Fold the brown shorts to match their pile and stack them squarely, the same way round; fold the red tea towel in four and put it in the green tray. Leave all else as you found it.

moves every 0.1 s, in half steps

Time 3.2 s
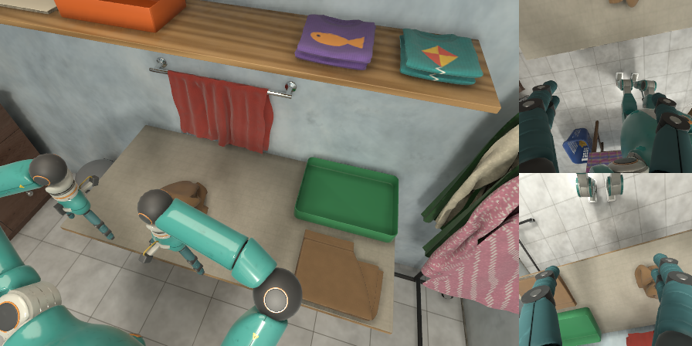C549 R446691337499600501413499550126t500425646i512574647m488574647e508649298 L379693360500600500586500450126t500575645i512426647m488426647e311664355

hold
E490500
E466502
E432503
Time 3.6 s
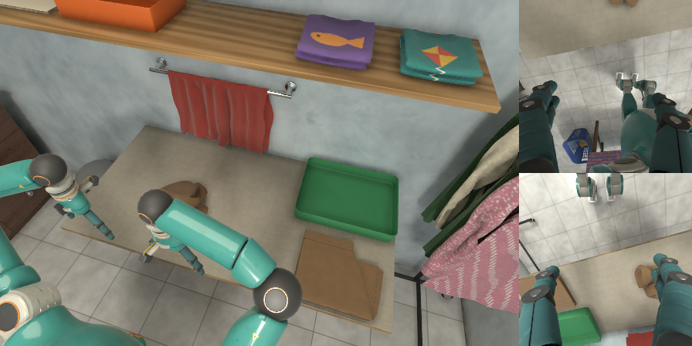C549 R446691337499600501413499550126t500425646i512574647m488574647e508649298 L379693360500600500586500450126t500575645i512426647m488426647e311664355

E400505
E379506
E375506
E389506
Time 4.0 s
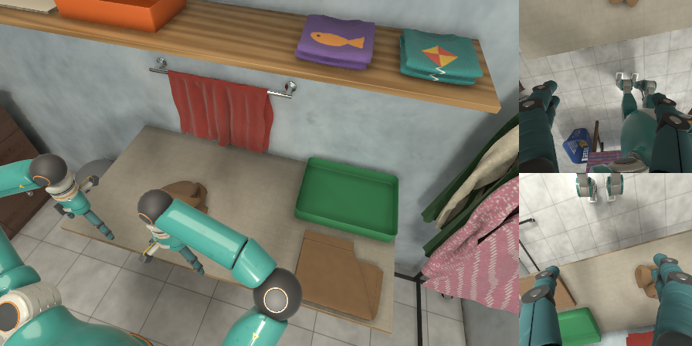C549 R446691337499600501413499550126t500425646i512574647m488574647e508649298 L379693360500600500586500450126t500575645i512426647m488426647e311664355

E417504
hold
hold
hold
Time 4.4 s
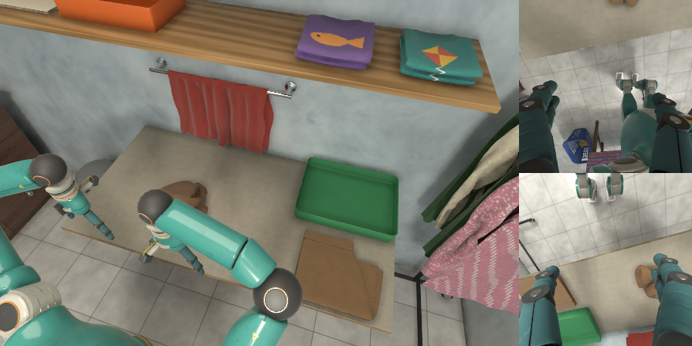C549 R446691337499600501413499550126t500425646i512574647m488574647e508649298 L379693360500600500586500450126t500575645i512426647m488426647e311664355

hold
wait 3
B501501501
B506505505
B513512512
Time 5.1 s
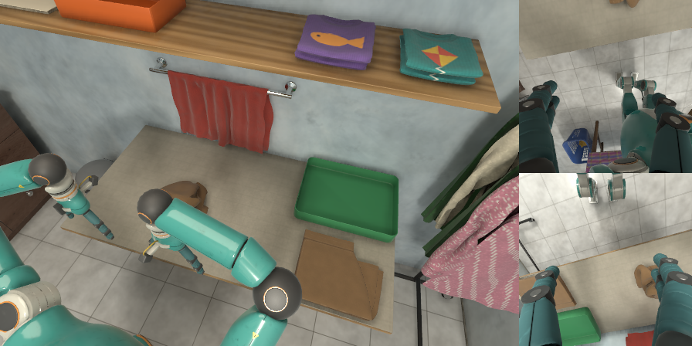C549 R445691337499600501413499550126t500425646i512574647m488574647e508649300 L378692360500600500587500450126t500575645i512426647m488426647e310664356

B520519518
B526525524
B531531529
B534534532
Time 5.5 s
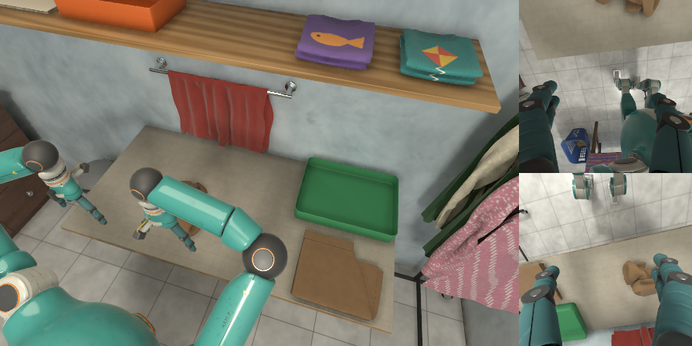C549 R436691354499600501410499544126t500425646i512574647m488574647e501649321 L368693372500600500590500456126t500575645i512426647m488426647e300664363

B536535533
B535535533
B534533532
B530529529
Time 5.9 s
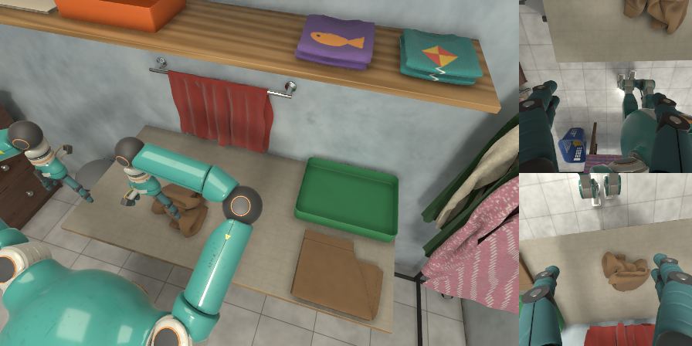C549 R420692378499600500406499534126t500425646i512574647m488574647e488649351 L350693389500600500594500465126t500575645i512426647m488426647e284664373

B526525524
B520519518
B513512512
B505505506
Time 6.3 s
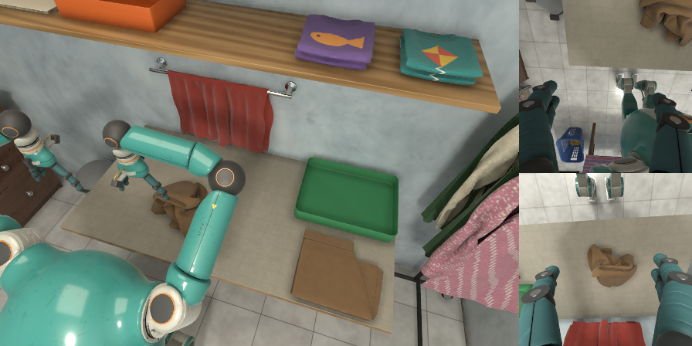C549 R409692391499600500404499529126t500425646i512574647m488574647e479649368 L339693399500600500596500471126t500575645i512426647m488426647e274664378

hold
hold
hold
hold
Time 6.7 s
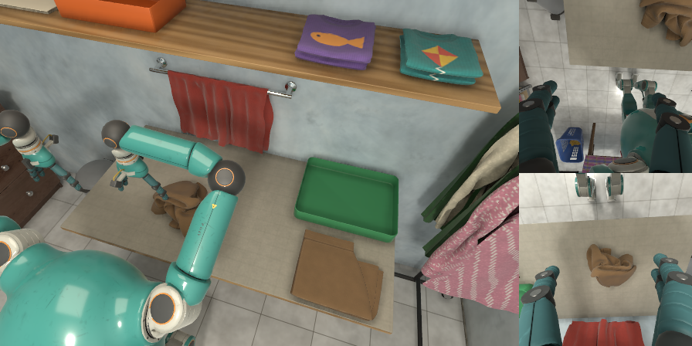C549 R409691391499600501404499529126t500425646i512574647m488574647e479649368 L339693398500600500596500471126t500575645i512426647m488426647e274664378

L510510506502500499500t500497500i500503500m500503500
L521520510504500498500t500496501i500503501m500503501
L530528514505500497500t500485505i500512504m500512504
L534534519506500499500t500494500i500506500m500506500
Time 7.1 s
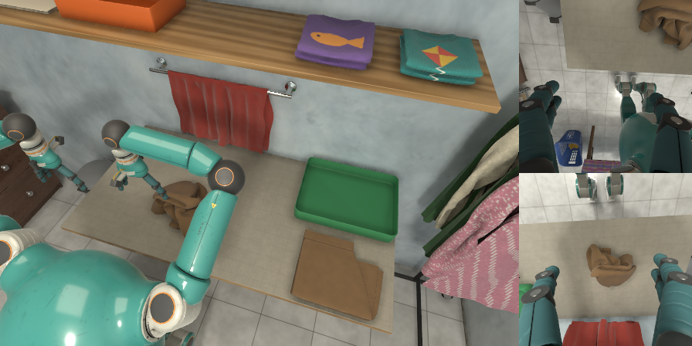C549 R409691391499600500404499529126t500425646i512574647m488574647e479649368 L343696400501600502596500471123t500570647i512430648m488430648e275663380

L540538522508500498500t500491499i500510499m500510499
L546542524507500496500t500496497
L547544523509500496500t500494498i500508498m500508498
L548546525510500497500t500494499i500510499m500510499
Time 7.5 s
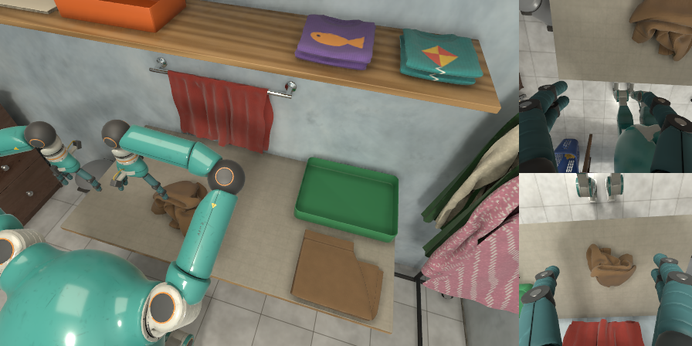C549 R409691391499600500404499529126t500425646i512574647m488574647e479649368 L352705405502600508596500471103t500561646i512441647m488441647e279662385

L549548527510500497500t500493500i500510500m500510500
L550552529509500496500t500493500i500507500m500507500
L549552527509500496500t500493500i500506500m500506500
L549552527510500497500t500493500i500509500m500509500
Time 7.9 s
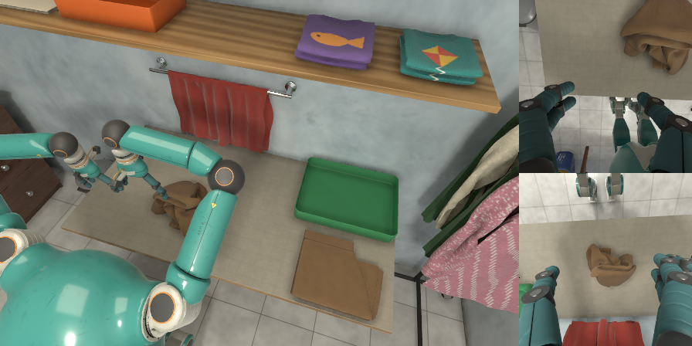C549 R409691391499600500404499529126t500425646i512574647m488574647e479649368 L363716411504599514596500471085t500553646i512451646m488451646e286662393

L547552526508500498500t500493500i500505500m500505500
L544550525505500497500t500492500i500508500m500508500
L539548523505500497500t500492500
L532548520t500492500i500509500m500509500
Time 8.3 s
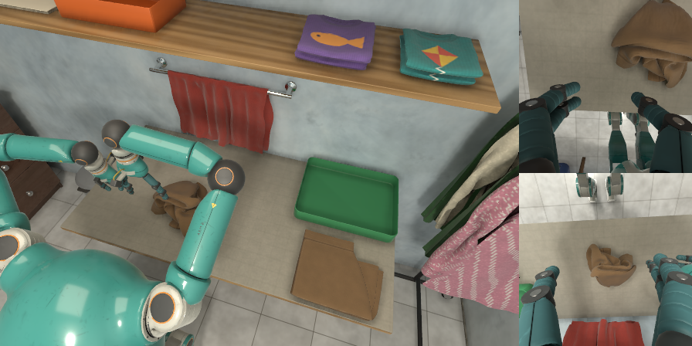C549 R409691391499600500404499529126t500425646i512574647m488574647e479649368 L372727416506598518596500471068t500544646i512459646m488459646e295664401

L527546518t500493500i500505500m500505500
L524544517502500499500t500496500i500505500m500505500
L521544516t500495500i500504500m500504500
L519546515
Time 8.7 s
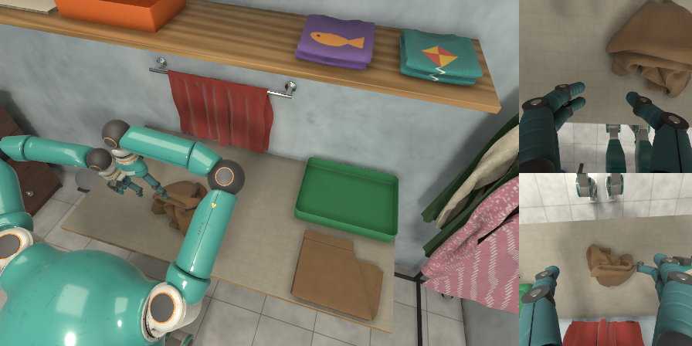C549 R409691391499600500404499529126t500425646i512574647m488574647e479649368 L378737420506598519596500471056t500538646i512465647m488465647e301668406

L517548516t500485497i500511498m500511498
L518550513t500496500i500503500m500503500
L516548514t500487497i500510498m500510498
L516546514t500505501i500497501m500497501e521514514
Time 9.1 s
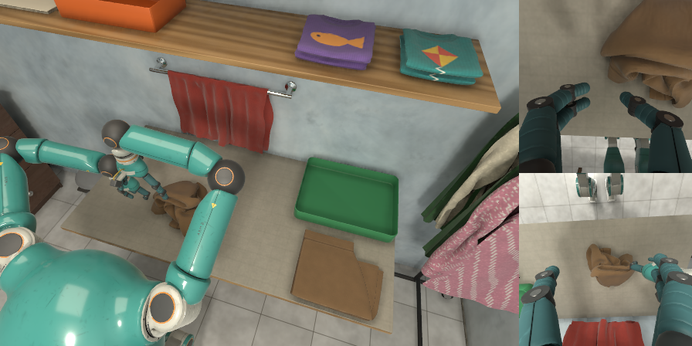C549 R409691391499600500404499529126t500425646i512574647m488574647e479649368 L381747423506598519596500471040t500528645i512471646m488471646e306673411

L515546512
L514542511
L512538510
L509532509
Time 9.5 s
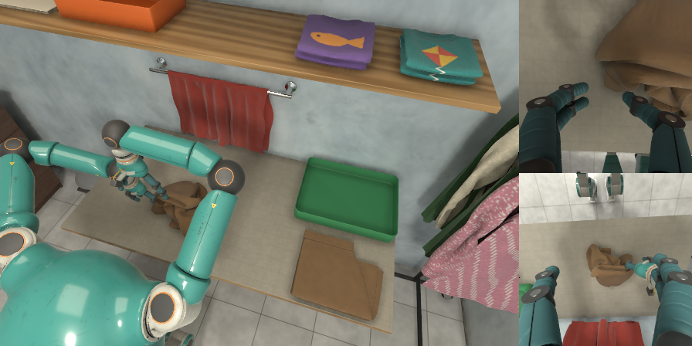C549 R409691391499600500404499529126t500425646i512574647m488574647e479649368 L384756426506598519596500471047t500533645i512469647m488469647e310676413

L508528507
L507520505
L504510503
hold
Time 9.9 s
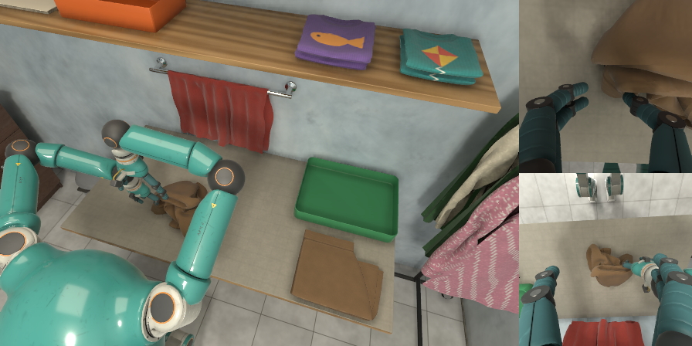C549 R409691391499600500404499529126t500425646i512574647m488574647e479649368 L386761427506598519596500471047t500533645i512468647m488468647e312679415

L500500500
hold
L500502500
L500508500
L501516502498500501500t500499500i500501500m500501500
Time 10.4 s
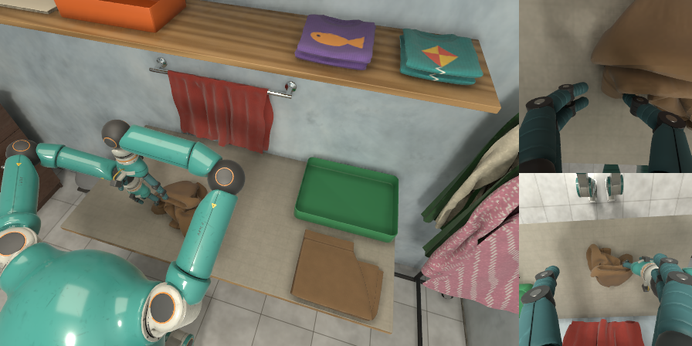C549 R409691391499600500404499529126t500425646i512574647m488574647e479649368 L386762427506598519596500471047t500533645i512468647m488468647e312680415

L503524505495500503500
L503530505494500501500
L503534505494500501500
L503534505494500501500t500499500
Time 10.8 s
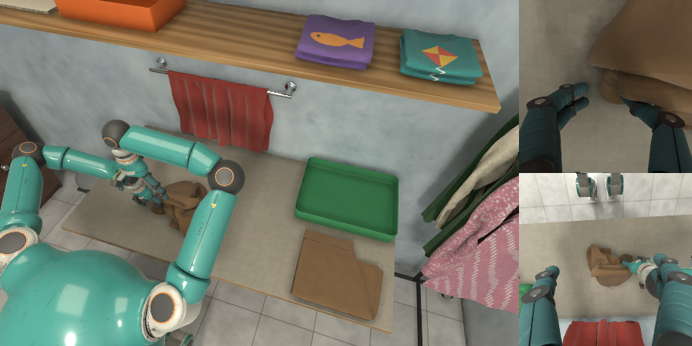C549 R409691391499600500404499529126t500425646i512574647m488574647e479649368 L387768428505599515596500471046t500532645i512469647m488469647e314683416

L502534504493500504500
L502532504495500503500
L502528504496500502500
L500524504496500502500
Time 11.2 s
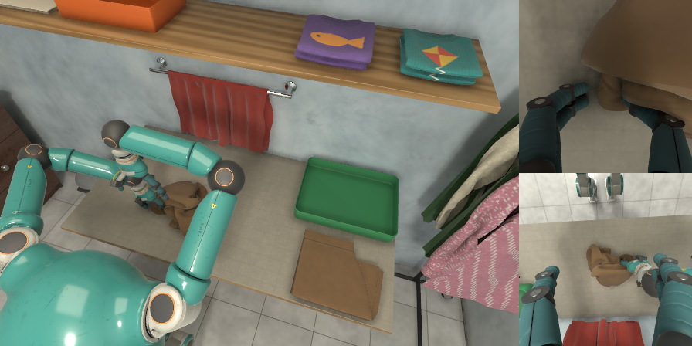C549 R409691391499600501404499529126t500425646i512574647m488574647e479649368 L387773429504599511596499471044t500530644i512469647m488469646e316686417

L498524505t500502501
L496524504
Lt500503502
hold
Lm500502501
L497520504t500502501m500500501e508504503
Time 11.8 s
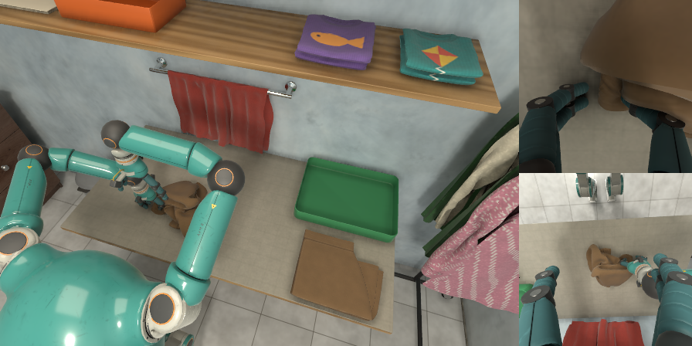C549 R409691391499600501404499529126t500425646i512574647m488574647e479649368 L387773429504599510596499471044t500530644i512469647m488468646e316687417

L497514504t500494500i500506499m500505500e505500502
L497510504t500486497i500512497m500511498e505500502
Lt500476492i500520494m500519495e505502502
L495508503t500470488i500523493m500523493
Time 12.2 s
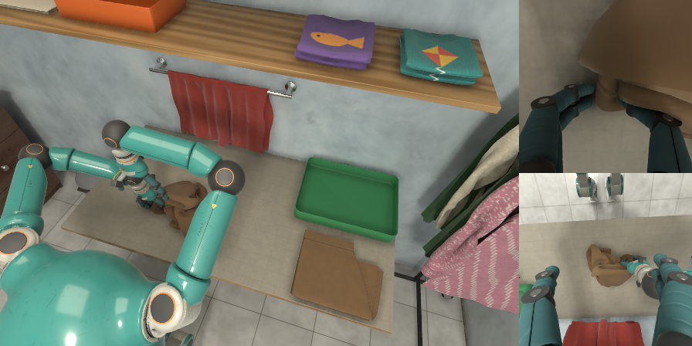C549 R409692391499600500404499529126t500425646i512574647m488574647e479649368 L388773429504599510596499471026t500522643i512479644m488478644e317686417

Lt500477491m500518495
Lt500490498i500509499m500509499
L498502501t500499502i500503501m500502501
Lt500504504i500499502m500498502
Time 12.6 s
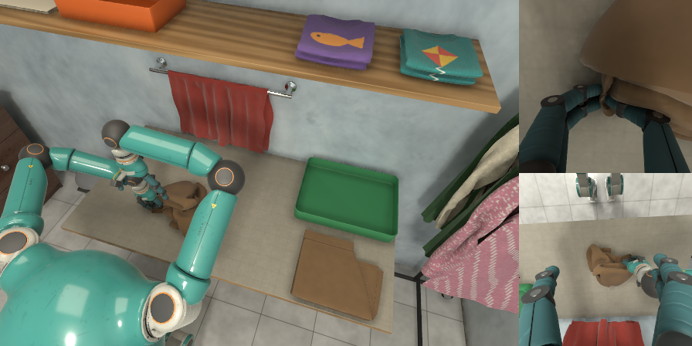C549 R409691391499600501404499529126t500425646i512574647m488574647e479649368 L387773429503599510596500471003t500508639i512488643m488488643e317686417

Lt500505504i500499502m500497502
Lt500508504i500496502m500495502
Lt500512505i500493502m500494502
Lt500513505i500492502m500493502
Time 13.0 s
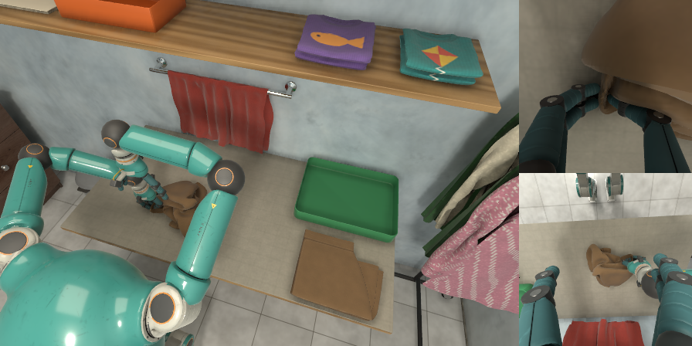C549 R409691391499600501404499529126t500425646i512574647m488574647e479649368 L387773429503599510596500471012t500512642i512483646m488483645e317686417

Lt500513504i500493501m500493502
Lt500514504m500494501
Lt500515504i500498500m500494502
Lt500515504
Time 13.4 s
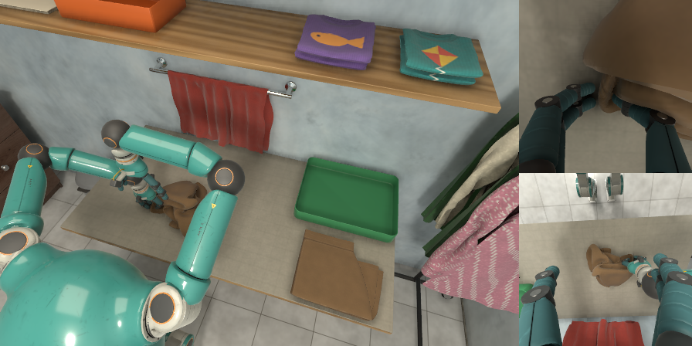C549 R409691391499600501404499529126t500425646i512574647m488574647e479649368 L387773429503599510596500471023t500518643i512478647m488479646e317686417

Lt500505503i500502500m500499501
Lt500495499i500507498m500505498
Lt500486496i500513496m500512496
Lt500481492i500516494m500517494
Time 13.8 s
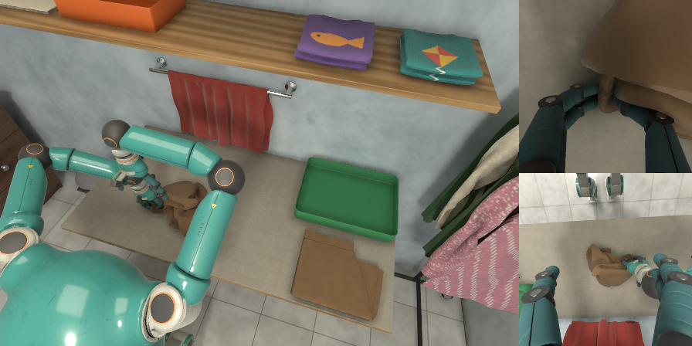C549 R409691391499600500404499529126t500425646i512574647m488574647e479649368 L387773429504599510596499471011t500514642i512485644m488485644e317686417

Lt500483493i500513495
Lt500480490i500516494m500516494
hold
Lt500481490i500515494m500515494
Lt500480490i500516493m500516494
Lt500480489m500516493
Li500517493
Lt500479488i500517492m500517492
hold
Li500517492
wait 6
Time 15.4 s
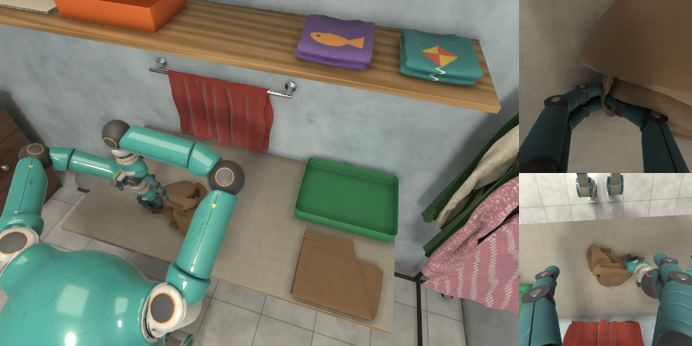C549 R409691391499600500404499529126t500425646i512574647m488574647e479649368 L387773429503599510596500471001t500508641i512490644m488491644e317686417

R499502507503500501500
R498506514506500504500
R498510519507500505500
R497512526511498508500
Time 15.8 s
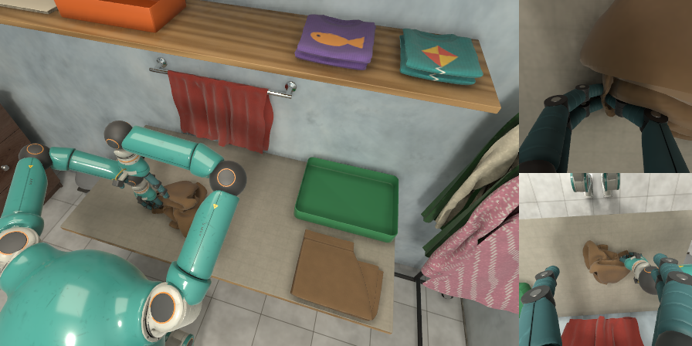C549 R409693394496600505404495528126t500425646i512574647m488574647e480650368 L387773429503599510596500471001t500508641i512490644m488491644e317686417

R496516533515498508500
R496518540519498511500
R497516547521496512500
R497516551525496514500
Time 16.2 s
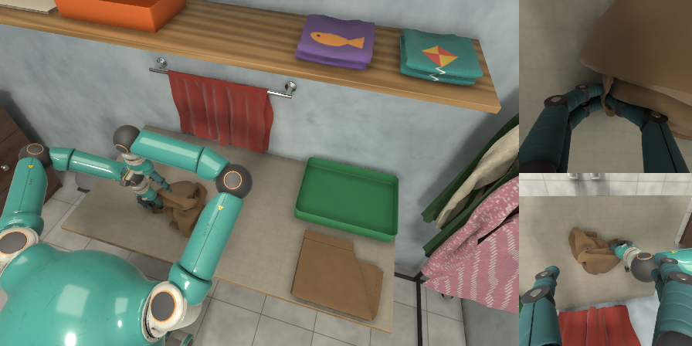C549 R408696404488597519404484525126t500425646i512574647m488574647e483653368 L387773429503599510596500471001t500508641i512490644m488491644e317686417

R497514555530494514500
R497512560532492515500e529518495
R496508563535490516500
R497504562538488514500
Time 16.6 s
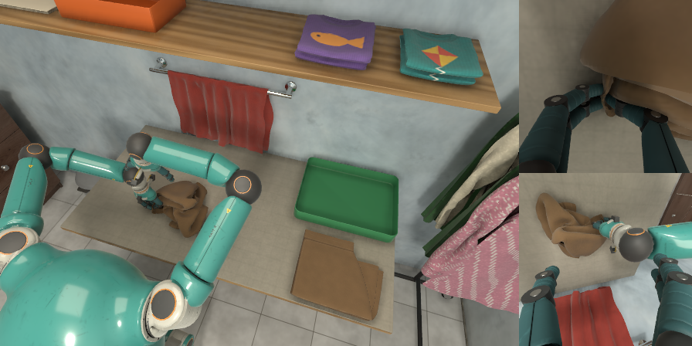C549 R407698417476588541406468513126t500425646i512574647m488574647e489658368 L387773429504599510596500471001t500508641i512490644m488491644e317686417

R499496561542486512500
R498486559544484512500
R499480556547480510500
R503472550551478508500e537528484
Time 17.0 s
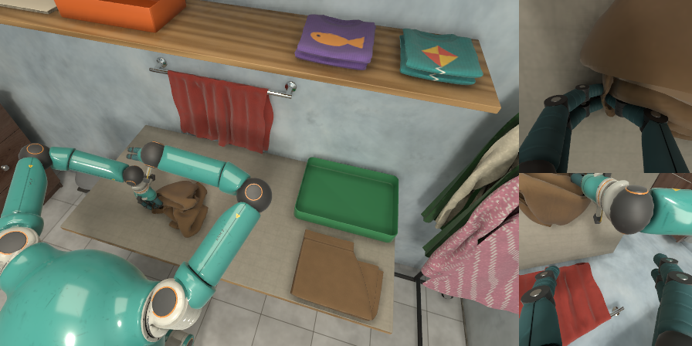C549 R407694430463567564409461488126t500425646i512574647m488574647e496664366 L387773429504599510596500471001t500508641i512490644m488491644e317686417

R504462543555476506500e537522479
R505454536558476500500e537524479
R506448526560476495500e532520479
R508444516563474491500e535522476
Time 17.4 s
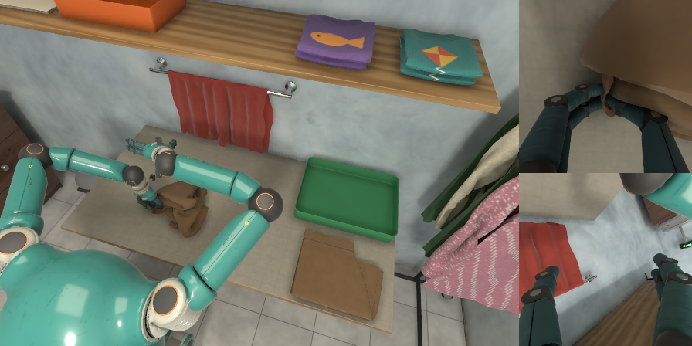C549 R408683437451537579413475457126t500425646i512574647m488574647e504669362 L387773429503599510596500471001t500508641i512490644m488491644e317686417

R510440506565474487500e533516472
R509444496565474483500e535520471
R507446483566476476500e529514472
R507452474566476471500e531514469
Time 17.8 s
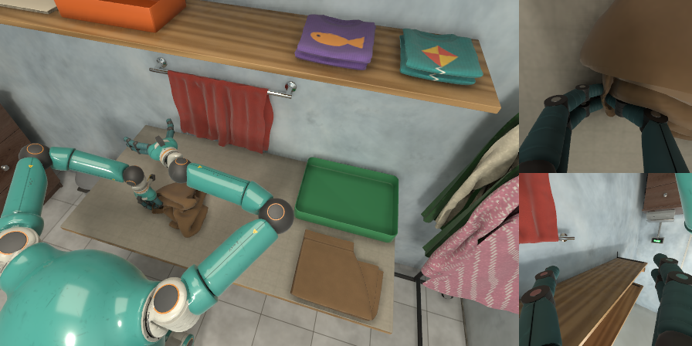C549 R409670435439506579422515439126t500425646i512574647m488574647e511672356 L387773429504599510596500471001t500508641i512490644m488491644e317686417

R504462464567476469500e529518470
R503472456567476464500e527514469
R501486448564476459500e526512467
R500502446563478455500e526514467
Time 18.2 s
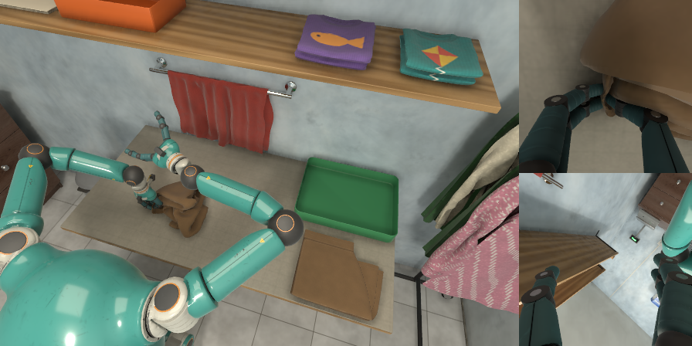C549 R410665424425491566445564446126t500425646i512574647m488574647e517674348 L387773429504599510596500471001t500508641i512490644m488491644e317686417

R501518444559478452500e523512466
R503532443558478451500e521508465
R506544445556480447500
R510556453553482444500
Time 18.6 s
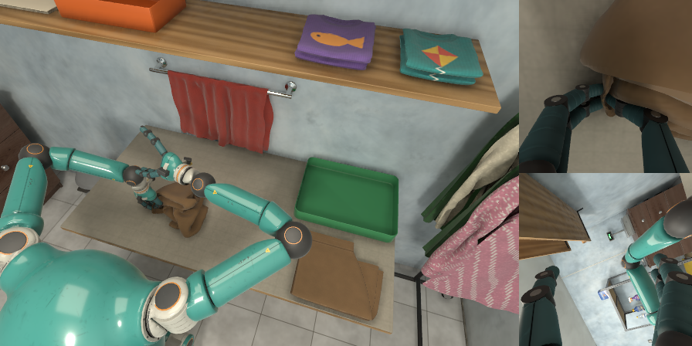C549 R410673412414498551483595475126t500425646i512574647m488574647e521676341 L387773429504599510596500471001t500508641i512490644m488491644e317686417

R516564456550482444500
R521572462546482444500
R529578468542484441500e514504466
R535578476540488442500e512504467
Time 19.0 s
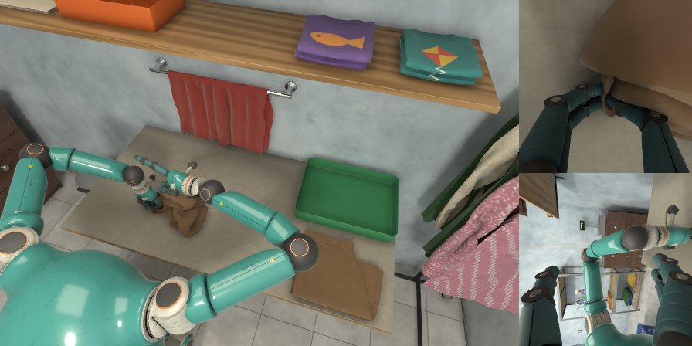C549 R415689404412521544527596509126t500425646i512574647m488574647e525678333 L387773429504599510596500471001t500508641i512490644m488491644e317686417

R541578484538490443500e512502467
R547576487534490443500e509496469
R552572492529490443500e508496471
R556564496527492446500e508498471
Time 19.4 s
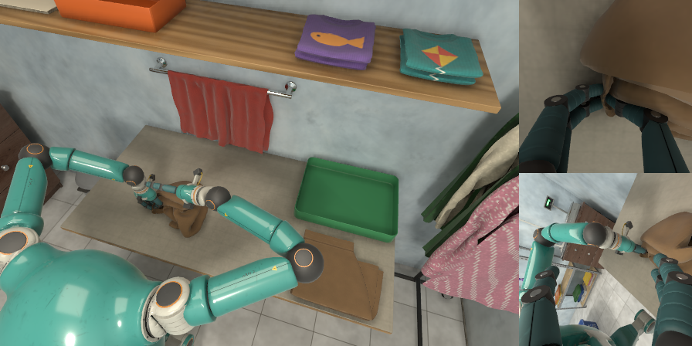C549 R426706402423545546562571533126t500425646i512574647m488574647e527677326 L387773429504599510596500471001t500508641i512490644m488491644e317686417

R561560501526494449500e506500472
R560554503522496451500e504500478
R558546504520498454500
R558536504517498458500
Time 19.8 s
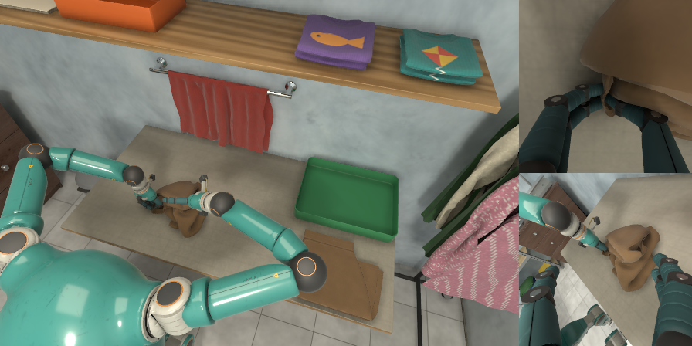C549 R440717402441561553581539544126t500425646i512574647m488574647e528677321 L387773429504599510596500471001t500508641i512490644m488491644e317686417

R556532505514498462500
R552526505514498466500
R546520506512500470500
R540516504509500473500
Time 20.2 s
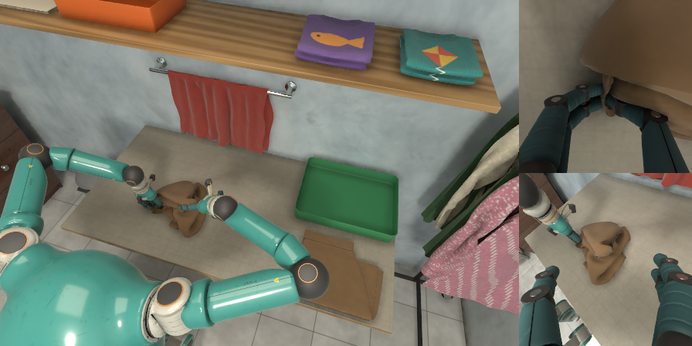C549 R451723403457568559587514547126t500425646i512574647m488574647e529677316 L387773429503599510596500471001t500508641i512490644m488491644e317686417

R534512505507500479500
R529510504506500481500
R520506504504500487500
R513504503503500492500
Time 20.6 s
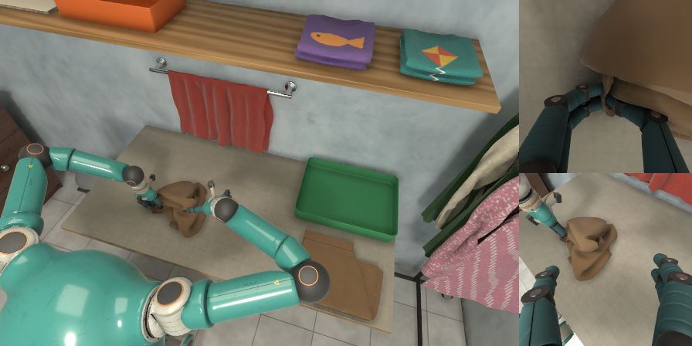C549 R457724404465571562588501548126t500425646i512574647m488574647e529676315 L387773429503599510596500471001t500508641i512490644m488491644e317686417

hold
hold
R500500500
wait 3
L497494499
L496480500502500499500
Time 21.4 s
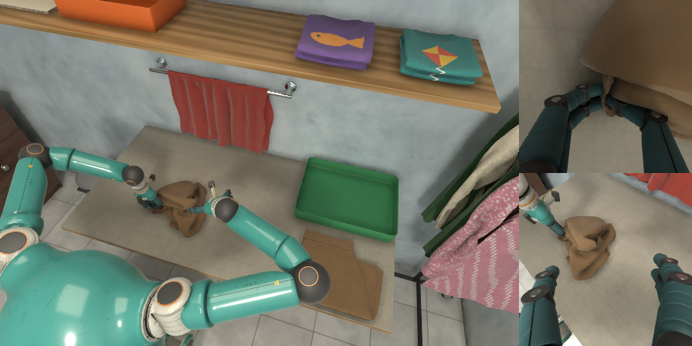C549 R457725404466571562588500548126t500425646i512574647m488574647e529676314 L387773429503599510596500471001t500508642i512490644m488491644e317686417

L498468501504500498500
L500458500506500499500
L499452498506500499500
L499448498508500498500t500478488i500518492
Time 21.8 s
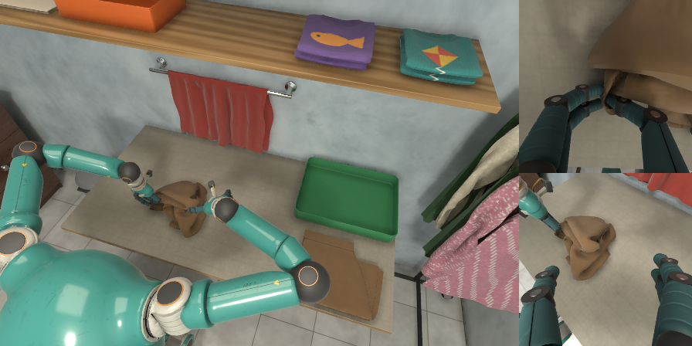C549 R457725404466571562588500548126t500425646i512574647m488574647e529676314 L387764429504599514596500471001t500508642i512490644m488491644e314682416

L499444498508500498500
L497442499507500496500m500517492
L499438498507500496500t500478487i500519491m500518492e487464487
L499438498508500498500
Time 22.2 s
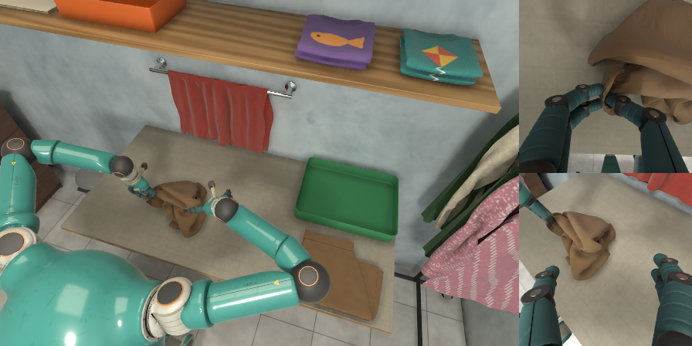C549 R457725404466571562588500548126t500425646i512574647m488574647e529676314 L386752429507598520596499471000t500508642i512490645m488490644e311675413

L499438498508500498500
L499438498510500497500
L500438500512500496500t500477486
L501434502512500496500m500518491
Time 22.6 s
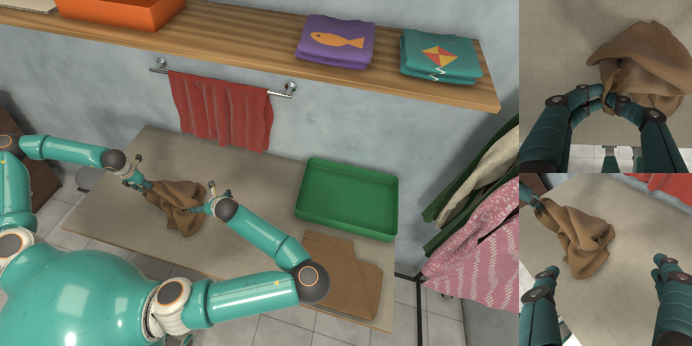C549 R457725404466571562588500548126t500425646i512574647m488574647e529677314 L386739429508596527596500471000t500508642i512490645m488491644e308669411

L503430501513502496500
L502424499515504495500e483464479
L502420499516504492500
L504418503516504492500
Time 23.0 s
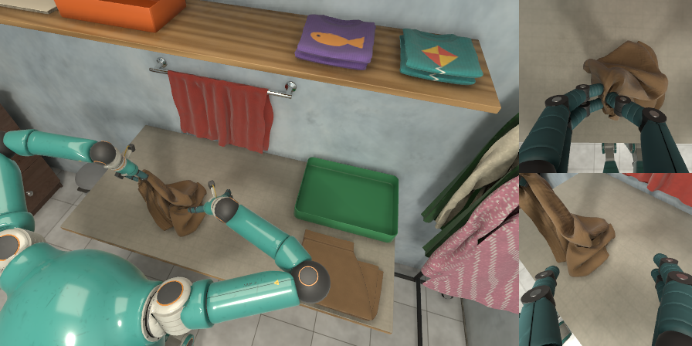C549 R457724404466571562588500548126t500425646i512574647m488574647e529676314 L387723429513592537595499469000t500508642i512490645m488491644e305662406

L504416503519504493500
L504414503521504492500
L504410503522506491500
L505410502521506489500e484474477
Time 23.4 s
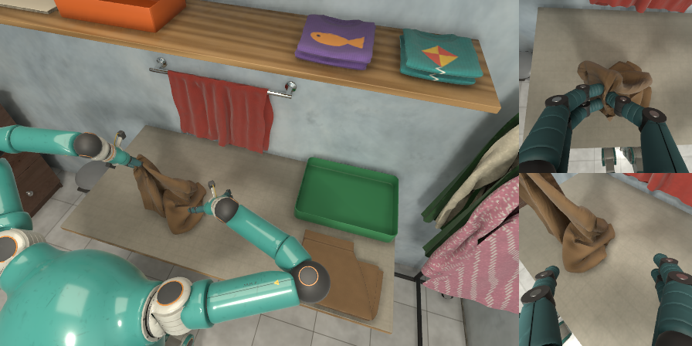C549 R457725404466571562588500548126t500425646i512574647m488574647e529676314 L388704430520584550594498465000t500508642i512490645m488491644e302658402

L504410503523506488500e486476476
L506410504524508490500e485480479
L504410504524508490500e490482480
L504410504524506490500m500518492e489484483
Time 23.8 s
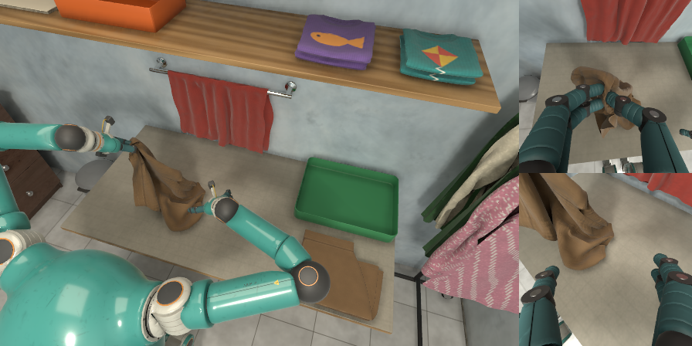C549 R457725404466571562588500548126t500425646i512574647m488574647e529676314 L389685431529573562592497460000t500508642i512491645m488491644e299653398

L505412502523506488500e489486483
L506416504521508489500
L504418504522508491500e494500496
L504420504522506491500e497500499
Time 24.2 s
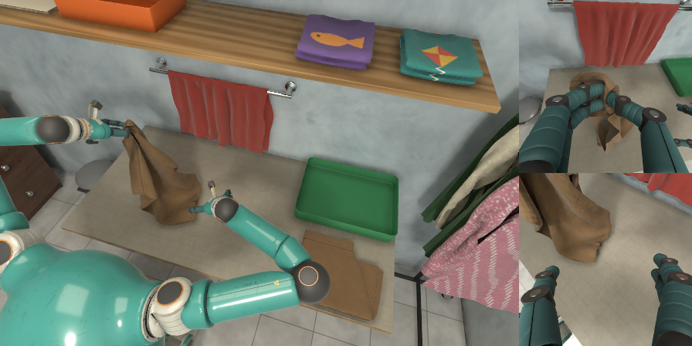C549 R457725404466571562588500548126t500425646i512574647m488574647e529676314 L391666432538559571589498455000t500508642i512491645m488492644e297651395

L504426504520506490500
L505428502520506490500
L504434503520506490500
L504440503516506492500
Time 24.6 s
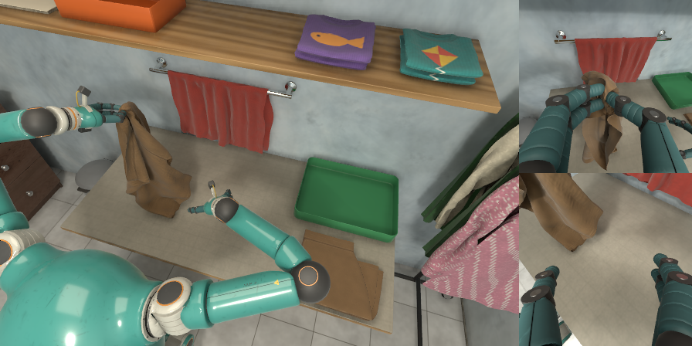C549 R457725404466571562588500548126t500425646i512574647m488574647e529676314 L392650433545546577587498450000t500508642i512491645m488492644e296650394

L504448503514504493500
L505454502513504496500e506504508
L504460503511504495500
L502470504509502496500
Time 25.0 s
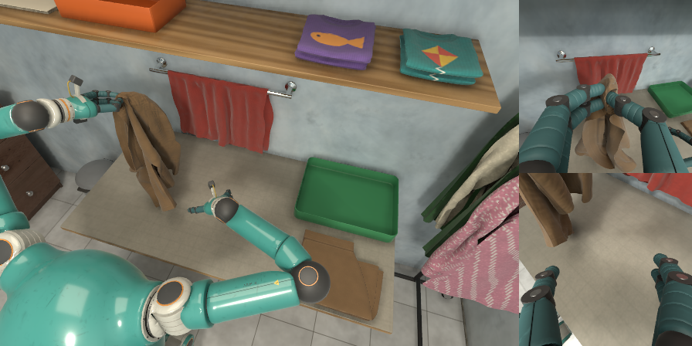C549 R457725404466571562588500548126t500425646i512574647m488574647e529676314 L393640434549537579585499448000t500508642i512491645m488492644e297651395

L500482500
hold
hold
hold
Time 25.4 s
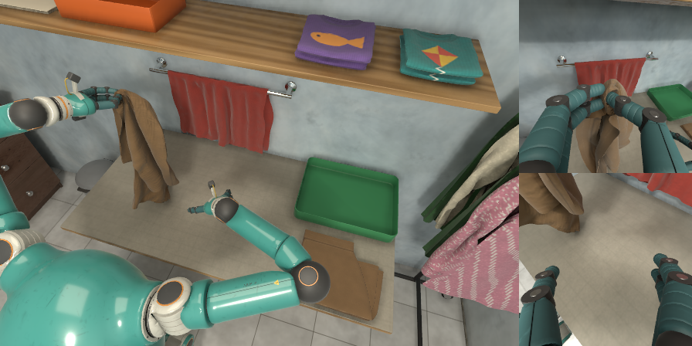C549 R457725404466571562588500548126t500425646i512574647m488574647e529676314 L393638434549535580585500447000t500508642i512491645m488492644e298650395

hold
hold
hold
hold
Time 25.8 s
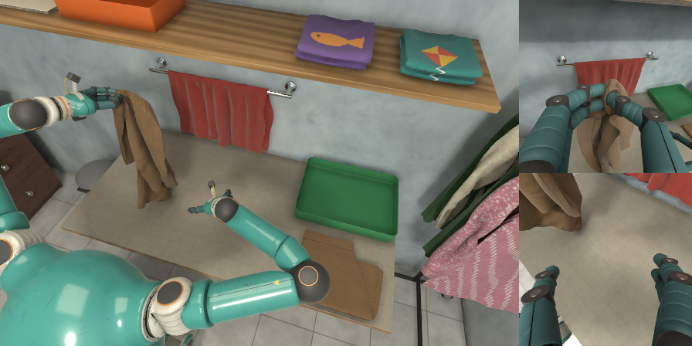C549 R457725404466571562588500548126t500425646i512574647m488574647e529676314 L393638434549535580585500447000t500508642i512491645m488492644e297650395

hold
E502498
E519485
E547463
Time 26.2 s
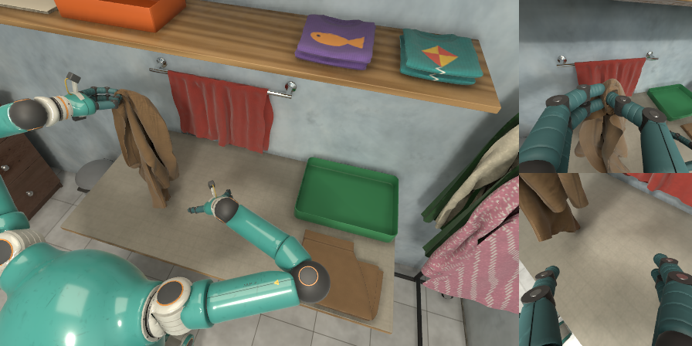C549 R457725404466571562588500548126t500425646i512574647m488574647e529676314 L393638434549535580585500447000t500508642i512491645m488492644e297650395

E575440
E588429
E579437
E551459
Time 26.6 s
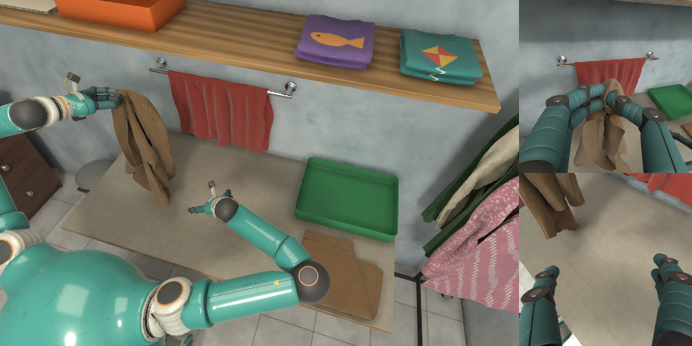C549 R457725404466571562588500548126t500425646i512574647m488574647e529676314 L393638434549535580585500447000t500508642i512491645m488492644e297650395

hold
hold
hold
hold
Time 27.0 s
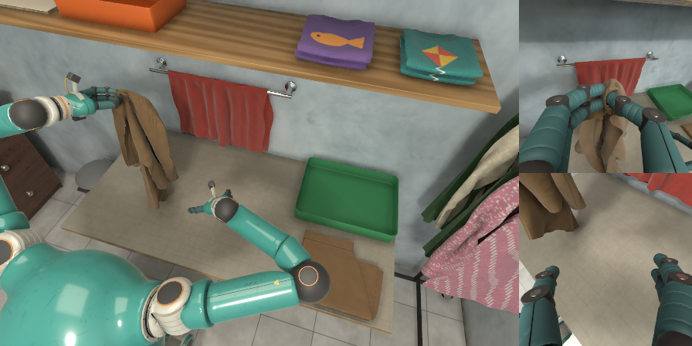C549 R457725404466571562588500548126t500425646i512574647m488574647e529676314 L393638434549535580585500447000t500508642i512491645m488492644e297650395

hold
hold
hold
hold
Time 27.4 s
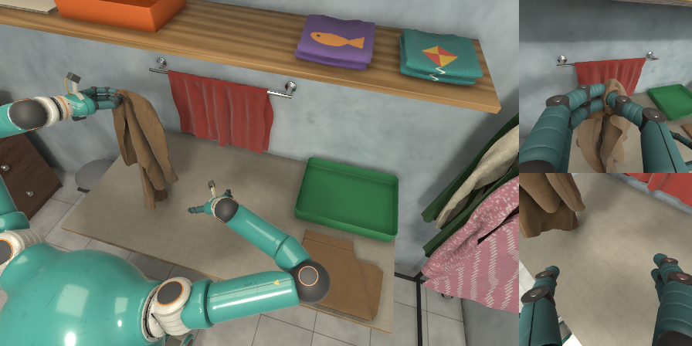C549 R457725404466571562588500548126t500425646i512574647m488574647e529676314 L393638434549535580585500447000t500508642i512491645m488492644e297650395

hold
hold
hold
hold
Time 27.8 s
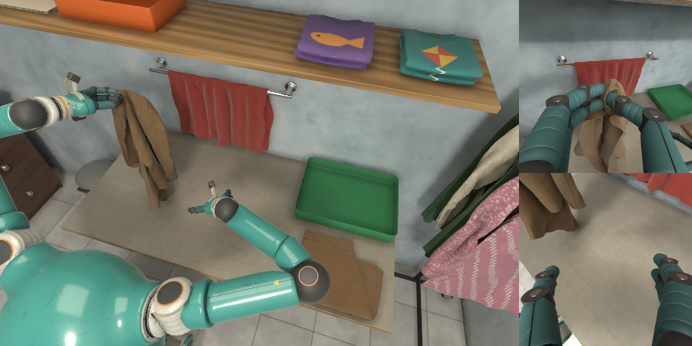C549 R457725404466571562588500548126t500425646i512574647m488574647e529676314 L393638434549535580585500447000t500508642i512491645m488492644e297650395

hold
hold
hold
hold
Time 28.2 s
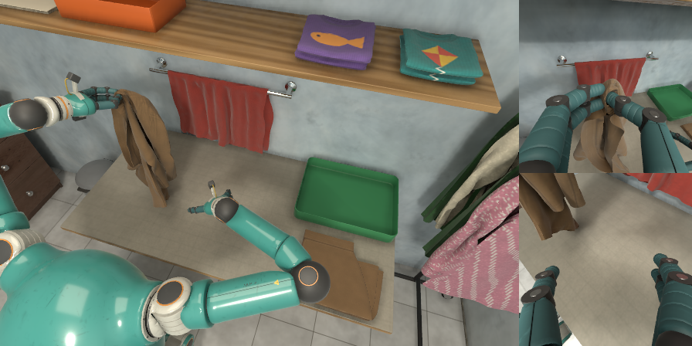C549 R457725404466571562588500548126t500425646i512574647m488574647e529676314 L393638434549535580585500447000t500508642i512491645m488492644e297650395

hold
hold
hold
hold
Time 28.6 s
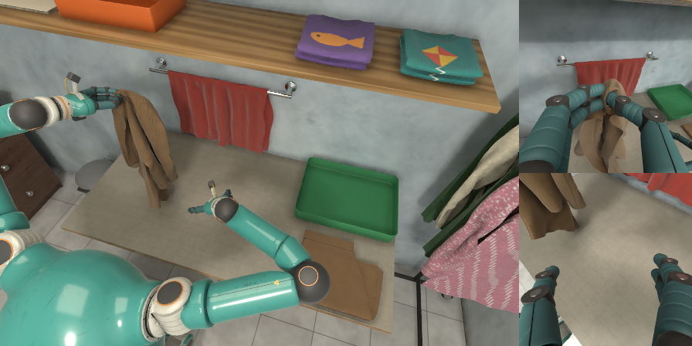C549 R457725404466571562588500548126t500425646i512574647m488574647e529676314 L393638434549535580585500447000t500508642i512491645m488492644e297650395

hold
hold
hold
hold
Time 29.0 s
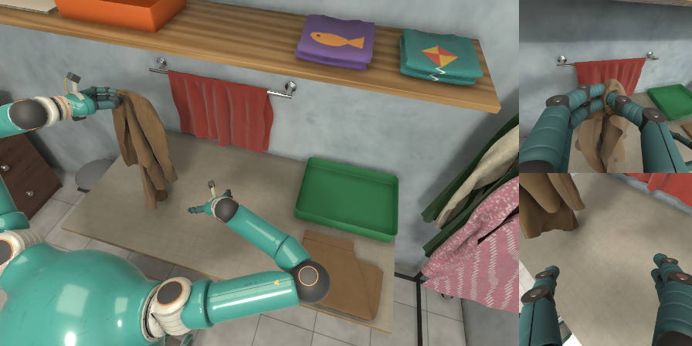C549 R457725404466571562588500548126t500425646i512574647m488574647e529676314 L393638434549535580585500447000t500508642i512491645m488492644e297650395

hold
hold
hold
hold
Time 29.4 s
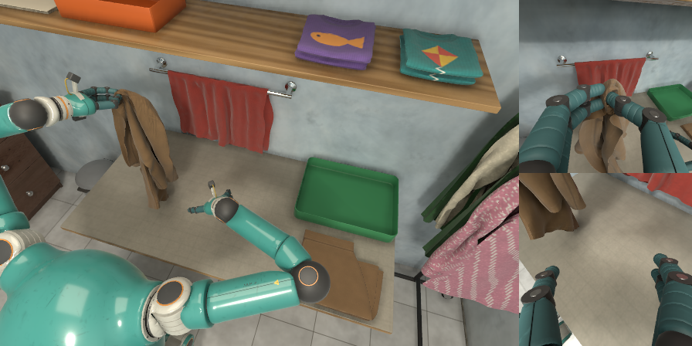C549 R457725404466571562588500548126t500425646i512574647m488574647e529676314 L393638434549535580585500447000t500508642i512491645m488492644e297650395

hold
hold
hold
hold
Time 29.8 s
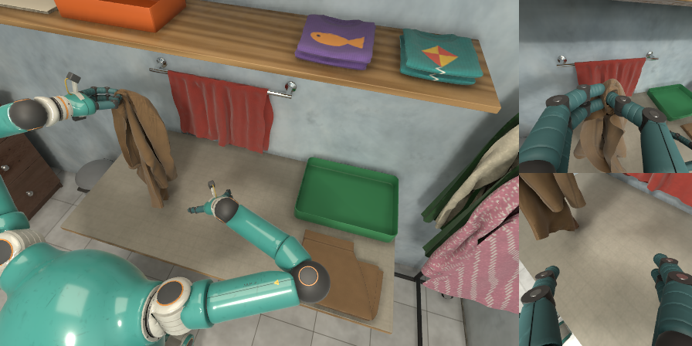C549 R457725404466571562588500548126t500425646i512574647m488574647e529676314 L393638434549535580585500447000t500508642i512491645m488492644e297650395

hold
hold
hold
hold
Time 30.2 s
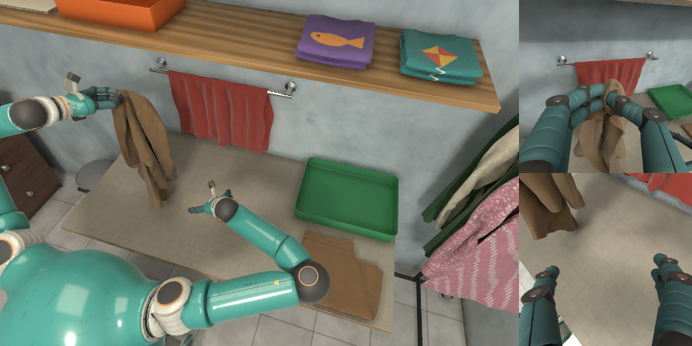C549 R457725404466571562588500548126t500425646i512574647m488574647e529676314 L393638434549535580585500447000t500508642i512491645m488492644e297650395

hold
hold
hold
hold
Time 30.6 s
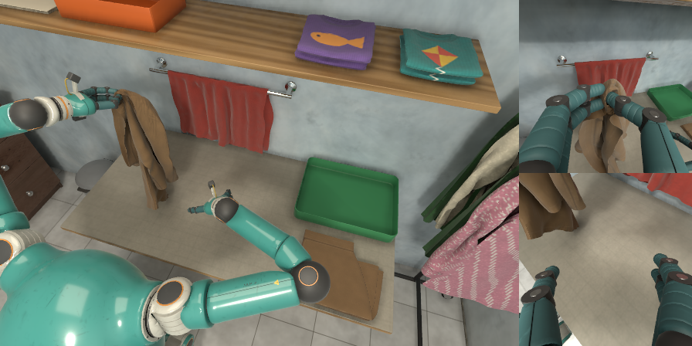C549 R457725404466571562588500548126t500425646i512574647m488574647e529676314 L393638434549535580585500447000t500508642i512491645m488492644e297650395

hold
hold
hold
hold
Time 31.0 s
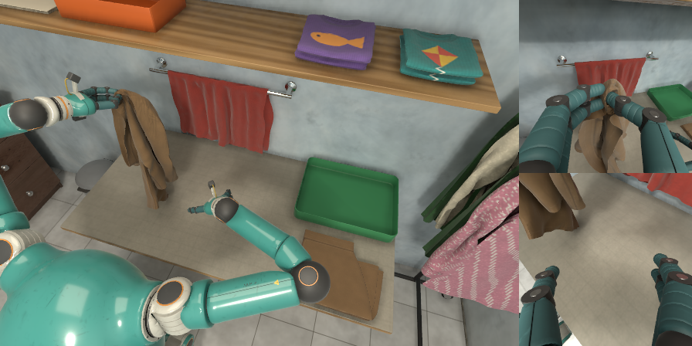C549 R457725404466571562588500548126t500425646i512574647m488574647e529676314 L393638434549535580585500447000t500508642i512491645m488492644e297650395

hold
hold
hold
hold
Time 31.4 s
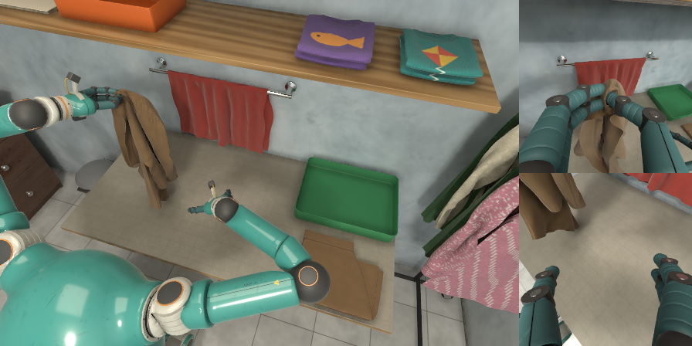C549 R457725404466571562588500548126t500425646i512574647m488574647e529676314 L393638434549535580585500447000t500508642i512491645m488492644e297650395

hold
hold
hold
hold
R498496500500502502500t500501500 L502498500502498500500
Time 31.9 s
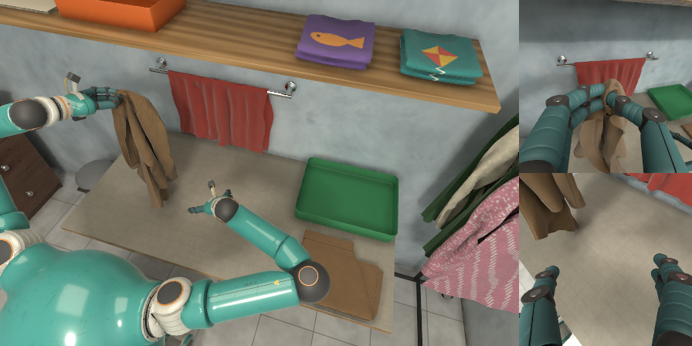C549 R457725404466571562588500548126t500425646i512574647m488574647e529676314 L393638434549535580585500447000t500508642i512491645m488492644e297650395

R496494500498506506500t500506502i500496501m500496501 L504498500502496500500
R494492500498506508500t500503500i500497500m500497500 L506498500500496498500
R494490500498506510500t500507502i500494502m500494502 L508498500500496498500
R492488500496508512500t500517504i500487504m500487504 L508498500500494500500
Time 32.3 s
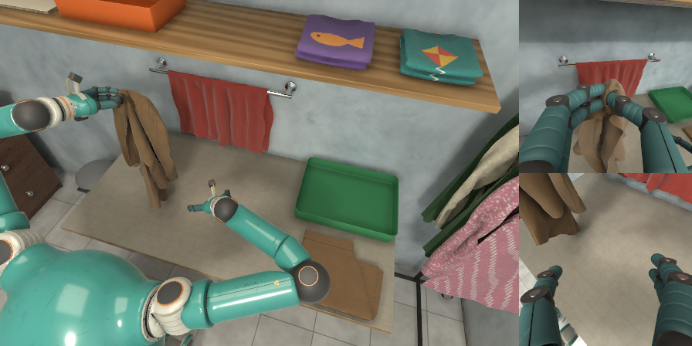C549 R456723404465570563590506544123t500430647i512570647m488570647e529676314 L394638434547534581586500450000t500508642i512491645m488492644e299649396

R492488502496510512500t500502499i500497499m500497499 L508498502500492500500
R492488502496510514500t500499498 L508498502502492500500
R490486500496510514500t500495496i500503497m500503497 L508500502502492500500
R490484500495510516500t500499499 L510500500500492500500
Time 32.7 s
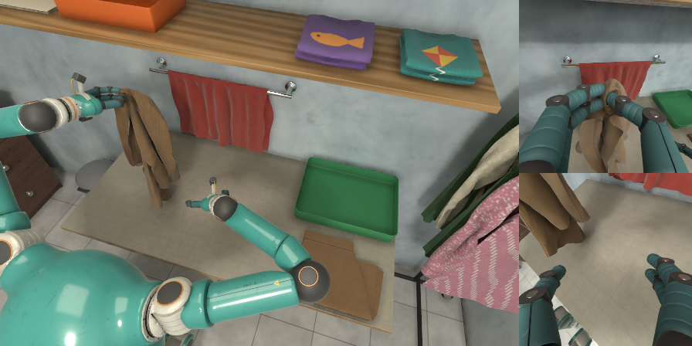C549 R454720404462568563591516537115t500434646i512566647m488566647e529676314 L395638435542534584589500455000t500508642i512491645m488492644e303647397

R488484500495510518500t500508501i500494501m500494501 L510498500500492500500
R490484502497512518500t500503500i500497500m500497500 L512498502502490500500
R488484500497514518500t500506501i500496501m500496501 L512498502502490500500
R488482500495514520500t500515501i500489502m500489502 L512498502500490498500
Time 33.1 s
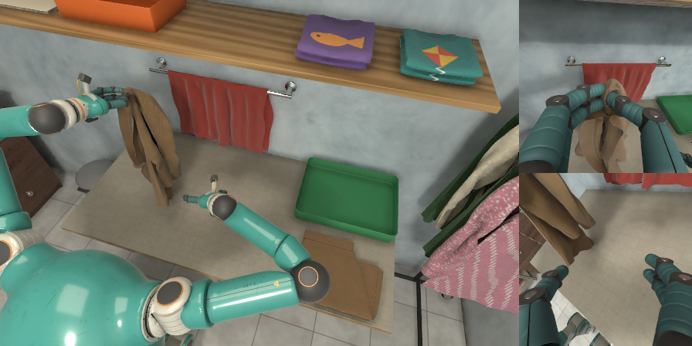C549 R452717405459564565591530528107t500438646i512562647m488562647e529676314 L398637435537533587592500461000t500508642i512491645m488491644e309645398

R488482502495514520500t500501499i500497499m500497499 L510498502500490498500
R488482502495514522500t500498499 L512498502502490500500
R486482500495514522500t500495498i500500498m500500498 L512498502502490500500
R486482500493516522500t500500499i500499500m500499500 L514498502502488500500
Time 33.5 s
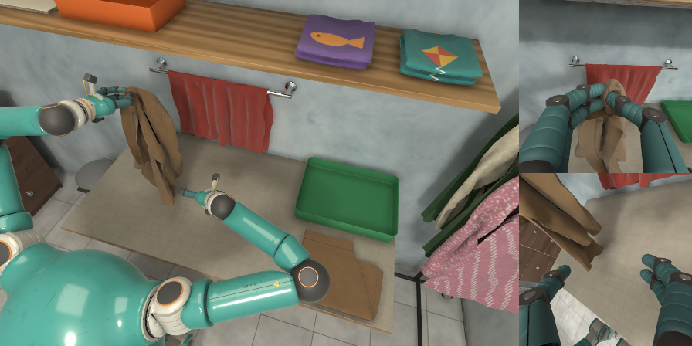C549 R449713405456560567587546517100t500441646i512558647m488558647e529676314 L400637436530533590595500468000t500508642i512491645m488491644e314643399

R486480500493516522500t500512501i500490501m500490501 L514498502502488500500
R486480502495516524500t500502500i500498500m500498500 L512498504500488500500
R486482502495516524500t500510500i500492500m500492500 L512498504500488500500i500519491
R486482500493516524500t500498499i500500499m500500499 L514498502502490500500
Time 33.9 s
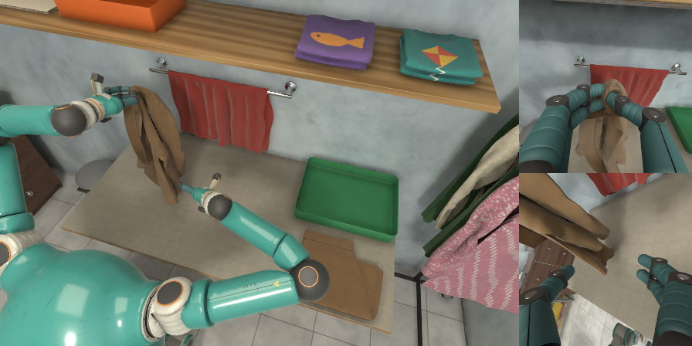C549 R446708406454555569579561504088t500447646i512552647m488552647e529676315 L403637437522533592597500477000t500508642i512491645m488491644e321640399

R486480500495516524500t500502500i500496500m500496500 L514498502502490500500t500477486
R486480500495516522500t500512500i500488500m500488500 L512498502502488498500
R486482500493516522500t500501500i500499500m500499500 L512498502502488500500i500519490m500519491
R486480502495514522500t500506500i500494500m500494500 L512498502500488500500
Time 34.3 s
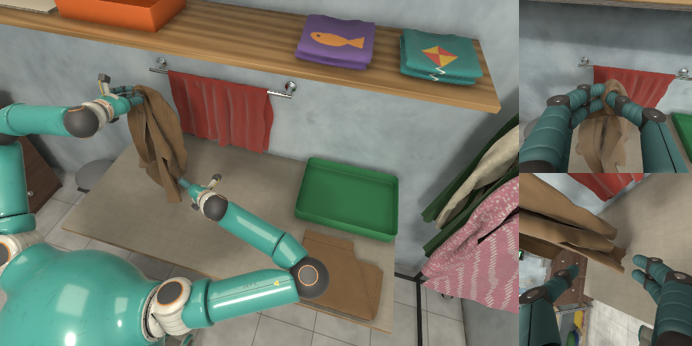C549 R443704406453551572567574492072t500455646i512544647m488544647e529676317 L405637437514532594599500485000t500508642i512491645m488491644e328638399

R486482502495514522500t500497500i500502500m500502500 L514498502500490500500
R486482500495516522500i500498500m500498500 L512498502502490500500
R486482500495516522500t500504499i500493499m500493499 L512498504502490500500
R486484502495514520500t500501500i500499500m500499500e501518520 L512498502502490500500
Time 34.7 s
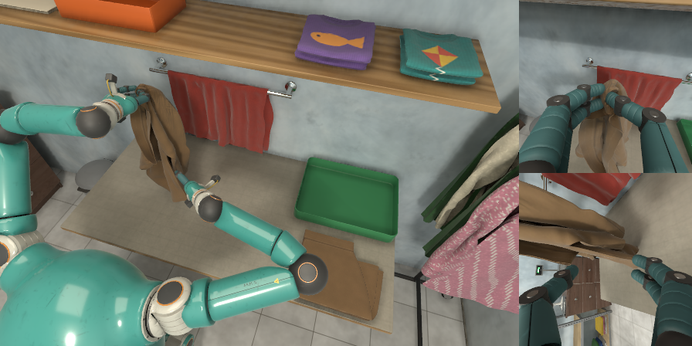C549 R440700406453546576553583483073t500453646i512544647m488544647e528676319 L408637438507531595600500493000t500508642i512491645m488491644e334637399

R486484502495512518500t500508499i500494499m500494499e503546532 L512498502502490498500
R488484500495512518500t500501500i500501500m500501500e501574544 L510498502500490498500
R490484500497512518500t500503500i500499500m500499500e496592550 L510498504500492500500
R490482502497512516500e488606562 L510498502502492500500
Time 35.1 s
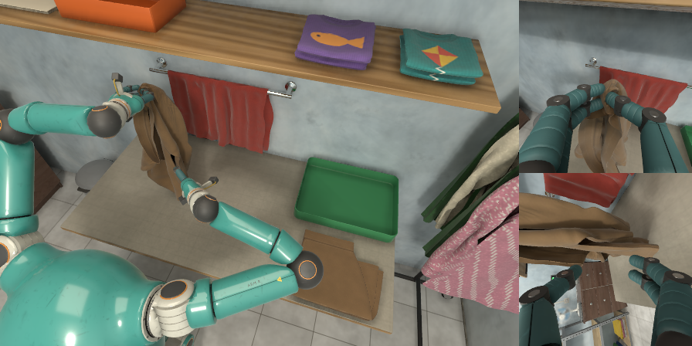C549 R437696406454542578539589475066t500458646i512541646m488541646e529690328 L410636438501531595600500500000t500508642i512491645m488491644e339636398

R488482502498510514500t500501500e468626579 L510498502502492500500
R486482502500508512500t500505500i500495500m500495500e437642598 L508500502500492500500
R490484502498508512500t500503500i500497500m500497500e407648603 L508500502500494500500
R494486504498510512500t500506500i500495500m500495500e383634598 L506498500500494500500
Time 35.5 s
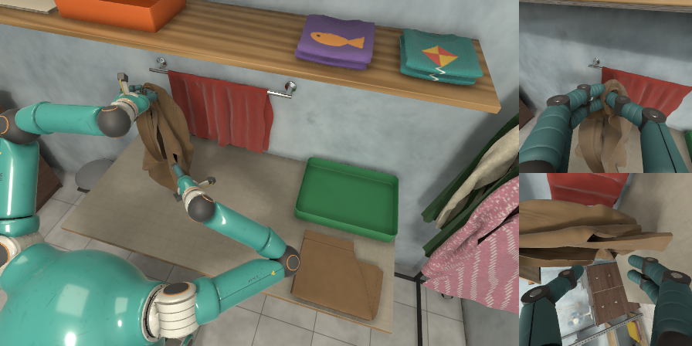C549 R435693407455539580528592471060t500461646i512538647m488538647e516720347 L412636439495531595600500505000t500508642i512491645m488491644e344635397

R496488504498510510500t500501500i500499500m500499500e369608588 L506498500502494500500
R494490500498508508500t500503500i500497500m500497500e396564563 L506498500502496500500
R492490500498506506500t500511498i500491499m500491499e443522538 L504498502500496500500
R494494500498504504500t500502500i500499500m500499500e479502517 L504498500
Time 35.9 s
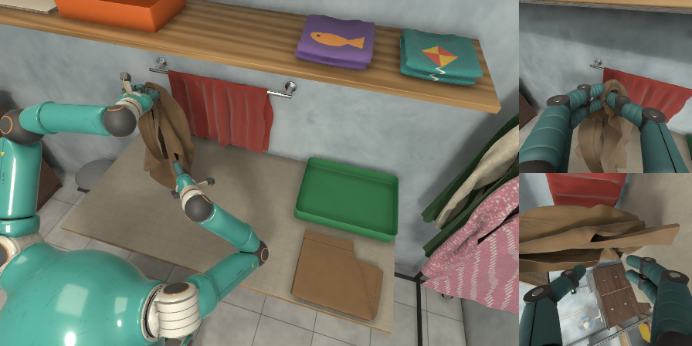C549 R434691407456538582519593467052t500465646i512535646m488535646e495735360 L413636439492531595600500509000t500508642i512491645m488491645e347635397

Rt500499500i500499500m500499500
R498498500
Ri500501500m500501500
hold
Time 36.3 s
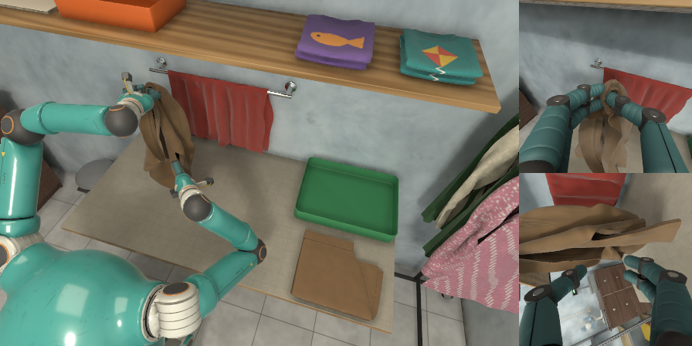C549 R434691407457538582518592466051t500465645i512533646m488534646e495735361 L413636439491531595600500509000t500508642i512491645m488491645e347635396

hold
hold
hold
hold
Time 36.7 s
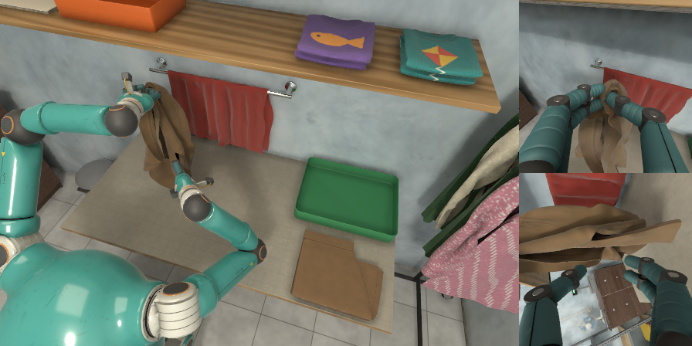C549 R434691407457538582518592467052t500465645i512534646m488534646e495735361 L413636439491531595600500509000t500508642i512491645m488491645e347635396

hold
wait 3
R488502506500506500500t500501500i500499500m500499500e453512525
R474504515496510498500t500504500i500497500m500497500e449500538
R461504523494516498500t500503500e475468535
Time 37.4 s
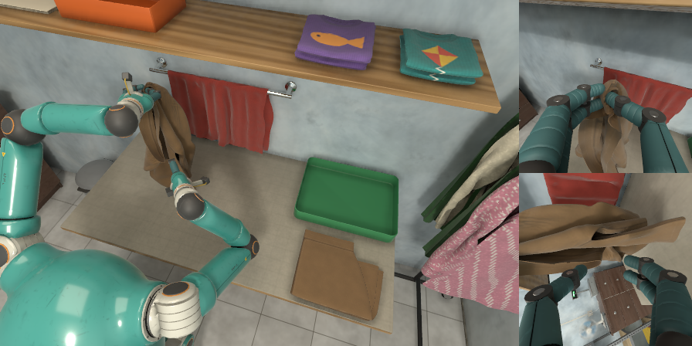C549 R430692410461540583517592464049t500466646i512533646m488533646e488736365 L413636439491531595600500509000t500508642i512491645m488491645e347635396

R459504529492520496500t500507498i500494499m500494499e495446534
R457506531492520496500t500502500i500497500m500497500e493440534
R457508533492518496500t500507499i500495500m500495500e489442532
R463508533494514498500t500501501i500498501m500498501e491450526
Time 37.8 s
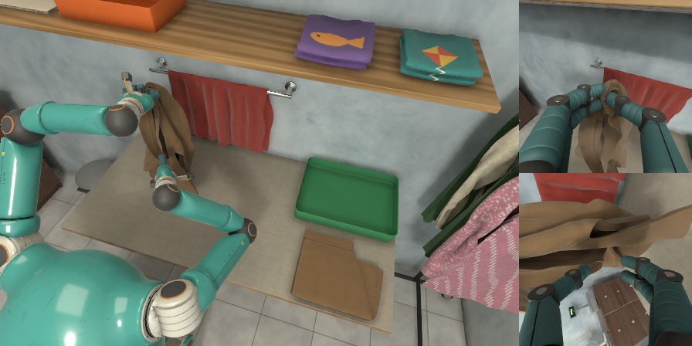C549 R421693417474546585514589457039t500472645i512528646m488528646e486723372 L413636439491531595600500509000t500508642i512491645m488491645e347635396

R471510529496510498500t500507499i500495499m500495499e499460518
R481510527t500499501i500500501m500500501e510468506
R487510526i500501500m500501500e518474497
R491514526e522478493
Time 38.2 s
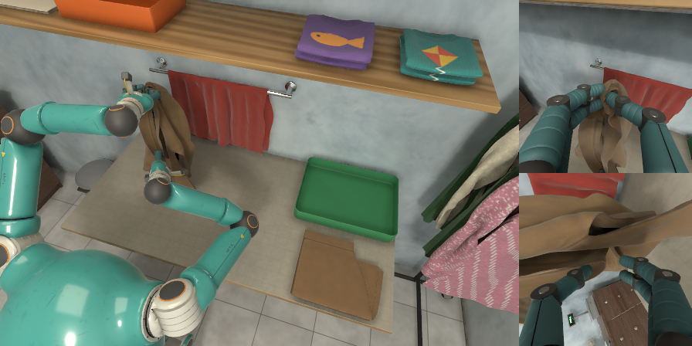C549 R417695423478547586513588455038t500473645i512527647m488527647e488716374 L413636439491531595600500509000t500508642i512491645m488491645e347635396

R493516524t500498500e520480493
R495514524e512490496
R495512522
R495510518
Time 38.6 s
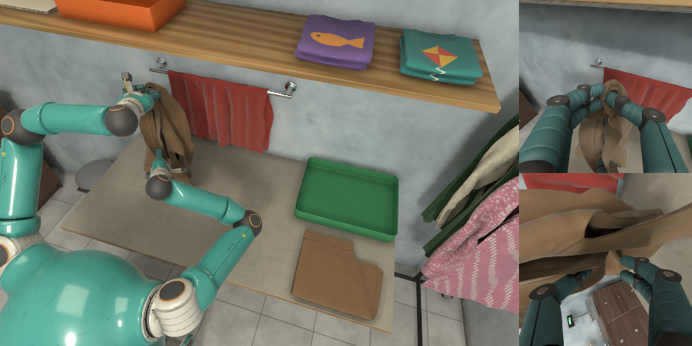C549 R416698428477547586513588455040t500471645i512528647m488528647e491714373 L413636439491531595600500509000t500508642i512491645m488491645e347635396

R496508514
hold
R500502502
hold
hold
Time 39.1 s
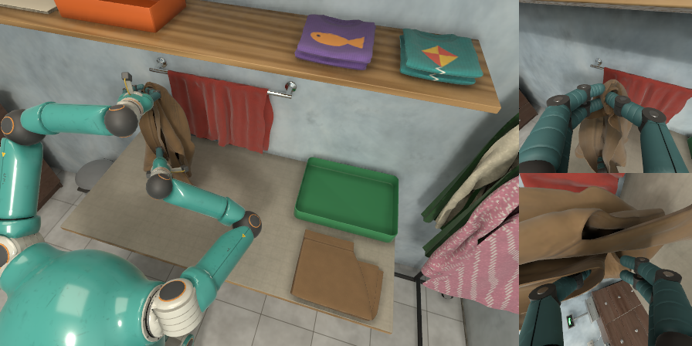C549 R416699430477546586513589455040t500471645i512528647m488528647e490715373 L413636439491531595600500509000t500508642i512491645m488491645e347635396

hold
hold
R502500498
hold
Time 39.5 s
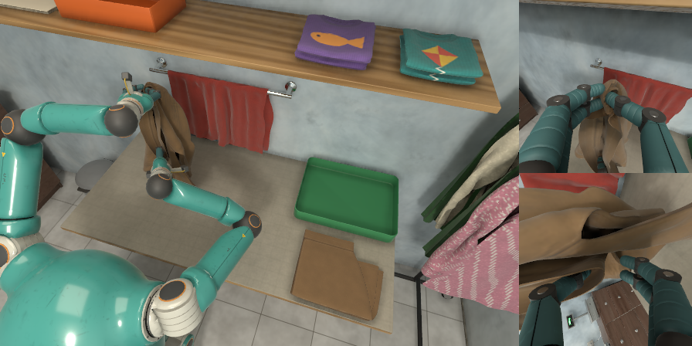C549 R416699429477546586513589455040t500471645i512528647m488528647e490715373 L413636439491531595600500509000t500508642i512491645m488491645e347635396

R500500498
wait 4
R500502502t500504500i500496500m500496500
R498502506t500506499i500495499m500495499
R498502506498500500500t500503500i500497500m500497500
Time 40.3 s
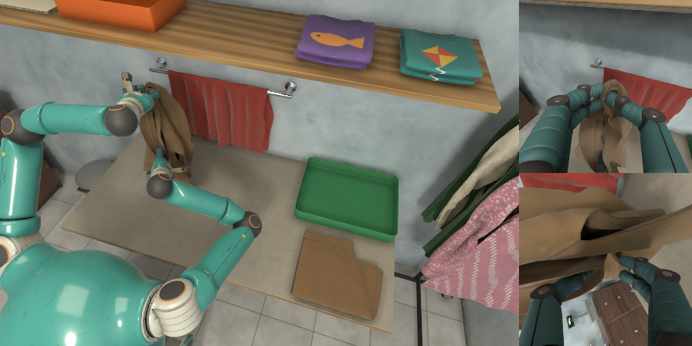C549 R416700430477546586513589455035t500474645i512526646m488526646e490715373 L413636439491531595600500509000t500508642i512491645m488491645e347635396

Rt500504500i500495500m500495500
Rt500504501
Rt500502500i500499500m500499500
Rt500512496i500491497m500491497
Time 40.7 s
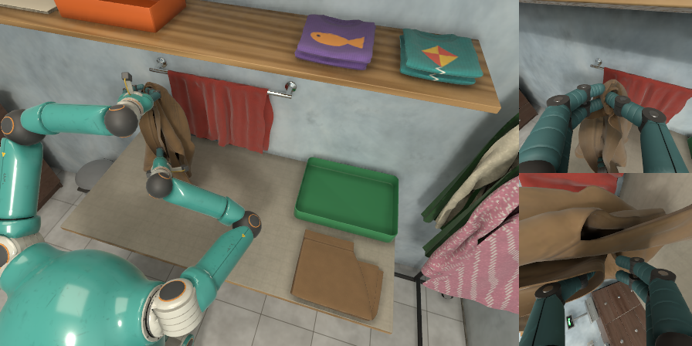C549 R416700430477547585513588455026t500478646i512522646m488522646e490715373 L413636439491531595600500509000t500508642i512491645m488491645e347635396

Rt500503500i500497500m500497500
Rt500503501i500496501m500496501
Rt500499502i500499502m500499502
Rt500507498i500495499m500495499
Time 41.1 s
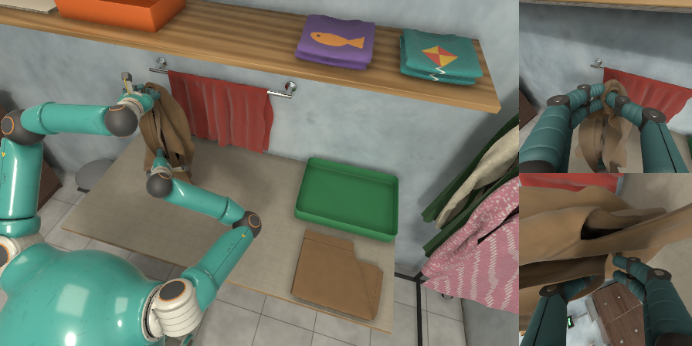C549 R416700430477547585513588455018t500483645i512517647m488517647e490715373 L413636439491531595600500509000t500508642i512491645m488491645e347635396

Rt500503500i500497500m500497500
Rt500504499i500496499m500496499
Rt500512495i500489496m500489496
Rt500502500i500498500m500498500
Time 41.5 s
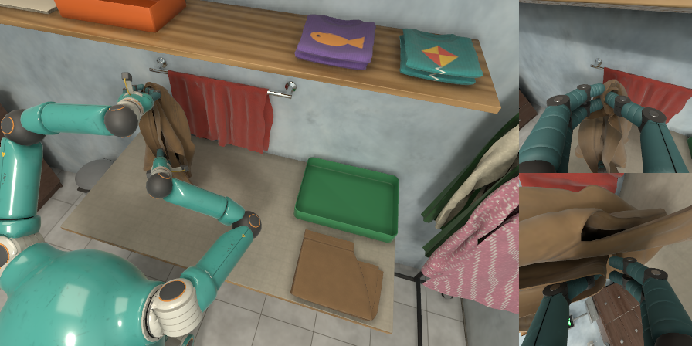C549 R416700430477547585513588455001t500492643i512510645m488510645e490715373 L413636439491531595600500509000t500508642i512491645m488491645e347635396

Rt500510496i500492497m500492497
Rt500494503i500503502m500503502
Rt500499501i500500501m500500501
Rt500502500i500498500m500498500
Rt500509496i500493497m500493497
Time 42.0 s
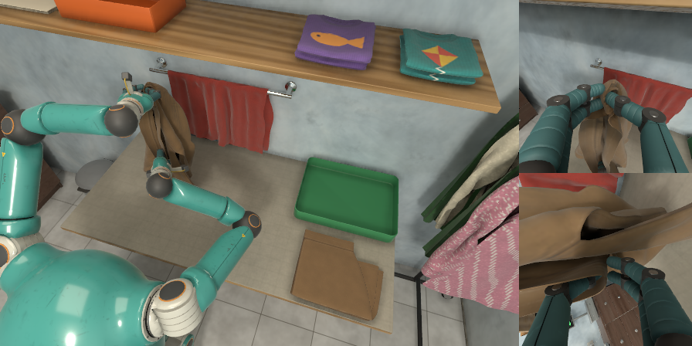C549 R416700430477547585513588455001t500491644i512509645m488509645e490715373 L413636439491531595600500509000t500508642i512491645m488491645e347635396

Rt500518491i500486494m500486494
Rt500498503i500499502m500499502
Rt500497501i500502501m500502501
Rt500509496i500493497m500492497
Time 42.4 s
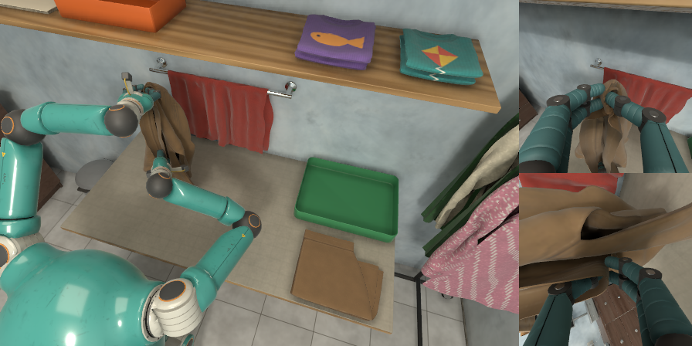C549 R416700430477547585513588455000t500493644i512507646m488508646e490715373 L413636439491531595600500509000t500508642i512491645m488491645e347635396

Rt500523487i500482491m500482491
Rt500527483i500479489m500478489
Rm500479489
Rt500524484
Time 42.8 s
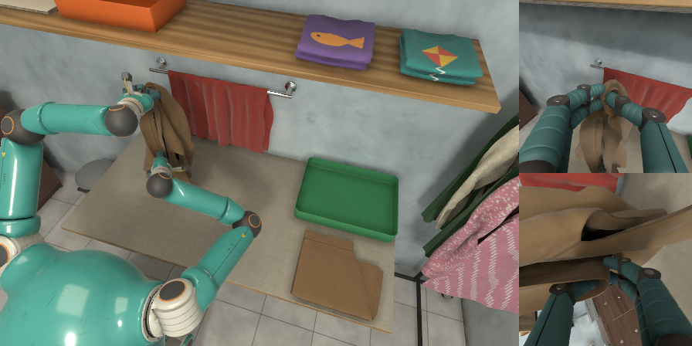C549 R416700430477547585513588455000t500496643i512505645m488506645e490715373 L413636439491531595600500509000t500508642i512491645m488491645e347635396

hold
hold
hold
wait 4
R508496498502498496500 L496500500
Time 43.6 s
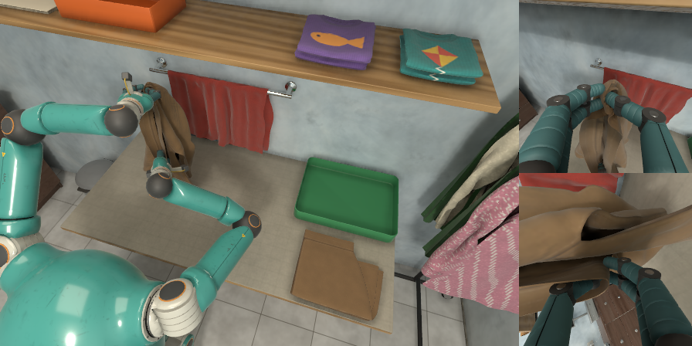C549 R416700430477547585513588455000t500496643i512505645m488506645e490715373 L413636439491531595600500509000t500508642i512491645m488491645e347635396

R516492495504496490500 L492500502500504500500
R522488495503494484500 L490500502498506500500
R524484495505494480500 L488500502498506500500
R528482495505492478500 L488500502498508498500
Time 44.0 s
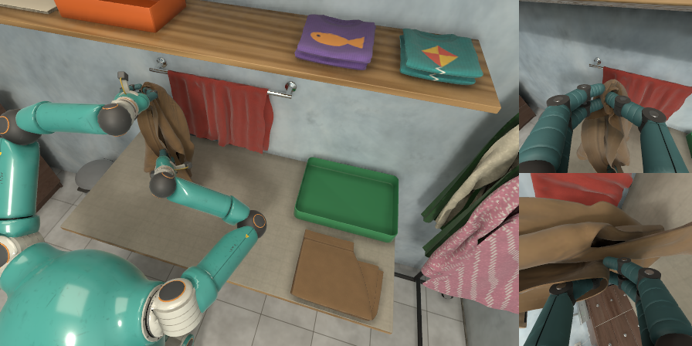C549 R421697429479547586526587459000t500496643i512505645m488506645e494711372 L411636440495532595600500505000t500508642i512491645m488491645e344636397

R532482493505492476500 L486502502496508498500
R534480493507490476500 L484502505496508500500
R536480493507490474500 L484502505496510500500
R538478493505490472500 L484502505496510500500
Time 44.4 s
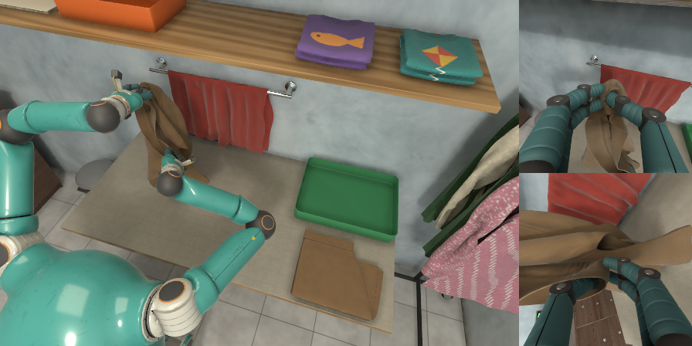C549 R428693428482546587545582465000t500496643i512505645m488506645e501706368 L408637441502535594600499498000t500508642i512491645m488491644e338637399

R538476493505490472500 L484502505496510500500e468502501
R538474493505490472500 L484502505496510500500
R536474493505490472500 L484500505496510500500
R534474493505490474500 L482502505496510500500
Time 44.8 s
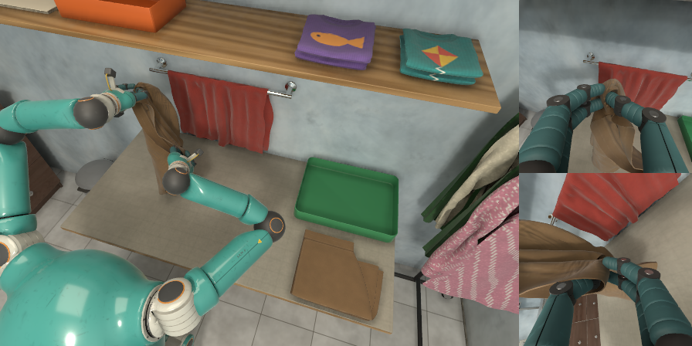C549 R436687426485547587564572472000t500496643i512504644m488506645e507699363 L405638442509538592600500491000t500508642i512492645m488491644e331638399

R534474495503492474500 L484502505496510500500
R532472495503492476500 L486504504496510500500
R530468495501492476500 L486504504496510500500
R528464497501494476500 L486504502496510502500
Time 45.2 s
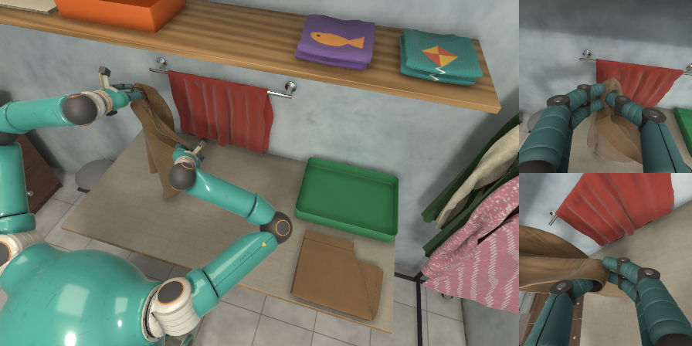C549 R443681425489548587577559478000t500496643i512504644m488506645e512693359 L402639443516540590599499483000t500508643i512492645m488491644e325640400

R528458497499494474500 L486504502494510502500t500476486
R528454497497494472500 L486508502494512502500
R528450497497494470500 L486510502494512500500
R528446497499496470500 L484510503494512500500
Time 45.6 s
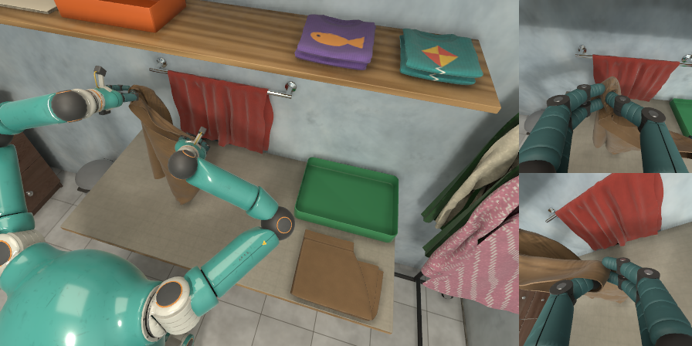C549 R449670424495551586589541481000t500496643i512504644m488506645e512683357 L399641443523545587597500475000t500508643i512491645m488491645e319643400

R528442497499496470500 L484510503494512502500
R526442497497496470500 L486510502494512502500
R526442499497498470500 L486510502496512502500
R524444499497498472500 L486510502496512502500
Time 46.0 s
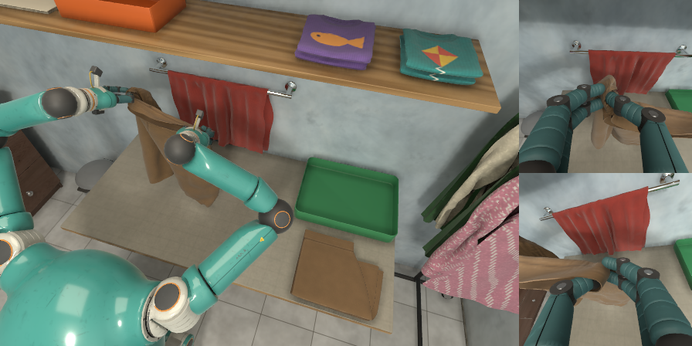C549 R455658424504552585596521482000t500497643i512503644m488506645e510673356 L396643443529548583594500466000t500508643i512492645m488491645e313646400

R522448497497498474500e492448486 L486510502494510502500t500476485
R520454497497498476500e495446478 L490508500494510500500
R520456497497498480500 L490508500496508500500
R516466499497498484500 L492508502498506502500i500519490
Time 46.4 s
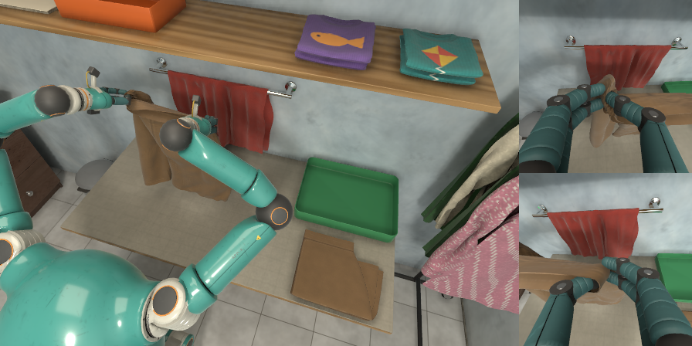C549 R459648423511553584599504484000t500497643i512503644m488506645e509663353 L394645443535551578592500460000t500508643i512492645m488492644e308648400

R512474500500500486500 L492506502498504502500
R508486500500500492500
hold
L496498502500500500500
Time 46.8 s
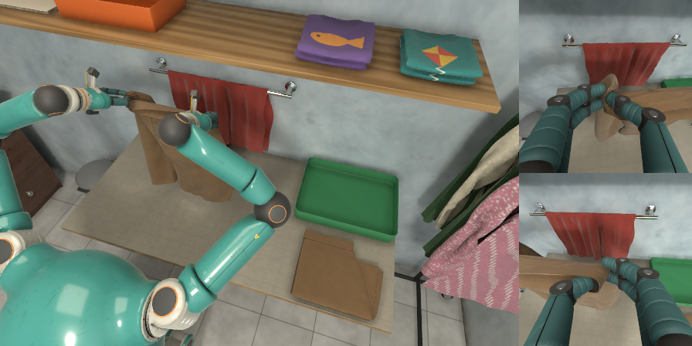C549 R460646423513553584599499485000t500496643i512503644m488506645e508661353 L394646443536552577591500458000t500508643i512492645m488492644e307649400

hold
hold
hold
hold
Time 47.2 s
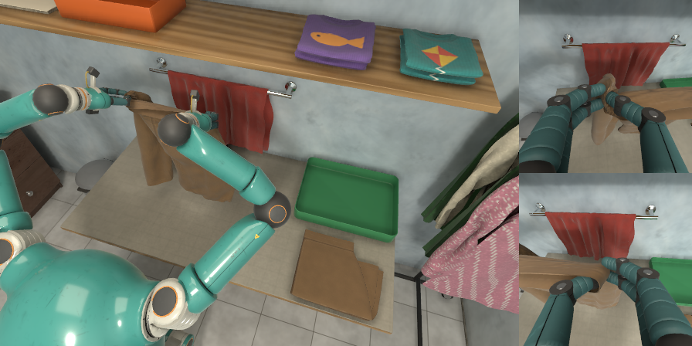C549 R460646423513553584599499485000t500496643i512503644m488506645e508661353 L394646444536552577591499458000t500508643i512492645m488492644e307649400

hold
hold
hold
hold
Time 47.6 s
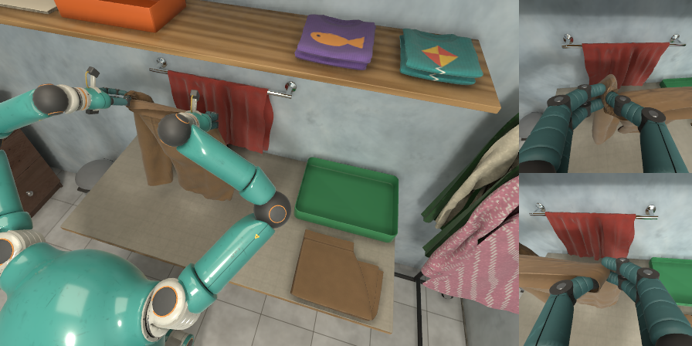C549 R460646423513553584599499485000t500496643i512503644m488506645e508661353 L394646444536552577591499458000t500508643i512492645m488492644e307649400

hold
hold
hold
hold
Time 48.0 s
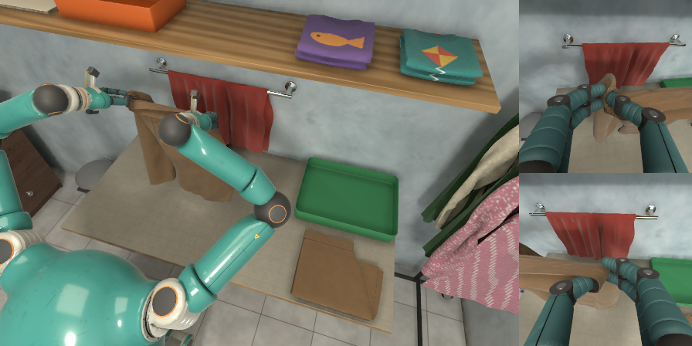C549 R460646423513553584599499485000t500496643i512503644m488506645e508661353 L394646444536552577591499458000t500508643i512492645m488492644e307649400

hold
hold
hold
hold
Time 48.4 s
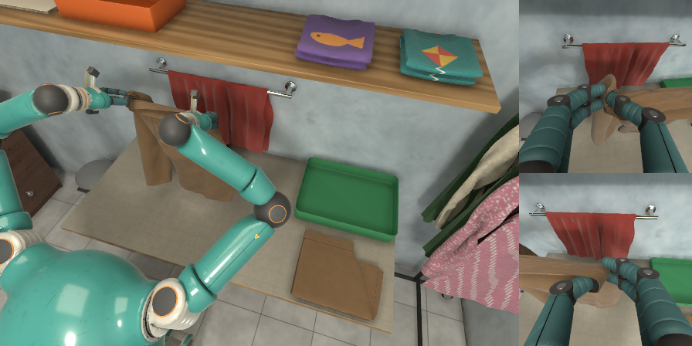C549 R460646423513553584599499485000t500496643i512503644m488506645e508661353 L394646444536552577591499458000t500508643i512492645m488492644e307649400

hold
hold
hold
hold
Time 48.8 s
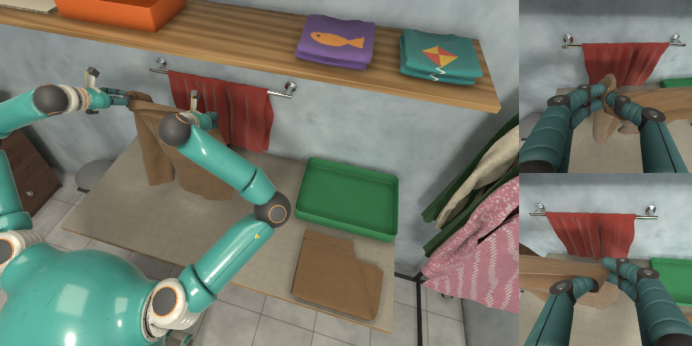C549 R460646423513553584599499485000t500496643i512503644m488506645e508661353 L394646444536552577591499458000t500508643i512492645m488492644e307649400

hold
hold
hold
hold
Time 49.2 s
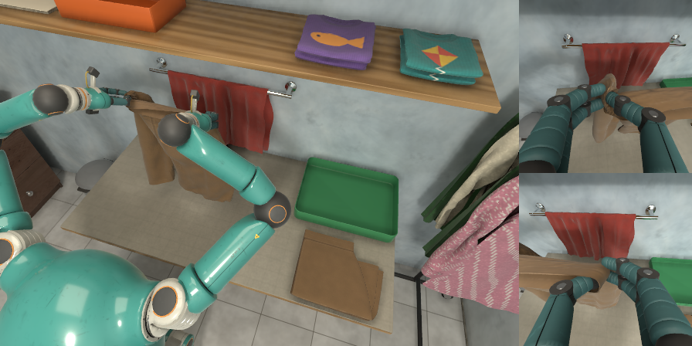C549 R460646423513553584599499485000t500496643i512503644m488506645e508661353 L394646444536552577591499458000t500508643i512492645m488492644e307649400

hold
hold
hold
hold
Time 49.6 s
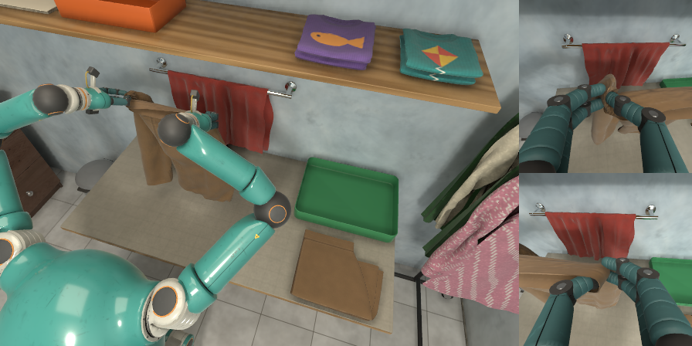C549 R460646423513553584599499485000t500496643i512503644m488506645e508661353 L394646444536552577591499458000t500508643i512492645m488492644e307649400

hold
hold
hold
hold
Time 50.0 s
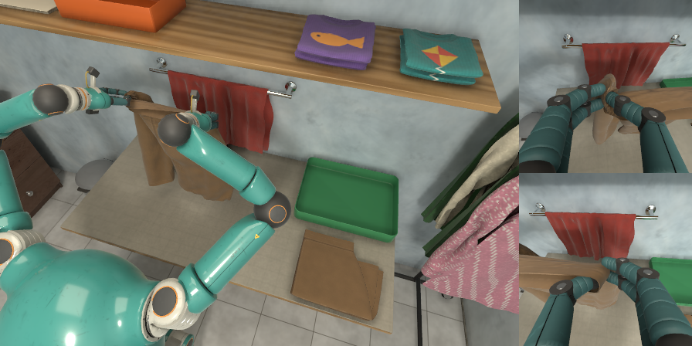C549 R460646423513553584599499485000t500496643i512503644m488506645e508661353 L394646444536552577591499458000t500508643i512492645m488492644e307649400

hold
hold
hold
hold
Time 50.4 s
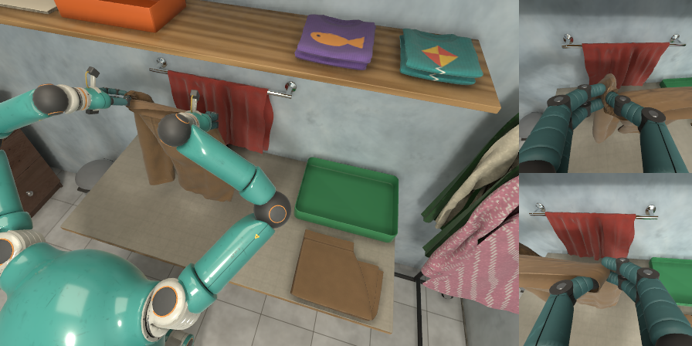C549 R460646423513553584599499485000t500496643i512503644m488506645e508661353 L394646444536552577591499458000t500508643i512492645m488492644e307649400

hold
hold
hold
hold
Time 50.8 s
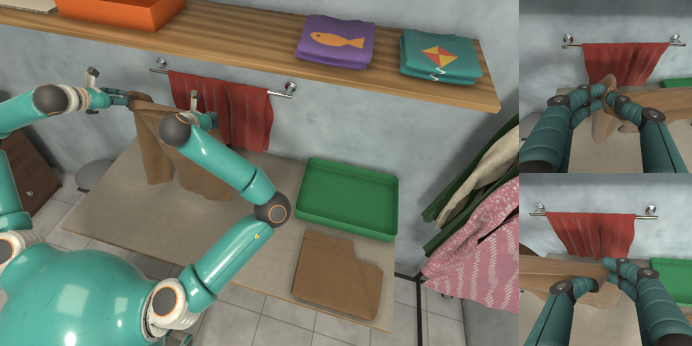C549 R460646423513553584599499485000t500496643i512503644m488506645e508661353 L394646444536552577591499458000t500508643i512492645m488492644e307649400

hold
hold
hold
hold
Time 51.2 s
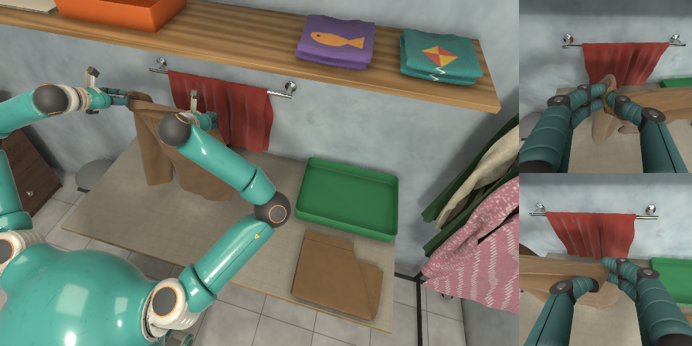C549 R460646423513553584599499485000t500496643i512503644m488506645e508661353 L394646444536552577591499458000t500508643i512492645m488492644e307649400

hold
hold
hold
hold
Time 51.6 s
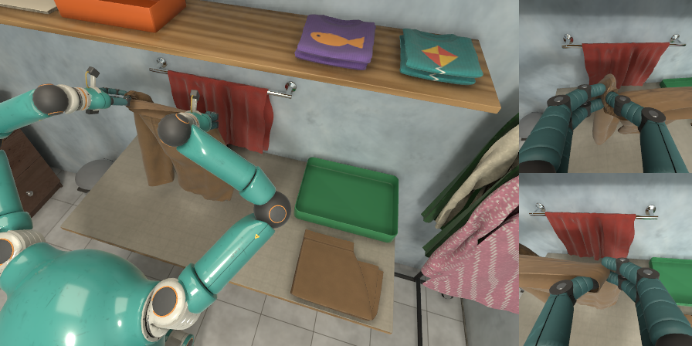C549 R460646423513553584599499485000t500496643i512503644m488506645e508661353 L394646444536552577591499458000t500508643i512492645m488492644e307649400

hold
hold
hold
hold
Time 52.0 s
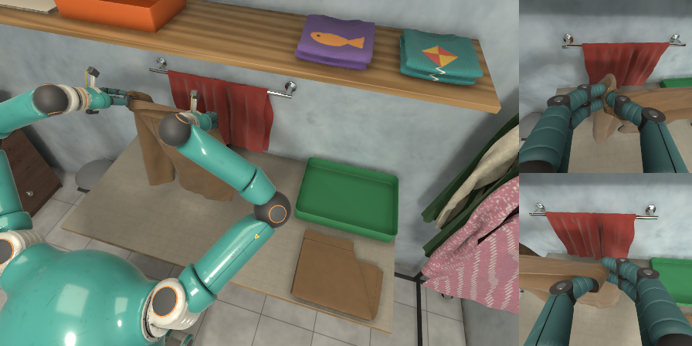C549 R460646423513553584599499485000t500496643i512503644m488506645e508661353 L394646444536552577591499458000t500508643i512492645m488492644e307649400

hold
hold
hold
hold
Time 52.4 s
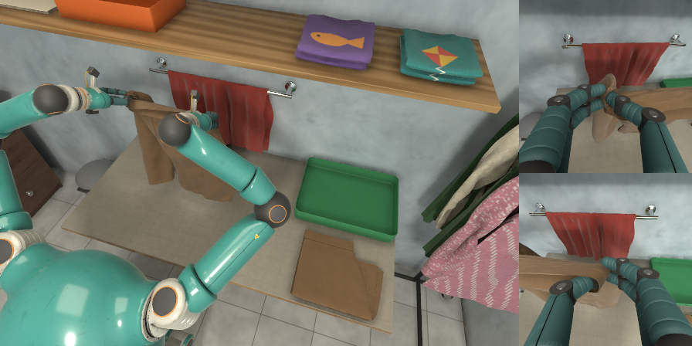C549 R460646423513553584599499485000t500496643i512503644m488506645e508661353 L394646444536552577591499458000t500508643i512492645m488492644e307649400

hold
hold
hold
hold
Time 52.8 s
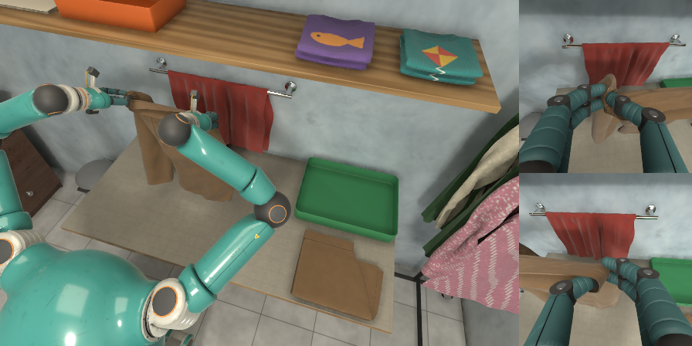C549 R460646423513553584599499485000t500496643i512503644m488506645e508661353 L394646444536552577591499458000t500508643i512492645m488492644e307649400

hold
hold
hold
hold
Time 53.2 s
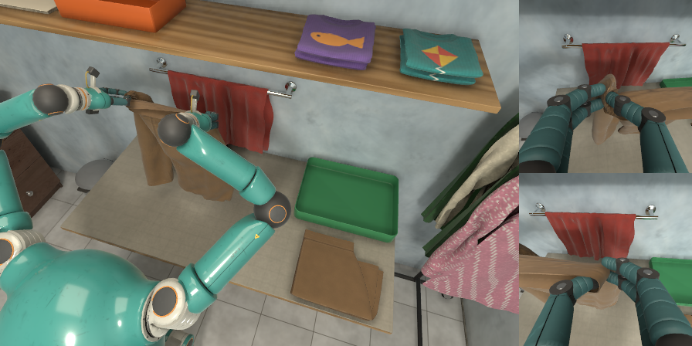C549 R460646423513553584599499485000t500496643i512503644m488506645e508661353 L394646444536552577591499458000t500508643i512492645m488492644e307649400

hold
hold
hold
hold
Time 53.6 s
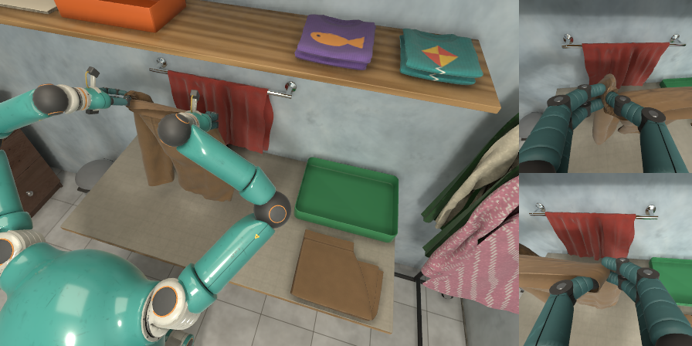C549 R460646423513553584599499485000t500496643i512503644m488506645e508661353 L394646444536552577591499458000t500508643i512492645m488492644e307649400

hold
hold
hold
R500496500502500496500 L498510500498498496500
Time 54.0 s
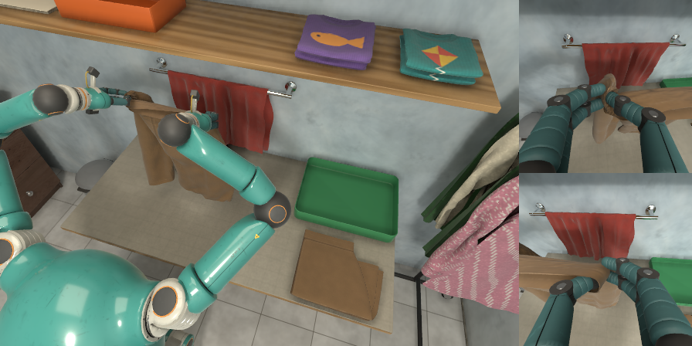C549 R460646423513553584599499485000t500496643i512503644m488506645e508661353 L394646444537552577591499458000t500508643i512492645m488492644e307649400

R496490500504500492500e496484494 L500524498494496490500
R490484502504500488500e492474492 L502534498492494484500
R488480502505500484500e488474496 L504538496491494482500
R486480504505500482500e484478503 L508542494491494480500
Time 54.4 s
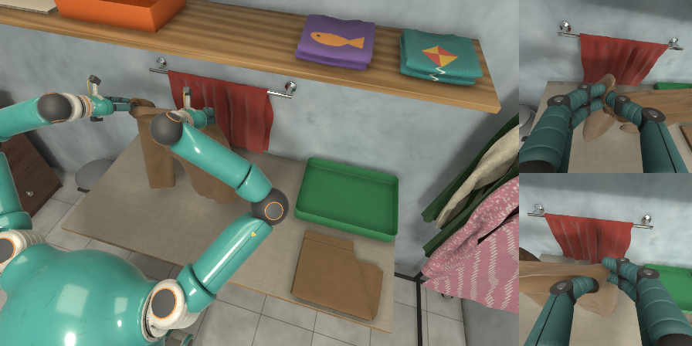C549 R458642424519549585598489485000t500497643i512503644m488506645e506657352 L395653443540553575591486462000t500508643i512492645m488492645e304652401

R486478504505500480500e480482509 L510548494489494476500
R484476505505500480500e478480509 L510550492487494474500
R482478507505498480500e480484509 L510550492487494476500
R482478505505498478500 L512548492487494476500
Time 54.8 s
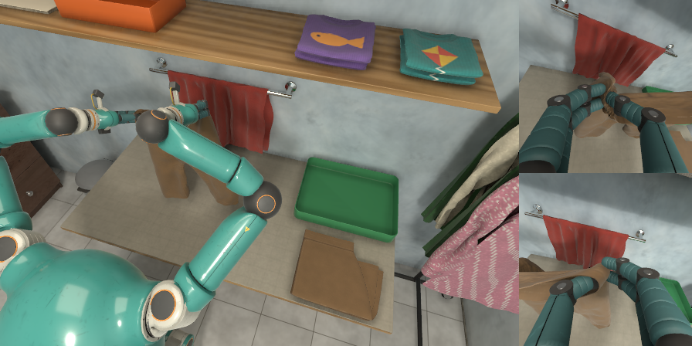C549 R455637425525542587596475484000t500497643i512503644m488506645e501652354 L397664441545552573589467468000t500508643i512492645m488492645e301657401

R486480504503500478500 L514548490487494476500
R486480504501500478500 L514542490487496476500e488516500
R486482506501500478500 L516538490487496478500e492510500
R486484506499500478500 L520534489487496478500e498514506
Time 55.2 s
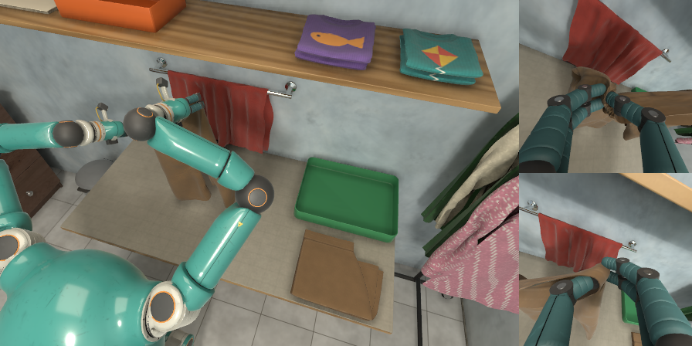C549 R452633427532537587590460484000t500497643i512503644m488506645e497649356 L401673439551550570583449475000t500508643i512493645m488492645e299661402

R486486504497502478500 L526532485485498480500e504514510
R486488506497502476500 L531532483483498479500
R486488506497502474500 L535530481483498479500
R486490508495504472500 L539530479483498479500
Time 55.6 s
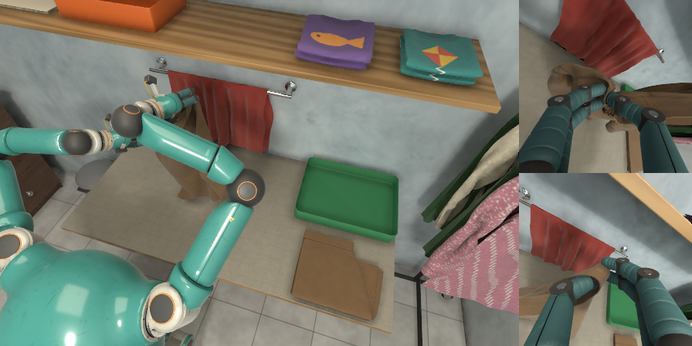C549 R450631428540533586581443484000t500497643i512503644m488506645e491645357 L408680435558549565574434484000t500508643i512493645m488492645e301664405

R488488506495504472500 L541530479481498479500
R488490506495504474500 L541528479481498481500
R488490506495504476500 L541526479483500481500
R488492506495502478500 L539522481485500482500
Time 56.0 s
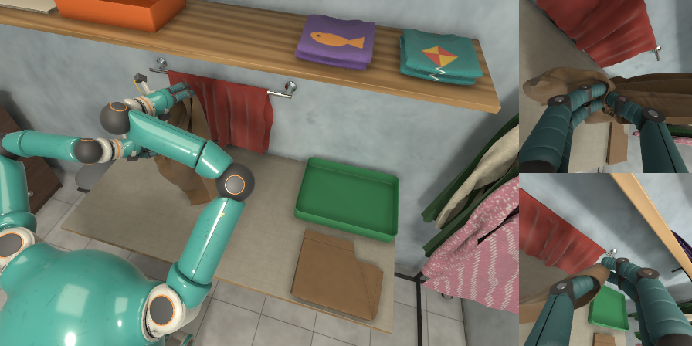C549 R447629430549528583568428484000t500497643i512503644m488506645e485641359 L417686430565548559563423494000t500508643i512493644m488492645e306668409

R490492506495502480500 L533520483486500484500e522512513
R492494504497502482500 L528516485488500488500e516506509
R494494502498502486500 L520512487492500490500
L510506494496500494500
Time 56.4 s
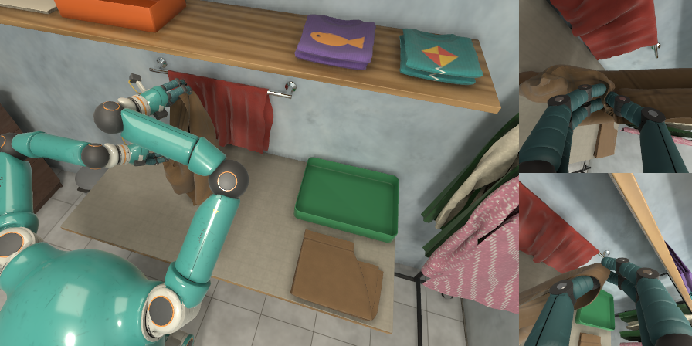C549 R446627430553524582559421485000t500497643i512502644m488506645e481639359 L423689427569547555556417500000t500508643i512493644m488492645e310670412

L504502498
hold
hold
hold
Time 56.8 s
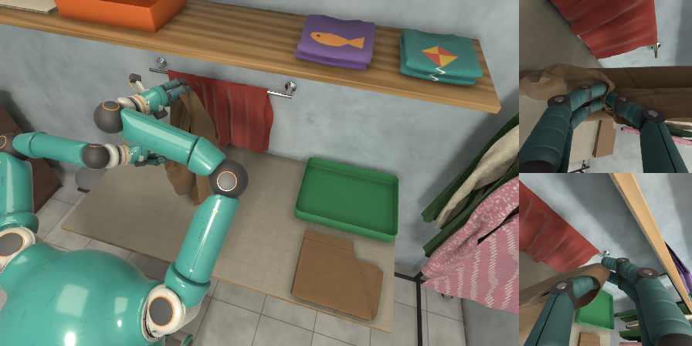C549 R446627430553524582559421485000t500497643i512502644m488506645e481639359 L423689427569547555556417501000t500508643i512493644m488492645e311670412

L500502500t500480488i500514493m500515493
Lt500498497i500498499m500500499
Lt500520502i500480502m500481502
Lt500528503i500473502m500474502
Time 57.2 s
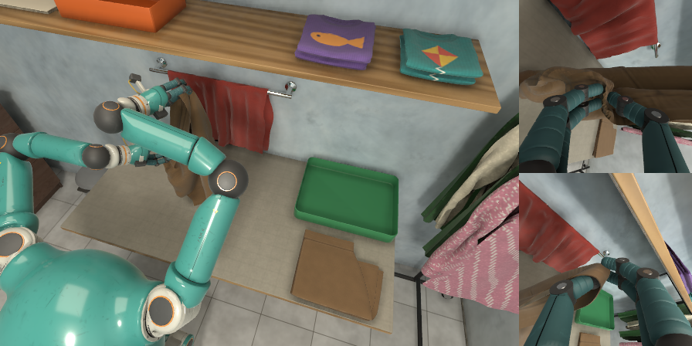C549 R446627430553524582559421485000t500497643i512502644m488506645e481639359 L423689427569547555556417501014t500515643i512484645m488484645e311670412

Lt500530503i500472502m500472502
Lt500516501i500485501m500485501
Lt500505500i500495500m500495500
Lt500499500
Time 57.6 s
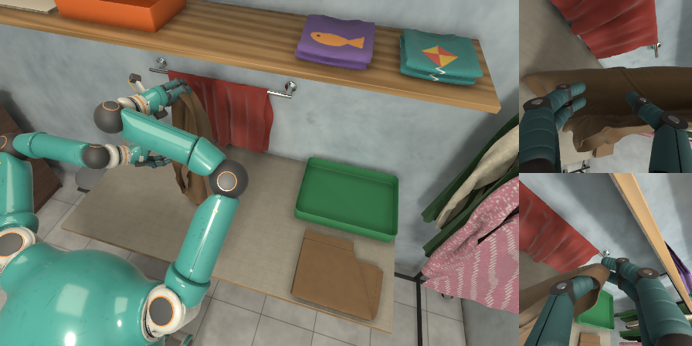C549 R446627430553524582559421485000t500497643i512502644m488506645e481639359 L423689427569547555556417501055t500537646i512465647m488465647e311670412

hold
hold
hold
hold
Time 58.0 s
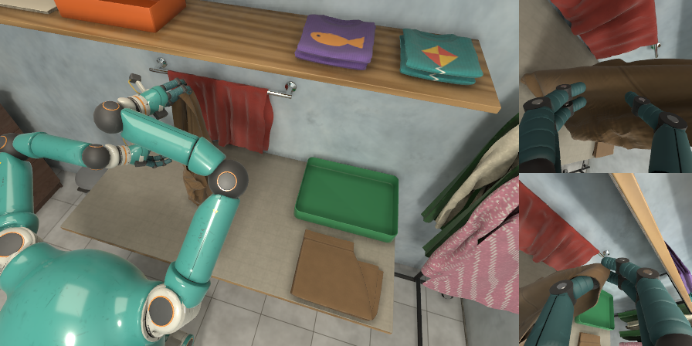C549 R446627430553524582559421485000t500497643i512502644m488506645e481639359 L423689427569547555556417501054t500536646i512465647m488465647e311670412

Le504516506
Le508532512
Le512540514
Le510540514
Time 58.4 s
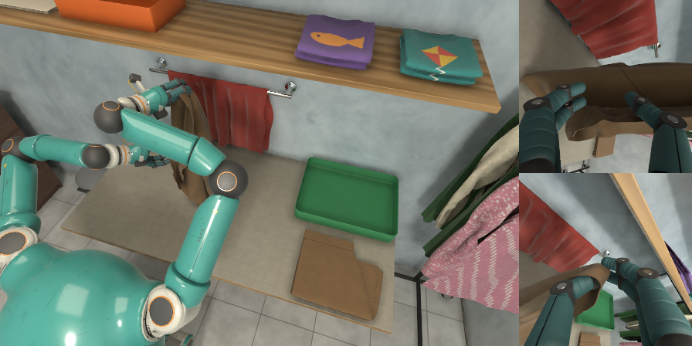C549 R446628431553524582559421485000t500497643i512502644m488506645e481639359 L423689427569547555556417501054t500536646i512465647m488465647e312676414

L498502498e512538512
L492504494496498496500e498530504
L484514489490496494500
L475514483488496490500
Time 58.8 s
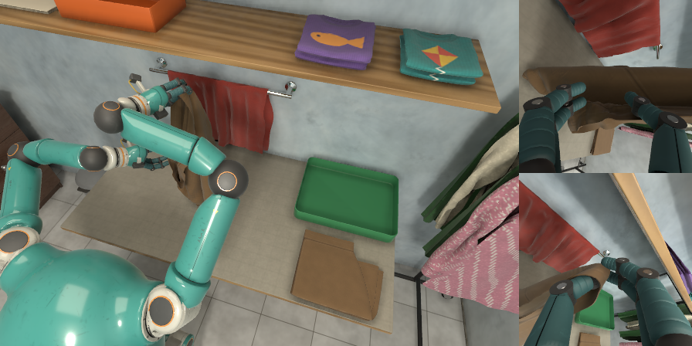C549 R446627430553524582559421485000t500497643i512502644m488506645e481639359 L421690426569548554554416505054t500536646i512465647m488465647e312682415

L471520479486496488500
L469522477484494489500
L469524477484494489500
L469522477484496489500
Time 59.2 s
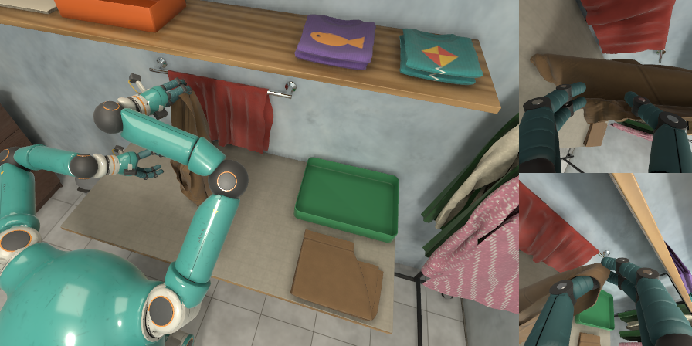C549 R446627430553524582559421485000t500497643i512502644m488506645e481639359 L414695421572547551545413517054t500536646i512465647m488465647e304685412

L475520477486498490500e470522487
L485516476490498492500e508580508
L484514487490496492500e536634515
L484510499e530608507
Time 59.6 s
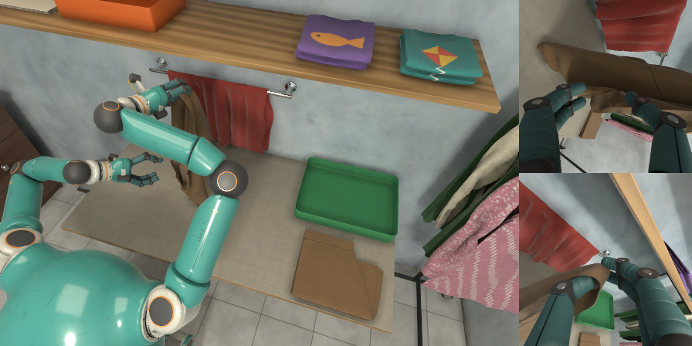C549 R446627430553524582559421485000t500497643i512502644m488506645e481639359 L410699417573547549540412526054t500536646i512465647m488465647e304701413

hold
hold
hold
hold
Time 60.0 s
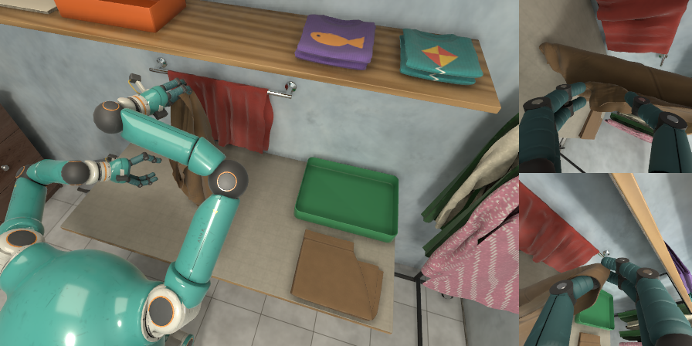C549 R446627430553524582559421485000t500497643i512502644m488506645e481639359 L409699417573547549540412526054t500536646i512465647m488465647e306707413

hold
hold
hold
hold
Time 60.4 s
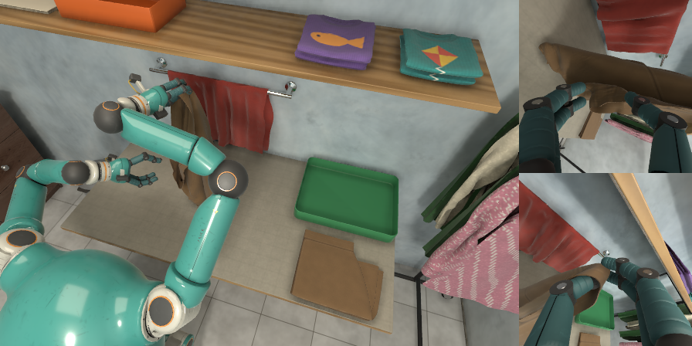C549 R446627430553524582559421485000t500497643i512502644m488506645e481639359 L409699417573547549540412525054t500536646i512465647m488465647e306707413

hold
hold
hold
hold
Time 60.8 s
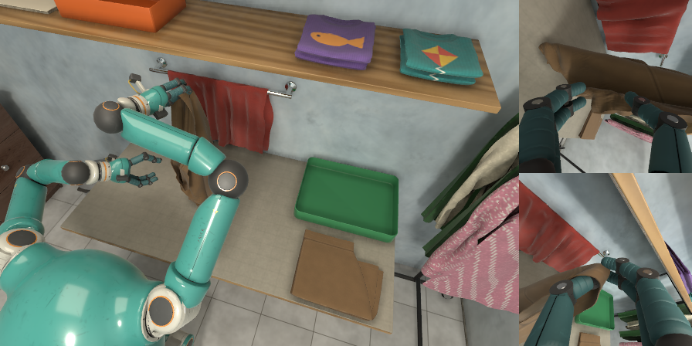C549 R446627430553524582559421485000t500497643i512502644m488506645e481639359 L409699417573547549540412525054t500536646i512465647m488465647e306707413

hold
hold
hold
hold
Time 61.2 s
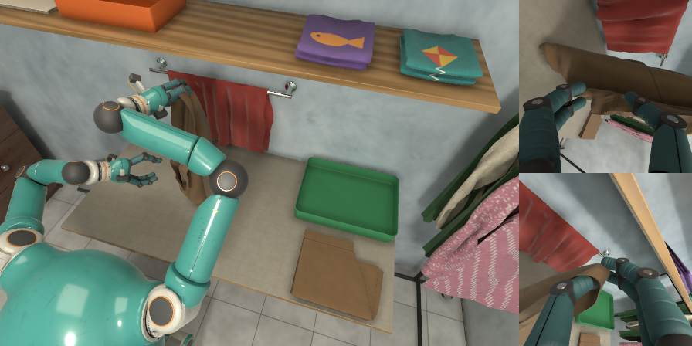C549 R446627430553524582559421485000t500497643i512502644m488506645e481639359 L409699417573547549540412525054t500536646i512465647m488465647e306707413

hold
hold
hold
hold
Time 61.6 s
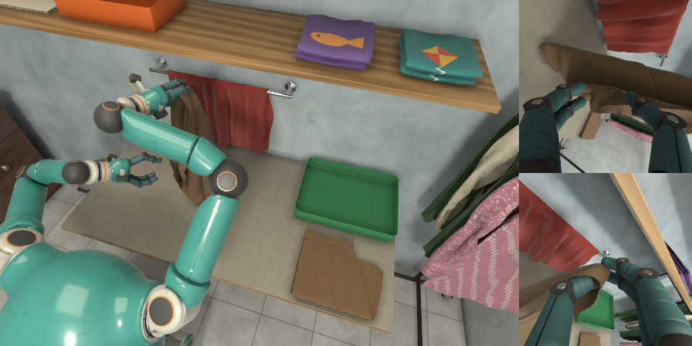C549 R446627430553524582559421485000t500497643i512502644m488506645e481639359 L409699417573547549540412525054t500536646i512465647m488465647e306707413

hold
hold
hold
hold
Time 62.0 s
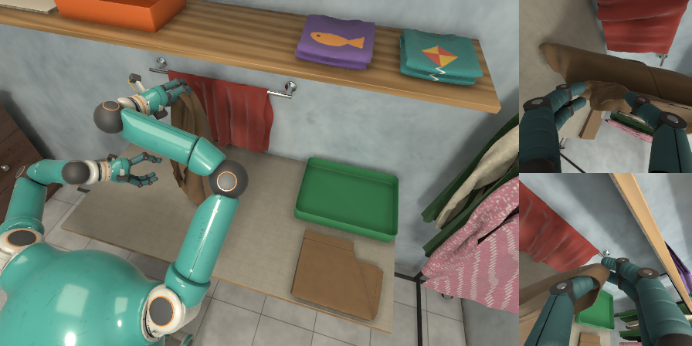C549 R446627430553524582559421485000t500497643i512502644m488506645e481639359 L409699417573547549540412525054t500536646i512465647m488465647e306707413

hold
hold
hold
hold
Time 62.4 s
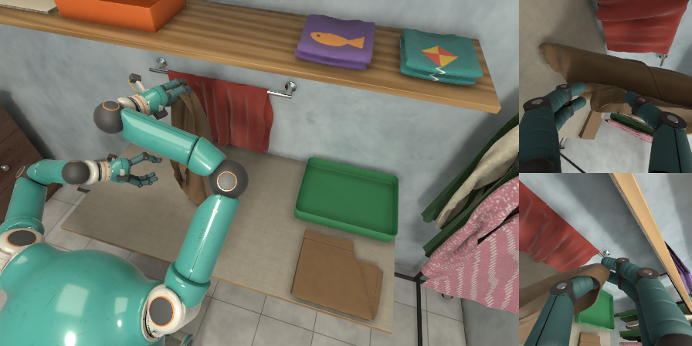C549 R446627430553524582559421485000t500497643i512502644m488506645e481639359 L409699417573547549540412525054t500536646i512465647m488465647e306707413

hold
hold
hold
hold
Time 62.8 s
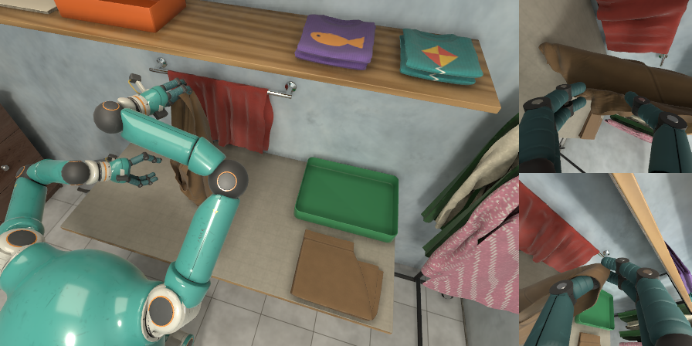C549 R446627430553524582559421485000t500497643i512502644m488506645e481639359 L409699417573547549540412525054t500536646i512465647m488465647e306707413

hold
hold
hold
hold
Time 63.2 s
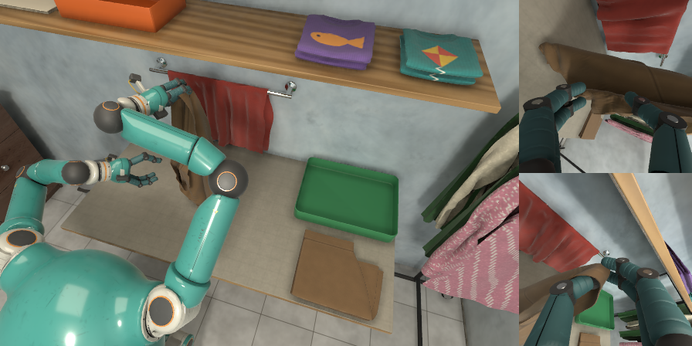C549 R446627430553524582559421485000t500497643i512502644m488506645e481639359 L409699417573547549540412525054t500536646i512465647m488465647e306707413

hold
hold
hold
hold
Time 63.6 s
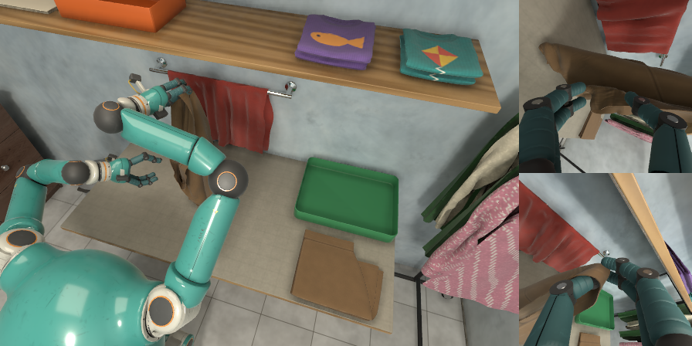C549 R446627430553524582559421485000t500497643i512502644m488506645e481639359 L409699417573547549540412525054t500536646i512465647m488465647e306707413

hold
hold
hold
hold
hold
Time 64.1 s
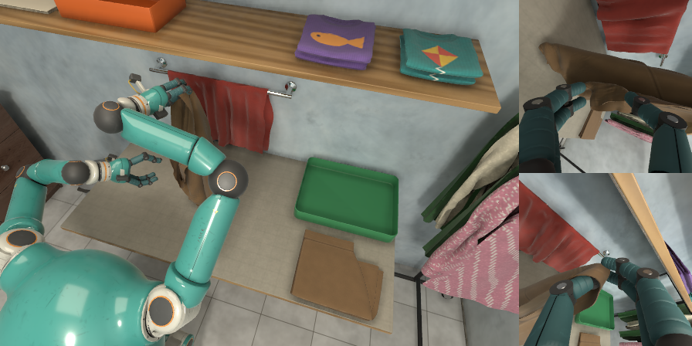C549 R446627430553524582559421485000t500497643i512502644m488506645e481639359 L409699417573547549540412525054t500536646i512465647m488465647e306707413

hold
hold
hold
hold
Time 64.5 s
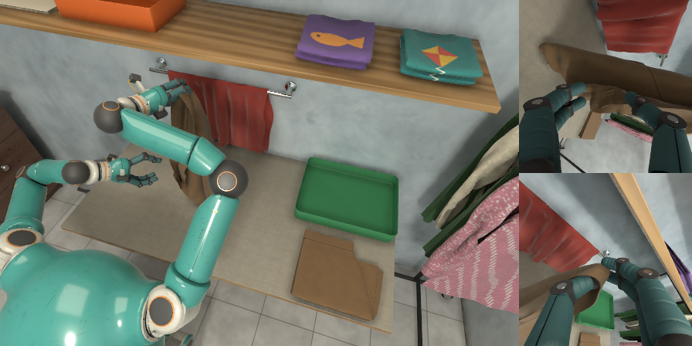C549 R446627430553524582559421485000t500497643i512502644m488506645e481639359 L409699417573547549540412525054t500536646i512465647m488465647e306707413

hold
hold
hold
hold
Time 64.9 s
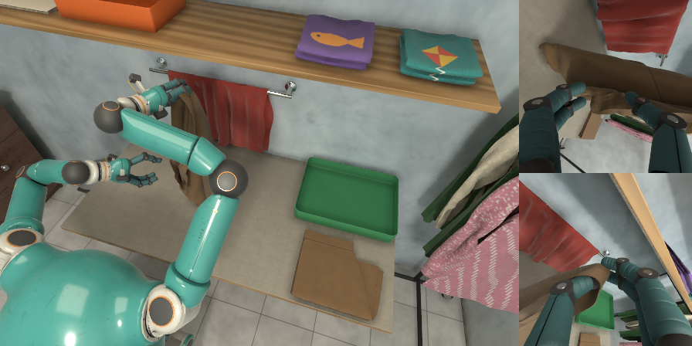C549 R446627430553524582559421485000t500497643i512502644m488506645e481639359 L409699417573547549540412525054t500536646i512465647m488465647e306707413

hold
hold
hold
hold
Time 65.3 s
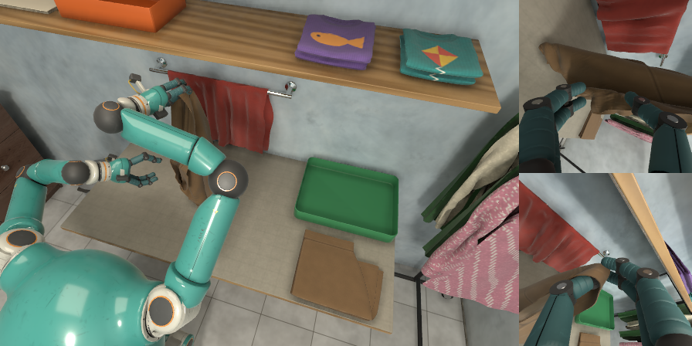C549 R446627430553524582559421485000t500497643i512502644m488506645e481639359 L409699417573547549540412525054t500536646i512465647m488465647e306707413

hold
hold
hold
hold
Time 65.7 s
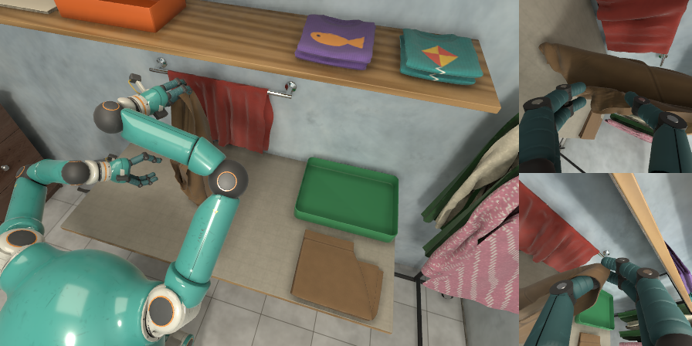C549 R446627430553524582559421485000t500497643i512502644m488506645e481639359 L409699417573547549540412525054t500536646i512465647m488465647e306707413

hold
hold
hold
hold
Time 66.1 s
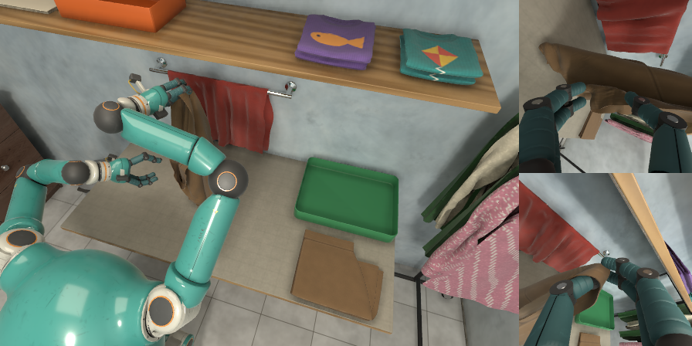C549 R446627430553524582559421485000t500497643i512502644m488506645e481639359 L409699417573547549540412525054t500536646i512465647m488465647e306707413

hold
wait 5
R500500502 B499500500
R500500504 B498500500
R502498508 B495500500
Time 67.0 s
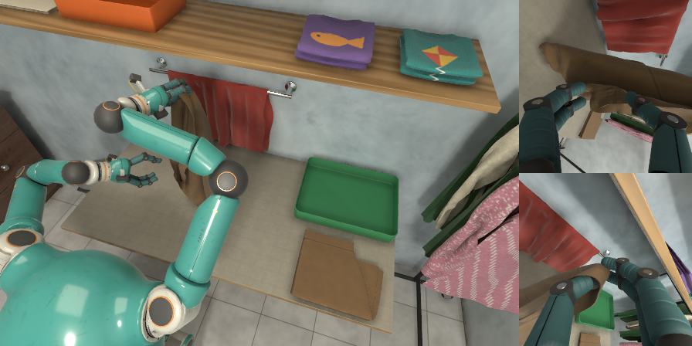C549 R446628431553524582559421485000t500497643i512502644m488506645e481639359 L409699417573547549540412525054t500536646i512465647m488465647e305707412

R504498512 B493500500
R505498516 B490500500
R505498520 B488500500
R507500524 B487500500
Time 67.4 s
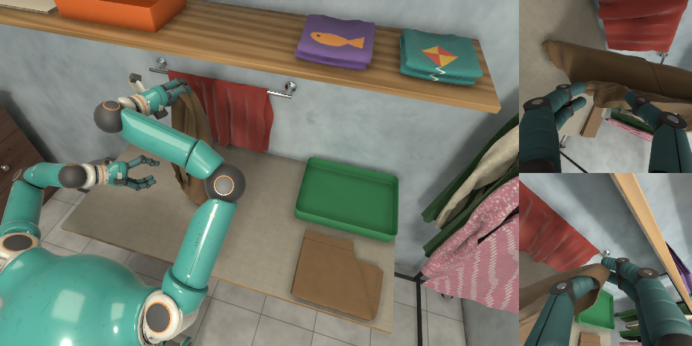C549 R446627431553524581559421485000t500497643i512502644m488506645e479640356 L408699413573547549540412526054t500536646i512465647m488465647e304707408

R509498526 B486499500
R509498528 B485499501
R509500526 B485500501
R507500526 B485500500
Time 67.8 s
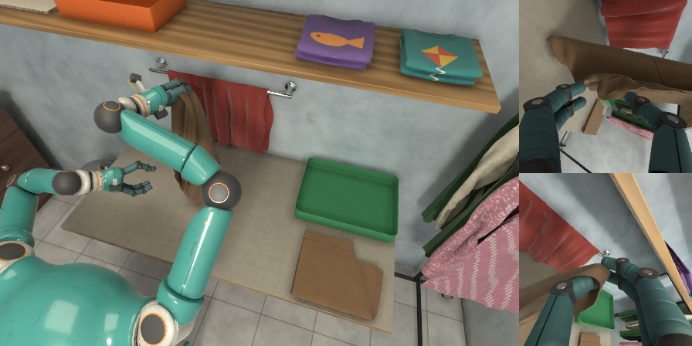C549 R446627430553524582559421485000t500497643i512502644m488506645e477641351 L407699407573547549540412526054t500536646i512465647m488465647e302707402

R505500526 B486500500
R507500524 B488500500
R509498520 B490500500
R507498518 B491500500
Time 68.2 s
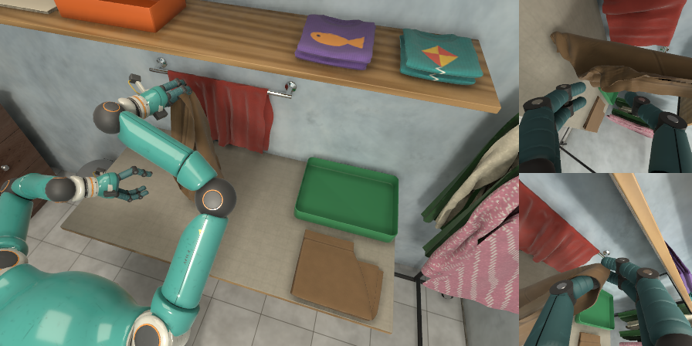C549 R446627430553524581559421485000t500497643i512502644m488506645e475642347 L405699402573547549540412526054t500536646i512465647m488465647e301707397

R502500512 B493500500
R500500506
B499500500
R502500504
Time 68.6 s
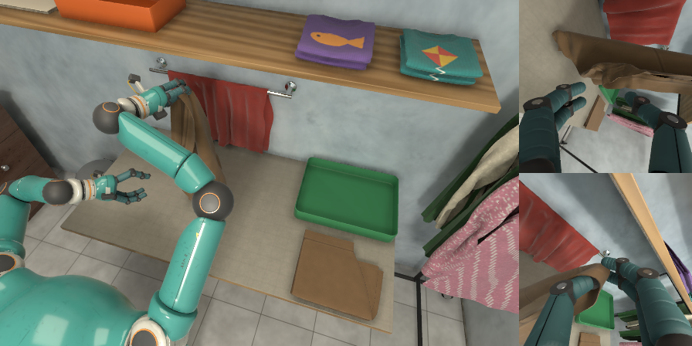C549 R446627430553524582559421485000t500497643i512502644m488506645e474643346 L404699400573547549540412525054t500536646i512465647m488465647e300707395

hold
hold
hold
hold
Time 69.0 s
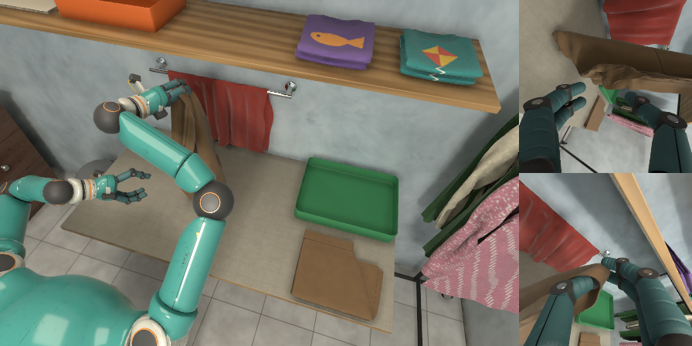C549 R446627430553524582559421485000t500497643i512502644m488506645e474643346 L404699400573547549540412526054t500536646i512465647m488465647e300707395

R500500500
hold
hold
hold
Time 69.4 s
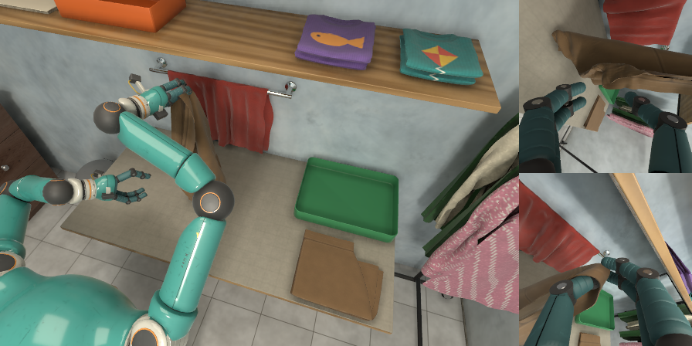C549 R446628430553524582559421485000t500497643i512502644m488506645e474643346 L404699400573547549540412526054t500536646i512465647m488465647e300707395

hold
hold
hold
hold
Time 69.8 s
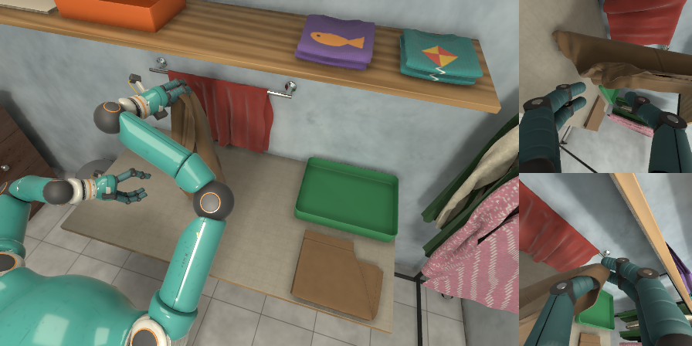C549 R446628430553524582559421485000t500497643i512502644m488506645e474643346 L404699400573547549540412526054t500536646i512465647m488465647e300707395

hold
hold
hold
hold
hold
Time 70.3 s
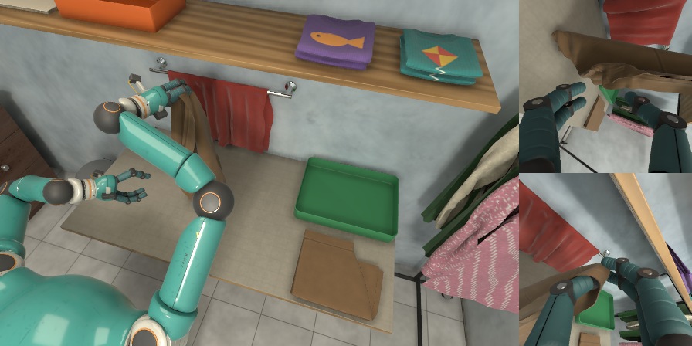C549 R446628430553524582559421485000t500497643i512502644m488506645e474643346 L404699400573547549540412526054t500536646i512465647m488465647e300707395

hold
hold
hold
L510502498502498500500t500498500i500502500m500502500e562566510
L516506498502494500500t500494499i500505499m500505499e626628508
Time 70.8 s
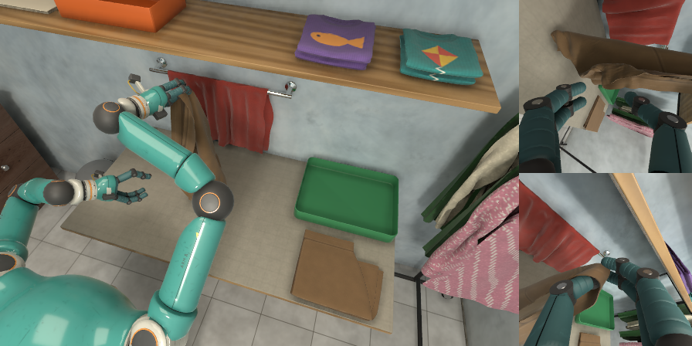C549 R446627430553524582559421485000t500497643i512502644m488506645e474643346 L405699399573547550539411525052t500535646i512466647m488466647e305712396

L518512497500490500500t500497500i500502500m500502500e658642491
L526518495500484500500t500493498i500505499m500505499e667620469
L536524491500478500500t500501500i500500501m500500501e633572470
L546526489500474500500t500501500i500501500m500501500e574510492
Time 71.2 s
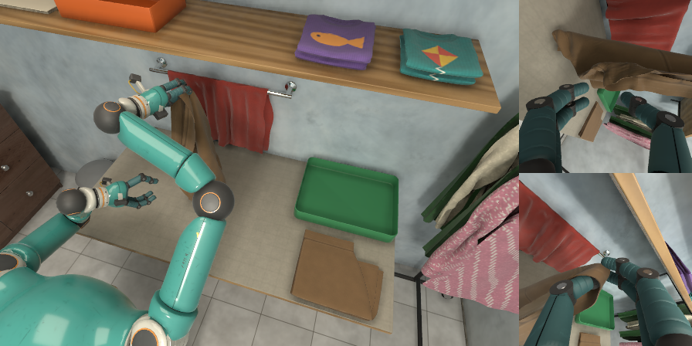C549 R446627430553524582559421485000t500497643i512502644m488506645e474643346 L412703399566546559535411530044t500530645i512469646m488469646e336736392

L552526488502472498500t500501501e540468513
L554528490502470498500t500498500i500502500m500502500e539452521
L556532490502470500500t500493499i500504499m500505499e549448517
L556528488502472500500t500497500i500502500m500502500e547428521
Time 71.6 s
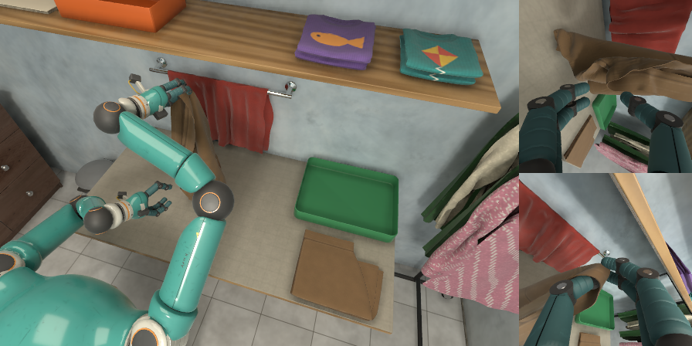C549 R446627430553524582559421485000t500497643i512502644m488506645e474643346 L423709397552545572527411536040t500528645i512471646m488471646e346727395

L552526488500474498500t500493499i500506499m500506499e539394529
L542524495500478498500t500500501i500501500m500501500e535388523
L532520497500482500500t500502501i500500501m500500501e534408511
L520512497500488500500e526444503
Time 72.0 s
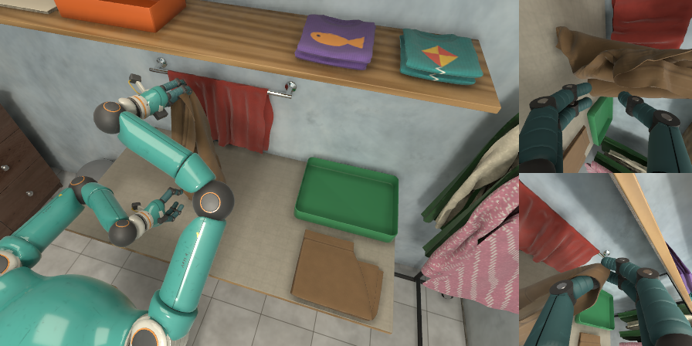C549 R446628430553524582559421485000t500497643i512502644m488506645e474643346 L431713396541543580520410538037t500527646i512473646m488473646e354706399

L510506498e512476500
L502502498t500501500
hold
hold
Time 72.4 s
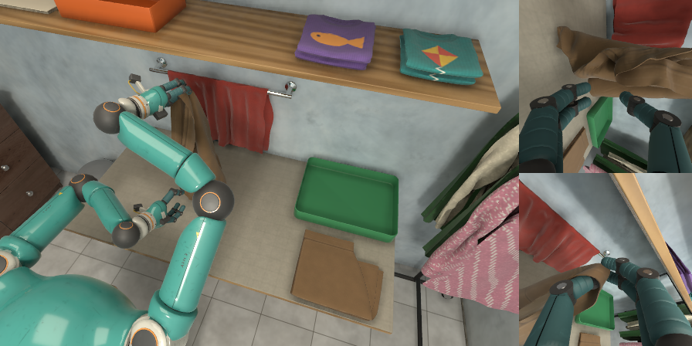C549 R446628430553524582559421485000t500497643i512502644m488506645e474642346 L432714396540544581520410539039t500529646i512472647m488472647e356703399

hold
hold
hold
hold
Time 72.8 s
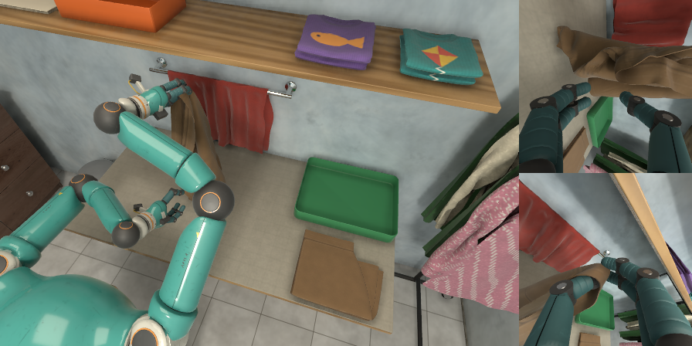C549 R446628430553524582559421485000t500497643i512502644m488506645e474642346 L432714396540544580520410539039t500529646i512472647m488472647e356703399

hold
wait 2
L500502508e492494504
L502502514e488486506
L503504520e484482506
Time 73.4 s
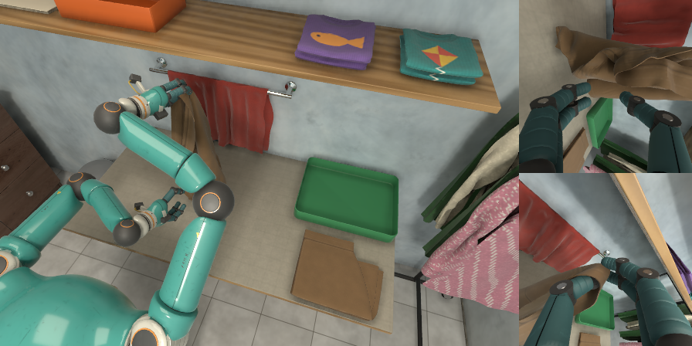C549 R446628430553524582559421485000t500497643i512502644m488506645e474643346 L432714398540544580520410539039t500529646i512472647m488472647e355702400

L501504524e480482507
L501504526e478484507
L501504526e480484507
L501502526e482482505
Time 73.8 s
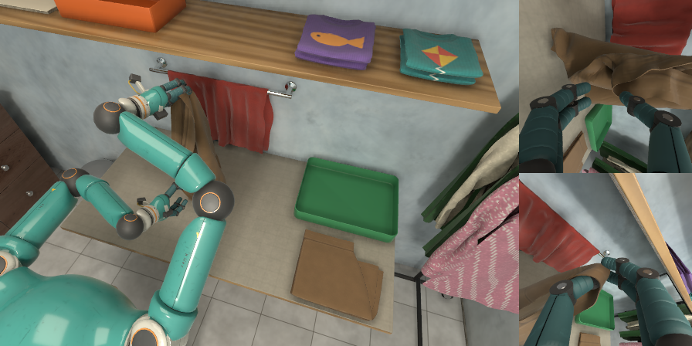C549 R446628430553524582559421485000t500497643i512502644m488506645e474643346 L432715404540544580520410539039t500529646i512472647m488472647e351698401

L501500526500502500500e480480505
L499500526e476480505
L497502526500502500500e476482505
L497500524500504500500e472480505
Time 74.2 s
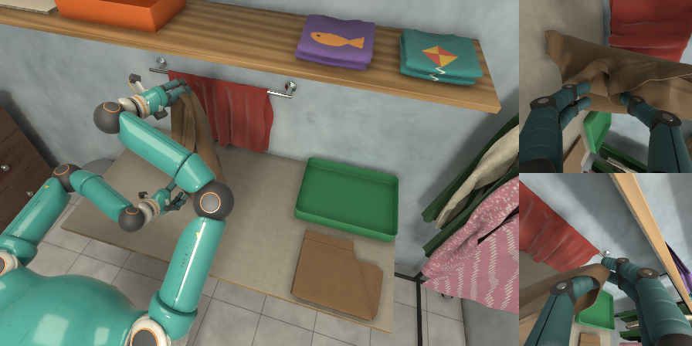C549 R446628430553524582559421485000t500497643i512502644m488506645e474643346 L432715409541544580521410539039t500529646i512472647m488472647e346694402

L497502524e472484505
L497498520500502498500e480490503
L498500514500502500500
L498500508500502500500
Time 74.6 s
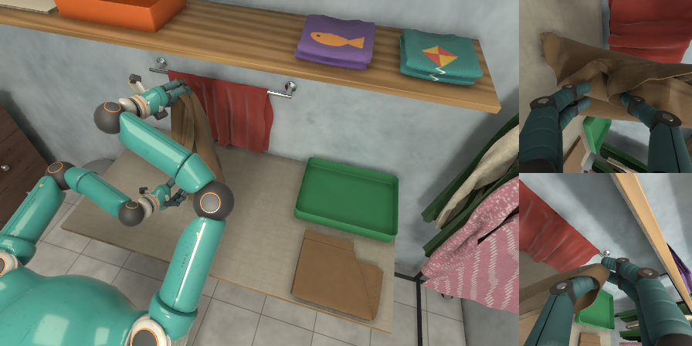C549 R446628430553524582559421485000t500497643i512502644m488506645e474643346 L432715413543544579521410538039t500529646i512472647m488472647e342692403

hold
hold
hold
hold
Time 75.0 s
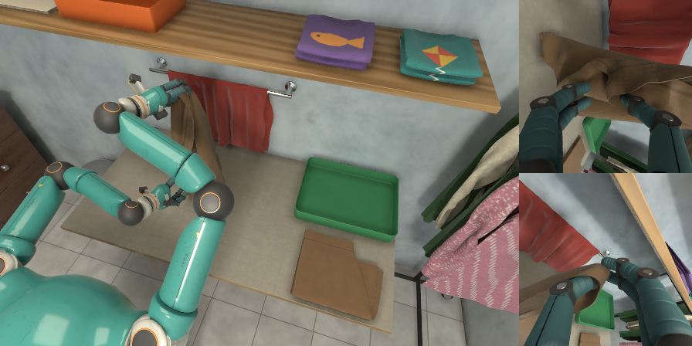C549 R446628430553524582559421485000t500497643i512502644m488506645e474643346 L432715413543544579521410538039t500529646i512472647m488472647e341692403

hold
hold
hold
hold
hold
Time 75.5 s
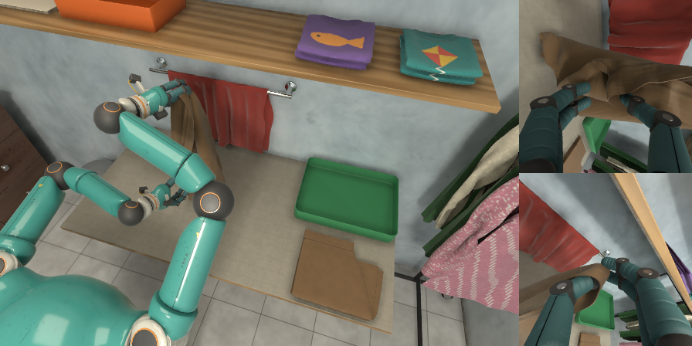C549 R446628430553524582559421485000t500497643i512502644m488506645e474643346 L432715413543544579521410538039t500529646i512472647m488472647e341692403

hold
hold
hold
hold
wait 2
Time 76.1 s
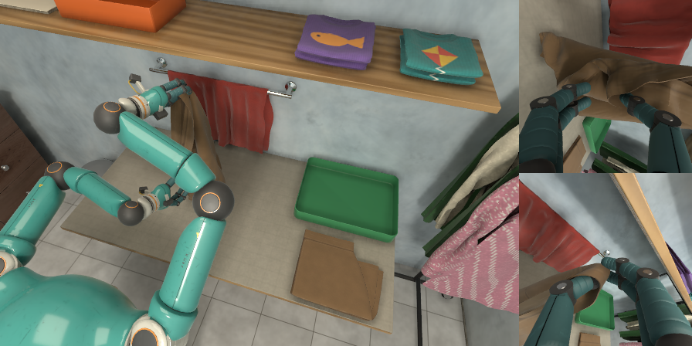C549 R446628430553524582559421485000t500497643i512502644m488506645e474643346 L432715413543544579521410538039t500529646i512472647m488472647e341692403

hold
hold
Lt500499500i500502500m500501500
L498502504
L496504508t500495500i500505500m500505500
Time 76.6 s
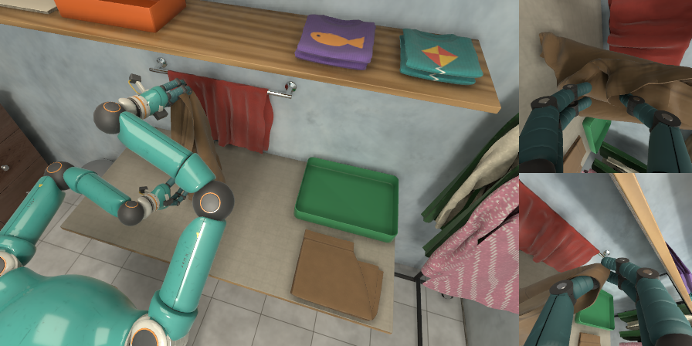C549 R446628430553524582559421485000t500497643i512502644m488506645e474643346 L431716414543544579521410538038t500528646i512473647m488473647e341692403

L494504512t500495499i500504499m500504499
L494504512t500487496i500510497m500511497
L494504512t500495500i500506500m500506500
L494504510t500497501
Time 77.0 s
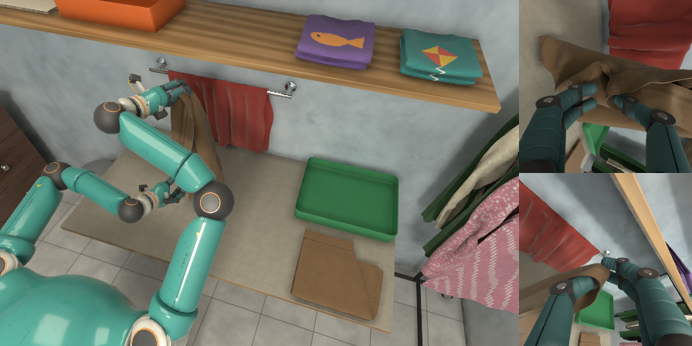C549 R446628430553524582559421485000t500497643i512502644m488506645e474643346 L430716416543544579521410538020t500519644i512481646m488481646e339692403

L496502506t500496500i500503500m500503500
Lt500484494i500512496m500513496
Lt500501500i500500501m500501500
Lt500501502i500501501m500501501
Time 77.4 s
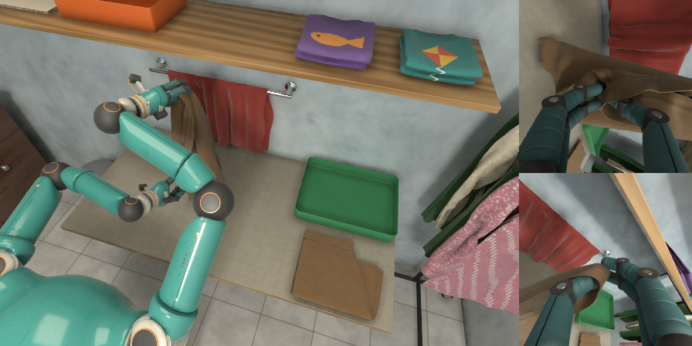C549 R446628430553524582559421485000t500497643i512502644m488506645e474643346 L430717417543544579521410538009t500512643i512486645m488487645e338692403

Lt500502502i500499501m500499501
Lt500501502i500500501m500500501
Lt500496499i500505499m500504499
Lt500499501i500502501m500502501
Lt500495499i500503499m500503499
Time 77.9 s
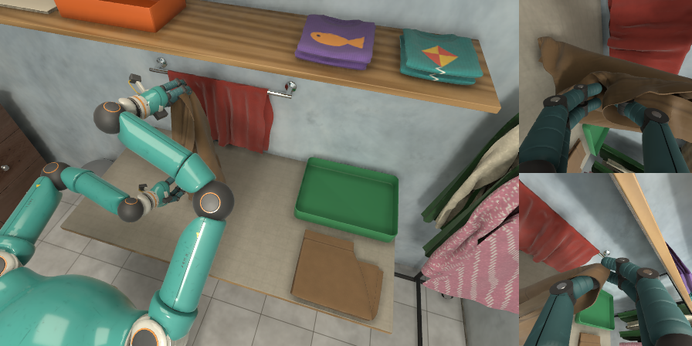C549 R446628430553524582559421485000t500497643i512502644m488506645e474643346 L430717417543544579521410538008t500513645i512488646m488488646e338692403

Lt500488495i500509497m500509497
Lt500497499i500503499m500502499
Lt500493497i500507498m500506498
Lt500501503i500501502m500501502
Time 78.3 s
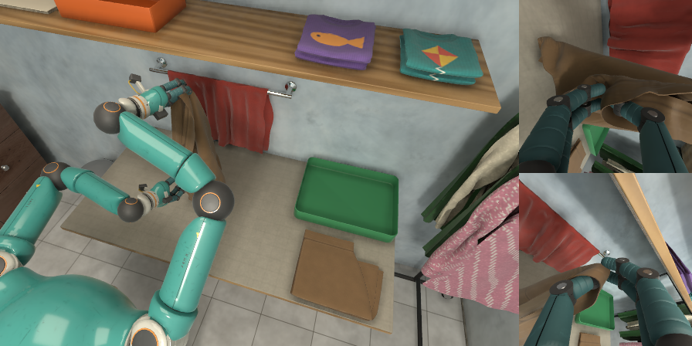C549 R446628430553524582559421485000t500497643i512502644m488506645e474643346 L430717417543544579521410538000t500507643i512492645m488492645e338692403

hold
Lt500500502i500502501
Lt500497501i500505500m500504500
Lt500496500i500505500m500505500
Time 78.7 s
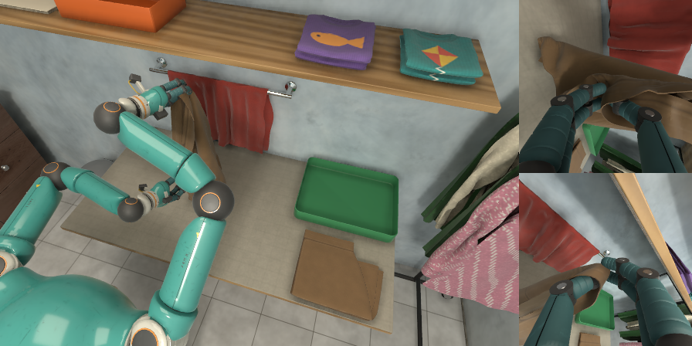C549 R446628430553524582559421485000t500497643i512502644m488506645e474643346 L430717417543544579521410538000t500507646i512493647m488493647e338692403

Lt500495500i500506500m500505500
Lt500499499i500507499m500506499
Lt500490496i500509496m500508497
Lt500478488i500518490m500517491
Lt500468480i500526485m500524486
Lt500467478i500527484m500526485
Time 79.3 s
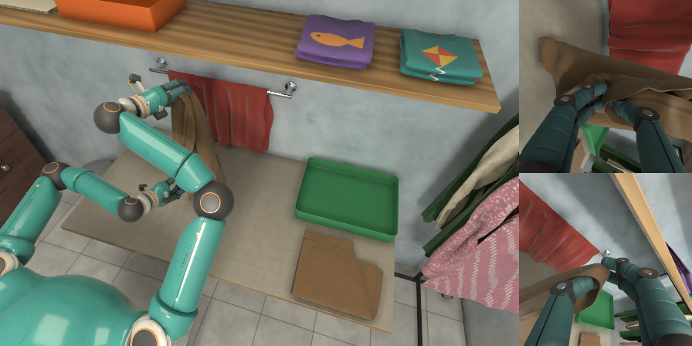C549 R446628430553524582559421485000t500497643i512502644m488506645e474643346 L430717417543544579521410538000t500506646i512494648m488495647e338692403

hold
Lm500525485
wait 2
R504500500500500502500 L490494506502502506500
R510500498500498506500 L478488513504506510500
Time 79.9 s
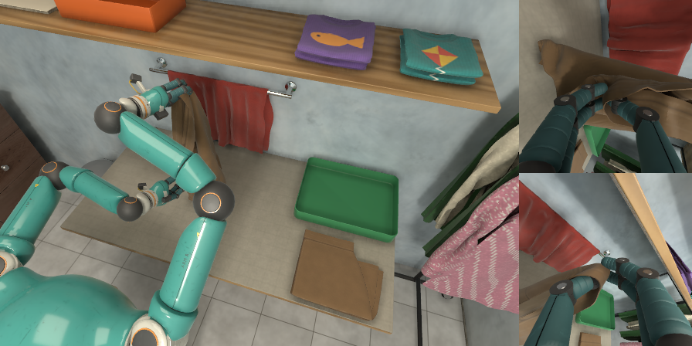C549 R447628430552525582560422485000t500497643i512502644m488506645e474643346 L429716418543544579524410537000t500506646i512495648m488495647e337692403

R514502498500498508500 L471482519506508514500
R516502498500498508500 L465480523506510516500
R516504498500498508500 L461476527509510518500
R520502497500498510500 L459474529509512520500e444464492
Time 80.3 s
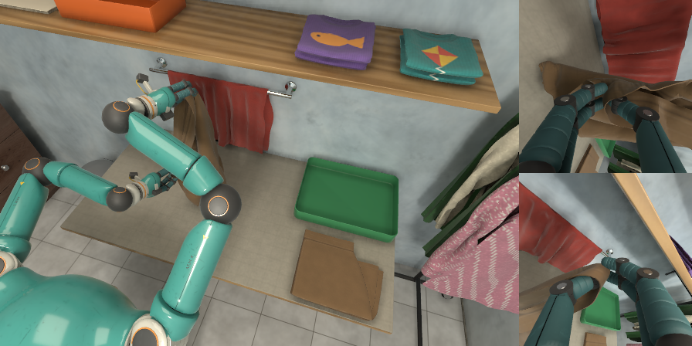C549 R450629430549528583565426486000t500497643i512503644m488506645e478644345 L421711423543545578537412530000t500506646i512495648m488495647e327687402

R522504497498498512500 L457472529511512522500e444458488
R522502495498496512500 L453470531511512524500e442464486
R522504497500496512500 L453470531511514524500e441472484
R522508499500498514500 L455470531511514524500e443470480
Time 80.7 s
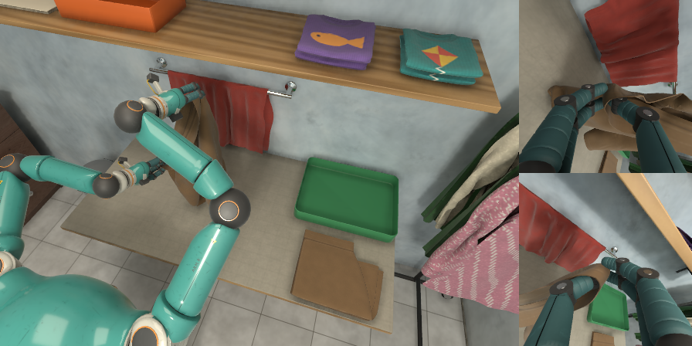C549 R455629429544532584572432488000t500497643i512503644m488506645e483645343 L411705430543546578554418518000t500506646i512495648m488495647e314680399

R522502497500498514500 L459464529511512522500e451468479
R522504497498498512500 L461466527509512522500
R520498495500496514500 L467460527511512520500
R518512499498498514500 L473468525509510520500
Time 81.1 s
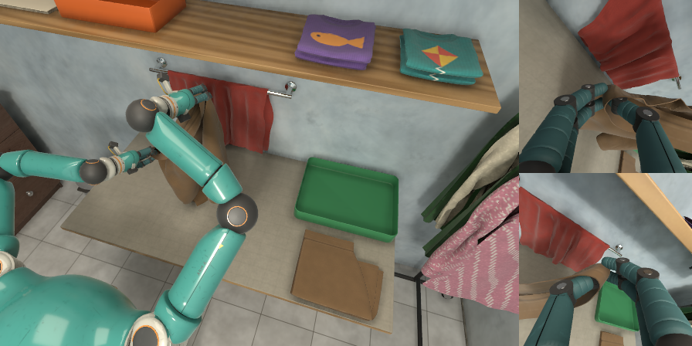C549 R459631429539537584579440490000t500497643i512503644m488506645e487648342 L403698435543547577568427507000t500506646i512495648m488495647e305674395

R518508499500500514500 L477462523509510520500
R516506498500500514500 L477458521509510522500
R516508498500500516500 L479452521509510522500
R516508498501500518500 L479448523509510522500
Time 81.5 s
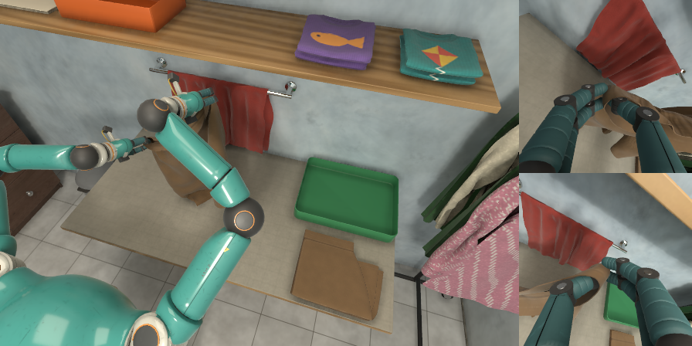C549 R463633429535541584585449490000t500497643i512503644m488505645e491650340 L398688440541549577579438497000t500506646i512495648m488495647e301669392

R516510500501502520500 L481446523509512524500
R518512499501502520500 L481444523511512526500e494470486
R518512499501502520500 L481442521511512526500
R516512498501504520500 L483440521511512524500
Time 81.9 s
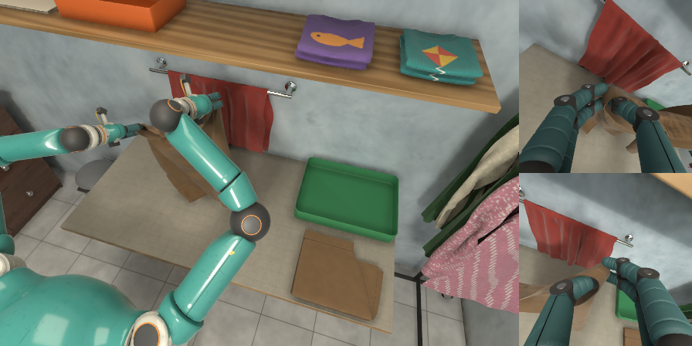C549 R466636429530545584592462488000t500497643i512503644m488505645e494652339 L394676445539551577588455486000t500506646i512495648m488495647e300663389

R516514500501504522500 L483438521509512524500
R516512500501504522500 L483438521509510526500
R516514500501504520500 L487440518511510524500
R514512500501504520500 L487440518511510524500
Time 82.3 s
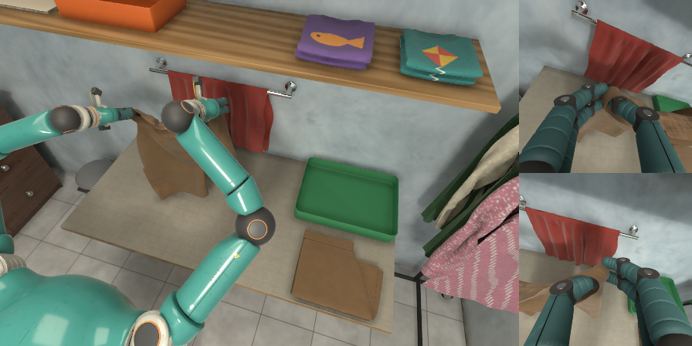C549 R470639429525549584596477485000t500497643i512503644m488505645e497655338 L391663449536552577593472476000t500506646i512495648m488495647e302658388

R514512500503504518500 L485442518509510522500
R514512500501506518500 L486446516509510522500
R512510498501504518500 L488450514509508520500
R510510500500504516500 L490452514509508518500e514476492
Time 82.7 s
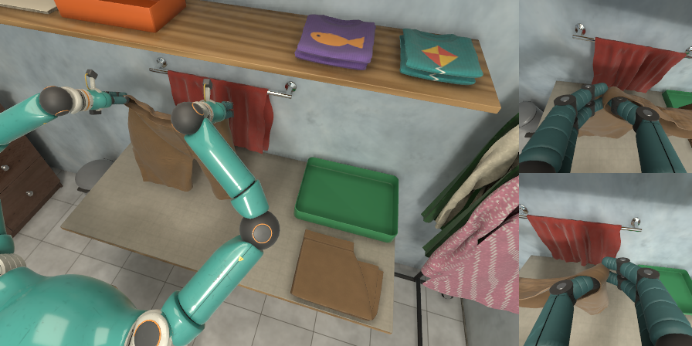C549 R472641429521551583598490482000t500497643i512503644m488505645e500657337 L388652453533553578594488468000t500505646i512495648m488495647e305654387

R510510500500504514500 L492458512506508516500
R508508500500502512500 L490462510506506514500
R508506498500502510500i500482490 L490470508504504512500
R506506500500502508500 L494478506504504508500
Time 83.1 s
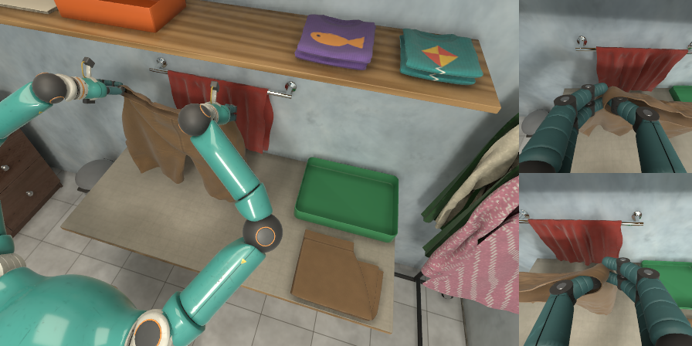C549 R474643428518553583598499480000t500497643i512504645m488504644e501659336 L386645455532554578593499463000t500505646i512495648m488495647e307650386

L498486504502502504500
hold
hold
L498500500
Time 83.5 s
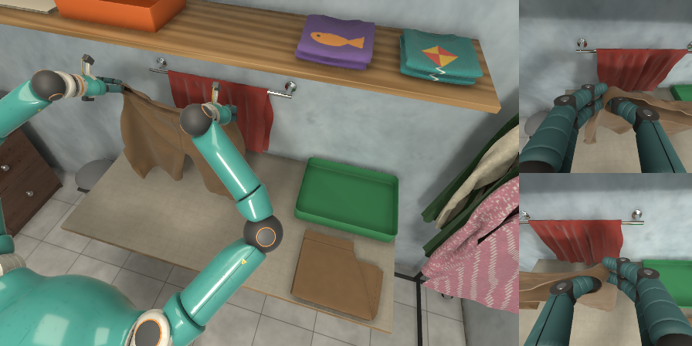C549 R474643429517553583598500480000t500497643i512504645m488504644e502660336 L386644455532553578593500463000t500505646i512495648m488495647e308650386

hold
hold
hold
R498498500
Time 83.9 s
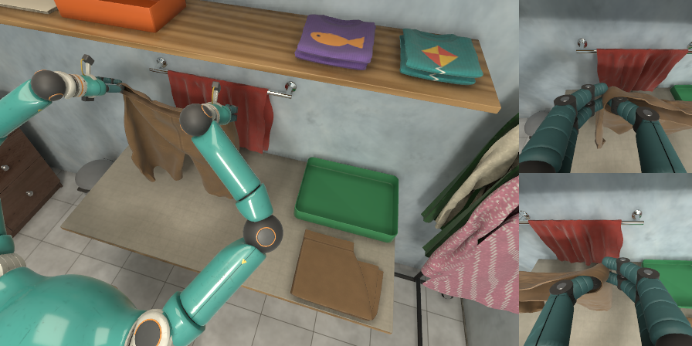C549 R474643429517553583598500480000t500497643i512504645m488504644e502660336 L386644456532553579593500463000t500505646i512495648m488495647e308650386

hold
hold
hold
hold
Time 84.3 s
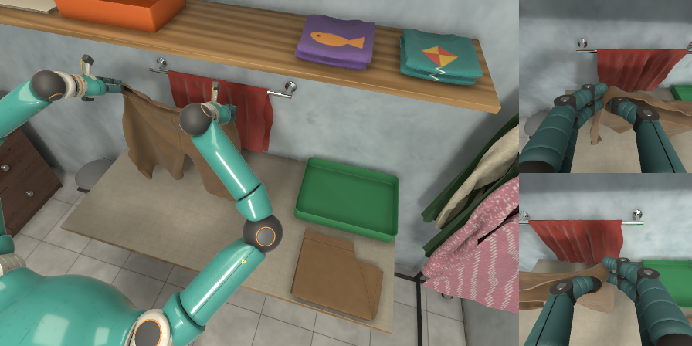C549 R474643429517553583598500480000t500497643i512504645m488504644e502659336 L386644456532553579593500463000t500505646i512495648m488495647e308650386

hold
hold
hold
hold
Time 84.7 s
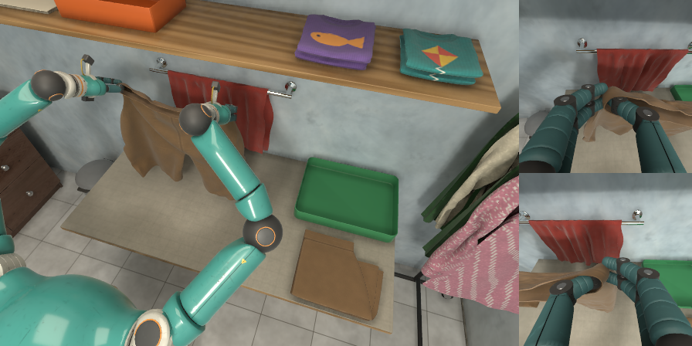C549 R474643429517553583598500480000t500497643i512504645m488504644e502660336 L386644456532553579593500463000t500505646i512495648m488495647e308650386

hold
hold
hold
hold
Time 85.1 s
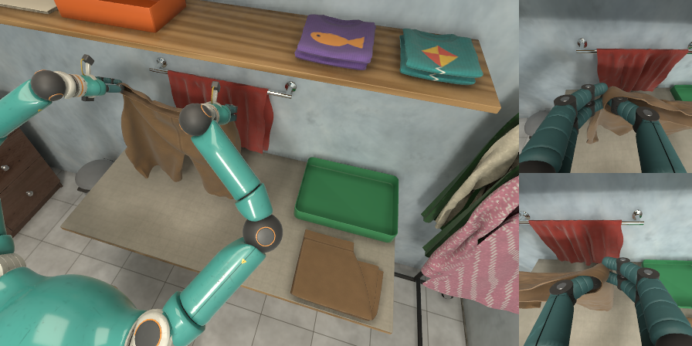C549 R474643429517553583598500480000t500497643i512504645m488504644e502660336 L386644456532553579593500463000t500505646i512495648m488495647e308650386

hold
hold
hold
hold
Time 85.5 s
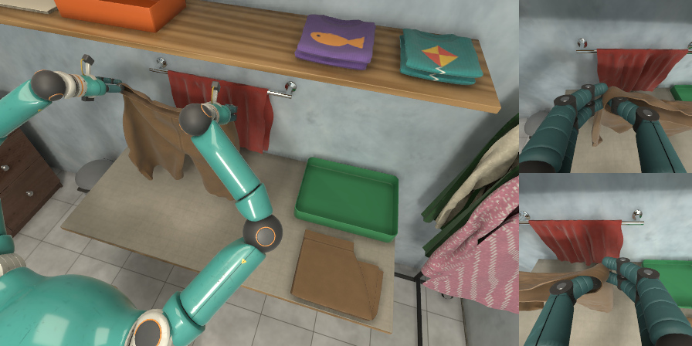C549 R474643429517553583598500480000t500497643i512504645m488504644e502660336 L386644456532553579593500463000t500505646i512495648m488495647e308650386

hold
hold
hold
hold
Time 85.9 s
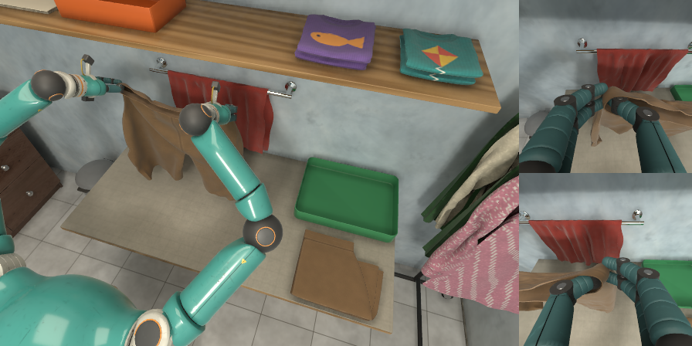C549 R474643429517553583598500480000t500497643i512504645m488504644e502660336 L386644456532553579593500463000t500505646i512495648m488495647e308650386

hold
hold
hold
hold
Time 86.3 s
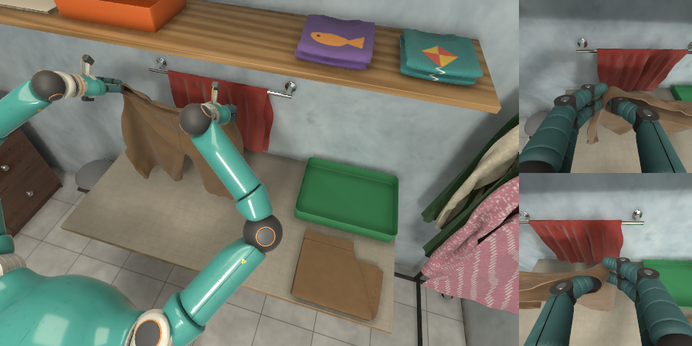C549 R474643429517553583598500480000t500497643i512504645m488504644e502660336 L386644456532553579593500463000t500505646i512495648m488495647e308650386

hold
hold
hold
hold
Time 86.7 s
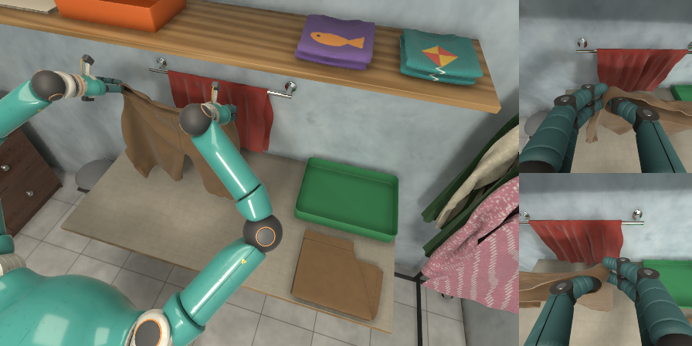C549 R474643429517553583598500480000t500497643i512504645m488504644e502660336 L386644456532553579593500463000t500505646i512495648m488495647e308650386

hold
hold
hold
hold
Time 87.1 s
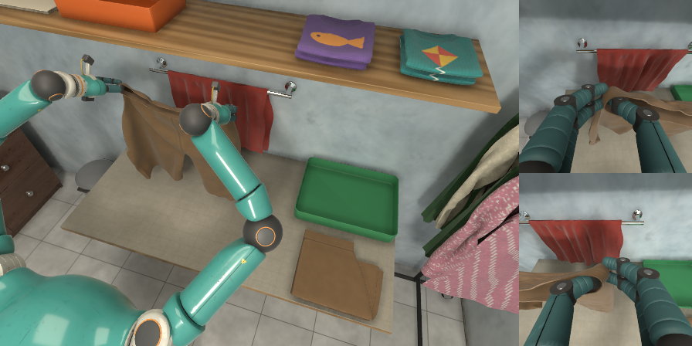C549 R474643429517553583598500480000t500497643i512504645m488504644e502660336 L386644456532553579593500463000t500505646i512495648m488495647e308650386

hold
hold
hold
hold
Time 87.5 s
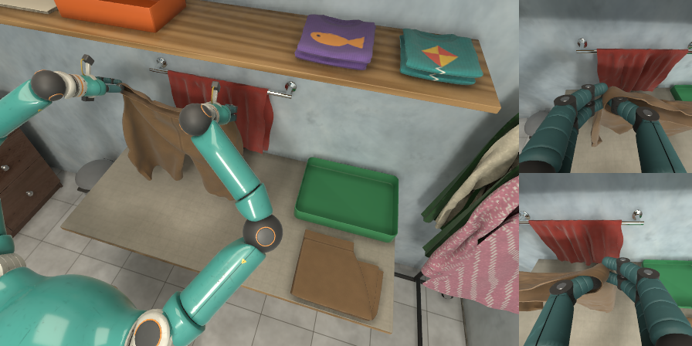C549 R474643429517553583598500480000t500497643i512504645m488504644e502660336 L386644456532553579593500463000t500505646i512495648m488495647e308650386

hold
hold
hold
hold
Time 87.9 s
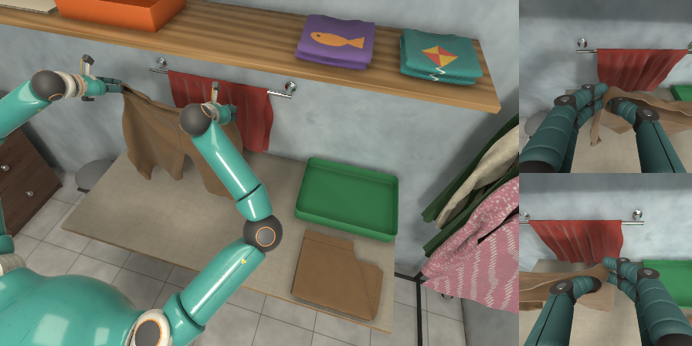C549 R474643429517553583598500480000t500497643i512504645m488504644e502660336 L386644456532553579593500463000t500505646i512495648m488495647e308650386

hold
hold
hold
hold
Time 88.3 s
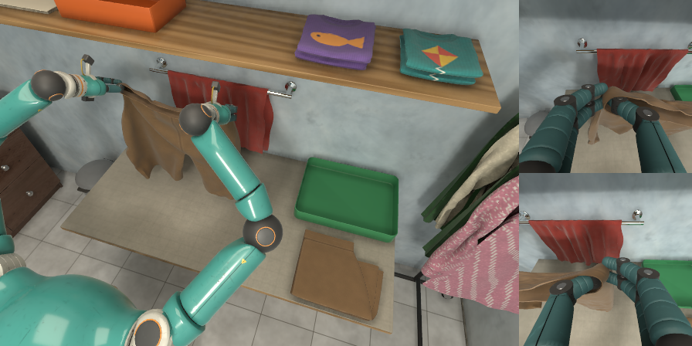C549 R474643429517553583598500480000t500497643i512504645m488504644e502660336 L386644456532553579593500463000t500505646i512495648m488495647e308650386

hold
hold
hold
hold
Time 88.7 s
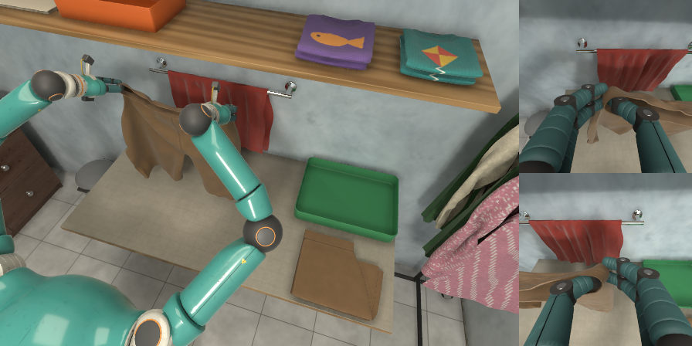C549 R474643429517553583598500480000t500497643i512504645m488504644e502660336 L386644456532553579593500463000t500505646i512495648m488495647e308650386

hold
hold
hold
hold
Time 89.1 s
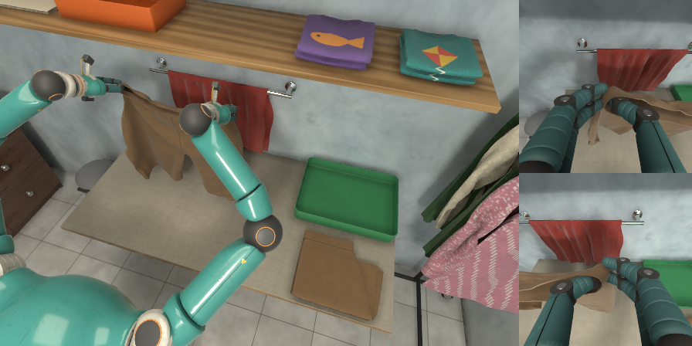C549 R474643429517553583598500480000t500497643i512504645m488504644e502660336 L386644456532553579593500463000t500505646i512495648m488495647e308650386

hold
hold
hold
hold
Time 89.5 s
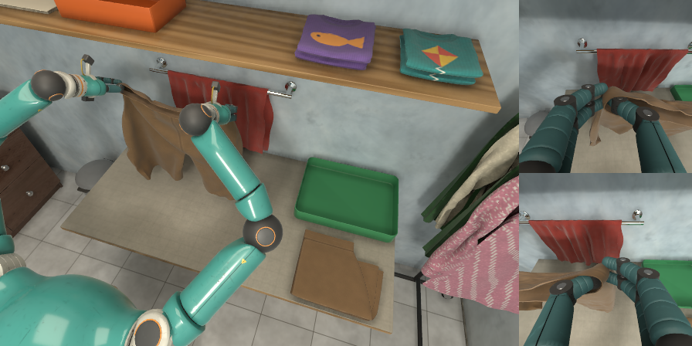C549 R474643429517553583598500480000t500497643i512504645m488504644e502660336 L386644456532553579593500463000t500505646i512495648m488495647e308650386

hold
hold
hold
hold
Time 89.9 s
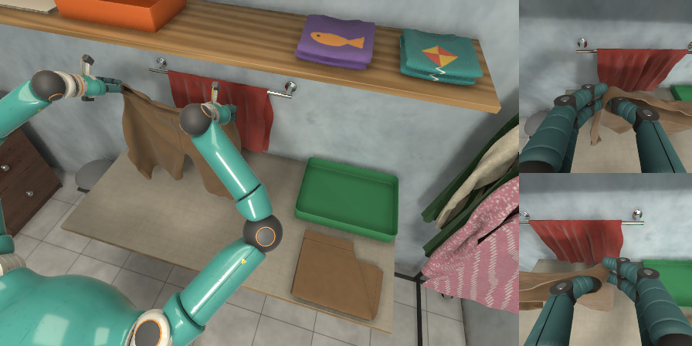C549 R474643429517553583598500480000t500497643i512504645m488504644e502660336 L386644456532553579593500463000t500505646i512495648m488495647e308650386

hold
hold
hold
hold
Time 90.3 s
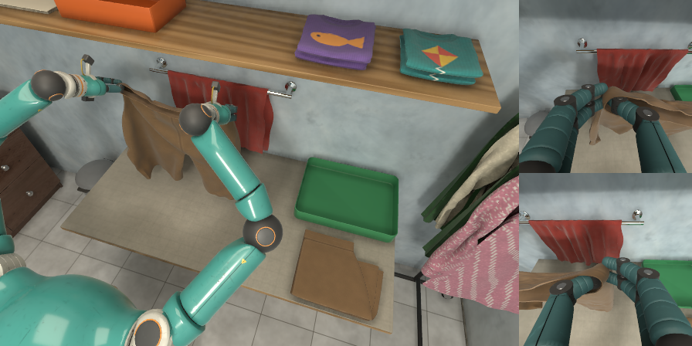C549 R474643429517553583598500480000t500497643i512504645m488504644e502660336 L386644456532553579593500463000t500505646i512495648m488495647e308650386

hold
hold
hold
hold
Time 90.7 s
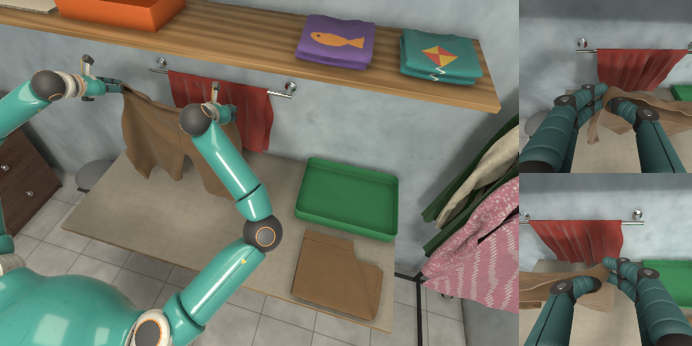C549 R474643429517553583598500480000t500497643i512504645m488504644e502660336 L386644456532553579593500463000t500505646i512495648m488495647e308650386

hold
hold
hold
hold
R502500512504500500500 L498500512502500500500
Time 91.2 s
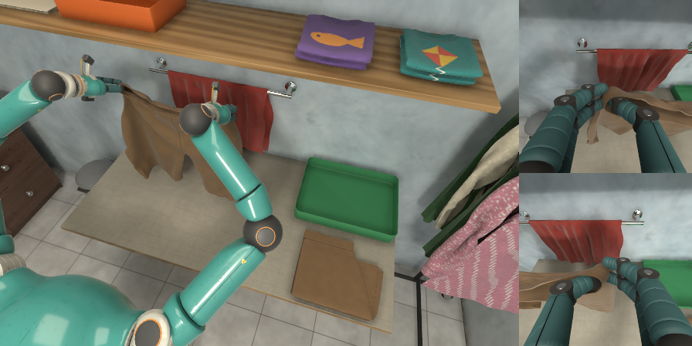C549 R474643429517553583598500480000t500497643i512504645m488504644e502660336 L386644456532553579593500463000t500505646i512495648m488495647e308650386

R503502526506500500500 L499502526506500500500
R503506536506500498500 L499504538508500498500
R501506544508500498500 L499504544508500498500
R503504550510500498500 L497504550508500496500
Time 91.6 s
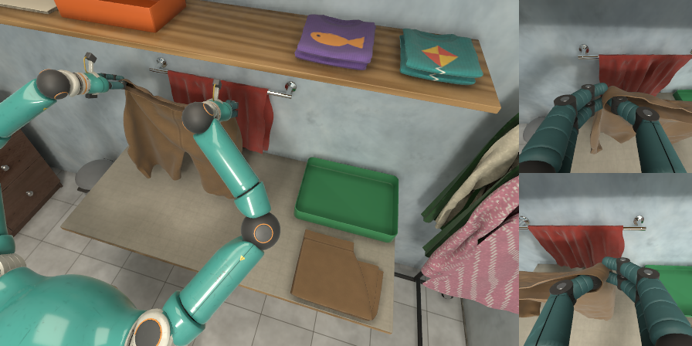C549 R474644436518549585598500480000t500497643i512504645m488504644e500661339 L386644463532549581593500463000t500505646i512495648m488495647e309652388

R504504554510500498500 L500504554510500496500
R504506556512500498500 L498506558512500496500
R504506558512500498500 L500506560512500496500
R506506560512500500500 L500508560512500496500
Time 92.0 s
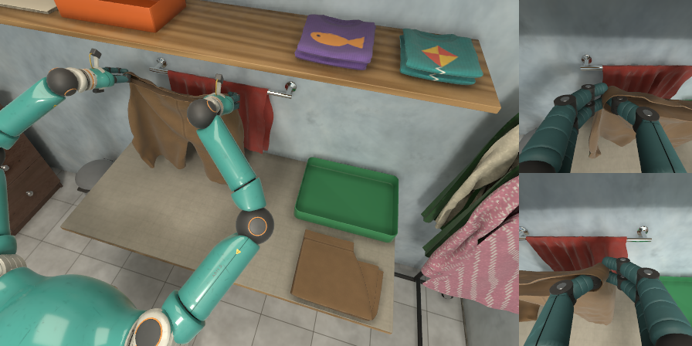C549 R475645448519542589598499480000t500497643i512504645m488504644e496664344 L386645476534542584593500463000t500505646i512495648m488495647e311655390

R506508558512500500500 L502506558510500498500
R506508554510500498500 L502508554510500498500
R508506552510500498500 L504508552510500496500
R507508550510500498500 L505510550508500496500
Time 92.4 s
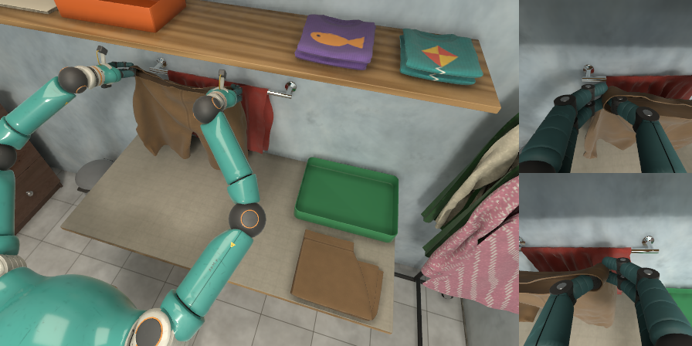C549 R477647461519536592598500480000t500497643i512504644m488504645e491666349 L387647488535536587593500463000t500505646i512495648m488496647e316659393

R509512548508500498500 L509510548508500498500
R511514548508500498500 L511512548508500498500
R511514550508500498500 L511514550508500498500
R511516550508500500500 L509518550508500498500
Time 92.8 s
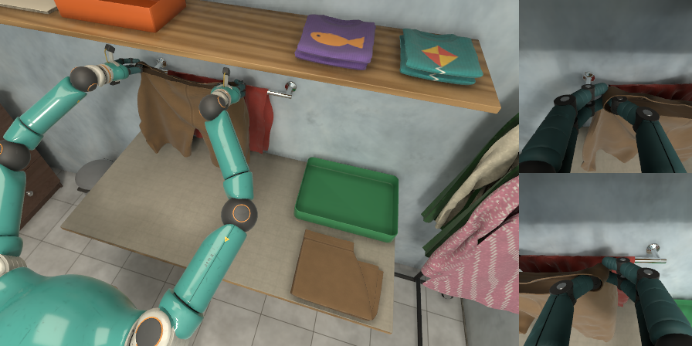C549 R479650472520530593598500480000t500497643i512503644m488504645e486668354 L389649499535530588593500463000t500505646i512495648m488496647e323662396

R509518548508500500500 L509520546506500498500
R509522538506500500500 L509520538506498498500
R507522528506500498500 L507524528
R506524516 L504526516504500498500
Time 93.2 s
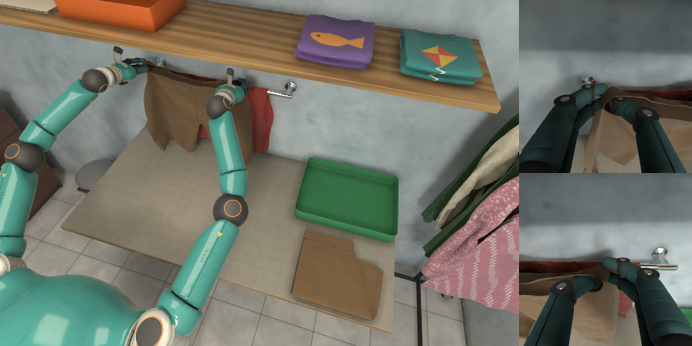C549 R481654480520526594598500480000t500497643i512503644m488504645e481671358 L391654507535527590593501463000t500505646i512495648m488496647e330666398

R502530506 L502528504
R502536494498500500500 L502536494500500500500
R504542486 L504542488496500502500e478506501
R507546480496500502500 L505546482
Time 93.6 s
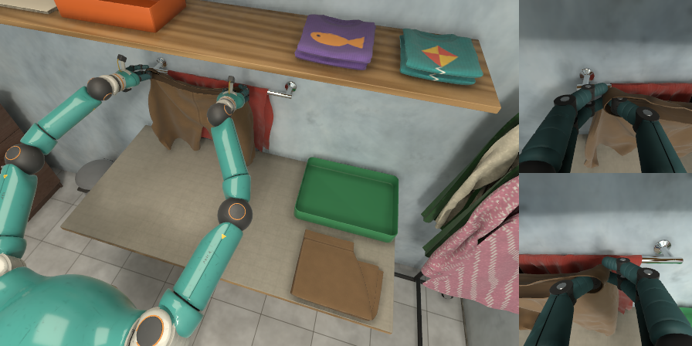C549 R482662480520526594598500480000t500497643i512503644m488505645e485675357 L392662507535527590593500463000t500505646i512495648m488496647e327668399

R507550476494500502500 L505548476496500502500
R505548474 L503550474494500502500
R505550472496500502500 L503548474494500502500
R505546470494500502500 L505546472494500502500
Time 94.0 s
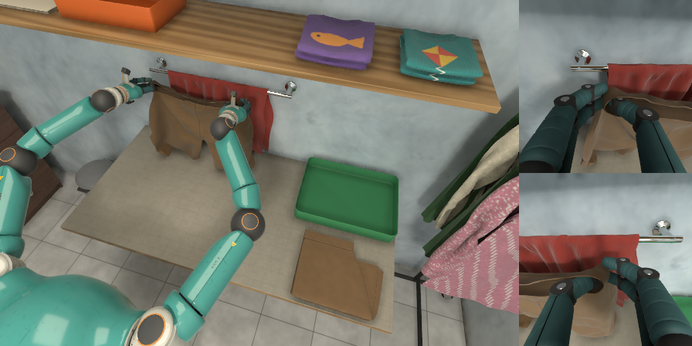C549 R483673474520530593598500480000t500497643i512503644m488504645e493681353 L393673501535531589593500463000t500505646i512495648m488496647e321671399

R503544466492500502500 L503544466494500502500
R501542458492500500500 L501542458494500502500
R501542452492500500500 L499542454494500502500
R500542448492500502500 L499540450492500502500
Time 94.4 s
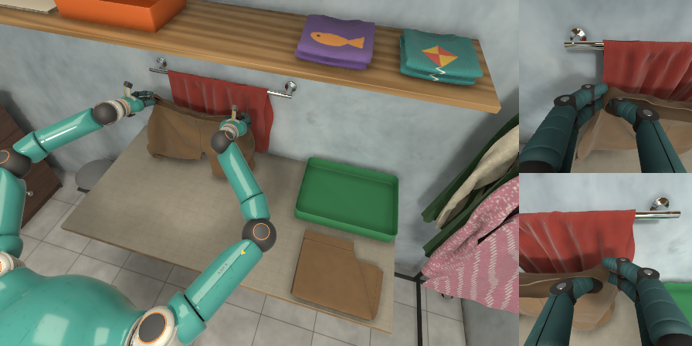C549 R483682466519535592598500480000t500497643i512504644m488504645e501685347 L393682493534535587593500463000t500505646i512495648m488496647e314673398

R498542448492500502500 L496542448492500504500
R496542448492500502500 L494540448492502504500
R492542448492500502500 L493542450492502502500
R491542450490500502500 L491542452492500502500
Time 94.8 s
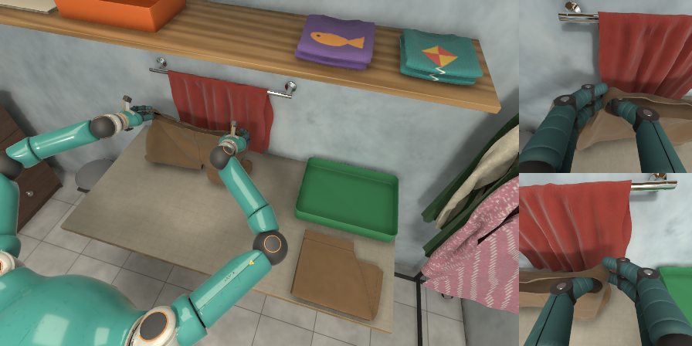C549 R482691455519540590598500479000t500497643i512504645m488504645e508688340 L392691482534540585593500463000t500505646i512495648m488496647e307675396

R489544454490500502500 L487544452490500504500e476498491
R487544454490500502500 L487544454490500504500
R487546454490500502500 L487546454492500502500
R487546454490500502500 L487548454492500502500
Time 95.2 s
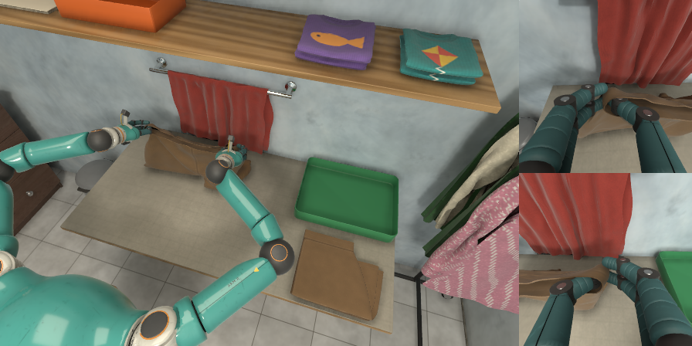C549 R479701445518547587598500479000t500497642i512504645m488504644e512690335 L389701471533546582593500463000t500505646i512495648m488496647e302676394

R487546452490500502500 L485546454490500504500
R487548452490500502500 L485546454490500504500
R487548452490500502500e513504480 L487548454490500504500
R487548452490500502500e513502480 L487548452490500504500e482502493
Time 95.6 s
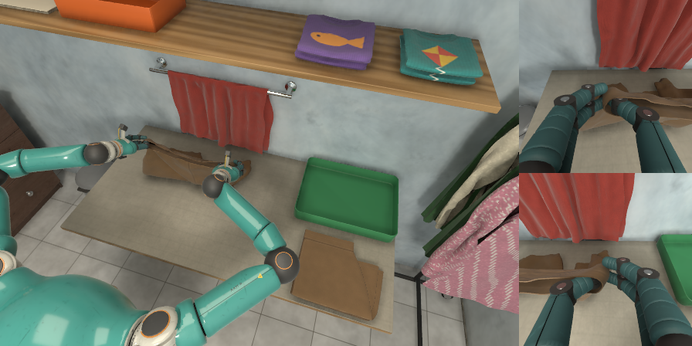C549 R476712434517553583598500479000t500497642i512504645m488504644e515692330 L386712461531553579593500463000t500505646i512495648m488496647e297678393

R487546452490500502500 L485548452490500504500
R487546452490500502500 L485544454490500502500
R487548452488500502500 L485550454490500504500
R487546454488500502500 L487546454490500504500
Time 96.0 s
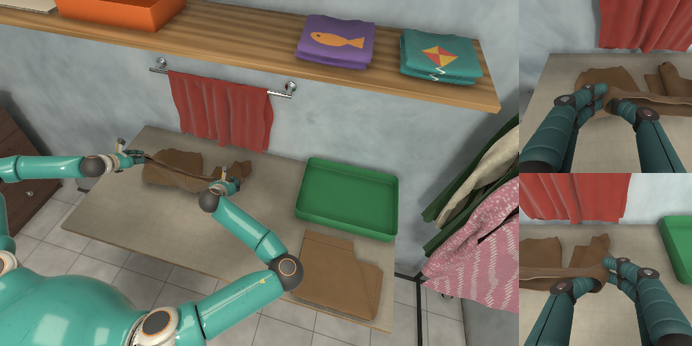C549 R473722424517559579598500479000t500497642i512504645m488504644e517694326 L383722451530559575593500463000t500505646i512495648m488496647e293679391

R487546454488500502500 L487546454490500504500
R487546452488500502500 L485546454490500504500
R487544452490500502500 L487546454488500504500
R487546454488500502500 L487546454488500504500
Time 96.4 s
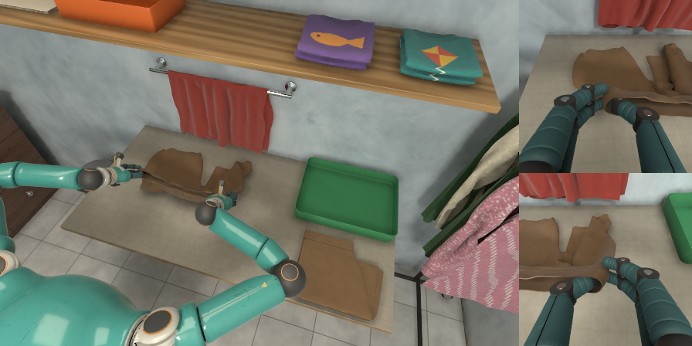C549 R470732414516565574598500479000t500497642i512504645m488504644e519696323 L380732441528565570593500463000t500505646i512495648m488496647e291682390

R487546454488500502500 L487546454488500504500e494502496
R487546452486498502500 L485544452488500504500
R487544452486500502500e504502492 L485544452488500506500
R485544452486500502500 L485546452486500506500
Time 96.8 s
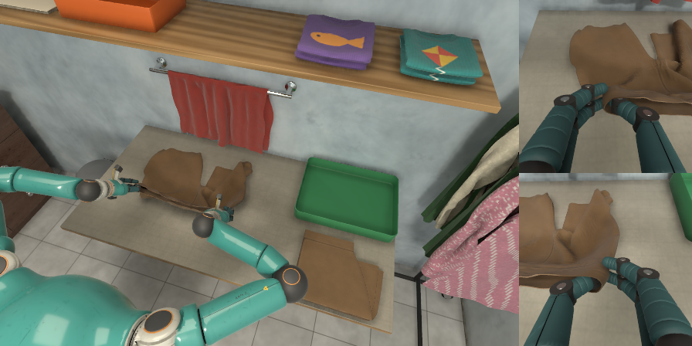C549 R467743404514572568598500480000t500497642i512504645m488504644e520698321 L377742431525572565593501463000t500505646i512495648m488496647e290683389

R485544452486500502500 L487548452486500504500
R487546452486500502500 L487546452486500504500
R489544452486500502500 L487544454486500506500
R487542454486500502500 L487542456486500506500
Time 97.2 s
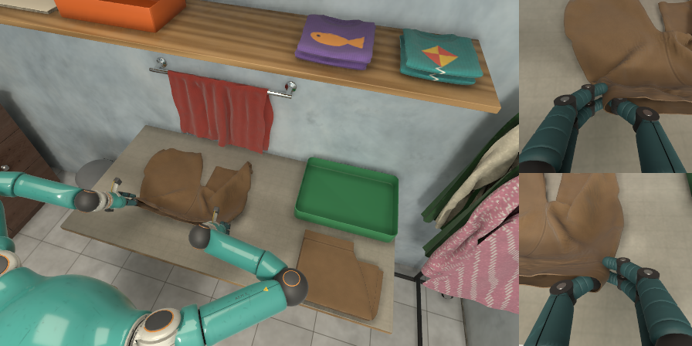C549 R464752394513579561598500480000t500497642i512504645m488505645e520701319 L374752420522579557593500463000t500505646i512495648m488496647e289686389

R489538458486500502500 L487540458486500504500
R489534462486500504500 L487536462488500504500
R489532462486500504500 L489532462490500504500
R489532464488500502500 L489532464490500504500
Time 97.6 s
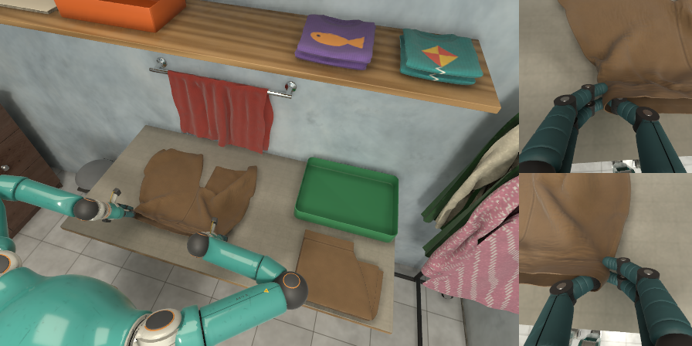C549 R462760385511585552598500480000t500497642i512504645m488505645e521703318 L371760412520584550593500463000t500505646i512495648m488496647e289689389

R489530466490500502500 L489530466488500504500e504504502
R491528468490500502500 L491528468488500504500
R493526470488500502500 L491526470490500504500
R493524470488500502500 L491526472490500504500
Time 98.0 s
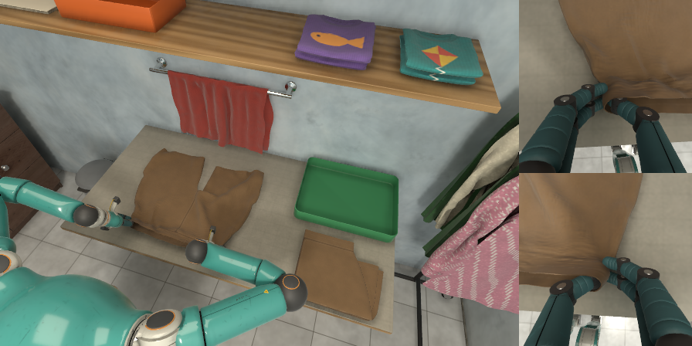C549 R459767378509588546598500480000t500497642i512504645m488504645e520706318 L369767404517589543593500463000t500505646i512495648m488496647e289691390

R493522472490500500500 L491522474492500504500
R493518478494500500500 L493518478492500502500
R496512484496500502500 L496514484494500502500
R498506492496500502500e500492502 L496508490
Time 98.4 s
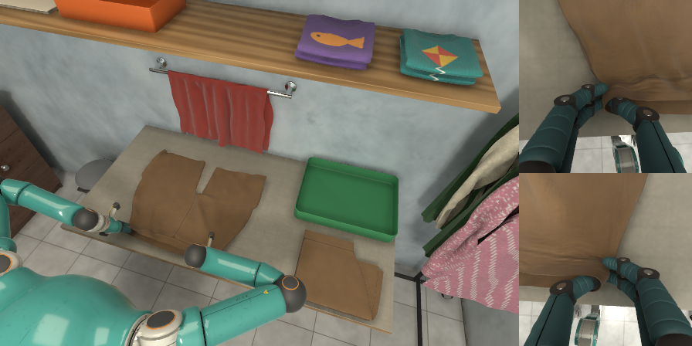C549 R458771373508591541598500480000t500497642i512504645m488504645e520708318 L367771400515591538593500463000t500505646i512495648m488496647e290693390

Re500490504 L498502496
R500500500
hold
hold
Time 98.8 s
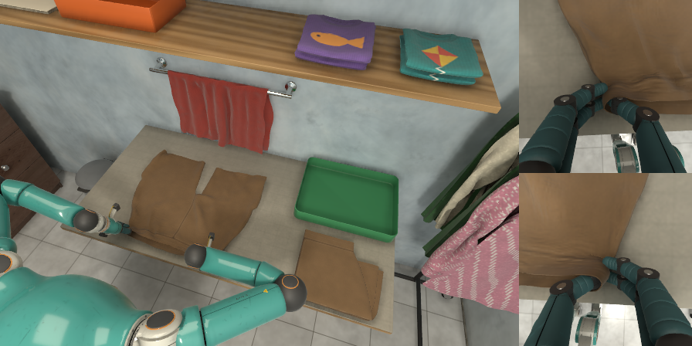C549 R458771373508591540598500480000t500497642i512504645m488504645e520707318 L367771399515591538593500463000t500505646i512495648m488496647e290693390

E495509
E481532
E463562
E449584
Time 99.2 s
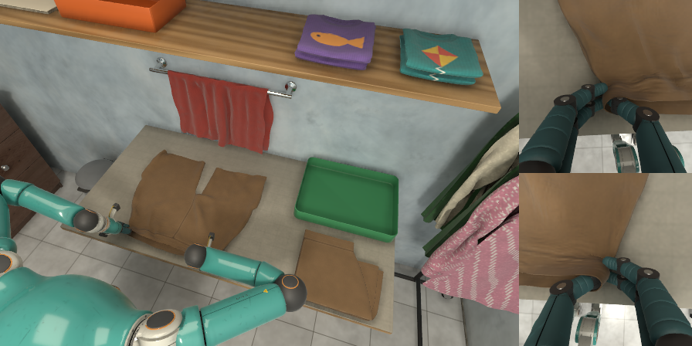C549 R458771373508591540598500480000t500497642i512504645m488504645e520707318 L367771399515591538593500463000t500505646i512495648m488496647e290693390

E448587
E460566
hold
hold
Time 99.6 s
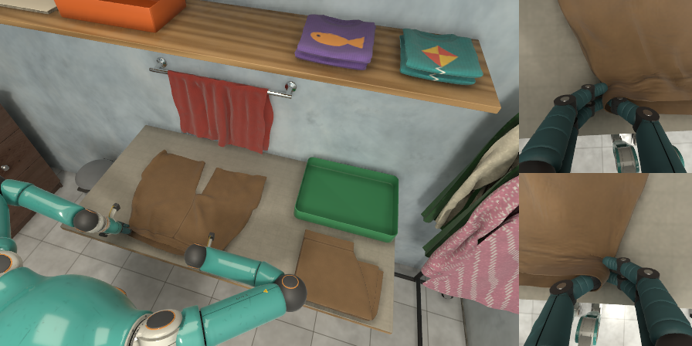C549 R458771373508591540598500480000t500497642i512504645m488504645e520707318 L367771399515591538593500463000t500505646i512495648m488496647e290693390

hold
hold
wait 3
R499504496 L499504496
R498506492 L498508492
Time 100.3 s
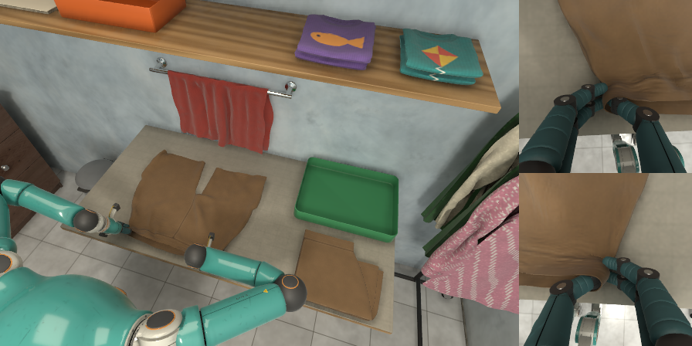C549 R458772373508591540598500480000t500497642i512504645m488504645e520707318 L367771399515591538593500463000t500505646i512495648m488496647e290693390

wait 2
Rt500520487i500483490m500483490
Rt500521487i500482490m500482490
Rt500522485i500481489m500481489
Rt500519488i500484491m500484491 L499502498498500501500t500472481i500523486m500521487
Rt500506496i500496497m500496497 Lt500488491i500509493m500508494
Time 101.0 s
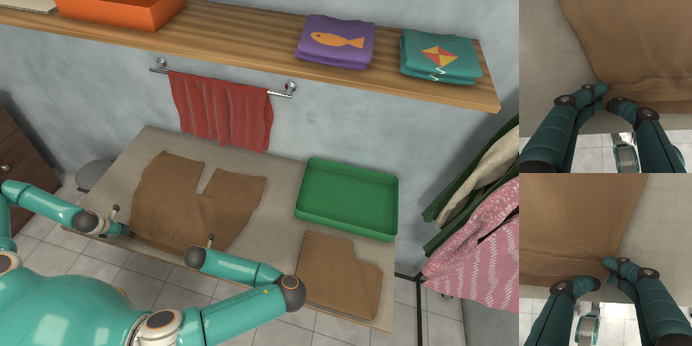C549 R457772372508591540598500480000t500497642i512504645m488504645e520708318 L367772399515591538593500463000t500505646i512495648m488496647e290693390

Rt500489502i500510501m500510501 Lt500508498i500492498m500491499
Rt500482504i500515502m500515502 Lt500515500i500487499m500486500
Rt500480504i500516502m500516502 Lt500517501i500485500m500484501
Rt500487502i500510501m500514502 L500500500i500489501
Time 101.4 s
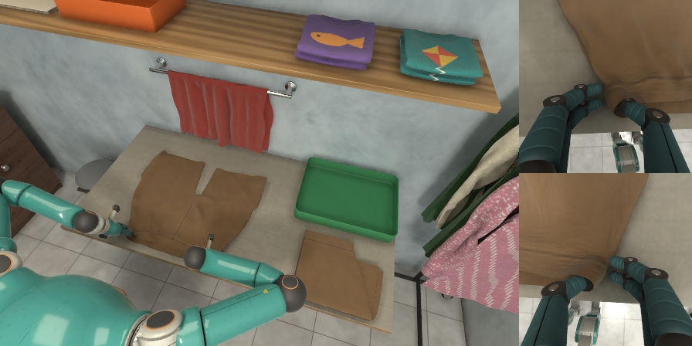C549 R457772372508591540598500480015t500483645i512516647m488514645e520708318 L367772398515591538593500463015t500517645i512485646m488486646e290694390

Rt500496500i500504500m500512502 Lt500504501i500496501m500491501
Ri500500499
Rt500502500i500499500m500508502 Lt500498500i500501500
Rm500506502
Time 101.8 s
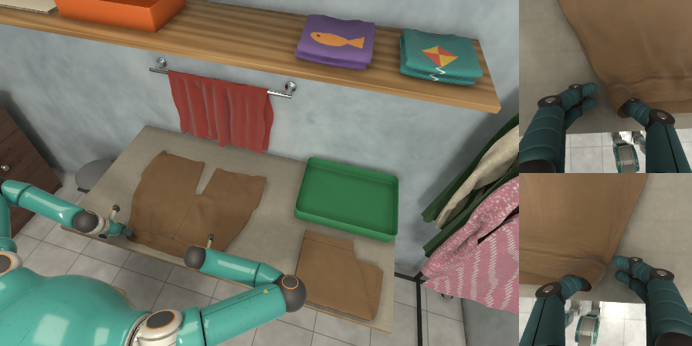C549 R457772372508591540598500480024t500479645i512520646m488521646e520708318 L367772398515591538593500463023t500521645i512481647m488479646e290694390

hold
R502504499m500504502 Lm500498501
hold
R499500498498500501500m500503502 L500496500
R499492496496500501500 L499490496496500501500m500499501
R496482495496500501500 L500480492494500502500m500501500
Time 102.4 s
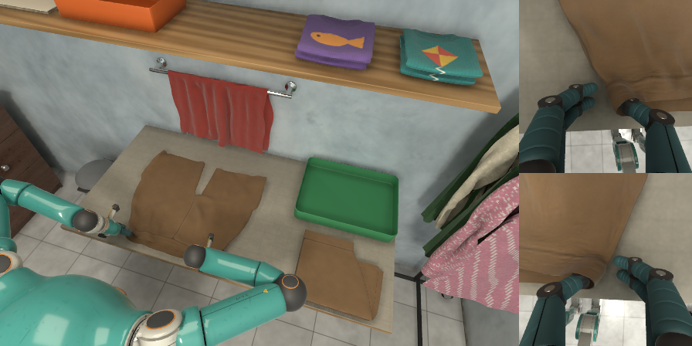C549 R457771371508592538598500479025t500480645i512519647m488524648e520707318 L367770398514592536593500463024t500520645i512481647m488478647e290693390

R495474491494500502500m500498500 L502472491494500502500m500503500
R495470491492500500500m500496499 L502468491494500502500
R496466493494500500500 L502466491494500502500
R495464497496500501500t500498500i500501500m500498499 L503466495t500502500i500498500m500499500e497490497
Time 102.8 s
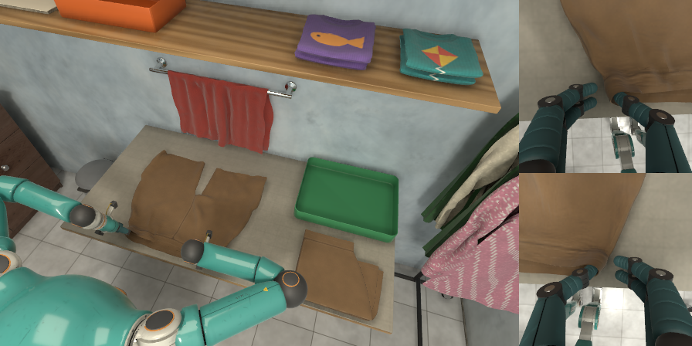C549 R456764369507594534598500480023t500480645i512519647m488521647e520703319 L367764396513594532593500463022t500520645i512481647m488480647e289689390

R497462505 L507460502498500501500e497508497
R498456515502500499500t500496500i500503500m500502500 L509456510500500500500t500504500i500496500m500497500e495510497
R499450525i500503500 L513450521502500499500e500492500
R503444537504500499500t500496500i500505500m500504500 L517442530506500498500t500504500i500496500m500496500e505476503
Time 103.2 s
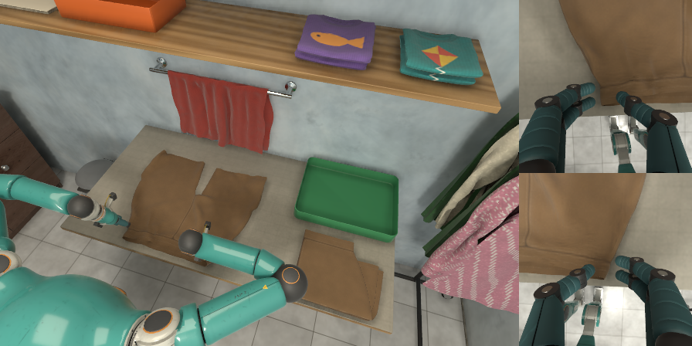C549 R456754373507593535598500479029t500476646i512522647m488522647e520698321 L369753399513593533593500463029t500524645i512477647m488478647e289688389

R504444541506500498500 L521440535506500498500e512472505
R505442544508500498500t500496500i500504500m500505500 L520440540506500498500t500504500i500496500m500495500
R505444544508498498500i500503500 L520446538508500498500
R503454539506500498500t500496500i500504500m500505500 L518454532t500504500i500496500m500496500
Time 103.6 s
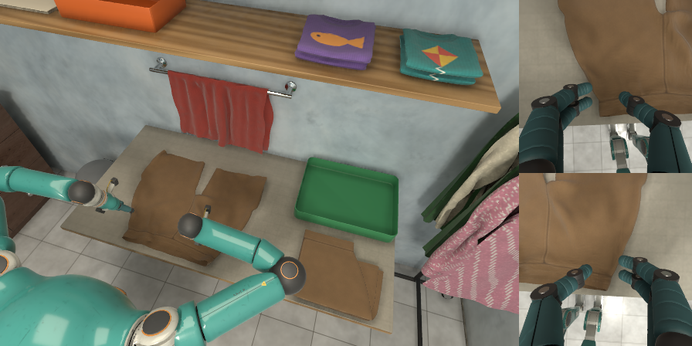C549 R457741382508591540598500480037t500472646i512526647m488527647e518693324 L374741407514591538593501463037t500528645i512474647m488473647e291683390

R503462530 L514462527503500497500
R501476518504500499500 L510474518503500497500
R500490508 L502490508
R501498502 L501498502
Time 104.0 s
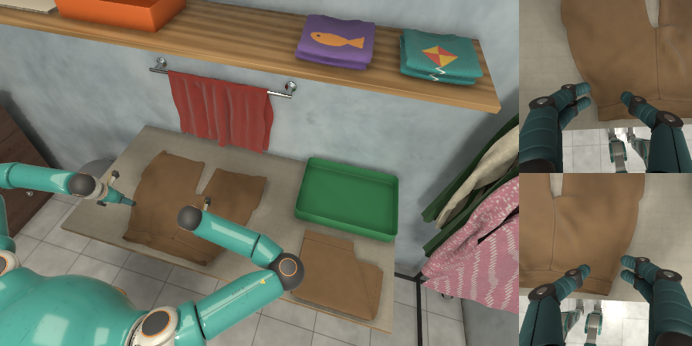C549 R457737386509590542598500480042t500470646i512529647m488529647e517691326 L375737410516591539593500463042t500530645i512471647m488471647e292681390

hold
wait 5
B504501500
B516505500
R501502504 B531510499
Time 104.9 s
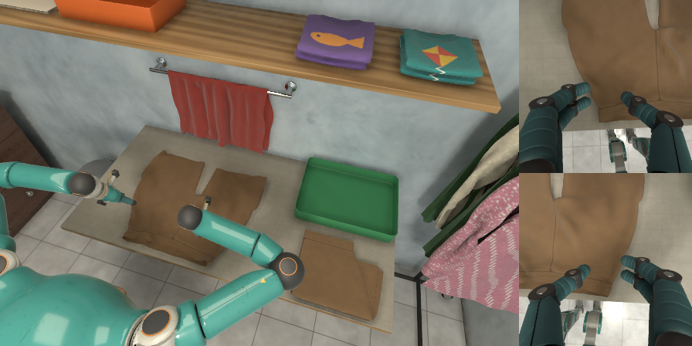C549 R457736387509590542598500480042t500470646i512529647m488529647e517691329 L375736412516590540593500463042t500530645i512471647m488471647e292681393

R500506508498500501500 B543514499
B548516499
B543515500
R499498498 B532511500
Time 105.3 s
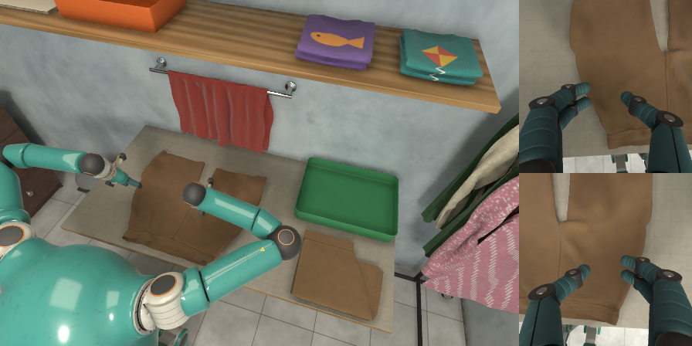C549 R457738409509591541598500480042t500470646i512529647m488529647e517691348 L375737433516591539593500463042t500530645i512471647m488471647e291681413

B516505500
hold
hold
hold
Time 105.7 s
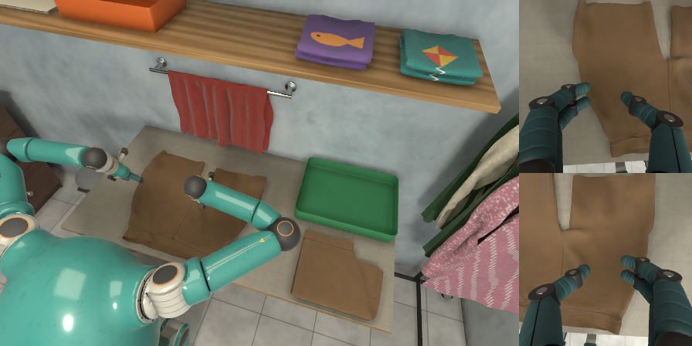C549 R457737412509591541598500480042t500470646i512529647m488529647e517691352 L375737437516591539593500463042t500530645i512471647m488471647e291681418

hold
hold
hold
hold
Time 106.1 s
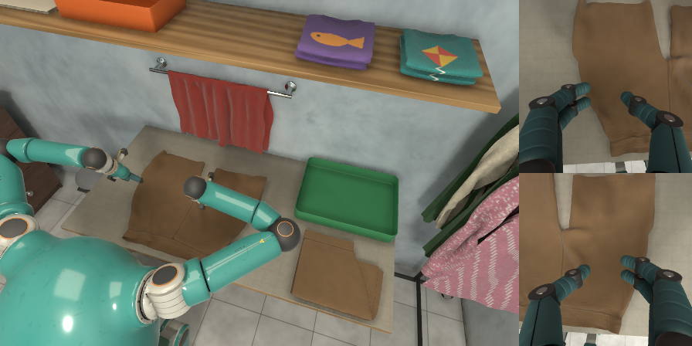C549 R457737412509591541598500480042t500470646i512529647m488529647e517691352 L375737437516591539593500463042t500530645i512471647m488471647e291681417

R483502499498502501500 L497500511i500499500m500499500
R464502498496502501500i500501500 L495502526502498499500t500501500
R449502499494502502500 L495504537502496499500
R441504497494504502500 L492504542502496499500i500499500m500499499
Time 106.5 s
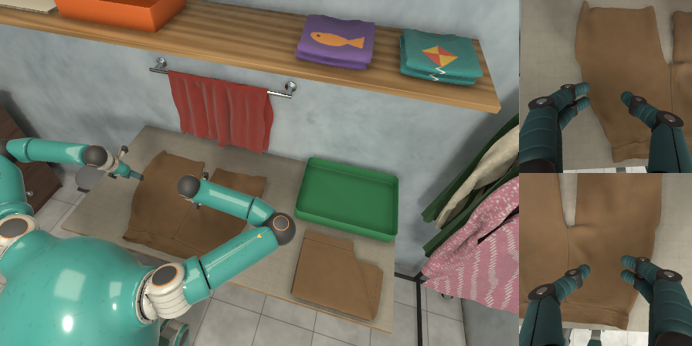C549 R450738412508592539598500478042t500470646i512529647m488529647e513692359 L374737442515590540593500464043t500531645i512471647m488471647e291682417

R432506498494504502500 L491502547502496499500
R424506498492504500500t500499500 L490502551504494499500t500501500i500499500m500499500
R420504497492506500500 L492504555504494499500m500499500
R417506496492506502500e432500565 L492506557504496499500t500501500i500499500m500499500
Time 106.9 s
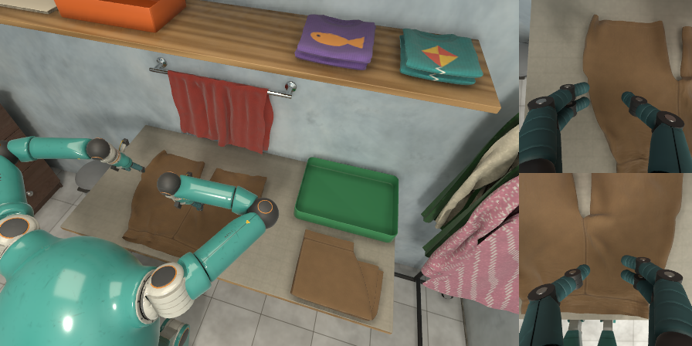C549 R434739411509594534597500475043t500469646i512530647m488529647e501695374 L372738453514589542595500468045t500531645i512470647m488470647e290683417

R415508495490504503500e432484558 L493504559504496499500m500499500
R417508494490504503500i500501500m500501500e428476551 L493504559504496499500t500501500i500499500
R419506493490502503500 L494504556502496499500
R420508493490502503500 L496506556502496499500
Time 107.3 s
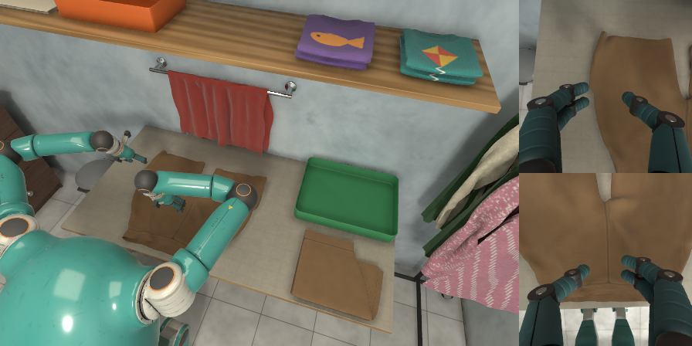C549 R416740410508596527596500472044t500469646i512530647m488530647e485691385 L371738465514589544596500470046t500532645i512469647m488469647e292685418

R426512491490502503500 L499510551
R430512490493500504500e439494527 L501510550
R429516488493500504500e440482522 L502514549500500500500
R429522486490500503500e437496521 L502520549498500501500
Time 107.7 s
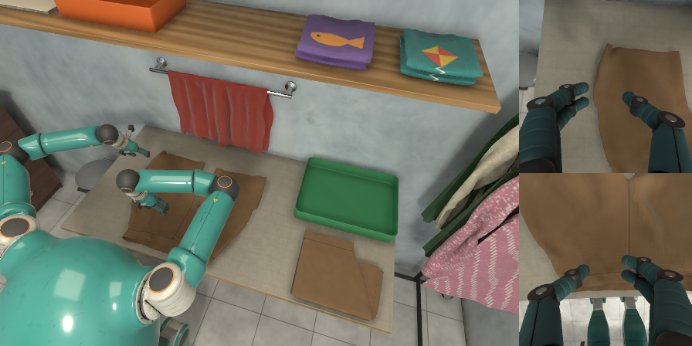C549 R400743408507598521596500471044t500469646i512530647m488530647e471691392 L371741476513589544596500471046t500532645i512469647m488469647e295687420

R426526485489500503500e437514519 L503524551498500501500
R426532485489500505500 L505532551496500501500
R428530484489500505500 L507532550496500501500e531510514
R432530483490500503500 L506532546e534512515
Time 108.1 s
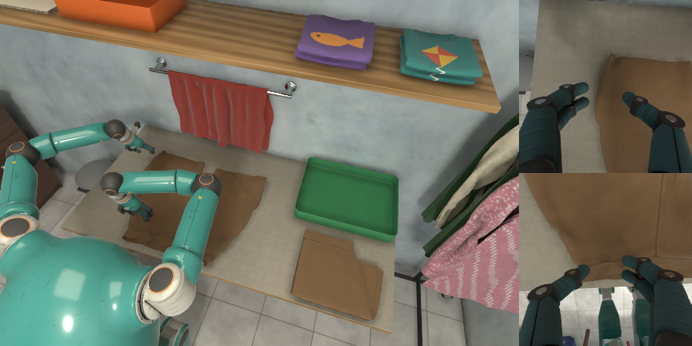C549 R384750404504599512596500471044t500469646i512530647m488530647e457695395 L372747487513590541596500471046t500532645i512469647m488469647e302691424

R439530485490500503500 L505528543498500501500
R445530485493500504500 L503532537496500501500
R457522488495500504500 L504522532498500501500
R468516491494498502500 L503518522498500501500
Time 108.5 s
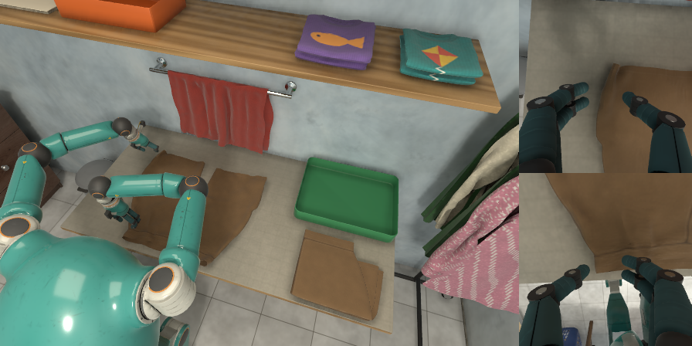C549 R372756401502600506596500471044t500469646i512530647m488530647e446699396 L373753496512591539596500471046t500532645i512469647m488469647e308694426

R482508495 L500508513
hold
L500500500
hold
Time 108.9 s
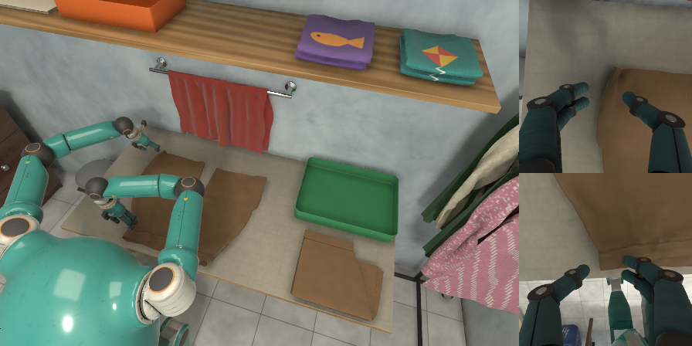C549 R370757400502600505596500472044t500469646i512530647m488530647e444700396 L373754497512591539596499471046t500532645i512469647m488469647e309695427

Ri500499500 L500502500
R500506500 L501508502499502502500
R498514501t500501500m500499500 L504516505497504503500
R498522501498500501500 L508524506496506501500
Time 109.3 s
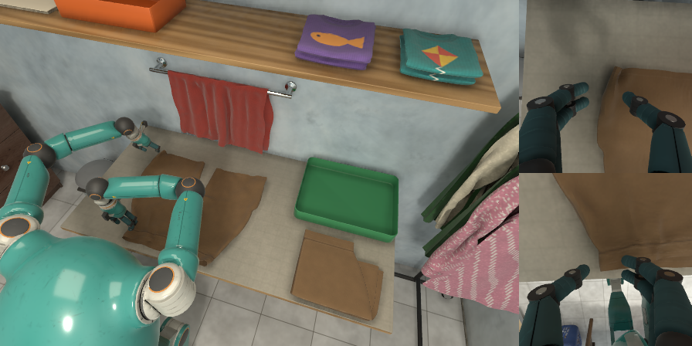C549 R370758400502600505596500472044t500469646i512530647m488530647e444701396 L373756498512592538595500470046t500532645i512469647m488469647e311696427

R498526501496500501500i500499500 L508528506496508501500
R498528499t500501500m500499500 L509532508494510502500
R498530499498500501500 L509534510494510502500
R498532501t500501500i500499500m500498500 L511536509494510502500
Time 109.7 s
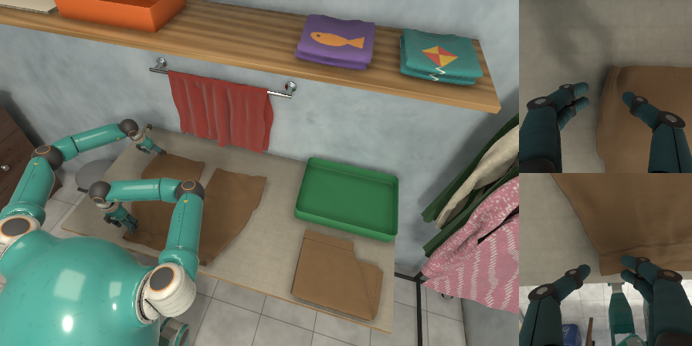C549 R369764400501600503596500472042t500470646i512529647m488529647e443705395 L375763499513593533593500464046t500532645i512469647m488469647e315699428

R498532501496500501500 L511536507493510504500t500499500i500501500m500501500
R499530498t500504499i500496499m500496499 L509532508495508504500
R498526499499500502500t500501500i500499500m500499500 L507530508494508502500
R498522499499500502500t500504499i500497499m500496499 L506526506496508501500
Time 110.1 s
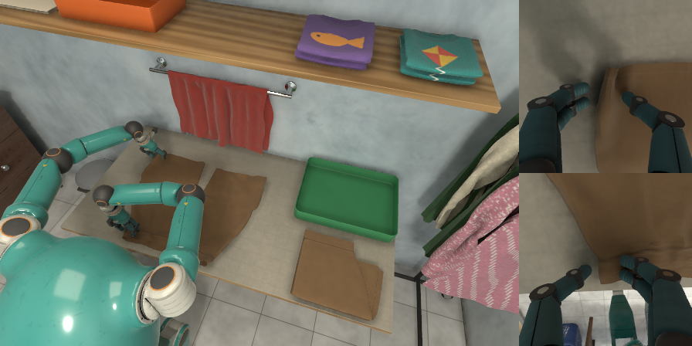C549 R369771400500600501596500472037t500473645i512527646m488527647e443708395 L377770501513595528590500457045t500532645i512470647m488470647e322704429

R499518498t500500501i500499500m500499500 L506520505496506501500
R500510500m500500499 L503510503
Rt500499500m500501500 Lm500499500
Ri500500501 Lm500499501
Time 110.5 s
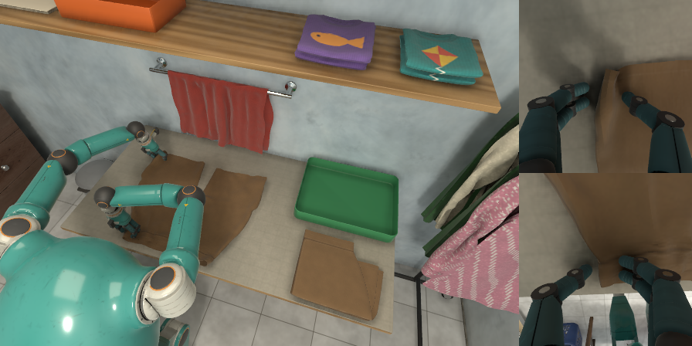C549 R369773400500600500596500472037t500473646i512526646m488526646e443710394 L378772501513596526589500455045t500532645i512470647m488470646e325705429

Rm500501501 L500506500
Rt500502500i500498501m500498501 Lt500497500i500503500m500503501
Rt500506499i500496499m500497500 Lt500493499i500505499m500504500
Rt500502500i500497500m500498500 Lt500484496i500513497m500512498
Rt500506499i500494499m500495499 L502506501t500475491i500520494m500520495
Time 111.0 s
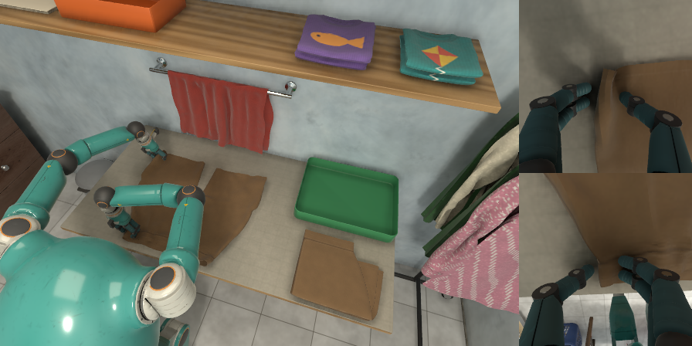C549 R369772400500600500596500472032t500476645i512525646m488526646e443710394 L378772501513596526589500455035t500525644i512475646m488471646e324705429

R500504500t500513496i500488497m500488497 Lt500482494i500515496m500517496
Rt500501501i500496501m500496501 Lt500489497i500510498m500512498
R502504499t500502500i500498500m500499500 Lt500517507i500489504m500491504
Rt500505499i500495499m500496499 Lt500522508m500488504
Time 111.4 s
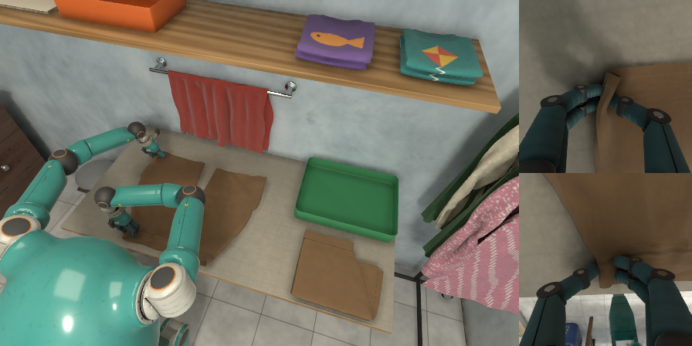C549 R369773400500600500596500472021t500481644i512519646m488520645e444710394 L378773502513596526589500455006t500511641i512488643m488487643e325705429

Rt500509498i500494499m500495499 Lt500524507m500486504
Rt500505499i500497500m500497500 Lt500516503m500487503
Rt500503500i500497500m500497500 Lt500503500i500499500m500494502
Rt500503500i500496500m500496500 Lt500486497i500506499m500504500
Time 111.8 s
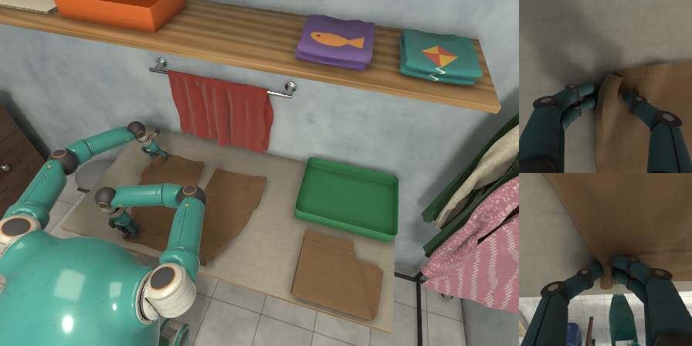C549 R370773400500600500596500472012t500488643i512516645m488517645e444710394 L378772502514596526589500455039t500533647i512476646m488478646e325705429

Rt500501500i500498500m500498500 L500506500t500472491i500515496m500514496
R500502500t500499501m500499501 Lt500465485i500522492m500522492
Ri500500501 L501504498t500474488i500519493m500520493
Rt500497501m500501501 Lt500489496i500510497m500511497
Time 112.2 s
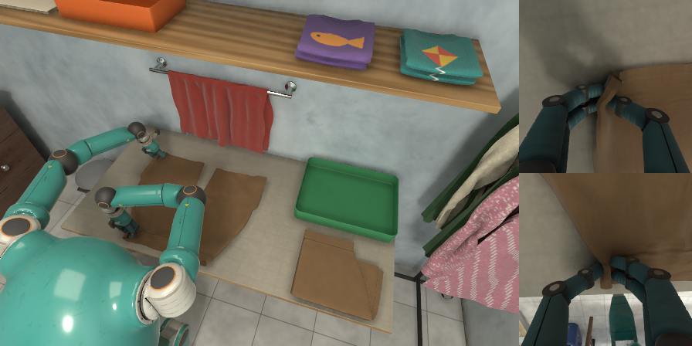C549 R370773400500600500596500472010t500488644i512515645m488515645e444710394 L378773501513596526589500455000t500506639i512491642m488490642e325705429

Rt500498501 Lt500498501i500503500m500505500
Rt500498501i500501501 Lt500504504i500499502m500499502
Rm500501501 Lt500505503i500498501
Rt500498501 Lt500507504i500496502m500496502
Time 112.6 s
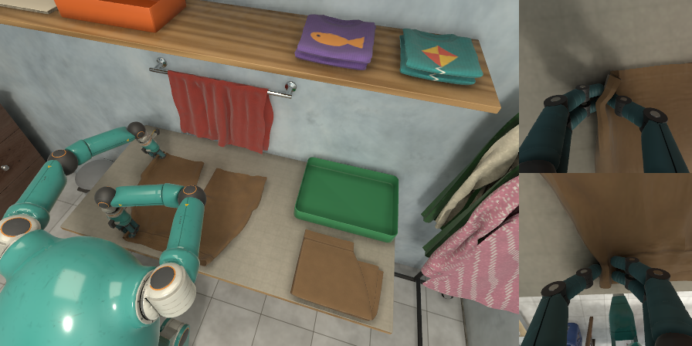C549 R370773400500600500596500472013t500486645i512515646m488516646e444710394 L378773501513596526589500455001t500508642i512490644m488491644e325705429

R502504499t500498501m500500501 Lt500510504i500493503m500492503
Rt500497501 Lt500509504i500493503m500491503
Lt500509503m500491503
Rm500501501 Lt500507502m500491503
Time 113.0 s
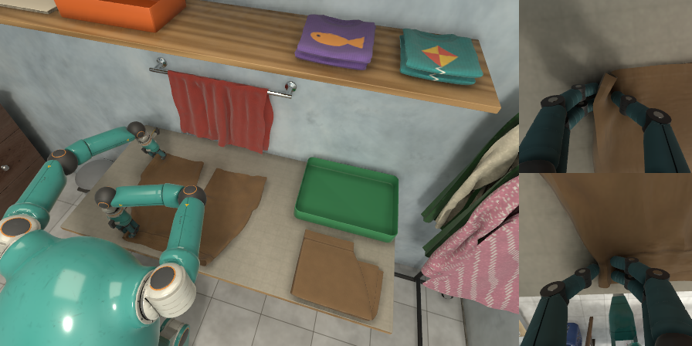C549 R370773400500600501596500472015t500483646i512515646m488515646e444710394 L378772501514596526589500455015t500517645i512483647m488486645e325705429

Rt500504499i500499500m500499500 L500504500t500499500i500503499m500499501
R502504499t500512495i500494498m500494498 Lt500491497i500507498m500504499
Rt500519491i500488495m500488495 Lt500484494i500511496m500509497
Rt500519491i500486495m500486495 Lt500483493i500512495m500511496
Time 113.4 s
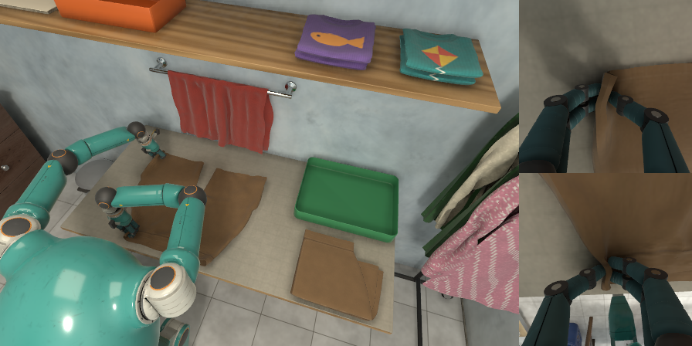C549 R370773400500600500596500472000t500494641i512511644m488510644e444710394 L378773501513596526589500455001t500509642i512491644m488490644e325705429

Rt500511495i500490497m500490497 L502504501t500490496i500508497
Rt500511495i500488496m500490497 Lt500493497i500506498
Rt500517491i500483493m500486494 Lt500488494i500510496m500510496
R502502499t500519489i500482491m500484492 Lt500485492i500513495m500513495
Rt500520488i500481491m500483492 L502502499t500487494i500511496m500511496
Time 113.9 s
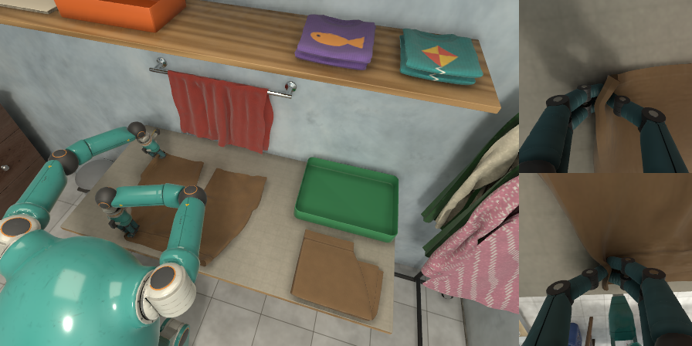C549 R370773400500600501596500472000t500495641i512509645m488508644e445710394 L379773501514596526589500455000t500506642i512492644m488493644e325705429

R502502499t500520488 Lt500493497i500507498m500506498
Ri500480491m500482492 Lt500491496i500508497m500508497
Rm500482491 Lt500488494i500511495m500511496
Rt500521487i500480490 Lt500485492i500513494m500513495
Lt500482490i500516493m500515493
Lt500479487i500518491m500517491
Lt500478487i500519491m500518491
R502502499 L502500499
R504494499 L504488499502498499500
R506486498 L508472498504496499500
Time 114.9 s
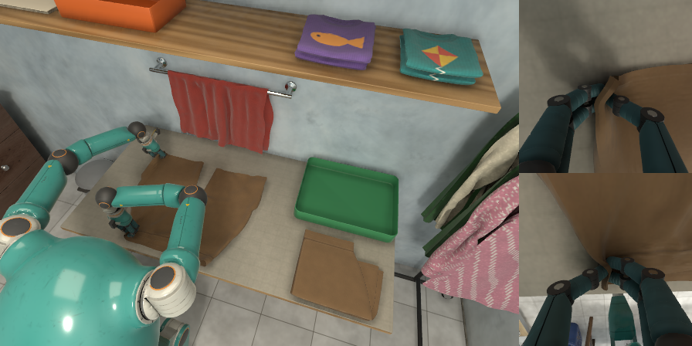C549 R370772400500600500596500472000t500496641i512509645m488508644e445710395 L379772501513595526590500456000t500505642i512492645m488494644e325705429

R506476498 L510458497506496498500t500483490i500516492m500514493
R506468498 L513448496506496498500t500488494i500511495m500510496
R506464498 L517444495505494496500t500493497i500507497m500506498
R508466498 L520442496505494496500
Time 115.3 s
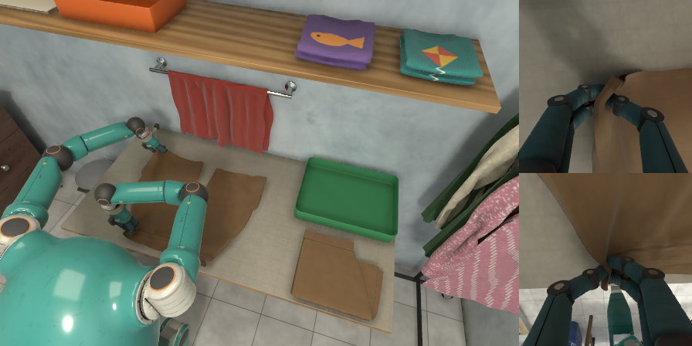C549 R372766399500600501596501472000t500496641i512509645m488508644e446706395 L382761500514594531591500459000t500506642i512492645m488493645e322699429

R508468498 L519444494506496498500
R508470498 L521446494506496498500
R508472498 L523452493505496496500i500508497m500507497
R510474497 L529454493505498496500
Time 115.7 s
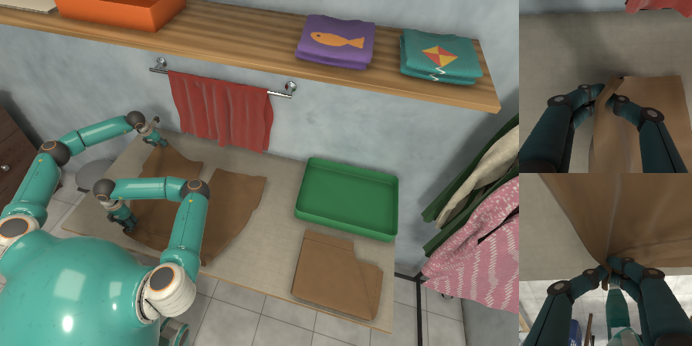C549 R373759399500600500596500472000t500496641i512509645m488508644e448703395 L387750499515592535592500462000t500506642i512492645m488493645e322694429

R511474497 L535454491506498498500
R513476496 L542452487506498498500
R515476495 L546454486504498499500
R515476495 L546456486504498499500
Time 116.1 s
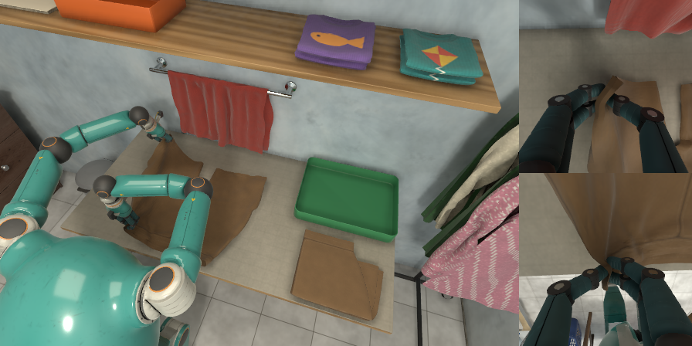C549 R376754398500600501596501472000t500496641i512509645m488508644e451700396 L395740497515591539593500463000t500506643i512493645m488494645e326690430

R515478495 L546458486506498498500
R513480496 L544460487
R511482497 L542464487504500499500
R510482497 L536468489503500497500
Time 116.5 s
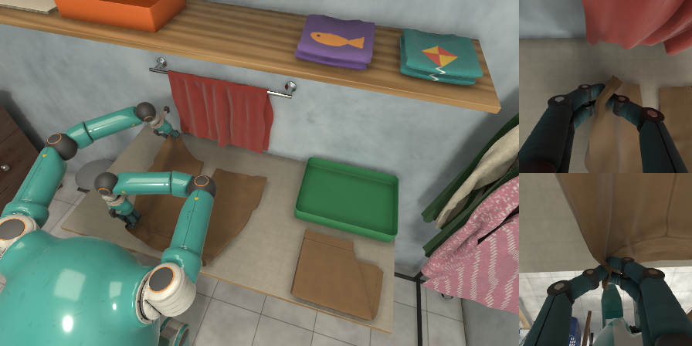C549 R379750397500600500596501472000t500496641i512509645m488508644e454697395 L405731494516589542593500464000t500506643i512493645m488494645e333686429

R508486498 L529474491503500497500
R508490498 L521480494
L513490496
L504496499
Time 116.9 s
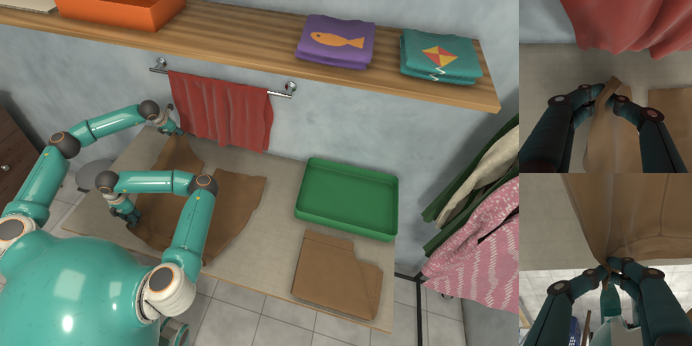C549 R381747397500600500596501472000t500496641i512509645m488508644e455696395 L410727492517588543593500464000t500506643i512493645m488494645e336684429

hold
hold
hold
hold
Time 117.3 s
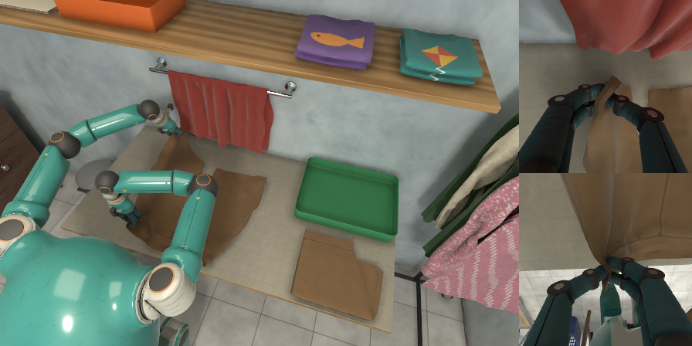C549 R381747397500600500596500472000t500496641i512509645m488508644e455696395 L409727492517588543593500464000t500506643i512493645m488494645e336684429

hold
hold
hold
hold
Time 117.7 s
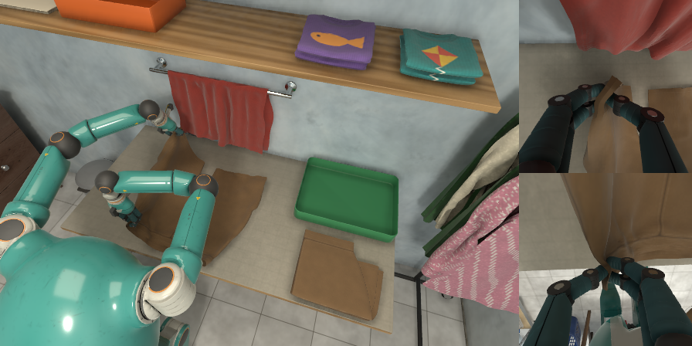C549 R381747397500600500596500472000t500496641i512509645m488508644e455696395 L409727492517588543593500464000t500506643i512493645m488494645e336684429

hold
B500498500
B500494500
L502500499 B500489500
B500484500
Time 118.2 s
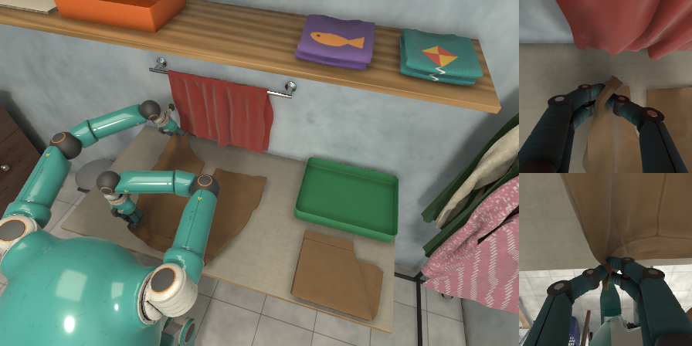C549 R383747396500600500596500472000t500496641i512509645m488508644e458696395 L411727492517588543593499464000t500506643i512493645m488494645e338684429

B500480500
B500476501
B501472501
B501469500
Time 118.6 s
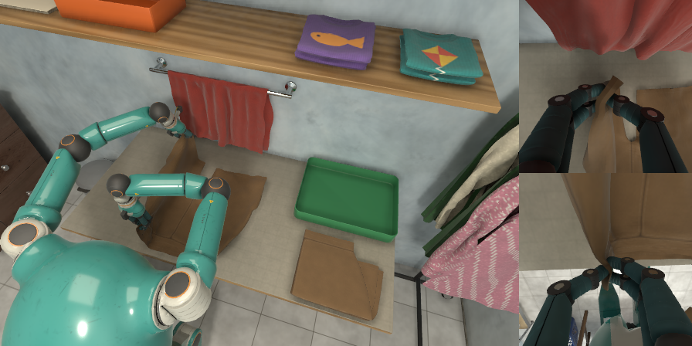C549 R392747393500600500596500472000t500496641i512509645m488508644e467696392 L421727489517588543593499464000t500506643i512493645m488494645e348684426

B501467500
B500465501
B500463501
B501462500
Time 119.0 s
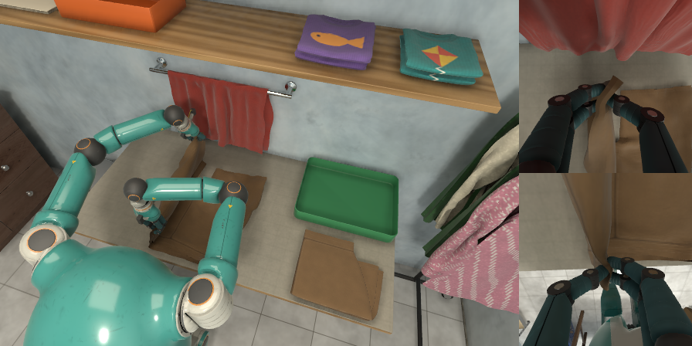C549 R407747389500600500596500472000t500496641i512509645m488508644e482696388 L435727485517588543593499465000t500506643i512493645m488494645e362684421

B501463500
B501463501
B501464501
B500466500
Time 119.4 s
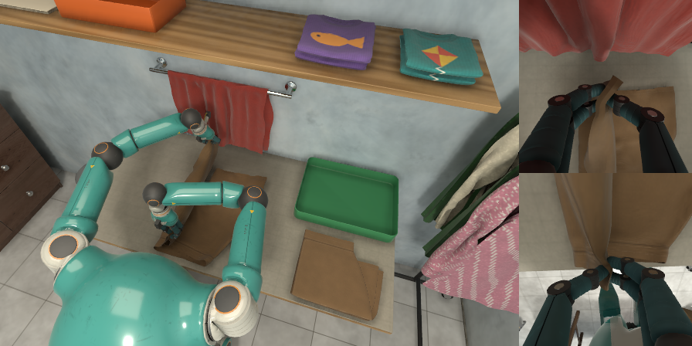C549 R422747385500600500596500472000t500496641i512509645m488508644e497696384 L450727481517588543594500465000t500506643i512493645m488494645e377684417

B500468500
B501471501
B501474501
B500477500
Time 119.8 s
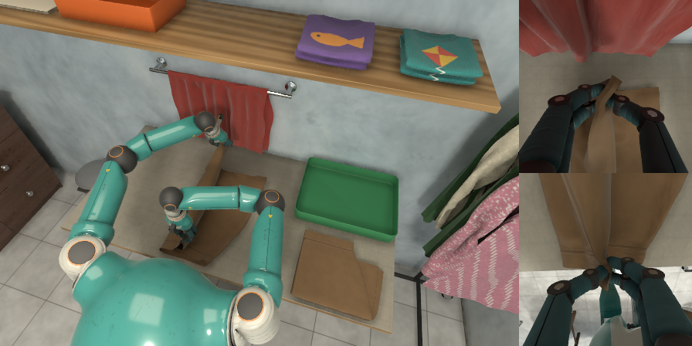C549 R435747381500600500596501472000t500496641i512509645m488508644e509696381 L463727477517588543594500465000t500506643i512493645m488494645e390684414

B500482500
B500486500
B500491500
hold
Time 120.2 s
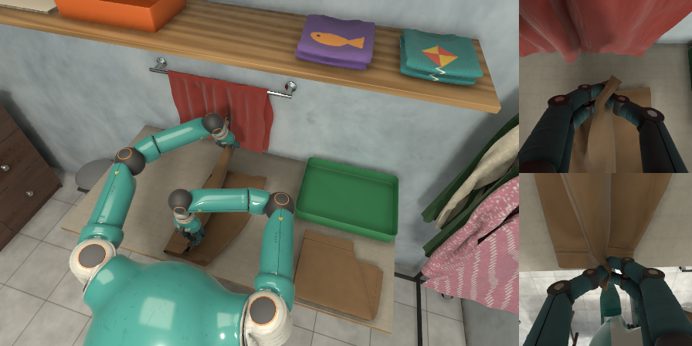C549 R441747379499600500596501472000t500496641i512509645m488508644e515696379 L469727475517588543594500465000t500506643i512493645m488494645e396684412

hold
hold
hold
hold
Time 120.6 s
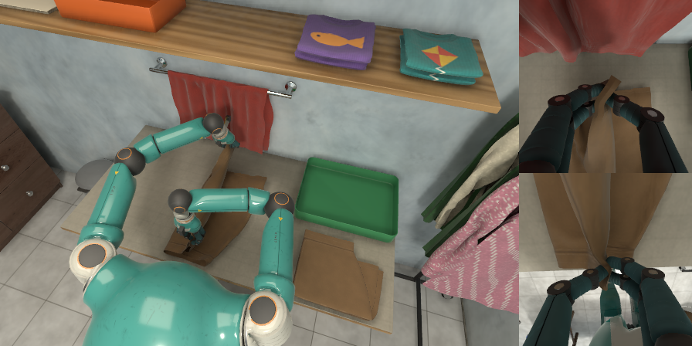C549 R441747380500600500596500472000t500496641i512509645m488508644e515696379 L469727476517588543594500465000t500506643i512493645m488494645e396684412

hold
hold
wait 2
R504504499501500502500 L512506497
R509508495501500504500 L522514491502498499500
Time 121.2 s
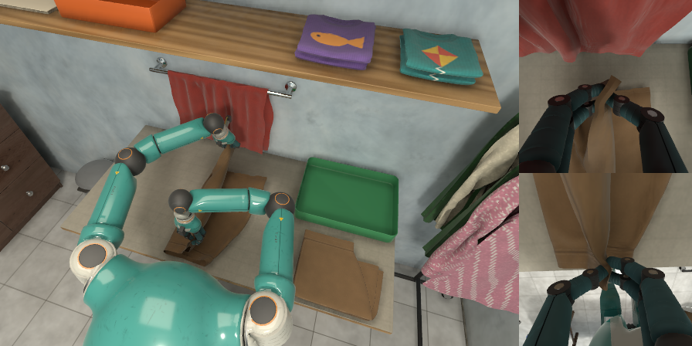C549 R441748379499600501596501472000t500496641i512509645m488508644e516696379 L470727475517588543594499465000t500506643i512493645m488494645e397684412

R515512494502500506500 L532520488504496499500
R517514493502500508500 L538524487504496499500
R517516493500502508500 L542526486504496499500
R519516492501502510500 L545528483504496499500
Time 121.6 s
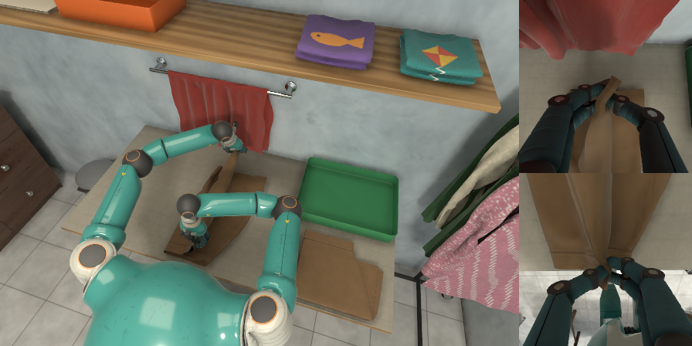C549 R444751378494600502596506472000t500496641i512509645m488508644e522700377 L477732473516587546595500467000t500506643i512493645m488494645e402686412

R519518492503500510500 L545530483504496499500
R519518492503500510500 L545532484504496499500
R517520493503500510500 L544534485506496498500
R517520493503502510500 L540534486
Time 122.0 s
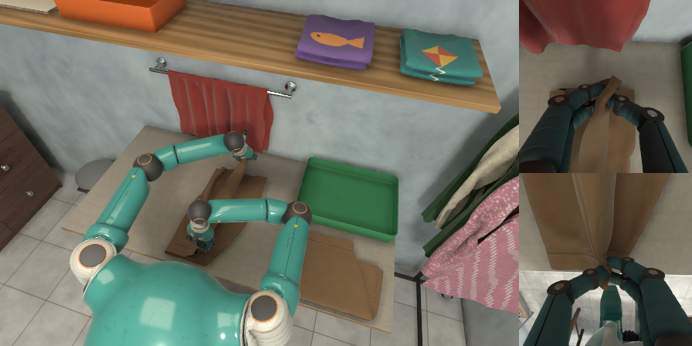C549 R448755377487599504595514472000t500496641i512509645m488508644e530704375 L487739469515586549596500470000t500506643i512493645m488494645e410690411

R515520494502500508500 L534536488504498499500
R511520495502500508500 L528536490504498501500
R509520495503500510500 L524542491504500501500
R509522495501500510500 L527546492505500503500
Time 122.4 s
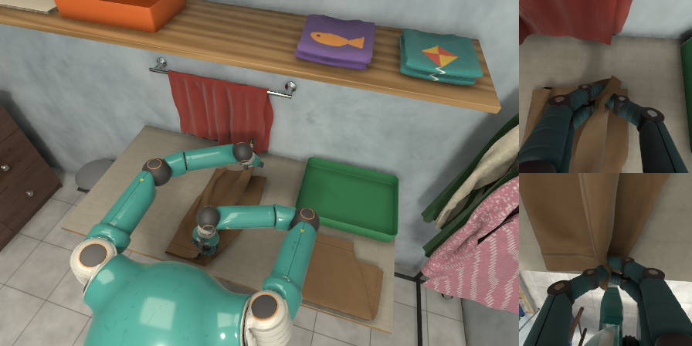C549 R450759376480598506594520472000t500496641i512509645m488508644e536708372 L493747467515584552596501471000t500506643i512493645m488493645e416694409

R510524497503500510500 L525550493506500505500
R509526495503500510500 L524550491504500505500
R509524495503500510500 L521550492504500505500
R507522496503500510500 L521548494506502505500t500492497
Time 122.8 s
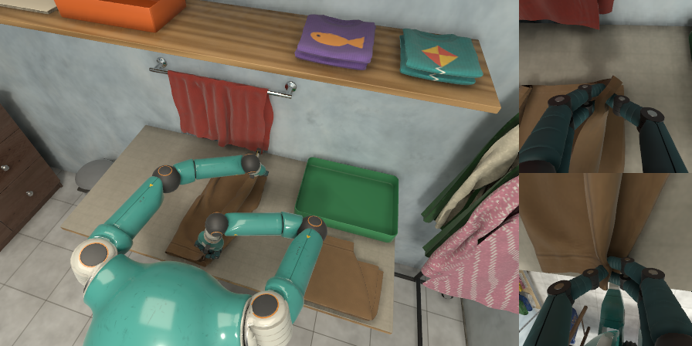C549 R452764375474596508592528472000t500496641i512509645m488508644e542714368 L498758465512583554596505472000t500506643i512493645m488493645e423700407

R508522498502500508500 L519546494506502505500
R505520496502500508500 L517542493504500505500
R505516496502500506500 L511534495503500503500t500492496m500508497
R504512499501500504500 L510524497503500503500
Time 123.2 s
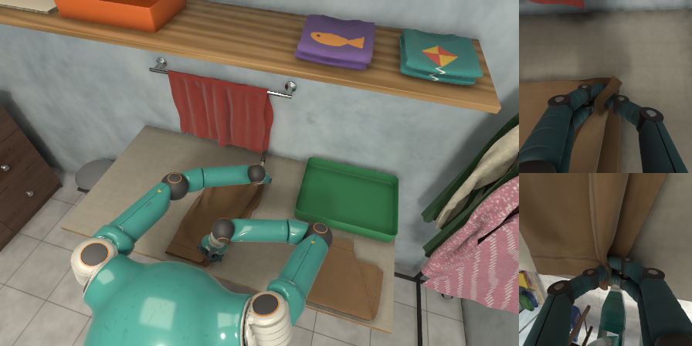C549 R454769374468594510590533473000t500496641i512509645m488508644e547718364 L502767464509582557595509471000t500506643i512492645m488493645e429705403

R502506499 L504512501
R500502500501500502500 Lt500491496i500509496
hold
hold
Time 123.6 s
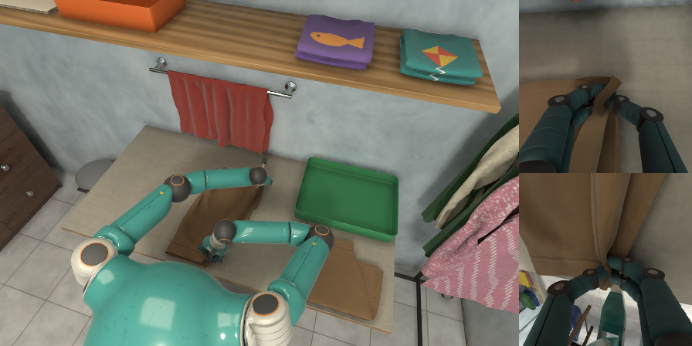C549 R454769375467594510590534473000t500496641i512509645m488508644e547719363 L503769464508581557595511471000t500506643i512492645m488493645e431706402

hold
R502500499t500519489i500481491m500483492 L502502499t500492497i500508497
R504500499t500509495i500489495m500491496 L504502499t500498499i500503499m500503499
R506500498t500495502i500501500m500502501 L506500498t500507501i500496500m500495500
R508500498t500487504i500507501m500508502 L508500498t500509502i500494501m500493501
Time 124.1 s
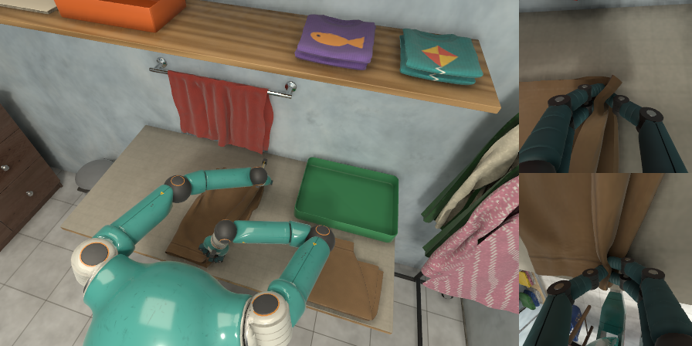C549 R455769374467594510590534473000t500495642i512510645m488508644e548718363 L503769464508581557595511471000t500507643i512492646m488492645e431706402

R507500496t500483504i500510501m500512502 L510500497t500515502i500488501m500487501
R508500498t500486503i500508501m500510502 L510500497t500508502i500494501m500493501
R510498497i500506501m500507501 L510498497t500507501i500493501m500493501
R512498497t500498500 L512498497i500497500
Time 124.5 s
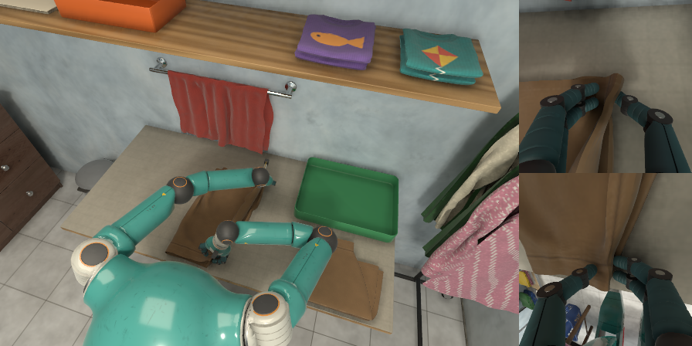C549 R456769374467594510590534473023t500479646i512519647m488519647e550718362 L505769463508581557595510471019t500519646i512483647m488483646e433706401

R515498495i500501500 L515496495i500497500
R519498494 L519496494
R523496493 L523496493
R523494493 L522494491
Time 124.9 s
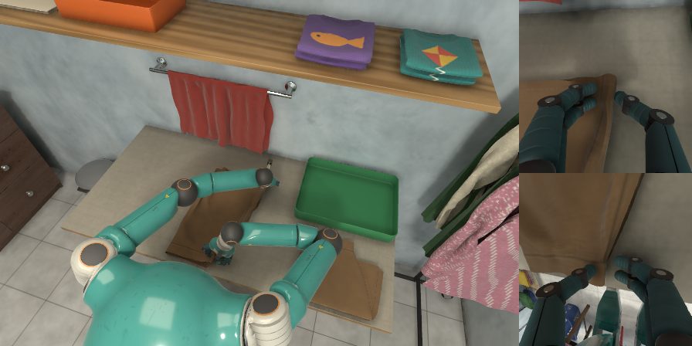C549 R460769373467594510590534473024t500479645i512520647m488520647e554717359 L509768462508581557595510471023t500521646i512480647m488480647e438706398

R521486494 L521486494
R517478495 L517478495
R512468497 L512468497
R508458498t500499500i500502500m500501500e506464505 L508456498t500502500i500499500m500498500
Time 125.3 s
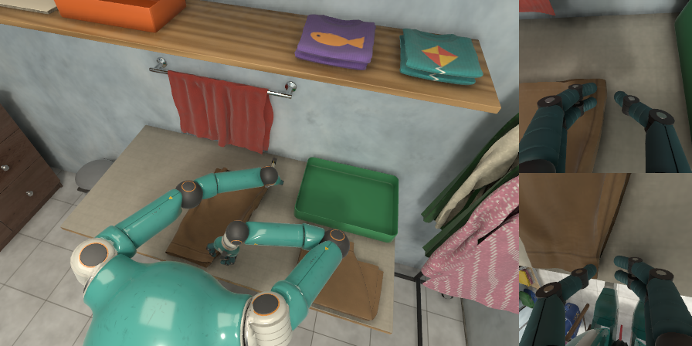C549 R464764371467594510590534473024t500479645i512520647m488520647e557714357 L513764461508581557595510471023t500521646i512480647m488480647e442704396

R501440502 L498438501
R495428504499500498500 L489428499t500501500m500499500
R502434506503500495500 L470434490497502497500i500499500
R513446509506502492500 L453448474494504495500
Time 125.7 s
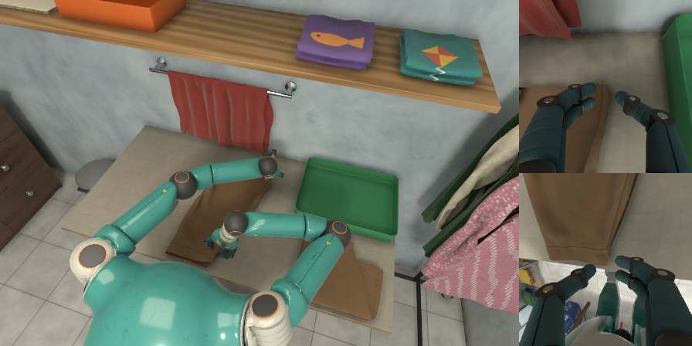C549 R464750372468594511590533473026t500478645i512521647m488521647e557704360 L511750460510582557595509470026t500522646i512479647m488479647e435696401

R522450512506504492500 L438452466492506494500
R525444513508504491500 L429446458492508494500
R527442515509504489500 L429444458492506494500
R522450512507502489500 L439450464492506494500
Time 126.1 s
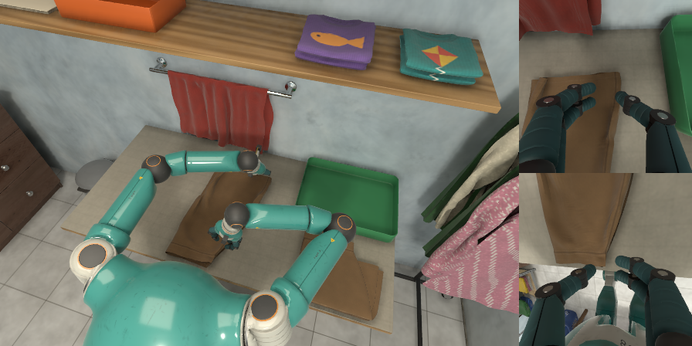C549 R470738374475595517592529472026t500478645i512521647m488521647e558694360 L496738452516583553594504466026t500522646i512479647m488479647e414688410

R517460509506502492500 L452462471493504496500
R512474507 L467476481495502497500
R507486504501502498500e503482497 L480486489498502499500
L492494494
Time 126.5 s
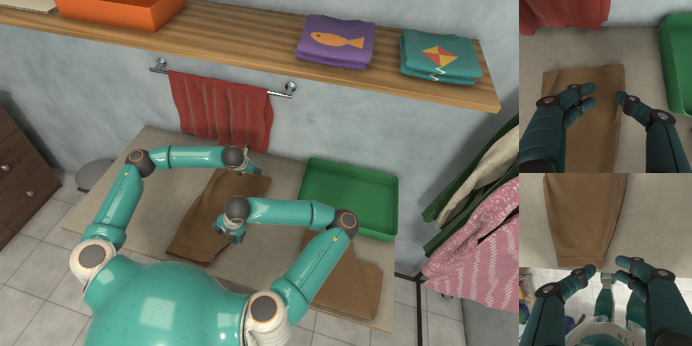C549 R473732376479596520592526472026t500478645i512521647m488521647e558688359 L489732447520585550593500463026t500522646i512479647m488479647e403685411

L498498499
R500500500
hold
L497504505t500504500i500496500m500496500
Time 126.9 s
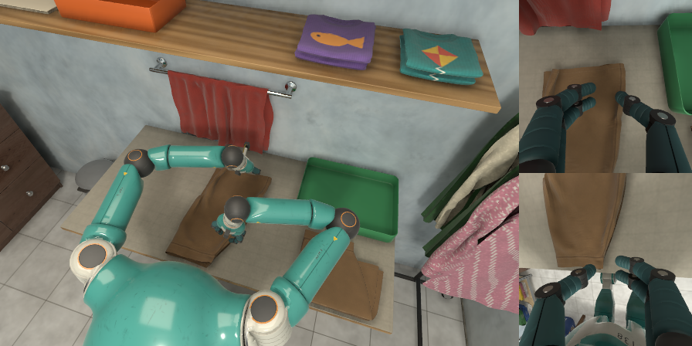C549 R473732376479596520592526472026t500478645i512521647m488521647e558688360 L488732447520585549593500463026t500522646i512479647m488479647e403685411

L486512515498498501500
L470522526496496501500t500506500i500494500m500494500
L460528535494496502500t500505500i500495500m500495500
L452532541492496502500t500505500i500495500m500495500
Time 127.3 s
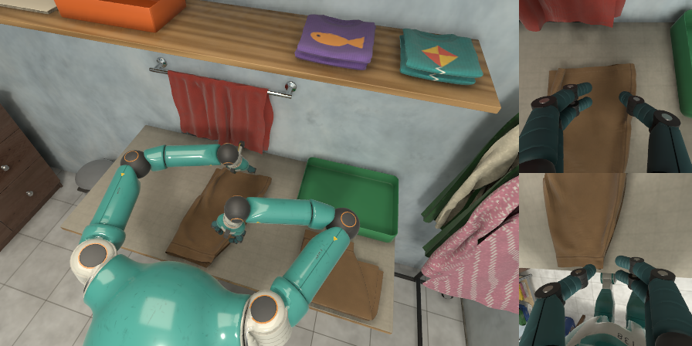C549 R473732376479596520592526472026t500478645i512521647m488521647e558688360 L482737453517587547594500465038t500528646i512473647m488473647e399687412

L447536547492496502500t500506500i500494500m500494500
L446540549492496502500m500495500
L444542550492494502500t500507500i500493500m500493500
L444544550492494502500t500505500
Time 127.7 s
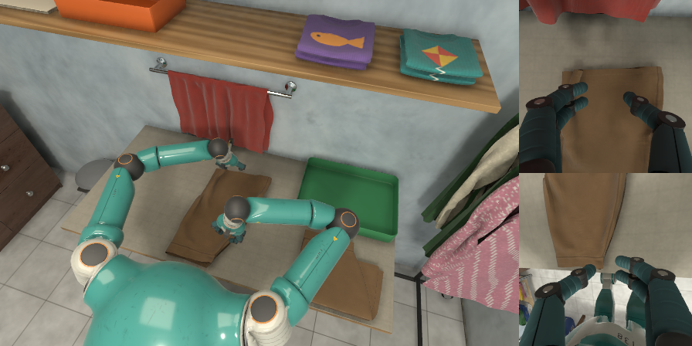C549 R473732376479596520592526472026t500478645i512521647m488521647e558688359 L470746463514589542595500469051t500535646i512467647m488467647e392691413

L449546546492496502500t500508500i500492500m500492500
L456544542494496502500t500505500i500495500m500495500
L464544534497498503500t500508500i500492500m500492500
L473544527499498502500t500505500i500495500m500495500
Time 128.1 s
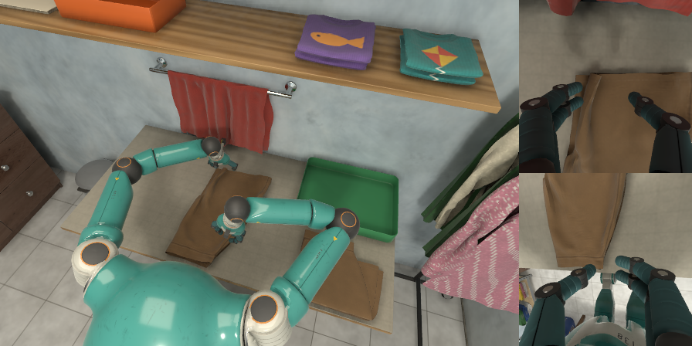C549 R473732376479596520592526472026t500478645i512521647m488521647e558688360 L461755471512591539596500471066t500542646i512459647m488459647e389696412

L483546520t500504500i500495500m500495500
L492548515500500500500
L493552512
L493548512
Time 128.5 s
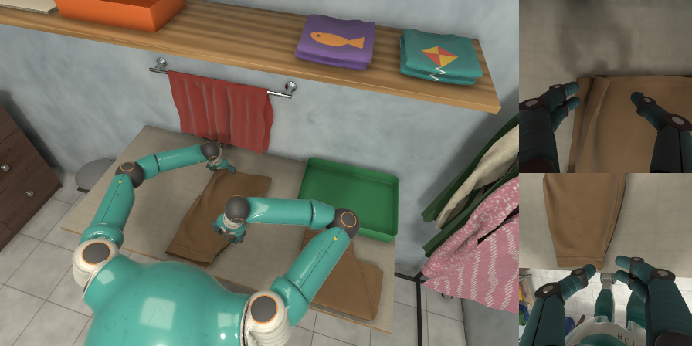C549 R473732376479596520592526472026t500478645i512521647m488521647e558688360 L459766475512592539596500471071t500545646i512456647m488456647e390702412

L494536508
L490520507
L479510508
L469502509
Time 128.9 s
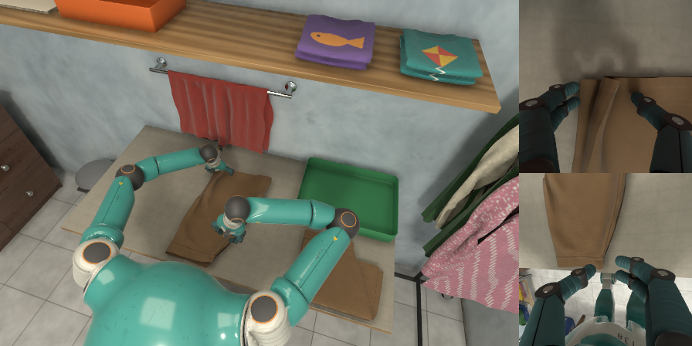C549 R473732376479596520592526472026t500478645i512521647m488521647e558688360 L455770477512591539596500471072t500545646i512456647m488456647e389704412

L464498511
L460498512
L456500513
L454502514
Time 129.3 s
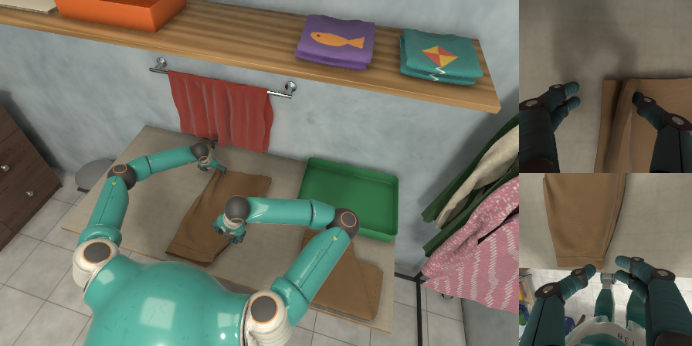C549 R473732376479596520592526472026t500478645i512521647m488521647e558688360 L446770479512591539596500471072t500545646i512456647m488456647e383704411

L452500514
L450496513
L451494510
L461492508i500501500m500501500
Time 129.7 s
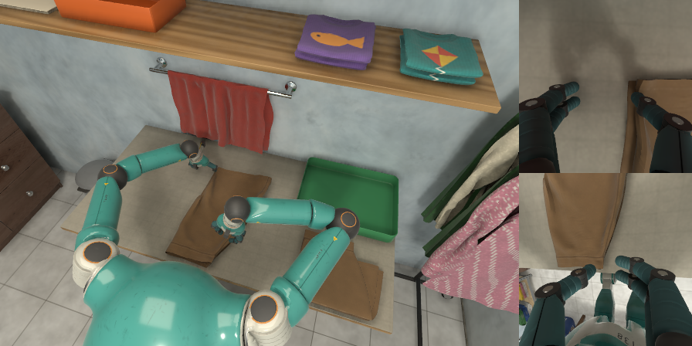C549 R473732376479596520592526472026t500478645i512521647m488521647e558688359 L436769482512591539596500471072t500545646i512456647m488456647e375703410

L475486499500498500500
L488476489500494500500t500499500
L493460477500486500500t500493499i500505499m500505499
L490446467500480500500t500500499i500500499m500500499
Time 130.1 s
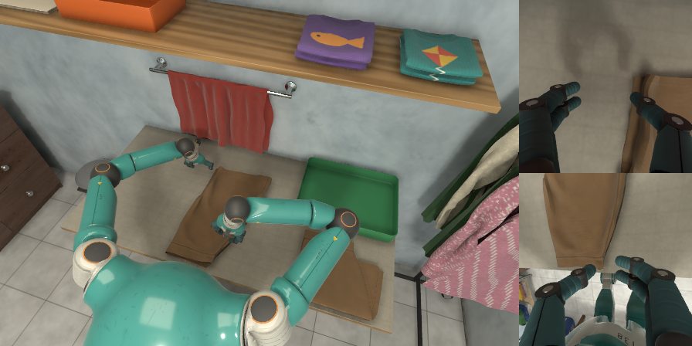C549 R473732376479596520592526472026t500478645i512521647m488521647e558688359 L433762478509591540598500478066t500542645i512458647m488458647e371700409

L489436457500476500500t500491499i500507499m500507499
L489432455500474500500t500499500i500502500m500502500e477454492
L487434456498472501500t500496500i500503500m500503500
R500500500 L488440460498474501500t500500501
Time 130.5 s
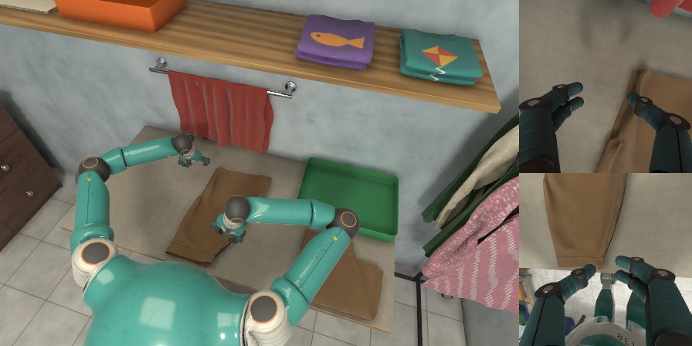C549 R473732376479596520592526472026t500478645i512521647m488521647e558688359 L430748469501591541600500497060t500539645i512461646m488461646e366691408

L492450467498480501500
L494466479500486500500
L497484490
L499496498
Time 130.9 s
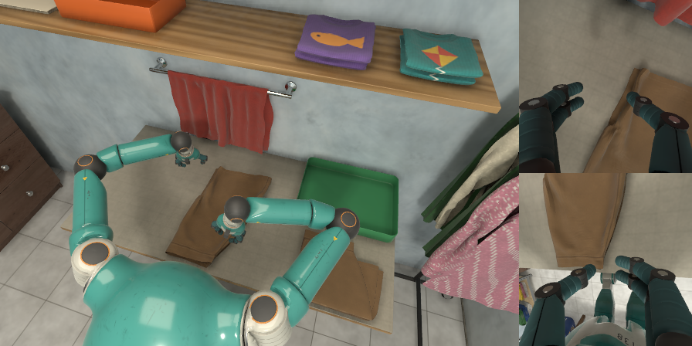C549 R473732376479596520592526472026t500478645i512521647m488521647e558688359 L429742465498591541600500506060t500539646i512461646m488462646e364687407

hold
hold
B500501500
B498505500
B495512500
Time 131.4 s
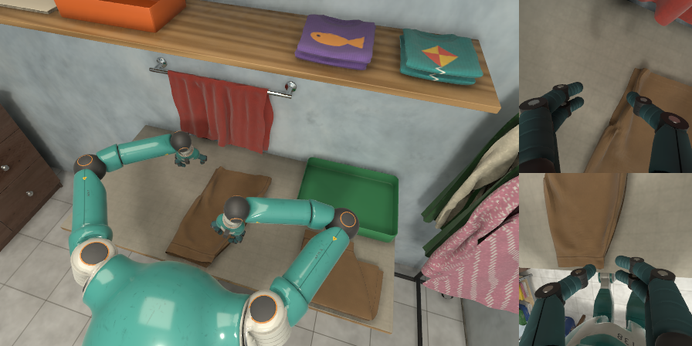C549 R472732376479596520592526472026t500478645i512521647m488521647e557688359 L428742465497591541600500506060t500539646i512461646m488462646e364687407

B492520500
B490526500
B489530499
B488532499
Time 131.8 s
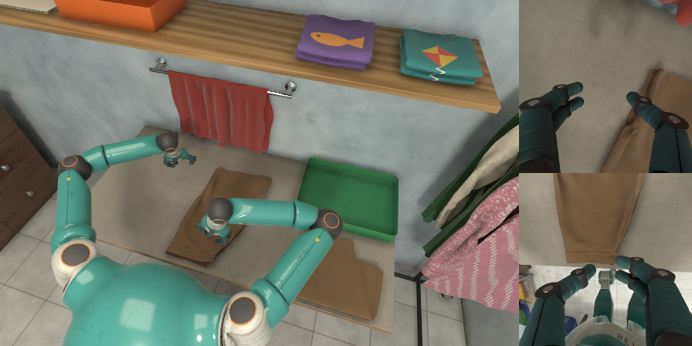C549 R459732375479596520592526472026t500478645i512521647m488521647e547688358 L416742464498591541600500506060t500539646i512461646m488462646e353687406

B487533499
B487534500
B487532500
B489528500
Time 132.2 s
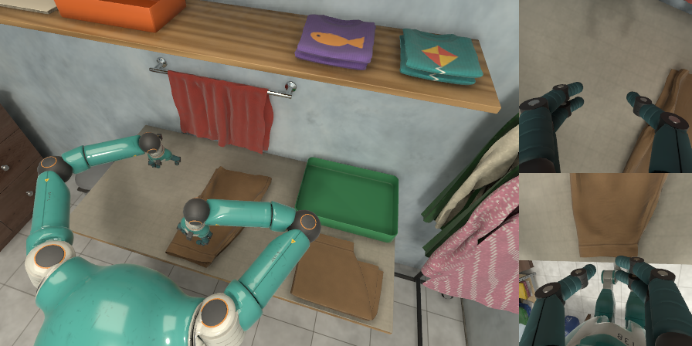C549 R444732374480596520592526472026t500478645i512521647m488521647e531688357 L400742463498591541600500506060t500539646i512461646m488462646e337687405

B491523500
B494517500
B496510500
hold
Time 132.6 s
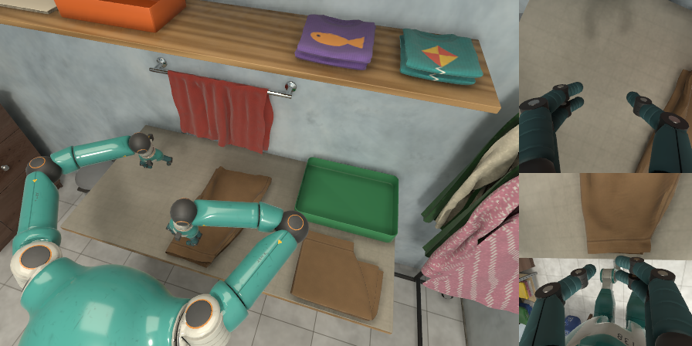C549 R437732373480596520592526472026t500478645i512521647m488521647e523688356 L393742462498591541600500505060t500539646i512461646m488462646e329687404

hold
hold
L500500500
hold
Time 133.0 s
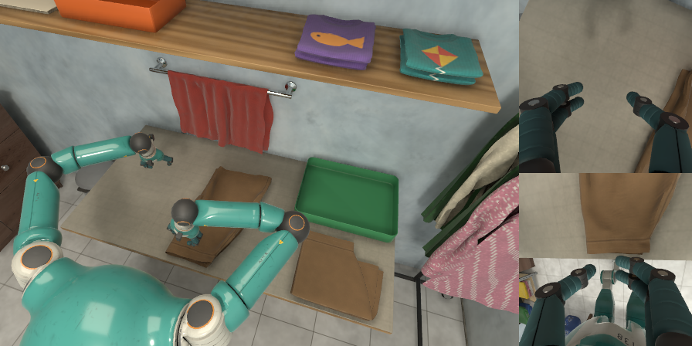C549 R437732373479596520592526472026t500478645i512521647m488521647e523688356 L394742462498591541600500506060t500539646i512461646m488462646e329687404

hold
hold
R502504499498506501500t500499500m500501500 L503502489499496498500i500501500m500501500
R504506499499510502500t500498500i500501500 L506504477497492497500i500500501m500500501
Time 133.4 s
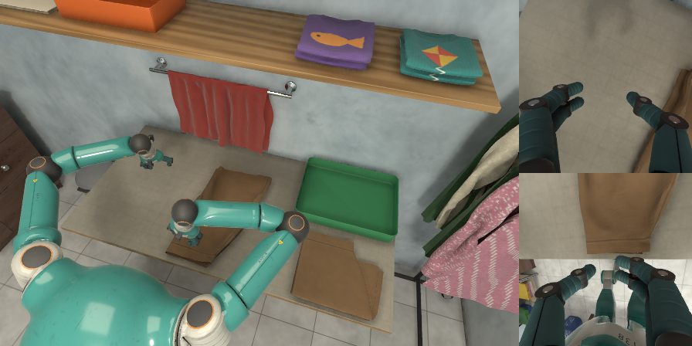C549 R437732373480596520591526469027t500478645i512521647m488521647e523688356 L394742460498591540600499507060t500539646i512462646m488462646e329687404

R506510498497514503500 L508506471494488495500t500496499i500503500m500503500
R506510498497518503500m500501500 L511506466494486493500t500499499i500502500m500502500
R506512500497520503500i500501500 L511508461493484492500t500496500i500503500m500503500
R506514500497522503500t500499500i500501500m500502500 L512508457493482492500t500499500i500501500m500501500
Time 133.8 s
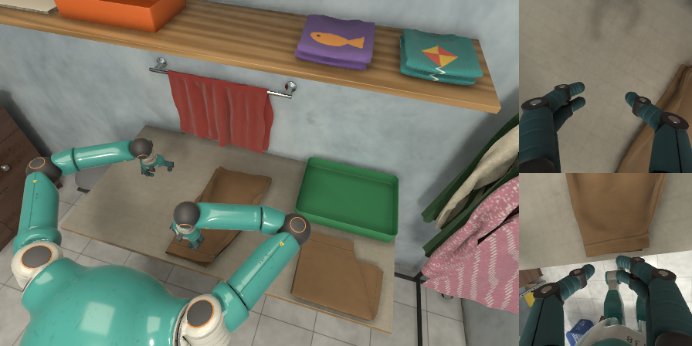C549 R439735373480596521586527456029t500476645i512522647m488522647e524689355 L396744453498593536598495519055t500536645i512464646m488464646e328688404

R508514498495524504500 L513508454493480492500t500501500
R508516498493528504500t500499500i500502500 L514510450491480490500t500501500i500501500
R510518497493530506500t500499500 L516510447491478490500
R510518497495530506500t500499500m500501500 L515510445491476490500
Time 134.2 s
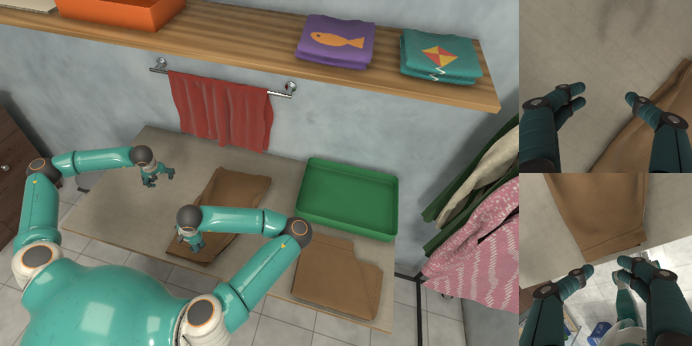C549 R441738372481596521574528438032t500475645i512524647m488524647e526692354 L399746442500595531593489534055t500536645i512465646m488464646e328689404

R510516499495532506500t500499500 L516510441490476488500m500501500
R510518499493534506500t500498500i500501500m500502500 L515512439490474486500
R510518499493534506500t500499500 L517512439490474486500t500496500i500503500m500503500
R510520497493536506500t500498500i500502500 L519512438490474488500t500499500i500500501m500501500e502502501
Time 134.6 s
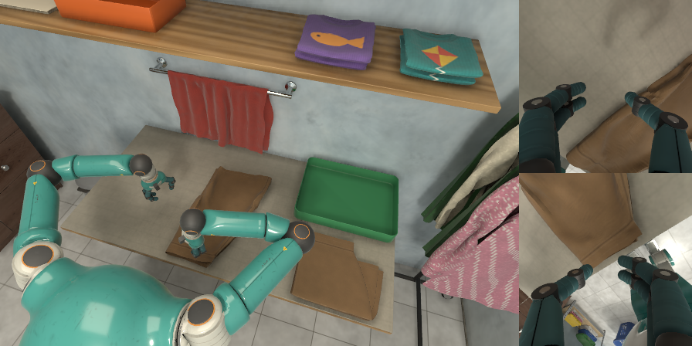C549 R443742372481596521554528421035t500474645i512525647m488525647e527695352 L403748428503597524584484552052t500535645i512466646m488466647e327691404

R510520497493536506500t500499500i500501500e506506492 L517512439488472489500t500495500i500504500m500504500
R510520497492536507500t500499500i500501500m500501500 L517510437488472487500t500499500i500501500m500501500
R510518499493536506500i500501500 L517510437490472486500t500501500
R510520499493536506500t500499500m500501500 L517514437488472487500t500501500
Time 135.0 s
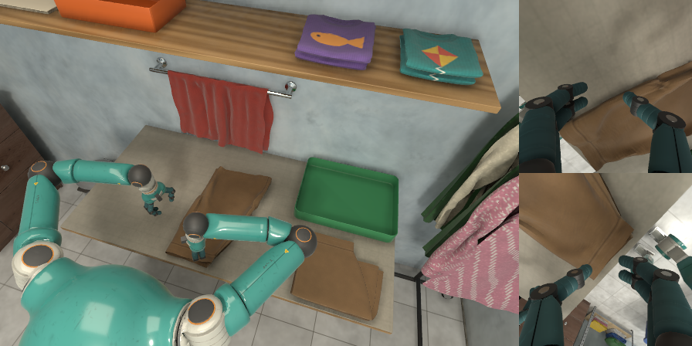C549 R445747372483596521529525408037t500473646i512526647m488526647e529697350 L407751414508598518569482570049t500534645i512467647m488467647e328692404

R510520499493534506500i500501500 L517512439488474487500
R510518499493534506500t500498500i500502500m500502500 L517512439490474488500t500499500i500501500m500501500
R510518497493532504500 L516510441490474488500
R510518497493532504500 L516510443490476488500
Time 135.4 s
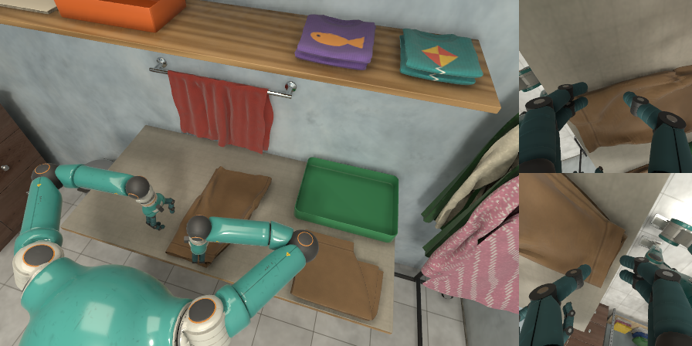C549 R447751371484597520505521402040t500471646i512528647m488528647e530701349 L410753401514598512553482583049t500533645i512468647m488468647e328696404

R508516500493530506500 L515510445491478490500
R508516500495528506500t500499500i500501500m500501500 L514510448491478490500
R508514500495526504500 L513510452491480490500t500499500m500501500
R508514498495522504500t500499500i500502500m500502500 L512508457493482492500
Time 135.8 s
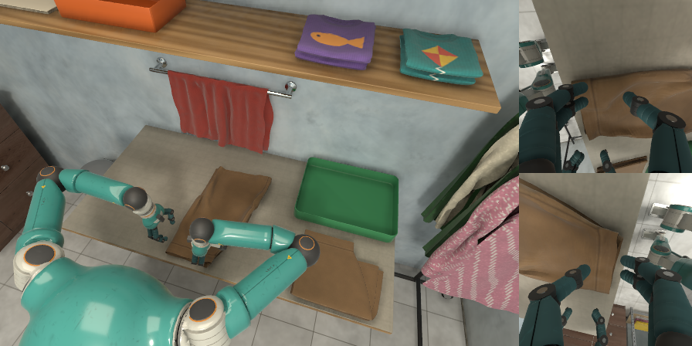C549 R449754371484597519484517403042t500470646i512529647m488529647e532704347 L413755390519598509538484591048t500533645i512468647m488468647e330700405

R506512498497520503500t500499500e507502494 L511508459494484493500t500496499i500503499m500503499
R506512498497518503500t500498500 L509508462494486493500t500499500i500501500m500501500e511510503
R506510500497516503500 L507506469494488493500t500496500i500503500m500503500e509506502
R504508501499514502500t500499500 L507504475496490495500t500501500i500500501m500500501
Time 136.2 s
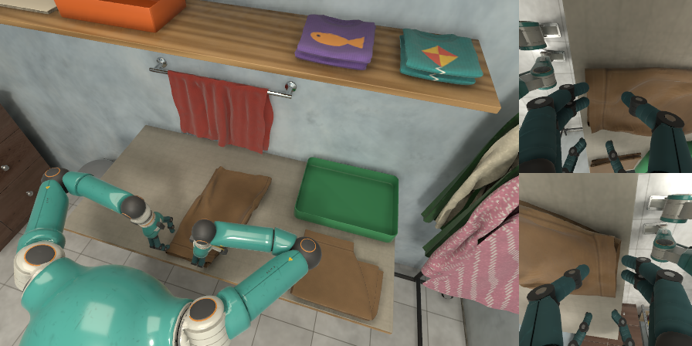C549 R450757371484597519471514405045t500468646i512530647m488530647e533705345 L415757383523597508527486595043t500530645i512470646m488470646e332702405

R502504499 L504502484t500501500
Lm500499500
L500500500
hold
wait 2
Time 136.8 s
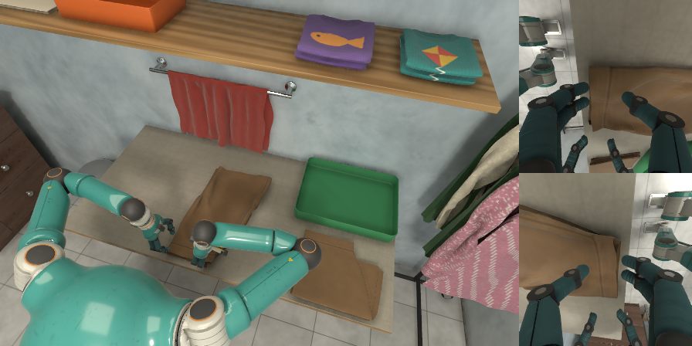C549 R451757371484597520469514406045t500468646i512530647m488530647e533705345 L416757381524597508526486596045t500532645i512469647m488469647e333703405

R500508500498500499500i500501500 L500510500498500501500
R498518501496500499500t500499500m500501500 L502520499t500501500i500499499m500499500
R499528502496500499500 L502526499497500503500
R497532503496500499500i500501500m500502500 L504530499497500505500
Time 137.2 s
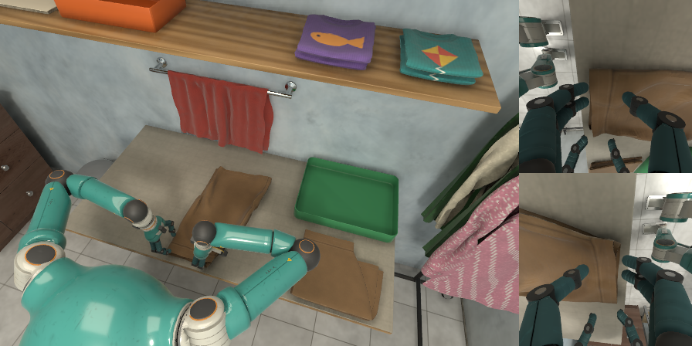C549 R450761371485597517469512406046t500468646i512531647m488531647e532708345 L416761381522597506526488596046t500532645i512469646m488469647e334705405

R496534501495498497500t500499500 L503536497497500505500i500499500m500499500
R496536501495498497500t500499500i500502500 L501538498497502505500t500501500i500499500m500499500
R496536501496500499500 L502536499497502505500
R496534501496500499500t500498500m500501500 L504534499497500503500t500502500i500499500m500498500
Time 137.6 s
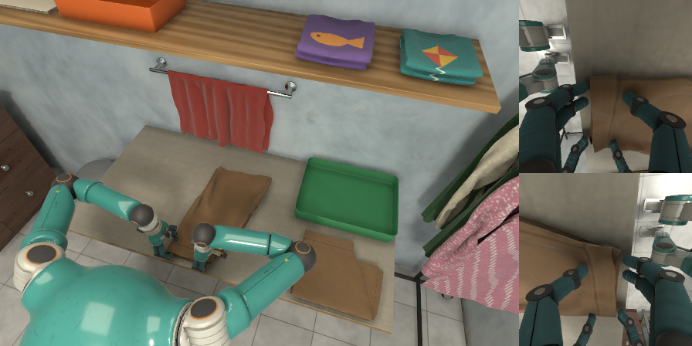C549 R450769371486598513470508405048t500467646i512532647m488532647e531713346 L417769381518598503527492596048t500533645i512468646m488468647e336710405

R497528503t500499500 L502528499497500503500m500499500
R498522501498500499500t500499500 L501522498m500499500
R499512498
R500508500m500501499 L500506500
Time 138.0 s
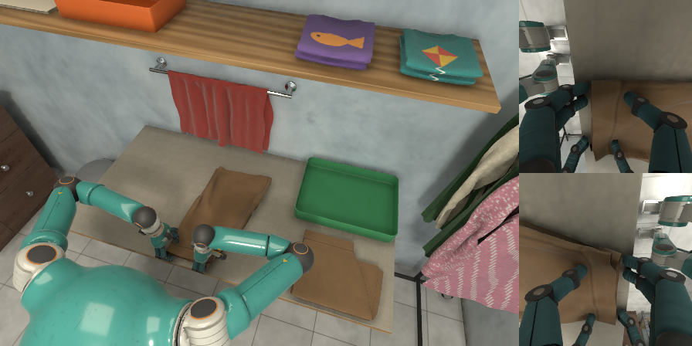C549 R449772371487598511470507405049t500466645i512531646m488532647e529715346 L417772380517598502528493596049t500534645i512469645m488467647e337713405

Ri500503501 Li500498501
R501506502500500500500 Lt500500501i500497502
hold
Ri500504501 Li500496502
Ri500504502 Li500496502
hold
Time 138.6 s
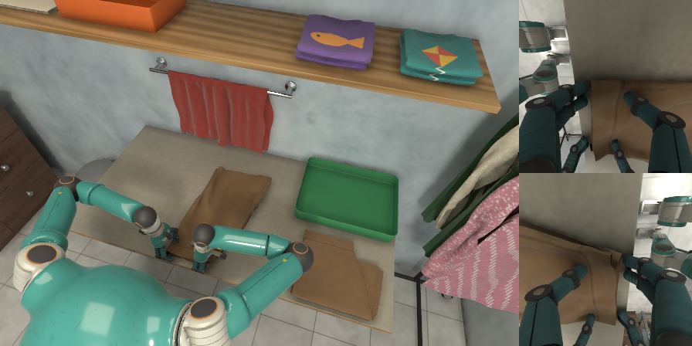C549 R449772371487599510470506405049t500466645i512531646m488533646e529715347 L417772380517599502528493596049t500534646i512469646m488467647e337713405

Ri500505502 Li500495502
hold
Rt500502500i500500501m500499500 Lt500497499i500500501m500502500
Rt500510498i500494499m500493499 L501506502t500491498i500505500m500506499
R501506502t500519495i500487497m500486497 Lt500484496i500511498m500512498
Rt500524493i500482496m500482496 Lt500481495i500515497m500514497
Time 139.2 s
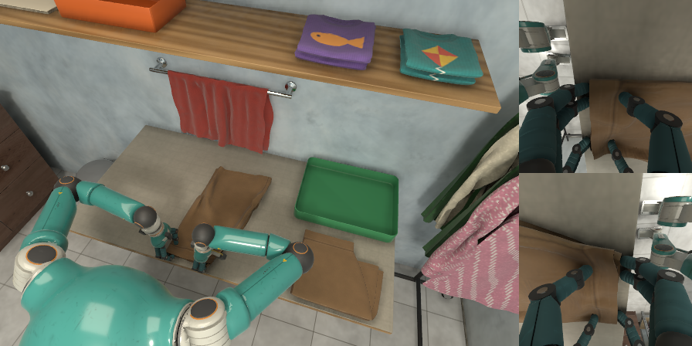C549 R449773372487599511470506405031t500477643i512525644m488525645e529715347 L417772381517599502528494596033t500524644i512473645m488474645e337713405

Rt500495501i500502501m500502501 Lt500504501i500499501m500498501
Rt500486504i500509503 Lt500512503
Rt500480505i500514504m500511503 Lt500516504i500489503
Rt500485503i500513503m500505501 Lt500512502i500488503
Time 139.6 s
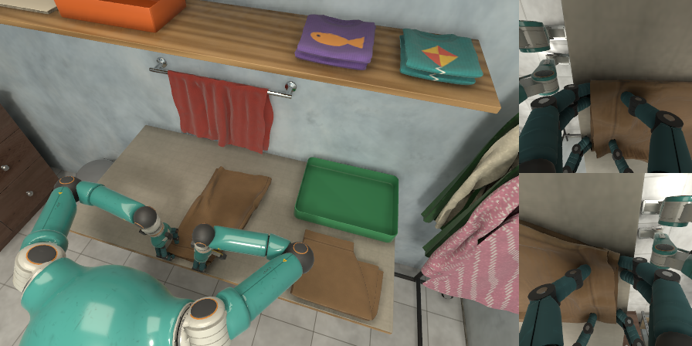C549 R449772372487598511470507405041t500469646i512524645m488529646e529715347 L417772381517598502528493596041t500532646i512476645m488471647e337713405

Rt500494502i500508503m500499500 Lt500502501i500495503m500501500
Ri500508503m500497500 L500504500t500491498i500501501m500506499
Rt500502500 Lt500481495i500508499m500512497
Rt500503500i500508503 Lt500474491i500515496m500518495
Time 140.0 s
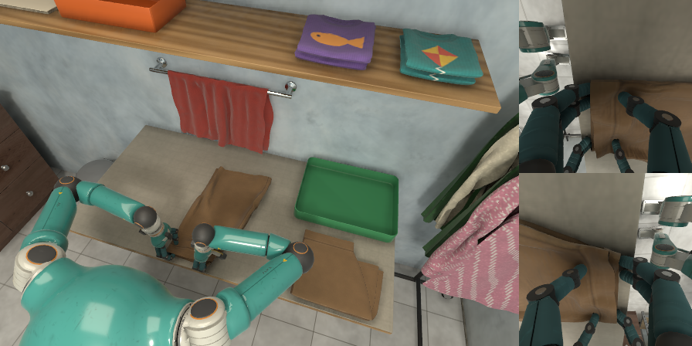C549 R449772372487599511470507405044t500465647i512525646m488527646e529715347 L417772381517598502528493596027t500522644i512478645m488478645e337713405

Rt500504500i500509503 Lt500482494i500513496m500513496
Rt500505500 Lt500493499i500507499m500506499
Rt500505499i500509503 Lt500502503i500500502m500500502
R499506498500500500500t500505499i500500501m500497500 Lt500507504i500496503m500496503
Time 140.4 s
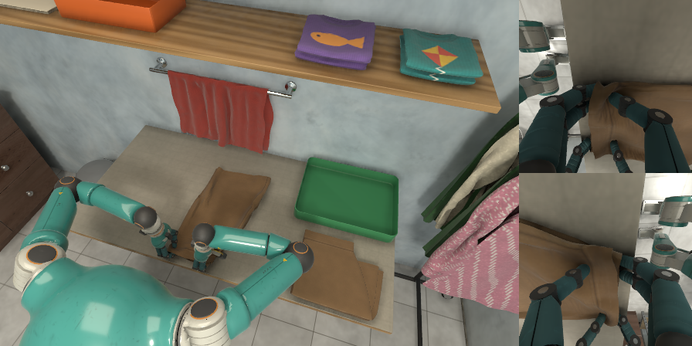C549 R449772372487599511470507405039t500470646i512526646m488527646e529715347 L417773381518598502528493596010t500513642i512486644m488485644e337713405

Rt500512497i500493499m500492499 Li500496502m500496502
R500508500t500519493i500486496m500486496 Lt500507503i500494502m500495502
Rt500522492i500482495m500483495 Lt500508502i500491502m500494501
Rt500514495i500488497m500489497 Lt500508502i500491502m500494501
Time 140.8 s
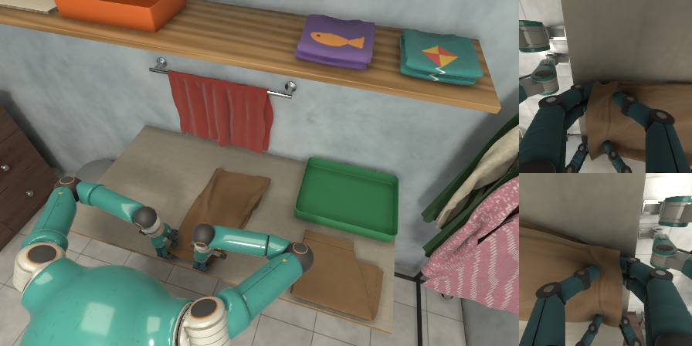C549 R449773372487599511470507405009t500487641i512513643m488514643e529715347 L417772381518598502528493596021t500520644i512483645m488480646e337713405

Rt500504500i500495500m500495500 L501502502t500508502i500491502
Rt500498502i500500501m500499501 Lt500506501i500491502
Rt500496503i500501502m500500502 Lt500505501i500491502
Rt500496503i500502502m500501501 Lt500505501i500490502
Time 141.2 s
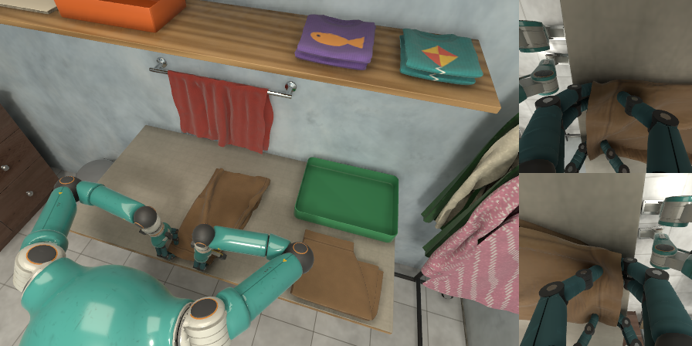C549 R449773372487599511470507405009t500487642i512512645m488514645e529715347 L417772381518598502528493596031t500526645i512479645m488477647e337713405

Lt500497500i500499501m500503500
Rt500494503i500505502m500503501 Lt500486496i500508498m500510497
Rt500492503i500507502m500505501 Lt500476491i500516495m500517494
Rt500492503i500508502m500506501 Lt500475489i500519494m500519493
Rt500491503i500509502 Lt500486494i500512496m500512496
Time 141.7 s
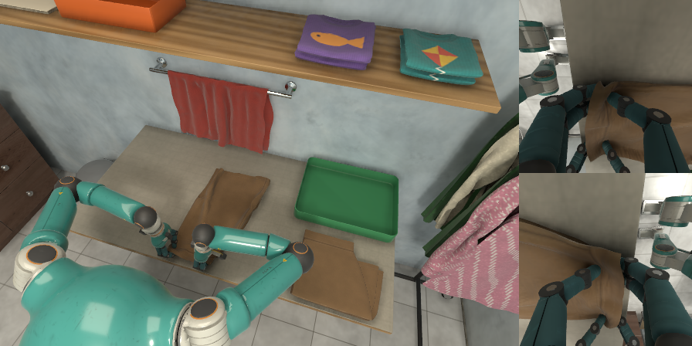C549 R449773372487599511470507405015t500484644i512514645m488518646e529715347 L417773381517598502528493596001t500508640i512490643m488490642e337713405

R502504501t500491502i500509501 Lt500497500i500504500m500503500
Rt500492502i500509501 Lt500505504i500499502m500497503
Rt500493502i500508502 Lt500508505i500496503m500494504
Rt500500501i500502501m500497500 Lm500495503
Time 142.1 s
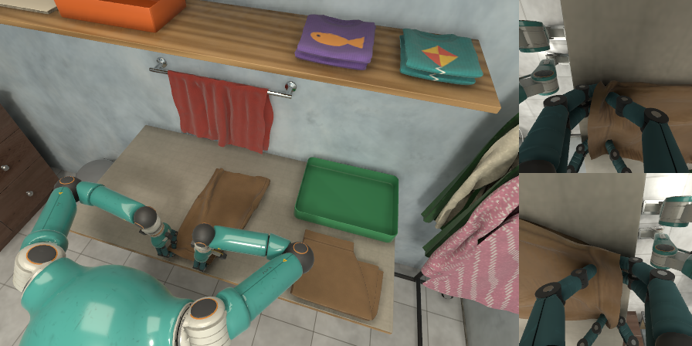C549 R449772372487598511470507405024t500479645i512519645m488521647e529715347 L417773381518598502528493596004t500510642i512489644m488489644e337713405

Rt500508497i500495499m500493498 L501502502t500506503i500496502
Rt500519492i500486496m500485495 Lt500506502i500496501m500497501
Rt500526488i500480493m500480492 Lt500506502i500495502m500496501
Rt500520491i500485494m500485494 L501502502t500506502i500494502
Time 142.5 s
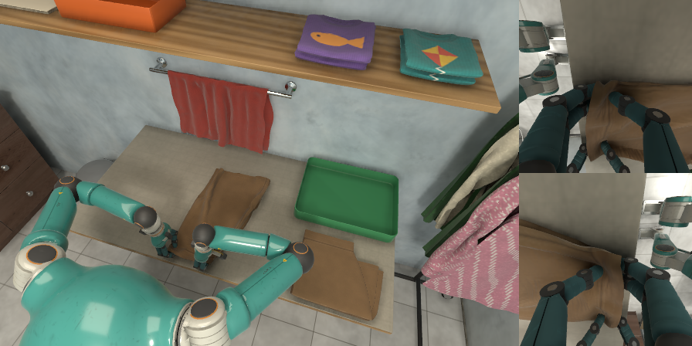C549 R449773372487599511470507405002t500492640i512510643m488511643e529715346 L417772381518598502528493596011t500514644i512487645m488485646e337713405

R501502502t500509497i500492497m500491497 Lt500506502
Rt500509497i500492498m500492498 Lt500500501i500500501m500503499
Rt500508497m500493498 L501504502t500492497i500505498m500508497
Rt500507498i500493498 Lt500485494i500511496m500513495
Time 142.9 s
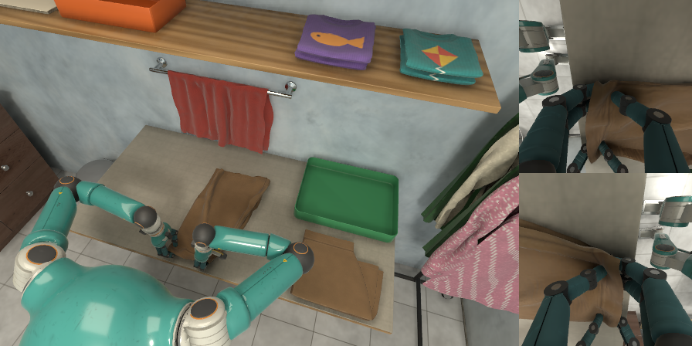C549 R449773372487598511470507405000t500493641i512509644m488509643e529715346 L417772381518598502528493596012t500515645i512486646m488485646e337713405

Rt500506498m500494499 Lt500483492i500513495m500513495
Rt500503500i500496499m500496500 Lt500490496i500509497m500509497
R501504502t500510496i500490496m500490497 Lt500486493i500513495m500512496
Rt500515492i500486494m500486494 Lt500485492i500514494m500512495
R501504504t500520489i500482492m500482492 Lt500481489i500517492m500515493
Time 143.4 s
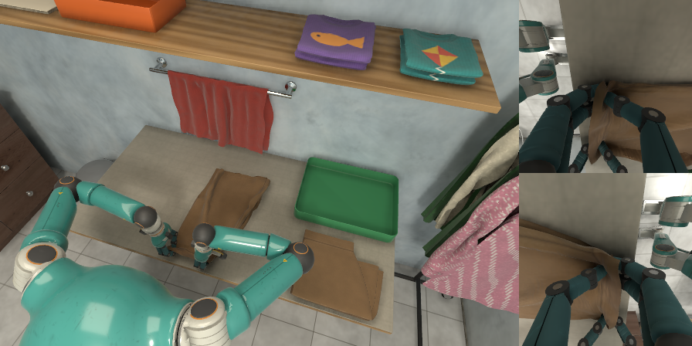C549 R449772372487598511470507405000t500494642i512509645m488508644e529715346 L417773381518598502528493596000t500505641i512493644m488494643e337713405

Rt500521488i500481491m500481492 L499502504t500480488i500518491m500516492
Rm500481491
Rt500521487i500480490
L501502502501500502500m500516492
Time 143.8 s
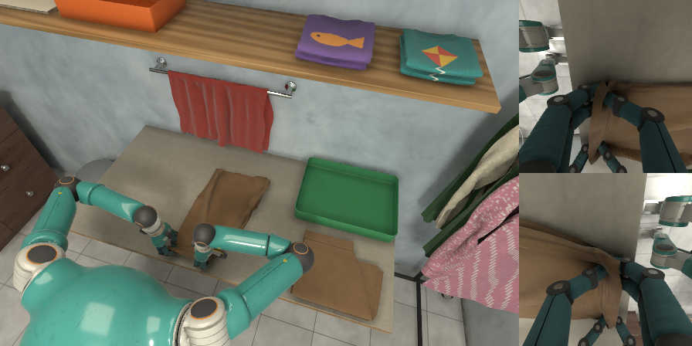C549 R449772372487598511470507405000t500494642i512509645m488508644e529715346 L417772381518598502528493596000t500505641i512493644m488494643e337713405

hold
Li500519491
hold
hold
R501494504 L499490502t500480488
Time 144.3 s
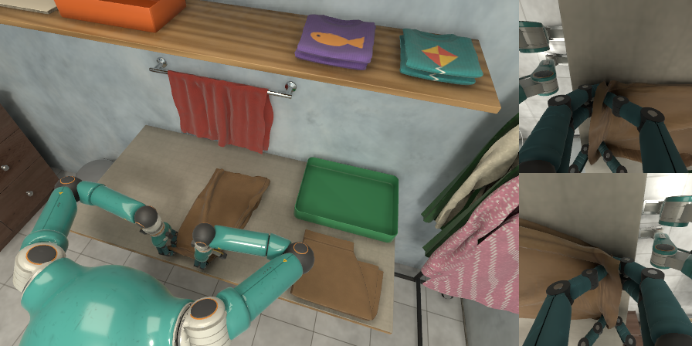C549 R449772372487598511470507405000t500494642i512509645m488508644e529715346 L417772381517599502528493596000t500505641i512493644m488495643e337713405

R501480504e500480506 L499478504m500516492e499478504
R503468503502500499500m500481491 L499466504
R502458501t500516491i500484493m500486494 L501456502502500499500t500483490i500516492m500514494
R502452501501500498500t500511495i500489495m500490496 L501450502
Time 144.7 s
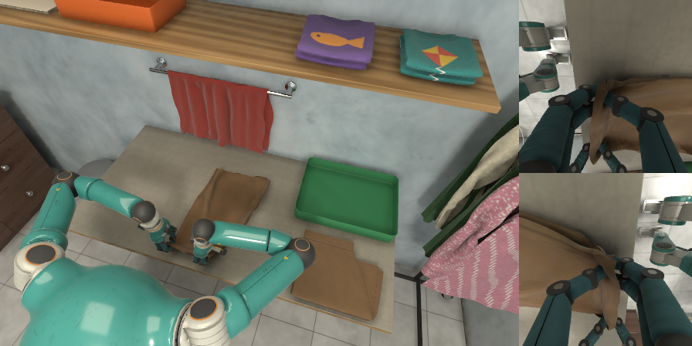C549 R450765373487598512470508405000t500494642i512508645m488507644e530710347 L417764382517598503528492596000t500504641i512494645m488495644e337708406

R503446503t500507498i500493498m500494498 L499448504502500499500t500482490i500517492m500515493
R503444503502500499500t500507497i500492497 L499446504t500487493i500513494m500511495
R503444503m500493497 L501442504t500492497i500508497m500506498
R502444501502502499500t500510495i500490495m500491496 L501442502502500499500t500493497
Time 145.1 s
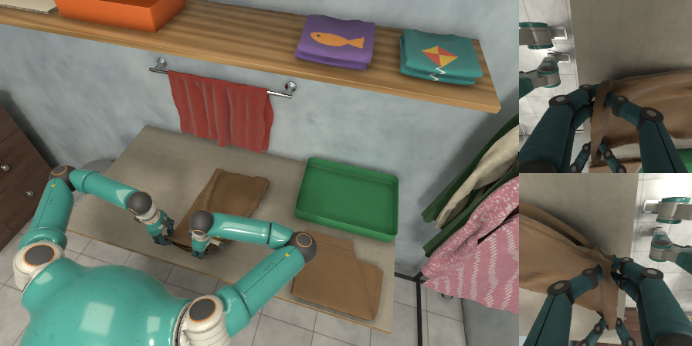C549 R450753374487598514470509405000t500494643i512508646m488507645e530704349 L418752383518598504528491596000t500505642i512494645m488495644e338701407

R502444501t500513494i500488495m500488495 L499444504t500490496i500510496m500508497
R501448504501500498500t500508496i500491496m500492497 L499446504502498499500t500491496e501460502
R502448506t500510495i500490495m500491496e499458504 L502448506502498499500t500490495i500511495m500509496
R504448505502500499500t500513493i500487494m500488494e497462503 L502448506502500499500t500486493i500514494m500512495
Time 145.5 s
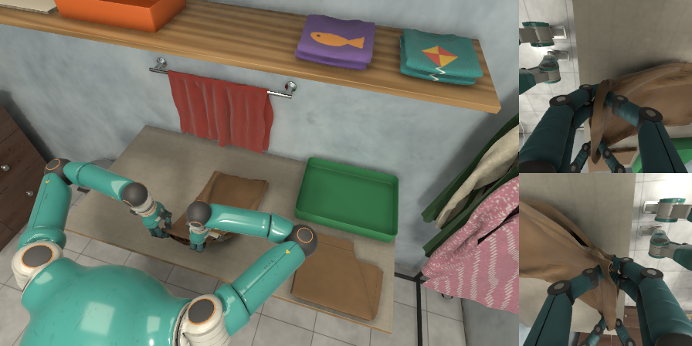C549 R450741375488598515470511405000t500494643i512508646m488507645e529696350 L418741384518598506527489596000t500504643i512493646m488495645e338693407

R504446507504502499500t500516491i500485493m500486493e500462500 L502444506502500499500t500484491i500516492m500514493
R502444508t500519489i500483491m500484492e497466503 L500442506504500499500t500481489i500518491m500516492
R503440510504500499500t500521487i500481490m500482490 L500440508t500478486i500521489m500519490
R502444508504500499500t500524485i500478489m500479489 L500444508504498499500t500477485i500522488m500520489
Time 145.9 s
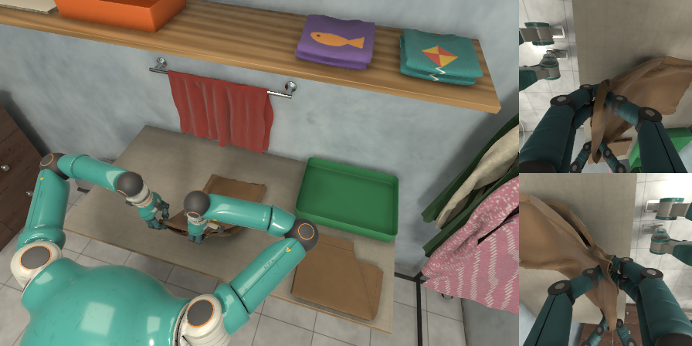C549 R451729376489598517470513406000t500495643i512508646m488507645e529689351 L418729385519598508527487595000t500504643i512494646m488495645e339686407

R505442509t500523485 L503442510
R505448509503500497500 L503446510504500499500
R503450510 L502448508
R502454508504502499500 L500454508502498499500
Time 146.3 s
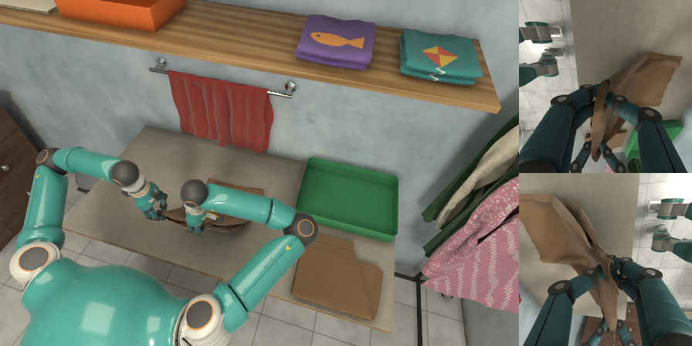C549 R451717378490598519470515406000t500495643i512508646m488506645e528682351 L419717387520598510526485595000t500504643i512495646m488495645e340680406

R504458507 L500458508502498499500
R504468505 L502466506502500499500
R501476504502500499500 L501474504502500499500
R501486502
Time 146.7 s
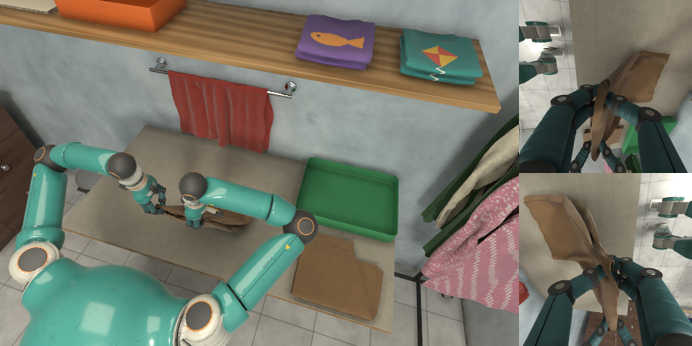C549 R451711379490597521469517406000t500495643i512508646m488506645e527678351 L419711388520597512526483595000t500504643i512495646m488495645e341676406

L499496502
hold
hold
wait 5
R507504515 L504504513502500499500
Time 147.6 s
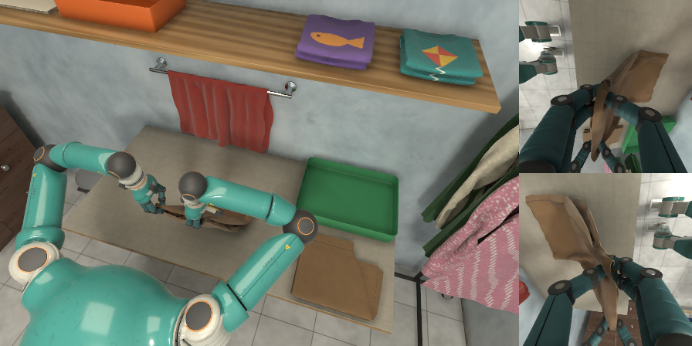C549 R452711379490597521469517406000t500495643i512508646m488506645e527678351 L419711388520597512526483595000t500504643i512495646m488495645e341676406

R511506530501500498500 L509506529
R515510543 L513510542502500499500
R517512551502500499500 L515514550
R519516557504502499500 L517516556504500499500
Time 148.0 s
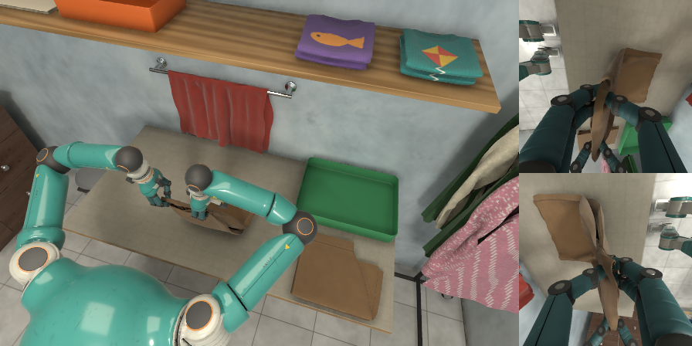C549 R455713389490597522469518407000t500495643i512508646m488506645e527680351 L422713397520597513526482595000t500504643i512495646m488495645e341678406

R518516561 L517516557
R518516561504500499500 L518516559504498499500
R518518561504500499500 L518518559504498499500
R520520561506500498500 L518518559506500498500
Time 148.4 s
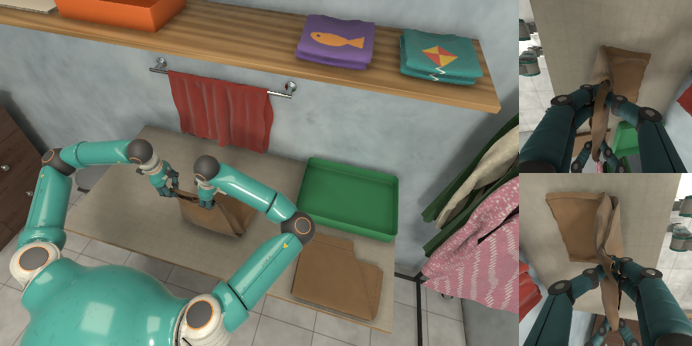C549 R459716401491597524469520407000t500495643i512508646m488506645e526683353 L426716410521597515525480595000t500504643i512495646m488496645e343681407

R518520561506502498500 L518520561506500498500e511508503
R519522563506502498500e494508508 L519524563506498500500e513508502
R519524563506500498500 L517524564506498498500
R519524563508500498500 L517524564506500498500
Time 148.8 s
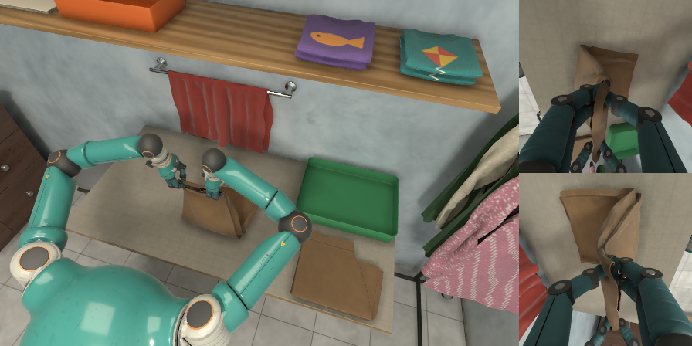C549 R463720414492596527469524408000t500495643i512508646m488506645e524685355 L430720423522596518524476594000t500504643i512495646m488496645e345683408

R518526561508502498500 L517526564508500498500
R518526559506502498500 L518528561508498498500
R518528559506500498500 L517530557506498498500
R517532557506500498500 L517532556506500498500
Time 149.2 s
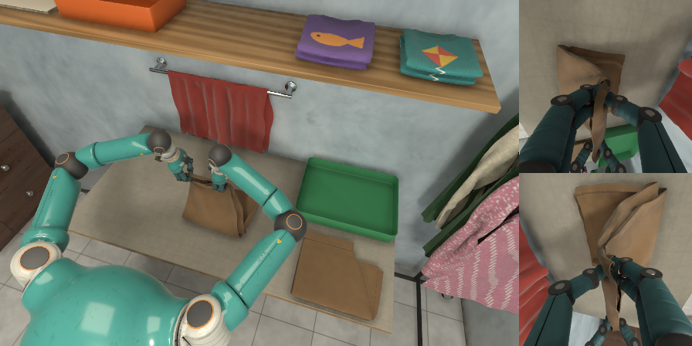C549 R466726427493595531469527409000t500495643i512508646m488506645e522689357 L434726435522595522523473593000t500504643i512495646m488496645e349687409

R517532557506502498500 L515534558506500498500
R517532556506502498500 L515534556506498498500
R516534554506500498500 L514534554506498498500
R515536550506500498500 L515536552
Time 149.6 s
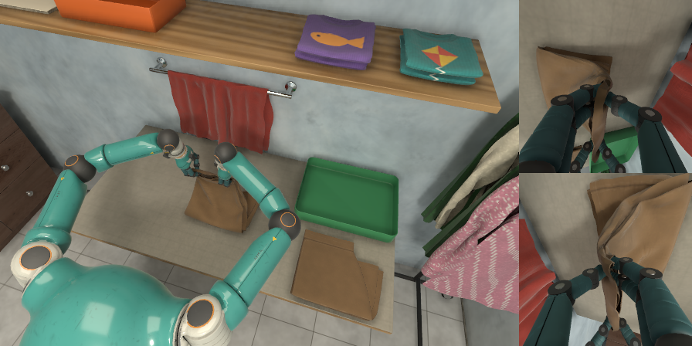C549 R470733439494594534468531410000t500495643i512508646m488506645e518693361 L437733447523594525522470593000t500504643i512495646m488496645e353691410

R516536547 L515536550504500499500
R513536544504502499500 L512536547506500498500
R513534542 L511536543506500498500
R511534536504500499500 L509536537
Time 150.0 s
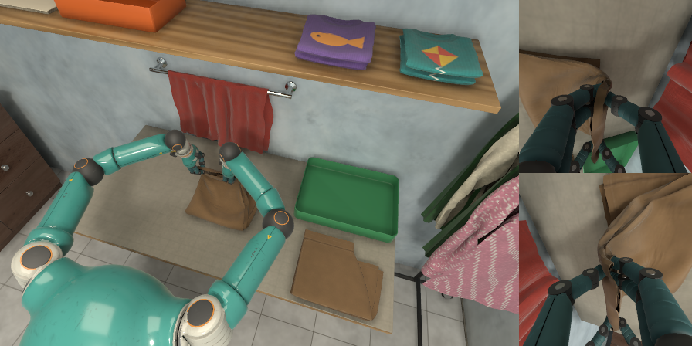C549 R473741449495593536468533411000t500495643i512508646m488506645e514696363 L440741457524593528522467592000t500504643i512495646m488496645e358695410

R510534534506500498500 L510536533504498499500
R510538533 L509538531506498498500
R509540531504500499500 L509540531
R509542529504500499500t500522487i500480490m500482491 L507542529504500499500
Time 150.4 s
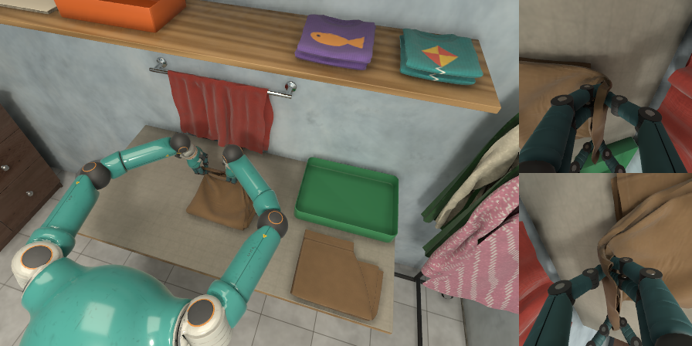C549 R475749455496592538468535412000t500495643i512508646m488506645e510700366 L442749464525592530521465591000t500504643i512495646m488496645e363699409

R509542529504502499500t500517490i500484492m500485493 L509542529504500501500
R508542527504502499500t500512494i500488495m500489495 L508542527504500499500
R507540525504500499500t500510495i500489495m500491496 L507540525504500499500
R507538523504500499500t500509496i500491496m500492496 L505538524504500499500t500479487i500519490m500517491
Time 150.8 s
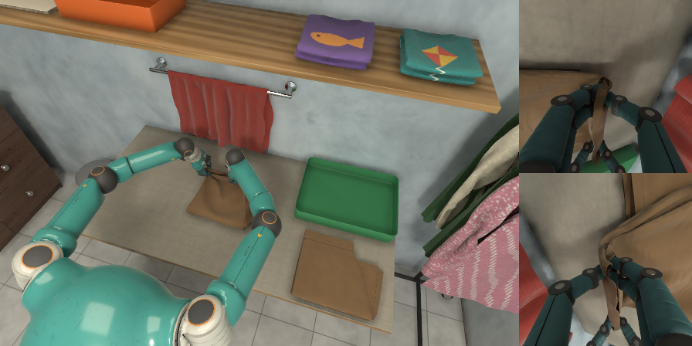C549 R476758461497591540468537413000t500494643i512508646m488506646e505705367 L444758470525591532521462590000t500504643i512495646m488496645e368704408

R506536521504500499500t500511495i500489495m500491496 L506536521504500499500t500484490i500516492m500514493
R506532519504500499500t500510496i500490496 L504534520504498499500t500489494i500512495m500510496
R505528517 L505528517t500492496i500509496m500507497
R504524513502502499500 L504522513502500499500
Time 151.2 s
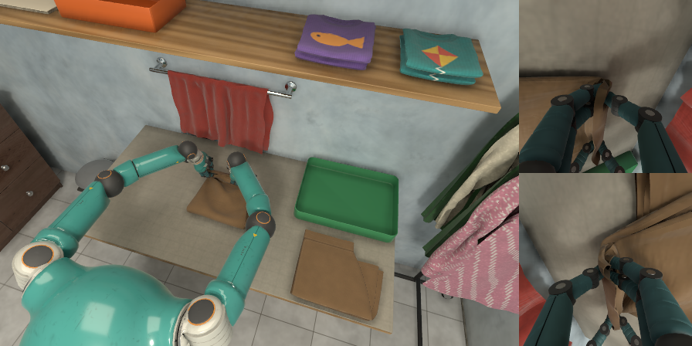C549 R478765465497591542468539414000t500495644i512508646m488507646e501708369 L445765474525591534520461590000t500504643i512495646m488496645e372707407

R503520511t500510495 L503518510
R502512506502500499500i500489495 L500512506502500499500
Lt500491496
hold
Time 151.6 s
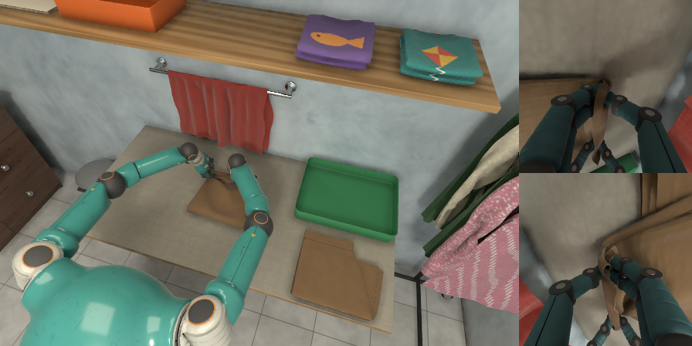C549 R478767466498590543468540414000t500495644i512508646m488507646e499709369 L445767474526590535520460589000t500504643i512494646m488496645e373708407

Lt500490495i500510495m500509496
R502500501 Lt500489494i500512494m500510495
R503504503t500506497i500492497m500494497 L501502504t500493496i500508496m500506497
R502506506t500498500i500499499m500501499 L502506508t500502500i500500499m500498500
R502506508t500489502i500507500m500509501 L502506508t500512502i500490500m500489501
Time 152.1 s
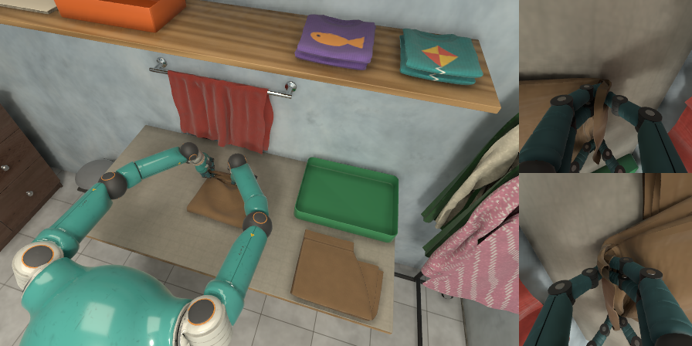C549 R478768467498590543468540414000t500493644i512509646m488507645e498710369 L446768475525590535520460589000t500505643i512493646m488495645e374709407

R503504510t500492502i500505500m500506501 L501506510t500510503i500493501m500492502
R503504511502500499500t500487501i500511500m500513501 L503504511502500499500t500515503i500487501m500485502
R502504514504500499500t500495501i500508501m500508501 L505502511504500499500t500506501i500492501m500489501
R505502515504502499500t500494500i500511501m500511501 L506502513506500498500t500507500i500489500m500486500
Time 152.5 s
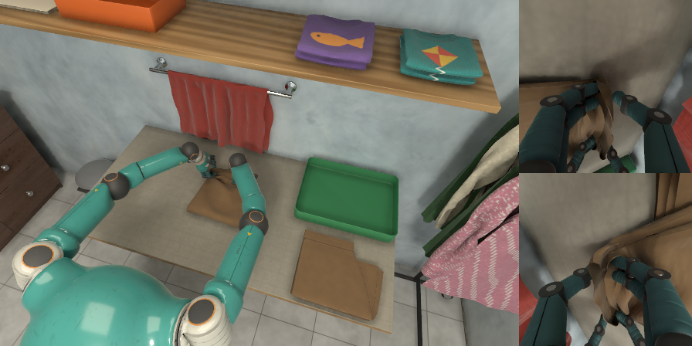C549 R479768470498590545468542415019t500481646i512517646m488517646e496710371 L446768478526589536520458589019t500519646i512482647m488483646e377709406

R506502519504502499500i500509501m500509501 L505504517506500498500t500503499i500491500m500489500
R505504524508500498500i500507500 L507504523506498498500t500502500
R506504525510500497500m500506500 L507502525508498498500m500494501
R508502527510502497500i500502500 L510500526510498497500i500499500m500497501
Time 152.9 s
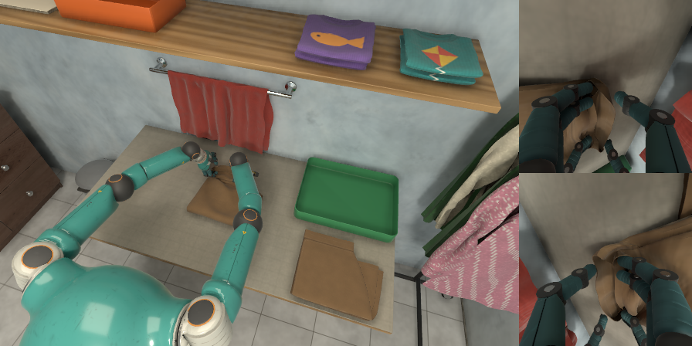C549 R481768474500587549468546417028t500479646i512525646m488524647e491710372 L448768483527587541518454587029t500521646i512474646m488475646e381709405

R509500529510502497500t500504499i500499500m500499500 L508500527510498499500i500501500m500499501
R506492527510502497500t500509497i500493498m500492498 L506496525510498499500i500503500m500499501
R506482521510502497500t500515495i500487497m500486497 L506484521510500497500m500501501
R503468511t500497500i500498500m500498500 L504466513i500503501m500503500
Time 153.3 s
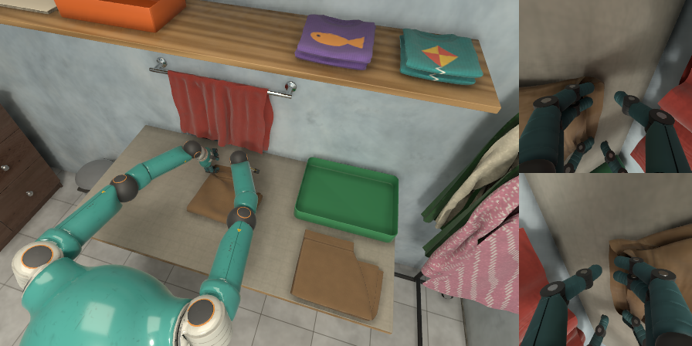C549 R482766479502584554467552421011t500489642i512518645m488516645e486709373 L449766488528584546517448584028t500521646i512477646m488475647e385709404

R501454502t500496502i500503501m500503501 L503452503t500501500m500504500
R496436487496500501500t500492503 L498436488498500501500i500502500
R493426471492498502500t500494502i500504501m500505501 L489426472492500502500t500504500i500499500m500500499
R497428447490498503500t500493501m500504501 L483428451490502503500
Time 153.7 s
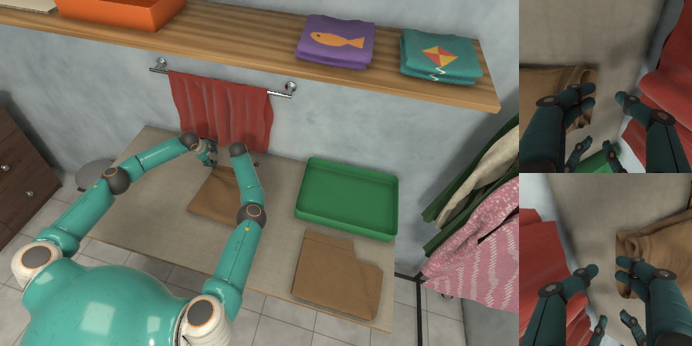C549 R481752475501586552468549419024t500480645i512523646m488521646e494703372 L448752484527585544517451585028t500523646i512478647m488478647e379702406

R502440424489498503500t500494500 L476438434489502503500i500498500
R508446408487498504500t500493500i500503500m500504500 L471446423487502504500t500503500i500496500m500496500
R506446402487498504500t500497500i500502500m500502500 L470446419486502502500
R506452400485498505500t500494500i500505500m500505500 L469452417485502505500t500505500i500495500m500495501
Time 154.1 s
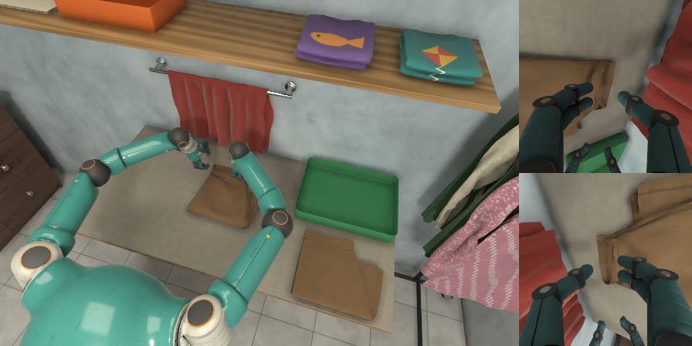C549 R482740456499590545467542415034t500474646i512525646m488525647e513697364 L441740467526590536520458589035t500526646i512475647m488474646e363696409

R506458400485498505500t500497500i500503500m500503500 L468456415485502505500t500503500i500497500m500498501
R508468400485496505500t500494500i500506500m500506500 L470466415485502505500t500506500i500495500m500495500
R506476402485496505500t500498500i500503500m500503500 L470476415485502505500t500502500i500498500m500498500
R507484410485498505500t500495500i500506500m500506500 L473484423486502502500t500505500i500495500m500494500
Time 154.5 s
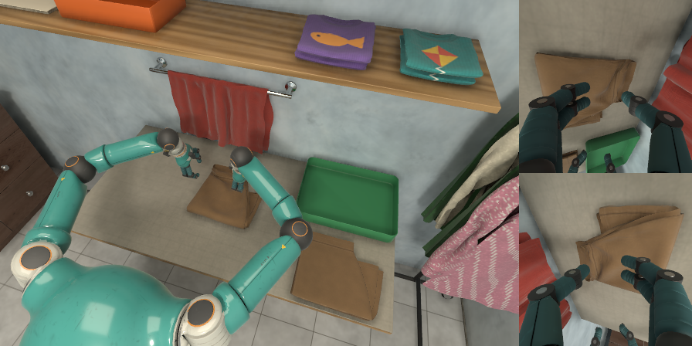C549 R483733434495593535468532411044t500469646i512530647m488530647e526693354 L435733448523593527522468592044t500531646i512470647m488471647e353692410

R504488422487498504500t500497500i500503500m500503500 L476488432486502502500t500502500i500497500m500497500e468486497
R503494441490498503500t500496500i500504500m500504500 L483494449489502503500t500504500i500495500m500495500
R502498458492500502500 L489496464492502502500
R501500477 L494500481
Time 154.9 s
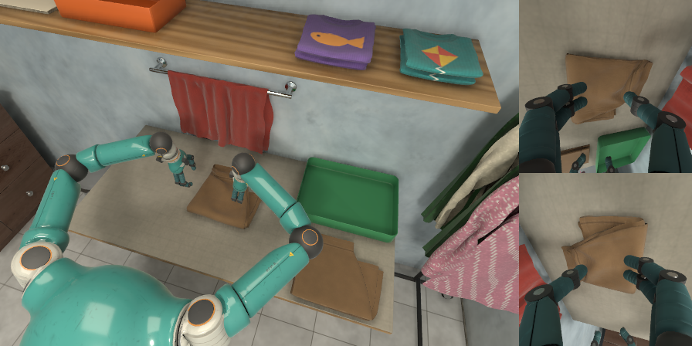C549 R484732422493595530468526409051t500465646i512533647m488533647e532692347 L431732438522595521524474594052t500535646i512466647m488466647e347690409

hold
L500500500
hold
R498502501t500498500i500502500m500502500 L500502500t500501500i500499500m500499500
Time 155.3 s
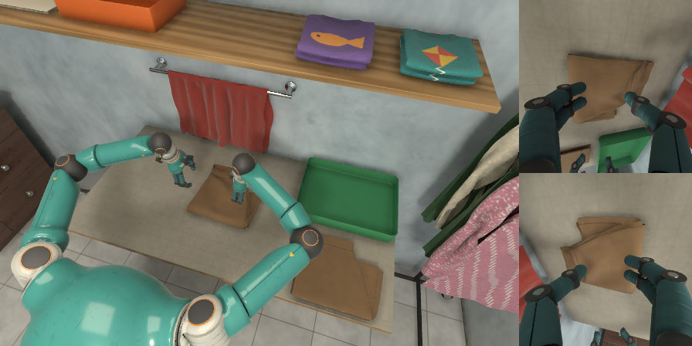C549 R484732422493595529468526409052t500465646i512534647m488534647e532692347 L431732438522595521524474594053t500535646i512466647m488465647e347690409

R496512495 L500512494
R495526489498498499500t500497500i500503500m500503500 L502528487501500502500t500503500i500498500m500498500
R495540483497498497500i500502500e505508494 L503540480499500504500
R493550477497500497500t500498500i500502500m500503500 L503550474500500506500t500503500i500497500m500497500
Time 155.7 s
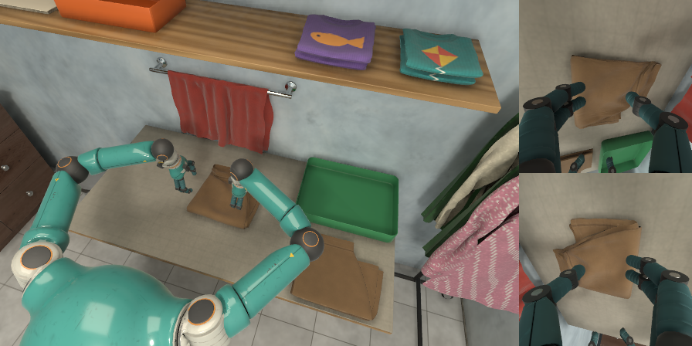C549 R483738419495596528469525408057t500462646i512536646m488536647e533693346 L431738435520596520524475594056t500538646i512464647m488464647e347692409

R491556476499500496500i500502500m500502500 L504556472500500506500
R491560476499500496500t500498500i500503500m500502500 L504560472500502506500t500502500i500497500m500497500
R491560478497500497500t500498500i500502500 L503560474
R492556481497500497500t500498500i500502500m500502500 L502556479501500504500t500502500m500498500
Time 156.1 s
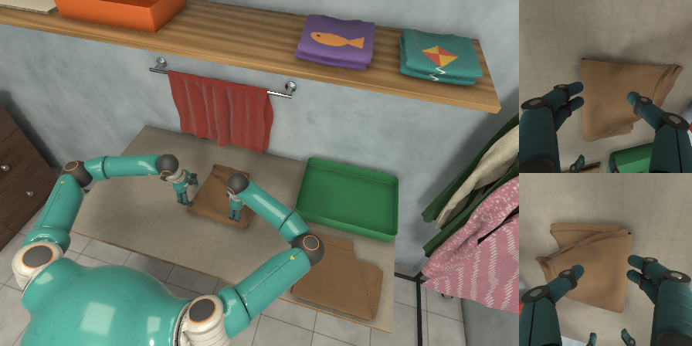C549 R481751414497596526470524408061t500461646i512538646m488538647e534698345 L432751429517596520526476594061t500539646i512461647m488461647e348698409

R493550485497498497500 L500552485
R497544490t500499500 L501544489501500502500
R498540494499500498500 L500542494
R499538496 L499538498501500502500
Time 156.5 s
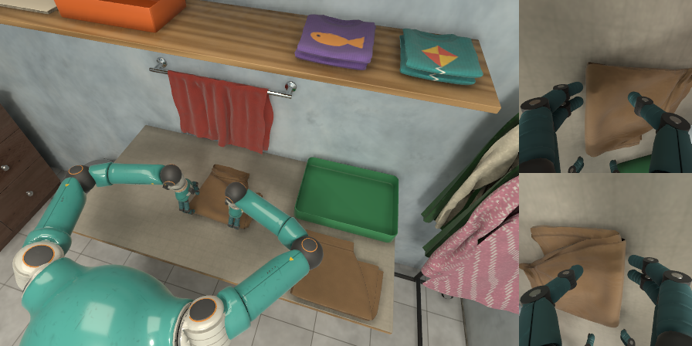C549 R480761413499597525471524407062t500460646i512539646m488539647e534703345 L432761427515597521526476593062t500540646i512461647m488461647e349703409

R498536499 L499538498
R500536500 L499536498501500502500
R499534498499500498500 L499532498
R499530498 L499528498
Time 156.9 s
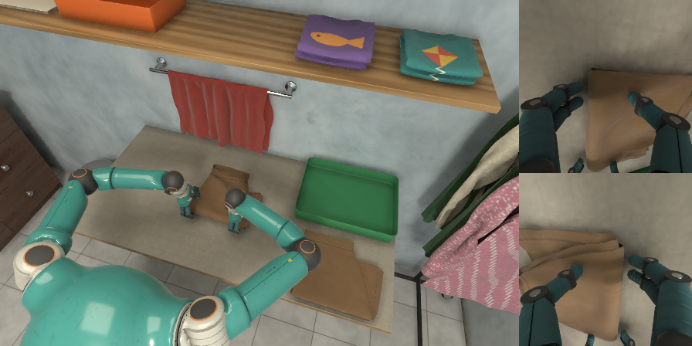C549 R480768412500597525471524407063t500460646i512539646m488539647e533707345 L432768427514597521526476593062t500540646i512461647m488461647e350707408

R499524498 L499524498
R500518500 L500518500
R500510500 L500510500501500502500
Li500499500
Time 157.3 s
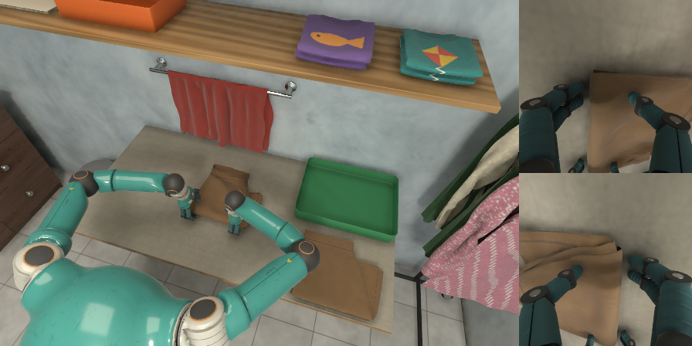C549 R480771412500597525471524407062t500460646i512538646m488539647e533709345 L432771426513597521527476593062t500541646i512462646m488461647e350709408

Ri500502501 Li500498500
hold
Rt500503500i500498501m500497500 L499506502t500497500i500501501m500503500
R501508502t500505500i500496501m500496500 Lt500495499i500504500m500504499
R501508504t500513498i500490500m500490499 L499506504t500487498i500510500m500510499
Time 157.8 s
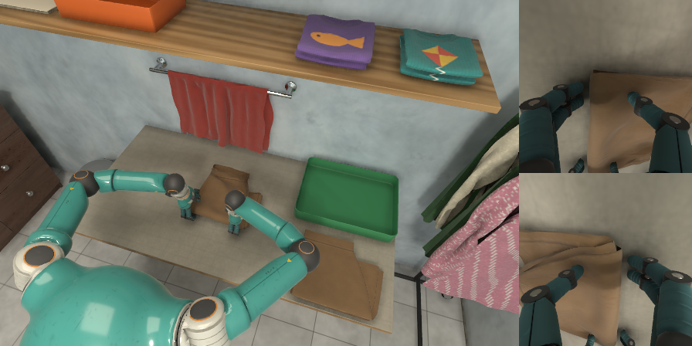C549 R480771412500597524471523407059t500462646i512538646m488538647e532709345 L432771426513597521527476593059t500539646i512462646m488462647e351709408

R502508506t500522495i500482498m500483497 L500506506t500478495i500518498m500517497
R502508508t500527492i500477496m500479495 L502506506t500473493i500522496m500521496
Rt500523493i500480496m500481496 L501502504t500477492i500520495m500520495
R501500502t500493504i500502502m500502502 L501500504t500486496i500515497m500514497
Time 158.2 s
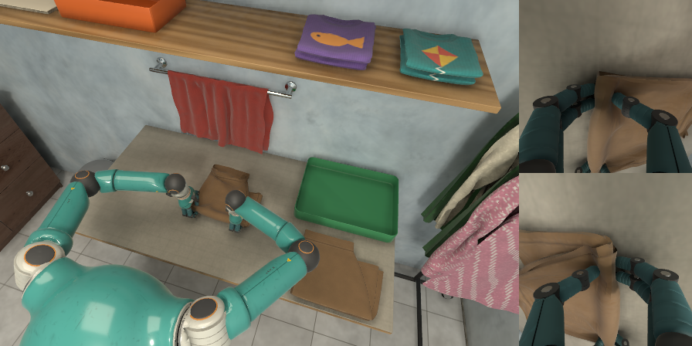C549 R480772413500597525471524407015t500486640i512518643m488519643e532709345 L432772427513597521527476593015t500514640i512483643m488481643e351709408

R501500502t500493505i500504503m500504503 Lt500495500i500507500m500508500
R501502504t500499502i500499501m500500501 L501502504t500500502i500503501m500503501
R501502504t500509498i500493499m500493499 Lt500501502i500501501m500501501
R501502504t500512496i500491498m500490498 L501502504t500499501i500502500m500502500
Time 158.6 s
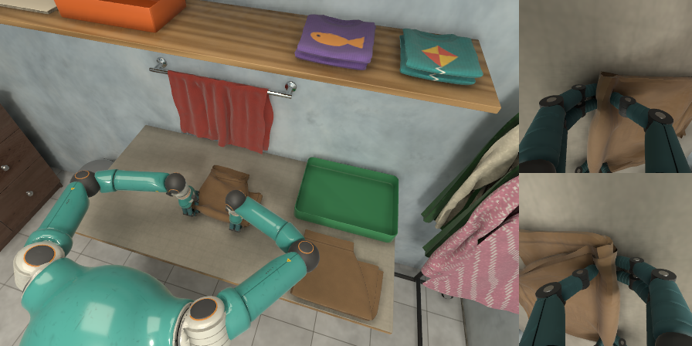C549 R480772413500597525471524407019t500483643i512519645m488520645e532709345 L432772428513597521527476593011t500513642i512486644m488485644e351709408

R501500504t500519492i500484495m500485495 L501502504t500494499i500506499m500506499
R501500504t500522489i500481493m500482493 L501502504t500491497i500508498m500508498
R501502504t500521489i500481493m500482493 L501502504t500483492i500516494m500515494
R503504503t500520489i500483493m500483493 L502502506t500478489i500520492m500519493
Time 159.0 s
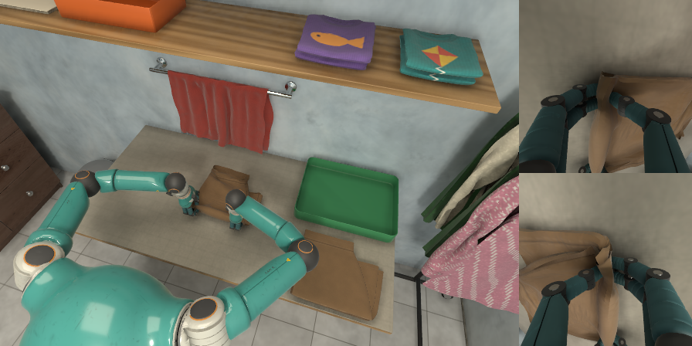C549 R480772414500597525471524407005t500491641i512512643m488513644e532709346 L432772428513597521526476593007t500511642i512487644m488487644e351709408

R503502503t500520489m500482493 Lt500479489m500519493
R503502503t500521489i500483493 L501504504t500479489i500519492m500518493
L501504504t500478488i500520491m500518492
R502504506t500521488 L500504506
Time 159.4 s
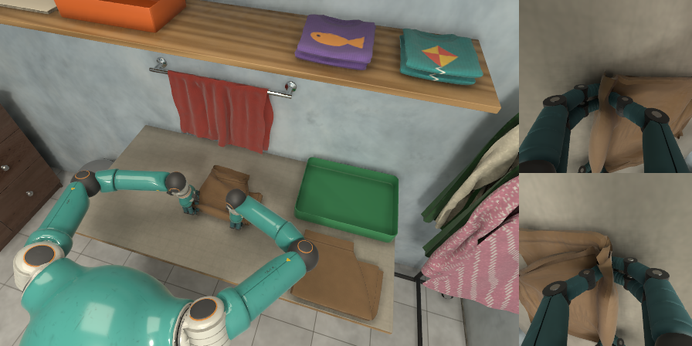C549 R481772415500597525471524407004t500491642i512512644m488513644e532709346 L432771429513597521526476593004t500510642i512488645m488489644e351709408

Ri500482493m500481492 Lm500518492
Rt500521488
R502502501
Rt500522488i500482492
hold
R502504501t500522487i500481492
Rm500480491
hold
hold
Rt500523487
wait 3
R503492503 L501494504
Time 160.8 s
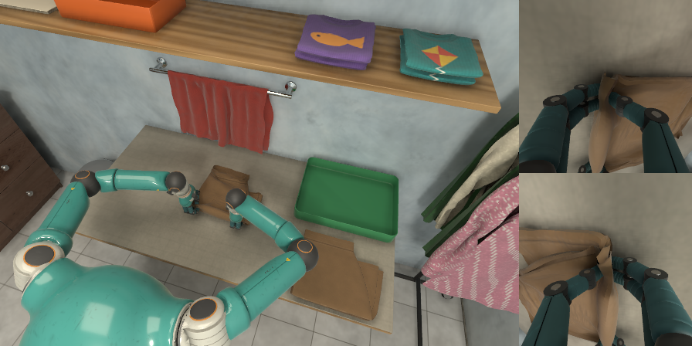C549 R481772415500597525471524407004t500491642i512512644m488513645e532709346 L433771429513597521527476593004t500510642i512488645m488489644e351709408

R504480505e502482501 L502482506
R504468507502500499500 L500468508502500499500
R502460508i500480491 L500460508i500520491
R502454508502500499500m500480491 L502454508
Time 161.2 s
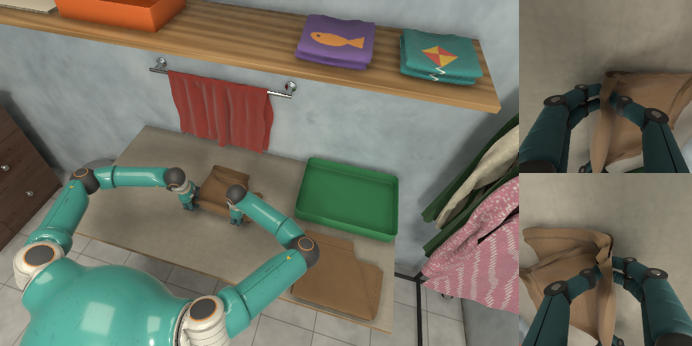C549 R481765416500597526471525407004t500491643i512512645m488513645e532705346 L433765431514597522527475593004t500510642i512489644m488489644e351706409

R503450510 L503450510502500499500e501468504
R503446510502500499500 L503446510t500477487m500519492
R503444510 L502444508502500499500
R503444510502500499500 L502444508
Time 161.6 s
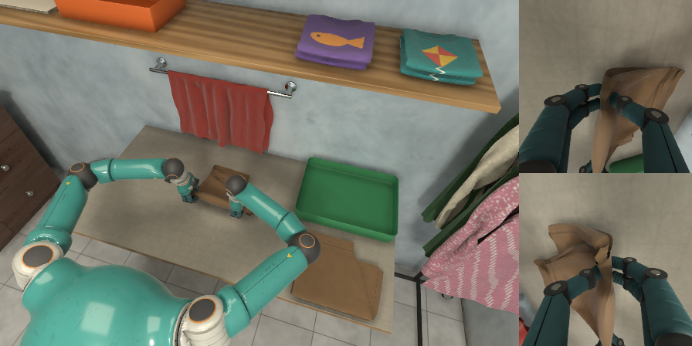C549 R482754418501596527471526408004t500491643i512511645m488512645e532700347 L434754432514596523526474593004t500510642i512489645m488490645e352699409

R503444510 L503444510502500499500m500519491
R503446510502500499500 L503446510i500520491
R503448510t500524486 L503446510502498499500
R502450508502500499500 L502448508
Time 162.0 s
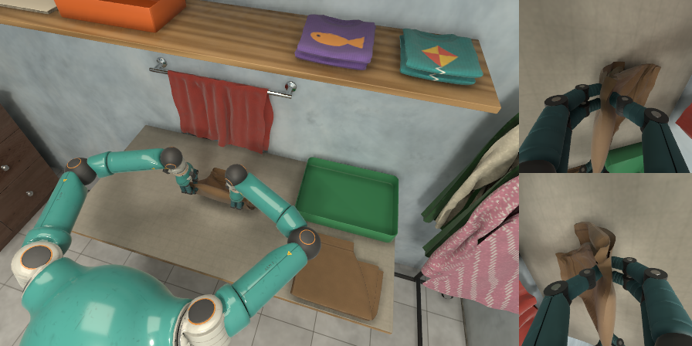C549 R482742420501596528471527408004t500491643i512511645m488512645e531695348 L434742435514596524526473593004t500510643i512490645m488490645e353694410

R502448508 L502448508502500499500i500520490
R503444510 L503444510
R503444510502502499500 L501444510
R503444511 L503442510502500499500
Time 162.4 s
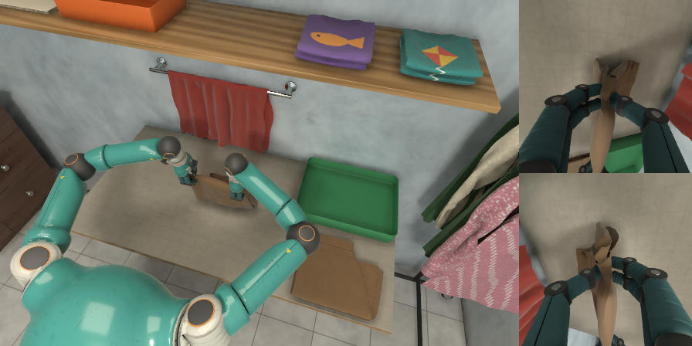C549 R483731422501596529471528409004t500491643i512511645m488512645e530690350 L435731437515596525526472592004t500510643i512490645m488490645e354688409

R503442511 L503442510
R503440511 L503440511t500476486
R503440510502500499500 L503442510
R505442509e489464505 L503442510502500499500
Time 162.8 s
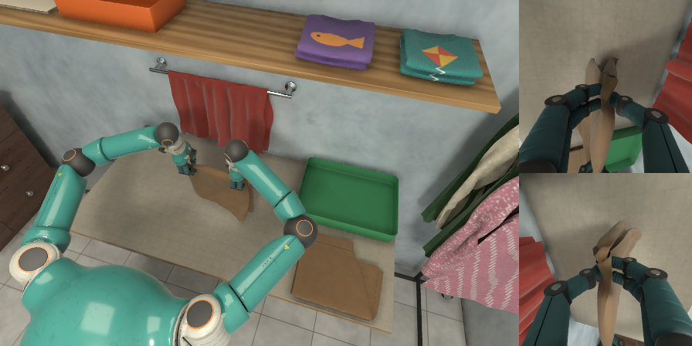C549 R483718424501595530471529409004t500491643i512511645m488512645e528684351 L435718439515596526526471592004t500510643i512490645m488490645e357682409

R503444510 L503442510
R503444510502500499500 L503444510502500499500
R503448510 L503450510
R503452510 L503450510
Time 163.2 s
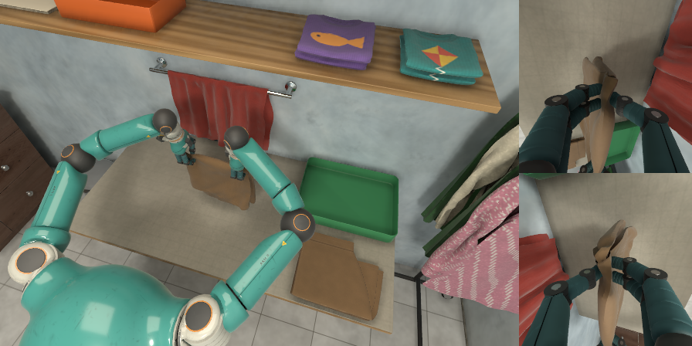C549 R484706427502595531471530409004t500491643i512511645m488512645e525678353 L436706441515595527526470592004t500510643i512490645m488490645e360676408

R502456508 L502454508502500499500
R502460508501500498500 L502460506
R502464506 L501464504
R502470506 L501472504
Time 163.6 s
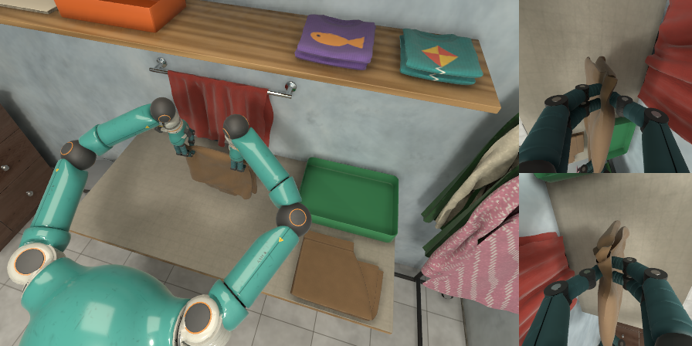C549 R484697428502595531471530409004t500491643i512511645m488512645e522673354 L436697442515595527526470592004t500510643i512490645m488490645e362671407

R503478503 L501476504
R501488502
hold
R500498500 L500500500
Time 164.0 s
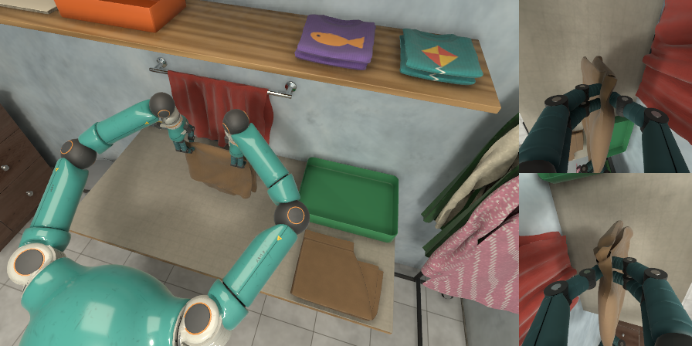C549 R485694429502595531471530409004t500491643i512511645m488512645e521672355 L437695443515595527526470592004t500510643i512490645m488490645e363669406

hold
L500498500
hold
hold
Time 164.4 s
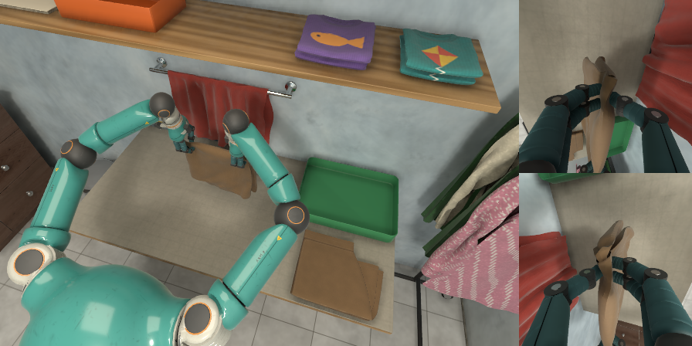C549 R485694429502595531471530409004t500491643i512511645m488512645e521672355 L437694443515595527526470592004t500510643i512490645m488490645e363669406

hold
hold
hold
hold
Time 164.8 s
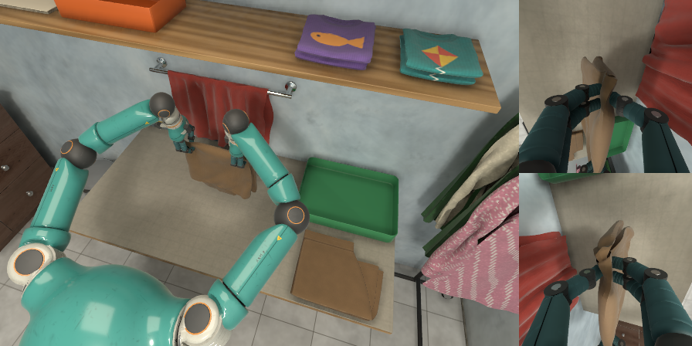C549 R485694429502595531471531409004t500491643i512511645m488512645e521672355 L437694443515595527526470592004t500510643i512490645m488490645e363669406

hold
hold
hold
hold
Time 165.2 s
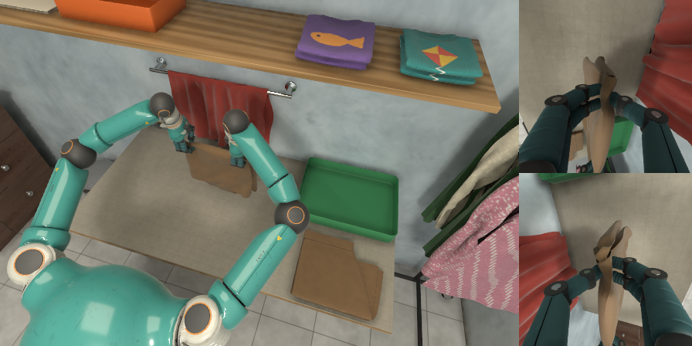C549 R485694429502595531471530409004t500491643i512511645m488512645e521672355 L437694443515595527526470592004t500510643i512490645m488490645e363669406

hold
hold
hold
hold
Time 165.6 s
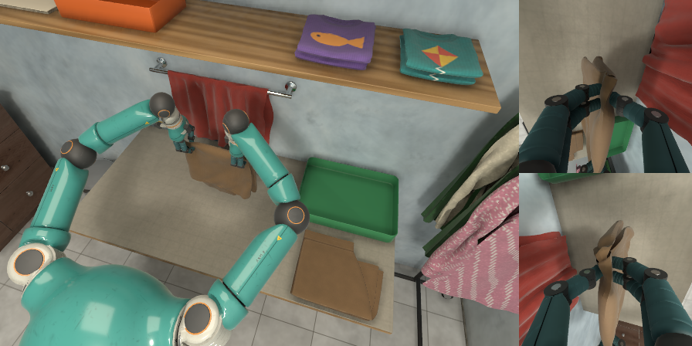C549 R485694429502595531471530409004t500491643i512511645m488512645e521672355 L437694443515595527526470592004t500510643i512490645m488490645e363669406

hold
hold
hold
hold
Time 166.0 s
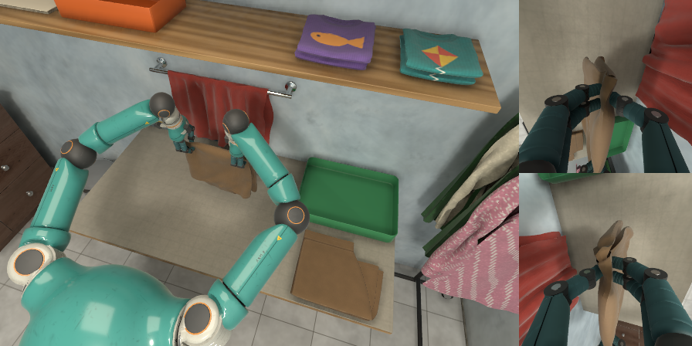C549 R485694429502595531471531409004t500491643i512511645m488512645e521672355 L437694443515595527526470592004t500510643i512490645m488490645e363669406

hold
hold
hold
hold
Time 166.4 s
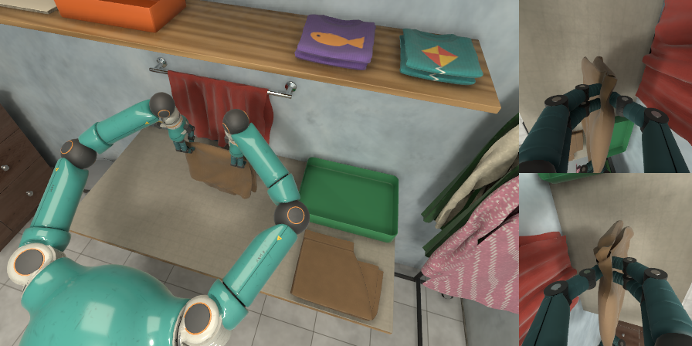C549 R485694429502595531471530409004t500491643i512511645m488512645e521672355 L437694443515595527526470592004t500510643i512490645m488490645e363669406

hold
B500499500
B500497500
B500495500
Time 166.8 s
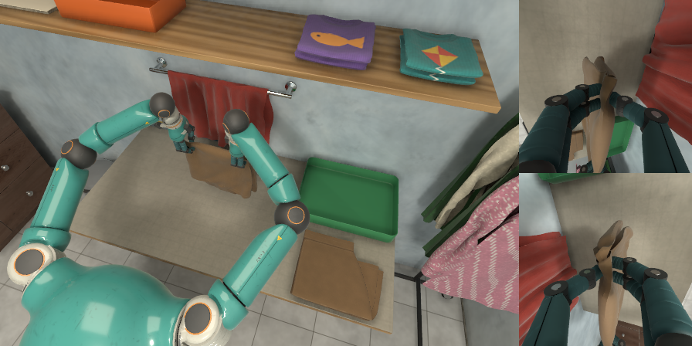C549 R485694429502595531471531409004t500491643i512511645m488512645e521672355 L437694443515595527526470592004t500510643i512490645m488490645e364669406

R502500499 B499492500
B498489500
B498486500
B498484500
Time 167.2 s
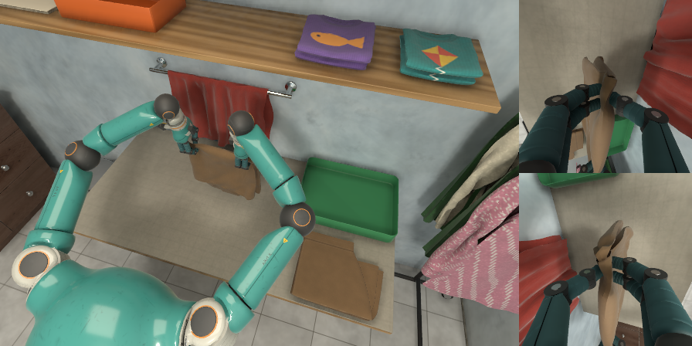C549 R489694427502595531471531409004t500491643i512511645m488512645e525672353 L441694441515595527526470592004t500510643i512490645m488490645e368669404

B498481500
B498478500
B498476500
B497474500
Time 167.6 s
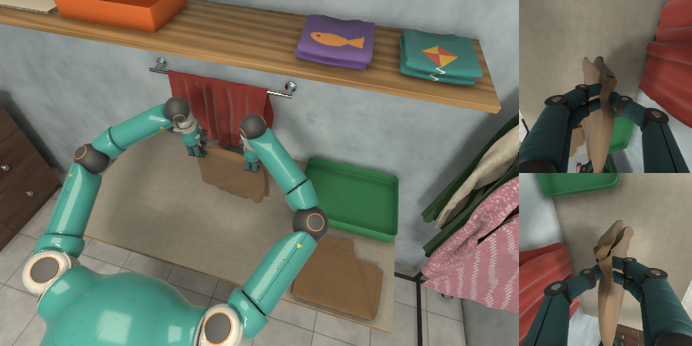C549 R498694423502595531471530409004t500491643i512511645m488512645e534672349 L450694438515595527526470592004t500510643i512490645m488490645e376669401

B497472500
B497470501
B497468501
B496466500
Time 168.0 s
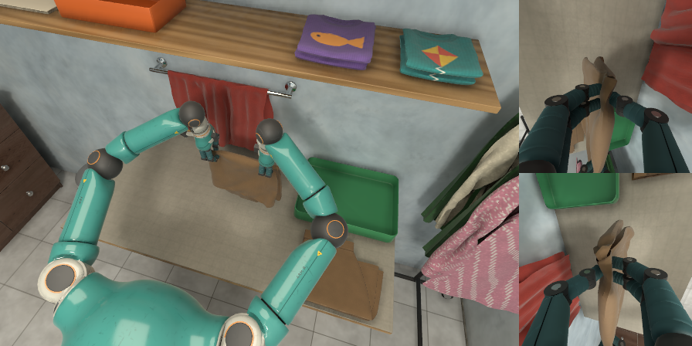C549 R509694419502595531471530409004t500491643i512511645m488512645e546672345 L461694433515595527526470592004t500510643i512490645m488490645e388669396

B496464500
B496464500
B496463500
B496462500
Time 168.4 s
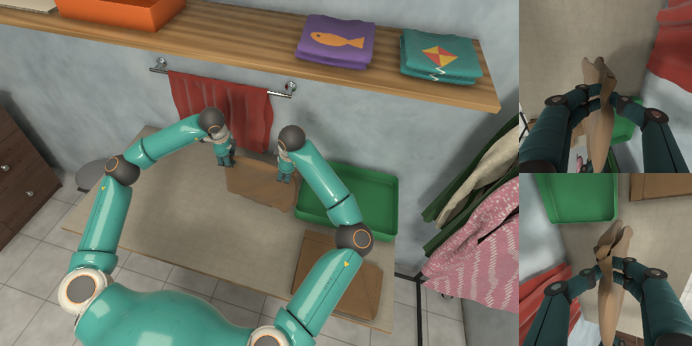C549 R524694412502595531471530409004t500491643i512511645m488512645e560672338 L476694426515595527526470592004t500510643i512490645m488490645e403669389

B496461500
B495460500
B495460500
B496459501
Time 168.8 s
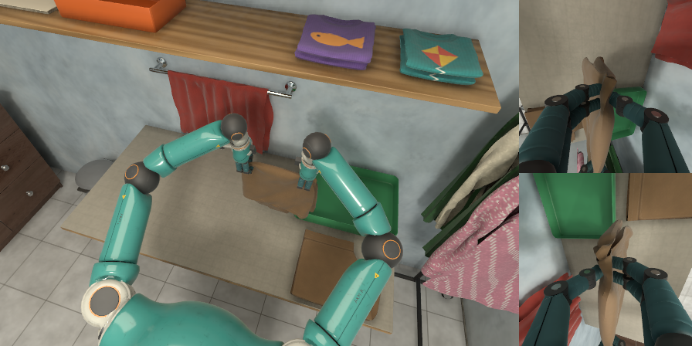C549 R540694406502595531471530409004t500491643i512511645m488512645e576672332 L492694420515595527526470592004t500510643i512490645m488490645e419669383

B496460501
B496461500
B496461500
B496462500
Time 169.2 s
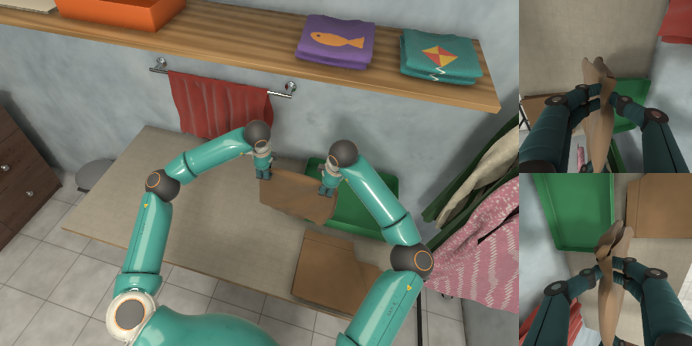C549 R556694399502595531471531409004t500491643i512511645m488512645e592672325 L508694413515595527526470592004t500510643i512490645m488490645e435669376

B496463500
B496464500
B496465500
B496466500
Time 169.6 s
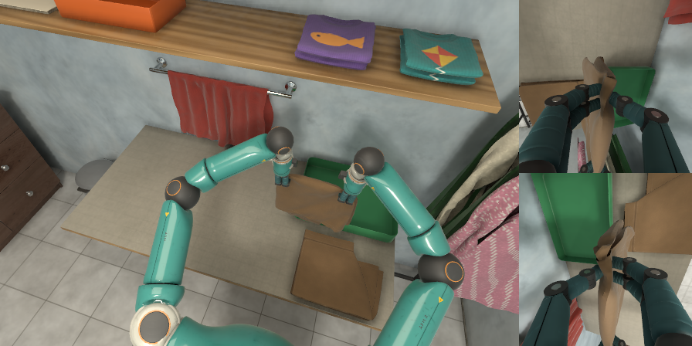C549 R570694393502595531471530409004t500491643i512511645m488512645e607672319 L522694407515595527526470592004t500510643i512490645m488490645e449669370

B496468500
B497471501
B497473501
B497475500
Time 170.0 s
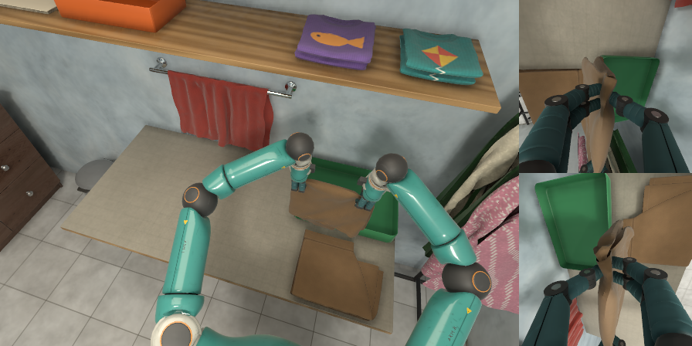C549 R582694388502595531472531409004t500491643i512511645m488512645e619672314 L534694402515595527525470592004t500510643i512490645m488490645e461669365

B497477500
B498479500
B498481500
B498484500
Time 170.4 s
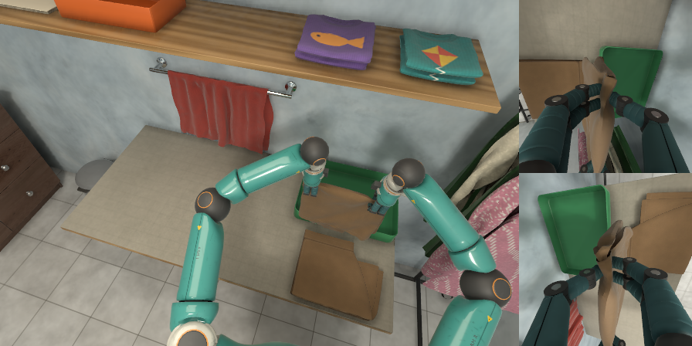C549 R591694384502595531472531409004t500491643i512511645m488512645e627672311 L543694398515595527525470592004t500510643i512490645m488490645e470669361

B499487500
B499490500
B499493500
B500496500
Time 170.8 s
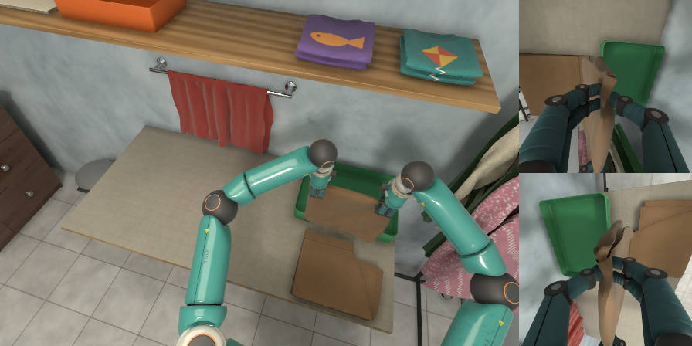C549 R595694383502595531472530409004t500491643i512511645m488512645e631672309 L547694397515595527525470592004t500510643i512490645m488490645e474669359

hold
hold
hold
hold
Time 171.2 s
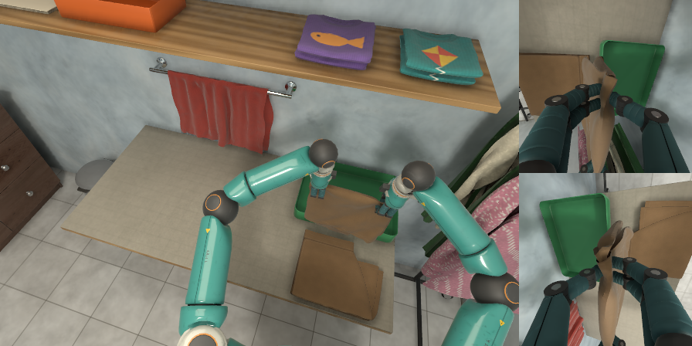C549 R595694383502595531472530409004t500491643i512511645m488512645e632672309 L547694397515595527525470592004t500510643i512490645m488490645e474669359

hold
hold
hold
hold
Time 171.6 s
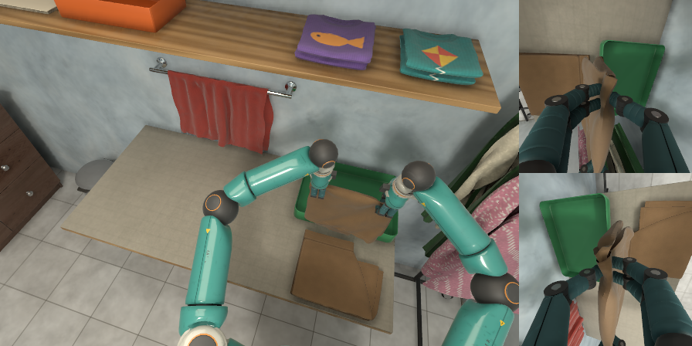C549 R595694383502595531472530409004t500491643i512511645m488512645e632672309 L547694397515595527525470592004t500510643i512490645m488490645e474669359

hold
hold
hold
R506504500 L506504500502500499500
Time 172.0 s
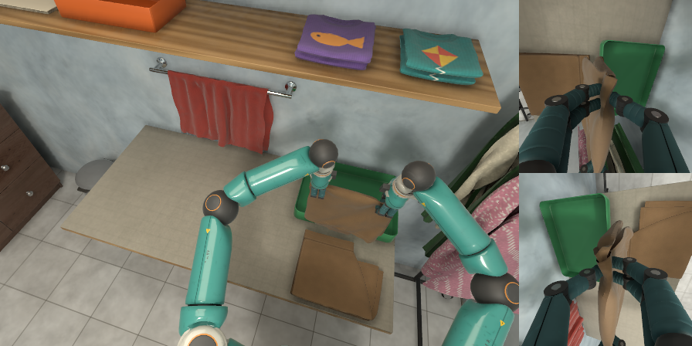C549 R595694383502595531472530409004t500491643i512511645m488512645e632672309 L547694397515595527525470592004t500510643i512490645m488490645e474669359

R515508502502500499500 L513508502
R521514502504502499500 L520514505504500499500
R521516502504502499500 L522516504
R519518501504502499500 L520518503504500499500
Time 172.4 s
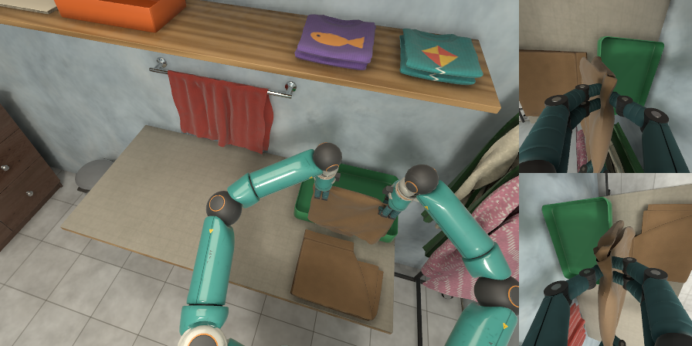C549 R599697383503594533471532410004t500491643i512511645m488512645e634674307 L551697397516594529525468591004t500511643i512490645m488490645e477671360

R515520500504500499500 L513520500504500499500
R510526497504500499500 L509526495504500499500
R506532492 L504532493504500499500
R503538489504500501500 L502538491503500497500
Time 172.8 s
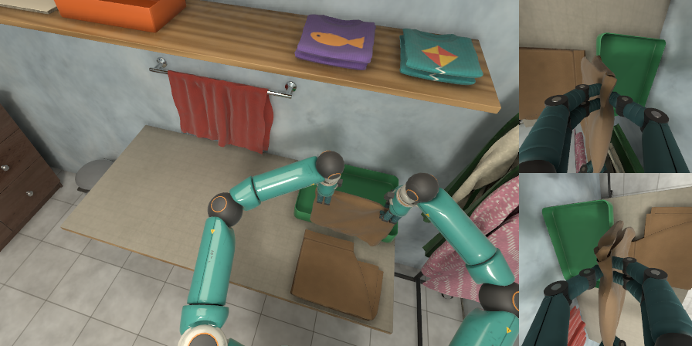C549 R602703383504594535471535411004t500491643i512511645m488512645e638677305 L553703397516593532525465590004t500511643i512490645m488490645e476674360

R500540487 L501540489503498497500
R498542486502500499500 L498540486
R497542484502502499500 L495542485504500499500
R495542483504502499500 L495542483
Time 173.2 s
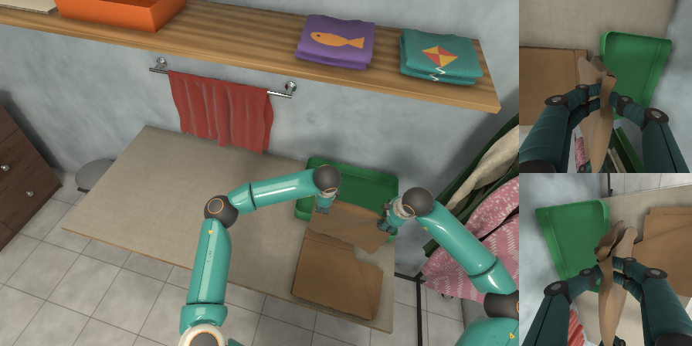C549 R601712380504593537471537412004t500491643i512511645m488512645e642681302 L553712394517592534524462590004t500511643i512490645m488490645e473679362

R494542481504500499500 L494544481504500499500
R495544476504500499500 L493544477504500499500
R492544473 L493544475
R492542471502500499500 L492542473502500499500
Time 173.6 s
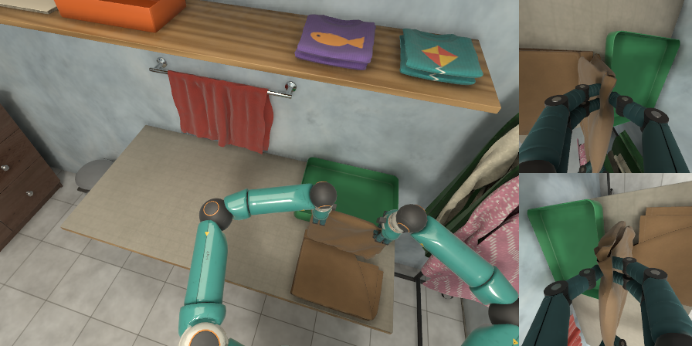C549 R600721375505591540471540413004t500491643i512511645m488512645e645686298 L552721390518591536524460589004t500511643i512490645m488490645e469684362

R492542471 L492540473
R491540469 L489540470
R490538467 L488540468
R490538465 L490538465
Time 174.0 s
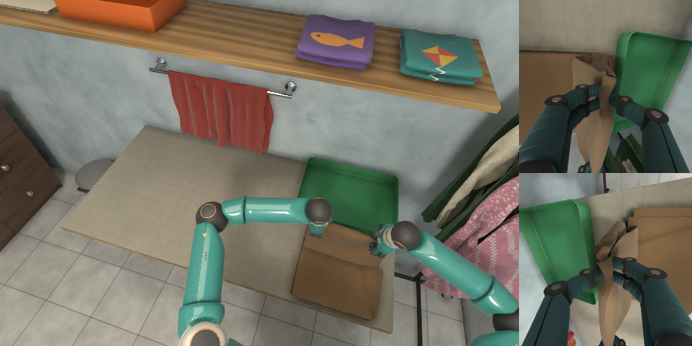C549 R598730369506591541471540413004t500491643i512511645m488512645e648689294 L550730383518591537524459588004t500511643i512490645m488490645e466688363

R489538462498500501500 L489536464498500501500
R490536459 L488538460
R490534459498500501500e511506482 L488536460496500501500
R488534458496500501500e510504485 L488536460
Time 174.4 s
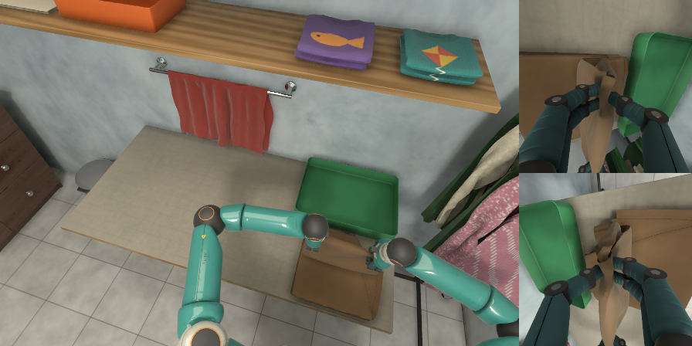C549 R596738360506592540471540413004t500491643i512511645m488512645e651692291 L547738375517592536524461589004t500511643i512490645m488490645e464692363

R488534460 L488534460498500501500
R489534462496500501500 L486536460496500501500
R489534462497498503500 L487534462
R488534460494498502500 L489534462496500501500
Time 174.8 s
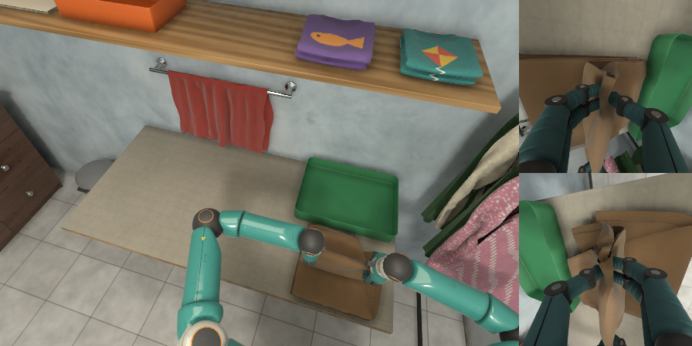C549 R593746352504593538471537412004t500491643i512511645m488512645e652694288 L545746366517592534524463590003t500511643i512490645m488490645e463697363

R488534460494500502500 L489534462494502502500e498514499
R489534462494500502500 L489534462492502502500e498512499
R489532462494500502500 L489534462492500502500
R489530464492500502500m500480491 L489532464494500502500
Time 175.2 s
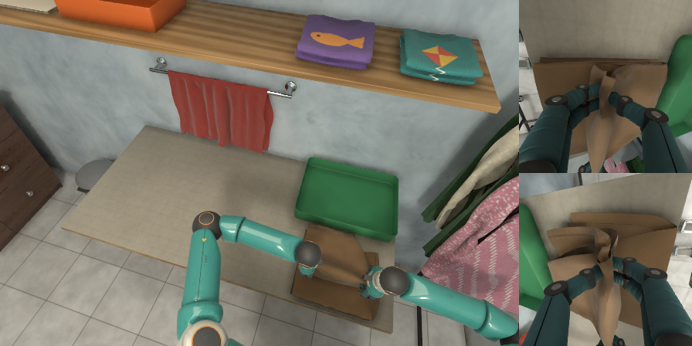C549 R590753343504594534471533410004t500491643i512511645m488512645e653697286 L542753358516594530525467591003t500510643i512490645m488490645e462700363

R490528465492500502500 L490528465494500502500
R490524467494500502500 L490524467494500502500
R491522469494500502500i500480491 L491522469494500502500
R493520471494500502500 L492520471494502502500
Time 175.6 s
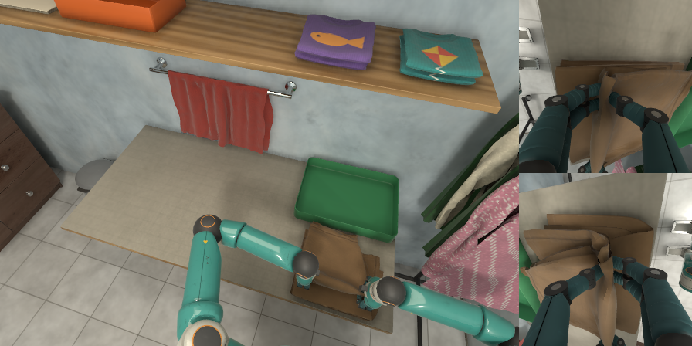C549 R588759336502596529470529409004t500491643i512511645m488512645e654700285 L540759351515595526525471592003t500510643i512490645m488490645e462704362

R492518473 L492518473494502502500
R492516473496500501500 L493516475494500502500
R493514475495498504500 L493516477
R494510481m500479490 L494514481496500501500
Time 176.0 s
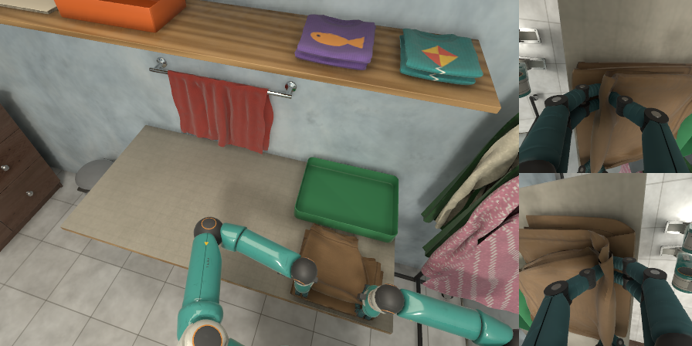C549 R587763331501596526471526408004t500491643i512511645m488512645e654702284 L539762345514596523526474593004t500510643i512490645m488490645e462707362

R497508484496500501500e503498497 L495510483
Re499494502 L497506490i500521490
R499504496
R499502498
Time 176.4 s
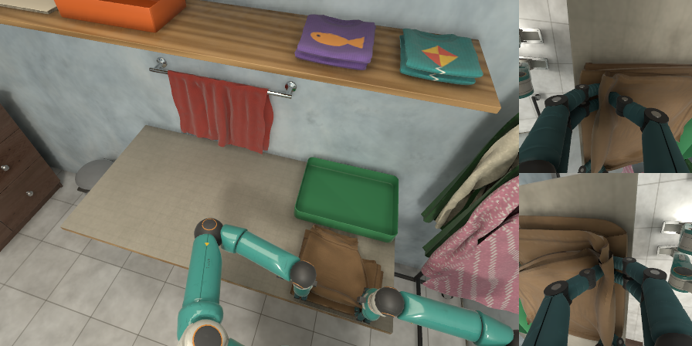C549 R586764329500597525471524408004t500491643i512511645m488513645e654702284 L538763343514597522526475593004t500510643i512489646m488490645e463708362

L499504498
Rm500479490 Lt500477487
R500500500498500501500t500518491i500485494m500484493 L499502498496500501500t500483492i500516493m500514494
R500498500496500501500t500502499i500498499m500496499 L499500498494500502500t500497499i500503498m500502499
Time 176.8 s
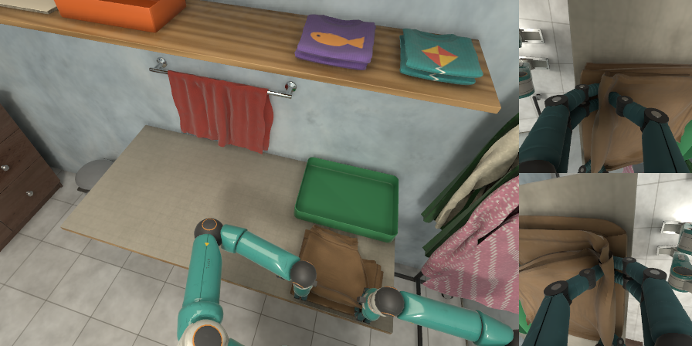C549 R586763329500597524470523407004t500491643i512511645m488513646e654702284 L538763343514597521526476594004t500511643i512489646m488489645e463708362

R499498496494500502500t500492502i500506501m500504501 L499500496494500502500t500507503i500494501m500493502
R498498494494500502500t500489502i500507501m500506501 L498498494494502502500t500510503i500492501m500492501
R498498494496500501500t500486502i500510501m500510500 L498498494494502502500t500513503i500490501m500489501
R499498496496500501500i500506501m500507500 L499498496496500501500t500509501
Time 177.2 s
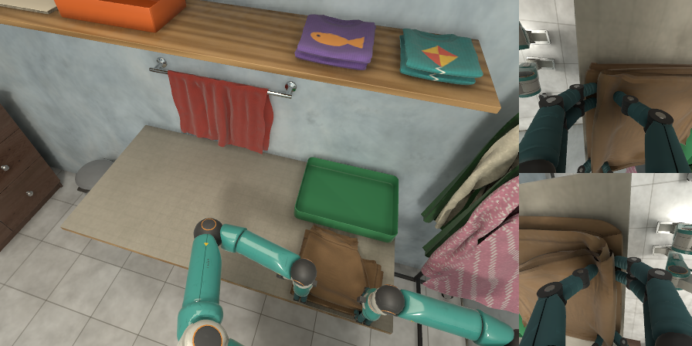C549 R586763327499598521470520407024t500479645i512519647m488520647e654701284 L538763342512598517527480594024t500521646i512480647m488480647e462708362

R499498496496500501500t500487501i500507500m500507500 L499498496496500501500t500512500i500493500m500492500
R500496494496500501500t500494500 L498496494496500501500t500508500i500497500m500497500
R500496494496500501500t500496500i500506500m500505500 L498496494494500502500t500511500i500495500m500495500
R498496494494500502500t500499500i500506500m500505500 L498494494t500504500i500495500m500496500e501490502
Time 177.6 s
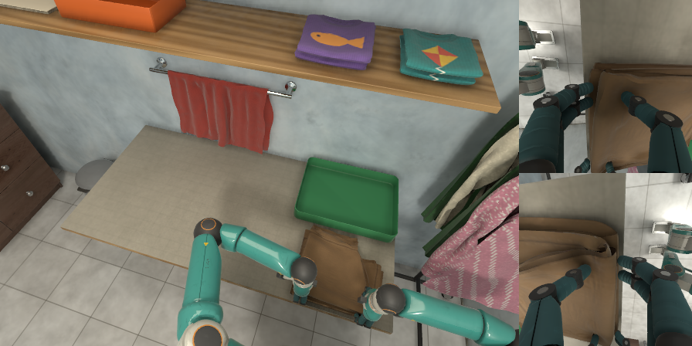C549 R585762326498598518470517406038t500471645i512525647m488526647e654701284 L537762341511598514527484595040t500532646i512475647m488474647e462707362

R496494495494498502500t500497500i500507500m500506500 L498494494496500501500i500493500m500494500
R498492494496498501500i500505500 L498494494496500501500t500500499m500495500
R498490494498500501500t500495500i500505500m500505500 L499490496496500501500t500501500i500495500m500495500
R499486496 L499486496
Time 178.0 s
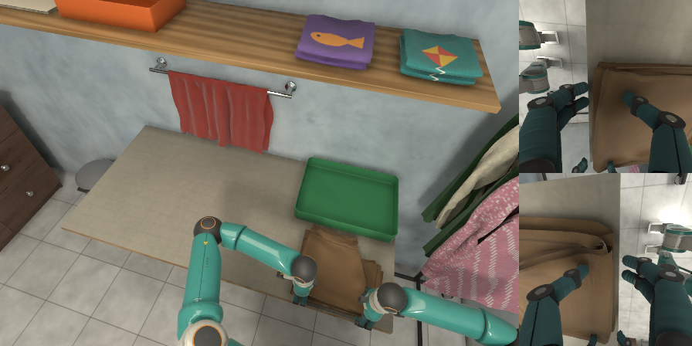C549 R585760325497599515471514405047t500467646i512532647m488531647e654700284 L537760339511599511527486595048t500533645i512468647m488469647e462706362

R499474498 L499474496
R499460498t500499500 L499460498
R501442504 L501440504
R504428513 L503426512
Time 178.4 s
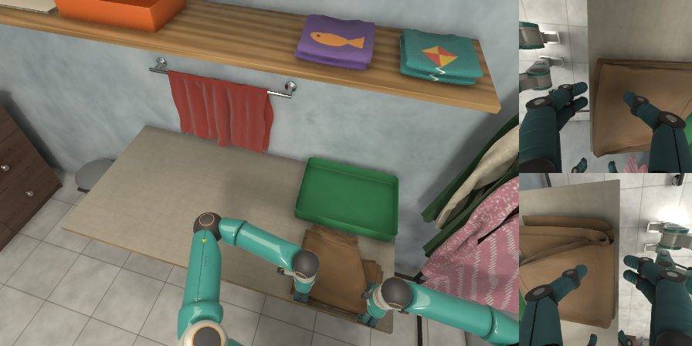C549 R585750325497599516471514405050t500466646i512533647m488533647e654695284 L537750340511599511528486595050t500534646i512467647m488467647e463701363

R510422526504500499500 L510418526504500499500
R511422538508500498500e493458506 L511420538508500498500
R515426550507500496500e493460510 L515426550508500498500
R517430558508502498500 L516430556510498497500
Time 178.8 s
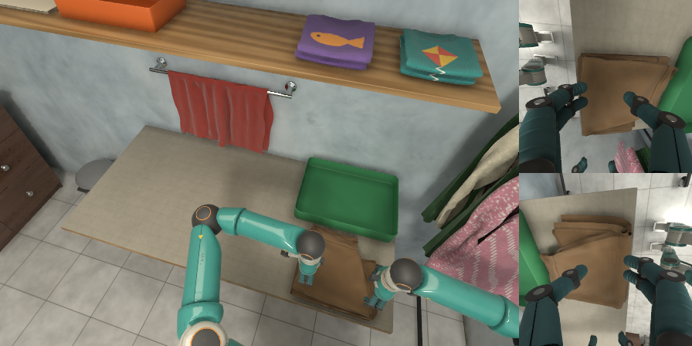C549 R588733334499598520471519406050t500466646i512533647m488533647e653687286 L540734349512598516527481594050t500534646i512467647m488467647e463691363

R517442559510502497500 L517440558510498497500
R516454554510500497500 L516452554510500497500
R512468540508500498500 L512468540508500498500
R507482523506500498500 L507482523506500498500
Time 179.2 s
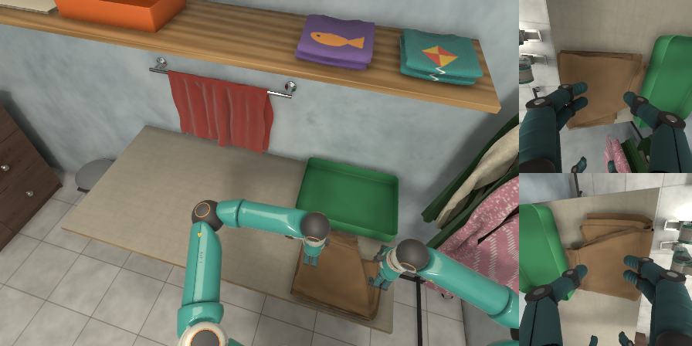C549 R591724344500597526470525408050t500466646i512533647m488533647e651683288 L542724359514597522526475593050t500534646i512467647m488467647e464685362

R503492510 L505494509
R501498504
hold
hold
hold
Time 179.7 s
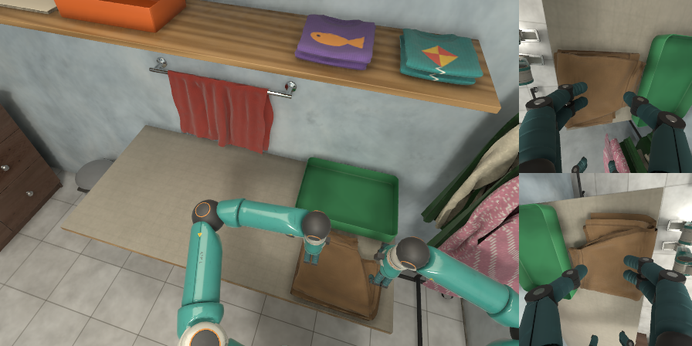C549 R591724345501596527471526408050t500466646i512533647m488533647e651683289 L543724359514596523526474593050t500534646i512467647m488467647e464685362

B500501500
B501504500
L498500501 B502506500
B502509500
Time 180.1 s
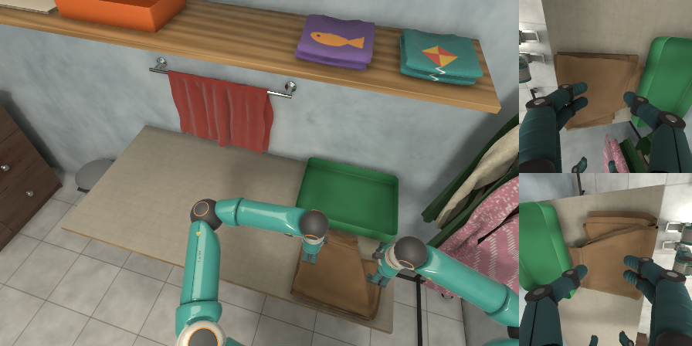C549 R589724346501596527471526408050t500466646i512533647m488533647e650683289 L541724360514596523526474593050t500534646i512467647m488467647e463685363

B503511500
B503514500
B504516500
B505519500
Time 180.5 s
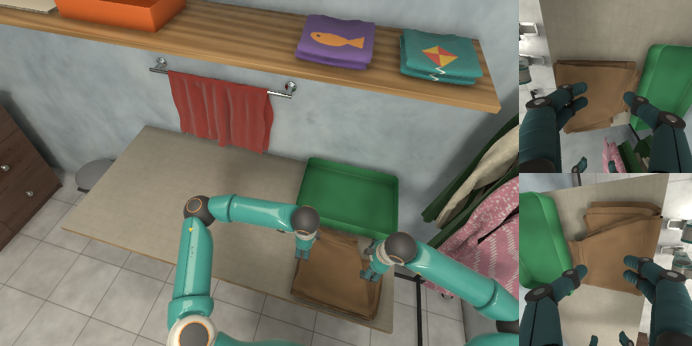C549 R584724349501596527471526408050t500466646i512533647m488533647e645683292 L536724363514596523526474593050t500534646i512467647m488467647e458685366

B505521500
B505523500
B506524500
B507526500
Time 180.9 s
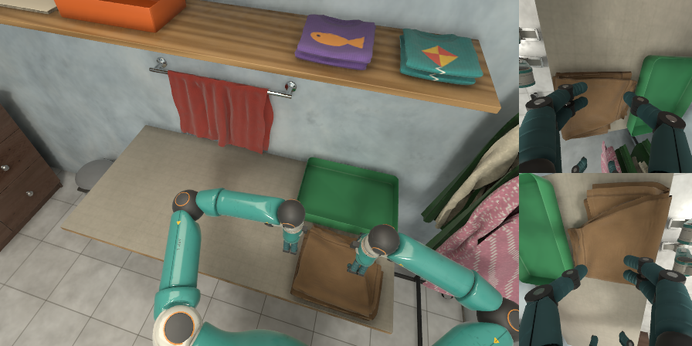C549 R575724354501596527471526408050t500466646i512533647m488533647e636683297 L527724369514596523526474593050t500534646i512467647m488467647e449685371

L501500502 B507529500
B508531500
B508532500
B508533500
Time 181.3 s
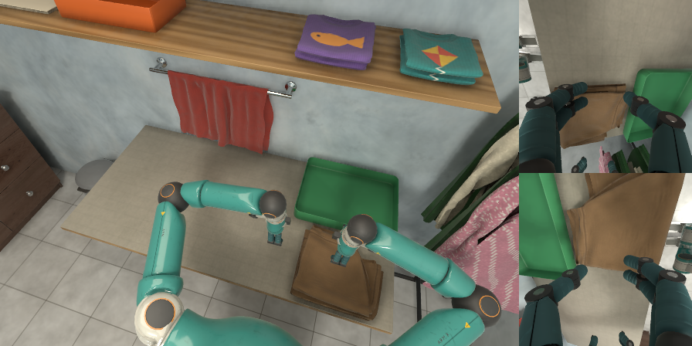C549 R563724362501596527471526408050t500466646i512533647m488533647e625683304 L514724376514596523526474593050t500534646i512467647m488467647e438685378

B508535499
B509536499
B509537500
B510538500
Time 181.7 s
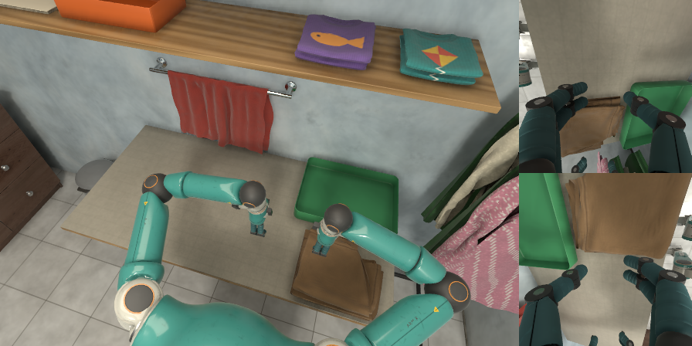C549 R549724369501596527471526408050t500466646i512533647m488533647e611683312 L501724384514596523526474593050t500534646i512467647m488467647e424685386

B510539500
B510540500
B510541500
B510540500
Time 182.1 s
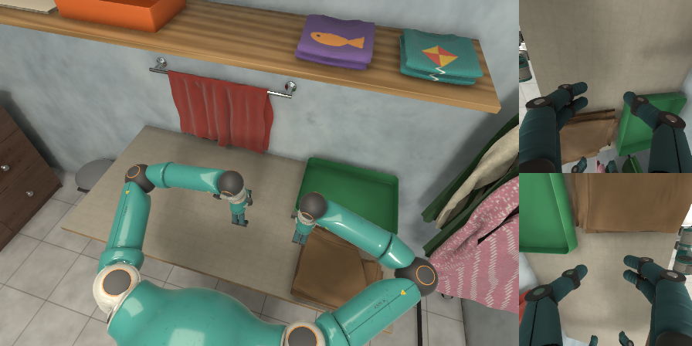C549 R534724379501596527471526408050t500466646i512533647m488533647e596683321 L485724393514596523526474593050t500534646i512467647m488467647e409685395

B510541500
B510540500
B510540500
B510540500
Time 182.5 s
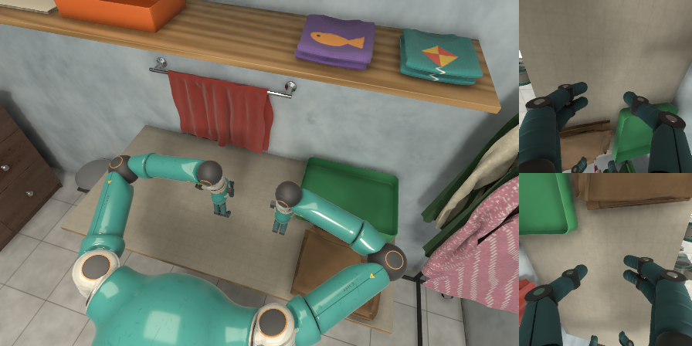C549 R518724388501596527471526408050t500466646i512533647m488533647e580683330 L470724402514596523526474593050t500534646i512467647m488467647e393685404

B510540500
B509539500
B509538500
B509537499
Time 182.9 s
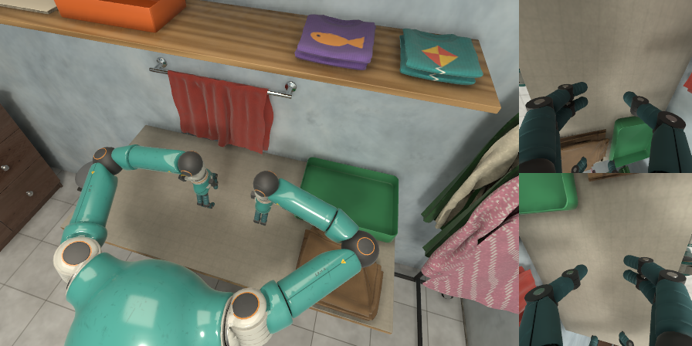C549 R503724396501596527471526408050t500466646i512533647m488533647e565683339 L455724411514596523526474593050t500534646i512467647m488467647e378685413

B509536499
B509534500
B508533500
B508532500
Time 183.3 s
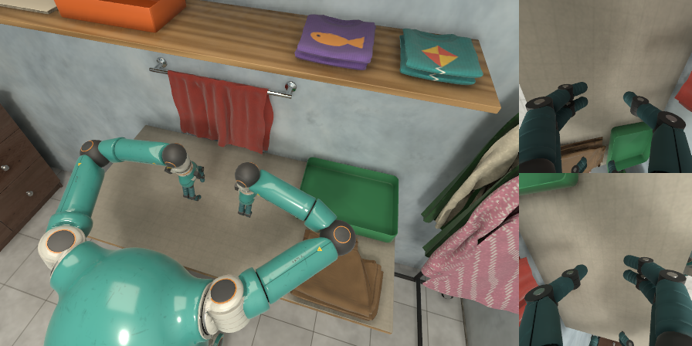C549 R490724404501596527470526408050t500466646i512533647m488533647e552683346 L442724418514596523526474593050t500534646i512467647m488467647e365685421

B507530500
B507528500
B507526500
B506524500
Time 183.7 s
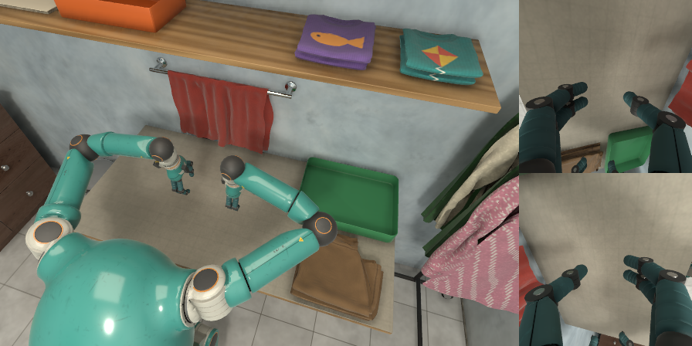C549 R480724410501596527470526408050t500466646i512533647m488533647e541683353 L431724425514596523526474593050t500534646i512467647m488467647e354685427

B505522500
B505520500
B504518500
B504515500
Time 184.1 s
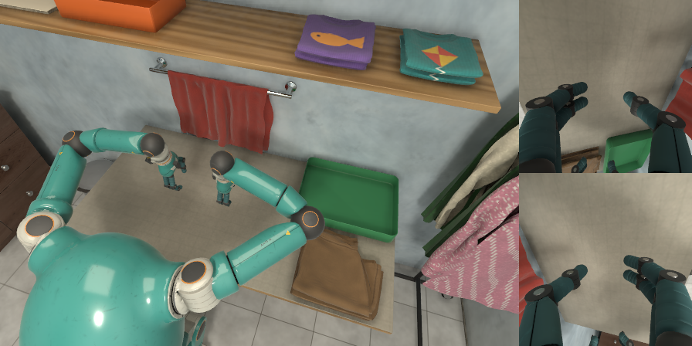C549 R472724414501596527470526408050t500466646i512533647m488533647e533683357 L424724429514596523526474593050t500534646i512467647m488467647e346685432

B503513500
B503510500
B502508500
B501506500
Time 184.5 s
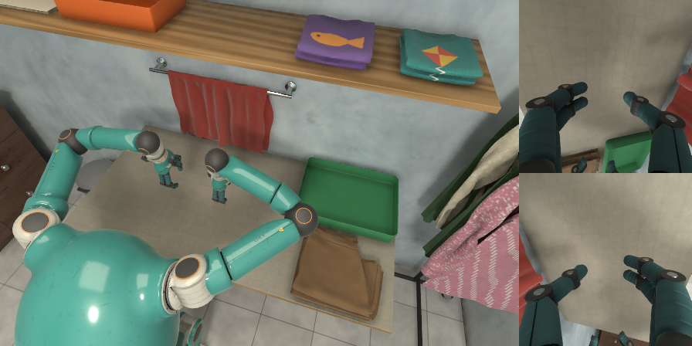C549 R468724417501596527470526408050t500466646i512533647m488533647e529683360 L420724431514596523526474593050t500534646i512467647m488467647e342685434

hold
hold
hold
hold
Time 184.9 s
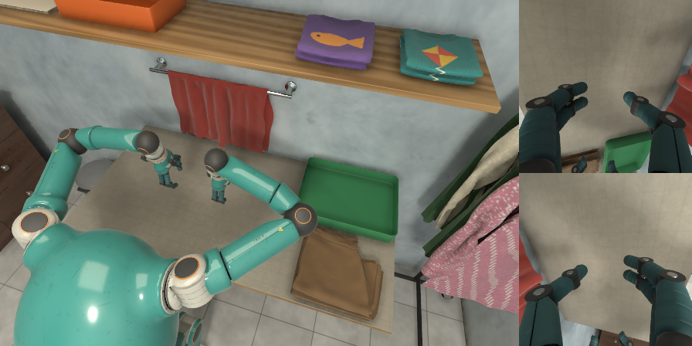C549 R468724417501596527470526408050t500466646i512533647m488533647e528683360 L420724431514596523526474593050t500534646i512467647m488467647e341685434

hold
hold
R503500503501496498500 L497500505502504501500
R506502507501490496500 L493502511503510503500
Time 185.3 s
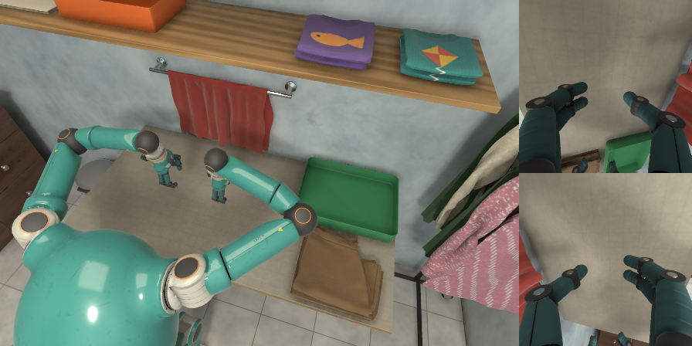C549 R468724417501596527473526407050t500466646i512533647m488533647e528683360 L419724432514596524529473592050t500534646i512467647m488467647e341685434

R509502508500488494500 L489502514504512505500
R509502508502486493500t500501500i500499500m500499500 L488502514506514505500t500499500i500501500m500501500
R511502509504484493500 L486502517507516504500
R511502509502482491500 L486504517506518507500
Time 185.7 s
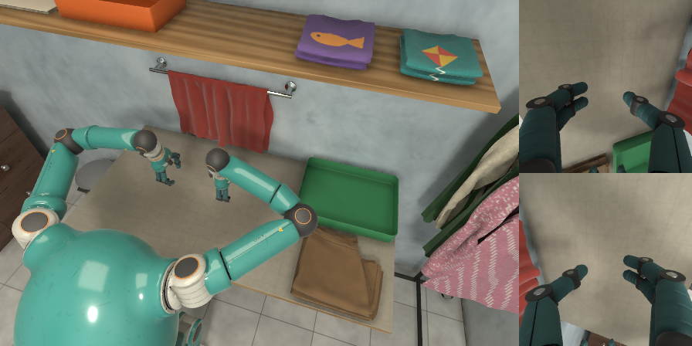C549 R471724419503596529485529405049t500466646i512532647m488532647e528684360 L417724435513596526540471587048t500533646i512468647m488468647e338685434

R512502511502480491500 L485502519507520508500
R512502511503478489500t500501500i500499500m500499500 L483502520509522508500
R514504511503476489500 L483502520509524508500
R514502511503476489500 L483502520509524508500t500499500i500501500m500501500
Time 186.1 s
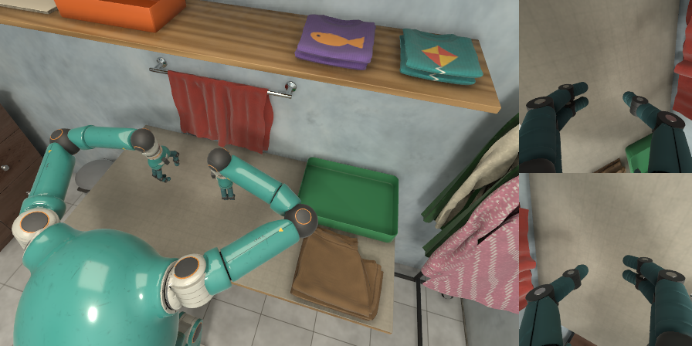C549 R473725421506595531503531405048t500467646i512532647m488532647e528684359 L413725439512595529556469577048t500533646i512468647m488468647e335685434

R516504512503474489500 L480502525509526510500
R516504512502472487500 L480504525511528509500
R517504514504472486500 L478504525511528509500
R517504514504470486500t500501500i500499500m500499500 L478504525511528509500t500499500
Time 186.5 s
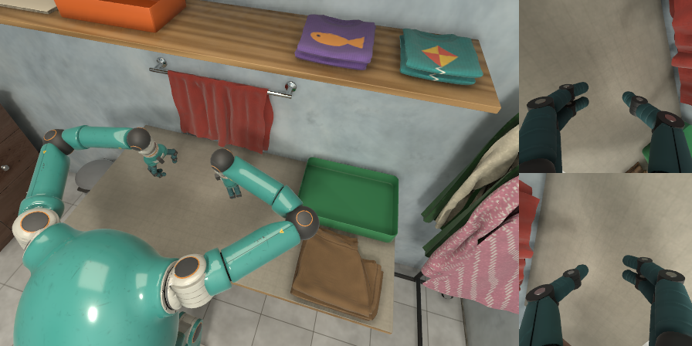C549 R477726424509593535526532409047t500467646i512532647m488532647e529684358 L409726445512593534572468562047t500532646i512469647m488469647e330685433

R517504514504468484500 L478504525512530511500
R517504516504468484500 L478504525512532511500i500501500m500501500
R517504516504468484500t500501500i500499500 L477504528512532511500
R519504515504468484500 L478504530512532511500
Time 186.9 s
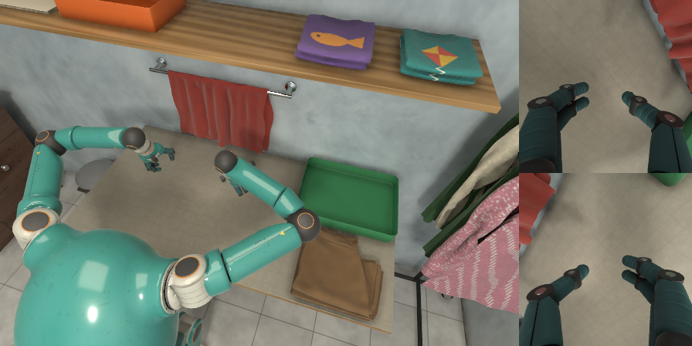C549 R481726428511591539551529419046t500468646i512531647m488531647e530685356 L404727451513591539587470540045t500532646i512469647m488469647e324685432

R520504517506468484500 L478504530514532511500
R520504517506466486500t500501500i500499500m500499500 L478504530514534511500t500499500i500501500m500501500
R518504518504466484500e506492486 L478504530514534511500
R520504517506468484500e506492486 L476506532514532511500
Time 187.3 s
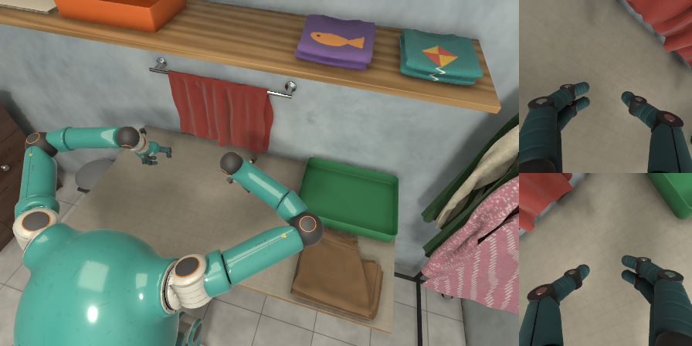C549 R485727432511588545572524435044t500469646i512530647m488530647e532685353 L399727457516588544596475514044t500531646i512470647m488470647e317685429

R518506520506468484500 L476506532514532511500
R520508519506468486500t500501500i500499500m500499500 L478506532512532511500t500499500i500501500m500501500
R521504521506470486500 L479504533514530511500
R520506519506470486500 L479506533514530511500e468496484
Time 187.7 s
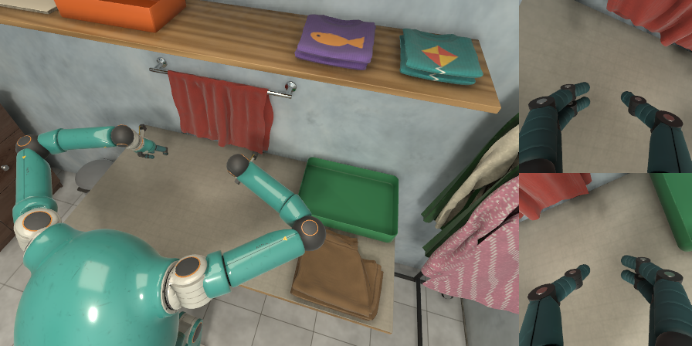C549 R490728436510585552587517455043t500470646i512529647m488530647e533685350 L395729465520585548598483489043t500530646i512470647m488471647e310685427

R519508521506470486500m500499500 L479506533513528509500e470494484
R519506521507472488500 L481506535512528507500
R519508521507474488500 L481510535512526507500
R519506523507474488500t500501500i500499500m500499500 L483508534512526507500t500499500i500501500m500501500
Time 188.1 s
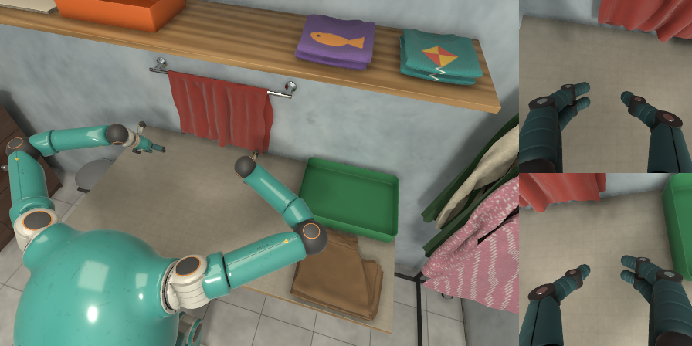C549 R494730441507582557596510475042t500470646i512529647m488529647e534685348 L391730472526582551594490468042t500530646i512471647m488471647e304685423

R519506523507476488500 L483506534512524507500
R519508523507478489500 L483506534512522507500
R518508526508478491500 L485506534514520504500
R518508526508480491500t500501500i500499500m500499500 L487508533511520503500t500499500i500501500m500501500
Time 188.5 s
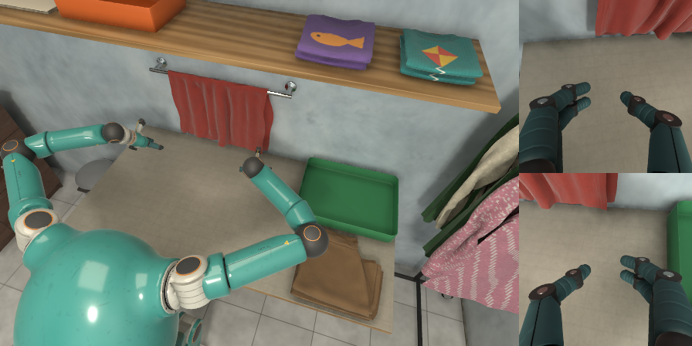C549 R498731447503578562600503492041t500471646i512528647m488528647e535687346 L388731479531578554588498452041t500530646i512471647m488472647e301686421

R519510528508482491500 L488510537511520503500
R517512530510480493500 L491510540513520500500t500498499i500502499
R519516536512478497500i500499500m500499500 L492516544512520497500t500499500i500501500m500501500
R522520539515478500500t500501500 L493518548512522492500i500501500
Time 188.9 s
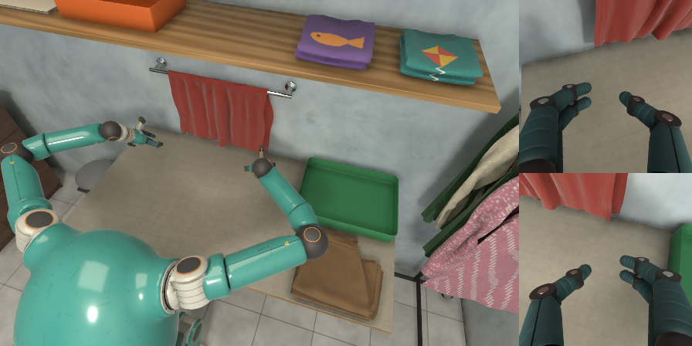C549 R502734454496573568600498507039t500471646i512528647m488528647e535689346 L386734489540573555580502440038t500528645i512473647m488472647e298688420

R524524545516478504500i500499500 L493522554512524490500
R525526549518476505500 L494524558513526488500t500499500i500501500m500501500
R526526553518474505500i500499500m500499500 L497526561512526486500
R527528555519474507500t500501500 L497528561512524484500t500498500i500501500m500501500
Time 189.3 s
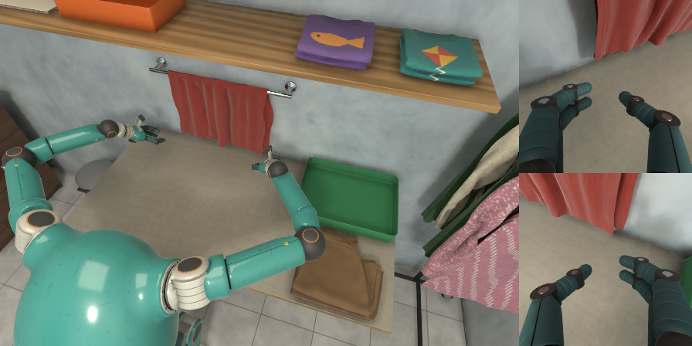C549 R507739465481564575597500525038t500472646i512527647m488527647e535695348 L386739501557564552567500426037t500527646i512473647m488473647e298693420

R526528553519474507500i500499500 L497526559512524484500t500499500
R526528551519476507500 L497528559512524486500t500499500i500501500m500501500
R522524546519478507500i500499500m500499500 L497524553511522486500
R519522542516480506500t500501500 L499522546509520487500i500501500m500501500
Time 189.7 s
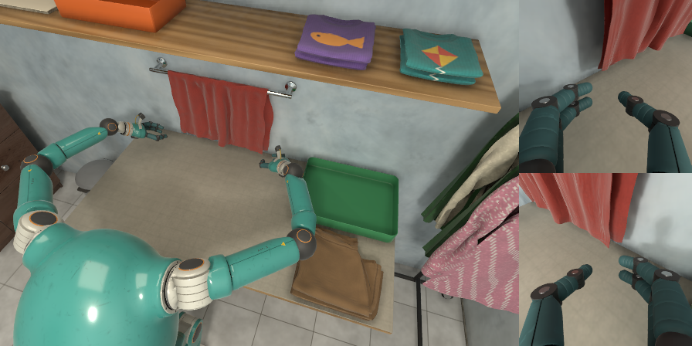C549 R512745475465552578591501541036t500473646i512526647m488526647e531708354 L385744513572553545554499416035t500526646i512474647m488474647e304706423

R517516535514484504500i500499500m500499500 L499518538509516489500
R512512526509488503500 L500516527508512491500
R506506513506494500500 L500508513
hold
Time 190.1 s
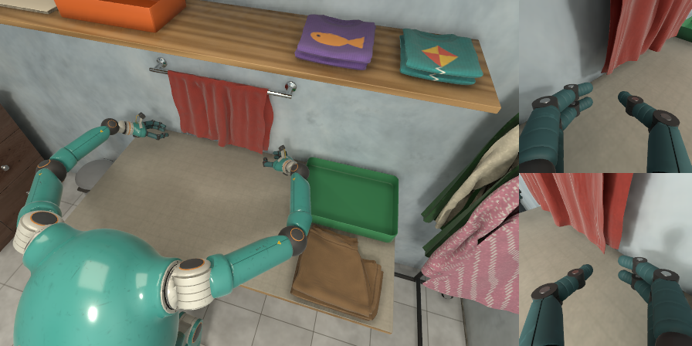C549 R514747480458547578588500548035t500474646i512525647m488526647e525716361 L385746518578547542547500412035t500526646i512475647m488474647e311714425

L498498501500500500500
hold
hold
R499506511500502506500t500501500 L511504507496500495500t500499500i500501500m500501500
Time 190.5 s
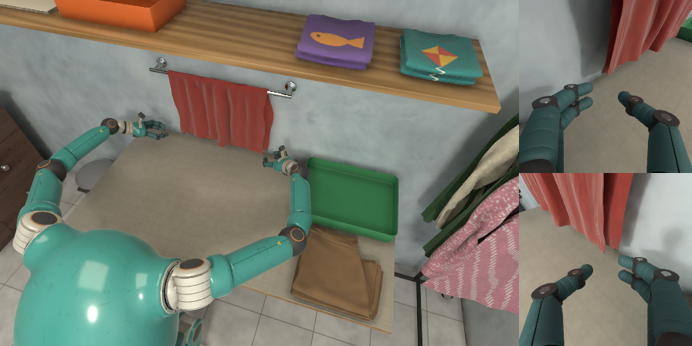C549 R514747480458547578588500547035t500474646i512525647m488526647e526716360 L385746518578547542547499412035t500526646i512475647m488474647e312714425

R496512522500502515500t500505499i500496499m500496499 L519508515495498489500t500495499i500504499m500504499
R491518534499504519500t500503500i500497500m500497500 L528514525491496484500t500497500i500503500m500503500
R491518540501504523500t500507498i500495499m500494499 L532514530488496481500t500493498i500505499m500505499
R489518541501504523500t500502500i500498500m500498500 L536514529488496481500t500498500i500502500m500503500
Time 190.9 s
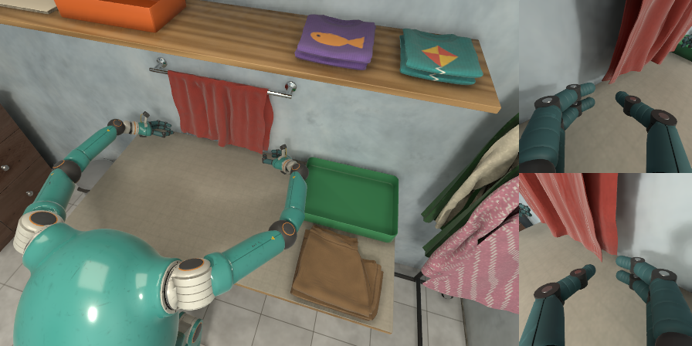C549 R512751487453540579588514545026t500479645i512522646m488522646e519720368 L392748524583540540548487413026t500521645i512478646m488478646e322718428

R489520539500504521500t500506498i500496499m500496499 L535514525489496483500t500494498i500505499m500505499
R485514534501504516500t500513496i500490497m500490497 L534512515492496486500t500500501i500502500m500502500
R483512526501504510500t500501500i500499500m500499500 L531508507495498491500t500495499i500505499m500504499
R482506518501502504500t500507498i500494499m500493499 L528504502497498497500t500502501i500499500m500499500
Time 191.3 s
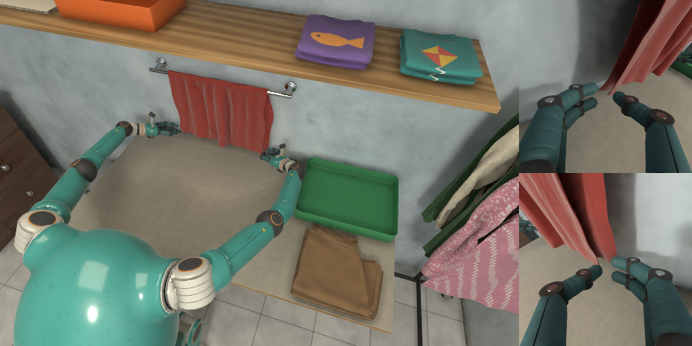C549 R509754493451534580587523543013t500486643i512516645m488516645e508721378 L399750527585534540548477415019t500518644i512482646m488482646e336719431

R479504513t500493503i500504502m500504502 L527502498t500495498i500504499m500504499
R476502511 L526502496t500503501i500498501m500499501
R474502512 L527502494t500502501i500499501
R476502511 L527502492
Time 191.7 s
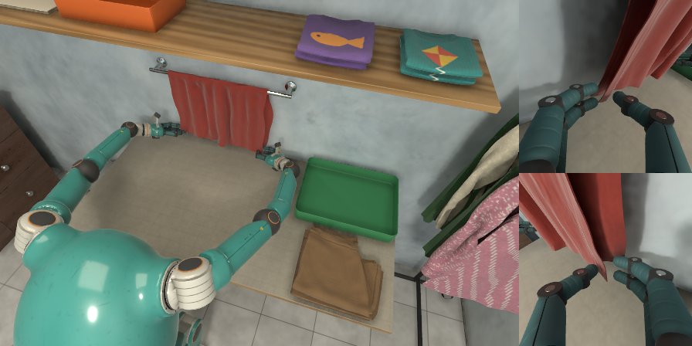C549 R504754496451534580587523543021t500481645i512519646m488519646e506722380 L405751526585534540549477416021t500519645i512481646m488482646e338719431

R478502509 L523502493
R483502507 L520502496
R487500506 L516500497
R493500504t500499500 L508500498
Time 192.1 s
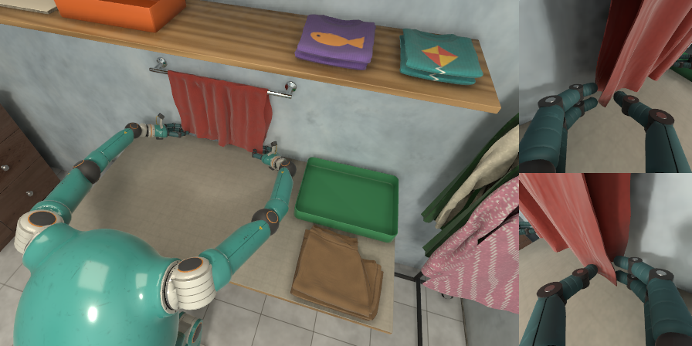C549 R500755497451534580587523543022t500480645i512519646m488519646e505722381 L409751525585534540549477416022t500520645i512481647m488481647e339720430

hold
hold
hold
hold
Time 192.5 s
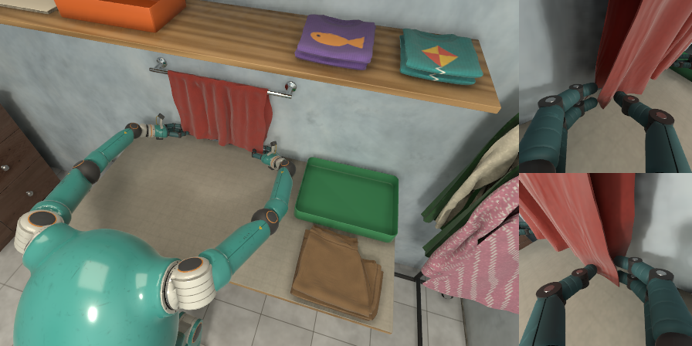C549 R500755497451534580587523543023t500480645i512519646m488519646e505722381 L408751525585534540549477416022t500520645i512481647m488481647e338720430

hold
hold
hold
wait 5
R500498500t500503500i500497500m500497500 L502498499t500498500i500502500m500502500
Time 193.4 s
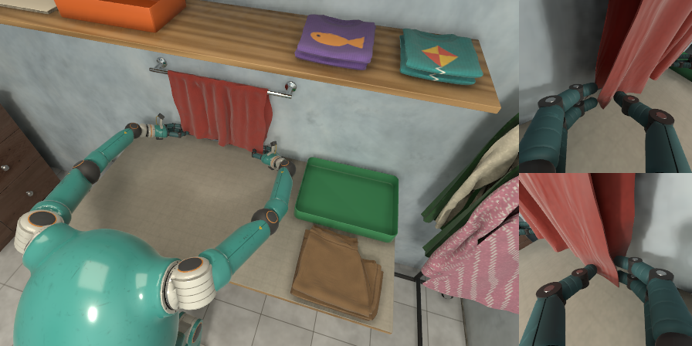C549 R500755497451534580587523543023t500480645i512519646m488519646e505722381 L408751525585534540549477416022t500520645i512481647m488481647e338720430

Rt500509497i500493498m500493498 L502496499t500492497i500506498m500506498
R500496500t500520491i500485494m500484494 L500494500t500481492i500515495m500514495
R500496500t500529484i500477490m500477490 L499494498t500472485i500522490m500522490
R500496500t500524487 L501496498t500476487i500520491m500520491
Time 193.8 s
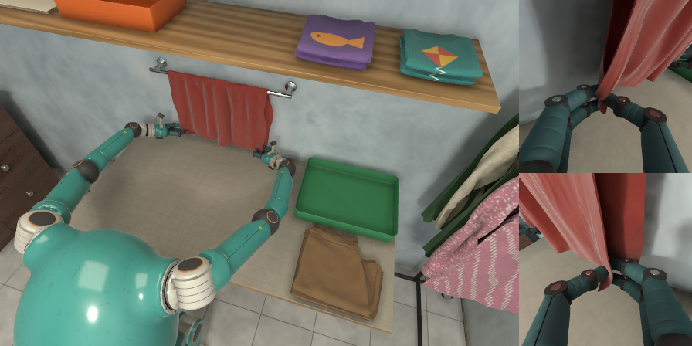C549 R500754497451534580587523543000t500496638i512507642m488507642e505722380 L408750524585534540549477416000t500504639i512493643m488492643e337720430

Rt500515492i500486494m500486494 L501498498t500483491i500515493m500516493
R500496500t500515492m500486494 L502496499
Ri500486494m500485494 L500494500i500515493
Rt500516491i500485493m500485493 Lt500483490i500516493m500517492
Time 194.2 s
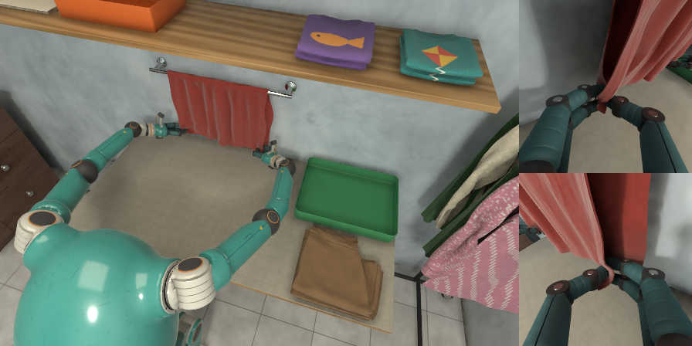C549 R500753497451534580587523543000t500497639i512506643m488506643e506722380 L409749524585535540549477416000t500504640i512493643m488493643e337720430

Ri500485493m500484493
Ri500485493 Lm500517492
Rt500517490i500484493 Lt500482490i500516492
Rm500484492 Lm500517492
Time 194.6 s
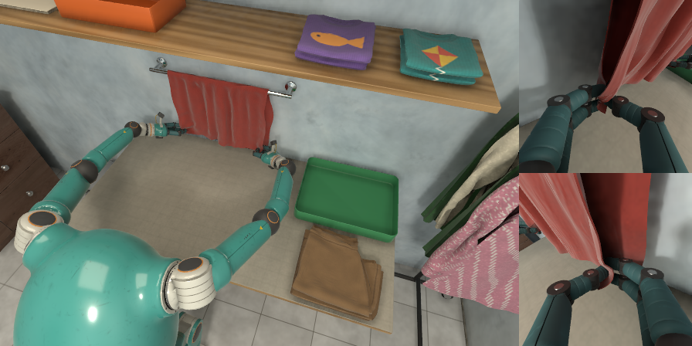C549 R500753497451534580587523543000t500497640i512506643m488506644e506722380 L409749524585535540549477416000t500504640i512494643m488493644e336720430

hold
Rt500518489i500484492m500483491 Lt500482489i500517492m500518491
Lt500481489m500519491
Ri500483492
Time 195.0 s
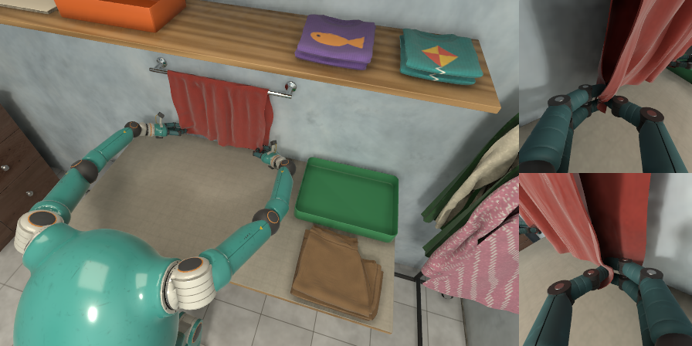C549 R500753497451534580587523543000t500497640i512505644m488506644e506722380 L409749524585535540549477416000t500504641i512494644m488493645e336720430

Lt500481488
Li500518491m500519490
Rm500482491 Lt500480488
R501498498 L499500498
R498492486498502499500 L495494489501498502500m500520490
R496488472495504497500t500519489i500483491 L489488476499496504500
R492482459494506495500 L483482465500494506500t500480487i500519490
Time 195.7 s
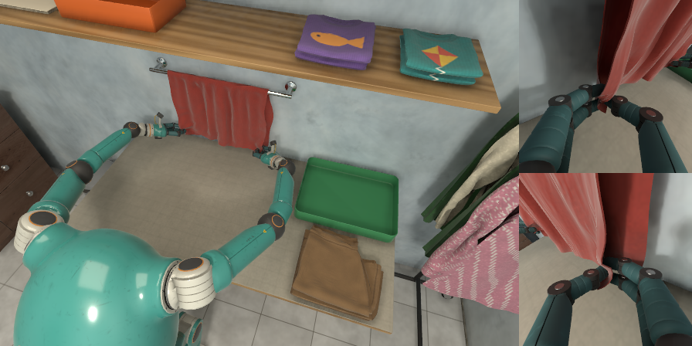C549 R500752495453536580588523541000t500497640i512505644m488506644e511722375 L408748522584536541550478417000t500503641i512494644m488493645e330720429

R490478451494506493500 L481480458500494508500e417468487
R488474445493506492500t500519488 L479478452499494511500
R487470441493506492500i500482491m500481490e561436444 L481474449499492511500
R487470441494506493500 L480472447498494509500
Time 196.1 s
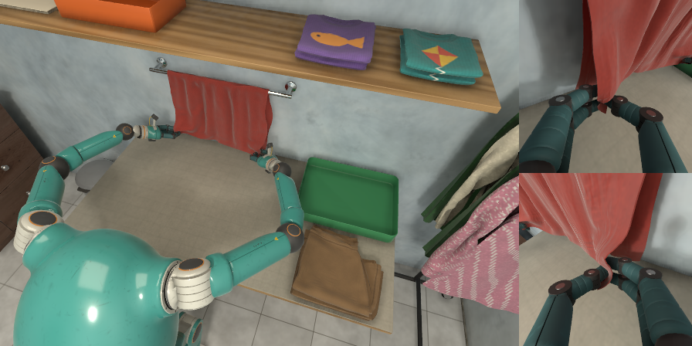C549 R498746484460543581592519536000t500497641i512506644m488506644e525714362 L403744512578542546557482420000t500504641i512494644m488493645e313710426

R485468442494506493500 L480470447498494509500
R486468446494506493500 L481472451500494508500
R487466450494506493500 L482470453500496508500
R488464453496504493500 L482468453500498508500
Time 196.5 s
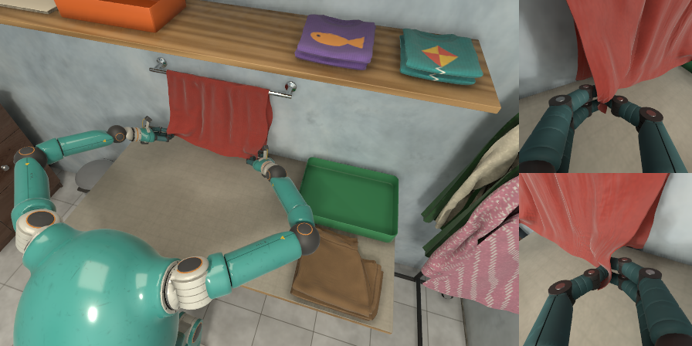C549 R495739472466548581594515531000t500497641i512505644m488505644e532697353 L399738501573547549561486422000t500504641i512494644m488493645e303695423

R488460453496502495500 L482462455500498506500
R488456452496502495500 L484460453500496506500
R488454452496504493500 L484456453500496508500
R486450452496504493500 L484452453500496508500
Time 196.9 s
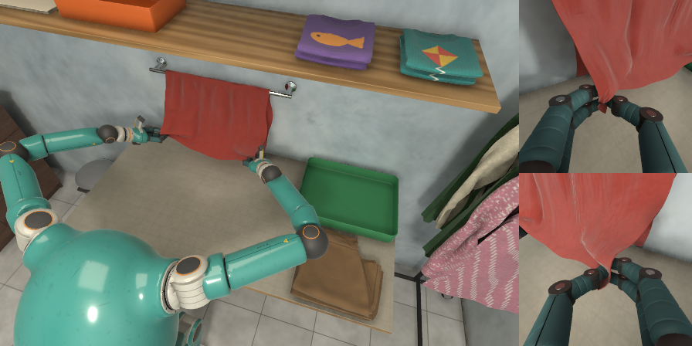C549 R493730462470551581595511528000t500497641i512505644m488505644e535688345 L395729491569551551564490424000t500504641i512494644m488493645e296685418

R486448452496504493500 L482450453500498506500
R488448453496502493500 L482450455502498506500
R488448453498502494500 L482450455502498508500
R487450456498502494500 L485450456500498506500
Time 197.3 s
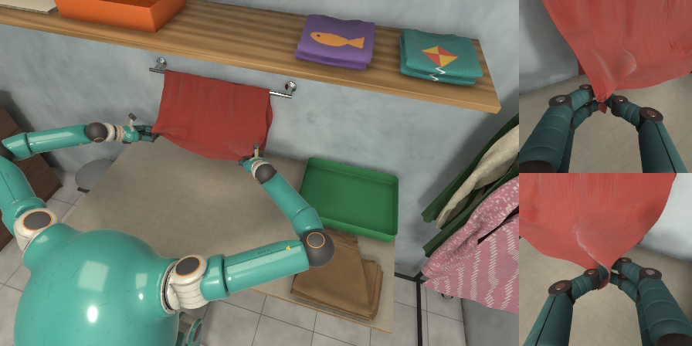C549 R490719451475554580596506526000t500497641i512505644m488505644e536681337 L391719481565554553566494425000t500504641i512494644m488493645e290679411

R488450460498502494500 L486450458500498506500
R491454461496502495500 L487454462502498506500
R491456463498502494500 L487458464502498506500
R490462467498502494500 L488462468501498504500
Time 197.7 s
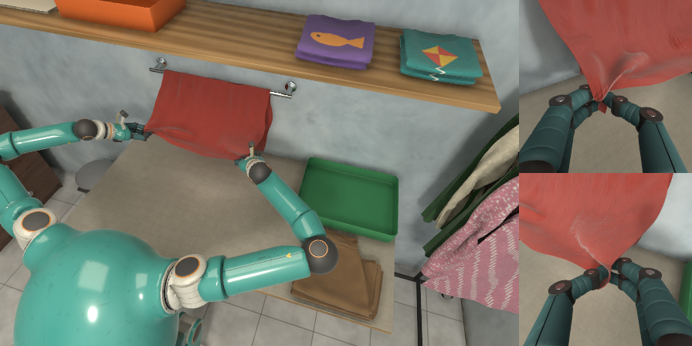C549 R488709443479556580597503524000t500497641i512505644m488505644e537676330 L387709473562556555567498426000t500504641i512495644m488493645e286675405

R492466473 L490466474501498504500
R494474479497500497500 L491472478
R495480483 L493480483499500502500
R497488490499500498500 L497490490
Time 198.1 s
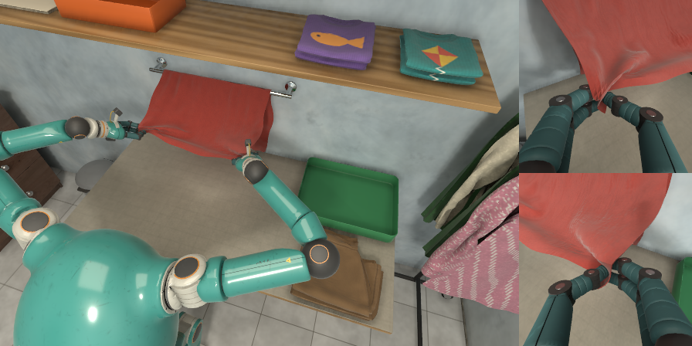C549 R486703437481558579597501523000t500497641i512505644m488505644e536674327 L385703468560557556568500427000t500504641i512495644m488493645e284672402

L499496496501500502500
R500500500 L500500500
hold
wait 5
B499500500
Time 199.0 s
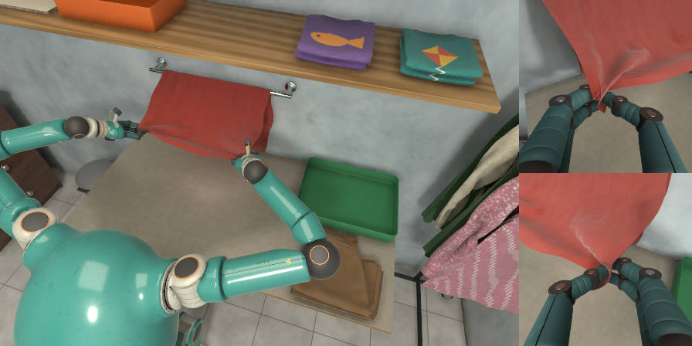C549 R486702437481558579597500523000t500497641i512505644m488505644e536674327 L385702467560558556568500427000t500504641i512495644m488493645e284672402

B491500500
B477500500
B462500499
B450501499
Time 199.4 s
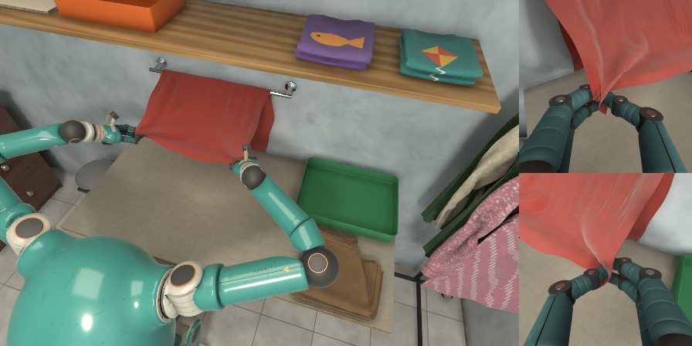C549 R484703429481558579597500523000t500497641i512505644m488505644e534674319 L383703460560558555568500427000t500504641i512495644m488493645e281672394

B445501499
B446500500
B454500500
B465500499
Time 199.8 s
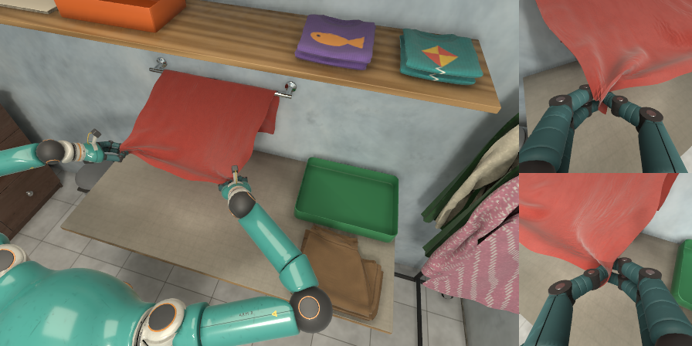C549 R477702406481557580597500523000t500497641i512505644m488505644e527674297 L376702437560557556568500427000t500504641i512495644m488493645e275672372

B481501499
hold
hold
hold
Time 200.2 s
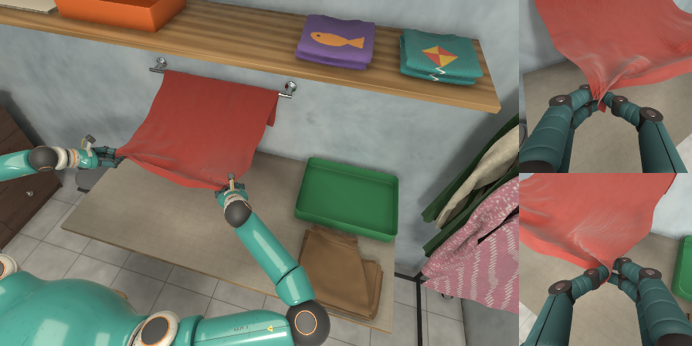C549 R476702402481558580597500523000t500497641i512505644m488505644e526674292 L375703433560558556568500427000t500504641i512495644m488493645e273672368

hold
hold
hold
hold
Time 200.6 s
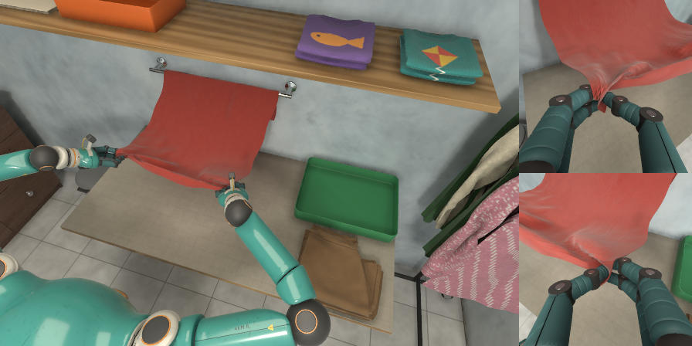C549 R476702402481558580597500523000t500497641i512505644m488505644e526674292 L375702433560558556568500426000t500504641i512495644m488493645e273672368

hold
R498492494 L498490494
R499482490498500499500 L495482489498500501500
R498474486 L493474485497498503500
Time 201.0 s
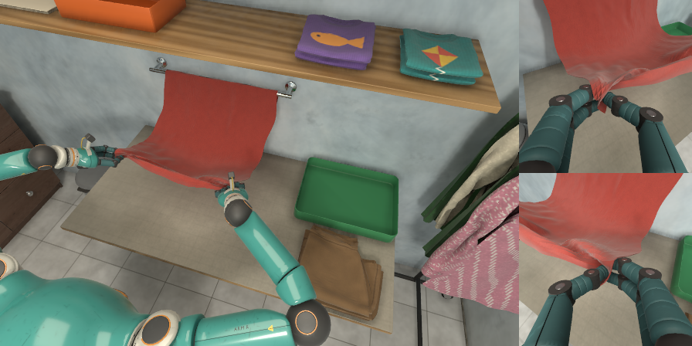C549 R476700401481558579597500523000t500497641i512505644m488505644e526673291 L375701432560558555568500426000t500504641i512495644m488493645e273672367

R497470484496502499500 L493470485
R496468480496502499500 L493466483499498502500
R496462478496502499500 L490462480497498503500
R497460478496502499500i500482490 L489458478497498503500
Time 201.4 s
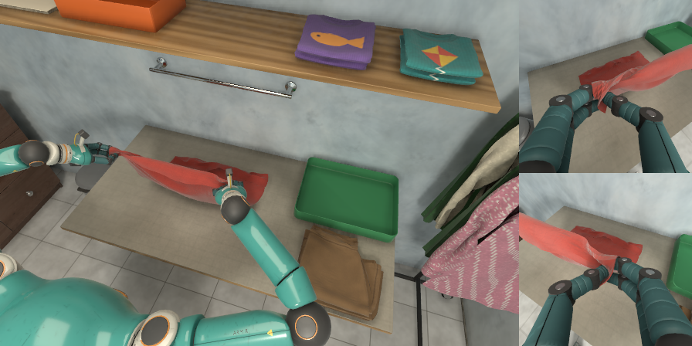C549 R475693397483561578598500522000t500497641i512505644m488505644e525671290 L373694428558560555569500428000t500504641i512495644m488493645e272670366

R497458478496502499500 L487458479497498503500
R497456476495502497500 L487456479497498503500
R496456474495502497500 L489454476495498504500
R496456474495502497500t500520488 L488454474495498504500
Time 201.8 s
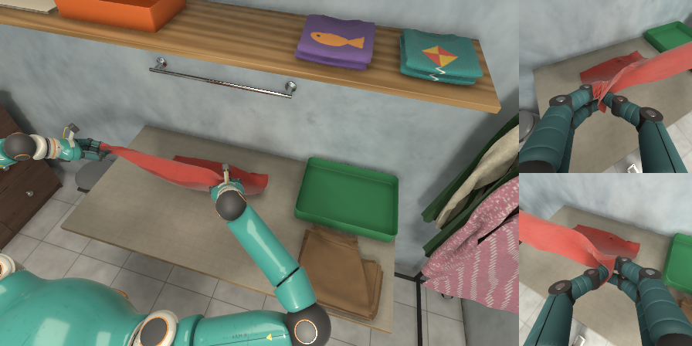C549 R474684392484563576598500520000t500497641i512505644m488505644e525669289 L370684423555563554570500429000t500504641i512495644m488493645e272668364

R496458474496502499500 L488456474497498503500
R494458475496500499500 L489458476497498503500
R494460475496500499500 L489460476497498503500
R496464474496502499500i500481490 L491462476
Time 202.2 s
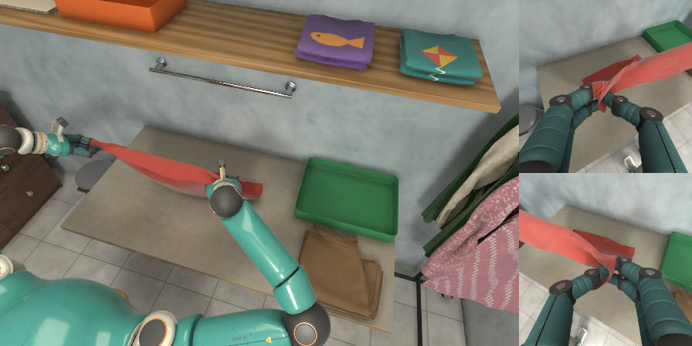C549 R473675386485566574598500520000t500498641i512505644m488504644e524667289 L368675418553566553571500429000t500504642i512495644m488493645e273666364

R496464474496502499500t500520487 L490464474499500502500
R494464473 L489464472497500503500
R493464471498500499500 L489464472t500479487
R493464469498500499500 L489464470499498502500
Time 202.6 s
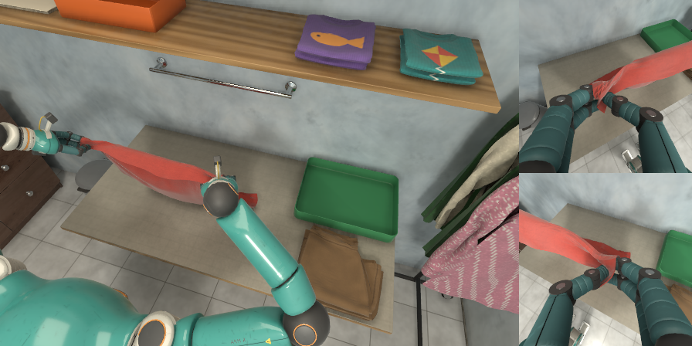C549 R471668380485568572598500520000t500498641i512505645m488504644e523666290 L366668411552568552571500429000t500504642i512495644m488493645e273665364

R492464467496500499500 L488464468499498502500
R494464466 L488464466499500502500
R495466468498502499500e496486499 L488466468499500502500
R493468469 L489468470
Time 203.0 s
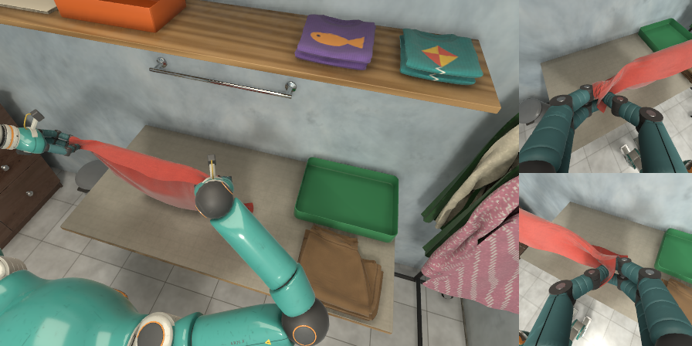C549 R469660373485569571598500520000t500498641i512505645m488504644e523663290 L364660404551569551571500430000t500504642i512495644m488493645e274663364

R493470469498500499500 L487468471498500501500
R494472473 L489472472496500501500
R495476476 L491476476e505486496
R496480480498502499500 L492480481
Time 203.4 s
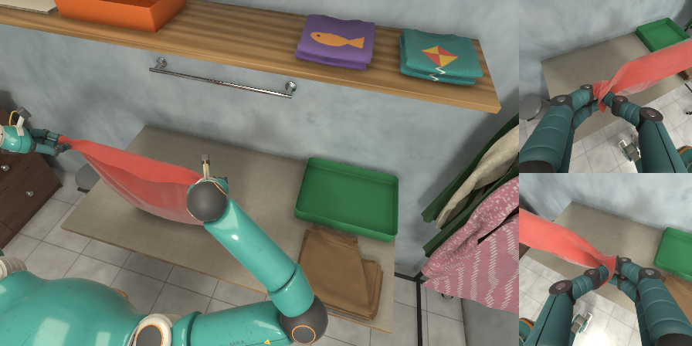C549 R467654367485570570598500520000t500498641i512505645m488504644e522661291 L362654398551570550571499429000t500504642i512495644m488493645e275660364

R499484484 L494484487501498502500
L496492493
R502498499 Lm500520489
hold
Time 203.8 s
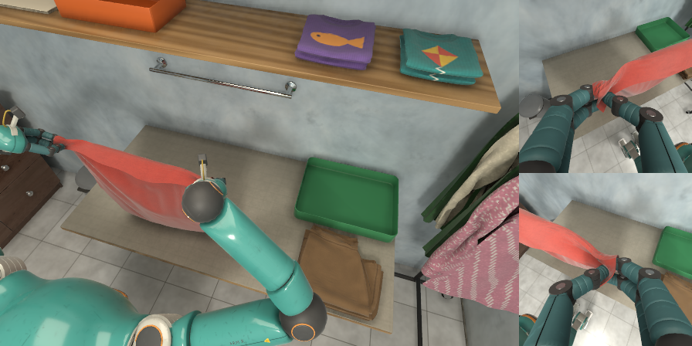C549 R467652364486571569598500520000t500498641i512505645m488504644e521660292 L361652396550571550571500430000t500504642i512496644m488493645e276659364

hold
L499500502500500500500
hold
hold
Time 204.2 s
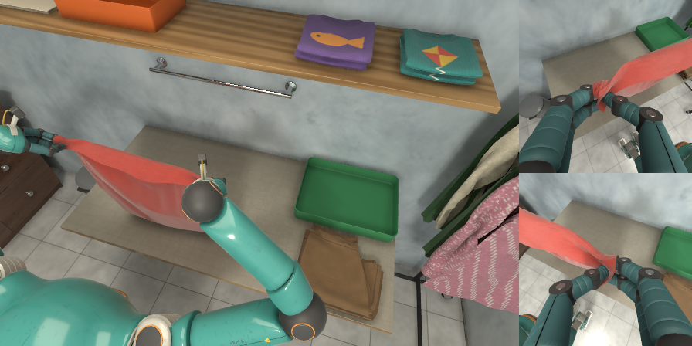C549 R467652364486571569598500520000t500498641i512505645m488504644e521660292 L361652396550571550571500429000t500504642i512496644m488493645e276659364

hold
hold
hold
hold
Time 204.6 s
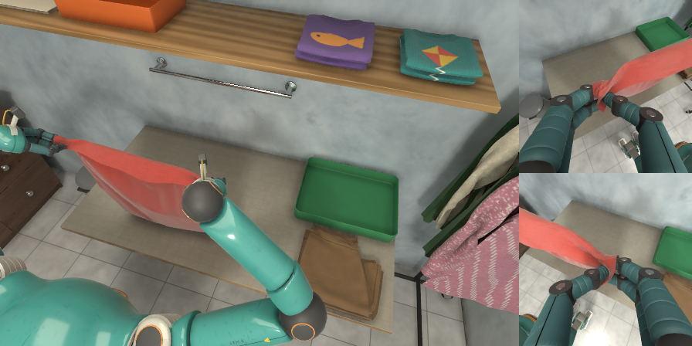C549 R467652364486571569598500520000t500498641i512505645m488504644e521660292 L361652396550571550571500429000t500504642i512496644m488493645e276659364

hold
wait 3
R503488503 L499490504
R504476507502500501500 L500476508501498498500
R505466509504500501500 L499466511503498495500
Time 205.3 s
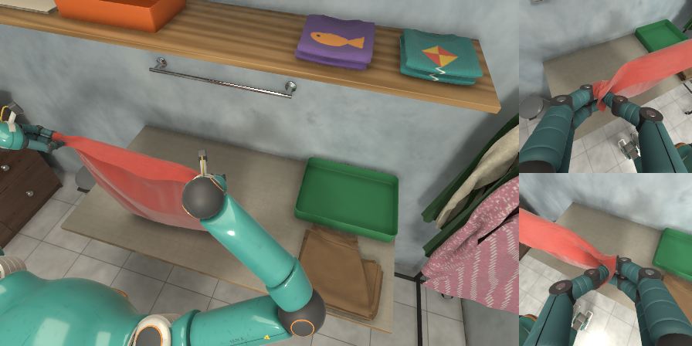C549 R467649365485570570598501520000t500498641i512505645m488504644e521660294 L361649397551570551571500430000t500504642i512496644m488493645e277658365

R505460509506500500500 L499460511505500496500
R505452511508502500500 L500452513505500496500
R506446513509502502500e489482518 L502446514507498494500
R507442515509502502500e487478519 L503442516507498494500
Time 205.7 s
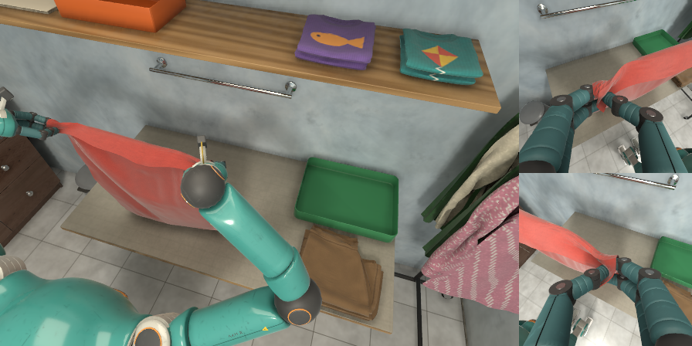C549 R468638367485566574598500520000t500498641i512505645m488504644e519657298 L362638399553566553571500429000t500504642i512496644m488493645e281656367

R508438514509502502500 L501440516507498494500
R507436515509500502500 L501438516507500494500
R507434517509500502500 L501436518507500494500
R507434517511502501500 L501434518508498493500
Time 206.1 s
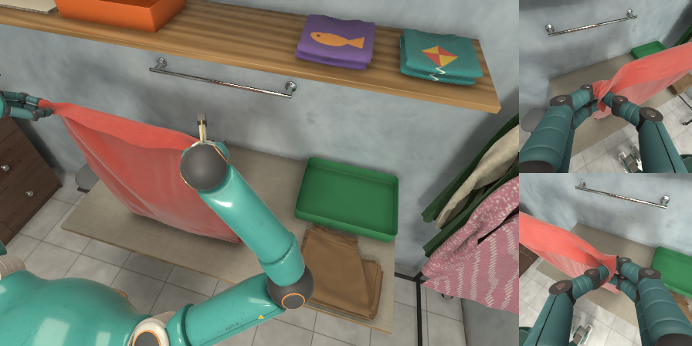C549 R469624370484561577598501520000t500498641i512505645m488504644e515651304 L362625402556561555570499429000t500504642i512496644m488493645e287651370

R507434515511502501500 L503434516508498493500e528472502
R507434515511502501500 L503436516507498494500e527470498
R508438514509502502500m500482490 L501438516507498494500
R508442514509502502500 L501442516507498494500
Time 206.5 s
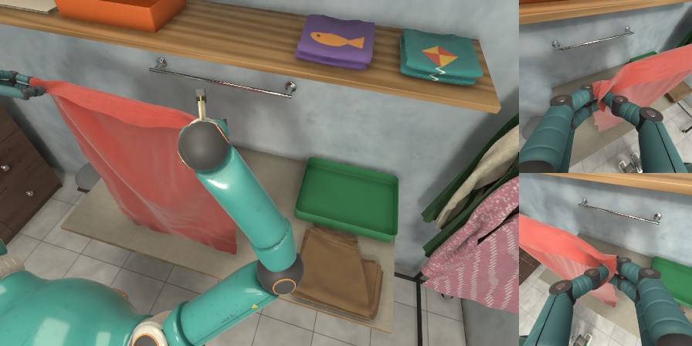C549 R470611373483556581598501520000t500498641i512505645m488504644e510645309 L363611405559556558570499429000t500504642i512496644m488493645e293644371

R507444515509502502500 L501444516507498494500
R506448513508502500500 L500450515507498494500
R505454511508502500500 L500456513507498496500
R507462508506502500500 L499462511505498496500
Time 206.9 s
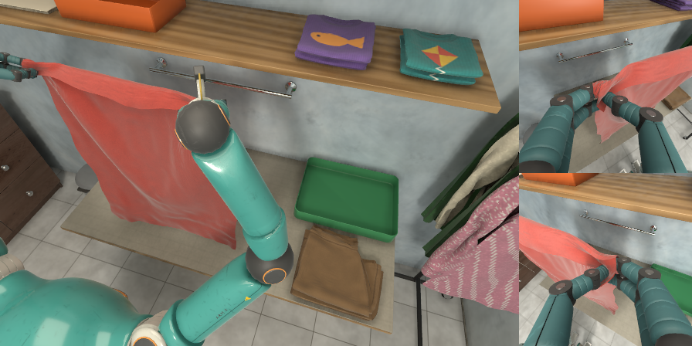C549 R470600375483552584598500520000t500498641i512505645m488504644e505640312 L364601408561552560570500429000t500504642i512496644m488493645e299639370

R507468508504502501500 L501468510503498497500
R504482507 L500482508
hold
hold
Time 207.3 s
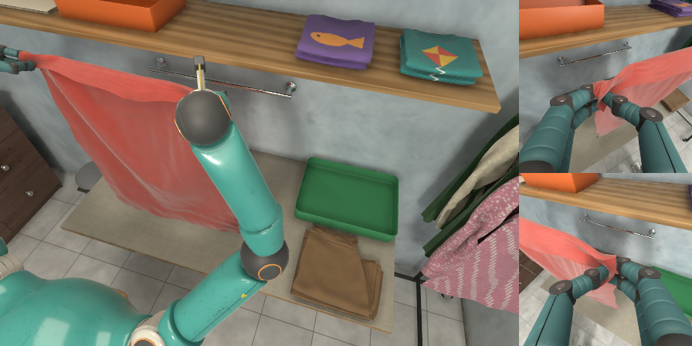C549 R471597376483551584598500520000t500498641i512505645m488504644e502638312 L364598408561551561571500429000t500504642i512496644m488493645e301637370

hold
hold
hold
hold
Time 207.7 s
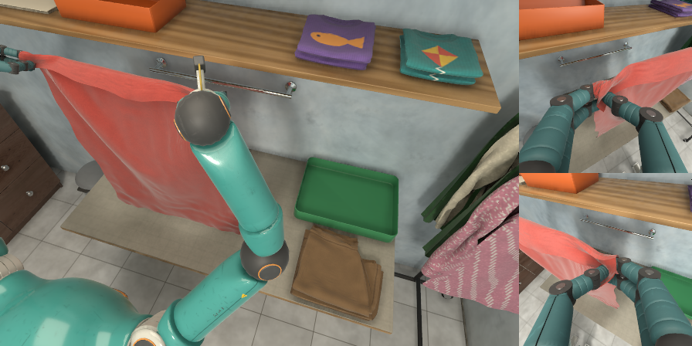C549 R471597376483551584598500520000t500498641i512505645m488504644e502638312 L364597408561551561571500429000t500504642i512496644m488493645e301637370

hold
hold
hold
hold
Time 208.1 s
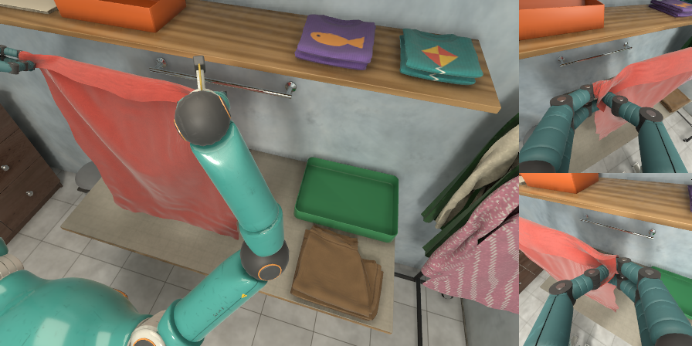C549 R471597376483551584598500520000t500498641i512505645m488504644e502638312 L364597408561551561571500429000t500504642i512496644m488493645e301637370

hold
hold
hold
hold
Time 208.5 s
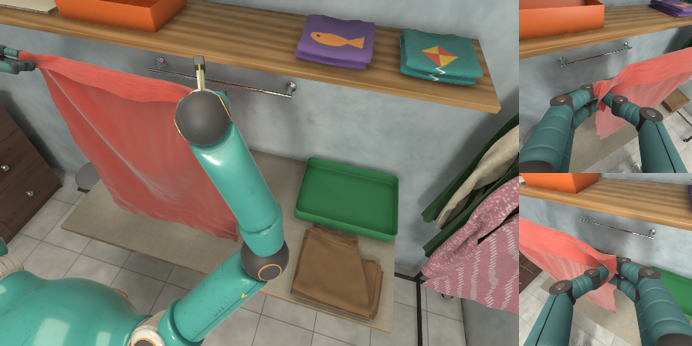C549 R471597376483551584598500520000t500498641i512505645m488504644e502638312 L364597408561551561571500429000t500504642i512496644m488493645e301637370

hold
hold
hold
hold
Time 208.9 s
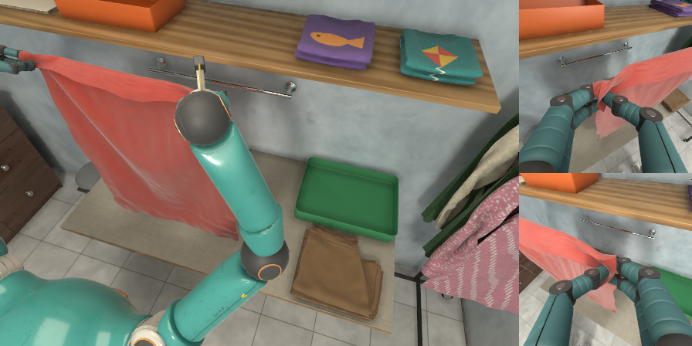C549 R471597376483551584598500520000t500498641i512505645m488504644e502638312 L364597408561551561571500429000t500504642i512496644m488493645e301637370

hold
hold
hold
hold
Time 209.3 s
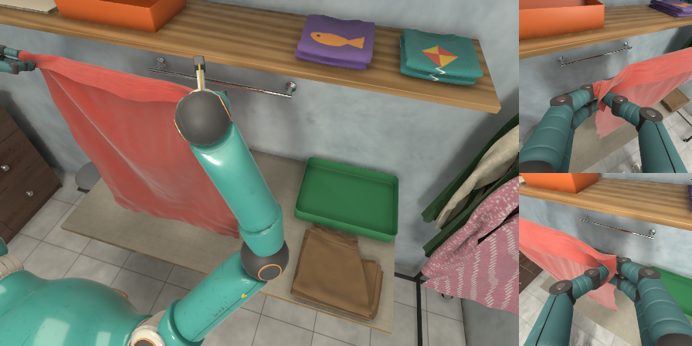C549 R471597376483551584598500520000t500498641i512505645m488504644e502638312 L364597408561551561571500429000t500504642i512496644m488493645e301637370

hold
hold
R502508493 L496506495
R500516485500502500500 L493516485500496500500
R497524478498504501500 L491524478499496502500
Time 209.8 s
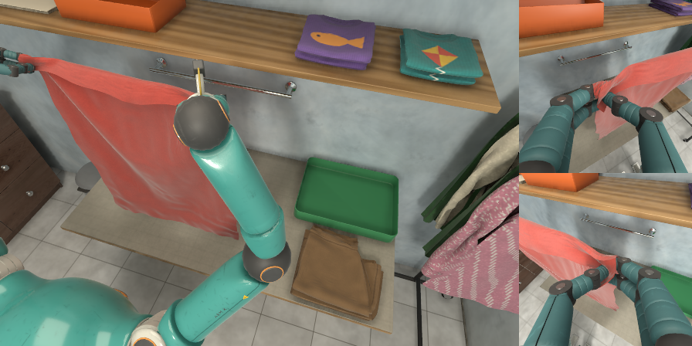C549 R470599375483551584598500520000t500498641i512505645m488504644e503639312 L364599407561551561571500430000t500504642i512496644m488493645e300638370

R496528472498504499500 L490528474497496503500
R495532470496504499500e520514477 L490532474497496503500
R495536470496504499500 L489534472497496503500
R494538473496504499500 L490536474497496503500
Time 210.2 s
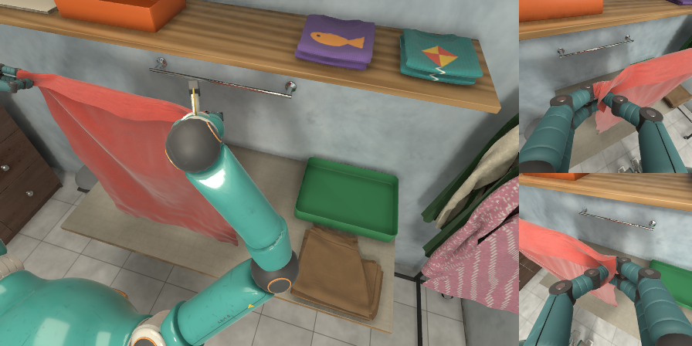C549 R468605368485553584598500517000t500497641i512505645m488504644e508642307 L362606400558553561573500431000t500504642i512496644m488493645e295641369

R496538478 L491536478
R500538485496502499500 L492536486499498502500
R502538491 L496536493499498502500
R502536501 L499536502498498501500
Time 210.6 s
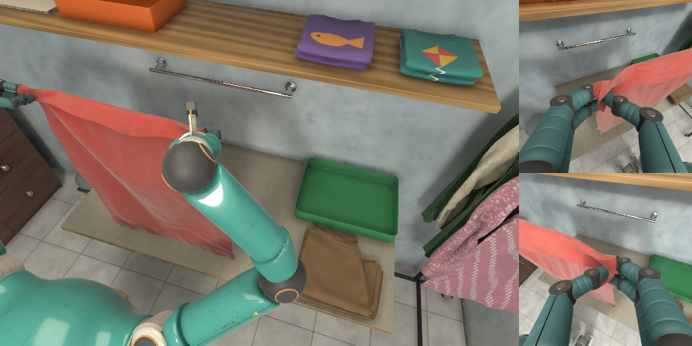C549 R467613365487555582599500516000t500497641i512505645m488504644e511646305 L361613396556555562573501432000t500504642i512496644m488493645e290645369

R505536509498502501500 L499536511498498501500
R507538515 L501536518498498501500
R510538518 L504538522
R511538522498500501500 L505540524498500501500
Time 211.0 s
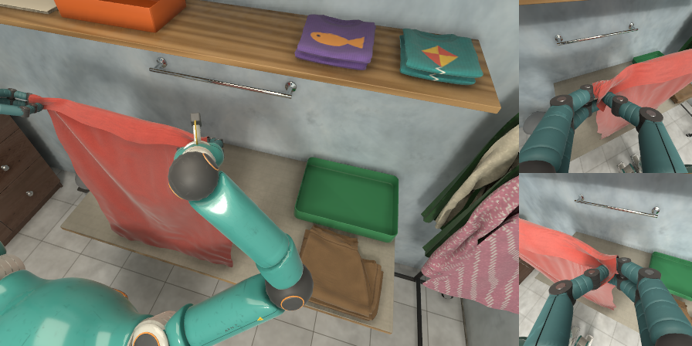C549 R468621367487556582599500516000t500497641i512505645m488504644e515650303 L362621399556556561574500433000t500504642i512496644m488493645e287649369

R509538524 L504538526e480520496
R510540526 L504538528e481518493
R512540528 L505540530
R513540529498502499500e511516488 L505540532499498502500
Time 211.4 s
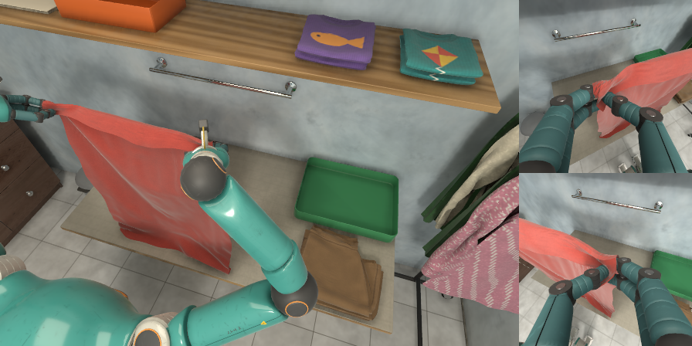C549 R470629373486556582599501516000t500497641i512505645m488504644e517655301 L363629404556557561574500432000t500504642i512496644m488493645e283653368

R512542532 L507540536
R513542536 L507542538
R516544539498500501500 L508546541
R517544541 L509544545
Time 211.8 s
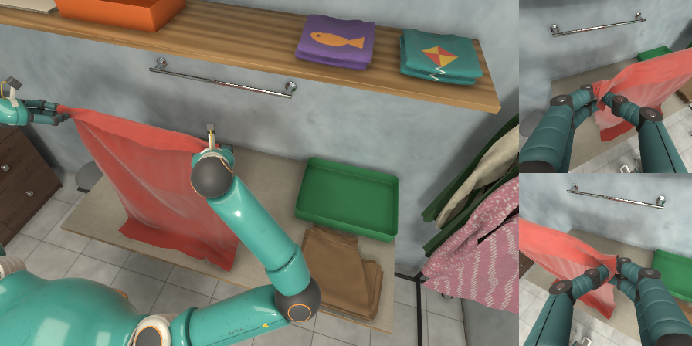C549 R472638380487557581599500516000t500497641i512505645m488504644e519658300 L365638411555558560574500432000t500504642i512496644m488493645e281657369

R518546545 L510544547498498501500
R516546547498502499500 L511544549
R517544549 L511546551499500502500
R517544549 L512546553
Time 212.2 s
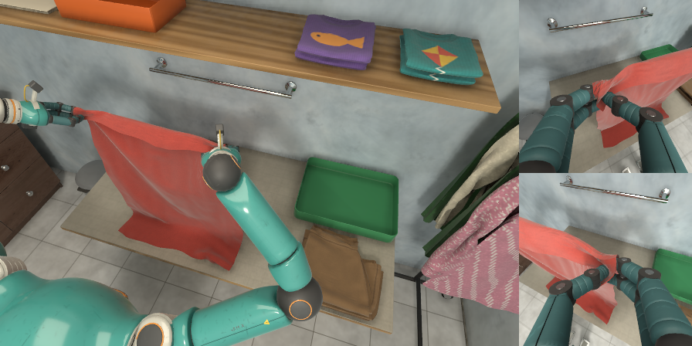C549 R475647389487559580599500516000t500497641i512505645m488504644e520662301 L368647421555559559574500432000t500504642i512496644m488493645e281660371

R519546551499500498500 L512546553
R519546551498500499500 L512546553500498500500
R519546551 L512544555499498502500
R518544551 L512544555
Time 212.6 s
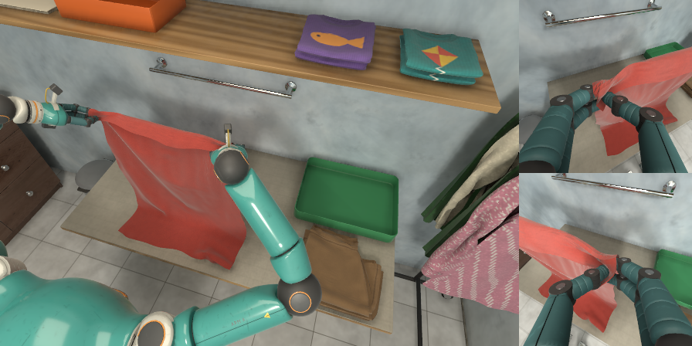C549 R478656400487560579599500516000t500497641i512505645m488504644e521665305 L371656432554560559574500432000t500504642i512496644m488493645e283663374

R518544551e500510513 L512546553
R519544549 L511546551500498500500e507508510
R518542545498500499500 L511542549
R518542545 L510540547501498502500
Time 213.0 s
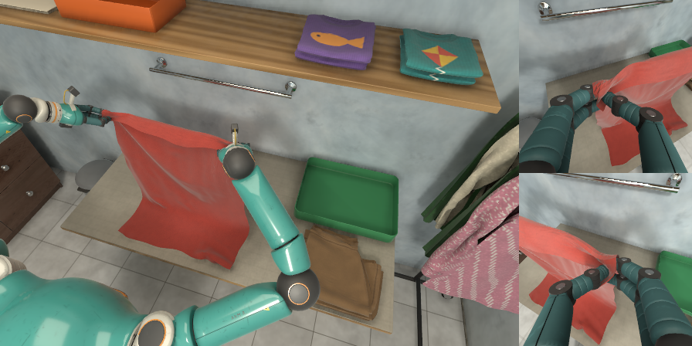C549 R481665410487560579599500516000t500497641i512505645m488504644e521667308 L374665442554561558574500432000t500504642i512496644m488493645e285665377

R518546547 L509546550
R518546547500502500500 L511546549
R516544547 L509546550
R519546549 L511546551498500501500
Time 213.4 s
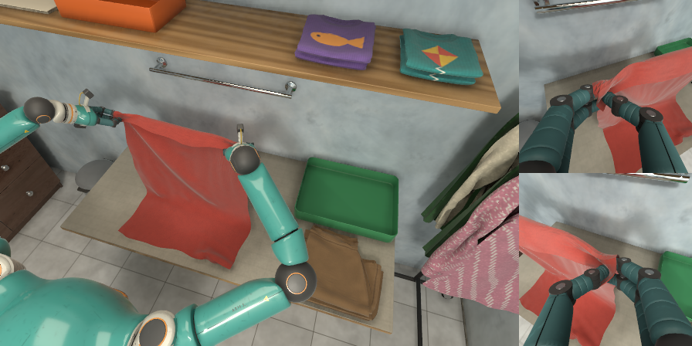C549 R484674420487561578599501516000t500497641i512505645m488504644e520671314 L377674452553561558574500432000t500504642i512496644m488493645e288668381

R519548549499502498500 L510548553
R519548551 L512550553501498502500
R519548551 L512550553
R519548551498500501500 L510548553501498502500
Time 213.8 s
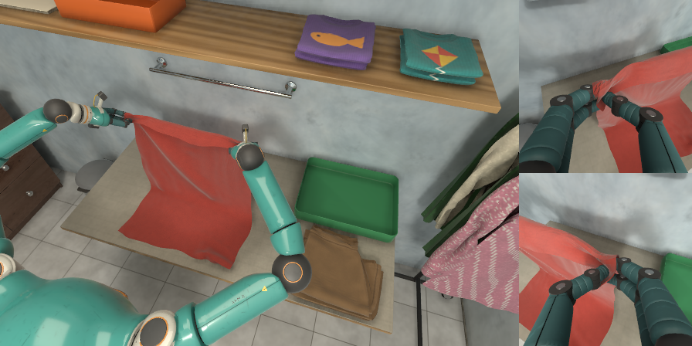C549 R487683431487562578599500516000t500497641i512505645m488504644e519675320 L380684462553562558574500432000t500504642i512496644m488493645e294672386

R519550551 L510548553
R519548551499502498500 L511548551
R521546548 L511546551
R518542545 L508544548499498502500
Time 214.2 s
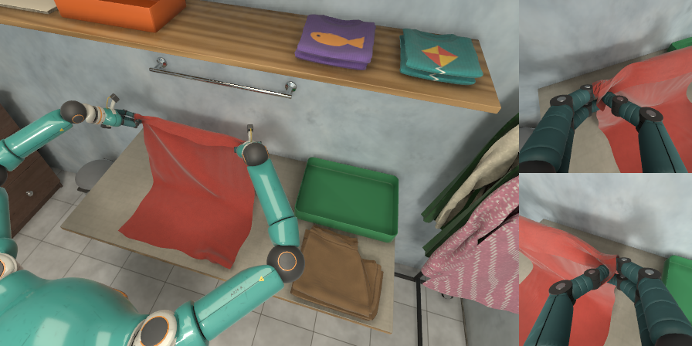C549 R490693441487563577599500516000t500497641i512505645m488504644e516680327 L384693473553562557574500432000t500504642i512496644m488493645e300677391

R517540541 L507542544e530512516
R516538539499500498500 L506540542
R517538537 L508534539
R516532533 L505532536
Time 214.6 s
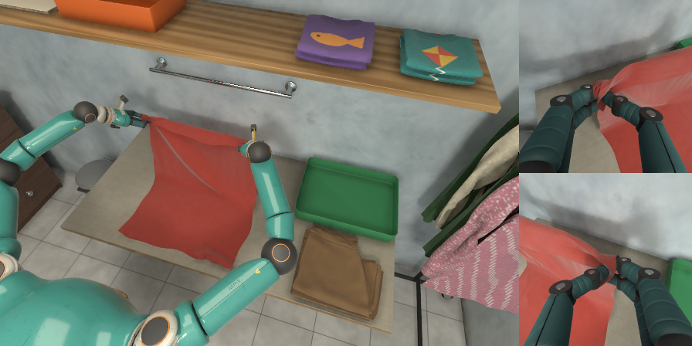C549 R493701450487563577599500517000t500497641i512505645m488504644e512684334 L386701481552564557574500433000t500504642i512496644m488493645e307680394

R513528529500502500500 L503530532
R511524524 L502524527
R512520517499502498500 L500518521
R509512510 L498512513
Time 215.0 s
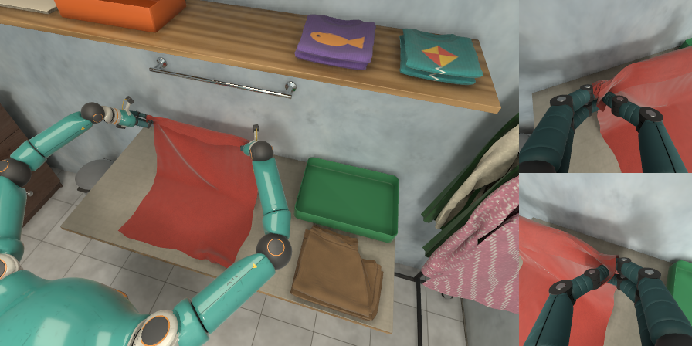C549 R494705455487563576599501516000t500497641i512505645m488503644e509686338 L388706486552563557574500433000t500504642i512496644m488493645e311682396

R507506504
hold
hold
hold
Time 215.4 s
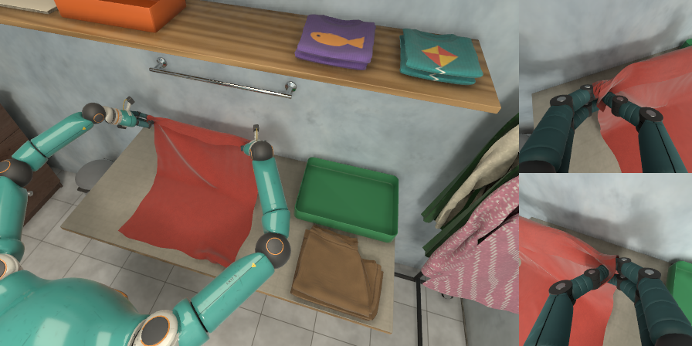C549 R494706455487563576599500516000t500497641i512505645m488503644e509686338 L388706487552563557574500433000t500504642i512496644m488493645e311683397

hold
hold
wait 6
R505488503 L497488505
R508474506504500499500 L498472509502500499500
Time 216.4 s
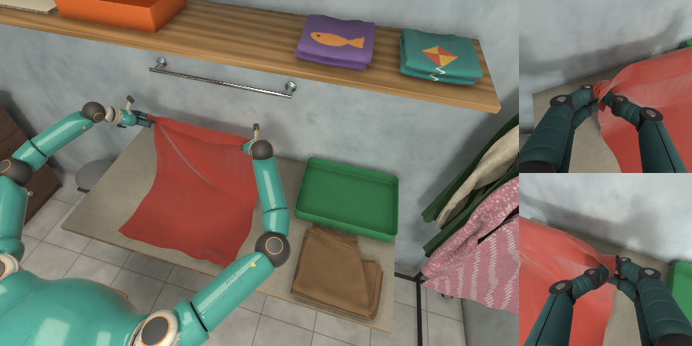C549 R494704456487563577599500516000t500497641i512505645m488504644e509686339 L388704487552563557574500433000t500504642i512496644m488493645e312682397

R509462508506500500500 L497460511505500496500
R509456510506502500500 L498454513505500496500
R507448510506502500500 L498448515505500496500
R509444510506500500500 L498444515507498496500
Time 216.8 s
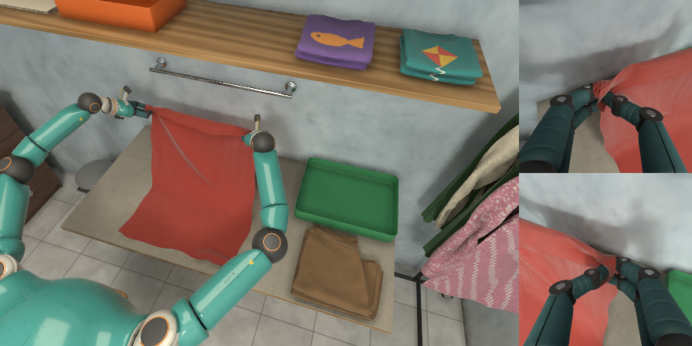C549 R495694458487559579599500516000t500497641i512505645m488504644e507683340 L389694490555560559573499432000t500504642i512496644m488493645e315679397

R511446507506500500500 L499444511507498496500
R508446506508502500500e494474502 L498446507507500496500
R505448503508502500500 L495448506505500496500
R506444498506502500500 L495448504505498496500
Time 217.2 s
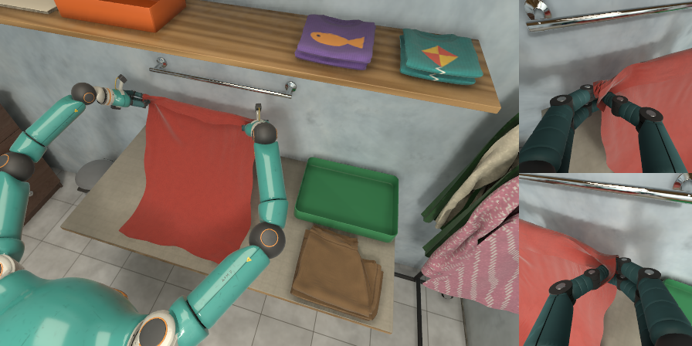C549 R495682459486555582599500516000t500497641i512505645m488504644e505678341 L389682491557556561573500432000t500504642i512496644m488493645e317675397

R505446496506502500500 L494450500507498496500
R503442495508502500500 L493448498507498496500
R503442495508502500500 L493448496505498496500
R505442494506500500500 L494448495505498496500
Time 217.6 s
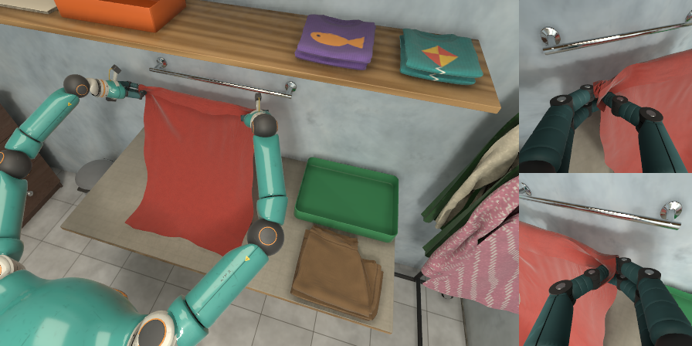C549 R495670458486551585599500516000t500497641i512505645m488504644e504673341 L389671490558551563573500432000t500504642i512496644m488493645e317671396

R505446494506500500500 L493452498505498496500
R503454495506502500500 L493458498505500496500
R503462495 L495466497505500496500
R505470496504502501500 L496474499503498497500
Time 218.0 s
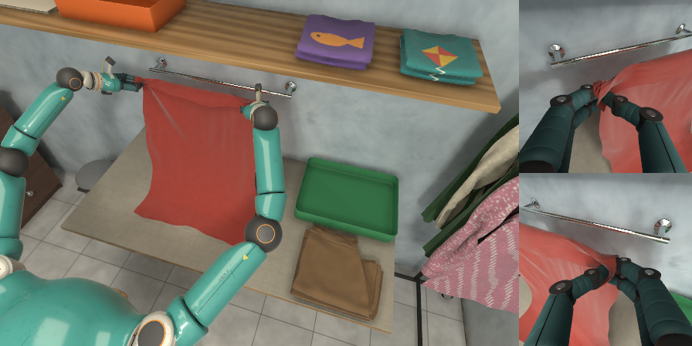C549 R495660457486548587599500516000t500497641i512505645m488504644e502669341 L389662488560548564573500432000t500504642i512496644m488493645e318668395

R504484499 L494486502
hold
hold
hold
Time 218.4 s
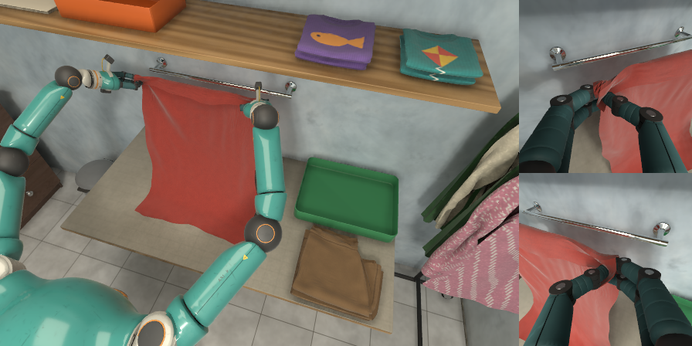C549 R495659457486547587599501516000t500497641i512505645m488504644e502669341 L388661488560547564573500432000t500504642i512496644m488493645e318668395

hold
R507514504499500498500 L498514507
R509530510 L500528513
R511542515 L501540518
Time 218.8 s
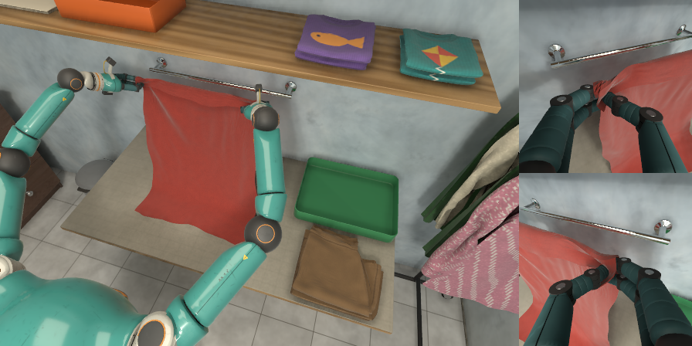C549 R495662458485547587599500517000t500497641i512505645m488504644e502670341 L389665490560547564573500432000t500504642i512496644m488493645e318669395

R512550519 L503546522499498502500
R515558521498502499500 L503552524
R515562523 L506556525
R513564521 L503558524501500502500
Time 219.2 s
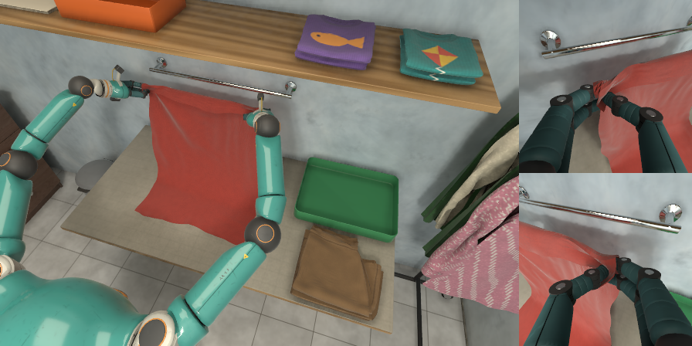C549 R497674462486549586599500516000t500497641i512505645m488504644e502675343 L391675494559549564573500432000t500504642i512496644m488493645e320673397

R514566519498502499500 L503562524499500502500
R513564517 L504560520
R513562515498500499500 L503558516499498502500
R512562511 L502558514
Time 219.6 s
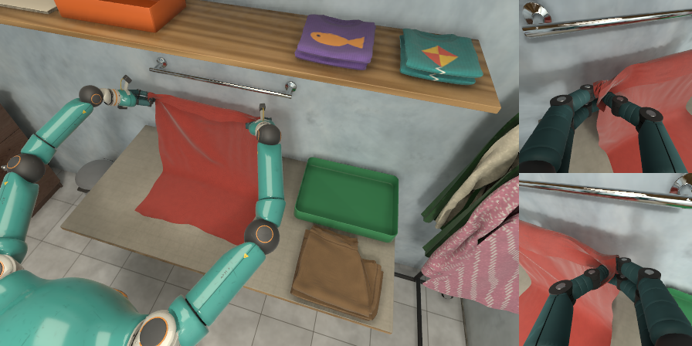C549 R499687466486550585599500517000t500497641i512505645m488504644e501681345 L392687498559550563573500432000t500504642i512496644m488493645e322679399

R511560509498502499500 L502558512
R512562507 L501562510499498502500
R512562505 L501562510
R512562505498500499500 L500560508499500502500
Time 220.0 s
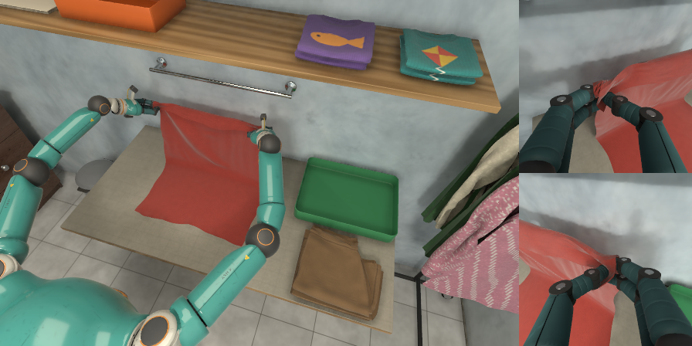C549 R500700467486551585599500516000t500497641i512505645m488504644e502687345 L393699499558552563573500432000t500504642i512496644m488493645e323684399

R511558503 L502558506499500502500
R509552502498502499500 L499554504499498502500
R509548495496502499500 L498550499499498502500
R504544486494502502500 L495544489496498501500
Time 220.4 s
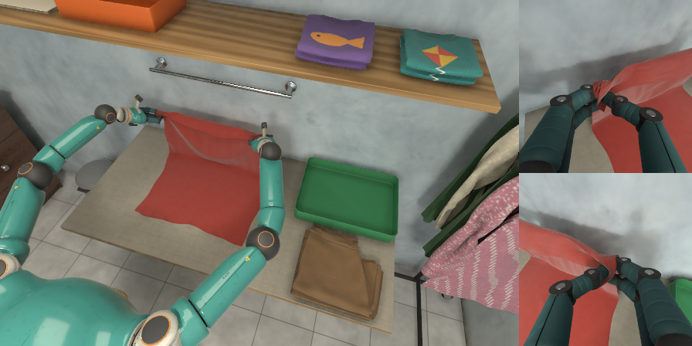C549 R501710467486554583599501516000t500497641i512505645m488504644e502691345 L394710499558554562573500432000t500504642i512496644m488493645e323689400

R503542474492504502500 L489540478492496502500
R497538461492506502500 L485536465490494501500
R495536449491506505500 L484534455490494501500e448492488
R491534442490506507500 L479534446490494501500
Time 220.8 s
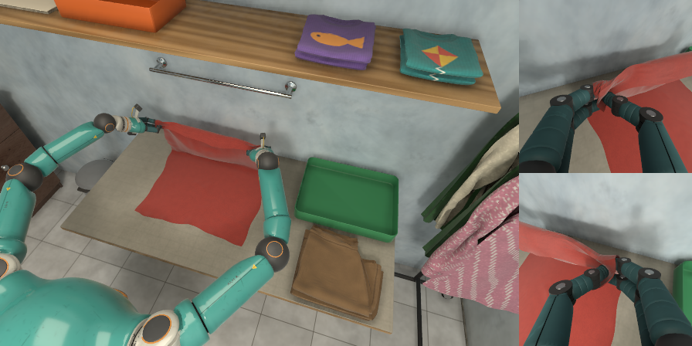C549 R499717459487558580599505513000t500497641i512505645m488503644e509694339 L392717491555558560576496435000t500504642i512496644m488493645e315690398

R489534436488508508500 L478532442487494500500
R489534435488508508500e536490452 L478534440485492500500
R489534436487506506500 L478534440485492500500
R488534441487506506500 L479534444485494500500
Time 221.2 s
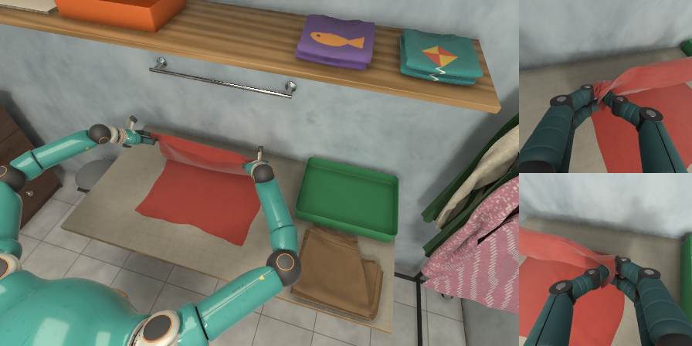C549 R495724446487564576599511508000t500498641i512505645m488503644e516692329 L389724477553564556579489439000t500504642i512496644m488493645e304688395

R489538443487506506500 L478538448485494500500
R489540443488506508500 L479538452485494500500
R489538443488506508500 L481538451485494500500
R489538443485506507500 L481538451484496503500
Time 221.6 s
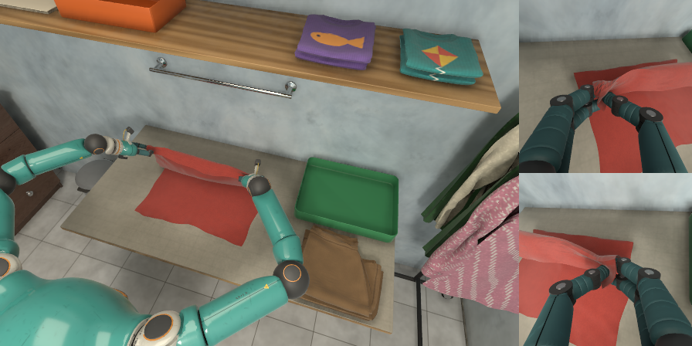C549 R492731434486569571598517502000t500498641i512505645m488503644e520692322 L385731467551569551581483444000t500504642i512496644m488493645e298688392

R488540441485506507500 L479540450484496503500
R486540441486504508500 L479540452484494501500
R488540441484504509500 L479540452484494501500
R489538443484504509500 L481538451484494501500
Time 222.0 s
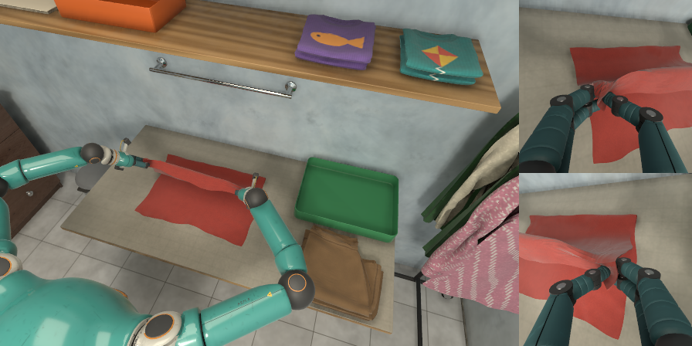C549 R488739422484575564597524497000t500499640i512505645m488504645e523692315 L382739456549575544583477449000t500504642i512496644m488493645e293689389

R488538445486506508500i500481489 L482538453484494501500
R488538447486506508500 L482540455484496501500
R489538451485504507500e506494479 L482538460484496501500e484496490
R493538456487504506500e506494479 L485538463485496500500
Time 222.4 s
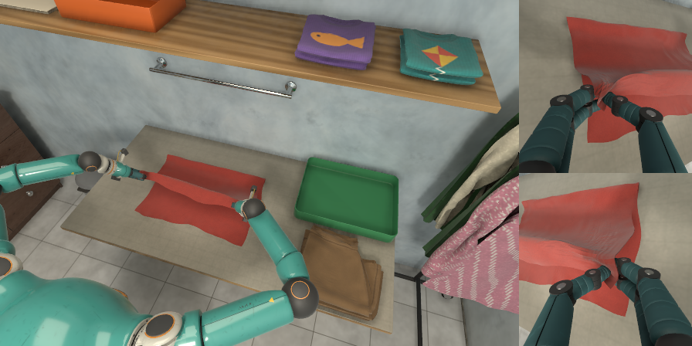C549 R485747412481580557595528492000t500499640i512505645m488504645e525692310 L379747446547580537584471454000t500504642i512496644m488493645e289689386

R492536461488504508500 L485536465485496500500
R493536464488504508500 L484538467486496502500
R493540464486504508500 L486540469484494503500
R496540466486506508500 L487542471484494501500
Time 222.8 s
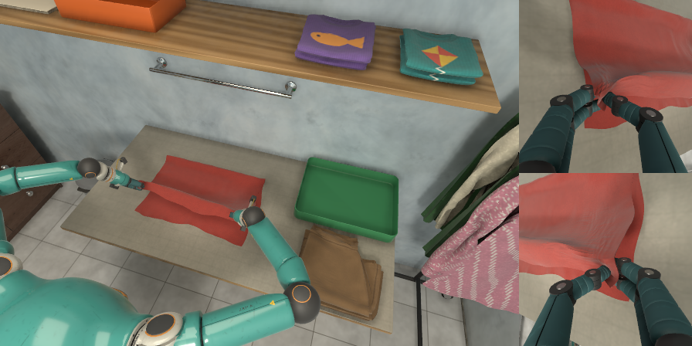C549 R483754404477583550593534486000t500499640i512505645m488504645e525692308 L377754439546584530586467460000t500504642i512496644m488494645e287690385

R496542466485506507500 L487542471484496501500
R495540468487504506500 L487540471485496500500
R495540470488504508500 L488540472485494500500
R496538472488504508500 L488540474485494500500
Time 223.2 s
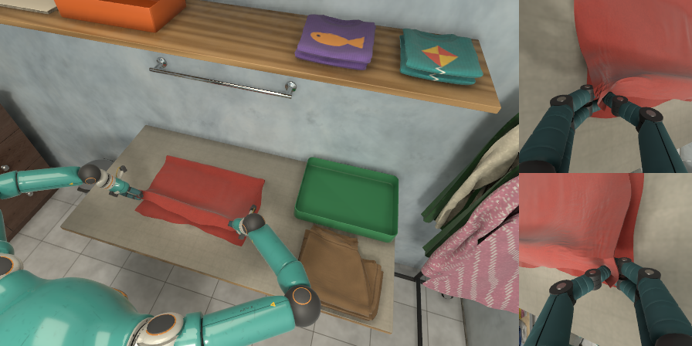C549 R481762398474586544591537480000t500499640i512505645m488504645e526694306 L375762433545586522587463467000t500504642i512496644m488494645e286692385

R496536474488504508500 L489538476485496500500
R497534476487504506500 L489532478488496502500
R498530480489504505500t500518489 L490528482490496501500
R499524482493504504500 L491526484492498500500
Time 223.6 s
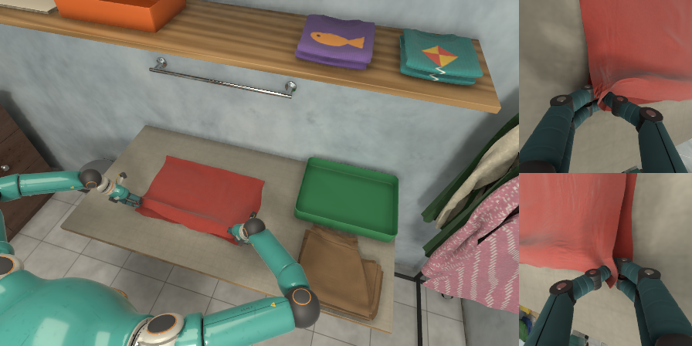C549 R480768394471588538588540475000t500499640i512506645m488504645e526697306 L373768429545588516587460472000t500504642i512496644m488494645e286694384

R502520485495502504500 L492520488494498500500
R503512491 L496512493
Rt500518489 L497508497498500501500
L496504499
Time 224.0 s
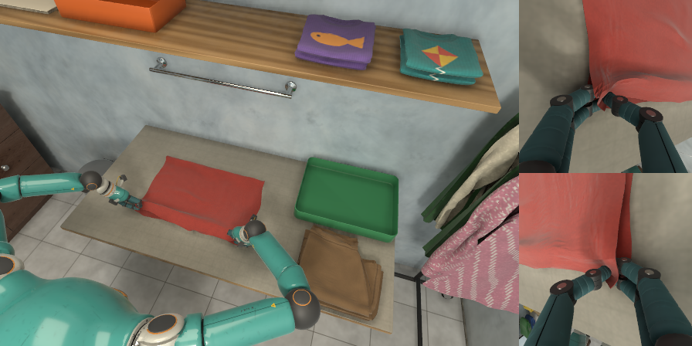C549 R479770393470588536587541474000t500500640i512506646m488504645e526697306 L373770427545588514587460473000t500504642i512496644m488494645e286695384

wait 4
Ri500479488
hold
hold
hold
Rm500481489
hold
hold
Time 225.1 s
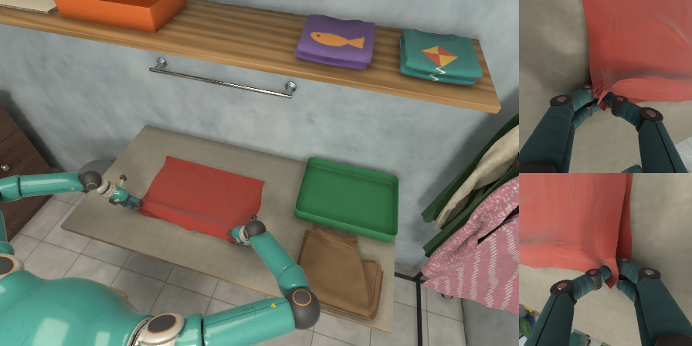C549 R479770393470588536587541474000t500500640i512506646m488504645e526697306 L373770427545588514587459473000t500504642i512496644m488494645e286695384

hold
hold
R503506495i500480488m500482490 L496506499i500517491m500519490
Rt500510495i500486493m500489494 L495506497t500487493i500510495m500512494
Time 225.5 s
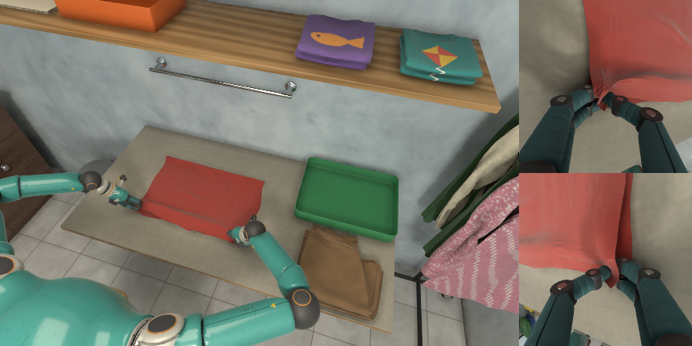C549 R479770392469588536587541474000t500500640i512506646m488504645e526697306 L373770427545588514587460473000t500504642i512496644m488494645e286695384

R506506492t500494502i500501498m500503499 L493506496t500503500i500496500m500499499
R508504491t500487505i500506500m500508501 L491504497t500510503i500491502m500493501
R508504491t500478505i500514500m500516501 L489502497t500518503i500483502m500486501
R508500491t500483505i500508500m500509501 L489500497t500512503i500488502m500490502
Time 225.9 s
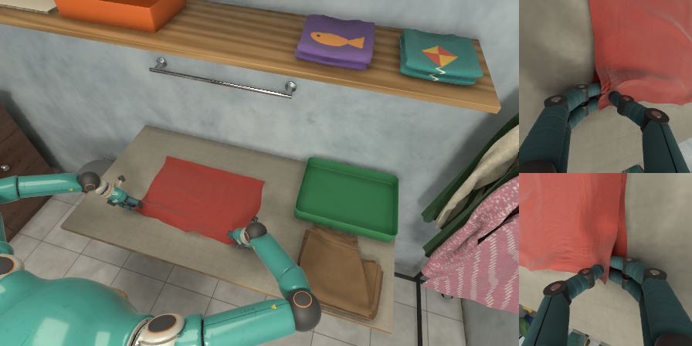C549 R481771391470588536588541474012t500485645i512514646m488514646e526697304 L371771427545588514588460473014t500516645i512485646m488485646e285695383

R510498491t500485502i500512501m500512501 L487498498t500512501i500488501m500489501
R515496489t500496501i500504501m500506501 L483496499t500504501i500495501m500495501
R517492488t500495500i500506500m500510500 L479490500t500505500i500494500m500494500
R518484490m500507500 L478484503t500503500
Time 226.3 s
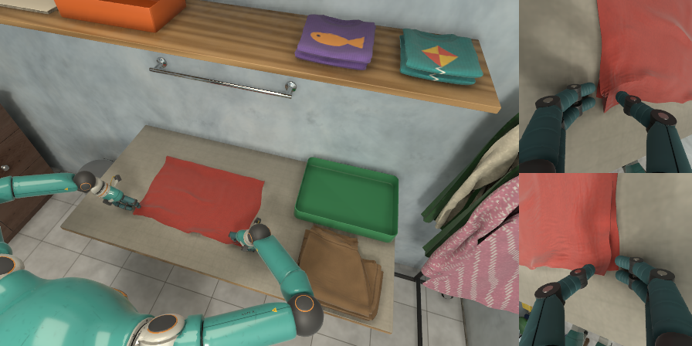C549 R484769389470588536588541474029t500476646i512522647m488523647e527695301 L367769427545588514588460473029t500524646i512477647m488477647e282694381

R519470494i500504500m500504500 L481470506t500503500
R516454499t500498500i500503500 L488454508t500503500i500498500m500497500
R509438508 L499436511t500502500m500498500
R499428517499500498500t500498500i500502500m500501500 L509426516501500502500i500498500m500498500
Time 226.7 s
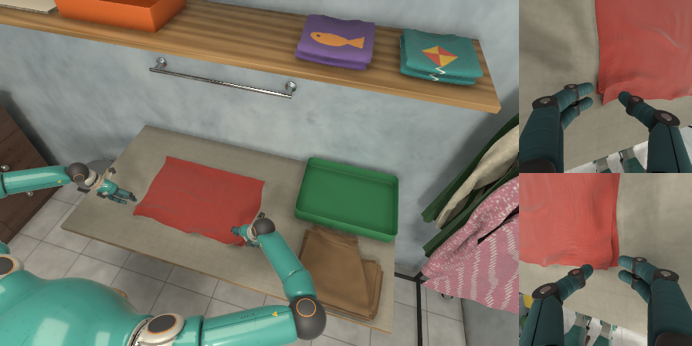C549 R486758389470588536588541474035t500474646i512525647m488526647e527691299 L366758429545588514588460473035t500527646i512475647m488474647e280689379

R477430528501502489500e495478526 L517428528507498508500t500501500
R456434534504502480500 L524436539515496514500e528478525
R442440536506502473500 L530440543520496517500e536478529
R439442539508504472500 L531440547522498518500e543482531
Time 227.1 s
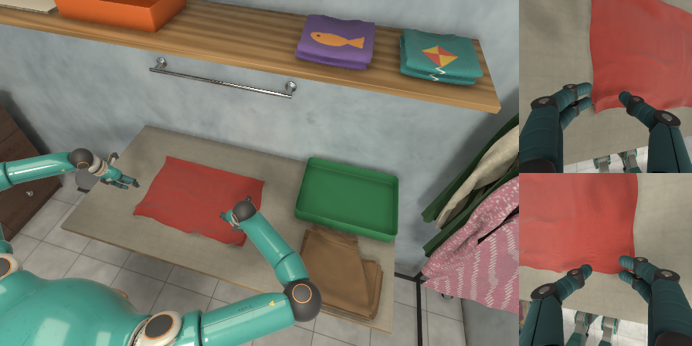C549 R477744396484590540592528473037t500473646i512526647m488527647e525687307 L371744437535590525592472471037t500527646i512473647m488474647e286685383

R437450540508504472500 L531448547522498518500e548486534
R439456539508502472500 L531456547522496518500e552488532
R442466536508502472500 L530466543520496519500e551490531
R446474535507502475500 L527472540518496518500e547490525
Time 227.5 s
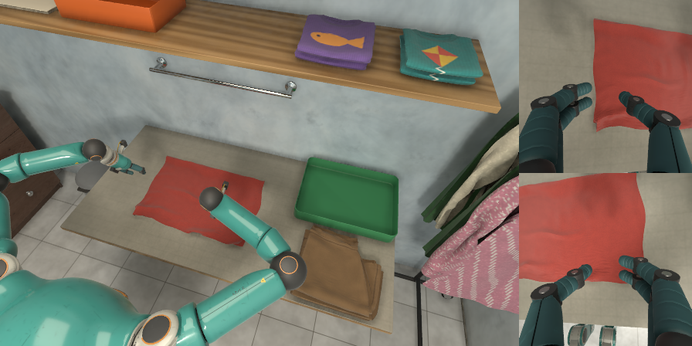C549 R464735405503589545596510472037t500473646i512526647m488527647e518686325 L377735447522589539595490471037t500528646i512473647m488474647e296682390

R452480529506502479500 L522480533517498514500
R463486524506502484500 L516486526514498511500
R476492516503502489500 L512492519509498508500
R484494509502502493500 L510494512506500507500
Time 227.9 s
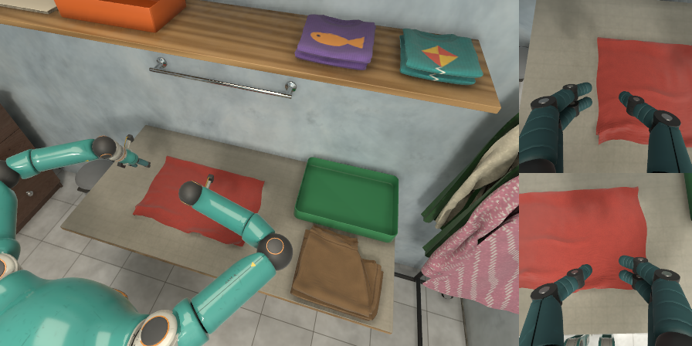C549 R457733409514587547596501471037t500473646i512526647m488527647e510685337 L380732453515587547596499471037t500528646i512473647m488474647e304681394

R493496504 L504498505
L501500502
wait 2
R500502500 B501500500
B509504500
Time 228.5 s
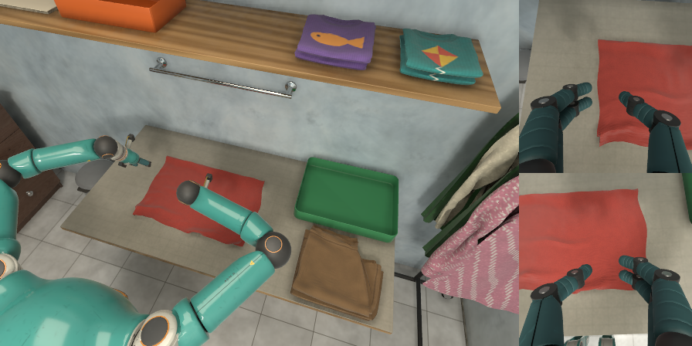C549 R457732410515587548596500471037t500473646i512526647m488527647e509685338 L380732453514587548596501471037t500528646i512473647m488474647e305681394

B523509500
B537515500
B545519500
B547520500
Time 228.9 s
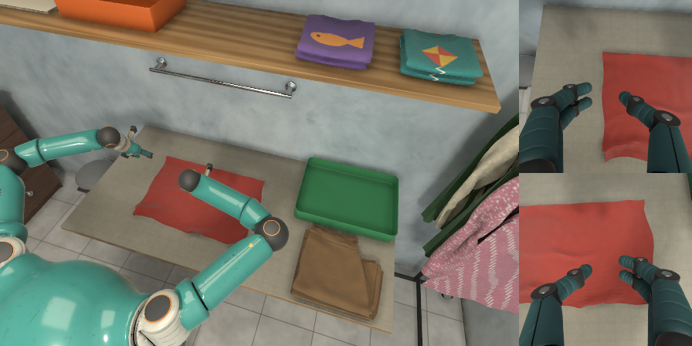C549 R456733424514587548596500471037t500473646i512526647m488527647e508685353 L379732468514587548596501471037t500528646i512473647m488474647e303681409

B541517500
B529512500
L503496495502500499500 B513505500
hold
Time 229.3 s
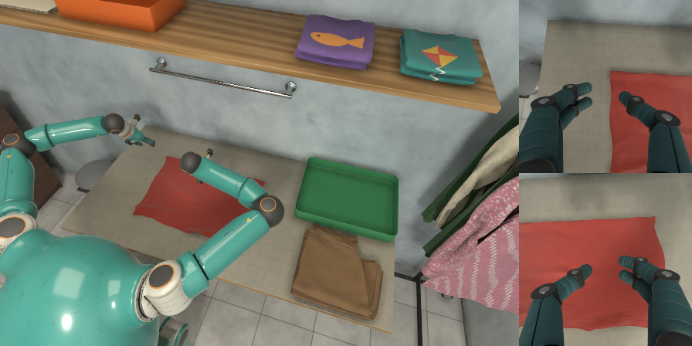C549 R454733440514587547596500471037t500473646i512526647m488527647e506685367 L377733484514587547596500471037t500528646i512473647m488474647e302681423

hold
hold
hold
hold
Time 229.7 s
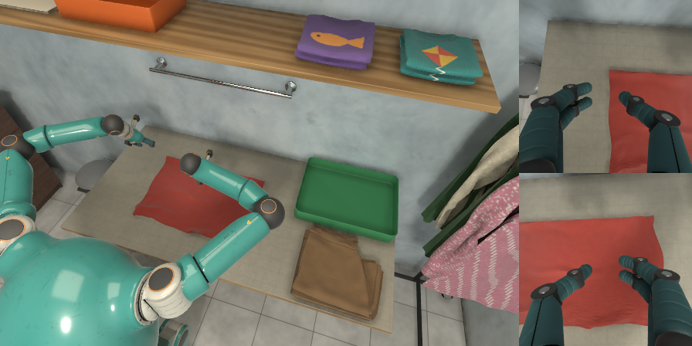C549 R454732438514587548596500471037t500473646i512526647m488527647e506685366 L377732482514587548596500471037t500528646i512473647m488474647e302681422

hold
hold
R484502496498500501500 L503502503
R466506491496500501500t500499500i500501500 L506506507498500501500t500501500m500499500
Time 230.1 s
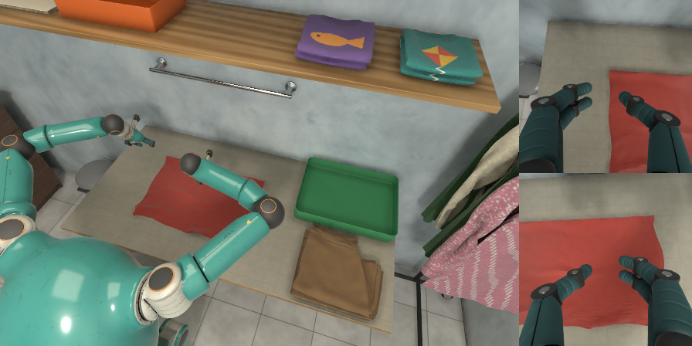C549 R453733438514587547596500471037t500473646i512526647m488527647e506685367 L378732482514587548596500471037t500528646i512473647m488474647e302681422

R452506487492500502500 L507508508496500501500
R445508485492500502500m500501500 L507508510496500501500i500499500
R437508484492500502500 L512510511494500502500
R432510481490500503500t500499500i500501500 L512512511494500502500t500501500m500499500
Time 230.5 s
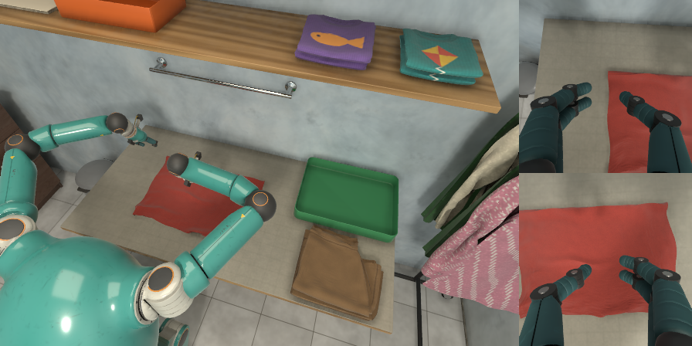C549 R441734434513589543596500471038t500472646i512527647m488527647e499686374 L379734484513588545596501471038t500528646i512473647m488473647e306682424

R427510480489500503500m500501500 L512512513494500502500i500499500
R423512481489500503500i500501500 L513512515494500502500
R421512482489500503500 L513512515494500502500
R419514481489498503500t500499500i500501500m500501500 L512514513496500501500t500501500i500499500m500499500
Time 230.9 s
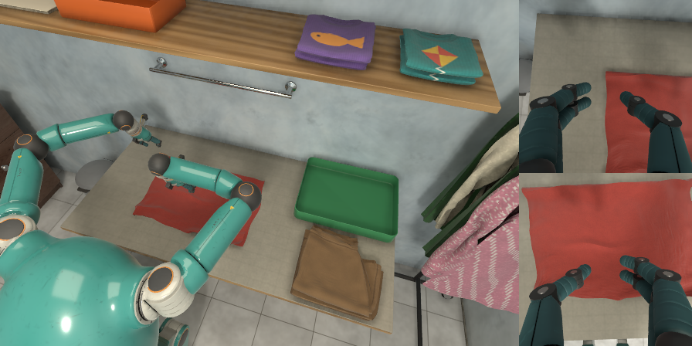C549 R425737430510593535596500471040t500471646i512528647m488528647e488688383 L382737487512590541596500471040t500529646i512472647m488472647e311684426

R420514482489498503500 L512514513496500501500
R423514486489500503500i500501500m500501500 L512516513494500500500i500499500
R428516488489500503500 L512516511494500500500
R431518492489500503500 L510518512494500502500
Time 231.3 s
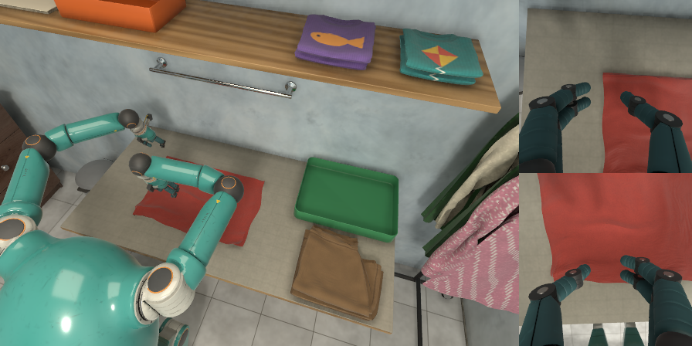C549 R408740427508596527596500471041t500470646i512529647m488529647e474690390 L385740490512592537596500471041t500530646i512471647m488471647e316686427

R434518497489500503500 L509520510
R433520499489500503500 L507522508496500501500
R434526501489500503500 L507526508494500502500
R432532502489500503500 L507530508494500502500
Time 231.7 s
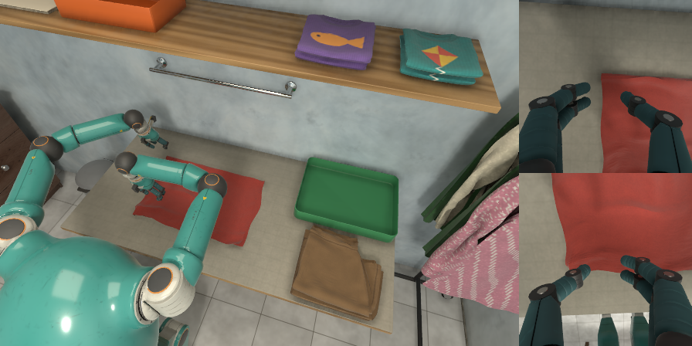C549 R393745426506598518596499471042t500470646i512529647m488529647e461693394 L386745492510594534596500471041t500530646i512471647m488471647e320688428

R432536504489500505500 L506534507494500502500
R435536505489500505500 L504536507494500502500
R439534504490500503500 L506536507
R445530504490500503500 L506530507496500501500
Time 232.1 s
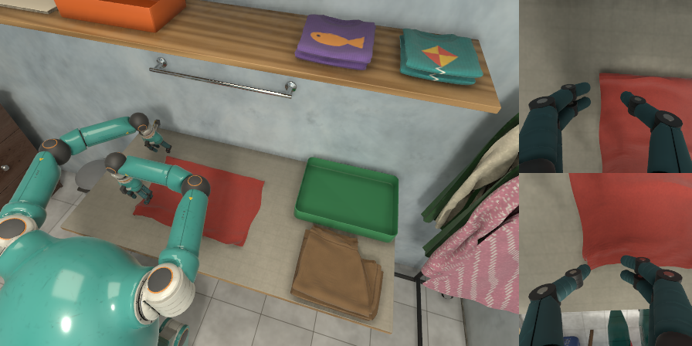C549 R379753427503600509596499471042t500470646i512529647m488529647e447698395 L388753493509595530596500471041t500530646i512471647m488471647e325692429

R457524504493500504500 L503524503
R470518503495500504500 L502520501498500501500
R482510501 L502512501
hold
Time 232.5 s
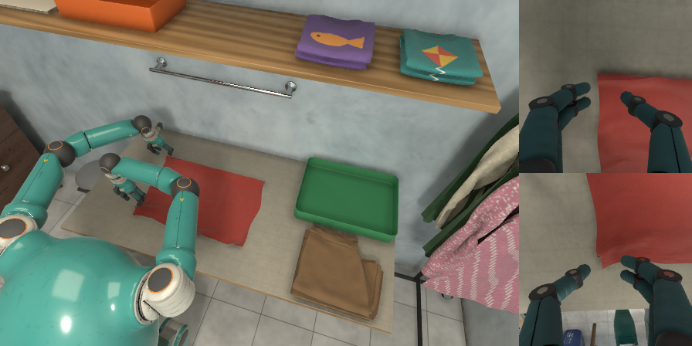C549 R372757427501600505596500471042t500470646i512529647m488529647e440700395 L388757494509596528596500471041t500530646i512471647m488471647e327695429

hold
hold
hold
R501508502 L500506500
R501516502498500501500 L501514502498500501500
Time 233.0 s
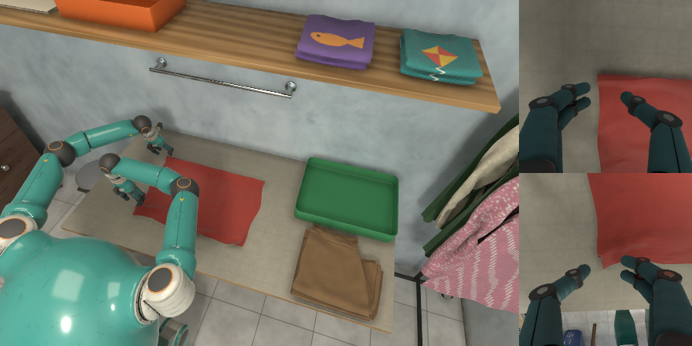C549 R372757427501600505596500471042t500470646i512529647m488529647e440700395 L388757494509595528596500471041t500530646i512471647m488471647e327695429

R499522502 L501522504
R499526504498500501500 L501524504498500501500
R499530504498500501500 L499528502
R499532504496500501500 L501532502498500501500
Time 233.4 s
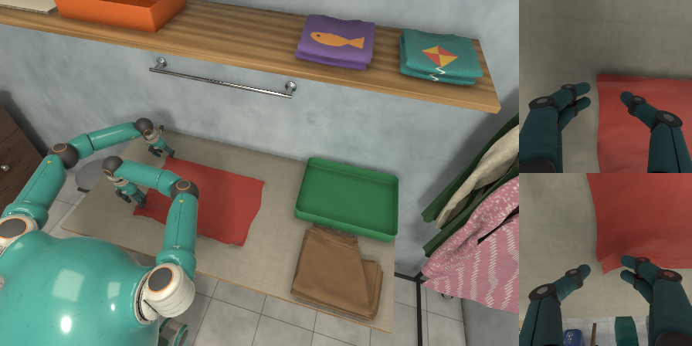C549 R372763428501600503596500471042t500470646i512529647m488529647e439703395 L389762495509596527596500471041t500530646i512471647m488471647e329698429

R500532506 L499532504
R500532506498500501500 L501530504498500501500
R499530504498500501500 L501528504
R499526504498500501500 L501526504499500502500
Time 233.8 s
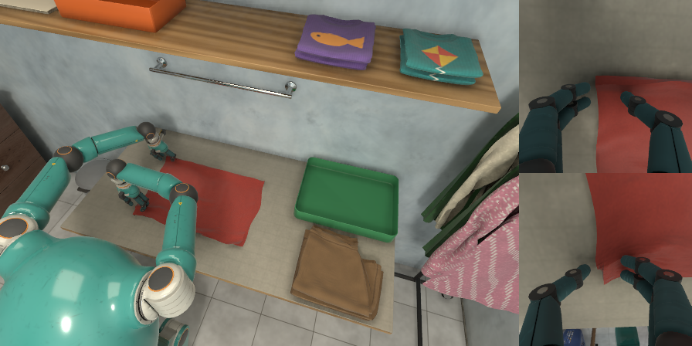C549 R372770429501600501596500471042t500470646i512529647m488529647e437707394 L389769495508596526596500471041t500530646i512471647m488471647e331701429

R499522504498500501500 L499522502
R499518502 L501518502
R500510500
R501508502
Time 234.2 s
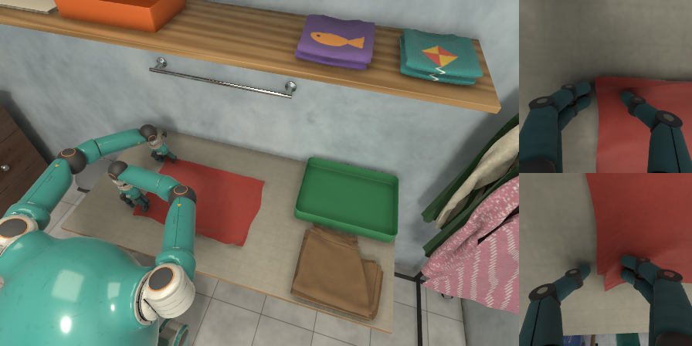C549 R371773430501600500596499471042t500470646i512529647m488529646e436709394 L389772496507596525596501471041t500530646i512471647m488471646e333703429

hold
hold
Rt500503499i500499500m500499500 Lt500497500i500502500m500501500
Rt500509498i500494499m500495500 L502504501t500492498i500506499m500506499
Rt500503499i500498500m500499500 Lt500486496i500511498m500510498
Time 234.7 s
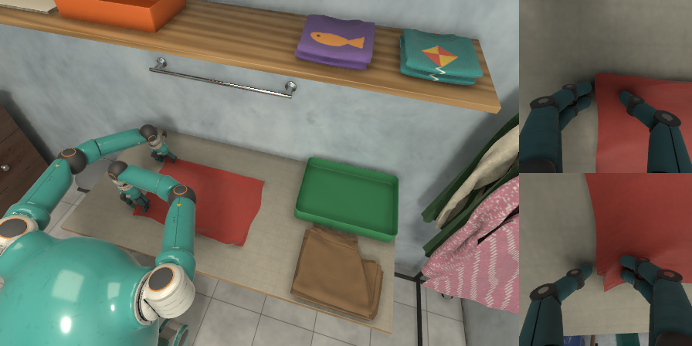C549 R372773430501600500596499471036t500475645i512527646m488528646e436709394 L389772496507597525596501471035t500526645i512474646m488473646e334703429

Rt500508498i500493499m500493499 L502504499499500498500t500484495i500512497m500513497
Rt500497501i500500501m500498501 Lt500504501i500498500m500499501
R500506500t500499501i500497501m500497501 Lt500507503i500496501m500497502
R500506500i500501500m500500501 L502500501i500495502m500494503
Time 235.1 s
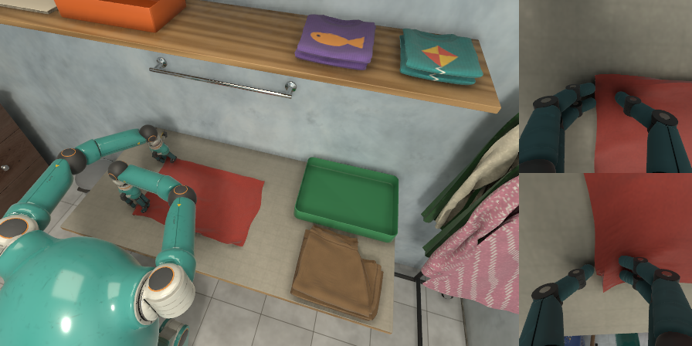C549 R372773430501600500596499471034t500475645i512526647m488527646e436709394 L389773496508596525596500471028t500523645i512477646m488479645e333703429

Rt500507499i500495499m500495500 L501502502
R500508500499500502500t500501500i500498500m500498500 Lm500495502
Rt500505499i500496500m500496500 Lt500498500i500503500m500499501
Rt500512496i500489498m500488498 Lt500492498i500505499m500504500
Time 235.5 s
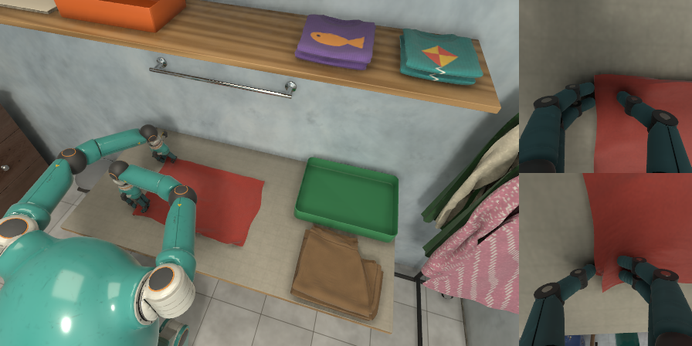C549 R372773430501600500596499471029t500479645i512524646m488526646e437709394 L389772496507597525596500471029t500524645i512477646m488478646e334703429

Rt500522491i500481494m500481495 L501504502t500485495i500511497m500510498
Rt500522490i500480493m500480494 Lt500481493i500514496m500514496
Rt500512495i500487496m500487496 Lt500504502i500498501m500498501
R500502500t500501502i500495500m500496500 Lm500492502
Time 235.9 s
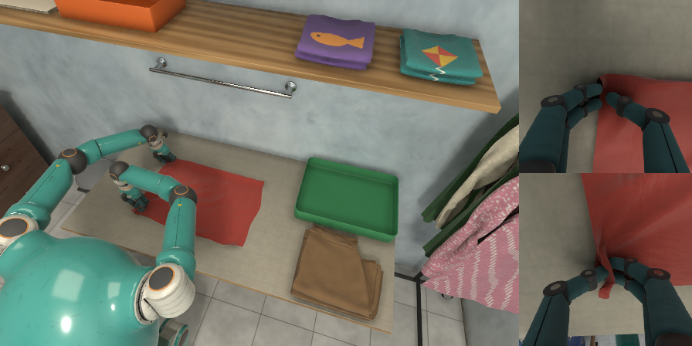C549 R372773430500600500596500471000t500495639i512512643m488513643e437709394 L389773496508597525596500471009t500513642i512485645m488487644e334703429

Rt500497503i500498501m500499501 Lm500490503
Rt500494504i500501502m500501502 Lm500491503
Rm500502502 Lm500493502
Rt500495503i500502502 Lt500501500m500493502
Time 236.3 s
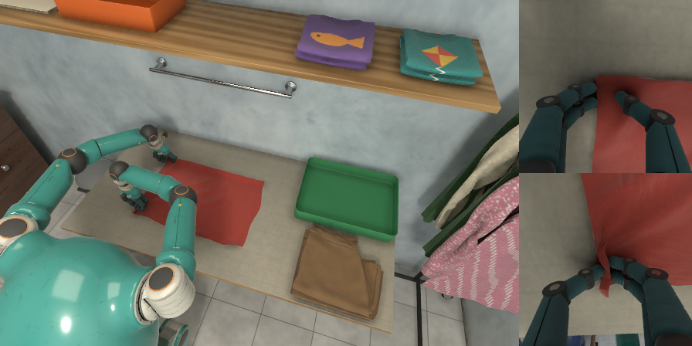C549 R372773430500600500596500471006t500489643i512511644m488513644e437709394 L390772496508596525596500471024t500522646i512479647m488481646e334703429

R500500500 L500502500m500493502
Rt500499501 Lm500493502
Ri500501501
Rt500501500m500501501 Lm500494502
hold
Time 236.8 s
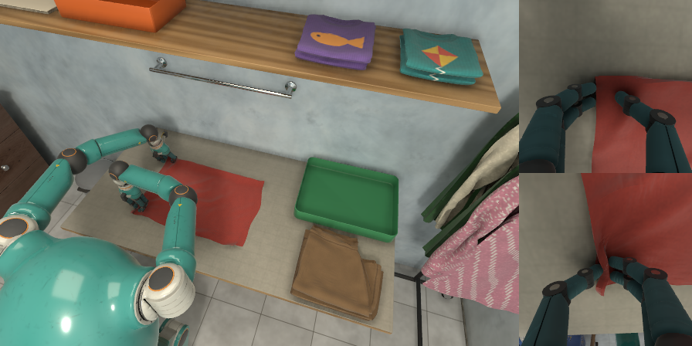C549 R372773430500600500596500471007t500488644i512512645m488513645e437709394 L390772496508596525596500471026t500522646i512479647m488478646e334703429

R501504502498500494500 L499504502499500504500m500498501
R499508502495500483500t500499501 L501508502496500514500m500499501
R499510502493500477500t500496501i500503501m500502501 L502510501495500518500
R502510501t500495502i500503501m500502501 L500510500498500513500
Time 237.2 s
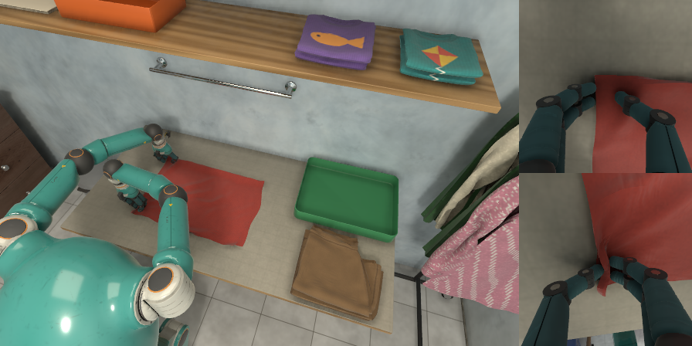C549 R371773430510599496595489471008t500489643i512513646m488514646e429707393 L390773496499597523595507471026t500521645i512479647m488477647e340703428

Rt500494502i500503501 L498510501m500501500
Rt500493503 L498510501499500502500t500498500i500502500m500504499
Rt500493503 Lt500495499i500505499m500506498
Rt500492503 Lt500487496i500510497m500512496
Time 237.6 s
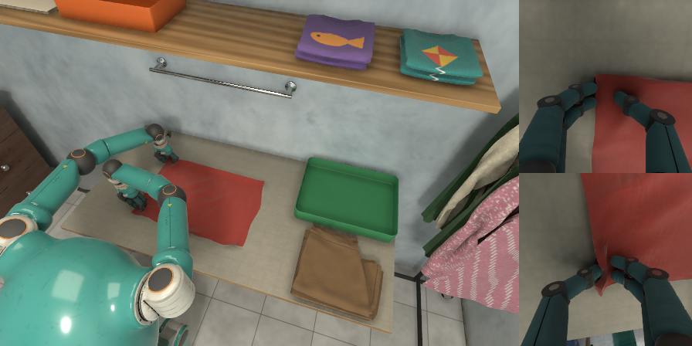C549 R371773430511599497595489471010t500488644i512515647m488515646e428707393 L390773496499597523595508471021t500519645i512482646m488481646e342703428

R504510501t500491503 Lt500482493i500514495m500515495
Rt500491504 Lt500486495m500511497
Rt500490504 Lt500495499i500505499m500505499
Rt500496502i500498499m500499500 Lt500501502i500501501m500502501
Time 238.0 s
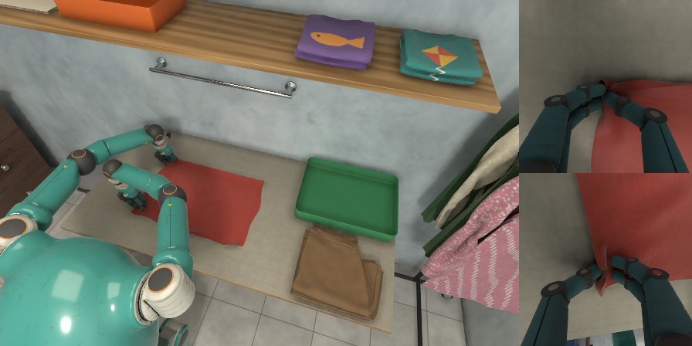C549 R372773430511599496595489471011t500487644i512515647m488515646e429707393 L390773496498597523595509471000t500507641i512492643m488490644e342703428

R504512501499500498500t500505499i500493498m500494498 Lt500503502i500498502m500500501
Rt500512495i500488495m500488496 Lt500504503i500498502
Rt500514494i500487495m500487495 Lm500499501
Rt500517492i500485494m500486494 L502504499t500500501i500501500m500500501
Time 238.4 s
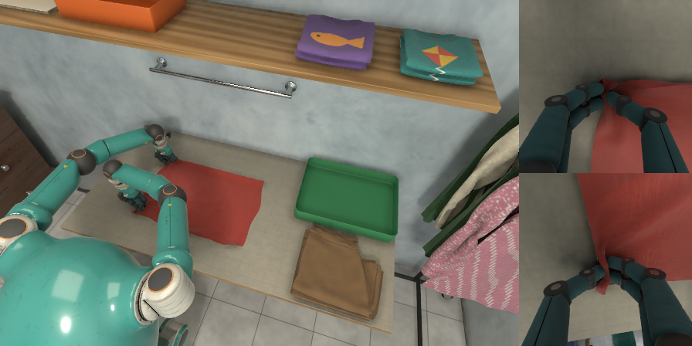C549 R372773430511599497595488471000t500492642i512509644m488509644e428707393 L390773496498597523595509471002t500509643i512489645m488491644e342703428

Lt500498500i500503500m500501501
Rt500520489i500482492m500483492 L502504501t500494498i500506498m500506499
R504508499t500521488i500481491m500481491 Lt500487493i500512495m500512495
Lt500486493i500512495m500512495
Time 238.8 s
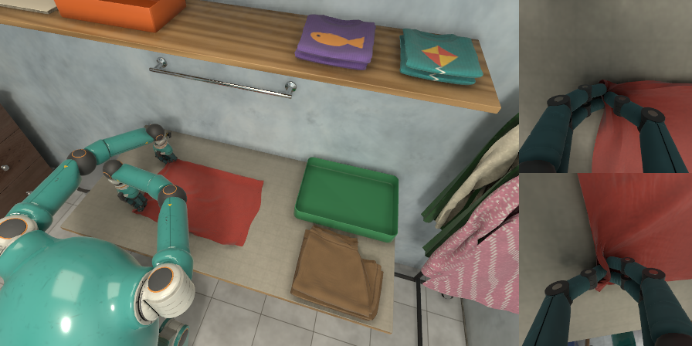C549 R372773430511599497595488471000t500493642i512509644m488509645e429707393 L390773496498597523595509471000t500506642i512494644m488492644e343703428

Ri500480491 L502506499t500487493m500512495
Rt500521487 L502504499t500480488i500516492m500518492
Lt500479487i500517491m500519491
hold
Lt500480487i500516492m500519491
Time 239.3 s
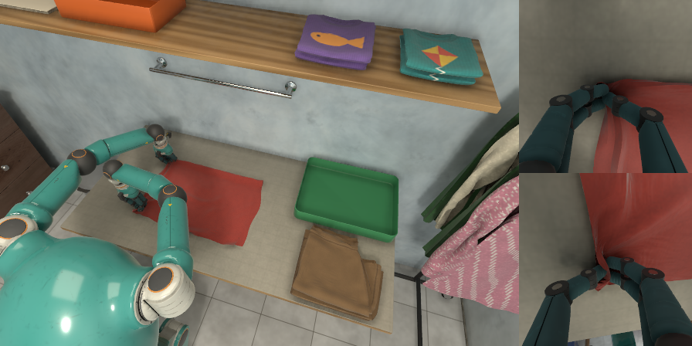C549 R372773430511599497595488471000t500493642i512508645m488509645e429707393 L390773496498597523595509471000t500503641i512497643m488494644e343703428

Lt500480487
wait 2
R502506499
R504498499 L502496499
R506488498 L504484499
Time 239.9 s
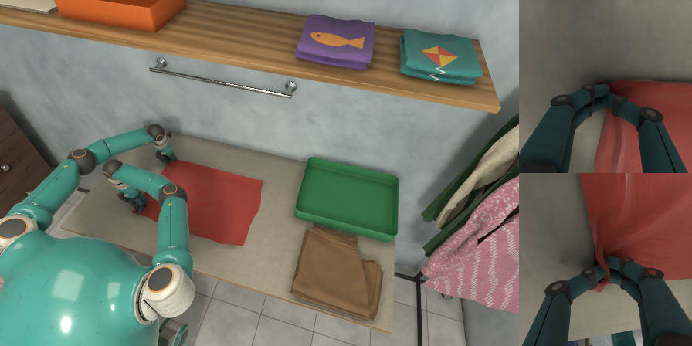C549 R373772430512599496595488471000t500493642i512508645m488509645e429707393 L391773495498597522595509471000t500503641i512497643m488494644e343703428

R508476498t500522487i500481490 L504472501t500482489i500514493m500517492
R508466498m500481491 L506466500t500487493i500510495m500513494
R506462498i500480490 L506464498t500492497i500505498m500508497
R506462500 L506464498t500494498i500504499m500507498
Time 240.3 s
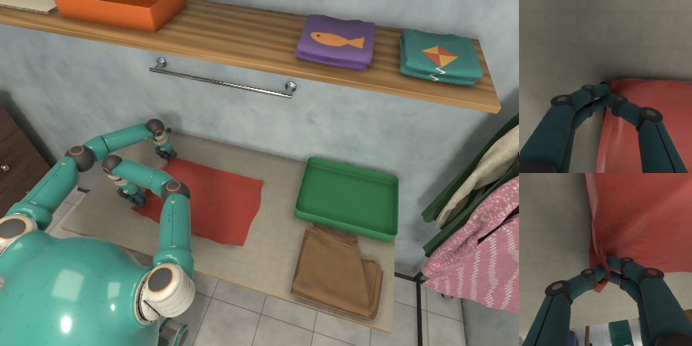C549 R374765429511599496595488471000t500493642i512508645m488508645e432704394 L392765495498597523595509471000t500503642i512497644m488494645e342699428

R506468498 L506470498i500504498
R504476499 L504476499t500493497i500505498m500508497
R502488499 L502486499m500509497
R502496499 Li500504498
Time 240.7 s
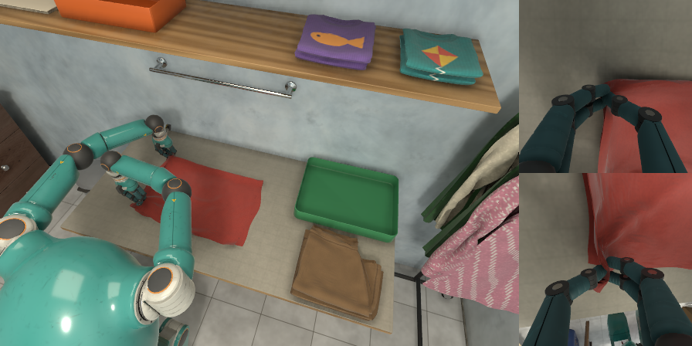C549 R375761429511599496595488471000t500493642i512509645m488508645e433701394 L393761495498597523595509471000t500504643i512498644m488494645e342697429

Lt500492496i500505498
Lm500509496
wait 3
R496510501499500498500
R495520504499500496500
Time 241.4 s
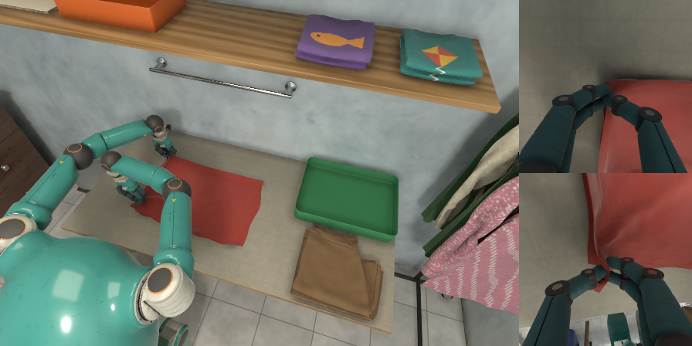C549 R375762429512599496595487471000t500493642i512509645m488508645e432701394 L392761495498597523595509471000t500504643i512498644m488494646e342697429

R493528504499500496500
R493532506500500494500
R493534506500500494500
R492532507498500494500
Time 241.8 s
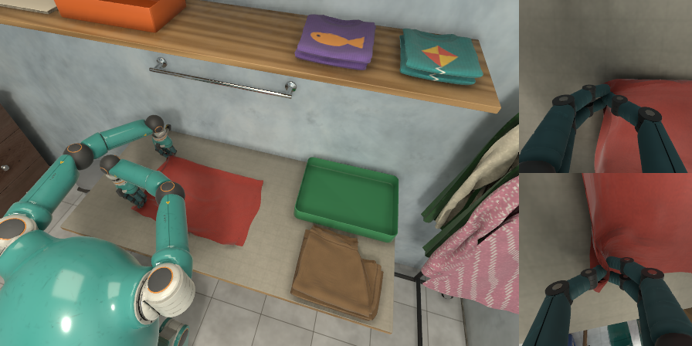C549 R373768430516599495594483472000t500493642i512509645m488508645e427704393 L392761495498597523595509471000t500504643i512498644m488494646e342697429

R493528506499500496500
R495522504
R502510501499500498500t500514492i500487493m500489494
R510502497t500501500i500498499m500500499
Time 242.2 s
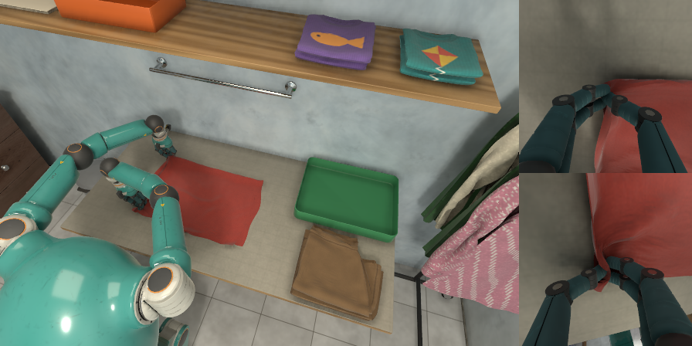C549 R373773431518598494594481472000t500493642i512508645m488507645e422706391 L392761495498597523595509471000t500504643i512498644m488494646e342697429

R510498497t500485503i500513501m500514502
R508498498t500488504i500509502m500509502
R506496498t500479503i500518501m500517502
R506496498t500492502i500506501m500505501
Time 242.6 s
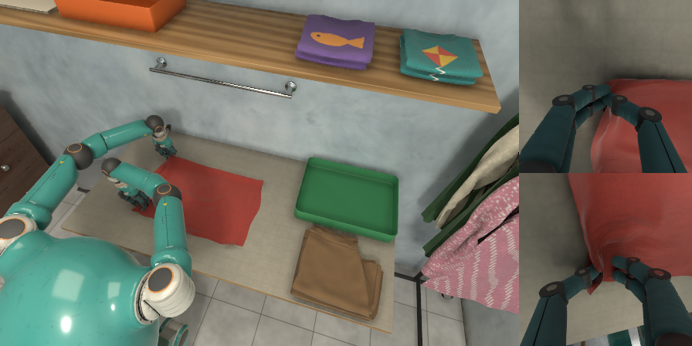C549 R375772430519598494594481472019t500482645i512518647m488518646e425706392 L393761495498597523595509471000t500504643i512498644m488494646e342697429

R506498498t500485501i500510500m500510500
R506500498t500490501i500503500m500503500
R506498498t500485500i500508500m500508500
R506498498t500486500m500506500
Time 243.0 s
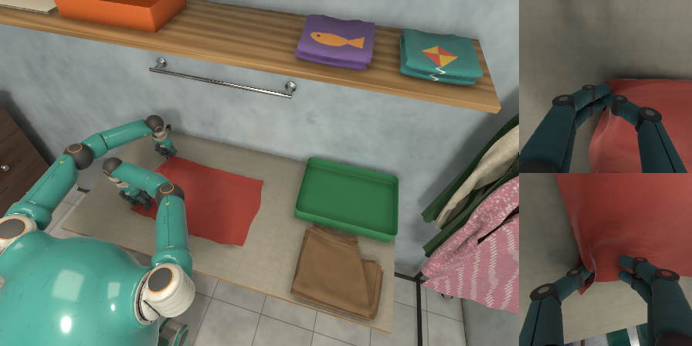C549 R376771430518598494594481472038t500471645i512526647m488526647e427705393 L392761495498597523595509471000t500504643i512498644m488494646e342697429

R506500498501500504500t500488500
R506502498502500508500i500502500
R506502498503500510500t500496500
R506500498503500510500t500498500
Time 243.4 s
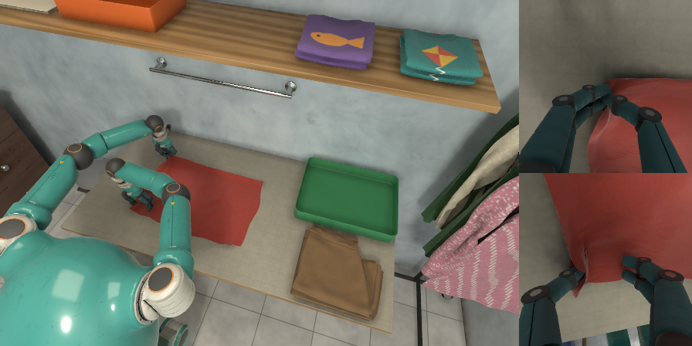C549 R377771430514599496595486471052t500462645i512531647m488531647e432706394 L392761495498597523595509471000t500504643i512498644m488494646e342697429

R503502497502500508500t500500501
R504502499502500508500t500505501
R502502499t500507500
hold
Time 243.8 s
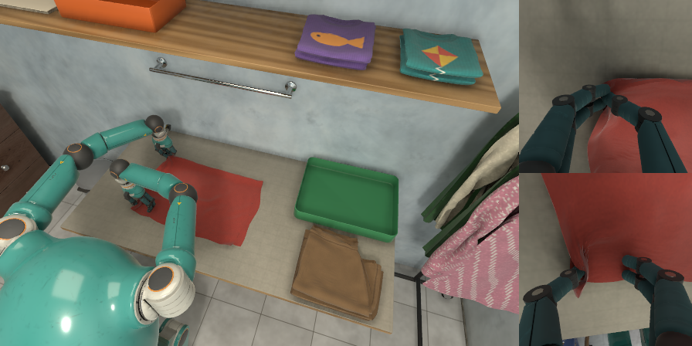C549 R378771430509600498595491471050t500464646i512531647m488531647e437707394 L392761495498597523595509471000t500504643i512498644m488494646e342697429

hold
Rt500502500
hold
R500502500501500502500
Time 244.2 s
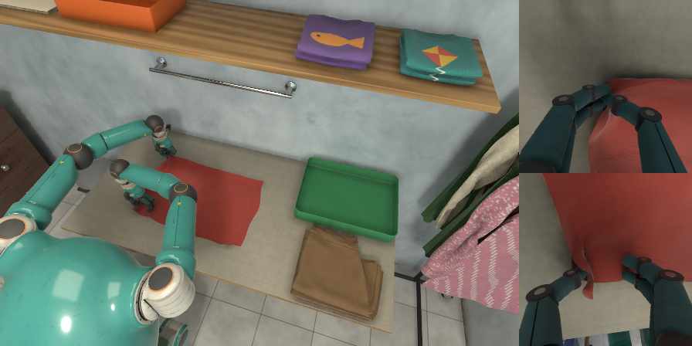C549 R378772430509600497595491471046t500468645i512531647m488531647e437707394 L392761495498597523595509471000t500504643i512498644m488494646e342697429

R501506502501500504500
R502510501502500506500
R502510499502500508500
R504510499t500502500i500498500m500498500
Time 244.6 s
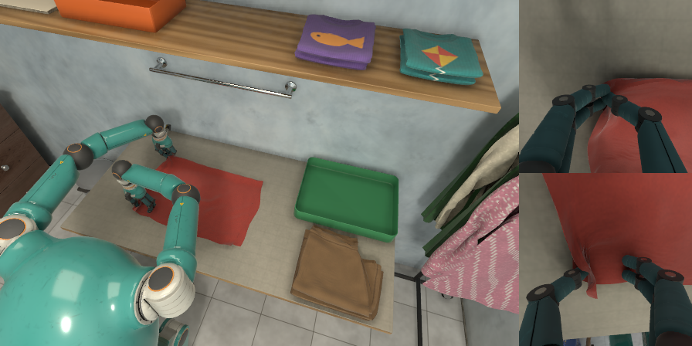C549 R378773430504600499596496471045t500469645i512531647m488531647e440708394 L392761495498597523595509471000t500504643i512498644m488494646e342697429

R506508498t500508499i500493499m500493499
R508508498t500518495i500486497m500486497
R508508498t500529489i500478493m500478493
R508506498t500529487i500477492m500476492
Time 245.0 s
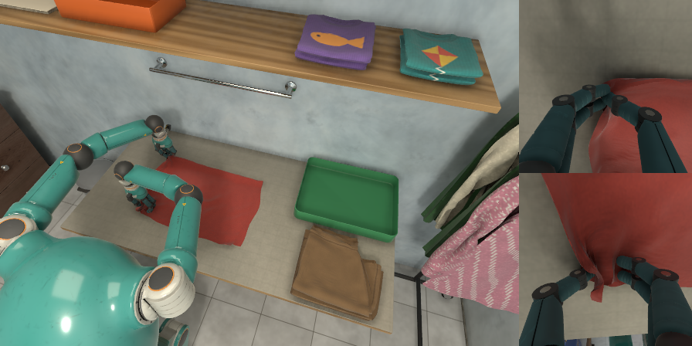C549 R379773429504600499596496471019t500484641i512520644m488521644e442708394 L392761495498597523595509471000t500504643i512498644m488494646e342697429

R506504498t500519493i500483495m500481495
R506500498t500507499m500489498
R506500498t500502502i500494500m500494500
R508502498t500502502
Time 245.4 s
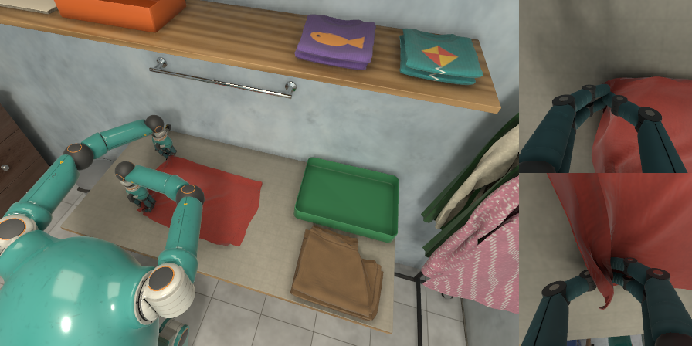C549 R380773429504600499596496471000t500494638i512511643m488511643e443708394 L392761495498597523595509471000t500504643i512498644m488494646e342697429

R508504498t500500502i500496500m500496499
R508504498t500504500i500493498m500493498
R506504498i500493498
R508504500t500511495i500487495m500487495
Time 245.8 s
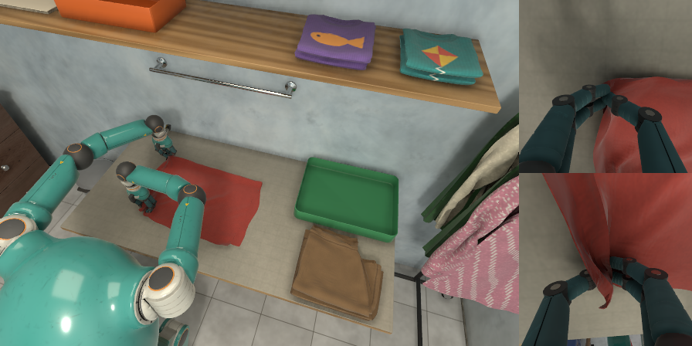C549 R381773429504600499596496471000t500493640i512511644m488511644e444708394 L392761495498597523595509471000t500504643i512498644m488494646e342697429

R508504500t500513494i500486494m500486494
R508504498t500517491i500482492m500483492
R510504497t500518490i500482491m500482491
R508506498500500500500t500519490i500481491m500481491
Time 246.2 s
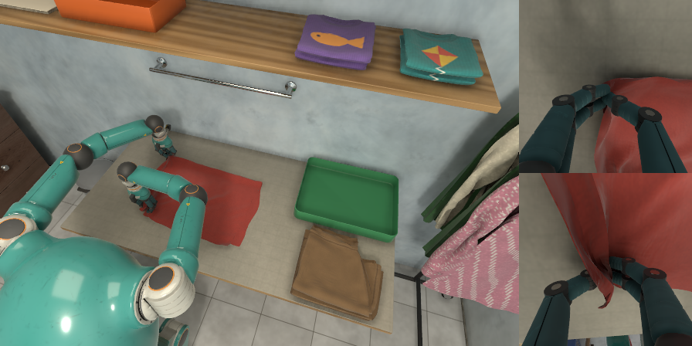C549 R382773428504600499596496471000t500494640i512510645m488510644e446708394 L392761495498597523595509471000t500504643i512498644m488494646e342697429

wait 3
R504506499
Rm500480491
Rt500519489
Ri500480490
hold
hold
R506492498 L504490499
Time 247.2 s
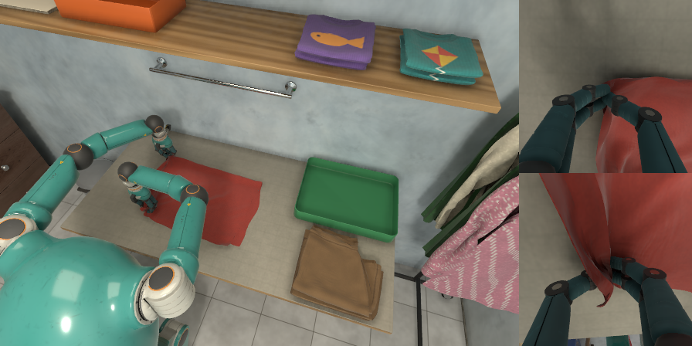C549 R382773428503600499596497471000t500494641i512510645m488510645e446708394 L392761495498597523595509471000t500504643i512498644m488494646e342697429

R510476499 L508478498
R510460499m500480490 L511468497
R510454499 L513464494
R511454497 L517462493
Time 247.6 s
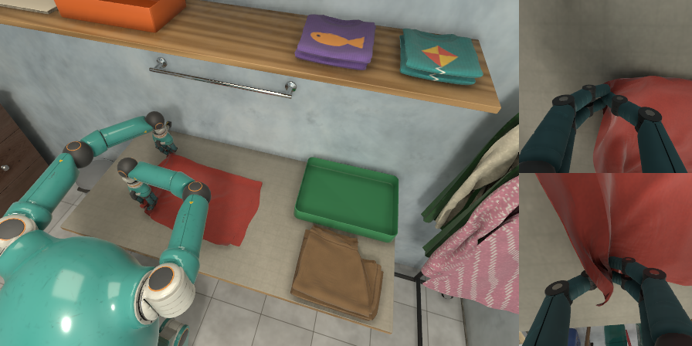C549 R384766428504600499596496471000t500494641i512510645m488510645e449704395 L395755494498597523595509471000t500504643i512498644m488494646e343694428

R513460496 L519464492
R518464497499500502500 L525464492502500499500
R522468496499500504500 L529464491506500498500
R523470493502500506500 L536464487510500497500
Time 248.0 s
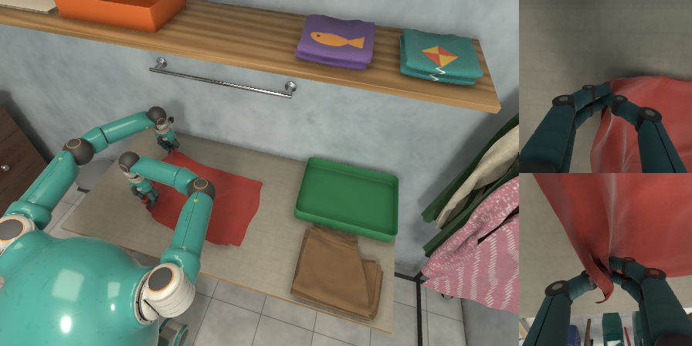C549 R388758427502600499596498471000t500494641i512510645m488510645e454700395 L400747492498597524595509471000t500504643i512498644m488494646e345690428

R525472492502500506500 L539462484513502496500
R527474492502500506500 L541464483513502496500
R527474492502500508500 L542464485515500495500
R525478492500500508500 L540470486515500495500
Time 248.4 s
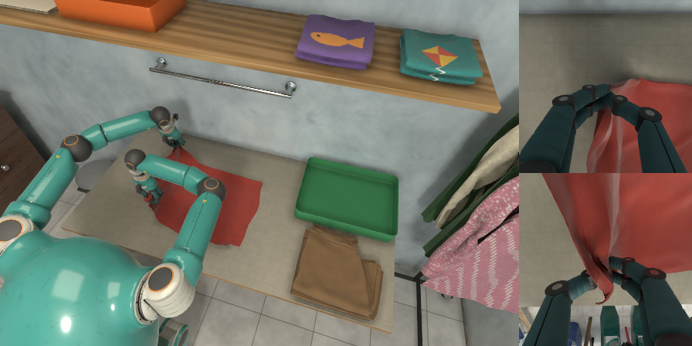C549 R393751425497600501596503471000t500494641i512510645m488510645e463698393 L408739489501594534595509471000t500504643i512498644m488494646e346685428

R523482493500500508500 L536472487513502496500
R519484494502500506500 L530476489511502495500
R515488495501500504500 L522482491507502496500
R508494498 L511492497504500499500
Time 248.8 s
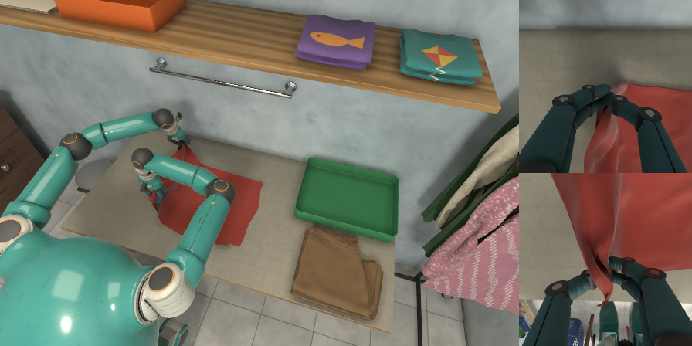C549 R398748424492600502596508472000t500494641i512510645m488510645e469698391 L415734487505591542595508471000t500504643i512498644m488494646e347683427

hold
hold
hold
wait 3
B500499500
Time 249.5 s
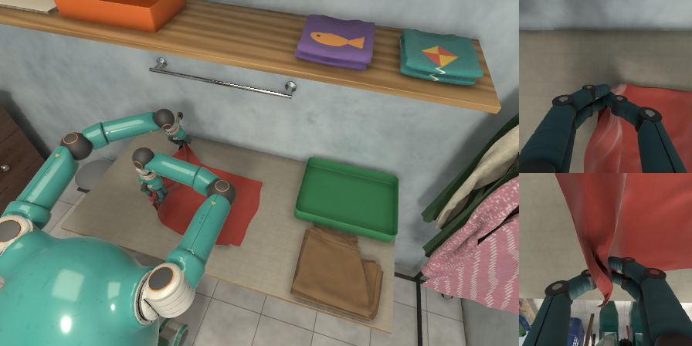C549 R398748424492600502596508472000t500494641i512510645m488510645e470698391 L415734487505590543595509471000t500504643i512498644m488494646e347683427

B500496500
B500491500
B500486500
B501481500
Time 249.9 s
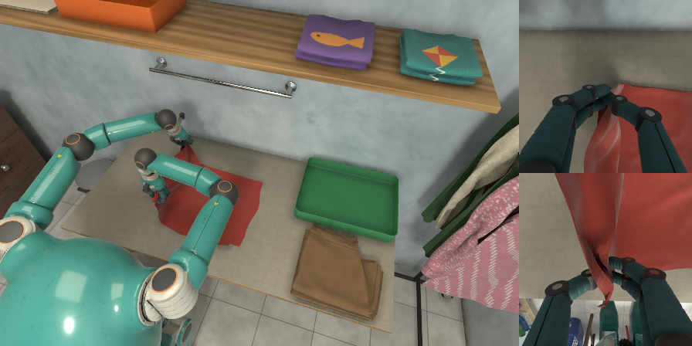C549 R401748423492600502596508472000t500494641i512510645m488510645e473698390 L418734486505590543595509471000t500504643i512498644m488494646e350683426

B501477500
B500473500
B500470500
R502498499 L501498498 B501468500
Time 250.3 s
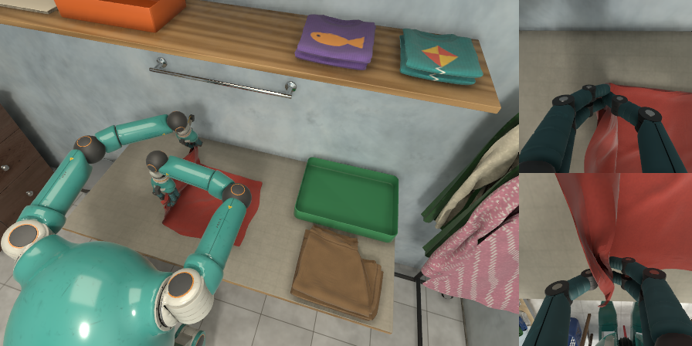C549 R412748420492600502596508472000t500494641i512510645m488510645e484698387 L429734483505590543595509471000t500504643i512498644m488494646e361683423

B501465500
B501464500
B501463500
B501462500
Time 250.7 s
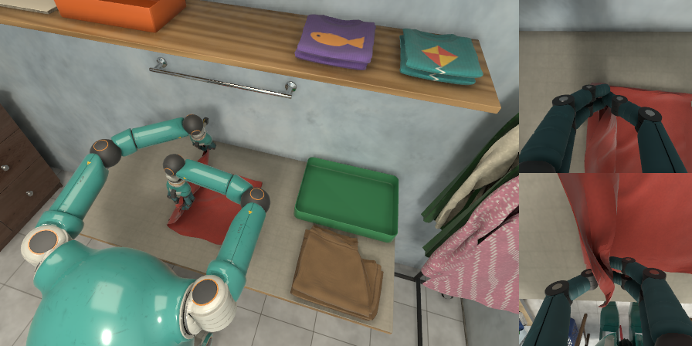C549 R427748416492600502596508472000t500494641i512510645m488510645e499698383 L444734479505590543595509471000t500504643i512498644m488494646e376683419

B500463500
B500464500
B501465500
B501468501
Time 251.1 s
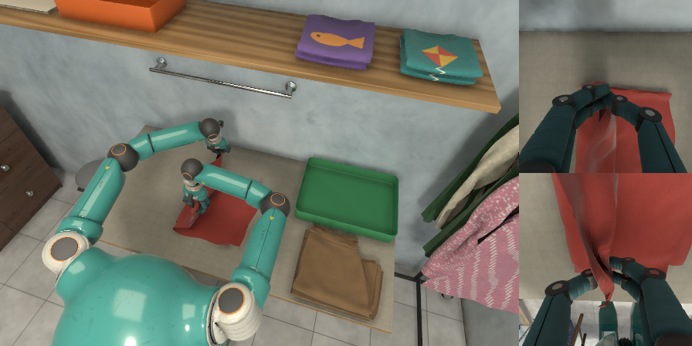C549 R442748412492600502596508472000t500494641i512510645m488510645e514698379 L460733474505590543595509471000t500504643i512498644m488494646e391683415

B501471501
B500474500
B500477500
B500482500
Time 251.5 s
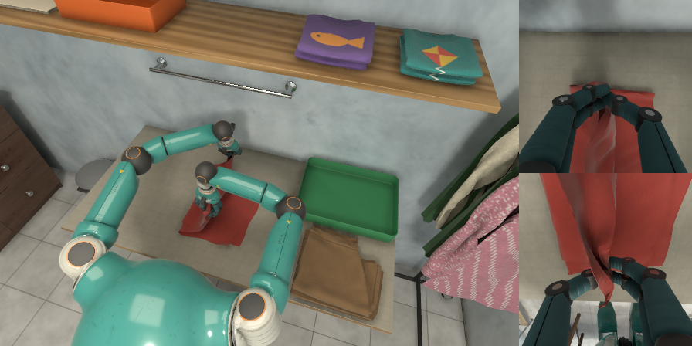C549 R453748409492600502596508472000t500494641i512510645m488510645e525698376 L471734471504590543595509472000t500504643i512498644m488494646e402683412

B501486500
B501491500
B500495500
hold
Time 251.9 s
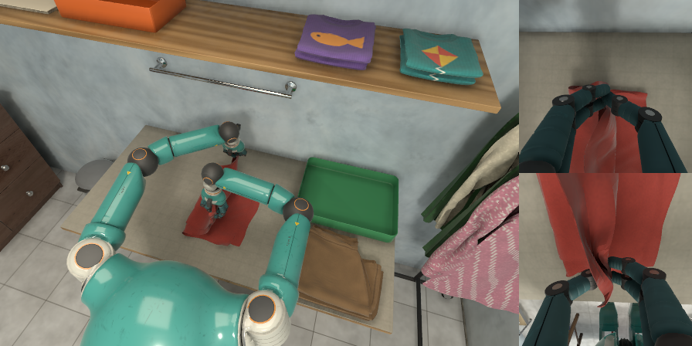C549 R458748408492600502596508472000t500494641i512510645m488510645e529698375 L475734471504590543595509472000t500504643i512498644m488494646e407683411

hold
hold
hold
hold
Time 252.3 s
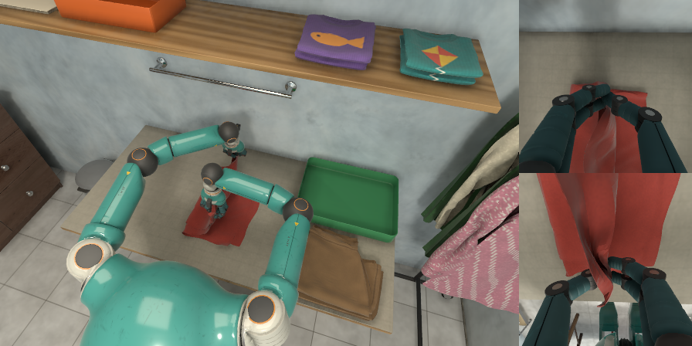C549 R457748408492600502596508472000t500494641i512510645m488510645e529698375 L475734470505590543595509471000t500504643i512498644m488494646e406683411

hold
hold
hold
R505504496501500502500 L509508495
R510510493502500506500 L520516492
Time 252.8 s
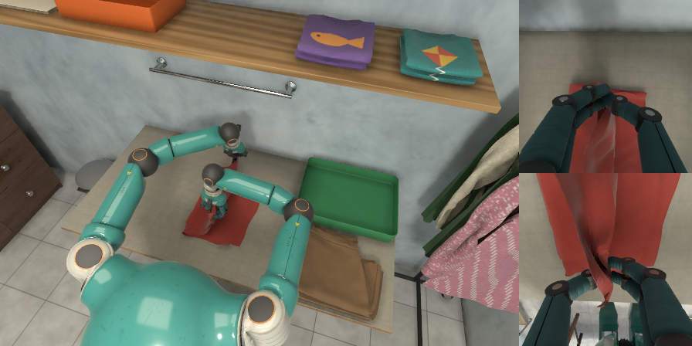C549 R458748407491600502596509472000t500494641i512510645m488510645e530698375 L476735470505590543595509472000t500504643i512498644m488494646e407683410

R518516490502500508500 L530524487
R522518489502500508500 L535528485
R521520487503500510500 L539532484
R521522485503500510500 L539534484
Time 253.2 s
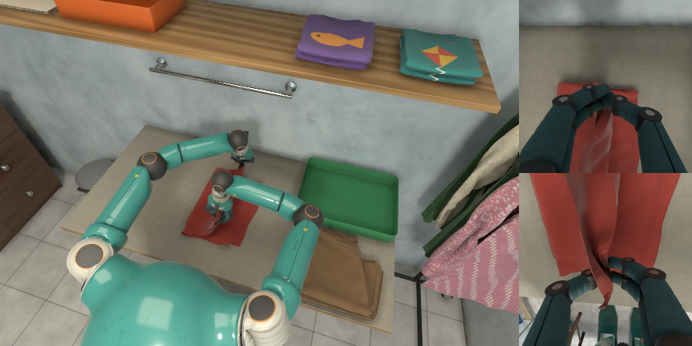C549 R462752405485599505595516472000t500494641i512510645m488510645e537702371 L484741467505590543595509472000t500504643i512498644m488494646e413686409

R523522487503500510500 L539538482
R521522487503500510500 L535538483
R517524489501500510500 L531538486
R514524490500500508500 L526538488502500499500
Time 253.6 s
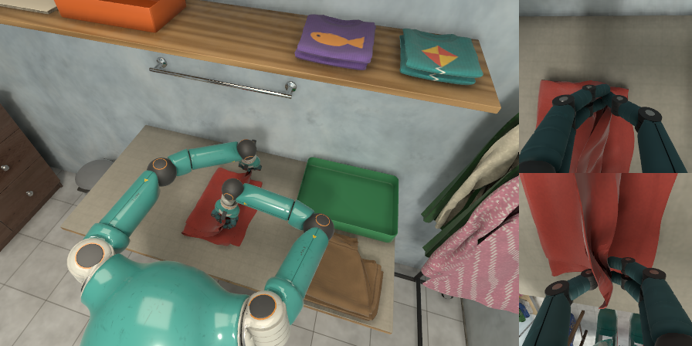C549 R466757402478597506593523472000t500494641i512510645m488510645e545706367 L491749464504590543595509472000t500504643i512498644m488494646e420690407

R514526492502500508500 L522542489504500501500
R514528492502500508500 L520546490506502500500
R514530492503500510500 L522550489507502502500
R512530492503500510500 L520548492507500502500
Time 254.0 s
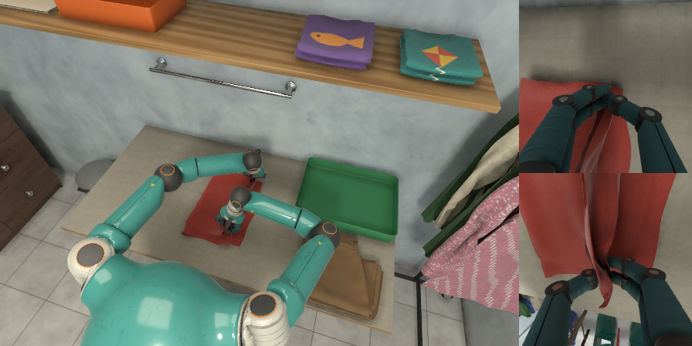C549 R469764401472596508592529473000t500494641i512510645m488510645e551711362 L495759461504588546595511471000t500504643i512498644m488494646e425696405

R510528493502500508500 L518546490507500502500
R509526495502500506500 L514542492509502502500
R507520496502500506500 L511534495
R505516496 L509528495504500501500
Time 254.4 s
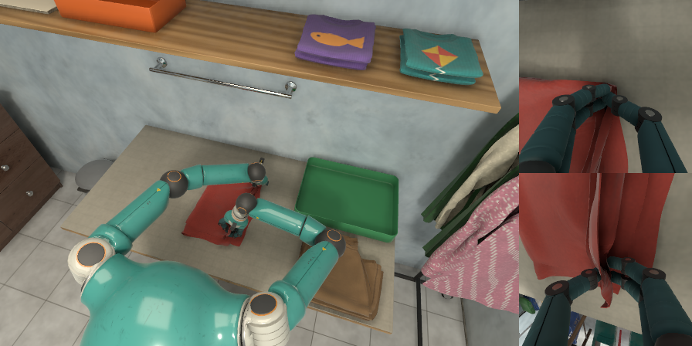C549 R471769400468594509590534473000t500494641i512510645m488510645e555715358 L498767460503586551595513471000t500504643i512498644m488494646e429701403

R503508497501500502500 L506514498
Rt500520488
R500500500
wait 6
Rt500518490i500482492m500482491 Lt500492496
R502500499t500516491i500484492m500483492 Lt500498499i500499500m500504498
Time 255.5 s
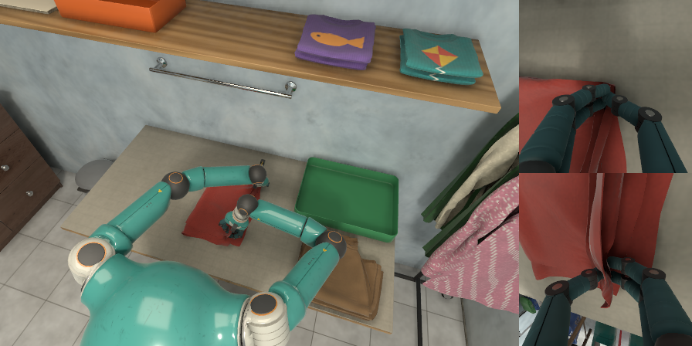C549 R471769399467594510590534473000t500494641i512510645m488510645e555716357 L499769460503586551595514472000t500504643i512498644m488494646e430702402

R504498499t500511495i500488495m500488495 Lt500507502i500492502m500496500
R504498499t500498501i500500499m500499499 Lt500509503i500490503m500494501
R504500499t500488504i500508501m500508501 Lt500515503i500488502m500489501
R504500499t500487504i500508501 Lt500508502i500493501m500493501
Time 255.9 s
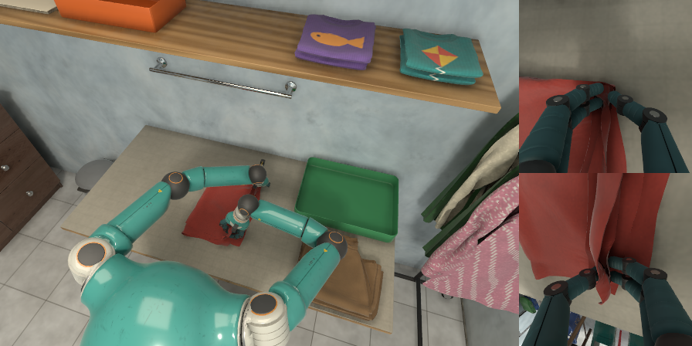C549 R472769399467594510590534473007t500489643i512513645m488513645e556716356 L499769460503586551595514472010t500514645i512488646m488487647e430702402

R506498498t500482504i500513502m500513502 Lt500509500i500492500m500492500
R506498498t500492501i500506501m500506501 L502500499t500503500i500496500m500496500
R506500498t500492500i500509500m500508500 Lt500506500i500493500m500493500
R506500498t500497500i500504500m500504500 L502498499t500503500m500496500
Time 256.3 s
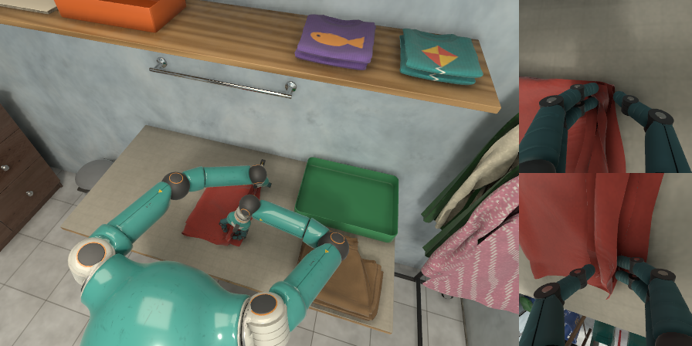C549 R473769399467594510590534473030t500476645i512522646m488522647e557716356 L499769460503586551595514472022t500521646i512481646m488481647e430702402

R511500497t500495500i500505500m500505500 L502498499t500504500i500495500m500495500
R517500495i500503500m500504500 L504498499t500503500
R525500493 L508498498i500498500
R533500490i500502500 L511496497i500498500
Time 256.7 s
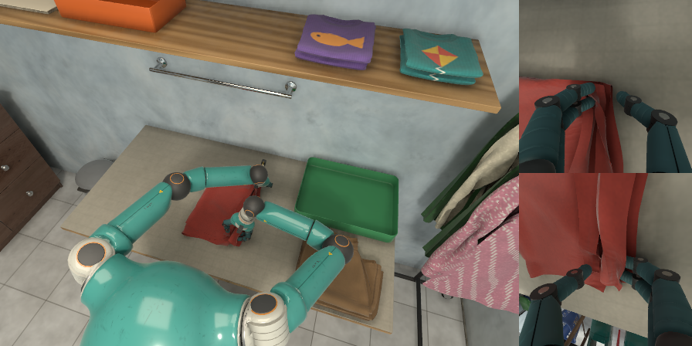C549 R478769398467594510590534473037t500472645i512526646m488527647e560715353 L500768459503586551595514472029t500524646i512478647m488477647e431702402

R540500488 L513494496i500499500
R544500487t500499500 L517494495
R542500487 L517492495
R538498488i500501500m500501500 L515490495t500501500i500499500m500499500
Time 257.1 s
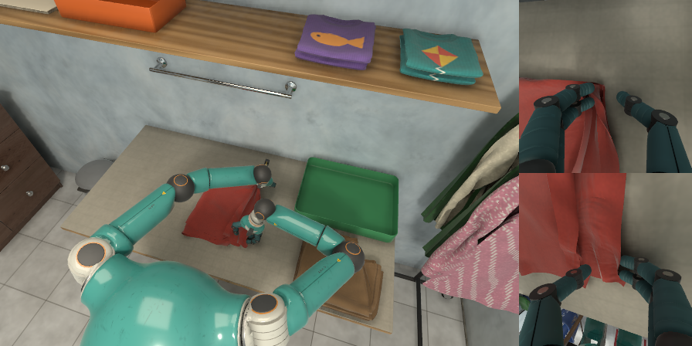C549 R487769395467594510590534473039t500471645i512527646m488527647e566713347 L504767458503586551595514472030t500524646i512477647m488477647e435702400

R533496490 L513488496
R525490493499500498500t500499500i500502500 L511486497t500502500i500498500m500498500
R519474494498500494500i500501500m500501500 L511476495i500498500m500498500
R515458495498500492500t500499500i500502500m500501500 L511466495t500503500i500497500m500497500
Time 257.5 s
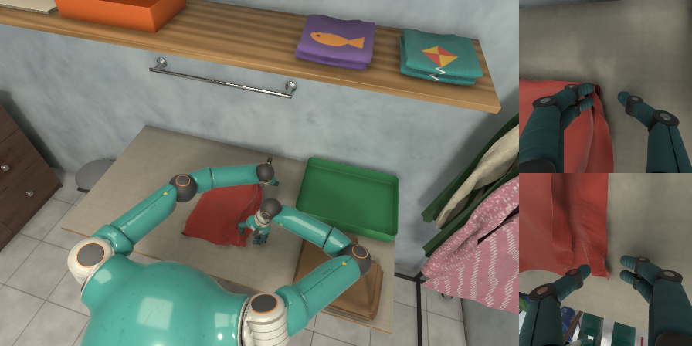C549 R492765393470595509591532473041t500471646i512528646m488528647e570710343 L506762457503586551595514472034t500526646i512475647m488475647e437700398

R512452498497500490500t500499500i500501500 L507460496t500502500i500498500
R506452498497500490500t500498500i500502500m500502500 L501462498t500503500i500498500m500497500
R489454505497500490500e485466527 L490462501
R474456510498500492500t500498500i500502500m500502500 L476462503498500499500t500502500i500498500m500498500
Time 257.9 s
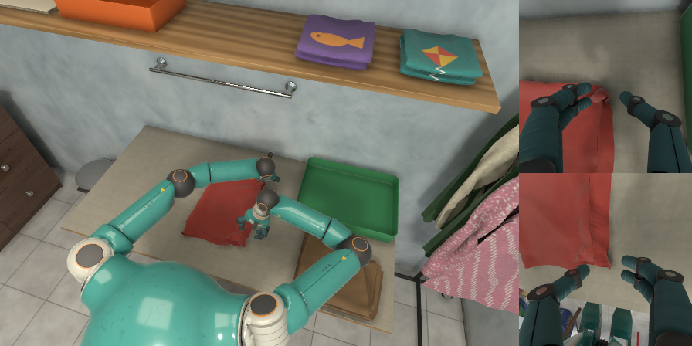C549 R491754394476597508593525473044t500469646i512530646m488530647e568704346 L505754457503586551595514472039t500529646i512473647m488472647e436695399

R458458515498500492500 L463460509497500497500i500498500
R448460516498500492500t500498500i500502500m500502500 L453462512495500497500t500502500i500497500m500498500
R443460519498500492500 L450464513495500497500
R445464519498500492500t500498500i500502500m500502500 L450466513495500497500t500502500i500497500m500498500
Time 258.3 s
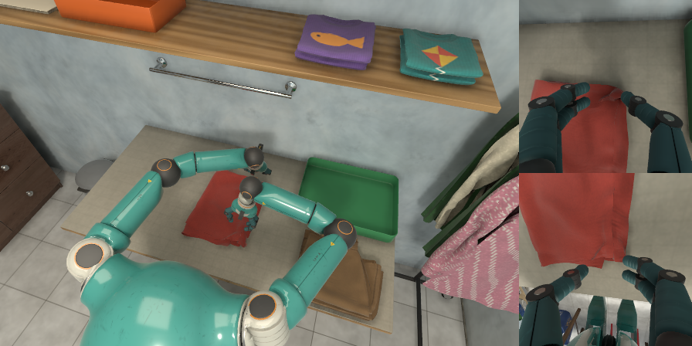C549 R480746397481598506594520472047t500467645i512532646m488531647e559699358 L496746459505587549595511471043t500531646i512470647m488471647e424689406

R453470516498500494500m500502500 L457472511497498497500i500498500m500498500
R466478512499500496500 L469480507497498497500i500499500
R481488508 L484490503498500499500t500501500
hold
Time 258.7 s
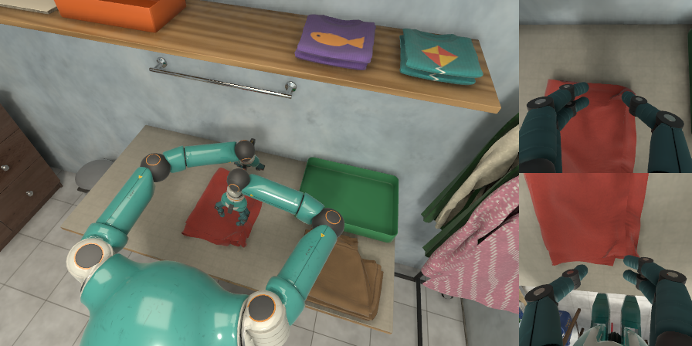C549 R474742399484599505594517472049t500466645i512533646m488533647e550696364 L490742461506588547595508471046t500532646i512469647m488469647e416687408

hold
hold
R482504503499500498500 L485504507498500501500t500501500i500499500m500499500
R461506508498500494500t500501500m500499500 L469506514496500499500t500502500i500498500m500498500
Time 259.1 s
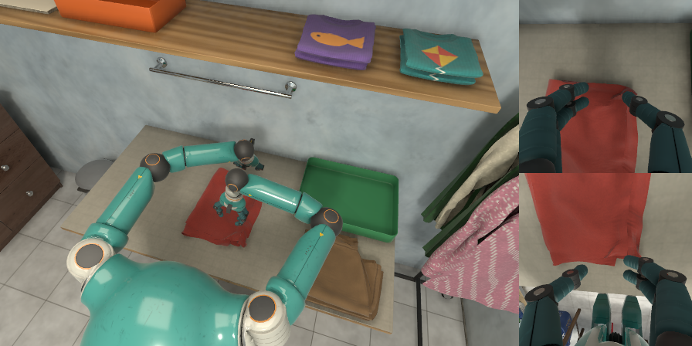C549 R472742400485599504595516472050t500466645i512533646m488533647e549696365 L488742461506588546595509471046t500532646i512469647m488469647e415687409

R441510513498500492500i500499500 L453510518491500497500
R430510517497500490500i500500501 L448510520489500497500t500502500i500498500m500498500
R422512519497500490500t500504500i500497500m500497500 L442512522489498497500
R418514518498500488500t500501500i500498500m500498500 L436514523489498497500t500502500i500498500m500498500
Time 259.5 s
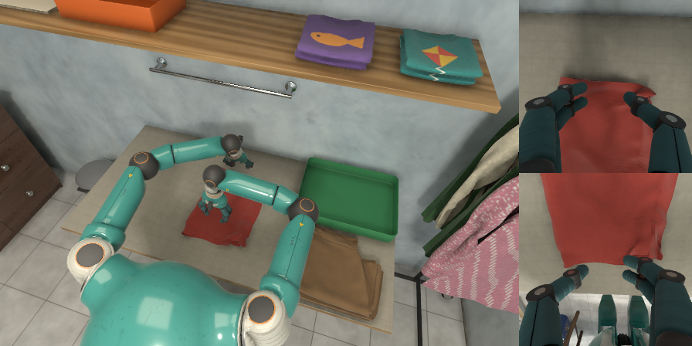C549 R457745403492600502596508472046t500468645i512532647m488531647e533696374 L476745466508592539596504472050t500534646i512467647m488467647e406688411

R418516518498500488500t500504499i500497499m500497499 L434516524488500495500
R418516518498500488500t500501500i500499500m500499500 L436516523486500496500t500502500i500498500m500498500
R425518516497500489500t500499500 L442518524487500498500i500498500m500498500
R433522514497500490500t500499500 L448520522489500497500t500502500
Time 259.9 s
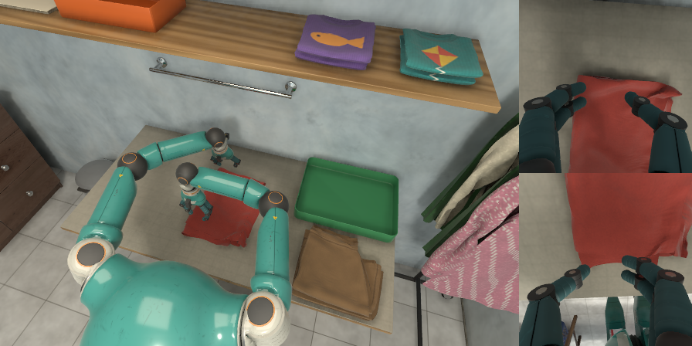C549 R440749407501600499596499471044t500469645i512530646m488530646e511695379 L463749470510595531596499471054t500536646i512465647m488465647e396690412

R445526512500500492500t500499500 L455526518489500497500
R455532511500500492500 L463532515489500497500
R465544508498500492500 L469542514489500497500
R468552505498500494500 L472550512489500497500
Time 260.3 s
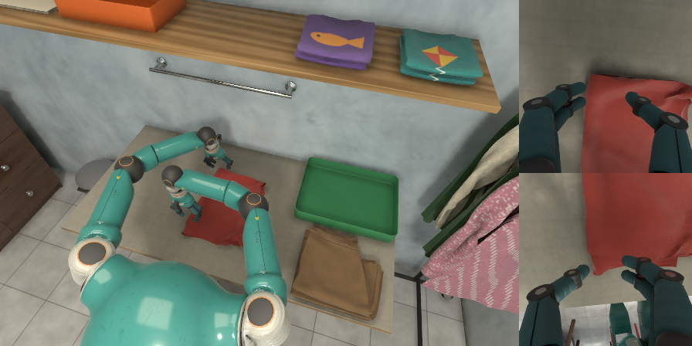C549 R431757409507600497596492472044t500469645i512530647m488530647e495697378 L456756473513597522596494472055t500537646i512465647m488465647e392694412

R474550504500500494500 L478548511489502497500
R480540504501500496500 L483538507493502498500
R490524503499500498500 L490522503496500499500
hold
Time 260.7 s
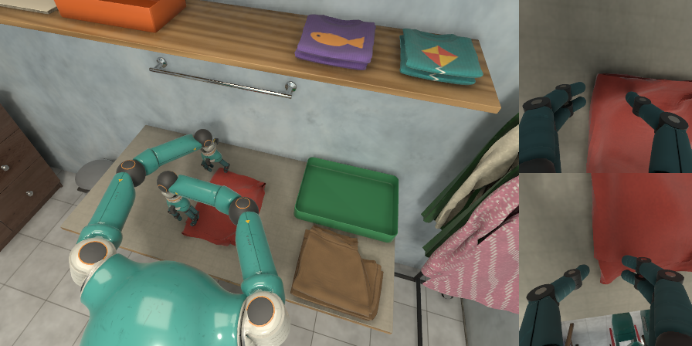C549 R427764409510599497595489472044t500469645i512530647m488530647e488701377 L453763475514597517595491471055t500537646i512465647m488465647e392699412

hold
hold
R500506500502500501500t500499500i500501500m500501500 L502506499
R502514499504500501500t500497500i500502500m500503500 L502514499501500502500
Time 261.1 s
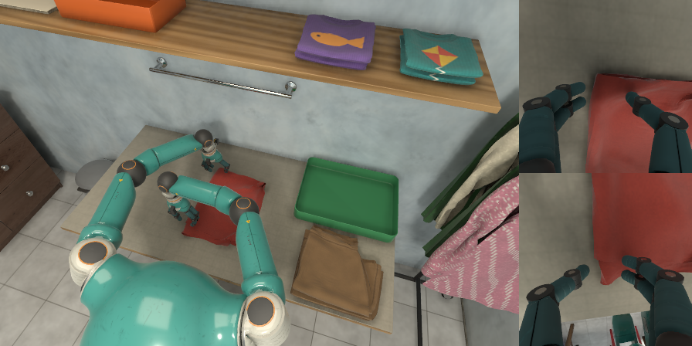C549 R427765409510600498595490472045t500469645i512530647m488530647e488701377 L453764474514598517595491471055t500537646i512465647m488465647e392699412

R506520498504500501500 L503522497
R508524498505500503500t500497500i500503500m500503500 L503524497501500504500
R508526498507500502500 L501526498499500504500
R506526498507500502500t500498500i500503500m500503500 L503526497
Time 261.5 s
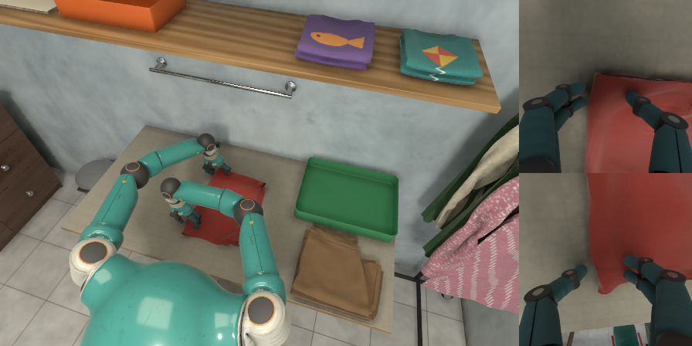C549 R429770409509600502595492471050t500466645i512533646m488533647e491704377 L453769474511598517596494471055t500537646i512465647m488465647e394701412

R504522499505498503500t500498500m500502500 L503522497499500502500
R504518499505500503500 L502516499
L502508499
R502506499
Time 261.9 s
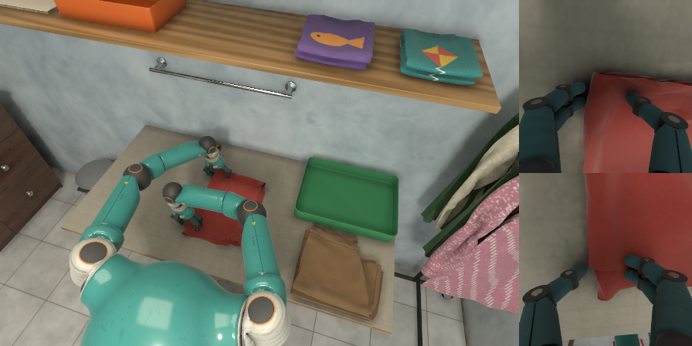C549 R429772409507600506596495471053t500465645i512534646m488534646e494705377 L454772474510598517596495471055t500537646i512465647m488464647e396703412

Rt500499501
Rt500502500i500498500m500498500 L500502500t500497500i500502500m500502500
Rt500508499i500493499m500493499 Lt500491498i500507499m500507499
Rt500515497i500488498m500488498 Lt500483496i500513498m500513498
Rt500519496i500486497m500485497 L500502500500500500500t500481495i500515497m500515497
Rt500519495i500485497m500484497 Lt500488498m500511499
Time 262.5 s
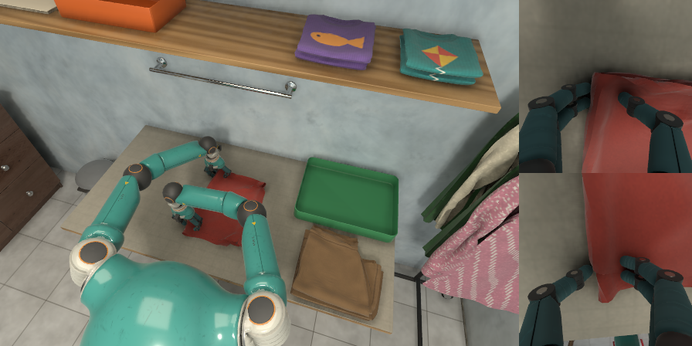C549 R430773409507600505596495471032t500477643i512526645m488527645e494705377 L454772473510598517596495471031t500523643i512475645m488475645e396703412

Rt500510498 Lt500496500i500505500
R496502501t500503500i500495500m500494500 Lt500501502m500502501
Rt500498502i500499501m500498501
Rt500495503i500502502m500502502 Lt500503502i500499501m500498501
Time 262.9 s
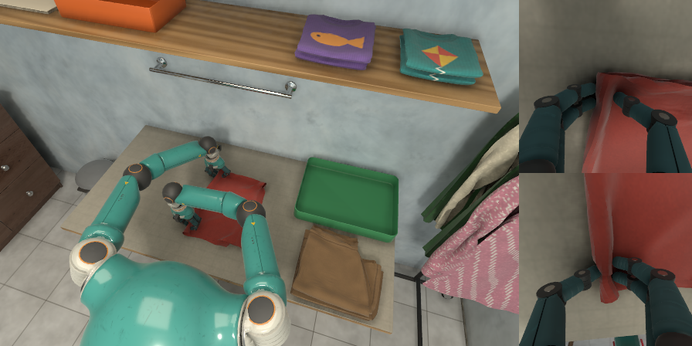C549 R429773409507600505596494471015t500486641i512517644m488517644e493706377 L454772473510598517596495471023t500519643i512480645m488480645e396703412

Rt500490503i500506502m500506502 L500502500t500506502i500495501m500495501
Rt500488503i500509502m500509502 Lt500508502i500493501m500493501
Ri500510502m500510502 Lt500507501i500494501
Rt500492502i500509502m500510502 Li500496501m500495501
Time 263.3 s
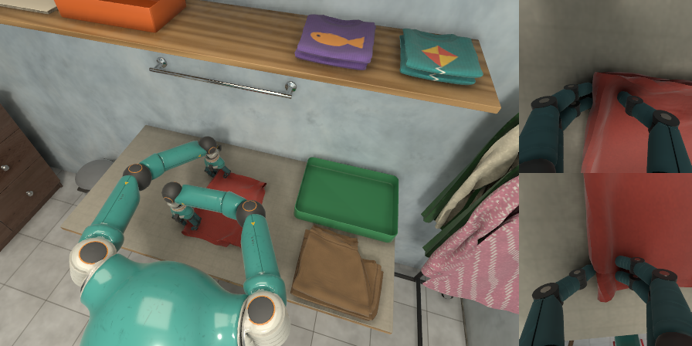C549 R429773409507600505596495471029t500477644i512523645m488522645e493705377 L454772473510598517596495471034t500526645i512474646m488475646e396703412

Rt500493502i500508502m500509502 Lm500496501
Rt500493502 Lm500496501
Rt500496501i500503501m500504501 Lm500498501
Rt500506499i500494499m500495500 Lt500493499i500506499m500504500
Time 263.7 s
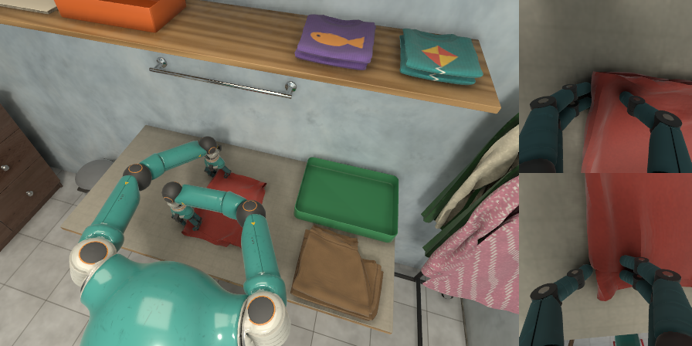C549 R429772409507600505596495471037t500473645i512528647m488527646e493705377 L454772473510598517596495471038t500528645i512473647m488474646e396703412

R500506500t500514496i500488497m500489498 Lt500486496i500511497m500510498
Rt500522492i500482494m500483495 Lt500479493i500517495m500516496
Rt500517494i500485496m500485496 Lt500485495i500513497
Rt500506499i500493499m500492499 Lt500495500i500505500m500506500
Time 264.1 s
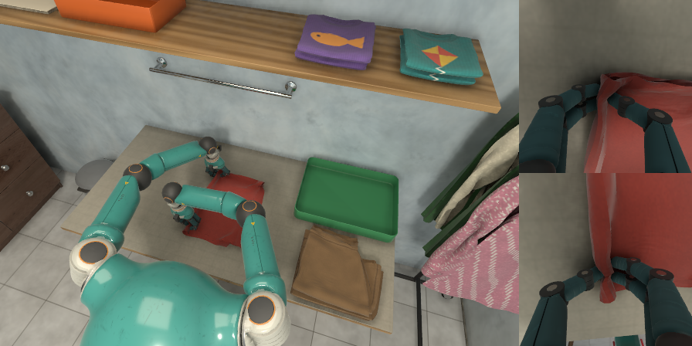C549 R429773409507600505596494471007t500491640i512516644m488514643e493706377 L454772473510598517596495471006t500510640i512487643m488487643e396703412

Rt500498502i500498501m500499501 Lt500506504i500498502m500498502
Rt500497503i500498501 Li500497502m500496503
Rt500494503i500501501m500504502 Lt500507503i500495502m500494502
Rt500491503i500505502m500507503 Lt500507502i500494501m500493501
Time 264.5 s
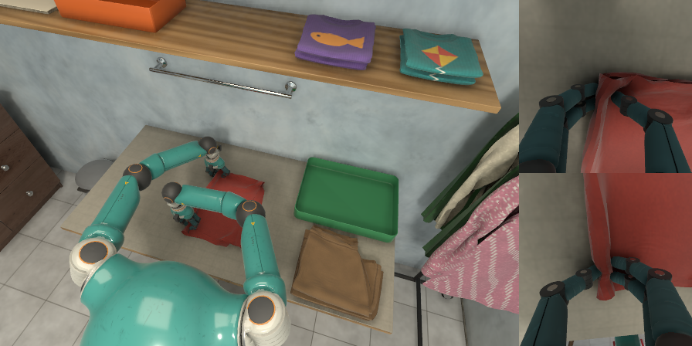C549 R429773409507600505596495471012t500486643i512515645m488514644e493705377 L454772473510598517596495471017t500517644i512483646m488484646e396703412

Rt500491503i500506502m500508503 Lt500507501i500494501m500494501
Rt500492502i500507502m500508503 Lt500505501m500494501
Rt500493502i500507502m500508502 Lm500495501
Rt500493501i500506502m500508502
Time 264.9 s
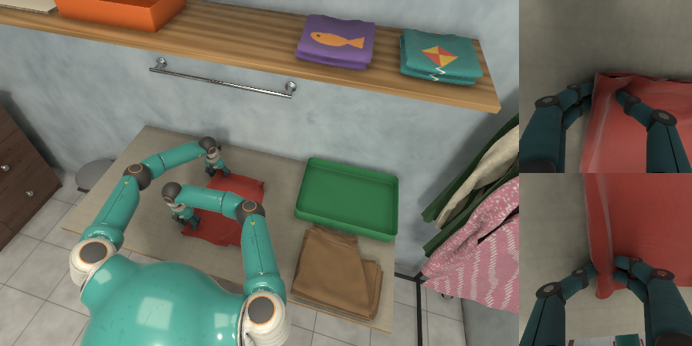C549 R429772409507600505596495471023t500480645i512520646m488519646e493705377 L454772473510598517596495471027t500523645i512478646m488479646e396703412

Ri500505502m500508502 Lm500496501
R501506502t500501500i500499500m500500501 Lt500496499i500502500m500501500
Rt500510497i500493498m500493498 Lt500489496i500508498m500507498
Rt500519494i500487496m500486496 Lm500508498
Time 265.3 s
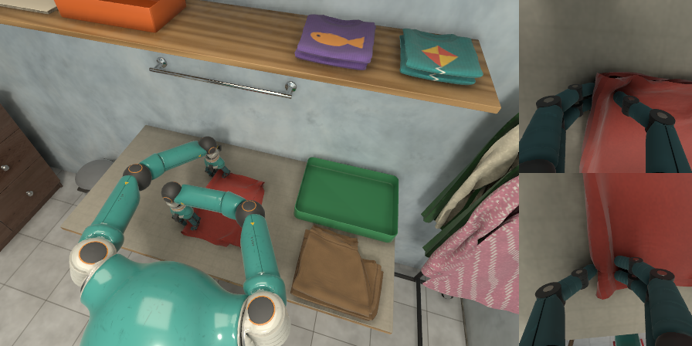C549 R429773409507600505596494471019t500482644i512519646m488518646e493705377 L454772473510598517596495471018t500517644i512482646m488481645e396703412

Rt500522491i500483494m500482494 Li500507498
Rt500519491i500484494m500483494 Lt500495499i500505499m500506499
Rt500515493i500486495 Lt500494499i500505499m500506499
Rt500516492i500486495m500487495 Lt500493498i500506498m500507498
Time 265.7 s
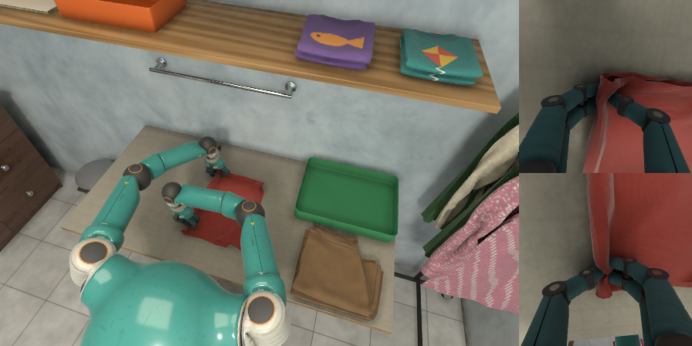C549 R429773409507600505596495471000t500492641i512511643m488507642e493705377 L454772473510598517596495471005t500510642i512488644m488489644e396703412

R500504500t500517491i500486495m500487495 Lt500491497i500507498m500507498
Rt500518490i500484494m500488495 Lt500491497i500508498m500507498
R500504500t500520489i500483493m500487494 L500502500t500491497i500508498m500507498
R498504501i500482493 Lt500491496i500509497m500508497
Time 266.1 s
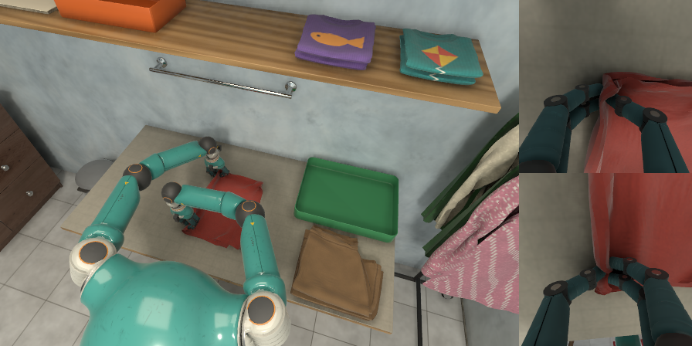C549 R429773409507600505596495471000t500493641i512511643m488505642e493705377 L454772473510598517596495471001t500508642i512490644m488490644e396703412

Rm500487494 Lt500489496i500510497m500509497
Lt500488495i500510496m500510497
Rt500520489 Lt500488494i500511496m500511496
Rt500520488 Lt500485493i500513495m500513495
Ri500481492m500486493 Lt500482490i500516493m500515493
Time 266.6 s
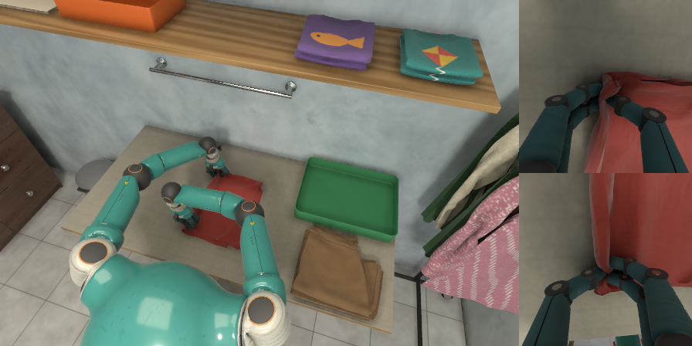C549 R428773409507600505596495471000t500493642i512511644m488505643e492705377 L454772473510598517596495471000t500508643i512490645m488491645e396703412

Rt500521488 Lt500480488i500518491m500517492
Lt500477486i500521490m500520491
hold
R500504500 L501502502
R504496499 L504494501m500519490
R510484497i500480492 L510484497502500499500
R516472497m500485493 L515472495
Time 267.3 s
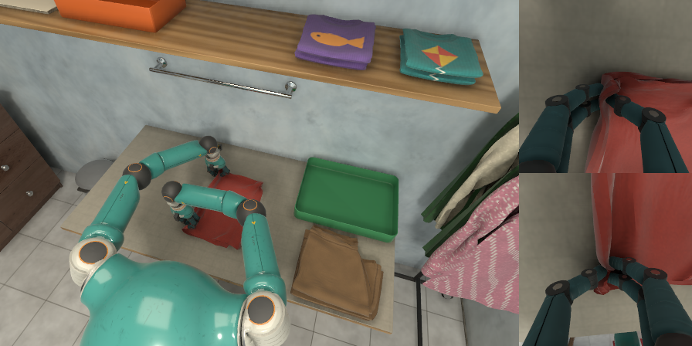C549 R430770409507600505596495471000t500494642i512510644m488505643e494705377 L455770473511598517596495471000t500508643i512490645m488492645e396703412

R519464494 L517464495502500499500
R521460494t500521487i500481491 L519460494502500499500m500519490
R523458493m500484493 L519458494504500499500
R523456493i500481491 L521456494
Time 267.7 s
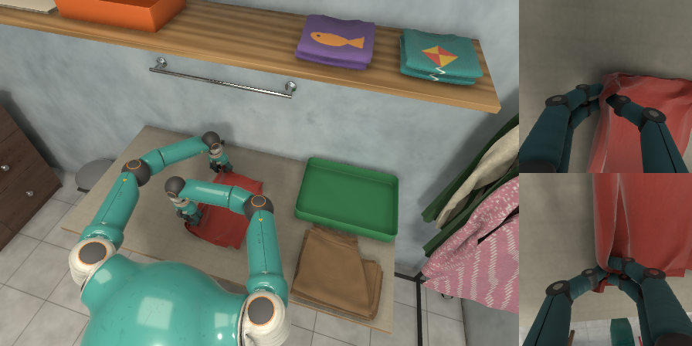C549 R434762408507600505596495471000t500494642i512509644m488505643e499700378 L459761472511597519596495471000t500508643i512490645m488492645e396698412

R521456494 L521456494502500499500
R519460494m500484492 L521458494502500499500
R519462494i500480491 L517464495502500499500
R517468495t500522487 L515470495502500499500
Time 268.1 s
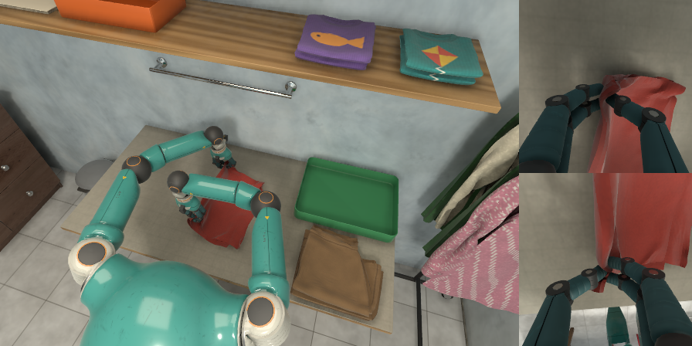C549 R438753406507600505596495471000t500494642i512509645m488505643e505695379 L463753470512597521596495471000t500508643i512490645m488492645e398694412

R513476496 L511478497502500499500
R506488498i500480490 L508488498
R502496501
Rm500483492 L500500500
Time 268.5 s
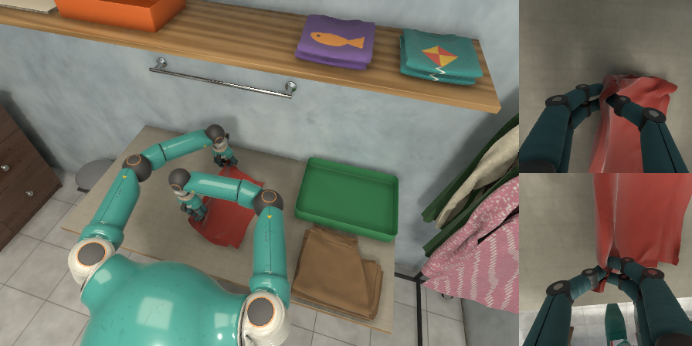C549 R440751406507600505596495471000t500494642i512509645m488505644e506693379 L465751470512597522596495471000t500508643i512490645m488492645e399692412

R500500500
Rt500523486
R504494499m500483491 L504494499
R513484496500498500500 L511484497501498502500
R525472493502498501500 L523472493502498501500
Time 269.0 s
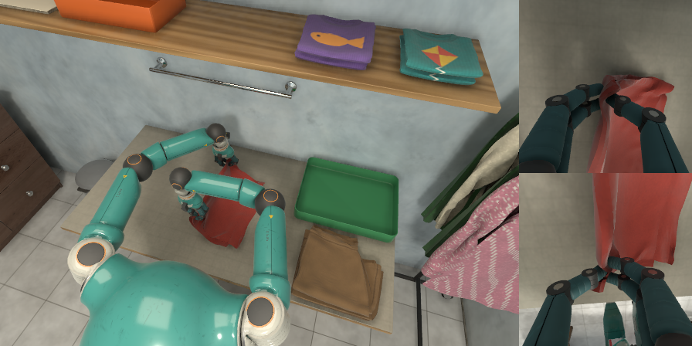C549 R442748405507600505596495472000t500494642i512509645m488505644e508693379 L466748470511597522596495472000t500508643i512490645m488492645e400691412

R534462490503498503500 L530464489503498503500
R540456488 L534454488503498503500
R542452487501498504500 L538450488503498503500
R546448486503498503500 L538448488503498503500
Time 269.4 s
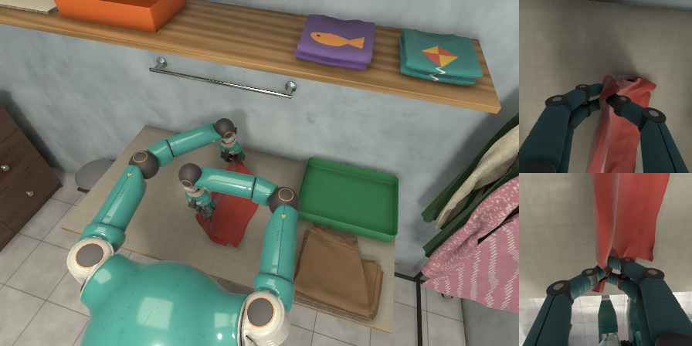C549 R450739403504600508596498473000t500494642i512509645m488505644e518688378 L474738467509597525596498473000t500508643i512490645m488492645e406687411

R548446486502498501500 L538448488503498503500
R548448486502498501500 L534446490502498501500
R546450486502496501500 L529448491504496499500
R545448489502494499500 L525448493506494498500
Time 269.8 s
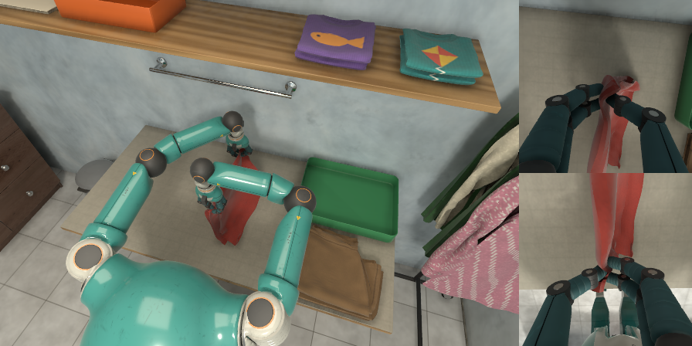C549 R460727400502599510597500475000t500494642i512509645m488505644e529683374 L481727465508596527597499475000t500508643i512490645m488492645e414681408

R545446489503492497500e540452480 L523446493506492498500
R545444489503490497500e539440471 L523444493507490496500
R547442488503488495500 L521444494509488495500
R547444488503486495500e537456470 L518444497511486495500
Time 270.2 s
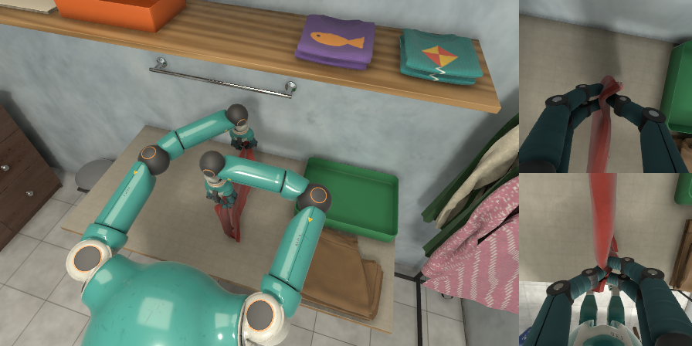C549 R470715397504599513599498483000t500494642i512509645m488505644e537672369 L485715464508594533599498483000t500508643i512490645m488492645e418675406

R549450489503484495500e540454465 L516450497511484495500
R552456491505484494500e543460462 L511454497510484493500
R552462491505482494500 L505462496508484493500
R552466493505480494500 L499466498508482491500
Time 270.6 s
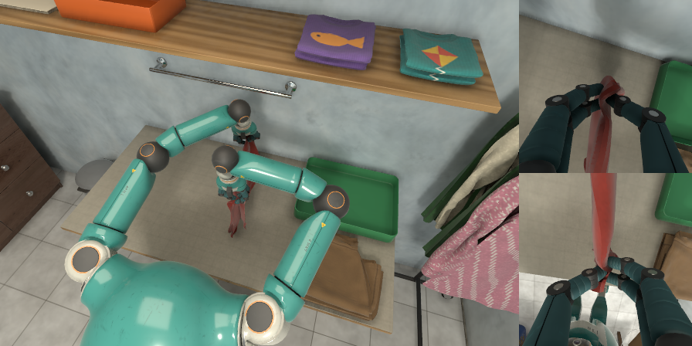C549 R481706395506598518600495496000t500494642i512509645m488505644e546665361 L487706463508591541600494495000t500508643i512490645m488492645e420670404

R557470495506480492500e538478461 L499468498507480489500
R562472498507478489500e540470452 L499470496509478487500
R562472498507476488500e539478455 L498474494508476485500
R563474500509474487500 L498476494507474483500
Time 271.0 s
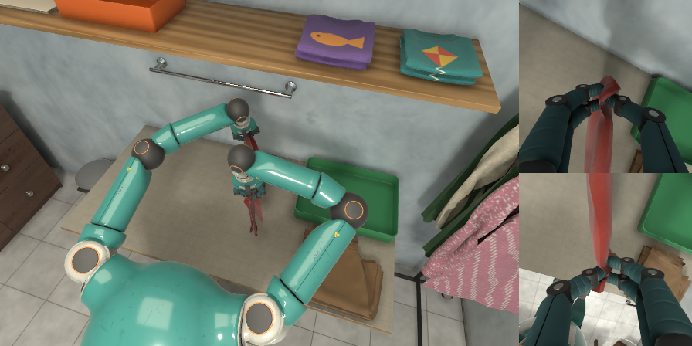C549 R495699395510597524598487513000t500494642i512509645m488505644e555660352 L487700463509587548598483512000t500508643i512490645m488492645e417667404

R564474504510472484500 L498474494507474483500
R564478506507472483500 L498478492506476484500
R564480510507474483500 L497480490505476482500
R562482511510474484500 L497482490505476482500
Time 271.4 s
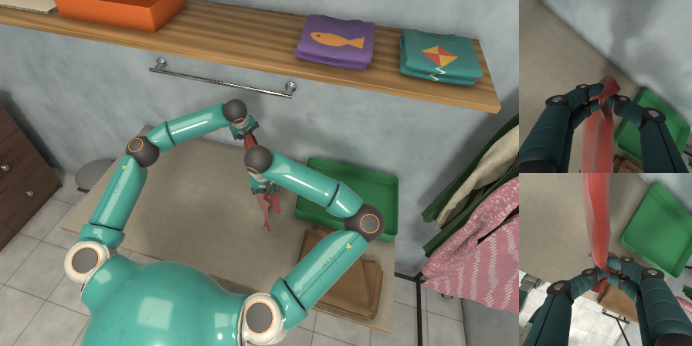C549 R509695397515593533592474531000t500494642i512509645m488505644e562661344 L486695461511584553591470528000t500508643i512490645m488492645e413664405

R558484514509474483500 L497484490505476482500
R555486515507478483500 L499486490505478482500
R551488518507480483500 L497488490502480480500
R549488519507480483500 L497490490502482480500
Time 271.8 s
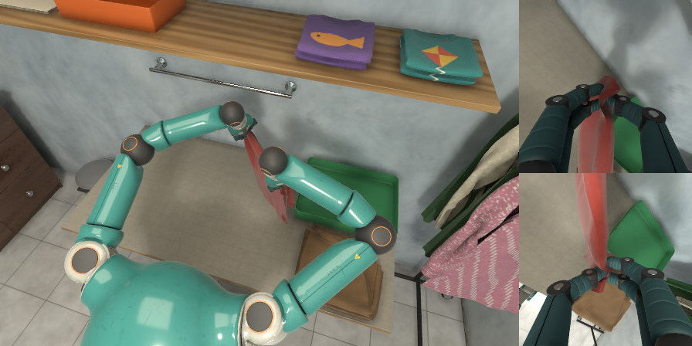C549 R521692400520589542581461544000t500494642i512509645m488505644e568662337 L486692459514581558580457541000t500508643i512490645m488492645e409663405

R548490521507480481500 L499490490502482480500
R549490525506482479500 L502490491504482478500
R550492529506482479500 L503492489504484478500
R553492532508480477500e513502475 L503492489503484476500
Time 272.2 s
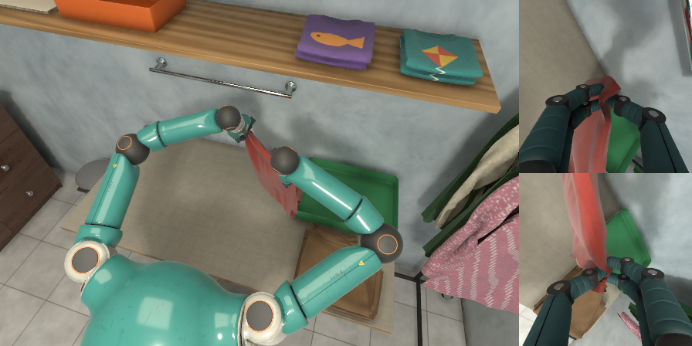C549 R532690406527583549567447552000t500494642i512509645m488505644e571664333 L486690457519576562566444549000t500508643i512490645m488492645e406664406

R552492534510480476500 L504492486505484475500
R550492535510482476500 L506492486505482475500e484496501
R549494538509482474500 L506492486505482474500
R549496539509482474500 L508494485505484474500
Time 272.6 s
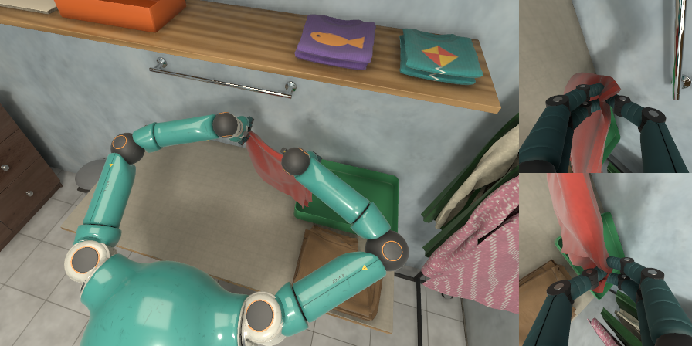C549 R543688414534573559548433556000t500494642i512509645m488505644e574665329 L488688454524570568547431554000t500508643i512491645m488492645e402663407

R545496539510482476500e510522493 L509496483505486475500
R541494538508484477500e507516496 L509494483506486477500
R538494537508486477500 L510496484504486478500
R531494534509486481500 L511496486504488480500
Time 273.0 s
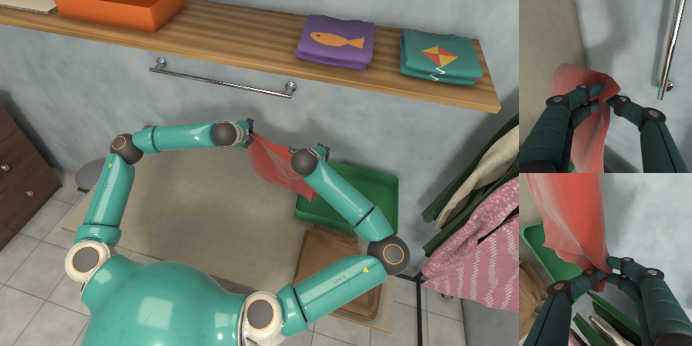C549 R552686423539564567529423557000t500494642i512509645m488505644e575668328 L490687451528563573529422556000t500508643i512491645m488492645e401665407

R528498531507488483500 L511498486505490482500t500477486
R525498526506490484500 L511496488504492484500
R519498521505492488500 L508496491503494489500
R512498513504494493500 L505498494502494493500
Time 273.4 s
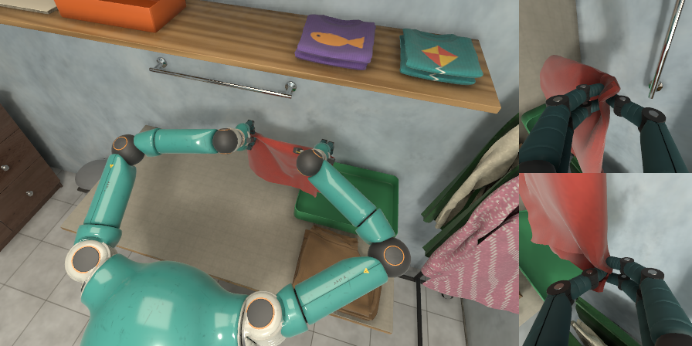C549 R557686428540557572518418555000t500494642i512509645m488505644e576669327 L492686448530557576518418555000t500507642i512491645m488492645e401666407

R506500505 L503500495
L501500498499500498500
R500500500
hold
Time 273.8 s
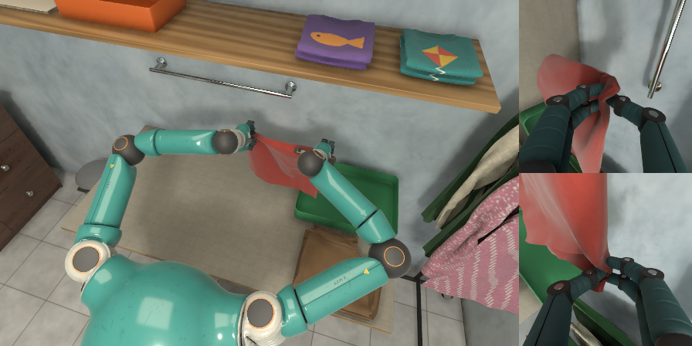C549 R558686428540556572516418555000t500494642i512509645m488505644e576670326 L492686448530557576516418555000t500507642i512491645m488492645e402666408

hold
hold
hold
hold
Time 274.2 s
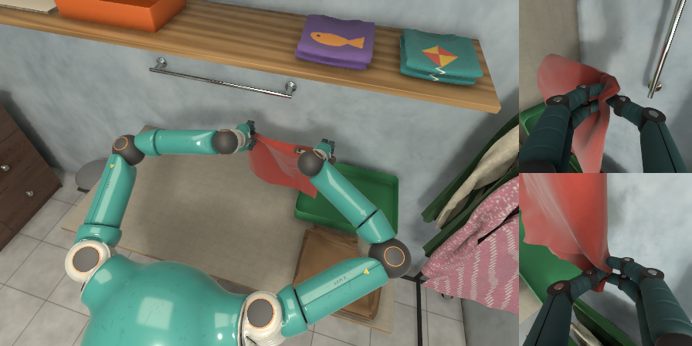C549 R558686428540556572516418555000t500494642i512509645m488505644e576670326 L492686448530557576516418555000t500507642i512491645m488492645e402666408

hold
hold
hold
hold
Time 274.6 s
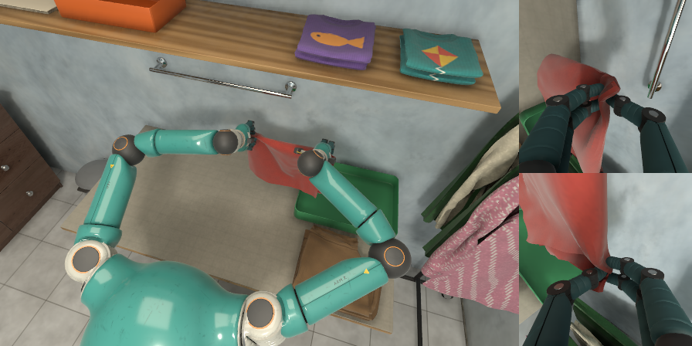C549 R558686428540556572516418555000t500494642i512509645m488505644e576670326 L492686448530557576516418555000t500507642i512491645m488492645e402666408

hold
B500498500
B501495500
B502490500
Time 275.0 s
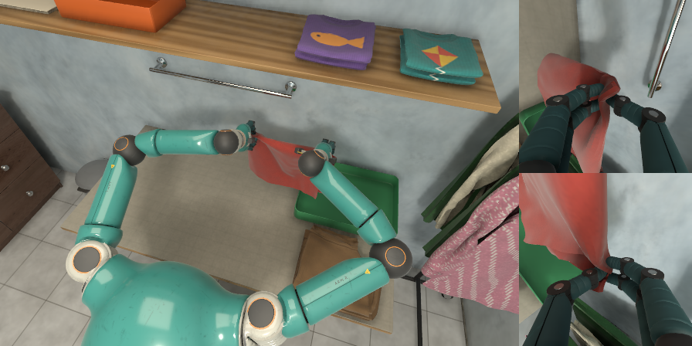C549 R559686428540556572516418555000t500494642i512509645m488505644e577670326 L493686448530557576516418555000t500507642i512491645m488492645e403666407

B502485500
B502481500
B503477500
B504473499
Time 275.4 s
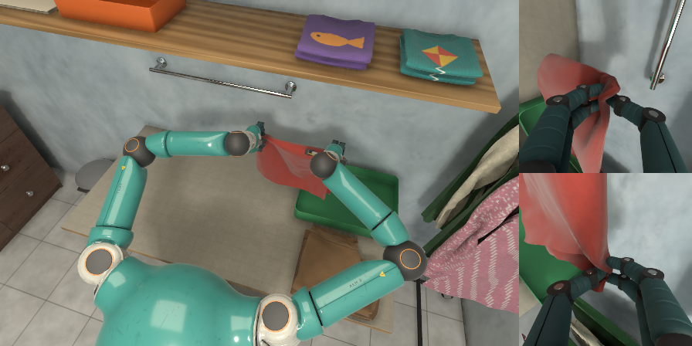C549 R567686427540556572516418555000t500494642i512509645m488505644e585670325 L502686446530557576516418555000t500507642i512491645m488492645e410666406

B504470499
B505468500
B505466500
B505464500
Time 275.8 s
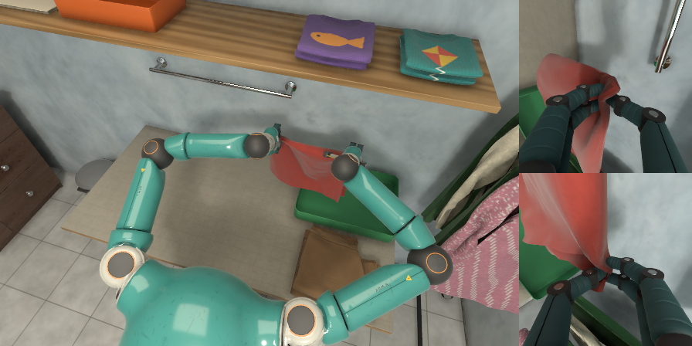C549 R582686425540556572516418555000t500494642i512509645m488505644e599670323 L517686444531557576517418555000t500507642i512491645m488492645e424666404

B505463500
B505462500
B505462499
B505463499
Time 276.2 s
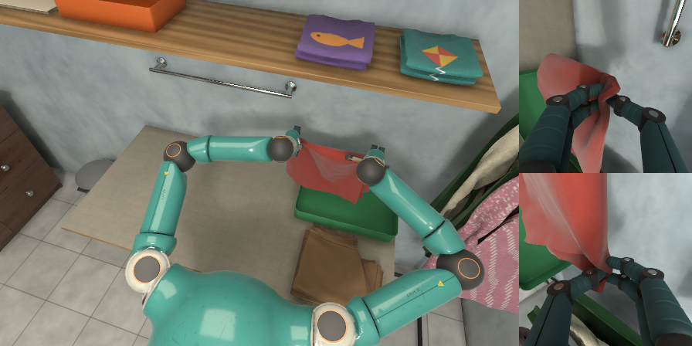C549 R599686422540556572517418555000t500494642i512509645m488505644e615670320 L533686442531557576517418555000t500507642i512491645m488492645e441666402

B505464500
B505466500
B505469500
B504472499
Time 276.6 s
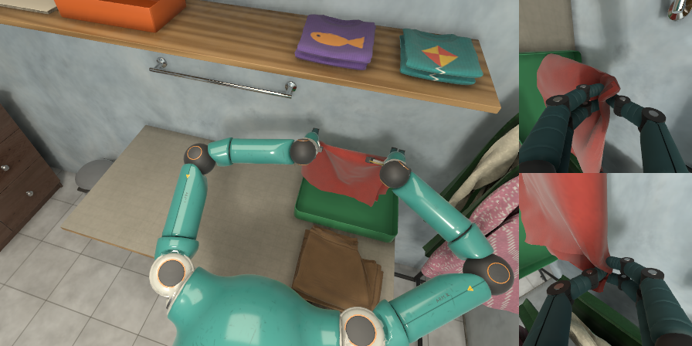C549 R613686420540556572517418555000t500494642i512509645m488505644e630670318 L548686439531557576517418555000t500507642i512491645m488492645e455666399

B504474500
B503478500
B502482500
B502487500
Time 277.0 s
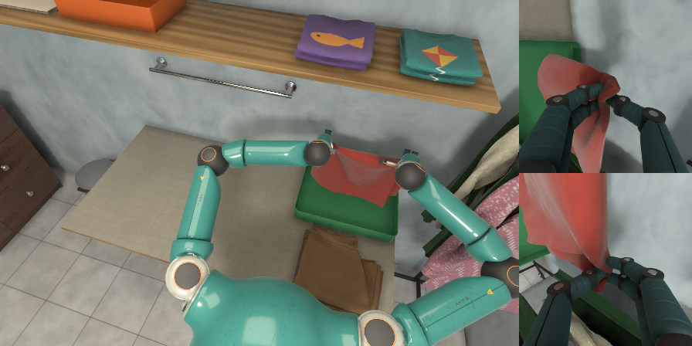C549 R622686418540556572517418555000t500494642i512509645m488505644e640670316 L557686438531557576517418555000t500507642i512491645m488492645e465666398

B502491500
hold
hold
hold
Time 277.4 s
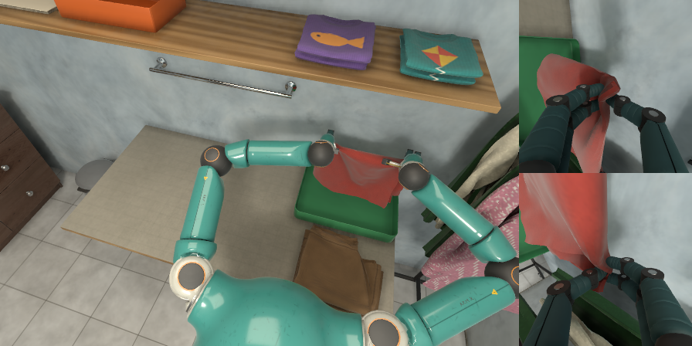C549 R624686418540556572517418555000t500494642i512509645m488505644e642670316 L558686438531557576517418555000t500507642i512491645m488492645e468666398

hold
hold
hold
hold
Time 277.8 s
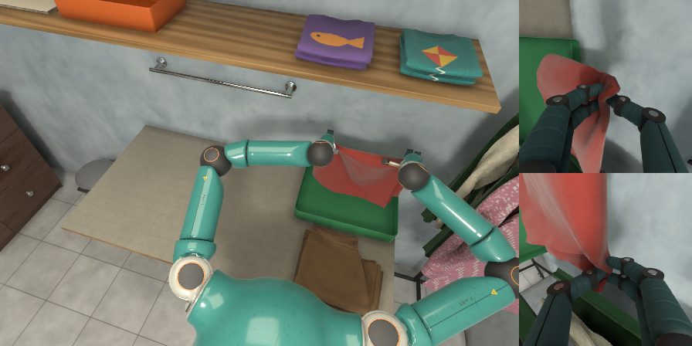C549 R624686418540556572517418555000t500494642i512509645m488505644e642670316 L558686438531557576517418555000t500507642i512491645m488492645e468666398

hold
hold
hold
hold
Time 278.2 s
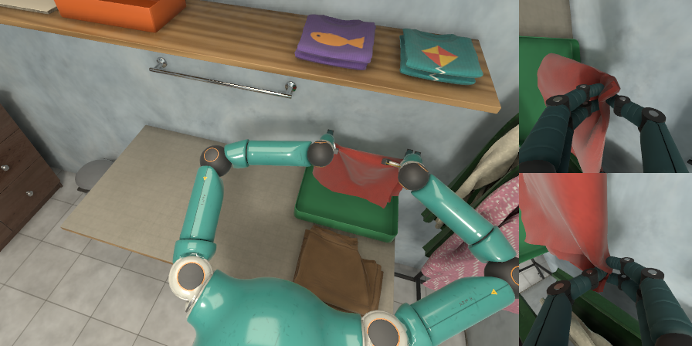C549 R624686418540556572517418555000t500494642i512509645m488505644e642670316 L558686438531557576517418555000t500507642i512491645m488492645e468666398

hold
hold
hold
hold
hold
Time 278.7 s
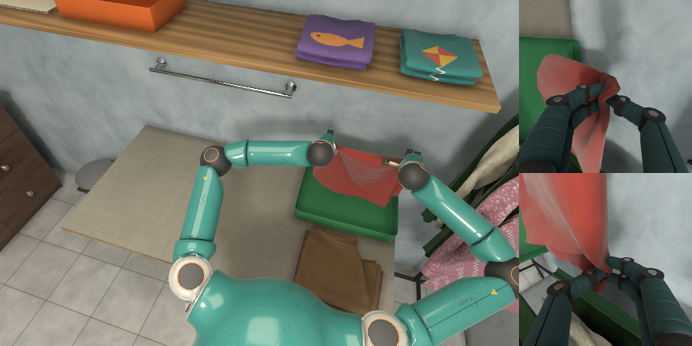C549 R624686418540556572517418555000t500494642i512509645m488505644e642670316 L558686438531557576517418555000t500507642i512491645m488492645e468666398

hold
hold
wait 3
R504502513502500499500 L502502512502500499500
R506504527 L506504525
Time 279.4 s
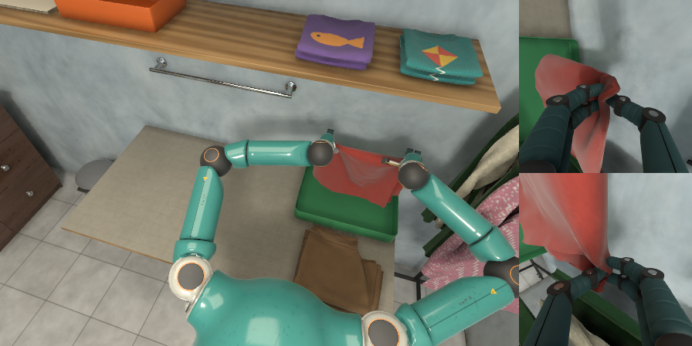C549 R624686420540556573517417554000t500494642i512509645m488505644e642670317 L559686439531557577517418554000t500507642i512491645m488492645e468666398

R508506541504500499500 L508506539504500499500
R511506549506500498500 L510506545506500498500
R512506555506500498500 L511506549506500498500
R514506559506500498500 L512506553506500498500
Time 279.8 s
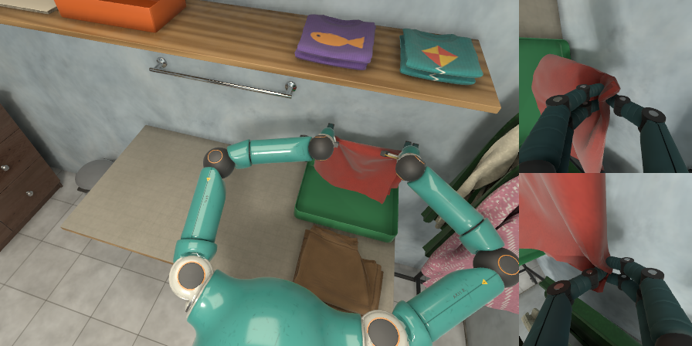C549 R627687431541553574516416551000t500494642i512509645m488505644e639672323 L561687449531554578516416552000t500507642i512491645m488492645e470669398

R514508560508498498500 L511508555508500498500
R514510560508498498500 L512510553508500498500
R513510557506500498500 L511510551508498498500
R514510552506500498500 L512510546506498498500
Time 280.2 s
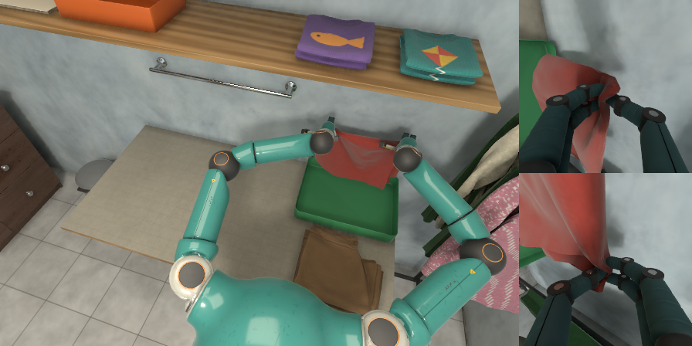C549 R630689443541549577515413548000t500494642i512509645m488505644e636675331 L564689461531549581514413547000t500507643i512491645m488492645e473672399

R515514548508500498500 L511514543506500498500
R515518548508500498500 L512518540506502498500
R513522548506500498500 L512522540508500498500
R514524546506500498500 L510524539508500498500
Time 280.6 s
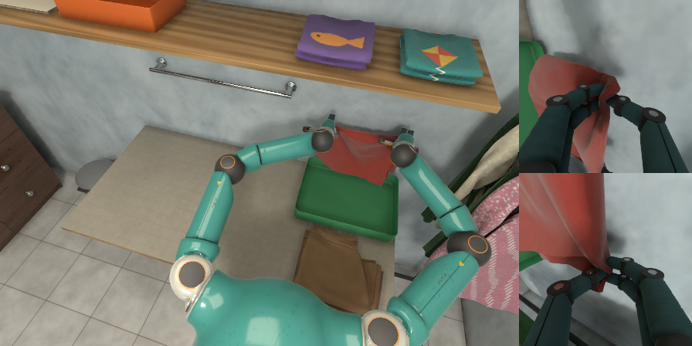C549 R633693454542545579514411544000t500494642i512509645m488505644e632678337 L566693470532545583513411544000t500507643i512491645m488492645e477676399

R513528544505500496500 L511528536506500498500
R512530540506500498500 L510530533506500498500
R510530533 L508530525
R508530525504500499500 L504530520
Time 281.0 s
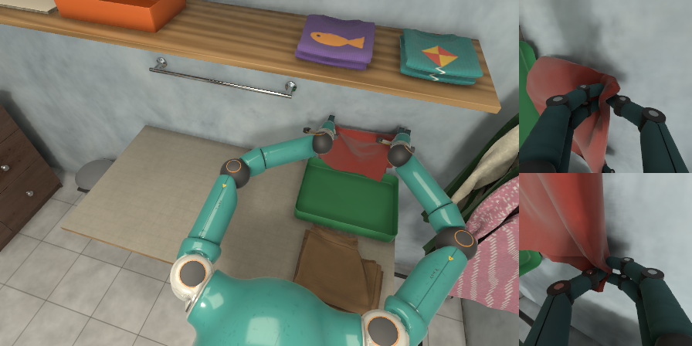C549 R635700462542542580513410541000t500494642i512508645m488505644e628683342 L568700477532543585512410541000t500507643i512491645m488492645e481681398

R505530517 L504530513
R503530511500500500500 L503528510
R504528507496500501500 L502528506498500499500
R502530506 L501530504496500499500
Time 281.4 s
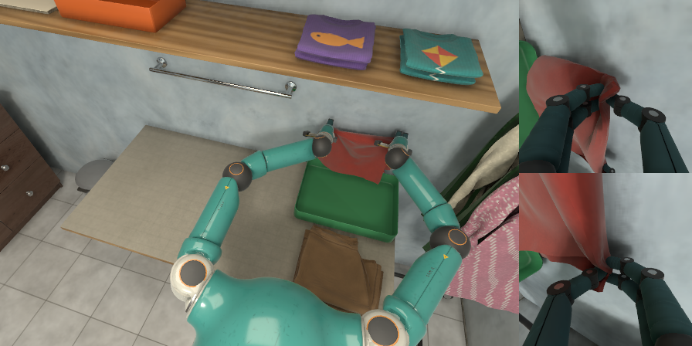C549 R636706464542543580513410542000t500494642i512508645m488505644e627686345 L569706478532544584512410542000t500507643i512491645m488492645e482684398

R499532502494500502500 L501532502494500502500
R499532498492500502500 L499532498494500502500e504504501
R498532486492500502500 L498534492492500502500
R494536475490500503500 L494534487489500503500
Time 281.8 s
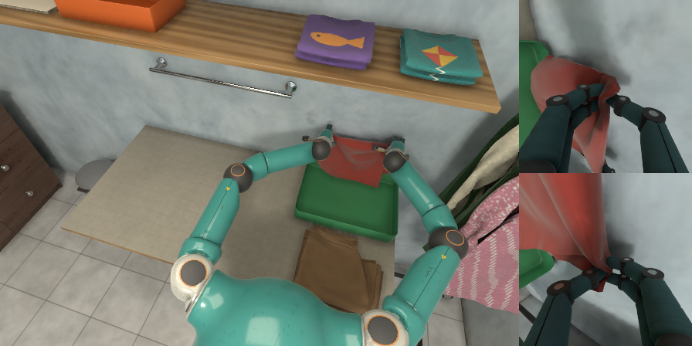C549 R636714463541548577514413547000t500494642i512509645m488505644e627688345 L569714478531549581514413547000t500507642i512491645m488492645e483686398

R493536469489500503500 L495536483487500504500
R490534467487500504500 L495534483489500503500
R491528471489500503500 L495530485490500503500
R493522477492500502500 L496522487490500503500
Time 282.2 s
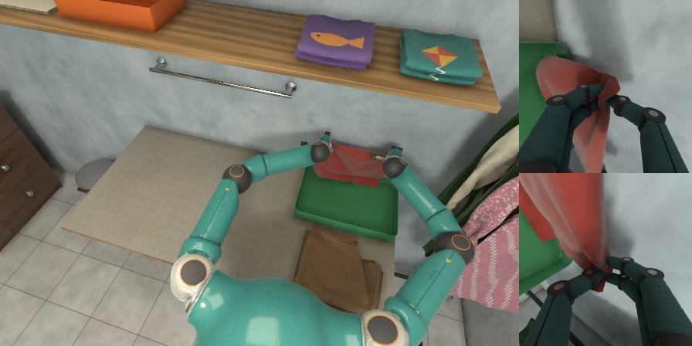C549 R634720456540555573516417554000t500494642i512509645m488505644e630689342 L567721474530556577516417554000t500507642i512491645m488492645e482688399

R496514487494500502500
hold
L500500500
hold
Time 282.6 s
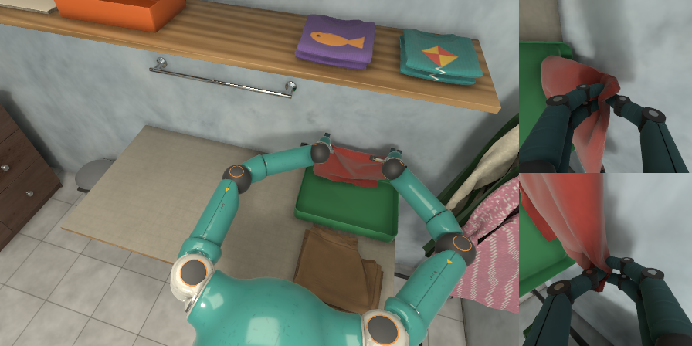C549 R633722455540557572517418555000t500494642i512509645m488505644e630689341 L567721473530557576517418555000t500507642i512491645m488492645e482688399

hold
hold
R500498500
R498498501
hold
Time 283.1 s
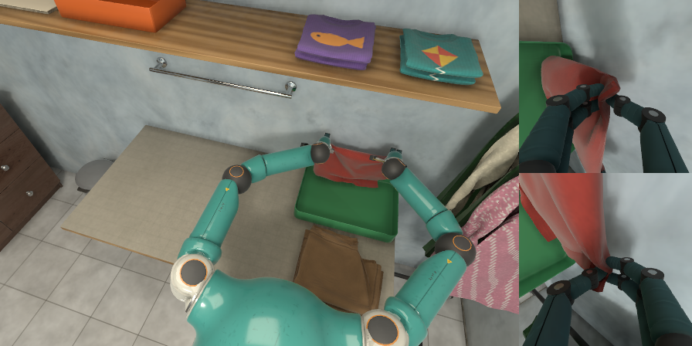C549 R633721455540557572517418555000t500494642i512508645m488505644e630689341 L567722473530557576517418555000t500507642i512491645m488492645e482688399

hold
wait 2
R498498492498500501500 L498504494498500501500
R494494481494500502500 L496508487496500501500
R493492471490500503500 L495512483492500502500
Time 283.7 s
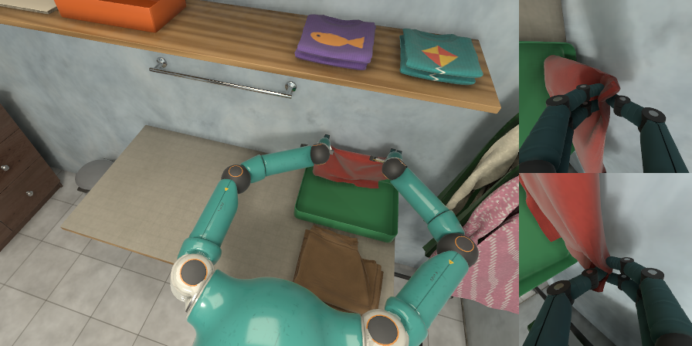C549 R632721453539559571518420557000t500494642i512508645m488505644e631688340 L567723472529559575517419557000t500507642i512491645m488492645e481689399

R490492467488500502500e507478489 L496514480492500500500
R491490465488500502500 L495516476490500501500
R489492464489500503500 L493518477490500503500
R489494464487500504500 L495516476490500503500
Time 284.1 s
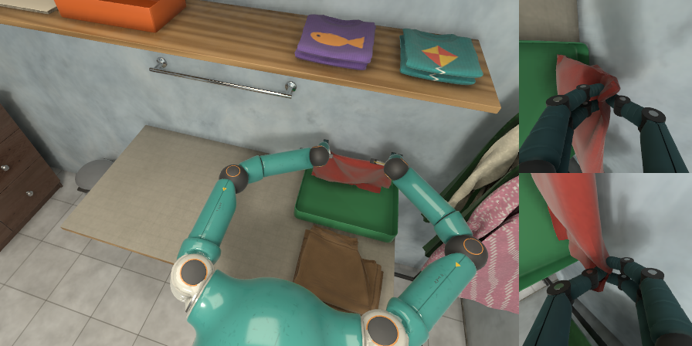C549 R630719445538566565519426564000t500494642i512508645m488505644e633684337 L566726467529565571519424562000t500507642i512491645m488492645e479689400

R490496466487500504500 L495518476489500503500
R492502467487500504500 L493518477489500503500
R492508467487500504500 L493518477489500503500
R488512468487500504500 L495518476490500503500
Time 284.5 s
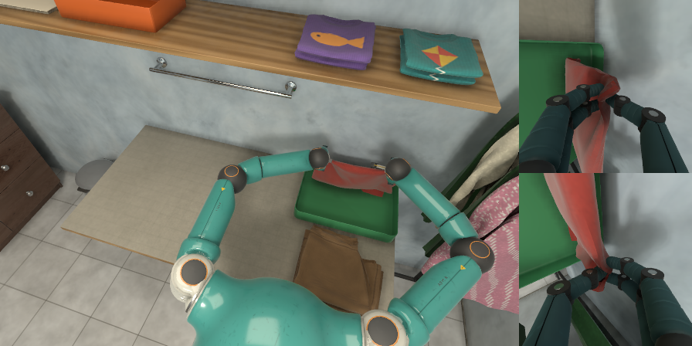C549 R628720437536573558521433571000t500494642i512508645m488505644e635682334 L564730461527571565520430568000t500507642i512491645m488492645e478690400

R490514467487500504500i500480490 L495520476489500503500
R491516469487500504500 L493520477489500503500
R491518471487502504500 L494518479490500503500
R493516477489500503500 L495514483492498502500
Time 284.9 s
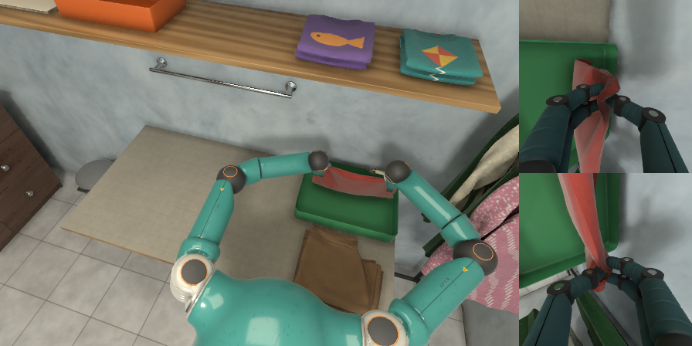C549 R626724431534579551523440577000t500494642i512508645m488505644e636681333 L563735457525576560522435573000t500507642i512491645m488492645e477691400

R495510483492500502500 L496510487492500502500
R497506490 L500506492
R499502496498500501500
R500500500
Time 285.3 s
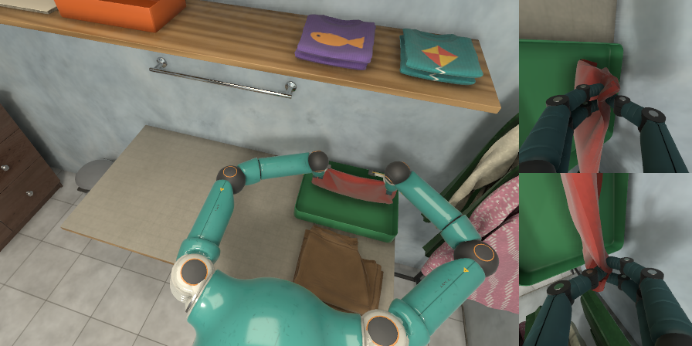C549 R625725429533581549524443579000t500494642i512508645m488505644e636682332 L563736455525578558523437575000t500507642i512491645m488492645e477691400

hold
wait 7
R502496508504500499500 L499496504504500499500
R503494516506500498500 L501494510506500498500
R504490522508500498500 L503492516506498498500
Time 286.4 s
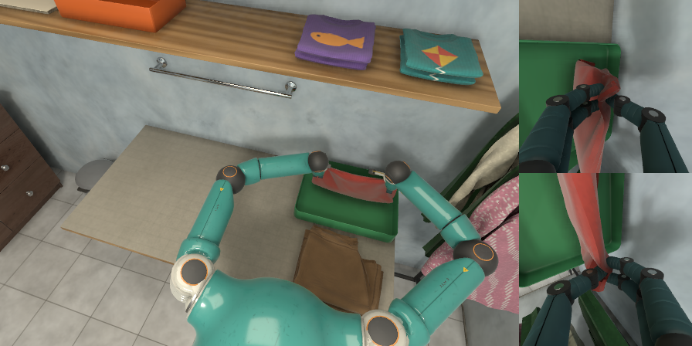C549 R626724431533579551523441577000t500494642i512508645m488505644e636682333 L563735456525576560522436573000t500507642i512491645m488492645e477691400

R506488527510500497500 L506490519508500498500
R507486531511500497500 L506486521510500497500
R508486533511500497500 L503486524511500497500
R508486533511500497500 L506488525511500497500
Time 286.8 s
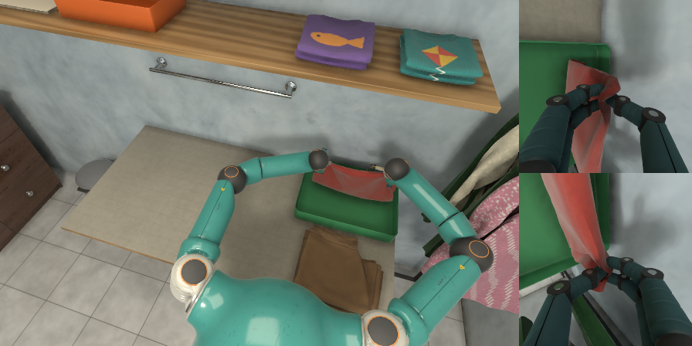C549 R627721437535575556522435573000t500494642i512508645m488505644e634682335 L564732461526572564521430569000t500507642i512491645m488492645e478691400

R508488533511500497500 L506490525511500497500
R508490533511500497500 L506492525511500497500
R508494533511500497500 L505494524510500497500
R508498533511500497500 L506496525510500497500
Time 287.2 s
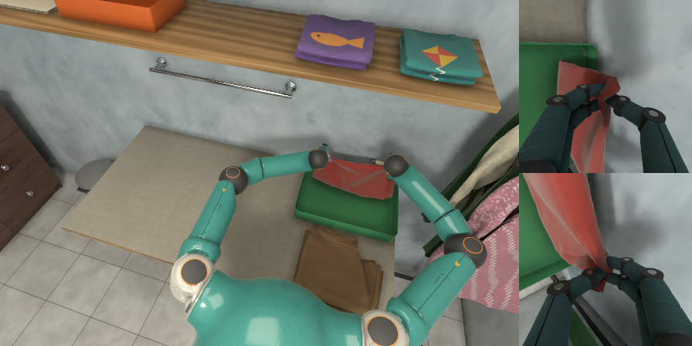C549 R629719445537569562520428567000t500494642i512508645m488505644e632683338 L565730467528566570519425563000t500507642i512491645m488492645e479691400

R508500533511500497500 L508498525511500497500
R509500535511498497500 L506498527511500497500
R509500535511500497500 L507498529511500497500
R509500535510500497500 L507498529511500497500
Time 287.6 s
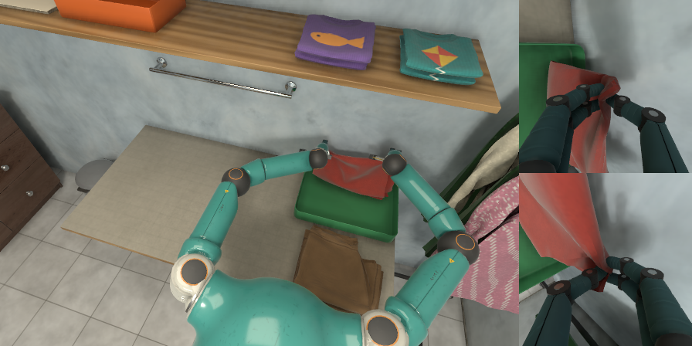C549 R631719452539563568518423561000t500494642i512508645m488505644e630686341 L567730473529559575517420557000t500507642i512491645m488492645e481693399

R507500536510500497500 L506500527511500497500
R510498533510500497500 L506500525511500497500
R507500529510500497500 L505500524510500497500
R507500523508500498500 L506498519508500498500
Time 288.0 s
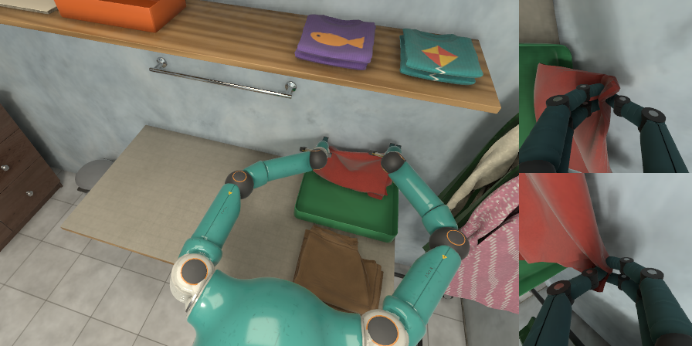C549 R633719459540557572517419556000t500494642i512508645m488505644e627688345 L568730478531553579515415550000t500507642i512491645m488492644e484695398

R503500518506500498500 L504498513508500498500
L502500508
hold
L500498500
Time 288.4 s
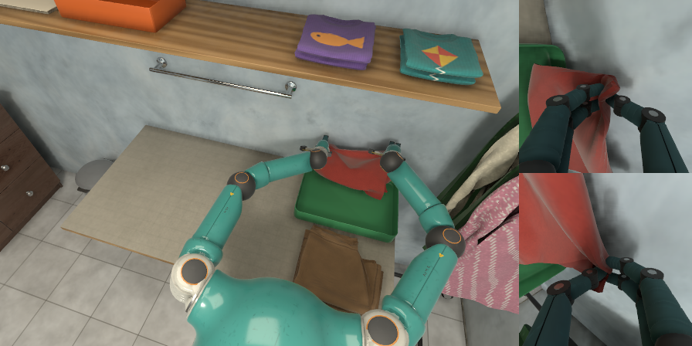C549 R633719462540555573516417554000t500494642i512508645m488505644e626688346 L569729481531550581514413548000t500507642i512491645m488492644e485696398

hold
R500500500
hold
hold
hold
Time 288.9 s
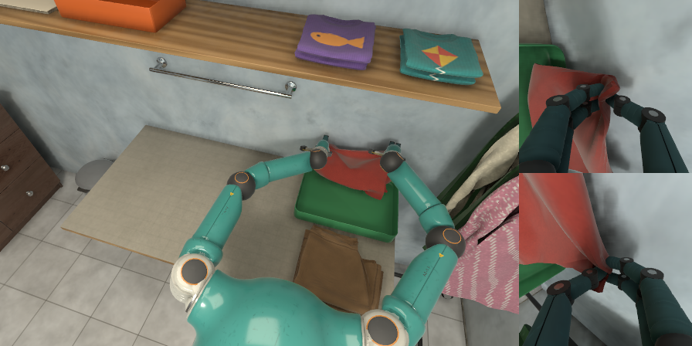C549 R633719462540555573516417554000t500494642i512508645m488505644e626688346 L569729480531550581515413548000t500507642i512491645m488492644e485696398

R500492500 L500496500
R498482501 L499494498
R499472502 L499490498498500501500
R499470502 L501488498
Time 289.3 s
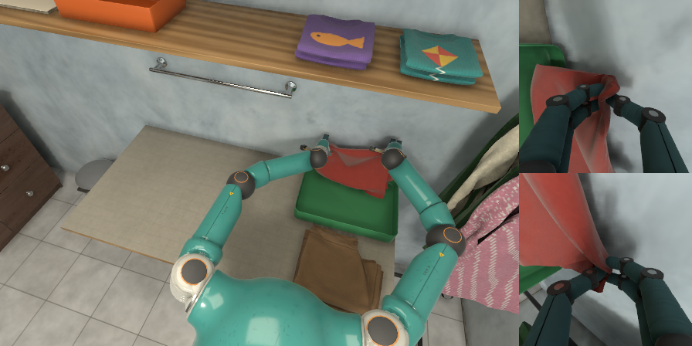C549 R633715462540555573516417554000t500494642i512508645m488505644e625687346 L569728480531550581515414548000t500507642i512491645m488492644e485695398

R500468500 L501486498498500499500
R500470500 L501488496
R500472500 L499488498
R498480501 L499490498
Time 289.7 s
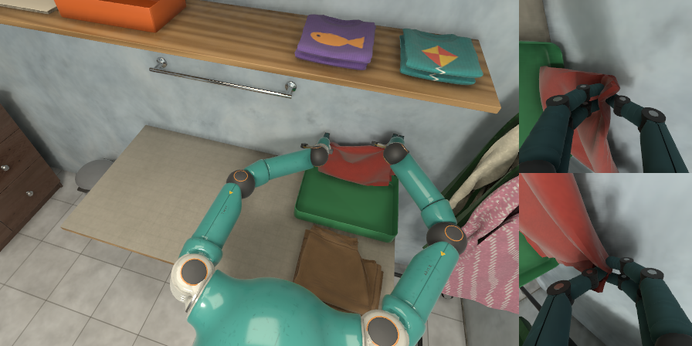C549 R633709462540555573516417554000t500494642i512508645m488505644e625684347 L569725479532551580514414549000t500507642i512491645m488492644e485693398

R500488500
hold
hold
hold
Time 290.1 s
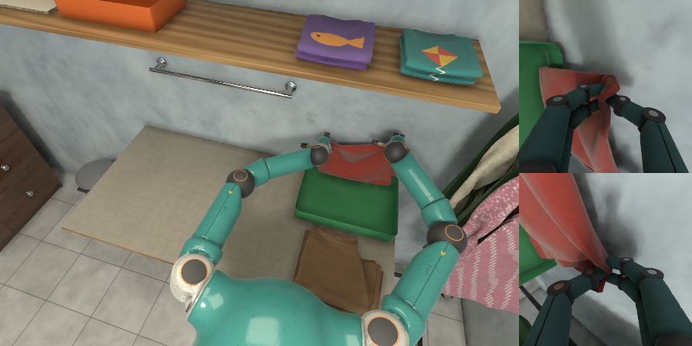C549 R633708462540555573516417554000t500494642i512508645m488505644e624683347 L569725479531551580514414549000t500507642i512491645m488492644e484693398

hold
hold
hold
hold
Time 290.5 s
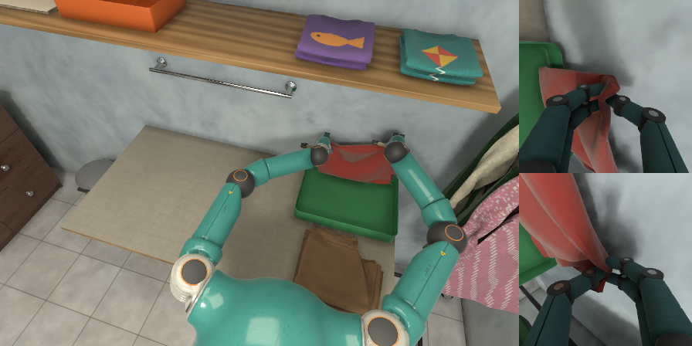C549 R633708462540555573516417554000t500494642i512508645m488505644e624683347 L569725479531551580514414549000t500507642i512491645m488492644e484693398

hold
hold
hold
hold
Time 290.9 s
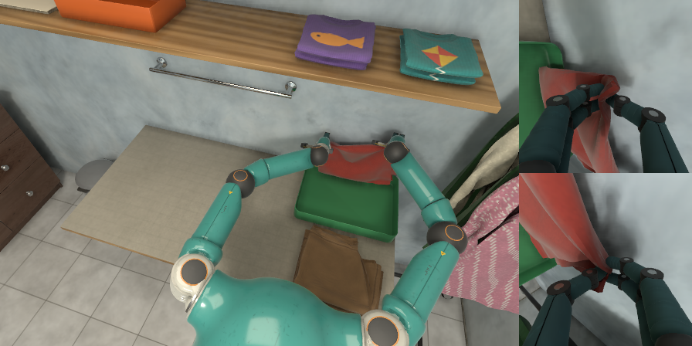C549 R633708462540555573516417554000t500494642i512508645m488505644e624683347 L569725479531551580514414549000t500507642i512491645m488492644e484693398

R496502493498500501500 L499500496498500501500
R493504485496500501500 L498500492496500501500
R493504477494500502500 L495500489494500502500
R491504471492500502500 L493502485494500502500e490488503
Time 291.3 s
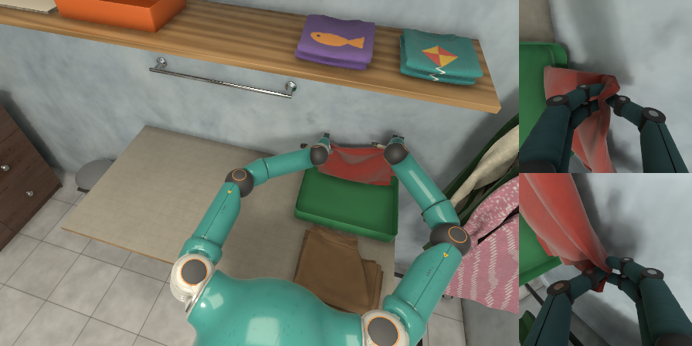C549 R632709458540558571517419556000t500494642i512508645m488505644e626683345 L568725478531554578515416552000t500507642i512491645m488492644e484693399

R491506469492500502500 L493502483494500502500
R491508469492500502500 L495504483492500502500
R493512471490500503500 L493506485492500502500
R492514473490500503500 L493506485492500502500
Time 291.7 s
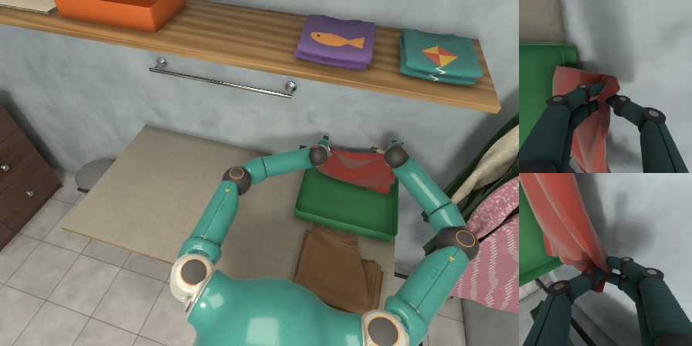C549 R630711452539563567519423561000t500494642i512508645m488505644e629682342 L567726474530558576517419556000t500507642i512491645m488492644e481691399

R494520473490500503500 L493510483492500502500
R494524473489500503500 L492514481490500503500
R494526475489500503500 L493514483490500503500
R493526477490500503500 L493514485492500502500
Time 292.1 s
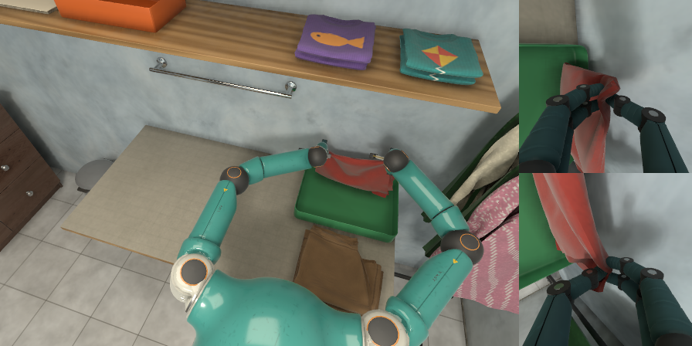C549 R628716446537569563520428567000t500494642i512508645m488505644e631682340 L565729470529563572518423561000t500507642i512491645m488492644e480691400

R493526477490500503500 L493516485492500502500
R493526477490500503500 L493516483492498502500
R494526479490500503500 L495516483492500502500
R496528478490500503500 L495518485492500502500
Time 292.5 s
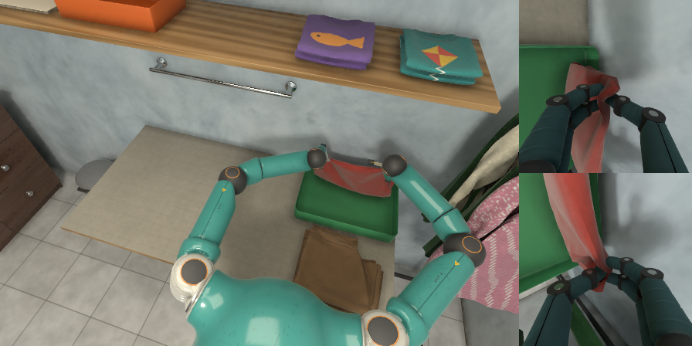C549 R627722442535574558522433571000t500494642i512508645m488505644e632683338 L564733467528568568520427565000t500507642i512491645m488492644e478691400

R496528478490500503500 L495518485492500502500
R496526480492500502500 L495516485492500502500
R497524482494500502500 L496514487494500502500
R495522485494500502500 L497512489494500502500
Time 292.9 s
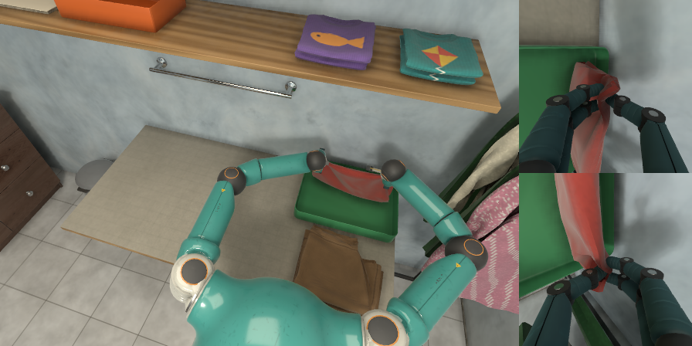C549 R626728437534577554523438575000t500494642i512508645m488505644e634684337 L563736463527571565521430568000t500507642i512491645m488492645e477692400

R496518487494500502500 L497510490494500502500
R497512490494500502500 L498508492
R498508494
hold
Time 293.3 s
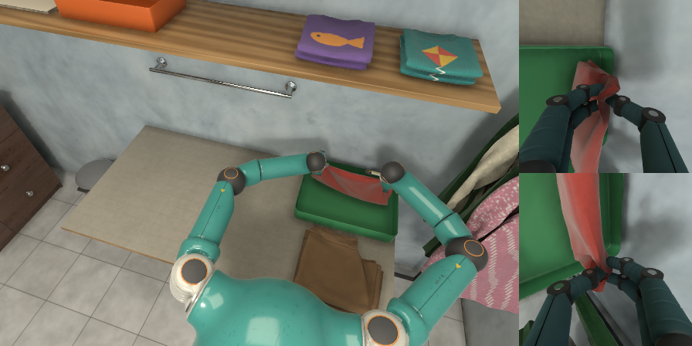C549 R625730436534579551523440577000t500494642i512508645m488505644e634685336 L562738462526573563521432570000t500507642i512491645m488492645e477693400

hold
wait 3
R499506496496500501500 L498506494496500501500
R497516490492500502500 L496512487492500502500
R495524485489500503500 L494518481489500503500
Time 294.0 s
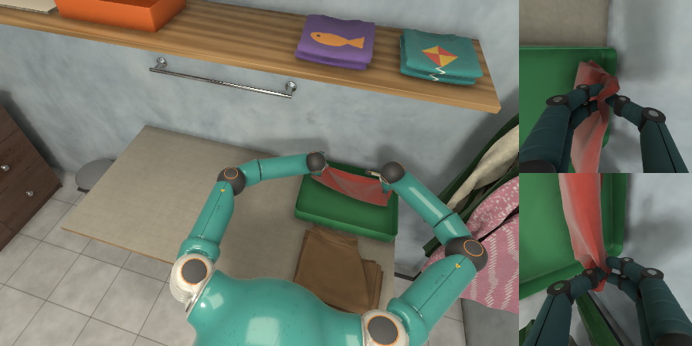C549 R625732435533581549524442578000t500494642i512508645m488505644e634685336 L562739461525575561522434572000t500507642i512491645m488492645e477693400

R494528481487500504500 L494522479488500502500
R494532479485500505500 L493524477486500502500
R493534477483500505500 L492526475485498505500
R495534476482500503500 L492524475485500505500
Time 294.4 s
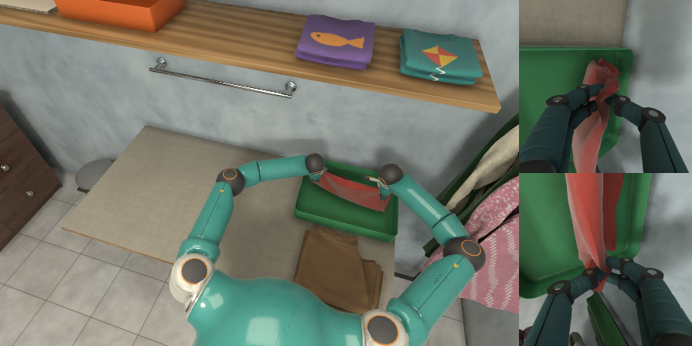C549 R624738430530587540526452584000t500494642i512508645m488505644e634687337 L560744456523581554523442578000t500507642i512491645m488492645e476695401

R494534475482500503500 L492526473485500505500
R494534475481500506500 L492526475485500505500
R494532475481500506500 L494526475485500505500
R494532473481500506500 L492526475485500505500
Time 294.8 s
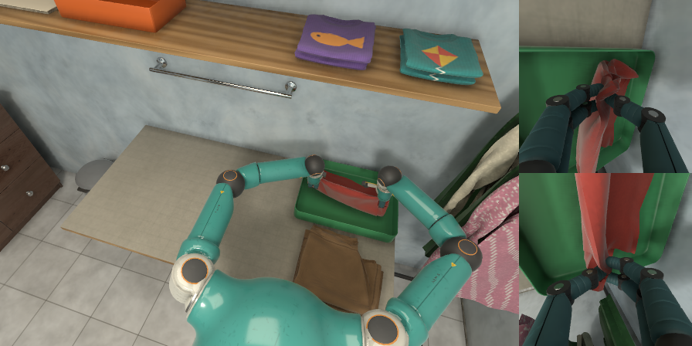C549 R622746424527592528527465590000t500494642i512508645m488505644e633689338 L559750450521587544525452584000t500507642i512491645m488492645e476697400

R491532471481500506500 L492526473485500505500
R491534471481500506500 L494526473485500505500
R493534471481500506500 L494528473487500504500
R494532473481500506500 L492528475487500504500
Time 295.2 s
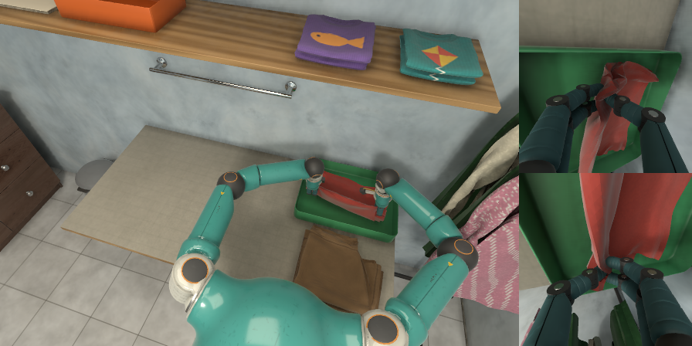C549 R620753418523596515528479594000t500494642i512508645m488505644e632691339 L557756444518592535527462588000t500507642i512490645m488492645e476699400

R493530477481500506500e492504509 L493526477487500504500
R494530479483500505500 L496524478487500504500
R496528480483500505500 L496524480489500503500
R496530480483500505500 L494526481489500503500
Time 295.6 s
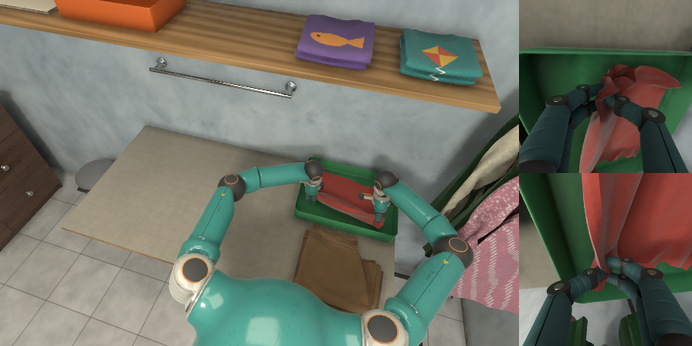C549 R619760413518598502529493596000t500494642i512508645m488505644e631693341 L556761439515595526528471592000t500507642i512490645m488492645e477702400

R497530482485500505500 L495526483490500503500
R495526485488500502500 L496520487492500502500
R498518488490500503500 L497514489494500502500
R498510494494500502500
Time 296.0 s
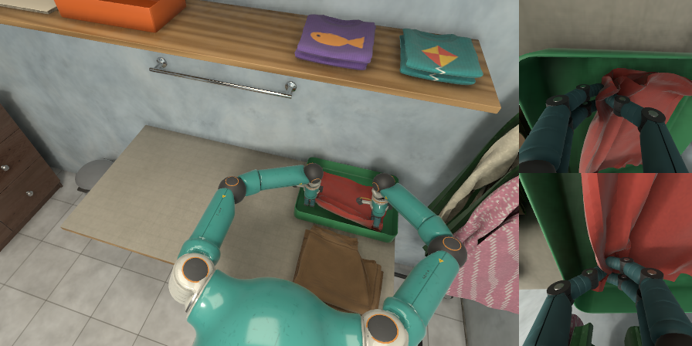C549 R618765409516598492529503596000t500494642i512508645m488505644e629696343 L555766436513597520528477593000t500507642i512490645m488492645e477704400

hold
R500500500 L500500500
hold
Lt500479488i500519491m500517492
Rt500516491i500485493m500488494 L500500500498500501500t500483491i500516493m500514494
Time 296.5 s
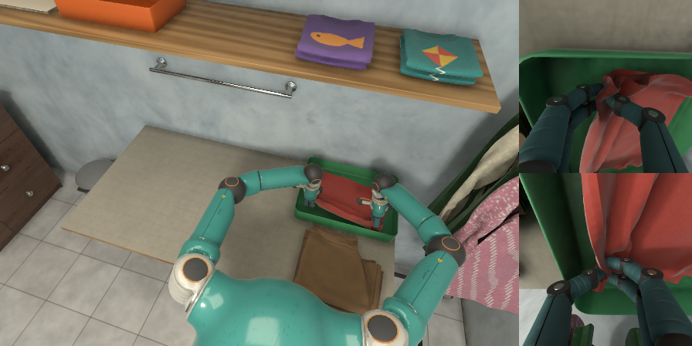C549 R618766409516598491529504596000t500494642i512508645m488505644e629696343 L555766435513597520528477593000t500507642i512490645m488492645e477704400

R501500502t500503499i500496498m500499499 Lt500485493i500514494m500513495
R501500504t500493503i500504501m500507502 L501500498t500490495i500510496m500509496
R502498506t500489503i500507501m500510502 L499500498498500501500t500501500i500500499m500499499
R502498506498500501500t500488503i500508501m500511502 L499500498t500509502i500494501m500493501
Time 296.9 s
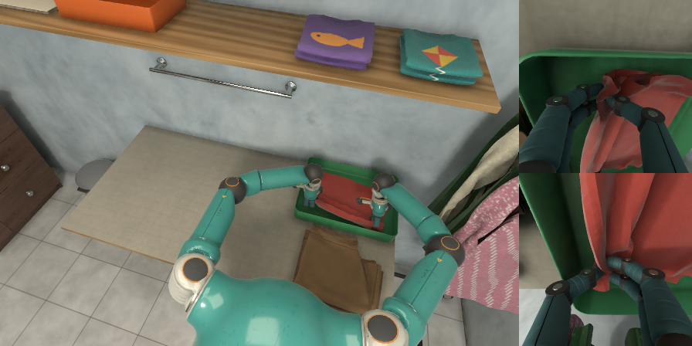C549 R618766410516598491529504596004t500489644i512511646m488510645e628696343 L555766435513597519528479593000t500508643i512490646m488491645e477704400

R502498506t500491502m500507501 L499500498496500501500t500510503i500493501m500492501
R501498504t500495500i500505500m500505500 L499500496t500514503i500490502m500489502
R501498504t500497500i500504500m500504500 L499498498496500501500t500507502i500494501m500494501
R501498504t500497499i500504500m500504500 L499498498t500507500i500494500m500494500
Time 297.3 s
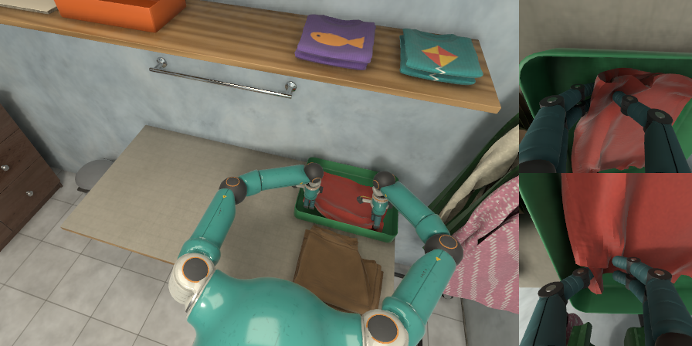C549 R619765411515598491529505596020t500480646i512518646m488518646e628696344 L555766434512598516529481594021t500520646i512482647m488482647e478704399

R501498502498500501500t500497500i500504500m500504500 L499498496496498501500t500503500
R500496500t500497500m500503500 L498498494496498501500t500504500i500496500m500496500
R498492499t500497500i500503500m500503500 L498496494494500502500t500503500i500496500m500496500
R498486494 L497490490494500502500t500503500
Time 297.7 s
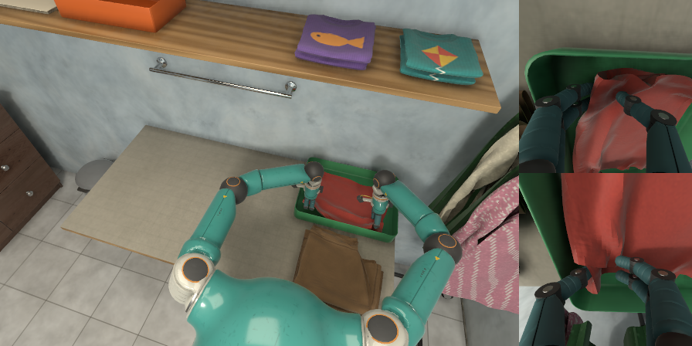C549 R618764411515598490529506596028t500477646i512522646m488522646e627696345 L554765433511599513528484595029t500524646i512477647m488478647e479704399

R497482490t500497500i500503500m500503500 L497484489494500502500t500503500i500496500m500496500
R497476490 L497480489494500502500
R497472490t500496500i500504500m500504500 L497476489494500502500t500503500i500496500m500496500
R498466492504500499500t500496500i500504500m500504500 L497470489t500503500
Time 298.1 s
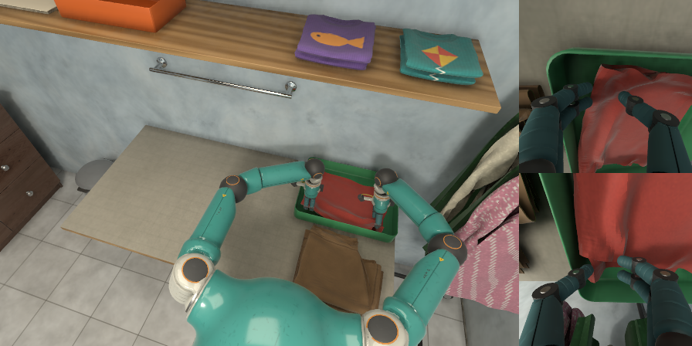C549 R618759409515598490529505596034t500474646i512525646m488525647e629693343 L553761431510599509528489595036t500527646i512474647m488474647e478702400

R496460493508500498500t500496500i500504500m500504500 L497462490502500499500t500504500i500497500m500497500
R496452493515500495500t500495500i500506500m500506500 L496450493510500497500t500505500i500496500m500495500
R492446494521500494500i500504500m500504500 L496440495515500495500m500497500
R491440497521500494500t500494500i500506500m500506500 L497436497515500495500t500506500i500494500m500494500
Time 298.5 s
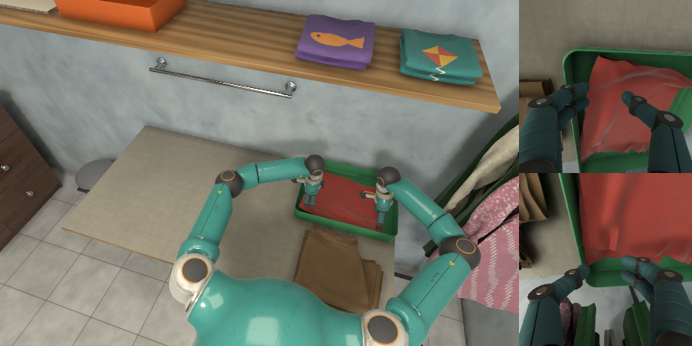C549 R617749408518598500529494596045t500469646i512530647m488530647e633688338 L553751429512598515528482594045t500532646i512470647m488469647e474696401

R491440499521500494500t500496500i500503500m500503500 L496436499515500495500t500503500i500496500m500497500
R491438505521500494500t500493500i500507500m500507500 L496434501515500495500t500506500i500493500m500493500
R492438507519500494500t500497500i500504500m500504500 L498434501515500495500t500503500i500496500m500496500
R490438509519500494500t500493500i500508500m500508500 L499434502517500495500t500507500i500493500m500493500e485460500
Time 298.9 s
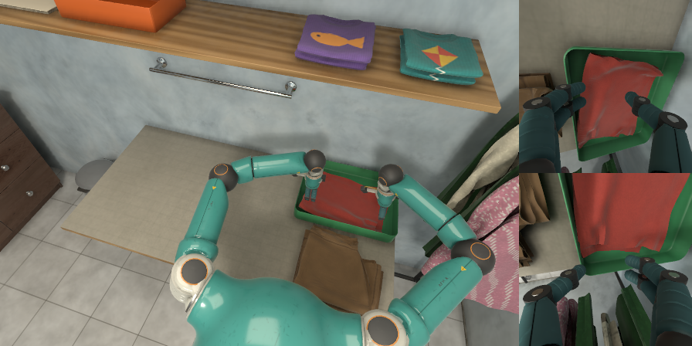C549 R615736408523596515528478594056t500463646i512536647m488536647e636682333 L552737429515595526527470592056t500537646i512464647m488464647e470689402

R493442511517500495500t500497500i500504500m500504500 L497438505517500495500t500503500i500497500m500497500e483460499
R492454509515500495500t500493500i500507500m500507500 L497448505513500496500t500507500i500493500m500493500
R496464507511500497500i500505500m500505500 L499462502510500497500
R497482503 L499480502
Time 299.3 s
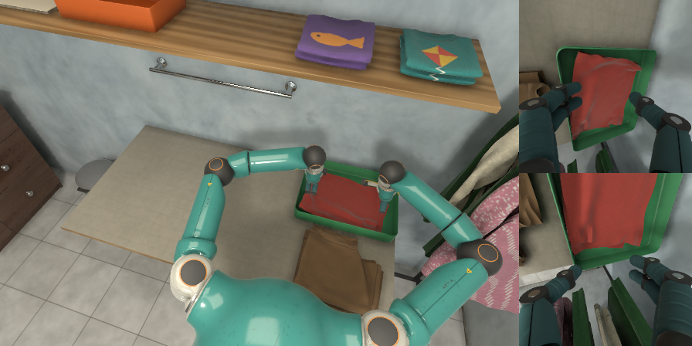C549 R613725411526593526527467590068t500457646i512542647m488542647e636678331 L552725430518591536526460588068t500543646i512458647m488458647e468682401

R498494501t500498500
R500500500500500500500 L500500500
hold
Rt500496500i500504500m500504500 Lt500504500i500496500m500496500
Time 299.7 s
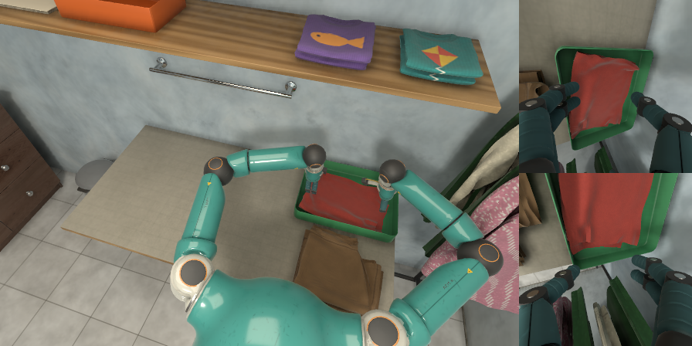C549 R613724411527593527527466590072t500455646i512544647m488544647e636678331 L552724431518591537526460588071t500545646i512456647m488456647e468682401

R496496495502500499500 L496496495502500499500
R493490490504500499500t500496500m500504500 L492490488504500499500t500504500i500496500m500496500
R489482485504500499500t500495500i500505500m500505500 L487482483504500499500t500505500i500495500m500495500
R488480481506500498500i500504500 L486480481504500499500
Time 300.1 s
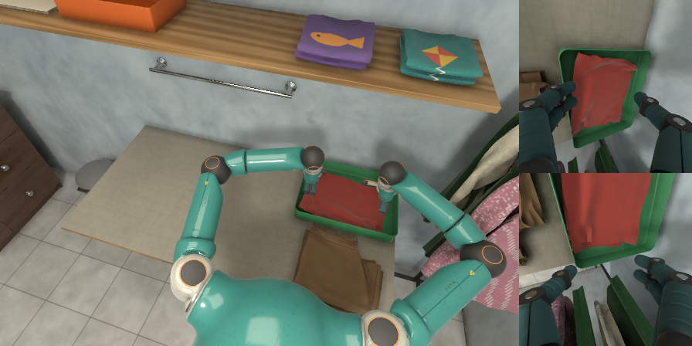C549 R612722408527592529527463589082t500450646i512549647m488549647e637677330 L549722428519590539525457587082t500550646i512451647m488451647e466681401

R485478477506500498500t500494500i500506500m500506500 L483478478506500498500t500506500i500494500m500494500
R484476476506500498500t500497500i500503500m500503500 L482476476506500498500t500503500i500497500m500497500
R482472476508500498500t500494500i500507500m500507500 L480472475506500498500t500507500i500493500m500493500
R484472474508500498500t500498500i500503500m500502500 L479472473508500498500t500502500i500497500m500497500
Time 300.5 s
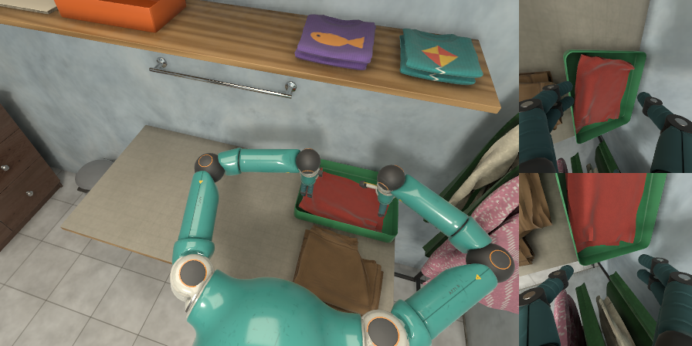C549 R608716403529589535526458587093t500445646i512554647m488555647e638675326 L546716423520588543525453584093t500556646i512445647m488446647e461678401

R483470472508500498500t500492500i500508500m500508500 L477470472508500498500t500507500i500492500m500492500
R481470472508500498500t500497500i500502500m500502500 L477470472508500498500t500502500i500498500m500497500
R481472472508500498500t500492500i500508500m500508500 L479472471506500498500t500508500i500492500m500492500
R481472472508500498500t500498500i500502500m500502500e502480485 L479472473506500498500t500503500i500498500m500498500
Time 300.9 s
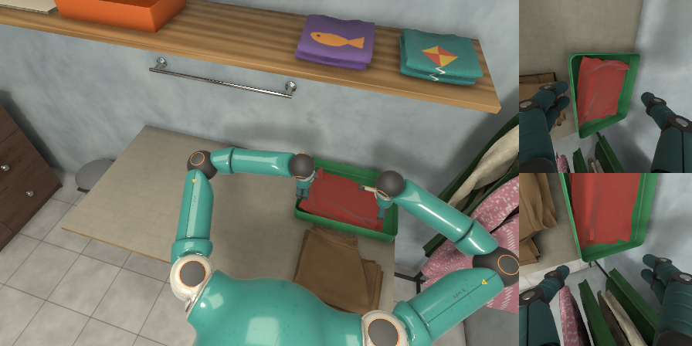C549 R604710397531586540525452584105t500438646i512560647m488560647e639672323 L541710417522585548524447582105t500561646i512439647m488439647e456675401

R484474474508500500500t500492500i500509500m500509500 L480472475506500498500t500509499i500492499m500492499
R484474476508500500500t500498500i500502500m500503500 L482474474506500498500t500503499i500497499m500497499
R485478479506500498500t500491500i500509500m500509500 L482478476506500500500t500509500i500491500m500491500
R486478481504500499500t500497500i500502500m500502500 L485480479506500500500t500502500i500498500m500498500
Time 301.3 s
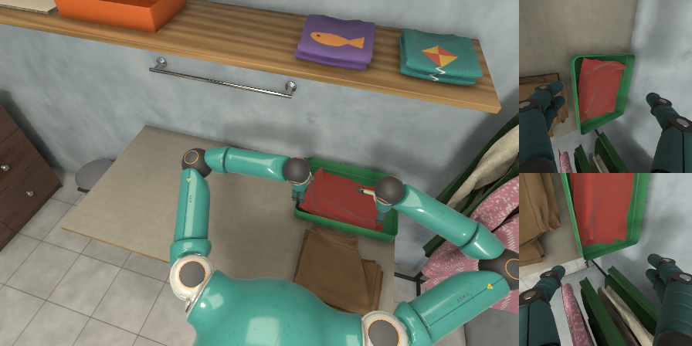C549 R601704392531584545524448582119t500432646i512568647m488568647e640669320 L537705411523582552524443579120t500569646i512432647m488432647e453671400

R489482485504500499500t500492500i500508500m500508500 L487482485504500499500t500506500i500492500m500492500
R492486488504500499500 L490484486504500499500t500505500
R496494493
L499498498t500503500
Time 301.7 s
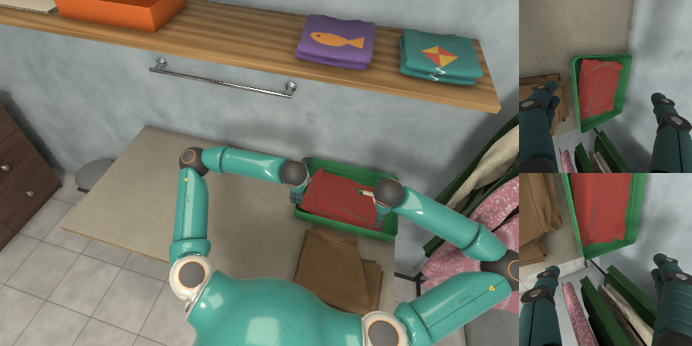C549 R599702390532583546524446580126t500425646i512574647m488574647e640667319 L535702409523581554523441577126t500575646i512426646m488426646e452669399

R500500500
hold
hold
hold
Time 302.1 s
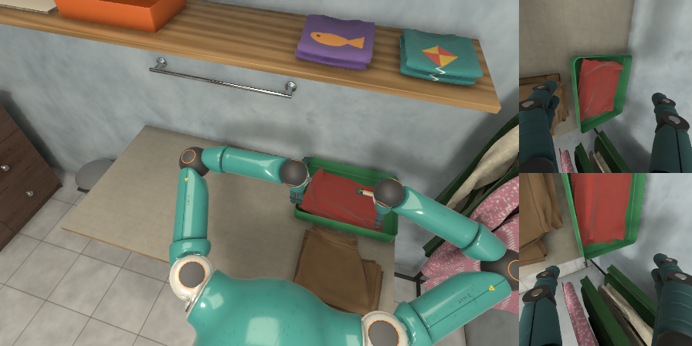C549 R599702390532583546524446580126t500425646i512574647m488574647e640667319 L535702409523581554523441577126t500575646i512426646m488426646e452669399

hold
hold
hold
hold
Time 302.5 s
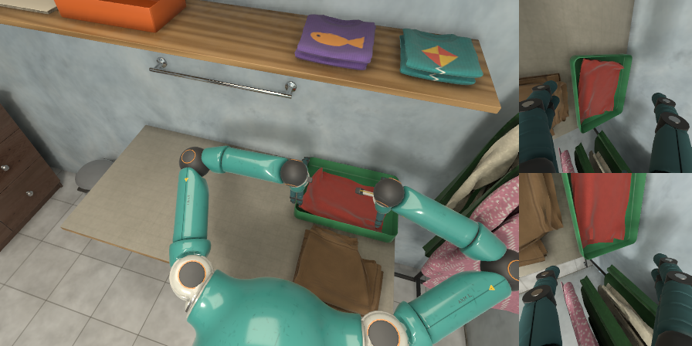C549 R599702390532583546524446580126t500425646i512574647m488574647e640667319 L535702409523581554523441577126t500575646i512426646m488426646e452669399

done
